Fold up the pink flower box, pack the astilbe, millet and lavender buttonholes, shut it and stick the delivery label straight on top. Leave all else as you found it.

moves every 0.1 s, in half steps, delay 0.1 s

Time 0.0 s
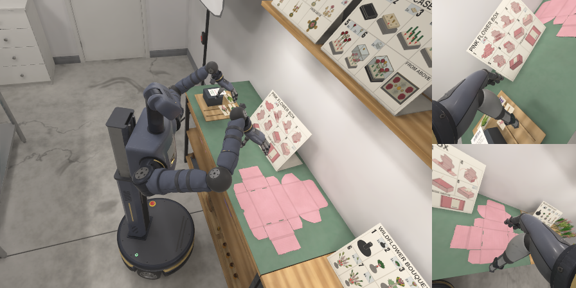C546 R563744481500600500599500488096t515488623i521606624m504606625r487607622l472604602e518713407 L536769605500600500401500512096t515512623i521394624m504394625r487393622l472396602e455775619

hold
R500496500 L500496500
R500484500e500484500 L500484500e500484500
R500468500e500468500 L500470500e500468500
R499456498e500458500 L499456498e500458500
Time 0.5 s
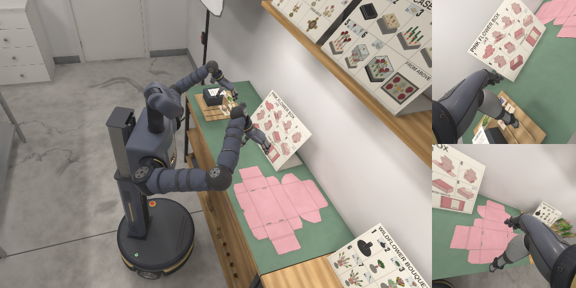C546 R564741481500600500599500488096t515488623i521606624m504606625r487607622l472604602e518709407 L536766605500600500401500512096t515512623i521394624m504394625r487393622l472396602e456771619

R497448499e498454501 L497448499e504454503
R500452500e498456501 L499450498e503454501
R500456500e500458500 L500456500e503458501
R500460500e500460500 L500460500e500460500
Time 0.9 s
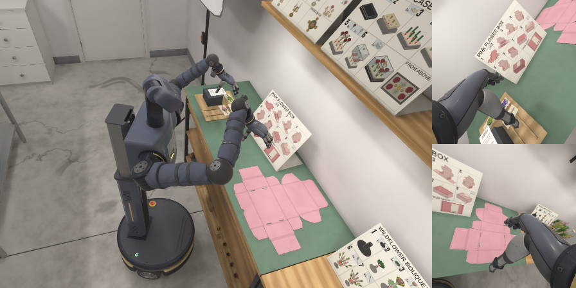C546 R563730481500600500599500488096t515488623i521606624m504606625r487607622l472604602e517700408 L536755605500600500401500512096t515512623i521394624m504394625r487393622l472396602e456761619

R500460500e500460500 L500460500e500460500
R500460500e500460500 L500460500e500460500
R499460498e500460500 L500460500e500460500
R499462498e500460500 L500460500e500460500
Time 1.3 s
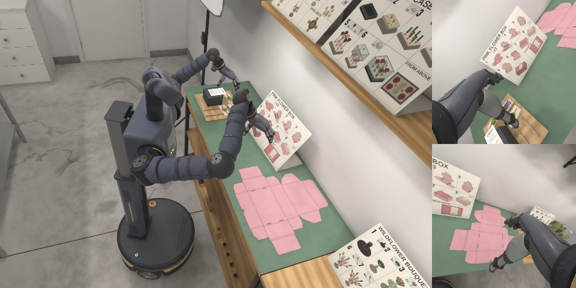C546 R563722481500600500599500488096t515488623i521606624m504606625r487607622l472604602e517691408 L536747605500600500401500512096t515512623i521394624m504394625r487393622l472396602e456753619

R500462500e502462499 L499462498e499460498
R500470500e504462498 L499470498e494464497
R500484500e501476497 L500484500e494478497
hold
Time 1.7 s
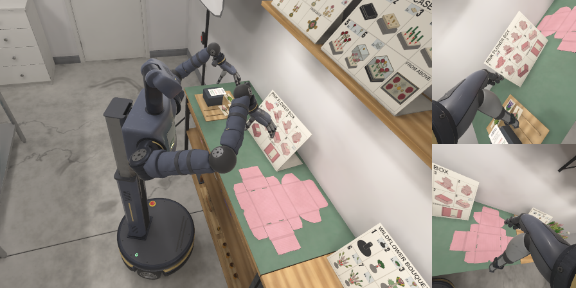C546 R563715481500600500599500488096t515488623i521606624m504606625r487607622l472604602e518683407 L536740605500600500401500512096t515512623i521394624m504394625r487393622l472396602e455746619

hold
hold
hold
hold
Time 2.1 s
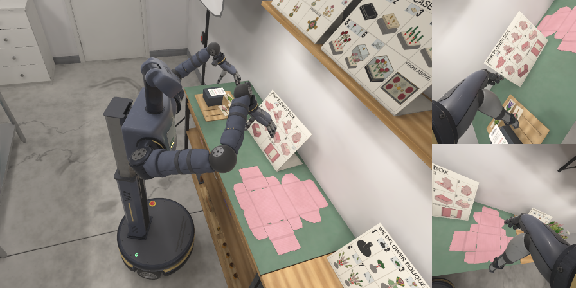C546 R564716481500600500599500488096t515488623i521606624m504606625r487607622l472604602e518684407 L536741605500600500401500512096t515512623i521394624m504394625r487393622l472396602e455746619

B500500498
B500500491
B500500482
B500500473
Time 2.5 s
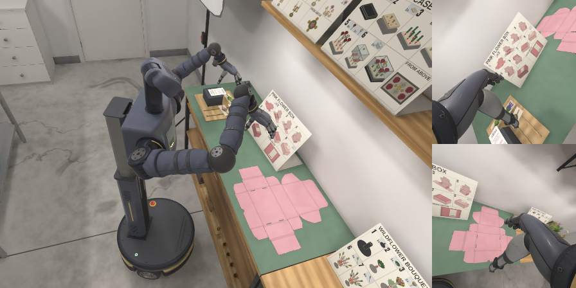C546 R563715479500600500599500486096t515488623i521606624m504606625r487607622l472604602e516684405 L539741603500600500401500514096t515512623i521394624m504394625r487393622l472396602e459746619

R500500496 L502498495 B500500464
B500500456
B500500449
B500500442
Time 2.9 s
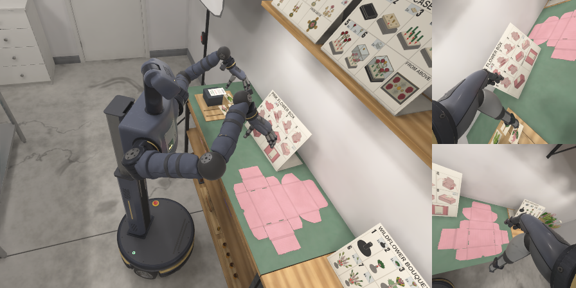C546 R561715462500600500596500473096t515488623i521606624m504606625r487607622l472604602e505684396 L553740589500600500404500527096t515512623i521394624m504394625r487393622l472396602e475746615

R499498498 B500500436
L501498497 B500500431
R498500496 B500500426
B500500422
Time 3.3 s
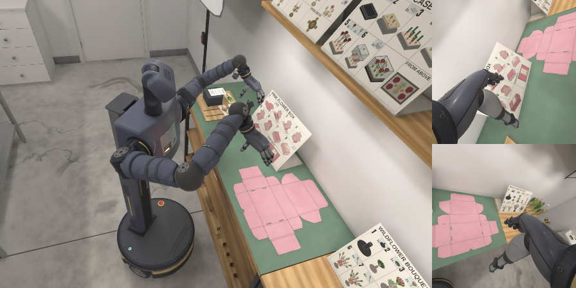C546 R554715437500600500589500454096t515488623i521606624m504606625r487607622l472604602e485683384 L571740563500600500411500546096t515512623i521394624m504394625r487393622l472396602e501745604

L499500498 B500500420
B500500418
B500500417
B500500417
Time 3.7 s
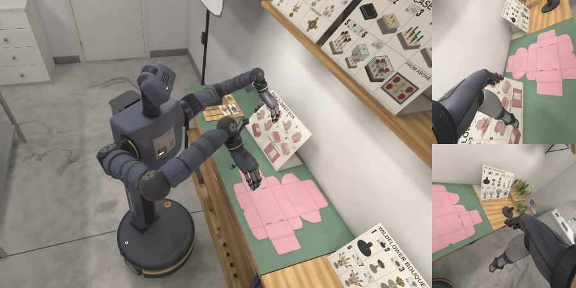C546 R538715410500600500575500434096t515488623i521606624m504606625r487607622l472604602e458684375 L586740527500600500425500566096t515512623i521394624m504394625r487393622l472396602e527745585

B500500418
B500500420
B500500423
B500500428
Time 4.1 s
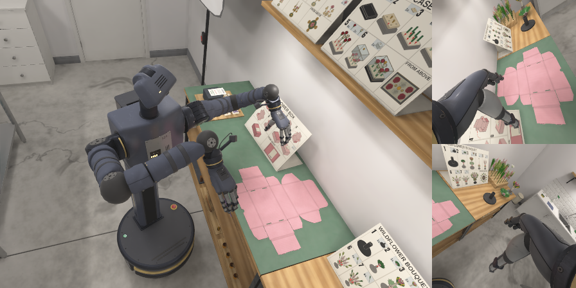C546 R517716388500600500557500418096t515488623i521606624m504606625r487607622l472604602e431684373 L591740491500600500443499582096t515512623i521394624m504394625r487393622l472396602e548745561

B500500433
B500500438
B500500445
B500500452
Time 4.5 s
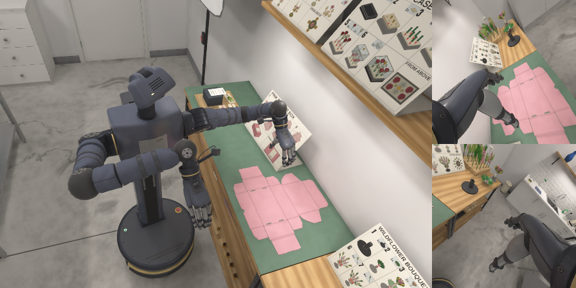C546 R497715375500600500541500409096t515488623i521606624m504606625r487607622l472604602e410684376 L589740462500600500459499591096t515512623i521394624m504394625r487393622l472396602e560745538

R501498502 B500500460
L502500504 B500500468
B500500477
B500500485
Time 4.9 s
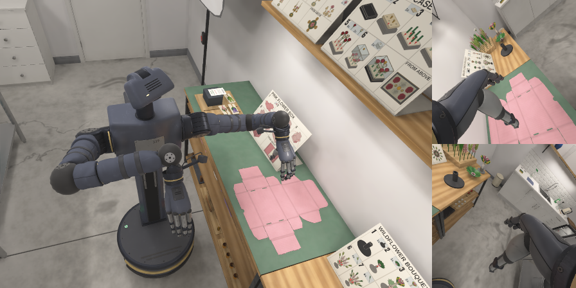C546 R485715369500600500532500405096t515488623i521606624m504606625r487607622l472604602e399683379 L586740447500600501468499595096t515512623i521394624m504394625r487393622l472396602e564746526

R504500503 L500500504 B501500494
B507500499
B519500501
L502500495 B532500501
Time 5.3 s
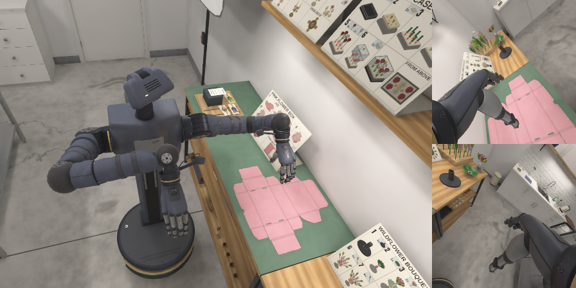C546 R485715367500600499531499405096t515488623i521606624m504606625r487607622l472604602e399683376 L586740443500600500469500595096t515512623i521394624m504394625r487393622l472396602e566746521

B544500500
B553500500
B560500500
B563500500
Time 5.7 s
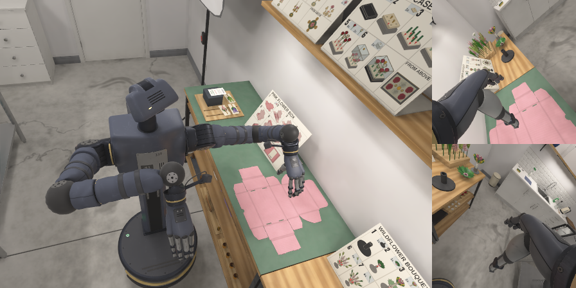C546 R492715345500600500531500405096t515488623i521606624m504606625r487607622l472604602e406683356 L593740421500600500470500595096t515512623i521394624m504394625r487393622l472396602e572746500

B563500500
B560500500
B554500500
B544500500
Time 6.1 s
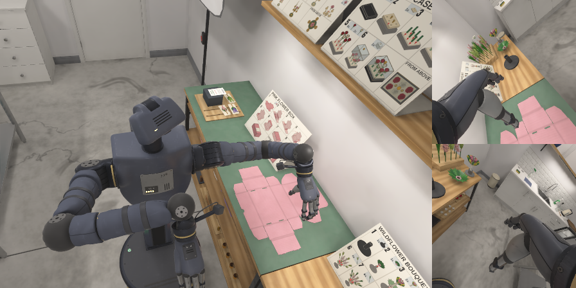C546 R500716320500600500531500405096t515488623i521606624m504606625r487607622l472604602e414683331 L601740396500600501470499595096t515512623i521394624m504394625r487393622l472396602e580746476

B533500500
B520500500
hold
R496496509 B501500504
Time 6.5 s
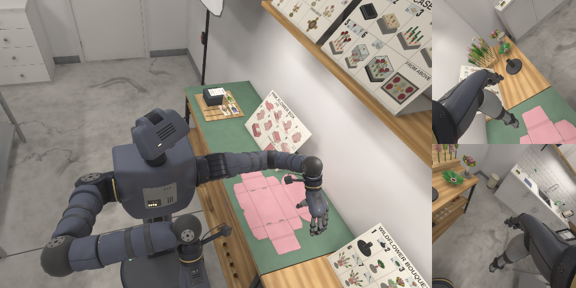C546 R503716310500600500531500405096t515488623i521606624m504606625r487607622l472604602e417683322 L604741387500600501470499595096t515512623i521394624m504394625r487393622l472396602e583746467

B499500511
B499500519
B500500525
L503502501 B500500531
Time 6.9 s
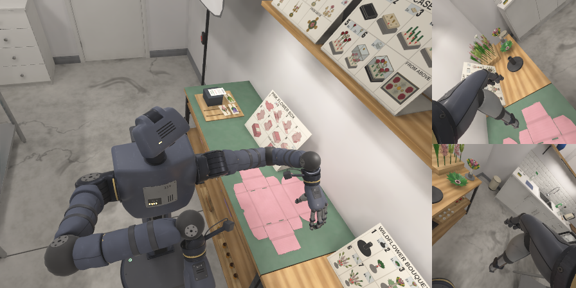C546 R508715314500600500535500406096t515488623i521606624m504606625r487607622l472604602e422683320 L606740395500600500465500594096t515512623i521394624m504394625r487393622l472396602e581746473

R503500501 B500500538
B500500544
B500500550
B500500555
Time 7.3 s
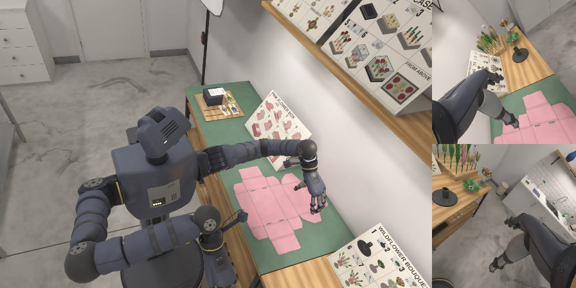C546 R523715322500600500547500412096t515488623i521606624m504606625r487607622l472604602e436683317 L609740415500600500453500588096t515512623i521394624m504394625r487393622l472396602e574746489

B500500560
L501500502 B500500565
B500500569
R499498503 B500500573
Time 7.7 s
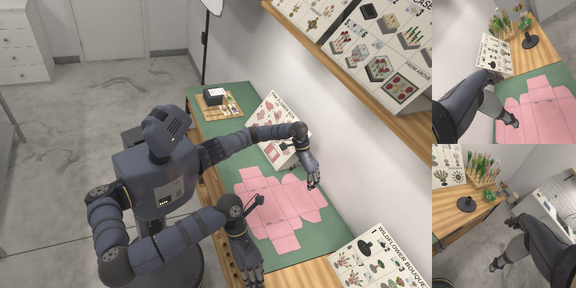C546 R542715337500600500563500422096t515488623i521606624m504606625r487607622l472604602e458683316 L609740445500600500437500578096t515512623i521394624m504394625r487393622l472396602e561746511

B500500576
B500500580
R500500500 B500500582
B500500584
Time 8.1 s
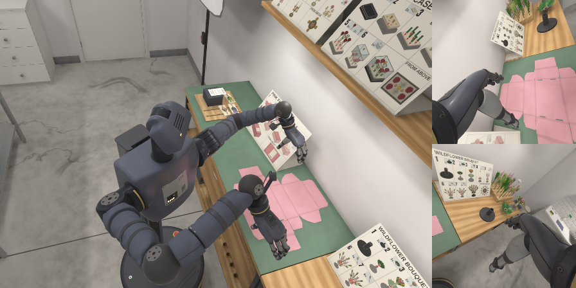C546 R562715360500600500579500439096t515488623i521606624m504606625r487607622l472604602e485683320 L601740481500600500421500561096t515512623i521394624m504394625r487393622l472396602e539746533

B500500585
B500500586
B500500586
B500500585
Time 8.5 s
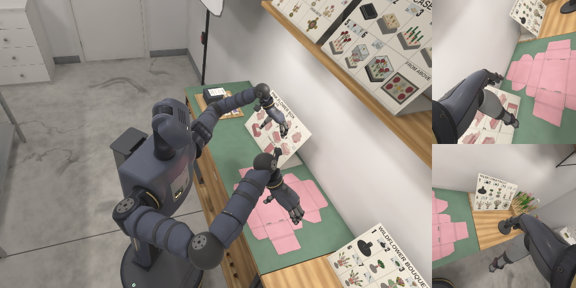C546 R576715390500600500592500461096t515488623i521606624m504606625r487607622l472604602e511683331 L583740516500600500408500539096t515512623i521394624m504394625r487393622l472396602e510746551

B500500584
B500500583
B500500581
B500500579
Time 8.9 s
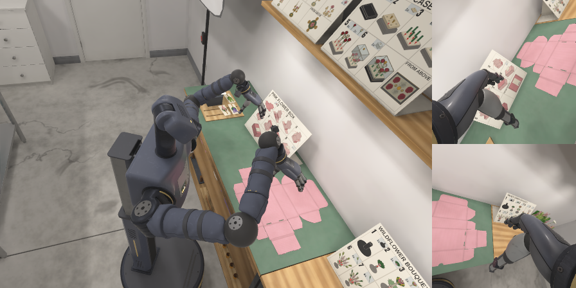C546 R582715421500600500599500485096t515488623i521606624m504606625r487607622l472604602e534683348 L558740545500600500401500515096t515512623i521394624m504394625r487393622l472396602e478746561

B500500575
B500500571
B500500567
B500500563
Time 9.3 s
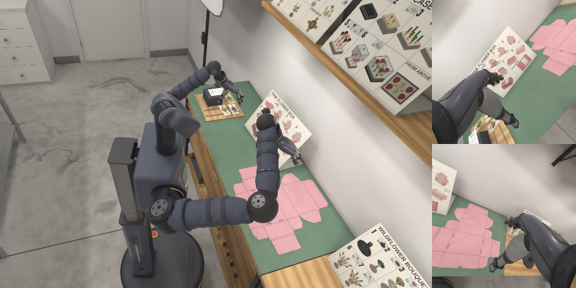C546 R581715448500600500600500507096t515488623i521606624m504606625r487607622l472604602e549683367 L530740564500600500400500493096t515512623i521394624m504394625r487393622l472396602e449746563

B500500558
B500500552
B500500547
R501500497 L501498497 B500500541
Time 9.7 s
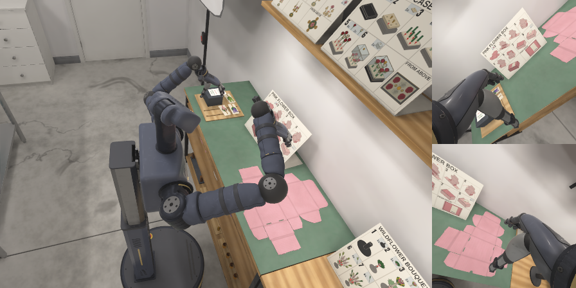C546 R576715468500600500597500523096t515488623i521606624m504606625r487607622l472604602e558683383 L507740575500600500403500477096t515512623i521394624m504394625r487393622l472396602e427746560

B500500535
R501500497 B500500528
R501500497 L504500498 B500500521
B500500514
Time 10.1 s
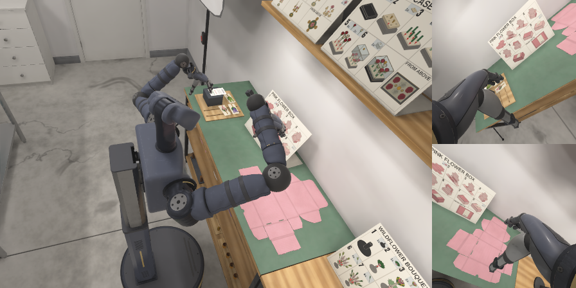C546 R572715478500600500595500531096t515488623i521606624m504606625r487607622l472604602e562683392 L495740579500600500405500469096t515512623i521394624m504394625r487393622l472396602e416746557

R501500497 B500500508
hold
R501500497
hold
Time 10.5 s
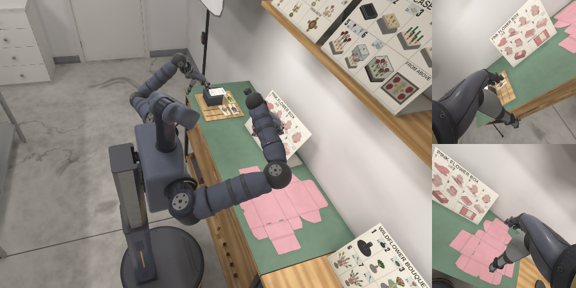C546 R571715480500600500595500533096t515488623i521606624m504606625r487607622l472604602e563683393 L493740579500600500405500467096t515512623i521394624m504394625r487393622l472396602e414746557

hold
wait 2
R497502504502500504500
R491508509506500508500
R484514517512498514500
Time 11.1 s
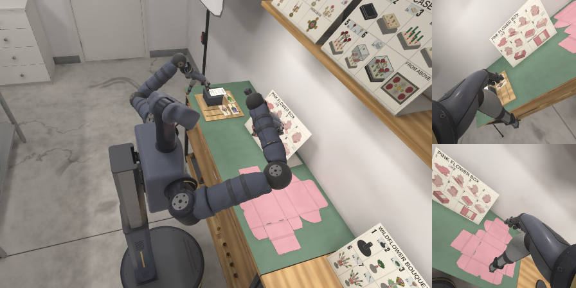C546 R571716481497600502594502533096t515488623i521606624m504606625r487607622l472604602e563684393 L493740579500600500405500467096t515512623i521394624m504394625r487393622l472396602e414746557

R479518525517498520500e508514498
R472520533522500525500e508516498
R463520537526500532500e511524499
R455520544530502540500e512532498
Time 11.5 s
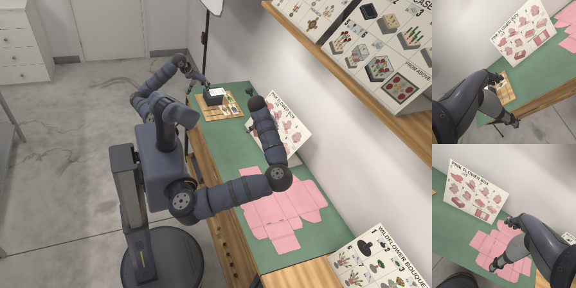C546 R564720488479596517593514535096t515488623i521606624m504606625r487607622l472604602e565689393 L493740579500600500405500467096t515512623i521394624m504394625r487393622l472396602e414746557

R450514547534504548500e514536497
R446508549536506556500e516542496
R443498550538508564500e516546496
R443486550539512570500e516552496
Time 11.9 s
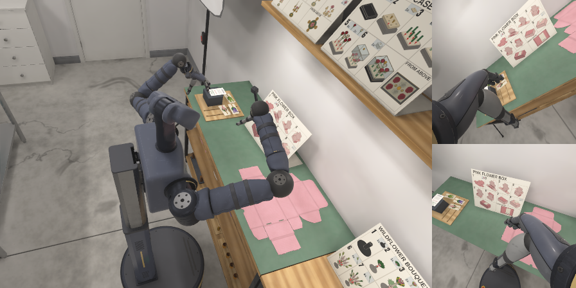C546 R551721500446573541583540538096t515488623i521606624m504606625r487607622l472604602e568697393 L493740579500600500405500467096t515512623i521394624m504394625r487393622l472396602e414746557

R446470547541516578500e516558492
R453454540541518587500e515564490
R468438533541520594500e512564489
R485424524539520599500e510564488
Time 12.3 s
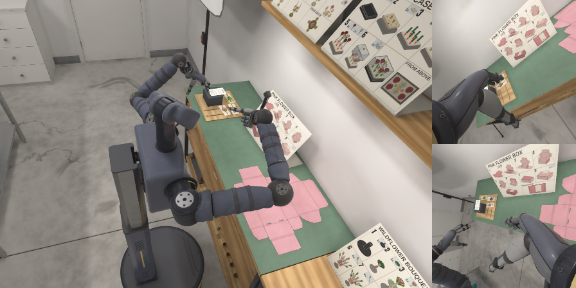C546 R540710510425515564553572546096t515488623i521606624m504606625r487607622l472604602e571710391 L493740579500600500405500467096t515512623i521394624m504394625r487393622l472396602e414746557

R505410509539520604500e508564480
R527400495538520607500e506564477
R552398479537518609500e503564471
R578406463539518613500e499566473
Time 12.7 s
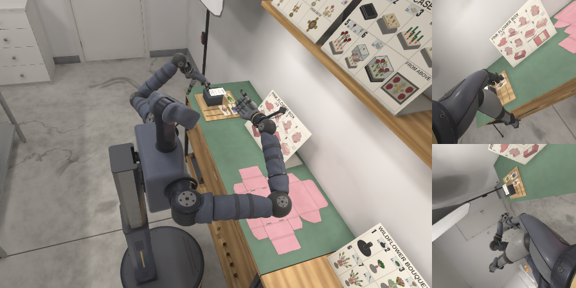C546 R546686510452444567499577563096t515488623i521606624m504606625r487607622l472604602e572722387 L493740579500600500405500467096t515512623i521394624m504394625r487393622l472396602e414746557

R604422449537518614500
R623444437536518615500
R636472428535518617500
R644500422534518616500
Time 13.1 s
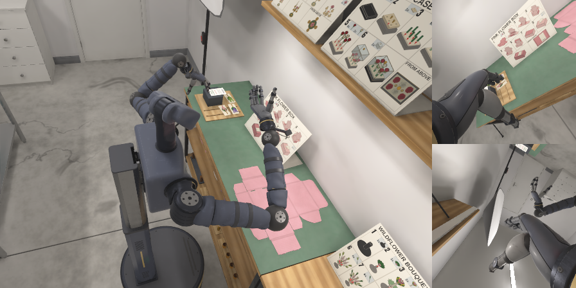C546 R574673497524417550457537583096t515488623i521606624m504606625r487607622l472604602e571735380 L493740579500600500405500467096t515512623i521394624m504394625r487393622l472396602e414746557

R645532415535518613500
R640560410534520611500
R629586405533522609500
R614602399533524605500
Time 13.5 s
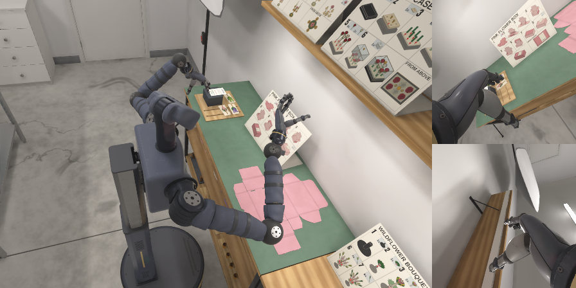C546 R606686477586456525463479591096t515488623i521606624m504606625r487607622l472604602e568747372 L493740579500600500405500467096t515512623i521394624m504394625r487393622l472396602e414746557

R596618395531526601500
R583632391530528600500
R567648388529530598500
R555670385530534600500
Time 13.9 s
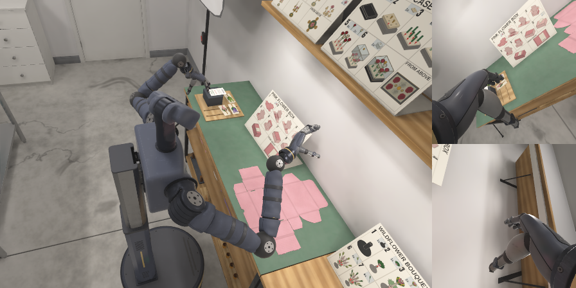C546 R625716454597524504509448585096t515488623i521606624m504606625r487607622l472604602e561758364 L493740579500600500405500467096t515512623i521394624m504394625r487393622l472396602e414746557

R540684386527538599500
R520682392526540592500e456554473
R502670402524538584500e457552478
R486656413520536576500e458544479
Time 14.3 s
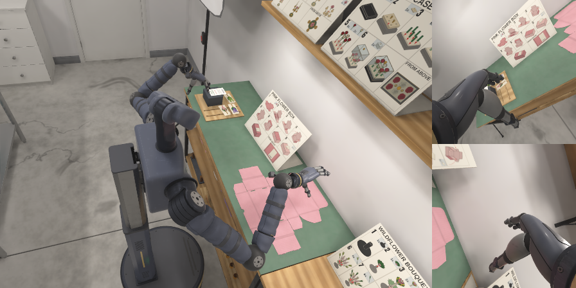C546 R628757430559580493564458564096t515488623i521606624m504606625r487607622l472604602e552769357 L493740579500600500405500467096t515512623i521394624m504394625r487393622l472396602e414746557

R474636421517534566500e462536479
R467616429513532559500e466530482
R464596440511528551500e469524485
R465578451509524543500e473520487
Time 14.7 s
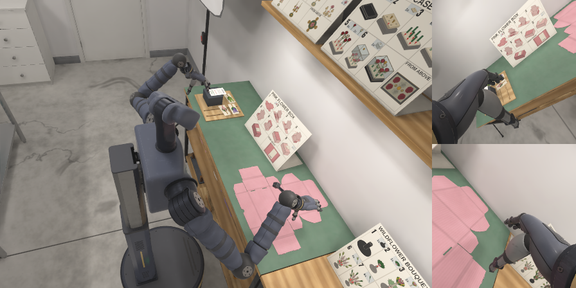C546 R620784415517598494589487543096t515488623i521606624m504606625r487607622l472604602e544776353 L493740579500600500405500467096t515512623i521394624m504394625r487393622l472396602e414746557

R467562459507520535500
R472546468503516528500
R479532477501512520500
R489518488501506511500
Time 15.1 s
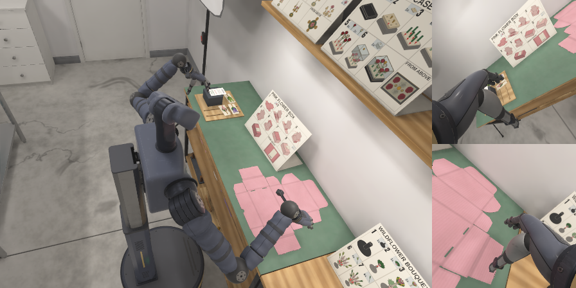C546 R613794408495600497595505531096t515488623i521606624m504606625r487607622l472604602e540779351 L493740579500600500405500467096t515512623i521394624m504394625r487393622l472396602e414746557

R495508496
hold
R500498500500500500500
hold
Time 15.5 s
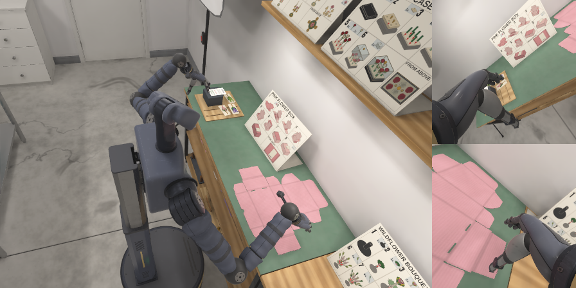C546 R612795408493600498595507530096t515488623i521606624m504606625r487607622l472604602e540779350 L493740579500600500405500467096t515512623i521394624m504394625r487393622l472396602e414746557

hold
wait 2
L501504502500498500500
L500512504498496501500
L500524509494494501500e502516495
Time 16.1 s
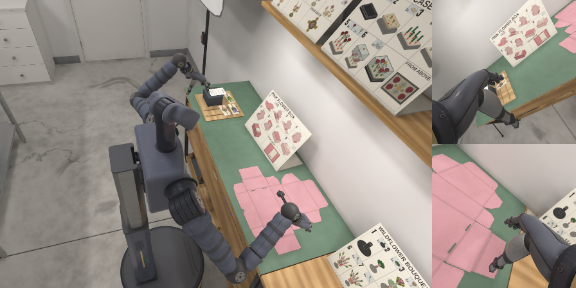C546 R612795407494600498595507530096t515488623i521606624m504606625r487607622l472604602e540779350 L493741579499600499406499466096t515512623i521394624m504394625r487393622l472396602e414746556

L500534513491490500500e505526493
R500502500 L501546515491486500500e508534489
L503558514490486503500e509538486
L509568513488484504500e513542486
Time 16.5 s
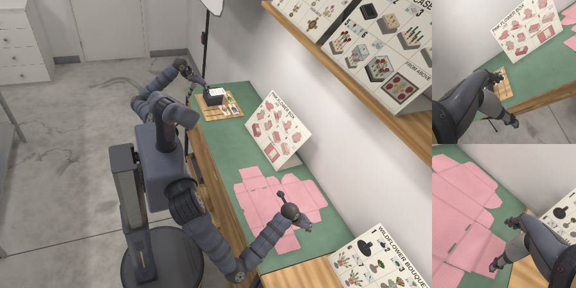C546 R612795408494600498595507530096t515488623i521606624m504606625r487607622l472604602e540779350 L493751582499600492409495458096t515512623i521394624m504394625r487393622l472396602e416753554

L515578510484484504500e517548484
L522588504484484504500e524556481
L531596495484484504500e531560477
L542600485483486507500e539562475
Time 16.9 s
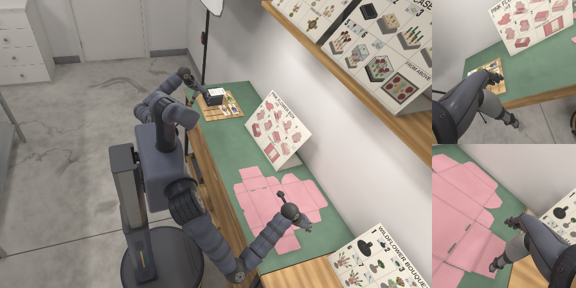C546 R612795408494600498595507530096t515488623i521606624m504606625r487607622l472604602e540779350 L498770583497598480415487449096t515512623i521394624m504394625r487393622l472396602e421764550

L552602475483488507500e548562475
L565602461486492507500e558562472
L578600447486494507500e566562470
L592592434488498507500e574556468
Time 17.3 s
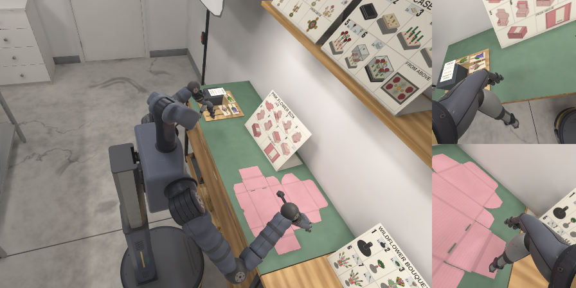C546 R612795408494600498595507530096t515488623i521606624m504606625r487607622l472604602e540779350 L511792574493594468420475445096t515512623i521394624m504394625r487393622l472396602e433778545

L601580422492502506500e580550467
L607566412497506506500e586544466
L613554402500508504500e591536463
L616540394504512503500e593528462
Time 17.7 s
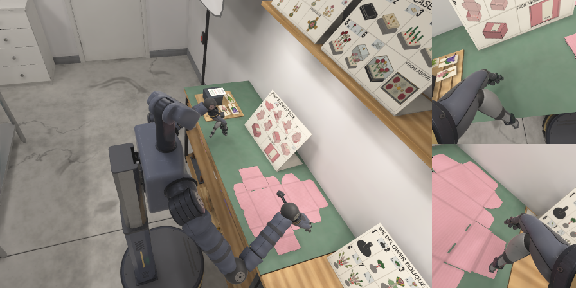C546 R612795407494600498595507530096t515488623i521606624m504606625r487607622l472604602e540779350 L534807555487592464419469450096t515512623i521394624m504394625r487393622l472396602e452787537

L613522388507514501500e591520463
L608508387510514497500
L603496387513516495500
L596486391515516494500
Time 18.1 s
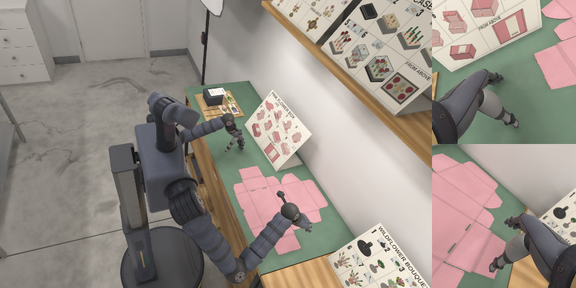C546 R612795407494600498595507530096t515488623i521606624m504606625r487607622l472604602e540779350 L558810532483595473414472457096t515512623i521394624m504394625r487393622l472396602e472790529

L585478396516516492500
L574474404516514492500e568488471
L563470413515512490500e560484477
L554468422515512490500e553484476
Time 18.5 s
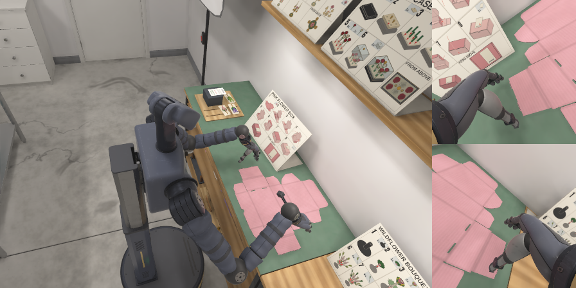C546 R613795407494600498595507530096t515488623i521606624m504606625r487607622l472604602e540779350 L575804511487598486409482464096t515512623i521394624m504394625r487393622l472396602e487787523

L543472432515512490500e545486478
L535476446513508491500e535488481
L525480457510506493500e527490486
L516484471506504494500
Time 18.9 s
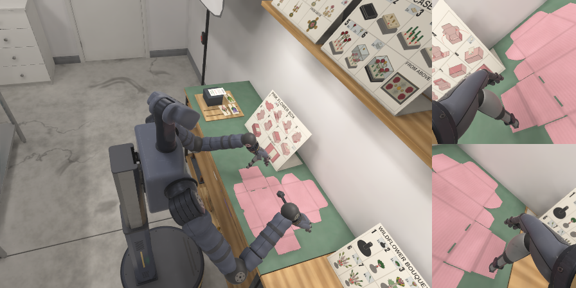C546 R613795407493600498595507530096t515488623i521606624m504606625r487607622l472604602e540779350 L583799499492600497405491469096t515512623i521394624m504394625r487393622l472396602e496785519

L508492485
hold
L500500500500502500500
hold
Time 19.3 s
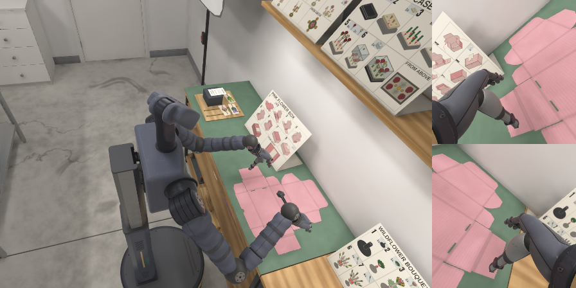C546 R612795407494600498595507530096t515488623i521606624m504606625r487607622l472604602e540779350 L584798497493600498405493470096t515512623i521394624m504394625r487393622l472396602e497784518

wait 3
L498500501
hold
hold
R500506500 L498504501
R500538500 L499532503
R499574503 L498562505
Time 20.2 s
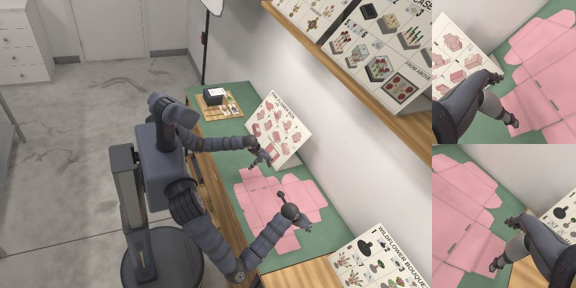C546 R613797407494600498595507530096t515488623i521606624m504606625r487607622l472604602e538780350 L584799497493600498405493470096t515512623i521394624m504394625r487393622l472396602e496785518

R497586504 L497574504
R497578504 L497570499
R498556501 L499552498
R499534498 L500530500
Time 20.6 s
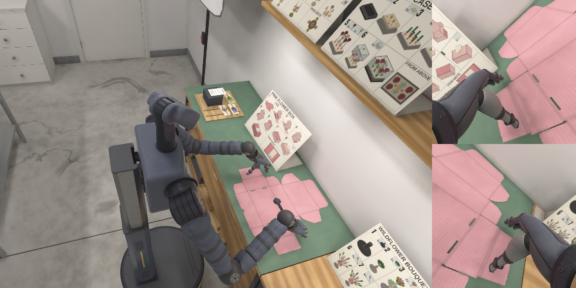C546 R612814408493600498595507530096t515488623i521606624m504606625r487607622l472604602e533784351 L583814498493600498405493470096t515512623i521394624m504394625r487393622l472396602e490789517

R497516499 L498516496
R495510503 L497510495
R488506507 L494504489
R484504508 L492502484
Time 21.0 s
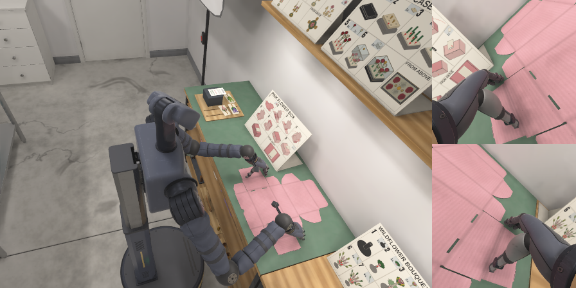C546 R612817408494600498595506530096t515488623i521606624m503607625r487607622l472604602e532785350 L583817497493600498405493470096t515512623i521394624m504393625r487393622l472396602e489790516

R482504505 L490502485
R481504499m501497501 L487502489
R477504492 L480502488
R471502484m501496501 L474502484
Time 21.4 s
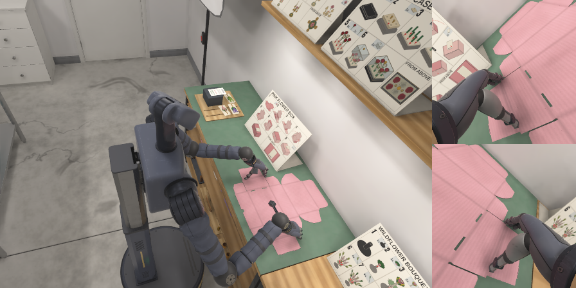C546 R608817409495600498595506530096t515488623i521607624m504609625r487607622l472604602e529786349 L581817494494600498405494470096t515512623i521394624m504392625r487393622l472396602e487791515

R464502478 L466502479m500502501
R460504476m500496501 L461502478
R458504477 L458502477
R458504477 L458502477m501503500
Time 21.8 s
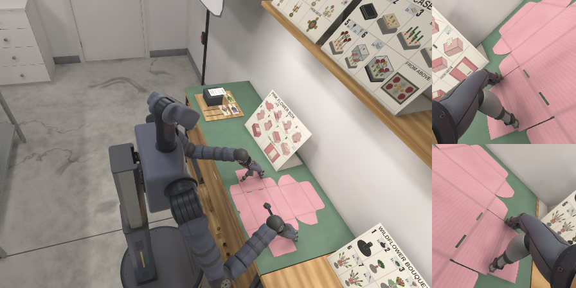C546 R601817404495600498595505530096t515488623i521607624m505607625r487607622l472604602e523786342 L573817490494600498405494470096t515512623i521394624m504392625r487393622l472396602e482794514

R462504479i500499501m500496501 L464502478i500501500m501503500e479508502
R467504481 L470502482m501503500
R476504485m499496501 L478502489
R484504491 L486502491
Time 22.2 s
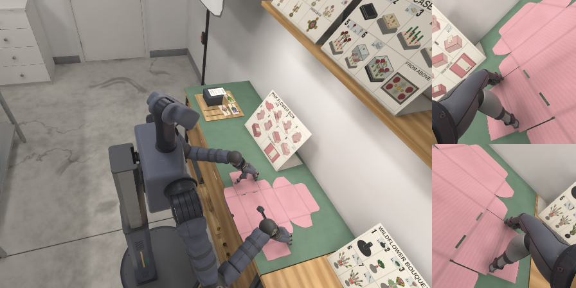C546 R594817400495600498595505530096t515488623i521605624m505607625r487607622l472604602e517785337 L566817486494600498405494470096t515512623i521394624m505394625r487393622l472396602e478795514

L494502497m500502501
R496504497 Li500501501
Lm499502501
Ri500501499
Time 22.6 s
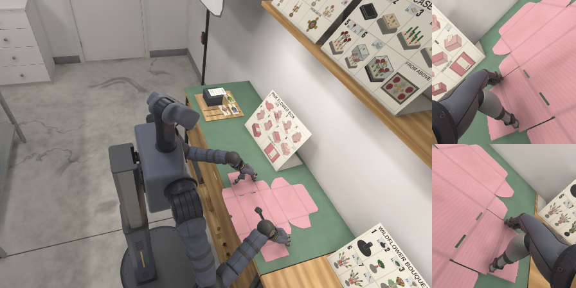C546 R593817400495600498595506530096t515488623i521604625m504606625r487607622l472604602e517785337 L565817485494600498405494470096t515512623i521394624m505394625r487393622l472396602e477795514

R498498501t500504501i500496501m500494500r500496500l500497502 L500496500t500496501i500508502m499505500r500504500l500503502
R504464507t500511502i500488501m500487500r500488500l500491505 L501462497t500489501i500515501m500512500r500512500l500509505
R511428521t500512501i500490500r500488500 L501428493497504499500t500488501r500512500
R524434553499496498500t500513500m500489500r500488500l501491504 L497438486496516493500t500487500i500509499m500512500r500512500l501509504
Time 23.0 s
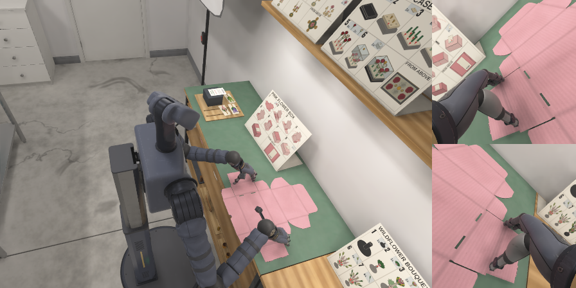C546 R593812401494600498595506530086t515495625i521595627m504597625r488599622l472599605e521784338 L565812485494600498405493470086t515505624i521406626m504402625r488401622l472401605e480794514

R530464586500492496500t500510500i500493499m500488500r500488500l501490503 L488472481493526488500t500488500i500510500m500512500r500512500l501510503
R531482601499490494500t500511500i500489500m500488500r500488500l501490502 L482492478493532486500t500488500i500512500m500512500r500512500l501509502
R532484603498492492500t500513500i500488500m500488500r500488500l500488501 L479496473493534486500t500487500i500512500m500512500r500512500l500512501
R533486600498492492500t500511500i500489500m500488500r500488500l500487500 L477498469492534484500t500488500i500510500m500512500r500512500l500513500
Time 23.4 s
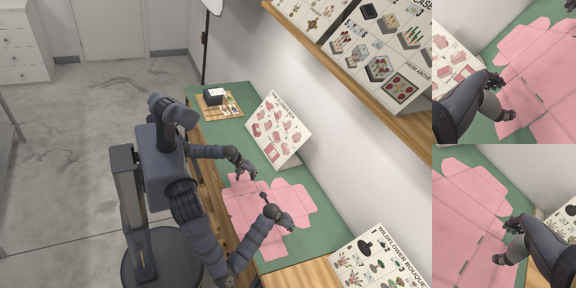C546 R599804419497600497593504536060t515508625i521584626m504583625r488584622l473586609e534785354 L562805480502600494401501490058t515490624i521419626m504416625r488416622l473413609e475795518

R533488598501492493500t500510500i500490500m500495500r500495500l500495500 L479498468492534484500t500490500i500505500m500505500r500505500
R532488599501492493500t500502500i500495500m500495500r500495500l500495500 L481498469493534486500t500498500i500504500m500505500r500505500l500505500
R532488599501492493500t500502500i500496500m500497500r500497500 L480498470491532487500t500498500m500503500r500503500
R533488600501492493500m500498500 L479500473490532485500t500499500i500503500m500502500
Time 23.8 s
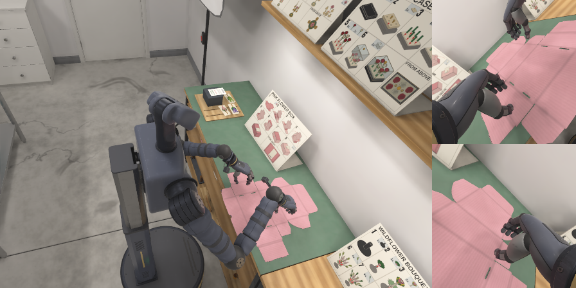C546 R607801440502600496591499541041t515518625i521574626m504575626r488576622l473577609e542784372 L558805473510599487402512515040t515481624i521427626m504425626r488424622l473425609e467794523

R533488600500492491500t500511498i500493499m500497499 L481500472492534484500t501489498i500507499m500504499
R531488601500492491500t500503499i500498499m500499499e536466572 L480498470493534486500t500498500i500501500m500501500
R532488599501492493500t500501500i500501500m500499500e539456565 L480498470493532486500t500501500i500498500
R533488598501492493500m500501501e530456570 L481500472490532485500
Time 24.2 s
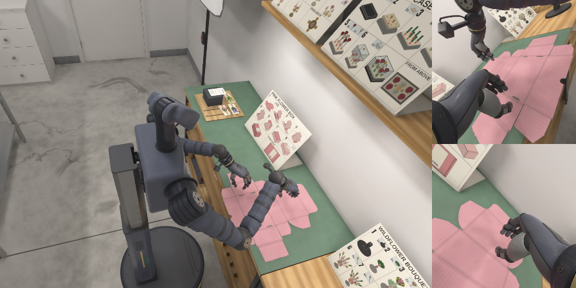C546 R614799462508600496588495546031t515524624i521569625m504572625r488573622l473575609e550777389 L554805466517596478410524537031t516475624i521431625m504428625r488427622l473425609e462792529

R533490598501492493500e520458580 L480500470490534485500
R533488600501492493500e513456586 L481498472493534486500
R531488601501492493500e512448587 L482498471493534486500
R531490601501492493500e515428580 L482500471493534486500
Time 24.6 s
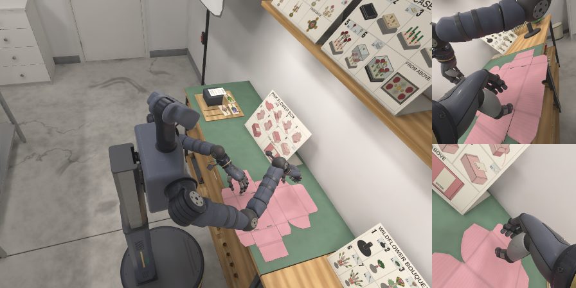C546 R621796483512599496585491552036t515521624i521572625m504573626r488573622l473575609e554766407 L550804460520593468425536556036t515479624i521428625m504428625r488427622l473425609e461788536

R531490592501492493500e515416576 L482498471492532484500
R522492554502496495500e507444548 L481498472491532487500
R508496519e501482515 L480498470491534487500
Re501500497 L481500469493534486500
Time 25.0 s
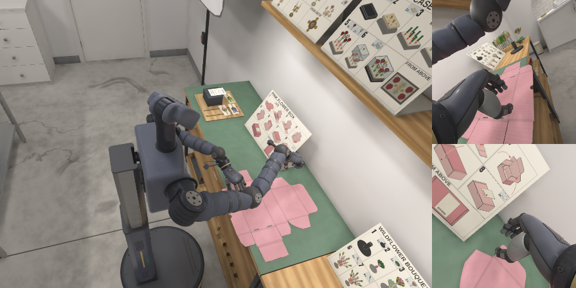C546 R626794499516599496582489555036t515521624i521572625m504573626r488573622l473575609e556754419 L546804453521588457446547570036t515479624i521428625m504428625r488427622l473425609e464784540

L483500468493532486500
L485504472493532486500
L486508478493530486500
L490522485495520491500
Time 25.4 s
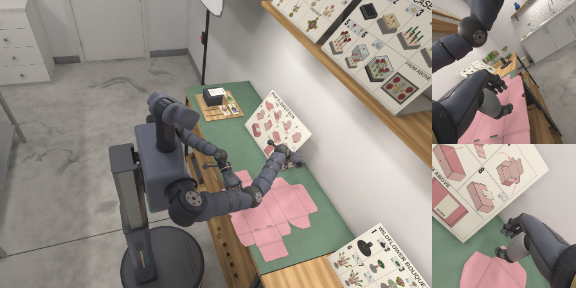C546 R627794499517599497583488555036t515521624i521572625m504573626r488573622l473575609e556754418 L542804446519583448469555577036t515479624i521428625m504428625r488427622l473425609e467784540

L494532492
R500500500 L496526497
R499500498 L499510498
hold
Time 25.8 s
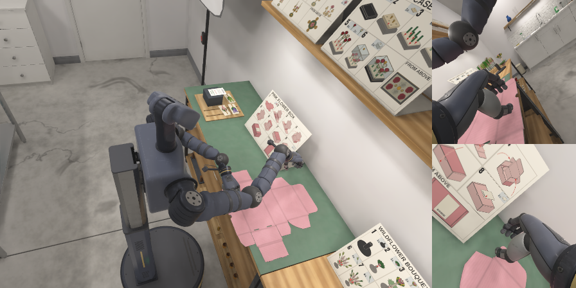C546 R627795499517599497583488555036t515521624i521572625m504573626r488573622l473575609e556754418 L541809445517582445475557578036t515479624i521428625m504428625r488427622l473425609e466786538

hold
hold
hold
R500500500t510482500i501494501m500494501r499494501l499491500
Rt510482501i501493500m500490497r499489498l500489499
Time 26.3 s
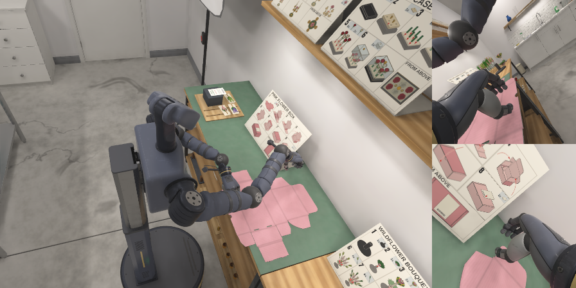C546 R626795499517599497583488555038t517519625i521572626m504572626r487572622l472574609e556754418 L541809445517582445475557578036t515479624i521428625m504428625r488427622l473425609e466786538

Rt510482501i501492500m500489497r499488497l500489499
Rt509488500i500491499m500489496r501488496l501489498
Rt509488498i500491498m500491497r501490497l501490498
Rt510487497i499491498m500491498r501491498l502491497
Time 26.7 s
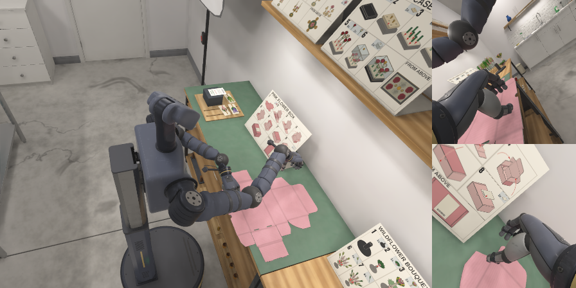C546 R626795499517599497583488555047t530497625i522560625m504558622r487557618l473558607e556754418 L541809445518582445475557578036t515479624i521428625m504428625r488427622l473425609e466786538

Rt510489496i499491497m501492497r501492497l503492498
Rt510493496i499492498m501492497r501492497l503493498
Rt512497496i499492497m501493497r501494498
Rt511499497i500495499
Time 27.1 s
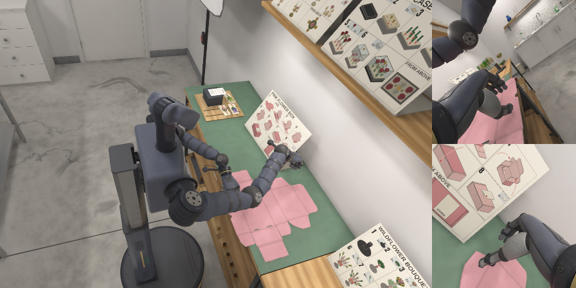C546 R626795499517599497583488555047t543487620i521550622m505548619r488547615l476549605e556754418 L541809445518582445475557578036t515479624i521428625m504428625r488427622l473425609e466786538

Rt509499497
Rt509500497
R500504500t510501497 L500502500
R500528500t509501497e499500498 L499510498
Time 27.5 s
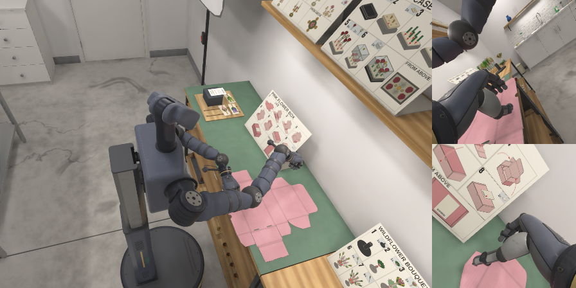C546 R627795499517599497583488555045t555486617i521547622m505546618r489546615l476549605e556754418 L541809445518582446475557578036t515479624i521428625m504428625r488427622l473425609e466786538

R497554499t509501496e502502495 L496518497500498500500
R499566498t511501495e500500496 L497520499
R499568498e497500504 L500520500
R497566499t506501497e494500510 L502518499
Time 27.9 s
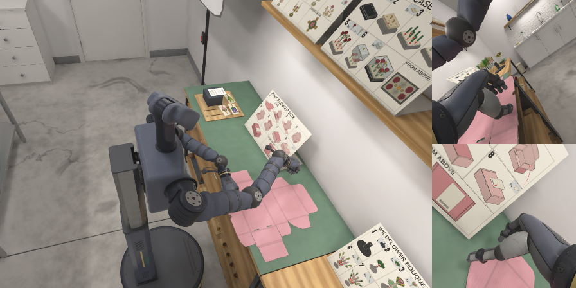C546 R626808499517599497582488555044t568487611i521547622m505546618r489546615l476549605e556754418 L541813445518582446474557578036t515479624i521428625m504428625r488427622l473425609e465787536

R497562499t508502496e491498514 L500516500
R500538500t509502495 L500518500
Rt508501495 L499520498
Rt509502495 L499516498t499503501
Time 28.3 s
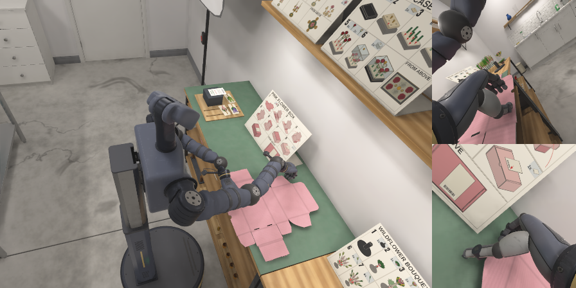C546 R626816499517599497582488555042t577490606i521547622m505546618r489546615l476549605e554754421 L541816445518582446474557578033t515475623i521428625m504428625r488427622l473425609e464788535

R501500497t508502495 L501510497t499505501
Rt507502495 Lt499506502
Lt499507502
Lt499508502
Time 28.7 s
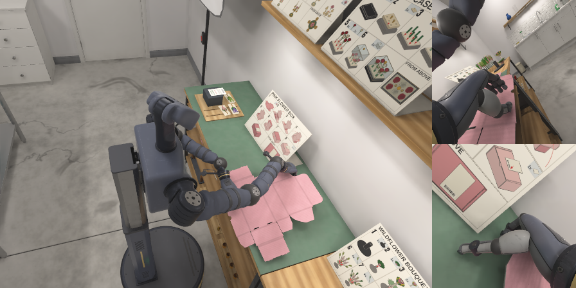C546 R626816499517599497583488555040t586492601i521547622m505546618r489546615l476549605e554754421 L541817445518582446474557578032t515475624i521428625m504428625r488427622l473425609e464788535

hold
Lt499509501
R503502501t500505502 Lt499510501
Rt502505500 Lt499510500
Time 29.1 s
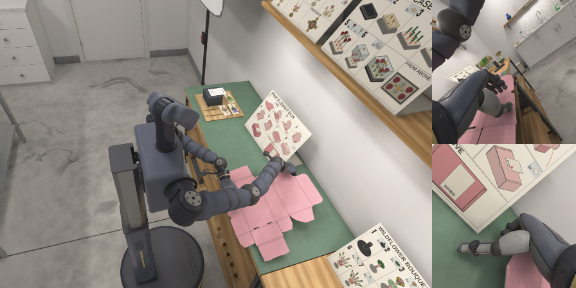C546 R626816499517599497583488555039t586493600i521547622m505546618r489546615l476549605e554754421 L541817445518582446474557578033t515476625i521428625m504428625r488427622l473425609e464788535

Rt502505500 Lt499511500
Rt500498499
Rt499496500 Lt499511501
R493500499498500501500t498495500 Lt499511501
R478500493495500507500e511496483 Lt499512501
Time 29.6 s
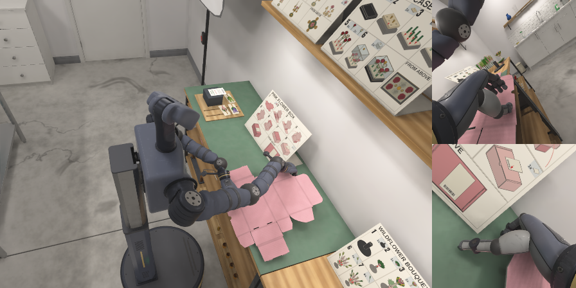C546 R626816499517599497583488555038t587493600i521547622m505546618r489546615l476549605e554754421 L541817444518582446474557578034t515477624i521428625m504428625r488427622l473425609e464788535

R469500489491502514500e515488481
R468498487492504515500e517486484
R474500489493502513500e512490489 L502486508
L506450520
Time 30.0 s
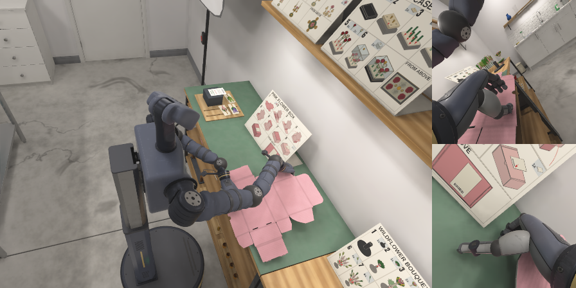C546 R619816496508599492584498554040t586492600i521547622m505546618r489546615l476549605e558752417 L541817444518582446474557578037t516479624i521428625m504428625r488427622l473425609e464787536

R497502499 L514436540505498502500t498508501
L518454565514492506500t500497500
R500500500l501499499 L523476583521488509500t500492500e507450553
L524486589521486509500t501491499e503450548
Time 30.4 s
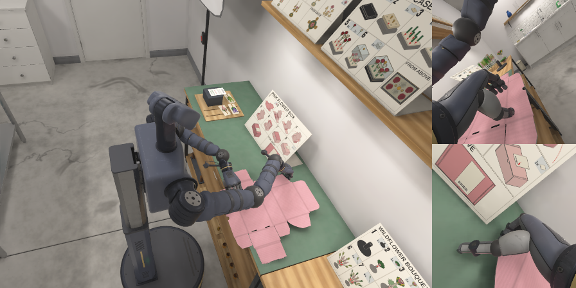C546 R619817496506599490584500554040t586492600i521547622m505546618r489546615l476549605e558752417 L544807455518586453469551581044t514487625i521428625m504428625r488427622l473425609e466779545

Rl501498499 L524490589521486509500
L524492589521486509500
Rl500499500 L531496588521486509500
Rl499501501 L538502584518486509500
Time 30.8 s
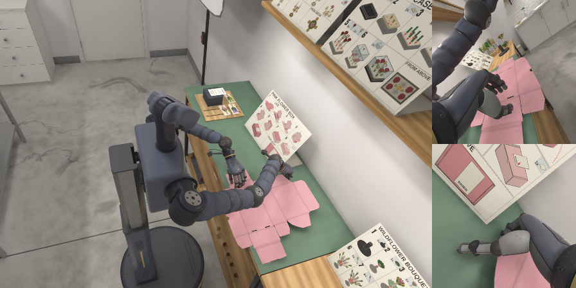C546 R619817496506599490584500554040t586492600i521547622m505546618r489546615l477547604e558752417 L549805475515594468458535584037t515479624i521428625m504428625r488427622l473425609e467770553

Rl498502501 L542510580518488509500
Rl498503501 L546520575515488508500
L538530555512490505500
Rl500501500 L518540526
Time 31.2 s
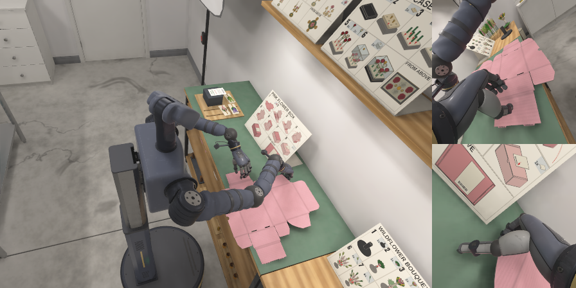C546 R619817496506599490584500554040t586492600i521547622m505546618r489546615l475550605e558752417 L558808493512597481448523582036t515479624i521428625m504428625r488427622l473425609e470767554

R499498498l501499499 L504540507
Rl502497498 L500534500
Rl503495498 L500526500
Rl503495498 L499522498501500502500
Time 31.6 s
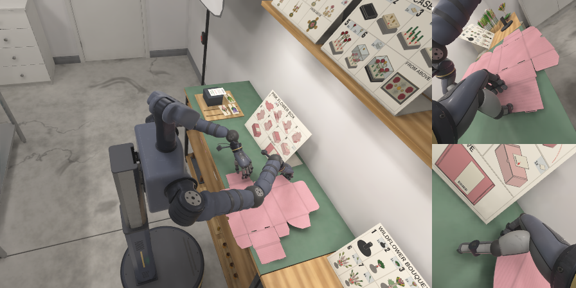C546 R619816495506599490584500554040t586492600i521547622m505546618r489546615l476549604e558752417 L560815495512598482447521582036t515479624i521428625m504428625r488427622l473425609e470770552

Rl503495499 L499518498
Rl501497499 L499518498t499501501
Rl500499500
Rl498502500
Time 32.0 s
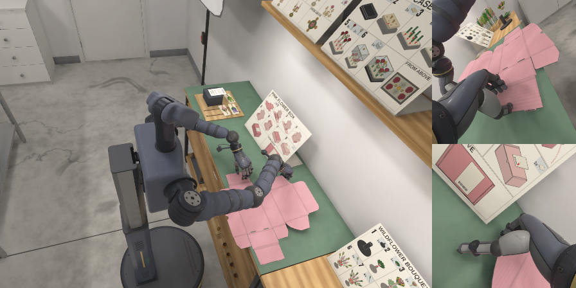C546 R618816495506599491584500555040t586492600i521547622m505546618r489546615l478546604e558752417 L560816495511598483447520582035t516477624i521428625m504428625r488427622l473425609e471770552

Rl497504501 Lt498503501
R494496492498502501500l497504500
R483490477497506504500l497504500
R475468470497506504500
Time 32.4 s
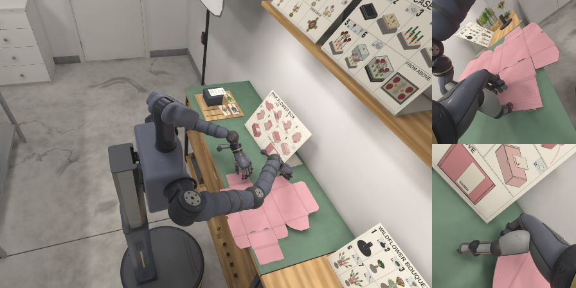C546 R616815493505599490585501553040t586492600i521547622m505546618r489546615l474552605e559752413 L560816495511598483447520582034t516476624i521428625m504428625r488427622l473425609e471770552

R470434477500502500500l502497499 Lt497505502
R463412486502500495500l504496500 Lt496506502
R455412488503500494500l503497500e526472450
R443420487506500490500l503496500 Lt496507501
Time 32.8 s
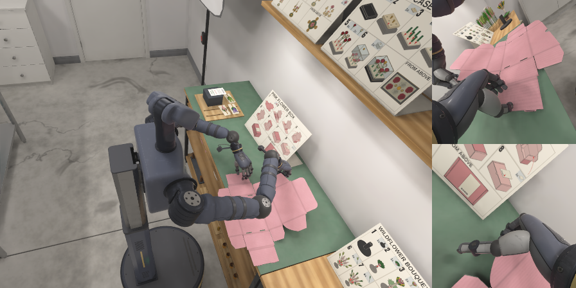C546 R608799489508599491585497552040t586492600i521547622m505546618r489546615l475552606e565749401 L560816495511598483447520582033t516476625i521428625m504428625r488427622l473425609e471770552

R433428484507498487500l503495499 L498518501
R424440479509496484500l503494498 Lt496508500
R417450476510496481500l503492496 Lt495509500
R410464475510498481500l501495497e502506465
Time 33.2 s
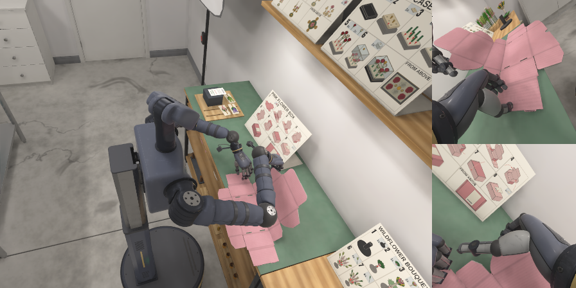C546 R592785485521598499583483553040t586492600i521547622m505546618r489546615l478547605e567748391 L560816495511598483447520582033t516476624i521428625m504428625r488427622l473425609e471770552

R405476473512498480500l499498498e499510473 Lt495510501
R405490473509498486500l497503500e496516484 Lt495510501
R406502473m499500500l496503500e493520499
R409516473l496504501e489524510 Lt495511501
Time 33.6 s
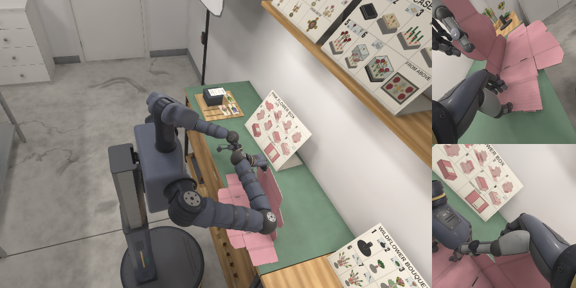C546 R572781479531595506580471553041t586492600i521548622m505547619r489546615l476548603e566751387 L560816494511598483447520582034t515477624i521428625m504428625r488427622l473425609e471770552

R410530475496500505500i499500499m499498499l499502501e484530517 L499518503
R421540478493502508500i499499498m500497498l501500501e483534518 Lt495512501
R433544481494502510500i499498498m501496498e482532514
R442550485494500510500i500496498m501496497
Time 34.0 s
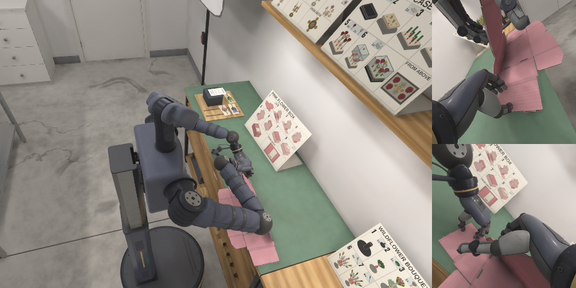C546 R554788474527596503581475553040t586492600i520547620m504547619r489547616l476549604e563758390 L560816494511598483447520582035t515478624i521428625m504428625r488427622l473425609e471770552

R449552489495500507500i500499500m501495496r500498498 Lt496512501
R462542493496500505500
R483520498497500504500i500501501m500499499r500499499
Rm500501501 Lt496511500
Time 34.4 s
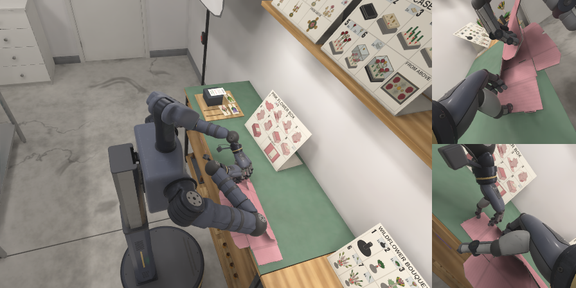C546 R546796471524597501582480553038t586492600i520546620m505544616r489545614l476548604e560763391 L560816494511598483447520582036t515479624i521428625m504428625r488427622l473425609e471770552

Rm500503503
Rm500504504r500501501
R519486506501502497500m500505504 Lt497511501
R548458513503502494500m501504503 L497518504
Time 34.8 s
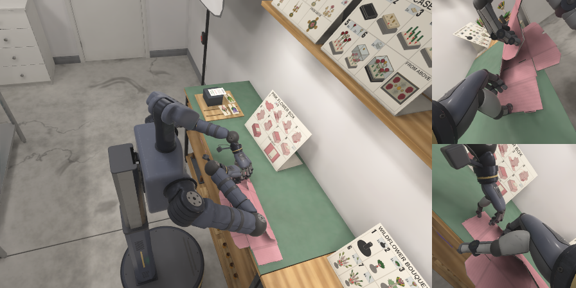C546 R547795472524597501582479553041t586492600i520547621m504548620r489546615l476548604e560763391 L560816494511598483447520582036t515479624i521428625m504428625r488427622l473425609e471770552

R571444519505502493500i500501500m501502501e525458491
R584448521505502493500i501501501m500498499e527454486
R589458523505500493500m499497497e519460485
R594468525i501501501e516468483
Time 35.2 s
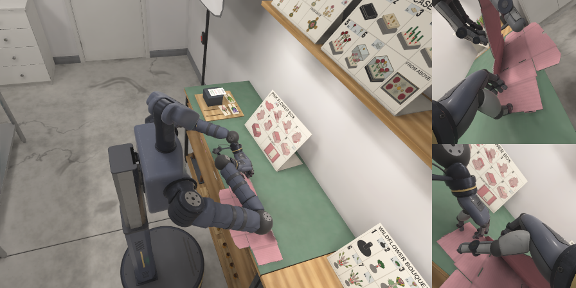C546 R564784476529596504581473551041t586492600i521548622m505548620r489546615l476548604e565754389 L560816494511598483447520582036t515479624i521428625m504428625r488427622l473425609e471770552

R597482526500500500500i501500500m500498499e512472489
R599496529497502504500i500499499e510476497
R596500531496502509500
R586496534493502513500 Lt498511501
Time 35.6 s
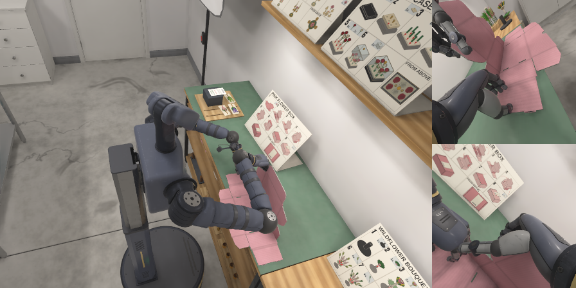C546 R584782481526596502583476551040t586492600i521547621m505546619r489546615l476549604e567748389 L560816494511598483447520582036t515479624i521428625m504428625r488427622l473425609e471770552

R562470535495500512500i499500500
R529436539497500506500
R509434529e506458533
R501466515
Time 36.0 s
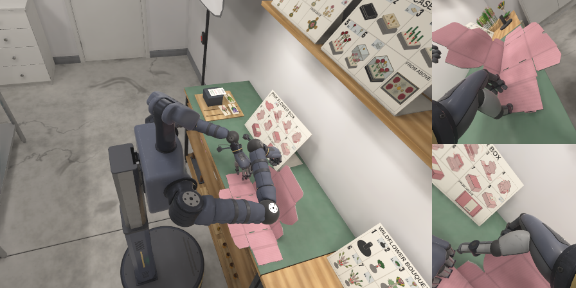C546 R592771488521598499584483551040t586492600i520547621m505546619r489546615l476549604e569741396 L560816494511598483447520582036t515479624i521428625m504428625r488427622l473425609e471770552

hold
hold
Lt498511501
hold
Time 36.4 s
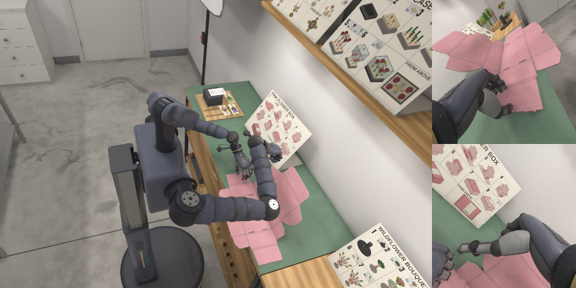C546 R592770488521598499584482551040t586492600i520547621m505546619r489546615l476549604e569740396 L560816494511598483447520582036t515479624i521428625m504428625r488427622l473425609e471770552

R502504504
R503504505
Lt498510501
hold
hold
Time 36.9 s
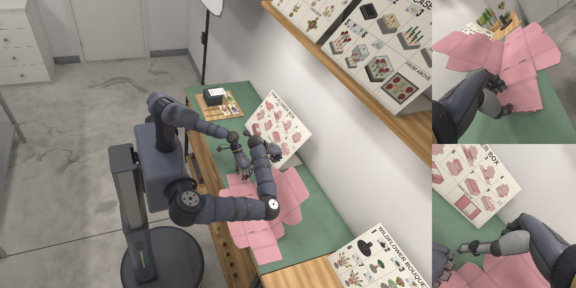C546 R592770489521598499584482551040t586492600i520547621m505546619r489546615l476549604e569740397 L560816494511598483447520582036t515479624i521428625m504428625r488427622l473425609e471770552

R465496485502500499500t470497517i501525504m499526507r499527507l496527505
R436494464505502497500t436505524
R452514435511504494500t434509521
R484542414516508492500t456511508m500508501l500507500e496540403
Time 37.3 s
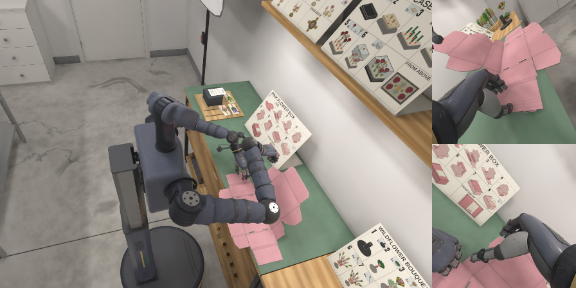C546 R583770481524597503584478549061t532494624i521571625m504570625r488571622l472574609e569744390 L560816495511598483447520582035t515478624i521428625m504428625r488427622l473425609e471770552

R501558402519508492500t483512501e489540384
R503562403518508491500t496510500e479538382
R490560408515506490500t499512500
R474558412512504489500t500512500 L496512502
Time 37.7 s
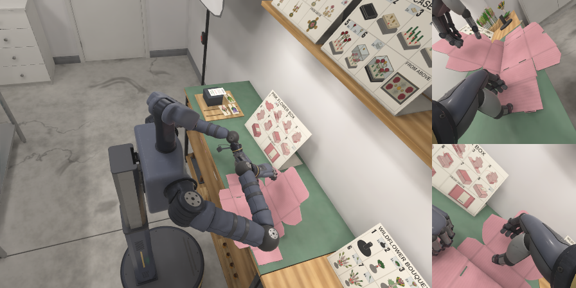C546 R582783461532594514584465541050t515507625i521572625m504573625r488573622l472575609e564752365 L560816494511598483447520582036t515479624i521428625m504428625r488427622l473425609e471770552

R460558415509502486500t500512500 L493474490497504499500
R450558418506500486500t500504500i500498500m500499500 L491436478500510500500
R444554419506500486500t501512498i500494499m500497499e451520420 L497428461507518501500t501499500
R440552421506500486500t500503499i499500500m500500499e448516428 L505452445514524506500t502493500
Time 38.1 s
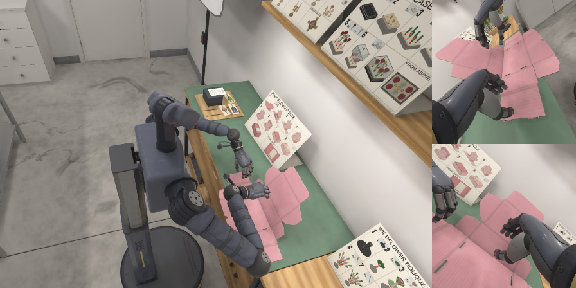C546 R572794443541589520580454538038t515518625i521570625m504572625r488573622l472575609e554759346 L559806490510598484453518586045t513488625i521428625m504428625r488427622l473425609e474767553

R430552431507500483500t500512498i500497499m500498499e444526441 L513478434518528509500t502492499
R418550444508500480500t499499501i500504501m500502501e442538458 L520492431521528509500t501494499
R409548455509500479500e444546475 L526504425518524509500
R403546463511500478500e443550487 L530512419512516505500t500499500
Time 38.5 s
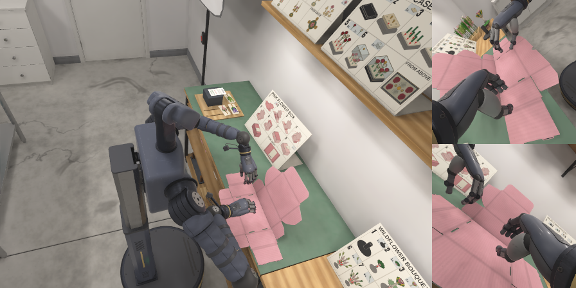C546 R555805430553581525573441535033t515523624i521571625m504572625r488573622l472575609e542766336 L563804476501600497470503595037t515479624i521428625m504428625r488427622l473425609e493766545

R402544464510500477500e444552496 L535520412505508502500
R407540465511500478500e448546500 L538528410
R441526479507500487500 L532542429
L523550454
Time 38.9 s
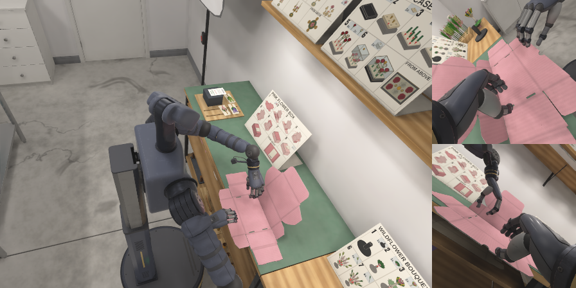C546 R537812423564571530564429530036t515522625i521572626m504572626r488573622l472575609e531775335 L570810458500600500474500597036t515479624i521428625m504428625r488427622l473425609e505769531

L512536480
R502500504 L503514496
hold
hold
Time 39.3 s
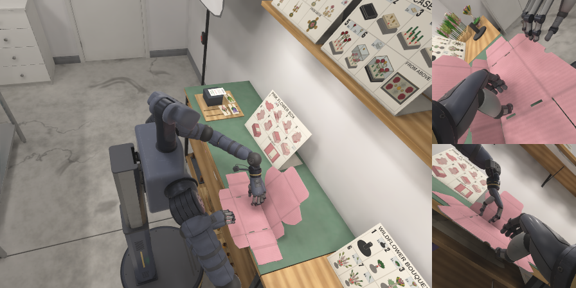C546 R537812424564571530564429530036t515522625i521572626m504572626r488573622l472575609e531775335 L571814455500600500474500596036t515479624i521428625m504428625r488427622l473425609e506771528

hold
hold
R500498500 L502500499
R499498498 L502500499
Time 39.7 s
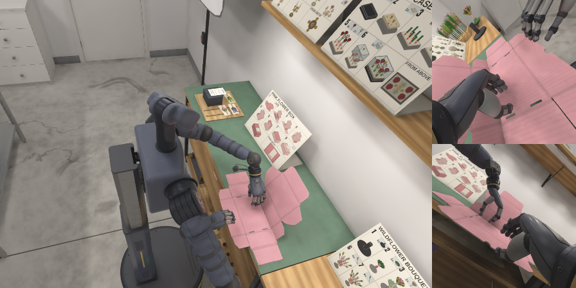C546 R537812424564571530564429530036t515522625i521572626m504572626r488573622l472575609e531775335 L572814455500600500474500596036t515479624i521428625m504428625r488427622l473425609e506771528

hold
hold
hold
R504528503 L499510503501502502500
R510552506 L498520505
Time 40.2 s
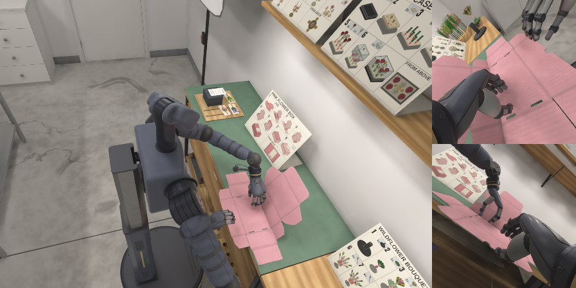C546 R537812423564571530564429530036t515522625i521572626m504572626r488573622l472575609e531775335 L572815455500600500474500596036t515479624i521428625m504428625r488427622l473425609e506771527

R525540509 L497522504
R535514511500502500500 L498518501
R526500507 L498516501
R511500503500500500500e509496504 L498520501
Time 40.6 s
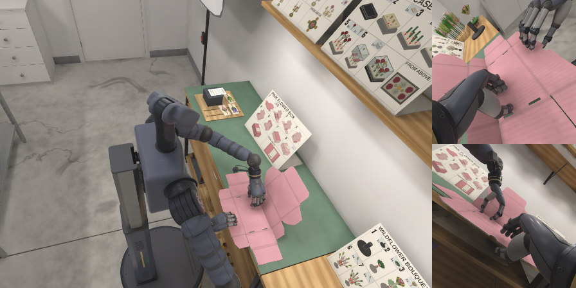C546 R543819425564571530564429530036t515522625i521572626m504572626r488573622l472575609e532776337 L571817456500600500474500597036t515479624i521428625m504428625r488427622l473425609e505771527

hold
Lt500499500m500499500
L499520503
hold
R503496501 Lt500498500i501499500m500499500
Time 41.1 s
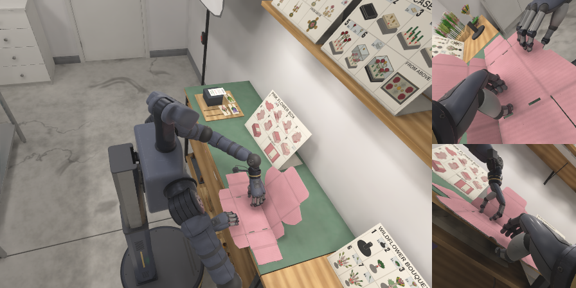C546 R543819426564570530564429530036t515522625i521572626m504572626r488573622l472575609e533775337 L571817456500600500474500597037t515480624i521428625m504428625r488427622l473425609e506771527

R507476501498500505500
R513454502495500512500
R523444506492500515500
R534446509492500515500e528466492 Lt500495499i500502500m500501500
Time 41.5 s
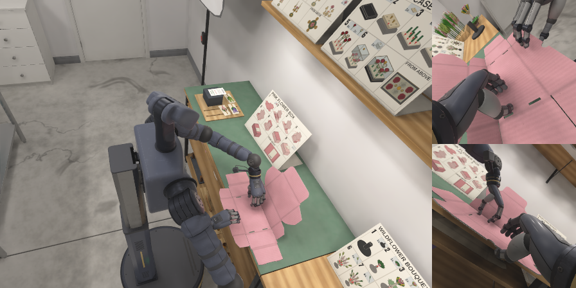C546 R545812426559576527569435532040t515517625i521572626m504572626r488573622l472575609e535771334 L572817456500600500474500597037t515479624i521428625m504427625r488427622l473425609e506771527

R543452513492500515500t500505499e533466498 Lt500491499i500504500m500502500
R550460517493500517500t501507499e534464500 Lt500488498i500506499m500503499
R557470518493500517500t501509499e532464501 L496520502
R562480519493500517500t501511499e531466504 Lt501491499
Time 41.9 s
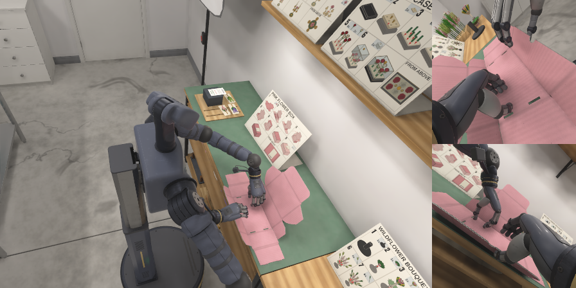C546 R554804428549584523576446536043t514515625i521572626m504572626r488573622l472575609e542764334 L572817456500600500474500597029t514474623i521431624m504430624r488427622l473425609e505771527

R562492519494500514500t502512499e531470506 Lt501496500i500501501m500500501
R564502518493500513500t503512499 Lt502500501i500499501m500499501
R563518517493500513500t503511499 Lt502502501i500498501
R558526515495500512500t502509499 L496520502t502503501i500497501
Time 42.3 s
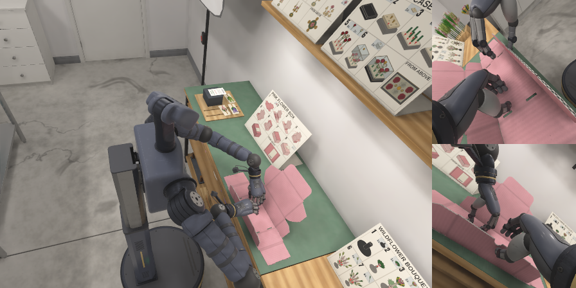C546 R566804432540590518581456538034t516523624i521572626m504572626r488573622l472575609e547758336 L572817456500600500474500597026t514473623i521432625m504430625r488427622l473425609e506771527

R539520509497502508500t501505499 Lm500498501
Rt500502499 Lt501504501i500496501
R507504501500500500500t499501499
R504504500t498501500 L498520501t501505501
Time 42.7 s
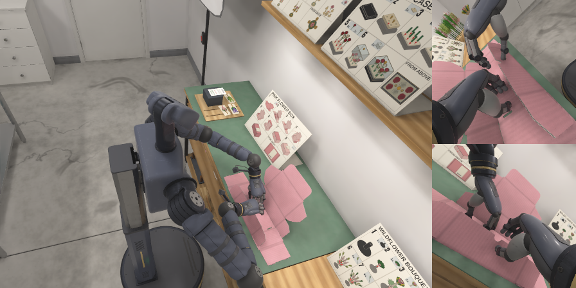C546 R570806433537591517583460539032t517525624i521572626m504572626r488573622l472575609e548758337 L572817456500600500474500597027t514473623i521432625m504430625r488427622l473425609e505771527

Rt498501500 Lm500498500
R509502504499492498500t498500500 L498522501
R517500511501480497500t497499500 L498526501
R522502511502480499500 L496528502
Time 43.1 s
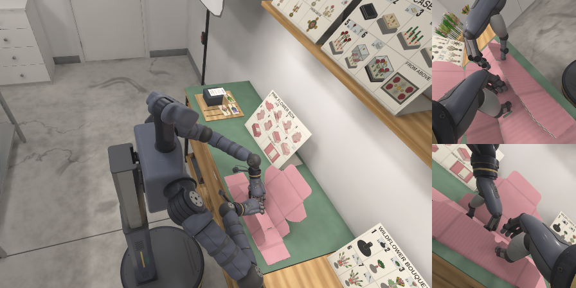C546 R571805434536591520580459544036t515521624i521572626m504572626r488573622l472575609e549756335 L572817455500600500474500597028t514473623i521433625m504429625r488427622l473425609e506771527

R522510507499490503500
R521514505 L497530504501500502500
R519514506498500501500
R515512503
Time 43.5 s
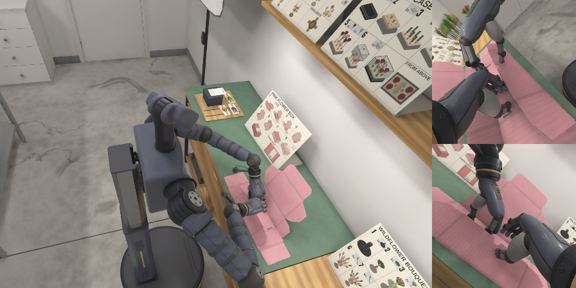C546 R573806436534592521578460548039t515518624i521572626m504572626r488573622l472575609e549754335 L572817455501600500474500597028t513474623i521433624m504428625r488427622l473425609e506771527

Rt499506500
Rt499507500
R512512501500500500500t500508500
Rt500508499
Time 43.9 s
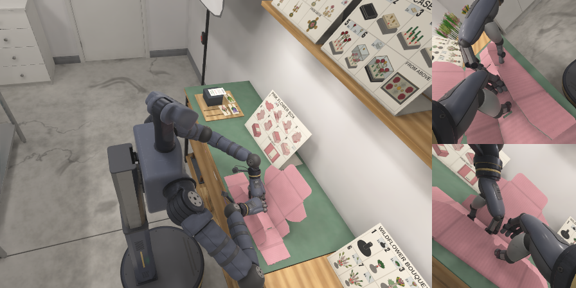C546 R573806436533592520578461548039t514518625i521572626m504572626r488573622l472575609e549754335 L572817455501600500474500597028t513474623i521433624m504428625r488427622l473425609e506771527

Rt500508499
R504504491508496498500t500509499e491488478
R492492477520486496500
R483486468528480497500t500508499
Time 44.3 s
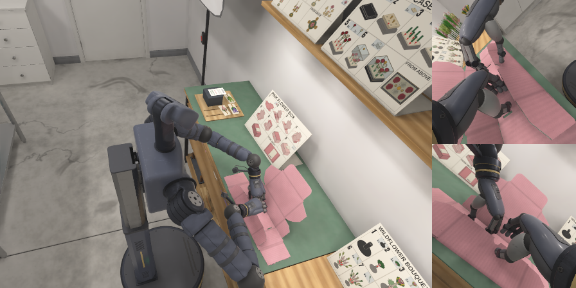C546 R572805434533590528576457549034t515523624i521572626m504572626r488573622l472575609e547751330 L572817455501600500474500597028t514473623i521433624m504428625r488427622l473425609e506771527

R475486466530478500500
R474490473526476507500t499502499
R478498480521476514500t499500500
R479504486519474519500t499498500
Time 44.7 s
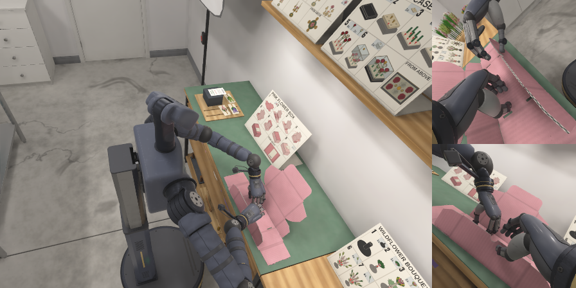C546 R566802429523584549569451553030t516527624i521572626m504572626r488573622l472575609e537744318 L572817455501600500474500597028t514474623i521433624m504428625r488427622l473425609e506771527

R479506486517474520500t499497500
R480498479515476519500t499497500
R484484470513482516500t499497500
R488472456506492515500t500497501
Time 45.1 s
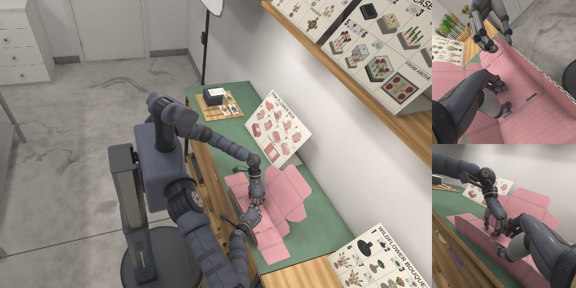C546 R560800425503580561566453559034t515523624i521572626m504572626r488573622l472575609e529739312 L572817455501600500474500597028t514474623i521433624m504428625r488427622l473425609e506771527

R492466443498500513500
R497472456497504508500
R501488481
hold
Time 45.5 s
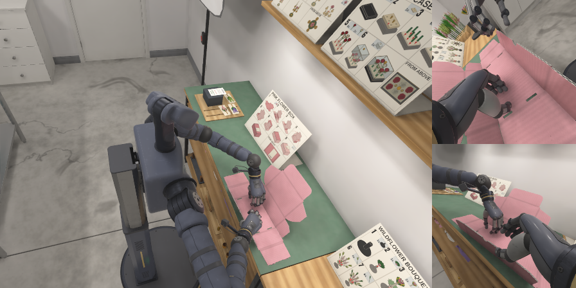C546 R558794416499580560569458558036t515521625i521572626m504572626r488573622l472575609e523729306 L572817455501600500474500597028t514474623i521433624m504428625r488427622l473425609e506771527

hold
hold
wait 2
R507504501
hold
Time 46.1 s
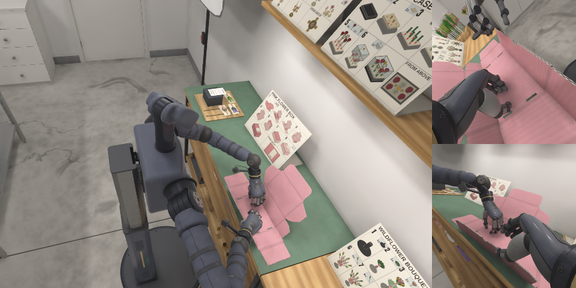C546 R558795416499580560569458558036t515521625i521572626m504572626r488573622l472575609e523729307 L572817455501600500474500597028t514474623i521433624m504428625r488427622l473425609e506771527

hold
R502512470493508513500t500503500i500497500m500498500r500498500l500499500
R500522439488516524500t500507500i500494500m500494500r500494500l500495500
R499526426487520527500
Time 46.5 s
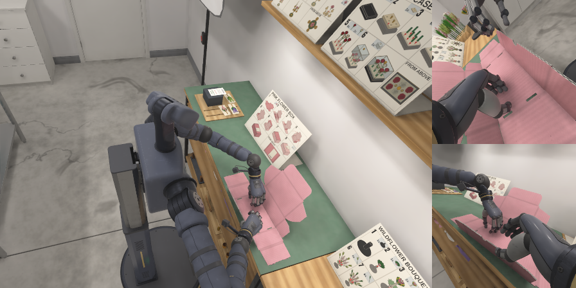C546 R558796412496582557574464557034t515522625i521571626m504572626r488572622l473575609e520725305 L572817455501600500474500597028t514474623i521433624m504428625r488427622l473425609e506771527

R499528426487520527500t500506500i500494500m500494500r500494500l500495500
R501530434491522525500t500506500i500494500m500494500r500494500l500495500
R503532446494524523500t500505500i500494500m500494500r500497500l500495500
R506536460496528522500t500506500i500494500m500494500r500501500l500495500
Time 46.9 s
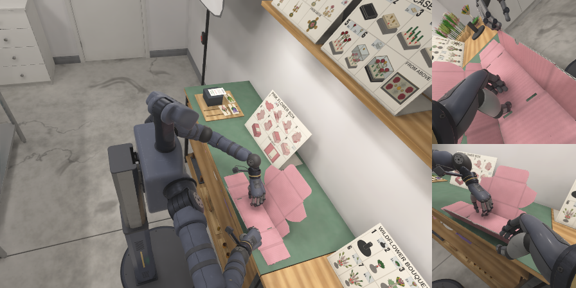C546 R557802397489584553587483545018t515530625i521563626m504564626r488565622l473568609e516718303 L572817455501600500474500597028t514474623i521433624m504428625r488427622l473425609e506771527

R505540470500530521500t500506500i500494500m500494500l500494500
R505542475501530520500t500506499i500494499m500496500l500494500
R507540478502528517500t500506499i500493499m500496500l500494500
R507526487501518511500t500505500i500498500m500496501l500494500
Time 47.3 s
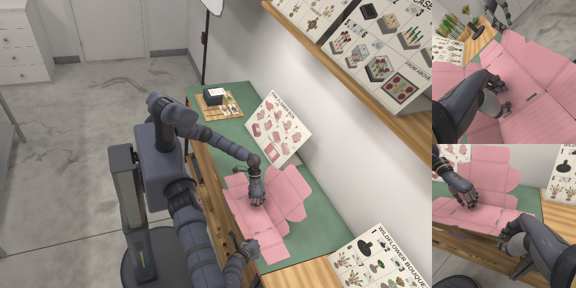C546 R558810391488582555597497525004t515537625i521557626m504555625r488566622l472561609e517719304 L572817455501600500474500597028t514474623i521433624m504428625r488427622l473425609e506771527

Rm500496501l500494500
Rt500504500l500495500
R503504501t500505498i500496499m500498499r500499500
R498502501t501508497i499493498m500498499
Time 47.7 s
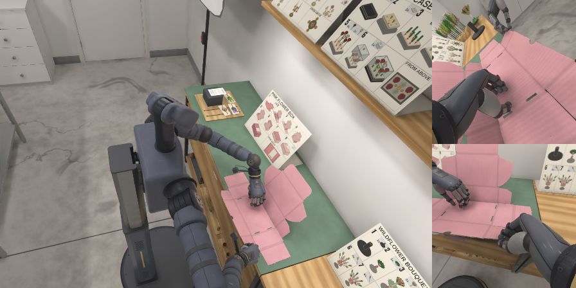C546 R558812390489582556598499520000t515542625i521555626m504551626r488566622l472554610e517720304 L572817455501600500474500597028t514474623i521433624m504428625r488427622l473425609e506771527

R478500500497500495500t500500499i500499500m500504500r500501500l499504500
R459496504494498485500t500487501i500508500m500512501r500505500l499512501
R465492519491496475500t500480501i500515501m500523503r500507500l499516500
R479492534490496472500t500480501i500516500m500517500l500514500
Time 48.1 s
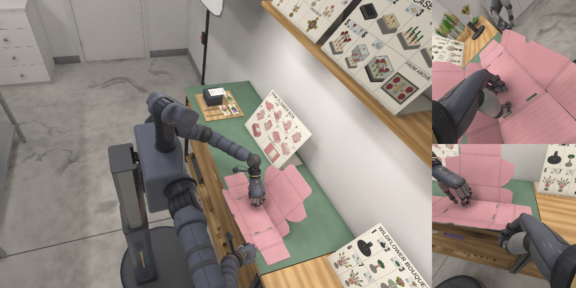C546 R552811390495584554597492521005t515537624i521557626m504558626r488569622l472561610e516719303 L572817455501600500474500597028t514474623i521433624m504428625r488427622l473425609e506771527

R487496541486494469500i500512500m500511499l501507499
R487496541486494469500l501507499
R487496541488494468500
R487496541488494468500
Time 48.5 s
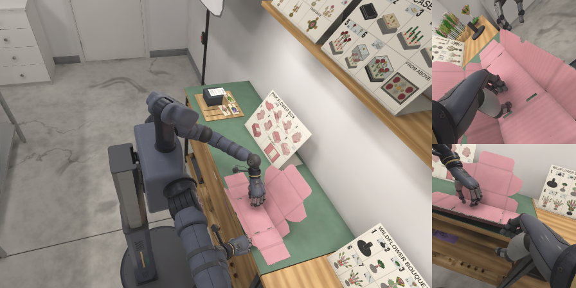C546 R549810398513588545592472526036t515521625i521572626m504572626r488573622l472573609e520729305 L572817455501600500474500597028t514474623i521433624m504428625r488427622l473425609e506771527

R488494547487496466500l500501500
R489494556487496466500e524584528
R489494560488494468500e527586538
R491494561488494468500
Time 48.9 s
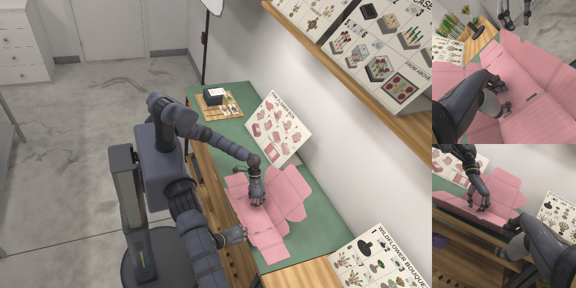C546 R546808408534586538582453533037t515521625i521572626m504573626r488573622l473575609e525746311 L572817455501600500474500597028t514474623i521433624m504428625r488427622l473425609e506771527

R490496562488496468500
R490496557489496470500
R494498535492496481500
hold
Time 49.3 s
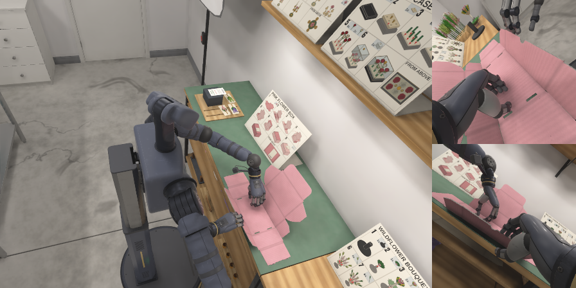C546 R544806420552579532568439540037t515521625i521572626m504573626r488573622l473575609e526762320 L572817455501600500474500597028t514474623i521433624m504428625r488427622l473425609e506771527

R504502500
hold
R509500504
R532500513
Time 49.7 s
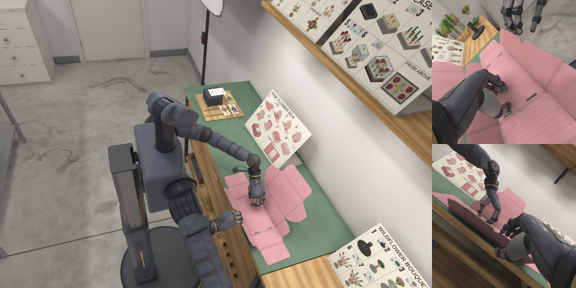C546 R544806420552579532567439541037t515521625i521572626m504573626r488573622l473575609e527762320 L572817455501600500474500597028t514474623i521433624m504428625r488427622l473425609e506771527

R557498522499500503500
R570490526496500509500
R571482528491500514500
R570482529491500516500e545480521
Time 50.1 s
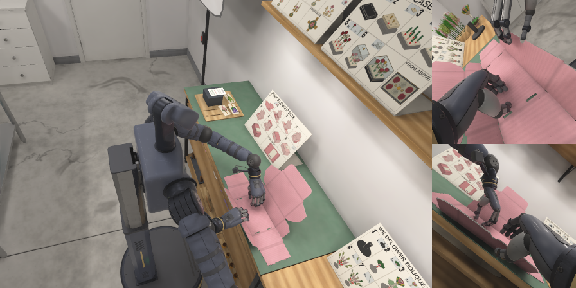C546 R556805425549582530570442542037t515520625i521572626m504573626r488573622l473575609e532760323 L572817455501600500474500597028t514474623i521433624m504428625r488427622l473425609e506771527

R570488529490500519500
R571502528491500516500
R569516527491500516500t500503499
R560528523491500514500
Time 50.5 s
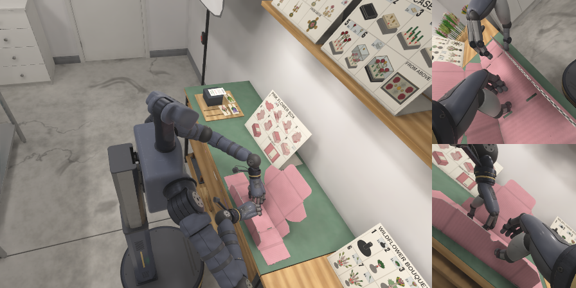C546 R569804430539589524576455546039t515519625i521572626m504573626r488573622l473575609e541757329 L572817455501600500474500597028t514474623i521433624m504428625r488427622l473425609e506771527

R548532518494500510500
R531524511497500506500t500506499
R517516502501500502500t501510499
R499504494513492495500t501512499
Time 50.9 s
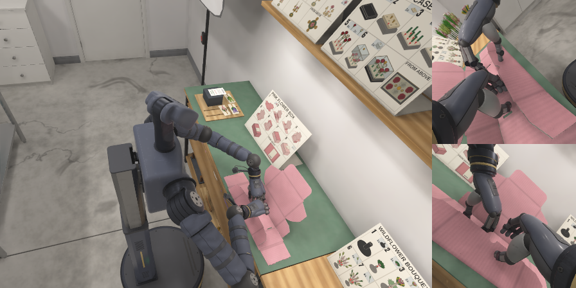C546 R575807433532593520579463548044t514513624i521572626m504573626r488573622l473575609e544757331 L572817455501600500474500597028t513474623i520433624m504428625r488427622l473425609e505771527

R481492485526484493500t502514499
R471484479529480496500t502514499e458466441
R465484480528478501500t501510499e462460445
R466490482525474509500
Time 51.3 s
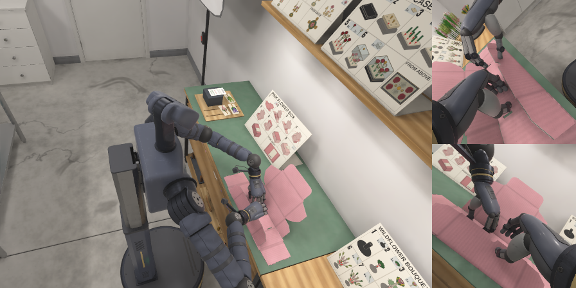C546 R570804431530587538573453550033t516525624i521572626m504573626r488573622l473575609e537751321 L572817455501600500474500597028t514474623i521433624m504428625r488427622l473425609e506771527

R468498483525474516500t500503500
R471504484521474518500t500501500
R468502483517474520500t500499500
R466476470510482515500t499497500
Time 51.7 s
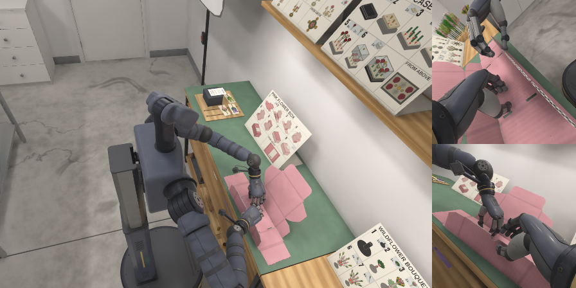C546 R562802428512582556568452555029t516528624i521572626m504573626r488573622l473575609e530744313 L572817455501600500474500597028t514474623i521433624m504428625r488427622l473425609e506771527

R466452457503492510500t499495501
R471456441499504514500t499495501
R482476435493514522500t500496501
R493492456495512516500
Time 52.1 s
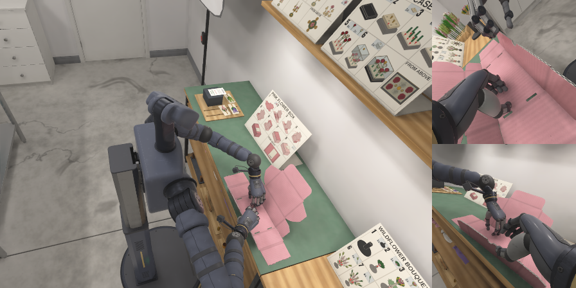C546 R555794417502582558571458556034t515523625i521572626m504573626r488573622l473575609e521728306 L572817455501600500474500597028t514474623i521433624m504428625r488427622l473425609e506771527

hold
hold
hold
R498498467493508513500t500505500i500494500m500495500r500495500l500495500
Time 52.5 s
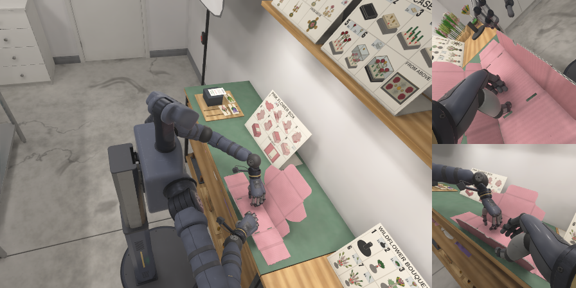C546 R554794413500582557575463554035t515522625i521572626m504573626r488573622l473575609e520725305 L572817455501600500474500597028t514474623i521433624m504428625r488427622l473425609e506771527

R492496434490518523500t500506500r500494500
R493504427492524527500t500506500i500493500m500494500l500495500
R500516436496524527500t500506500i500493500m500494500r500494500l500495500
R508526446499526528500t500505500i500493500m500494500r500494500l500495500
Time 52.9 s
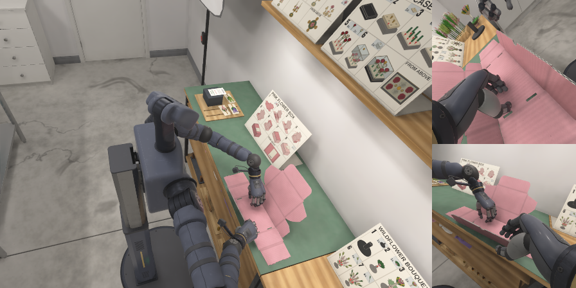C546 R552794401494585553587478545024t515528625i521566626m504567626r488567622l473570609e514712303 L572817455501600500474500597028t514474623i521433624m504428625r488427622l473425609e506771527

R512532453502528526500t500505500i500493500m500494500r500494500l500495500
R514536459501528524500t500505500i500493500m500494500r500494500l500495500
R514540463502526521500t500506500i500493500m500494500r500494500l500495500
R517564477501518515500t500506499i500493499m500494499r500494500l500495500
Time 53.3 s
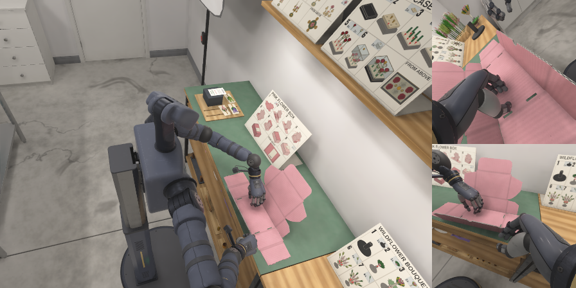C546 R554800391490583555597495526010t515534625i521557626m504560626r488560622l473564609e512711303 L572817455501600500474500597028t514474623i521433624m504428625r488427622l473425609e506771527

R521582493499508507500t500506499i500494499m500494499r500494500l500495500
R516560501t500505500m500494500r500494500l500495500
Rl500495500
Rt500504500m500497500l500495500
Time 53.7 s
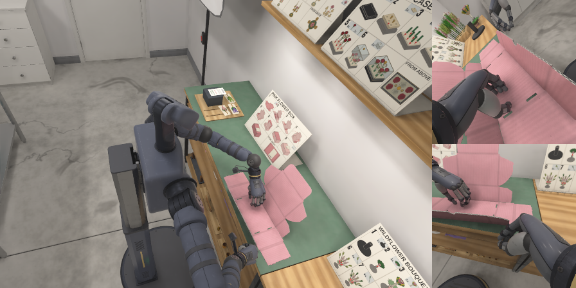C546 R556813389489582557598500520000t515539625i522551626m504552625r488552622l473557609e517720304 L572817455501600500474500597028t514474623i521433624m504429625r488427622l473425609e506771527

Rt500508497i499495498m500498499l500496500
Rt502518493i499490496m500496498
R504502500t502520491i498488495m500495497
R521506505t501509497i499493498m500498499
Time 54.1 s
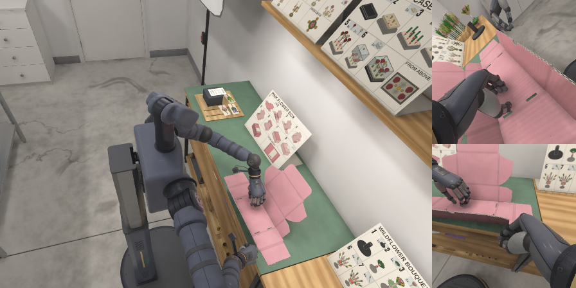C546 R556813389489582556598499520000t515543624i522551626m504550625r488551622l473553609e517720304 L572817455501600500474500597028t514474623i521433624m504428625r488427622l473425609e506771527

R550510514498498501500t501501499i499497499m501500500
R566506522496496500500
R562496524493494499500t501501499i500498499
R553490524493494499500
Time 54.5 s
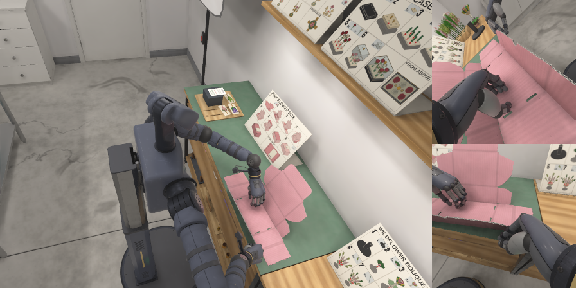C546 R566814392488583554598500522000t514540624i521549625m505550625r488551622l473553609e520726305 L572817455501600500474500597028t514474623i521433624m504428625r488427622l473425609e506771527

R551490532490490498500
R551494541487486498500
R541494553485482497500
R531496558482480496500e550528530
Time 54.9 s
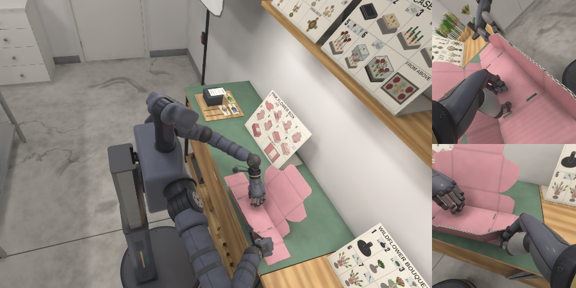C546 R576812399485587547595500530000t514540624i521548625m505550625r488551622l473553609e527732309 L572817455501600500474500597028t514474623i521433624m504428625r488427622l473425609e506771527

R515496562479478495500t501505498i501502500
R503494562479478495500t501504498
R484498556478476496500
R473500548478476496500
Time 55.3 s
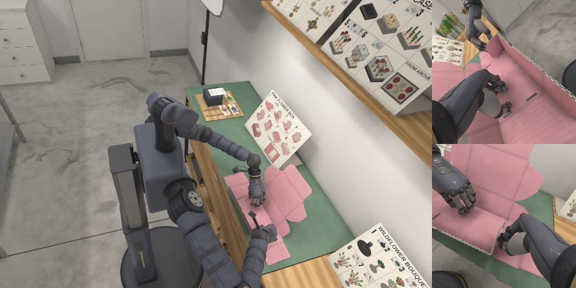C546 R577810411482594531589502545000t514539624i521548625m505550625r488551622l473553609e537738316 L572817455501600500474500597028t514474623i521433624m504428625r488427622l473425609e506771527

R462508536479476495500
R458514524484480495500
R491506505497496499500t502512496i500498498m500498499
R532494483511512503500t503522491i499492496m500495497
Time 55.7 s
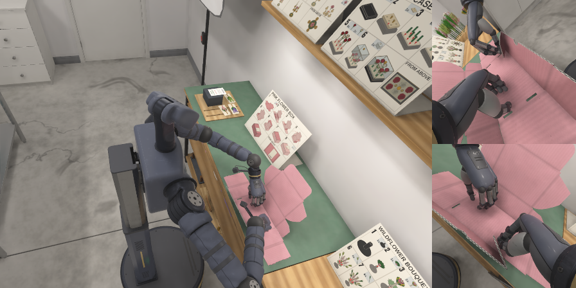C546 R569812417482597515582506558000t513540623i522548625m505550625r488551622l473553609e541740320 L572817455501600500474500597028t514474623i521433624m504428625r488427622l473425609e506771527

R548494463517522507500t505529486i498488493m500493496
R543500453519524506500t505528487i498487493r500498500l500498500
R535502443521522505500i498488494r500500499l499500500
R533502438520520503500l500501500
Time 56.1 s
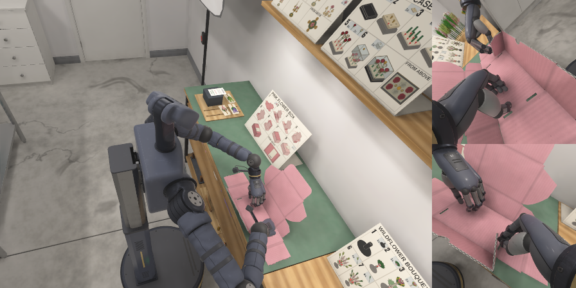C546 R578811410482594530589503545000t512545622i518550625m504551625r488550622l473552609e534736314 L572817455501600500474500597028t514474623i521433624m504428625r488427622l473425609e506771527

R533502433518514504500t505518492i502489495m500494497r500501500l500501500
R541498431516508505500t504508496i502493497m500496498
R567492438508506503500t502499500i502498500m500499500
R591492454499502498500t501497500i501500500
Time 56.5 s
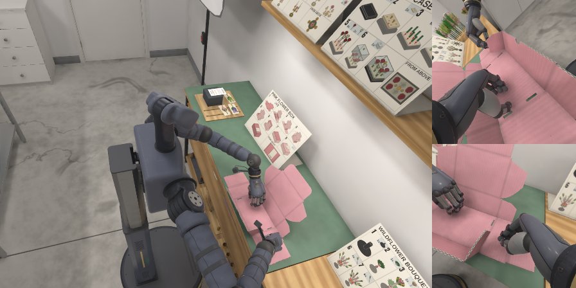C546 R585810396483589543593500537000t513546622i522550625m503551625r488551622l473553609e529730309 L572817455501600500474500597028t514474623i521433624m504428625r488427622l473425609e506771527

R601502485496498497500
R603514516497496499500t501500500
R600524535499494498500e568538557
R598526545501494497500
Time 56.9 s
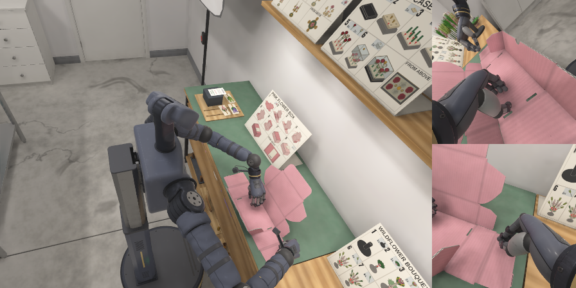C546 R606810394483589542592500538000t513541623i522548625m504551625r488551622l473553609e540736318 L572817455501600500474500597028t514474623i521433624m504428625r488427622l473425609e506771527

R581526550504492498500
R556528554509488500500
R523524560518484500500
R491520561525482500500m500499500
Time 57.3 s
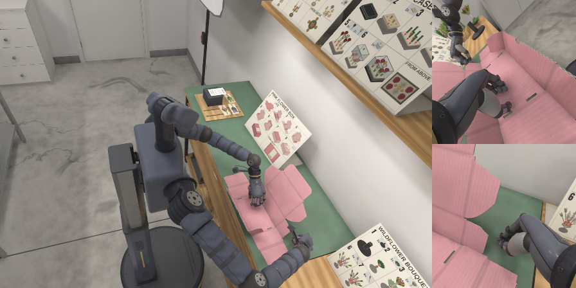C546 R621815405480587545589497545000t513541623i522548625m504551625r488550622l472553609e549747330 L572817455501600500474500597028t514474623i521433624m504428625r488427622l473425609e506771527

R462506531
R442492501504500498500
R432484486494508494500
R430480487493512490500
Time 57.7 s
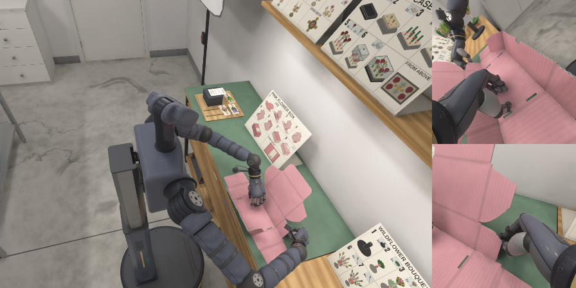C546 R612814410480584551587491549000t513542623i522548625m504550625r488550622l472553609e544746324 L572817455501600500475500597028t514474623i521433624m504428625r488427622l473425609e506771527

R444486496492512493500t501501499i500503500
R462492504495510496500
R472498510496508497500
R473500510496508497500t502505499i500501500m501498499
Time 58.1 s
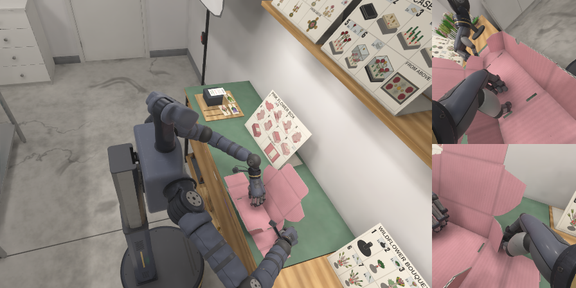C546 R601811409489587548590488542000t513541622i522548625m504550625r488550622l472553609e540738319 L572817455501600500474500597028t514474623i521433624m504428625r488427622l473425609e506771527

R475500509494508497500t503514496i499496498m501496498l500499500
R474500518490512494500t504522491i499491495m501494496l500501500
R469496535485518490500t505525488i498488494m500493496l500501500
R471494547485524488500t505525488i498488494l500501500e492562520
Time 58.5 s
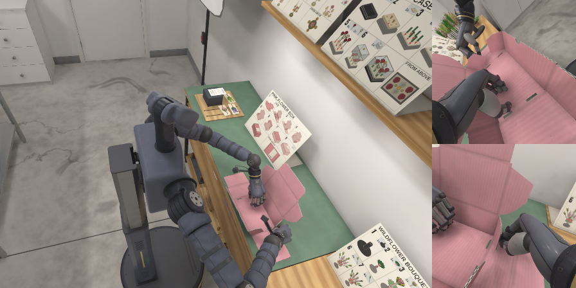C546 R595811412496590543593487536000t513544622i522547624m504550625r488551622l473553609e536744318 L572817455501600500474500597028t514474623i521433624m504428625r488427622l473425609e506771527

R482496557482530487500i497490494
R498504560480530488500t506523489i498490495
R515514562480530488500t508521490i502492496m502492496
R516516543487520493500t506513494i502496498m502495497
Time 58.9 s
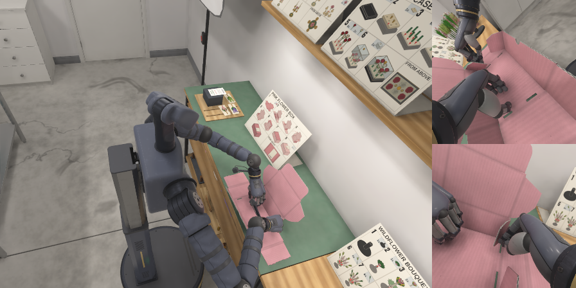C546 R592810423513594530597481518000t511547621i520544623m503552626r488551622l473553609e540761329 L572817455501600500474500597028t514474623i521433624m504428625r488427622l473425609e506771527

R501502497501498502500t503503499i500503501m501497499
R494492454511480508500t501496501i499507502m500499499
R499494435516474509500t501496501i500505502
R512500437518474513500t501496501m500498499
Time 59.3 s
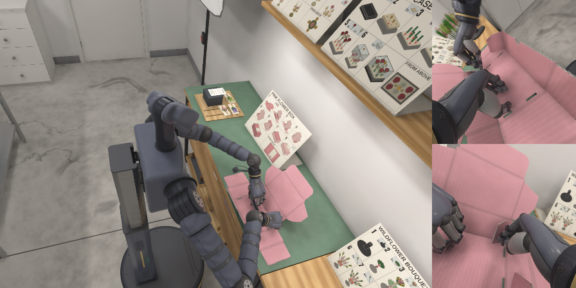C546 R592810420511594532596482521000t512547621i522547624m503553626r488551622l473553609e536754322 L572817455501600500474500597028t514474623i521433624m504428625r488427622l473425609e506771527

R521504437516476517500
R525504437513480520500i501503501
R523502440508488520500
R521500446505494522500t501497500
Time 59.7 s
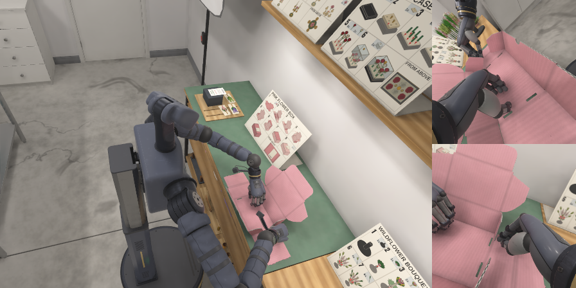C546 R595810407493590543593491534000t512546621i522547625m503553626r488551622l473553609e534740315 L572817455501600500474500597028t514474623i521433624m504428625r488427622l473425609e506771527

R516500458501496520500i501503501
R511498478501498511500
hold
hold
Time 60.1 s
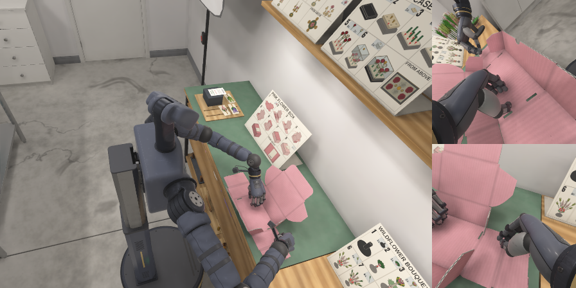C546 R596809400483588544593500536000t513543621i524550626m503552626r488551622l473553609e534736314 L572817455501600500474500597028t514474623i521433624m504428625r488427622l473425609e506771527

Rt499500501
Rt499501501i500499500m500499500
hold
R502504504
Rm501498499
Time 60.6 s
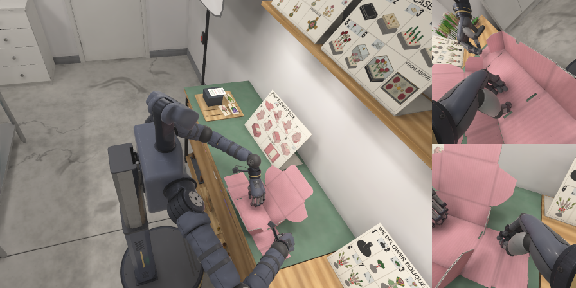C546 R596809400483588544593500536000t512544622i524550626m503552626r488551622l473553609e534737314 L572817455501600500474500597028t514474623i521433624m504428625r488427622l473425609e506771527

Ri499499500
hold
Ri499499500
R504496500500496500500 L499512503501498502500t502498500i500499500m500503500r500509500l500509500
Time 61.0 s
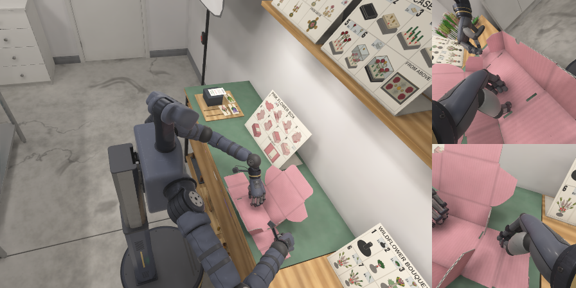C546 R596810400483588544593500536000t512544622i523550626m504552626r488551622l473553609e534737314 L572817455501600500474500597028t514474623i521433624m504428625r488427622l473425609e506771527

R502478499498482496500i499498500 L503472501501490502500t502488498i500504499m500506499e504486512
R499462498494468492500 L502432499498482501500t503478494i500510498m500509499
R495454498493464490500 L495412498496476500500t503475491i500513497m500508498
R491454500495464491500 L481426499495472503500t499509503i500496502m500499501r500502500l500502500
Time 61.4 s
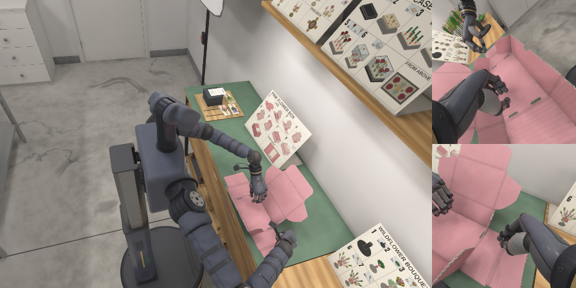C546 R596803400479591537584498553000t512544622i523550625m504552626r488551622l473553609e534734313 L572806455500600499463501593001t516455619i521441623m504436624r488435622l473433609e506768530

R490458503495464491500i500498500 L475444500490470503500t499512506i500497503m500502502r500505500l500505500
R492464506495464491500 L471458497487468505500t498512506i500498502r500505500
R491472514495464491500e513494507 L468466499487468505500t500501502i500504501r500505500l500505500
R487478523495464491500 L465468498487468505500t500496500i500506500m500505500r500505500l500505500
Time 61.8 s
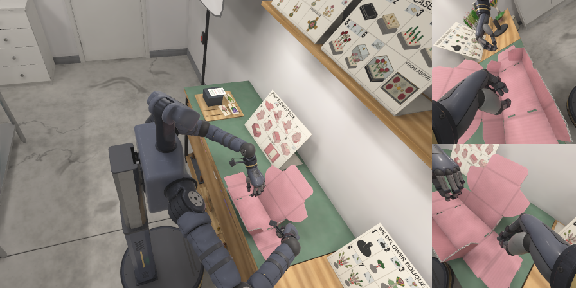C546 R594795401477593528567495574000t512543623i523549625m504552626r488551622l473553609e536733314 L566796455498600491443506582013t515466624i521439625m504438626r488440622l472438609e501769535

R486486525496466493500i499499500 L464476501487470505500t500495500i500505500m500506500r500505500l500505500
R491494516498480496500 L478488500493482504500t500495500i500507500m500506500r500505500l500505500
Lt500496500i500506500m500506500r500505500l500505500
Lt500496500i500506500m500506500r500504500l500504500
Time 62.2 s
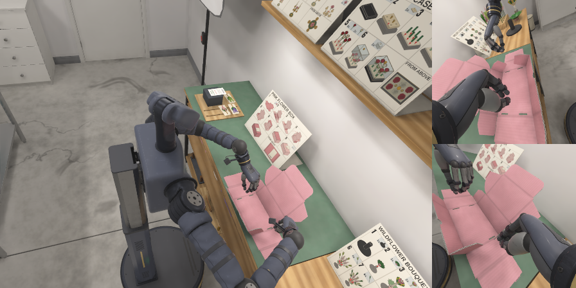C546 R592793404476594522554494584000t512543623i522550625m504552626r488551622l473553609e538734316 L561792455498599485431509572001t515461624i521446626m504444626r488446622l472445609e497771538

R500500500500500500500 L499500498500500500500t500496499m500503499
R496498505499494498500 L493496499498494501500t501487496i500509497m500504498
R490496512498488496500 L487494500494488501500t502476490i499514494m500506497
R485496524496478493500 L478496500492480502500t503473488i498516493m500507497
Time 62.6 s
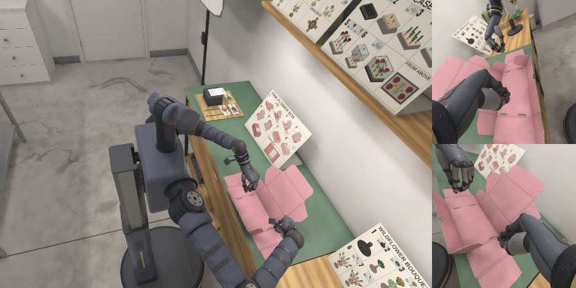C546 R591793405476595521551494586000t512543623i522550625m504552626r488551622l473553609e539734317 L560792454498599483428510569000t515456624i522449626m504449624r488449622l472447609e495771538

R482496534495468491500 L470496502488472504500t502483493i498511495m500504498
R480496540494464492500 L465502503487468505500t501494498i498506498m500501500
R480496540494464492500 L463506503487466505500t501502500i498501499m501500500
R480496540495464491500 L462508502487466505500t501502500
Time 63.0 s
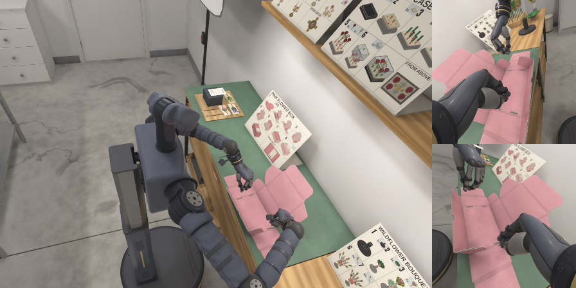C546 R587792412478597511527495596000t512543623i522550625m504552626r488551622l473553609e545737322 L553792454500596474414513550000t514455623i522448626m504449625r488449622l472447609e486777539

R480496540495464491500 L461508503488466504500i500502499
R480496540495466491500 L461508503488468504500
R480500540495466491500 L461506503487468505500
R480514540495468491500 L462508504487468505500
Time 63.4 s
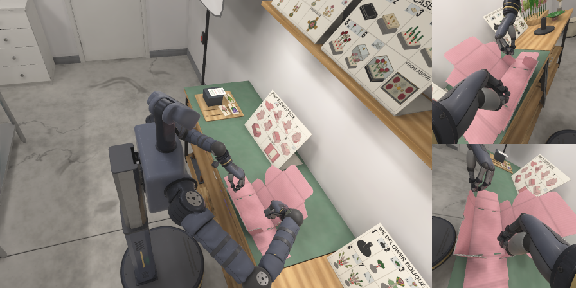C546 R583792420483599502501498600000t512543623i522550625m504552626r488551622l473553609e551739329 L544793454505594465404514525000t514456623i522448626m504449625r488449622l472447609e474783538

R480530540494474494500 L463510503487466505500
R483556536496484497500e520518534 L463510503488466504500
R486580530 L463510503488468504500
R491588518 L466516509487468505500
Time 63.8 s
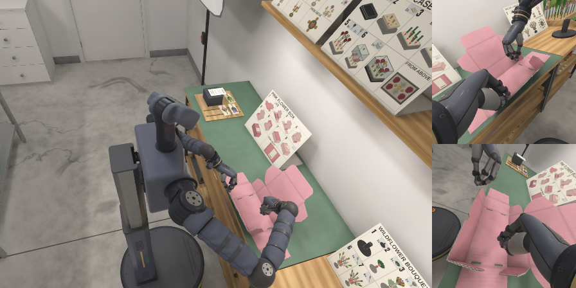C546 R580803428486599498488501599000t512543623i522550625m504552626r488551622l473553609e555744337 L537795455512590458401513500000t514456623i522448626m504449625r488449622l472447609e462789533

R495582507 L467524515487466505500
R498552501 L470532520487466505500e424506488
R500518500 L473540526488468504500
L479546525488468504500
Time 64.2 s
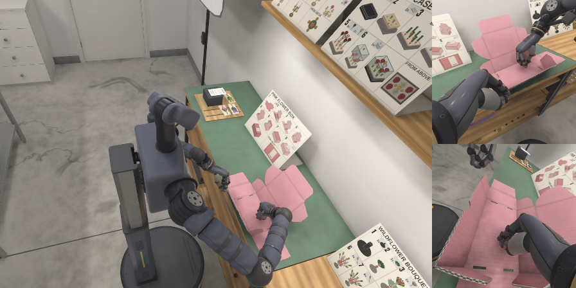C546 R579814429486599498488500599000t512543623i522550625m504552626r488551622l473553609e555749339 L531801459520586453404508474000t514456623i522448626m504449625r488449622l472447609e445791531

L486548521487466505500
L495548512487466505500
L502548504489468506500
L502532499493480504500
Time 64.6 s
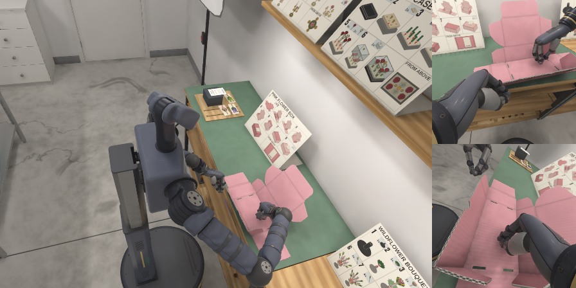C546 R579814429486599498488500599000t512543623i522550625m504552626r488551622l473553609e555749339 L530811462528582451413501451000t514456623i522448626m504449625r488449622l472447609e433793523

L500512500t500499499
hold
hold
L500500500
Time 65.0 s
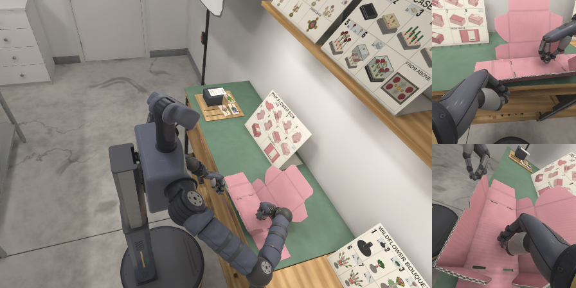C546 R579814429486599498488500599000t512543623i522550625m504552626r488551622l473553609e555749339 L530813462530582451415500448000t514457623i522448626m504449625r488449622l472447609e432793521

hold
R499500498
R496498497 L499500498
hold
hold
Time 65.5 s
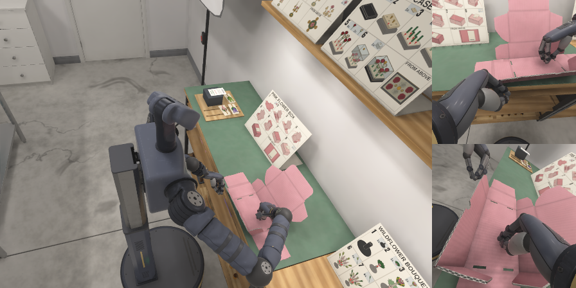C546 R579814429486599498488500599000t512543623i522550625m504552626r488551622l473553609e554749339 L530813462530582451415500448000t514457623i522448626m504449625r488449622l472447609e432794521

hold
R501512502502500499500
R503524505 L505500502
R502528504 L531502515503502501500
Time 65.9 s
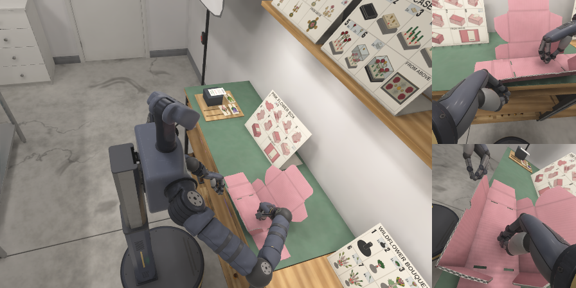C546 R579816429486599499489500599000t512543623i522550625m504552626r488551622l473553609e554750339 L530813462530582451414500448000t514457623i522448626m504449625r488449622l472447609e432794521

R501524502 L558502528505504502500e560504525
R503528496 L572496530507508505500
R503532496 L576490521510510506500
Rt500507497i499496498m500501501 L579490504513514507500
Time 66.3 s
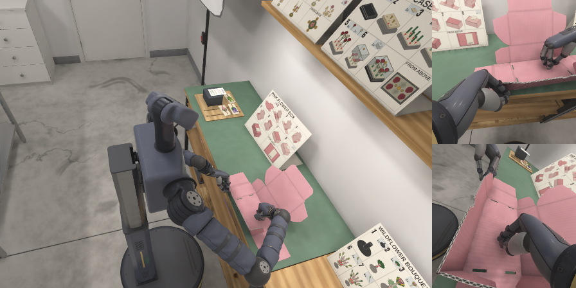C546 R579817430487599500488499599000t513542623i522549625m504548623r488549621l473553609e554751340 L541812467526584453412500452000t514457623i522449626m504449625r488449622l472447609e447794525

Rt502518493i498490496m500498500 L578494488516518509500
Rt504528487i498485493m500495498 L571494472520524512500
L558492456522526511500
L541494445520526512500e596490472
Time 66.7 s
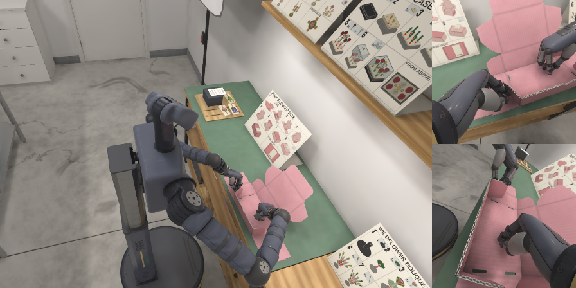C546 R579817430487599500489499599000t512544622i519549625m504548623r488548621l473553609e554751340 L555811464513591462406499466000t514457623i522449625m504449625r488449622l472447609e469794522

Rt506526488 L524500438521526514500
L504508439521526514500i500501500
L491514448517524511500t500499500
Rt507526488 L502506490504506503500t501495499i499504499m500501500l500502500
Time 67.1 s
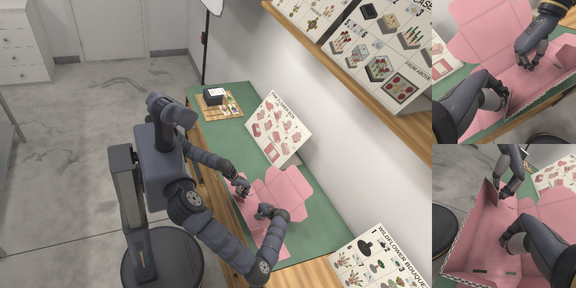C546 R579817430487599500489498599000t511544622i517549625m503548623r488549621l473553609e554751340 L556811451499597475401494484000t514457623i522448626m504449625r488449622l472447609e483793515

L516494535490488494500t501494498i499505498l501500500
L512494561484478491500t501493498i499505498m500502500
L500500564481476490500t502492497i499508497m500502499r500504500l500503500
L490504562481478490500t502491497i499507497r500500499l500499500
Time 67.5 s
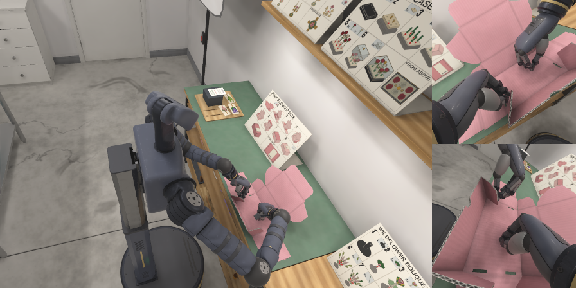C546 R579817430487599500488499599000t511545623i517550625m503549623r488549621l473553609e554751340 L557810458505595469403497476000t514456623i522449626m504449625r488449622l473447609e475794521

L484504565484482491500t502490496m500503498r500499500l500499500e428494547
L484500572485486492500t502488496i498508496r500498500e428482556
L487496579486490494500t503488496e434474560
L511494589t503487495i498510496
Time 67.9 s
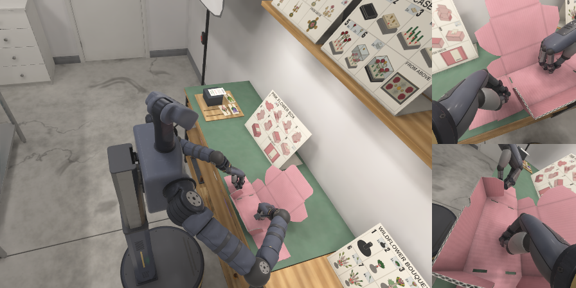C546 R579817430487599500489499599000t511545623i517550625m503549623r488549621l473553609e554751340 L553810472516590459407500464000t514454623i522449625m504449625r488449622l473447609e459790532

L540496592501500502500t502491496i499508497
L571504578505502502500t501500500i500503499m500501500
L591514556504504500500t501501500
L601522542502504499500t501501500i499502499m500501500
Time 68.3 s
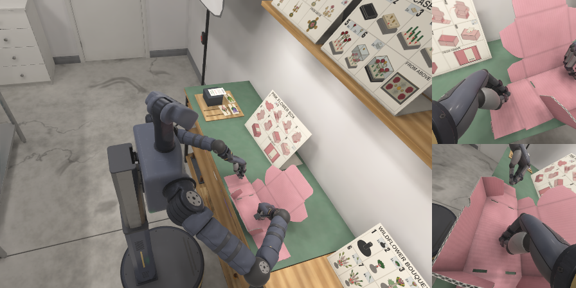C546 R579817430487599500489499599000t511545623i517550625m503549623r488549621l473553609e554751340 L562809490517590459407501464000t514455623i522448626m504449625r488449622l473447609e464785539

L604526534501506497500
R503532494 L596528515497508495500
L581526496492512493500
L559524467486516487500i500502500
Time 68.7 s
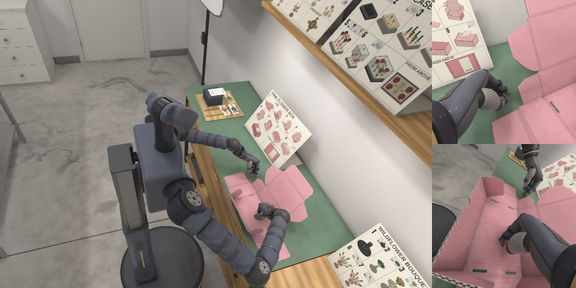C546 R579817430487599500489499599000t511545623i517550625m503549623r488549621l473553609e554751340 L582814495517589457405503469000t514456623i522448626m504449625r487449622l473447609e477783536

L535520446483518484500
L493504447489510488500
L458488459500500496500
L443480460508492498500i500503499e455522492
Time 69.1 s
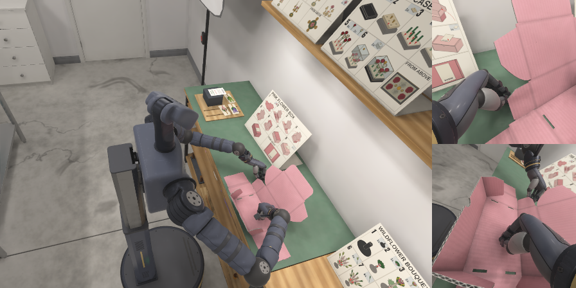C546 R579817430487599500489498599000t511545623i517550625m503549623r488549621l473553609e554751340 L584815485520583448403510478000t514456623i522448626m504449625r488450622l473447609e475786533

L444480457512486501500
L451488446516482501500i500502499
L465494437519478501500
L484496431522476504500
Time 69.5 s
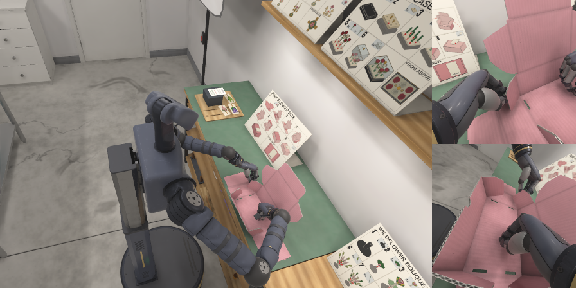C546 R579817430487599500489499599000t511545623i517550625m503549623r488549621l473553609e554751340 L573811476526587459406513468000t514456623i522448626m504449625r488449622l473447609e469793525

L502494431522472504500t502489496i498508497m501503498
L522496434522470504500t503479490i498514494m501506497
L535502443523470506500t504474487i498516493m501507496
L551512455523472506500i497516493e569494416
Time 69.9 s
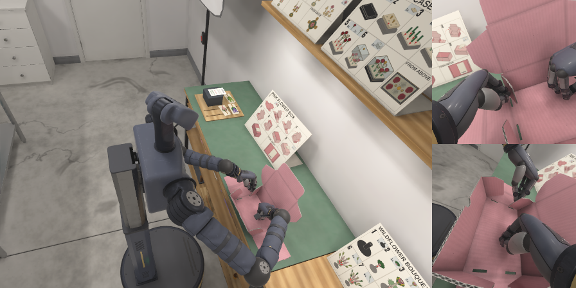C546 R579817430487599500489499599000t511545623i517550625m503549623r488549621l473553609e554751340 L573809464530593479414517452000t514453622i524450625m504449625r488449622l473447609e478798504

L551518468519476506500t504479489i495512494
L513506495504494503500t503482491
L473492521490514498500t502490495i497506497m500506497
L458492545482526496500t500498499i497500500m500503498
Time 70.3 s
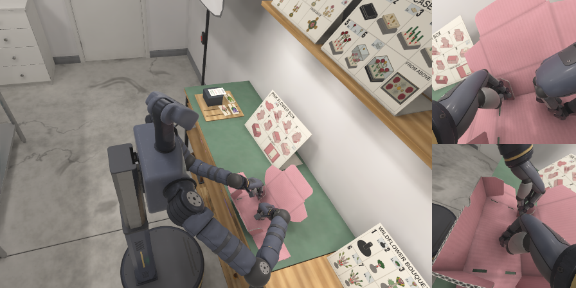C546 R579817430487599500488498599000t511545623i517550625m503549623r488549621l473553609e554751340 L578811460530595490419520445000t515447620i525455623m504449625r488449622l473447609e481798501

L465498554478528496500t499507502i498497502m500501500
L473502560478524500500t499508502i499498501m500501500e443488593
L475504560478520505500i500498501e453478590
L474504566475514513500t499506501
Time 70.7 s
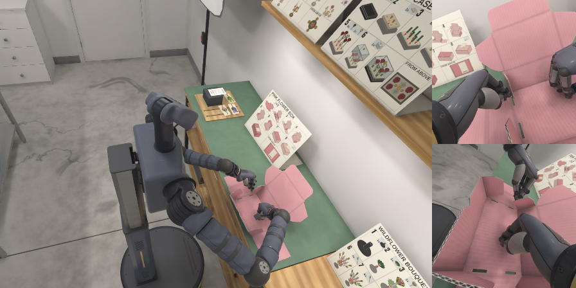C546 R579817430487599500489498599000t511545623i517550625m503549623r488549621l473553609e554751340 L569809471528591470410514458000t514450620i523452625m504449625r488449622l473447609e469796520

L471500565477512517500t499506501i501498501
L477484551489518510500
L481472533504528498500t498506501i502497501m500499500
L482464525511532494500
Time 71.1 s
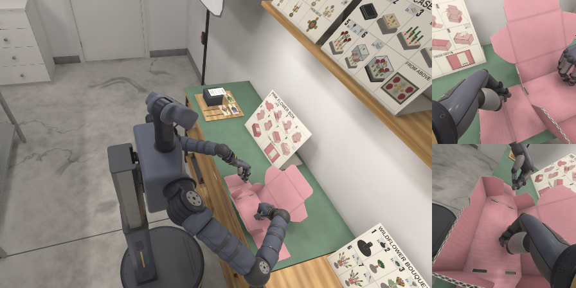C546 R579817430487599500489498599000t511545623i517550625m503549623r488549621l473553609e554751340 L562807482517589458405503469000t514451619i523453625m503450625r488449622l473447609e463789534

L482464525512534493500t497506501i502496501m500499501
L484464526511534492500
L485468524511530492500t497506501
L492480515507518496500i502495502
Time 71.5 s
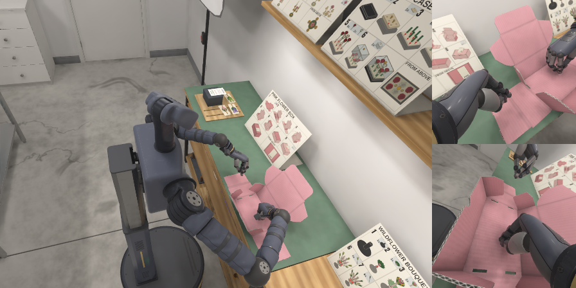C546 R579817430487599500489498599000t511545623i517550625m503549623r488549621l473553609e554751340 L557798488513592462401511494000t514452619i524454624m503450625r488449622l473447609e461779546

Lt496506501
L507502501t496506501i503494502
Lt496506501
hold
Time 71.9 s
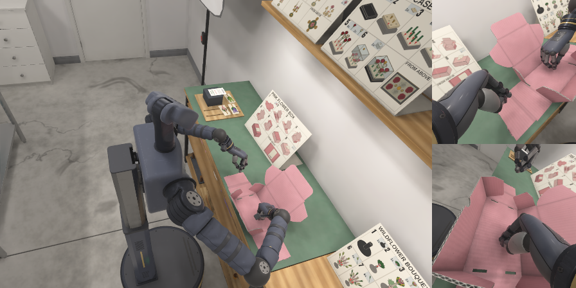C546 R579817430487599500489498599000t511545623i517550625m503549623r488549621l473553609e554751340 L556796489512592464401512500000t514453619i525450626m504451624r488449622l473447609e460778547

hold
L508504503i499500500
L511506503i498501500
L513508502t499490496i497507497m500503498
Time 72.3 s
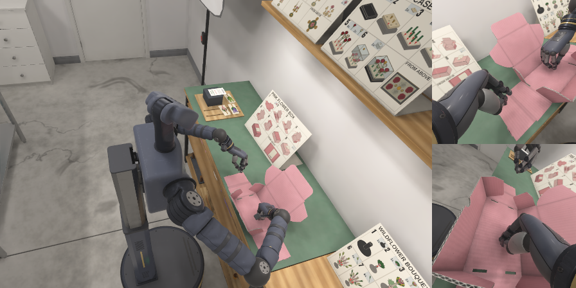C546 R579817430487599500489498599000t511545623i517550625m503549623r488549621l473553609e554751340 L556797489512592463401512499000t511457619i526448626m503449626r488449622l473447609e461778547

Lt501480491i496513495m500506497
Lt501478489i497513494m500507496
Lt500488494i498505498m501506497
Lt499498498i499497501m502505498
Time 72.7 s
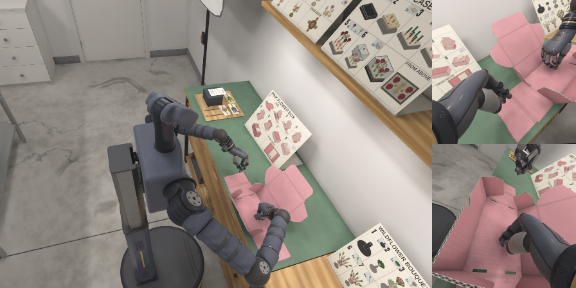C546 R579817430487599500489498599000t511545623i517550625m503549623r488549621l473553609e554751340 L557797489512592463401512499000t511449617i523459622m501446627r488449622l473447609e461778547

Lt498502500i500493503m502504498
Lt495516505i500480506m502510490r501504496l501501499
Lt497534507i500460506m503516472r503514481l506510492
Lt497552505i497449501m504513457r503516460l509518473
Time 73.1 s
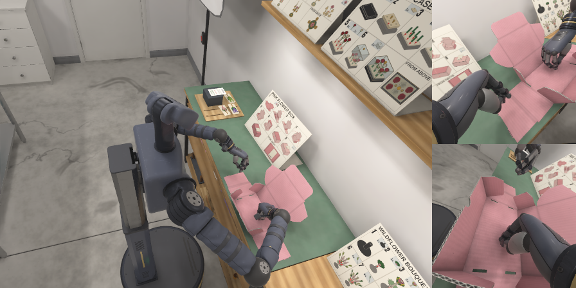C546 R579817430487599500489498599000t511545623i517550625m503549623r488549621l473553609e554751340 L557797489512592463401512499000t509456619i523446627m502449623r488452619l473448609e461778547

Lt495547500i495461497m503504458r502508455l506514459
Rt507525487i502485493m501495498 Lt503534497m500497476r500497468l501504463
Rt506524487 L506502499500502500500t502515498i495486496r499495485
Ri502486494m501496499 Lt503507499m500499496
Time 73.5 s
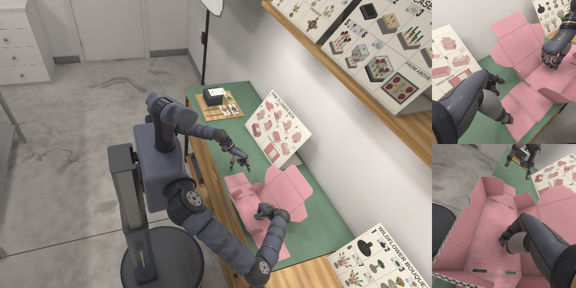C546 R579817430488599500489498599000t512545622i520549625m503549623r488549621l473553609e554751340 L557797489512592463401512499064t508509622i518404627m506457577r491462571l480463566e461778547

Rt505522487i500488494m500496499 L504502500t502502500l500500498
Rt504517490i498492496m500498500 L503504501500502500500t504491502i499504501r500499498l500499497
Rt500502498i497501500m499501502 L501504502505512497500t504484501i499512501
Rt499492503i498505502m500504503 L502506504509522495500t503482496i500512501
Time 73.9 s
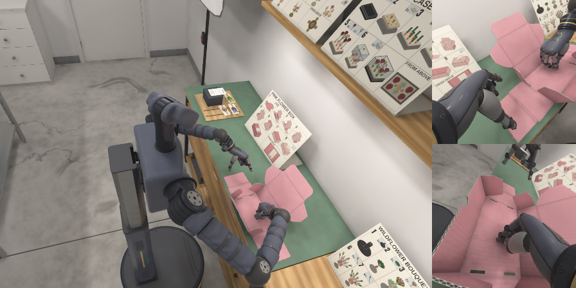C546 R580818431488599500488498599000t515555617i524544623m503547622r488547619l473553609e554751340 L556797490511592464401513502066t512508623i515399625m506456574r490461567l479461561e460777548

Rt499488504i499506503m500505504 L502508504511528494500t502485490i500509498r500499499l500500499
Ri501505503 L500510504511530494500t502487484i500509490
Rt499489503 L500508504510528493500t502489487i501512483
Rt498490503i502506502 L500508504510528493500t501493492i501510484
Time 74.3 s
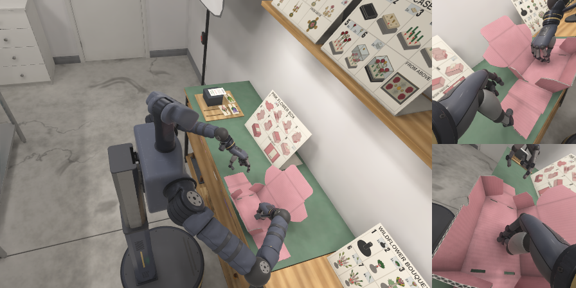C546 R580817431488599500488498599000t514552618i523546624m504547622r488548620l473553609e554751340 L556799491509595469404517523037t515488611i515415621m506456574r490460566l479461560e461772552

Rt498490503i502506502m499505504 L500508504510528493500t500499499i500505494
Rt497490503 L500510504511528494500t501494499i500503500m500500499r500500499l500500499
Rt497490502i503507502 L500508504511528494500t500499500i500502499m500501500r499500500l500500499
Rt496490502 L499508503511530494500t501495499i501503498m500500499r500500499
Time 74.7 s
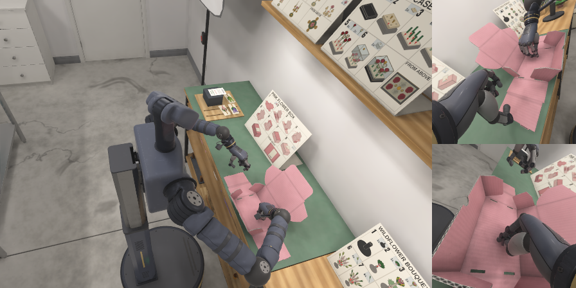C546 R580817431488599500488498599000t514551617i523546624m504546622r488547620l473553609e554751340 L555800492508596475412519544026t516481607i516424610m506456574r490460566l479461559e462769555

Rt496490502 L499508503510530493500t501491498i502509496m500500497r500500497l500499498
Ri503507502 L500510504511528492500t500501500i500500499m500500501r500500501l500500501
Rm498507504 L501510502512528493500m500500501
L501510502511528494500r500500502l500500501
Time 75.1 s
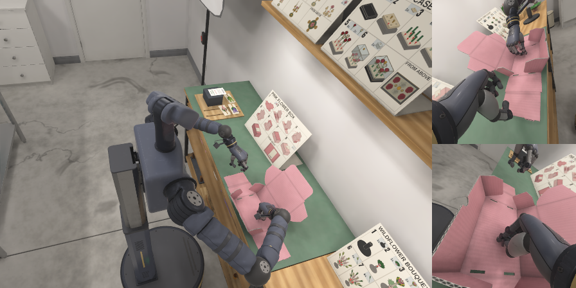C546 R580818431488599500488498599000t514550616i523545624m504546622r488547620l473553609e554751340 L554802493509598481425519564019t516477606i517428607m506457573r490460565l478461559e464767556

L501510502511528494500
L499516503511526494500l501500500
L499542507507518496500
L498568510
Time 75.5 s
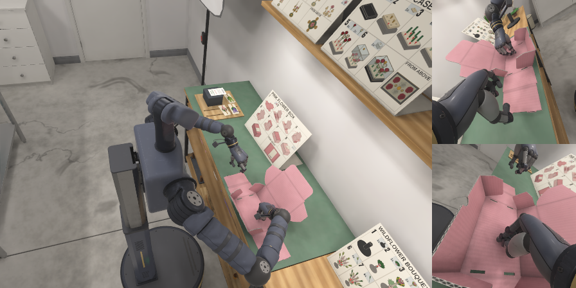C546 R580818431488599500488498599000t514550616i524545624m503546622r488547620l473553609e554751340 L553805494510599486440517578025t516481607i516425607m506456574r490460566l479461559e465767556

Rm498507505 L498578505
L502572499
L504550498
L505528497
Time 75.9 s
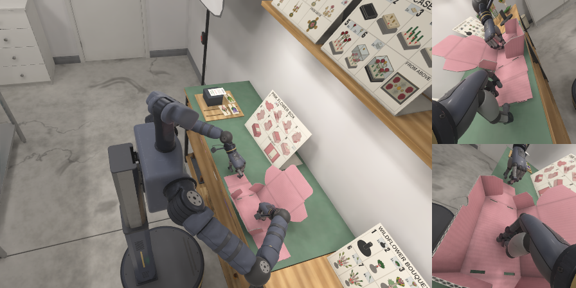C546 R580818431488599500488498599000t514550616i524545624m503545622r488547620l473553609e554751340 L552820495510599486441517579025t516481607i516425607m506456574r490460566l479461560e463771553

Rt496492503 L509512491
L509508484
L509508479
L509506482
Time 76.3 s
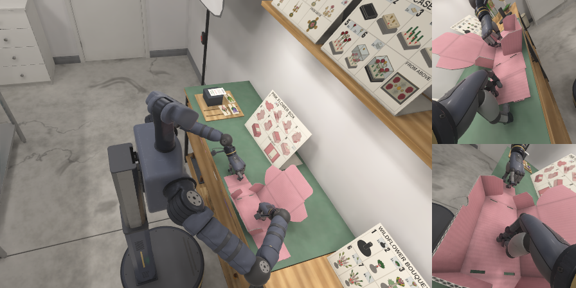C546 R580818431488599500488498599000t514550616i524545624m503545622r488547620l473553609e554751340 L553821494511599487441517579026t516481606i516425607m506456574r490460566l479461560e465772552

L507502487t501500500
L505496493
L503488494
L504476491t502498499
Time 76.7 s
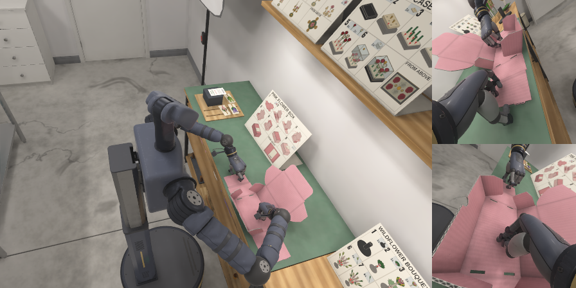C546 R580818431488599500488498599000t514549616i524545624m503545622r488547620l473553609e554751340 L554821493510599487441516579027t515483607i516425607m506456574r490460566l479461560e465772552

L505466488
Rm498508505 L508462485t502497499
L509462482
L509464479
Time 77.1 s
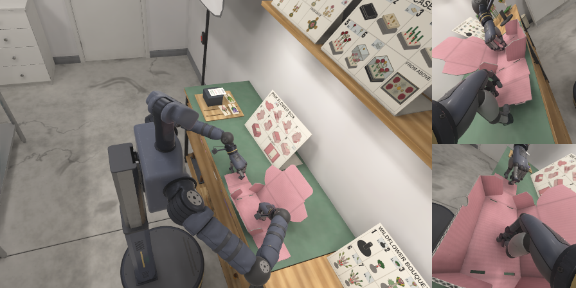C546 R580818431488599500488499599000t514549616i524545624m503545622r488547620l473553609e554751340 L554814492510599487441517579027t516483607i516425607m506456574r490460566l479461560e467770553

L509470479500502500500t502496498
L509476479498504501500
L506486486
hold
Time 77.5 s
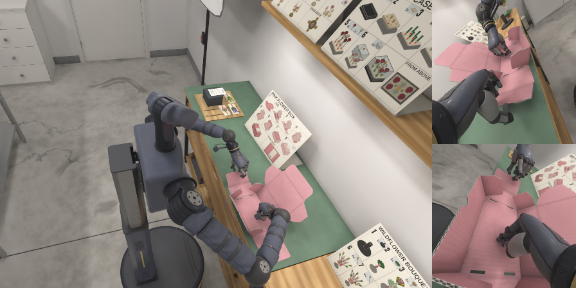C546 R580818431488599500488498599000t514549616i524545624m503545622r488547620l473553609e554751340 L555808489510599486443517580024t516480606i516425607m506456574r490460566l479461560e469770553

L505500497t500501500
Ri503507502 Lt499502501
hold
hold
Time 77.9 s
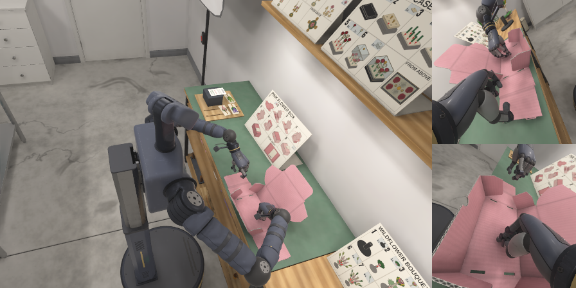C546 R580818431488599500488498599000t514549616i524545624m503545622r488547620l473553609e554751340 L555808488510598486443517580025t517481606i516425607m506456574r490460566l479461560e469770553

L504500498
L504498498
hold
hold
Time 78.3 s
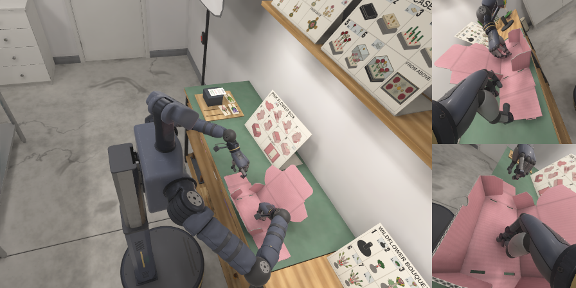C546 R580818431488599500488498599000t514549616i524545624m503545622r488547620l473553609e554751340 L555807488510598486443517580025t516481606i516425607m506456574r490460566l479461560e469770553

L501504502
L494520514500498500500
L487536527500496500500
L487550532
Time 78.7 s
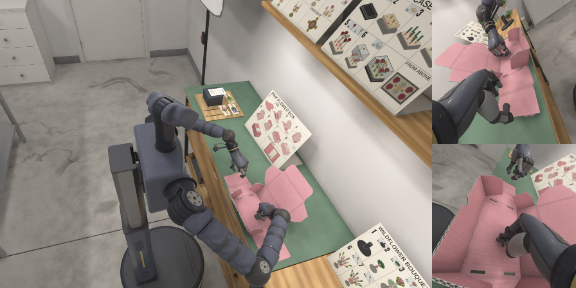C546 R580818431488599500488498599000t514549616i524545624m503545622r488547620l473553609e554751340 L553811491510598486442517579025t516481606i516425607m506456574r490460566l479461560e466770554

L492556524
L499552512e492506497
L504542498
L510522488
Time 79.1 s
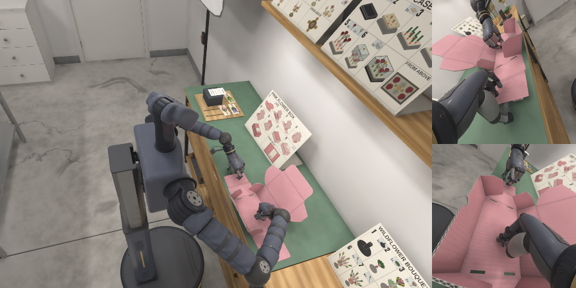C546 R580818431488599500488498599000t514549616i524545624m503545622r488547620l473553609e554751340 L552821495511598486441518579025t516481606i516425607m506456574r490460566l479461560e463771553

L510508481
L511504478
L511502478
L512496476495500496500t500499500
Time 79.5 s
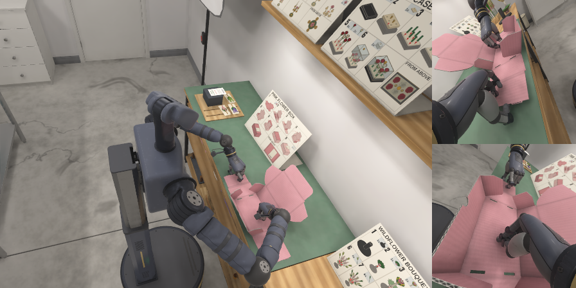C546 R580818431488599500489499599000t514549616i524545624m503545622r488547620l473553609e554751340 L553821492510599487441517579027t516483607i516425607m506456574r490460566l479461560e465772552

Rt496493502m497509505 L511488474493500490500t501498500
R496528493m497509506 L510476472493502486500
L510468472492504484500t502496498
L511464469492506484500t502494498
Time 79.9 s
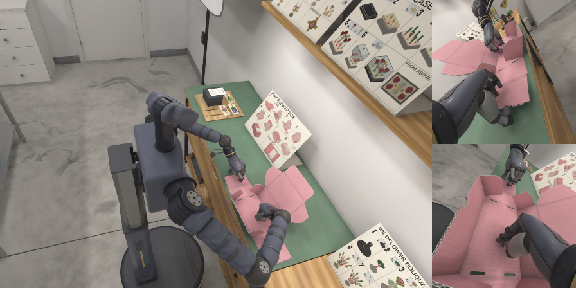C546 R580818430488599499489499599000t514549616i523544623m503544621r488546619l473553609e554751340 L554817490519597483444525579030t515486608i516425607m506456574r490460566l479461560e463772552

L511466469493506486500t502493498
L510480472494504492500t502492498
hold
Lt502493498
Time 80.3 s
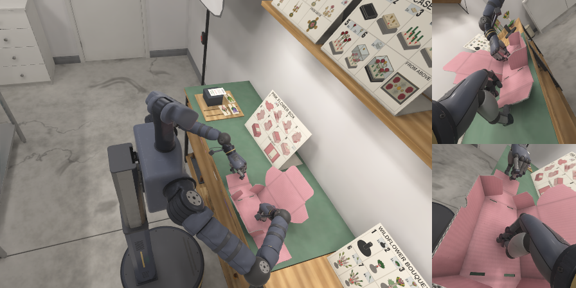C546 R580818430488599499489499599000t514549616i523544623m503544621r488546619l473553609e554751340 L555811486525595479449531580025t516481606i516425607m506456574r490460566l479461560e463772552

Lt502496498
R494528497497500504500 Lt501498499
L499498498499504498500t499502501i501505500
L494492492500510496500t498504501
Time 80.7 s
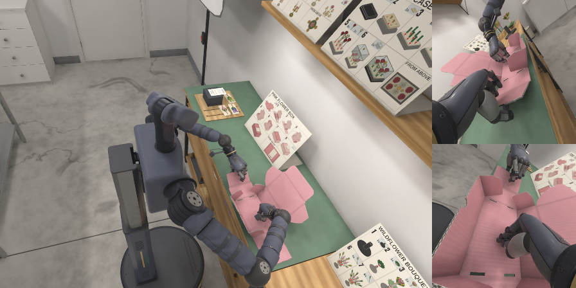C546 R580818430488599500489499599000t514549616i523544623m503544621r488546619l473553609e554751340 L555812485525594478450532580022t518478605i516426607m506456574r490460566l479461560e463773552

L494490489500510496500t499504501
Li500505500
Li500505500
L504502498
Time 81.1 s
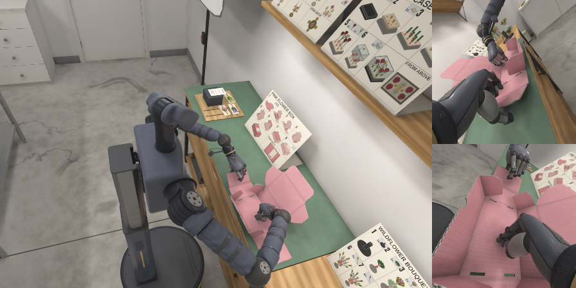C546 R580818430488599500489499599000t514549616i523544623m503544621r488546619l473553609e554751340 L554810483526594477454533582022t516482606i517433607m506456574r490460566l479461560e463772552

Rm496510507 Li501505500
Li501505500
hold
Li500505500
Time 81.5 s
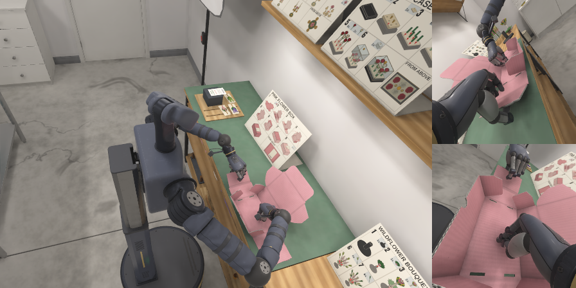C546 R580818430488599500489499599000t514549616i523544624m504544622r488546619l473553609e554751340 L554810483526594477454533582020t517482606i518438608m506456574r490460566l479461560e463773552

Rm496511507 Li500505500
hold
Li501505500
Li501505500
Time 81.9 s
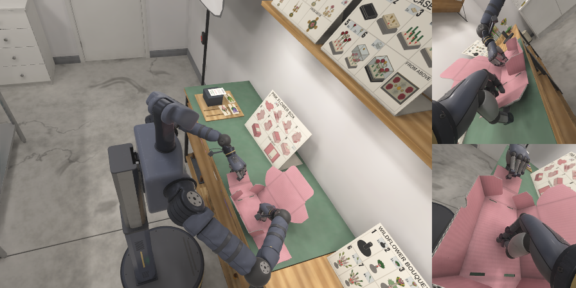C546 R580818430488599500489499599000t514549616i523544624m504544622r488546619l473553609e554751340 L554810483526594477454533582017t517482606i518443608m506456574r490460566l479461560e463773552

Li501505500
Li500502500
Lt500497500i500501499r500500499l500500499
Lt500493499i501504497m500500497r500500497l500500498
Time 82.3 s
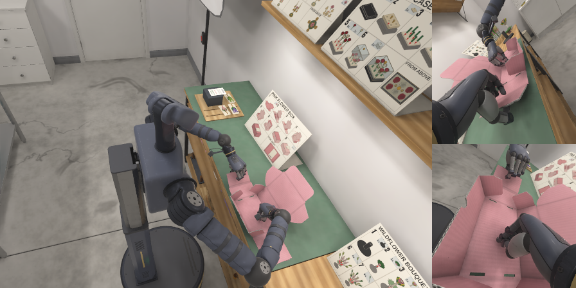C546 R580818430488599500489499599000t514549616i523544624m503544622r488546619l473553609e554751340 L554810483526594477454533582015t516482606i519447608m506456574r490460566l479461559e463773552

Lt500490498i501507495l500500497
Lt500491498i501507495m500500497r500500497
Lt501490498i501508497m500500497r500500497l501499497
Lt501492498i501507498m500500497r500500497
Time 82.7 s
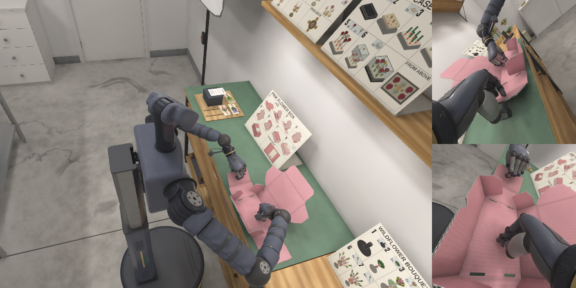C546 R580818430488599500489499599000t514549616i523544624m503544622r488546619l473553609e554751340 L554810483526594477454533582002t517471605i520453603m506456570r490460562l479461556e463773552

L503502501500502500500t501491497i501508497m500500497r500500497l501499498
Lt502491496i502509495m500500497r500500497l500500498
Lt501492495i502510494m500500497l500500498
Lm500500497r500499497l500500498
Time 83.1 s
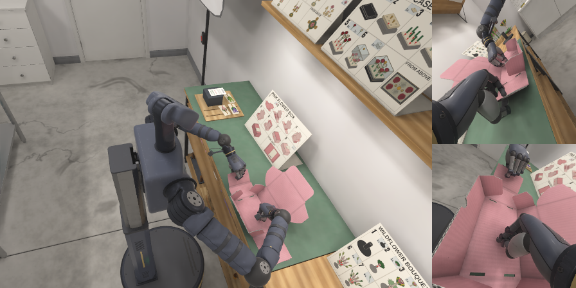C546 R580818430488599500489499599000t514549616i523544624m503544622r488546619l473553609e554751340 L553810483526593476455534583000t517468608i520452606m506456566r490460559l479460553e463772552

Lm500500497l500499498
hold
L510490493504500503500
L517468477510506506500m500499499r499499499l500499499
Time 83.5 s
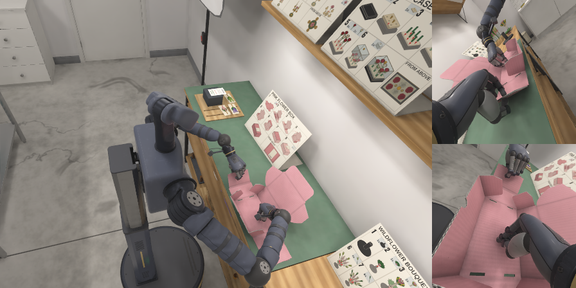C546 R580818430488599500489499599000t514549616i523544624m503544622r488546619l473553609e554751340 L554809483526594477455533583000t517467608i520452607m506456564r491459557l479459552e464772552

L522454461516510509500
L525454453520512512500
L528460447522512511500i503511491r500498499
L531470438522510511500
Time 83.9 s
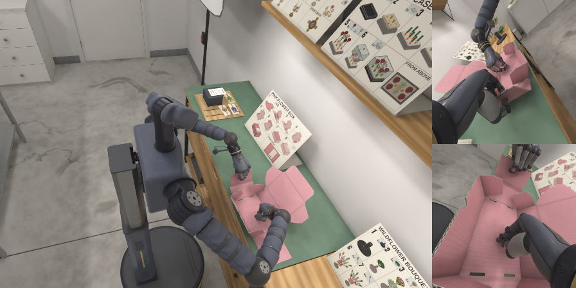C546 R580818430488599499489499599000t514549616i523544624m504544622r488546619l473553609e554751340 L557799475518598488461518590000t518468607i520454606m507453563r490458556l478458551e479770549

L534482432519506510500
L534492428516504509500t500492494i502508494m500502500
L529504439511502508500
L519510467505500504500
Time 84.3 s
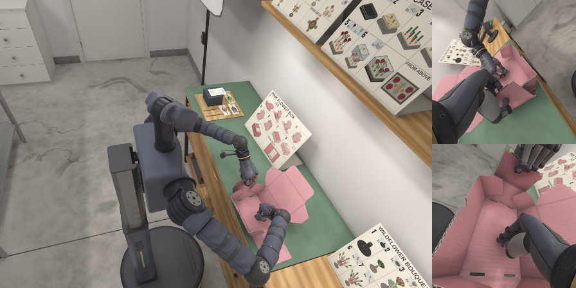C546 R580818430488599500489499599000t514549616i523544624m503544622r488546619l473553609e554751340 L562795462512599501463503593001t519469609i520453608m507453562r490457555l478458551e497768540

L503510505498500501500
L490508537493500499500t500492493i503511490
L489508540490500498500
L496506522
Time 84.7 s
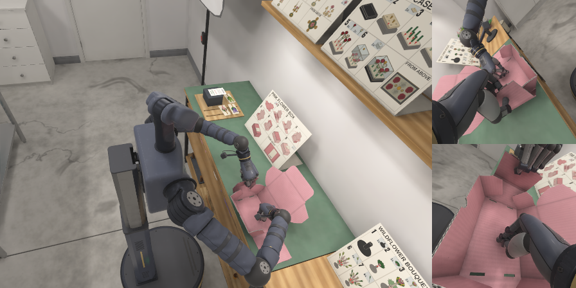C546 R580818430488599500489499599000t514549616i523544624m503544622r488546619l473553609e554751340 L560795467512599499463505593000t519467608i520453607m507455560r490457555l478458551e493768543

hold
hold
Lt499494495i502508495
Lt500496499i500504501m500502506
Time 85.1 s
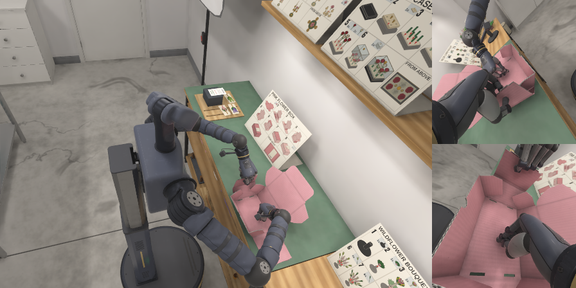C546 R580818430488599500489499599000t514549616i523544624m503544622r488546619l473553609e554751340 L560795467513599498463506593000t519467608i520453607m507455561r490457555l478458551e492768544

Lt501507510i498486515m499504522r500501502l500500501
Lt496527517i498461520m498485552r500502504
Lt491540513i501447514m498447559r500502507l501502505
Lt493534506m499442542r500502508l501503505
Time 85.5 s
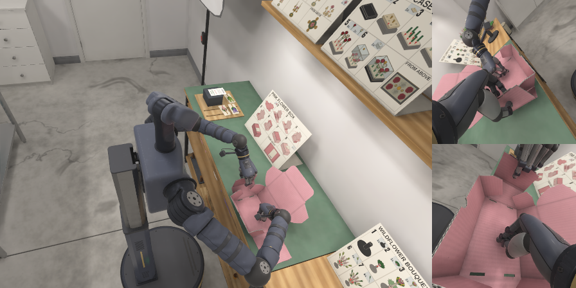C546 R580818430488599500489499599000t514549616i523544624m503544622r488546619l473553609e554751340 L560795467513599498463506593046t516492624i517418628m505444611r490459559l478459552e492768544

Lt499519499i506477497m501457515l501502506
Lt502510498i505491498m502480500r500500504l500501504
Lt504506498m502489499r500500502l500500503
hold
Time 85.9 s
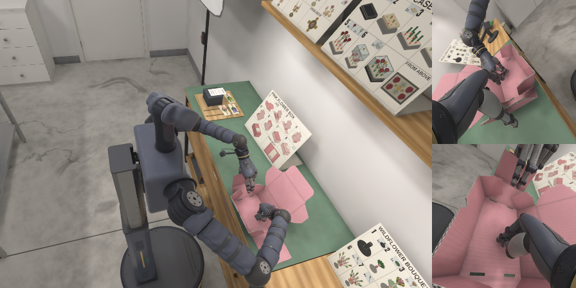C546 R580818430488599500489499599000t514549616i523544624m503544622r488546619l473553609e554751340 L560795467513599498463506593096t514514622i524395625m506398625r490460566l479461559e492768543

R494504494 Lt501488502i500509501m500511500
R497462490 Lt500492502i500515501m500513500
R501422488e500464479 Lt499497501i500514500m500512500
R506398486501502502500e501454477 Lt500503500i500504500m500505500
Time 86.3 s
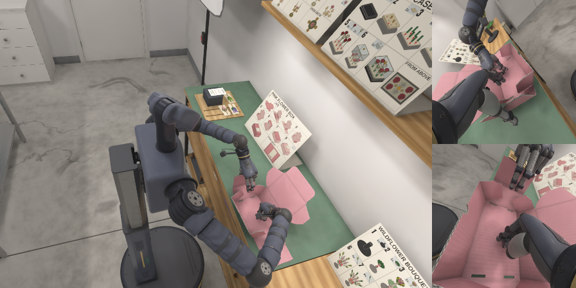C546 R580810428487599499489500599000t511544618i525549625m500554628r488551622l473553609e554747337 L561795467512599498463506593084t515507624i524409626m506407625r490460566l479461559e492768544

R506414481504506507500t501508498i500498499m499498499e497462477 L496488500t500501500m500501500
R509448479511514517500t503519493i498491496m499495497 L496468505t500493502i500502500m500503500r500500499
R515474476515520524500t505523491i497489495m500494496 L499452507t500495501i500503500r499500500
R517484473516522526500t504514495i498496498m499495498 L501448506t500489500i500503500r499500500
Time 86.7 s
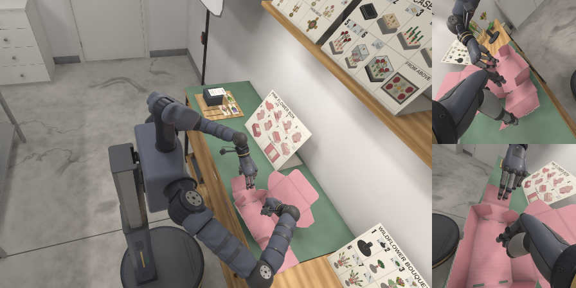C546 R581796424477597507499492600000t511553616i523542623m500553628r488551622l473553609e552743332 L560789468512599498463507593079t515505625i524411625m506411625r490460566l479461559e493766545

R517484473515522524500t502503500i500502500m499497499 L503454489t500490499i500501500r500500501
R515484472515524524500t501493504i500506502m499500500 L511468460504500498500t500498500i500502500m500502500r501500500
R515484472516524526500t500487506i500508503m499502501 L519484433508500498500t500494501i500506500m500506500r500500498l500500499
R515484469516522526500 L527500414510500497500t500498500i500501500m500501500r500500499l501500500
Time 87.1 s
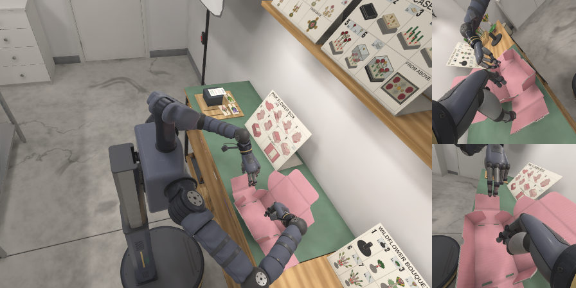C546 R584792419462590523518483597000t512553617i523547624m500553628r488550622l473553609e548743327 L562782461513599501463504593070t515498625i524413626m506413625r490460566l479461559e502763540

R515486469517522523500m499501501 L529516410509500495500t500488500i500503500m500503500r500500499l500500499
R515490469517522523500i500501500 L527536418507500496500t500503499i500497500m500497500r500500501l500500501
R513492473515522524500t501508497i500494498m499497499 L523556436505500497500t500501499
R510496477515522524500t503520492i499488496m500494497 L517578455
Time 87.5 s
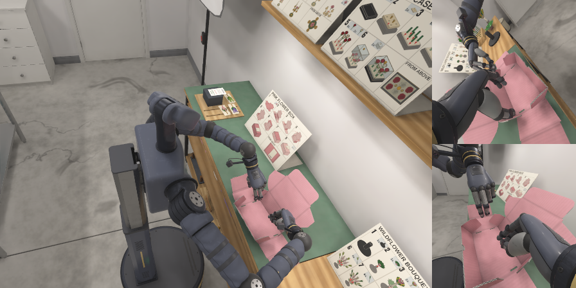C546 R587789413453578540537476590000t512545621i524550625m500554629r488551622l473553609e543743323 L569789444515599507463499593066t515494625i524413626m506413625r490460566l478461559e512765526

R510502481513524525500t504523489i498487495m500493496 L512588471
R509506484513524525500t503515493i497492497m499495497 L508590480
R506506486513522525500t501499501i498500500m499500500 L504586486
R506508486513522525500t500489505i499504501m498502501 L502580495
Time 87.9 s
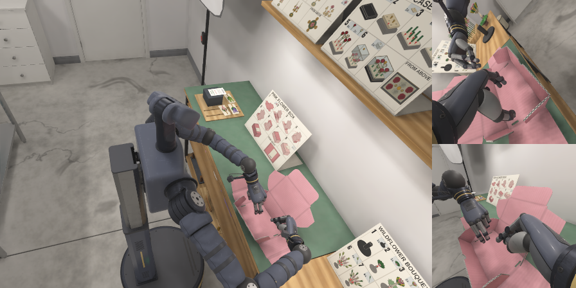C546 R589789410448564556556476579000t513558616i524544624m501551627r488550622l473553609e540745320 L571808439515599507463499593067t515494624i524412626m506412625r490460566l478461560e509772520

R506508486514522527500t500485507i499506502m498504502e479518491 L500558500
R505512488514524527500e475524491 L498528501
R505514488515524524500t500489505m499502501e476524492
R504514486515522524500i501503500e477524494
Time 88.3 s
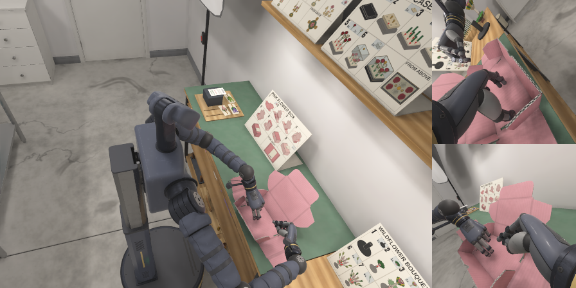C546 R590791408448547571573481566000t511549621i523547625m500554628r488551622l473553609e535749318 L571815439516599507463500593067t515494624i524412626m506412625r490460566l478461560e507775520

R504514486513522525500i502504501e474524493
R503514489513522525500t501496502e472526494
R503512489513524525500e472524494
R503512489513524525500i501504501e468526494
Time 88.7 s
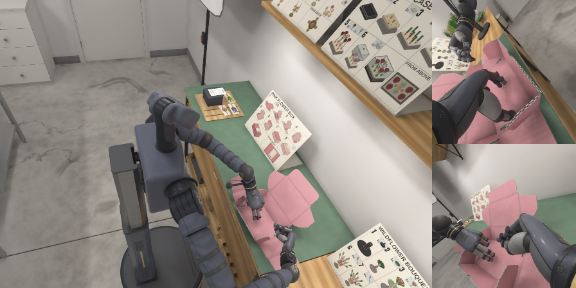C546 R592793405454530584586490551000t511544623i523546624m500554628r488551622l473553609e529754317 L571815439516599507463500593067t515494624i524412626m506412625r490460566l478461560e506775520

R503512489513522525500t502500501e467532497
R503514489515522524500t502504499i501502500m499499499e463534499
R503510492512518519500t502503500m499499500e470526500
R502504495506510511500t501497501i501505501m499501500e484512499
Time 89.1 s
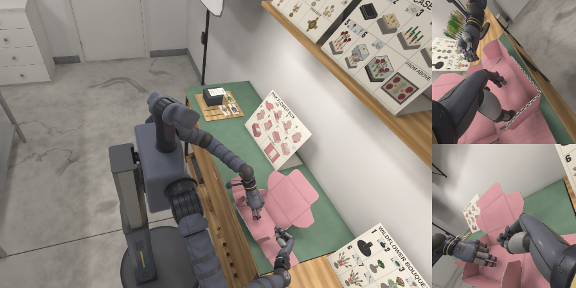C546 R593795403464515592593501536000t511545623i523546624m500554628r488551622l473553609e522760317 L571815438516599507463500593067t515494624i524412626m506412625r490460566l478461560e506775520

Rm499501501
hold
Rt502498501
Rt502499501i501505501
hold
L496500500
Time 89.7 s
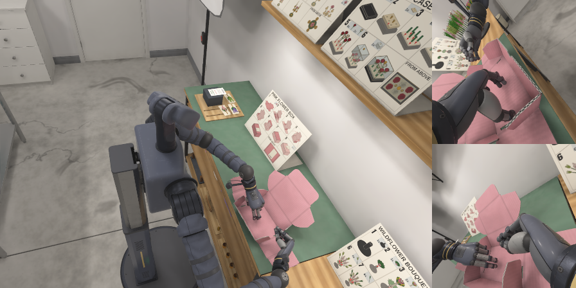C546 R593795403465514593594502535000t511543624i523547625m500555629r488551622l473553609e521761317 L571815439516599507463500593067t515494624i524412626m506412625r490460566l478461560e506775520

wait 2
Ri500504501
hold
Ri501504501m499501500
Rt502496501i502508502m499499499
Rt500482504i502523505m500492490r501496496l501497499
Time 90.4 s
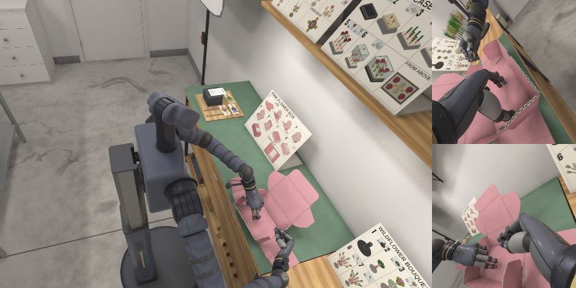C546 R593795403465514593594502535000t511543624i522548625m500555629r488551622l473553609e521761317 L570815439516599507463500593067t515494624i524412626m506412625r490460566l478461560e506775520

Rt501463503i498541504m502487473r503484476l507487489
Rt502457500i497547500m501492457r503487458l510481469
Rt504466497i495533497m499500460r501495454l506489457
Rt502478496i497519496m498506478l500499464
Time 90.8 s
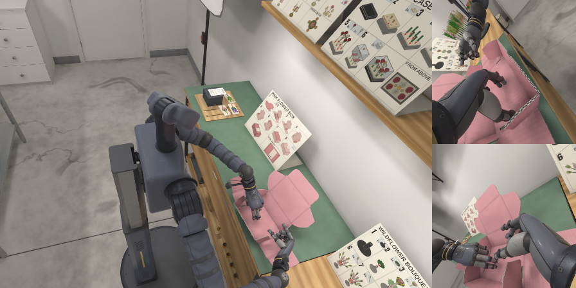C546 R593795403465514593594502535053t513500626i523594628m502543586r491535580l481535581e521761317 L570815439516599507463500593067t515494624i524412626m506412625r490460566l478461560e506775520

Rt501487497i497512497m499504492l499503482
Rm499502500r500500497
Rm499501499r500500498l500500498
R504502500500498500500m499502500 L505498488500498500500
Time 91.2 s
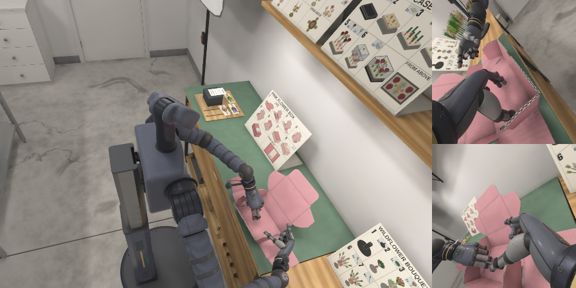C546 R593795403465514593594502535073t514488623i521605624m502547578r490539569l479538562e521761317 L570815439516599507463500593067t515494624i524412626m506412625r490460566l478461560e506775520

R520504499498494501500m499501499e514516518 L520500460499492498500
R530506500497492504500m499502501r500501499e521524527 L528506447499490498500
R531508506498492505500t501500500m499501500l500501499e526526532 L519516463
R523510517497494508500m499501501r500501499e522522529 L506522490
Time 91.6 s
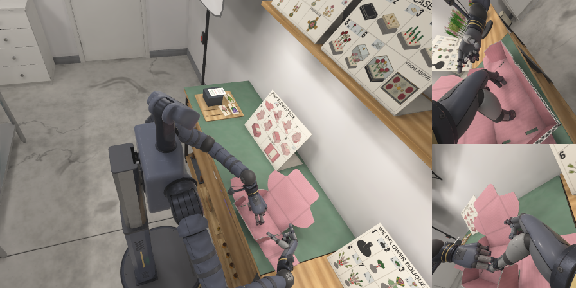C546 R598796403460514591592504539073t514488623i521605624m502547577r490539567l479539561e525765322 L574817430516599507459500591067t515494624i524412626m506412625r490460566l478461560e510776512

R511506530494498510500e515520524 L499524503
R504506529493500513500i499501500e506516515 L497528506i500498500
R500512513492500515500e501508506 L498528505i501498500
R496516497492500515500m499501501e494502497 Lt501501501i501498500
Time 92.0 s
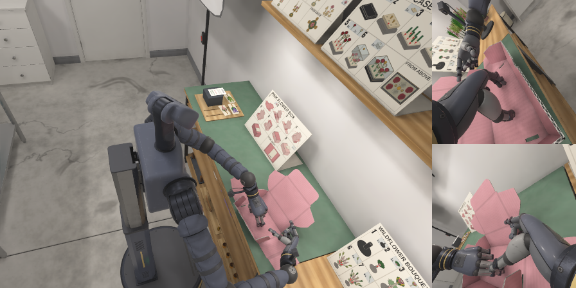C546 R599797408458514590590515540074t515488623i521606624m502547577r490540567l479539560e527768325 L574817430517598506458502591066t514494624i522413625m506412625r490460566l478461560e509777511

R489512492495500512500 L501528506t501501501
R483508493m499501501 Lt501501501i502496500
R481506494500500500500m499500500 Lt502501501
R483508493501500497500m499501501e477506492
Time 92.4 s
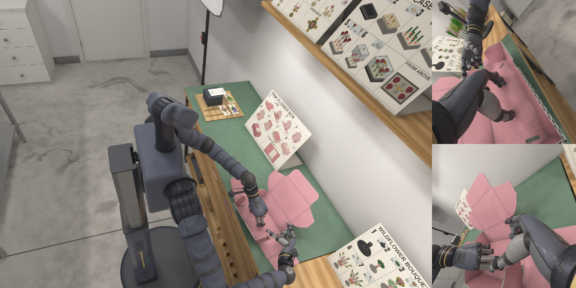C546 R595799407457514589590520540074t515488623i521607624m502548578r490540567l479539560e524768323 L574817430517598506458501591066t514494624i523414625m506412625r490460566l478461560e509777511

R483508493501500497500i498499500m499500500e475512495 Li503495500
R482510496502500499500i497499500m500501501
R484512495i495498500m500501500 L499530507
R486514496501500497500i494499500m500501501 L499530507501500502500t502502500
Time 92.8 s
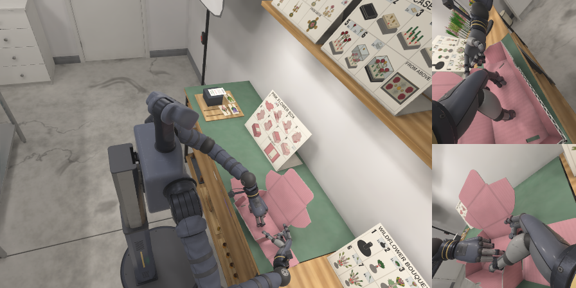C546 R590800405458514590590517540074t515488623i522606624m502548578r490540567l479539560e520769322 L574817430517598507458501591066t515494625i523413625m506412625r490460566l478461560e510776511

R492518497504500491500i493499500m501500500 Li503494501
R496524502508498485500i493499500m500501501
R501526502509498484500i492499499m501500500 Lt502503500
R504528503508500485500i492499499m500501501e485538531
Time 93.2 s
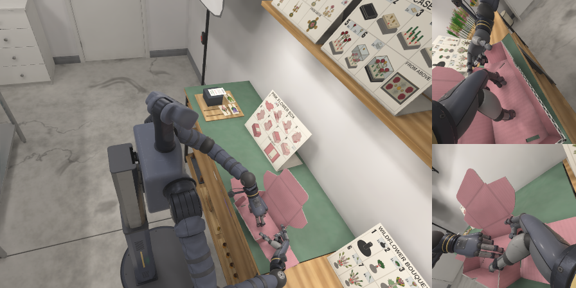C546 R589802405459514590591504541074t519487623i520605624m502548578r490540567l479539560e516774324 L574817430517598506458502591065t515493625i524413626m506412625r490460566l478461560e509777511

R504530503507500487500t495500500i491499499m501500500e485540533 Li503493499
R502532504504500491500i491499499m500501501e488532529
Rt490500500i490498499m501500500 Lt503504499
Rt485500500i489497499m500501501
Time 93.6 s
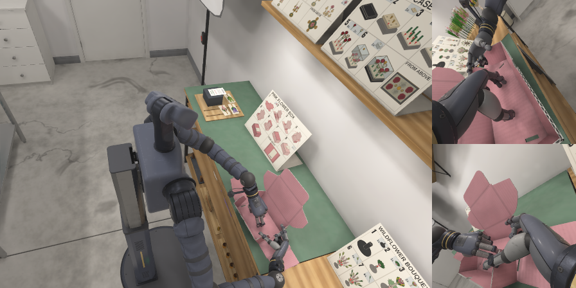C546 R589803406461514591591494540073t530488623i518604624m503548578r490540567l479539560e514779329 L574817430517598506458502591067t514493624i524411625m506412625r490460566l478461560e509777511

Rt483500500i489496500m501499500 Lt504505500i502496500
R503526501499500503500t480499500i489495500m501500501 Li501496500
Rt476502500i490495500m502499499 Li501497500
R503530501t483511501i498486501
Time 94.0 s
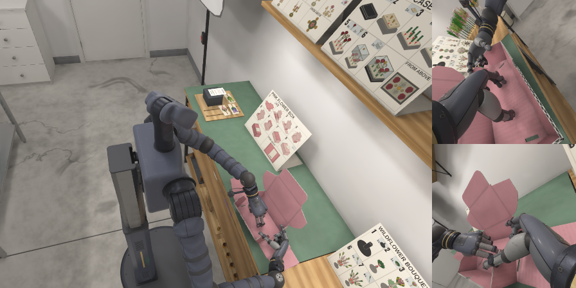C546 R589803406461514591591494540070t529488623i514600625m504546577r490540567l479539560e514779329 L574817430517598506458502591067t514493624i524411625m506412625r490460566l478461560e509777511

R505532502t485513501i500487500m501499499 Lt505506500i501497500
R505534504499498503500t487512501
R505532504t486506500i499499499m500499499 Li501498500
R502532504i498502499
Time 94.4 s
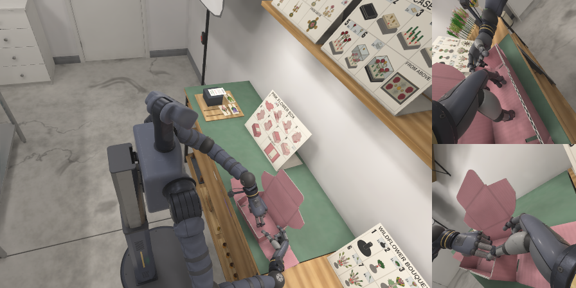C546 R589804406460514591591494541041t530509627i518584626m505545576r490540567l479539560e515780330 L574817430517598506459502591067t514494624i524411625m506412625r490460566l478461560e509777511

R502532504499498503500t485497498 Lt506506500
R502534504t484492500i497499500m501499499r500500499
R502536504499498503500t484500500i497493500m501500498r500500497l500500498 Li501498500
R500536504t484502500i497492499m501500497
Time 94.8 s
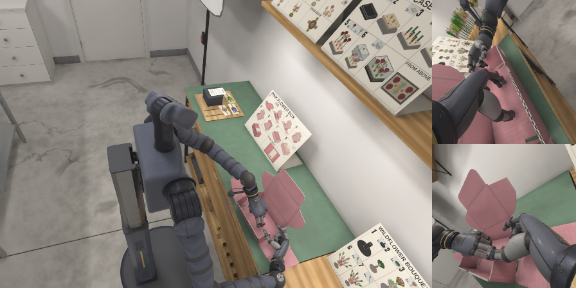C546 R590804406460514590591494541038t532510625i519581626m506545575r490540566l479539559e516780330 L574817430517598506459502591067t514494624i524411625m506412625r490460566l478461560e509777511

R499536503t484504500i497493499m500500497r500500497l501500497 Lt507507500
Rt484503500i497501500m500500497r500500497
Rt483498500i496507501m500500497r500500497l501501497
R501532502t483494500i496510500m500500497r500500497 Li501499500
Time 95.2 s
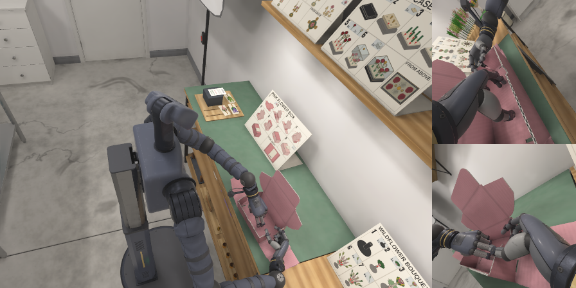C546 R589805406459514590591494542022t532521624i519572626m506545571r490540562l479540556e516780331 L574817430518598506459502591067t514494624i524411625m506412625r490460566l478461560e509777511

Rt483490501i496511500m500500497r500501498l500500498
Rt483488501i496511500m500499498l500500499 Lt508507500
Rt486501501i502499500r500501500
Rt491502500i501498499m500499500
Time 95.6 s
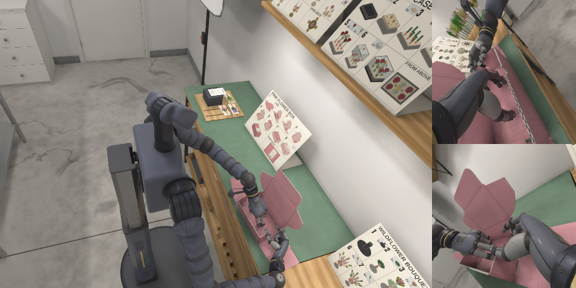C546 R589805406460514590591493542027t529518624i520577626m506544568r490541560l479540554e515781331 L574817429518598506459502591067t514494624i524411625m506412625r490460566l478461560e509777511

Ri500497499l500500501
Li500499500
hold
Lt508506500
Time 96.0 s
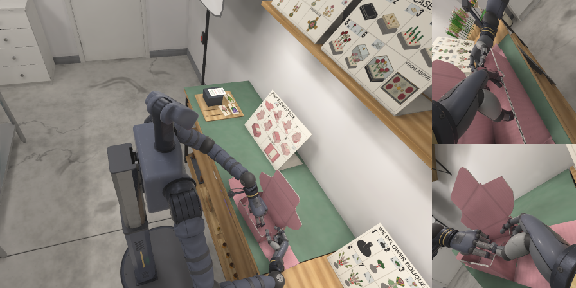C546 R589806406460514590591493542017t531525623i522571625m506544568r490541561l478540555e515781331 L574817429517598506459502591068t514495624i524412625m506412625r490460566l478461560e509776511

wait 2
Li500499501
hold
Lt508505500
hold
Lt502498500i500501500m500502500
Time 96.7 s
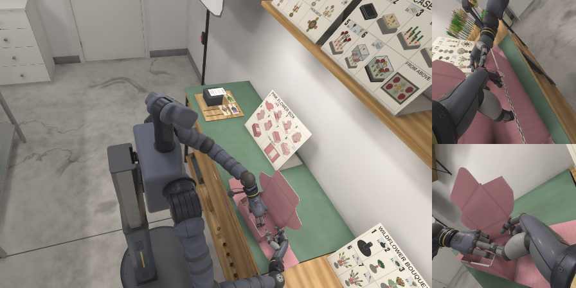C546 R589806406459514590591493542017t531525623i522571625m506544568r490541561l478540555e515781331 L574817429517598506459502591069t515496624i524412626m506412625r490460566l478461560e509776511

L502520508t501492500i500503500m500504500r500500498l501500498
L502484508t501486500i500506500m500506500r500500497
L504440507t501488500l501500497
L505406502t499505500i500498500m500496500r500500502l500500501
L501404506r500500502
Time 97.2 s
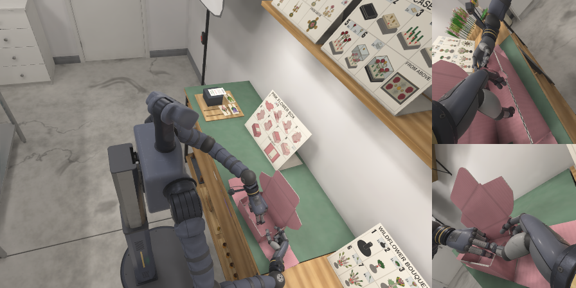C546 R589806406459514590591493542017t531525623i522570625m506544568r490541561l478540555e515781331 L574808431516598507458501591052t516484624i523417626m506418625r490460563l479461557e512773513

L498430513500498500500
Lr500500501
L505498504
hold
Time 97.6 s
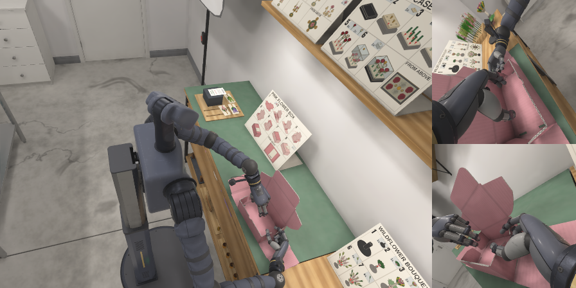C546 R589806406460514590591493542017t531525623i522570625m506544568r490541561l478540555e515781331 L573796432517598507457501590067t515494625i523412626m506412625r490460566l479461559e514770515

R504504500500500500500
hold
hold
Rt494499500i499501500
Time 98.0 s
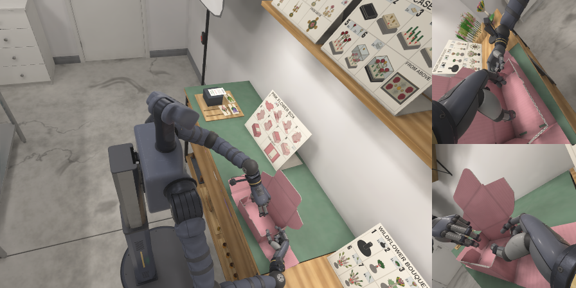C546 R590805406460514590591493542020t528523624i521573625m506544568r490541561l478540555e515781331 L574797432516598507457501590068t515495625i523412626m506412625r490460566l479461559e514770515

hold
L501500502
Ri498500500 L496486514
L488468529497498499500
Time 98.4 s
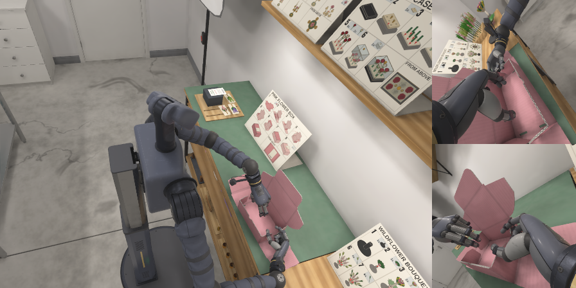C546 R590805406460514590591493542020t528523623i521573625m506544568r490541561l478540555e515781331 L573796433516598507457501590068t515495625i523412626m506412625r490460566l479461559e514769516

L478458552494496497500
L469462575494494497500
L463474588491492496500
L460488591490490494500
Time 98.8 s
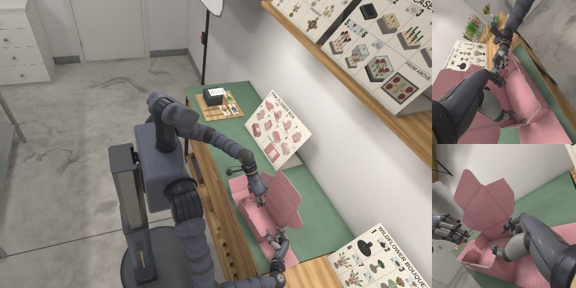C546 R590805406460514590591493542020t528523623i520572625m506544568r490541561l478540555e515781331 L568787445519598504454506589068t515495625i523412626m506412625r490460566l479461559e506769529

L458500592490490494500
L458506592488490495500
L459510594488490495500
L461512593490490494500
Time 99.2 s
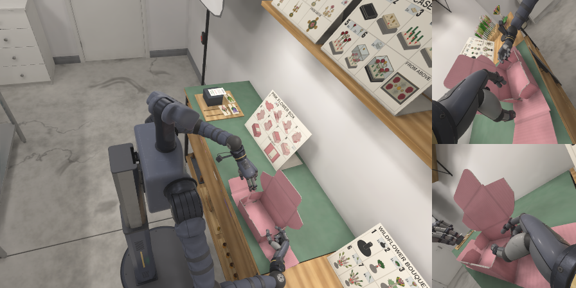C546 R590805406460514590591492542019t528523623i520572625m506544568r490541561l478540555e515781331 L558787465524597497448516584068t515495625i523412626m506412625r490460566l479461559e485770546

L461512593490490494500
L461514593487490493500
L461528589486494491500
L463546580485498490500
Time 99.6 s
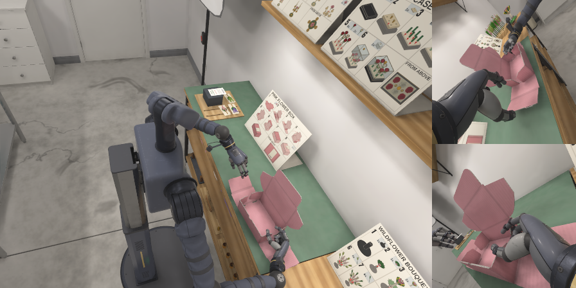C546 R590805406460514590591492542019t528523623i520572625m506544568r490541561l478540555e515781331 L549790484530595490444526578068t515495625i523412626m506412625r490460566l479461559e459763559

L474562566485500490500
L483574550488500490500
L493582529493500495500
L499580512
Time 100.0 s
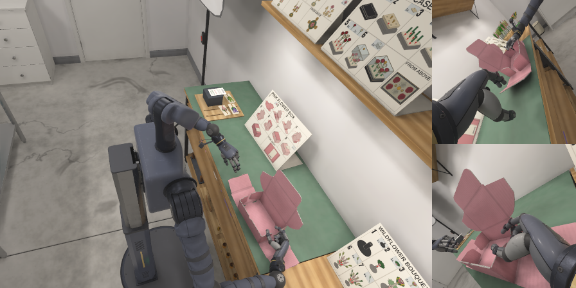C546 R590805406460514590591492542019t528523623i520572625m506544568r490541561l478540555e515781331 L544803497537591481446538575068t515495625i523412626m506412625r490460566l479461559e445758561

L502556499
L502524499
hold
hold
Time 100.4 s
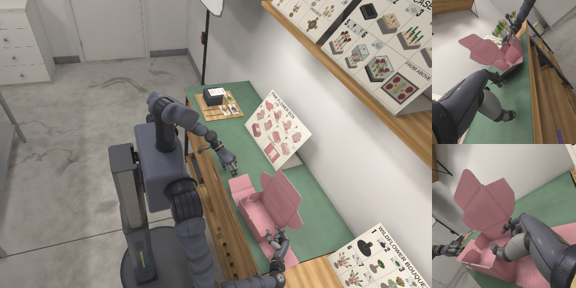C546 R590805406460514590591492542019t528523623i520572625m506544568r490541561l478540555e515781331 L544812497537591480446538575068t515495625i523412626m506412625r490460566l479461559e445761560

hold
hold
hold
L504500500
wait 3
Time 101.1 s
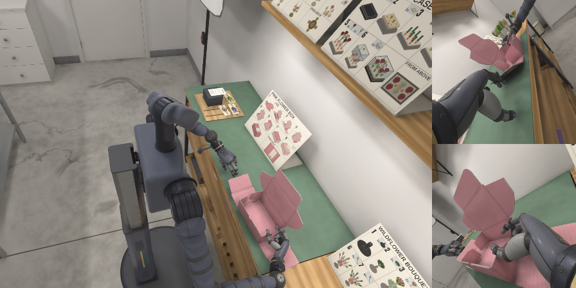C546 R590805406460514590591492542019t528523623i520572625m506544568r490541561l478540555e515781331 L544812497537591480446538575068t515495625i523412626m506412625r490460566l479461559e446761560

R500512500497500504500 L512504480499500498500
R500512500497500506500 L521506459495500496500
R500514500497500508500 L524504451492502493500
R500514500497500508500 L523500454487506489500
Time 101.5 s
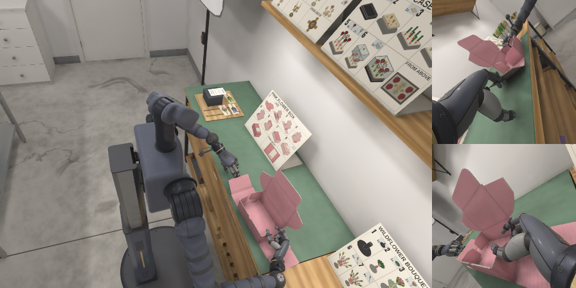C546 R590805406459514590591495541019t527524623i520571625m506544568r490541561l478540555e515780330 L547812491540589477448542574067t515495625i523412626m506414625r490460566l479461559e449766557

R500514500497500506500 L524496456482508487500
R500516500497500506500 L524494460479510486500m501498501
Rt496498500 L523490463481512485500m501498501
L523484470481512485500
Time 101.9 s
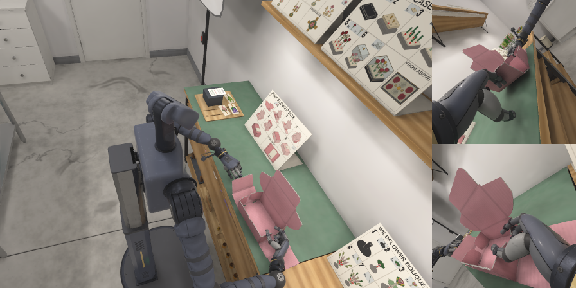C546 R589805406459514590591498541020t527522623i521571625m506544568r490541561l478540555e515779329 L552810482547580462458558570068t515495624i523412626m506412626r490460566l479461559e450775550

Rt494499500 L516488483488508490500
L508496494
Lm500499499
hold
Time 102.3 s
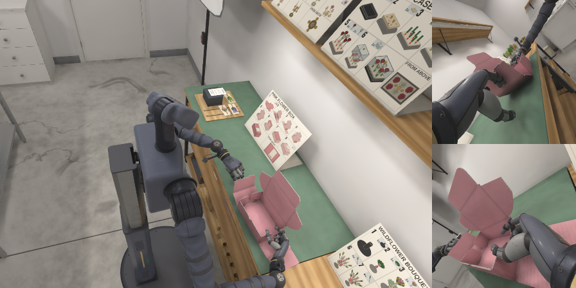C546 R590805406460514590591498541020t527522623i521571625m506544568r490541561l478540555e515779329 L554808479549575456464563568068t515495624i523412626m506412625r490460566l479461559e451779546

L505500497497500499500
L520498478494504497500
L534496457489508492500
L535498443489514492500e547534460
L531502438491518496500e553526463
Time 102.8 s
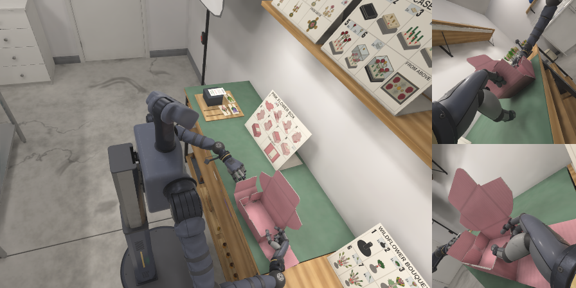C546 R590805406459514590591498541020t527522623i521570625m506544568r490541561l478540555e515779329 L558807473550570450469569566068t515495624i523412626m507411625r490460566l479461559e457785540

L530494437495520498500m500501500e558516469
L528484438499518498500i501499499e561506479
R501516502 L529474439508514503500
L530472441516508509500
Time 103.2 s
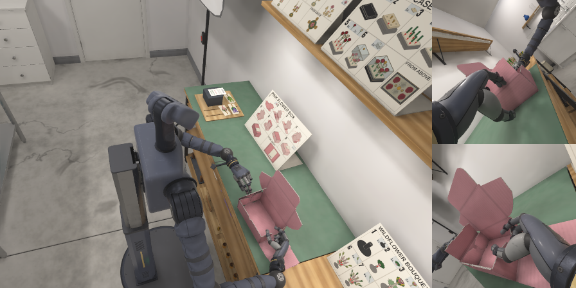C546 R590805406460514590591498541019t527523623i521570625m506544568r490541561l478540555e515779329 L563804459544568441480571567067t515495624i523415625m507412625r490460566l479461559e470786536

L531474443525502514500
L528478449527496513500i501498500
L516486471518496509500
Li500499501
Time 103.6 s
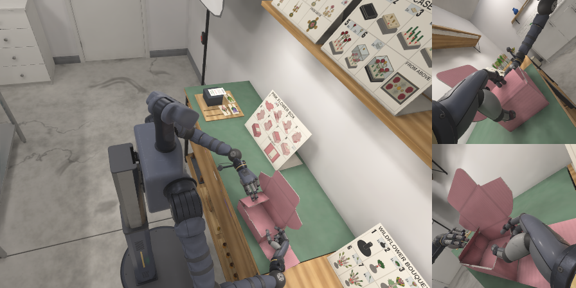C546 R590805406459514590591498541019t527523623i521570625m506544568r490541561l478540555e515779329 L568799449537580454475557578068t515495624i524412625m507412625r490460566l479461559e485777539

L503502501
hold
hold
hold
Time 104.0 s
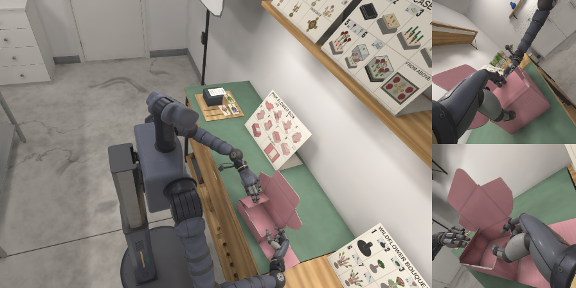C546 R590805406459514590591498541019t527523623i521570625m506544568r490541561l478540555e515779329 L568799449537581455474556579069t515495624i524411626m507412625r490460566l479461559e485777539

Ri500498500 Li500501500
hold
Rt494498500
Rt494497501i500502501
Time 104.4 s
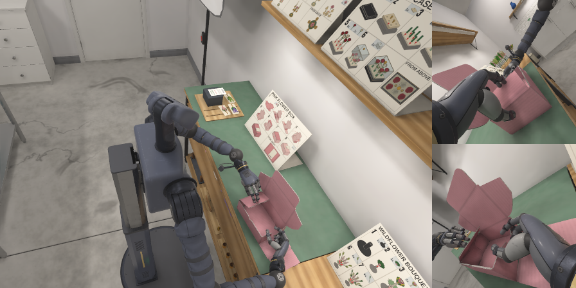C546 R590805406459514590591498541017t527523623i521567625m506544568r490541561l478540555e515779329 L568799448537581454474556579069t515495624i524411626m507412625r490460566l479461559e485777539

Rt494496501 Li499502500
Ri500502501
hold
hold
Li500502500
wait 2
L501504502505498502500t500492500i500509500m500508500
L500504504508496503500t500498500i500501500m500501500
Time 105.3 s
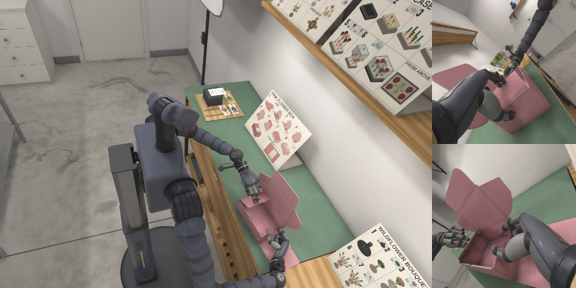C546 R590805406459514590591499541018t527523623i522568626m506544568r490541561l478540555e515779329 L568799449537581455474556579068t515495624i524411625m507412625r490460566l479461559e486777539

L501502506509496504500t501493500i500504500m500503500r500499499l500500499e507484512
L502502504509496504500t501488499i500506500m500505499r500500497l500500497
L504508495506496503500t501485499i499509500m500508499l501500497
L507514487506498503500t501487498i499510499m500508499r500500497l501499497
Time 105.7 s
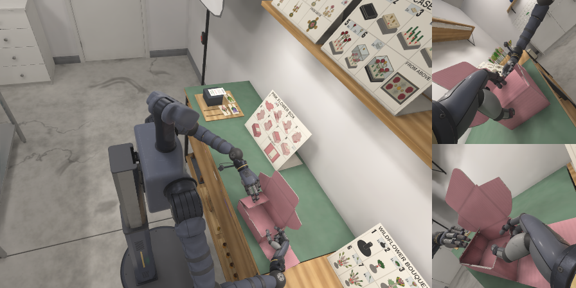C546 R590805406459514590591499541018t527523623i522568626m506544568r490541561l478540555e515779329 L568799450536585461470550581052t515484624i524416625m506418625r490460564l478461558e487774541

L507520487509500504500t500490498i499510499m500508499r500500497l501499498
L504522491512498505500t500496500i500506500m500503501r500500497l500500498
L503526492516498509500t500499501r500500497l500500498
L503526492523496513500i500502500r500499498l500499498
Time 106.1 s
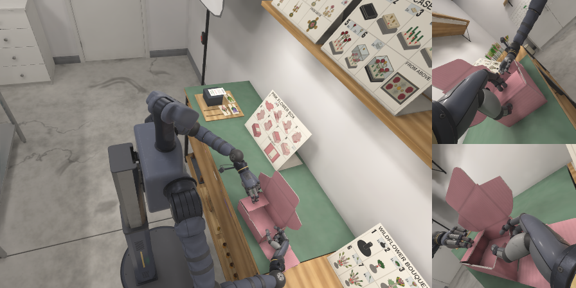C546 R590805406459514590591499541018t527522623i522568626m506544568r490541561l478540555e515779329 L568803449534589468467543584039t514479623i523423625m506426624r490460561l479460555e490774539

L501524497528496515500t501496500i500504500m500503500
L496520502533494515500t501496500r500499499
L497516506533494516500t501498500m500502500
L496514509531494515500t500501500i501501500r500500501l500501501
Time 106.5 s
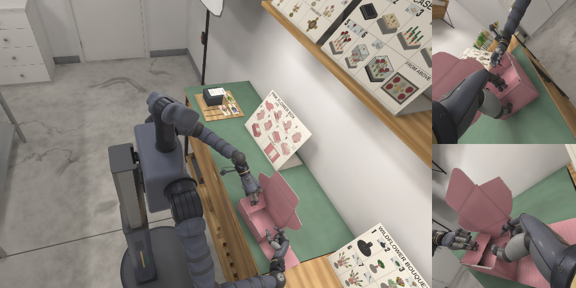C546 R590805406459514590591499541018t527522623i522567626m506544568r490541561l478540555e515779329 L568807449525596489461521590035t515476624i523426625m506427625r490459559l479459553e497772536

L498508505521496509500t500508500i501496500m500495500r500501504l500501504
L499504503509498504500m500494500
Li501496500m500494500
Lr500500502l500500502
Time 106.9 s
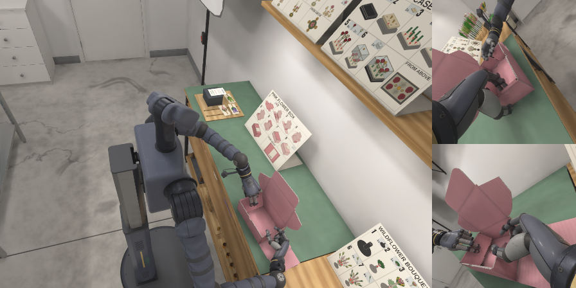C546 R590805406459514590591499541018t527522623i522567626m506544568r490541561l478540555e515779329 L567808451519598501458507590046t515483624i524421625m507422625r490460563l479460557e500771534

R503502501500500500500 Lm499500500r500500502
Li500501500m500502500r500500502l500500502
Li500502500r500500502
Ri500501500 Li500503500
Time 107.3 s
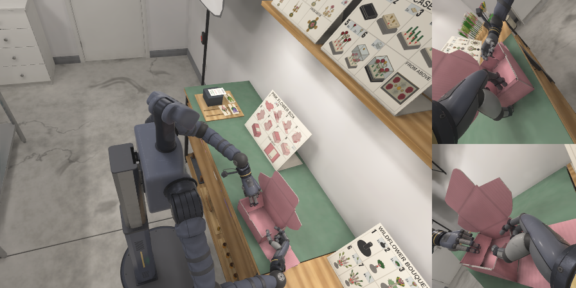C546 R590805406459514590591499541019t526521623i522568626m506544568r490541561l478540555e515779329 L567808451519598501458507590049t515484624i524420625m506421625r490460565l478460559e500771534

R498504501i500500501 Ll501501501
Ri500499500 Li500503500
Rt495498500 Li499504500
Rt495497500i500499500 Lm500501500
L499502503501500502500i499504500
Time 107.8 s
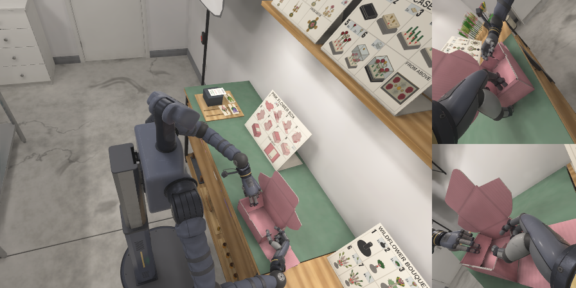C546 R590805406459514590591499541019t525521623i522567626m506544568r490541561l478540555e515779329 L567808451519598501458507590048t515484624i524421625m507422625r490460566l479461560e500771534

hold
Li500504500
hold
Ri500499500 Lt500499500m500502500
R500506500499500503500 L500500500504500503500t500496500i500501500m500505500
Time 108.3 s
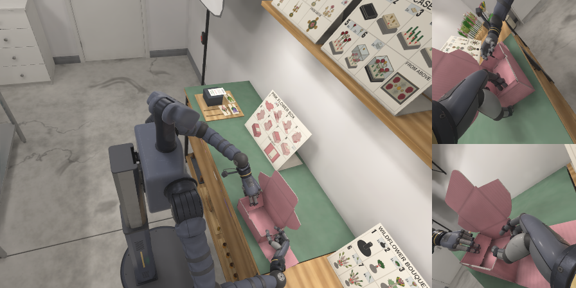C546 R590805406459514590591499541020t525520623i522567626m506544568r490541561l478540555e515779329 L567808451518598501458507590047t515484624i524423626m507422625r490460566l479461560e500771534

R498504501498500505500t495497500 L502500499504500507500i500500499
R498504501497500506500 L502500499505498509500t500496500i500500499m499500500
R497504499497500506500 L503500501505498509500t500496500i500499500m500499500
R497504499497500506500 L503500501505500509500
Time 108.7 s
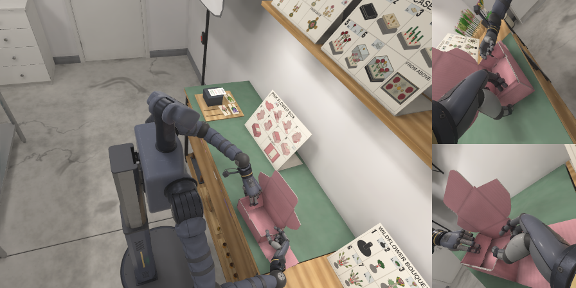C546 R590804406459514590591503541021t524519623i522566626m506544568r490541561l478540555e516778328 L567808451514599504457502590042t515480624i524423625m506424625r490460566l479461560e503769533

R497504499497500506500i500499500 L502500499505500509500t500497501
R500504500498500505500 L502500499t500497500
R500506500 Lt500497500
Lt500496500
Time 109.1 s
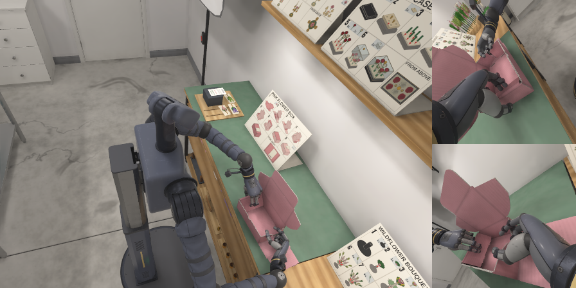C546 R590804406458514590591507541021t523518623i522565626m506544568r490541561l478540555e516777327 L567808451509599506457498590039t515476624i524422625m506423625r490460566l479461560e505768532

R498504501498500501500
Lt500497500
Lt500496500
hold
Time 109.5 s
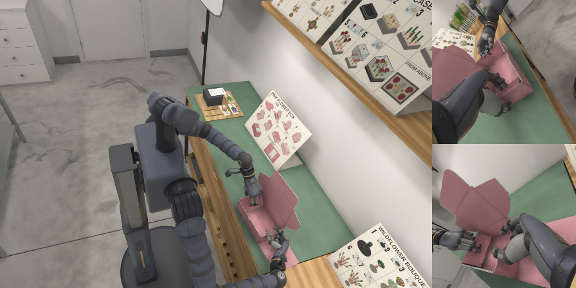C546 R590804406458514590591508541021t523518623i522565626m506544568r490541561l478540555e516777327 L567808451509599506457498590035t516473624i524422625m506423625r490460566l479461560e505768532

Lt499497500
L500502504501502502500t499497500
Lt500497500
L500502504500502500500t501494498i500504500m500504499r500500499l500500499
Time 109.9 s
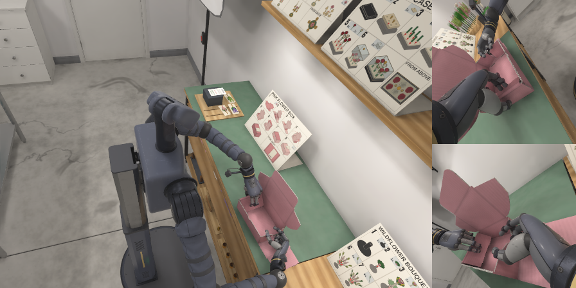C546 R590804406458514590591508541021t523518623i522565626m506544568r490541561l478540555e516777327 L567808451509599506457498590032t515469625i524421625m506422626r490460566l479461560e505768532

L498500505r500499498l500500498
L498500505t500495498i500505500m500506499
L500498504497500499500t500497499r500499498l500499498
L499498503
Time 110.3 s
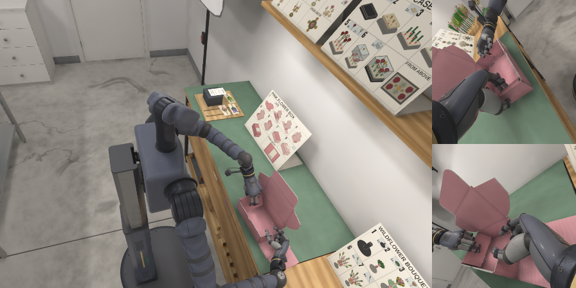C546 R590804406458514590591508541021t523518623i522564626m506544568r490541561l478540555e516777327 L567808452509599506458498591027t516466623i524423626m507425625r490459564l479461558e504768533

L497498504
Li499503499r499500499
Rt497499500 L498500505497500499500l500500499
Rt496498500i500499500 L497500508490500498500
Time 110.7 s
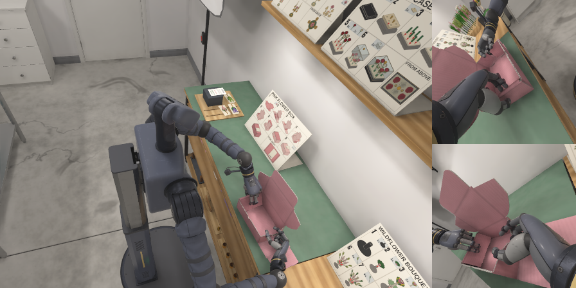C546 R590804406458514590591508541021t523518623i522564626m506544568r490541561l478540555e516777327 L566808452509599505458500591026t516466623i524425625m507426625r490459563l479460557e503768534

L496500509483502498500i500502500
L497502508481502494500
Rt496498500 L498502505482502491500
R500504500 L497504504485502492500t499498499
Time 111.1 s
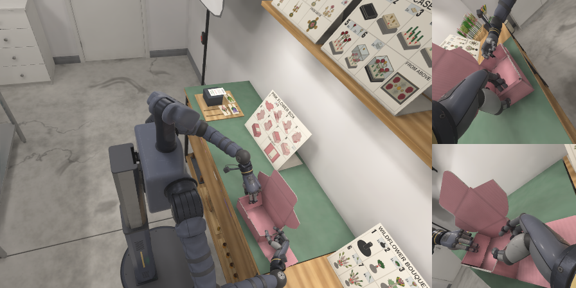C546 R590805406458514590591508541022t523517623i522563626m506544568r490541561l478540555e516777327 L566808453513599493459512590025t516465623i523425625m507426625r490459563l478460556e497771537

Rt496498500 L499502503485502492500
Rt496498500 L499504503483502493500t499497499i500503499m500504499r500500499
Rt496498500 L499504503486500494500t500496499i500504499
Ri500499500 L499504503492500497500t500495499m500504499l500500499
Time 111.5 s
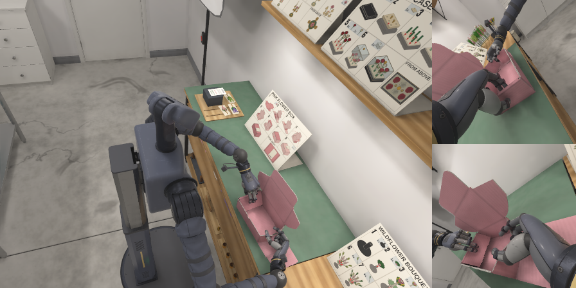C546 R590805406458514590591508541023t522516623i522563626m506544568r490541561l478540555e516777327 L566808453518596481461525589024t515465623i524425625m507426625r490459562l478460556e492773539

Rt496498500 L501502502497500499500t500494499i500504500m500505499r500500499
Lt500494499i500505500
Rt496497500 Lt500493498m499506498r500499499l501500499
Lt501491497i499506499m499507498r500499499
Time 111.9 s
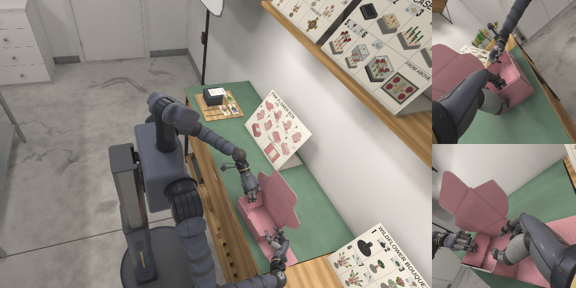C546 R590805406458514590591508541023t522515623i522563626m506544568r490541561l478540555e516776327 L566808454519596479461527588022t515464623i524426625m507427625r490459561l478460555e491773539

Lt501490497i499507499m499507498
Lr500500499l500500499
L503498492506500503500t500496499i500502500m500502500
L507496483518498509500t500501500i500498500m500498500r500500501l500500501
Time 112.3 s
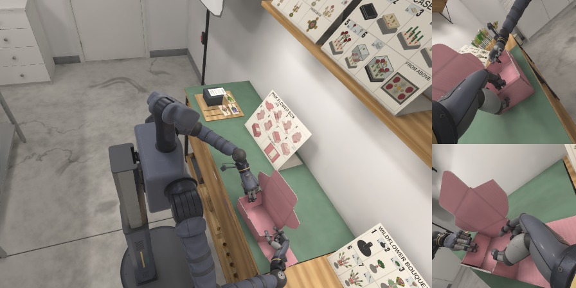C546 R590804406458514590591508541024t522514623i522562626m506544568r490541561l478540555e516776327 L566808454519596479461526588017t515462622i523429625m506430624r490459560l479460554e492773539

Rt496498500 L509500479523498510500t500503500i500496500m500496500r500500501l500500501
L509508482526498511500t500503500i500495500m500495500
L507514487524498512500t501502500i500495500m500495500
L506518490523498510500t501513500i500492500m500491500r500500502l501500501
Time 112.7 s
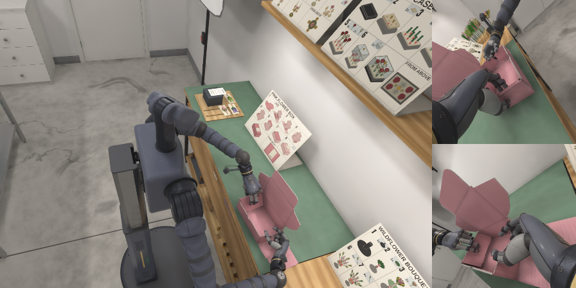C546 R590804406458514590591508541025t522513623i522562626m506544568r490541561l478540555e516776327 L567809451511599496459508591029t514469623i524424625m506425624r490459561l478460555e502770533

L504518491521498509500t501516500i500492500m500491500l500500502
L502518495518498509500t501517500i500493500m501492501
L502512499512498505500t500508501m500498501r500500502l500500502
Lt500501500m500501500
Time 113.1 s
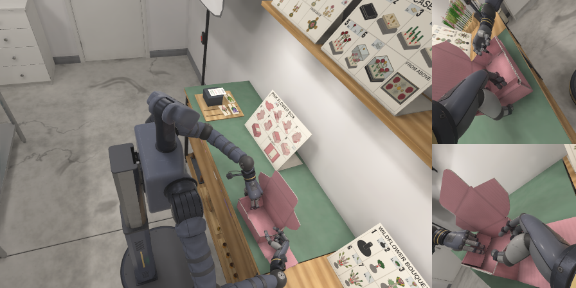C546 R590804406458514590591508541025t522513623i522562626m506544568r490541561l478540555e516776327 L568812450505599510457493590055t515485624i524415625m506415625r490459562l478460557e507768528

Lt500498500m500503500r500500503
L499504503t500498500i500501500r500500503l501500501
Lt500500501m500501500r500501504l501501502
Rt496499500 Lt500496500i500505500m500499500r500501502
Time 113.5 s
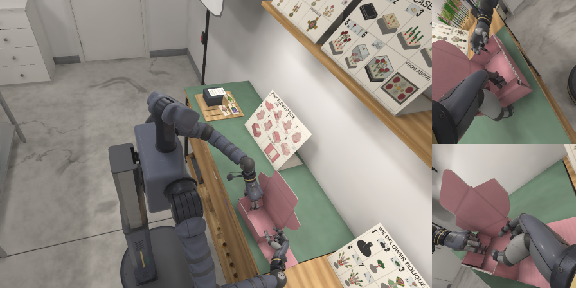C546 R590804406458514590591508541025t522513623i522562626m506544568r490541561l478540555e516776327 L568812450505599512457491590054t515485624i524415625m506416625r490459564l479460558e507768528

Li500506500m500499500
Li500501500
Rt495499500 Lt500497500
hold
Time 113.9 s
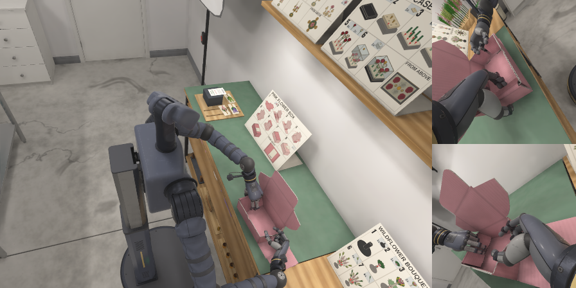C546 R590804406458514590591508541025t522513623i522562626m506544568r490541561l478540555e516776327 L568812450505599512457491590050t516481624i524417625m506416625r490459565l479461560e507768528

Lt499498500
Lt499498500
Lt500498500
Lt500498500
Lt500498500
Lt500498500
Lt500498500
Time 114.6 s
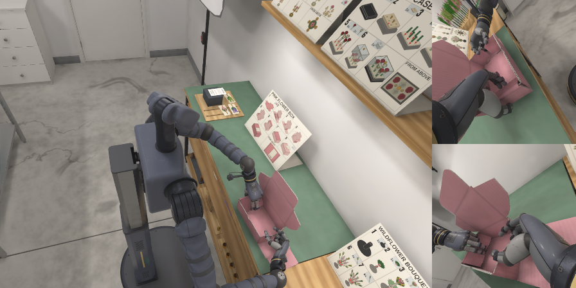C546 R590804406458514590591508541025t522513623i522562626m506544568r490541561l478540555e516776327 L568812450505599512457491590045t515476624i524416625m506416625r490459565l479461560e507768528

Lt500501500i500501500m500501500
Lt500496499i500504500m500504499r500500499l500500499
Ll500500498
Li500504500r500500498
Lt500495499i500504500m500503500l500499498
Lt501494499i500505500r500500498l500499498
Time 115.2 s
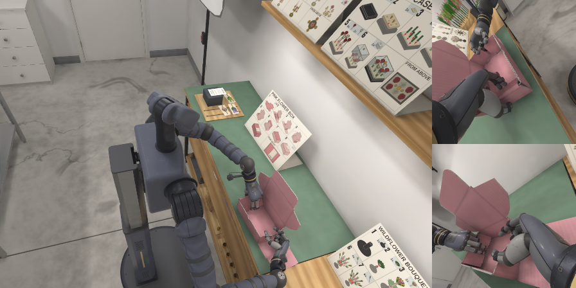C546 R590804406458514590591508541025t522513623i522562626m506544568r490541561l478540555e516776327 L567812450504599512457491590042t515475624i524418625m506419624r490459564l479461558e507768528

Lt501493499m500503500r500500498
L500502504500500500500t501491499i499505500m500503500r500500498l501500498
Lt501489498i499505500m500504500r500500498
L498502505t501488497i499506499m500505499
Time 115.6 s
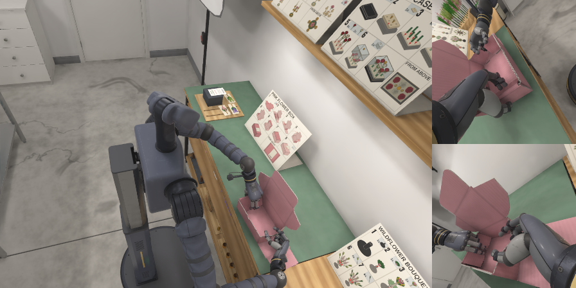C546 R590804406458514590591508541025t522513623i522562626m506544568r490541561l478540555e516776327 L567813450504599512458491590037t515473624i524421625m506422625r490458562l479460556e507768528

L497502508t501487497i500506499m500505499r500501498l500500499
Lt501486496i500507499m500505499
Rt495499500 L498502505t501485496l500499499
L498502505t501483495i500506499m500504499r500501498
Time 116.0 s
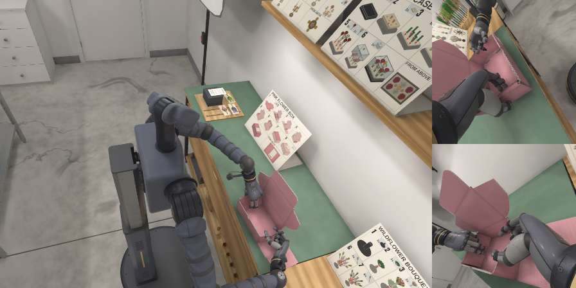C546 R590804406458514590591508541025t522513623i522562626m506544568r490541561l478540555e516776327 L567812451504599513458490590030t516471623i523425625m506426624r490458561l479460555e507768529

L497502508t501482495m500504500l500499499
L497502508t501481494i500506499m500504499l500500499
L497502508492498497500t501480493i499507499m500505499r500501499
L497502508483500493500t500481493i499507499m500506498
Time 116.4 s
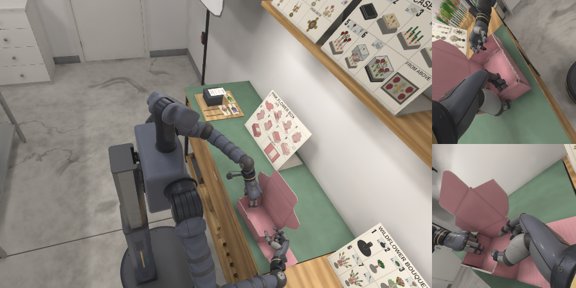C546 R590804406458514590591508541025t522513623i522562626m506544568r490541561l478540555e516776327 L567812452505599513458490590023t516467623i524428624m506429624r490457558l478459553e506768530

L497502511477500492500t500480493i499507499l500500499
L497504511477500490500t501478492i500507499m500505499r500501499
L497506508475500491500t501477491i500507499m500505499
L497506508476502492500t501475490i500507499m500505499r500501499l501499499
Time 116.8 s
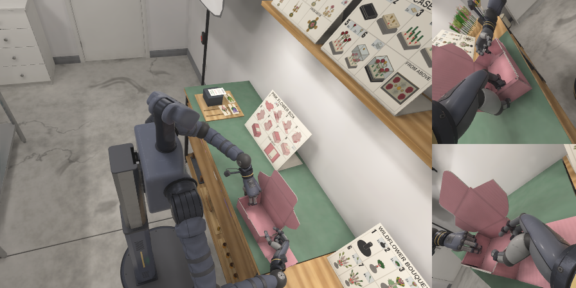C546 R590804406458514590591508541025t522513623i522562626m506544568r490541561l478540555e516776326 L566812452512599499459506591018t516466623i523433624m506433623r490456558l478459553e499771535

L499508507481500494500t501473489i499507498m499506499
Lt501472488i499508498m499506499r500501499
Lt501472488i499509498m499507498l500500499
Rt495499500
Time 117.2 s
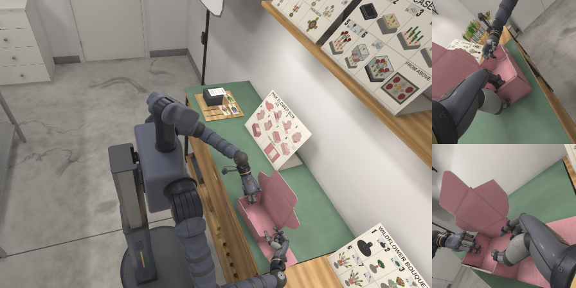C546 R590804406458514590591508541025t521513623i522562626m506544568r490541561l478540555e516776327 L566811453516598489460516590016t516465623i523433625m506434624r490456557l478458552e495773536

Lr500501499
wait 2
L501506502496500500500
L501502502491500500500
L499498503487500498500
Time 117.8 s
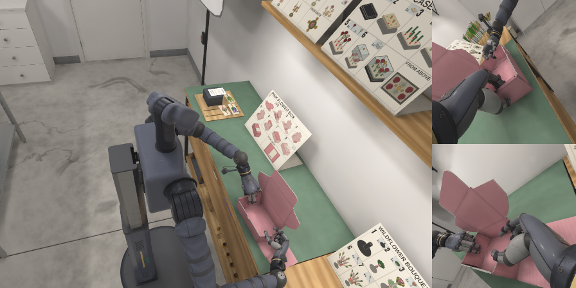C546 R590804406458514590591508541025t521512623i522562626m506544568r490541561l478540555e516776327 L566811453516598487461518590016t516465624i524433625m506434624r489455557l478459551e495773537

L499496503483500493500
L499496503480502492500
L499494503480502492500
Rt495499500 L501496502484500495500t501473488
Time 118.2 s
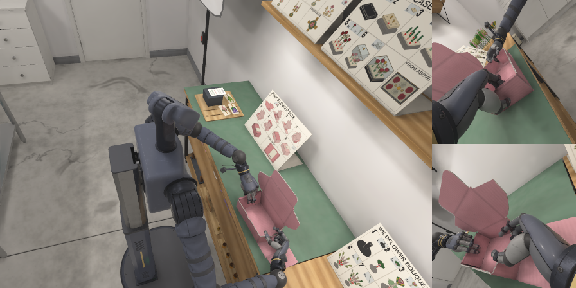C546 R590804406458514590591508541026t521512623i522562626m506544568r490541561l478540555e516776326 L566811453520595476464530588016t516464624i524433625m506433624r490456557l478459551e490775539

Li499510497
hold
Lt501473488
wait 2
L501496493511498508500t500480492i499507498m500505498
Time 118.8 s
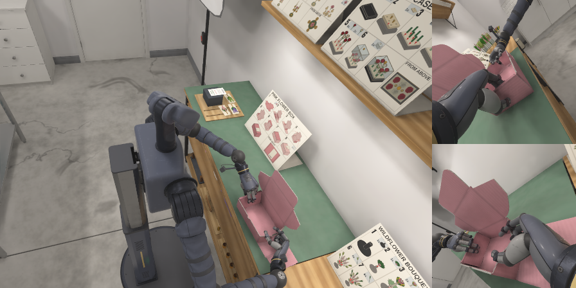C546 R590804406458514590591508541026t521512623i522562626m506544568r490541561l478540555e516776326 L566810453521594473464533587016t515464624i524433625m506433624r490456557l478459551e489775539

L504494486525496514500t500494498i500502499m500502499r500500499
L506494486533496515500t500501500i500499500m500499500r500500501
L505498488536496513500t500502500i500498500m500498500
L505500488537496510500
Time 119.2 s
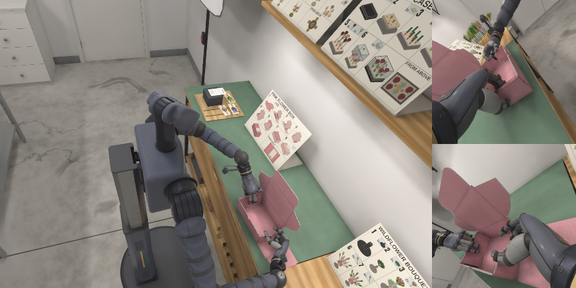C546 R590804406458514590591508541026t521512623i522562626m506544568r490541561l478540555e516776326 L567810452513599495459510591021t515468624i524432625m506432624r490456557l478459551e499771535

Rt495499500 L504502491535496511500m500499500
L503506492533496512500
L503508492532496510500t501496499i500501500
L503510494528496510500t501495499
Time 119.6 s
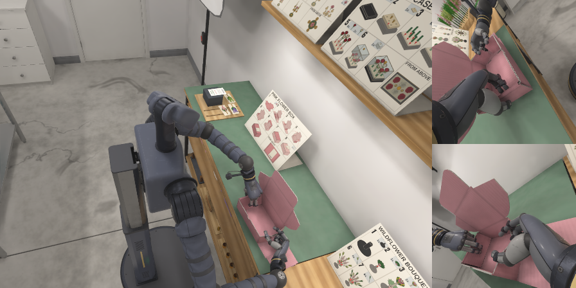C546 R590804406458514590591508541027t521511623i522562626m506544568r490541561l478540555e516776326 L567810451505598520457484589024t515470624i524430625m506431624r490456558l478459551e510766527

L503512496523496510500t501494498
L501512497514498506500t500498499i500499500m501498501r500504509l501502509
L501512497508500503500t500495499i499501500m501500501r500504508l501502508
Lt501490498i499503500m500502500r500502504l501501504
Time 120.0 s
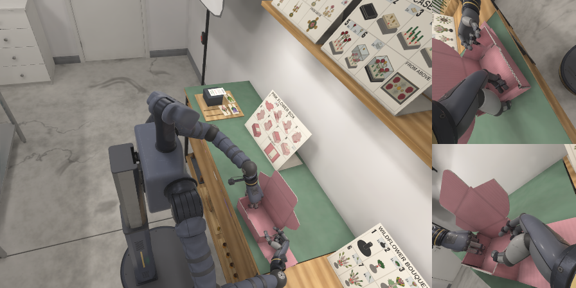C546 R590804406458514590591508541027t521511623i522562626m506544568r490541561l478540555e516776327 L567812451500595532456471585026t515471624i524430625m506430625r490460564l479461557e514765522

Lt502484496i499507499m500506498r500500497l500499498
Lt502482495i499507499m499507498r500500497
Lt502485496r500500497l501500498
Lt502484495r500500497l500499498
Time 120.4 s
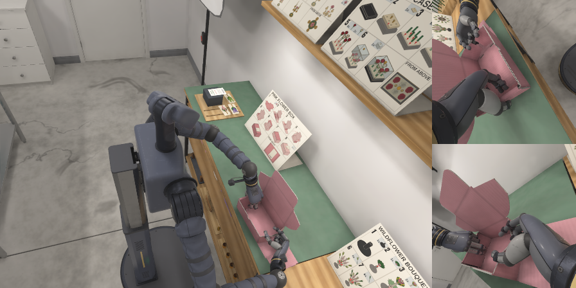C546 R590804406458514590591508541027t521511623i522562626m506544568r490541561l478540555e516776327 L567812451500595532456471585023t514469624i523431625m506431625r490460562l479460555e514765522

L501504502t503475491i499511497m500511496l500499498
Lt504472488i499513496m500513495r500499497l500499498
L499504503t504471488m500514495r500499497l500499498
L499504503l500499498
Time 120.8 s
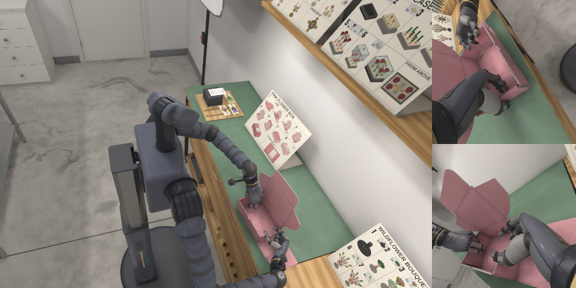C546 R590804406458514590591508541026t521511623i522562626m506544568r490541561l478540555e516776327 L567813451500595532456471585011t515463622i523437624m506437623r490459558l478459553e514765522

L499502503t503477491i499508498r500499498
L499500503m500505499r500499499l500500499
Rt495499500 L497500504498500501500t502478491
L497500504496500500500t502478491i499508498m499508498
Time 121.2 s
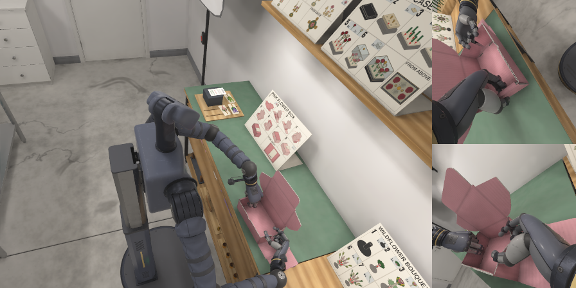C546 R590804406458514590591508541026t521511623i523562626m506544568r490541561l478540555e516776326 L567812452500595532457471585006t515460622i523439623m506439623r490457556l478458551e514764523

L497500504495500498500i499509498m499509497
L499500503495500498500t502479491i499510497m499510496
L500500504495500498500t502478491i499511497
L500498504t502477490m500510496
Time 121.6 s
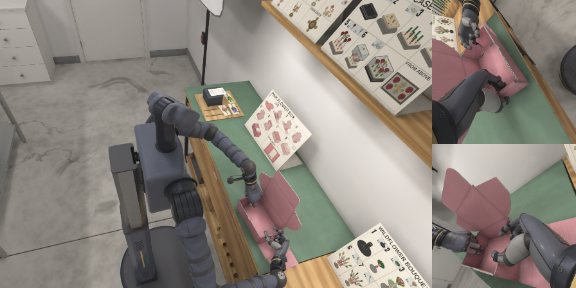C546 R590804406458514590591508541027t521511623i523562626m506544568r490541561l478540555e516776326 L566812452502596529457475587005t515459623i523439624m505439623r490456556l478458551e512765525

L501498502497500499500
hold
L501500502i499511496m500511495
hold
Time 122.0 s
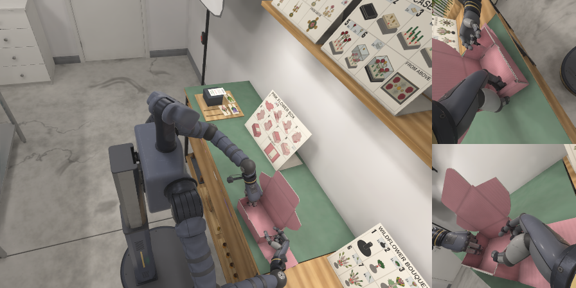C546 R590804406458514590591508541027t521511623i523562626m506544568r490541561l478540555e516776326 L566812452502596528457476587005t515459623i523439625m506439623r490457556l478458551e512765525

hold
R498508501499500503500
R498508501498500505500
R498510501497500506500
R498510501496500509500
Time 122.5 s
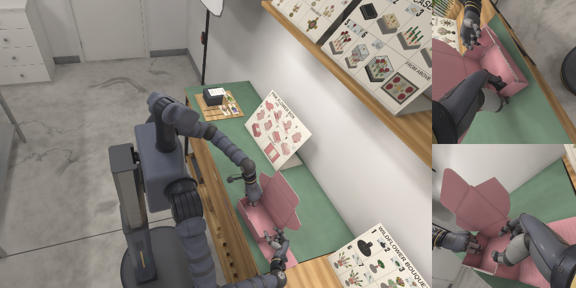C546 R590804406458514590591511541026t520511623i523561626m506544568r490541561l478540555e516776326 L566812452502596528457476587005t515459623i524439625m507439623r490457556l478458551e512765525

R496510500496500509500
R496512500496498509500
R498512501t497498500i500502501
Ri500503501
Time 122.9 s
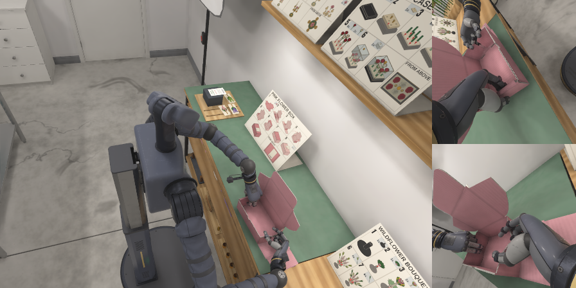C546 R589804405457514589590516541025t519511623i523560626m506544568r490541561l478540555e517774325 L566812452502596528457476587005t515459623i524439625m507439623r490457556l478458551e512765525

R499510503499500503500
hold
hold
L501504502492500497500t500481492i499509497m499509496e491500514
L499508503485502497500t500485494i499507498m499507497
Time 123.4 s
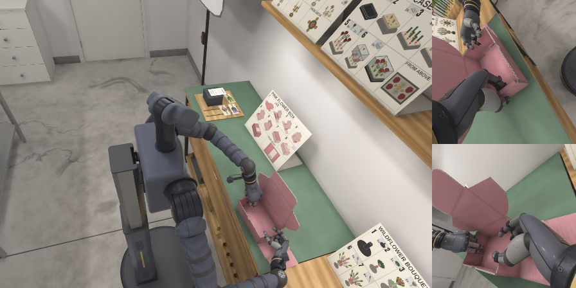C546 R589805405457514589590516541026t519511623i523560626m506544568r490541561l478540555e517774325 L566812452503596526457478587005t515460623i524440624m507440623r490456556l478458551e511765526

L498510505480502497500t499488496i499505499m499506498
L497514508479502500500t499489496i500502499m499503498
L498520510482502500500t499490496i500500499m500501499
R501510502 L499524512487500500500t500490497i500499500m500499500
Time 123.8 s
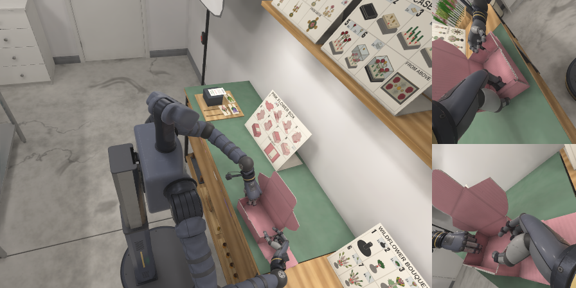C546 R589805405457514589590516541027t519511623i523561626m506544568r490541561l478540555e517774325 L566812451506599514459490591007t514463624i524441624m506442622r490456556l478458551e507767530

L499528512t502489496i499500500m500499501
Lm500498501
L499530512t502489497
L498528513496496505500
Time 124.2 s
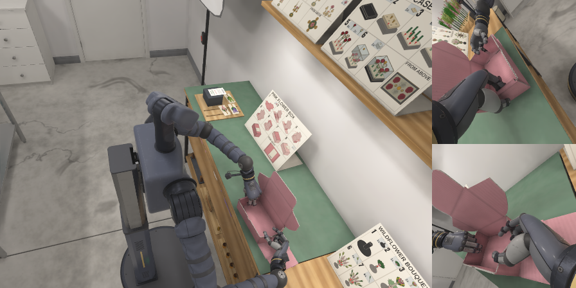C546 R589805405457514589590516541027t519511623i524562627m506544568r490541561l478540555e517774325 L566812451507599512460492591009t515465624i523441624m506440623r490456556l478458551e506767530

Rt496499500 L498528513t501489497i500499500
Lt501489497
hold
hold
hold
Lt501489497
hold
hold
hold
hold
Lt501490497
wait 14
R503498501500500500500 L498522510t502482494i500503499m500503499r500501501l501500501
R504486500501502497500t496499500 L499514507t504473489i499508497m500507497
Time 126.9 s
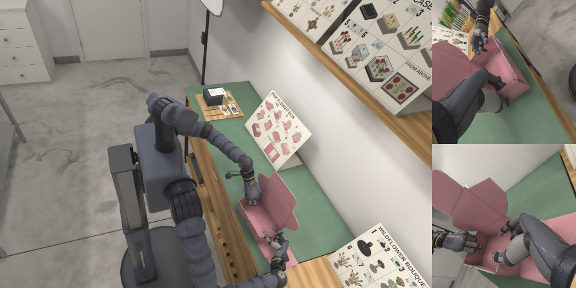C546 R589804405457514589590516541027t518511623i523562627m506544568r490541561l478540555e517774324 L566812451507599512459492591009t514465625i523440624m506440623r490456556l478458551e506768530

R506474499 L500508504t504469486i499510496m500509496
R507466492t497499500 L503504501i499508497r500501500
R518456466502500499500 L502502499
R528448442501498497500e512462476 L502500499i499510497l500500499
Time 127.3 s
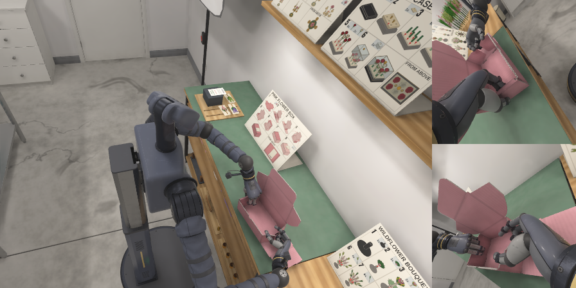C546 R591797402458514590590515540028t514510623i523563627m506544568r490541561l478540555e517771321 L566812452506599511458492591004t515461624i523442623m506443622r490456556l478458552e506768530

R525458448496494488500 L500500504m499507497
R512478471492488480500 L500500509498502501500
R503492492490484472500 L499502519
R501494502489482470500 L499502528498504501500
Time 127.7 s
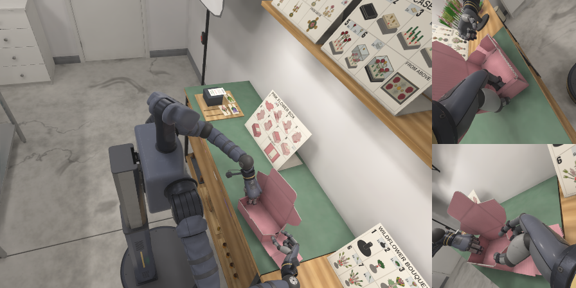C546 R594791394454525585588505546029t514510623i523563627m506544568r490541561l478540555e520766319 L566812453505599511459493591004t515461624i523442624m506443622r490456556l478458551e505767532

R499496503489482470500 L499502532498506501500
R498496501488482468500 L499502537500506500500
R498496501488480468500 L500502538500506500500
R498496501489480470500 L500500538500506500500
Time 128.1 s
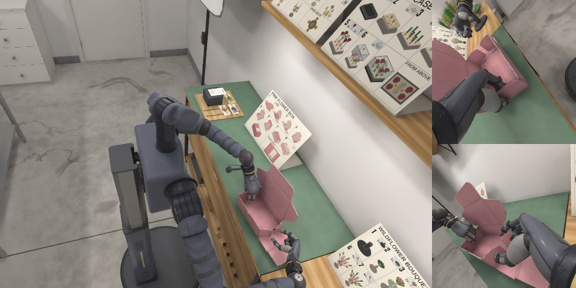C546 R594791394451543575580490558029t514510623i523563627m506544568r490541561l478540555e524765321 L566812461506599510463493593004t515461624i523442624m506443622r490456556l478458551e503766536

R498496501489482470500 L500500534498506501500
R496496502490484472500 L499500528498504501500
R498496501492490481500 L500502521500504500500
L500502513t503473488
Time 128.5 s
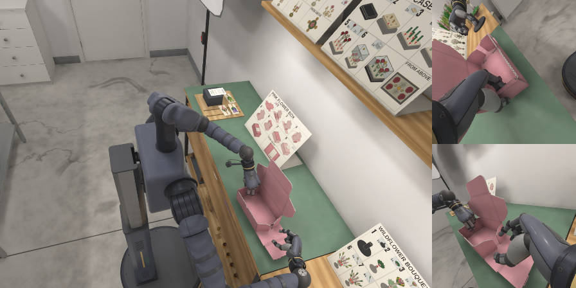C546 R593791394453558566570480568029t514510623i523563627m506544568r490541561l478540555e526764321 L566812467506599510467493594004t515461624i523442624m506443622r490457556l478458551e500765540

hold
R500502500
hold
hold
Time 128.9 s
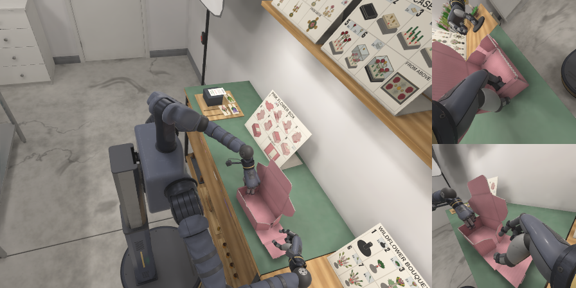C546 R593791394453558566570480568029t514510623i523563627m506544568r490541561l478540555e526764321 L566812468506599510467493594004t515461624i523442624m506443622r490457556l478458551e500765540

hold
Rt500497500i500506501
Rt500491501i498520502m500500502r500500501 Li498511495
Rt501484501i496533500m500500504r500500502l500500501
Rt501483500i496533497m500500505r500501503l500500502
Rt502491500i495524495m500500504r499501503
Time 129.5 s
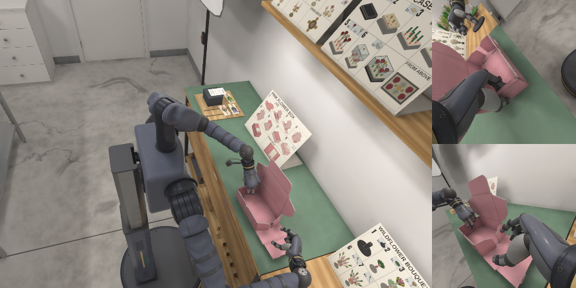C546 R593791394453558566570480568053t514498625i520589628m506544571r490541562l478540556e526764321 L566812468506599510467493594004t515461624i523442623m506443622r490457556l478458551e500765540

Rt501493498i496512496r500500502l500500502
Rr500500502l500500502
Ri498502499m500500501
Rr500499501
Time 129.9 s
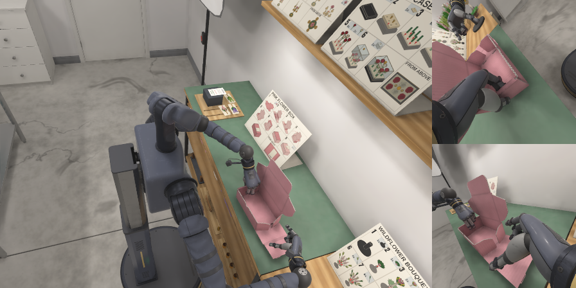C546 R593791394453558566570480568070t516489623i516604625m506544574r490541565l478540558e526764321 L566812468506599510467493594004t515461624i523442623m506443622r490457556l478458551e500765540

R502502499499496494500t499513502i499493501r500499501l501499501
R505506497497488486500t500517500i500488501 Lt502474488i498511496
R507510496493484479500t500517496i500488500
R508512494491482478500t500512490i500494499
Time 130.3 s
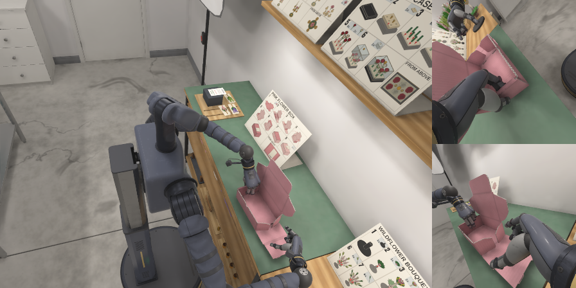C546 R594792393453562563565476572052t515501624i515594627m506544574r490540566l479539560e528765323 L566812468506599510467493594004t515461624i523442623m506443622r490457556l478458551e500765540

R507512492491482478500t501512484i500492489
R508510494491482475500t501511487i501488482
R508510494491482475500t500506492i501489484
R506512494492482477500t500504497i500498493
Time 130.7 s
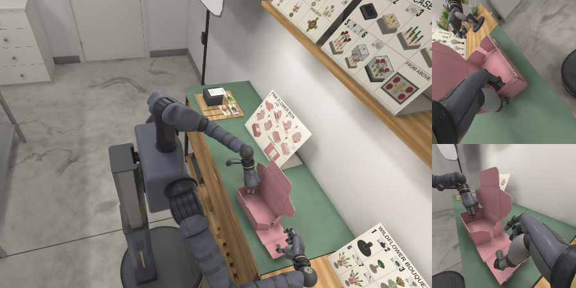C546 R596795391458574552550471582030t517516608i516579613m506544574r490540566l479539560e531765325 L566812468506599510467493594004t515461624i523442624m506443622r490457556l478458551e500765540

R508512494492482477500i500497498
R508512494492482477500t500504499i500499500m500500499
R506512494492482477500t500501500i501499499m500500499
R506512494491482475500t500503499i500497498
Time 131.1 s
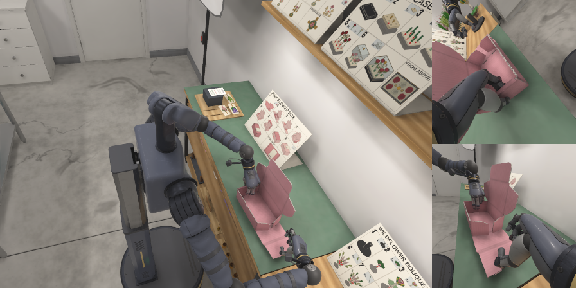C546 R598798390465584542533469589025t516520606i516576608m506544574r490540566l479539560e534765327 L566812468506599510467493594004t515461624i523442624m506443622r490457556l478458551e500765540

R506512494491482475500t500499500i500499499m500500501
R506512494492482477500m500500501e510490502
R508512494492482477500
R507510492492482477500
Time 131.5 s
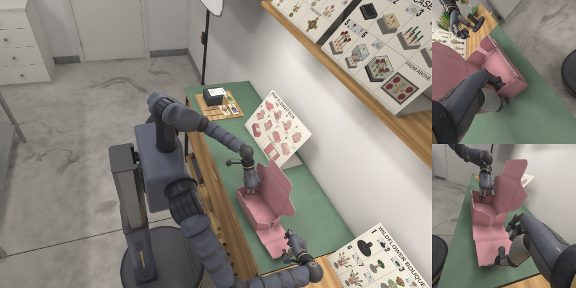C546 R600801388476591533515470594025t516519606i516575607m506544574r490540566l479539560e536763328 L566812468506599510467493594004t515461624i523442624m506443622r490457556l478458551e500764540

R505512493492482477500 Lt501474488m500506498
R504512495491482475500
R504514495491482475500
R503516496492482477500
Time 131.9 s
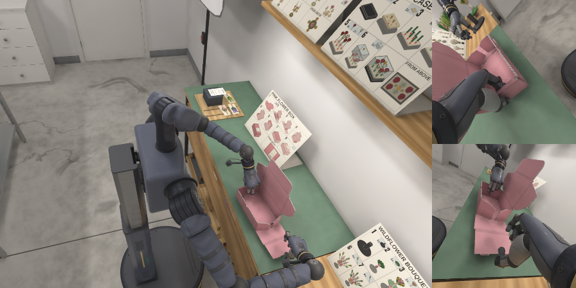C546 R601804386489596525497474597025t516519606i516575607m506544575r490540566l479539560e536763328 L566812468506599510467493594004t515461624i523442624m506443623r490457556l478458551e500764540

R503530496495486482500
R502558499504494491500
R501570502509498500500
R498558505505500502500
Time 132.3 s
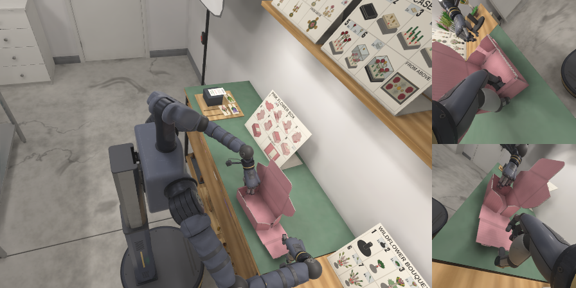C546 R602813386497597524487475596025t516519606i516575607m506544575r490540566l479539560e536767331 L566812468506599510467493594004t515461624i523442624m506443623r490457556l478458551e500764540

R495538512
R491522518
R491510521500500500500
R492502520503500501500
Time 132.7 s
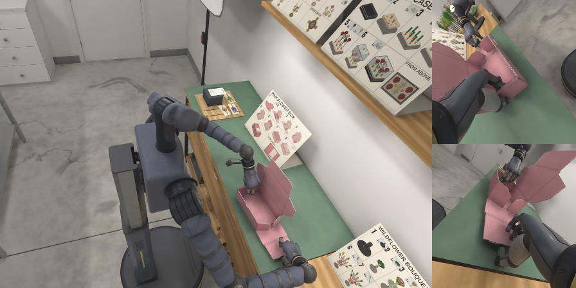C546 R601820389496597526487474596025t516519606i516575607m506544575r490540566l479539560e535770333 L566812468506599510467493594004t515461624i523442624m506443623r490456556l478458551e500764540

R493498517504500500500
R495496516507500501500
R497496511507500501500
R497498504
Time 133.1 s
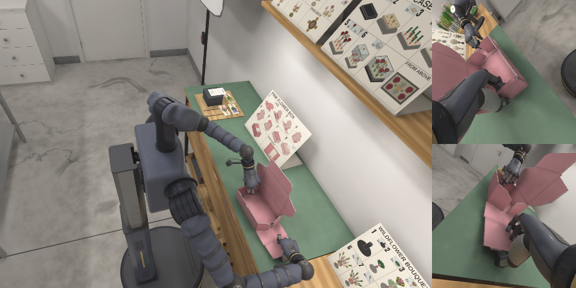C546 R600820392496595529487470595026t516519606i516575607m506544575r490540566l479539560e534771334 L566812468506599510467492594004t515461624i523442624m506443623r490456556l478458551e500764540

hold
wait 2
Rt500499500 L500500500t500485495i499507498m500504499
L502498499500500500500t500499500i500501500m500501500
L502494499t500501500i500499500m500499500
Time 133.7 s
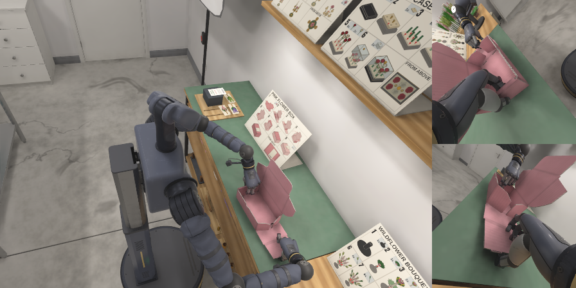C546 R599819392496595530487469594026t516518606i516575607m506544575r490540566l479539560e534771333 L566812468506599510467493594005t515462624i523442624m506443623r490457556l478458551e500764540

L502488499t500502500i500497500m500497500
L499476498t500503499i500496500m500496500
Rt500501500 L499464498t500510499i500491500m500492500r500501502l500501501
L504442498493492499500t500511499i501491501m500491501r500500504l500501504
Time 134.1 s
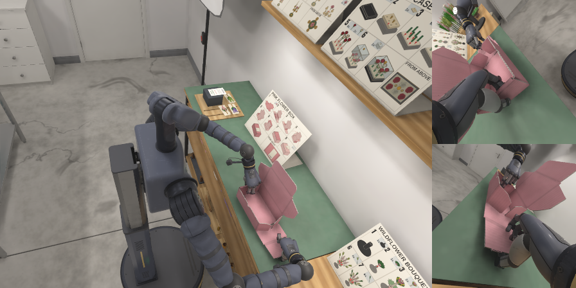C546 R599819392496595530487469594027t516518606i516575607m506544575r490540566l479539560e534771333 L566808467506599510467493594011t515465624i523438624m506439623r490457556l478458551e501763540

L511426490486486496500t500509500i501494501m500494502r500501504l501502506
L523444466486490496500i501499501r500502506l501501504
L531478438492496497500t500501501r500502505
L535512429495500498500r500500503l500500502
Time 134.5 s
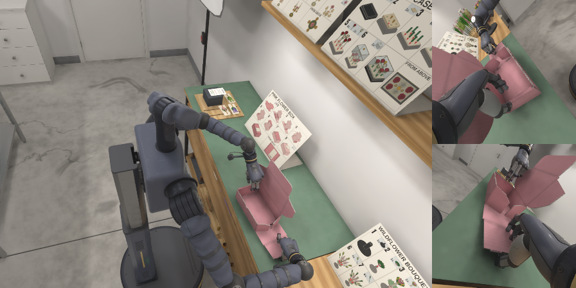C546 R599819392496595530487469594026t516518607i516575607m506544575r490540566l479539560e534771333 L570796462508600503461501592029t515475624i524431625m506432625r490459562l478460556e505761537

L531534438r500500502
L518558466r500500502
L505574488499500498500l501500502
L498578501m500499500
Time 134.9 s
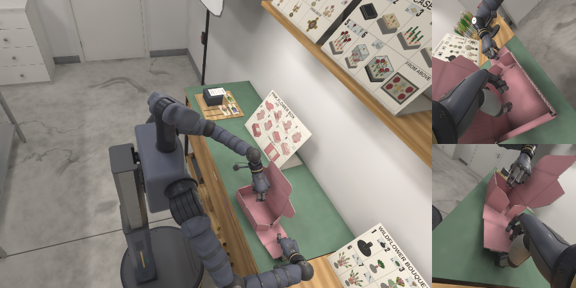C546 R600819392496595530487469594026t516519606i516575607m506544575r490540566l479539560e534771333 L575805451508600501461502592028t515475625i524432625m506432625r490459565l478460558e508766529

L498566501
L498548501l500501501
Rt500499500 L500534500e495508498
L498526501e496504500
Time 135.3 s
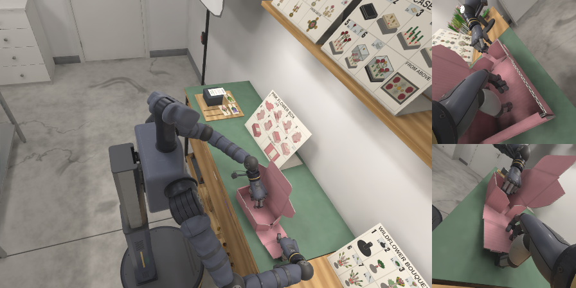C546 R599819392496595530487469594026t516519606i516575607m506544575r490540566l479539560e534771333 L575817451509600501461503592029t515476625i524432625m506431625r490459566l479461559e506770528

L499536503
hold
L500536504t502498500
Rt500501500 L500536504
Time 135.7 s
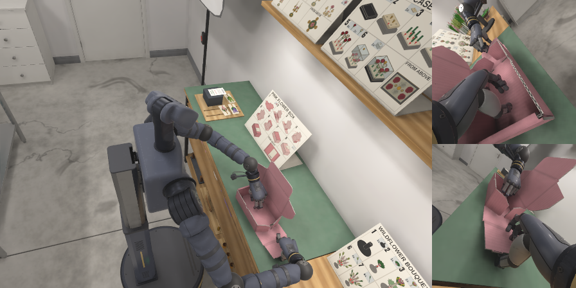C546 R599819392496595530487469594027t516518607i516575607m506544575r490540566l479539560e534771334 L575817451510599502461502592030t514476624i524432625m506431625r490459566l478461560e506769527

Lt502497500
R505500502t500504500i500496500 Lt502496500i500501500m500501500
R505490509501496497500t501505500i501495500 Lt502492499i499503500m500504499r500500498l501499498
R504478516503492492500 Lt502487498i499506499m500506498r500500497
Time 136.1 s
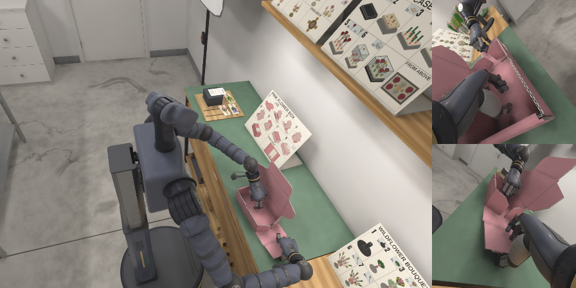C546 R599818393497595531485469594023t516520607i517573607m506544575r490540566l479539560e534771334 L575817451510600502461502592030t514477624i524432625m506432625r490459565l479461559e507770527

R500468518504492491500t500501500i500495500 Lt502486497l501499497
R497466515506494490500t499497499i500495500 Lr500500497
R494468510507488492500i500495500 Lt502489498i500502499r500500497l500500498
R493474504506482494500i501495500 Lt502492499i500499500m500499501l500500498
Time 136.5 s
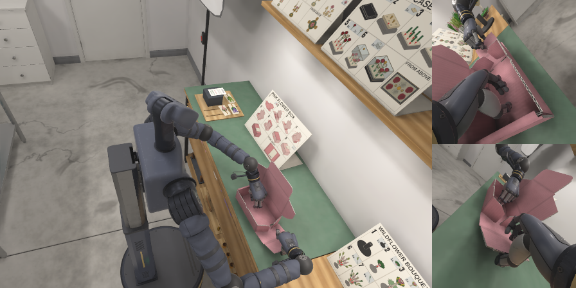C546 R597811396502594534477467591021t516519606i517567608m506544575r490540566l479539560e533770332 L575817452510600502461502592023t514475623i523436624m506437623r490459562l479460556e506770528

R497484499t500499500i500495500 Lt501494500m500498501r500500497l500500498
R502496499501496502500i500495500 Lt501495500i500498501l500499498
Ri500495500 Lt501496501m500498501r500499498l500499498
Ri500495500 Lt501497501i501497501l500499499
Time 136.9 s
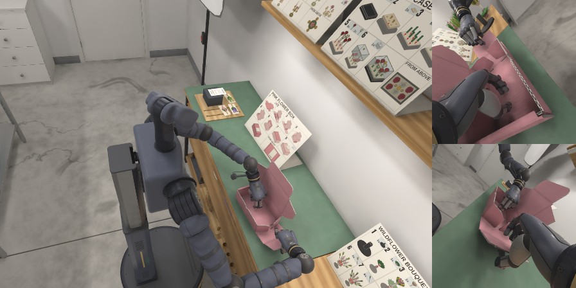C546 R596808396501593536471466589020t516517607i518561608m506544574r490540566l479539560e534769332 L575817451510600502461502592024t514475623i523437624m507435624r490459559l478459554e506770528

Ri500495500 Lm500498501r500499501l500500501
Ri500495500 Lt501497500r500500502
Ri501495500 Lt501498500i500498500r500500503l501501502
Ri501495500 Lm500499500r500501503l501501502
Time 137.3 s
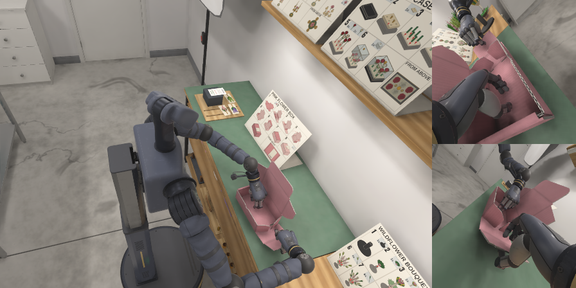C546 R596808396500593536471466590017t516517607i519556608m506544574r490540566l479539560e534769332 L575817451510600502461502592027t514476624i524435625m507433625r490459560l478460555e507770528

Ri500497500 Li500497501l501501502
Rt500504499i500498498m500500499 Lt501496500i500499500
Rt501508498i501496496m500500497r500500497l500500498 Lt502492499i500501500m500502499r500500499
Rt501512497i502493494 Lt502490499m500503499r500500497l500500498
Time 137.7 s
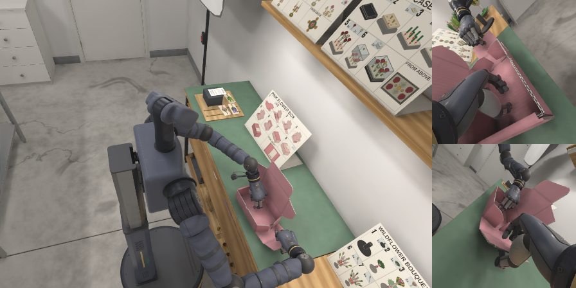C546 R596808396500593536471466590012t516520606i519552606m506544573r490540565l479539559e534769332 L575817451510600502461502592027t514476623i523434624m507433625r490459562l479461557e507770528

Ri501493496m500500497r500500497l501500497 Lt502489499i500502500m500503499
Rt501509497i501492497m500500497r500500497l501501497 Lr500500497l500500498
Rt502508498i501493499m500500497r500500497 Lr500499497l500499498
Rt501509498i501493498m500500497r500500497l500500498 Lt502492499i500501500l500499498
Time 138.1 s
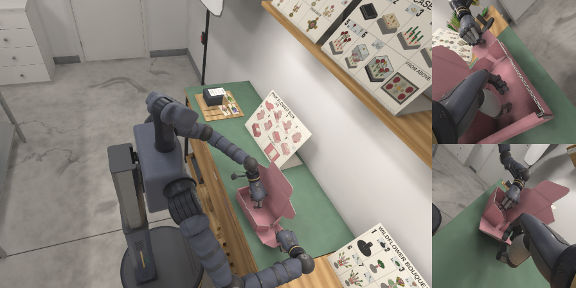C546 R596808396501593536471466590000t517530605i520546604m506544569r490540561l479540555e534769332 L575817451510600502461502592025t514475624i523435625m507436624r491459559l479460554e506770528

Ri501492496m500500497r500500497l500500498 Lt501494499i500499500m500499500
Ri502491494m500500497l500500498 Lt501496500m500498500r499499500
Ri502490493m500500497r500501497l500501498 Lt501497500i500498500r499500502l500500501
R505498509496498500500t502506495m500500497l500501498 Lt501496501m500498501r500500503l500500502
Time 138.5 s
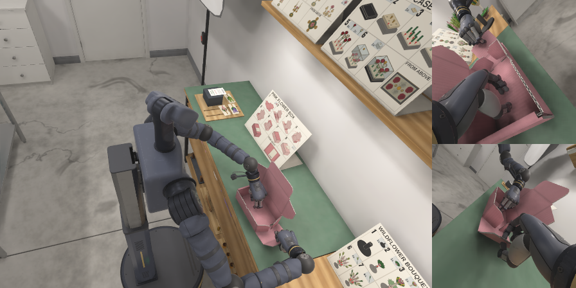C546 R596808396500593536471466589000t516533607i520548606m506544566r491540558l479540553e534769332 L575817451510600502461502592026t514475623i523435624m507434624r490458558l478459553e506770528

R498480522489494497500 Lt502493500i500499500m499500500
R494466535484492495500m500501498r499501499l500501499 Lt502491499i500501500m500502500r500499500l501500500
R488464542481490494500e521478498 Lt501499501i500498501m500498501r500501506l501501505
R487468548478490493500i503489491r499501499l500501499 Lt502499501
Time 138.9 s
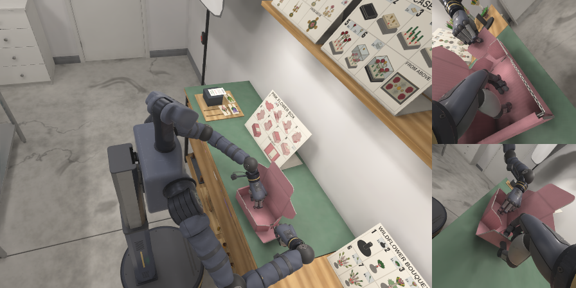C546 R593802402502597526465476591000t518533607i520547607m506545563r490542557l478541552e537766331 L575817451510600502461502592026t514475624i523434625m506434625r490458561l479460555e507770528

R485472549480492492500 Li500497501
R483476554484494495500 Li501495501m500499500
R481482558486496496500 Li501493502
R479488563489498497500 Lt503496500i501491502
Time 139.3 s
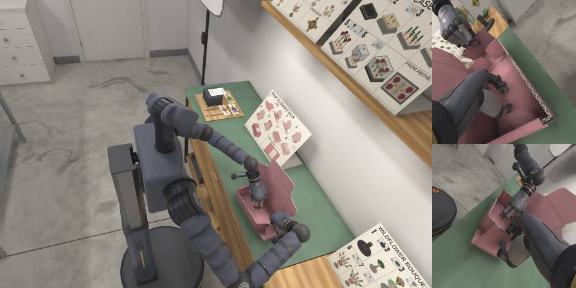C546 R590798411507599512460492591000t518532609i519549609m506545563r490542556l478542551e541765335 L575816450510600501461503592029t514479625i523438623m506433625r490460566l479461559e507769528

R476488567492498497500t499506493i503487487r500501500 Lt503494500i501489503
R480488560496498497500t501508493i504487488 Lm500497501
R488490545 Lt503490499
R497490524505498504500 L496552514t503488499i502484505m500493503
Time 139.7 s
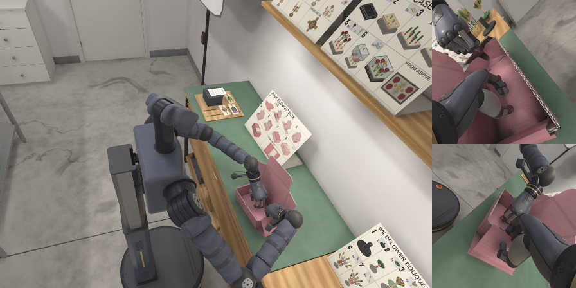C546 R585796419509599508459497591000t517536604i519550611m506545563r490543556l478542551e544766339 L575817450510600501461503592032t514478625i524430626m506432625r490460566l479461559e506770528

R518492479505498504500t501502499 Lt504491499i500498500m500499500
R526496459507500505500 L499536503i500503500
R520502469 Lt503497500i499506499
R511504490 L500536500i499507499m500501500
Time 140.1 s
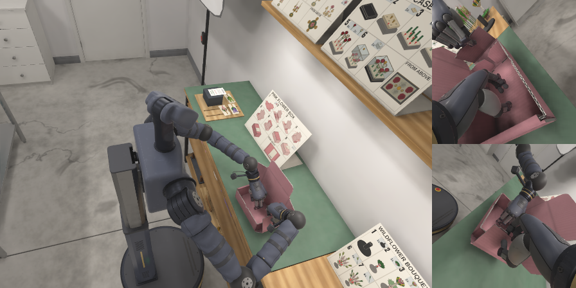C546 R588794415508599511459493591000t518536604i519550609m506545563r490543556l478542551e543764336 L575817451510599501461503592031t514475624i524427626m506431625r490460566l479461559e506770528

Lt504495500i499506499
Li500505499
Rt500503499i502490493
Rt500500504i501495500m500499504 Li500501500
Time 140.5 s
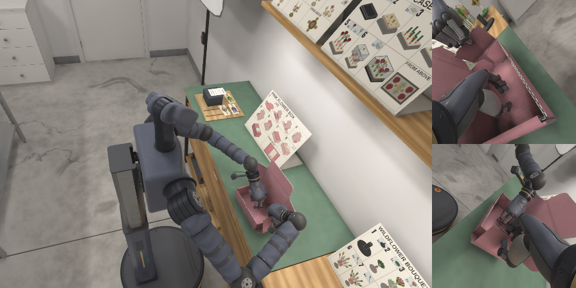C546 R588794415507599510459493591000t518536604i519550609m506545563r490543556l478542551e543764336 L575817451510600502461502592026t515474624i524434625m506431625r490460566l479461559e507770528

Rt501491513i498512513m499498523r500500501 Li500498500
Rt497470520i498536517m498515550r500500503l500499501 L497536504t504496500
Rt497458516i503548513m499547556r500497505l501498505
Rt497464507i503539503m500563539r500499505l501497506 L499536503t504497500
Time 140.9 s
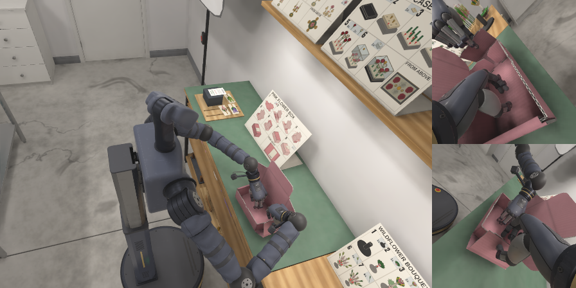C546 R588794415507599510459493591045t516509625i518582628m505556611r490542559l478541552e543764336 L575817451510599502461502592027t515473624i524432625m506431625r490460566l479461559e507770528

Rt499481499i506520497m502550514l501498506
Rt500492498i503510497m501523501r500500502 Lt504498501
Rm501507499r500500502l500500503 Li500499501
R508498498t500506501i501501499m500496500r500499504 Lt504499501
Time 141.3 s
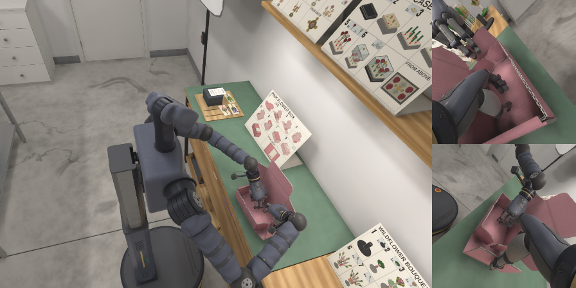C546 R588794415507599511459493591096t515488623i523601626m506605625r490541563l479539558e543764336 L575817451510600502461502592027t515474624i524432625m506431625r490460566l479461559e507770528

R514470484t500513501i501491500m500488500
R522442464503500501500t500513501m500488500
R530454437509508500500t500511500m500488500
R533484417516518501500t500504500i500495499m500495500 Lt504499501
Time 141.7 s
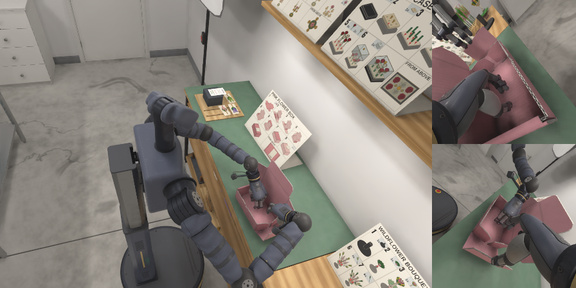C546 R591785408508599513461491592075t515502625i524592626m506592625r490540566l478539560e543760332 L575817451510600502461502592027t515474624i524432626m506431625r490460566l479461559e507770528

R535502407522522502500t500503500i500498499m500496500 Lt504500501
R538508405523522501500i500497500
R540518409522518500500t500505500i500501500m500498500 Li500499500
R538528414522514502500t500499500i500499500m500499500
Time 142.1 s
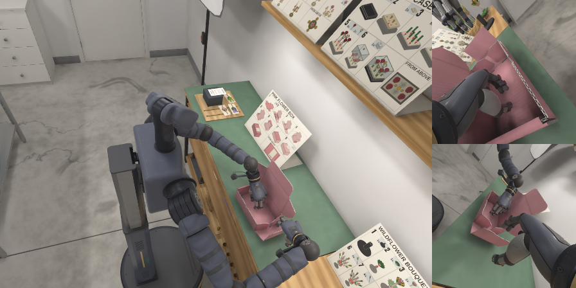C546 R598786388511595528475475594068t515506625i524589626m506589625r490540566l478539560e532758321 L575817451510599502461502592028t515475625i524432626m506431625r490460566l479461559e507770528

R537544420522508504500t500504500i500497500m500497500r500500499
R535552429520502503500t500499500i500499500m501500500r501500500
R526540459513500502500m500501500r500500501 Lt504500500
R512518489m500501500r500500501
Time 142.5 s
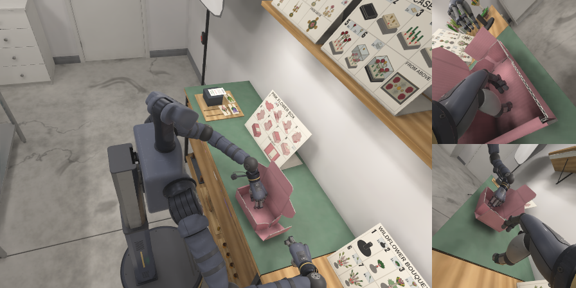C546 R603794374510590542479461590066t515507625i524588626m507588625r491540566l479539560e531761322 L575817451510599502461502592029t515475625i524431626m506431625r490460566l479461559e507770528

Li500501500
Rt500499500
hold
hold
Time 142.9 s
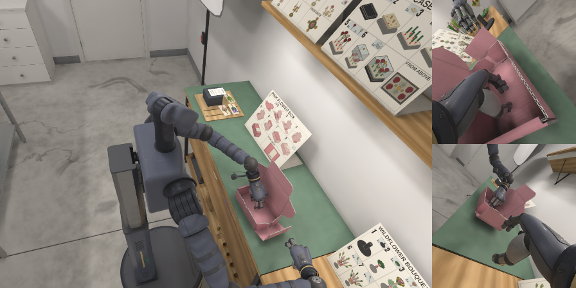C546 R603794374510590542479461590067t515506625i524588626m506588625r490540567l479539560e531761323 L575817451510599501461503592029t515475624i524431626m506431625r490460566l479461559e507770528

R509504500
R512506501
R510508502 Lt504499501
R507506501
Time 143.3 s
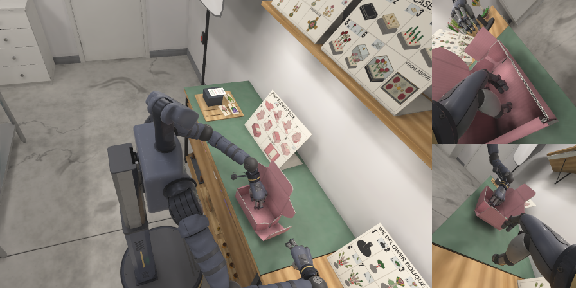C546 R604794374510590541479461590067t515506625i524588626m506588625r490540567l479539560e532762323 L575817451510599501461503592029t515475624i524431626m506431625r490460566l479461559e507770528

hold
hold
R498518522510496502500
R489534544521492505500
R486542555526492507500e500538530 Lt503499501i500500499
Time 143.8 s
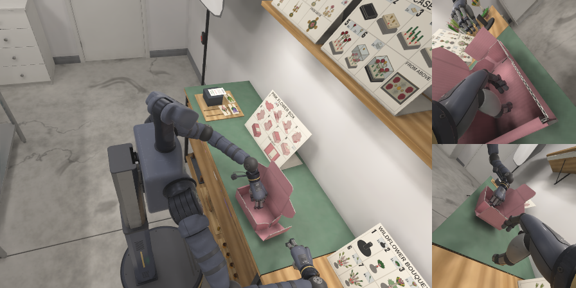C546 R603796377509588546478457587067t515506625i524588626m506588625r490540567l479539560e532765326 L575817451510599502461502592029t515475624i524431626m506431625r490460566l479461559e507770528

R488540554525492505500
R490536555525492505500
R491532557525490505500
R491526559523488506500 Li500500501
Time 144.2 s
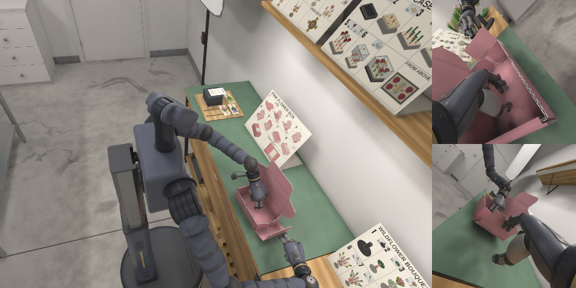C546 R599803390502578563474440576067t515506625i524588626m506588625r490540567l479539560e533773334 L575817451510599502461502592028t515475624i524431625m506431625r490460566l479461559e507770528

R487522561519486506500
R481516562514482504500
R477510560508480503500
R476496558504482503500 Lt504499501
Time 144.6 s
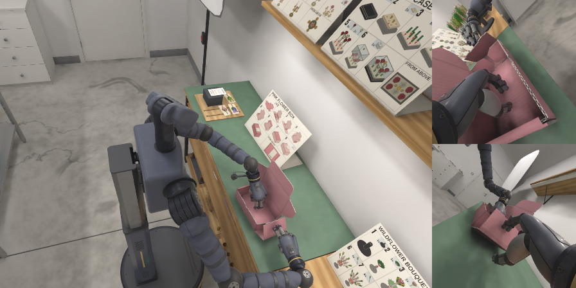C546 R594806403492569572468430564067t515506625i523588626m506588625r490540567l479539560e535778343 L575817451510600502461502592028t515475624i524432625m506431625r490460566l479461559e507770528

R476484558500484500500
R478478557492488497500e504498503
R481476558484492495500e503492494
R483476554475498491500 Lt504500501
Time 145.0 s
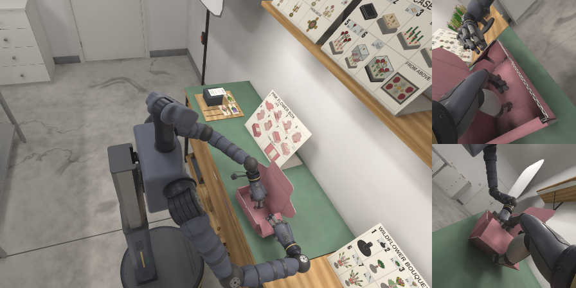C546 R588803415485572568461432562068t515505625i524588626m506588625r490540567l479539560e536778344 L575817451510600502461502592028t515475625i524431626m506431625r490460566l479461559e507769527

R485480549474502489500
R494488531483504493500t500504500i500499500m500498500r500500499
R501498511t500510500i500496500m500496500r500500497l500500498
Rt500509500i500497500l501500497
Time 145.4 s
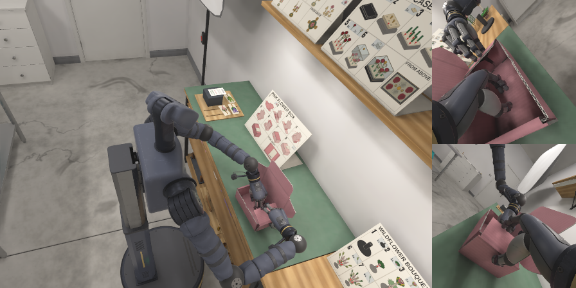C546 R585799423490582556457445572069t515504624i524588626m506587625r490540566l479539560e536777342 L575817451510599502461502592028t515474625i524432626m506431625r490460566l479461559e507769527

Rt500508500i500496500m500497500r500500497
Rt500507500i500496500m500496500r500500497l501501497
R507502501499500498500t500507500i500496500
R510502497495500498500t500507500i500496500m500496500r500501498 Lt503500501
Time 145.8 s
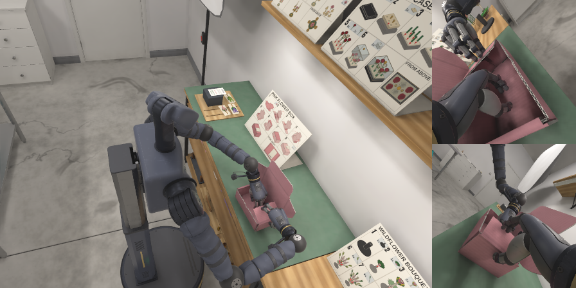C546 R585799423491582557458445572057t515510624i524584626m506582625r490540562l479539556e536777342 L575817451510599502461502592028t515475625i524432626m506431625r490460566l479461559e507769527

R511504494492502497500t500507500i500496500m500496500
R512506493492502497500t500506499i500495499m500496499
R511508499494502497500t500506499i500495499m500496499
R505512509494500497500t500506499i500495499m500496499 Lt503501500
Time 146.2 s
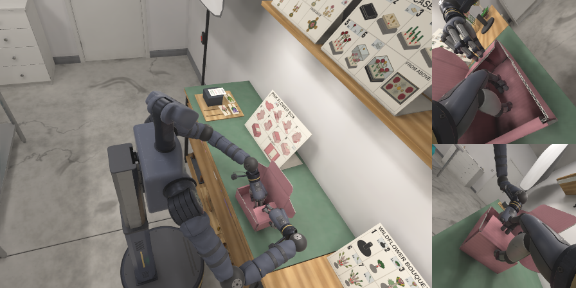C546 R586799421493585553457450575046t516517624i524579625m506578625r490541561l479540555e537776341 L575817451510599502461502592028t515475625i524432626m506431625r490460566l479461559e507769527

R499518512492500497500i500496500m500496500
R500522509490502498500t500504500i500496500r499501499l500500499
R503524505486504496500t500504500i500496500m500497500r499501498l500501499
R502526504480504492500t500502500i500497500m500499500 Lt504500501
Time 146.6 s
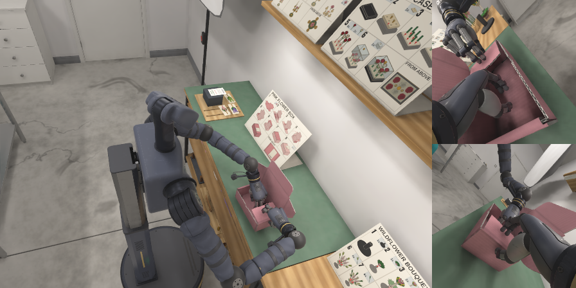C546 R586802423496588547457456579039t515520624i524576625m506573625r490541560l479540555e536776341 L575817451510599502461502592029t515475624i524432625m506431625r490460566l479461559e507770527

R503526501474504489500t500501500i500499500r500500499
R505524497470506486500t500499500m500501500r500500501l500499501 Li500499500
R507520492467506485500t500498500
R508516489466506486500t500495501i500503501m500505501r500497504l501497504
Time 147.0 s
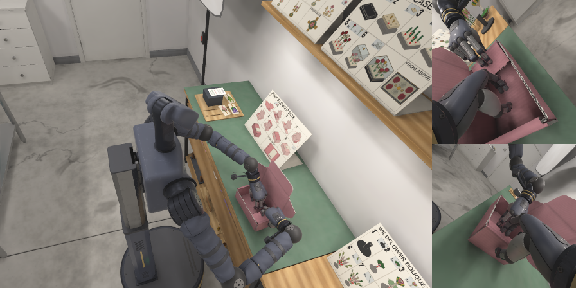C546 R586807422506596529457476587038t515521624i524575625m506574624r490541560l478540554e538773339 L575817451510599502461502592028t515475624i524431625m506431625r490460566l479461559e507770527

R509512491472506490500i500503501m500505501r500498504
R507508496486502494500i500503501m500505501l501499503
Rr500500502
R506506499500500500500i500499500l500501501
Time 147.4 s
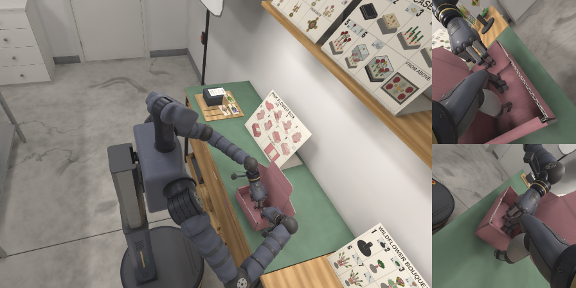C546 R587808420513598513458494591048t515516625i524580626m506579626r490539564l479538558e539771338 L575817451510599502461502592028t515475624i524431625m506431625r490460566l479461559e507770527

Rm500499500r500501502
R505506502495502498500t500508500i500499500m500492500l500501501
R503508505482504496500t500511500m500488500
R501510511472504494500t500502499i500498499m500499499
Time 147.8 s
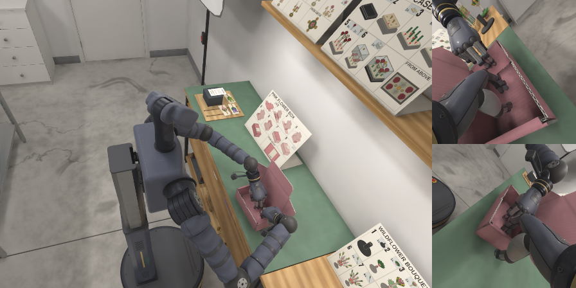C546 R586809420515599507460499592041t515522625i524580626m506575626r490540566l479539559e540770339 L575817451510599502461502592028t515475624i524431625m506431625r490460566l479461559e507770527

R501514511469504492500t500502499i500497500m500500499r500500499l500500499
R503518510470504491500t500500499i500497500r500500497l500500498
R504516507475504491500t500505499i500495499m500496499l501500497 L497536504
R505514504480504492500i500495499r500500497
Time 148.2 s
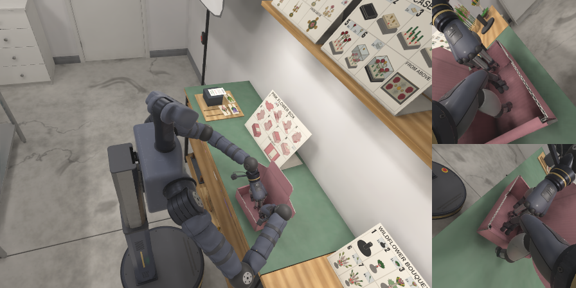C546 R586811421521597486463522590037t515524624i524577625m506575625r490540564l479539558e544770344 L575817451510599502461502592028t515475624i524431625m506431625r490460566l479461559e507770527

R504514503486502494500t500504500r500500497l500501498 Lt504501502
R504514500492500497500i500497500m500497500r500501498 Li500501500
R506510499496500500500t500502500r500501498l500501499
Rt500503499i500497500m500497500 Lt504502501
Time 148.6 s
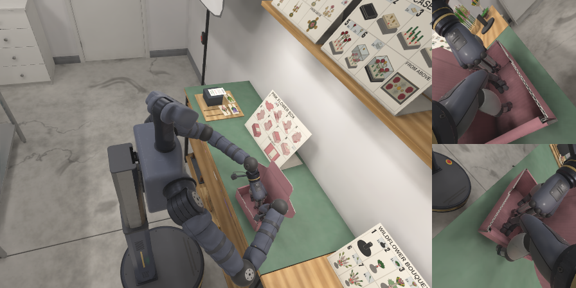C546 R586812421524595479465529589029t515528624i524573625m506572624r490541561l478540556e545770346 L575817451510599502461502592028t515474625i524432625m506431625r490460566l479461559e507769527

L497538504496500502500
Rm500497500 Li500499500
R505506497 Lt504502500
R506506494r500500501
R508506494l500499501
R508506494
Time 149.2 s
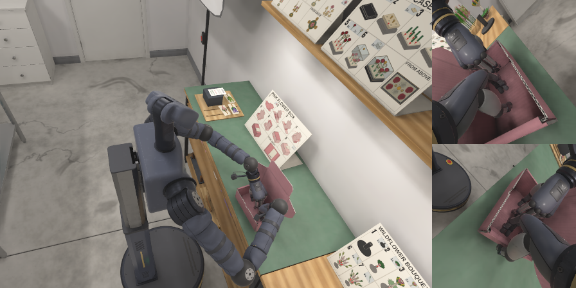C546 R586812421524595479465529589028t515529623i524572625m506572625r490541561l479540555e545770346 L575817451510599501461503592029t515475624i524431625m506431625r490460566l479461559e507770527

R509506491
R511506490
R510504488t500501500 Li500501500
R510504488501500502500
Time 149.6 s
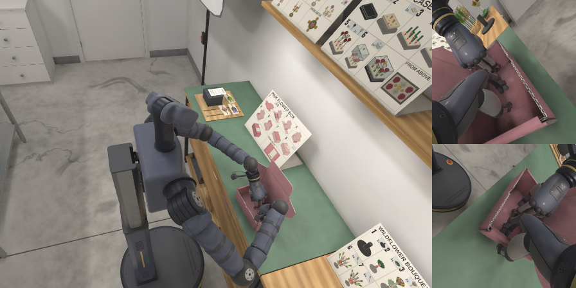C546 R586812421524595479465529589028t515530623i524573625m506573625r490541562l478539556e545770345 L575817451510599501461503592028t515475624i524431625m506431625r490460566l479461559e506770527

R510504488504500503500r500500501
R511504490504500503500 Lt505503502
R511502490504500503500 L497536504
R509502491
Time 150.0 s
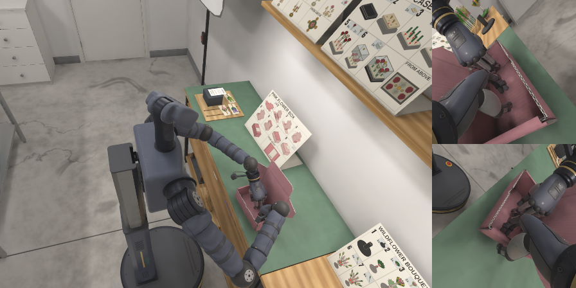C546 R586812420523596482464525590029t515530623i524574625m506574626r490541562l478539556e545770344 L575817451510599501461503592028t515474624i524432625m506431625r490460566l479461559e506770528

R509502491503500501500
hold
hold
hold
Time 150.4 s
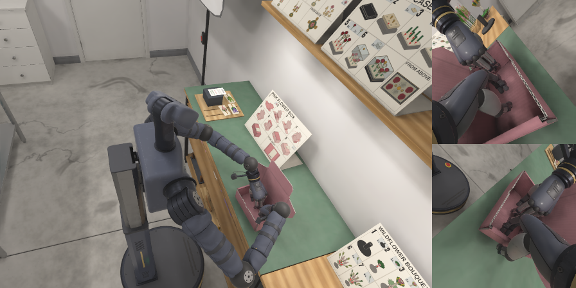C546 R586812420523596483464524590029t515530623i524575625m506574626r490541563l478539556e544769343 L575817451510599501461503592028t515474625i524432625m506431625r490460566l479461559e507770528

R509502495505500504500 Lt504504501
R507500496510500506500
R509500495513500507500
R508500494514498506500t500501500i499496500m500495499
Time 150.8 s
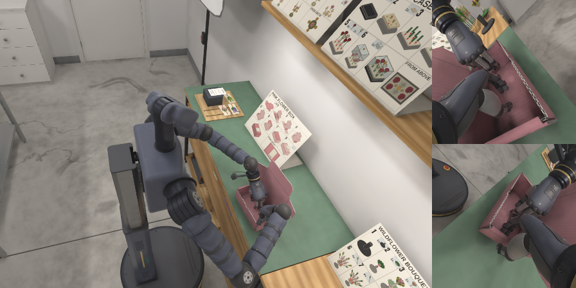C546 R587811420520597489463518591027t515530623i524573625m506573625r490541563l478539556e543770342 L575817451510599501461503592029t515475624i524432625m506431625r490460566l479461559e507770527

R508500494514498506500i499496500
R508498494512498505500
R508500494509498504500t500501500i500495499
R509500495506500503500t500501500m500495499
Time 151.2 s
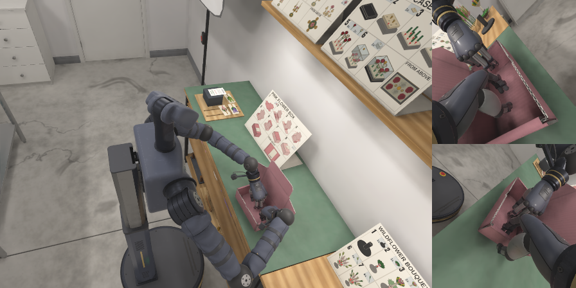C546 R587811419516599498460509591026t515531623i523572626m506572625r490541563l478539556e542770340 L575817451510599501461503592029t515475624i524432625m506431625r490460566l479461559e507770527

hold
R507502496
Rm500496499
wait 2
R504504500 L504502500500500500500
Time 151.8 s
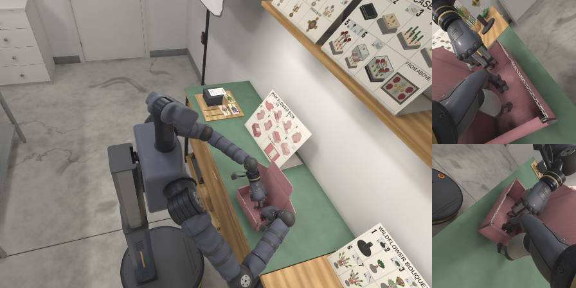C546 R587810419516599499461507592024t516532623i524572625m506571625r490541563l478539556e542770340 L575817451510599501461503592028t515475624i524432625m506431625r490460566l479461559e507770527

hold
Rt500501500m500496499
Rt500503500i500497500 Lt498499500
Rm500497500r500500499 Lt497498499
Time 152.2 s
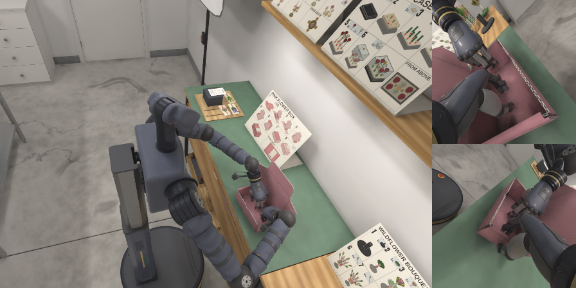C546 R587811419516599499461507592021t516532623i524569625m506568625r490541563l478539556e542770340 L576817451510599502461502592031t518478625i524432625m506431625r490460566l479461559e507769527

Rt500504499i499496500m500496499 Lt497498499
R502500499t501507498i499495499m500495499l501501499 Lt497498499
R501498497t501508498i499495499m500495499r500500499 Lt497498499
Rt501509498i500494499m499494499 Lt498498500
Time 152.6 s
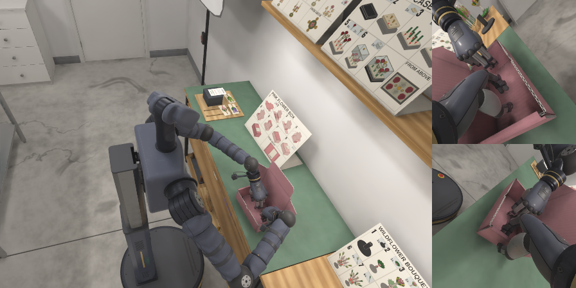C546 R587811419515599499461507592019t516533623i523567625m507567625r490541562l479540556e542770340 L576817451510599502461502592029t515475624i524432625m506431625r490460566l479461559e507770527

Rt501511497m499494498r500500499l500500499
Rt501512496i500493498m499493497r500500499
R500500500t501514495i499493498m500493497r500500498l500500499
Rt501515495i499492498m500492497
Rt501516494r500501499
Rt501517494i499491498m500491497r499501499l500501499
R496498500t501518494
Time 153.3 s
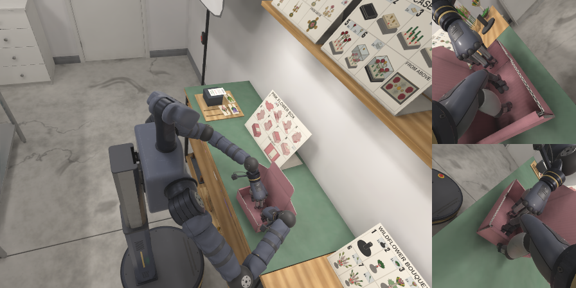C546 R587810419516599499461507592018t516533623i524566625m506566625r490542559l478540554e542770340 L576817451510599501461503592028t515474624i524432625m506431625r490460566l479461559e507770528

R494496501t501519493i499490497r500500499 Lt499500500
Rt502521492m499490496r500500499l500500499 Lt499501500
L501504502i500499500
Rt502523491i498489497m499490496r500501499
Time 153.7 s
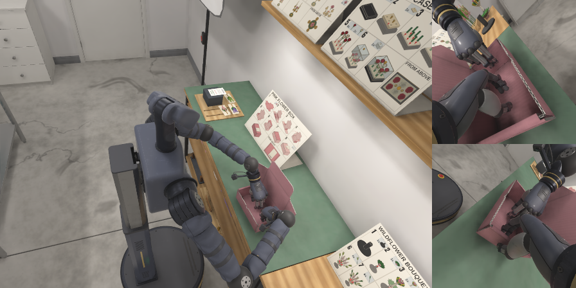C546 R586810419516599499461507592017t516533623i524565625m506565625r490542558l478541553e541770339 L576817451510599501461503592028t515475624i524432625m506431625r490460566l479461559e507770528

hold
Rt502520493i499491498m500491497r500501499l500500499
R497498504495502498500t501508498i500497499m500497499r500499500
R495498507487506493500t500499500i501501500m500501500l500500501
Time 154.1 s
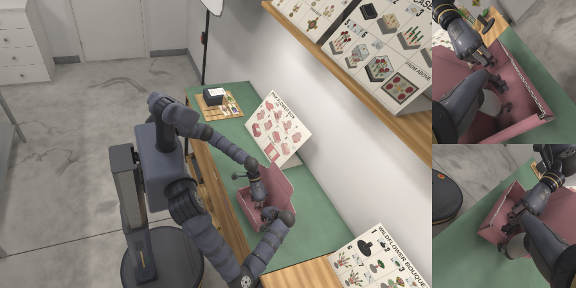C546 R586810419516599497462509592017t516533624i523565625m506565625r490543557l478541552e542769340 L576817451510599501461503592029t515475624i524432625m506431625r490460566l479461559e507770527

R494504510480506492500t500498500i500502500m500502500l500500501
R493510513477504490500t500498500i500504500m500504500 Lt500499500
R497514511477502490500t500499499
R498516505480502492500m500503500
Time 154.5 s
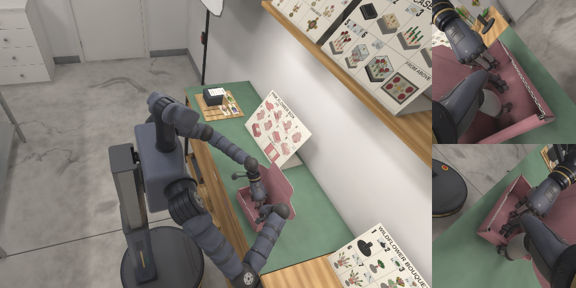C546 R585811420523596482466525590027t515526624i524569625m506568625r490541558l478541553e544770343 L576817451510599502461503592029t515475624i524431625m506431625r490460566l479461559e507770527

R499514503486502496500t501503499i500501500
R499510503494502497500t501504499
Rt501505499
hold
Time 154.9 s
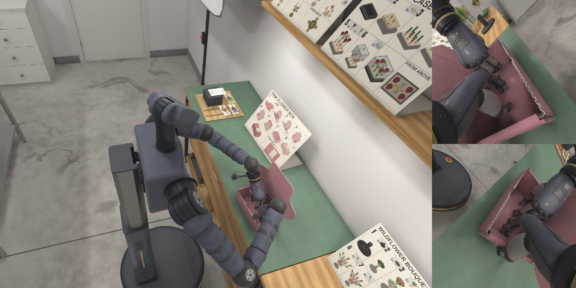C546 R585813420525594476468532589029t515526624i524570625m506570625r490541558l478541553e545770345 L576817451510599502461502592029t515475624i524431625m506431625r490460566l479461559e507770527

Rt500500501i500501500r500499508l501498507
Rt500503500i500499500m500499500l501498506
Rt501508498i500496499m500496499r500500504l501499503
R500504500t502519495i499491498m500492498r500501498l501501498
R502502499t503528491i498487497m500488496r500500497
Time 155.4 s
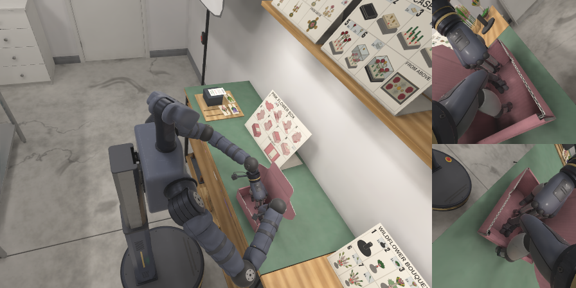C546 R585813420525594476468532589029t515526624i524569625m506569625r490541564l478539558e545770345 L576817451510599502461502592029t515475624i524431625m506431625r490460566l479461559e507770527

R501502497t503528491m500487496r500500497l501501498
R501500497i499488497m500487495r500500497l500500498
R501498497t503526491i499489497m500487495l500500498
R503498496501500502500i499489497m500488496r500500497l500500498
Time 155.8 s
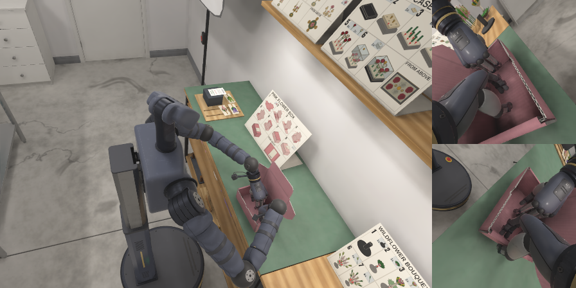C546 R586813420525594476468532589015t516534623i523563624m506564623r490541560l479540555e545770344 L576817451510599502461502592029t514476624i524431625m506431625r490460566l479461559e507770527

R503496496504498503500t502522491i499490497r500501497l500501498
R503496496505500502500t502522491i499490497m499491497l500501498
R504496495505500502500t502523491m499491497r500501498l500501498 Lt501498500
R503494494505500502500i499491498m499491497r499501498
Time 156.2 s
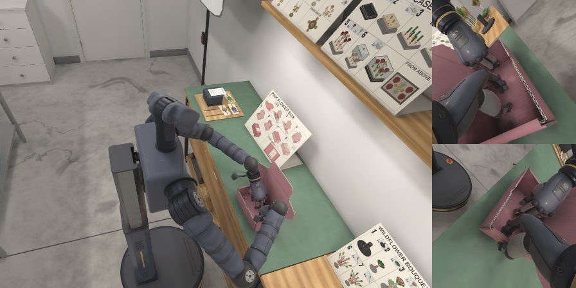C546 R586812419524595478467529590007t516537622i523559623m506559623r490542557l478541552e544769343 L576817451510599502461502592029t514475624i524431625m506431625r490460566l479461559e507770527

R503494494505500502500t501522491i499491498m500491497l500501499
R503494496505500502500t501522490i499490497m500490496
R503496496504500503500t501522490i499489496m500489495 Lt501500500
R502496495504500503500t501523490i499488496m499488495
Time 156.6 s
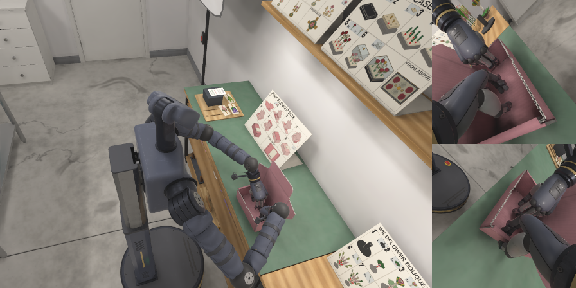C546 R586811418523596482466525590005t516539622i523559624m507559624r489544556l478542551e544769342 L576817451510599501461503592027t515474624i524431625m506431625r490460566l479461559e507770527

Lt501501500i500501500
hold
Lt501502501
Li500502500
R502500499501500502500t500521491i498490497m499490496 Lt501502501i500503500
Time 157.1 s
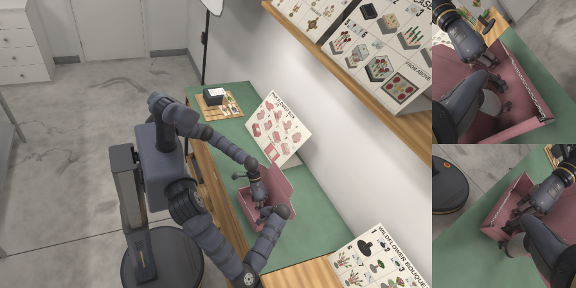C546 R586811418522596483466524591004t516538623i524558625m506558624r489544556l478542551e543769341 L576817451510599501461503592027t515473624i524431625m506431625r490460566l479461559e507770527

R501502497506502503500t499516494i498493498m499493497 Lt501503500
R499506494511504508500t499513495i498495498m500495498 Lt501504500
R498508492515504510500t499511496i499496498m500496498 Li500499500
R501508493515500512500t499509497i500497499 Lt500505501
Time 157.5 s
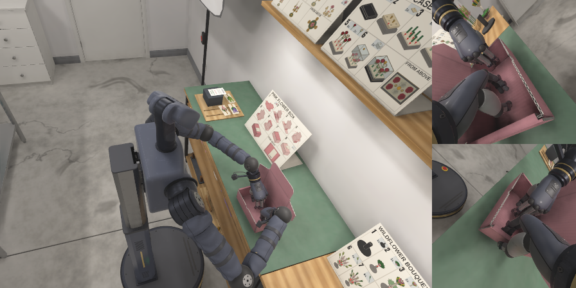C546 R586812417517598489466516593005t515537623i523557624m506558624r489544555l478542551e542769339 L576817451510599501461503592026t515473624i524433625m506431625r490460566l479461559e507770527

R503514494513500511500t499509497i500499500m500498499 Lt500505501
R503518494510500511500t499509497i500501500m501500500
R503522494t499509497
Rt499509497m500501501
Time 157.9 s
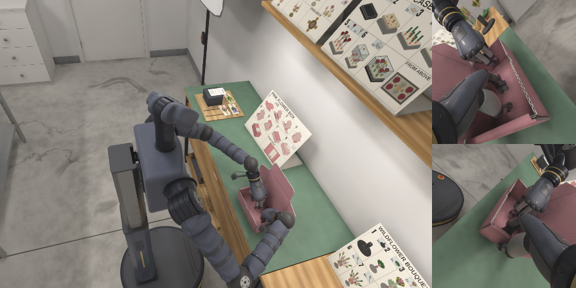C546 R586812417513599496464508593007t515535624i523558624m507557624r489544555l478542551e541769339 L576817451511599501461503592029t515475624i524432626m506431625r490460566l479461559e507770527

R503524494t501509498i500499500m499500500
R503524494501502506500
Rt501508498 Lt501503501
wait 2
R498508496500500504500t501508498i500501500m500501500r500499501
R496494500501500502500t500502499i500505501m501505501r500500502l501498502 Lt502502500
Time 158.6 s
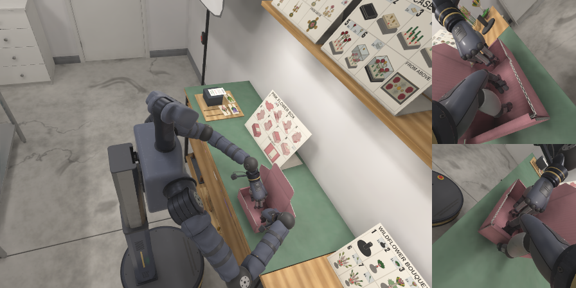C546 R586812417513599497464508593008t515534624i523557624m506557624r489544555l478542551e541770339 L576817451511599501461503592029t515475625i524432626m506431625r490460566l479461559e507770527

R496492502t500494500i501510501m501510502r501496506l501498506
R496490502t500491500i501510501m501511501r501497509 L501502502
R498484501500500500500t500491500l500499504 L500486500502500499500t500499500
R501478502t500495500m500503500 L504464498
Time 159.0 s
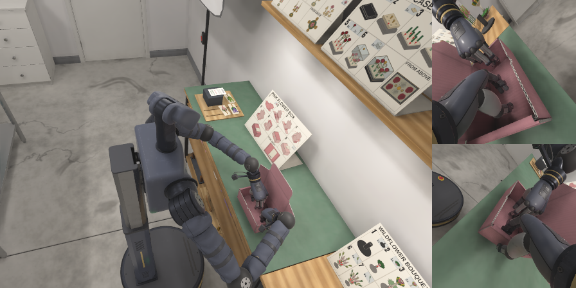C546 R585810417513599497464507593024t515528624i524567625m507567625r490540563l478540556e541769338 L576817451510599502461502592031t516477625i524432626m506431625r490460566l479461559e507769527

R501464502r500500502l500500502 L503430496501500497500t499498500
R499448498503502501500 L496406497
R494438494512510498500 L492396502
R491440487520520494500 L488398504500498500500
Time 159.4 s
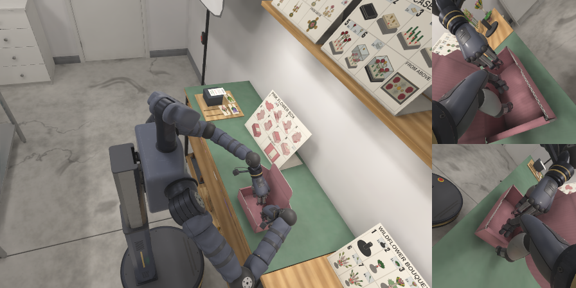C546 R586801417513599499465506594028t515525624i524568625m507569625r490540566l478540558e541766336 L576801450511599503461502592029t516475625i524431626m506431625r490460566l479461559e510763530

R483446482524524494500l500499501 L485406506497490499500
R478454480526524493500 L481416510494480497500
R478466484526524493500 L479424516493472495500
R477476490526524493500l501500500 L476426519494466492500
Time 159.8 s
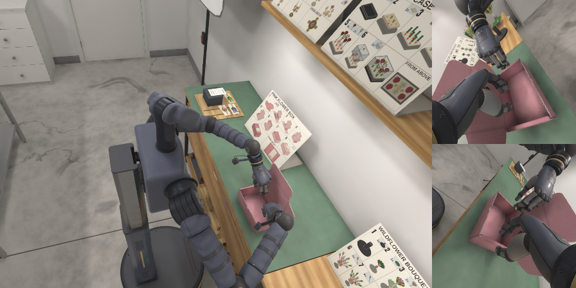C546 R582790414519597513482490598028t515525624i524568625m507569625r490540566l478539559e531762323 L573781452513599501452506588029t515475625i524431626m506431625r490460566l479461559e510757535

R475484491526524493500l501500500 L474426520494466492500
R472486490526524493500 L472428519492466493500
R471488488526524493500 L472430519492466493500e495476521
R469488489526524493500 L472430519493466495500
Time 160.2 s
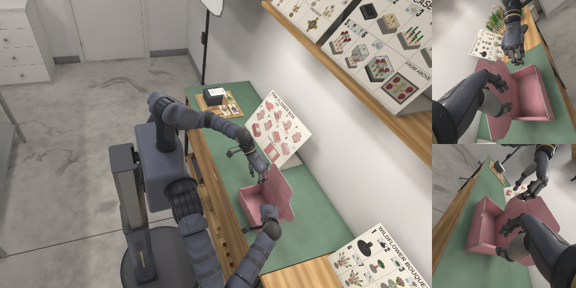C546 R577786413528592528499472596028t515525624i524568625m507569625r490540566l479539559e517756312 L567765456519598499432514572029t515475625i524431626m506431625r490460566l479461559e508753540

R468490490526524493500 L474430523493466495500
R466490491526524493500 L475432525492466493500
R466492491526524493500 L476438528494466492500
R468492490526524493500 L479446538494468494500
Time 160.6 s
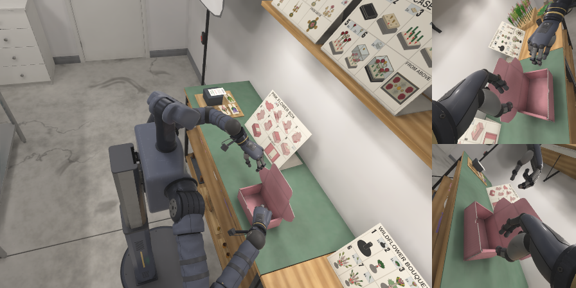C546 R570783411538584539513453587028t515525624i524568625m507569625r490540566l479539559e499758309 L562750461525597499417522551029t515475625i524431626m506431625r490460566l479461559e509747542

R471492493526524493500 L483454559494470494500
R473492496524524494500 L486462580495474496500
R479494502523524492500 L491474595495478496500
R483494507525524491500 L497486601495480496500
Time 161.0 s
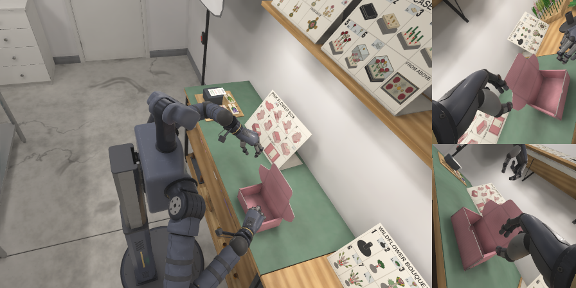C546 R565781409550573546525437573028t515525624i524568625m507569625r490540566l479539559e478767314 L559741475529596501409527532029t515475625i524431626m506431625r490460566l479461559e502744550

R490494512526524493500 L500492602496482497500
R497496520526524493500 L500492602496482497500
R507496530526524493500 L500492602495480496500
R515498537526524493500 L500492604495480496500
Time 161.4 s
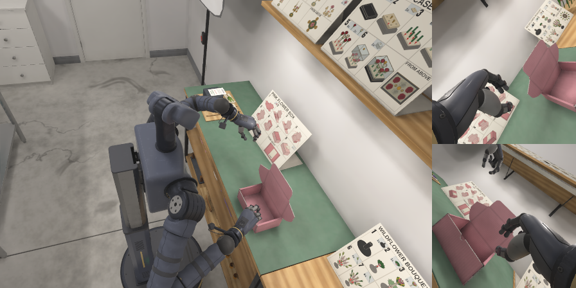C546 R564779413563561549533423554028t515525624i524568625m507569625r490540566l479539559e464779330 L559739497531595502406531518029t515475625i524431626m506431625r490460566l479461559e484744561

R521500543526524493500 L499492605495482496500
R524500546526524493500 L500492604495482496500
R524500546526524493500 L500492604496480497500
R522500542524522494500 L500492602498480496500
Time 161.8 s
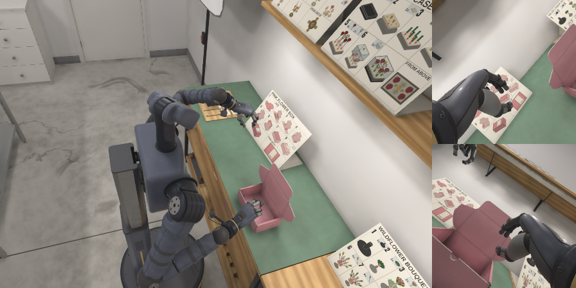C546 R569778422574548547537412532028t515525624i524568625m507569625r490540566l479539559e458792353 L559737520534594503406534503029t515475625i524431626m506431625r490460566l479461559e467742567

R514500527514514497500 L500492602497480495500e429476515
L500492595497482495500
L499494559498488496500
R499500498500500500500
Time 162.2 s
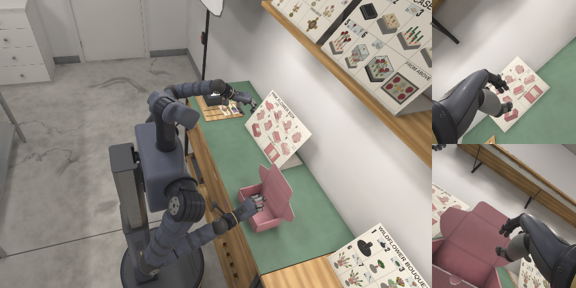C546 R571778427579542544537409521028t515525624i524568625m507569625r490540566l479539559e457794361 L559735541536593505408537489029t515475625i524431626m506431625r490460566l479461559e455738569

R501500497
hold
hold
L498500501
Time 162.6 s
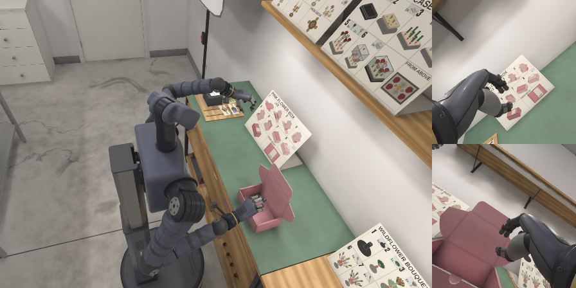C546 R572778427579542544537409521028t515525624i524568625m507569625r490540566l479539559e457794361 L559735542536593505408537489029t515475625i524431626m506431625r490460566l479461559e455738569

Lt500501500i500498500m500501500
Lt500509501i499489502m499509494
Lt499519502i497476502m499522477
Lt500529500i496470500m500523462
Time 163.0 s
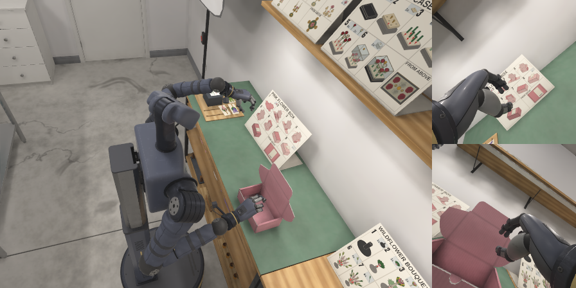C546 R571778427579542544537409521028t515525624i524568625m507569625r490540566l479539559e457794361 L559735542536593506408537489034t515479625i523425627m506437622r490460566l479461559e455738569

Lt500525498i494478497m501513460
Lt500519497i494485496m501504472
Lt500511497m500500487
Lm500501495
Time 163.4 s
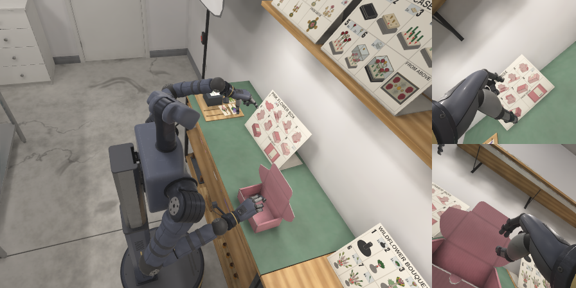C546 R571778427579542544537409521028t515525624i524568625m507569625r490540566l479539559e457794361 L559735542536593506408537489068t515509624i517396624m506456577r490460566l479461559e455738569

hold
B500500502
B500500506
B500500512
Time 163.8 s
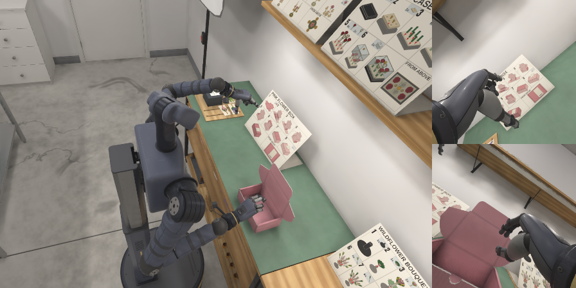C546 R571778427579542544537409521028t515525624i524568625m507569625r490540566l479539559e458794361 L558735542536593506408537488072t515513623i515394624m506456575r490460566l479461559e454738569

B500500519
B500500527
R499500503 L498500501 B500500533
B500500539
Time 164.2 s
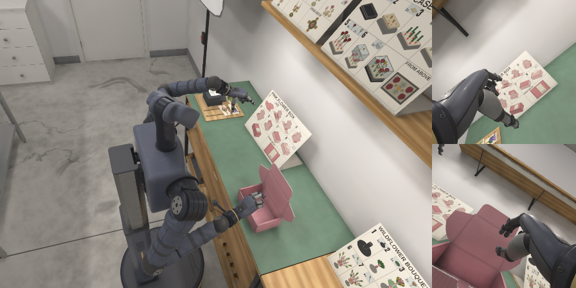C546 R571778434576542549536409523028t515525624i524568625m507569625r490540566l479539559e463794361 L551735548536593508409537482072t515513623i515394624m506456575r490460566l479461559e444738568

L498500501 B500500544
B500500550
B500500555
B500500560
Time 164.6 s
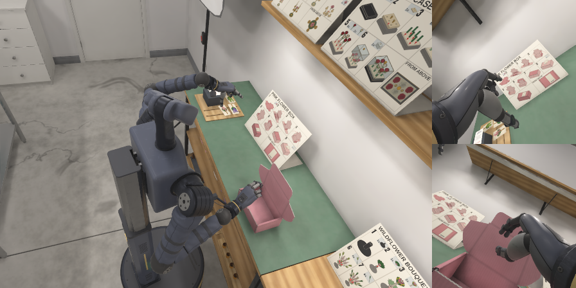C546 R569778451569542559532409528028t515525624i524568625m507569625r490540566l479539559e472794364 L533735561535593513412537470072t515513623i515394624m506456575r490460566l479461559e423738565

L498500501 B500500565
B500500569
R498500501 B500500573
B500500576
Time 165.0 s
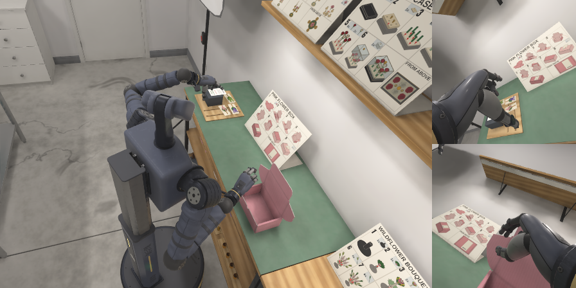C546 R563778473556542572526409534028t515525624i524568625m507569625r490540566l479539559e485794369 L506735574531593519420537453072t515513623i515394624m506456575r490460566l479461559e396738556

R500500500 L499498498 B500500579
B500500581
B500500584
L499500498 B500500585
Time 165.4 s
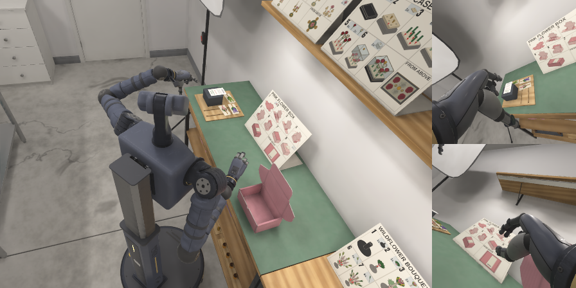C546 R549778497537542583517409539028t515525624i524568625m507569625r490540566l479539559e499794378 L470735581526593526433537436072t515513623i515394624m506456575r490460566l479461559e367737538

B500500586
B500500586
L500500500 B500500586
B500500585
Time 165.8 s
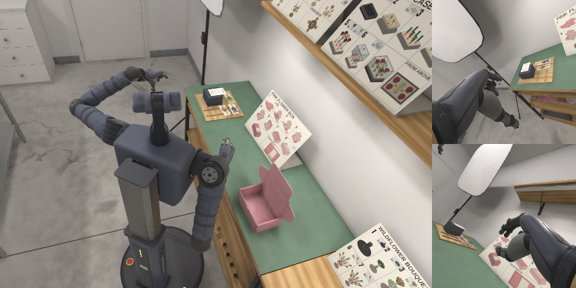C546 R529778519515542589507409542028t515525624i524568625m507569625r490540566l479539559e510794391 L430735580518593532452537421072t515513623i515394624m506456575r490460566l479461559e342737512

B500500584
B500500583
B500500581
B500500578
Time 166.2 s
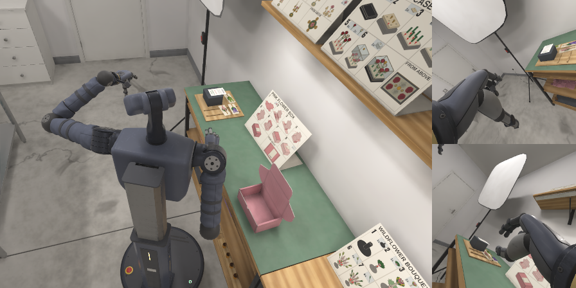C546 R504778535492542590496409542028t515525624i524568625m507569625r490540566l479539559e518794406 L393735569510593536473537411072t515513623i515394624m506456575r490460566l479461559e325737482

B500500574
B500500570
B500500566
B500500562
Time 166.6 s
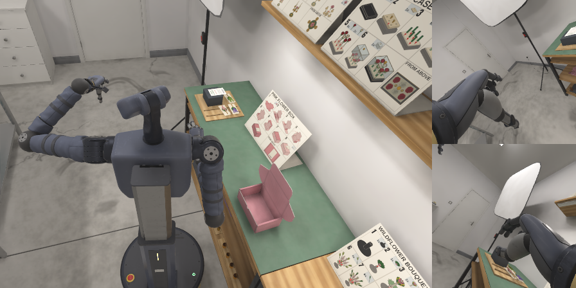C546 R480778543473542586487409540028t515525624i524568625m507569625r490540566l479539559e522794420 L364735553502593537493537407072t515513623i515394624m506456575r490460566l479461559e317737453

L503500501 B500500557
B500500551
B500500546
B500500540
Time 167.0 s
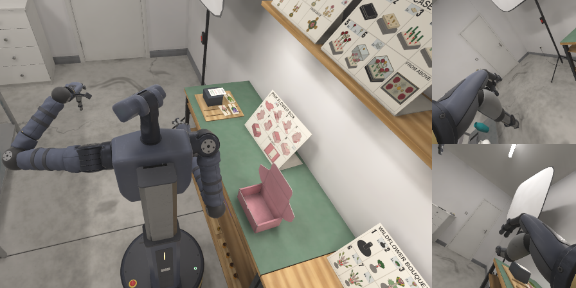C546 R461778546459542581481409538028t515525624i524568625m507569625r490540566l479539559e522794430 L345735536496593537508537407072t515513623i515394624m506456575r490460566l479461559e315738431

B500500534
R503500501 L501498502 B500500528
B500500522
B500500515
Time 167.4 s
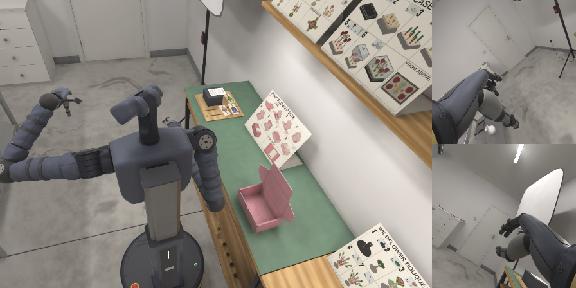C546 R449778546451542576477409536028t515525624i524568625m507569625r490540566l479539559e522794436 L335735525492593536517537409072t515513623i515394624m506456575r490460566l479461559e315738419

R502500499 L503500501 B500500508
B502500502
L501500502 B510500500
B522500499
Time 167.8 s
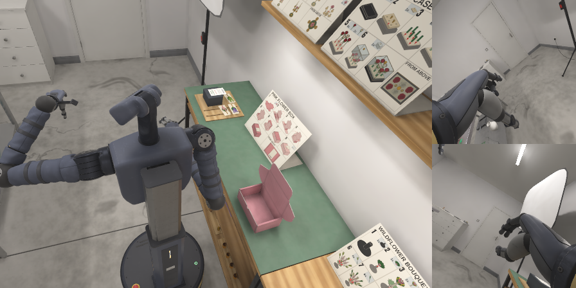C546 R447778546449542575476409535028t515525624i524568625m507569625r490540566l479539559e522794439 L334735523491593536519537409072t515513623i515394624m506456575r490460566l479461559e315738419

B534500499
B545500500
B553500500
B560500500
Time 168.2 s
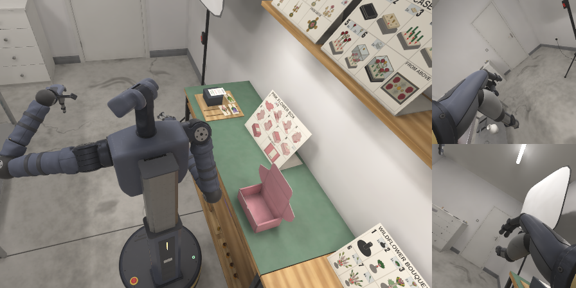C546 R441778560449542575476409535028t515525624i524568625m507569625r490540566l479539559e514794455 L327735538491593536519537409072t515513623i515394624m506456575r490460566l479461559e308738436

B564500500
B565500500
B564500500
B561500500
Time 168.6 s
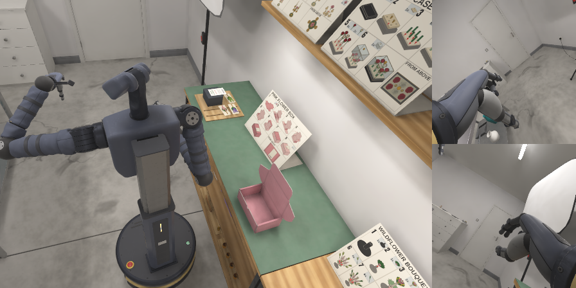C546 R429778586449542575476409535028t515525624i524568625m507569625r490540566l479539559e503794480 L316735563491593536519537409072t515513623i515394624m506456575r490460566l479461559e296738461

B555500501
L503498496 B546500500
L503498494500500500500 B537500500
B526500500
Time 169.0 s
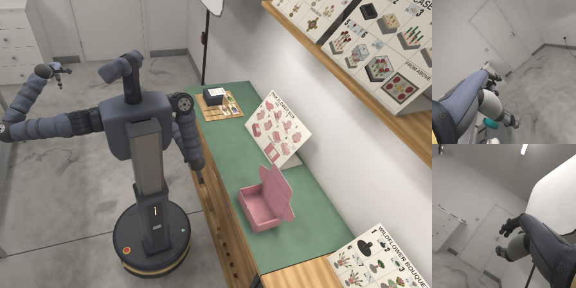C546 R420778606449543575476410535028t515525624i524568625m507569625r490540566l479539559e495794499 L307736584492593536519536409072t515513623i515394624m506456575r490460566l479461559e288738480

B513500500
B503500498
B499500494
B499500487
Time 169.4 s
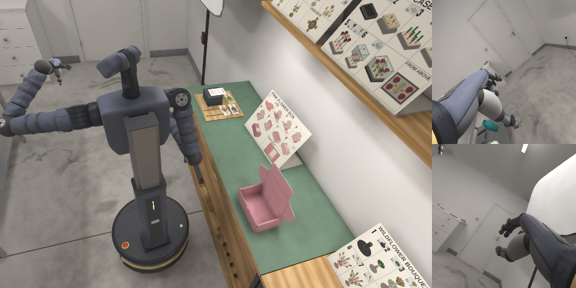C546 R418778611450543575476409535028t515525624i524568625m507569625r490540566l479539559e494794502 L305736588492593535519536409072t515513623i515394624m506456575r490460566l479461559e287738483

B500500479
R501502506 L499502507 B500500472
B500500466
L503498501 B500500461
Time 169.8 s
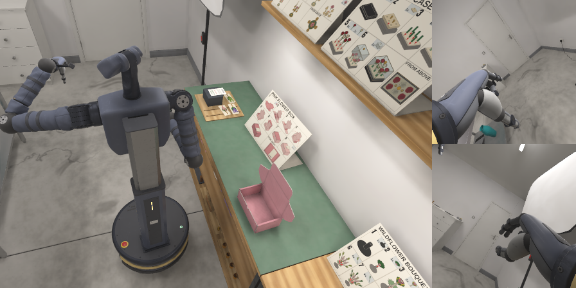C546 R426778611455543578479409537028t515525624i524568625m507569625r490540566l479539559e494794497 L311736596494593536513536408072t515513623i515394624m506456575r490460566l479461559e286738494

B500500455
B500500449
B500500444
B500500439
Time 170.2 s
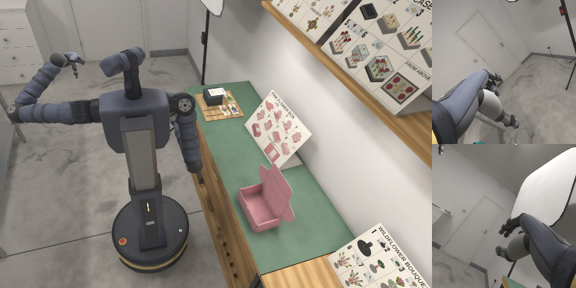C546 R443778609466542584484409539028t515525624i524568625m507569625r490540566l479539559e494794486 L327735611499593537500537407072t515513623i515394624m506456575r490460566l479461559e288738515

R502500499 L503500501 B500500435
B500500430
B500500426
B500500423
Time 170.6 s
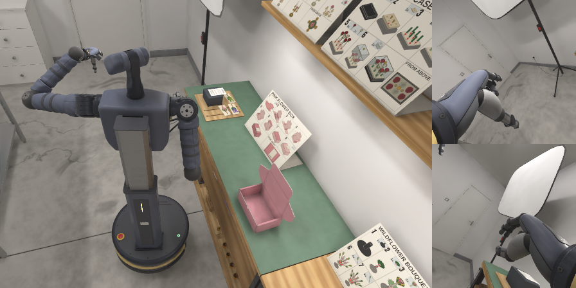C546 R466778604484542589492409542028t515525624i524568625m507569625r490540566l479539559e491793472 L353735629507593536481537409072t515513623i515394624m506456575r490460566l479461559e295738544

B500500421
R502500499 B500500418
B500500416
L502498499500502500500 B500500415
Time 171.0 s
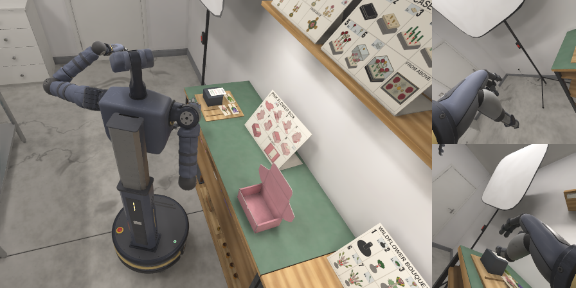C546 R491778591505542590502409542028t515525624i524568625m507569625r490540566l479539559e484793457 L387735642515593533460537416072t515513623i515394624m506456575r490460566l479461559e311738574

B500500414
B500500414
B500500414
B500500415
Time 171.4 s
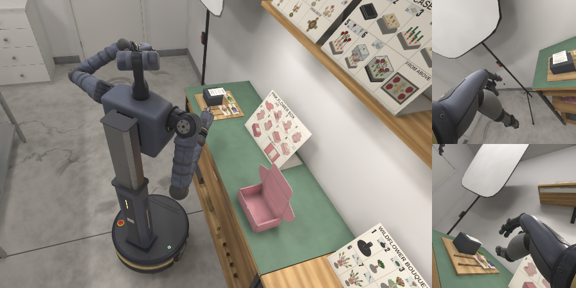C546 R513778571528542586513409540028t515525624i524568625m507569625r490540566l479539559e473793443 L426735647523593528439536429072t515513623i515394624m506456575r490460566l479461559e335738600

B500500416
B500500418
B500500420
B500500424
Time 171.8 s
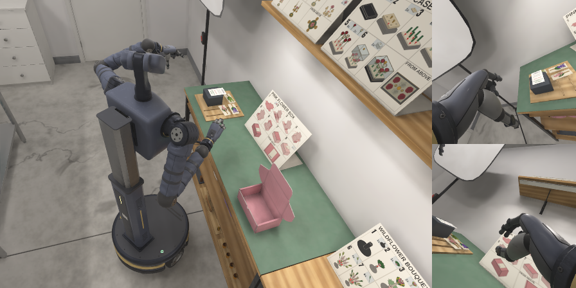C546 R530778547549542576523409536028t515525624i524568625m507569625r490540566l479539559e459793434 L464735642529593522424536447072t515513623i515394624m506456575r490460566l479461559e364738619

B500500427
B500500431
B500500435
B500500440
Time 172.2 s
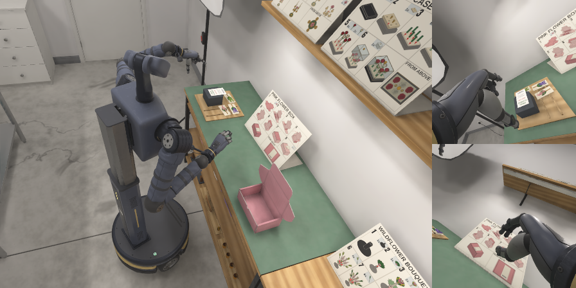C546 R539778523564542564530409530028t515525624i524568625m507569625r490540566l479539559e446793428 L495735631533593515414536464072t515513623i515394624m506456575r490460566l479461559e392738629

R498500501 L498500501 B500500445
B500500450
B500500456
B500500462
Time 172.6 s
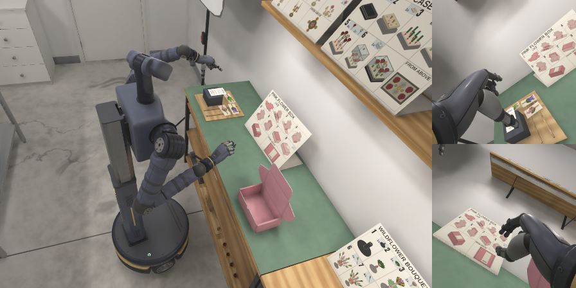C546 R542778505573542553534409525028t515525624i524568625m507569625r490540566l479539559e435793426 L516735618535593509409536478072t515513623i515394624m506456575r490460566l479461559e412738633

L498500501500498500500 B500500468
R501500502 B500500475
B500500481
B500500488
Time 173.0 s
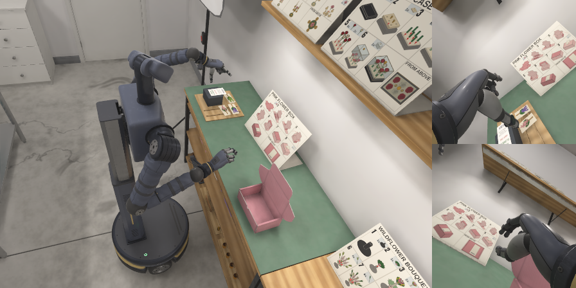C546 R543778495578542546536409522028t515525624i524568625m507569625r490540566l479539559e430794426 L527735609536593506408536486072t515513623i515394624m506456575r490460566l479461559e424738634

L498500501 B500500494
R498498501
hold
hold
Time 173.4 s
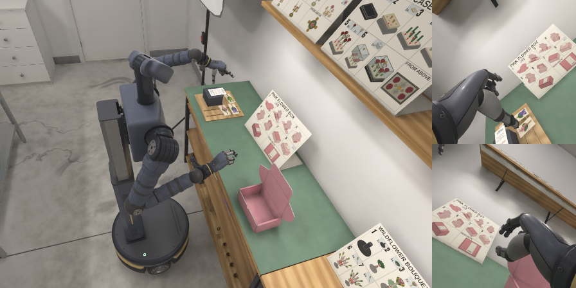C546 R542778493579542545537409521028t515525624i524568625m507569625r490540566l479539559e429794426 L528735608536593506408536487072t515513623i515394624m506456575r490460566l479461559e425738634

hold
L522504534502490512500t500493502i500503501
L543508568502482526500t500484502i500511502
L555510579503480532500t500483499i500511502
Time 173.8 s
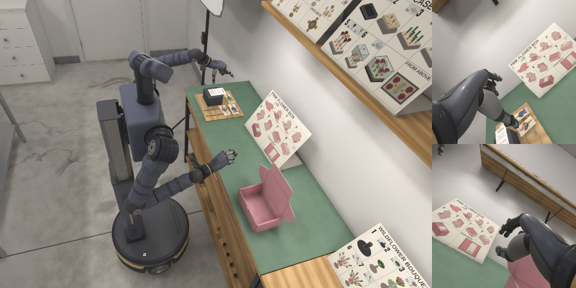C546 R542778493579542545537409521028t515525624i524568625m507569625r490540566l479539559e429794426 L531736613530595508406531483069t515510624i515396624m506456575r490460566l479461559e433739633

L555512579503478532500t500488496i500513499
L548514574505478531500t500492491i500511492
L540522567506480528500t500496494i500510490
L533542557506482524500t500497495
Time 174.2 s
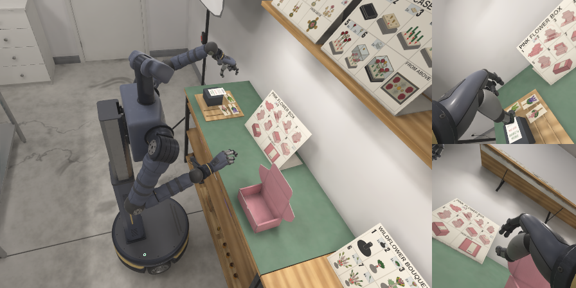C546 R543778493579542545537409521028t515525624i524568625m507569625r490540566l479539559e429794426 L541739629505599513405509469042t515492619i516414621m506456575r490460566l479461559e450736629

L524566546505486518500t500496498i500501501m500500499
L510590528505490509500t500499498i499500499
L496604514506494503500t498500498
L488608504t500501499
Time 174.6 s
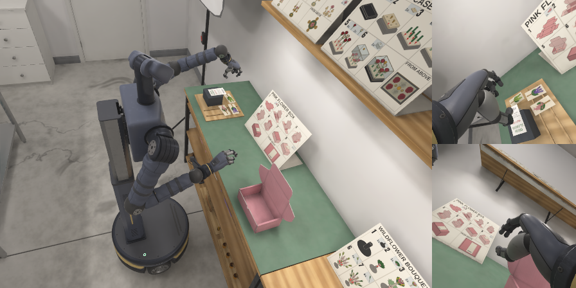C546 R543778493579542545537409521028t515525624i524568625m507569625r490540566l479539559e429794426 L544755638493599515408499461037t515489615i515417617m506456574r490460566l479461559e451741628

L488608499504498500500m500500501e462536502
L489610497504496500500t501500500
L490608498
L494602497503498501500
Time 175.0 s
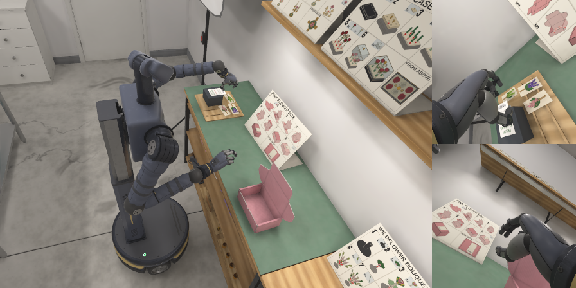C546 R542778493579542545537409521028t515525624i524568625m507569625r490540566l479539559e429793426 L542778638492598518409500458038t515490614i515417615m506456575r490460566l479461559e444749628

L496594500
L497590499
L497582499
L500550500
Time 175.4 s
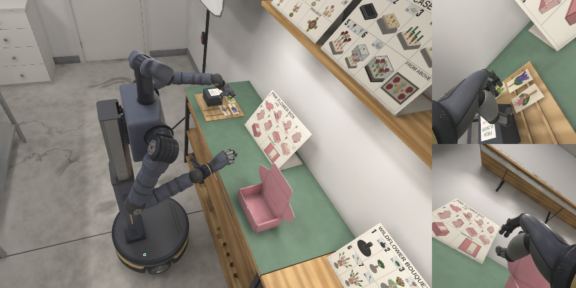C546 R542778493579542545537409521028t515525624i524568625m507569625r490540566l479539559e429793426 L541799638491598519409500458038t515490614i515417615m506456575r490460566l479461559e442756625

L502516499
hold
L499498498
hold
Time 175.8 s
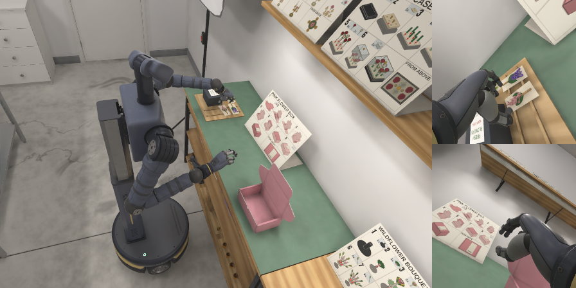C546 R542778493579542545537409521028t515525624i524568625m507569625r490540566l479539559e429793426 L541803638491598519409500458038t515490614i515417615m506456575r490460566l479461559e442757625

hold
L498500501
hold
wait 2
L498522496498502501500
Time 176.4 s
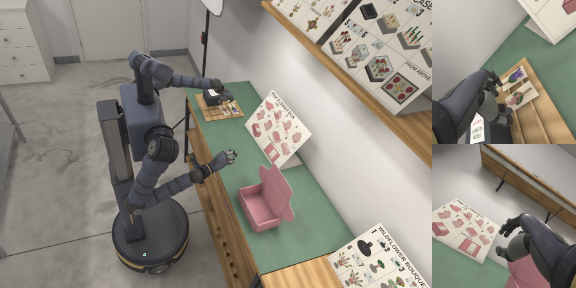C546 R542778493579542545537409521028t515525624i524568625m507569625r490540566l479539559e429793426 L541803638491598519409500458038t515490614i515417615m506456575r490460566l479461559e442757625

L494544494
L497552495
L499546498
L500538500
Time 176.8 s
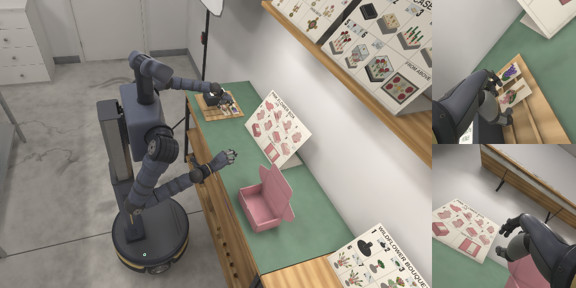C546 R542778493579542545537409521028t515525624i524568625m507569625r490540566l479539559e429793426 L540813637491598518409499459038t515490614i515417615m506456575r490460566l479461559e441760623

L500526500
L500516500e500500500
L499512498
hold
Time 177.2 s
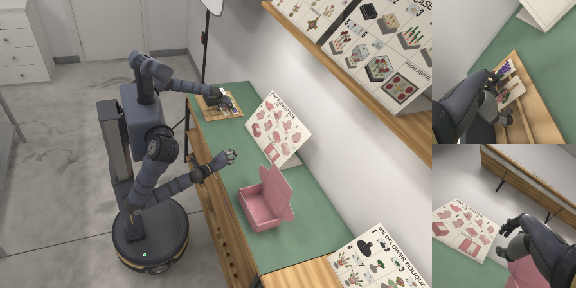C546 R542778493579542545537409521028t515525624i524568625m507569625r490540566l479539559e429794426 L540817637491598519409500459038t515490614i515417615m506456575r490460566l479461559e442761623

hold
hold
L500502500t500495493i501504493
L500506500
L500508500t501496494i501504494
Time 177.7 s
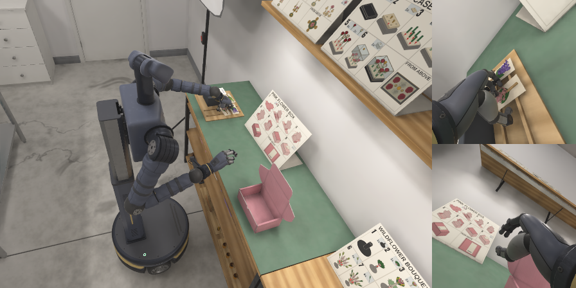C546 R542778493579542545537409521028t515525624i524568625m507569625r490540566l479539559e429794426 L540818637491598519409500459032t515486609i515421610m506456575r490460566l479461559e442761622

L500506500t501497497i501504497
L500504500t501495499i501505499
L500504500
Li500501500
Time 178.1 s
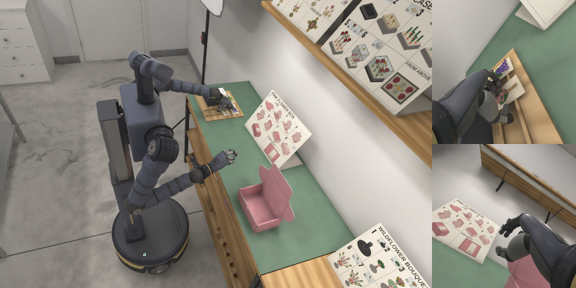C546 R542778493579542545537409521028t515525624i524568625m507569625r490540566l479539559e429794426 L540819637491598519409500459027t516482607i516424608m506456575r490460566l479461559e442762622

Lt500498499i500502499m500500499r500500499
Lt500497499i500504499m500500497r500500497l500500498
hold
Lt501496499i501505499m500500497r500500497l500500497
Lm500500497r500500497
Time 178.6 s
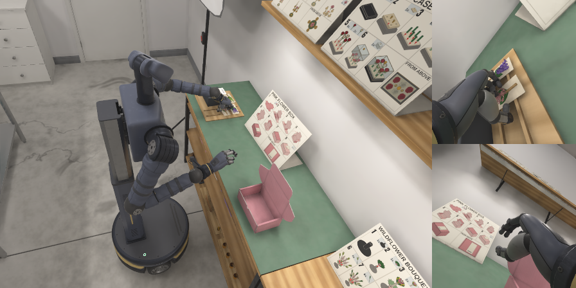C546 R542778493579542545537409521028t515525624i524568625m507569625r490540566l479539559e429794426 L540819637491598519409500459026t516482606i516424607m506456571r490460563l479461557e442762622

Lm500500497r500500497l500500498
L500496500m500500497r500500497l500499498
L500490500
L501482502m501500497r500499498l500499498
L500474500
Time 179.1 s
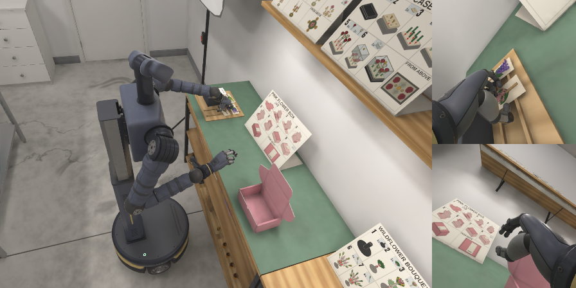C546 R542778493579542545537409521028t515525624i524568625m507569625r490540566l479539559e429794426 L540817637491598519409500459026t517481606i517425607m506456568r490460560l478460554e442761623

L499460498
L500446500
L501424502
L503402501
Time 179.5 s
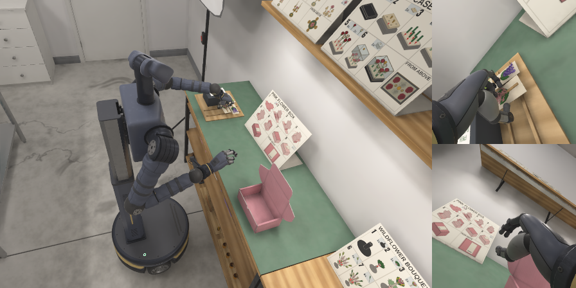C546 R542778493579542545537409521028t515525624i524568625m507569625r490540566l479539559e429794426 L540808637491598519409500459026t517481606i517425607m507456566r490459559l478459553e441757625

L504390500
L504390500
L505390502498502501500e518458513
L507390501497502499500e522456511
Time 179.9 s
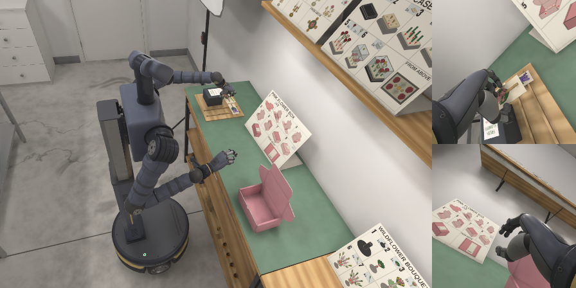C546 R542778493579542545537409521028t515525624i524568625m507569625r490540566l479539559e429794426 L541785637492598519409500459026t517481606i517425607m507456566r490459559l478459553e444749627

L510390502497502499500
L512392501496502500500
L513392500496504500500
L516392501496504497500
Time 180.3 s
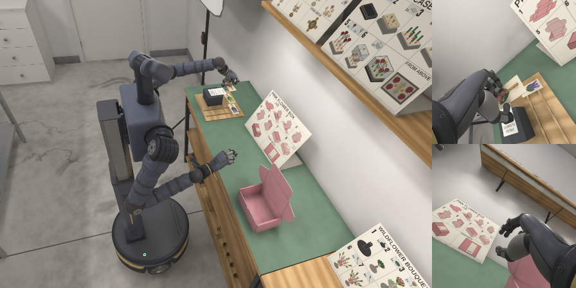C546 R542778493579542545537409521028t515525624i524568625m507569625r490540566l479539559e429794426 L543761637492598516408499460026t517481606i517425608m507456566r490459559l478459553e451741628

L530398505495504498500
L549408508492506497500t499497500r499499500
L574432508488510495500
L591456511486514494500
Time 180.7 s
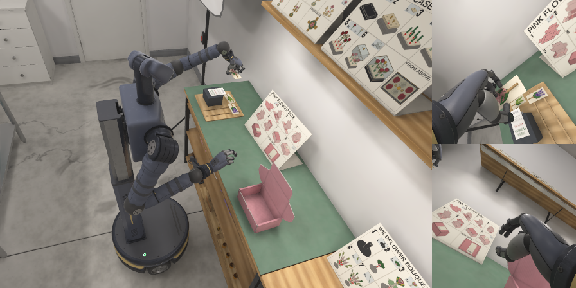C546 R542778493579542545537409521028t515525624i524568625m507569625r490540566l479539559e429794426 L551740638495599511406499465026t517481607i517425608m507456566r490458559l478459553e464731624

L591472511486512494500
L585480512487510493500
L565488508493508495500
L534496505498504496500
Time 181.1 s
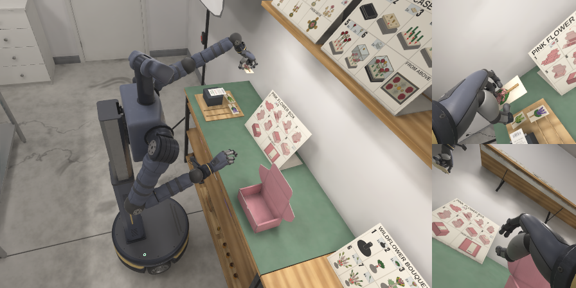C546 R543778493579542545537409521028t515525624i524568625m507569625r490540566l479539559e429794426 L570734640499600500404499473026t516482607i517425608m507456566r490458559l478459553e480719613

hold
L500502504
hold
hold
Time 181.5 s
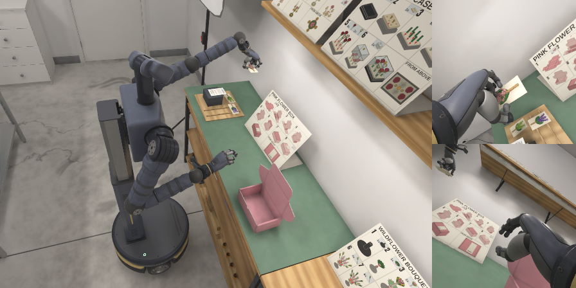C546 R542778493579542545537409521028t515525624i524568625m507569625r490540566l479539559e429794426 L573734640500600500403500474026t516482607i517425608m507456566r490458559l478459553e481719612

hold
hold
L499500498
hold
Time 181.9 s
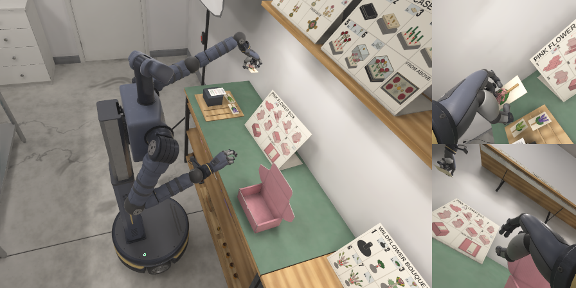C546 R542778493579542545537409521028t515525624i524568625m507569625r490540566l479539559e429794426 L573734640500600500403500474026t516482607i517425608m507456566r490458559l478459553e481719612

hold
hold
hold
L500500500 B500500495
B500500486
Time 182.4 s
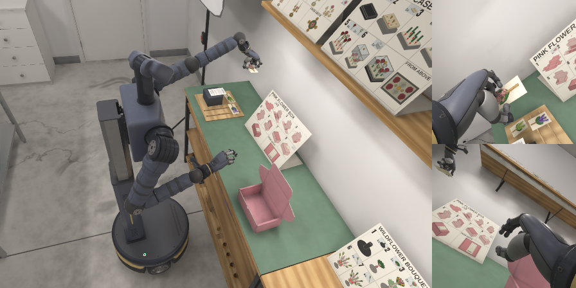C546 R542778493579542545537409521028t515525624i524568625m507569625r490540566l479539559e429794426 L573734640500600500403500475026t516482607i517425608m507456566r490458559l478459553e481719612

B500500474
R501500497 L503500496500502500500 B500500464
L503500494 B500500453
B500500444
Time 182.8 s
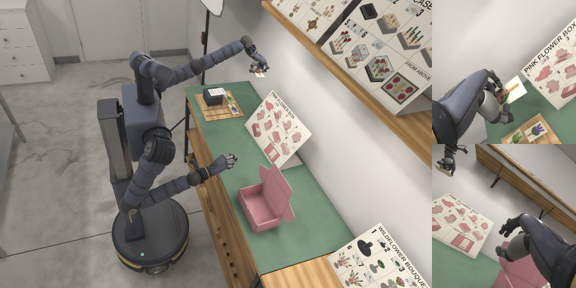C546 R542778481583542537539409517028t515525624i524568625m507569625r490540566l479539559e422794426 L587735624500600500401500485026t516482607i517425608m507456566r490458559l478459553e493719605

R499500498 L503498496 B500500436
B500500431
R501500497 B500500426
B500500422
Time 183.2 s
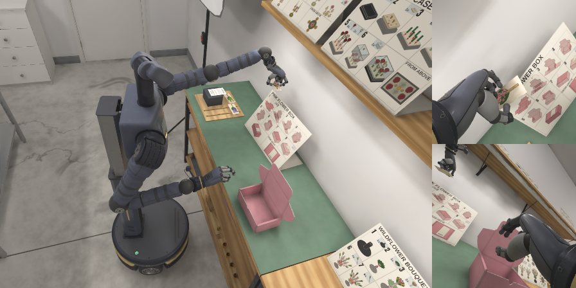C546 R537778457589542519541409509028t515525624i524568625m507569625r490540566l479539559e408794428 L611734588500600500400500506026t516482607i517425608m507456566r490458559l478459553e515719589

R499500498 L498500496 B500500420
B500500420
B500500422
B500500426
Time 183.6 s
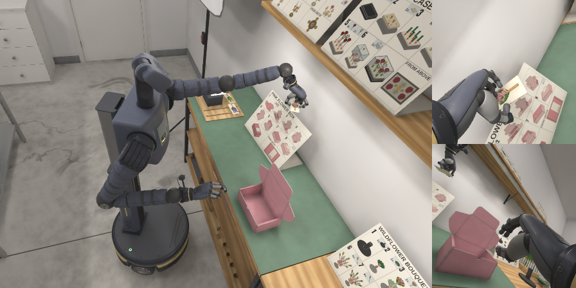C546 R525778432591542498542409499028t515525624i524568625m507569625r490540566l479539559e393794434 L628735541500600500404500529026t516482607i517425608m507456566r490458559l478459553e535719565

B500500431
L501498502 B500500437
B500500445
L499498503 B500500455
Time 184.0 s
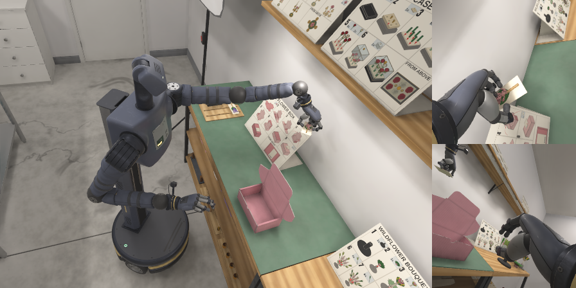C546 R511778414588542480541409491028t515525624i524568625m507569625r490540566l479539559e382794441 L633734502500600500412500547026t516482607i517425608m507456566r490458559l478459553e546718543

B500500465
L500500504 B500500475
R502500504 L500500504 B500500487
L501500506
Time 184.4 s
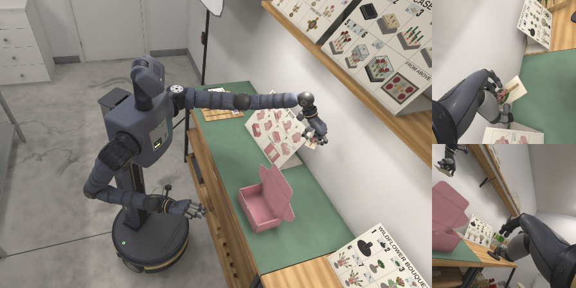C546 R505778408587542473541409488028t515525624i524568625m507569625r490540566l479539559e378794445 L633734486500600500416500554026t516482607i517425608m507456566r490458559l478459553e550719534

hold
hold
hold
L499500498
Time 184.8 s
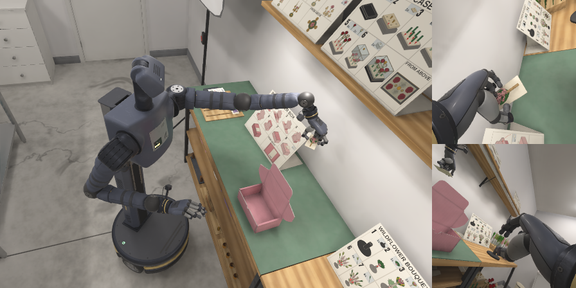C546 R505778408587542473541409488028t515525624i524568625m507569625r490540566l479539559e378794445 L633734487500600500416500554026t516482607i517425608m507456566r490458559l478459553e550719534

hold
hold
hold
L461504478501506497500
L421510453500514496500
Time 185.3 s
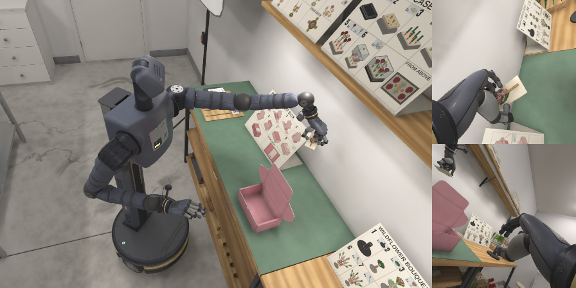C546 R505778408587542474541409488028t515525624i524568625m507569625r490540566l479539559e378794445 L630735485501600500416501555026t516482607i517425608m507456566r490458559l478459553e550721536

L404512442499516494500
L404510442500516496500
L404512442502516495500
L404512442500516496500
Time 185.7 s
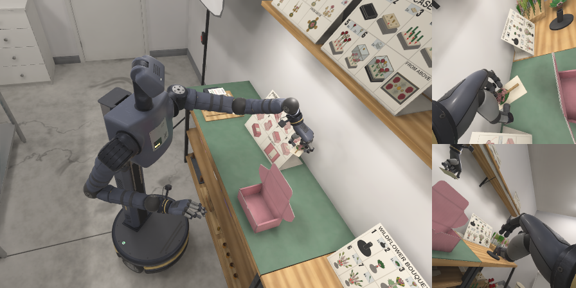C546 R505778408587542474541409488028t515525624i524568625m507569625r490540566l479539559e378794445 L610737473506600500424505564026t516482607i517425608m507456566r490458559l478459553e548733542

L404512442500516496500
L404512442500516496500e496520497
L404512442501516497500
L405512444501518497500
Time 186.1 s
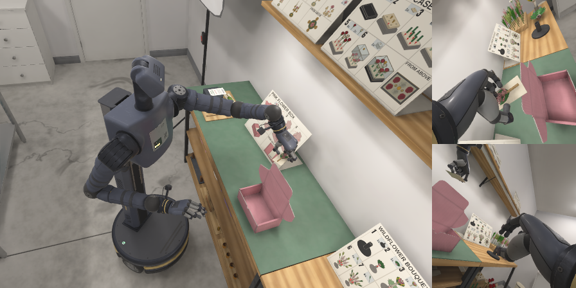C546 R505778408587542473541409488028t515525624i524568625m507569625r490540566l479539559e378794445 L590740461510599500432507573026t516482607i517425608m507456566r490458559l478459553e547738541

L406514441500518496500
L412520440502518495500
L428538441501520493500
L451562442501522493500
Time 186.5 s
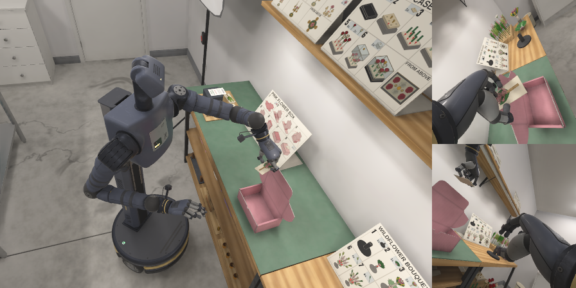C546 R505778408587542473541409488028t515525624i524568625m507569625r490540566l479539559e378794445 L572745448515599499443510582026t516482607i517425608m507456566r490458559l478459553e546743536

L484582448501524493500
L511594456500526491500
L526598464500524491500
L531600468500522491500
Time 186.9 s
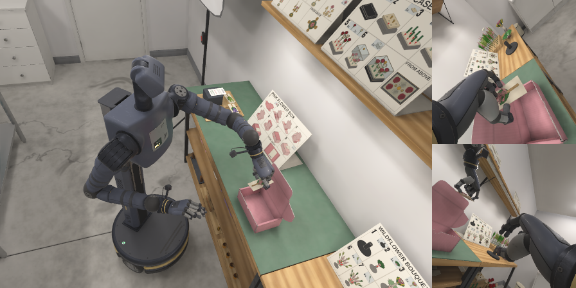C546 R505778408587542473541409488028t515525624i524568625m507569625r490540566l479539559e378794445 L572764438521598496459512591026t516482607i517425608m507456566r490458559l478459553e543753534

L529602473501518493500
L526604482500512496500
L526606493498506496500
L524600503
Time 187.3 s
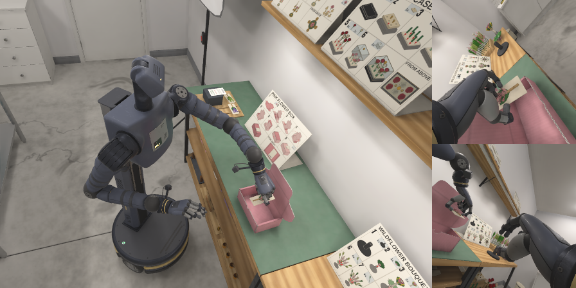C546 R505778408587542473541409488028t515525624i524568625m507569625r490540566l479539559e378794445 L578786433524597495469513594026t516482607i517425608m507456566r490458559l478459553e539761534

L514562506
L505522504
L501500502
hold
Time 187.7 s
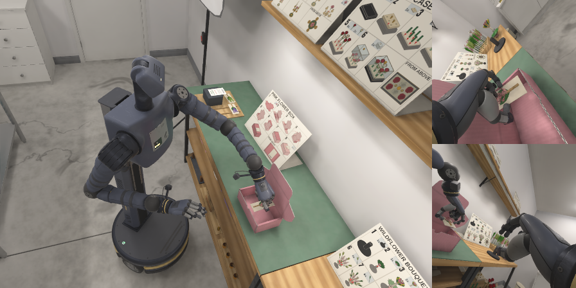C546 R505778408587542473541409488028t515525624i524568625m507569625r490540566l479539559e378794445 L579795434524597494469514594026t516482607i517425608m507456566r490458559l478459553e537764535

hold
hold
L501498502
L501498502
hold
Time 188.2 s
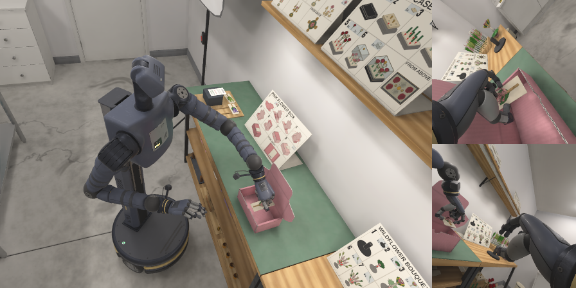C546 R505778408587542473541409488028t515525624i524568625m507569625r490540566l479539559e378794445 L580794434524597494469514594026t516482607i517425608m507456566r490458559l478459553e537764535

L501500502
hold
hold
L514528493495500498500e497506499
L527558488489498497500
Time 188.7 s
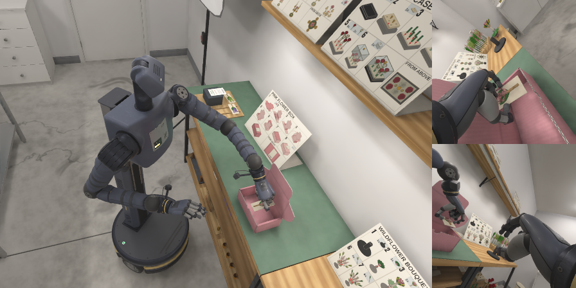C546 R505778408587542474541409488028t515525624i524568625m507569625r490540566l479539559e378794445 L580795434524597493469514594026t516482607i517425608m507456566r490458559l478459553e537765535

L523574488488498499500
L511576490490500503500
L503570492493500504500
L500558496495500503500
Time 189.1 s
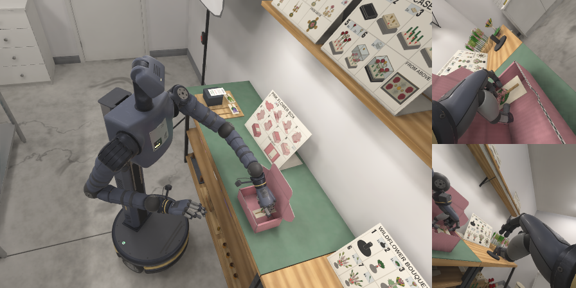C546 R505778408587542473541409488028t515525624i524568625m507569625r490540566l479539559e378794445 L584810432523596487468521592026t516482607i517425608m507456566r490458559l478459553e533770533

L500544500497500504500
L500532500497500504500
L500520500
L500512500
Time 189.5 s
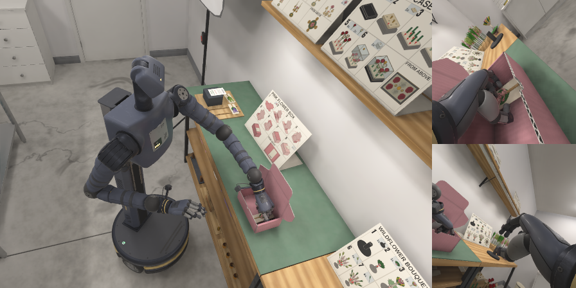C546 R505778408587542473541409488028t515525624i524568625m507569625r490540566l479539559e378794445 L584819431521596484467522592026t516482607i517425608m507456566r490458559l478459553e532772532

hold
hold
hold
Lt500498499i500502499
L500496500t500500501i500501500
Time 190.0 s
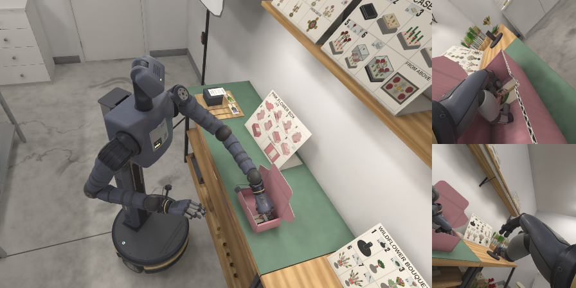C546 R505778408587542473541409488028t515525624i524568625m507569625r490540566l479539559e378794445 L584820431521596484467522592026t516482607i517425608m507456566r490458559l478459553e531772532

L500494500t499502500i500498500
L500492500t499503501i500497500
L498490501502500499500t499505504i499494504
L499480503t499507507i499495507m500500504r500500502l500500502
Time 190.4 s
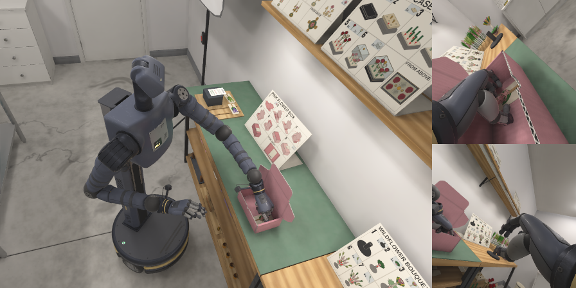C546 R505778408587542473541409488028t515525624i524568625m507569625r490540566l479539559e378794445 L584818431521596485468522592030t515485608i516422608m507456566r490458559l478459553e532772532

L498458505505500497500i499495507m499500506r500499503l500500503
L495434507509500495500t500503503m499500506r500502506
L485416510514500497500m500500504l501502503
L477408512518502500500m500500503l501501503
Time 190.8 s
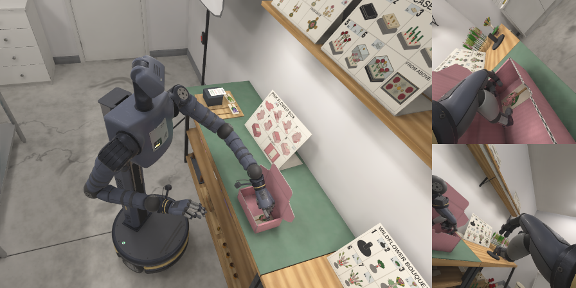C546 R505778408587542473541409488028t515525624i524568625m507569625r490540566l479539559e378794445 L583806433524597491468517593038t515490614i515417615m506457572r490460564l478460557e535768534

L475402504512502501500r500500502l501501503
L477400499e524458499
L478400500500500500500
L477400508
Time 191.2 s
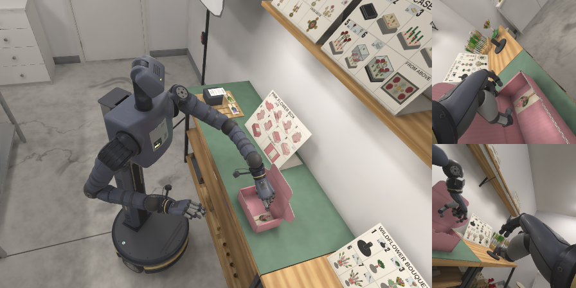C546 R505778408587542473541409488028t515525624i524568625m507569625r490540566l479539559e378794445 L578785434524597495469512594038t515490614i515417615m506457574r490460566l479461559e540760534

L473400514497492504500
L474402520499484507500
L474404527500480509500
L474406532500478509500
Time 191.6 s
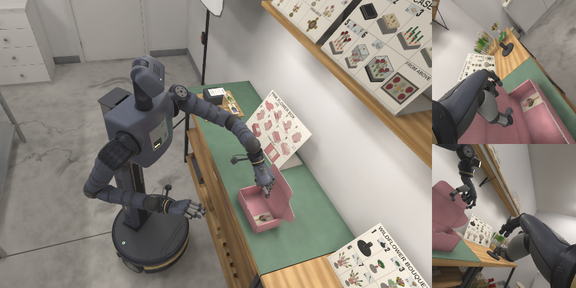C546 R505778408587542474541409488028t515525624i524568625m507569625r490540566l479539559e378794445 L572763438521598496459512591038t515490614i515417615m506457574r490460566l479461559e543752534

L482408539498476510500
L496412545498476510500
L525428552500476509500
L554448555500478509500
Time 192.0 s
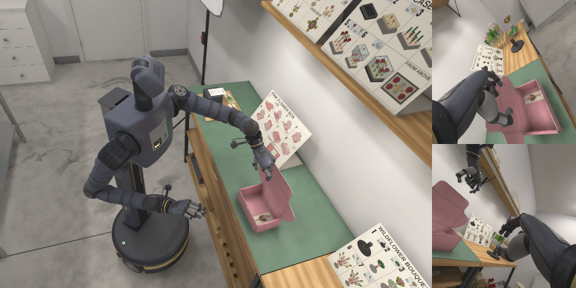C546 R505778408587542474540409488028t515525624i524568625m507569625r490540566l479539559e378794445 L571745448515599498443510582038t515490614i515417615m506457574r490460566l479461559e546744536

L576468557500482509500
L586482556501484506500
L589488553500486504500
L589488553500486504500e504476520
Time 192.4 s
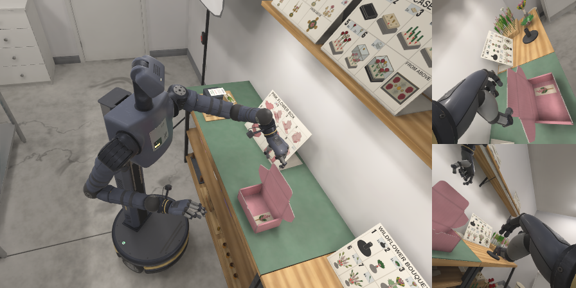C546 R505778408587542473541409488028t515525624i524568625m507569625r490540566l479539559e378794445 L589740460510600500433507574038t515490614i515417615m506457574r490460566l479461559e547739540

L589488553500484504500e506470515
L589488553498484505500
L589488553498484505500
L590488554500484504500
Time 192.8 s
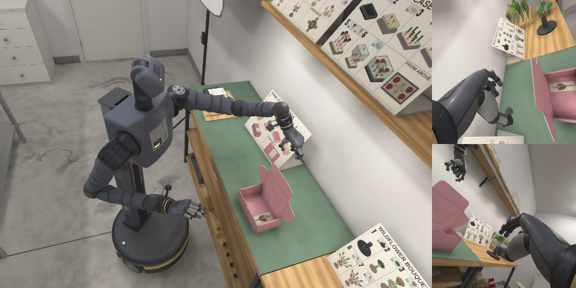C546 R505778408587542473541409488028t515525624i524568625m507569625r490540566l479539559e378794445 L608738471505600500425504566038t515490614i515417615m506457574r490460566l479461559e548733542

L587488554500486504500
L587488554499486503500
L589488553499484503500
L584490548499484503500
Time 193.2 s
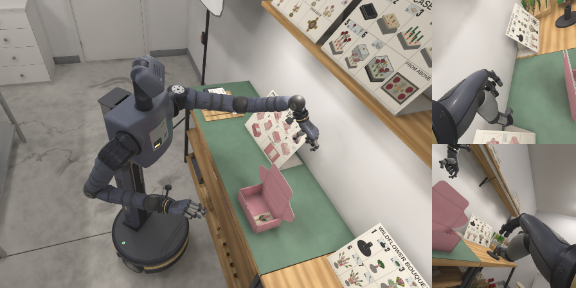C546 R505778408587542473541409488028t515525624i524568625m507569625r490540566l479539559e378794445 L627735483501600500418501557038t515490614i515417615m506457574r490460566l479461559e550724538

L551494528501490502500
L516496509
hold
hold
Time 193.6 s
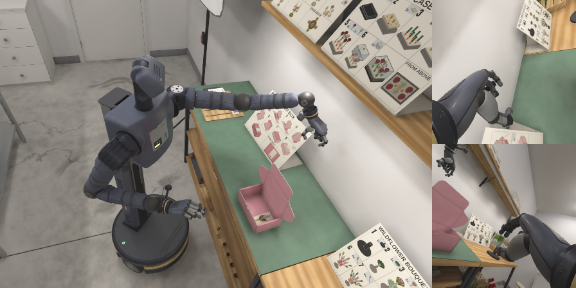C546 R505778408587542473541409488028t515525624i524568625m507569625r490540566l479539559e378794445 L633734487499600500415499553038t515490614i515417615m506457574r490460566l479461559e550719534

hold
L502502499
B500500503
B500500514
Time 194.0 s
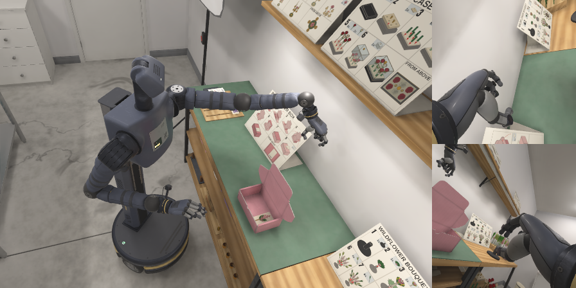C546 R505778408587542474541409488028t515525624i524568625m507569625r490540566l479539559e378794445 L633735487500600500415500553038t515490614i515417615m506457574r490460566l479461559e549719534

B500500529
L498498505 B500500544
R503498505 L500500509 B500500555
B500500565
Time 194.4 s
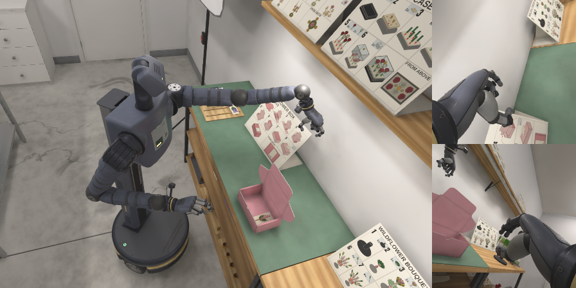C546 R515778418589542484542409493028t515525624i524568625m507569625r490540566l479539559e385794440 L632734512500600500410500543038t515490614i515417615m506457574r490460566l479461559e544719549

B500500571
L498498501 B500500573
B500500572
B500500568
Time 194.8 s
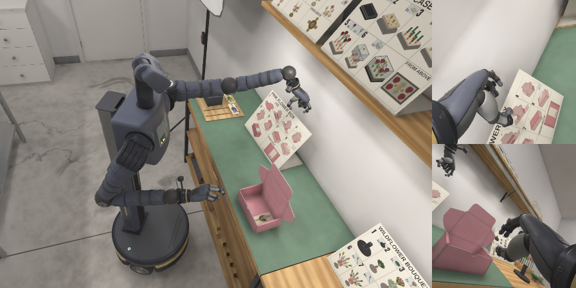C546 R529778439590542503542409502028t515525624i524568625m507569625r490540566l479539559e397794433 L624734556500600500403500522038t515490614i515417615m506457574r490460566l479461559e529719573

B500500560
B500500549
L500500496 B500500537
L502500495 B500500523
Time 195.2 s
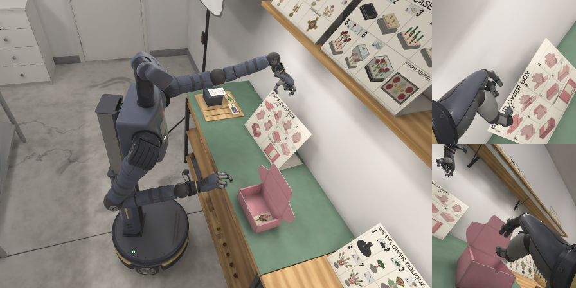C546 R536778456589542517542409508028t515525624i524568625m507569625r490540566l479539559e407794429 L612735586500600500400500507038t515490614i515417615m506457574r490460566l479461559e516719588

R498502496 L502498495
R500502496 L503498494
hold
hold
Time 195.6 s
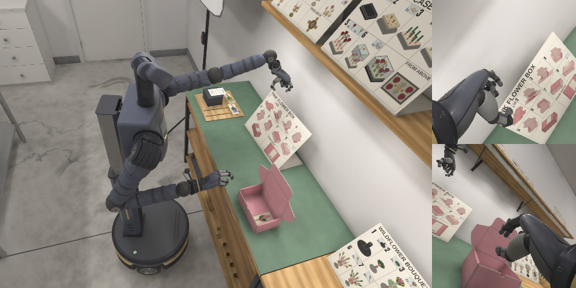C546 R537778457589542519541409509028t515525624i524568625m507569625r490540566l479539559e408794428 L611734588500600500400500506038t515490614i515417615m506457574r490460566l479461559e515719589

hold
R498498501
hold
hold
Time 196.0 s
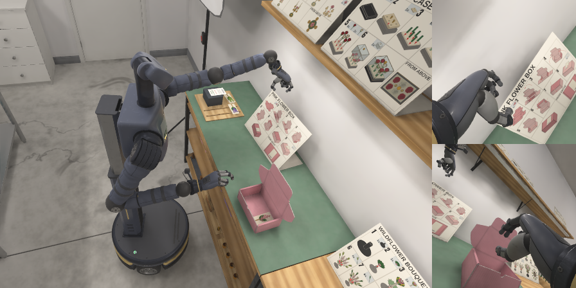C546 R536778457589542519541409509028t515525624i524568625m507569625r490540566l479539559e408794428 L611734588500600500400500506038t515490614i515417615m506457574r490460566l479461559e515719589

L476508535503492501500t500499499i500500499
L451516574503484501500
L439520593503482501500
L439520593503482501500
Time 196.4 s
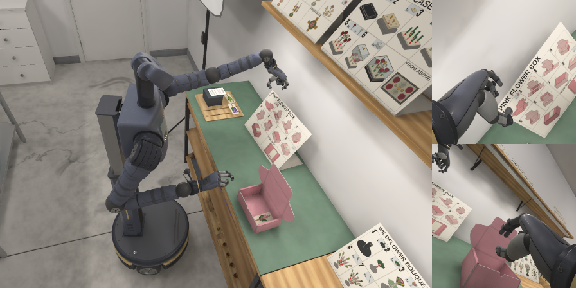C546 R536778457589542519542409509028t515525624i524568625m507569625r490540566l479539559e408794428 L603737600500600502400500497037t515489613i515417614m506457574r490460566l479461559e508725599

L440520588503482501500
L442518583504482503500
L442518583505482502500
L442518587505482502500
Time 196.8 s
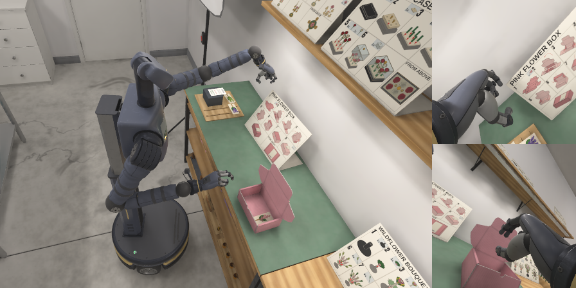C546 R537778457589542519542409509028t515525624i524568625m507569625r490540566l479539559e408794428 L590741619499600505401499483037t515489613i515417614m506457574r490460566l479461559e497731611

L441520590504482503500
L440520588503480501500e444504543
L443522584503480501500
L445526584503482501500
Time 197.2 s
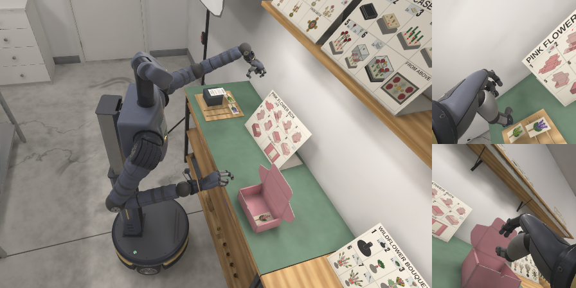C546 R536778457589542519541409509028t515525624i524568625m507569625r490540566l479539559e408794428 L577746638497600507405499469037t515489613i515417614m506457574r490460566l479461559e485733620

L449540579504484503500
L453556574505486502500
L461574563503488501500
L470584554502490499500
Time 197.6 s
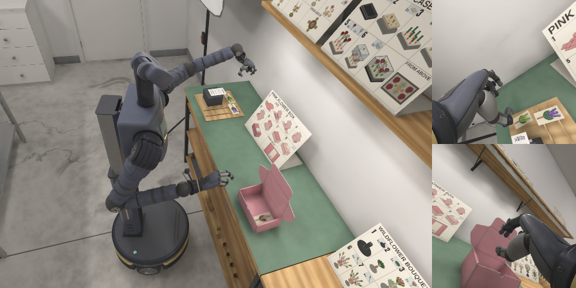C546 R536778457589542519541409509028t515525624i524568625m507569625r490540566l479539559e408794428 L567757654495599509409499459037t515489613i515417614m506457574r490460566l479461559e473736626

L477592546503492501500
L478594543503492501500
L479596541502492499500
L480594540502492499500
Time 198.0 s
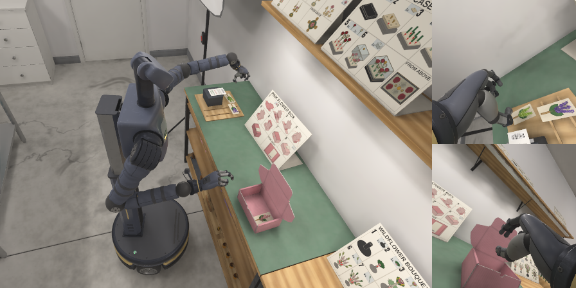C546 R536778457589542519542409509028t515525624i524568625m507569625r490540566l479539559e408794428 L562778664495599510411500454037t515489613i515417614m506457574r490460566l479461559e467740627

L484592533
L489590522501496502500e497520495
L494588510
L499580503
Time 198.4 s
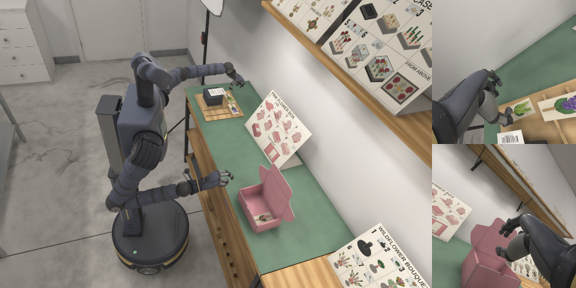C546 R536778457589542519542409509028t515525624i524568625m507569625r490540566l479539559e408794428 L560797669494599510413499451037t515489613i515417614m506457574r490460566l479461559e466745626

L500550500
L500516500
hold
L499498498
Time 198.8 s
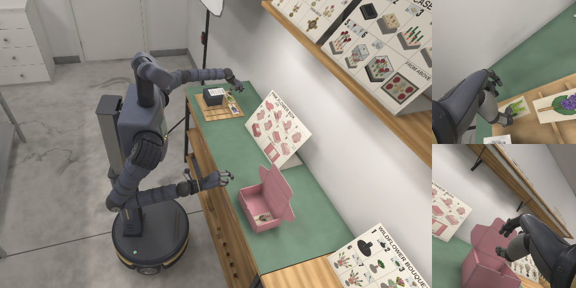C546 R536778457589542519541409509028t515525624i524568625m507569625r490540566l479539559e408794428 L560804669494599510413500451037t515489613i515417614m506457574r490460566l479461559e467748625

hold
hold
L495524496499502498500
L491544491
L488548490
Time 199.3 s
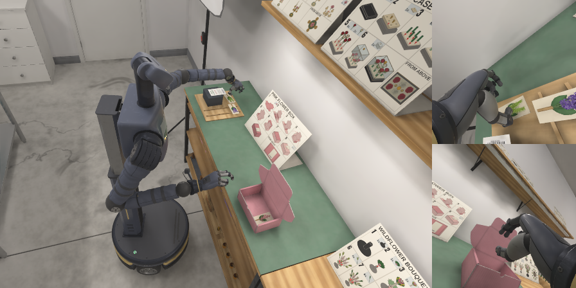C546 R536778457589542519541409509028t515525624i524568625m507569625r490540566l479539559e408794428 L559807669494599510413500451037t515489613i515417614m506457574r490460566l479461559e466749625

L490536494502500499500
L490528494
L490522494
L488518495
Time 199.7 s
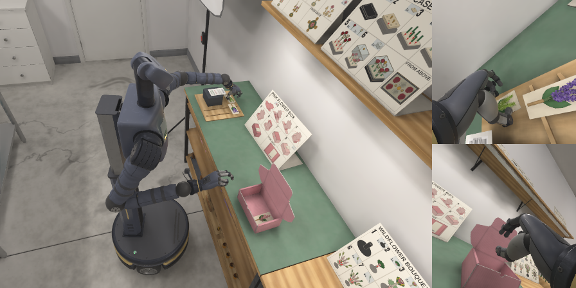C546 R536778457589542519541409509028t515525624i524568625m507569625r490540566l479539559e408794428 L557815667495599511413501451037t515489613i515417614m506457574r490460566l479461559e464751624

L488514495
L492514497
L495512498
L499508498
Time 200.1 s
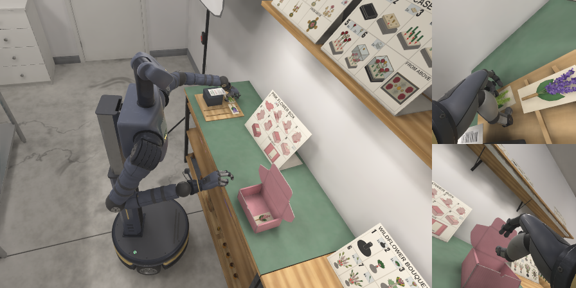C546 R536778457589542519541409509028t515525624i524568625m507569625r490540566l479539559e408794428 L555818666495599511413501451037t515489613i515417614m506457574r490460566l479461559e462752625

hold
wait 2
Lt500501501
L500504500t501495494i501505493
L500506500
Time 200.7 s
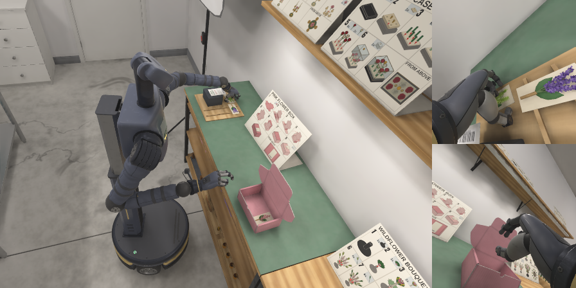C546 R536778457589542519541409509028t515525624i524568625m507569625r490540566l479539559e408794428 L555819666495599511413500451036t515488612i515418613m506457574r490460566l479461559e462752625

L500508500i501505494
L500506500t500497498i500504499
L500506500t501496499i500505500
Lt501495499i500505500
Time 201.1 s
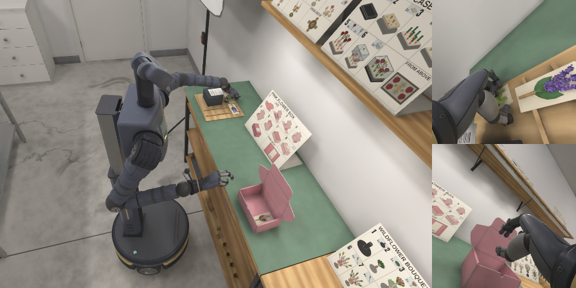C546 R536778457589542519541409509028t515525624i524568625m507569625r490540566l479539559e408794428 L555820666495599511413501451027t516483607i516425608m506457574r490460566l479461559e462753624

L499502498t501495499i501505500
Lt500497499i501504499
Lt500490498i501510497m500500497r500500497l500500498
L500504500t501484496i503516494
Lt501483495i503517493m500500497l501500497
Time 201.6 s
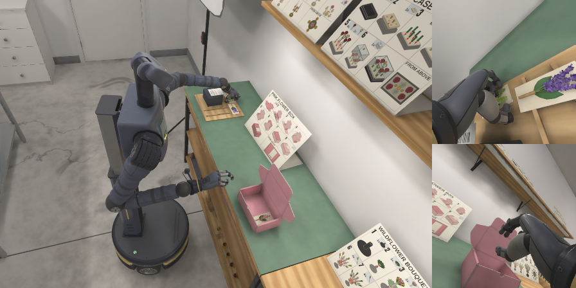C546 R536778457589542519541409509028t515525624i524568625m507569625r490540566l479539559e408794428 L555820666495599511413501451026t516482607i516425608m506456573r490460565l479461558e462753624

Lt501482494i503517493m500500497r500500497l501499497
Lm500500497
L500500500t501487496i501510498m500500497r500500497l500500498
L500494500m500500497r500500497l500500498
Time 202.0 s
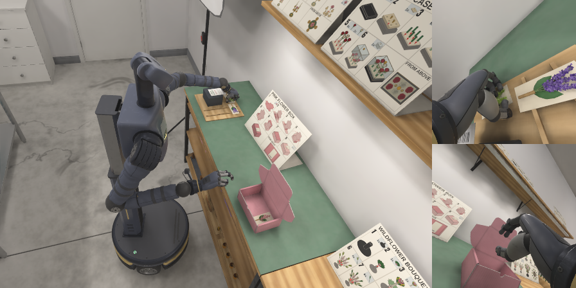C546 R536778457589542519541409509028t515525624i524568625m507569625r490540566l479539559e408794428 L555820666495599511413501451013t517473605i518435604m506456569r490460561l479460555e462753624

L503488501i502511498m500500497l500500498
L506484503t502487495i502512496m500500497r500499497l500499498
L513478507t501493497i502509497m500500497r500499497l500499498
L518474509t501495497i501506497m500500497l500499498
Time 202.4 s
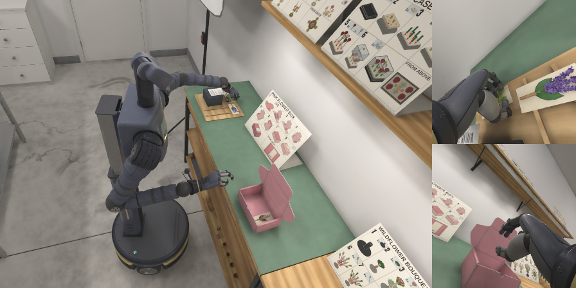C546 R536778457589542519541409509028t515525624i524568625m507569625r490540566l479539559e408794428 L556818667495599511413501451011t517472607i518434607m506456565r490459558l478460553e463752624

L517478507t500495497m500499498r500499498
Ll500499499
L503496501r500498499
hold
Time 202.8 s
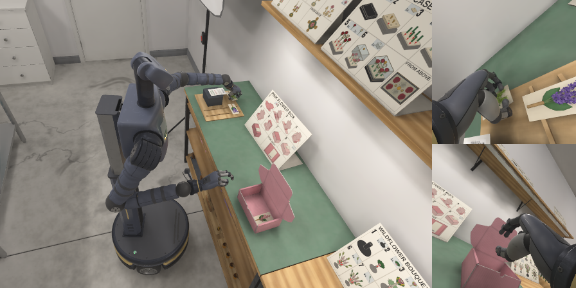C546 R536778457589542519541409509028t515525624i524568625m507569625r490540566l479539559e408794428 L558814668495599511413500452012t518472606i518434607m506455563r490458556l478458551e466752624

hold
L504482503t499496498i500505498
L509460504t499497498
L509428504i500504499
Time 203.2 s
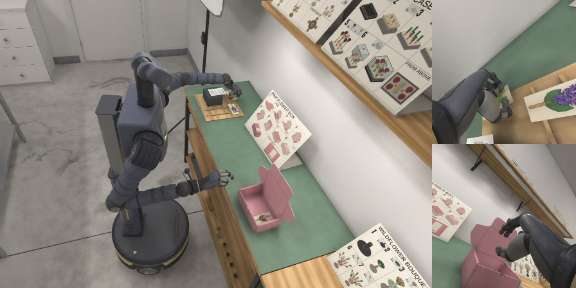C546 R536778457589542519541409509028t515525624i524568625m507569625r490540566l479539559e408794428 L559810668495599511413501451012t517472606i518434607m506455563r490457556l478458551e466750624

L507406501t500498499
L506392494
L507392483498502501500i501504498
L511394474498506501500t499498499e505464509
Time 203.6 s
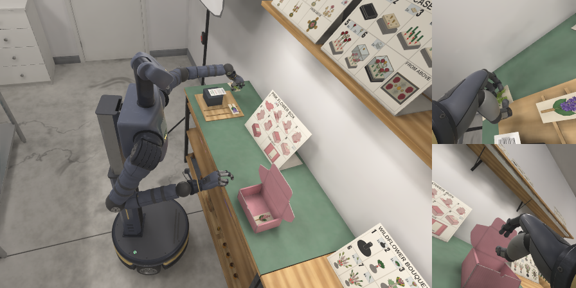C546 R536778457589542519541409509028t515525624i524568625m507569625r490540566l479539559e408794428 L561789667495599511412501452012t517472607i518434607m506455563r490457556l478458551e465743627

L518398466498508501500r500500501e511468503
L521402462497508499500i500503499m500500501l501500501
L522404457497508499500t499499499
L523404454498508501500
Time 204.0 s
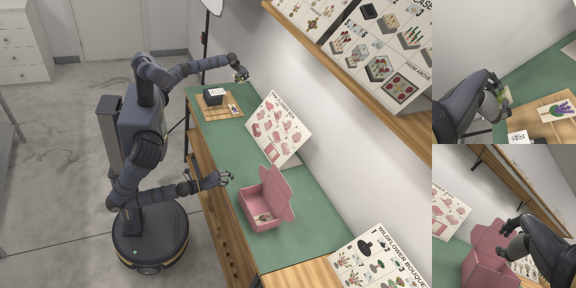C546 R536778457589542519541409509028t515525624i524568625m507569625r490540566l479539559e408793428 L565767659496599510410500457012t517472607i518434607m506455563r490457557l478458551e469737627

L526406450498508501500
L533418442497510499500t500497499i501505498l500501500
L541432431497512499500
L549450422497516499500
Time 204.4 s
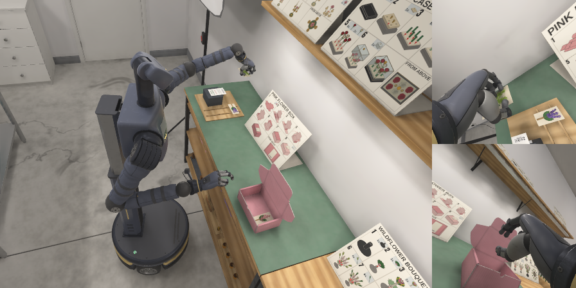C546 R536778457589542519541409509028t515525624i524568625m507569625r490540566l479539559e408793428 L572749647497600508407500464012t516472607i518435607m506455564r490457557l478459552e479734623

L555466416497518499500
L558476413496518500500
L559480410496518500500
L559480410496518497500
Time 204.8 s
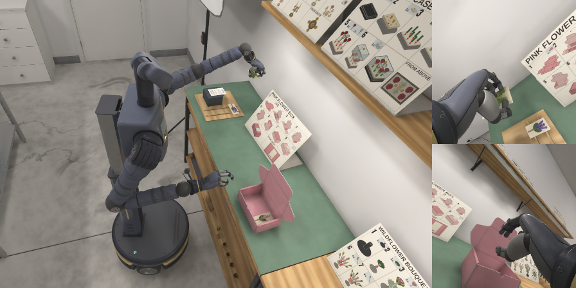C546 R536778457589542519541409509028t515525624i524568625m507569625r490540566l479539559e408793428 L584743628498600506403499477012t516472607i518435607m506455564r490457557l478459551e492732616

L560480412496518497500
L560480412495518498500
L559480410496518500500e553472450
L557480411497518499500
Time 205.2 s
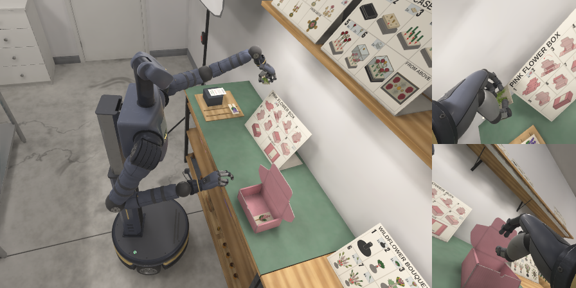C546 R536778457589542519542409509028t515525624i524568625m507569625r490540566l479539559e408794428 L597739609499600503400499490012t516472607i518435606m506455564r490457557l478459551e503728605

L558478413496518497500
L560480412496518497500
L555482416496518497500
L534488448t501496498i501505498
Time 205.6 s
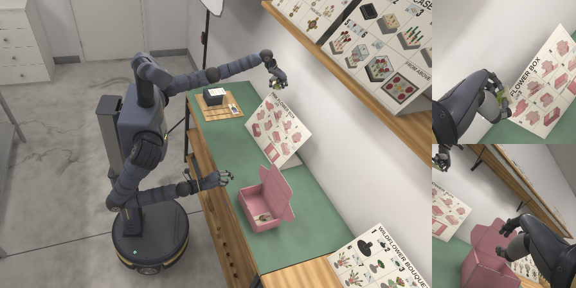C546 R536778457589542519541409509028t515525624i524568625m507569625r490540566l479539559e408794429 L610735590500600500400500504012t516472607i518435606m506455564r490457557l478459551e514720591

L511496483t501495498i501506498
L499500503500500500500t500496498i500505498m500500499l500499500
Lt499497499i500504499
Lm501500500
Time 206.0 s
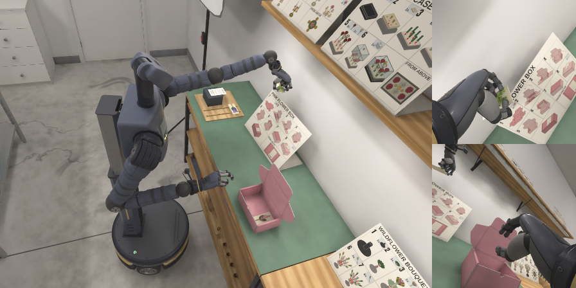C546 R536778457589542519541409509028t515525624i524568625m507569625r490540566l479539559e408794429 L611734588500600500400500505012t517472607i518435607m506455563r490457557l478458551e515719589

Lt500497499m500500501l501500500
hold
hold
L500500500
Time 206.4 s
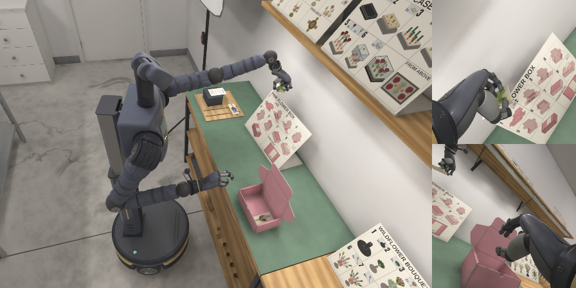C546 R536778457589542519541409509028t515525624i524568625m507569625r490540566l479539559e408794429 L611734588500600500400500505012t517472607i518435607m506455564r490457557l479458551e515719589

hold
hold
hold
B500500497
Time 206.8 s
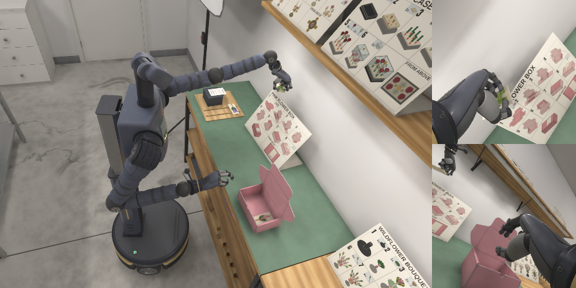C546 R536778457589542519541409509028t515525624i524568625m507569625r490540566l479539559e408794429 L611734588500600500400500505012t517472607i518435607m506455564r490457557l479458551e515719588

B500500486
B500500471
L502500495 B500500456
R499500494 L503500492 B500500445
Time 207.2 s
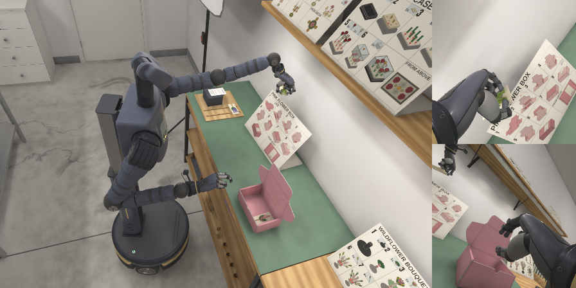C546 R533778449590542512542409506028t515525624i524568625m507569625r490540566l479539559e403794430 L618735574500600500401500513012t517472607i518435607m506455564r490457557l479458551e522719581

L501498493 B500500436
L500498496 B500500430
B500500427
R500500500 B500500428
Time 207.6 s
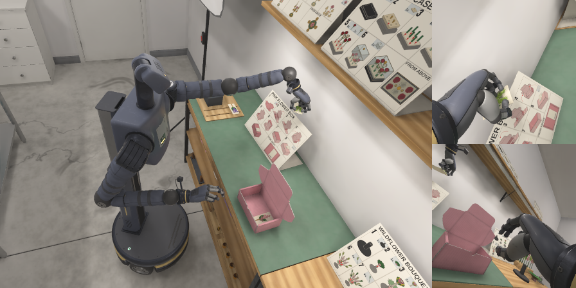C546 R522778428590542493542409497028t515525624i524568625m507569625r490540566l479539559e390794436 L630735532500600500406500533012t517472607i518435607m506455564r490457557l479458551e538719560

B500500432
B500500440
B500500450
L498498505 B500500463
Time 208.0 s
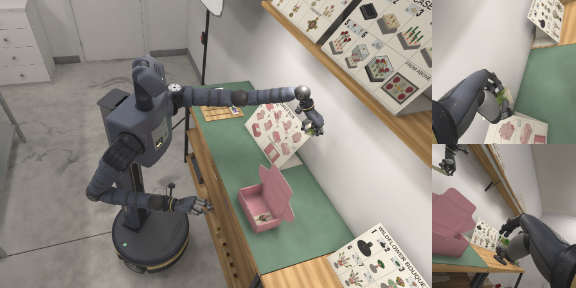C546 R508778411588542477541409489028t515525624i524568625m507569625r490540566l479539559e380794443 L633734494500600500413500549012t517472607i518435607m506455564r490457557l479458551e548719538

B500500478
R502500504 L501500506
L501502506
hold
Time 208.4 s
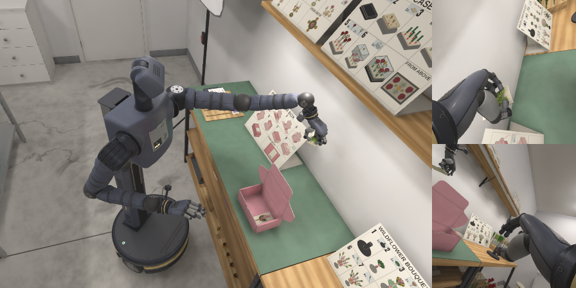C546 R505778408587542474541409488028t515525624i524568625m507569625r490540566l479539559e378794445 L633734487500600500415500553012t517472607i518435607m506455564r490457557l479458551e550719534

hold
hold
L460502485502506499500
L419506475504512500500
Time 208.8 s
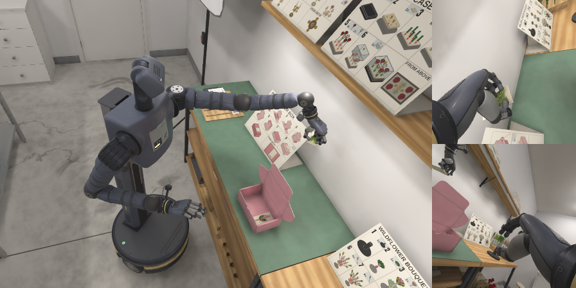C546 R505778408587542474541409488028t515525624i524568625m507569625r490540566l479539559e378794445 L630735486501600500416500554012t517472607i518435607m506455564r490457557l479458551e550722536

L399510472506514499500t500496498
L397508468506514499500t500495498i501506497
L396510466507514501500t500494498i501507497m500500499
L396510466505514502500i501508496
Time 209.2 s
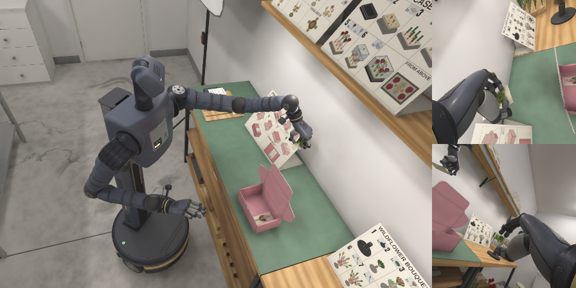C546 R505778408587542474541409488028t515525624i524568625m507569625r490540566l479539559e378794445 L609737479503600505422499562012t517472607i518435607m506455564r490457557l479458551e548733544

L398510466505514502500t500492497r499500499
L397508468505514502500i502509495
L397508468507514501500
L396510466507514501500e499510494
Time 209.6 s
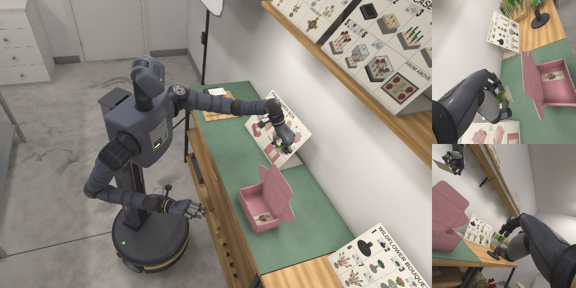C546 R505778408587542474541409488028t515525624i524568625m507569625r490540566l479539559e378794445 L587739473504600509429497570012t516473607i518435607m506455563r490457556l478458551e547738545

L397510464507514501500e500504491
L398510466507516501500e503488496
L401514462505516502500e505474502
L409524460507516501500e505482488
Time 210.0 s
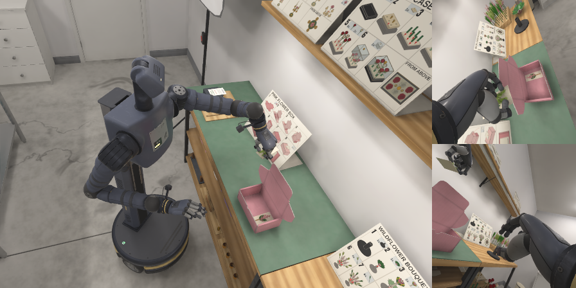C546 R505778408587542474541409488028t515525624i524568625m507569625r490540566l479539559e378794445 L566741465506599513437493577012t516473607i518435607m506455563r489457556l478458551e548736545

L435548453509520500500e501508472
L465572446509522500500
L498586445509522500500t501493497i501507496l500500499
L518590448508520498500t500496498i500505498m500499499
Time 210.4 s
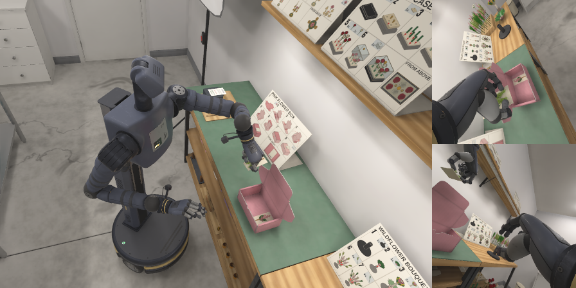C546 R505778408587542474541409488028t515525624i524568625m507569625r490540566l479539559e378794445 L557755455509598519449488585012t516473607i518435607m506455563r489457556l478458551e547740538

L525592453508520498500t501495498i501506497
L527592456506520499500t500494498i501507497
L529594464504516498500t500493497e484544479
L526598473504510498500t500492497i501508496
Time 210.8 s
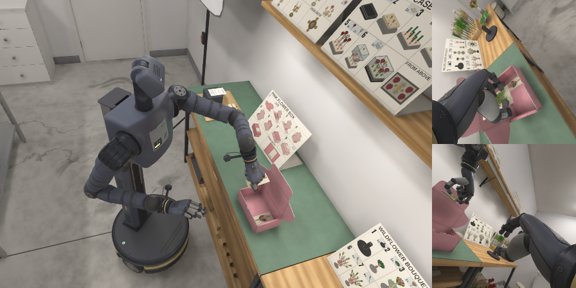C546 R505778408587542474541409488028t515525624i524568625m507569625r490540566l479539559e378794445 L563775446512597523461484591013t517473607i518435607m506454562r489457556l478458550e545748533

L525602487502506499500t500491497i502509496
L521598500
L514564506
L506524506
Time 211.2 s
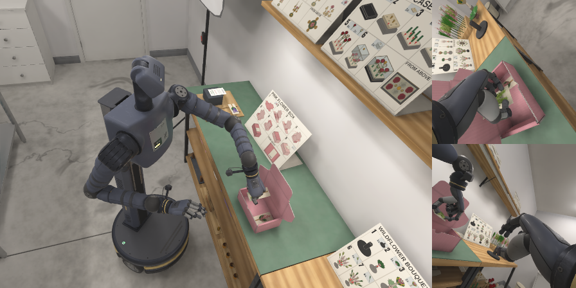C546 R505778408587542474541409488028t515525624i524568625m507569625r490540566l479539559e378794445 L567794444513596524464482591013t516473607i518436607m506454562r489457556l478458550e541756533

L501502502t501493497i501507496
Lt500496498i500505498
L500502500500498500500i500504498m500501501l500500501
L503528510500492504500r500500501
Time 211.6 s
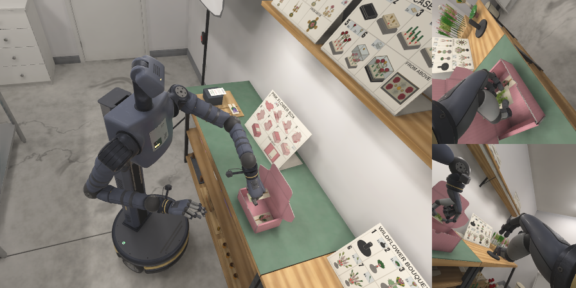C546 R505778408587542474541409488028t515525624i524568625m507569625r490540566l479539559e378794445 L567794444513596523463483591013t517473607i518435607m506455562r489457556l478458551e541757534

L506558520501484511500m500501502
L505572522505486513500l501500501
L502568517505494513500
L499562512
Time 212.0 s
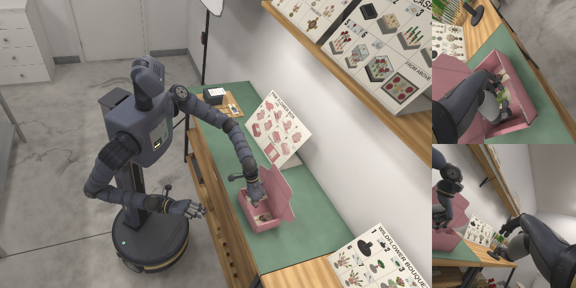C546 R505778408587542474541409488028t515525624i524568625m507569625r490540566l479539559e378794445 L567808449502596527457477587012t516472607i518435607m506456564r490457557l478458552e539762535

L499554507500500504500
L498540505
L498530501
L500520500
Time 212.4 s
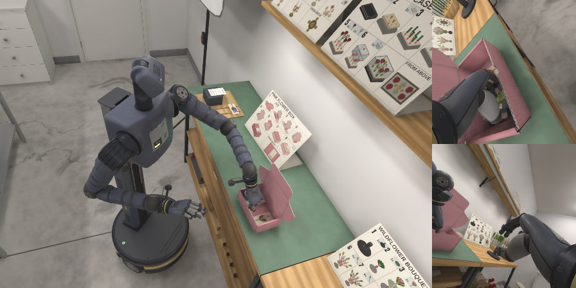C546 R505778408587542474541409488028t515525624i524568625m507569625r490540566l479539559e378794445 L567817450500596527458476587012t516472607i518435607m506456564r490457557l478458552e537765535

L500514500
L500508500
hold
L500500500
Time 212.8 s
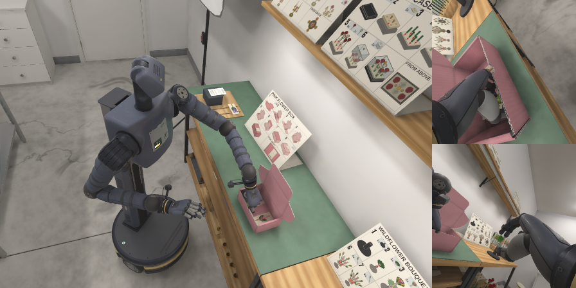C546 R505778408587542474541409488028t515525624i524568625m507569625r490540566l479539559e378794445 L567819450501596527458476587012t516472607i518435607m506456564r490457557l478458552e536766535

hold
Lt500497499i500503499
Lt500499500i500501500
Lt500501500i500499500
Lt500502500i500498500
Lt500504500i500496500
Lt499505501i499496500
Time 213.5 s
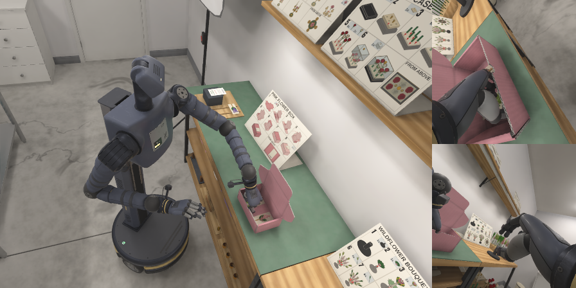C546 R505778408587542474541409488028t515525624i524568625m507569625r490540566l479539559e378794445 L567819450501596527458476587015t516475607i518433607m506456564r490457557l478458552e536766535

Lt499505500i499495500m500501504r500502503l501502502
Lt500503499m500500506r500501503l500501503
Lm500500506r501503504l501502505
Lt501500499m500500506r501502504l500501504
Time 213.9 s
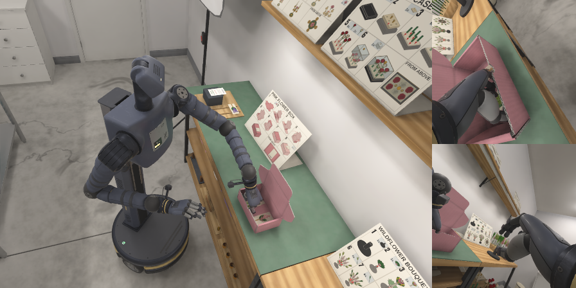C546 R505778408587542474541409488028t515525624i524568625m507569625r490540566l479539559e378794445 L567819450501596527458476587022t516479607i517428607m506456570r490459560l478460555e536766535

Ll500500503
L500498500m500500503r500500502l500500502
L500496500r500500502
L500486500m500500501
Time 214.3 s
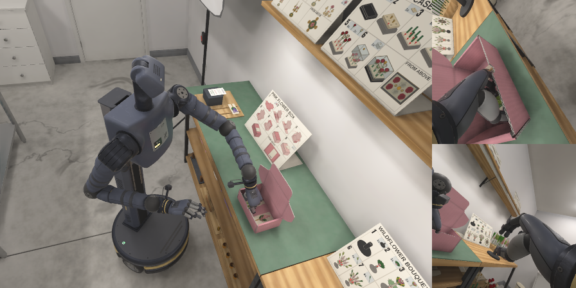C546 R505778408587542474541409488028t515525624i524568625m507569625r490540566l479539559e378794445 L567819450501596527458476587022t517479606i517428607m506456574r491460564l478461558e536766535

L501476497r500500502l500500501
L502458495500500496500e513480500
L500438491499500494500r499499501
L502422487496502488500
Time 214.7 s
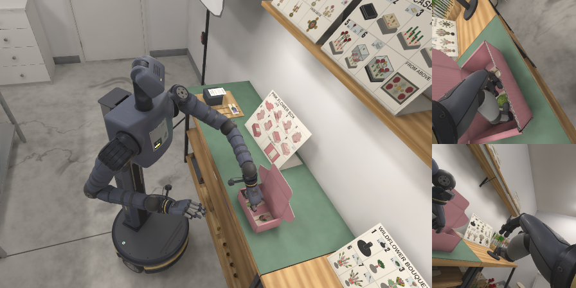C546 R505778408587542474541409488028t515525624i524568625m507569625r490540566l479539559e378794445 L568810449503596526457478588022t517479606i517428607m506456574r490460565l478461559e539762535

L505412484494502485500
L502404487496502488500
L497398495
L490398503500500500500
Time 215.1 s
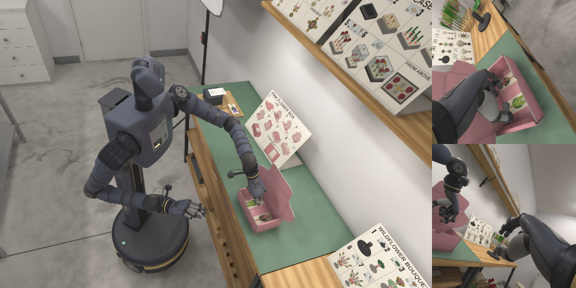C546 R505778408587542474541409488028t515525624i524568625m507569625r490540566l479539559e378794445 L568790446511597523457484589022t517479606i517428607m506456574r490460566l478460559e542755534

L486398512500498500500
L484402525496492502500e516458509
L482404534495486503500e515460519
L481408542492482502500e512464523
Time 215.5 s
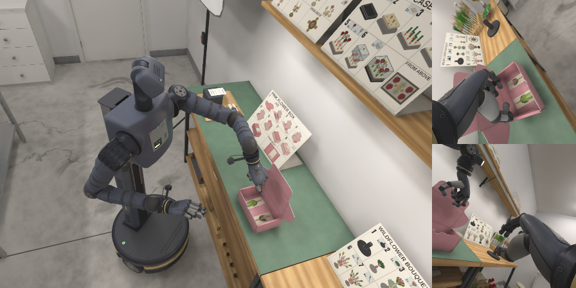C546 R505778408587542474541409488028t515525624i524568625m507569625r490540566l479539559e378794445 L565769451509597521452486587022t517479606i517428607m506456574r490460566l478460559e545747536

L481410546492482502500
L486410550492482502500
L498412551492480502500
L527428551494480501500
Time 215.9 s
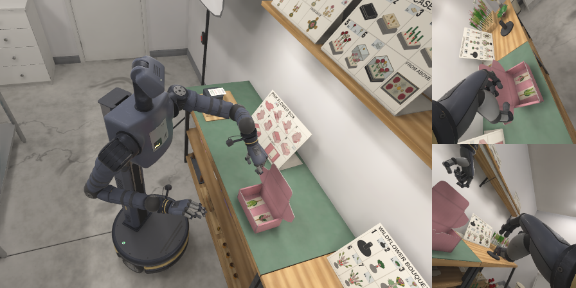C546 R505778408587542474541409488028t515525624i524568625m507569625r490540566l479539559e379794446 L562749461506599516440491580022t517479606i517428607m506456574r490460566l478460559e547740542

L557444549495482503500
L581464543495484503500
L596480535494486501500
L600488531494486501500
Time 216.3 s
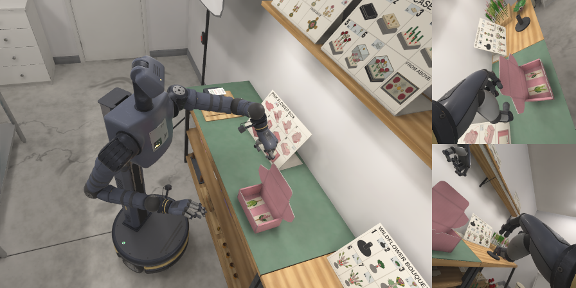C546 R505778408587542474541409488028t515525624i524568625m507569625r490540566l479539559e379794446 L578741470503599512431494572022t517479606i517428607m506456574r490460566l478460559e548735548

L600488531493486499500
L598488532495486498500
L598488532495486498500
L598488532493488499500
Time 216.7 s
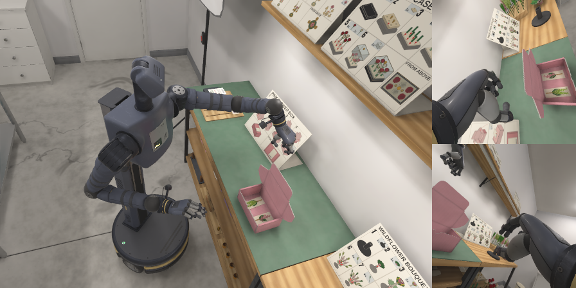C546 R505778408587542474541409488028t515525624i524568625m507569625r490540566l479539559e379794446 L599738477501600507424496565022t517479606i517428607m506456574r490460566l478460559e548732548

L600488531493488499500
L600488531495486498500
L599488529495486498500
L599488529495486498500
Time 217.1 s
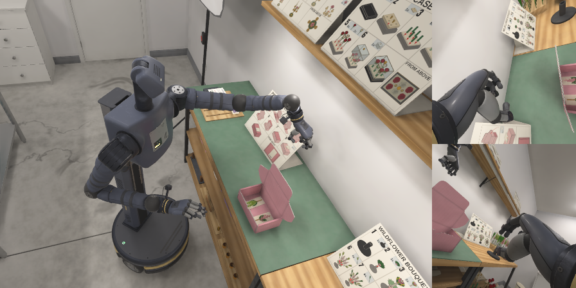C546 R505778408587542474541409488028t515525624i524568625m507569625r490540566l479539559e379794446 L620736483500600503418498558022t517479606i517428607m506456574r490460566l478460559e549726542

L594490527495488498500
L561494517496492497500
hold
L503498501
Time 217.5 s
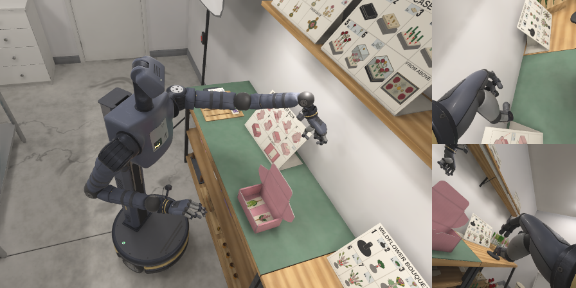C546 R505778408587542474541409488028t515525624i524568625m507569625r490540566l479539559e379794446 L633734487500600500415500553022t517479606i517428607m506456574r490460566l478460559e549718535

hold
L500500500
hold
hold
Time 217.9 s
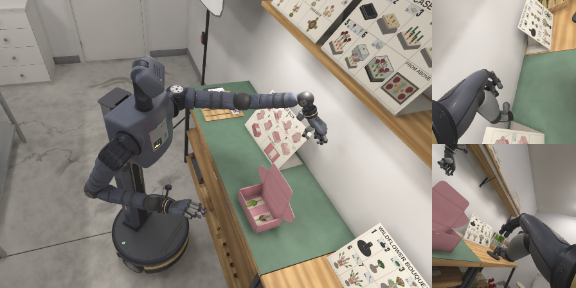C546 R505778408587542474541409488028t515525624i524568625m507569625r490540566l479539559e379794446 L633734487501600500415501553022t517479606i517428607m506456574r490460566l478460559e549719535

L499502498
hold
L500500500
hold
hold
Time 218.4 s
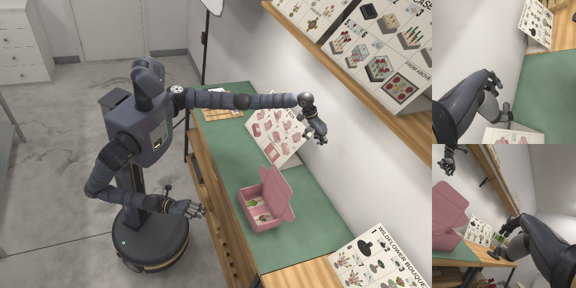C546 R505778408587542474541409488028t515525624i524568625m507569625r490540566l479539559e379794446 L633735487501600500415501553022t517479606i517428607m506456574r490460566l478460559e549719535

B500500502
B500500511
B500500525
L501500506 B500500540
R502498504 B500500552
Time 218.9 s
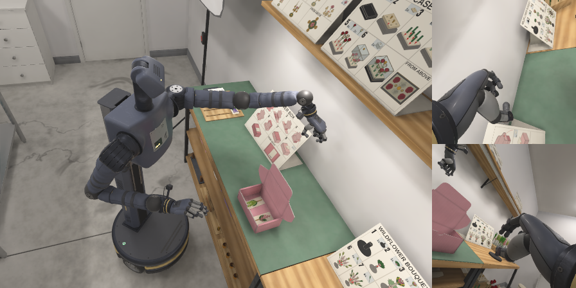C546 R509778412588542478541409490028t515525624i524568625m507569625r490540566l479539559e382794442 L633734497501600500413500549022t517479606i517428607m506456574r490460566l478460559e547719543

L499500507 B500500562
R502500504 B500500569
L498500501500498500500 B500500573
L498500501 B500500575
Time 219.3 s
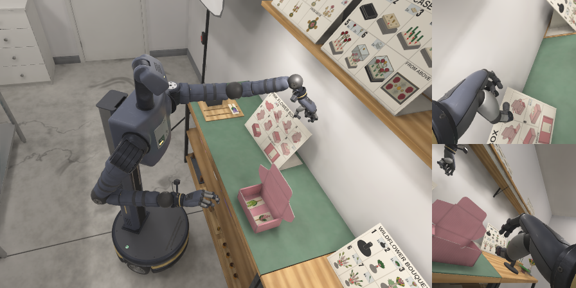C546 R523778430590542495542409498028t515525624i524568625m507569625r490540566l479539559e393794435 L629734537501600500405500531022t517479606i517428607m506456574r490460566l478460559e534719567

B500500574
B500500570
B500500563
L501498497 B500500554
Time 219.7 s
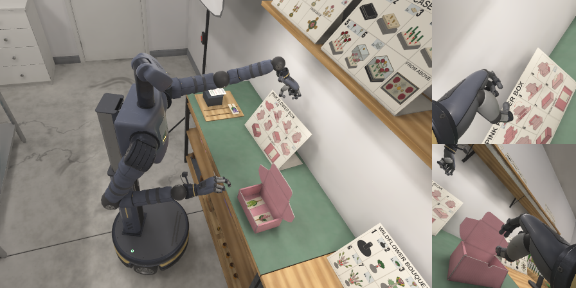C546 R535778452589542514542409507028t515525624i524568625m507569625r490540566l479539559e406794430 L615735580500600500400500509022t517479606i517428607m506456574r490460566l478460559e517719588

R498500496 B500500543
L502498495 B500500531
L502500495 B500500517
R500500496 L503500494500502500500
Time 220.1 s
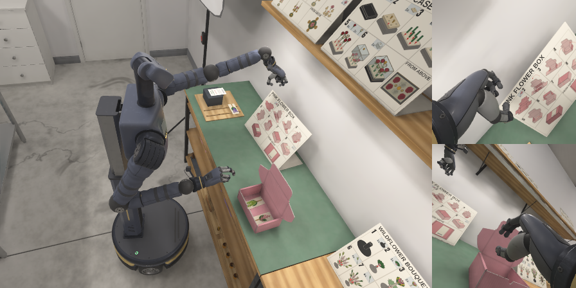C546 R539778465587542525541409512028t515525624i524568625m507569625r490540566l479539559e413794428 L604734601501600500400501497022t517479606i517428607m506456574r490460566l478460559e507719596

hold
hold
hold
hold
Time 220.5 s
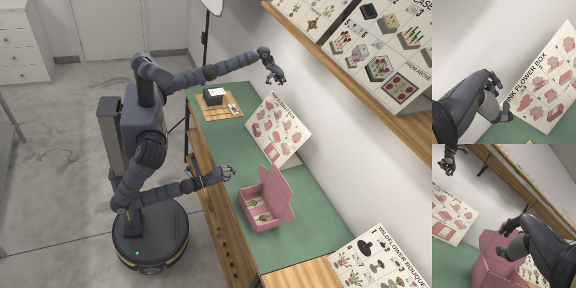C546 R539778465587542525541409512028t515525624i524568625m507569625r490540566l479539559e413794428 L604735601500600500400500498022t517479606i517428607m506456574r490460566l478460559e507719595

L465504532503494501500t499503500i499495500
L432508561507490501500t498510508i498489508
L416512576510488502500
L414510577508488503500t499507506
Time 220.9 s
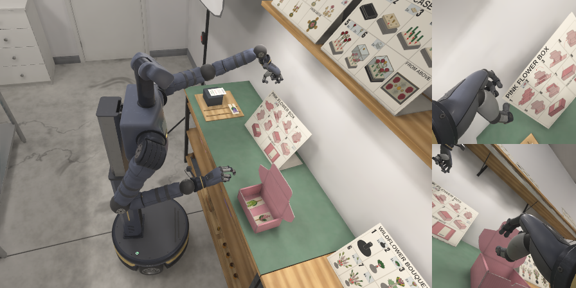C546 R539778465587542525541409512028t515525624i524568625m507569625r490540566l479539559e413794427 L595736609500600504400501493031t515485610i515420612m506456574r490460566l478460559e499725607

L415510574508486503500t499503502
L417510571508486503500
L419514570509488504500t500501500
L421522569509488504500t501500500
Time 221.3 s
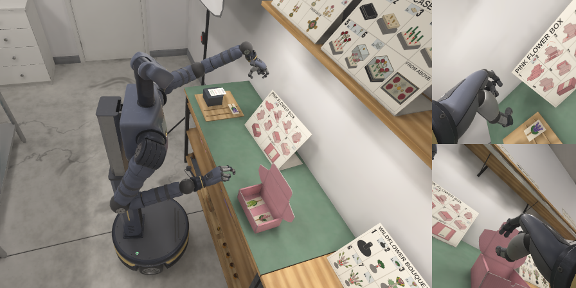C546 R539778465587542525541409512028t515525624i524568625m507569625r490540566l479539559e413794427 L577738625499599510401500483038t514490614i515417615m506456574r490460566l478460559e483731620

L429544562508488503500
L442568553505490502500e422520537
L461590537505492502500e431520527
L475602522504494503500
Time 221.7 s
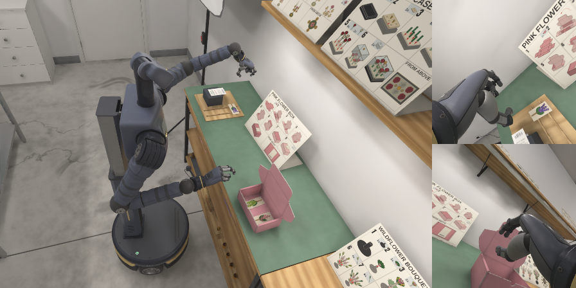C546 R539778465587542525541409512028t515525624i524568625m507569625r490540566l479539559e413794427 L563749638496599516403500475038t515490614i515417615m506456574r490460566l478460559e467735628

L482608514504496503500
L484608513503496501500
L484608513503494501500
L486608512504494500500
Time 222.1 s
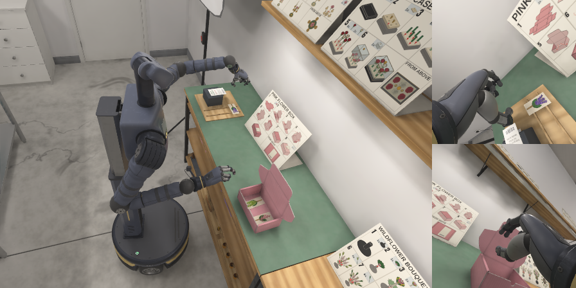C546 R539778465587542525541409512028t515525624i524568625m507569625r490540566l479539559e413794427 L559772642494598518404499472038t515490614i515417615m506456574r490460566l478460559e459740629

L490602507
L494594506
L497588504
L498582501
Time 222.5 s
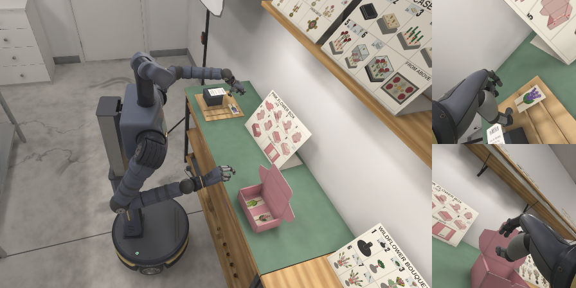C546 R539778465587542525541409512028t515525624i524568625m507569625r490540566l479539559e413794427 L557794643494598520405500470038t515490614i515417615m506456574r490460566l478460559e456746628

L499552498
hold
hold
hold
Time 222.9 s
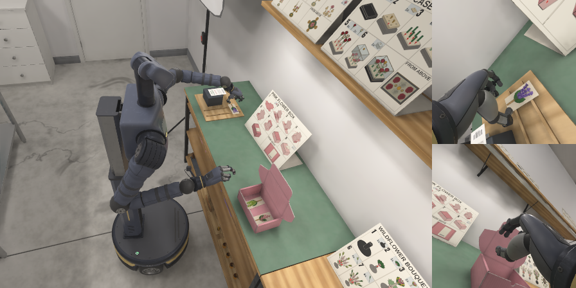C546 R539778465587542525541409512028t515525624i524568625m507569625r490540566l479539559e413794427 L557803643494598520405500470038t515490614i515417615m506456574r490460566l478460559e456748627

hold
hold
L499498503
hold
hold
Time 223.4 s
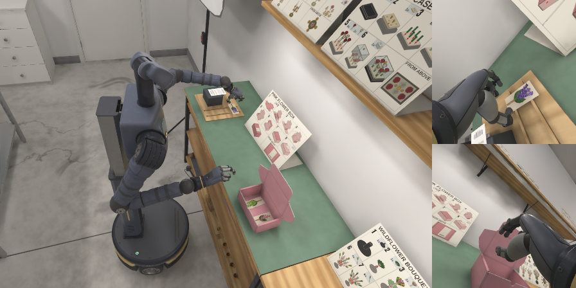C546 R539778465587542525541409512028t515525624i524568625m507569625r490540566l479539559e413794427 L557803644494598520405500470038t515490614i515417615m506456574r490460566l478460559e456748628

L500498500
hold
L500502500
L500522496e502502499
L500544491
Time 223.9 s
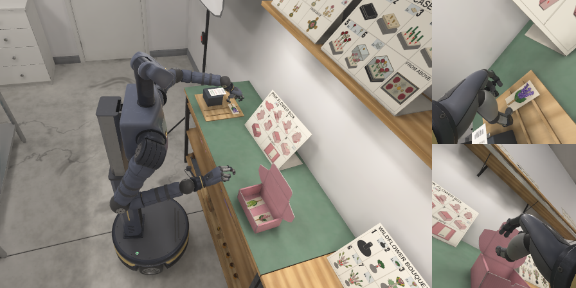C546 R539778465587542525541409512028t515525624i524568625m507569625r490540566l479539559e413794427 L557804643494598520405500470038t515490614i515417615m506456574r490460566l478460559e456748627

L501550493
L499548498
L498538501
L500528500
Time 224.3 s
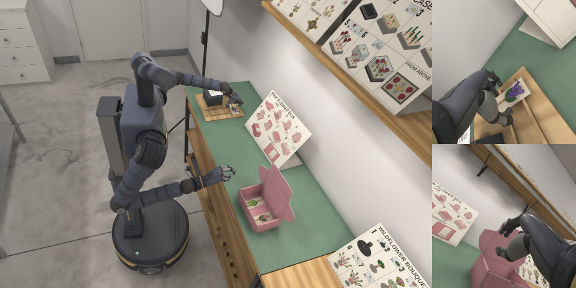C546 R539778465587542525541409512028t515525624i524568625m507569625r490540566l479539559e413794427 L557814643494598520405500470038t515490614i515417615m506456574r490460566l478460559e457752626

L500518500
L500512500
hold
hold
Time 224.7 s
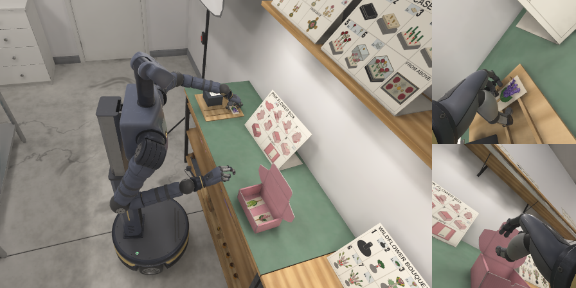C546 R539778465587542525541409512028t515525624i524568625m507569625r490540566l479539559e413794427 L557817643494598520405500470038t515490614i515417615m506456574r490460566l478460559e458753625

hold
L499504498t501495493i501505493
L500506500
L500508500i501504494
L500506500t500497497i501504498
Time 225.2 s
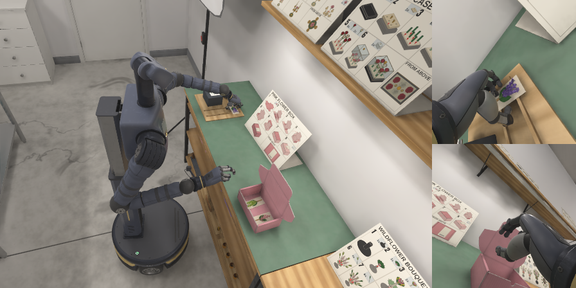C546 R539778465587542525541409512028t515525624i524568625m507569625r490540566l479539559e413794427 L557818643494598520405500470031t516485608i516422609m506456574r490460566l478460559e458754625

L500504500t500495498
L500502500i501505500
Lt500499500i500501500
Lt500498500i500504499m500500498r500500499l501500499
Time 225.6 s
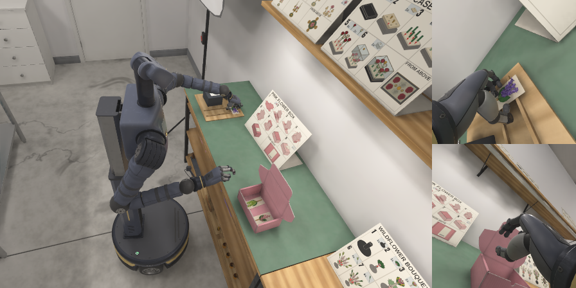C546 R539778465587542525541409512028t515525624i524568625m507569625r490540566l479539559e413794427 L557819643494598520405500470026t516482606i516424608m506456574r490460566l478460559e458754625

Lt500497500m500500497r500500497l501500497
Li501505498m500500497
Lm500500497r500500497
Lm500500497r500500497l500500498
Lt501496499m500500497l500500498
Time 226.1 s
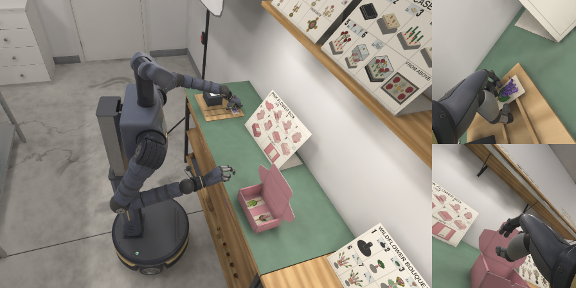C546 R539778465587542525541409512028t515525624i524568625m507569625r490540566l479539559e413794427 L557819643494598520405500470026t516482607i516425607m506456570r490460562l479460556e458754625

L500498500
L500492500m500500497r500499498l500499498
L500480500
L500472500
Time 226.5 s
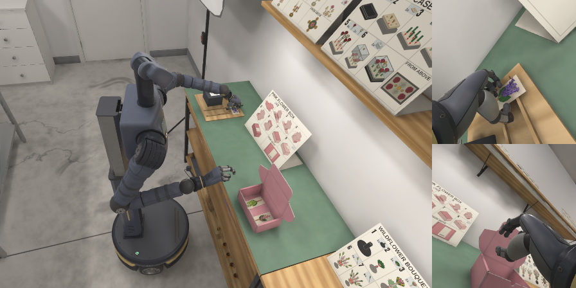C546 R539778465587542525541409512028t515525624i524568625m507569625r490540566l479539559e413794427 L557817643494598520405500470026t517481607i516425607m506456567r490460559l478459554e457753625

L500462500
L500448500t499497499r500499499
L500422500
L502400499
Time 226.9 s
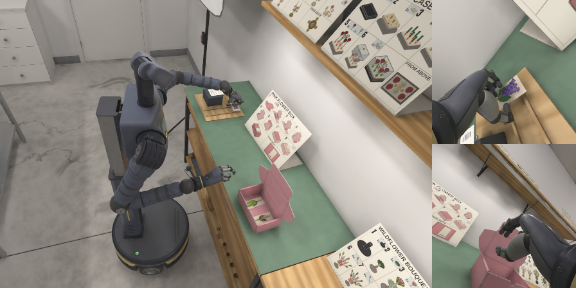C546 R539778465587542525541409512028t515525624i524568625m507569625r490540566l479539559e413794427 L557805643494598520405500470026t517481607i516425607m506456566r490459558l478459553e456749627

L499388498
L499388494
L499390489499504498500
L499390485497506495500e497462511
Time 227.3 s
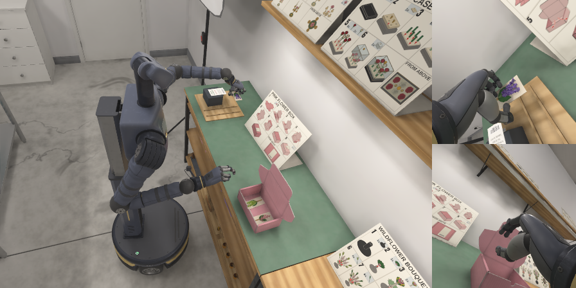C546 R539778465587542525541409512028t515525624i524568625m507569625r490540566l479539559e413794427 L557782641495598520404501471026t517481607i516425607m506456566r490458558l478459553e456742630

L498390483497506495500
L496390480497508495500
L497392477496508493500
L498394474496508493500
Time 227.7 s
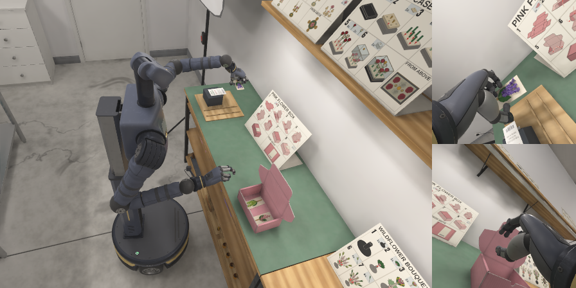C546 R539778465587542525541409512028t515525624i524568625m507569625r490540566l479539559e413794428 L556758637501598518403505476026t517481607i516425607m506456566r490458558l478459553e456735631

L495404457495510491500
L494418438494514489500
L490444417494518485500
L490472399492520481500
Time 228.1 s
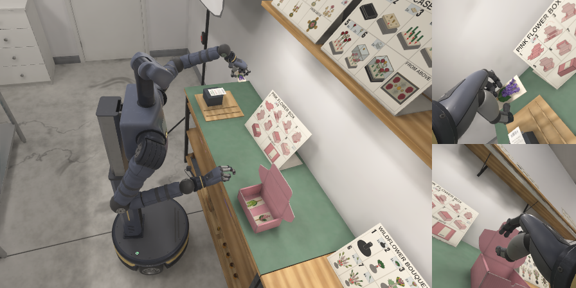C546 R539778465587542525541409512028t515525624i524568625m507569625r490540566l479539559e413794428 L555740624511598514402513485026t517481607i516425607m506456566r490458558l478459553e457733631

L489490393491520482500
L489498393491520482500
L490502392491520482500
L490502390491520482500e490504503
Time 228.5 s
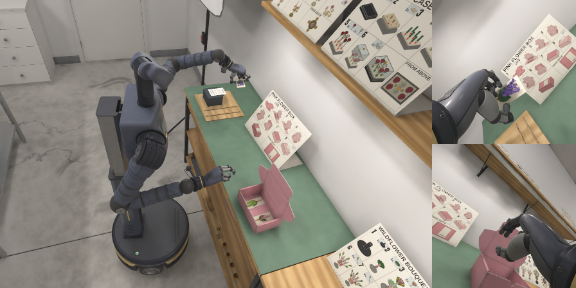C546 R539778465587542525541409512028t515525624i524568625m507569625r490540566l479539559e413794428 L554739601526596506403526499026t517481607i516425607m506456566r490458558l478459553e453734632

Re500500500 L490500390491522482500
L490500399491520482500
L494502438494512489500
L498502479
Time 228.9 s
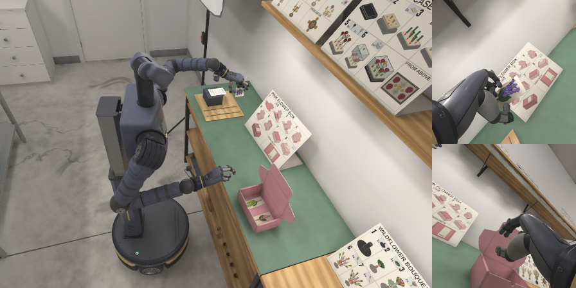C546 R539778465587542525541409512028t515525624i524568625m507569625r490540566l479539559e413794428 L552739581537593497408537509026t517481607i516425607m506456566r490458558l478459553e454735632

hold
L501500502
hold
B500500504
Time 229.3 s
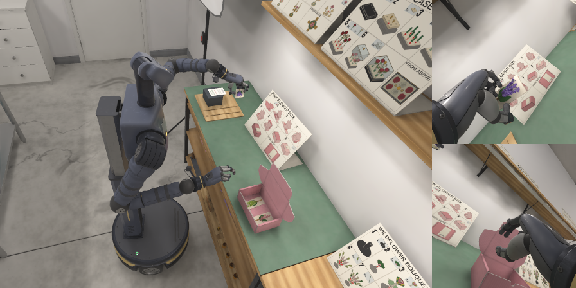C546 R539778465587542525541409512028t515525624i524568625m507569625r490540566l479539559e413794427 L552739581537593496408537509026t517481607i516425607m506456566r490458558l478459553e454735632

B500500509
B500500516
B500500522
L498500501 B500500528
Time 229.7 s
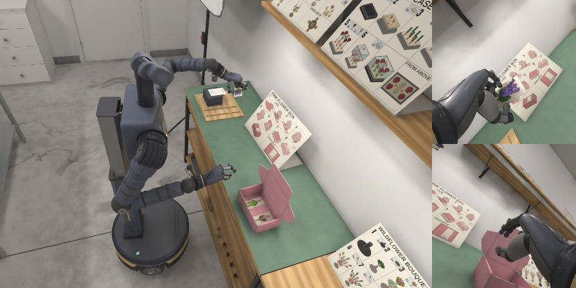C546 R540778470586542529540409513028t515525624i524568625m507569625r490540566l479539559e415794427 L548739586537593498407537505026t517481607i516425607m506456566r490458558l478459553e448735633

L498500501 B500500534
B500500540
R501500502 L498500501 B500500546
R499500503 B500500551
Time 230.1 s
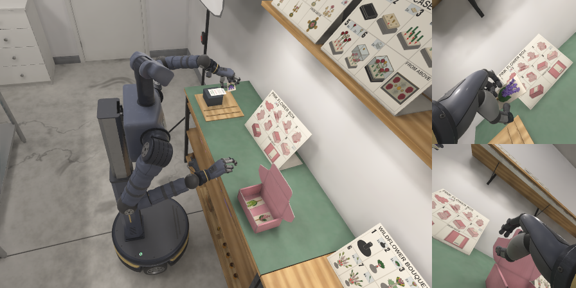C546 R542778483582542538538409518028t515525624i524568625m507569625r490540566l479539559e423794426 L537739599537593502407537495026t517481607i516425607m506456566r490458558l478459553e431735634

B500500556
B500500561
B500500565
B500500569
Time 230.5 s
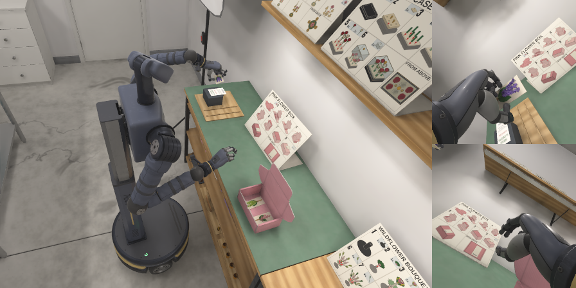C546 R542778504574542553534409525028t515525624i524568625m507569625r490540566l479539559e435794427 L516739618536593509410537478026t517481607i516424607m506456566r490458558l478459553e406735633

L498500501 B500500573
B500500576
B500500579
B500500581
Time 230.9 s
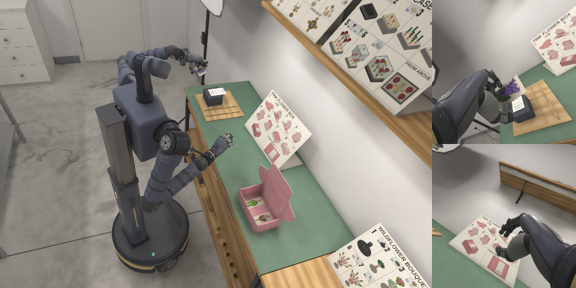C546 R537778530560542568528409532028t515525624i524568625m507569625r490540566l479539559e450794431 L486740635533593516417537458026t517481607i516424607m506456566r490458558l478459553e375735625

R500500500 B500500583
B500500585
B500500586
B500500586
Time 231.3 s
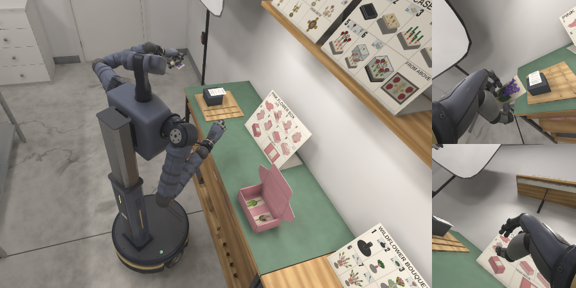C546 R524778557541542581519409538028t515525624i524568625m507569625r490540566l479539559e465794439 L448740645528593524430537439026t517481607i516424607m506456566r490458558l478459553e344735608

L499498498 B500500586
B500500586
B500500585
B500500584
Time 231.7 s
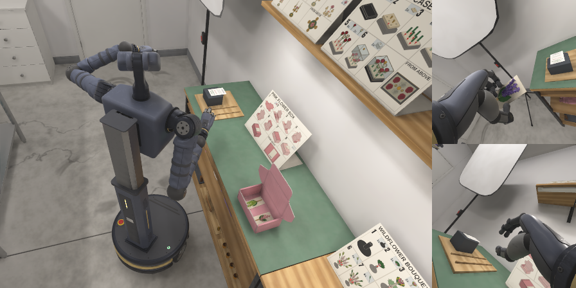C546 R505778580519542588509409541028t515525624i524568625m507569625r490540566l479539559e478794451 L409739646521593531448537423026t517481607i516424607m506456566r490458558l478459553e318735583

B500500582
B500500579
B500500576
B500500573
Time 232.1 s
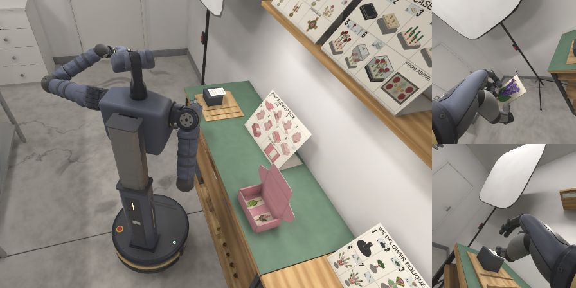C546 R482778596498542591499409542028t515525624i524568625m507569625r490540566l479539559e486794465 L374739638513593535468537413026t517481607i516424607m506456566r490458558l478459553e299735555

B500500569
B500500565
B500500561
L503500501 B500500556
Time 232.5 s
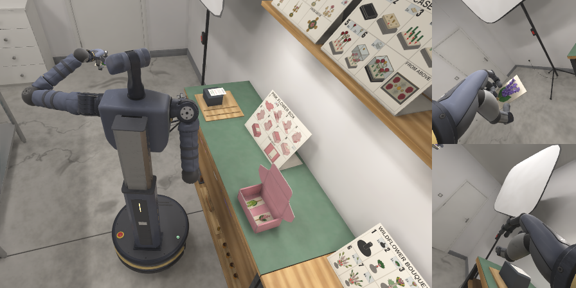C546 R461778605480542588491409541028t515525624i524568625m507569625r490540566l479539559e491794477 L346739625506593537485537408026t517481607i516424607m506456566r490458558l478459553e290735529

B500500551
B500500546
B500500540
R502500499 B500500534
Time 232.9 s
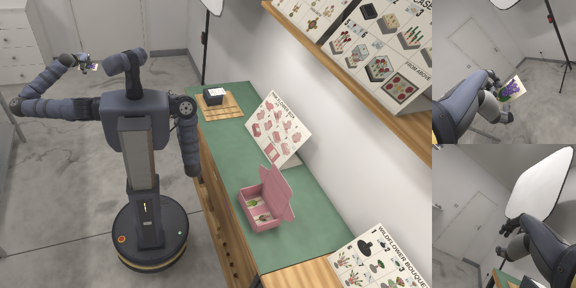C546 R445778609468542585485409540028t515525624i524568625m507569625r490540566l479539559e493794486 L329739612501593537498537407026t517481607i516424607m506456566r490458558l478459553e286735510

B500500528
L503500501 B500500522
B500500515
R503500501 L502500504 B500500509
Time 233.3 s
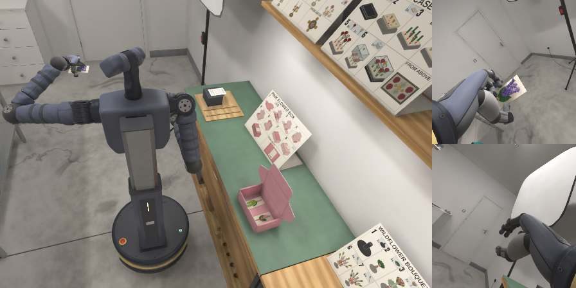C546 R437778610462542582482409538028t515525624i524568625m507569625r490540566l479539559e493794491 L321739605498593537505537407026t517481607i516424607m506456566r490458558l478459553e286735500

B499500503
B492500500
B480500499
L503496492 B467500499
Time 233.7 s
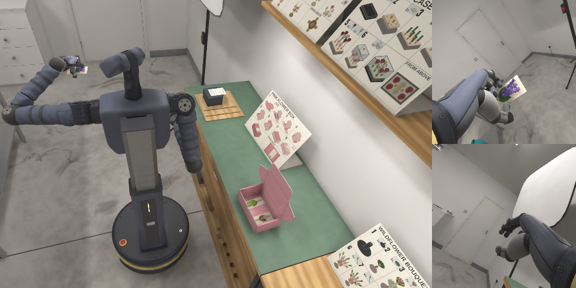C546 R437779608462543582482410539028t515525624i524568625m507569625r490540566l479539559e495794488 L321740603498593536505536407026t517481607i516424607m506456566r490458558l478459553e287735496

B456500499
L503494489503500501500 B447500500
B440500500
B437500500
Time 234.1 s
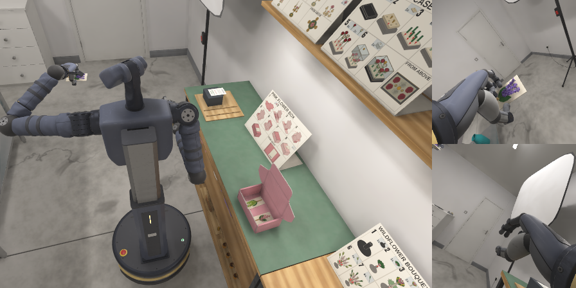C546 R443778586462542582482409538028t515525624i524568625m507569625r490540566l479539559e501794467 L327739581498593537505537407026t517481607i516424607m506456566r490458558l478459553e292735475

B436500499
B437500499
B441500499
B447500500
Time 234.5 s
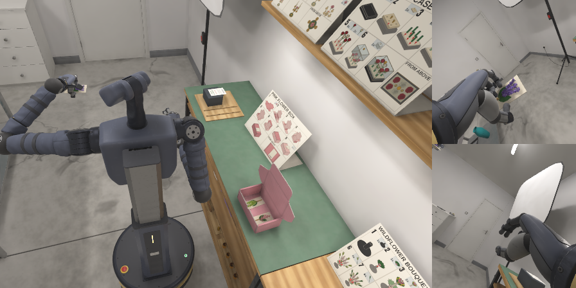C546 R451778559462542582482409538028t515525624i524568625m507569625r490540566l479539559e507794441 L335739554498593538505538408026t517481607i516424607m506456566r490458558l478459553e299735450

B456500500
L498502505 B468500500
B480500500
B492500499
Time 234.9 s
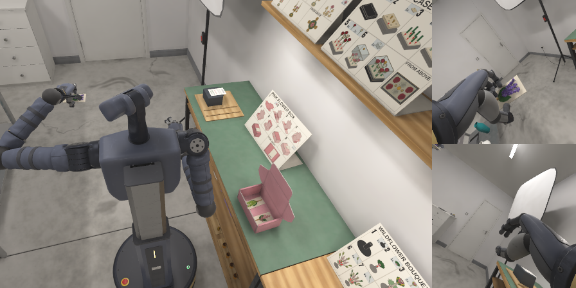C546 R455778544462542582482409538028t515525624i524568625m507569625r490540566l479539559e511794426 L339739540498593538505538408026t517481607i516424607m506456566r490458558l478459553e303735435

B499500496
B501500490
B501500483
B500500476
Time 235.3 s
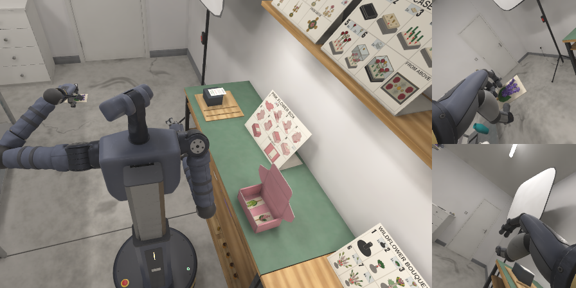C546 R457778545464543583483409539028t515525624i524568625m507569625r490540566l479539559e511794424 L341740543499593537503537407026t517481607i516424607m506456566r490458558l478459553e303735439

R504498498 L504498498 B500500470
B500500463
B500500457
B500500451
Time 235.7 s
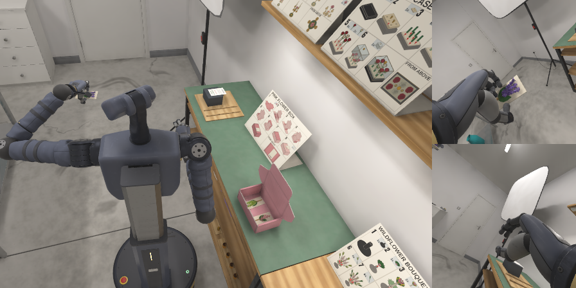C546 R470778543473542586487409540028t515525624i524568625m507569625r490540566l479539559e510794417 L354739553503593537493538408026t517481607i516424607m506456566r490458558l478459553e305735454

R502500499 L503500501 B500500446
B500500441
B500500436
B500500432
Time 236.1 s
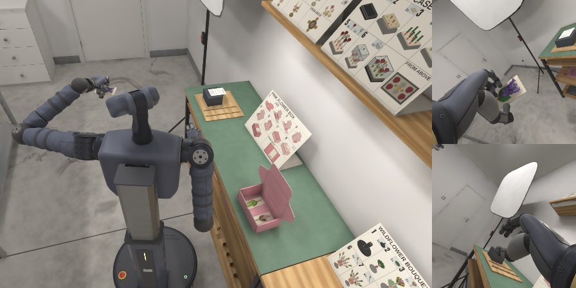C546 R489778536488542590494409542028t515525624i524568625m507569625r490540566l479539559e508794406 L378739567509593536477538410026t517481607i516424607m506456566r490458558l478459553e312735478

B500500428
R502500499 B500500424
L502498499 B500500421
B500500419
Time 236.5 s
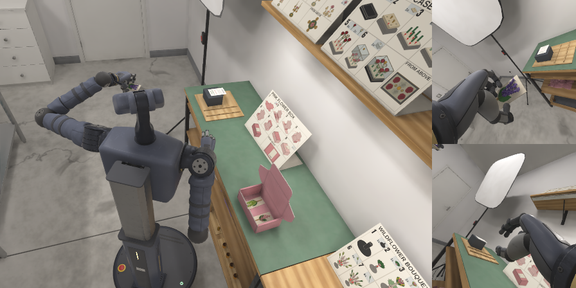C546 R512778523509542590504409542028t515525624i524568625m507569625r490540566l479539559e501794392 L410739578517593533457538418026t517481607i516424607m506456566r490458558l478459553e326735506

B500500417
B500500415
B500500414
L502500499500502500500 B500500414
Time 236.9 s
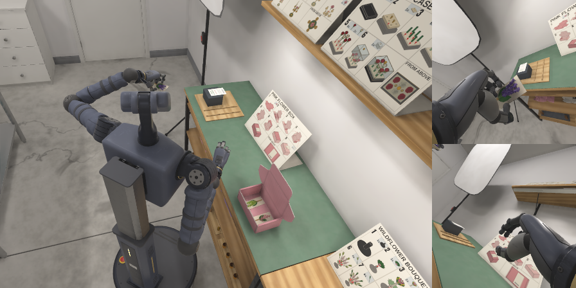C546 R534778503531542585514409540028t515525624i524568625m507569625r490540566l479539559e490794378 L449739582525593528438537431026t517481607i516424607m506456566r490458558l478459553e349735533

B500500414
B500500415
B500500416
B500500418
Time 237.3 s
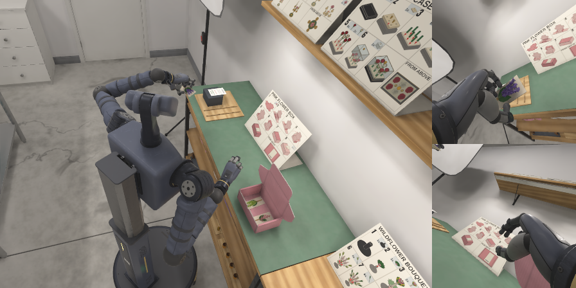C546 R550778478552542574524409535028t515525624i524568625m507569625r490540566l479539559e476794368 L487739576531593520422537450026t517481607i516424607m506456566r490458558l478459553e379736553

B500500420
B500500423
Lt498497499i501505499 B500500427
L498498501 B500500431
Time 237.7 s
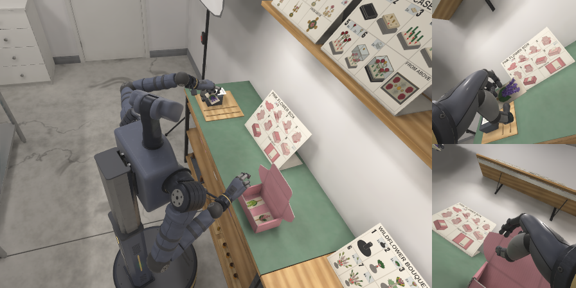C546 R558778452567542561531409528028t515525624i524568625m507569625r490540566l479539559e461794363 L520739561535593513413537469026t516481607i516424607m506456566r490458558l478459553e409736565

B500500435
B500500439
B500500444
B500500450
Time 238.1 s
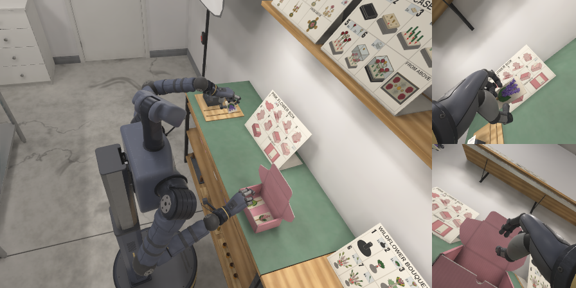C546 R560778430577542547536409522028t515525624i524568625m507569625r490540566l479539559e448794360 L543739545537593506408537486026t515481606i517424608m506456566r490458558l478459553e435735569

L498500501 B500500456
R499500503 B500500462
B500500468
B500500474
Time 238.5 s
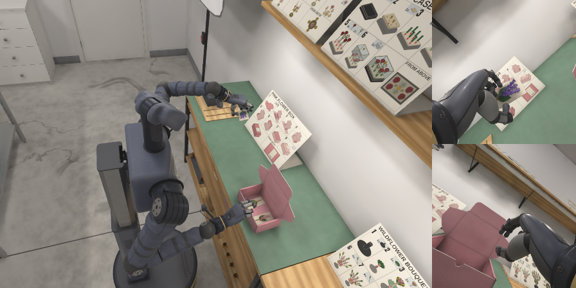C546 R559778417582542538539409518028t515525624i524568625m507569625r490540566l479539559e440794361 L556739533537593502407537497026t515481606i517424608m506456566r490458558l478459553e451735569

L498500501500498500500 B500500481
B500500487
L498500501
L498500501
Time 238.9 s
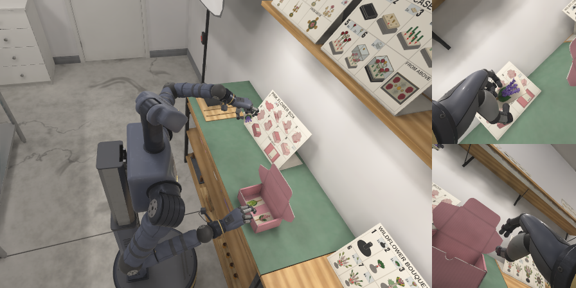C546 R559778412584542534539409516028t515525624i524568625m507569625r490540566l479539559e437794361 L560739528537593500407537500026t515481606i517424608m506456566r490458558l478459553e457735569

hold
hold
R500500500 Lt501497499
hold
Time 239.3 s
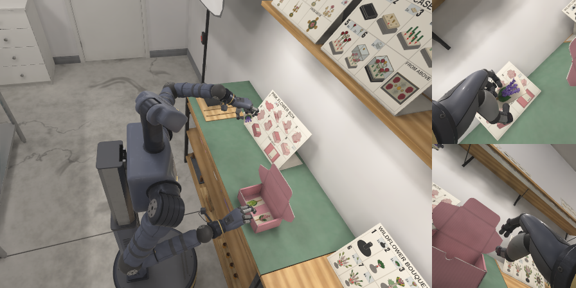C546 R559778412584542534539409516028t515525624i524568625m507569625r490540566l479539559e437794361 L560739528537593500407537500026t515481606i517424608m506456566r490458558l478459553e456735569

hold
L501502454506512506500
L502504409508526511500
L504506387511530512500
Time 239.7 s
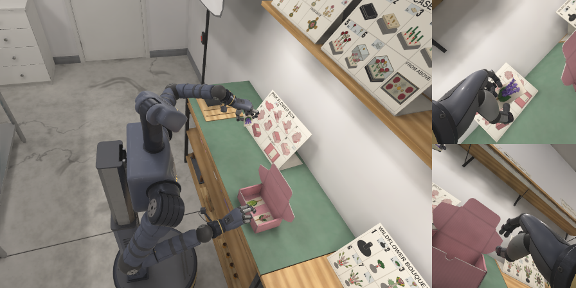C546 R559778412584542534539409516028t515525624i524568625m507569625r490540566l479539559e437794361 L559740519534594500406534509026t516481606i517424608m506456566r490458558l478459553e464738567

L506506386512530514500
L502504388512532514500
L501504391510532515500
L501504391510530515500
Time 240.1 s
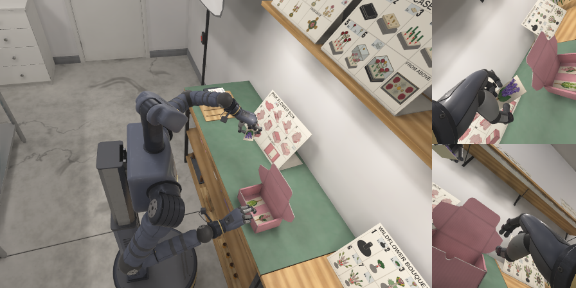C546 R559778412584542534539409516028t515525624i524568625m507569625r490540566l479539559e437794361 L560741495524597502408522533026t516481606i517424608m506456566r490458558l478459553e485741559

L502504388511530512500
L504508387511530512500
L506512391509530513500
L508522399509532513500
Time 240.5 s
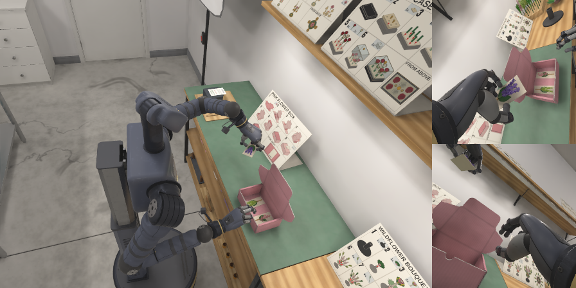C546 R559778412584542534539409516028t515525624i524568625m507569625r490540566l479539559e437794361 L560743472515599505417509554026t516481606i517424608m506456566r490458558l478459553e505739545

L513536409509534509500
L521552424508536503500
L525566435505536497500
L527576445504536495500
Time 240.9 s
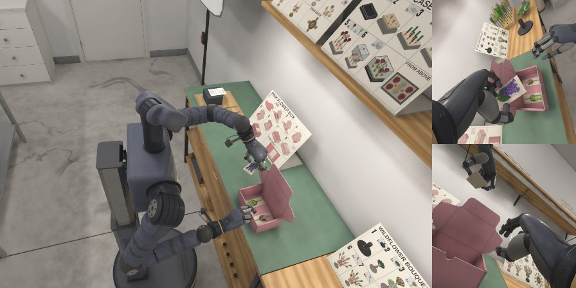C546 R559778412584542534539409516028t515525624i524568625m507569625r490540566l479539559e437794361 L564754454513599509433502575026t516481606i517424608m506456566r490458558l478459553e514743534

L532580449504538495500
L533584451504538495500e506532472
L530586455503536496500
L531590464503528496500
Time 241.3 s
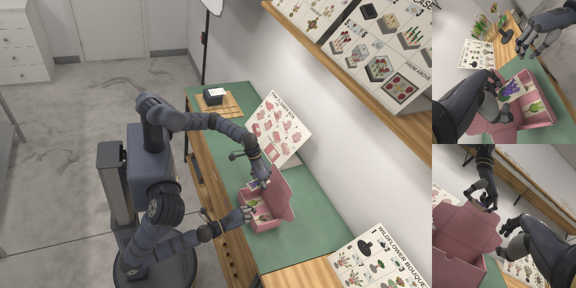C546 R559778412584542534539409516028t515525624i524568625m507569625r490540566l479539559e437794361 L571771443517598508457500590026t516481606i517424608m506456566r490458558l478459553e516750526

L529594473503520496500
L526600489501512497500
L519598501
L510564506
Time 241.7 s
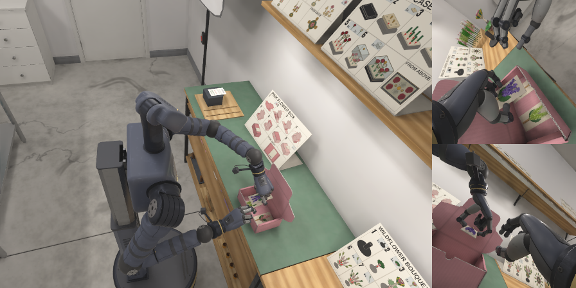C546 R559778412584542534539409516028t515525624i524568625m507569625r490540566l479539559e437794361 L577792440519598507466500594026t516481606i517424608m506456566r490458558l478459553e514758522

L505522504
hold
hold
L513534507500490500500
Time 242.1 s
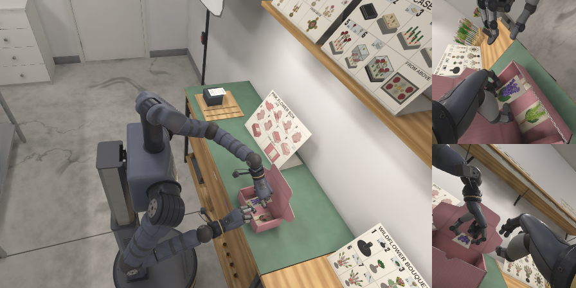C546 R559778412584542534539409516028t515525624i524568625m507569625r490540566l479539559e437794361 L577795440520598507466500594026t516481606i517424608m506456566r490458558l478459553e513760522

L523568513499484503500
L516580509498488505500
L508572503498496505500
L502562499497498504500
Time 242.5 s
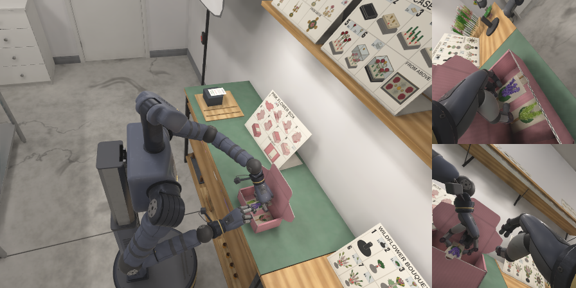C546 R559778412584542534539409516028t515525624i524568625m507569625r490540566l479539559e437794361 L581810442516598508459499591026t516481606i517424608m506456566r490458558l478459553e511766519

L500550500497500504500
L498536501
L500524500498500501500
L500514500
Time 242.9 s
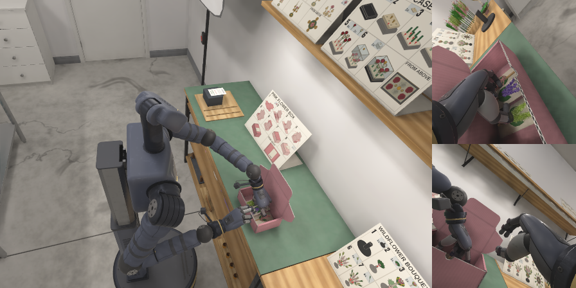C546 R559778412584542534539409516028t515525624i524568625m507569625r490540566l479539559e437794361 L581818442514599506458500591026t517481607i517424607m506456566r490458558l478459553e509769517

L498514501
L500514500501500502500
hold
hold
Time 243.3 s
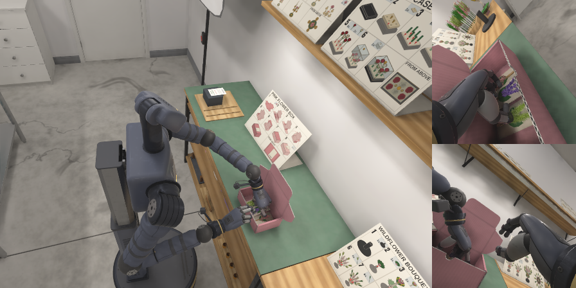C546 R559778412584542534539409516028t515525624i524568625m507569625r490540566l479539559e437794361 L581819442514599505458501591026t516481606i517424607m506456566r490458558l478459553e509769517

hold
Rt500496500i500504500m500504500 L498512501t500498500i500503500
R506498499501498502500 L498510501t500501500i500501500
R520490496506490511500t500497500 L498508501t499502500i500498500
R537482492511482517500 L499506503t500503501i500497501
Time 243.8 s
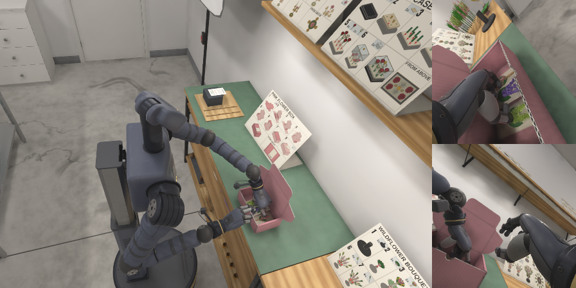C546 R560777412581544538541410516035t515521624i524572625m507572625r490540566l479539559e439795363 L580819442514599506458501591027t516482606i516424607m506456566r490458558l478459553e509769517

R543478491514478522500e565528508 L499502503t500504503i499495504
R545478490515476524500e581524482 L501500502t500507507i499492509m500500502r500500502l500500501
R546478489515476524500e589516462 L500496500502500499500t499507507i499492509m500500505l501502503
R546478489514478522500e591506445 L500490500t498506506i499492508m500500506
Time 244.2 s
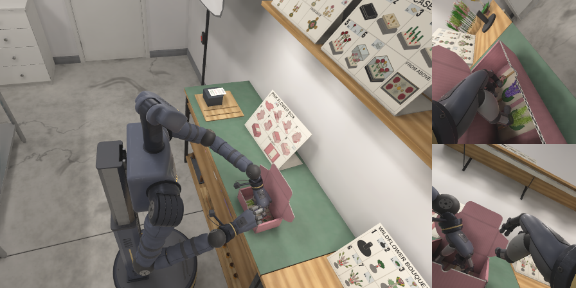C546 R569773411565551556553417515036t515521624i524572625m507572625r490540566l479539559e455800361 L580817442514599506458501591036t515488612i516419614m506456568r490459560l478460554e509769517

R546480489514478522500 L500470500504500498500t498502503i499495504m500500505r500500502l501501503
R545478490514476522500 L500442500502500495500t500500501i499501500m500500503r500500502e512474514
R543476491514476522500 L489420497503508494500i500502498m500500502l500500502
R542478494514478522500 L478412498504514495500t501499499i500502498r500500502l500500502
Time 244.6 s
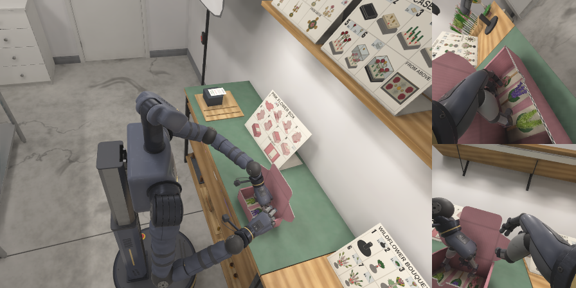C546 R578768409545554571564425517036t515521624i524572625m507572625r490540566l479539559e475799349 L580807442517598507460500592039t515490615i515416617m506457573r490459562l479461557e511764520

R544480493514478522500 L475432525504510503500m500500501r500500502
R545480492514478522500 L474462559503502510500r500500502l500500502
R545480492514476522500 L473480578505498513500r500500502
R545478495514476522500e577478496 L473480578505498513500
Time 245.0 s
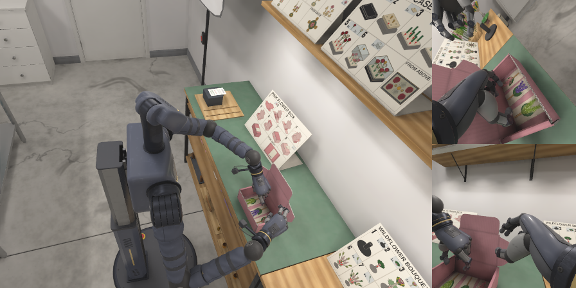C546 R587764408523552583572434521036t515521624i524572625m507572625r490540566l479539559e492794344 L574796452513599510464496593038t515490614i515416616m506457574r490459565l479461559e509759529

R544478493512478523500 L472478576506500515500r500501501
R545480495514478522500 L474480570505500513500r500501501
R548482502513480520500 L484488542503500510500
R552484513511482517500 L495496516
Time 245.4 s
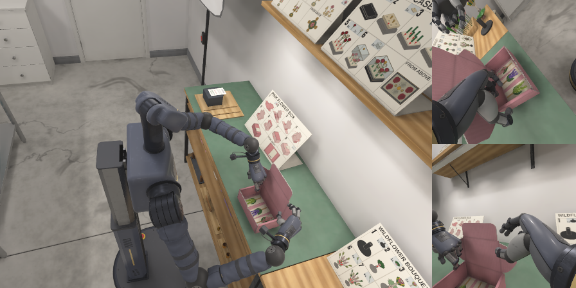C546 R596759408500545589578444528036t515521624i524572625m507572625r490540566l479539559e508788345 L568793465505599513464490593038t515490614i515416616m506457574r490460566l478461560e505756537

R559488539506490511500 L501500502
R562492558
R539494545
R514498518
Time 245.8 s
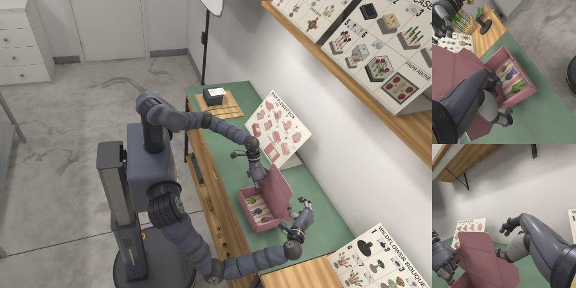C546 R607757417493542590579447530036t515521624i524572625m507572625r490540566l479539559e521783353 L569793466504599513464489593038t515490614i515416616m506457574r490460566l478461560e505755537

hold
hold
hold
hold
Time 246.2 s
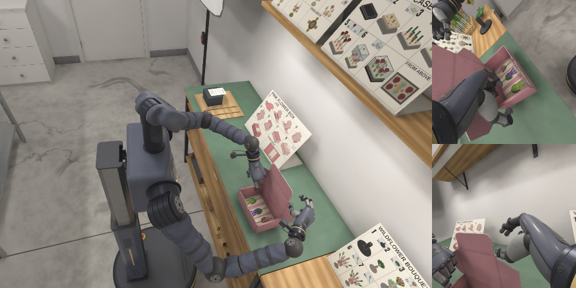C546 R607757417494542590579447530036t515521624i524572625m507572625r490540566l479539559e521784353 L569793465504599513464489593038t515490614i515416616m506457574r490460566l478461560e505755537

L501502502
hold
hold
hold
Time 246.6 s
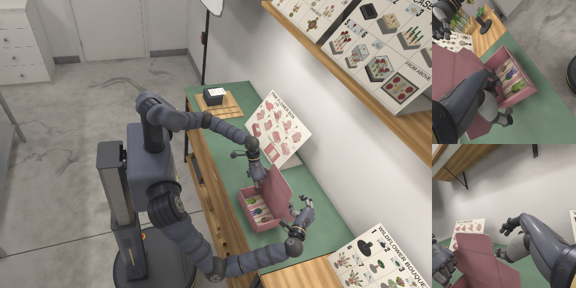C546 R607757417494542590579447530036t515521624i524572625m507572625r490540566l479539559e521784353 L569793466504599513464489593038t515490614i515416616m506457574r490460566l478461560e505755537

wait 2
L500500500t500501501i500499501m500500501
Lt501505505i502494506m499499512
Lt502512509i504486509m499490532
Lt499518508i504482507m499462547
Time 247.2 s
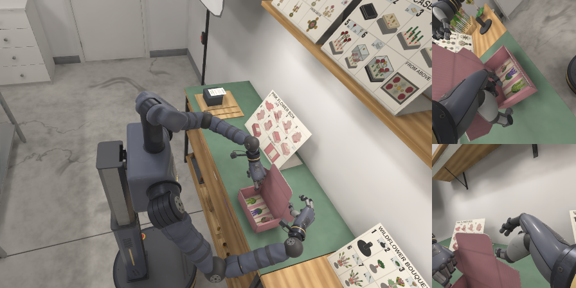C546 R607757417494542590579447530036t515521624i524572625m507572625r490540566l479539559e521784353 L569793466504599513464489593043t515493617i516412620m506457581r490460566l478461560e505755537

Lt500516504i506486503m501441538
Lt500511500i503494500m501447519
Lt500505500i504498500
Lm500489499
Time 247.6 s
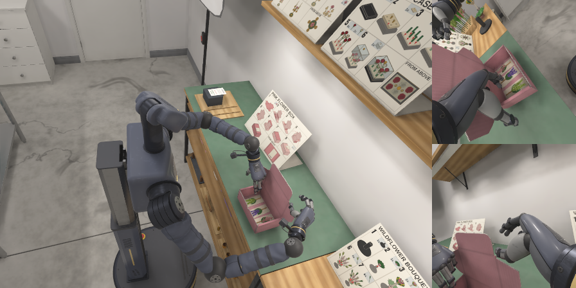C546 R607757417494542590580447530036t515521624i524572625m507572625r490540566l479539559e521784353 L569793466504599513464489593096t516511623i521395624m506399626r490460566l478461560e505755537

hold
L500504500t500490502i501507501m500505500
L500510500i501505501m500505500
L500514500t500490501i500506500m500505500
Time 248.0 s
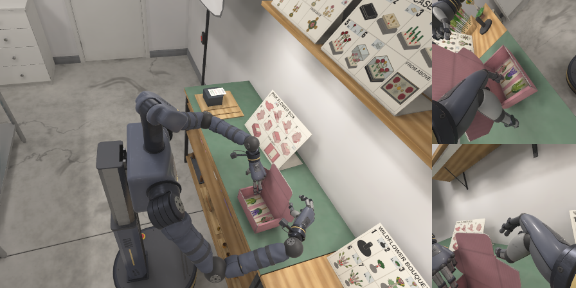C546 R607757417494542590580447530036t515521624i524572625m507572625r490540566l479539559e521784353 L569793466504599513464489593095t515507624i523398625m506396625r490460566l478461560e505756537

L500514500i500505500m500505500
L500514500t500497500i500505500m500505500
L500514500t500495500i500506500m500505500
L500514500t500494500i500505500m500505500
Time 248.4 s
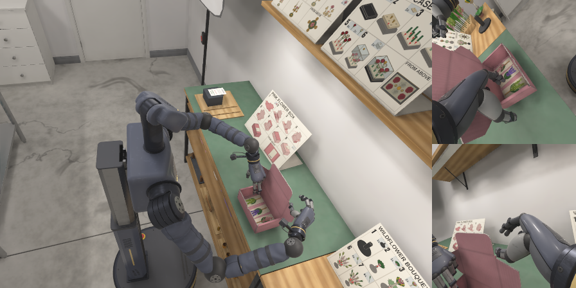C546 R607757417494542590580447530036t515521624i524572625m507572625r490540566l479539559e521784353 L569797466504599513464489593081t515500624i524405625m506403625r490460566l478461560e504757537

L500514500i500505500m500505500
L500514500t500495500i500506500m500505500
L500514500t500495500i500506500m501505500
L500514500i500506500m501505500
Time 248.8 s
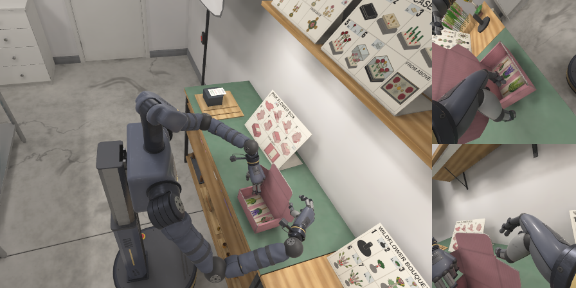C546 R607757417494542590580447530036t515521624i524572625m507572625r490540566l479539559e521784353 L569800466504599513464489593068t515493624i524412625m506409625r490460566l478461560e504758536

L500514500499500498500t500496500i500506500m500505500
L500514500t500496500i500505500m500505500
L500514500t500496500i500505500m500505500
L500514500t500496500i500505500m500505500
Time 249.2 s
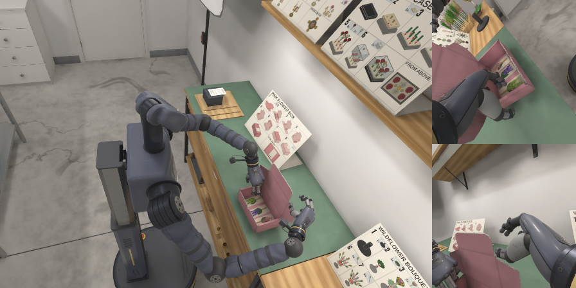C546 R607757417494542590579447530036t515521624i524572625m507572625r490540566l479539559e521784353 L569803466505599513464490593057t515488624i524419625m506415625r490460566l478461560e503760536

L500514500t500496500i500505500m500505500
L500512500t500496500i500505500m500505500
L499512498t500496500i500505500m500505500
L499512498t500496500i500505500m500505500
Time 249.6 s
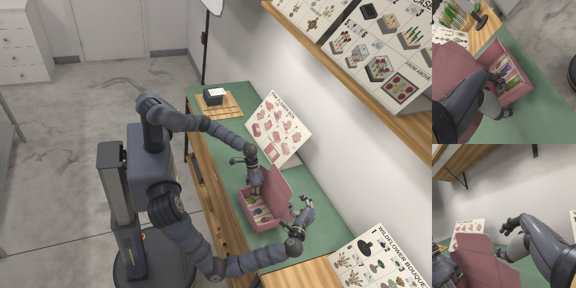C546 R607757417494542590580447530036t515521624i524572625m507572625r490540566l479539559e521784353 L569806466505599513464490593046t515484624i524425625m506421625r490460566l478461560e503761536

L500510500t500496500i500505500m500505500
R497500506 L501510502t500496500i500505500m500505500
R493500517 L498512501t500496500i500505500m500505500
R490502523 L498512501t500496500i500505500m500505500
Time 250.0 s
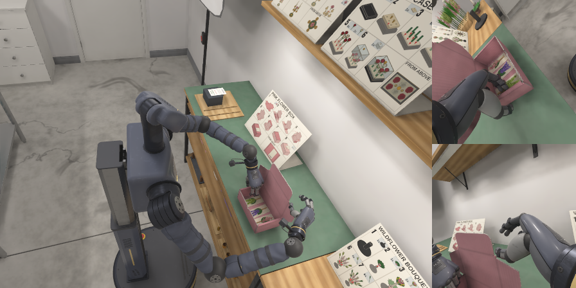C546 R607757418494542590580447530036t515521624i524572625m507572625r490540566l479539559e520784353 L569808466505599513464490593036t515479624i524431625m506427625r490460566l478461560e502762536

R491500525 L500510500t500496500i500505500m500505500
R491502525 L500510500t500496500i500505500m500505500
R489502526 L500510500t500496500i500505500m500505500
R489502526 L500510500t500495500i500505500m500505500
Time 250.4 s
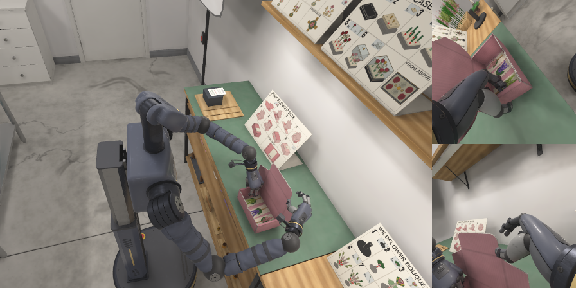C546 R605758423494542590579447530036t515521624i524572625m507572625r490540566l479539559e519785355 L569810465505599512464490593025t515475624i524437625m506433625r490460565l478461560e502763535

R491502525 Lt499495500i500505500m500505500
R491502525 L498510501t499495500i500505500m500505500
R491502525 L498516501t500495500i500505500m500505500
R494502519 L497522504t500495500i500505500m500505500e498500501
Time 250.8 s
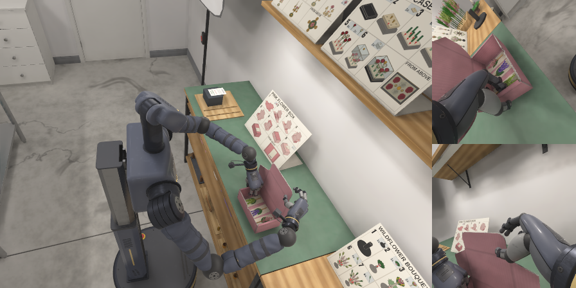C546 R602758429494542590579447530036t515521624i524572625m507572625r490540566l479539559e518787357 L569811465506599512464490593013t515469624i524443625m506439625r490460564l478461560e502763535

R498500510 L497526504t500495500i500505500m500505500
L497526504t500500499m500505500
L496526505i500500499m500505500
R503502501 L496524505m500505500
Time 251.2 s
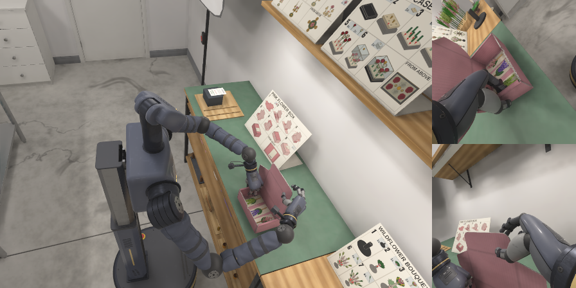C546 R601758430494542590579447530036t515521624i524572625m507572625r490540566l479539559e518787358 L570812465507599513464491593008t515469625i524447626m506445625r490460561l478461560e502763535

Lt501485497i499506498m500504498r500500504l501500499
Lt502474492i497512496m499508494r500500502l501500497
Lt504467487i496516494m499511492r500499499
Lr500499498
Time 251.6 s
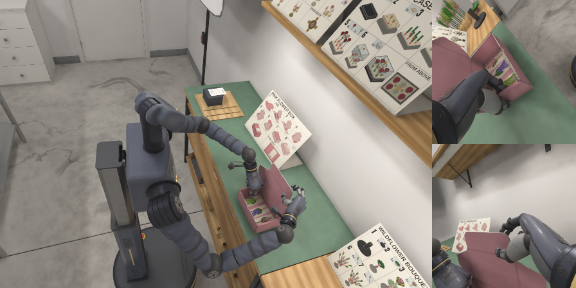C546 R601758430494542590579447530036t515521624i524572625m507572625r490540566l479539559e518787358 L570812465507599513464490593004t515467625i524448625m506448624r490459560l479461558e502763535

R505502502 Lr500499498l501499497
R505502502 Lm498510495r500499498
Lr500499498
Lm497510495l500500498
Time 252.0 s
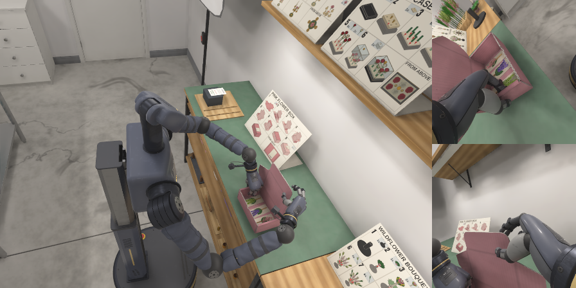C546 R602758430494542590579447530036t515521624i524572625m507572625r490540566l479539559e518787358 L570812465506599513464490593003t515467624i524449625m508448624r490457557l479460555e502763535

hold
R503502501500502500500t500505500i500495500m500496500
R501502497501502497500t500506500m500495500 Li496515493l500499498
R500502496500502496500i500495500m500495500
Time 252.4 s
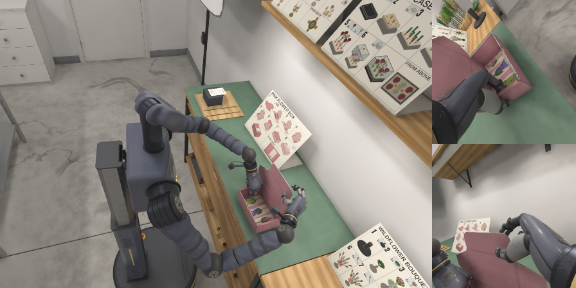C546 R602758431495542590579447529032t515523624i524570625m507571625r490540566l479539559e518787358 L570812465506599512464491593003t514467624i524448625m506448624r490457556l479460553e502763535

R501500497502502495500t500504500i500494500m500495500
R502502499503500492500t500504500m500495500
R503502501504500491500t500504500i500494500m500495500 Lt505469487m499510495l500499499
R503504501503500492500t500504500i499494500m500495500
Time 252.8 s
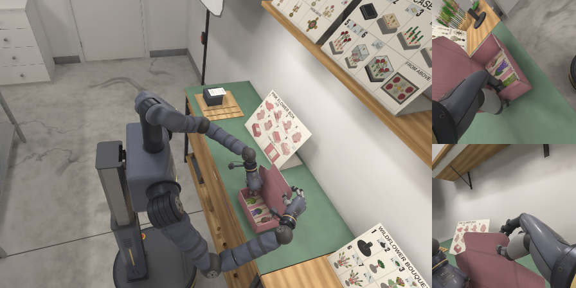C546 R601758430498541591577442528020t515529624i524563626m507564625r490540566l479539559e517788359 L569812465506599512464491593003t514466624i522448625m506448624r490457556l478459552e502763535

R503502501504500491500t500504500i499494500m500495500
R500502500504500486500t500504500i500494500m500495500
R490504498507500478500t500504500i500494500m500495500
R481506494510500472500t500499500i500499499m500495500
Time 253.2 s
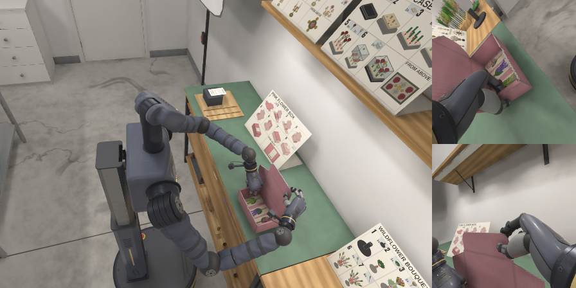C546 R601758430502538592571434526011t515532625i524558626m507558625r490540566l479539559e514790361 L569812465506599512464491593003t514466624i522448625m506448624r490457556l478458551e502763535

R477506492513500468500m500495500
R478508493512500467500m500495500
R481508494512500467500t499508498i499493498m499498498e477516521
R481508494513498468500t500520494i498487497m499494496r500500498l500500498e482512509 Li497516493m500509496
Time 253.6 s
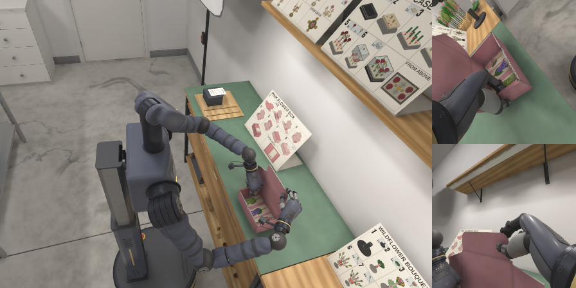C546 R596759428510529595553418519009t516531625i524559626m507552626r490540566l479539559e508795367 L569812465506599512464491593003t514466624i522448625m506448624r490457556l478458551e502763535

R480510492513498468500t502529488i497482494m499491493r500500497e485510506
R480510492512500467500t502530487i496481493m499491495l501500497e485508506
R481512494514500466500t501528488i495480492r500500497e487506505
R478512493514500466500t499526488i495479491r500500497l501501498e491504505
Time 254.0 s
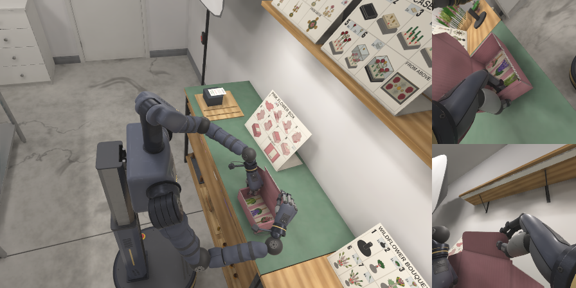C546 R592760426515517597532406511000t519537623i524558626m505546621r491540563l479539557e504797367 L570812465506599512464491593003t515467624i527449625m507448624r490457556l478458551e502763535

R478514493512500467500t498524489l500500498e493502504
R480518492512500467500t498523490i499478491r500500497l500500498e497502504
R480522492513500468500e497502511
R480528492510500472500t497523490i498480492m500495497r499500497l500501498
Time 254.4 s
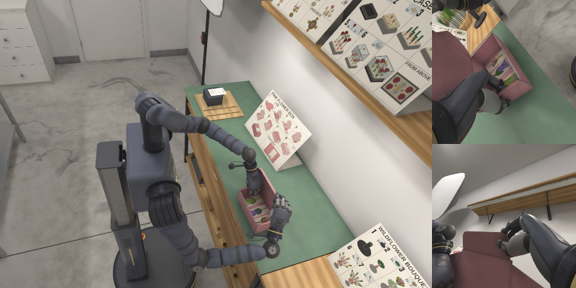C546 R587762424518504598508400503000t519539623i523557626m505546621r491540560l479539554e503797368 L570812465506599512464491593003t515467624i527449625m507448624r490457556l478458551e502763535

R486534496506498481500
R496540500503498489500t496522490r500501498l500501498
R506542503503500492500t495522490i494483493m501493496 Lt504468486i493516492m499507496
R515542508503500492500i494485494m501491495l500501499
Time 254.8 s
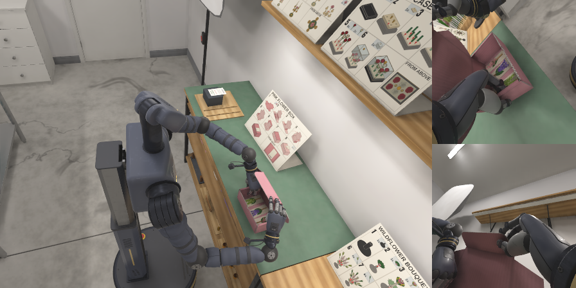C546 R584768423518497598495400498000t518540623i527554625m503549622r490540557l479540552e503797371 L570812465506599512464491593003t515467624i527449625m507448625r490457556l478458551e502763535

R523540510501498493500i495487494m502488493r499501499l500501499
R528538510501498493500t500522490i496489495m502486491 Li499518492
R533538512502500490500i496491496m503483490r499502499
R533536512502500490500
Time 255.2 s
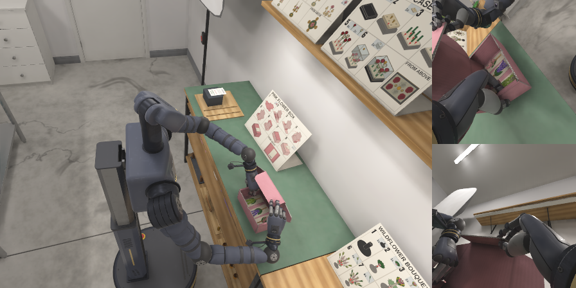C546 R587775425517492598488401494000t514539623i524550624m505554624r490541556l478542551e511794375 L569812465506599512464491593004t513466624i521447626m507447624r490457556l478458551e502763535

R524524508500498496500
hold
R506514499496500502500t505521491i499493497
Rm498478486
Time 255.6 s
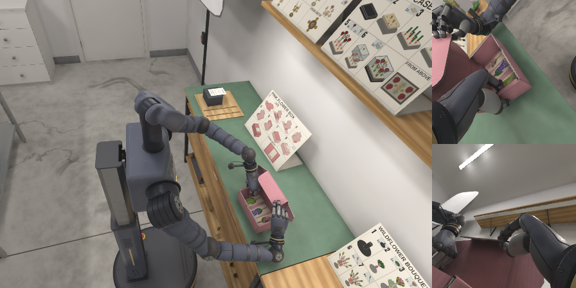C546 R591777426517489598482402492000t511540623i522550624m506556625r490543556l478542551e515792377 L569812465506599512464491593004t515466624i524447626m507447624r490457556l478458551e502763535

R506512499496500505500
hold
hold
R495514503493512513500t504516494i499495498m497483490
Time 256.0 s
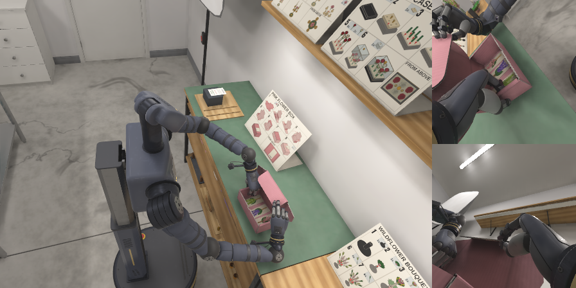C546 R591777426517489598482402492000t512539623i523550624m507556625r490543556l478542551e515792377 L569812465506599512464491593004t515466624i524447626m507447624r490457556l478458551e502763535

R487514505491524521500t501506498i500498499m499494497
R483516507492524527500t500499500i500501500m499500500 Lt505469487i495519491m498507498
R489516508492518531500t501498500i500503500m498501500e426530492
R493516508492512536500t502496500i500503500m499501499
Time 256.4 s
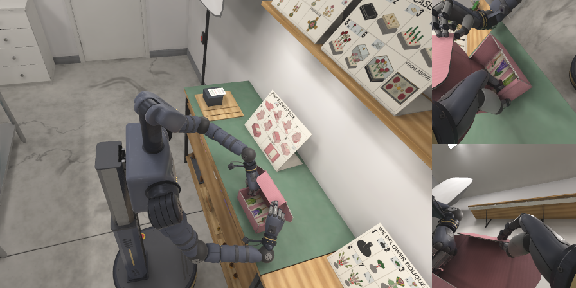C546 R588778426533498594497400498004t511538623i523552625m508561627r490543556l478542551e499799376 L569812465506599512464491593004t515466624i523447626m506447625r490457556l478458551e502763535

R497516506493508538500t502496500i500504500m499500498
R499514503493506538500t502487501i500512501m499507498r500500503l500499501
R501514502494506540500t502483501i500516500m499512497r500499504l501498505e463506463
R501514502494506540500t502486501i500516501m498511497r500498507l500499504e467502450
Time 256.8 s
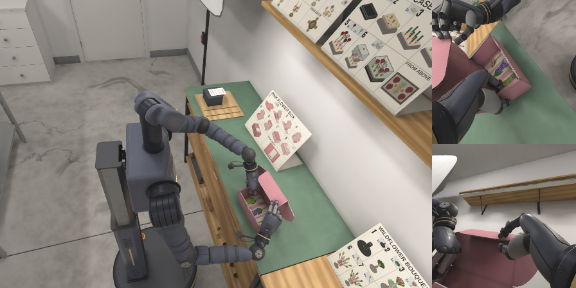C546 R587781427537511592524403502026t513527624i523563625m508574626r490542558l478540553e490802371 L569812465506599512464491593004t515466624i523447626m505447625r490457556l478458551e502763535

R501512502495506539500i501512500m497507497r500499504l500499503e471500450
R501510502495506539500t501497500m497501498r500501503l500500502
R502510504495506539500m497496499r500500502e482496457
R502508504495506539500m497493500r500500502l501500502e489490449
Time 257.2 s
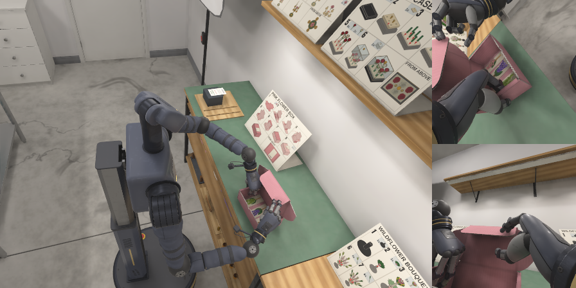C546 R586783427535524590549413504045t515519624i524575625m506584624r490542563l478540556e485801361 L569812465506599512464491593004t515466624i523447626m505447625r490457556l478458551e502763535

R501506502495506539500m498491500 Lt504470487i496520490
R501506502495504539500m499491500r500500502l500500502
R500502500497502538500m500492500l500500502
R495492498496494536500r500499501
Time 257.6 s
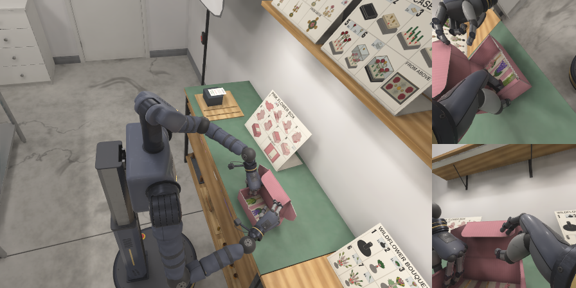C546 R585783427530535589570429505041t515519624i524575625m505575624r490541565l478540559e488795343 L569812465506599512464491593004t515466624i522447626m505447625r490457556l478458551e502763535

R487484493497486533500m500496501r500499501
R484478486495480530500m500499501
R483472484495476525500m500500501
R484460483495470516500m501502501
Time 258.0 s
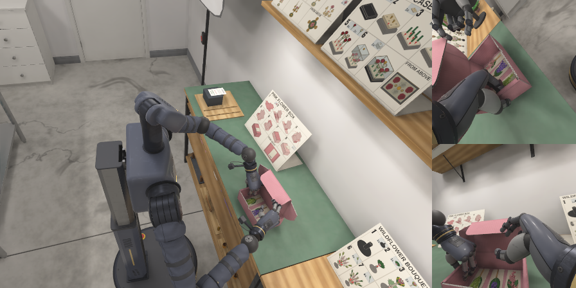C546 R581779425509542590583446517039t515519624i524575625m505572625r490540566l478540559e501775322 L569812465506599512464491593004t515466624i522447626m505447625r490457556l478458551e502763535

R488454481498468510500m501502501 Li496520490m500506497
R500460457500478504500m501502501e501480484
R514474432499488503500m501502500e487482480
R524488426501494506500e489486483
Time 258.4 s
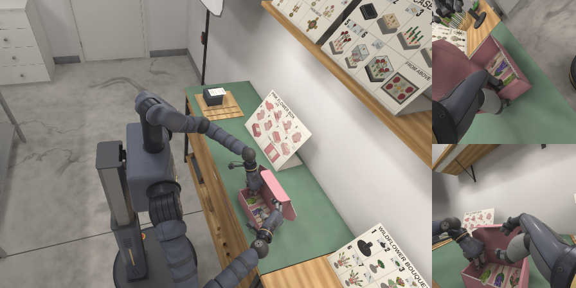C546 R579771416493544590581450531041t515519624i524575625m506574626r490540566l478540559e501769317 L570812465506599512464491593004t515466624i525448626m506447625r490457556l478458551e502763535

R535498434502496512500
R551506455502496521500
R560512473502496530500
R565516482502496538500
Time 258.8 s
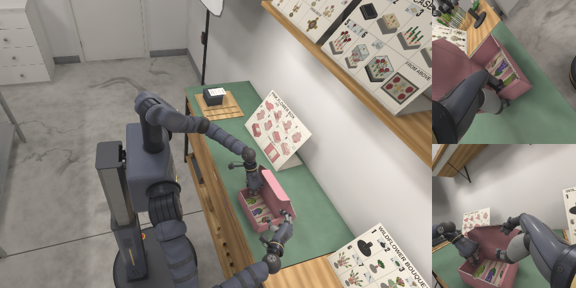C546 R588771405483540590587462533041t515519624i524575625m507575625r490540566l478540559e506767318 L570812465506599512464491593003t515466624i525448626m506447625r490457556l478458551e502763535

R565516482502496538500m499500500
R565516482503496535500 Lt503469487m500505498
R563518483503496535500
R562522485501498536500
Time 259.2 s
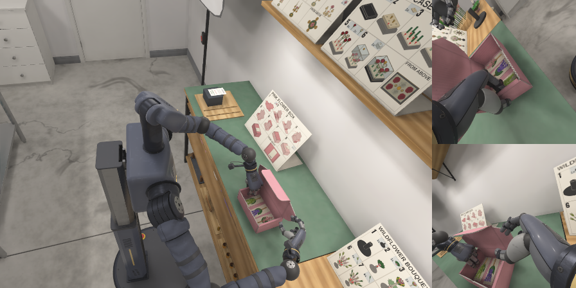C546 R601774401470531590593486535041t515519624i524575625m506575625r490540566l478540559e518765325 L570812465506599512464491593004t515466624i525448626m506447625r490457556l478458551e502763535

R558530490501498531500
R540554506500498518500
R520574521
R508556519
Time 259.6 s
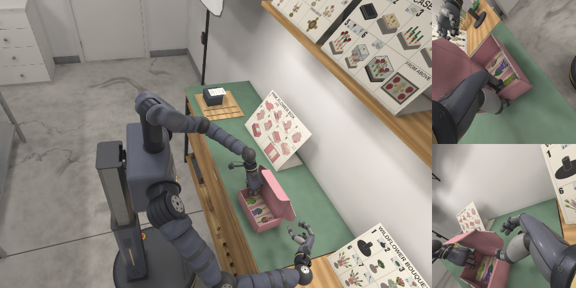C546 R609784401464526590593500537041t515519624i524575625m506575625r490540566l478540559e527766335 L570812465506599512464491593004t515466624i525448626m506447625r490457556l478458551e502763535

Re502502504
hold
hold
R496502522
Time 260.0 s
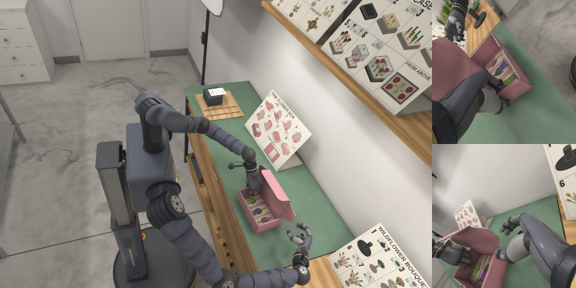C546 R610787402465526590593499536041t515519624i524575625m506575625r490540566l478540559e527767335 L570812465506599512464491593004t515466624i525448626m506447625r490457556l478458551e502763535

R487504541
R477504542
R469504528498502501500
R461504507496506502500 Lt502469487i493521489
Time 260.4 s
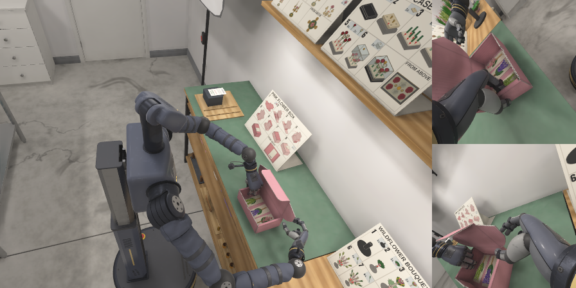C546 R605787410465527590593500536041t515519624i524575625m506575625r490540566l478540559e524769334 L570812465506599512464491593004t515466624i525448626m506447626r490457556l478458551e502763535

R455506492496510500500
R450508490495510498500
R448508500495512498500
R450508513495514498500m501499500e455482454
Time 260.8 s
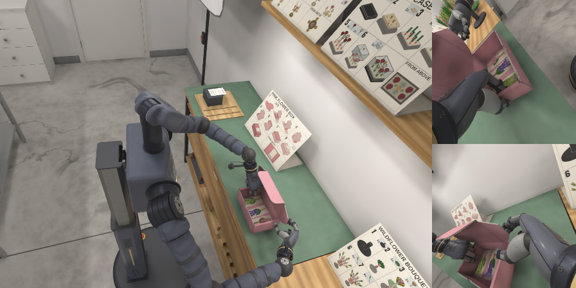C546 R594788408473531591596500528042t515519624i524575625m506576625r490540566l478540559e513768323 L569812465506599512464490593004t514467624i524449625m506447626r490456556l478458551e502763535

R453508522495516498500
R458506531493516499500i499499501
R466502538493516499500 Lt506468486i495518491r500501500
R479500534496512500500m500498499
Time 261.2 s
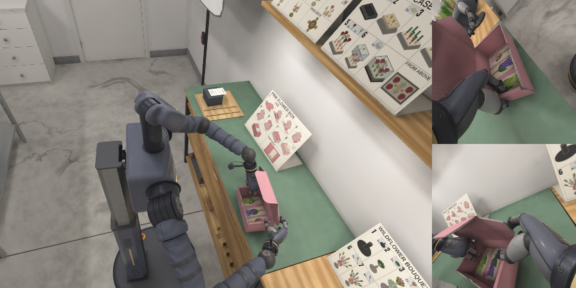C546 R586789414485536592599500516043t515519624i524576626m507577626r490540566l478540559e508762316 L569812465506599513464490593004t512467625i523451625m506446626r490456556l478458551e502763535

R491500525496508502500m499497499
R497500520498504501500
R497498529498502501500i500498499m499496499e531464499
R495500534498502501500m500495500e550440501
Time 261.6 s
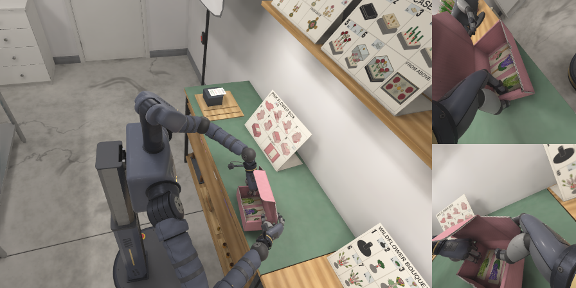C546 R584788418490537592599500511043t515519624i523576626m506578625r490540566l478540559e513756314 L569812465506599513464490593004t512468624i522451625m506446626r490457556l478458551e502763535

R495500525496504500500i500498499e555424501
R498502517498506501500e550422505 Lt509466486
R499500523498506501500m499494499e554426517 Lt507467487i498512494m499513492
R502496533496508500500i500498500
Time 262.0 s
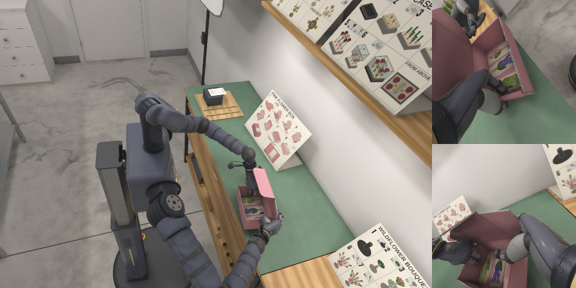C546 R584787422495537593600500505042t515519624i523575625m507577626r490540566l478540559e523740315 L569812465506599512464491593004t512468624i523451625m506446625r490457556l478458551e501763535

R508500541492510502500m499494499
R514502552492510502500i500499500
R517504559492510502500i500501500m500495499 Li494509495
R525506559490510503500
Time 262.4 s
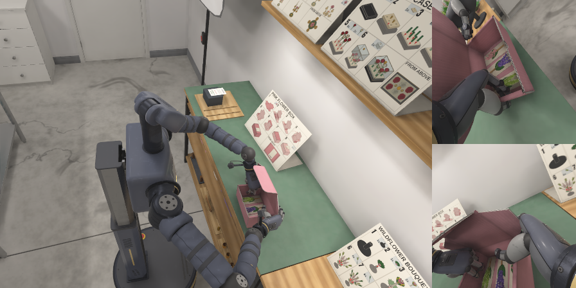C546 R588786428506540591600499494042t515519624i524575625m506577626r490540566l478540559e533731322 L569813466506599511464492593004t514470625i526452624m507448624r490457556l478458551e501763536

R524508555490506503500m499493499
R516510543m499491499
R508510532i500497500m499489498r500500499 Li497512495m499509495
Ri500496500m499488498
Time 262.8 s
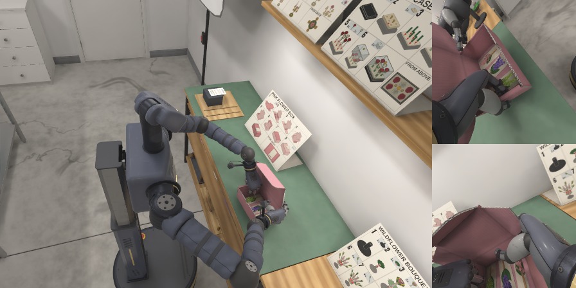C546 R593786433511543590599499488045t515519624i524578625m506580626r490540566l478540559e539729329 L569813466506599511464492593005t514470625i523450624m507450623r490457556l478458551e501763536

Ri500495500m499487497
Ri500494500m499486497
Rm500485496
Ri499493499m500485496
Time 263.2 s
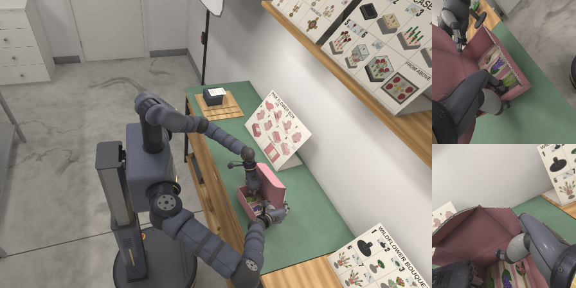C546 R593785433511543589599499488044t515519624i524577626m506579626r490540566l478540559e539729329 L569813466506599511464492593005t515470625i523451625m507450623r490457556l478458551e501763536

Rm500484496r501500500
R493510517m499484496
R498510510500492504500i499494499m499484495
R501510502502490504500i499494499m499483495r500500501l501499500
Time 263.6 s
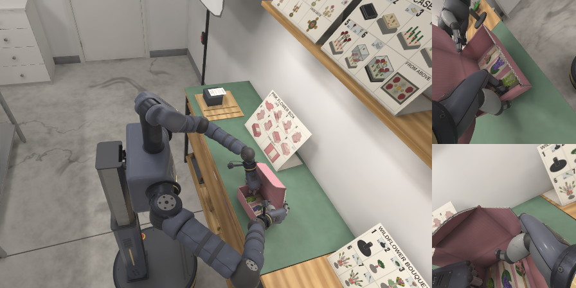C546 R594786433510543590599499489043t515519624i524576625m506578626r491540566l478540559e538729329 L569813466506599511464492593005t515470625i523451625m507450623r490457556l478458551e500764536

R503510494i499494499
R506508490501492502500m499484495
R507504487501492502500r499500500
R509504484500492500500i500498500
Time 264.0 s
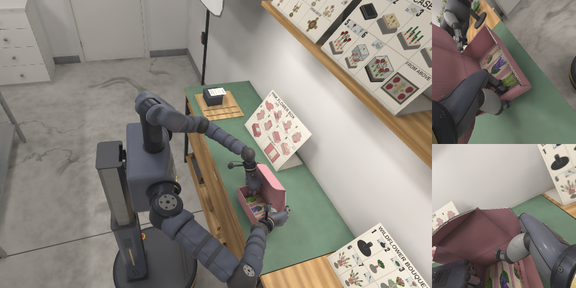C546 R595786430506541591600500493037t515519624i523571625m506571625r491540566l479539559e535732325 L569813466506599511464492593004t514469625i523450625m507449623r490457556l478458551e501763536

R511502483502488499500i500502500m500491495
R512502480503488501500i501504501m500494497
R512500480503490501500i501504500m500498498
R511500483503492501500m500501500 Lt505468487i496513494m497511494
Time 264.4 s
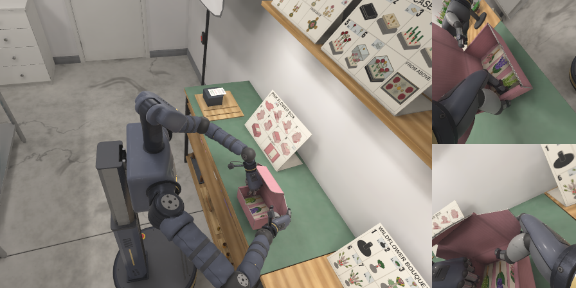C546 R596786426499539592600500501035t515519624i524574625m506565622r490540566l479539559e530739321 L569813465506599511464491593004t514468625i524450625m508448624r490457556l478458551e501763535

R506500494503490501500m500503501
R506500494502492499500m500505502
R511506483500494500500i500501501m500507503e457578500
R514506475501492502500m500507502e452588507
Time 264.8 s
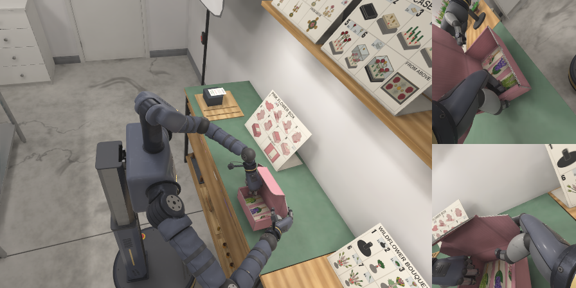C546 R597786423493537592600500507038t515519624i524575625m506570624r490540566l479539559e523752320 L569813465505599512465491593004t511468624i519450625m501448624r490457556l478458551e502763535

R514508470504490503500r500501500 Lt508468487i500514493m504512493
R509500470507488501500
R505500466507484501500
R500502462507484501500
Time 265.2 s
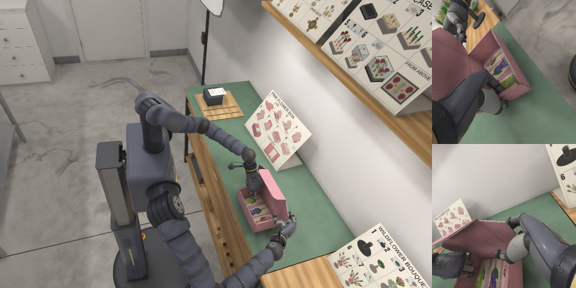C546 R598787416484534593599501517041t515519624i524575626m506575625r490541566l479539559e516764323 L569813465506599512465491593004t512467624i517449624m506448624r490457556l478458551e502763535

R497502456507484501500r500499500
R501502441504488500500
R509500427502492499500
R509500448
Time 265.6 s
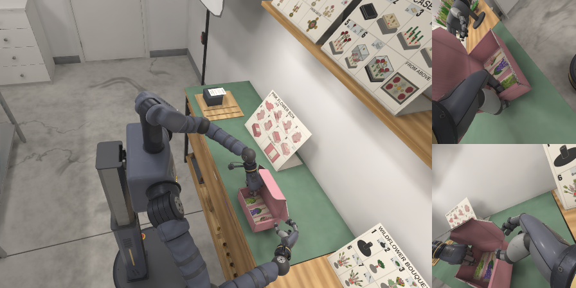C546 R598787403476531592597500525041t515519624i524575626m506575625r490540566l479539559e513766322 L569813465506599512465490593004t512468624i517449624m506448623r490457556l478458551e502763535

R506502481
R503502501501500502500
Lt506469487i502515493
Rt500496500i500503499m500503500 Lt505475491m499510495
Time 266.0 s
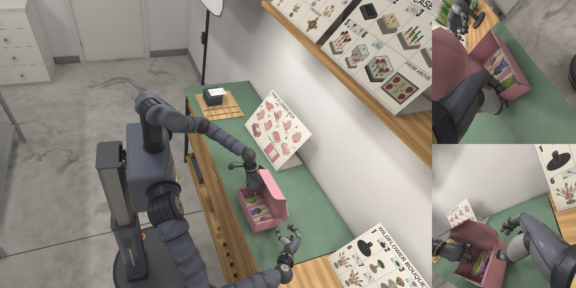C546 R598787401476531592597500526041t515519624i524575626m506575625r490540566l479539559e513766321 L569813465506599512464490593004t512467624i519449625m506448623r490457556l478458551e502763535

Rt500495500i500505499m500505500 L500510504t502490497i501505498m500504498
L497508499500500500500t499501500i495500500m500499500
Ri500503500 L497506499t499502500i494498500m500498500
L496502502t499502500i496497500m500497500
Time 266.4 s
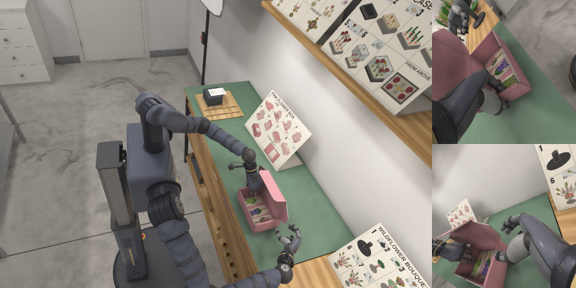C546 R598787401475531592597500526051t515514624i524580625m506580625r490540566l479539559e513766321 L569813464506599513464490593007t512470625i518448625m506447624r490457556l478458551e502763535

L495496503t500503500i498495500m500496500
L494486501500498500500t501509500i500487501m500488501r500500503l500501501
L488456499497486499500t502512499i502485501m500482501r500501504l501502505
L482426496496472500500t503508499i503486500r500504505l500501504
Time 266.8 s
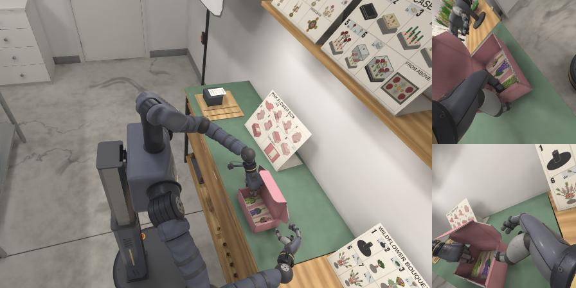C546 R598787401475531592597501526051t515514624i524581625m506580625r490540566l479539559e513766322 L568809464506599512461491591026t513478625i517438626m506436624r490457558l478460552e501762536

L483432489496466500500t502503500i504490500m501490501r500502506l500501503
L487456480497464499500t501499500i504493500r500500504l501502503
L490476472497464499500i504496500r500499503l501501503
L491486466495464498500r500500502l501501503
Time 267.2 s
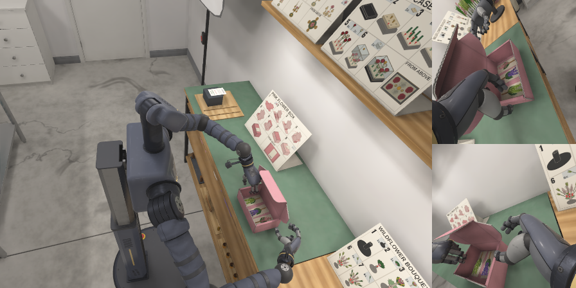C546 R598787401475531592597500526051t515514624i524581625m506580625r490540566l479539559e513766322 L565798461503599511438493578039t515481624i522427625m507426625r490459564l479462557e501761537

L491490466495464498500
L489490467497464499500r500501501l500500501
L489490467497464499500r500500501l500499501
L491490466497464499500
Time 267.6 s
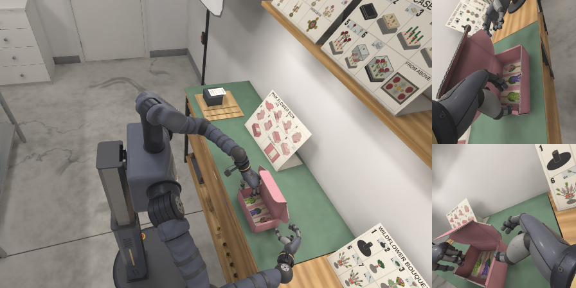C546 R598787401475531592597500526051t515514624i524581625m506580625r490540566l479539559e513766321 L563796453502600508419496559039t515480624i524427625m507426625r490460565l479461559e503765531

L492492468496466500500
L494494467496466500500
L497494463497464499500
R502500499499502498500 L501496459497464499500e524510447
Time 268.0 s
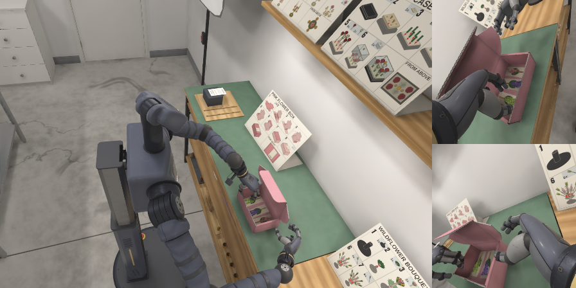C546 R598787401475531592597501526051t515514624i524581625m506580625r490540566l479539559e513766321 L561794446500600505407498536039t515480624i524427625m507426625r490459566l479461559e506769522

R523500492494510494500 L506500456497464499500
R547500486488520490500 L510502454497466499500
R561498486486526487500e515484499 L512502453496466497500
R562498490485528485500 L510502454496464497500
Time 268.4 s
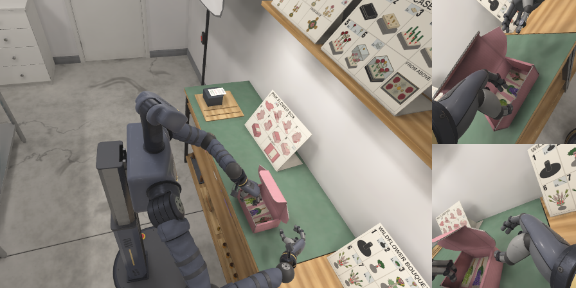C546 R607787399489538592599495514051t515514624i524581625m506580625r490540566l479539559e515765322 L563794436500600503401500510039t515480624i524427625m507426625r490459566l479461559e511771509

R555498510487522489500 L508504455497464499500
R545498535492514493500 L507506458497466499500
R523500551 L506522469497476499500
R498500556 L504538482497486499500
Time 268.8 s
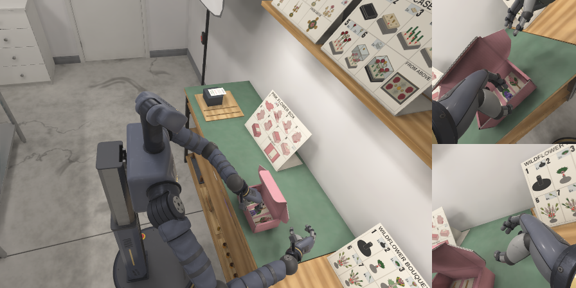C546 R617787404502544590599490503051t515514624i524581625m506580625r490540566l479539559e521763325 L565796427500600501401500486039t515480624i524427625m507426625r490459566l479461559e512773496

R489500540 L501550493
L499552498e488512504
R498500501 L500534500
L500512500500500500500
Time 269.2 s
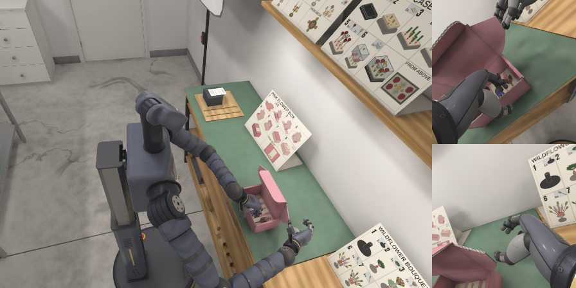C546 R616787409502544590599490503051t515514624i524581625m506580625r490540566l479539559e522763326 L565806426500600500401500484039t515480624i524427625m507426625r490459566l479461559e510776495

hold
hold
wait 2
R497500499
R497498499
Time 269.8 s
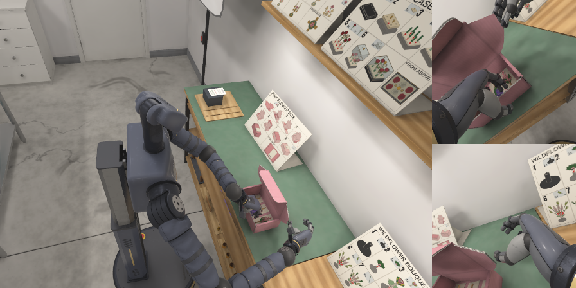C546 R616787409502544590599490503051t515514624i524581625m506580625r490540566l479539559e522763326 L565806426500600500401500484039t515480624i524427625m507426625r490459566l479461559e510776495

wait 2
R498500501
hold
L501498502500498500500t500496500i500504500m500505500
L503498505500494500500
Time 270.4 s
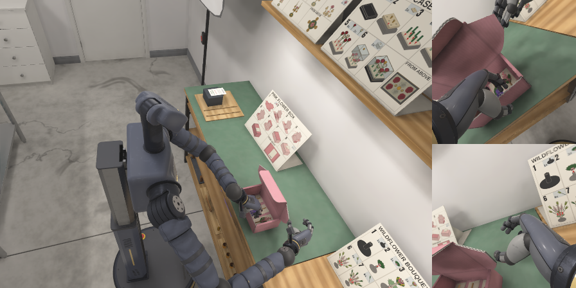C546 R615787409502544590599490503051t515514624i524581625m506580625r490540566l479539559e521763326 L565806426500600500401500484039t515480624i524427625m507426625r490459566l479461559e510776495

L505498504500494500500t500496500i500504500m500505500
L504500503t500496500i500504500m500505500
L501500502i500504500m500505500
Lt500497500i500504500m500505500
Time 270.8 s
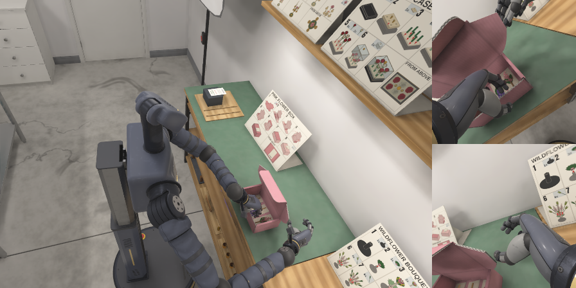C546 R615787409502544590599490503051t515514624i524581625m506580625r490540566l479539559e521763326 L566806427500600500402500481028t515475624i524432625m507433625r490459566l479461559e510776495

Lt500497500i500505500m500505500
Lt500496500i500505500m500505500
L500504500t500496500i500505500m500505500
L500512500t500496500i500505500m500505500
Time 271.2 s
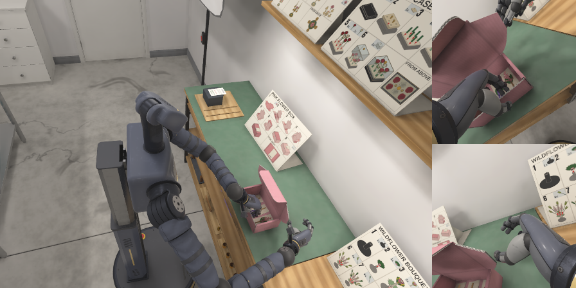C546 R615787409502544590599490503051t515514624i524581625m506580625r490540566l479539559e521763326 L566806427500600500402500481018t515471624i524438625m507439625r490459566l479461559e510776495

L500518500t500496500i500505500m500505500
L498518501t500496500i500505500m500506500
R492500502500498500500 L498514501t500496500i500505500m500506500
R476504506500492500500 Lt500496500i500505500m500505500
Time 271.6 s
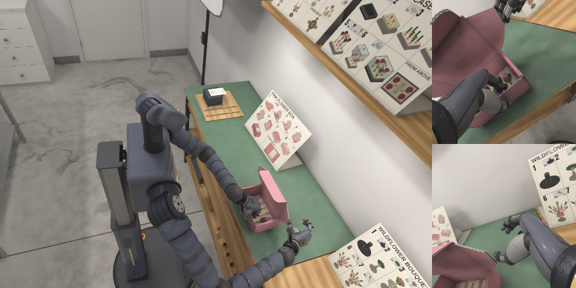C546 R615787409502544590599490503051t515514624i524581625m506580625r490540566l479539559e521763325 L566809427500600500402500481007t515467624i524444625m507446626r490459566l479461559e509777495

R463506508499488498500 Lt500496500i500505500
R460506510499488498500 Lt500496500i500504500
R461506512500488500500 Lt500496499i499502499m499503499
R462508513498486501500t501499500 Lt502485495i498507497m499508496r500500498l500500498
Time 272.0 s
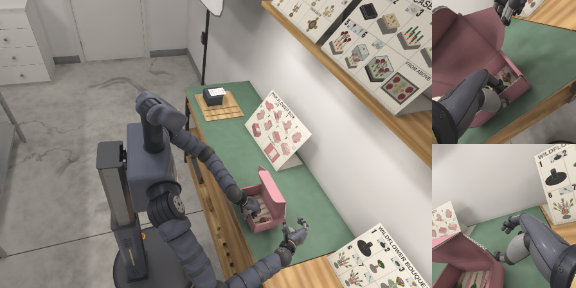C546 R608788411495544589599489511050t514515624i524581625m506580625r490540566l479539559e518764324 L566810427500600500402500481001t515464625i524448626m507449626r490459566l479461559e509777495

R463506520498486501500t501497501 Lt503474489i497511494m499512493r500500497
R467504527499486498500e500500500 Lt504471486i497513494m499512492l501500497
R470504534499486498500t501495501 Lt504470486m499513492r500500497
R478500539498488501500t500494500 Lm501512493r500500497l501499498
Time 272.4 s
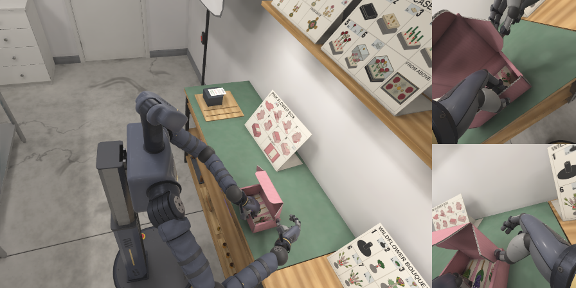C546 R600790415486546588597489521049t515516624i524581625m506580625r490540566l479539559e518765324 L566810427500600500402500481000t515463624i524450625m504452624r490459563l479461557e509777495

R484498533500492500500t501494500 Li495513494l501500498
R493498517 Lr500500497l500500498
R498500505
Lt503472487r500500497l500500498
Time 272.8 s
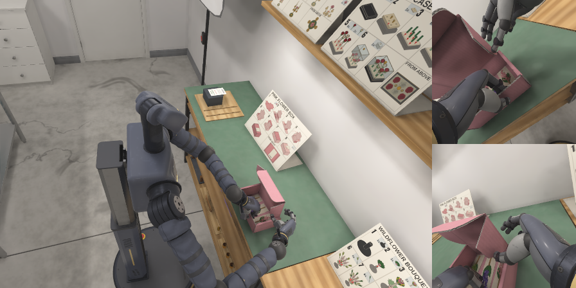C546 R597790420482546587596489526054t515511624i524581625m506580625r490540566l479539559e519765325 L566810427500600500402500481000t515462624i522448625m506451625r490460560l479461554e509777495

Rt501500500
R498498505t500505500i500495500m500495500 L500500500
R493496522 Lr499499498l500499499
R493496533500498500500t500505500i500495500
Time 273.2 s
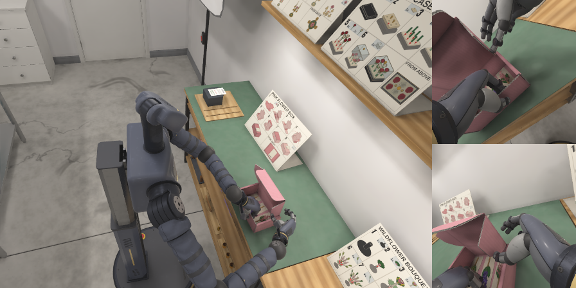C546 R597789421482546587596489526050t515513624i524578625m506578625r490540566l479539559e519765326 L566810427500600500402500481000t515462624i522448625m506452625r491460558l479460553e509777495

R498496535t501504500i500496500m500495500
R502496529t501504500i500496500 Li498516493m499511494r500498499l500499499
R505498522t501504500i500496500m500495500
R503498519t501505500i500496500m500495500
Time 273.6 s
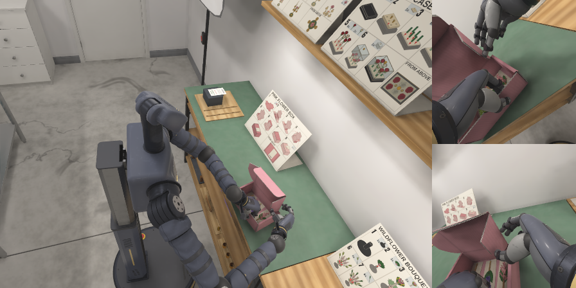C546 R597789428481546587596489527041t514517624i524573625m506572625r490540566l479539559e522765328 L566810427500600500402500480000t517463624i525447626m506454624r490458556l478459551e509777495

R500498518t501500500i500496500 Lt498471487m499507496
R497500515i500495500m501495500
R497500511m501495500 Lt496471486i493515493m499504497
Ri500495500
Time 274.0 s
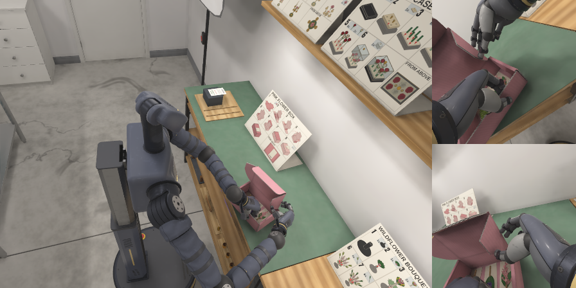C546 R597788431481546587596489527038t514516625i524571625m506567625r490540566l479539559e523765330 L566810427500600500402500480000t520464625i527447626m507456623r490457556l478459551e509777495

Ri500494500m500495500 Lt496470486i493516493m499503498
Rm500495500
Ri499498499m500495500
Rm500495500 Lt494470486m499501500
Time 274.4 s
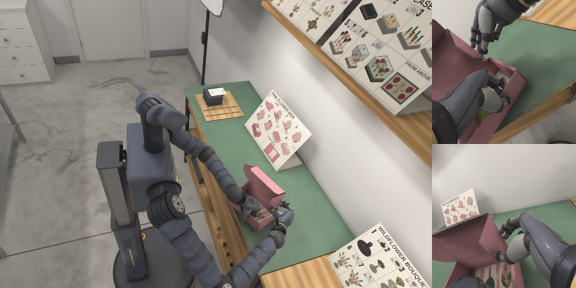C546 R597788431481546587596489526035t514514625i524569626m507560625r490540566l479539559e523765330 L566810427500600500402500479000t521464625i529448626m506456622r490457556l478459551e509777495

Rm500495500
Ri500499500m500495500
Rt501502500i501500500m500495500 Lt493470486i491517492
Rt501506500i500499500m500499500
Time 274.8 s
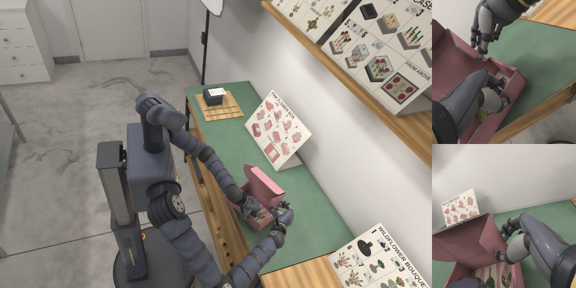C546 R597788431481546587596489527032t514515624i523570625m507555625r490540566l479539559e523765330 L566810427500600500402500479000t521464624i528447626m505456623r490457556l478459551e509777495

Rt502517497i499493498m499495497r500501498l500501499 Li492519491
Rt503527494i498487497m499491494r500500497l500500497 Lm500505497
R502498499t503527494m499492495r500500498l500500498
R504498498t502516497i499493498m500507501 L499504498t495471486i494518492m500504498
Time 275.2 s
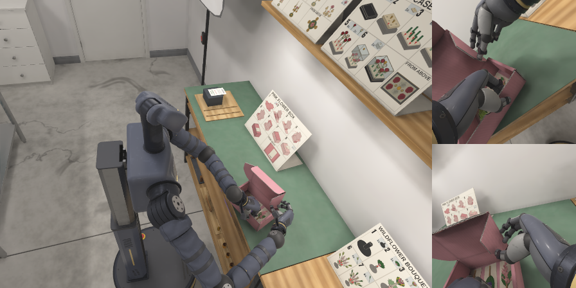C546 R597789431481546587596489527026t514519624i524573626m506547621r490540564l479539558e523765330 L566810427500600500402500480000t518463624i526446626m506454624r490457556l478459551e509777495

R504500500500498500500t501501500i500502499m500524505r500500502l500500502 L499510498m500502499
R505498504500488500500t501493500i500506499m500529504 L498514496
R504496507500480500500t501492500i501506499m500520502 L498516496t491470485m500500501
R504498507500478500500t501491500i501507500m500514500
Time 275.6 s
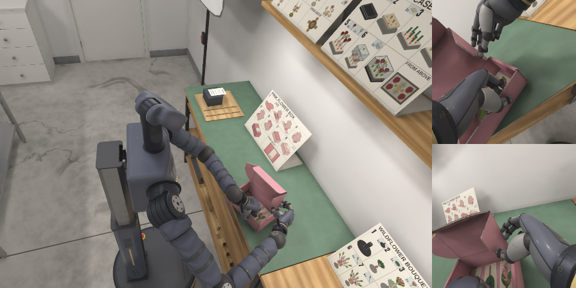C546 R597788431476546585594490532040t514518624i523577625m506570625r490540566l479539559e525767333 L566810427501600500402501479000t520464624i528447626m506456623r490457556l478459551e509777495

R502498508500478500500t502493500 Li491518491m500499500
R504498507500478500500i500501500
R504498507500478500500i500499500
R504498507500478500500t502499500 Li495520491m500503499
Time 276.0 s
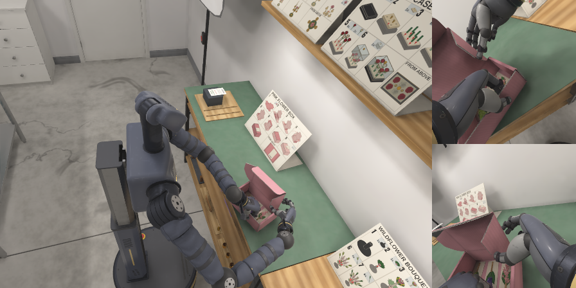C546 R597788432462546580588490547055t514511624i524582625m506580625r490540566l479539559e529768339 L566810426501600499402501480000t517462624i523446626m506453625r490457556l478459551e509778495

R502498508500482500500
R499498512t502501500i500499500
R495500516500498500500t502502500
R496502518
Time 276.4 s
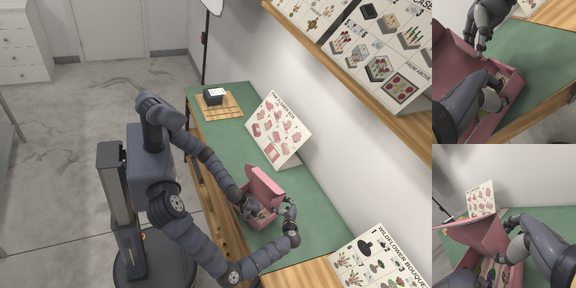C546 R596787434454546576582489556055t515510624i524581625m506580625r490540566l479539559e531768343 L566810427501600499402501480000t517462624i525446626m507453625r490457556l478459551e509778495

R497502520t502503501 Lt493472486i494519491m499502499
R500500521t502503501
R499500516t502503501e506496503
R500500509t502503500
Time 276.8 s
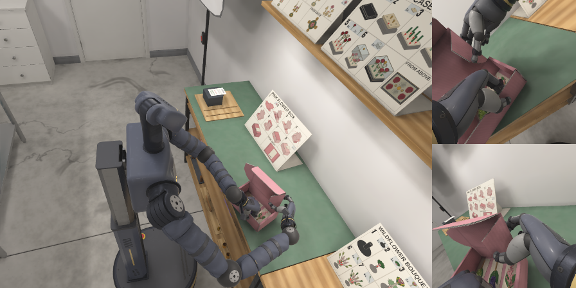C546 R595787438454546576582489556053t515512625i524580625m506580625r490540566l479539559e532768344 L566810427501600500402501479000t518463624i527447626m506454625r490457556l478459551e509778495

hold
Rt501503500
hold
hold
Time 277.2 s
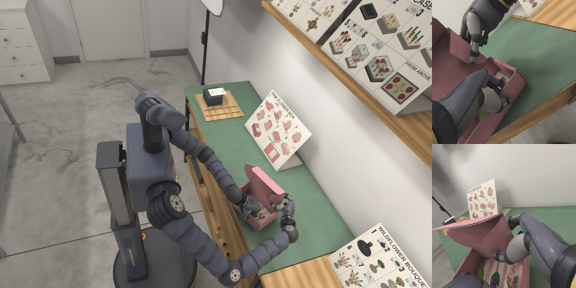C546 R595787439454546576582489556052t515513625i524580625m506580625r490540566l479539559e532767344 L566810427501600500402501479000t518463624i527447626m506454625r490457556l478459551e509778495

hold
R504504500 Lt490471486i492519491m500502499
hold
hold
Li494521490
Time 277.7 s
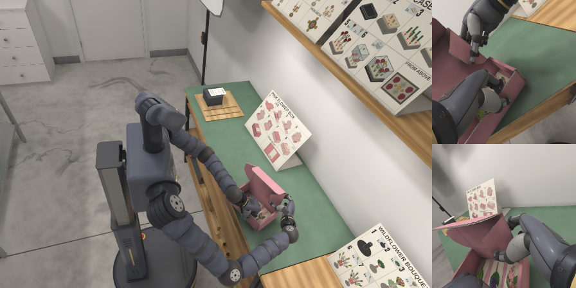C546 R595787439454546576582489556051t516514625i524580625m506580625r490540566l479539559e532767344 L566810426501600500402501480000t516463624i524446626m506454625r490457556l478459551e509778495

Rt500501499
Rt499501499i500497500m500498500 Li495520490
Ri500495500m500495500
R504502503t499501500
Ri500495500m500496500
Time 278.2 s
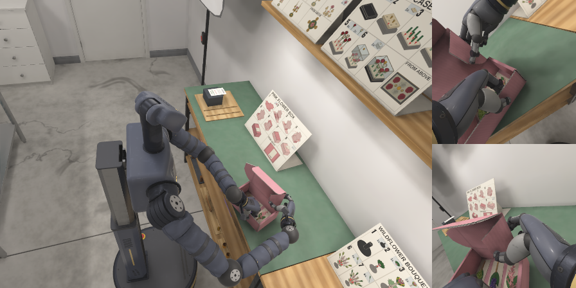C546 R596787439454546576582489556048t515513624i524576625m506576625r490540566l479539559e532767344 L566810426501600499402501480000t516463624i524446626m506454625r490457556l478459551e509778495

R503502505i500495500m500496500
R503502505500502500500t500501500m500496500
R503504505i500496500m500496500
R502504504i500496500m500496500
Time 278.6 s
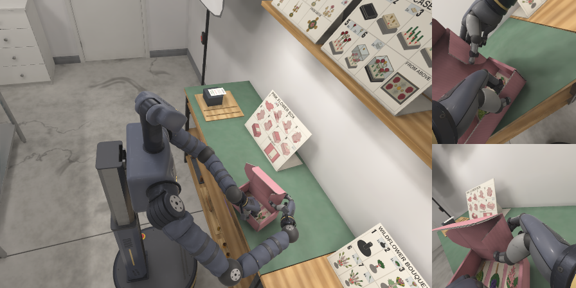C546 R596787440455546577583489555044t516512624i524571625m506571625r490540566l479539559e532768345 L566810426501600499402501480000t516463624i524446626m506454625r490457556l478459551e509778495

R502504504i500496500m500496500
R502502504i500496500m500496500
R503502505500502500500i500496500m500496500
Ri500496500m500496500
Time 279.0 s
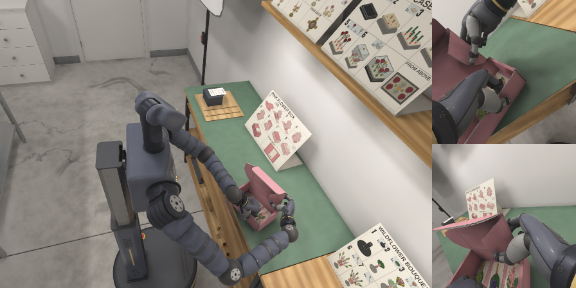C546 R596788440455546577583489555039t516512624i524566625m506567625r490540566l479539559e532768345 L566810426501600499402501480000t516463624i524447626m506454625r490457556l478459551e509778495

Ri500496500m500496500
Ri500496500m500496500
Ri500496500m500496500
Ri500495500m500496500
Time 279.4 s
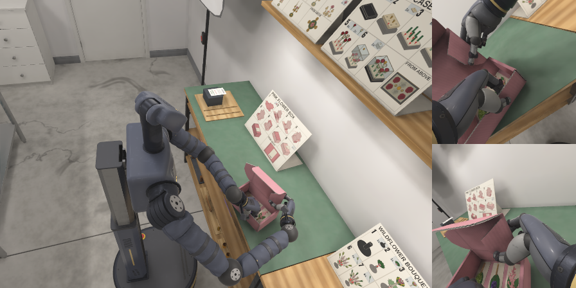C546 R596788440456546577583489554035t516512624i524562625m506562625r490540566l479539559e532768345 L566810426501600499402501480000t516463624i524447626m506454625r490457556l478459551e509778495

Ri499500500m500496500
Ri500501500m500496500
Rm500496500
Rt500508500i500497500m500499500
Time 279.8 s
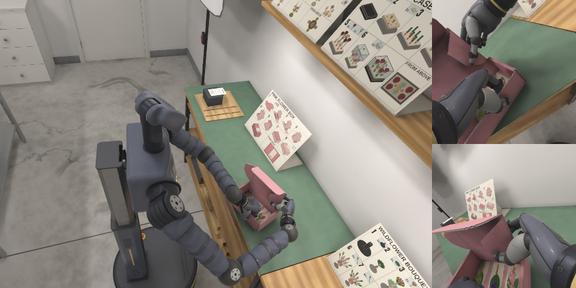C546 R596788440456546577583489554033t515511624i524562625m506558626r490540566l479539559e532768345 L566810426501600499402501480000t516463624i524447626m506454625r490457556l478459551e509778495

Rt501520498i499492498m500494497r500501498l500500499
Rt502530494i498487495m500490494r500500497l501500497
Rt502530492i497486494m499487492
Rt502523493i498487495m499486493r500500497l501501497
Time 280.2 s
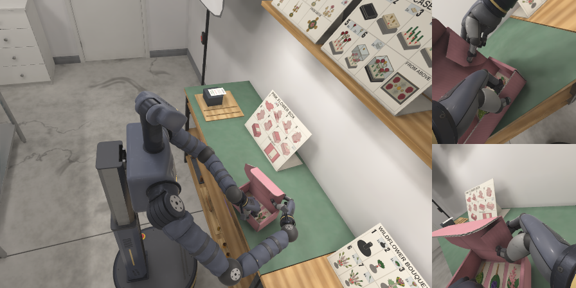C546 R596788441456546577583489554004t516533621i522552622m506552622r490540563l479539557e532768345 L566810427501600499402501480000t516463624i524447626m506453625r490457556l478459551e509778495

Rt498501503i498488496m499488495
Rt499505503
Rt499508501i498491496
Rt501514498i499495498m499493496
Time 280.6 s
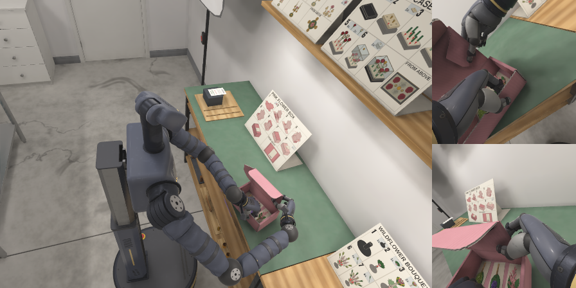C546 R596788441456546577583489554004t514528626i522547622m506547621r490540561l479540555e532768345 L566810427501600500402501480000t516463624i524447626m506453625r490457556l478459551e509778495

Ri499496498m499494497
hold
hold
hold
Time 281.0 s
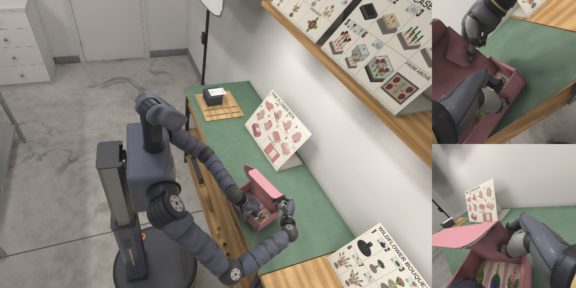C546 R596788440456546577583489555004t515530626i522548623m506548622r490540561l479540555e532768345 L566810427501600500402501480000t516463624i524447626m506453625r490457556l478459551e509778495

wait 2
L496510502
L496506502t491472487i494521490
R501502497500504500500 L498504501
R502502495500506500500 L498502501
R503502489500510500500
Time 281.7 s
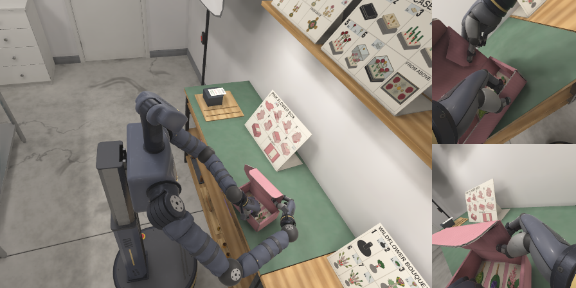C546 R596788440457546577584489553004t515530626i522549623m506548622r490540561l479540555e532768344 L566810427500600500402500480000t516463624i525447626m506453625r490457556l478459551e509778495

R503502485500514500500
R504502482500516500500 L500502500
R506502481500516500500
R506502481500518500500
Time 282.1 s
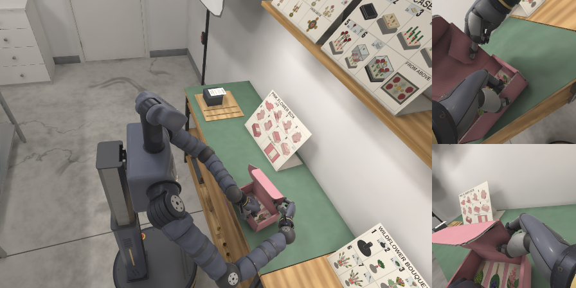C546 R597788437464546581589489545004t515530626i522549623m506548622r490540561l479540555e529768339 L566810427500600500402500480000t515463624i524448626m506452625r490457556l478459551e509778495

R504502482500518500500
R501502481500516500500 Lm499505497
R501502481501516502500
R501502484500514500500
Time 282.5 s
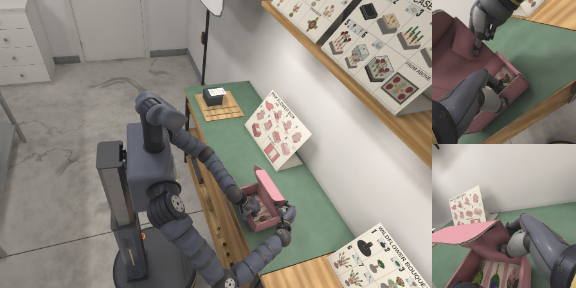C546 R599788433475546585594489534003t515530626i522549623m506548622r490540561l479540555e526766333 L566810427500600500402500480000t513463624i524449625m506451626r490457556l478459551e509778495

R501502488500510500500 Lt495472487i494519490m500507496
R501502493500508500500
R502502495500506500500
Lt496472487m498506497
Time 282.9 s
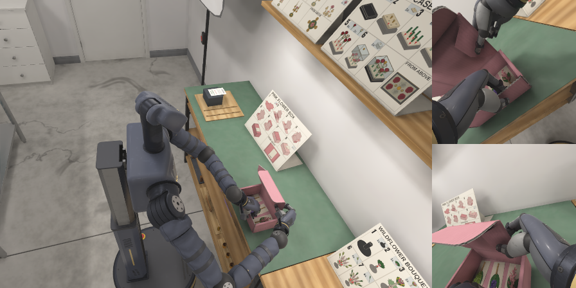C546 R599788431481546587596490527004t515530626i522549623m506548622r490540561l479540555e524765331 L566810427500600500402500480000t513463624i523450625m508451626r490457556l478459551e509778495

hold
R500502500
Lt498472487m499509495
hold
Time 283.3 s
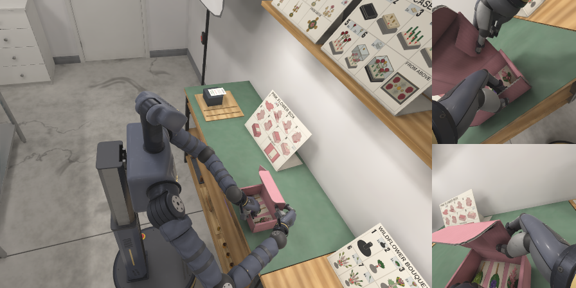C546 R599788430481546587596490526003t515530626i522549623m506548622r490540561l479540555e524765330 L566810427500600500402500480000t512463624i523450625m506451626r490457556l478459551e509778495

hold
hold
L502504499
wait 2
Rt500506499i499497499m500496498 Lt499472487
Rt500501500i500500501m500499500
Rt500499500i500502500m500502500
Rt500497500i500503500m500503500
Rt500496500i500505500m500504500 Lt500472487
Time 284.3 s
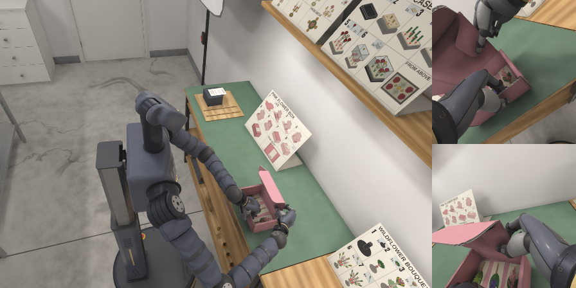C546 R599788430481546587596490526008t515528626i522551623m506550623r490540561l479540555e524765330 L566810427500600500402500480000t512463624i523450625m506451626r490457556l478459551e509778495

Rt500494499i501510501m500512501r500500501l500500501
Rt500488498i501516501m500519501r500500502l500500502
Rt500488498i501517502m500518502l500500503
Rt500491497i501514501m500513501r500500502l500500502
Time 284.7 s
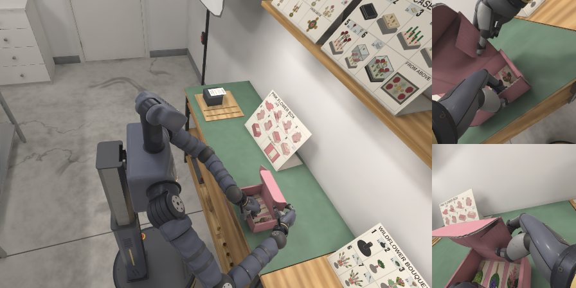C546 R599788430481546587596490526036t515516625i523566625m507568624r490540563l479540557e524765330 L566810427500600500402500480000t512463624i523450625m506451626r490457556l478459551e509778495

Rm500507501r500500502l500500502 Lt501472487
Rt500500499r500500502
Rt501502500r500500502
Rt501503500l500499501
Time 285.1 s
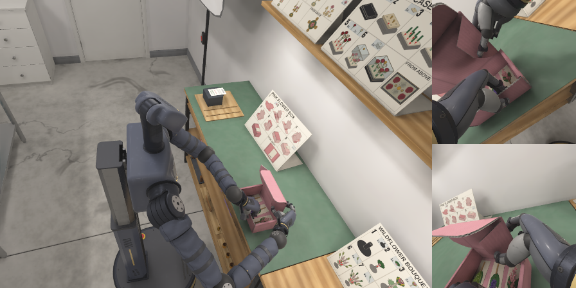C546 R599788430481546587596490526047t514512623i524574625m507574625r490540565l479540559e524765330 L566810427500600500402500480000t513463624i523450625m506451626r490457556l478459551e509778495

Rt501504501
Rt501505501
Rt501505501 Lt502472487m499509495
Rt501505501
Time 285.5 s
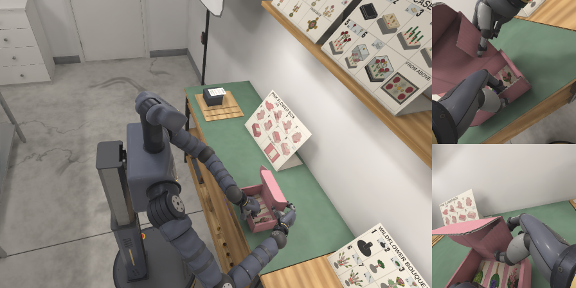C546 R599788430481546587596490526043t515516624i524574625m507574625r490540566l478539560e524765330 L566810427500600500402500480000t513463624i523450625m507451626r490457556l478459551e509778495

L500502500
hold
Rt500503500
hold
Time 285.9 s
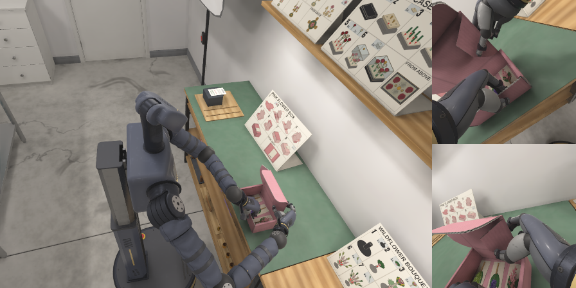C546 R599788430481546587596490526041t515518624i524574625m507574625r490540566l478539560e524765330 L566810427500600500402500480000t513462624i523450625m507451626r490457556l478459551e509778495

hold
R495502491500504500500
R483504473500508500500 Lt503472487
R479506459500508500500t500501500
R488504452e473490467
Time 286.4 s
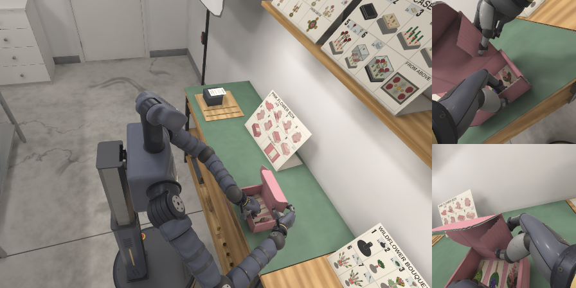C546 R597788427485546587597490523039t515520624i524574625m507574625r490540566l478539560e520764325 L566810427500600500402500480000t514462624i523450625m507451626r490457556l478459551e509778495

R499502451t500499500
R511500451
R515500451 Lt503472487i495518491m498511494
R518500452500502500500
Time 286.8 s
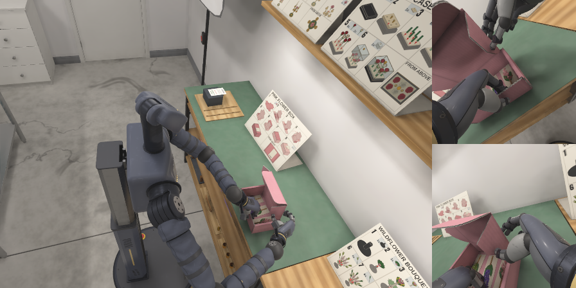C546 R597789416486546588597489522040t515519624i524574625m507575625r490540566l478539560e516764322 L566810427500600500402500480000t514462624i523450625m507450626r490457556l478459551e509778495

R514500463
R507500483
hold
R501500502
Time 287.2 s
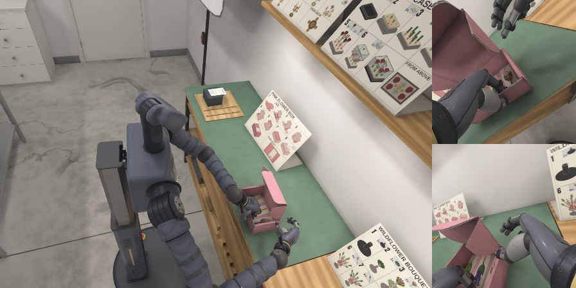C546 R599789410486546588597490521040t515519624i524574625m507575625r490540566l478539560e515764321 L566810427500600500402500480000t514462624i524450625m508451626r490457556l478459551e509778495

hold
R500500500t500503500m500499500 Lt502485495i497509496m498506497
Rt500510498i499496499m500496499r500500498l501501498 Lt500499500i500501500m500501500
Rt500504499i500499500m500498500r499500500l501500500 L500500500t500502500i500498500m500499500
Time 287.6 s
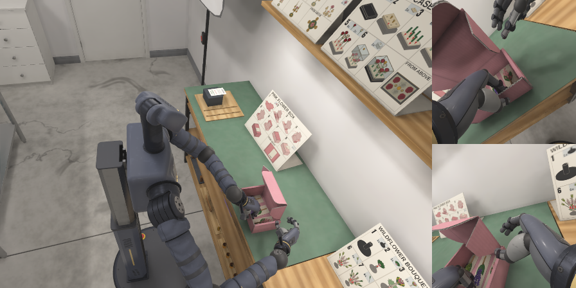C546 R600789410486546588597490521037t515522624i524573625m507573625r490540566l479539559e515764321 L566810427500600500402500480000t514463624i523450625m508450626r490457556l478459551e509778495

Rt500511498i500495500m500495499r500500498l500500498 Lt500502500i501497500m500497500
Rt500496501i500501501m500501501r500500501l500500501 L500498500t500503499i500495500m500496499
L500492500t500507500i500490500m501488499r500501502l500501501
L498466501t501515500i501481501m500482500r500503503l501503503
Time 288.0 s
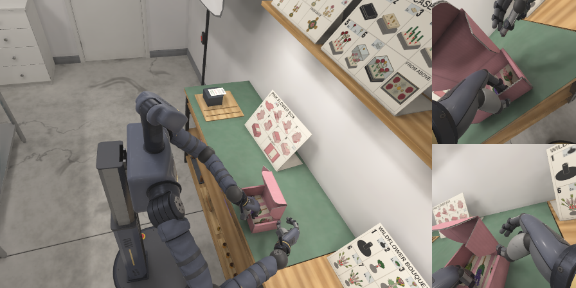C546 R600789410486546588597490521032t515524624i523572625m507572625r490540565l479539559e515764321 L566810427500600500402500481007t514467624i524444625m509445625r490457556l478459551e509777495

L495430503t501522500i500481500m499476500r500502506l501502505
L489418522495498498500t501517500i499483500r500501504l500501503e516478521
L483438554486496494500t500508500i499489500m498489500r500500503l500500502
R478498496492500497500 L481462585479496491500i500493500r500500502l500500502
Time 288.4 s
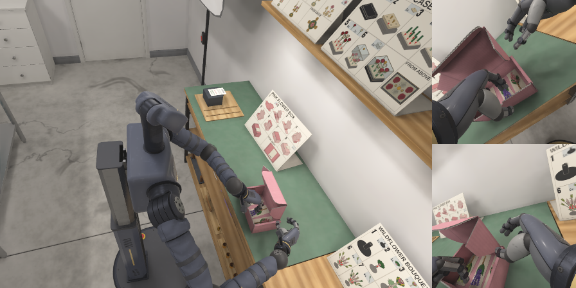C546 R600789409486546588597490521036t515522624i523573625m507573625r490540566l479539559e515764321 L564795432502600495402501479050t515487624i523423626m507422625r490460562l478461556e510775501

R437494488478498496500 L479478602476494488500m499498500r500500502
R409490482468498494500 L478486604473494487500r500500502
R401488480464496492500 L480490599471494488500r500500502l501500502e418512611
R413492494467496493500e483414459 L488494588473494487500r500500502e416504598
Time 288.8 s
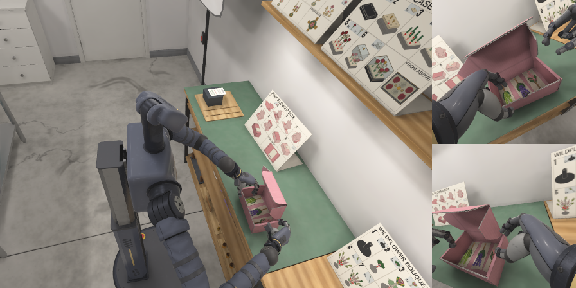C546 R583788406488564576596490524036t515522624i523573625m507573625r490540566l479539559e509747308 L560791453512596476404506474052t515487624i524420626m506420625r490460564l479461558e495779524

R439498514469496494500e499454485 L496498574474494489500r500500502e421500578
R459502529470496495500 L500500568476494488500l500500501e424498565
R461506537468496494500 L501500570473494487500e416492564
R456504541465498494500 L499498575470492486500e407484565
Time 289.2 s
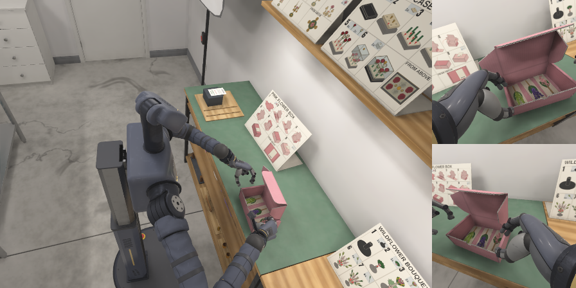C546 R572789410489580559595492529036t515522624i523573625m507573625r490540566l479539559e510743307 L560791468522588459405509469052t515487624i524419626m506420625r490460566l479461559e478778540

R454502545464498492500 L497498581467492485500
R456504550464496492500 L500498581469492485500
R468508564464496492500 L516498573469494485500
R481510580462496493500 L540498563469494485500
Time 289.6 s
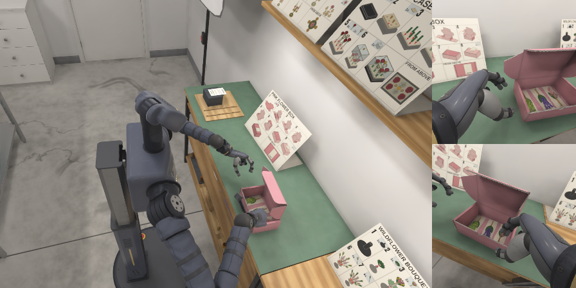C546 R563790420494593536594494533036t515522624i523573625m507573625r490540566l479539559e520752317 L561789483534573441408511461052t515487624i524419626m506420625r490460566l479461559e460773551

R492512592462496493500 L568500552470492486500
R494514596462498493500e587540639 L586498543470492486500
R494518591465498494500e574524640 L594496536470494486500
R494524582468498494500e554516628 L594496532473494487500
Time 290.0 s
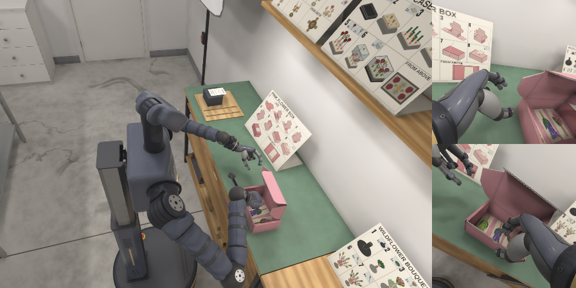C546 R562794439498600510593498535036t515522624i523573625m507573625r490540566l479539559e537761345 L579788493543555428412510455052t515487624i524419626m506420625r490460566l479461559e463774550

R496538552479498495500 L590496511478494489500
R497550520 L582498488487496493500
R499558498 L558500460
R500556496 L533498442500498500500
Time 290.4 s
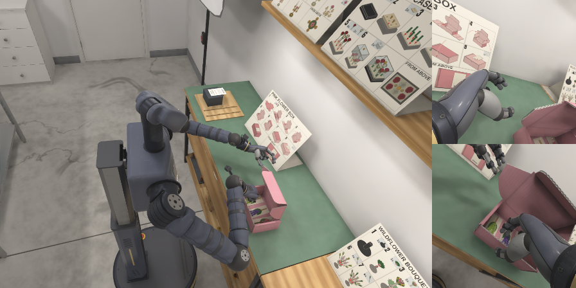C546 R561804446500600500593500536036t515522624i523573625m507573625r490540566l479539559e539766356 L595788492548544424413510451052t515487624i524419626m506420625r490460566l479461559e476776543

R499536498 L512500458500498500500
L503498485
hold
hold
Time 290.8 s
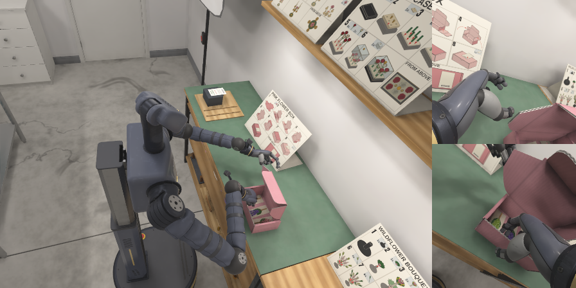C546 R561808446500600500593500536036t515522624i523573625m507573625r490540566l479539559e537767355 L597787487548544424414510450052t515487624i524419626m506420625r490460566l479461559e478779539

L499500498
hold
L499500498
R497498499 L499500498
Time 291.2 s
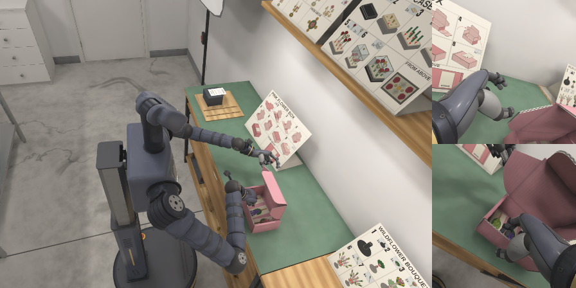C546 R561808446500600501593500536036t515522624i523573625m507573625r490540566l479539559e537767355 L597787486548544425414510450052t515487624i524419626m506420625r490460566l479461559e478779539

hold
L499498498
hold
hold
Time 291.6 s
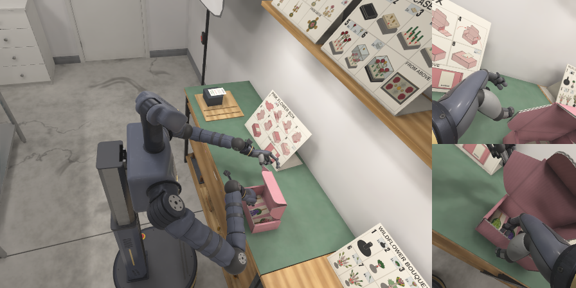C546 R561808446500600501593500536036t515522624i523573625m507573625r490540566l479539559e537767355 L597787486548544424414510451052t515487624i524419626m506420625r490460566l479461559e478780538

R500504500498500501500t500505500i500495500m500495500
R501506502
R499506503i500495500m500495500
R498504501t500504500i500495500m500495500
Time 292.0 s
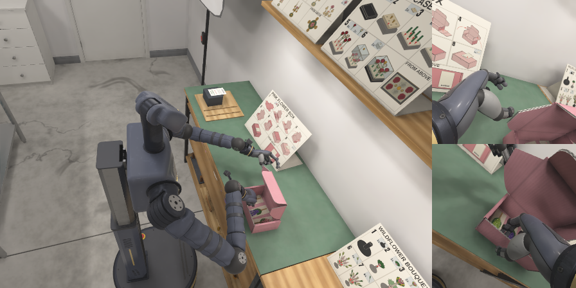C546 R561809446500600500593500536027t515526624i523568625m507568625r490540566l479539559e537768356 L597787486548544424414510450052t515487624i524419626m506420625r490460566l479461559e478780538

Rt500504500i500495500m500495500
Ri500495500m500495500
Rt500504500i500494500m500494500
Rt499504500i500495500m500495500
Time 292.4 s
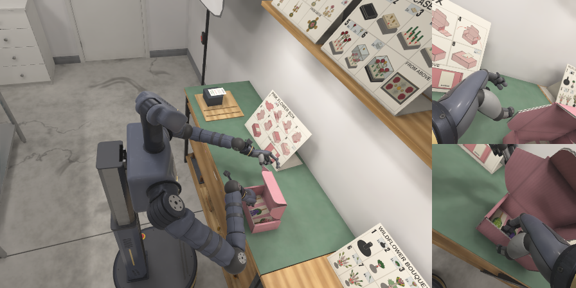C546 R561809446500600500593500536017t516530624i523562626m507562626r490540566l479539559e537768356 L597787486548544424414510450052t515487624i524419626m506420625r490460566l479461559e478780538

Ri500494500m500494500
Rt500504500i500494500m500494500
Rt500504500i500494500m500494500
R500502500t500504500i500494500m500494500
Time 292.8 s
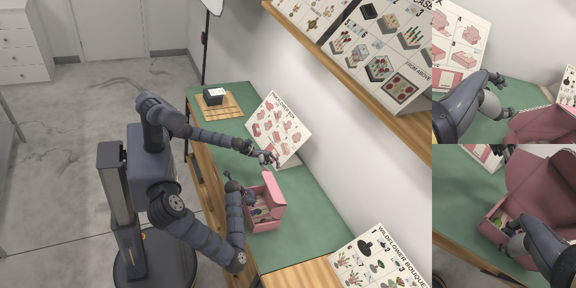C546 R561809446500600500593500536005t515535624i523555626m507555626r490540566l479539559e537768355 L597787486548544424414510450052t515487624i524419626m506420625r490460566l479461559e478780538

R500504500t500504500i500499499
R500506500t500505500i500500499 L497500499
R499510498t500505498i499495498m499497498 L484502495500502500500
R499512498t502516494i498489497m499492496r500500498l500500498 L470504491500506500500e482494517
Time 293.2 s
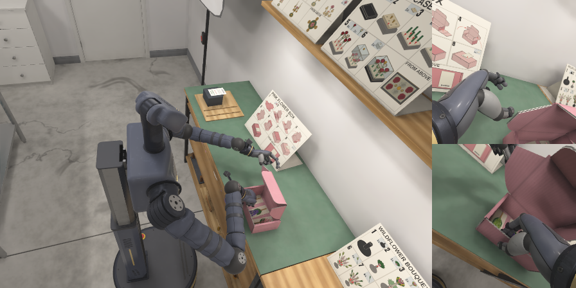C546 R561810446500600500593500536000t515537625i524554625m506551626r490540565l479539559e537768355 L596787486548544424413510451052t515487624i524419626m506420625r490460566l479461559e477780539

R499512498t503526488i497484494m499488492r500500497 L464504487500508500500e478492518
Rt503528486i496485493m499487492r500500497l501500497 L465504485500508500500e479496516
Rt503529486i495485493m499488493r500500497 L468506478500510500500t500501500e484496513
Ri494486494m498489494r500500497l501501498 L474506476502510499500e491492514
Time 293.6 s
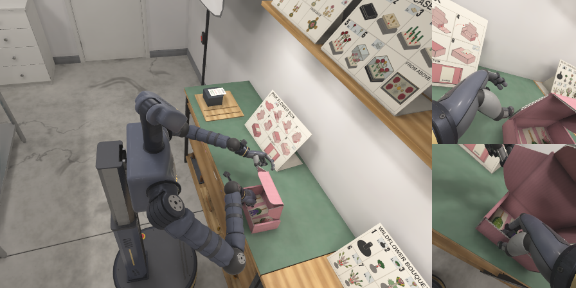C546 R561811446500600500593500536000t515538624i522551625m505549624r490540562l479539557e536768355 L588788482543544422411510456051t515485624i524419626m506420625r490460566l479461559e472779542

Rt504528487r500500497l500500498 L480506470503512501500e498490510
Ri500485494l500500498 L484506465501514502500t500503500
Rt503528487r500501497l500500498 L489504463500512500500
L494502463502512499500t501505501
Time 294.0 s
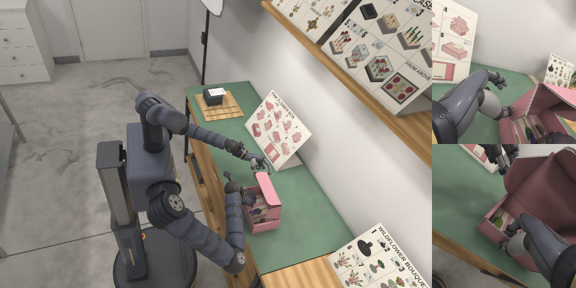C546 R561811445500600500593500536000t517537624i526550626m508549624r490540559l479540554e536768355 L584789476536545419407510464049t515484624i524419626m506420625r490460566l479461559e473777544

Ri494487494m497490494l500501498 L502500461502512499500t501506501
L509498461501508502500
Rm497491495r499501499l500501498 L514496463
L520492465500502500500
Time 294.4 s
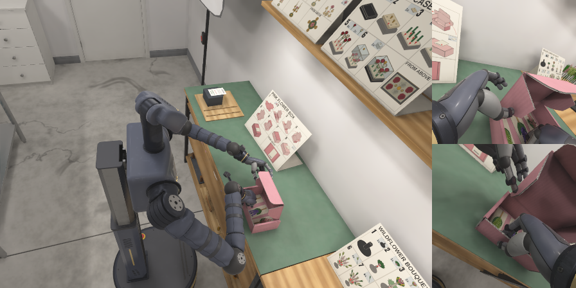C546 R561811445500600500593500536000t517537624i526550626m505548624r490541557l478541552e536768355 L585789467531546417405510471054t514489625i524419626m506420625r490460566l479461559e478777541

L524492469
Rt500529487m503490495r500501499l500501499 L525494475
L518496486t503499499
Lt503498499
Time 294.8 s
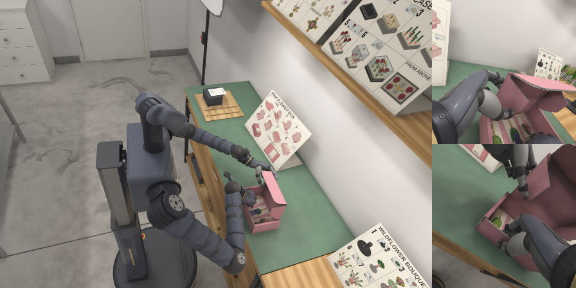C546 R561811445500600500593500536000t517537624i526550626m502548624r490543556l478542551e536768355 L589788462530546417405510471056t514490625i524419626m506420625r490460566l479461559e483778537

Ri494486493m503490494 L502498499t503497499
hold
Lt502497500
Lt500500501i500505500m500505500
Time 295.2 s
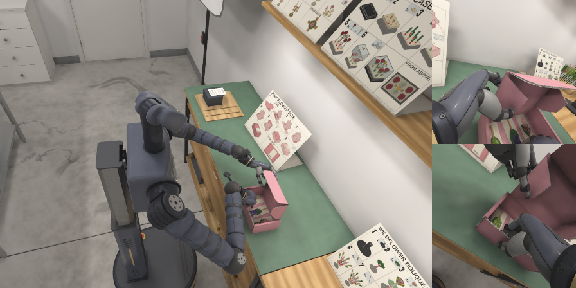C546 R561811445500600500593500536000t517537624i527550625m503548624r490543556l478542551e536768355 L589788462530546417405511471054t515488624i524419626m506420625r490460566l479461559e483778537

Rt498529486i492485493 L499502498
Li500505500m500505500
L500502496i500506500m500505500
R496508502 L500502496i500506500m500505500
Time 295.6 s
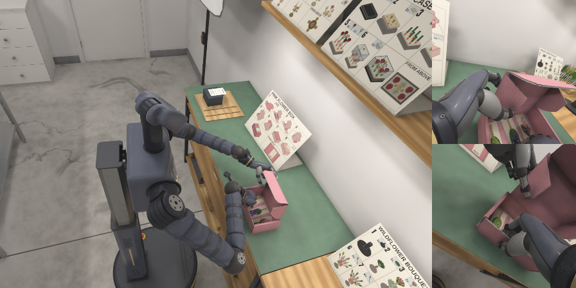C546 R561811445500600500593500536000t517537624i526550625m503548624r490543556l478542551e536768355 L589788462530546417405511471049t515489625i524425626m506425625r490460566l479461559e483778536

L500502496i500506500m500505500
Ri492484492 L500502496i500506500m500505500
Li500506500m500505500
L498500496i500506500m500505500
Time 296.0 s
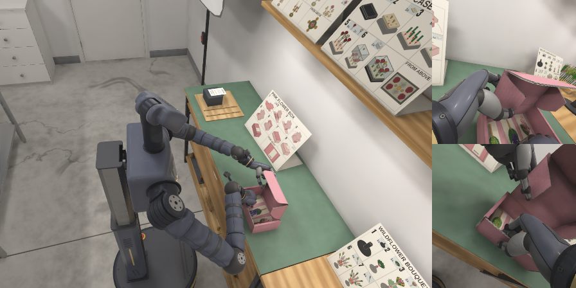C546 R561811445500600500593500536000t517537624i527550625m503548624r490543556l478542551e536768355 L589788461530546417405511471042t515489625i524433626m506432625r490460566l479461559e483779536

L498500496i500506500m500505500
Rt497529486i492483492 L500502496i500506500m500505500
L500502496i500501500m500505500
Lm500505500
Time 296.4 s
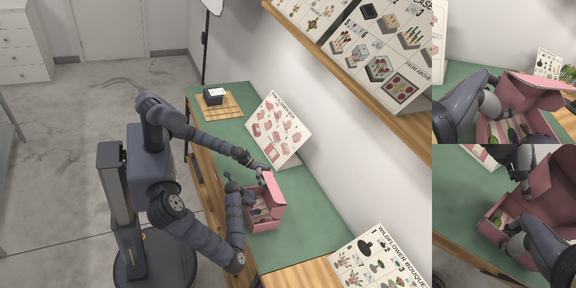C546 R561811446500600500593500536000t516538624i524550626m503548624r490543556l478542551e536768355 L589788460531546417405511471036t514489625i524438626m506438625r490460566l479461559e483780535

Lm500505500
Lt501490499i499506498m500503498
Lt502478497i498512497m499507496r500500498l500499498
Lt503468493i497516494m499512493r500500497l501500497
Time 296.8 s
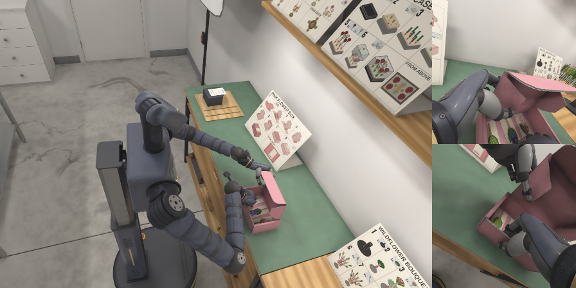C546 R561811446500600500593500536000t515538624i523551626m503548624r490543556l478542551e536768355 L589788460531546417405511471027t515483624i524441625m506441625r490460566l479461559e483780535

Lt502472493i498515495m499513494
Lt501480494i497516494m499515494r500500497l501499497
Lt500487496i498513496r500500497l501500497
Lt500485495i497514495m500513495
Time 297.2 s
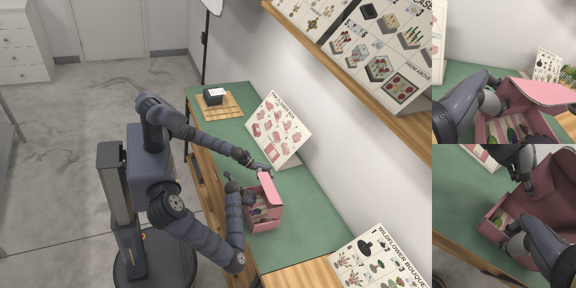C546 R561811446500600500593500536000t515538624i523551626m503548624r490543556l478542551e536768355 L589788460531546417405511471003t515468622i522450623m504449622r490460562l479460555e483780535

Rt497529487i496483492m501489494 Lt501483494i498514495m501514494r500500497l500500498
Lt501480494i498515495m501515494l500500498
Rm501490495 Lt502483494i500513495m503514493
Rt497529486m498497499 L499504498t501492498i502505498m500504498r500500501l501500500
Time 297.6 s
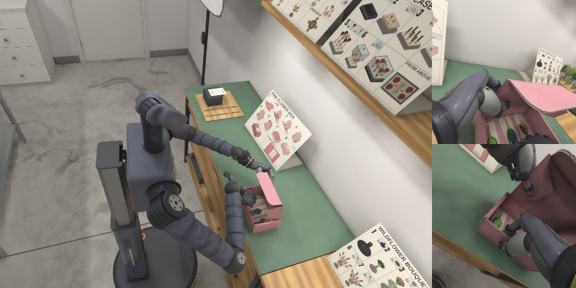C546 R561811446500600500593500536000t515537624i524550626m508548625r490543556l478542551e536768355 L589788460531546417405511471003t514470623i520453624m506452624r490460559l479461553e483780535

L502504499t500499499i500495501m496498499l500500501
L504504498t499500499i498495500m497497499
Rm498493496 L506502499t499502499i498496499m498496499l500500501
Lt499504500i499496500m499496500
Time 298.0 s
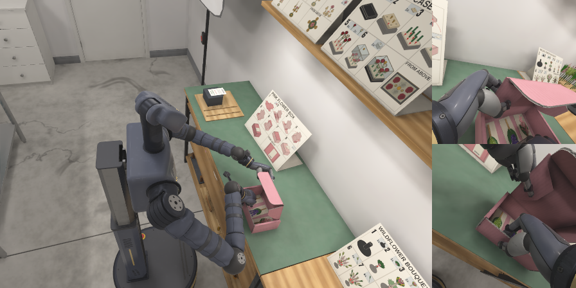C546 R561811446500600500593500536000t515538624i524551626m507550625r490543556l478542551e536768355 L589788460531546417405511471009t514471622i520447624m502447623r491460560l479461554e484779535

Lt500511501i499484500m499487500r500500502l500500502
Rm499492495 L489504510t501515502i501476501m500481501r500499503l500500504
L475506522t502516502i503481500m502482502r499499503
L472504533t502512501i504491501m504489502r499500503l500500503
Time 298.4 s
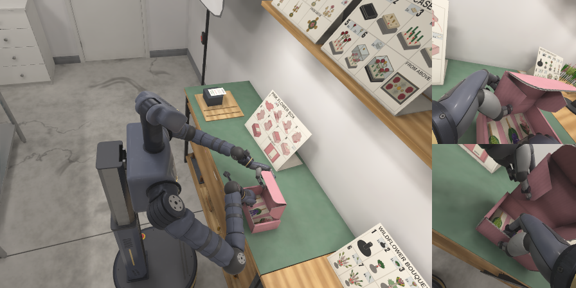C546 R561811446500600500593500536000t515538624i524551626m506549625r490543556l478542551e536768355 L587789462531546417405511471043t514486624i520426625m502430624r490459563l479461557e481779537

L475502538i503499500m504496501
L481500542t500498500m503499500r500500502l500500502
L488500545t500494500
L492500545t499492500r500500501e486464541
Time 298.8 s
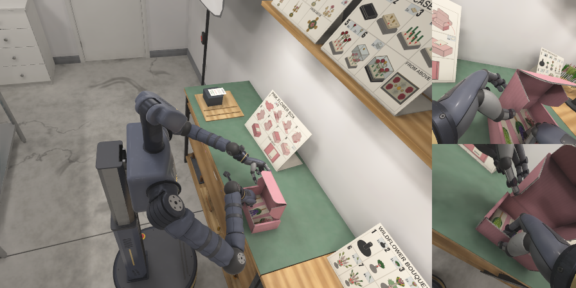C546 R561811446500600500593500536000t515538624i524551626m506549625r490543556l478542551e536768355 L582789471531546417405511471049t515489624i523425625m506426625r490459565l478461559e475775544

L492502545t500492500
L494502532
L500500513
hold
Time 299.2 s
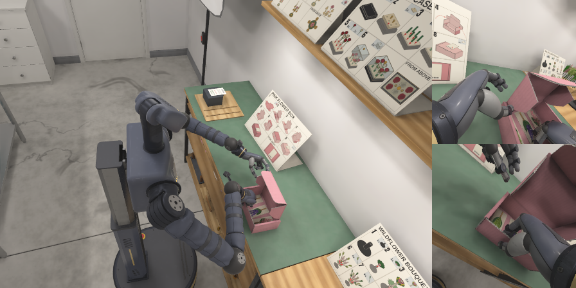C546 R561811446500600500593500536000t515538624i524551626m506549625r490543556l478542551e536769355 L581789477531546417405511471041t515482625i523425625m506426625r490460566l478461560e473770550

hold
Ri495482491m500491496
L500500500
Rt498518493i497489495m500495497 L495490498504500500500
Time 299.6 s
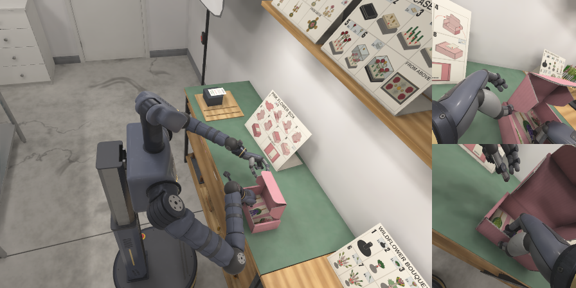C546 R561811446500600500593500536000t515538624i523551626m507549625r490543556l478542551e536769355 L581789477531546417405511471041t515481625i523425625m506426625r490460566l478461560e474770550

R500504500t500503499i500498499m498499499 L483464498521498500500
R500502500500500500500t500499500i501501500m498501500 L474440498532496501500
Rt500498500i500502500m499502500 L471428497537494501500
R500498500t500497500i500504500m500504500 L469428496538494500500
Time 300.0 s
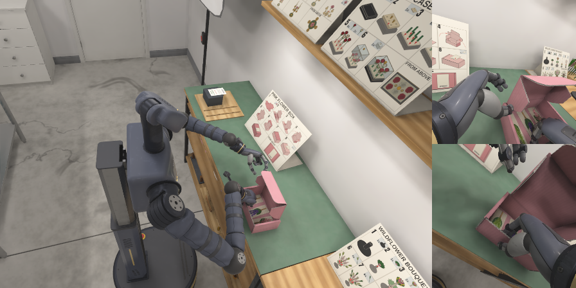C546 R561811446500600500593500536001t515536624i524553626m506551625r490543556l478542551e536769355 L576779477532562428406516471041t515481625i523425625m506426625r490460566l478461560e473769551

R500490500t500494500i501508500m500509500r500499502l500499501 L469430496538496500500
R499468498t500486500i499514499m500516500r500497503e512482501 L474434493537496501500
R496432497t500479500i500522500m500519500r500498506l501498505e522470502 L488444481537496501500
R495414482504502503500t500475500i500525500m500526500r500499504l501499504e518466483 L504456469537496501500
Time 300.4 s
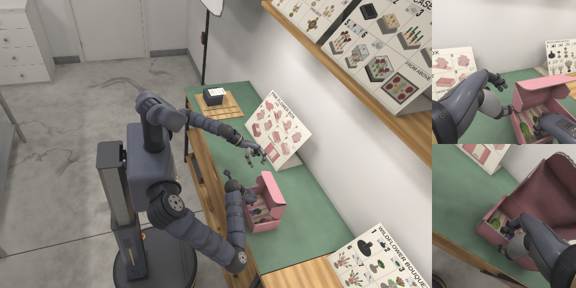C546 R560803446500600500593500536028t515523624i523566625m506566625r490540559l478541552e539765356 L571765476535579449407524473041t515481625i523425625m506425625r490460566l478461560e481763551

R499432451515504508500t500481500i500522500m500522500r500500503l501499506 L522468457538496503500
R504458421526506511500t500490500r500500502 L536474447539494502500e604470440
R504474405534508514500r500500502l500499504 L539478441538494500500
R505478402536508513500r500500502l500500502 L537476442538496500500
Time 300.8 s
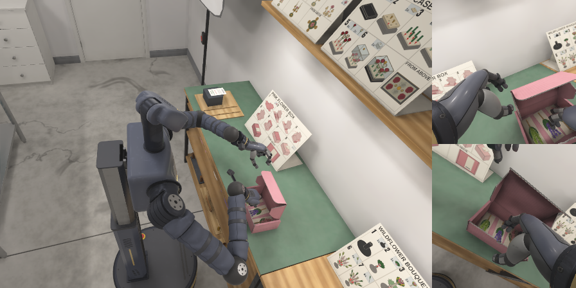C546 R561792432494598518595500532067t515505624i523588625m506587625r490540563l479539558e532760336 L578760467536590474408530477041t515481625i523425625m506425625r490460566l478461560e502757539

R507484406534508514500r500500502l500500501 L535478446537496501500
R515490417534508514500r500500502 L535480446537494501500
R531498434534508514500r500500502 L535488443534496500500
R544508445534508514500 L534498432525498500500e553466420
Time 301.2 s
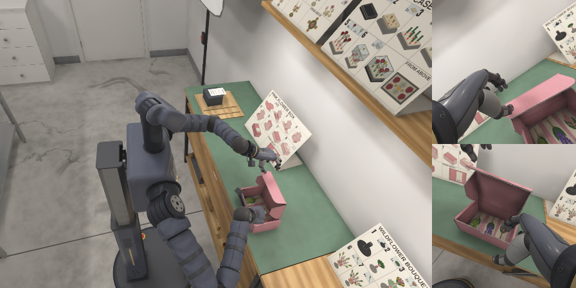C546 R564789415486590542596502527068t515505624i523588625m506588625r490540565l478539559e516750313 L585756456535594501408535483041t515481625i523425625m506425625r490460566l478461560e518749522

R548512450534508514500 L530518416513498500500e540482418
R550512453534508514500 L523526420
R550512453534508514500 L510518454
R553518463532508513500
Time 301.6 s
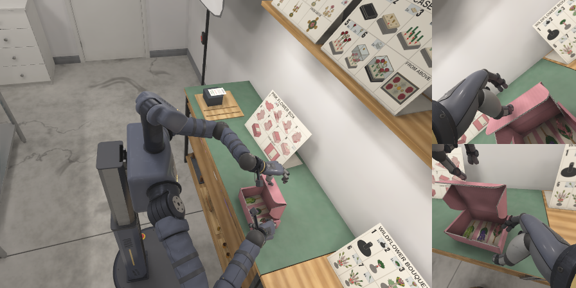C546 R574792405480574564597506523068t515505624i523588625m506588625r490540566l478539559e509744307 L590759441535593507408536484041t515481625i523425625m506425625r490460566l478461560e524747508

R562524490524508508500 L499500503
R557524510516504505500
R532516510
hold
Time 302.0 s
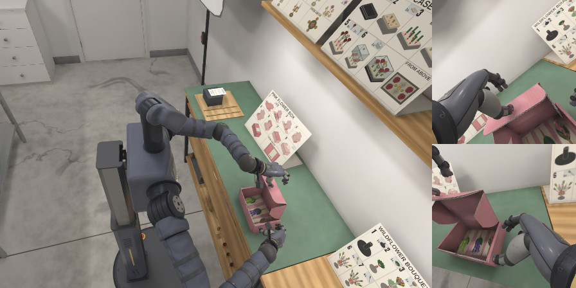C546 R585796405479564574598508520068t515505624i523588625m506588625r490540566l478539559e512750311 L591759442535593506408536484041t515481625i523425625m506425625r490460566l478461560e524747508

hold
hold
hold
hold
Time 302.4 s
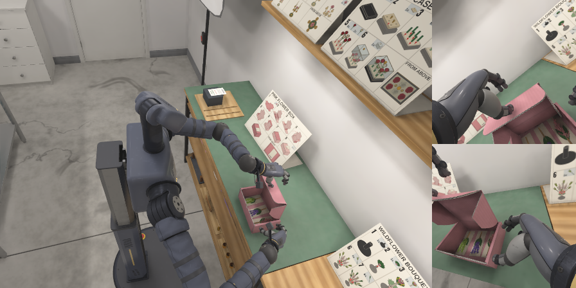C546 R585796405480564574598508520068t515505624i523588625m506588625r490540566l478539559e512750311 L590759442536593506408536484041t515481625i523425625m506425625r490460566l478461560e524747508

R501500502 L502502504
R499500503 L502500504
hold
hold
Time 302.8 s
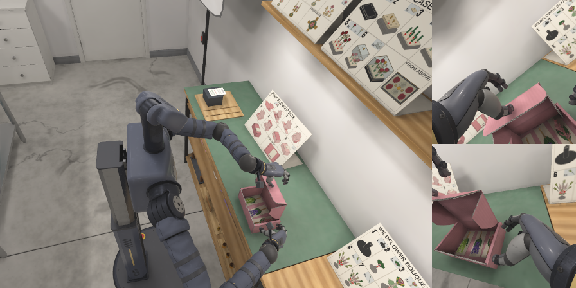C546 R585796405480564574598508520068t515505624i523588625m506588625r490540566l478539559e512750311 L591759442536593506408536484041t515481625i523425625m506425625r490460566l478461560e524747508

hold
R493508522e510500506
R487514541
R490516537502502499500
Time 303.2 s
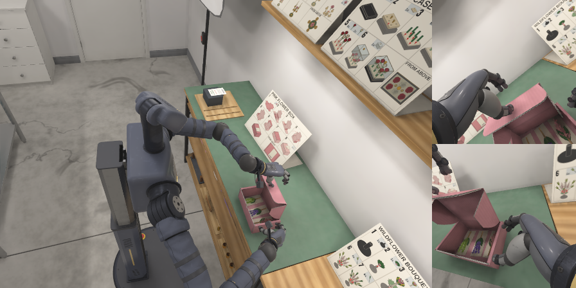C546 R583797410480564574598508520068t515505624i523588625m506588625r490540566l478539559e514751313 L591759442536593506408536484041t515481625i523425625m506425625r490460566l478461560e524747508

R495518521 L499504503
R497516508 L498518501
R498516501 L496534497498500501500
R499516498 L489540497
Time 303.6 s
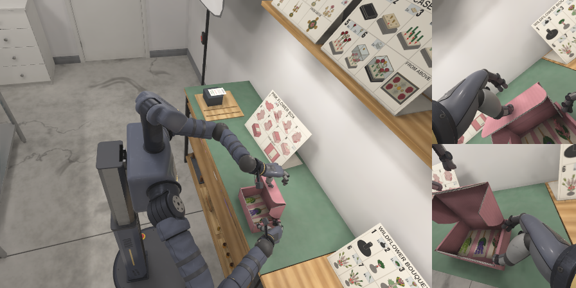C546 R583800412481564575598507519068t516505624i524588625m506588625r490540566l478539559e515753314 L590763442535593506408536484040t515481624i523425625m506425625r490460566l478461560e523749509

R500518500498500501500 L482540496
R500518500t497501500i499500500 L479538495t500501500
Rt496501500 L479540495
Rt495502500 L477538494e491516505
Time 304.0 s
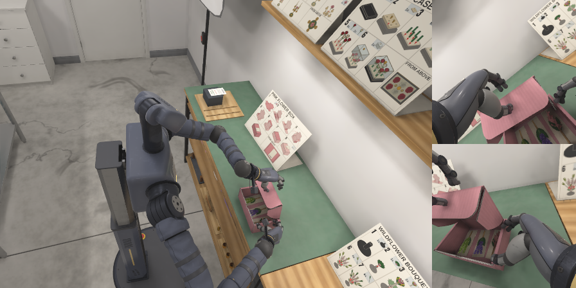C546 R583800412481564575598507520068t518504624i525588625m506588625r490540566l478539559e515753314 L586770441535593505408536484039t515480624i523425625m506425625r490460566l478461560e521755509

Rt494502500 L475538495t500502500
Ri497501500 L474536493t500502500
Rt493502500 L474536493
Rt492502500 L475536495
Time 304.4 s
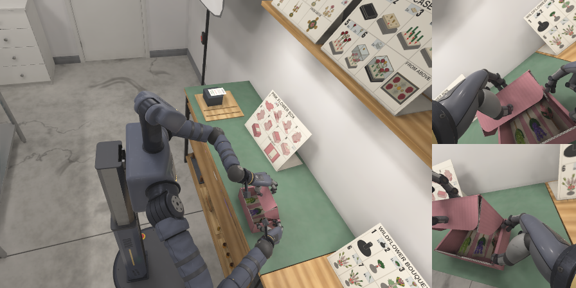C546 R583800412481564575598507520068t518505624i525588625m506588625r490540566l478539559e515753314 L579777439535593505408536484041t515481624i523424625m506425625r490460566l478461560e519758509

Rt492502500i497500500 L475536495t500501501
Ri497501500 L474538493
Rt491503499i497501500 L477538494t500495500i500503500m500503500r500500499l501500499
R498518501i497501500 L484542495t500492499r500500497l501500497e491516500
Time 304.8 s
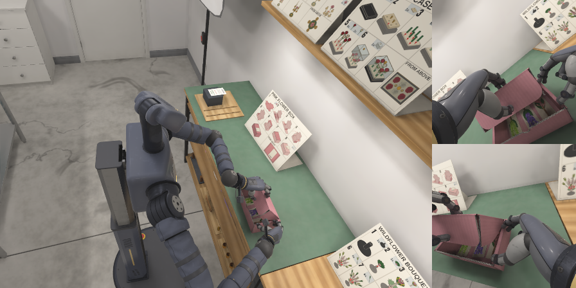C546 R583800412481564575598507520068t517505625i524588625m506588625r490540566l478539559e515753314 L573784438536593505408536484043t515483625i523424625m506425625r490460566l479461560e516763509

Rt491503499i497501500 L489540497m500503499
Rt490503500 L497530499r500500497
Rt490503500 Lt500495499r500500497l500500498
Lt500497500i500501500m500500501l500500498
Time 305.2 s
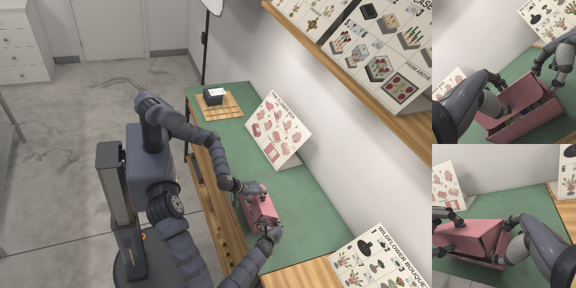C546 R583800412481563575598507519068t516505624i524588625m506588625r490540566l478539559e515753314 L571789437536593506408536484039t515480624i523426625m506427624r490460562l479461557e515765509

L505506502t500498500i500500499r500499498l500499498
Rt490503499 Lt500499500i500499500m500499501r500499500l500499500
L503512501r500499501l500500501
Rt489504499 L500518500t500500499r500500502
L500520500r500500502l501501502
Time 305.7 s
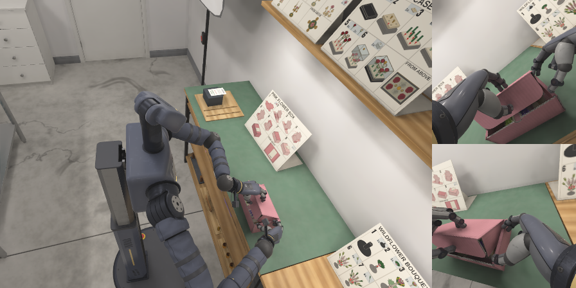C546 R583800412481563575598507519068t516505624i523588625m506588625r490540566l478539559e515753314 L570790437536593506408536484041t515481625i524424625m506425625r490459561l478460556e515766509

L501518502t500499500r500501502
L501518502t501493500i500502500m500503500r500500501
Rt489504499 L501518502t501491499i500503500m500505499r500500499l500499499
L503518501
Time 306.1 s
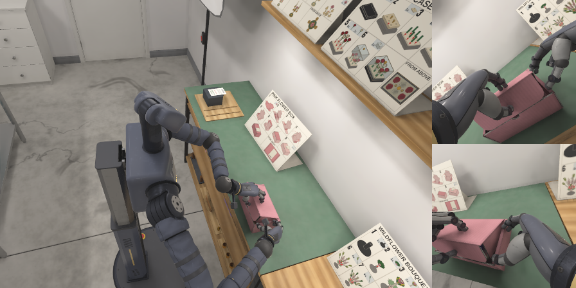C546 R583800412481563575598507519068t516505624i523588625m506588625r490540566l478539559e515753314 L569791436537593505409537484044t515482624i524423625m506423626r490459563l479461557e514767509

Li500505499m500507498r500500498l500499498
Rt488504499 Lt500494499
Lm500508499
Lt500496500i499504500m500506500
Ri499500501 L503516501t500498500i500501500m500502500
Ri499499501 L500518500t500501500i500499500m500499500
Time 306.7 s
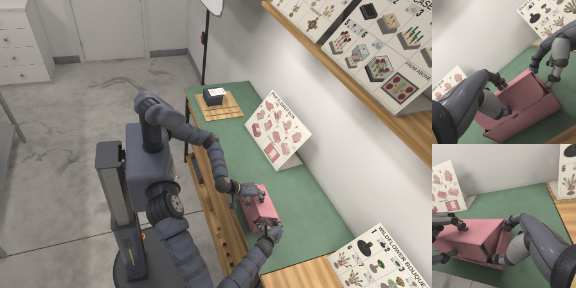C546 R583800412481563575598507519068t516505624i523589625m506588625r490540566l478539559e515753314 L569792436537593505409537484044t515481624i524422625m506422625r490459561l479460555e514767509

L497520499t500502500i500498500m500498500
L493522499t500504500i500498500m500498500
L490526498t500505500i500498500m500498500
R500518500t488505499 L487530498t500510500i500495500m500495500r500500502l500500502
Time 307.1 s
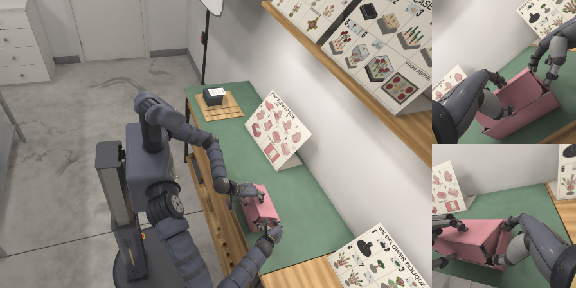C546 R583800412481563575598507519068t516505624i523588626m506588625r490540566l478539559e515753314 L567793436538592505409538484055t515484624i524414625m506414625r490459561l479460555e513768509

R500510500i499500499 L486538496t500509500i500497500m500496500
R501502497t487505499 L486544496e492512497
R503494494 L487550498i500505501m500504501r500500502l500500502e491512500
R508490485i501500500 L490556498i500511502m500509502r500500502e488514499
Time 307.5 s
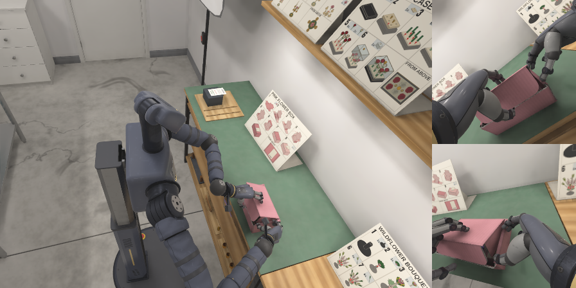C546 R582799412480564574598508519063t505509624i522588625m506588625r490540566l478539559e515752314 L565795436540591506410541483076t515493624i524402623m506401624r490459564l478460558e512770509

R512484471t507497501 L490564498i500514503m500512502r500501502
R516482458t511496501 L490570498i500518503m500516502l500501501
R519484454t511496501 L493572499i500522503m500521501r500502500
R518486457 L493572499i499526502m501525500r501503497l501501501
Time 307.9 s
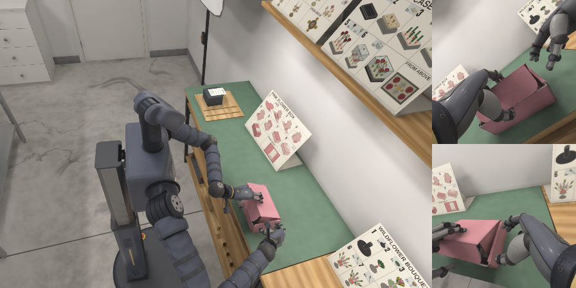C546 R584795404481564574598507519066t513506624i523588625m506588625r490540566l478539559e512749311 L565796435543590507412544483081t515493624i524397623m506396624r490458570l478461559e512770508

R513494473 Li499530502m500528500r501503496
R511500490 Li499533501m500531499r501503495
Li499535501m500533499r501503494
Li499537500m500535498
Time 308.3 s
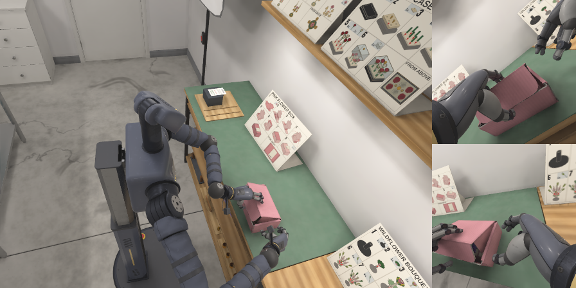C546 R585794401481564574598507519067t515506625i523588625m506588625r490540566l478539559e511747310 L565796436544589508412545483079t515493624i524399623m506399625r490459569l479461560e512770508

Li499539499m500536497r500502495
L504504500500500500500t500505500i499535500m500533497r500502495
L504504498i498536500m500533497r500502495
Lm500510498r500500499
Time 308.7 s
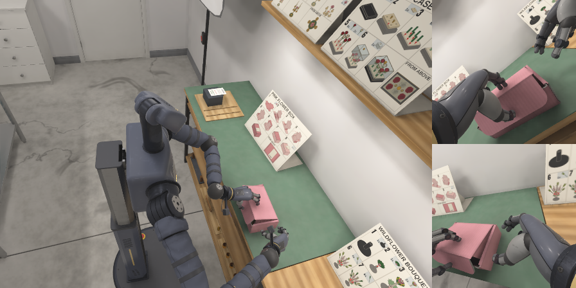C546 R586794401480564574598508519067t515506625i523588625m506588625r490540566l478539559e511748309 L566796435547588509413547484052t515498624i523431624m506430622r490461564l479461560e512771508

Li499505500m500486503r500500501
Li500497501m500479504
R498502501 L498500501499500503500i501492501m500481502r500499501
Li501487501m500490500r500499501
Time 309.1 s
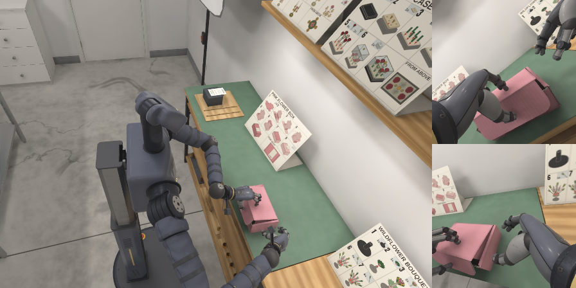C546 R586794401480564574598507519067t515506625i523588625m506588625r490540566l478539559e511747309 L566796435544589508412545483061t515498624i523430625m506413626r490461565l479461560e512771508

Li501486501r500499501
Lt500499501i501485500m500498500
Li500489500
Li500492499
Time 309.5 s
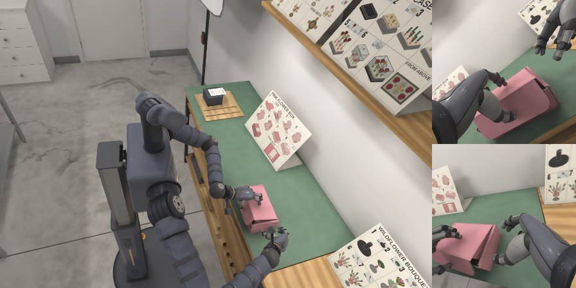C546 R586794401480564574598508519067t515506625i523588625m506588625r490540566l478539559e511747309 L566796435544590508412544483072t515498625i524413626m506409625r490460566l479461560e512771508

R496504509 L498500501499502503500t500501500i500508500m500508500
R487510527500502500500 L491494500498504510500t500502500m500512500
R479512542 L485486501499506514500i500511500m500512500
R473512548500502500500 L485482501499506514500i500501500m500504500
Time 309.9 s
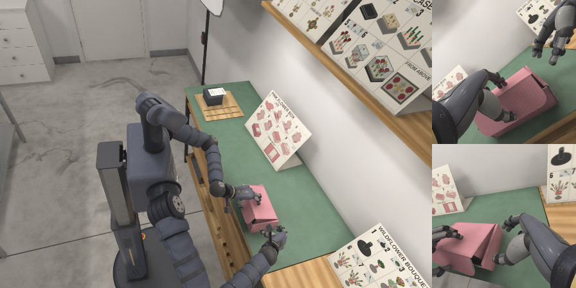C546 R584796406481564574598508519067t515506625i523588625m506588625r490540566l478539559e512749310 L564795435538592506409539485066t515500625i524419626m506419625r490460566l479461560e512770509

R478514543 L492480502498504510500t500492500i500501499m500500499r500500499l500500499
R485520528 L498478501r500500498l500500498
R494520514 L504478500t500491500i500502499m500501499
R500518504 L507478501i499504500m500503500r500499498l500499498e511484499
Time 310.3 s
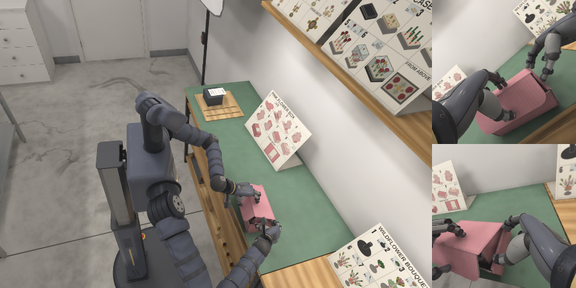C546 R580799412481564574598508518067t515506625i523588625m506588625r490540566l478539559e513752313 L563790435534594505407535486060t515494625i524419625m506419625r490460564l479461558e513768509

R501516502 L508476503t500495500i499505500m500504500
R500514500 L509476504t500494500
R498516501i500502500 L511478503t500494500i500504500m500503500
Ri499502500 L513478502t500494500i500504500m500503500
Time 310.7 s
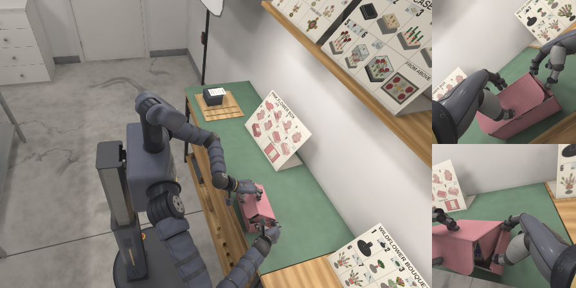C546 R581800412482564575598507518067t516505625i525587625m506588625r490540566l478539559e513752313 L565785436534594505407535487052t515490625i523423625m506423625r490459563l478460557e515765509

Rt498500500 L511482503t501494500i500505500m500504500
R498514501 Lt501493499i500505500m500504500r500500499l501500499
Lt501491499i500505500m500505500
Rt497500500i497503500 L503502501t500493499i500505500m500505500
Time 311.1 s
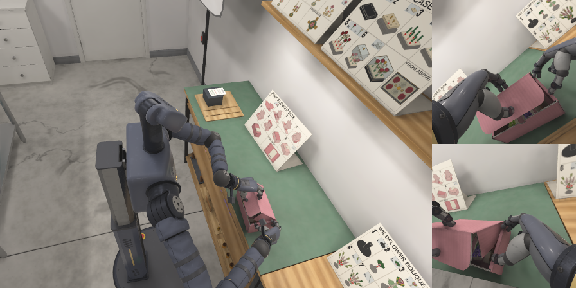C546 R581800412482564575598507518067t517506625i525587625m506588625r490540566l478539559e513752313 L566782436534594505407535486041t516484624i523428625m506428625r490459562l479460556e516764509

Lt500494500i500505500m500504500
Lt500495499i500506499m500504499
Rt496500500i497503500 Lt500495499i500505499m500504499r500500499l500500499
Rt496499499 L505504502t500495499i500505499m500504500
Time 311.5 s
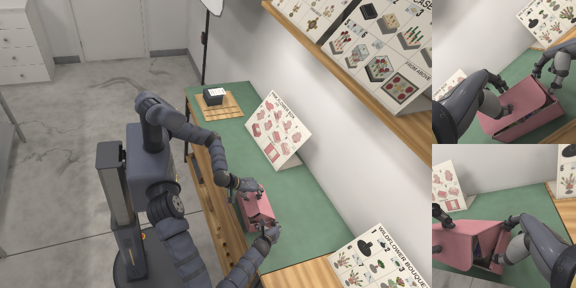C546 R580800412482564575598506518067t516506625i524587625m506588625r490540566l478539559e513752313 L566782436534594505407535486030t516479624i523433625m506433624r490459562l479460556e516764509

Lt500496500r500499498l500500498
Lt500498500r499499498
Ri497504500 Li500502500
Lt500499500
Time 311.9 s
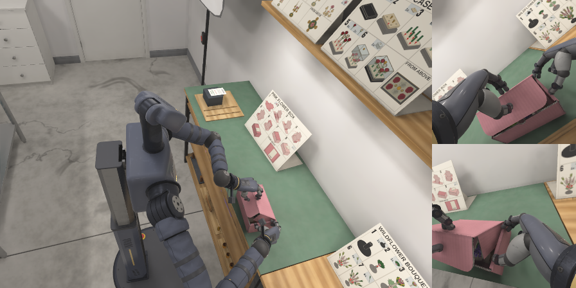C546 R580800412483564575598506518067t515505624i524587626m506588625r490540566l478539559e513752313 L566783436534594505407535486028t515478624i524436625m506436624r490458560l479460554e516764509

L503502501r500500501l500500501
Rt496500500i497504499 L501502502500498500500t499500500i500499500m500498500r500500502l500500502
L497504504499498498500t500503501i500493501m500492501l500500503
L500508504t499504501i500489501m500489501r500500502l500500503
L506512503t500504500i500490500m500490500r500500502
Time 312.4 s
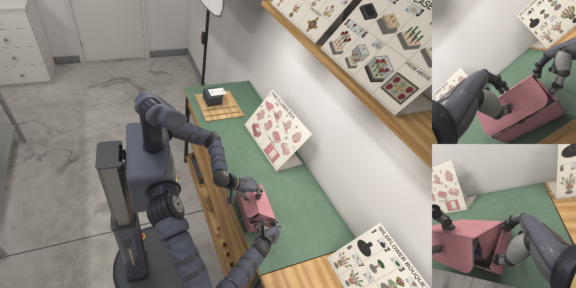C546 R580800412482564575598506518067t515506624i524588625m506588625r490540566l478539559e513752313 L565783437535594505408535485036t515481625i524430626m506429625r490459562l478460557e515765509

Ri497504500 L510514502t499503500m500494500r500500502l500500502
Rt496499501 L510516502m500498500r500500502
Rm501500501 L510518502i500499500r500500502
L508520503l501501501
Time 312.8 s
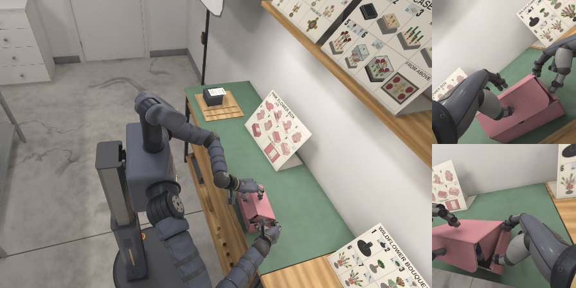C546 R580800412482564575598506518067t515506625i523588625m506588625r490540566l478539559e513752313 L567786437535594505408535485046t515485625i524424625m506424625r490459564l478460559e514766510

L506520503r500501501
Rt499500500i499499501m500498500 L505518502t500497500r500501501e499500503
Rt500507499i500495500m500495499r500500498l501500499 L505512502
Rt500515499i500491500m500492499r500500497l501500497 Lt500496499
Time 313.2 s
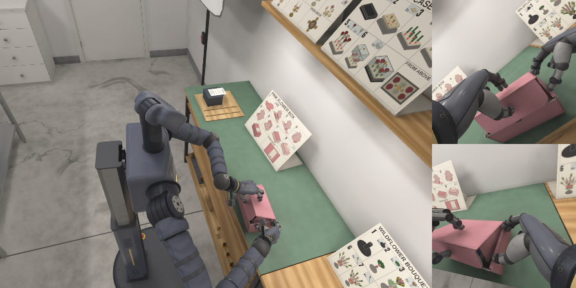C546 R580800412482564575598506518066t516506625i524588626m506586625r490540566l479539559e513752313 L567789437535594505408535485047t515486625i524424625m506424625r490460566l479461560e514766510

Rt500520499i499489500m500491499 L505504502
Rt499514499i498492500m500497500r500500497 Lt500495499
Rt498504499i498497500m500502500r500500497l500500498
R492516502496502502500t497496500i498500500m500505501l501500498 L504500500t501496500
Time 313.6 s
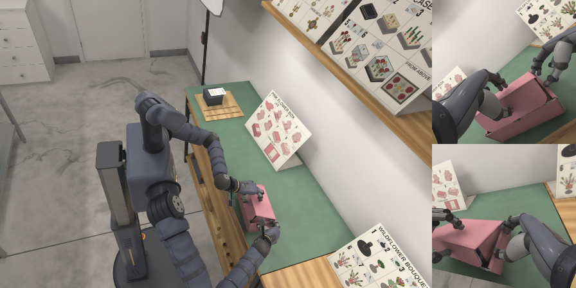C546 R581800412482564575598506518047t518520624i525583625m506580625r490540562l479539556e513753313 L567789437535594505408535485045t514484624i524424625m506424625r490460566l479461560e514767510

R483518502496504502500t497493500i498501500m500505500r500500497l500501498 L507492501
R479520502497504504500t497491500i498502500m500504500r500501498l500501498 L507486501
Rt497490501m500503500 L507484501
Rt497489501i498499500r500501501l500500501 L510488502t502497501
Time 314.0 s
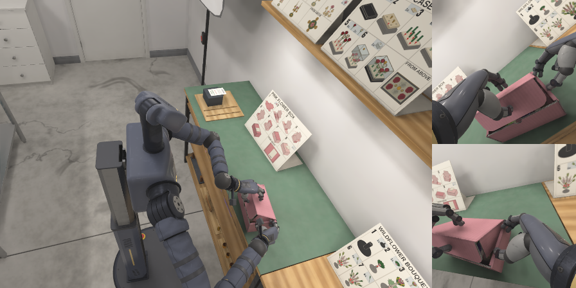C546 R579801412485564576599506515054t518518624i526588625m506585625r490541559l479540554e512753312 L568787437535594505408535485043t514482624i524424625m506424625r490460566l479461560e514766510

Ri498499500m500502500r500501502 L513494502
Rt497491500r500500503l500499503 L513500502
R493518504 L514504501
Rr500499502l500499502 L513504502t503496500
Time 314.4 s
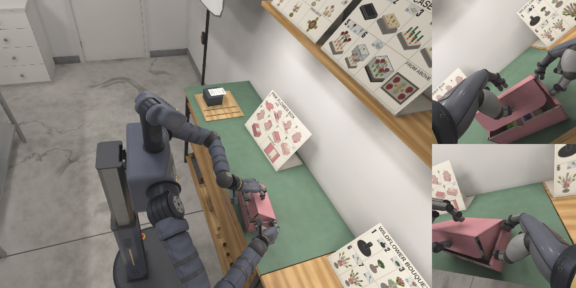C546 R579801412485564575599506515058t519515624i526588625m506587625r491541562l478540556e512753312 L570786438535594505408535485045t514483625i524424625m506424625r490460566l479461560e515765510

Rr500500502
Rt497493500i498499500l501500502 Lt503496499
hold
Rr499500501 Lt503496499
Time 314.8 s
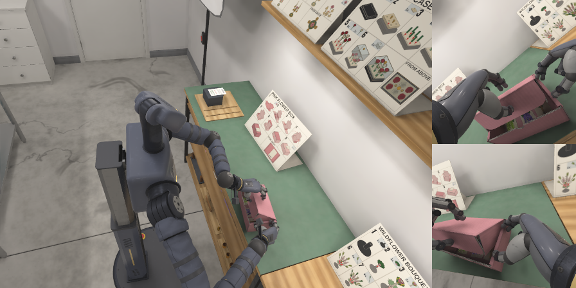C546 R579801412485564575599506515060t518513624i526589625m506587625r491541564l479539558e511753312 L570786438535594505408535485044t514483624i524424625m506424625r490460566l479461560e515765510

L503506501
L500514500t503496500
Rr500500501 L499520498
L499522498
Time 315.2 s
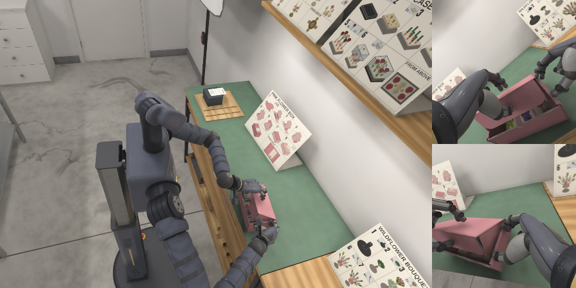C546 R578801412485564575599506515060t518513624i526589625m506587625r490541565l479539559e511753312 L570788438535594505408535486044t515483624i524424625m506424625r490460566l479461560e514766510

L500522500t503496500
L500524500
L501524502
L501522502e496504502
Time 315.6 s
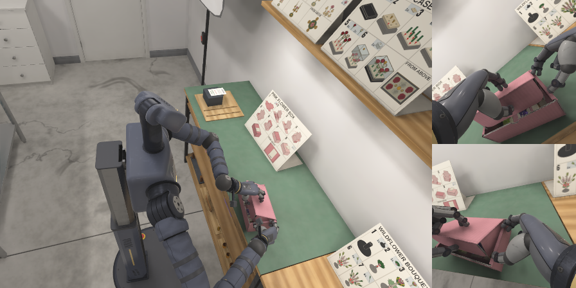C546 R578801412485564576599506515063t519510624i526589625m506587625r490541565l479539559e511753312 L569792437535594505408535486044t517483624i524424625m506424625r490460566l479461560e513768510

L501518502
Lt500496500
hold
hold
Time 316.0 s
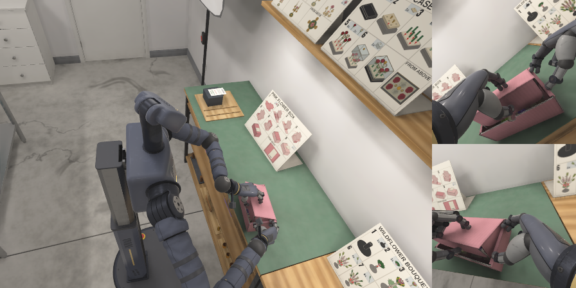C546 R578801412485564576599506515063t519510624i526589625m506587625r490541565l479539559e511753312 L568794437535593505408536486045t517483625i524424625m506423625r490460566l479461560e513768511

L496508500t500496500
L486510499t499496500
L478514498
L478516498t499496499m500504500
L481520499i500502500
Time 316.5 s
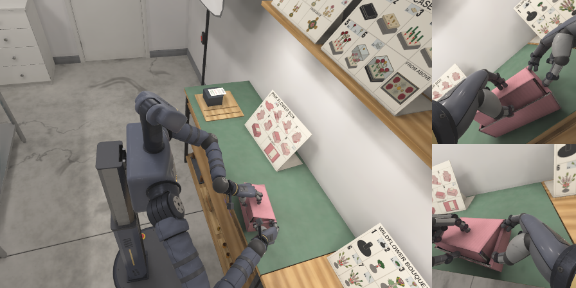C546 R578801412485564576599506515063t519509624i526589625m506587625r490541565l479539559e511753312 L565795437535593505408536485045t516481625i524422625m506421626r490460566l479461560e511770510

L486522499t499501500m500505499
L490524498t499503500
L495524498m500505499e497504499
L498522501t500502500
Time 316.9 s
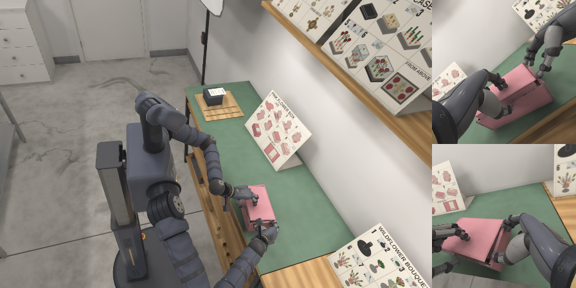C546 R578801412485564576599506515063t519509624i526589625m506587625r490541565l479539559e511753312 L562800436535593505408536485043t515481624i524424625m506423625r490460566l479461560e510772510

L501518502
L501516502
L501512502
L501512502
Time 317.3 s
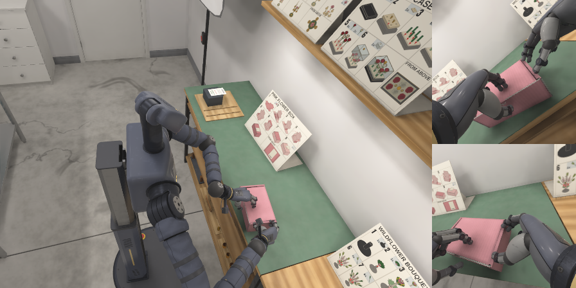C546 R578801412485564576599506515063t519509624i526589625m506587625r490541565l479539559e511753312 L562802436536593505408536485043t515482624i524424625m506424625r490460566l479461560e509773511

hold
hold
R496508502498500501500t497511500i497485500m500487500 L501504502t500495500i500505500m500505501
R497494499499500498500t498521498i497480500m500482499r500500498l500500498 L499494503497500504500m500504501
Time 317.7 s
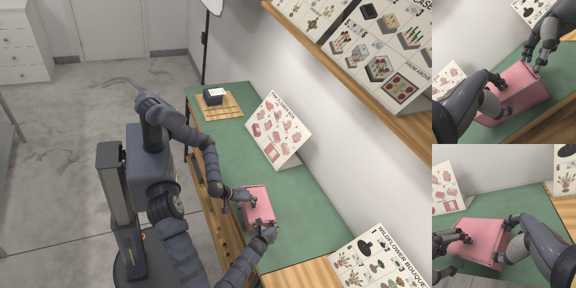C546 R578801412485564576599506515063t519509624i526589625m506587625r490541565l479539559e511753312 L562803436536593505408537485043t515482624i524424625m507424625r490460566l479461560e509773511

R496462493495498487500t499531494i497476498m500479496r500500497 L492462506497500504500i500505500m500505500
R496432484490496473500t500529493i498484497m499486496l501500497 L486432512t500496500i500505500m500506500e515476510
R494434480489494465500t501522493i499486497m499487497r500500497 L487424532501506502500t500496500i500505500m500506500
R497452481490494464500t498488504i501503502m500503503r500500503l500500503 L490436555501512502500i500505500
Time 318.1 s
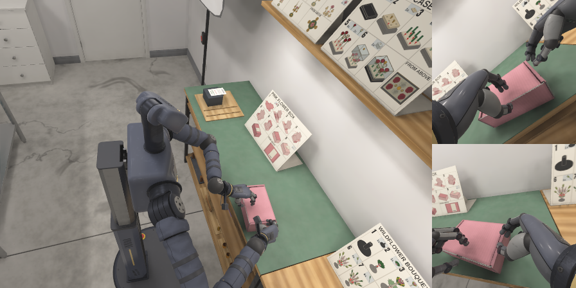C546 R578792410493569572598493516009t517540619i522564623m506564621r490540562l479539556e508748308 L560793438535594504407535486031t515477624i524431626m507430625r490460566l479461560e511769514

R501466486490494464500t498490505i501503502m501503503r500500503l500500503 L496450574500514504500t500496500i500506500m500506500
R505472488489496465500t498481506i501508502m501507503r500500502l500500502 L501460583500516504500t500496500i500505500m500506500e470460597
R503480489490496472500r500500502l500500501 L502470572501514502500t500496500i500506500m500506500e470460584
R502490495496498484500 L501484536t500496500i500506500m500506500
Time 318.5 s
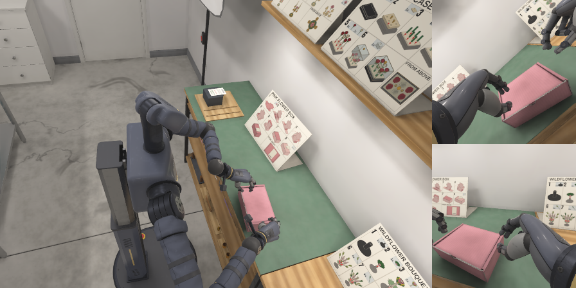C546 R579785406509574566593470521023t515529624i523567625m506567624r490540565l479539559e504746305 L559783454533595501406533496020t515472624i524438626m507437626r490460566l479461560e505761533

L499496507t500496500i500506500m500506500
Lt500496500i500506500m500506500
Lt500495500i500506500m500506500
Lt500495500i500506500m500506500
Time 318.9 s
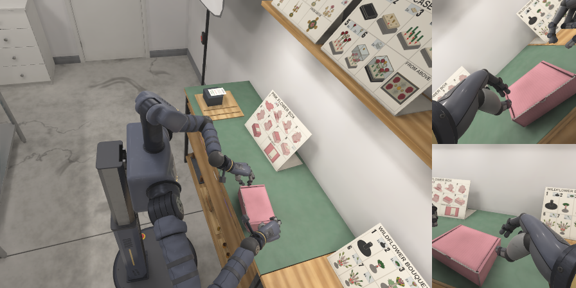C546 R579784405512574566591466522028t515525624i523568625m506568625r490540566l479539559e503746305 L559782456533595500405533498008t515468624i524445626m507444626r490460566l479461560e504760534

Lt500495500
R499496498497500495500 L499492514500504500500t500495500
R503490492494498485500 L501482536501508497500t500495500
R503484489491496475500 L502474560502512499500t500495500
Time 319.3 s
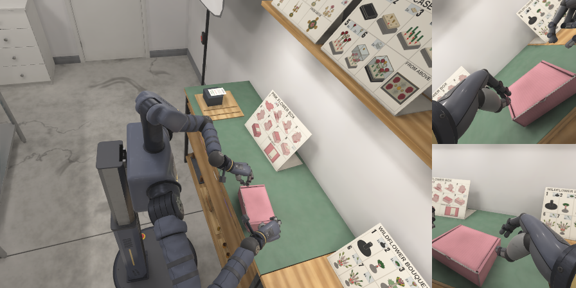C546 R579783405514575565590464523028t515525624i523568625m506568625r490540566l479539559e502746305 L559781458533594500406533500000t515462625i524449626m507449626r490460566l479461560e502759538

R502478490490494469500 L500468577501516502500t500497499i499502499m500502499
R501476488489494467500 L499464584499516503500t501490496i498505498m499505497r500500499l500500498e433442583
R503478485489496465500 L499462584499516503500t501484493i498508496m499508495r500500497
R505478484490496464500 L501462583500516504500t501487495i498506497m499506496l501499497
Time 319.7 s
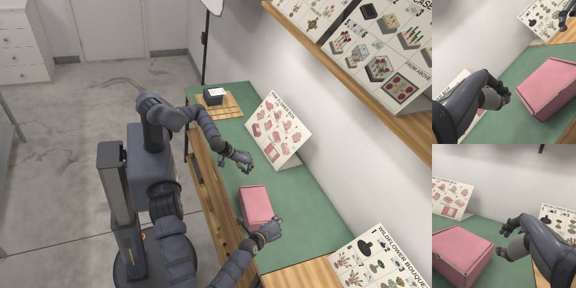C546 R581779402528575560579446530028t515525624i523568625m506568625r490540566l479539559e498748304 L559774474532595497406532510000t515458624i523450625m506450625r490460565l479461559e488747555

R504478486490494464500 L500464581500518504500t500497499i500502499m500501499r500500497l501499497
R504478486490494464500 L501464583501518502500t500498500m500501500r500500497
R504480486489496465500 L502464585501516502500l500500498
R505480484489496465500 L502462585500516504500r500499498l500499498
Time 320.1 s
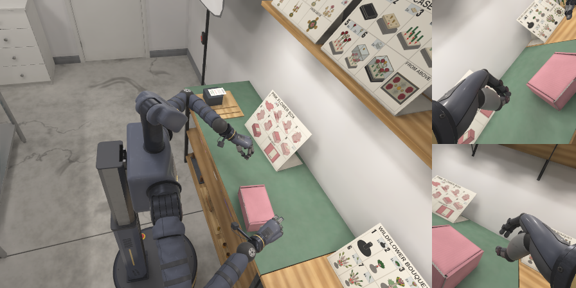C546 R582774399545569556561430537028t515525624i523568625m506568625r490540566l479539559e492753304 L559766492529596494407530523000t515458624i524450625m506450625r490460561l479460556e471736566

R505478484490496464500 L501464583500516504500
R505480484490496464500 L503464582499516503500
R506480486489496465500 L503464582501516502500l500500501
R506480486489494465500 L500472561501512502500
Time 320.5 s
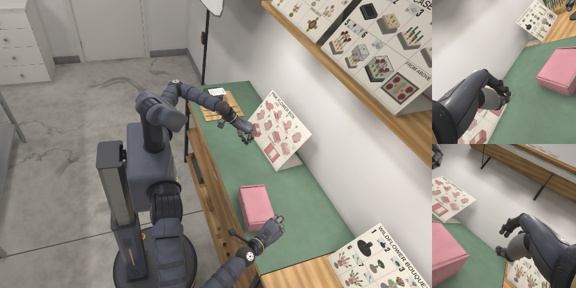C546 R584769395561560552540420545028t515525624i523568625m506568625r490540566l479539559e487759306 L560758510526596490410527533000t515458624i524450625m506450625r490459560l479459554e459729569

R505480484489494465500 L499488528501506502500
R505480484491496466500
R507482483491496466500
R505486488491496475500
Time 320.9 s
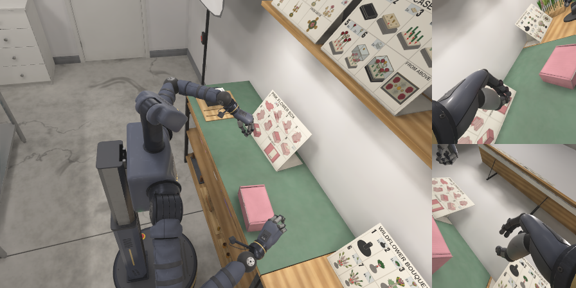C546 R586764392573546550517417553028t515525624i523568625m506568625r490540566l479539559e483765308 L559755516524596490411526537000t515458624i524450625m506450625r490459560l478459555e458728569

R502494495496498488500
R500498500
hold
R500500500500500500500
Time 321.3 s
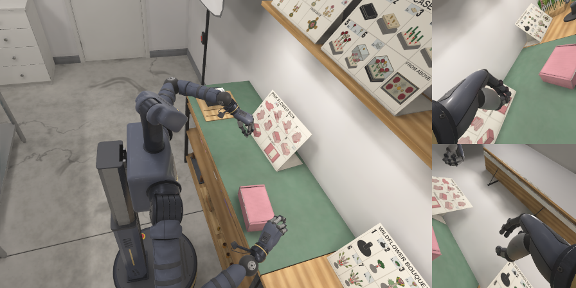C546 R586762391576542550509417555028t515525624i523568625m506568625r490540566l479539559e483766309 L559756516524596490411526537000t515458624i524450625m506450625r490459560l478459555e458728569

R500500500
Lr500500501
L497500499
hold
hold
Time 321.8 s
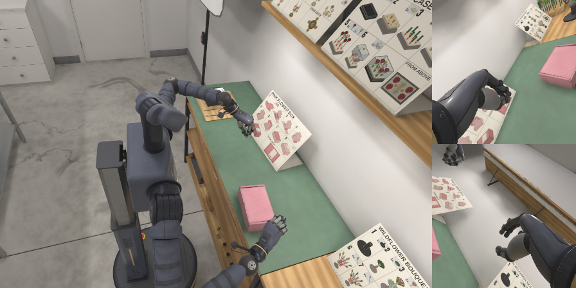C546 R586762391576541550509417555028t515525624i523568625m506568625r490540566l479539559e483766309 L559756516524596490411526537000t515458624i524450625m506450625r490459561l478459555e458728570

hold
B500500502
B500500507
B500500514
B500500521
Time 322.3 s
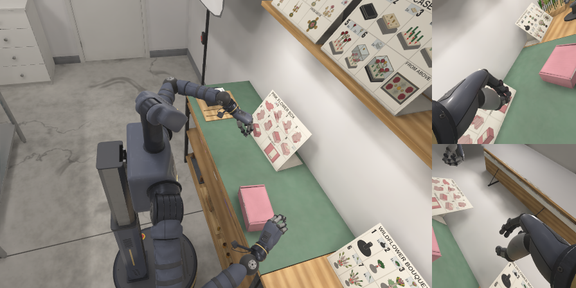C546 R587762393575541552508417555028t515525624i523568625m506568625r490540566l479539559e485766310 L557756518524597490410526536000t515458624i524450625m506450625r490459561l478459555e455728570

B500500528
R499500503 L498498501 B500500535
B500500541
L498500501 B500500547
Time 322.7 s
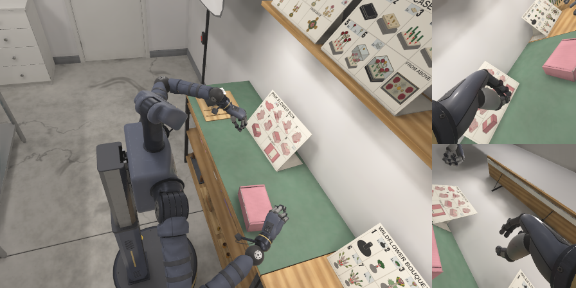C546 R590762408569542559502417556028t515525624i523568625m506568625r490540566l479539559e497766315 L548755529525597493407526526000t515458624i524450625m506450625r490459561l478459555e441728570

B500500553
R501498502 L499500503 B500500558
B500500563
L498500501 B500500568
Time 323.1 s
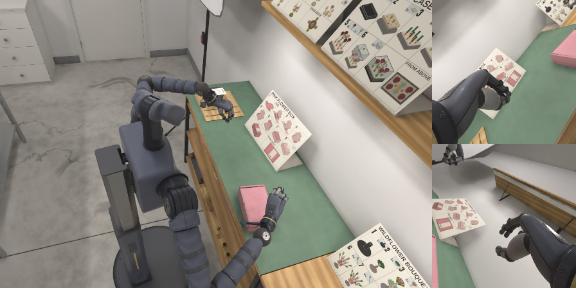C546 R591762434558542570493417555028t515525624i523568625m506568625r490540566l479539559e516766326 L529755545526597497404526510000t515458624i524450625m506450625r490459561l478459555e417728568

B500500572
B500500575
R498500501 B500500578
B500500581
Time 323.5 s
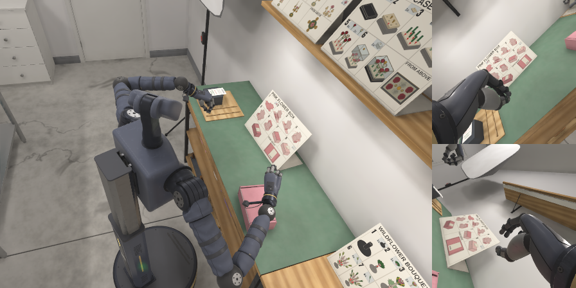C546 R586762466542542581481417553028t515525624i523568625m506568625r490540566l479539559e537766344 L501755561526596503404526489000t515458624i524450625m506450625r490459561l478459555e386728558

L498500501 B500500583
B500500585
B500500586
B500500586
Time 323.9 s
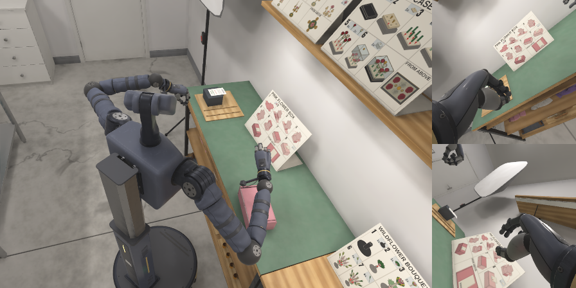C546 R572762501520542589468417546028t515525624i523568625m506568625r490540566l479539559e555766371 L466756572524596510410526465000t515458624i524450625m506450625r490459561l478459555e355727540

B500500585
B500500584
B500500583
B500500581
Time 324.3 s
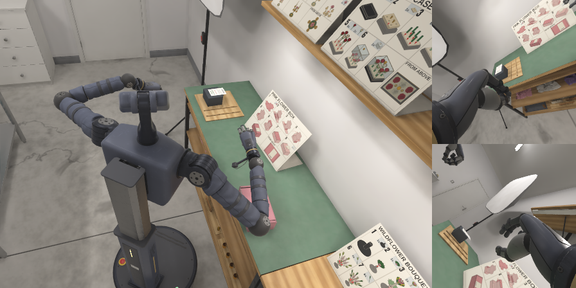C546 R550762531497542591458417537028t515525624i523568625m506568625r490540566l479539559e566766400 L429756573521596515422526444000t515458624i524450625m506450625r490459561l478459555e331727514

B500500578
B500500575
B500500571
B500500567
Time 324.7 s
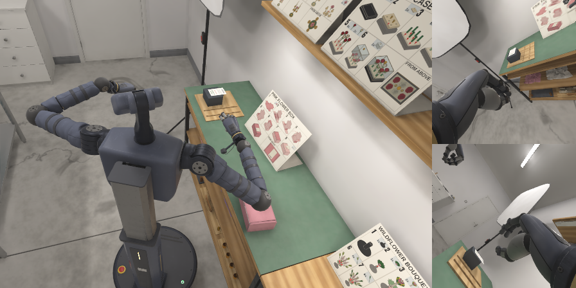C546 R524762553477542588450417526028t515525624i523568625m506568625r490540566l479539559e570766429 L397756566517596520436526427000t515458624i524450625m506450625r490459561l478459555e314727486

B500500562
L502500499 B500500557
R502500499 B500500551
L503500501 B500500546
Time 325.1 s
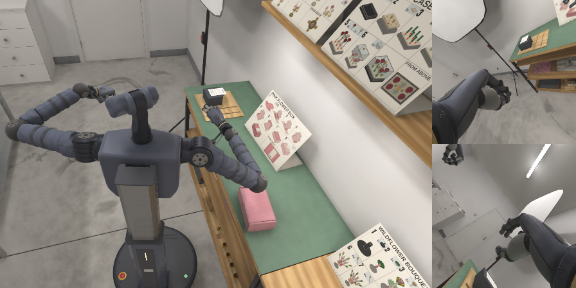C546 R502762565462542583447417517028t515525624i523568625m506568625r490540566l479539559e568766451 L374756556514596523450526417000t515458624i524450625m506450625r490459561l478459555e306728463

B500500540
R502498499 B500500533
B500500526
R502500499 L503498501 B500500520
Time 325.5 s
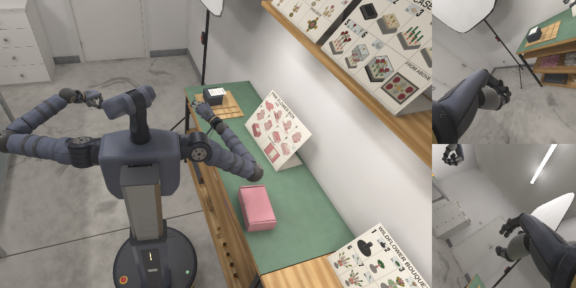C546 R488762570454542578445417511028t515525624i523568625m506568625r490540566l479539559e565766463 L362756548511596524459526413000t515458624i524450625m506450625r490459561l478459555e304728449

B500500513
R502500499 B500500506
R502500499 B504500501
B512500500
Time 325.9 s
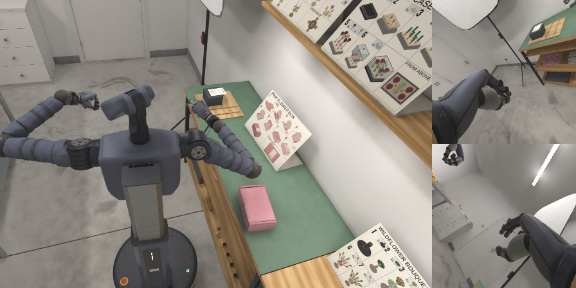C546 R484762571452541577445417510028t515525624i523568625m506568625r490540566l479539559e564766467 L359755546511596524461526412000t515458624i524450625m506450625r490459561l478459555e303728446

B522500499
B532500499
B542500500
B550500500
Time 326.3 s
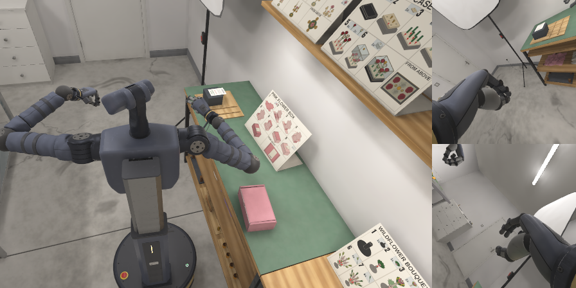C546 R482762583452541577445417510028t515525624i523568625m506568625r490540566l479539559e562766479 L357755559510596524461526412000t515458624i524450625m506450625r490459561l478459555e301728459

B556500500
B561500500
B566500500
B569500500
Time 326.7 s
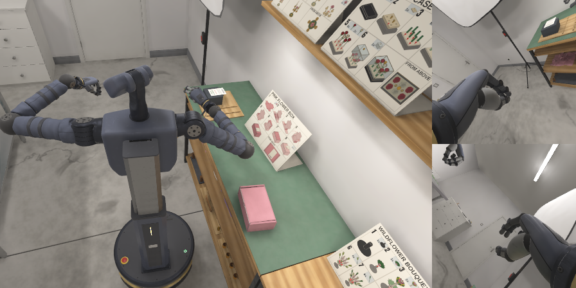C546 R477762609452541577445417510028t515525624i523568625m506568625r490540566l479539559e557766505 L352755585511596524461526412000t515458624i524450625m506450625r490459561l478459555e296728485

B569500500
B568500500
B566500500
B562500500
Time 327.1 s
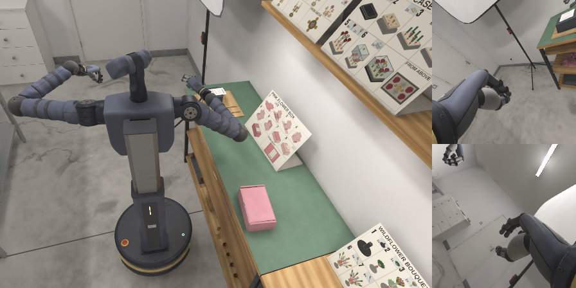C546 R471762638452542577445417510028t515525624i523568625m506568625r490540566l479539559e551766533 L346756614511597524461526412000t515458624i524450625m506450625r490459561l478459555e290728513

B556500500
B549500500
B542500501
B533500501
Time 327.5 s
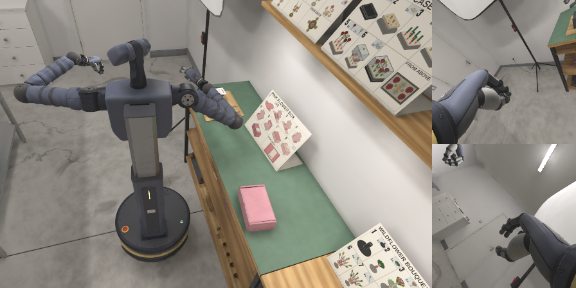C546 R467763660452542577445417510028t515525624i523568625m506568625r490540566l479539559e547766555 L342756636511597524461526412000t515458624i524450625m506450625r490459561l478459555e286728535

B523500500
B513500500
B504500497
B500500486
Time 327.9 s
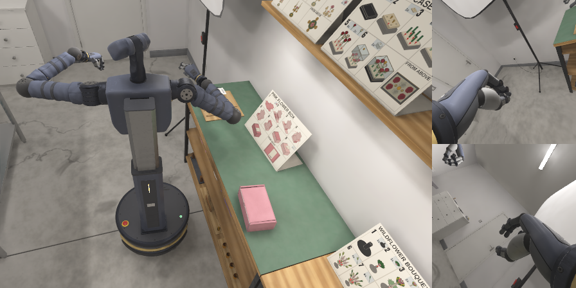C546 R466763667452542577445417510028t515525624i523568625m506568625r490540566l479539559e546766561 L340756642511597524461526412000t515458624i524450625m506450625r490459561l478459555e285728541

B499500470
R504500500 L505500502 B500500454
B500500442
R505502502 B500500433
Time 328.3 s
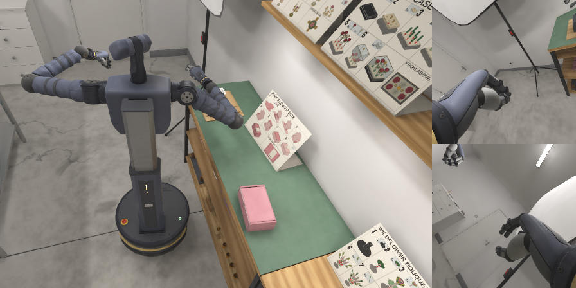C546 R483762660462542582446417517028t515525624i523568625m506568625r490540566l479539559e549766546 L356756651514596523450526417000t515458624i524450625m506450625r490459561l478459555e288728559

B500500430
L501498497 B500500431
B500500436
B500500445
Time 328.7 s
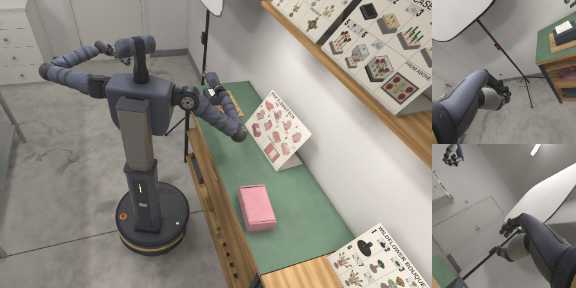C546 R510762645479541589451417527028t515525624i523568625m506568625r490540566l479539559e551765520 L384755662518596519435526429000t515458624i524450625m506450625r490459561l478459555e298728586

L498500501 B500500458
R498500501 B500500474
R496500500 L495500498 B500500490
R495498503
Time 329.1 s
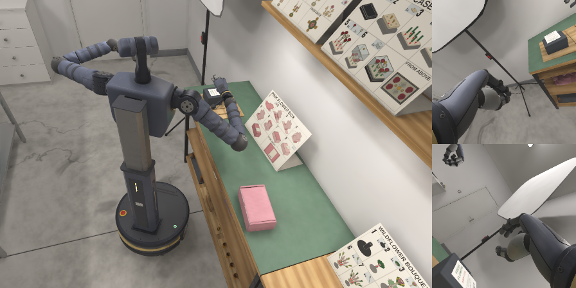C546 R520762637487541590454417531028t515525624i523568625m506568625r490540566l479539559e550766509 L396755666519597518428526435000t515458624i524450625m506450625r490459561l478459555e304728597

R496498502 L496500500
hold
hold
R505502504
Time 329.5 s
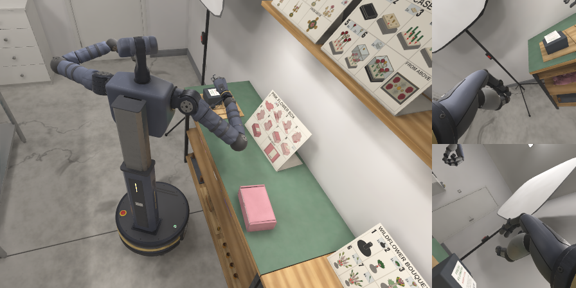C546 R520762637487542590454417531028t515525624i523568625m506568625r490540566l479539559e550766509 L395755666519596518429526435000t515458624i524450625m506450625r490459561l478459555e303728596

R526518532500496500500
R547534563500492500500
R560542579500492500500
R563544580500492500500
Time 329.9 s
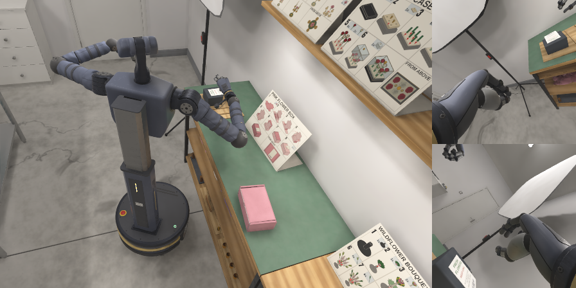C546 R528768649483541589452417529028t515525624i523569625m506568625r490540566l479539559e551767521 L395755666519596518429526435000t515458624i524450625m506450625r490459561l478459555e303728596

R562544578500492500500
R560544575500492500500
R554554569500492500500
R545568560497492499500
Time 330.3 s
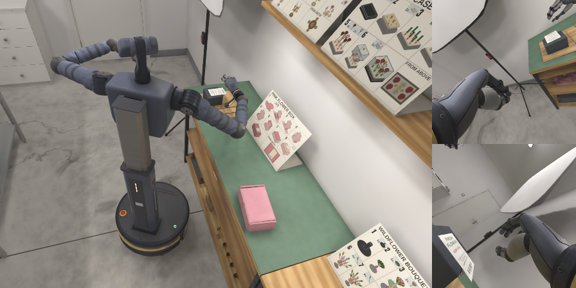C546 R540778665476541588451417525028t515525624i523569625m506568625r490540566l479539559e549770542 L395755665519596518429526435000t515458624i524450625m506450625r490459561l478459555e303728596

R530582540497494499500
R518586522500496500500
R506580508
R501562502
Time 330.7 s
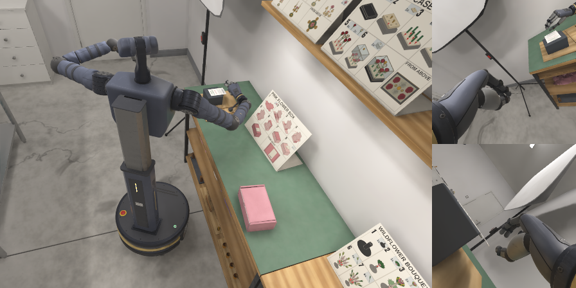C546 R544796671473541587450417523028t515525624i523569625m506568625r490540566l479539559e541773557 L395755666519596518429526435000t515458624i524450625m506450625r490459561l478459555e303728596

R500534500
hold
hold
R502500499
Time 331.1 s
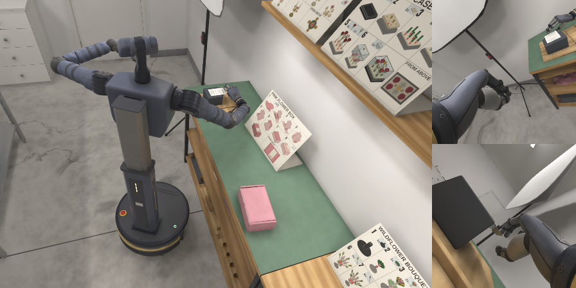C546 R544800671473541587450417524028t515525624i523569625m506568625r490540566l479539559e539774559 L395755666519596518429526435000t515458624i524450625m506450625r490459561l478459555e303728596

hold
R497500499
R486498499
R475498495497500499500
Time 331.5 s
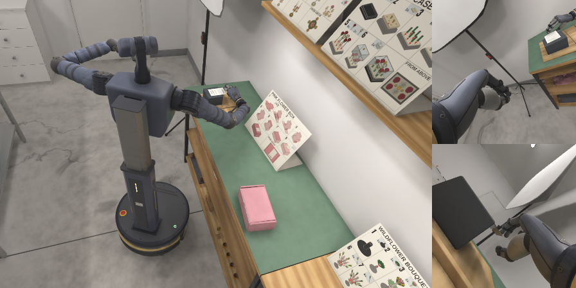C546 R543800671473541587450417524028t515525624i523569625m506568625r490540566l479539559e540774558 L395756666519596518429526435000t515458624i524450625m506450625r490459561l478459555e303728596

R471500493
R474500493
R485498497
R495500498
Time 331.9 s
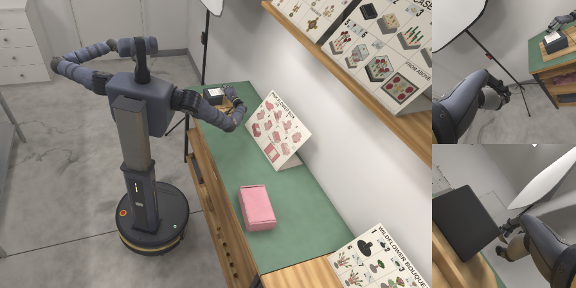C546 R538800670473542587449417525028t515525624i523569625m506568625r490540566l479539559e540776554 L395755666519596518429526435000t515458624i524450625m506450625r490459561l478459555e303728596

hold
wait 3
R502498499
hold
hold
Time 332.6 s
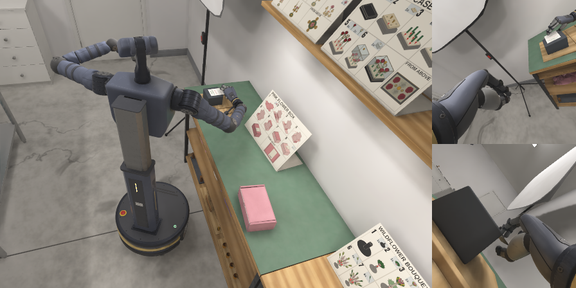C546 R538800669473542587449417525028t515525624i523569625m506568625r490540566l479539559e540776554 L395755666519596518429526435000t515458624i524450625m506450625r490459561l478459555e303728596

hold
Rt500505500i500497500m500496500
R499500498
Rt500505500i500497500m500496500
Rt500504500i500497500m500496500
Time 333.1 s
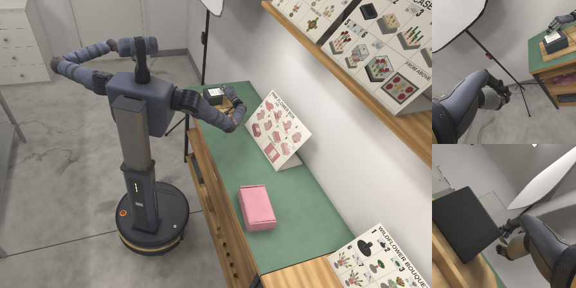C546 R538800669473542587449417525021t515529624i523566625m506564625r490540566l479539559e540776553 L395755666519596518429526435000t515458624i524450625m506450625r490459561l478459555e303728596

Rt500504500i500497500m500496500
Rt500504500i500497500m500496500
Rt500504500i500496500m500496500
Rt500504500m500496500
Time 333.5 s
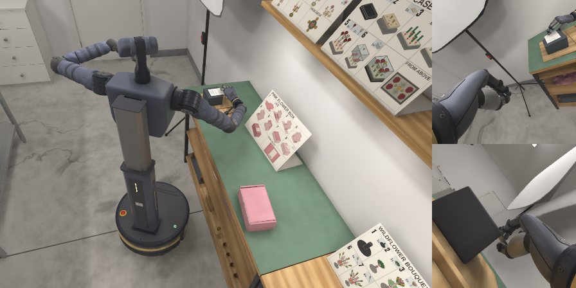C546 R538800669473542587449417525012t515534624i523562625m506560625r490540566l479539559e540776553 L395755666519596518429526435000t515458624i524450625m506450625r490459561l478459555e303728596

Rt500504500i500496500m500496500
Rt500504500i500496500m500496500
Rt500504500i500501500m500496500
R500500500t500504500m500496500
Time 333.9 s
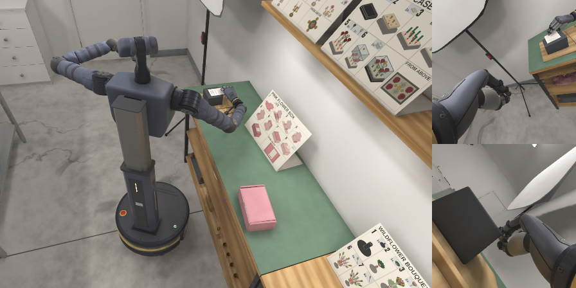C546 R538800669473542587449417525004t515538625i524560626m506555625r490540566l479539559e540776553 L395755666519596518429526435000t515458624i524450625m506450625r490459561l478459555e303728596

Rt500501500m500495500
Rt500503498i500496499m500500499r500500499
Rt500507497i500494499m499498498r500500497l501500497
hold
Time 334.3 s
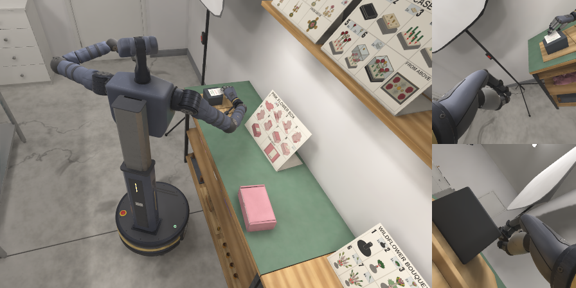C546 R538800669473542587449417525002t516539624i524559625m506554625r490540565l479539559e540776553 L395755666519596518429526435000t515458624i524450625m506450625r490459561l478459555e303728596

Rr500500497
Rr500500497l500500498
Ri499496499l500500498
Rr500500497l500500498
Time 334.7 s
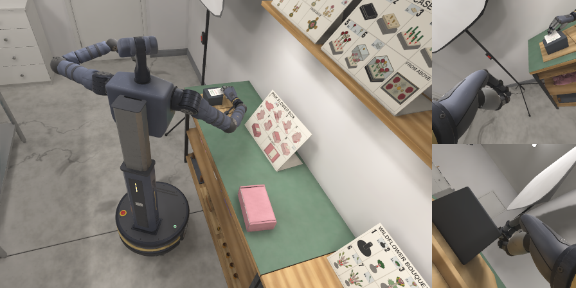C546 R538800669473542587450417525001t515540624i524559625m506554624r490540561l479539555e540776553 L395755666519596518429526435000t515458624i524450625m506450625r490459561l478459555e303728596

Rt500505499r500500497l500501498
R500494500
R503480501r500501498l500501498
R506466503
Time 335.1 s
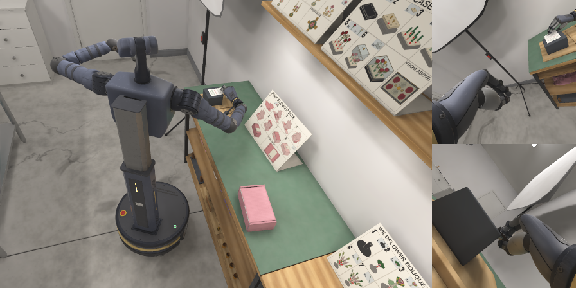C546 R538798669473542587449417525000t516541624i523558625m506554625r490540559l478540553e541775553 L395755666519596518429526435000t515458624i524450625m506450625r490459561l478459555e303728596

R512454505t500503499i500499500r500502499
R514444504t499502499i500499500
R511434503r499501501l500500501
R504420500
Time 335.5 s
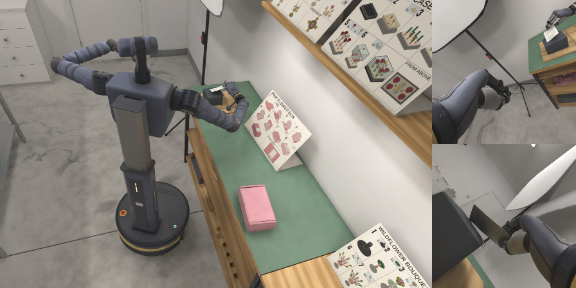C546 R540787670473542587449417525000t516542624i523557625m506553624r490542558l478541552e545771551 L395755666519596518429526435000t515458624i524450625m506450625r490459561l478459555e303728596

R492408497
R472418490502508499500m500499500r500500501l501500501
R448442478502522499500
R429464468501532502500i500499499
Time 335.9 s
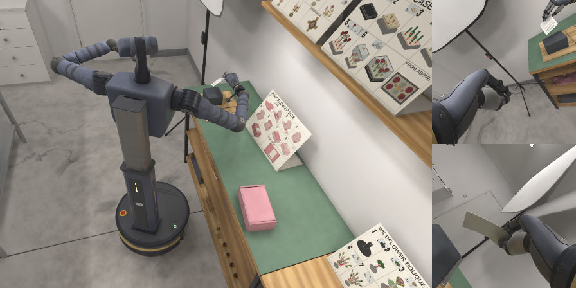C546 R535770668480542588451418528000t516542623i523557625m506553624r490542559l479541554e551767542 L395756666519597518429526435000t515458624i524450625m506450625r490459561l478459555e303728596

R420470463501536502500
R418472464500536500500
R417472467502536499500
R418474469502536499500t499501500e462546488
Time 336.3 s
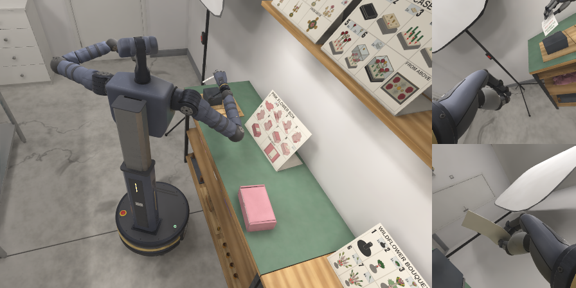C546 R518764661504542591460417540000t516542623i524556624m506553625r490542560l479541554e546775531 L395755666519596518429526435000t515458624i524450625m506450625r490459561l478459555e303728596

R420474468500536500500e456546503
R420472468500536500500t499502499e444552518
R420474468500536500500t499502499
R439480474500528500500
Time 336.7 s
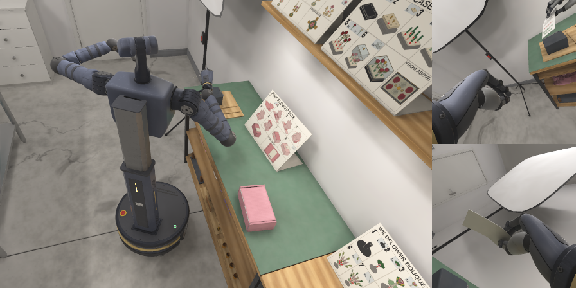C546 R502759653528542586472417549000t515541624i524556624m506553625r490542560l479541554e534786534 L395755666519597518429526435000t515458624i524450625m506450625r490459561l478459555e303728596

R471490488
R495498498
hold
hold
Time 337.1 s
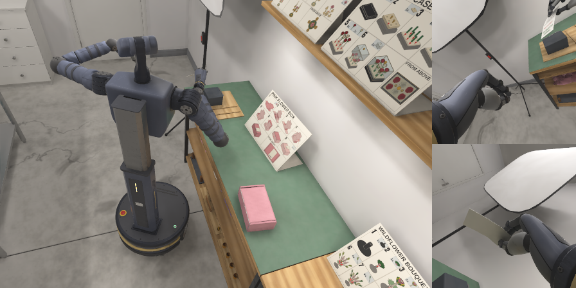C546 R498757652533542585475417551000t515541623i524556624m506553625r490542560l479541554e530789536 L395755666519596518429526435000t515458624i524450625m506450625r490459561l478459555e303728596

hold
hold
B500500497
B500500491
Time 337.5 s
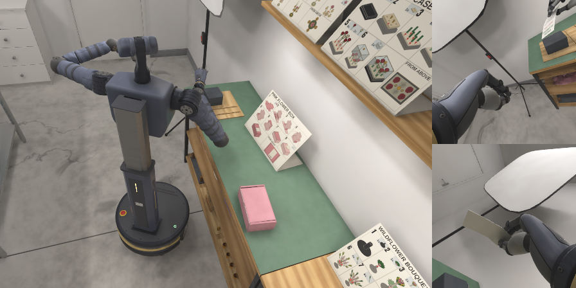C546 R498757652533542585475417551000t515541623i524556624m506553625r490542560l479541554e530789536 L395756666519596518429526435000t515458624i524450625m506450625r490459561l478459555e303728596

B500500484
B500500478
R502500499 B500500472
L502500499 B500500466
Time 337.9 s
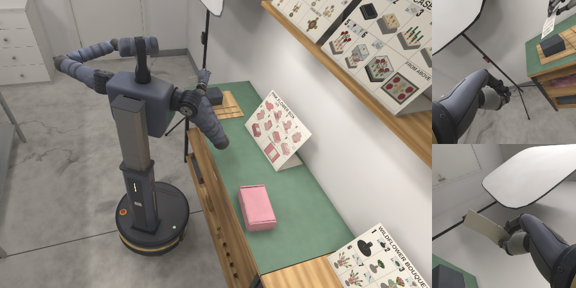C546 R506757647538542582478417552000t515541623i524556624m506553625r490542560l479541554e530789530 L404755667520596516425526440000t515458624i524450625m506450625r490459561l478459555e308728604

B500500461
R502500499 B500500456
L503500501 B500500450
B500500445
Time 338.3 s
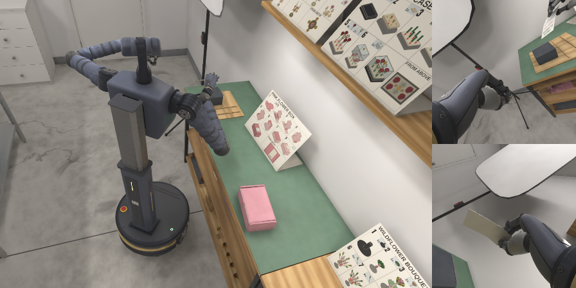C546 R522757635548542577485417554000t515541623i524556624m506553625r490542560l479541554e530789516 L423756669522596514418526450000t515458624i524450625m506450625r490459561l478459555e320728618

B500500440
R501500497 B500500436
R501500497500502500500 B500500431
B500500428
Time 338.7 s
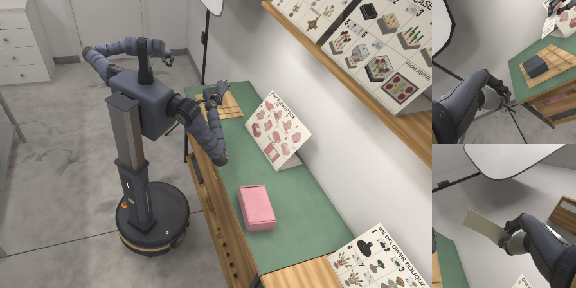C546 R541757614562542566496417556000t515541623i524556624m506553625r490542560l479541554e526789496 L451756667525596509410526466000t515458624i524450625m506450625r490459561l478459555e340728637

L502498499 B500500425
B500500422
B500500419
B500500417
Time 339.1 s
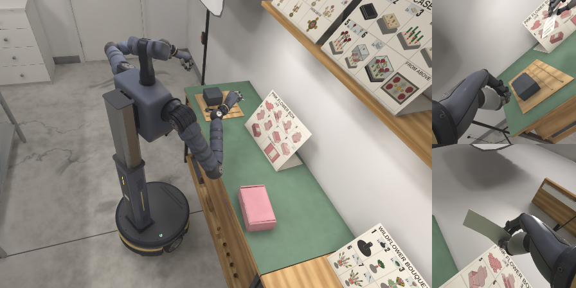C546 R559757585576542550510417556000t515541623i524556624m506553625r490542560l479541554e517789473 L483755657526596503404526488000t515458624i524450625m506450625r490459561l478459555e368728654

L499500498 B500500416
B500500415
B500500414
B500500413
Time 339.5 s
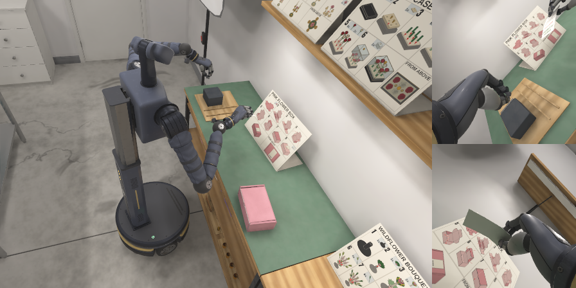C546 R570757549586542529523417551000t515541623i524556624m506553625r490542560l479541554e501789452 L514755638526597497404526513000t515458624i524450625m506450625r490459561l478459555e403728664

B500500413
B500500414
R499498498 B500500416
B500500417
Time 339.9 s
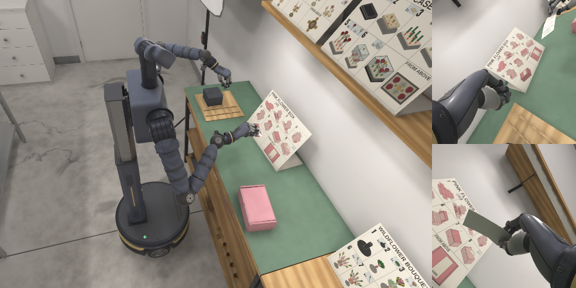C546 R572757511590542506536417544000t515541623i524556624m506553625r490542560l479541554e480789434 L540756611524597490411526537000t515458624i524450625m506450625r490459561l478459555e439728665

B500500419
R500500500 B500500422
B500500425
B500500428
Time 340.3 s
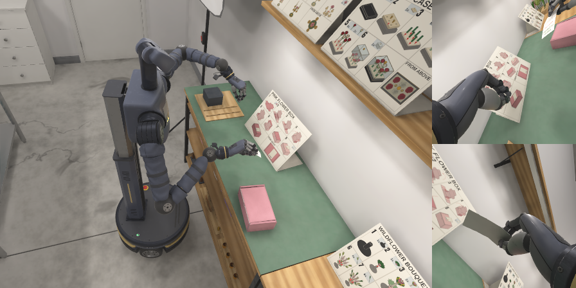C546 R565757477589542485545417534000t515541623i524556624m506553625r490542560l479541554e458789424 L558756582521597485422526557000t515458624i524450625m506450625r490459561l478459555e471728658

B500500432
B500500436
B500500441
B500500446
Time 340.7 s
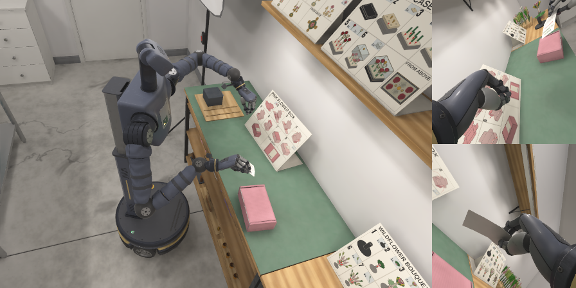C546 R553757451585542468551417525000t515541623i524556624m506553625r490542560l479541554e438789419 L566755555518597481434526571000t515458624i524450625m506450625r490459561l478459555e496728646

Rm500498499 B500500451
R501500502 L499500503 B500500455
B500500461
B500500467
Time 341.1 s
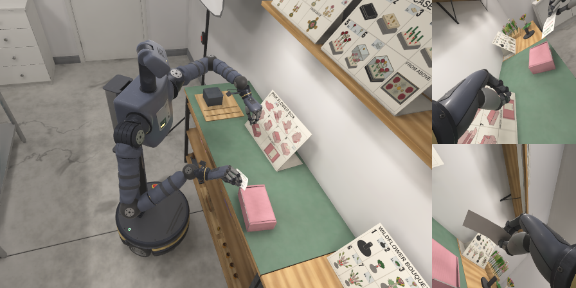C546 R542757434580542456554417518000t515541624i524556624m506552624r490542560l479541554e423789419 L569756535515597479445526579000t515458624i524450625m506450625r490459561l478459555e512728635

R499498503 B500500473
B500500479
R501500502 B500500486
R501500502 L499500503 B500500492
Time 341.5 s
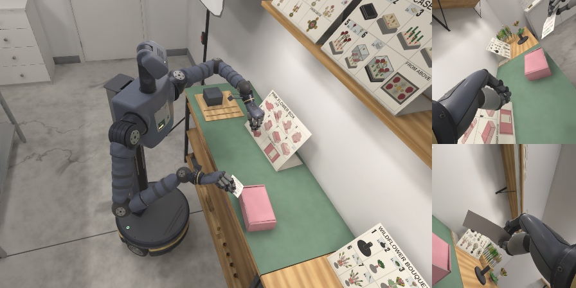C546 R536757427576542451555417514000t515541624i524556624m506552624r490542560l479541554e417789419 L569756526514597478450526582000t515458624i524450625m506450625r490459561l478459555e519728629

hold
hold
R500500500500498500500
hold
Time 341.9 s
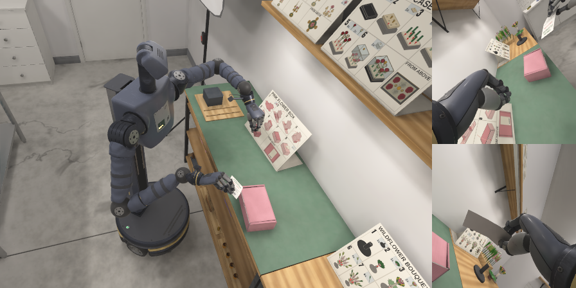C546 R535757427576542451555417514000t515541624i524556624m506552624r490542560l479541554e416789419 L569756525514596477450526583000t515458624i524450625m506450625r490459561l478459555e520728629

hold
hold
R516506509500516500500 L510502454501504502500
R533514519500532500500 L520506410503510501500
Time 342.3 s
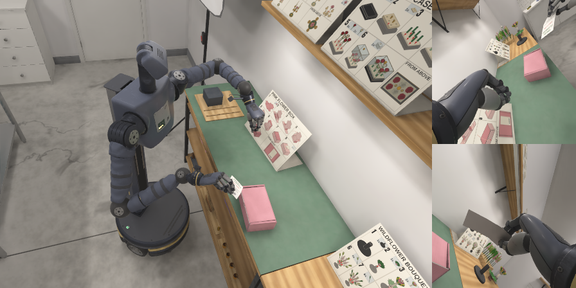C546 R536757427575542448555417512000t515541624i524556624m506552624r490542560l479541554e419791422 L570755522513597477451526583000t515458624i524450625m506450625r490459561l478459555e522729626

R544518524500538500500 L527510388503512501500
R544518524500538500500e574532597 L528510390503512501500
R538516525500538500500e574514576 L524506390503512501500
R535514524500536500500e577500556 L520504392502512499500
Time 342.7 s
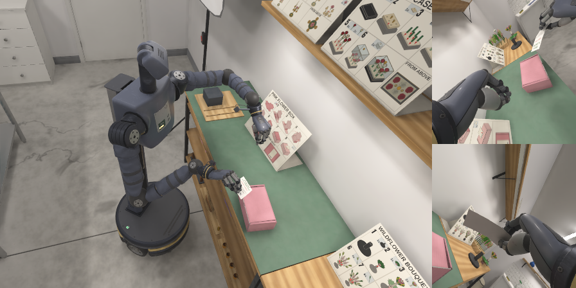C546 R545761432557542430556417496000t515541624i524556624m506552624r490542560l479541554e435798442 L575758499509597479459523588000t515458624i524450625m506450625r490459561l478459555e537734605

R537516523500536500500e580490544 L522504391502510499500
R542516523498538501500e581482538 L524508390503510501500
R542516523498538501500e583472538 L524516392503510501500
R542516523500536500500t500503499i499499500r500500499l500500499e584466535 L522526396502508499500
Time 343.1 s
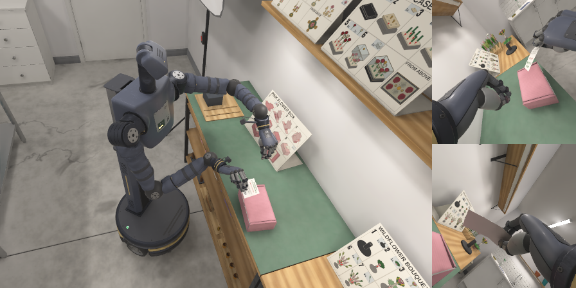C546 R552765436535542416553417481000t515541624i524556624m506552624r490542560l479541554e452794451 L580760475507598481466521592000t515458624i524450625m506450625r490459561l478459555e544734581

R538516521500536500500t500504499e583460533 L518540402
R538518516500536500500r500500498e580454532 L516552406499502498500
R539530509500528500500i500498500l500501499e568454518 L518560409
R540544499500516500500e555458501 L518564409
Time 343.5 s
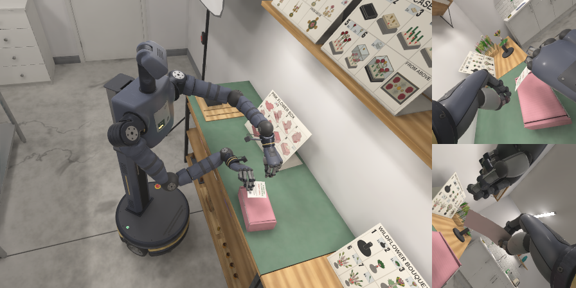C546 R560769440514541410546417469000t515542624i523557625m506552624r490542558l478541553e469785457 L584770455506598481468520593000t515458624i524450625m506450625r490459561l478459555e544738560

R537554485501508502500t499503499r500501499e539464488 L516566410
R531556477m500498499e528470485 L514560416
R517538484e515484490 L509538448
Rt500504499 L504512482t501493497i498507498m499506498l501501500
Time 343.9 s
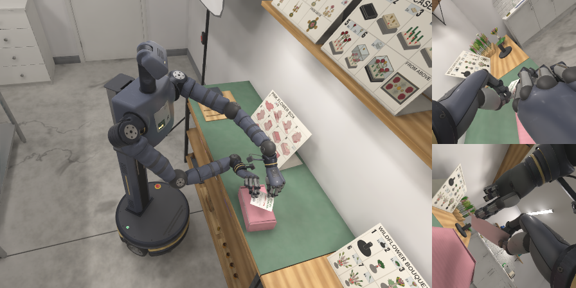C546 R566780436510541409545417467000t515541624i523556625m506552624r490543557l478541552e476779455 L586782438506598481468520593000t515459624i524450625m506450625r490459561l478459555e539741540

Rt500503499 Lt502482492i497511496m499508495r500500499
R500498504t500502500i500499500m500499500r500499501l501499501 Lt502484493i497508497m499507496r500499497l500500498
Rt500502499 Lt501488496i498505498m500504497l500499498
R501500497502500499500r500499502 L501502497l500499498
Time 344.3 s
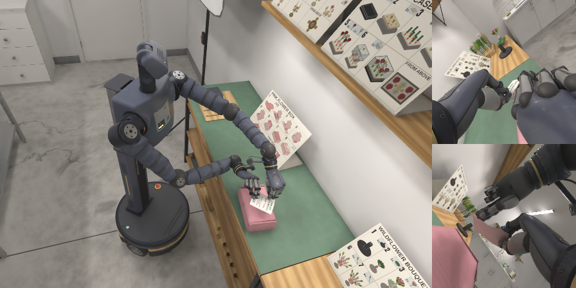C546 R566780436510541410546417468000t515541624i523556625m506552625r490542558l479541553e476779455 L587782439507598480468521593000t515457623i524451625m506452624r490458559l478460554e539741540

Rt500503499m500498500l500500501 L503496501r500499498l500499498
L506482511
L511468517t501490496
Ri500499499 L515462515t501489495i498506497m499505497
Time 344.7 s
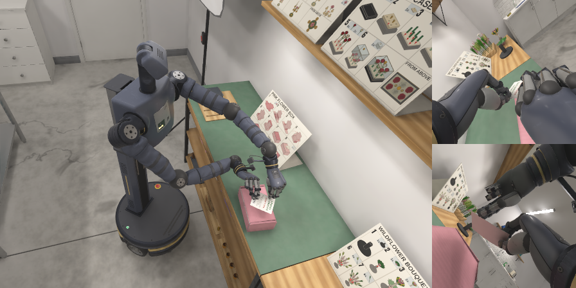C546 R566780436511542410545417467000t515541624i523556625m506552625r490542559l478541554e476779455 L588778440507598480468521592000t515457624i524451625m506451625r490457557l478459552e540739541

L512468510t502486494i497507497m499507497
L506484503t502481491i497509495m499509495
R499500498 Lt503479490i496511495m499510494r499500499l500500499
L500500500t503477488i496512494m499511493
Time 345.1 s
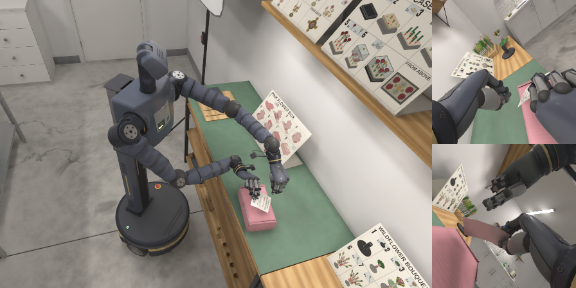C546 R566780436511542410545417467000t515541624i523556625m506552625r490542559l478541554e476779455 L590774441507598480468521593000t516456623i524451625m506452624r490457557l478459552e540737542

Lt503476488i496513494m498511493
R501500497500492500500 Lt502483492i497511495m499508495r500499498l500499498
R504498491500478500500e484504452 Lt501492497i499506498m499503499r500499498
R506500486500470500500e474504430 Lt499502500i498500500m498499501r500499498l500499498
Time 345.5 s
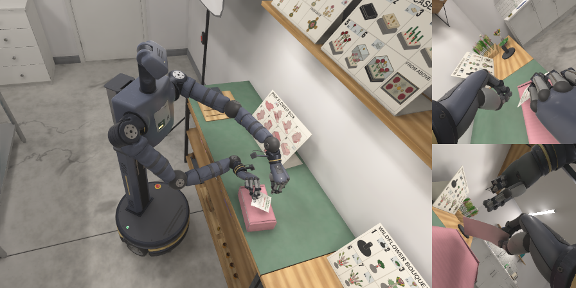C546 R567780436517542411548417470000t515541624i523556625m506552625r490542559l478541554e474780450 L590774442507598480468521592000t517455623i524450625m508452624r490457555l477458550e540737542

R507498483500466500500 Lt499502500i500501500m498498501r500500501l501500501
R508500485500466500500 Li499501500r500501503l501501503
R509498486501466497500 Lm500499500r500501505l501502504
R506500490502472499500 Lr500501504l501502504
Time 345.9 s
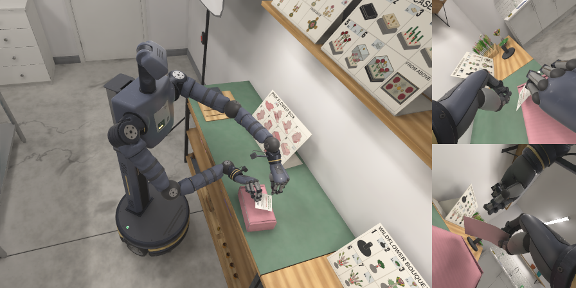C546 R570780432539542418553417483000t515541624i523556625m506552625r490542559l478541554e467781437 L590774441507598480468521593000t516457623i524449626m505451625r490458557l478459552e540737542

R502498495500486500500 Lr500501503
hold
hold
hold
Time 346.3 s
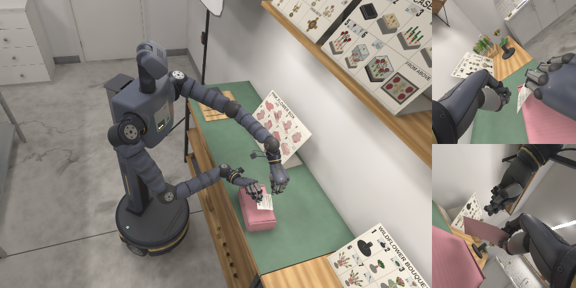C546 R570780432544542421554417486000t515541624i523556625m506552625r490542559l478541554e464781434 L590774441507598480468521593000t516458623i524449626m505451625r490458560l478460554e540737542

R497512499500498500500
R494524497500496500500
R494528497
R496522497 L499502498
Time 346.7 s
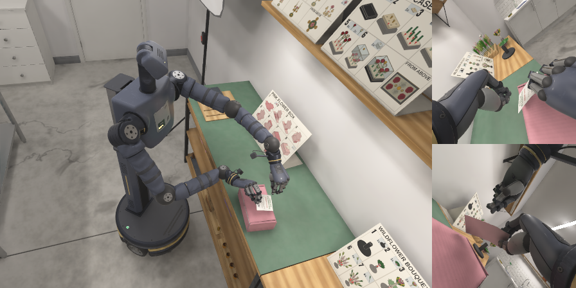C546 R570783431545542421554417487000t515541624i523556625m506552625r490542559l478541554e463782433 L590774441507598480468521593000t516458623i524449626m505451625r490458560l478460554e540737542

R496520502 L499510498m501500500
R494518506t501504499m500498498 L495518496
R490516507 L493522495
R490516507 L492522493
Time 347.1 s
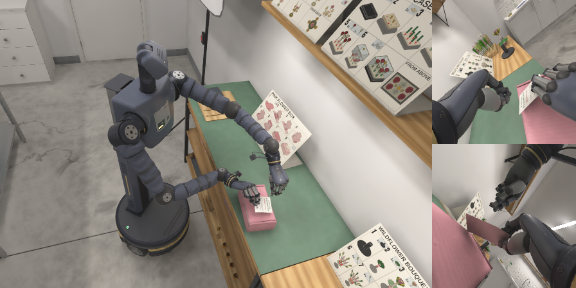C546 R568787432545542421554417487000t515541624i524556625m506552625r490542559l478541554e461784434 L589778441507598480468521592000t516458623i524449626m506451625r490458560l478460554e540739541

R491520509 L494522492m499500500
R491522509 L494522492
R491520509 L494522494i499502499
R492518506 L494520494
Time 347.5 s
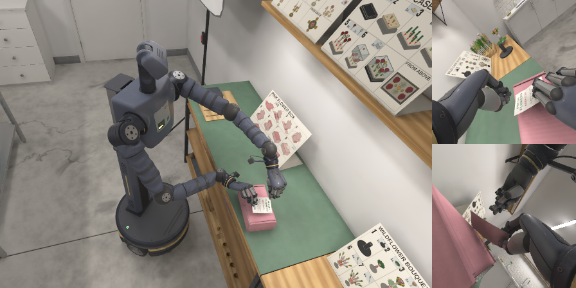C546 R566792434545542421554417487000t515542624i524556625m506553625r490542559l478541554e460785436 L588782439507598480468521593000t515458623i524450626m505451625r490458560l478460554e539741540

R496512505 L495512496
hold
Lm501501500
hold
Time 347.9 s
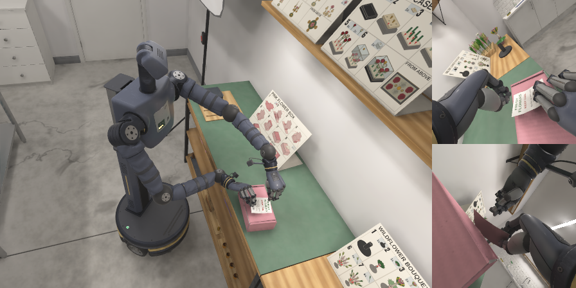C546 R566793435545542421554417487000t515542624i524556625m506553625r490542559l478541554e460786436 L587784438507598480468521593000t515458623i524450626m505451625r490458560l478460554e538742539

L500502500
R500502500 L498520501
R498504501 L496538500
R499506503 L496546500e495516498
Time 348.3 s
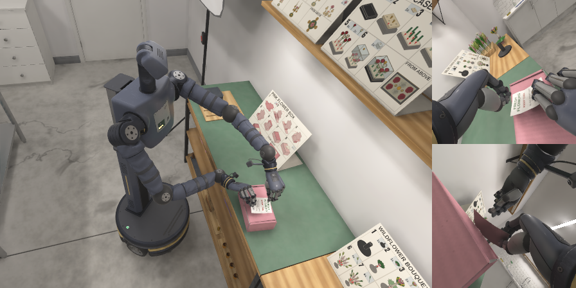C546 R566794435545542421554417487000t515542624i524556625m506553625r490542559l478541554e460786436 L587788438507598480468521593000t516458623i524450626m506451625r490458560l478460554e537744539

R499506503 L495544498
R498506501 L496536500
R498506501 L497528499
R498506501 L498522501
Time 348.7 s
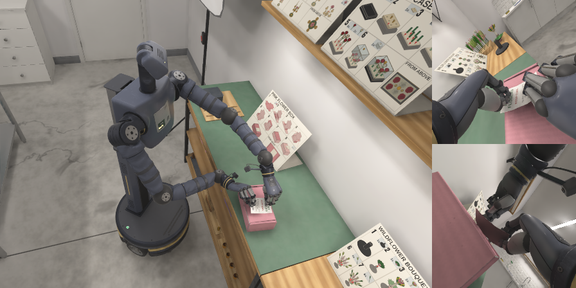C546 R566795435545542421554417487000t515542624i524556625m506553625r490542559l478541554e459786437 L586796438507598480468521593000t516458623i524450626m506451625r490458560l478460554e536747538

R498504501 L497520499
R498502501 L500516500
R500502500 L500512500
R500502500 L498512501
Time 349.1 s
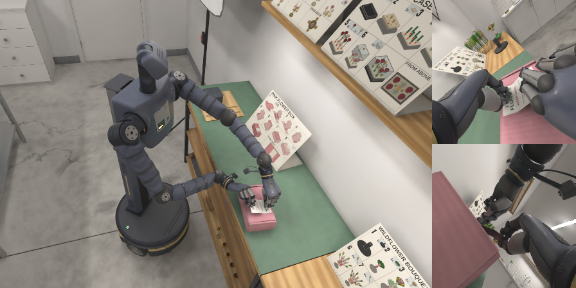C546 R565796435545542421554417487000t516541624i524556625m506553625r490542559l478541554e459786437 L586799438507598480468521592000t516457623i524449626m506451625r490458560l478460554e535749538

R500502500 L500514500t501490496i498507497m499505497r500500501l500500501
L500514500t503480491i497512495m498509495r500500499l501500500
R502502499m500497499 Lt503475488i496514494m498512493r500499498l500499498
Re503494494 Li496513494
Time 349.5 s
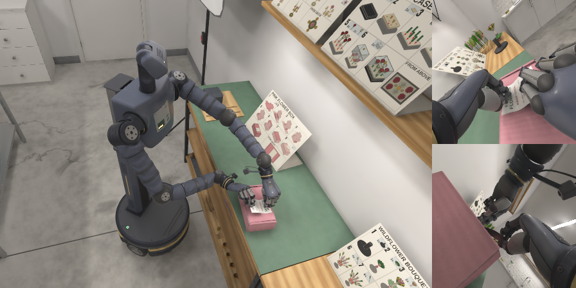C546 R565796435545542421554417487000t516541624i523556625m506553625r490542559l478541554e459786437 L586800438507598480468521592000t515452621i525451625m504455622r490458559l479460554e535749537

Lt503480490r500499497l500499498
Lm498507496l500499498
Lt501479489
hold
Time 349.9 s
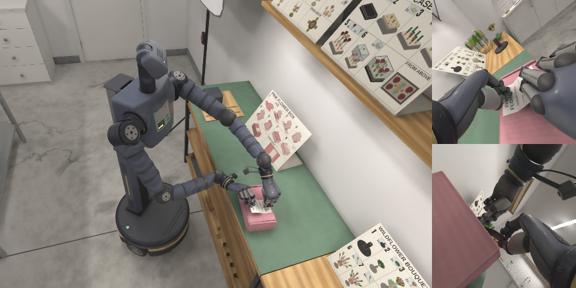C546 R565796435545542421554417487000t516541624i523556625m506553625r490542559l478541554e460786436 L586800438507598480468521592000t518452621i527451625m507455622r490457557l478458551e535749537

R502502499 Lr500500499
R504504498
Lt500487494i494508497m498504498r500499498l500499498
Lt498495497i496504498m498500500r500499498
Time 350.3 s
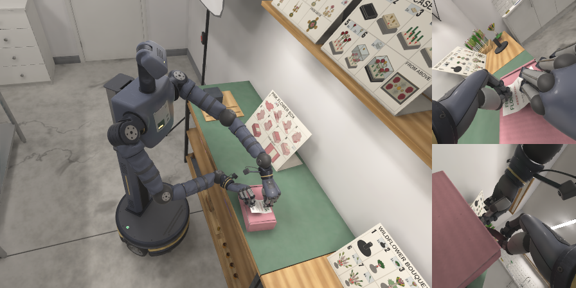C546 R565796435545542421554417487000t515540624i523556625m506553625r490542559l478541554e460786436 L586800438507598480468521592000t517452621i526451625m506455622r490457556l478458551e535749537

Rt501506498i500498500 Lt497504501i498500500m499496502r499499498
Rt501504499i500499500 Lt498505501m500495503r499500501l501501501
Rt500502499m500499500 Li500501500r500501503l501502503
R502500499t500499500i500501500m500499500 Lt499499499i499503499m500498501r500502505l501502504
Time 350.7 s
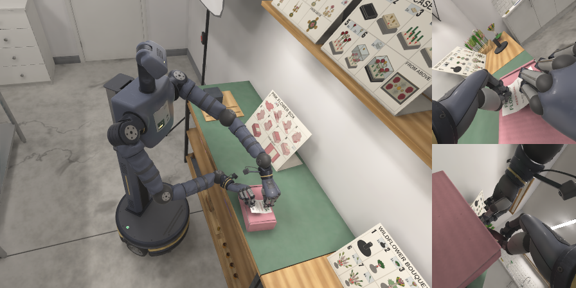C546 R565796435545542421554417487000t515540624i524555625m506552625r490542559l478541554e460786436 L586800438507598480468521592000t516454621i525449626m505455623r490457556l478458551e535749537

R502498499t500499500i500502500m500502500 Lt500488494i497509496m500503498
Rt500497500i500504500m500503500 Lt502478489i495514493m499508495r500500501
Rt500496500i500505500m500505500 Lt502479490r500499498l500499499
Rt500492500i500506500m500508500r500500502l500500501 Li494512495
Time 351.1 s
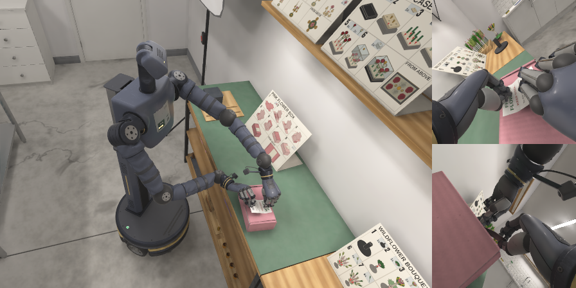C546 R566796435545542421554417487004t516537624i524559625m506555625r490542559l478541554e460786436 L586800438507598480468522592000t518451621i527452625m507455622r490458558l478459553e535749537

Rt500492500i500503501r500498503l500500502 Lt501481491i493511495m498507496r500499498l500499498
Rt499493500r500499505l500500503 Lt501481490
R500500500r500499504l500500502
R496498500r500500502l500500502 Lt501485492i495511495m499505497r500499498l500499499
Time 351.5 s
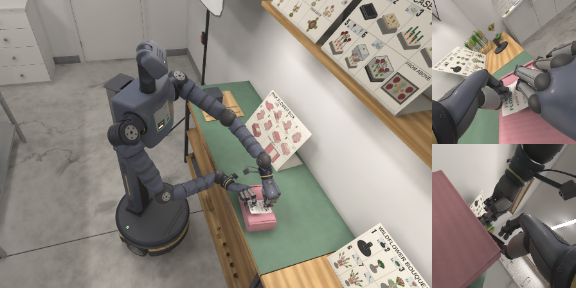C546 R566796435545542421554417487016t516530624i524562626m506562625r490540564l478541557e460786436 L585800438507598480468521592000t516451621i525450625m506456622r490457556l478458551e535749537

R486498499t498498500r500500502 Lt500493496i498507497m499501499l500499498
R474498498t497498500 Lt499501499i499503499m500498502r500499498
R463496495498500501500t495499500l500500501 Lt498507501i500500501m500495503
R452494491 Lr500501502l501501502
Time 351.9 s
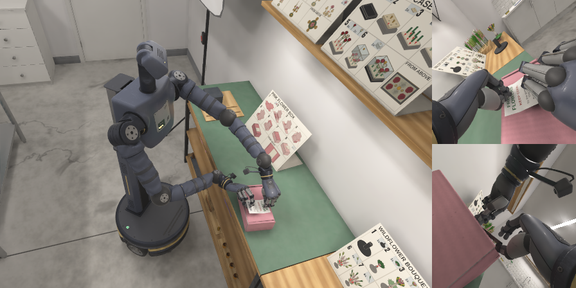C546 R561795434546542421554417488017t518530624i524562626m506562625r490540566l478541558e456787434 L586799438507598479468522592000t516453621i526449626m505455622r490456554l478457549e535749537

R443494490t494499500 Lr500502504l501502503
R440490489500500500500t493499500m500500501l501499501 Lr500502504l501502504
R443484490t495500500 Lt498504501r500501503l501501503
R446480492t501502500 Lm499495503
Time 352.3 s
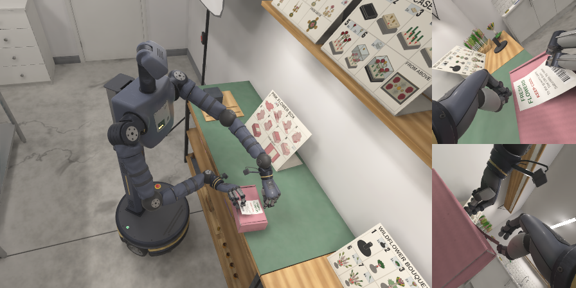C546 R549793432546542421554417488017t512529624i524562626m506562626r490540566l478540559e446788427 L586801438507598480468521593000t516454621i525449626m505455623r490458559l478460553e535749537

R449482493 Lt498505501i501500500r500500501
R469490496 Ll500500501
Lr500501501
R500500500t501500500 Li500499500
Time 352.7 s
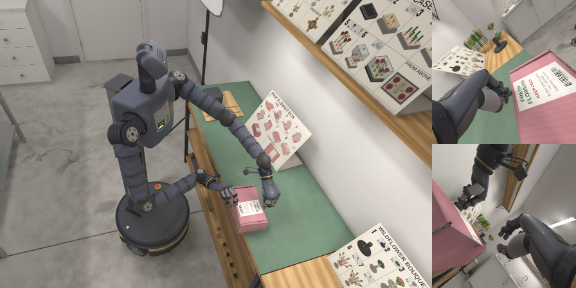C546 R542790431546541421554417488015t514531624i524562626m506562626r490540566l479540559e441789424 L586801438507598480468521593000t516455620i526450626m504454624r490458560l478460554e535749537

hold
R498502501502498499500t501505500i500495500m500495500 L500498500
R491510500510490502500t500505500i500494500m500494500e484492479 L500488500
R484518499519480506500t500505500i500494500m500494500 L501480502t500502500
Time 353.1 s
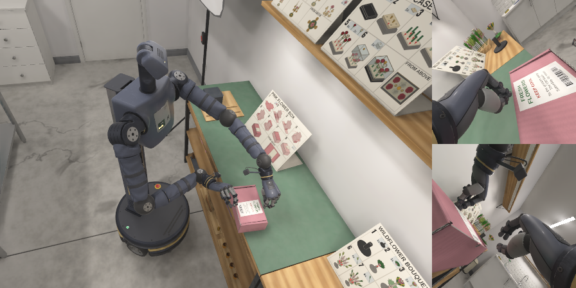C546 R542792432548544424555418487009t515534625i524558626m507558626r490540566l479540559e439788423 L586800438507598480468521593000t514457621i525452625m504450625r490459560l478460555e535749537

R481520499523474506500t500505500i500494500m500494500 L503476501i501497501
R481520499523474506500t500505500i500494500m500494500 L503474501
R481520499523474506500t500505500 L503474501
R482522500523474506500m500498499 L503476501
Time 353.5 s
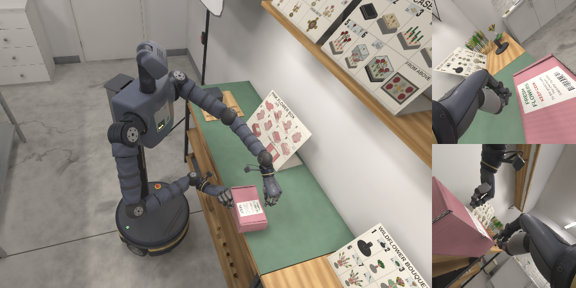C546 R538797432558558443562423485000t515540625i524552626m507551626r490540566l479540559e430784414 L586795438507598480468521593000t514458621i525450626m504450626r490459560l478460555e536747538

R487526500523474506500t500505498i499496498m500497498r500500499 L503486501t501490497i498504498m500505497
R494532501525474505500t500506498m499496498r500500497l500500498 Lt503480492i497510496m500510494r500499499l501500499
R498538501526474507500t500504499m499497499 Lt504476489i496511494m500512492r500499498l500500498
R503542501524474508500t500504499r500500497l500500497 L500500500t503485494i498506497m501507496r500499497l500499498
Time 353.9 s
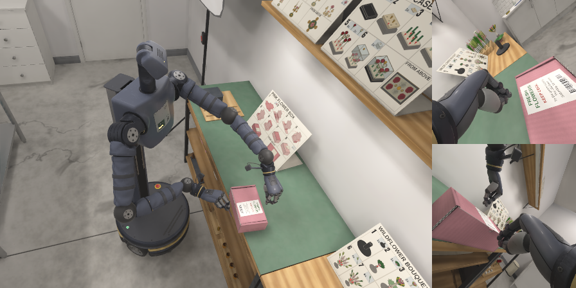C546 R537804433564569467568429483000t515541624i523550625m506550625r490540564l479540558e422779407 L587793438507598480468521593000t514452619i525455624m503453624r490458560l479460554e537746539

R510538502522476507500m500498499r500501498e492478480 Lt501497498i499499500m501502499l500499498
R515532503520480503500r500501498l500500498e501484486 Lt498505501i500495501m499498501r499499497l500499498
R525520505513488502500r500501498 Lt499508502i500495502m502497502
R533510507 Lr499500500l501500500
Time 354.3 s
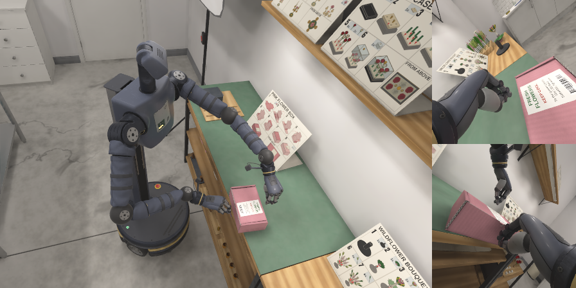C546 R540811434565574486573433484000t515541624i523550625m506550625r490541561l478540555e422776405 L587793438507598480468521593000t515452619i525451625m504452624r490457556l478458551e537746539

R536502508 Lr500501502l501501502
R536498508 Lr500501503l501501503
R535498506 Lr500501503
R537500505 Lr500500502
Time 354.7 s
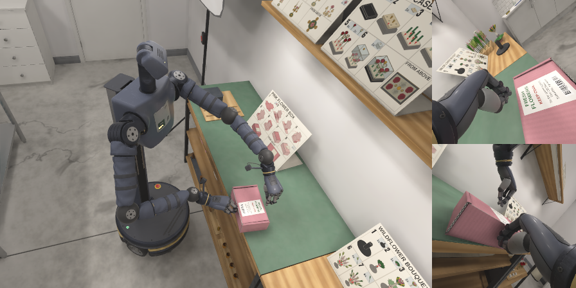C546 R548811436565575486573433484000t515541624i523550625m506550625r490541561l478540555e429778407 L587793438507598480468521593000t515454620i525449626m505452624r490459559l479459554e537746539

R538500507i500498500
R535498506 Li500501500
R521498505
hold
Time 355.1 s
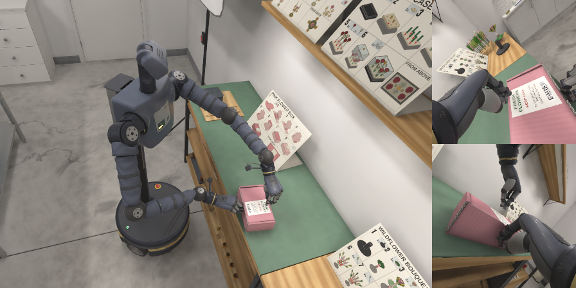C546 R555811437565575486573433484000t515541624i524550626m506550625r490541561l478540555e435779410 L587793438507598480468521593000t515454620i526449626m505452624r490459560l479459554e537746539

Rt501503499i499499499r500500501
Rl501500501
hold
Rt500504498i500498499
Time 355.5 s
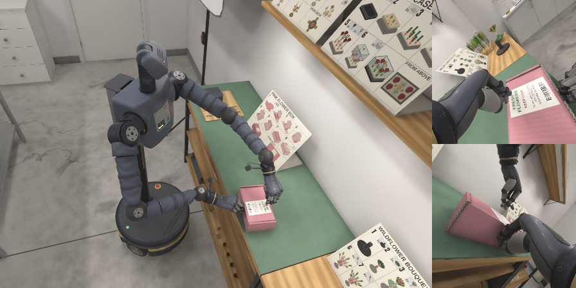C546 R555811437565574486573433484000t515541624i523550625m506550625r490541562l479540556e435779410 L587793438507598480468521593000t516454620i526449626m505452624r490459560l479459554e537746539

Rr500500499 Li499501500
R498500501t500504499l500500499
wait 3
R486498499 L475506495500502500500
R469496496e475490484 L451512492500504500500i500501500
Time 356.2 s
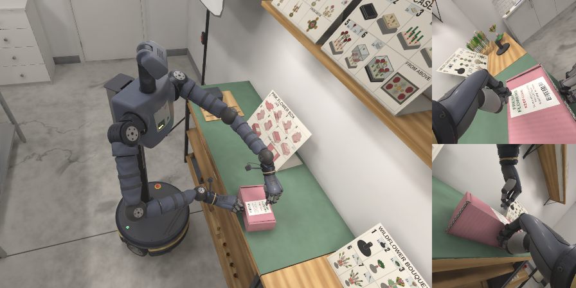C546 R554811437565574486573433484000t515541624i524550625m506550625r490541561l479540555e434779409 L586793438507598480468521593000t515455620i525449626m505452625r490459560l479459554e537746539

R447490494 L443520491
R434482490 L452522494
R433472484 L471526497
R439462478 L490526498e496506502
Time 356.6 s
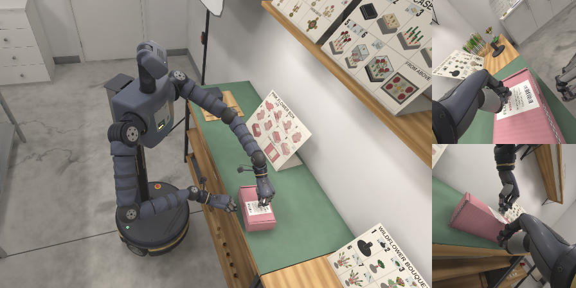C546 R542808436565574486573433484000t515541624i524550625m506550625r490541561l479540555e423775404 L576797437507598480470521593000t515455620i525449626m505452625r490459560l479459554e537750543

R446458474 L500520500
R449454472
R451452472e456446464 L501500502t498504501
R456454473 L498490501
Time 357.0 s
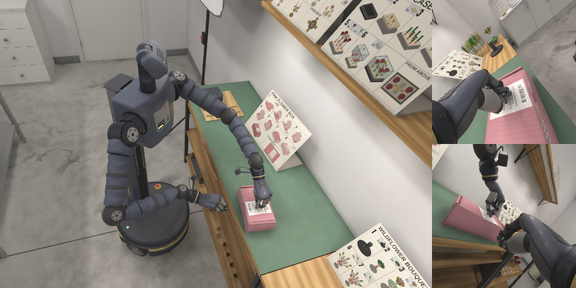C546 R530799430565574486573433484000t515541624i524550625m506550625r490541561l479540555e412765396 L575800436507598480470521593000t515455620i525449626m505453624r490459560l479459554e536750542

R473470483 L487482498
L473480496
L460490496
L454502495
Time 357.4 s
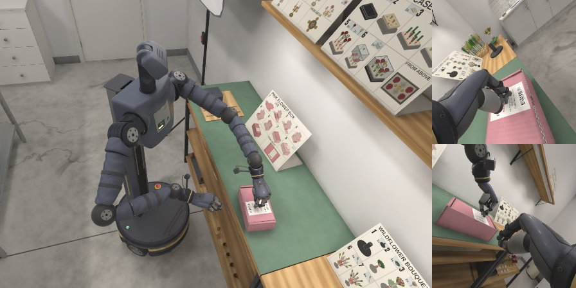C546 R525794427565575486573433484000t515541624i524550625m506550625r490541561l479540555e409761394 L571797436507598480470521593000t515455620i525449626m505452625r490459560l479459554e537750544

L469516496
L487524498
L497520499i499501500
L500510500i499502499
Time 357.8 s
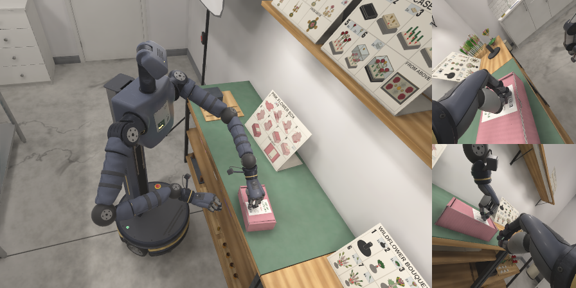C546 R525794427565574486573433484000t515541624i524550625m506550625r490541561l479540555e409761394 L566800435507598480470521593000t515455620i525449626m505452624r490459560l479459554e537752545

L501498502
L500486500
L500472500
L500464500
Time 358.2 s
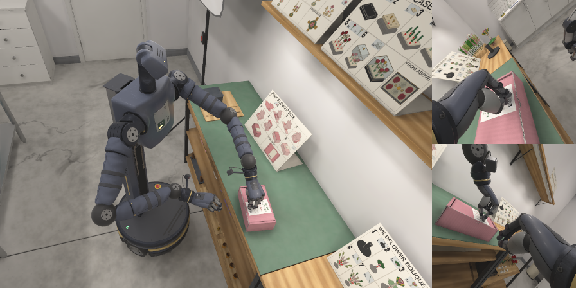C546 R525794427565575486573433484000t515541624i524550625m506550625r490541561l479540555e409761394 L566798435507598480470521593000t514457620i524453625m505451625r490459560l479459554e537751545

L500474500i501498501
L498488501
hold
hold
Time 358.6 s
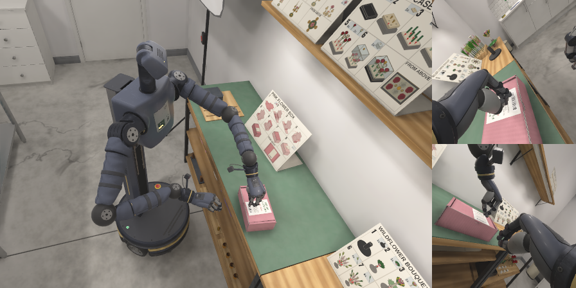C546 R525794427565574486573433484000t515541624i524550625m506550625r490541561l479540555e409761394 L566794435507598480470521593000t514458620i525451625m505451625r490459560l479459554e538749545

R498498496 L501460506i500499501l501500501e512476510
R494494494t500497500i500505501m500505500r500500501l500500501 L499418514t499508502i500494502m500494501r500500502e520458521
R494492492t500484501i501517502m501517501r500500502l500500503 L491406534t499520502i501482502m500480502r500502503l501502503e523458540
R494494492t501479501i500526501m500522502r500500504l500499504 L482422552t499526502i501475500m501472501r500501505l500502503
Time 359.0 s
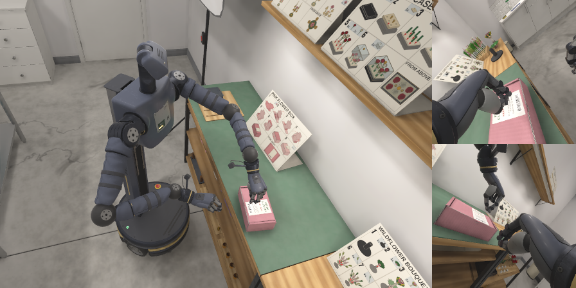C546 R525793426565574486573433484000t515541624i524552625m506552625r490541561l479540555e408760393 L565783437507598480470521593000t514461621i525447626m504448626r490459561l479459555e541743550

R494496494t500478500i500519500m500522500 L478438570t500521501i500479499m501479499r500502503
R494496494i499513499l500500502 L476452583i499486499m501488499r500500502l500500502
R494496492m500507499r500500502 L472460589t501504501m501496499r500500502
R494496492 L471462590i499498500
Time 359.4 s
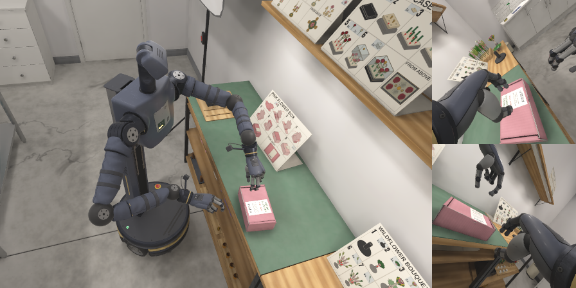C546 R524792424565574486573433484043t515518625i524575626m506576625r490541565l478539559e406758393 L561770453507598480470521593047t513485623i525423626m505423626r490460565l479461558e544740567

R494494494r500499501 L470464588l500500501
R494496494 L471468583i499500499e496482582
R495498496 L482482552t501499501e497482554
L494494519e499492519
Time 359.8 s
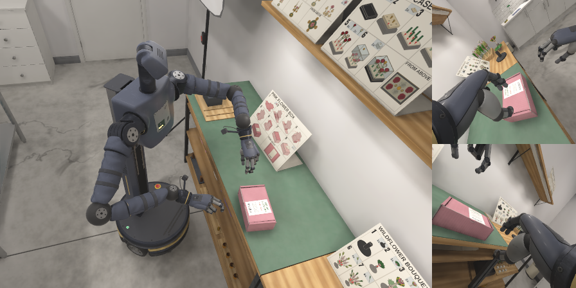C546 R522791423565574486573433484046t515516624i524577626m506578626r490540566l478539559e405756392 L555763471507598480470521593048t514485624i524423626m506422626r490460566l479461560e544736583

hold
hold
hold
hold
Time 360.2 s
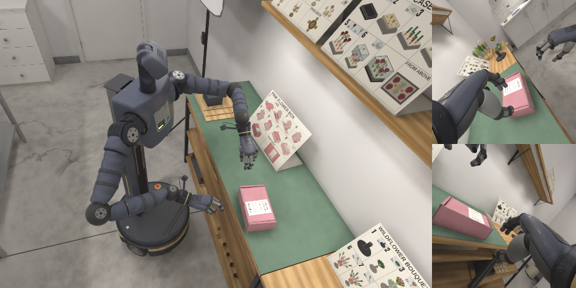C546 R522791423565575486573433484046t515516624i524577626m506578626r490540566l478539559e405756392 L555763471507598480470521593047t515484625i524422625m506422626r490460566l479461560e544736583

R499498503 L499498503
L501498502
hold
hold
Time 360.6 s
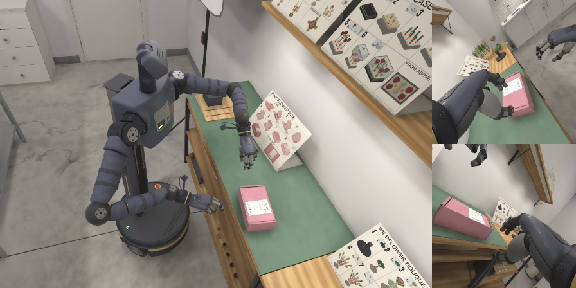C546 R522791423565574486573433484046t515516624i524577626m506578626r490540566l478539559e405756392 L555763472507598480470521593047t515484625i524422625m506422626r490460566l479461560e544736583

hold
hold
hold
hold
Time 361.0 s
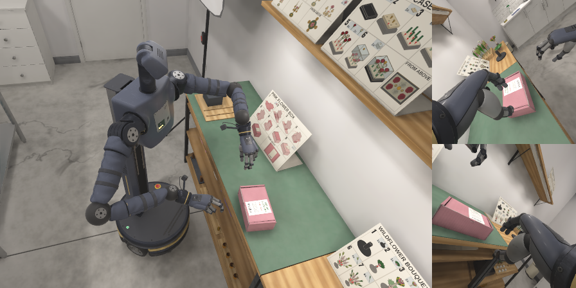C546 R522791423565574486573433484046t515516624i524577626m506578626r490540566l478539559e405756392 L555763472507598480470521593047t515484625i524422625m506422626r490460566l479461560e544736583

hold
hold
hold
hold
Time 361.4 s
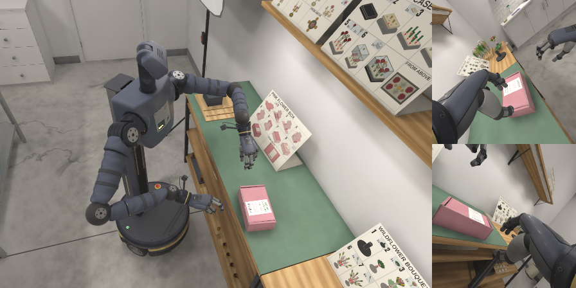C546 R522791423565574486573433484046t515516624i524577626m506578626r490540566l478539559e405756392 L555763472507598480470521593047t515484625i524422625m506422626r490460566l479461560e544736583

done
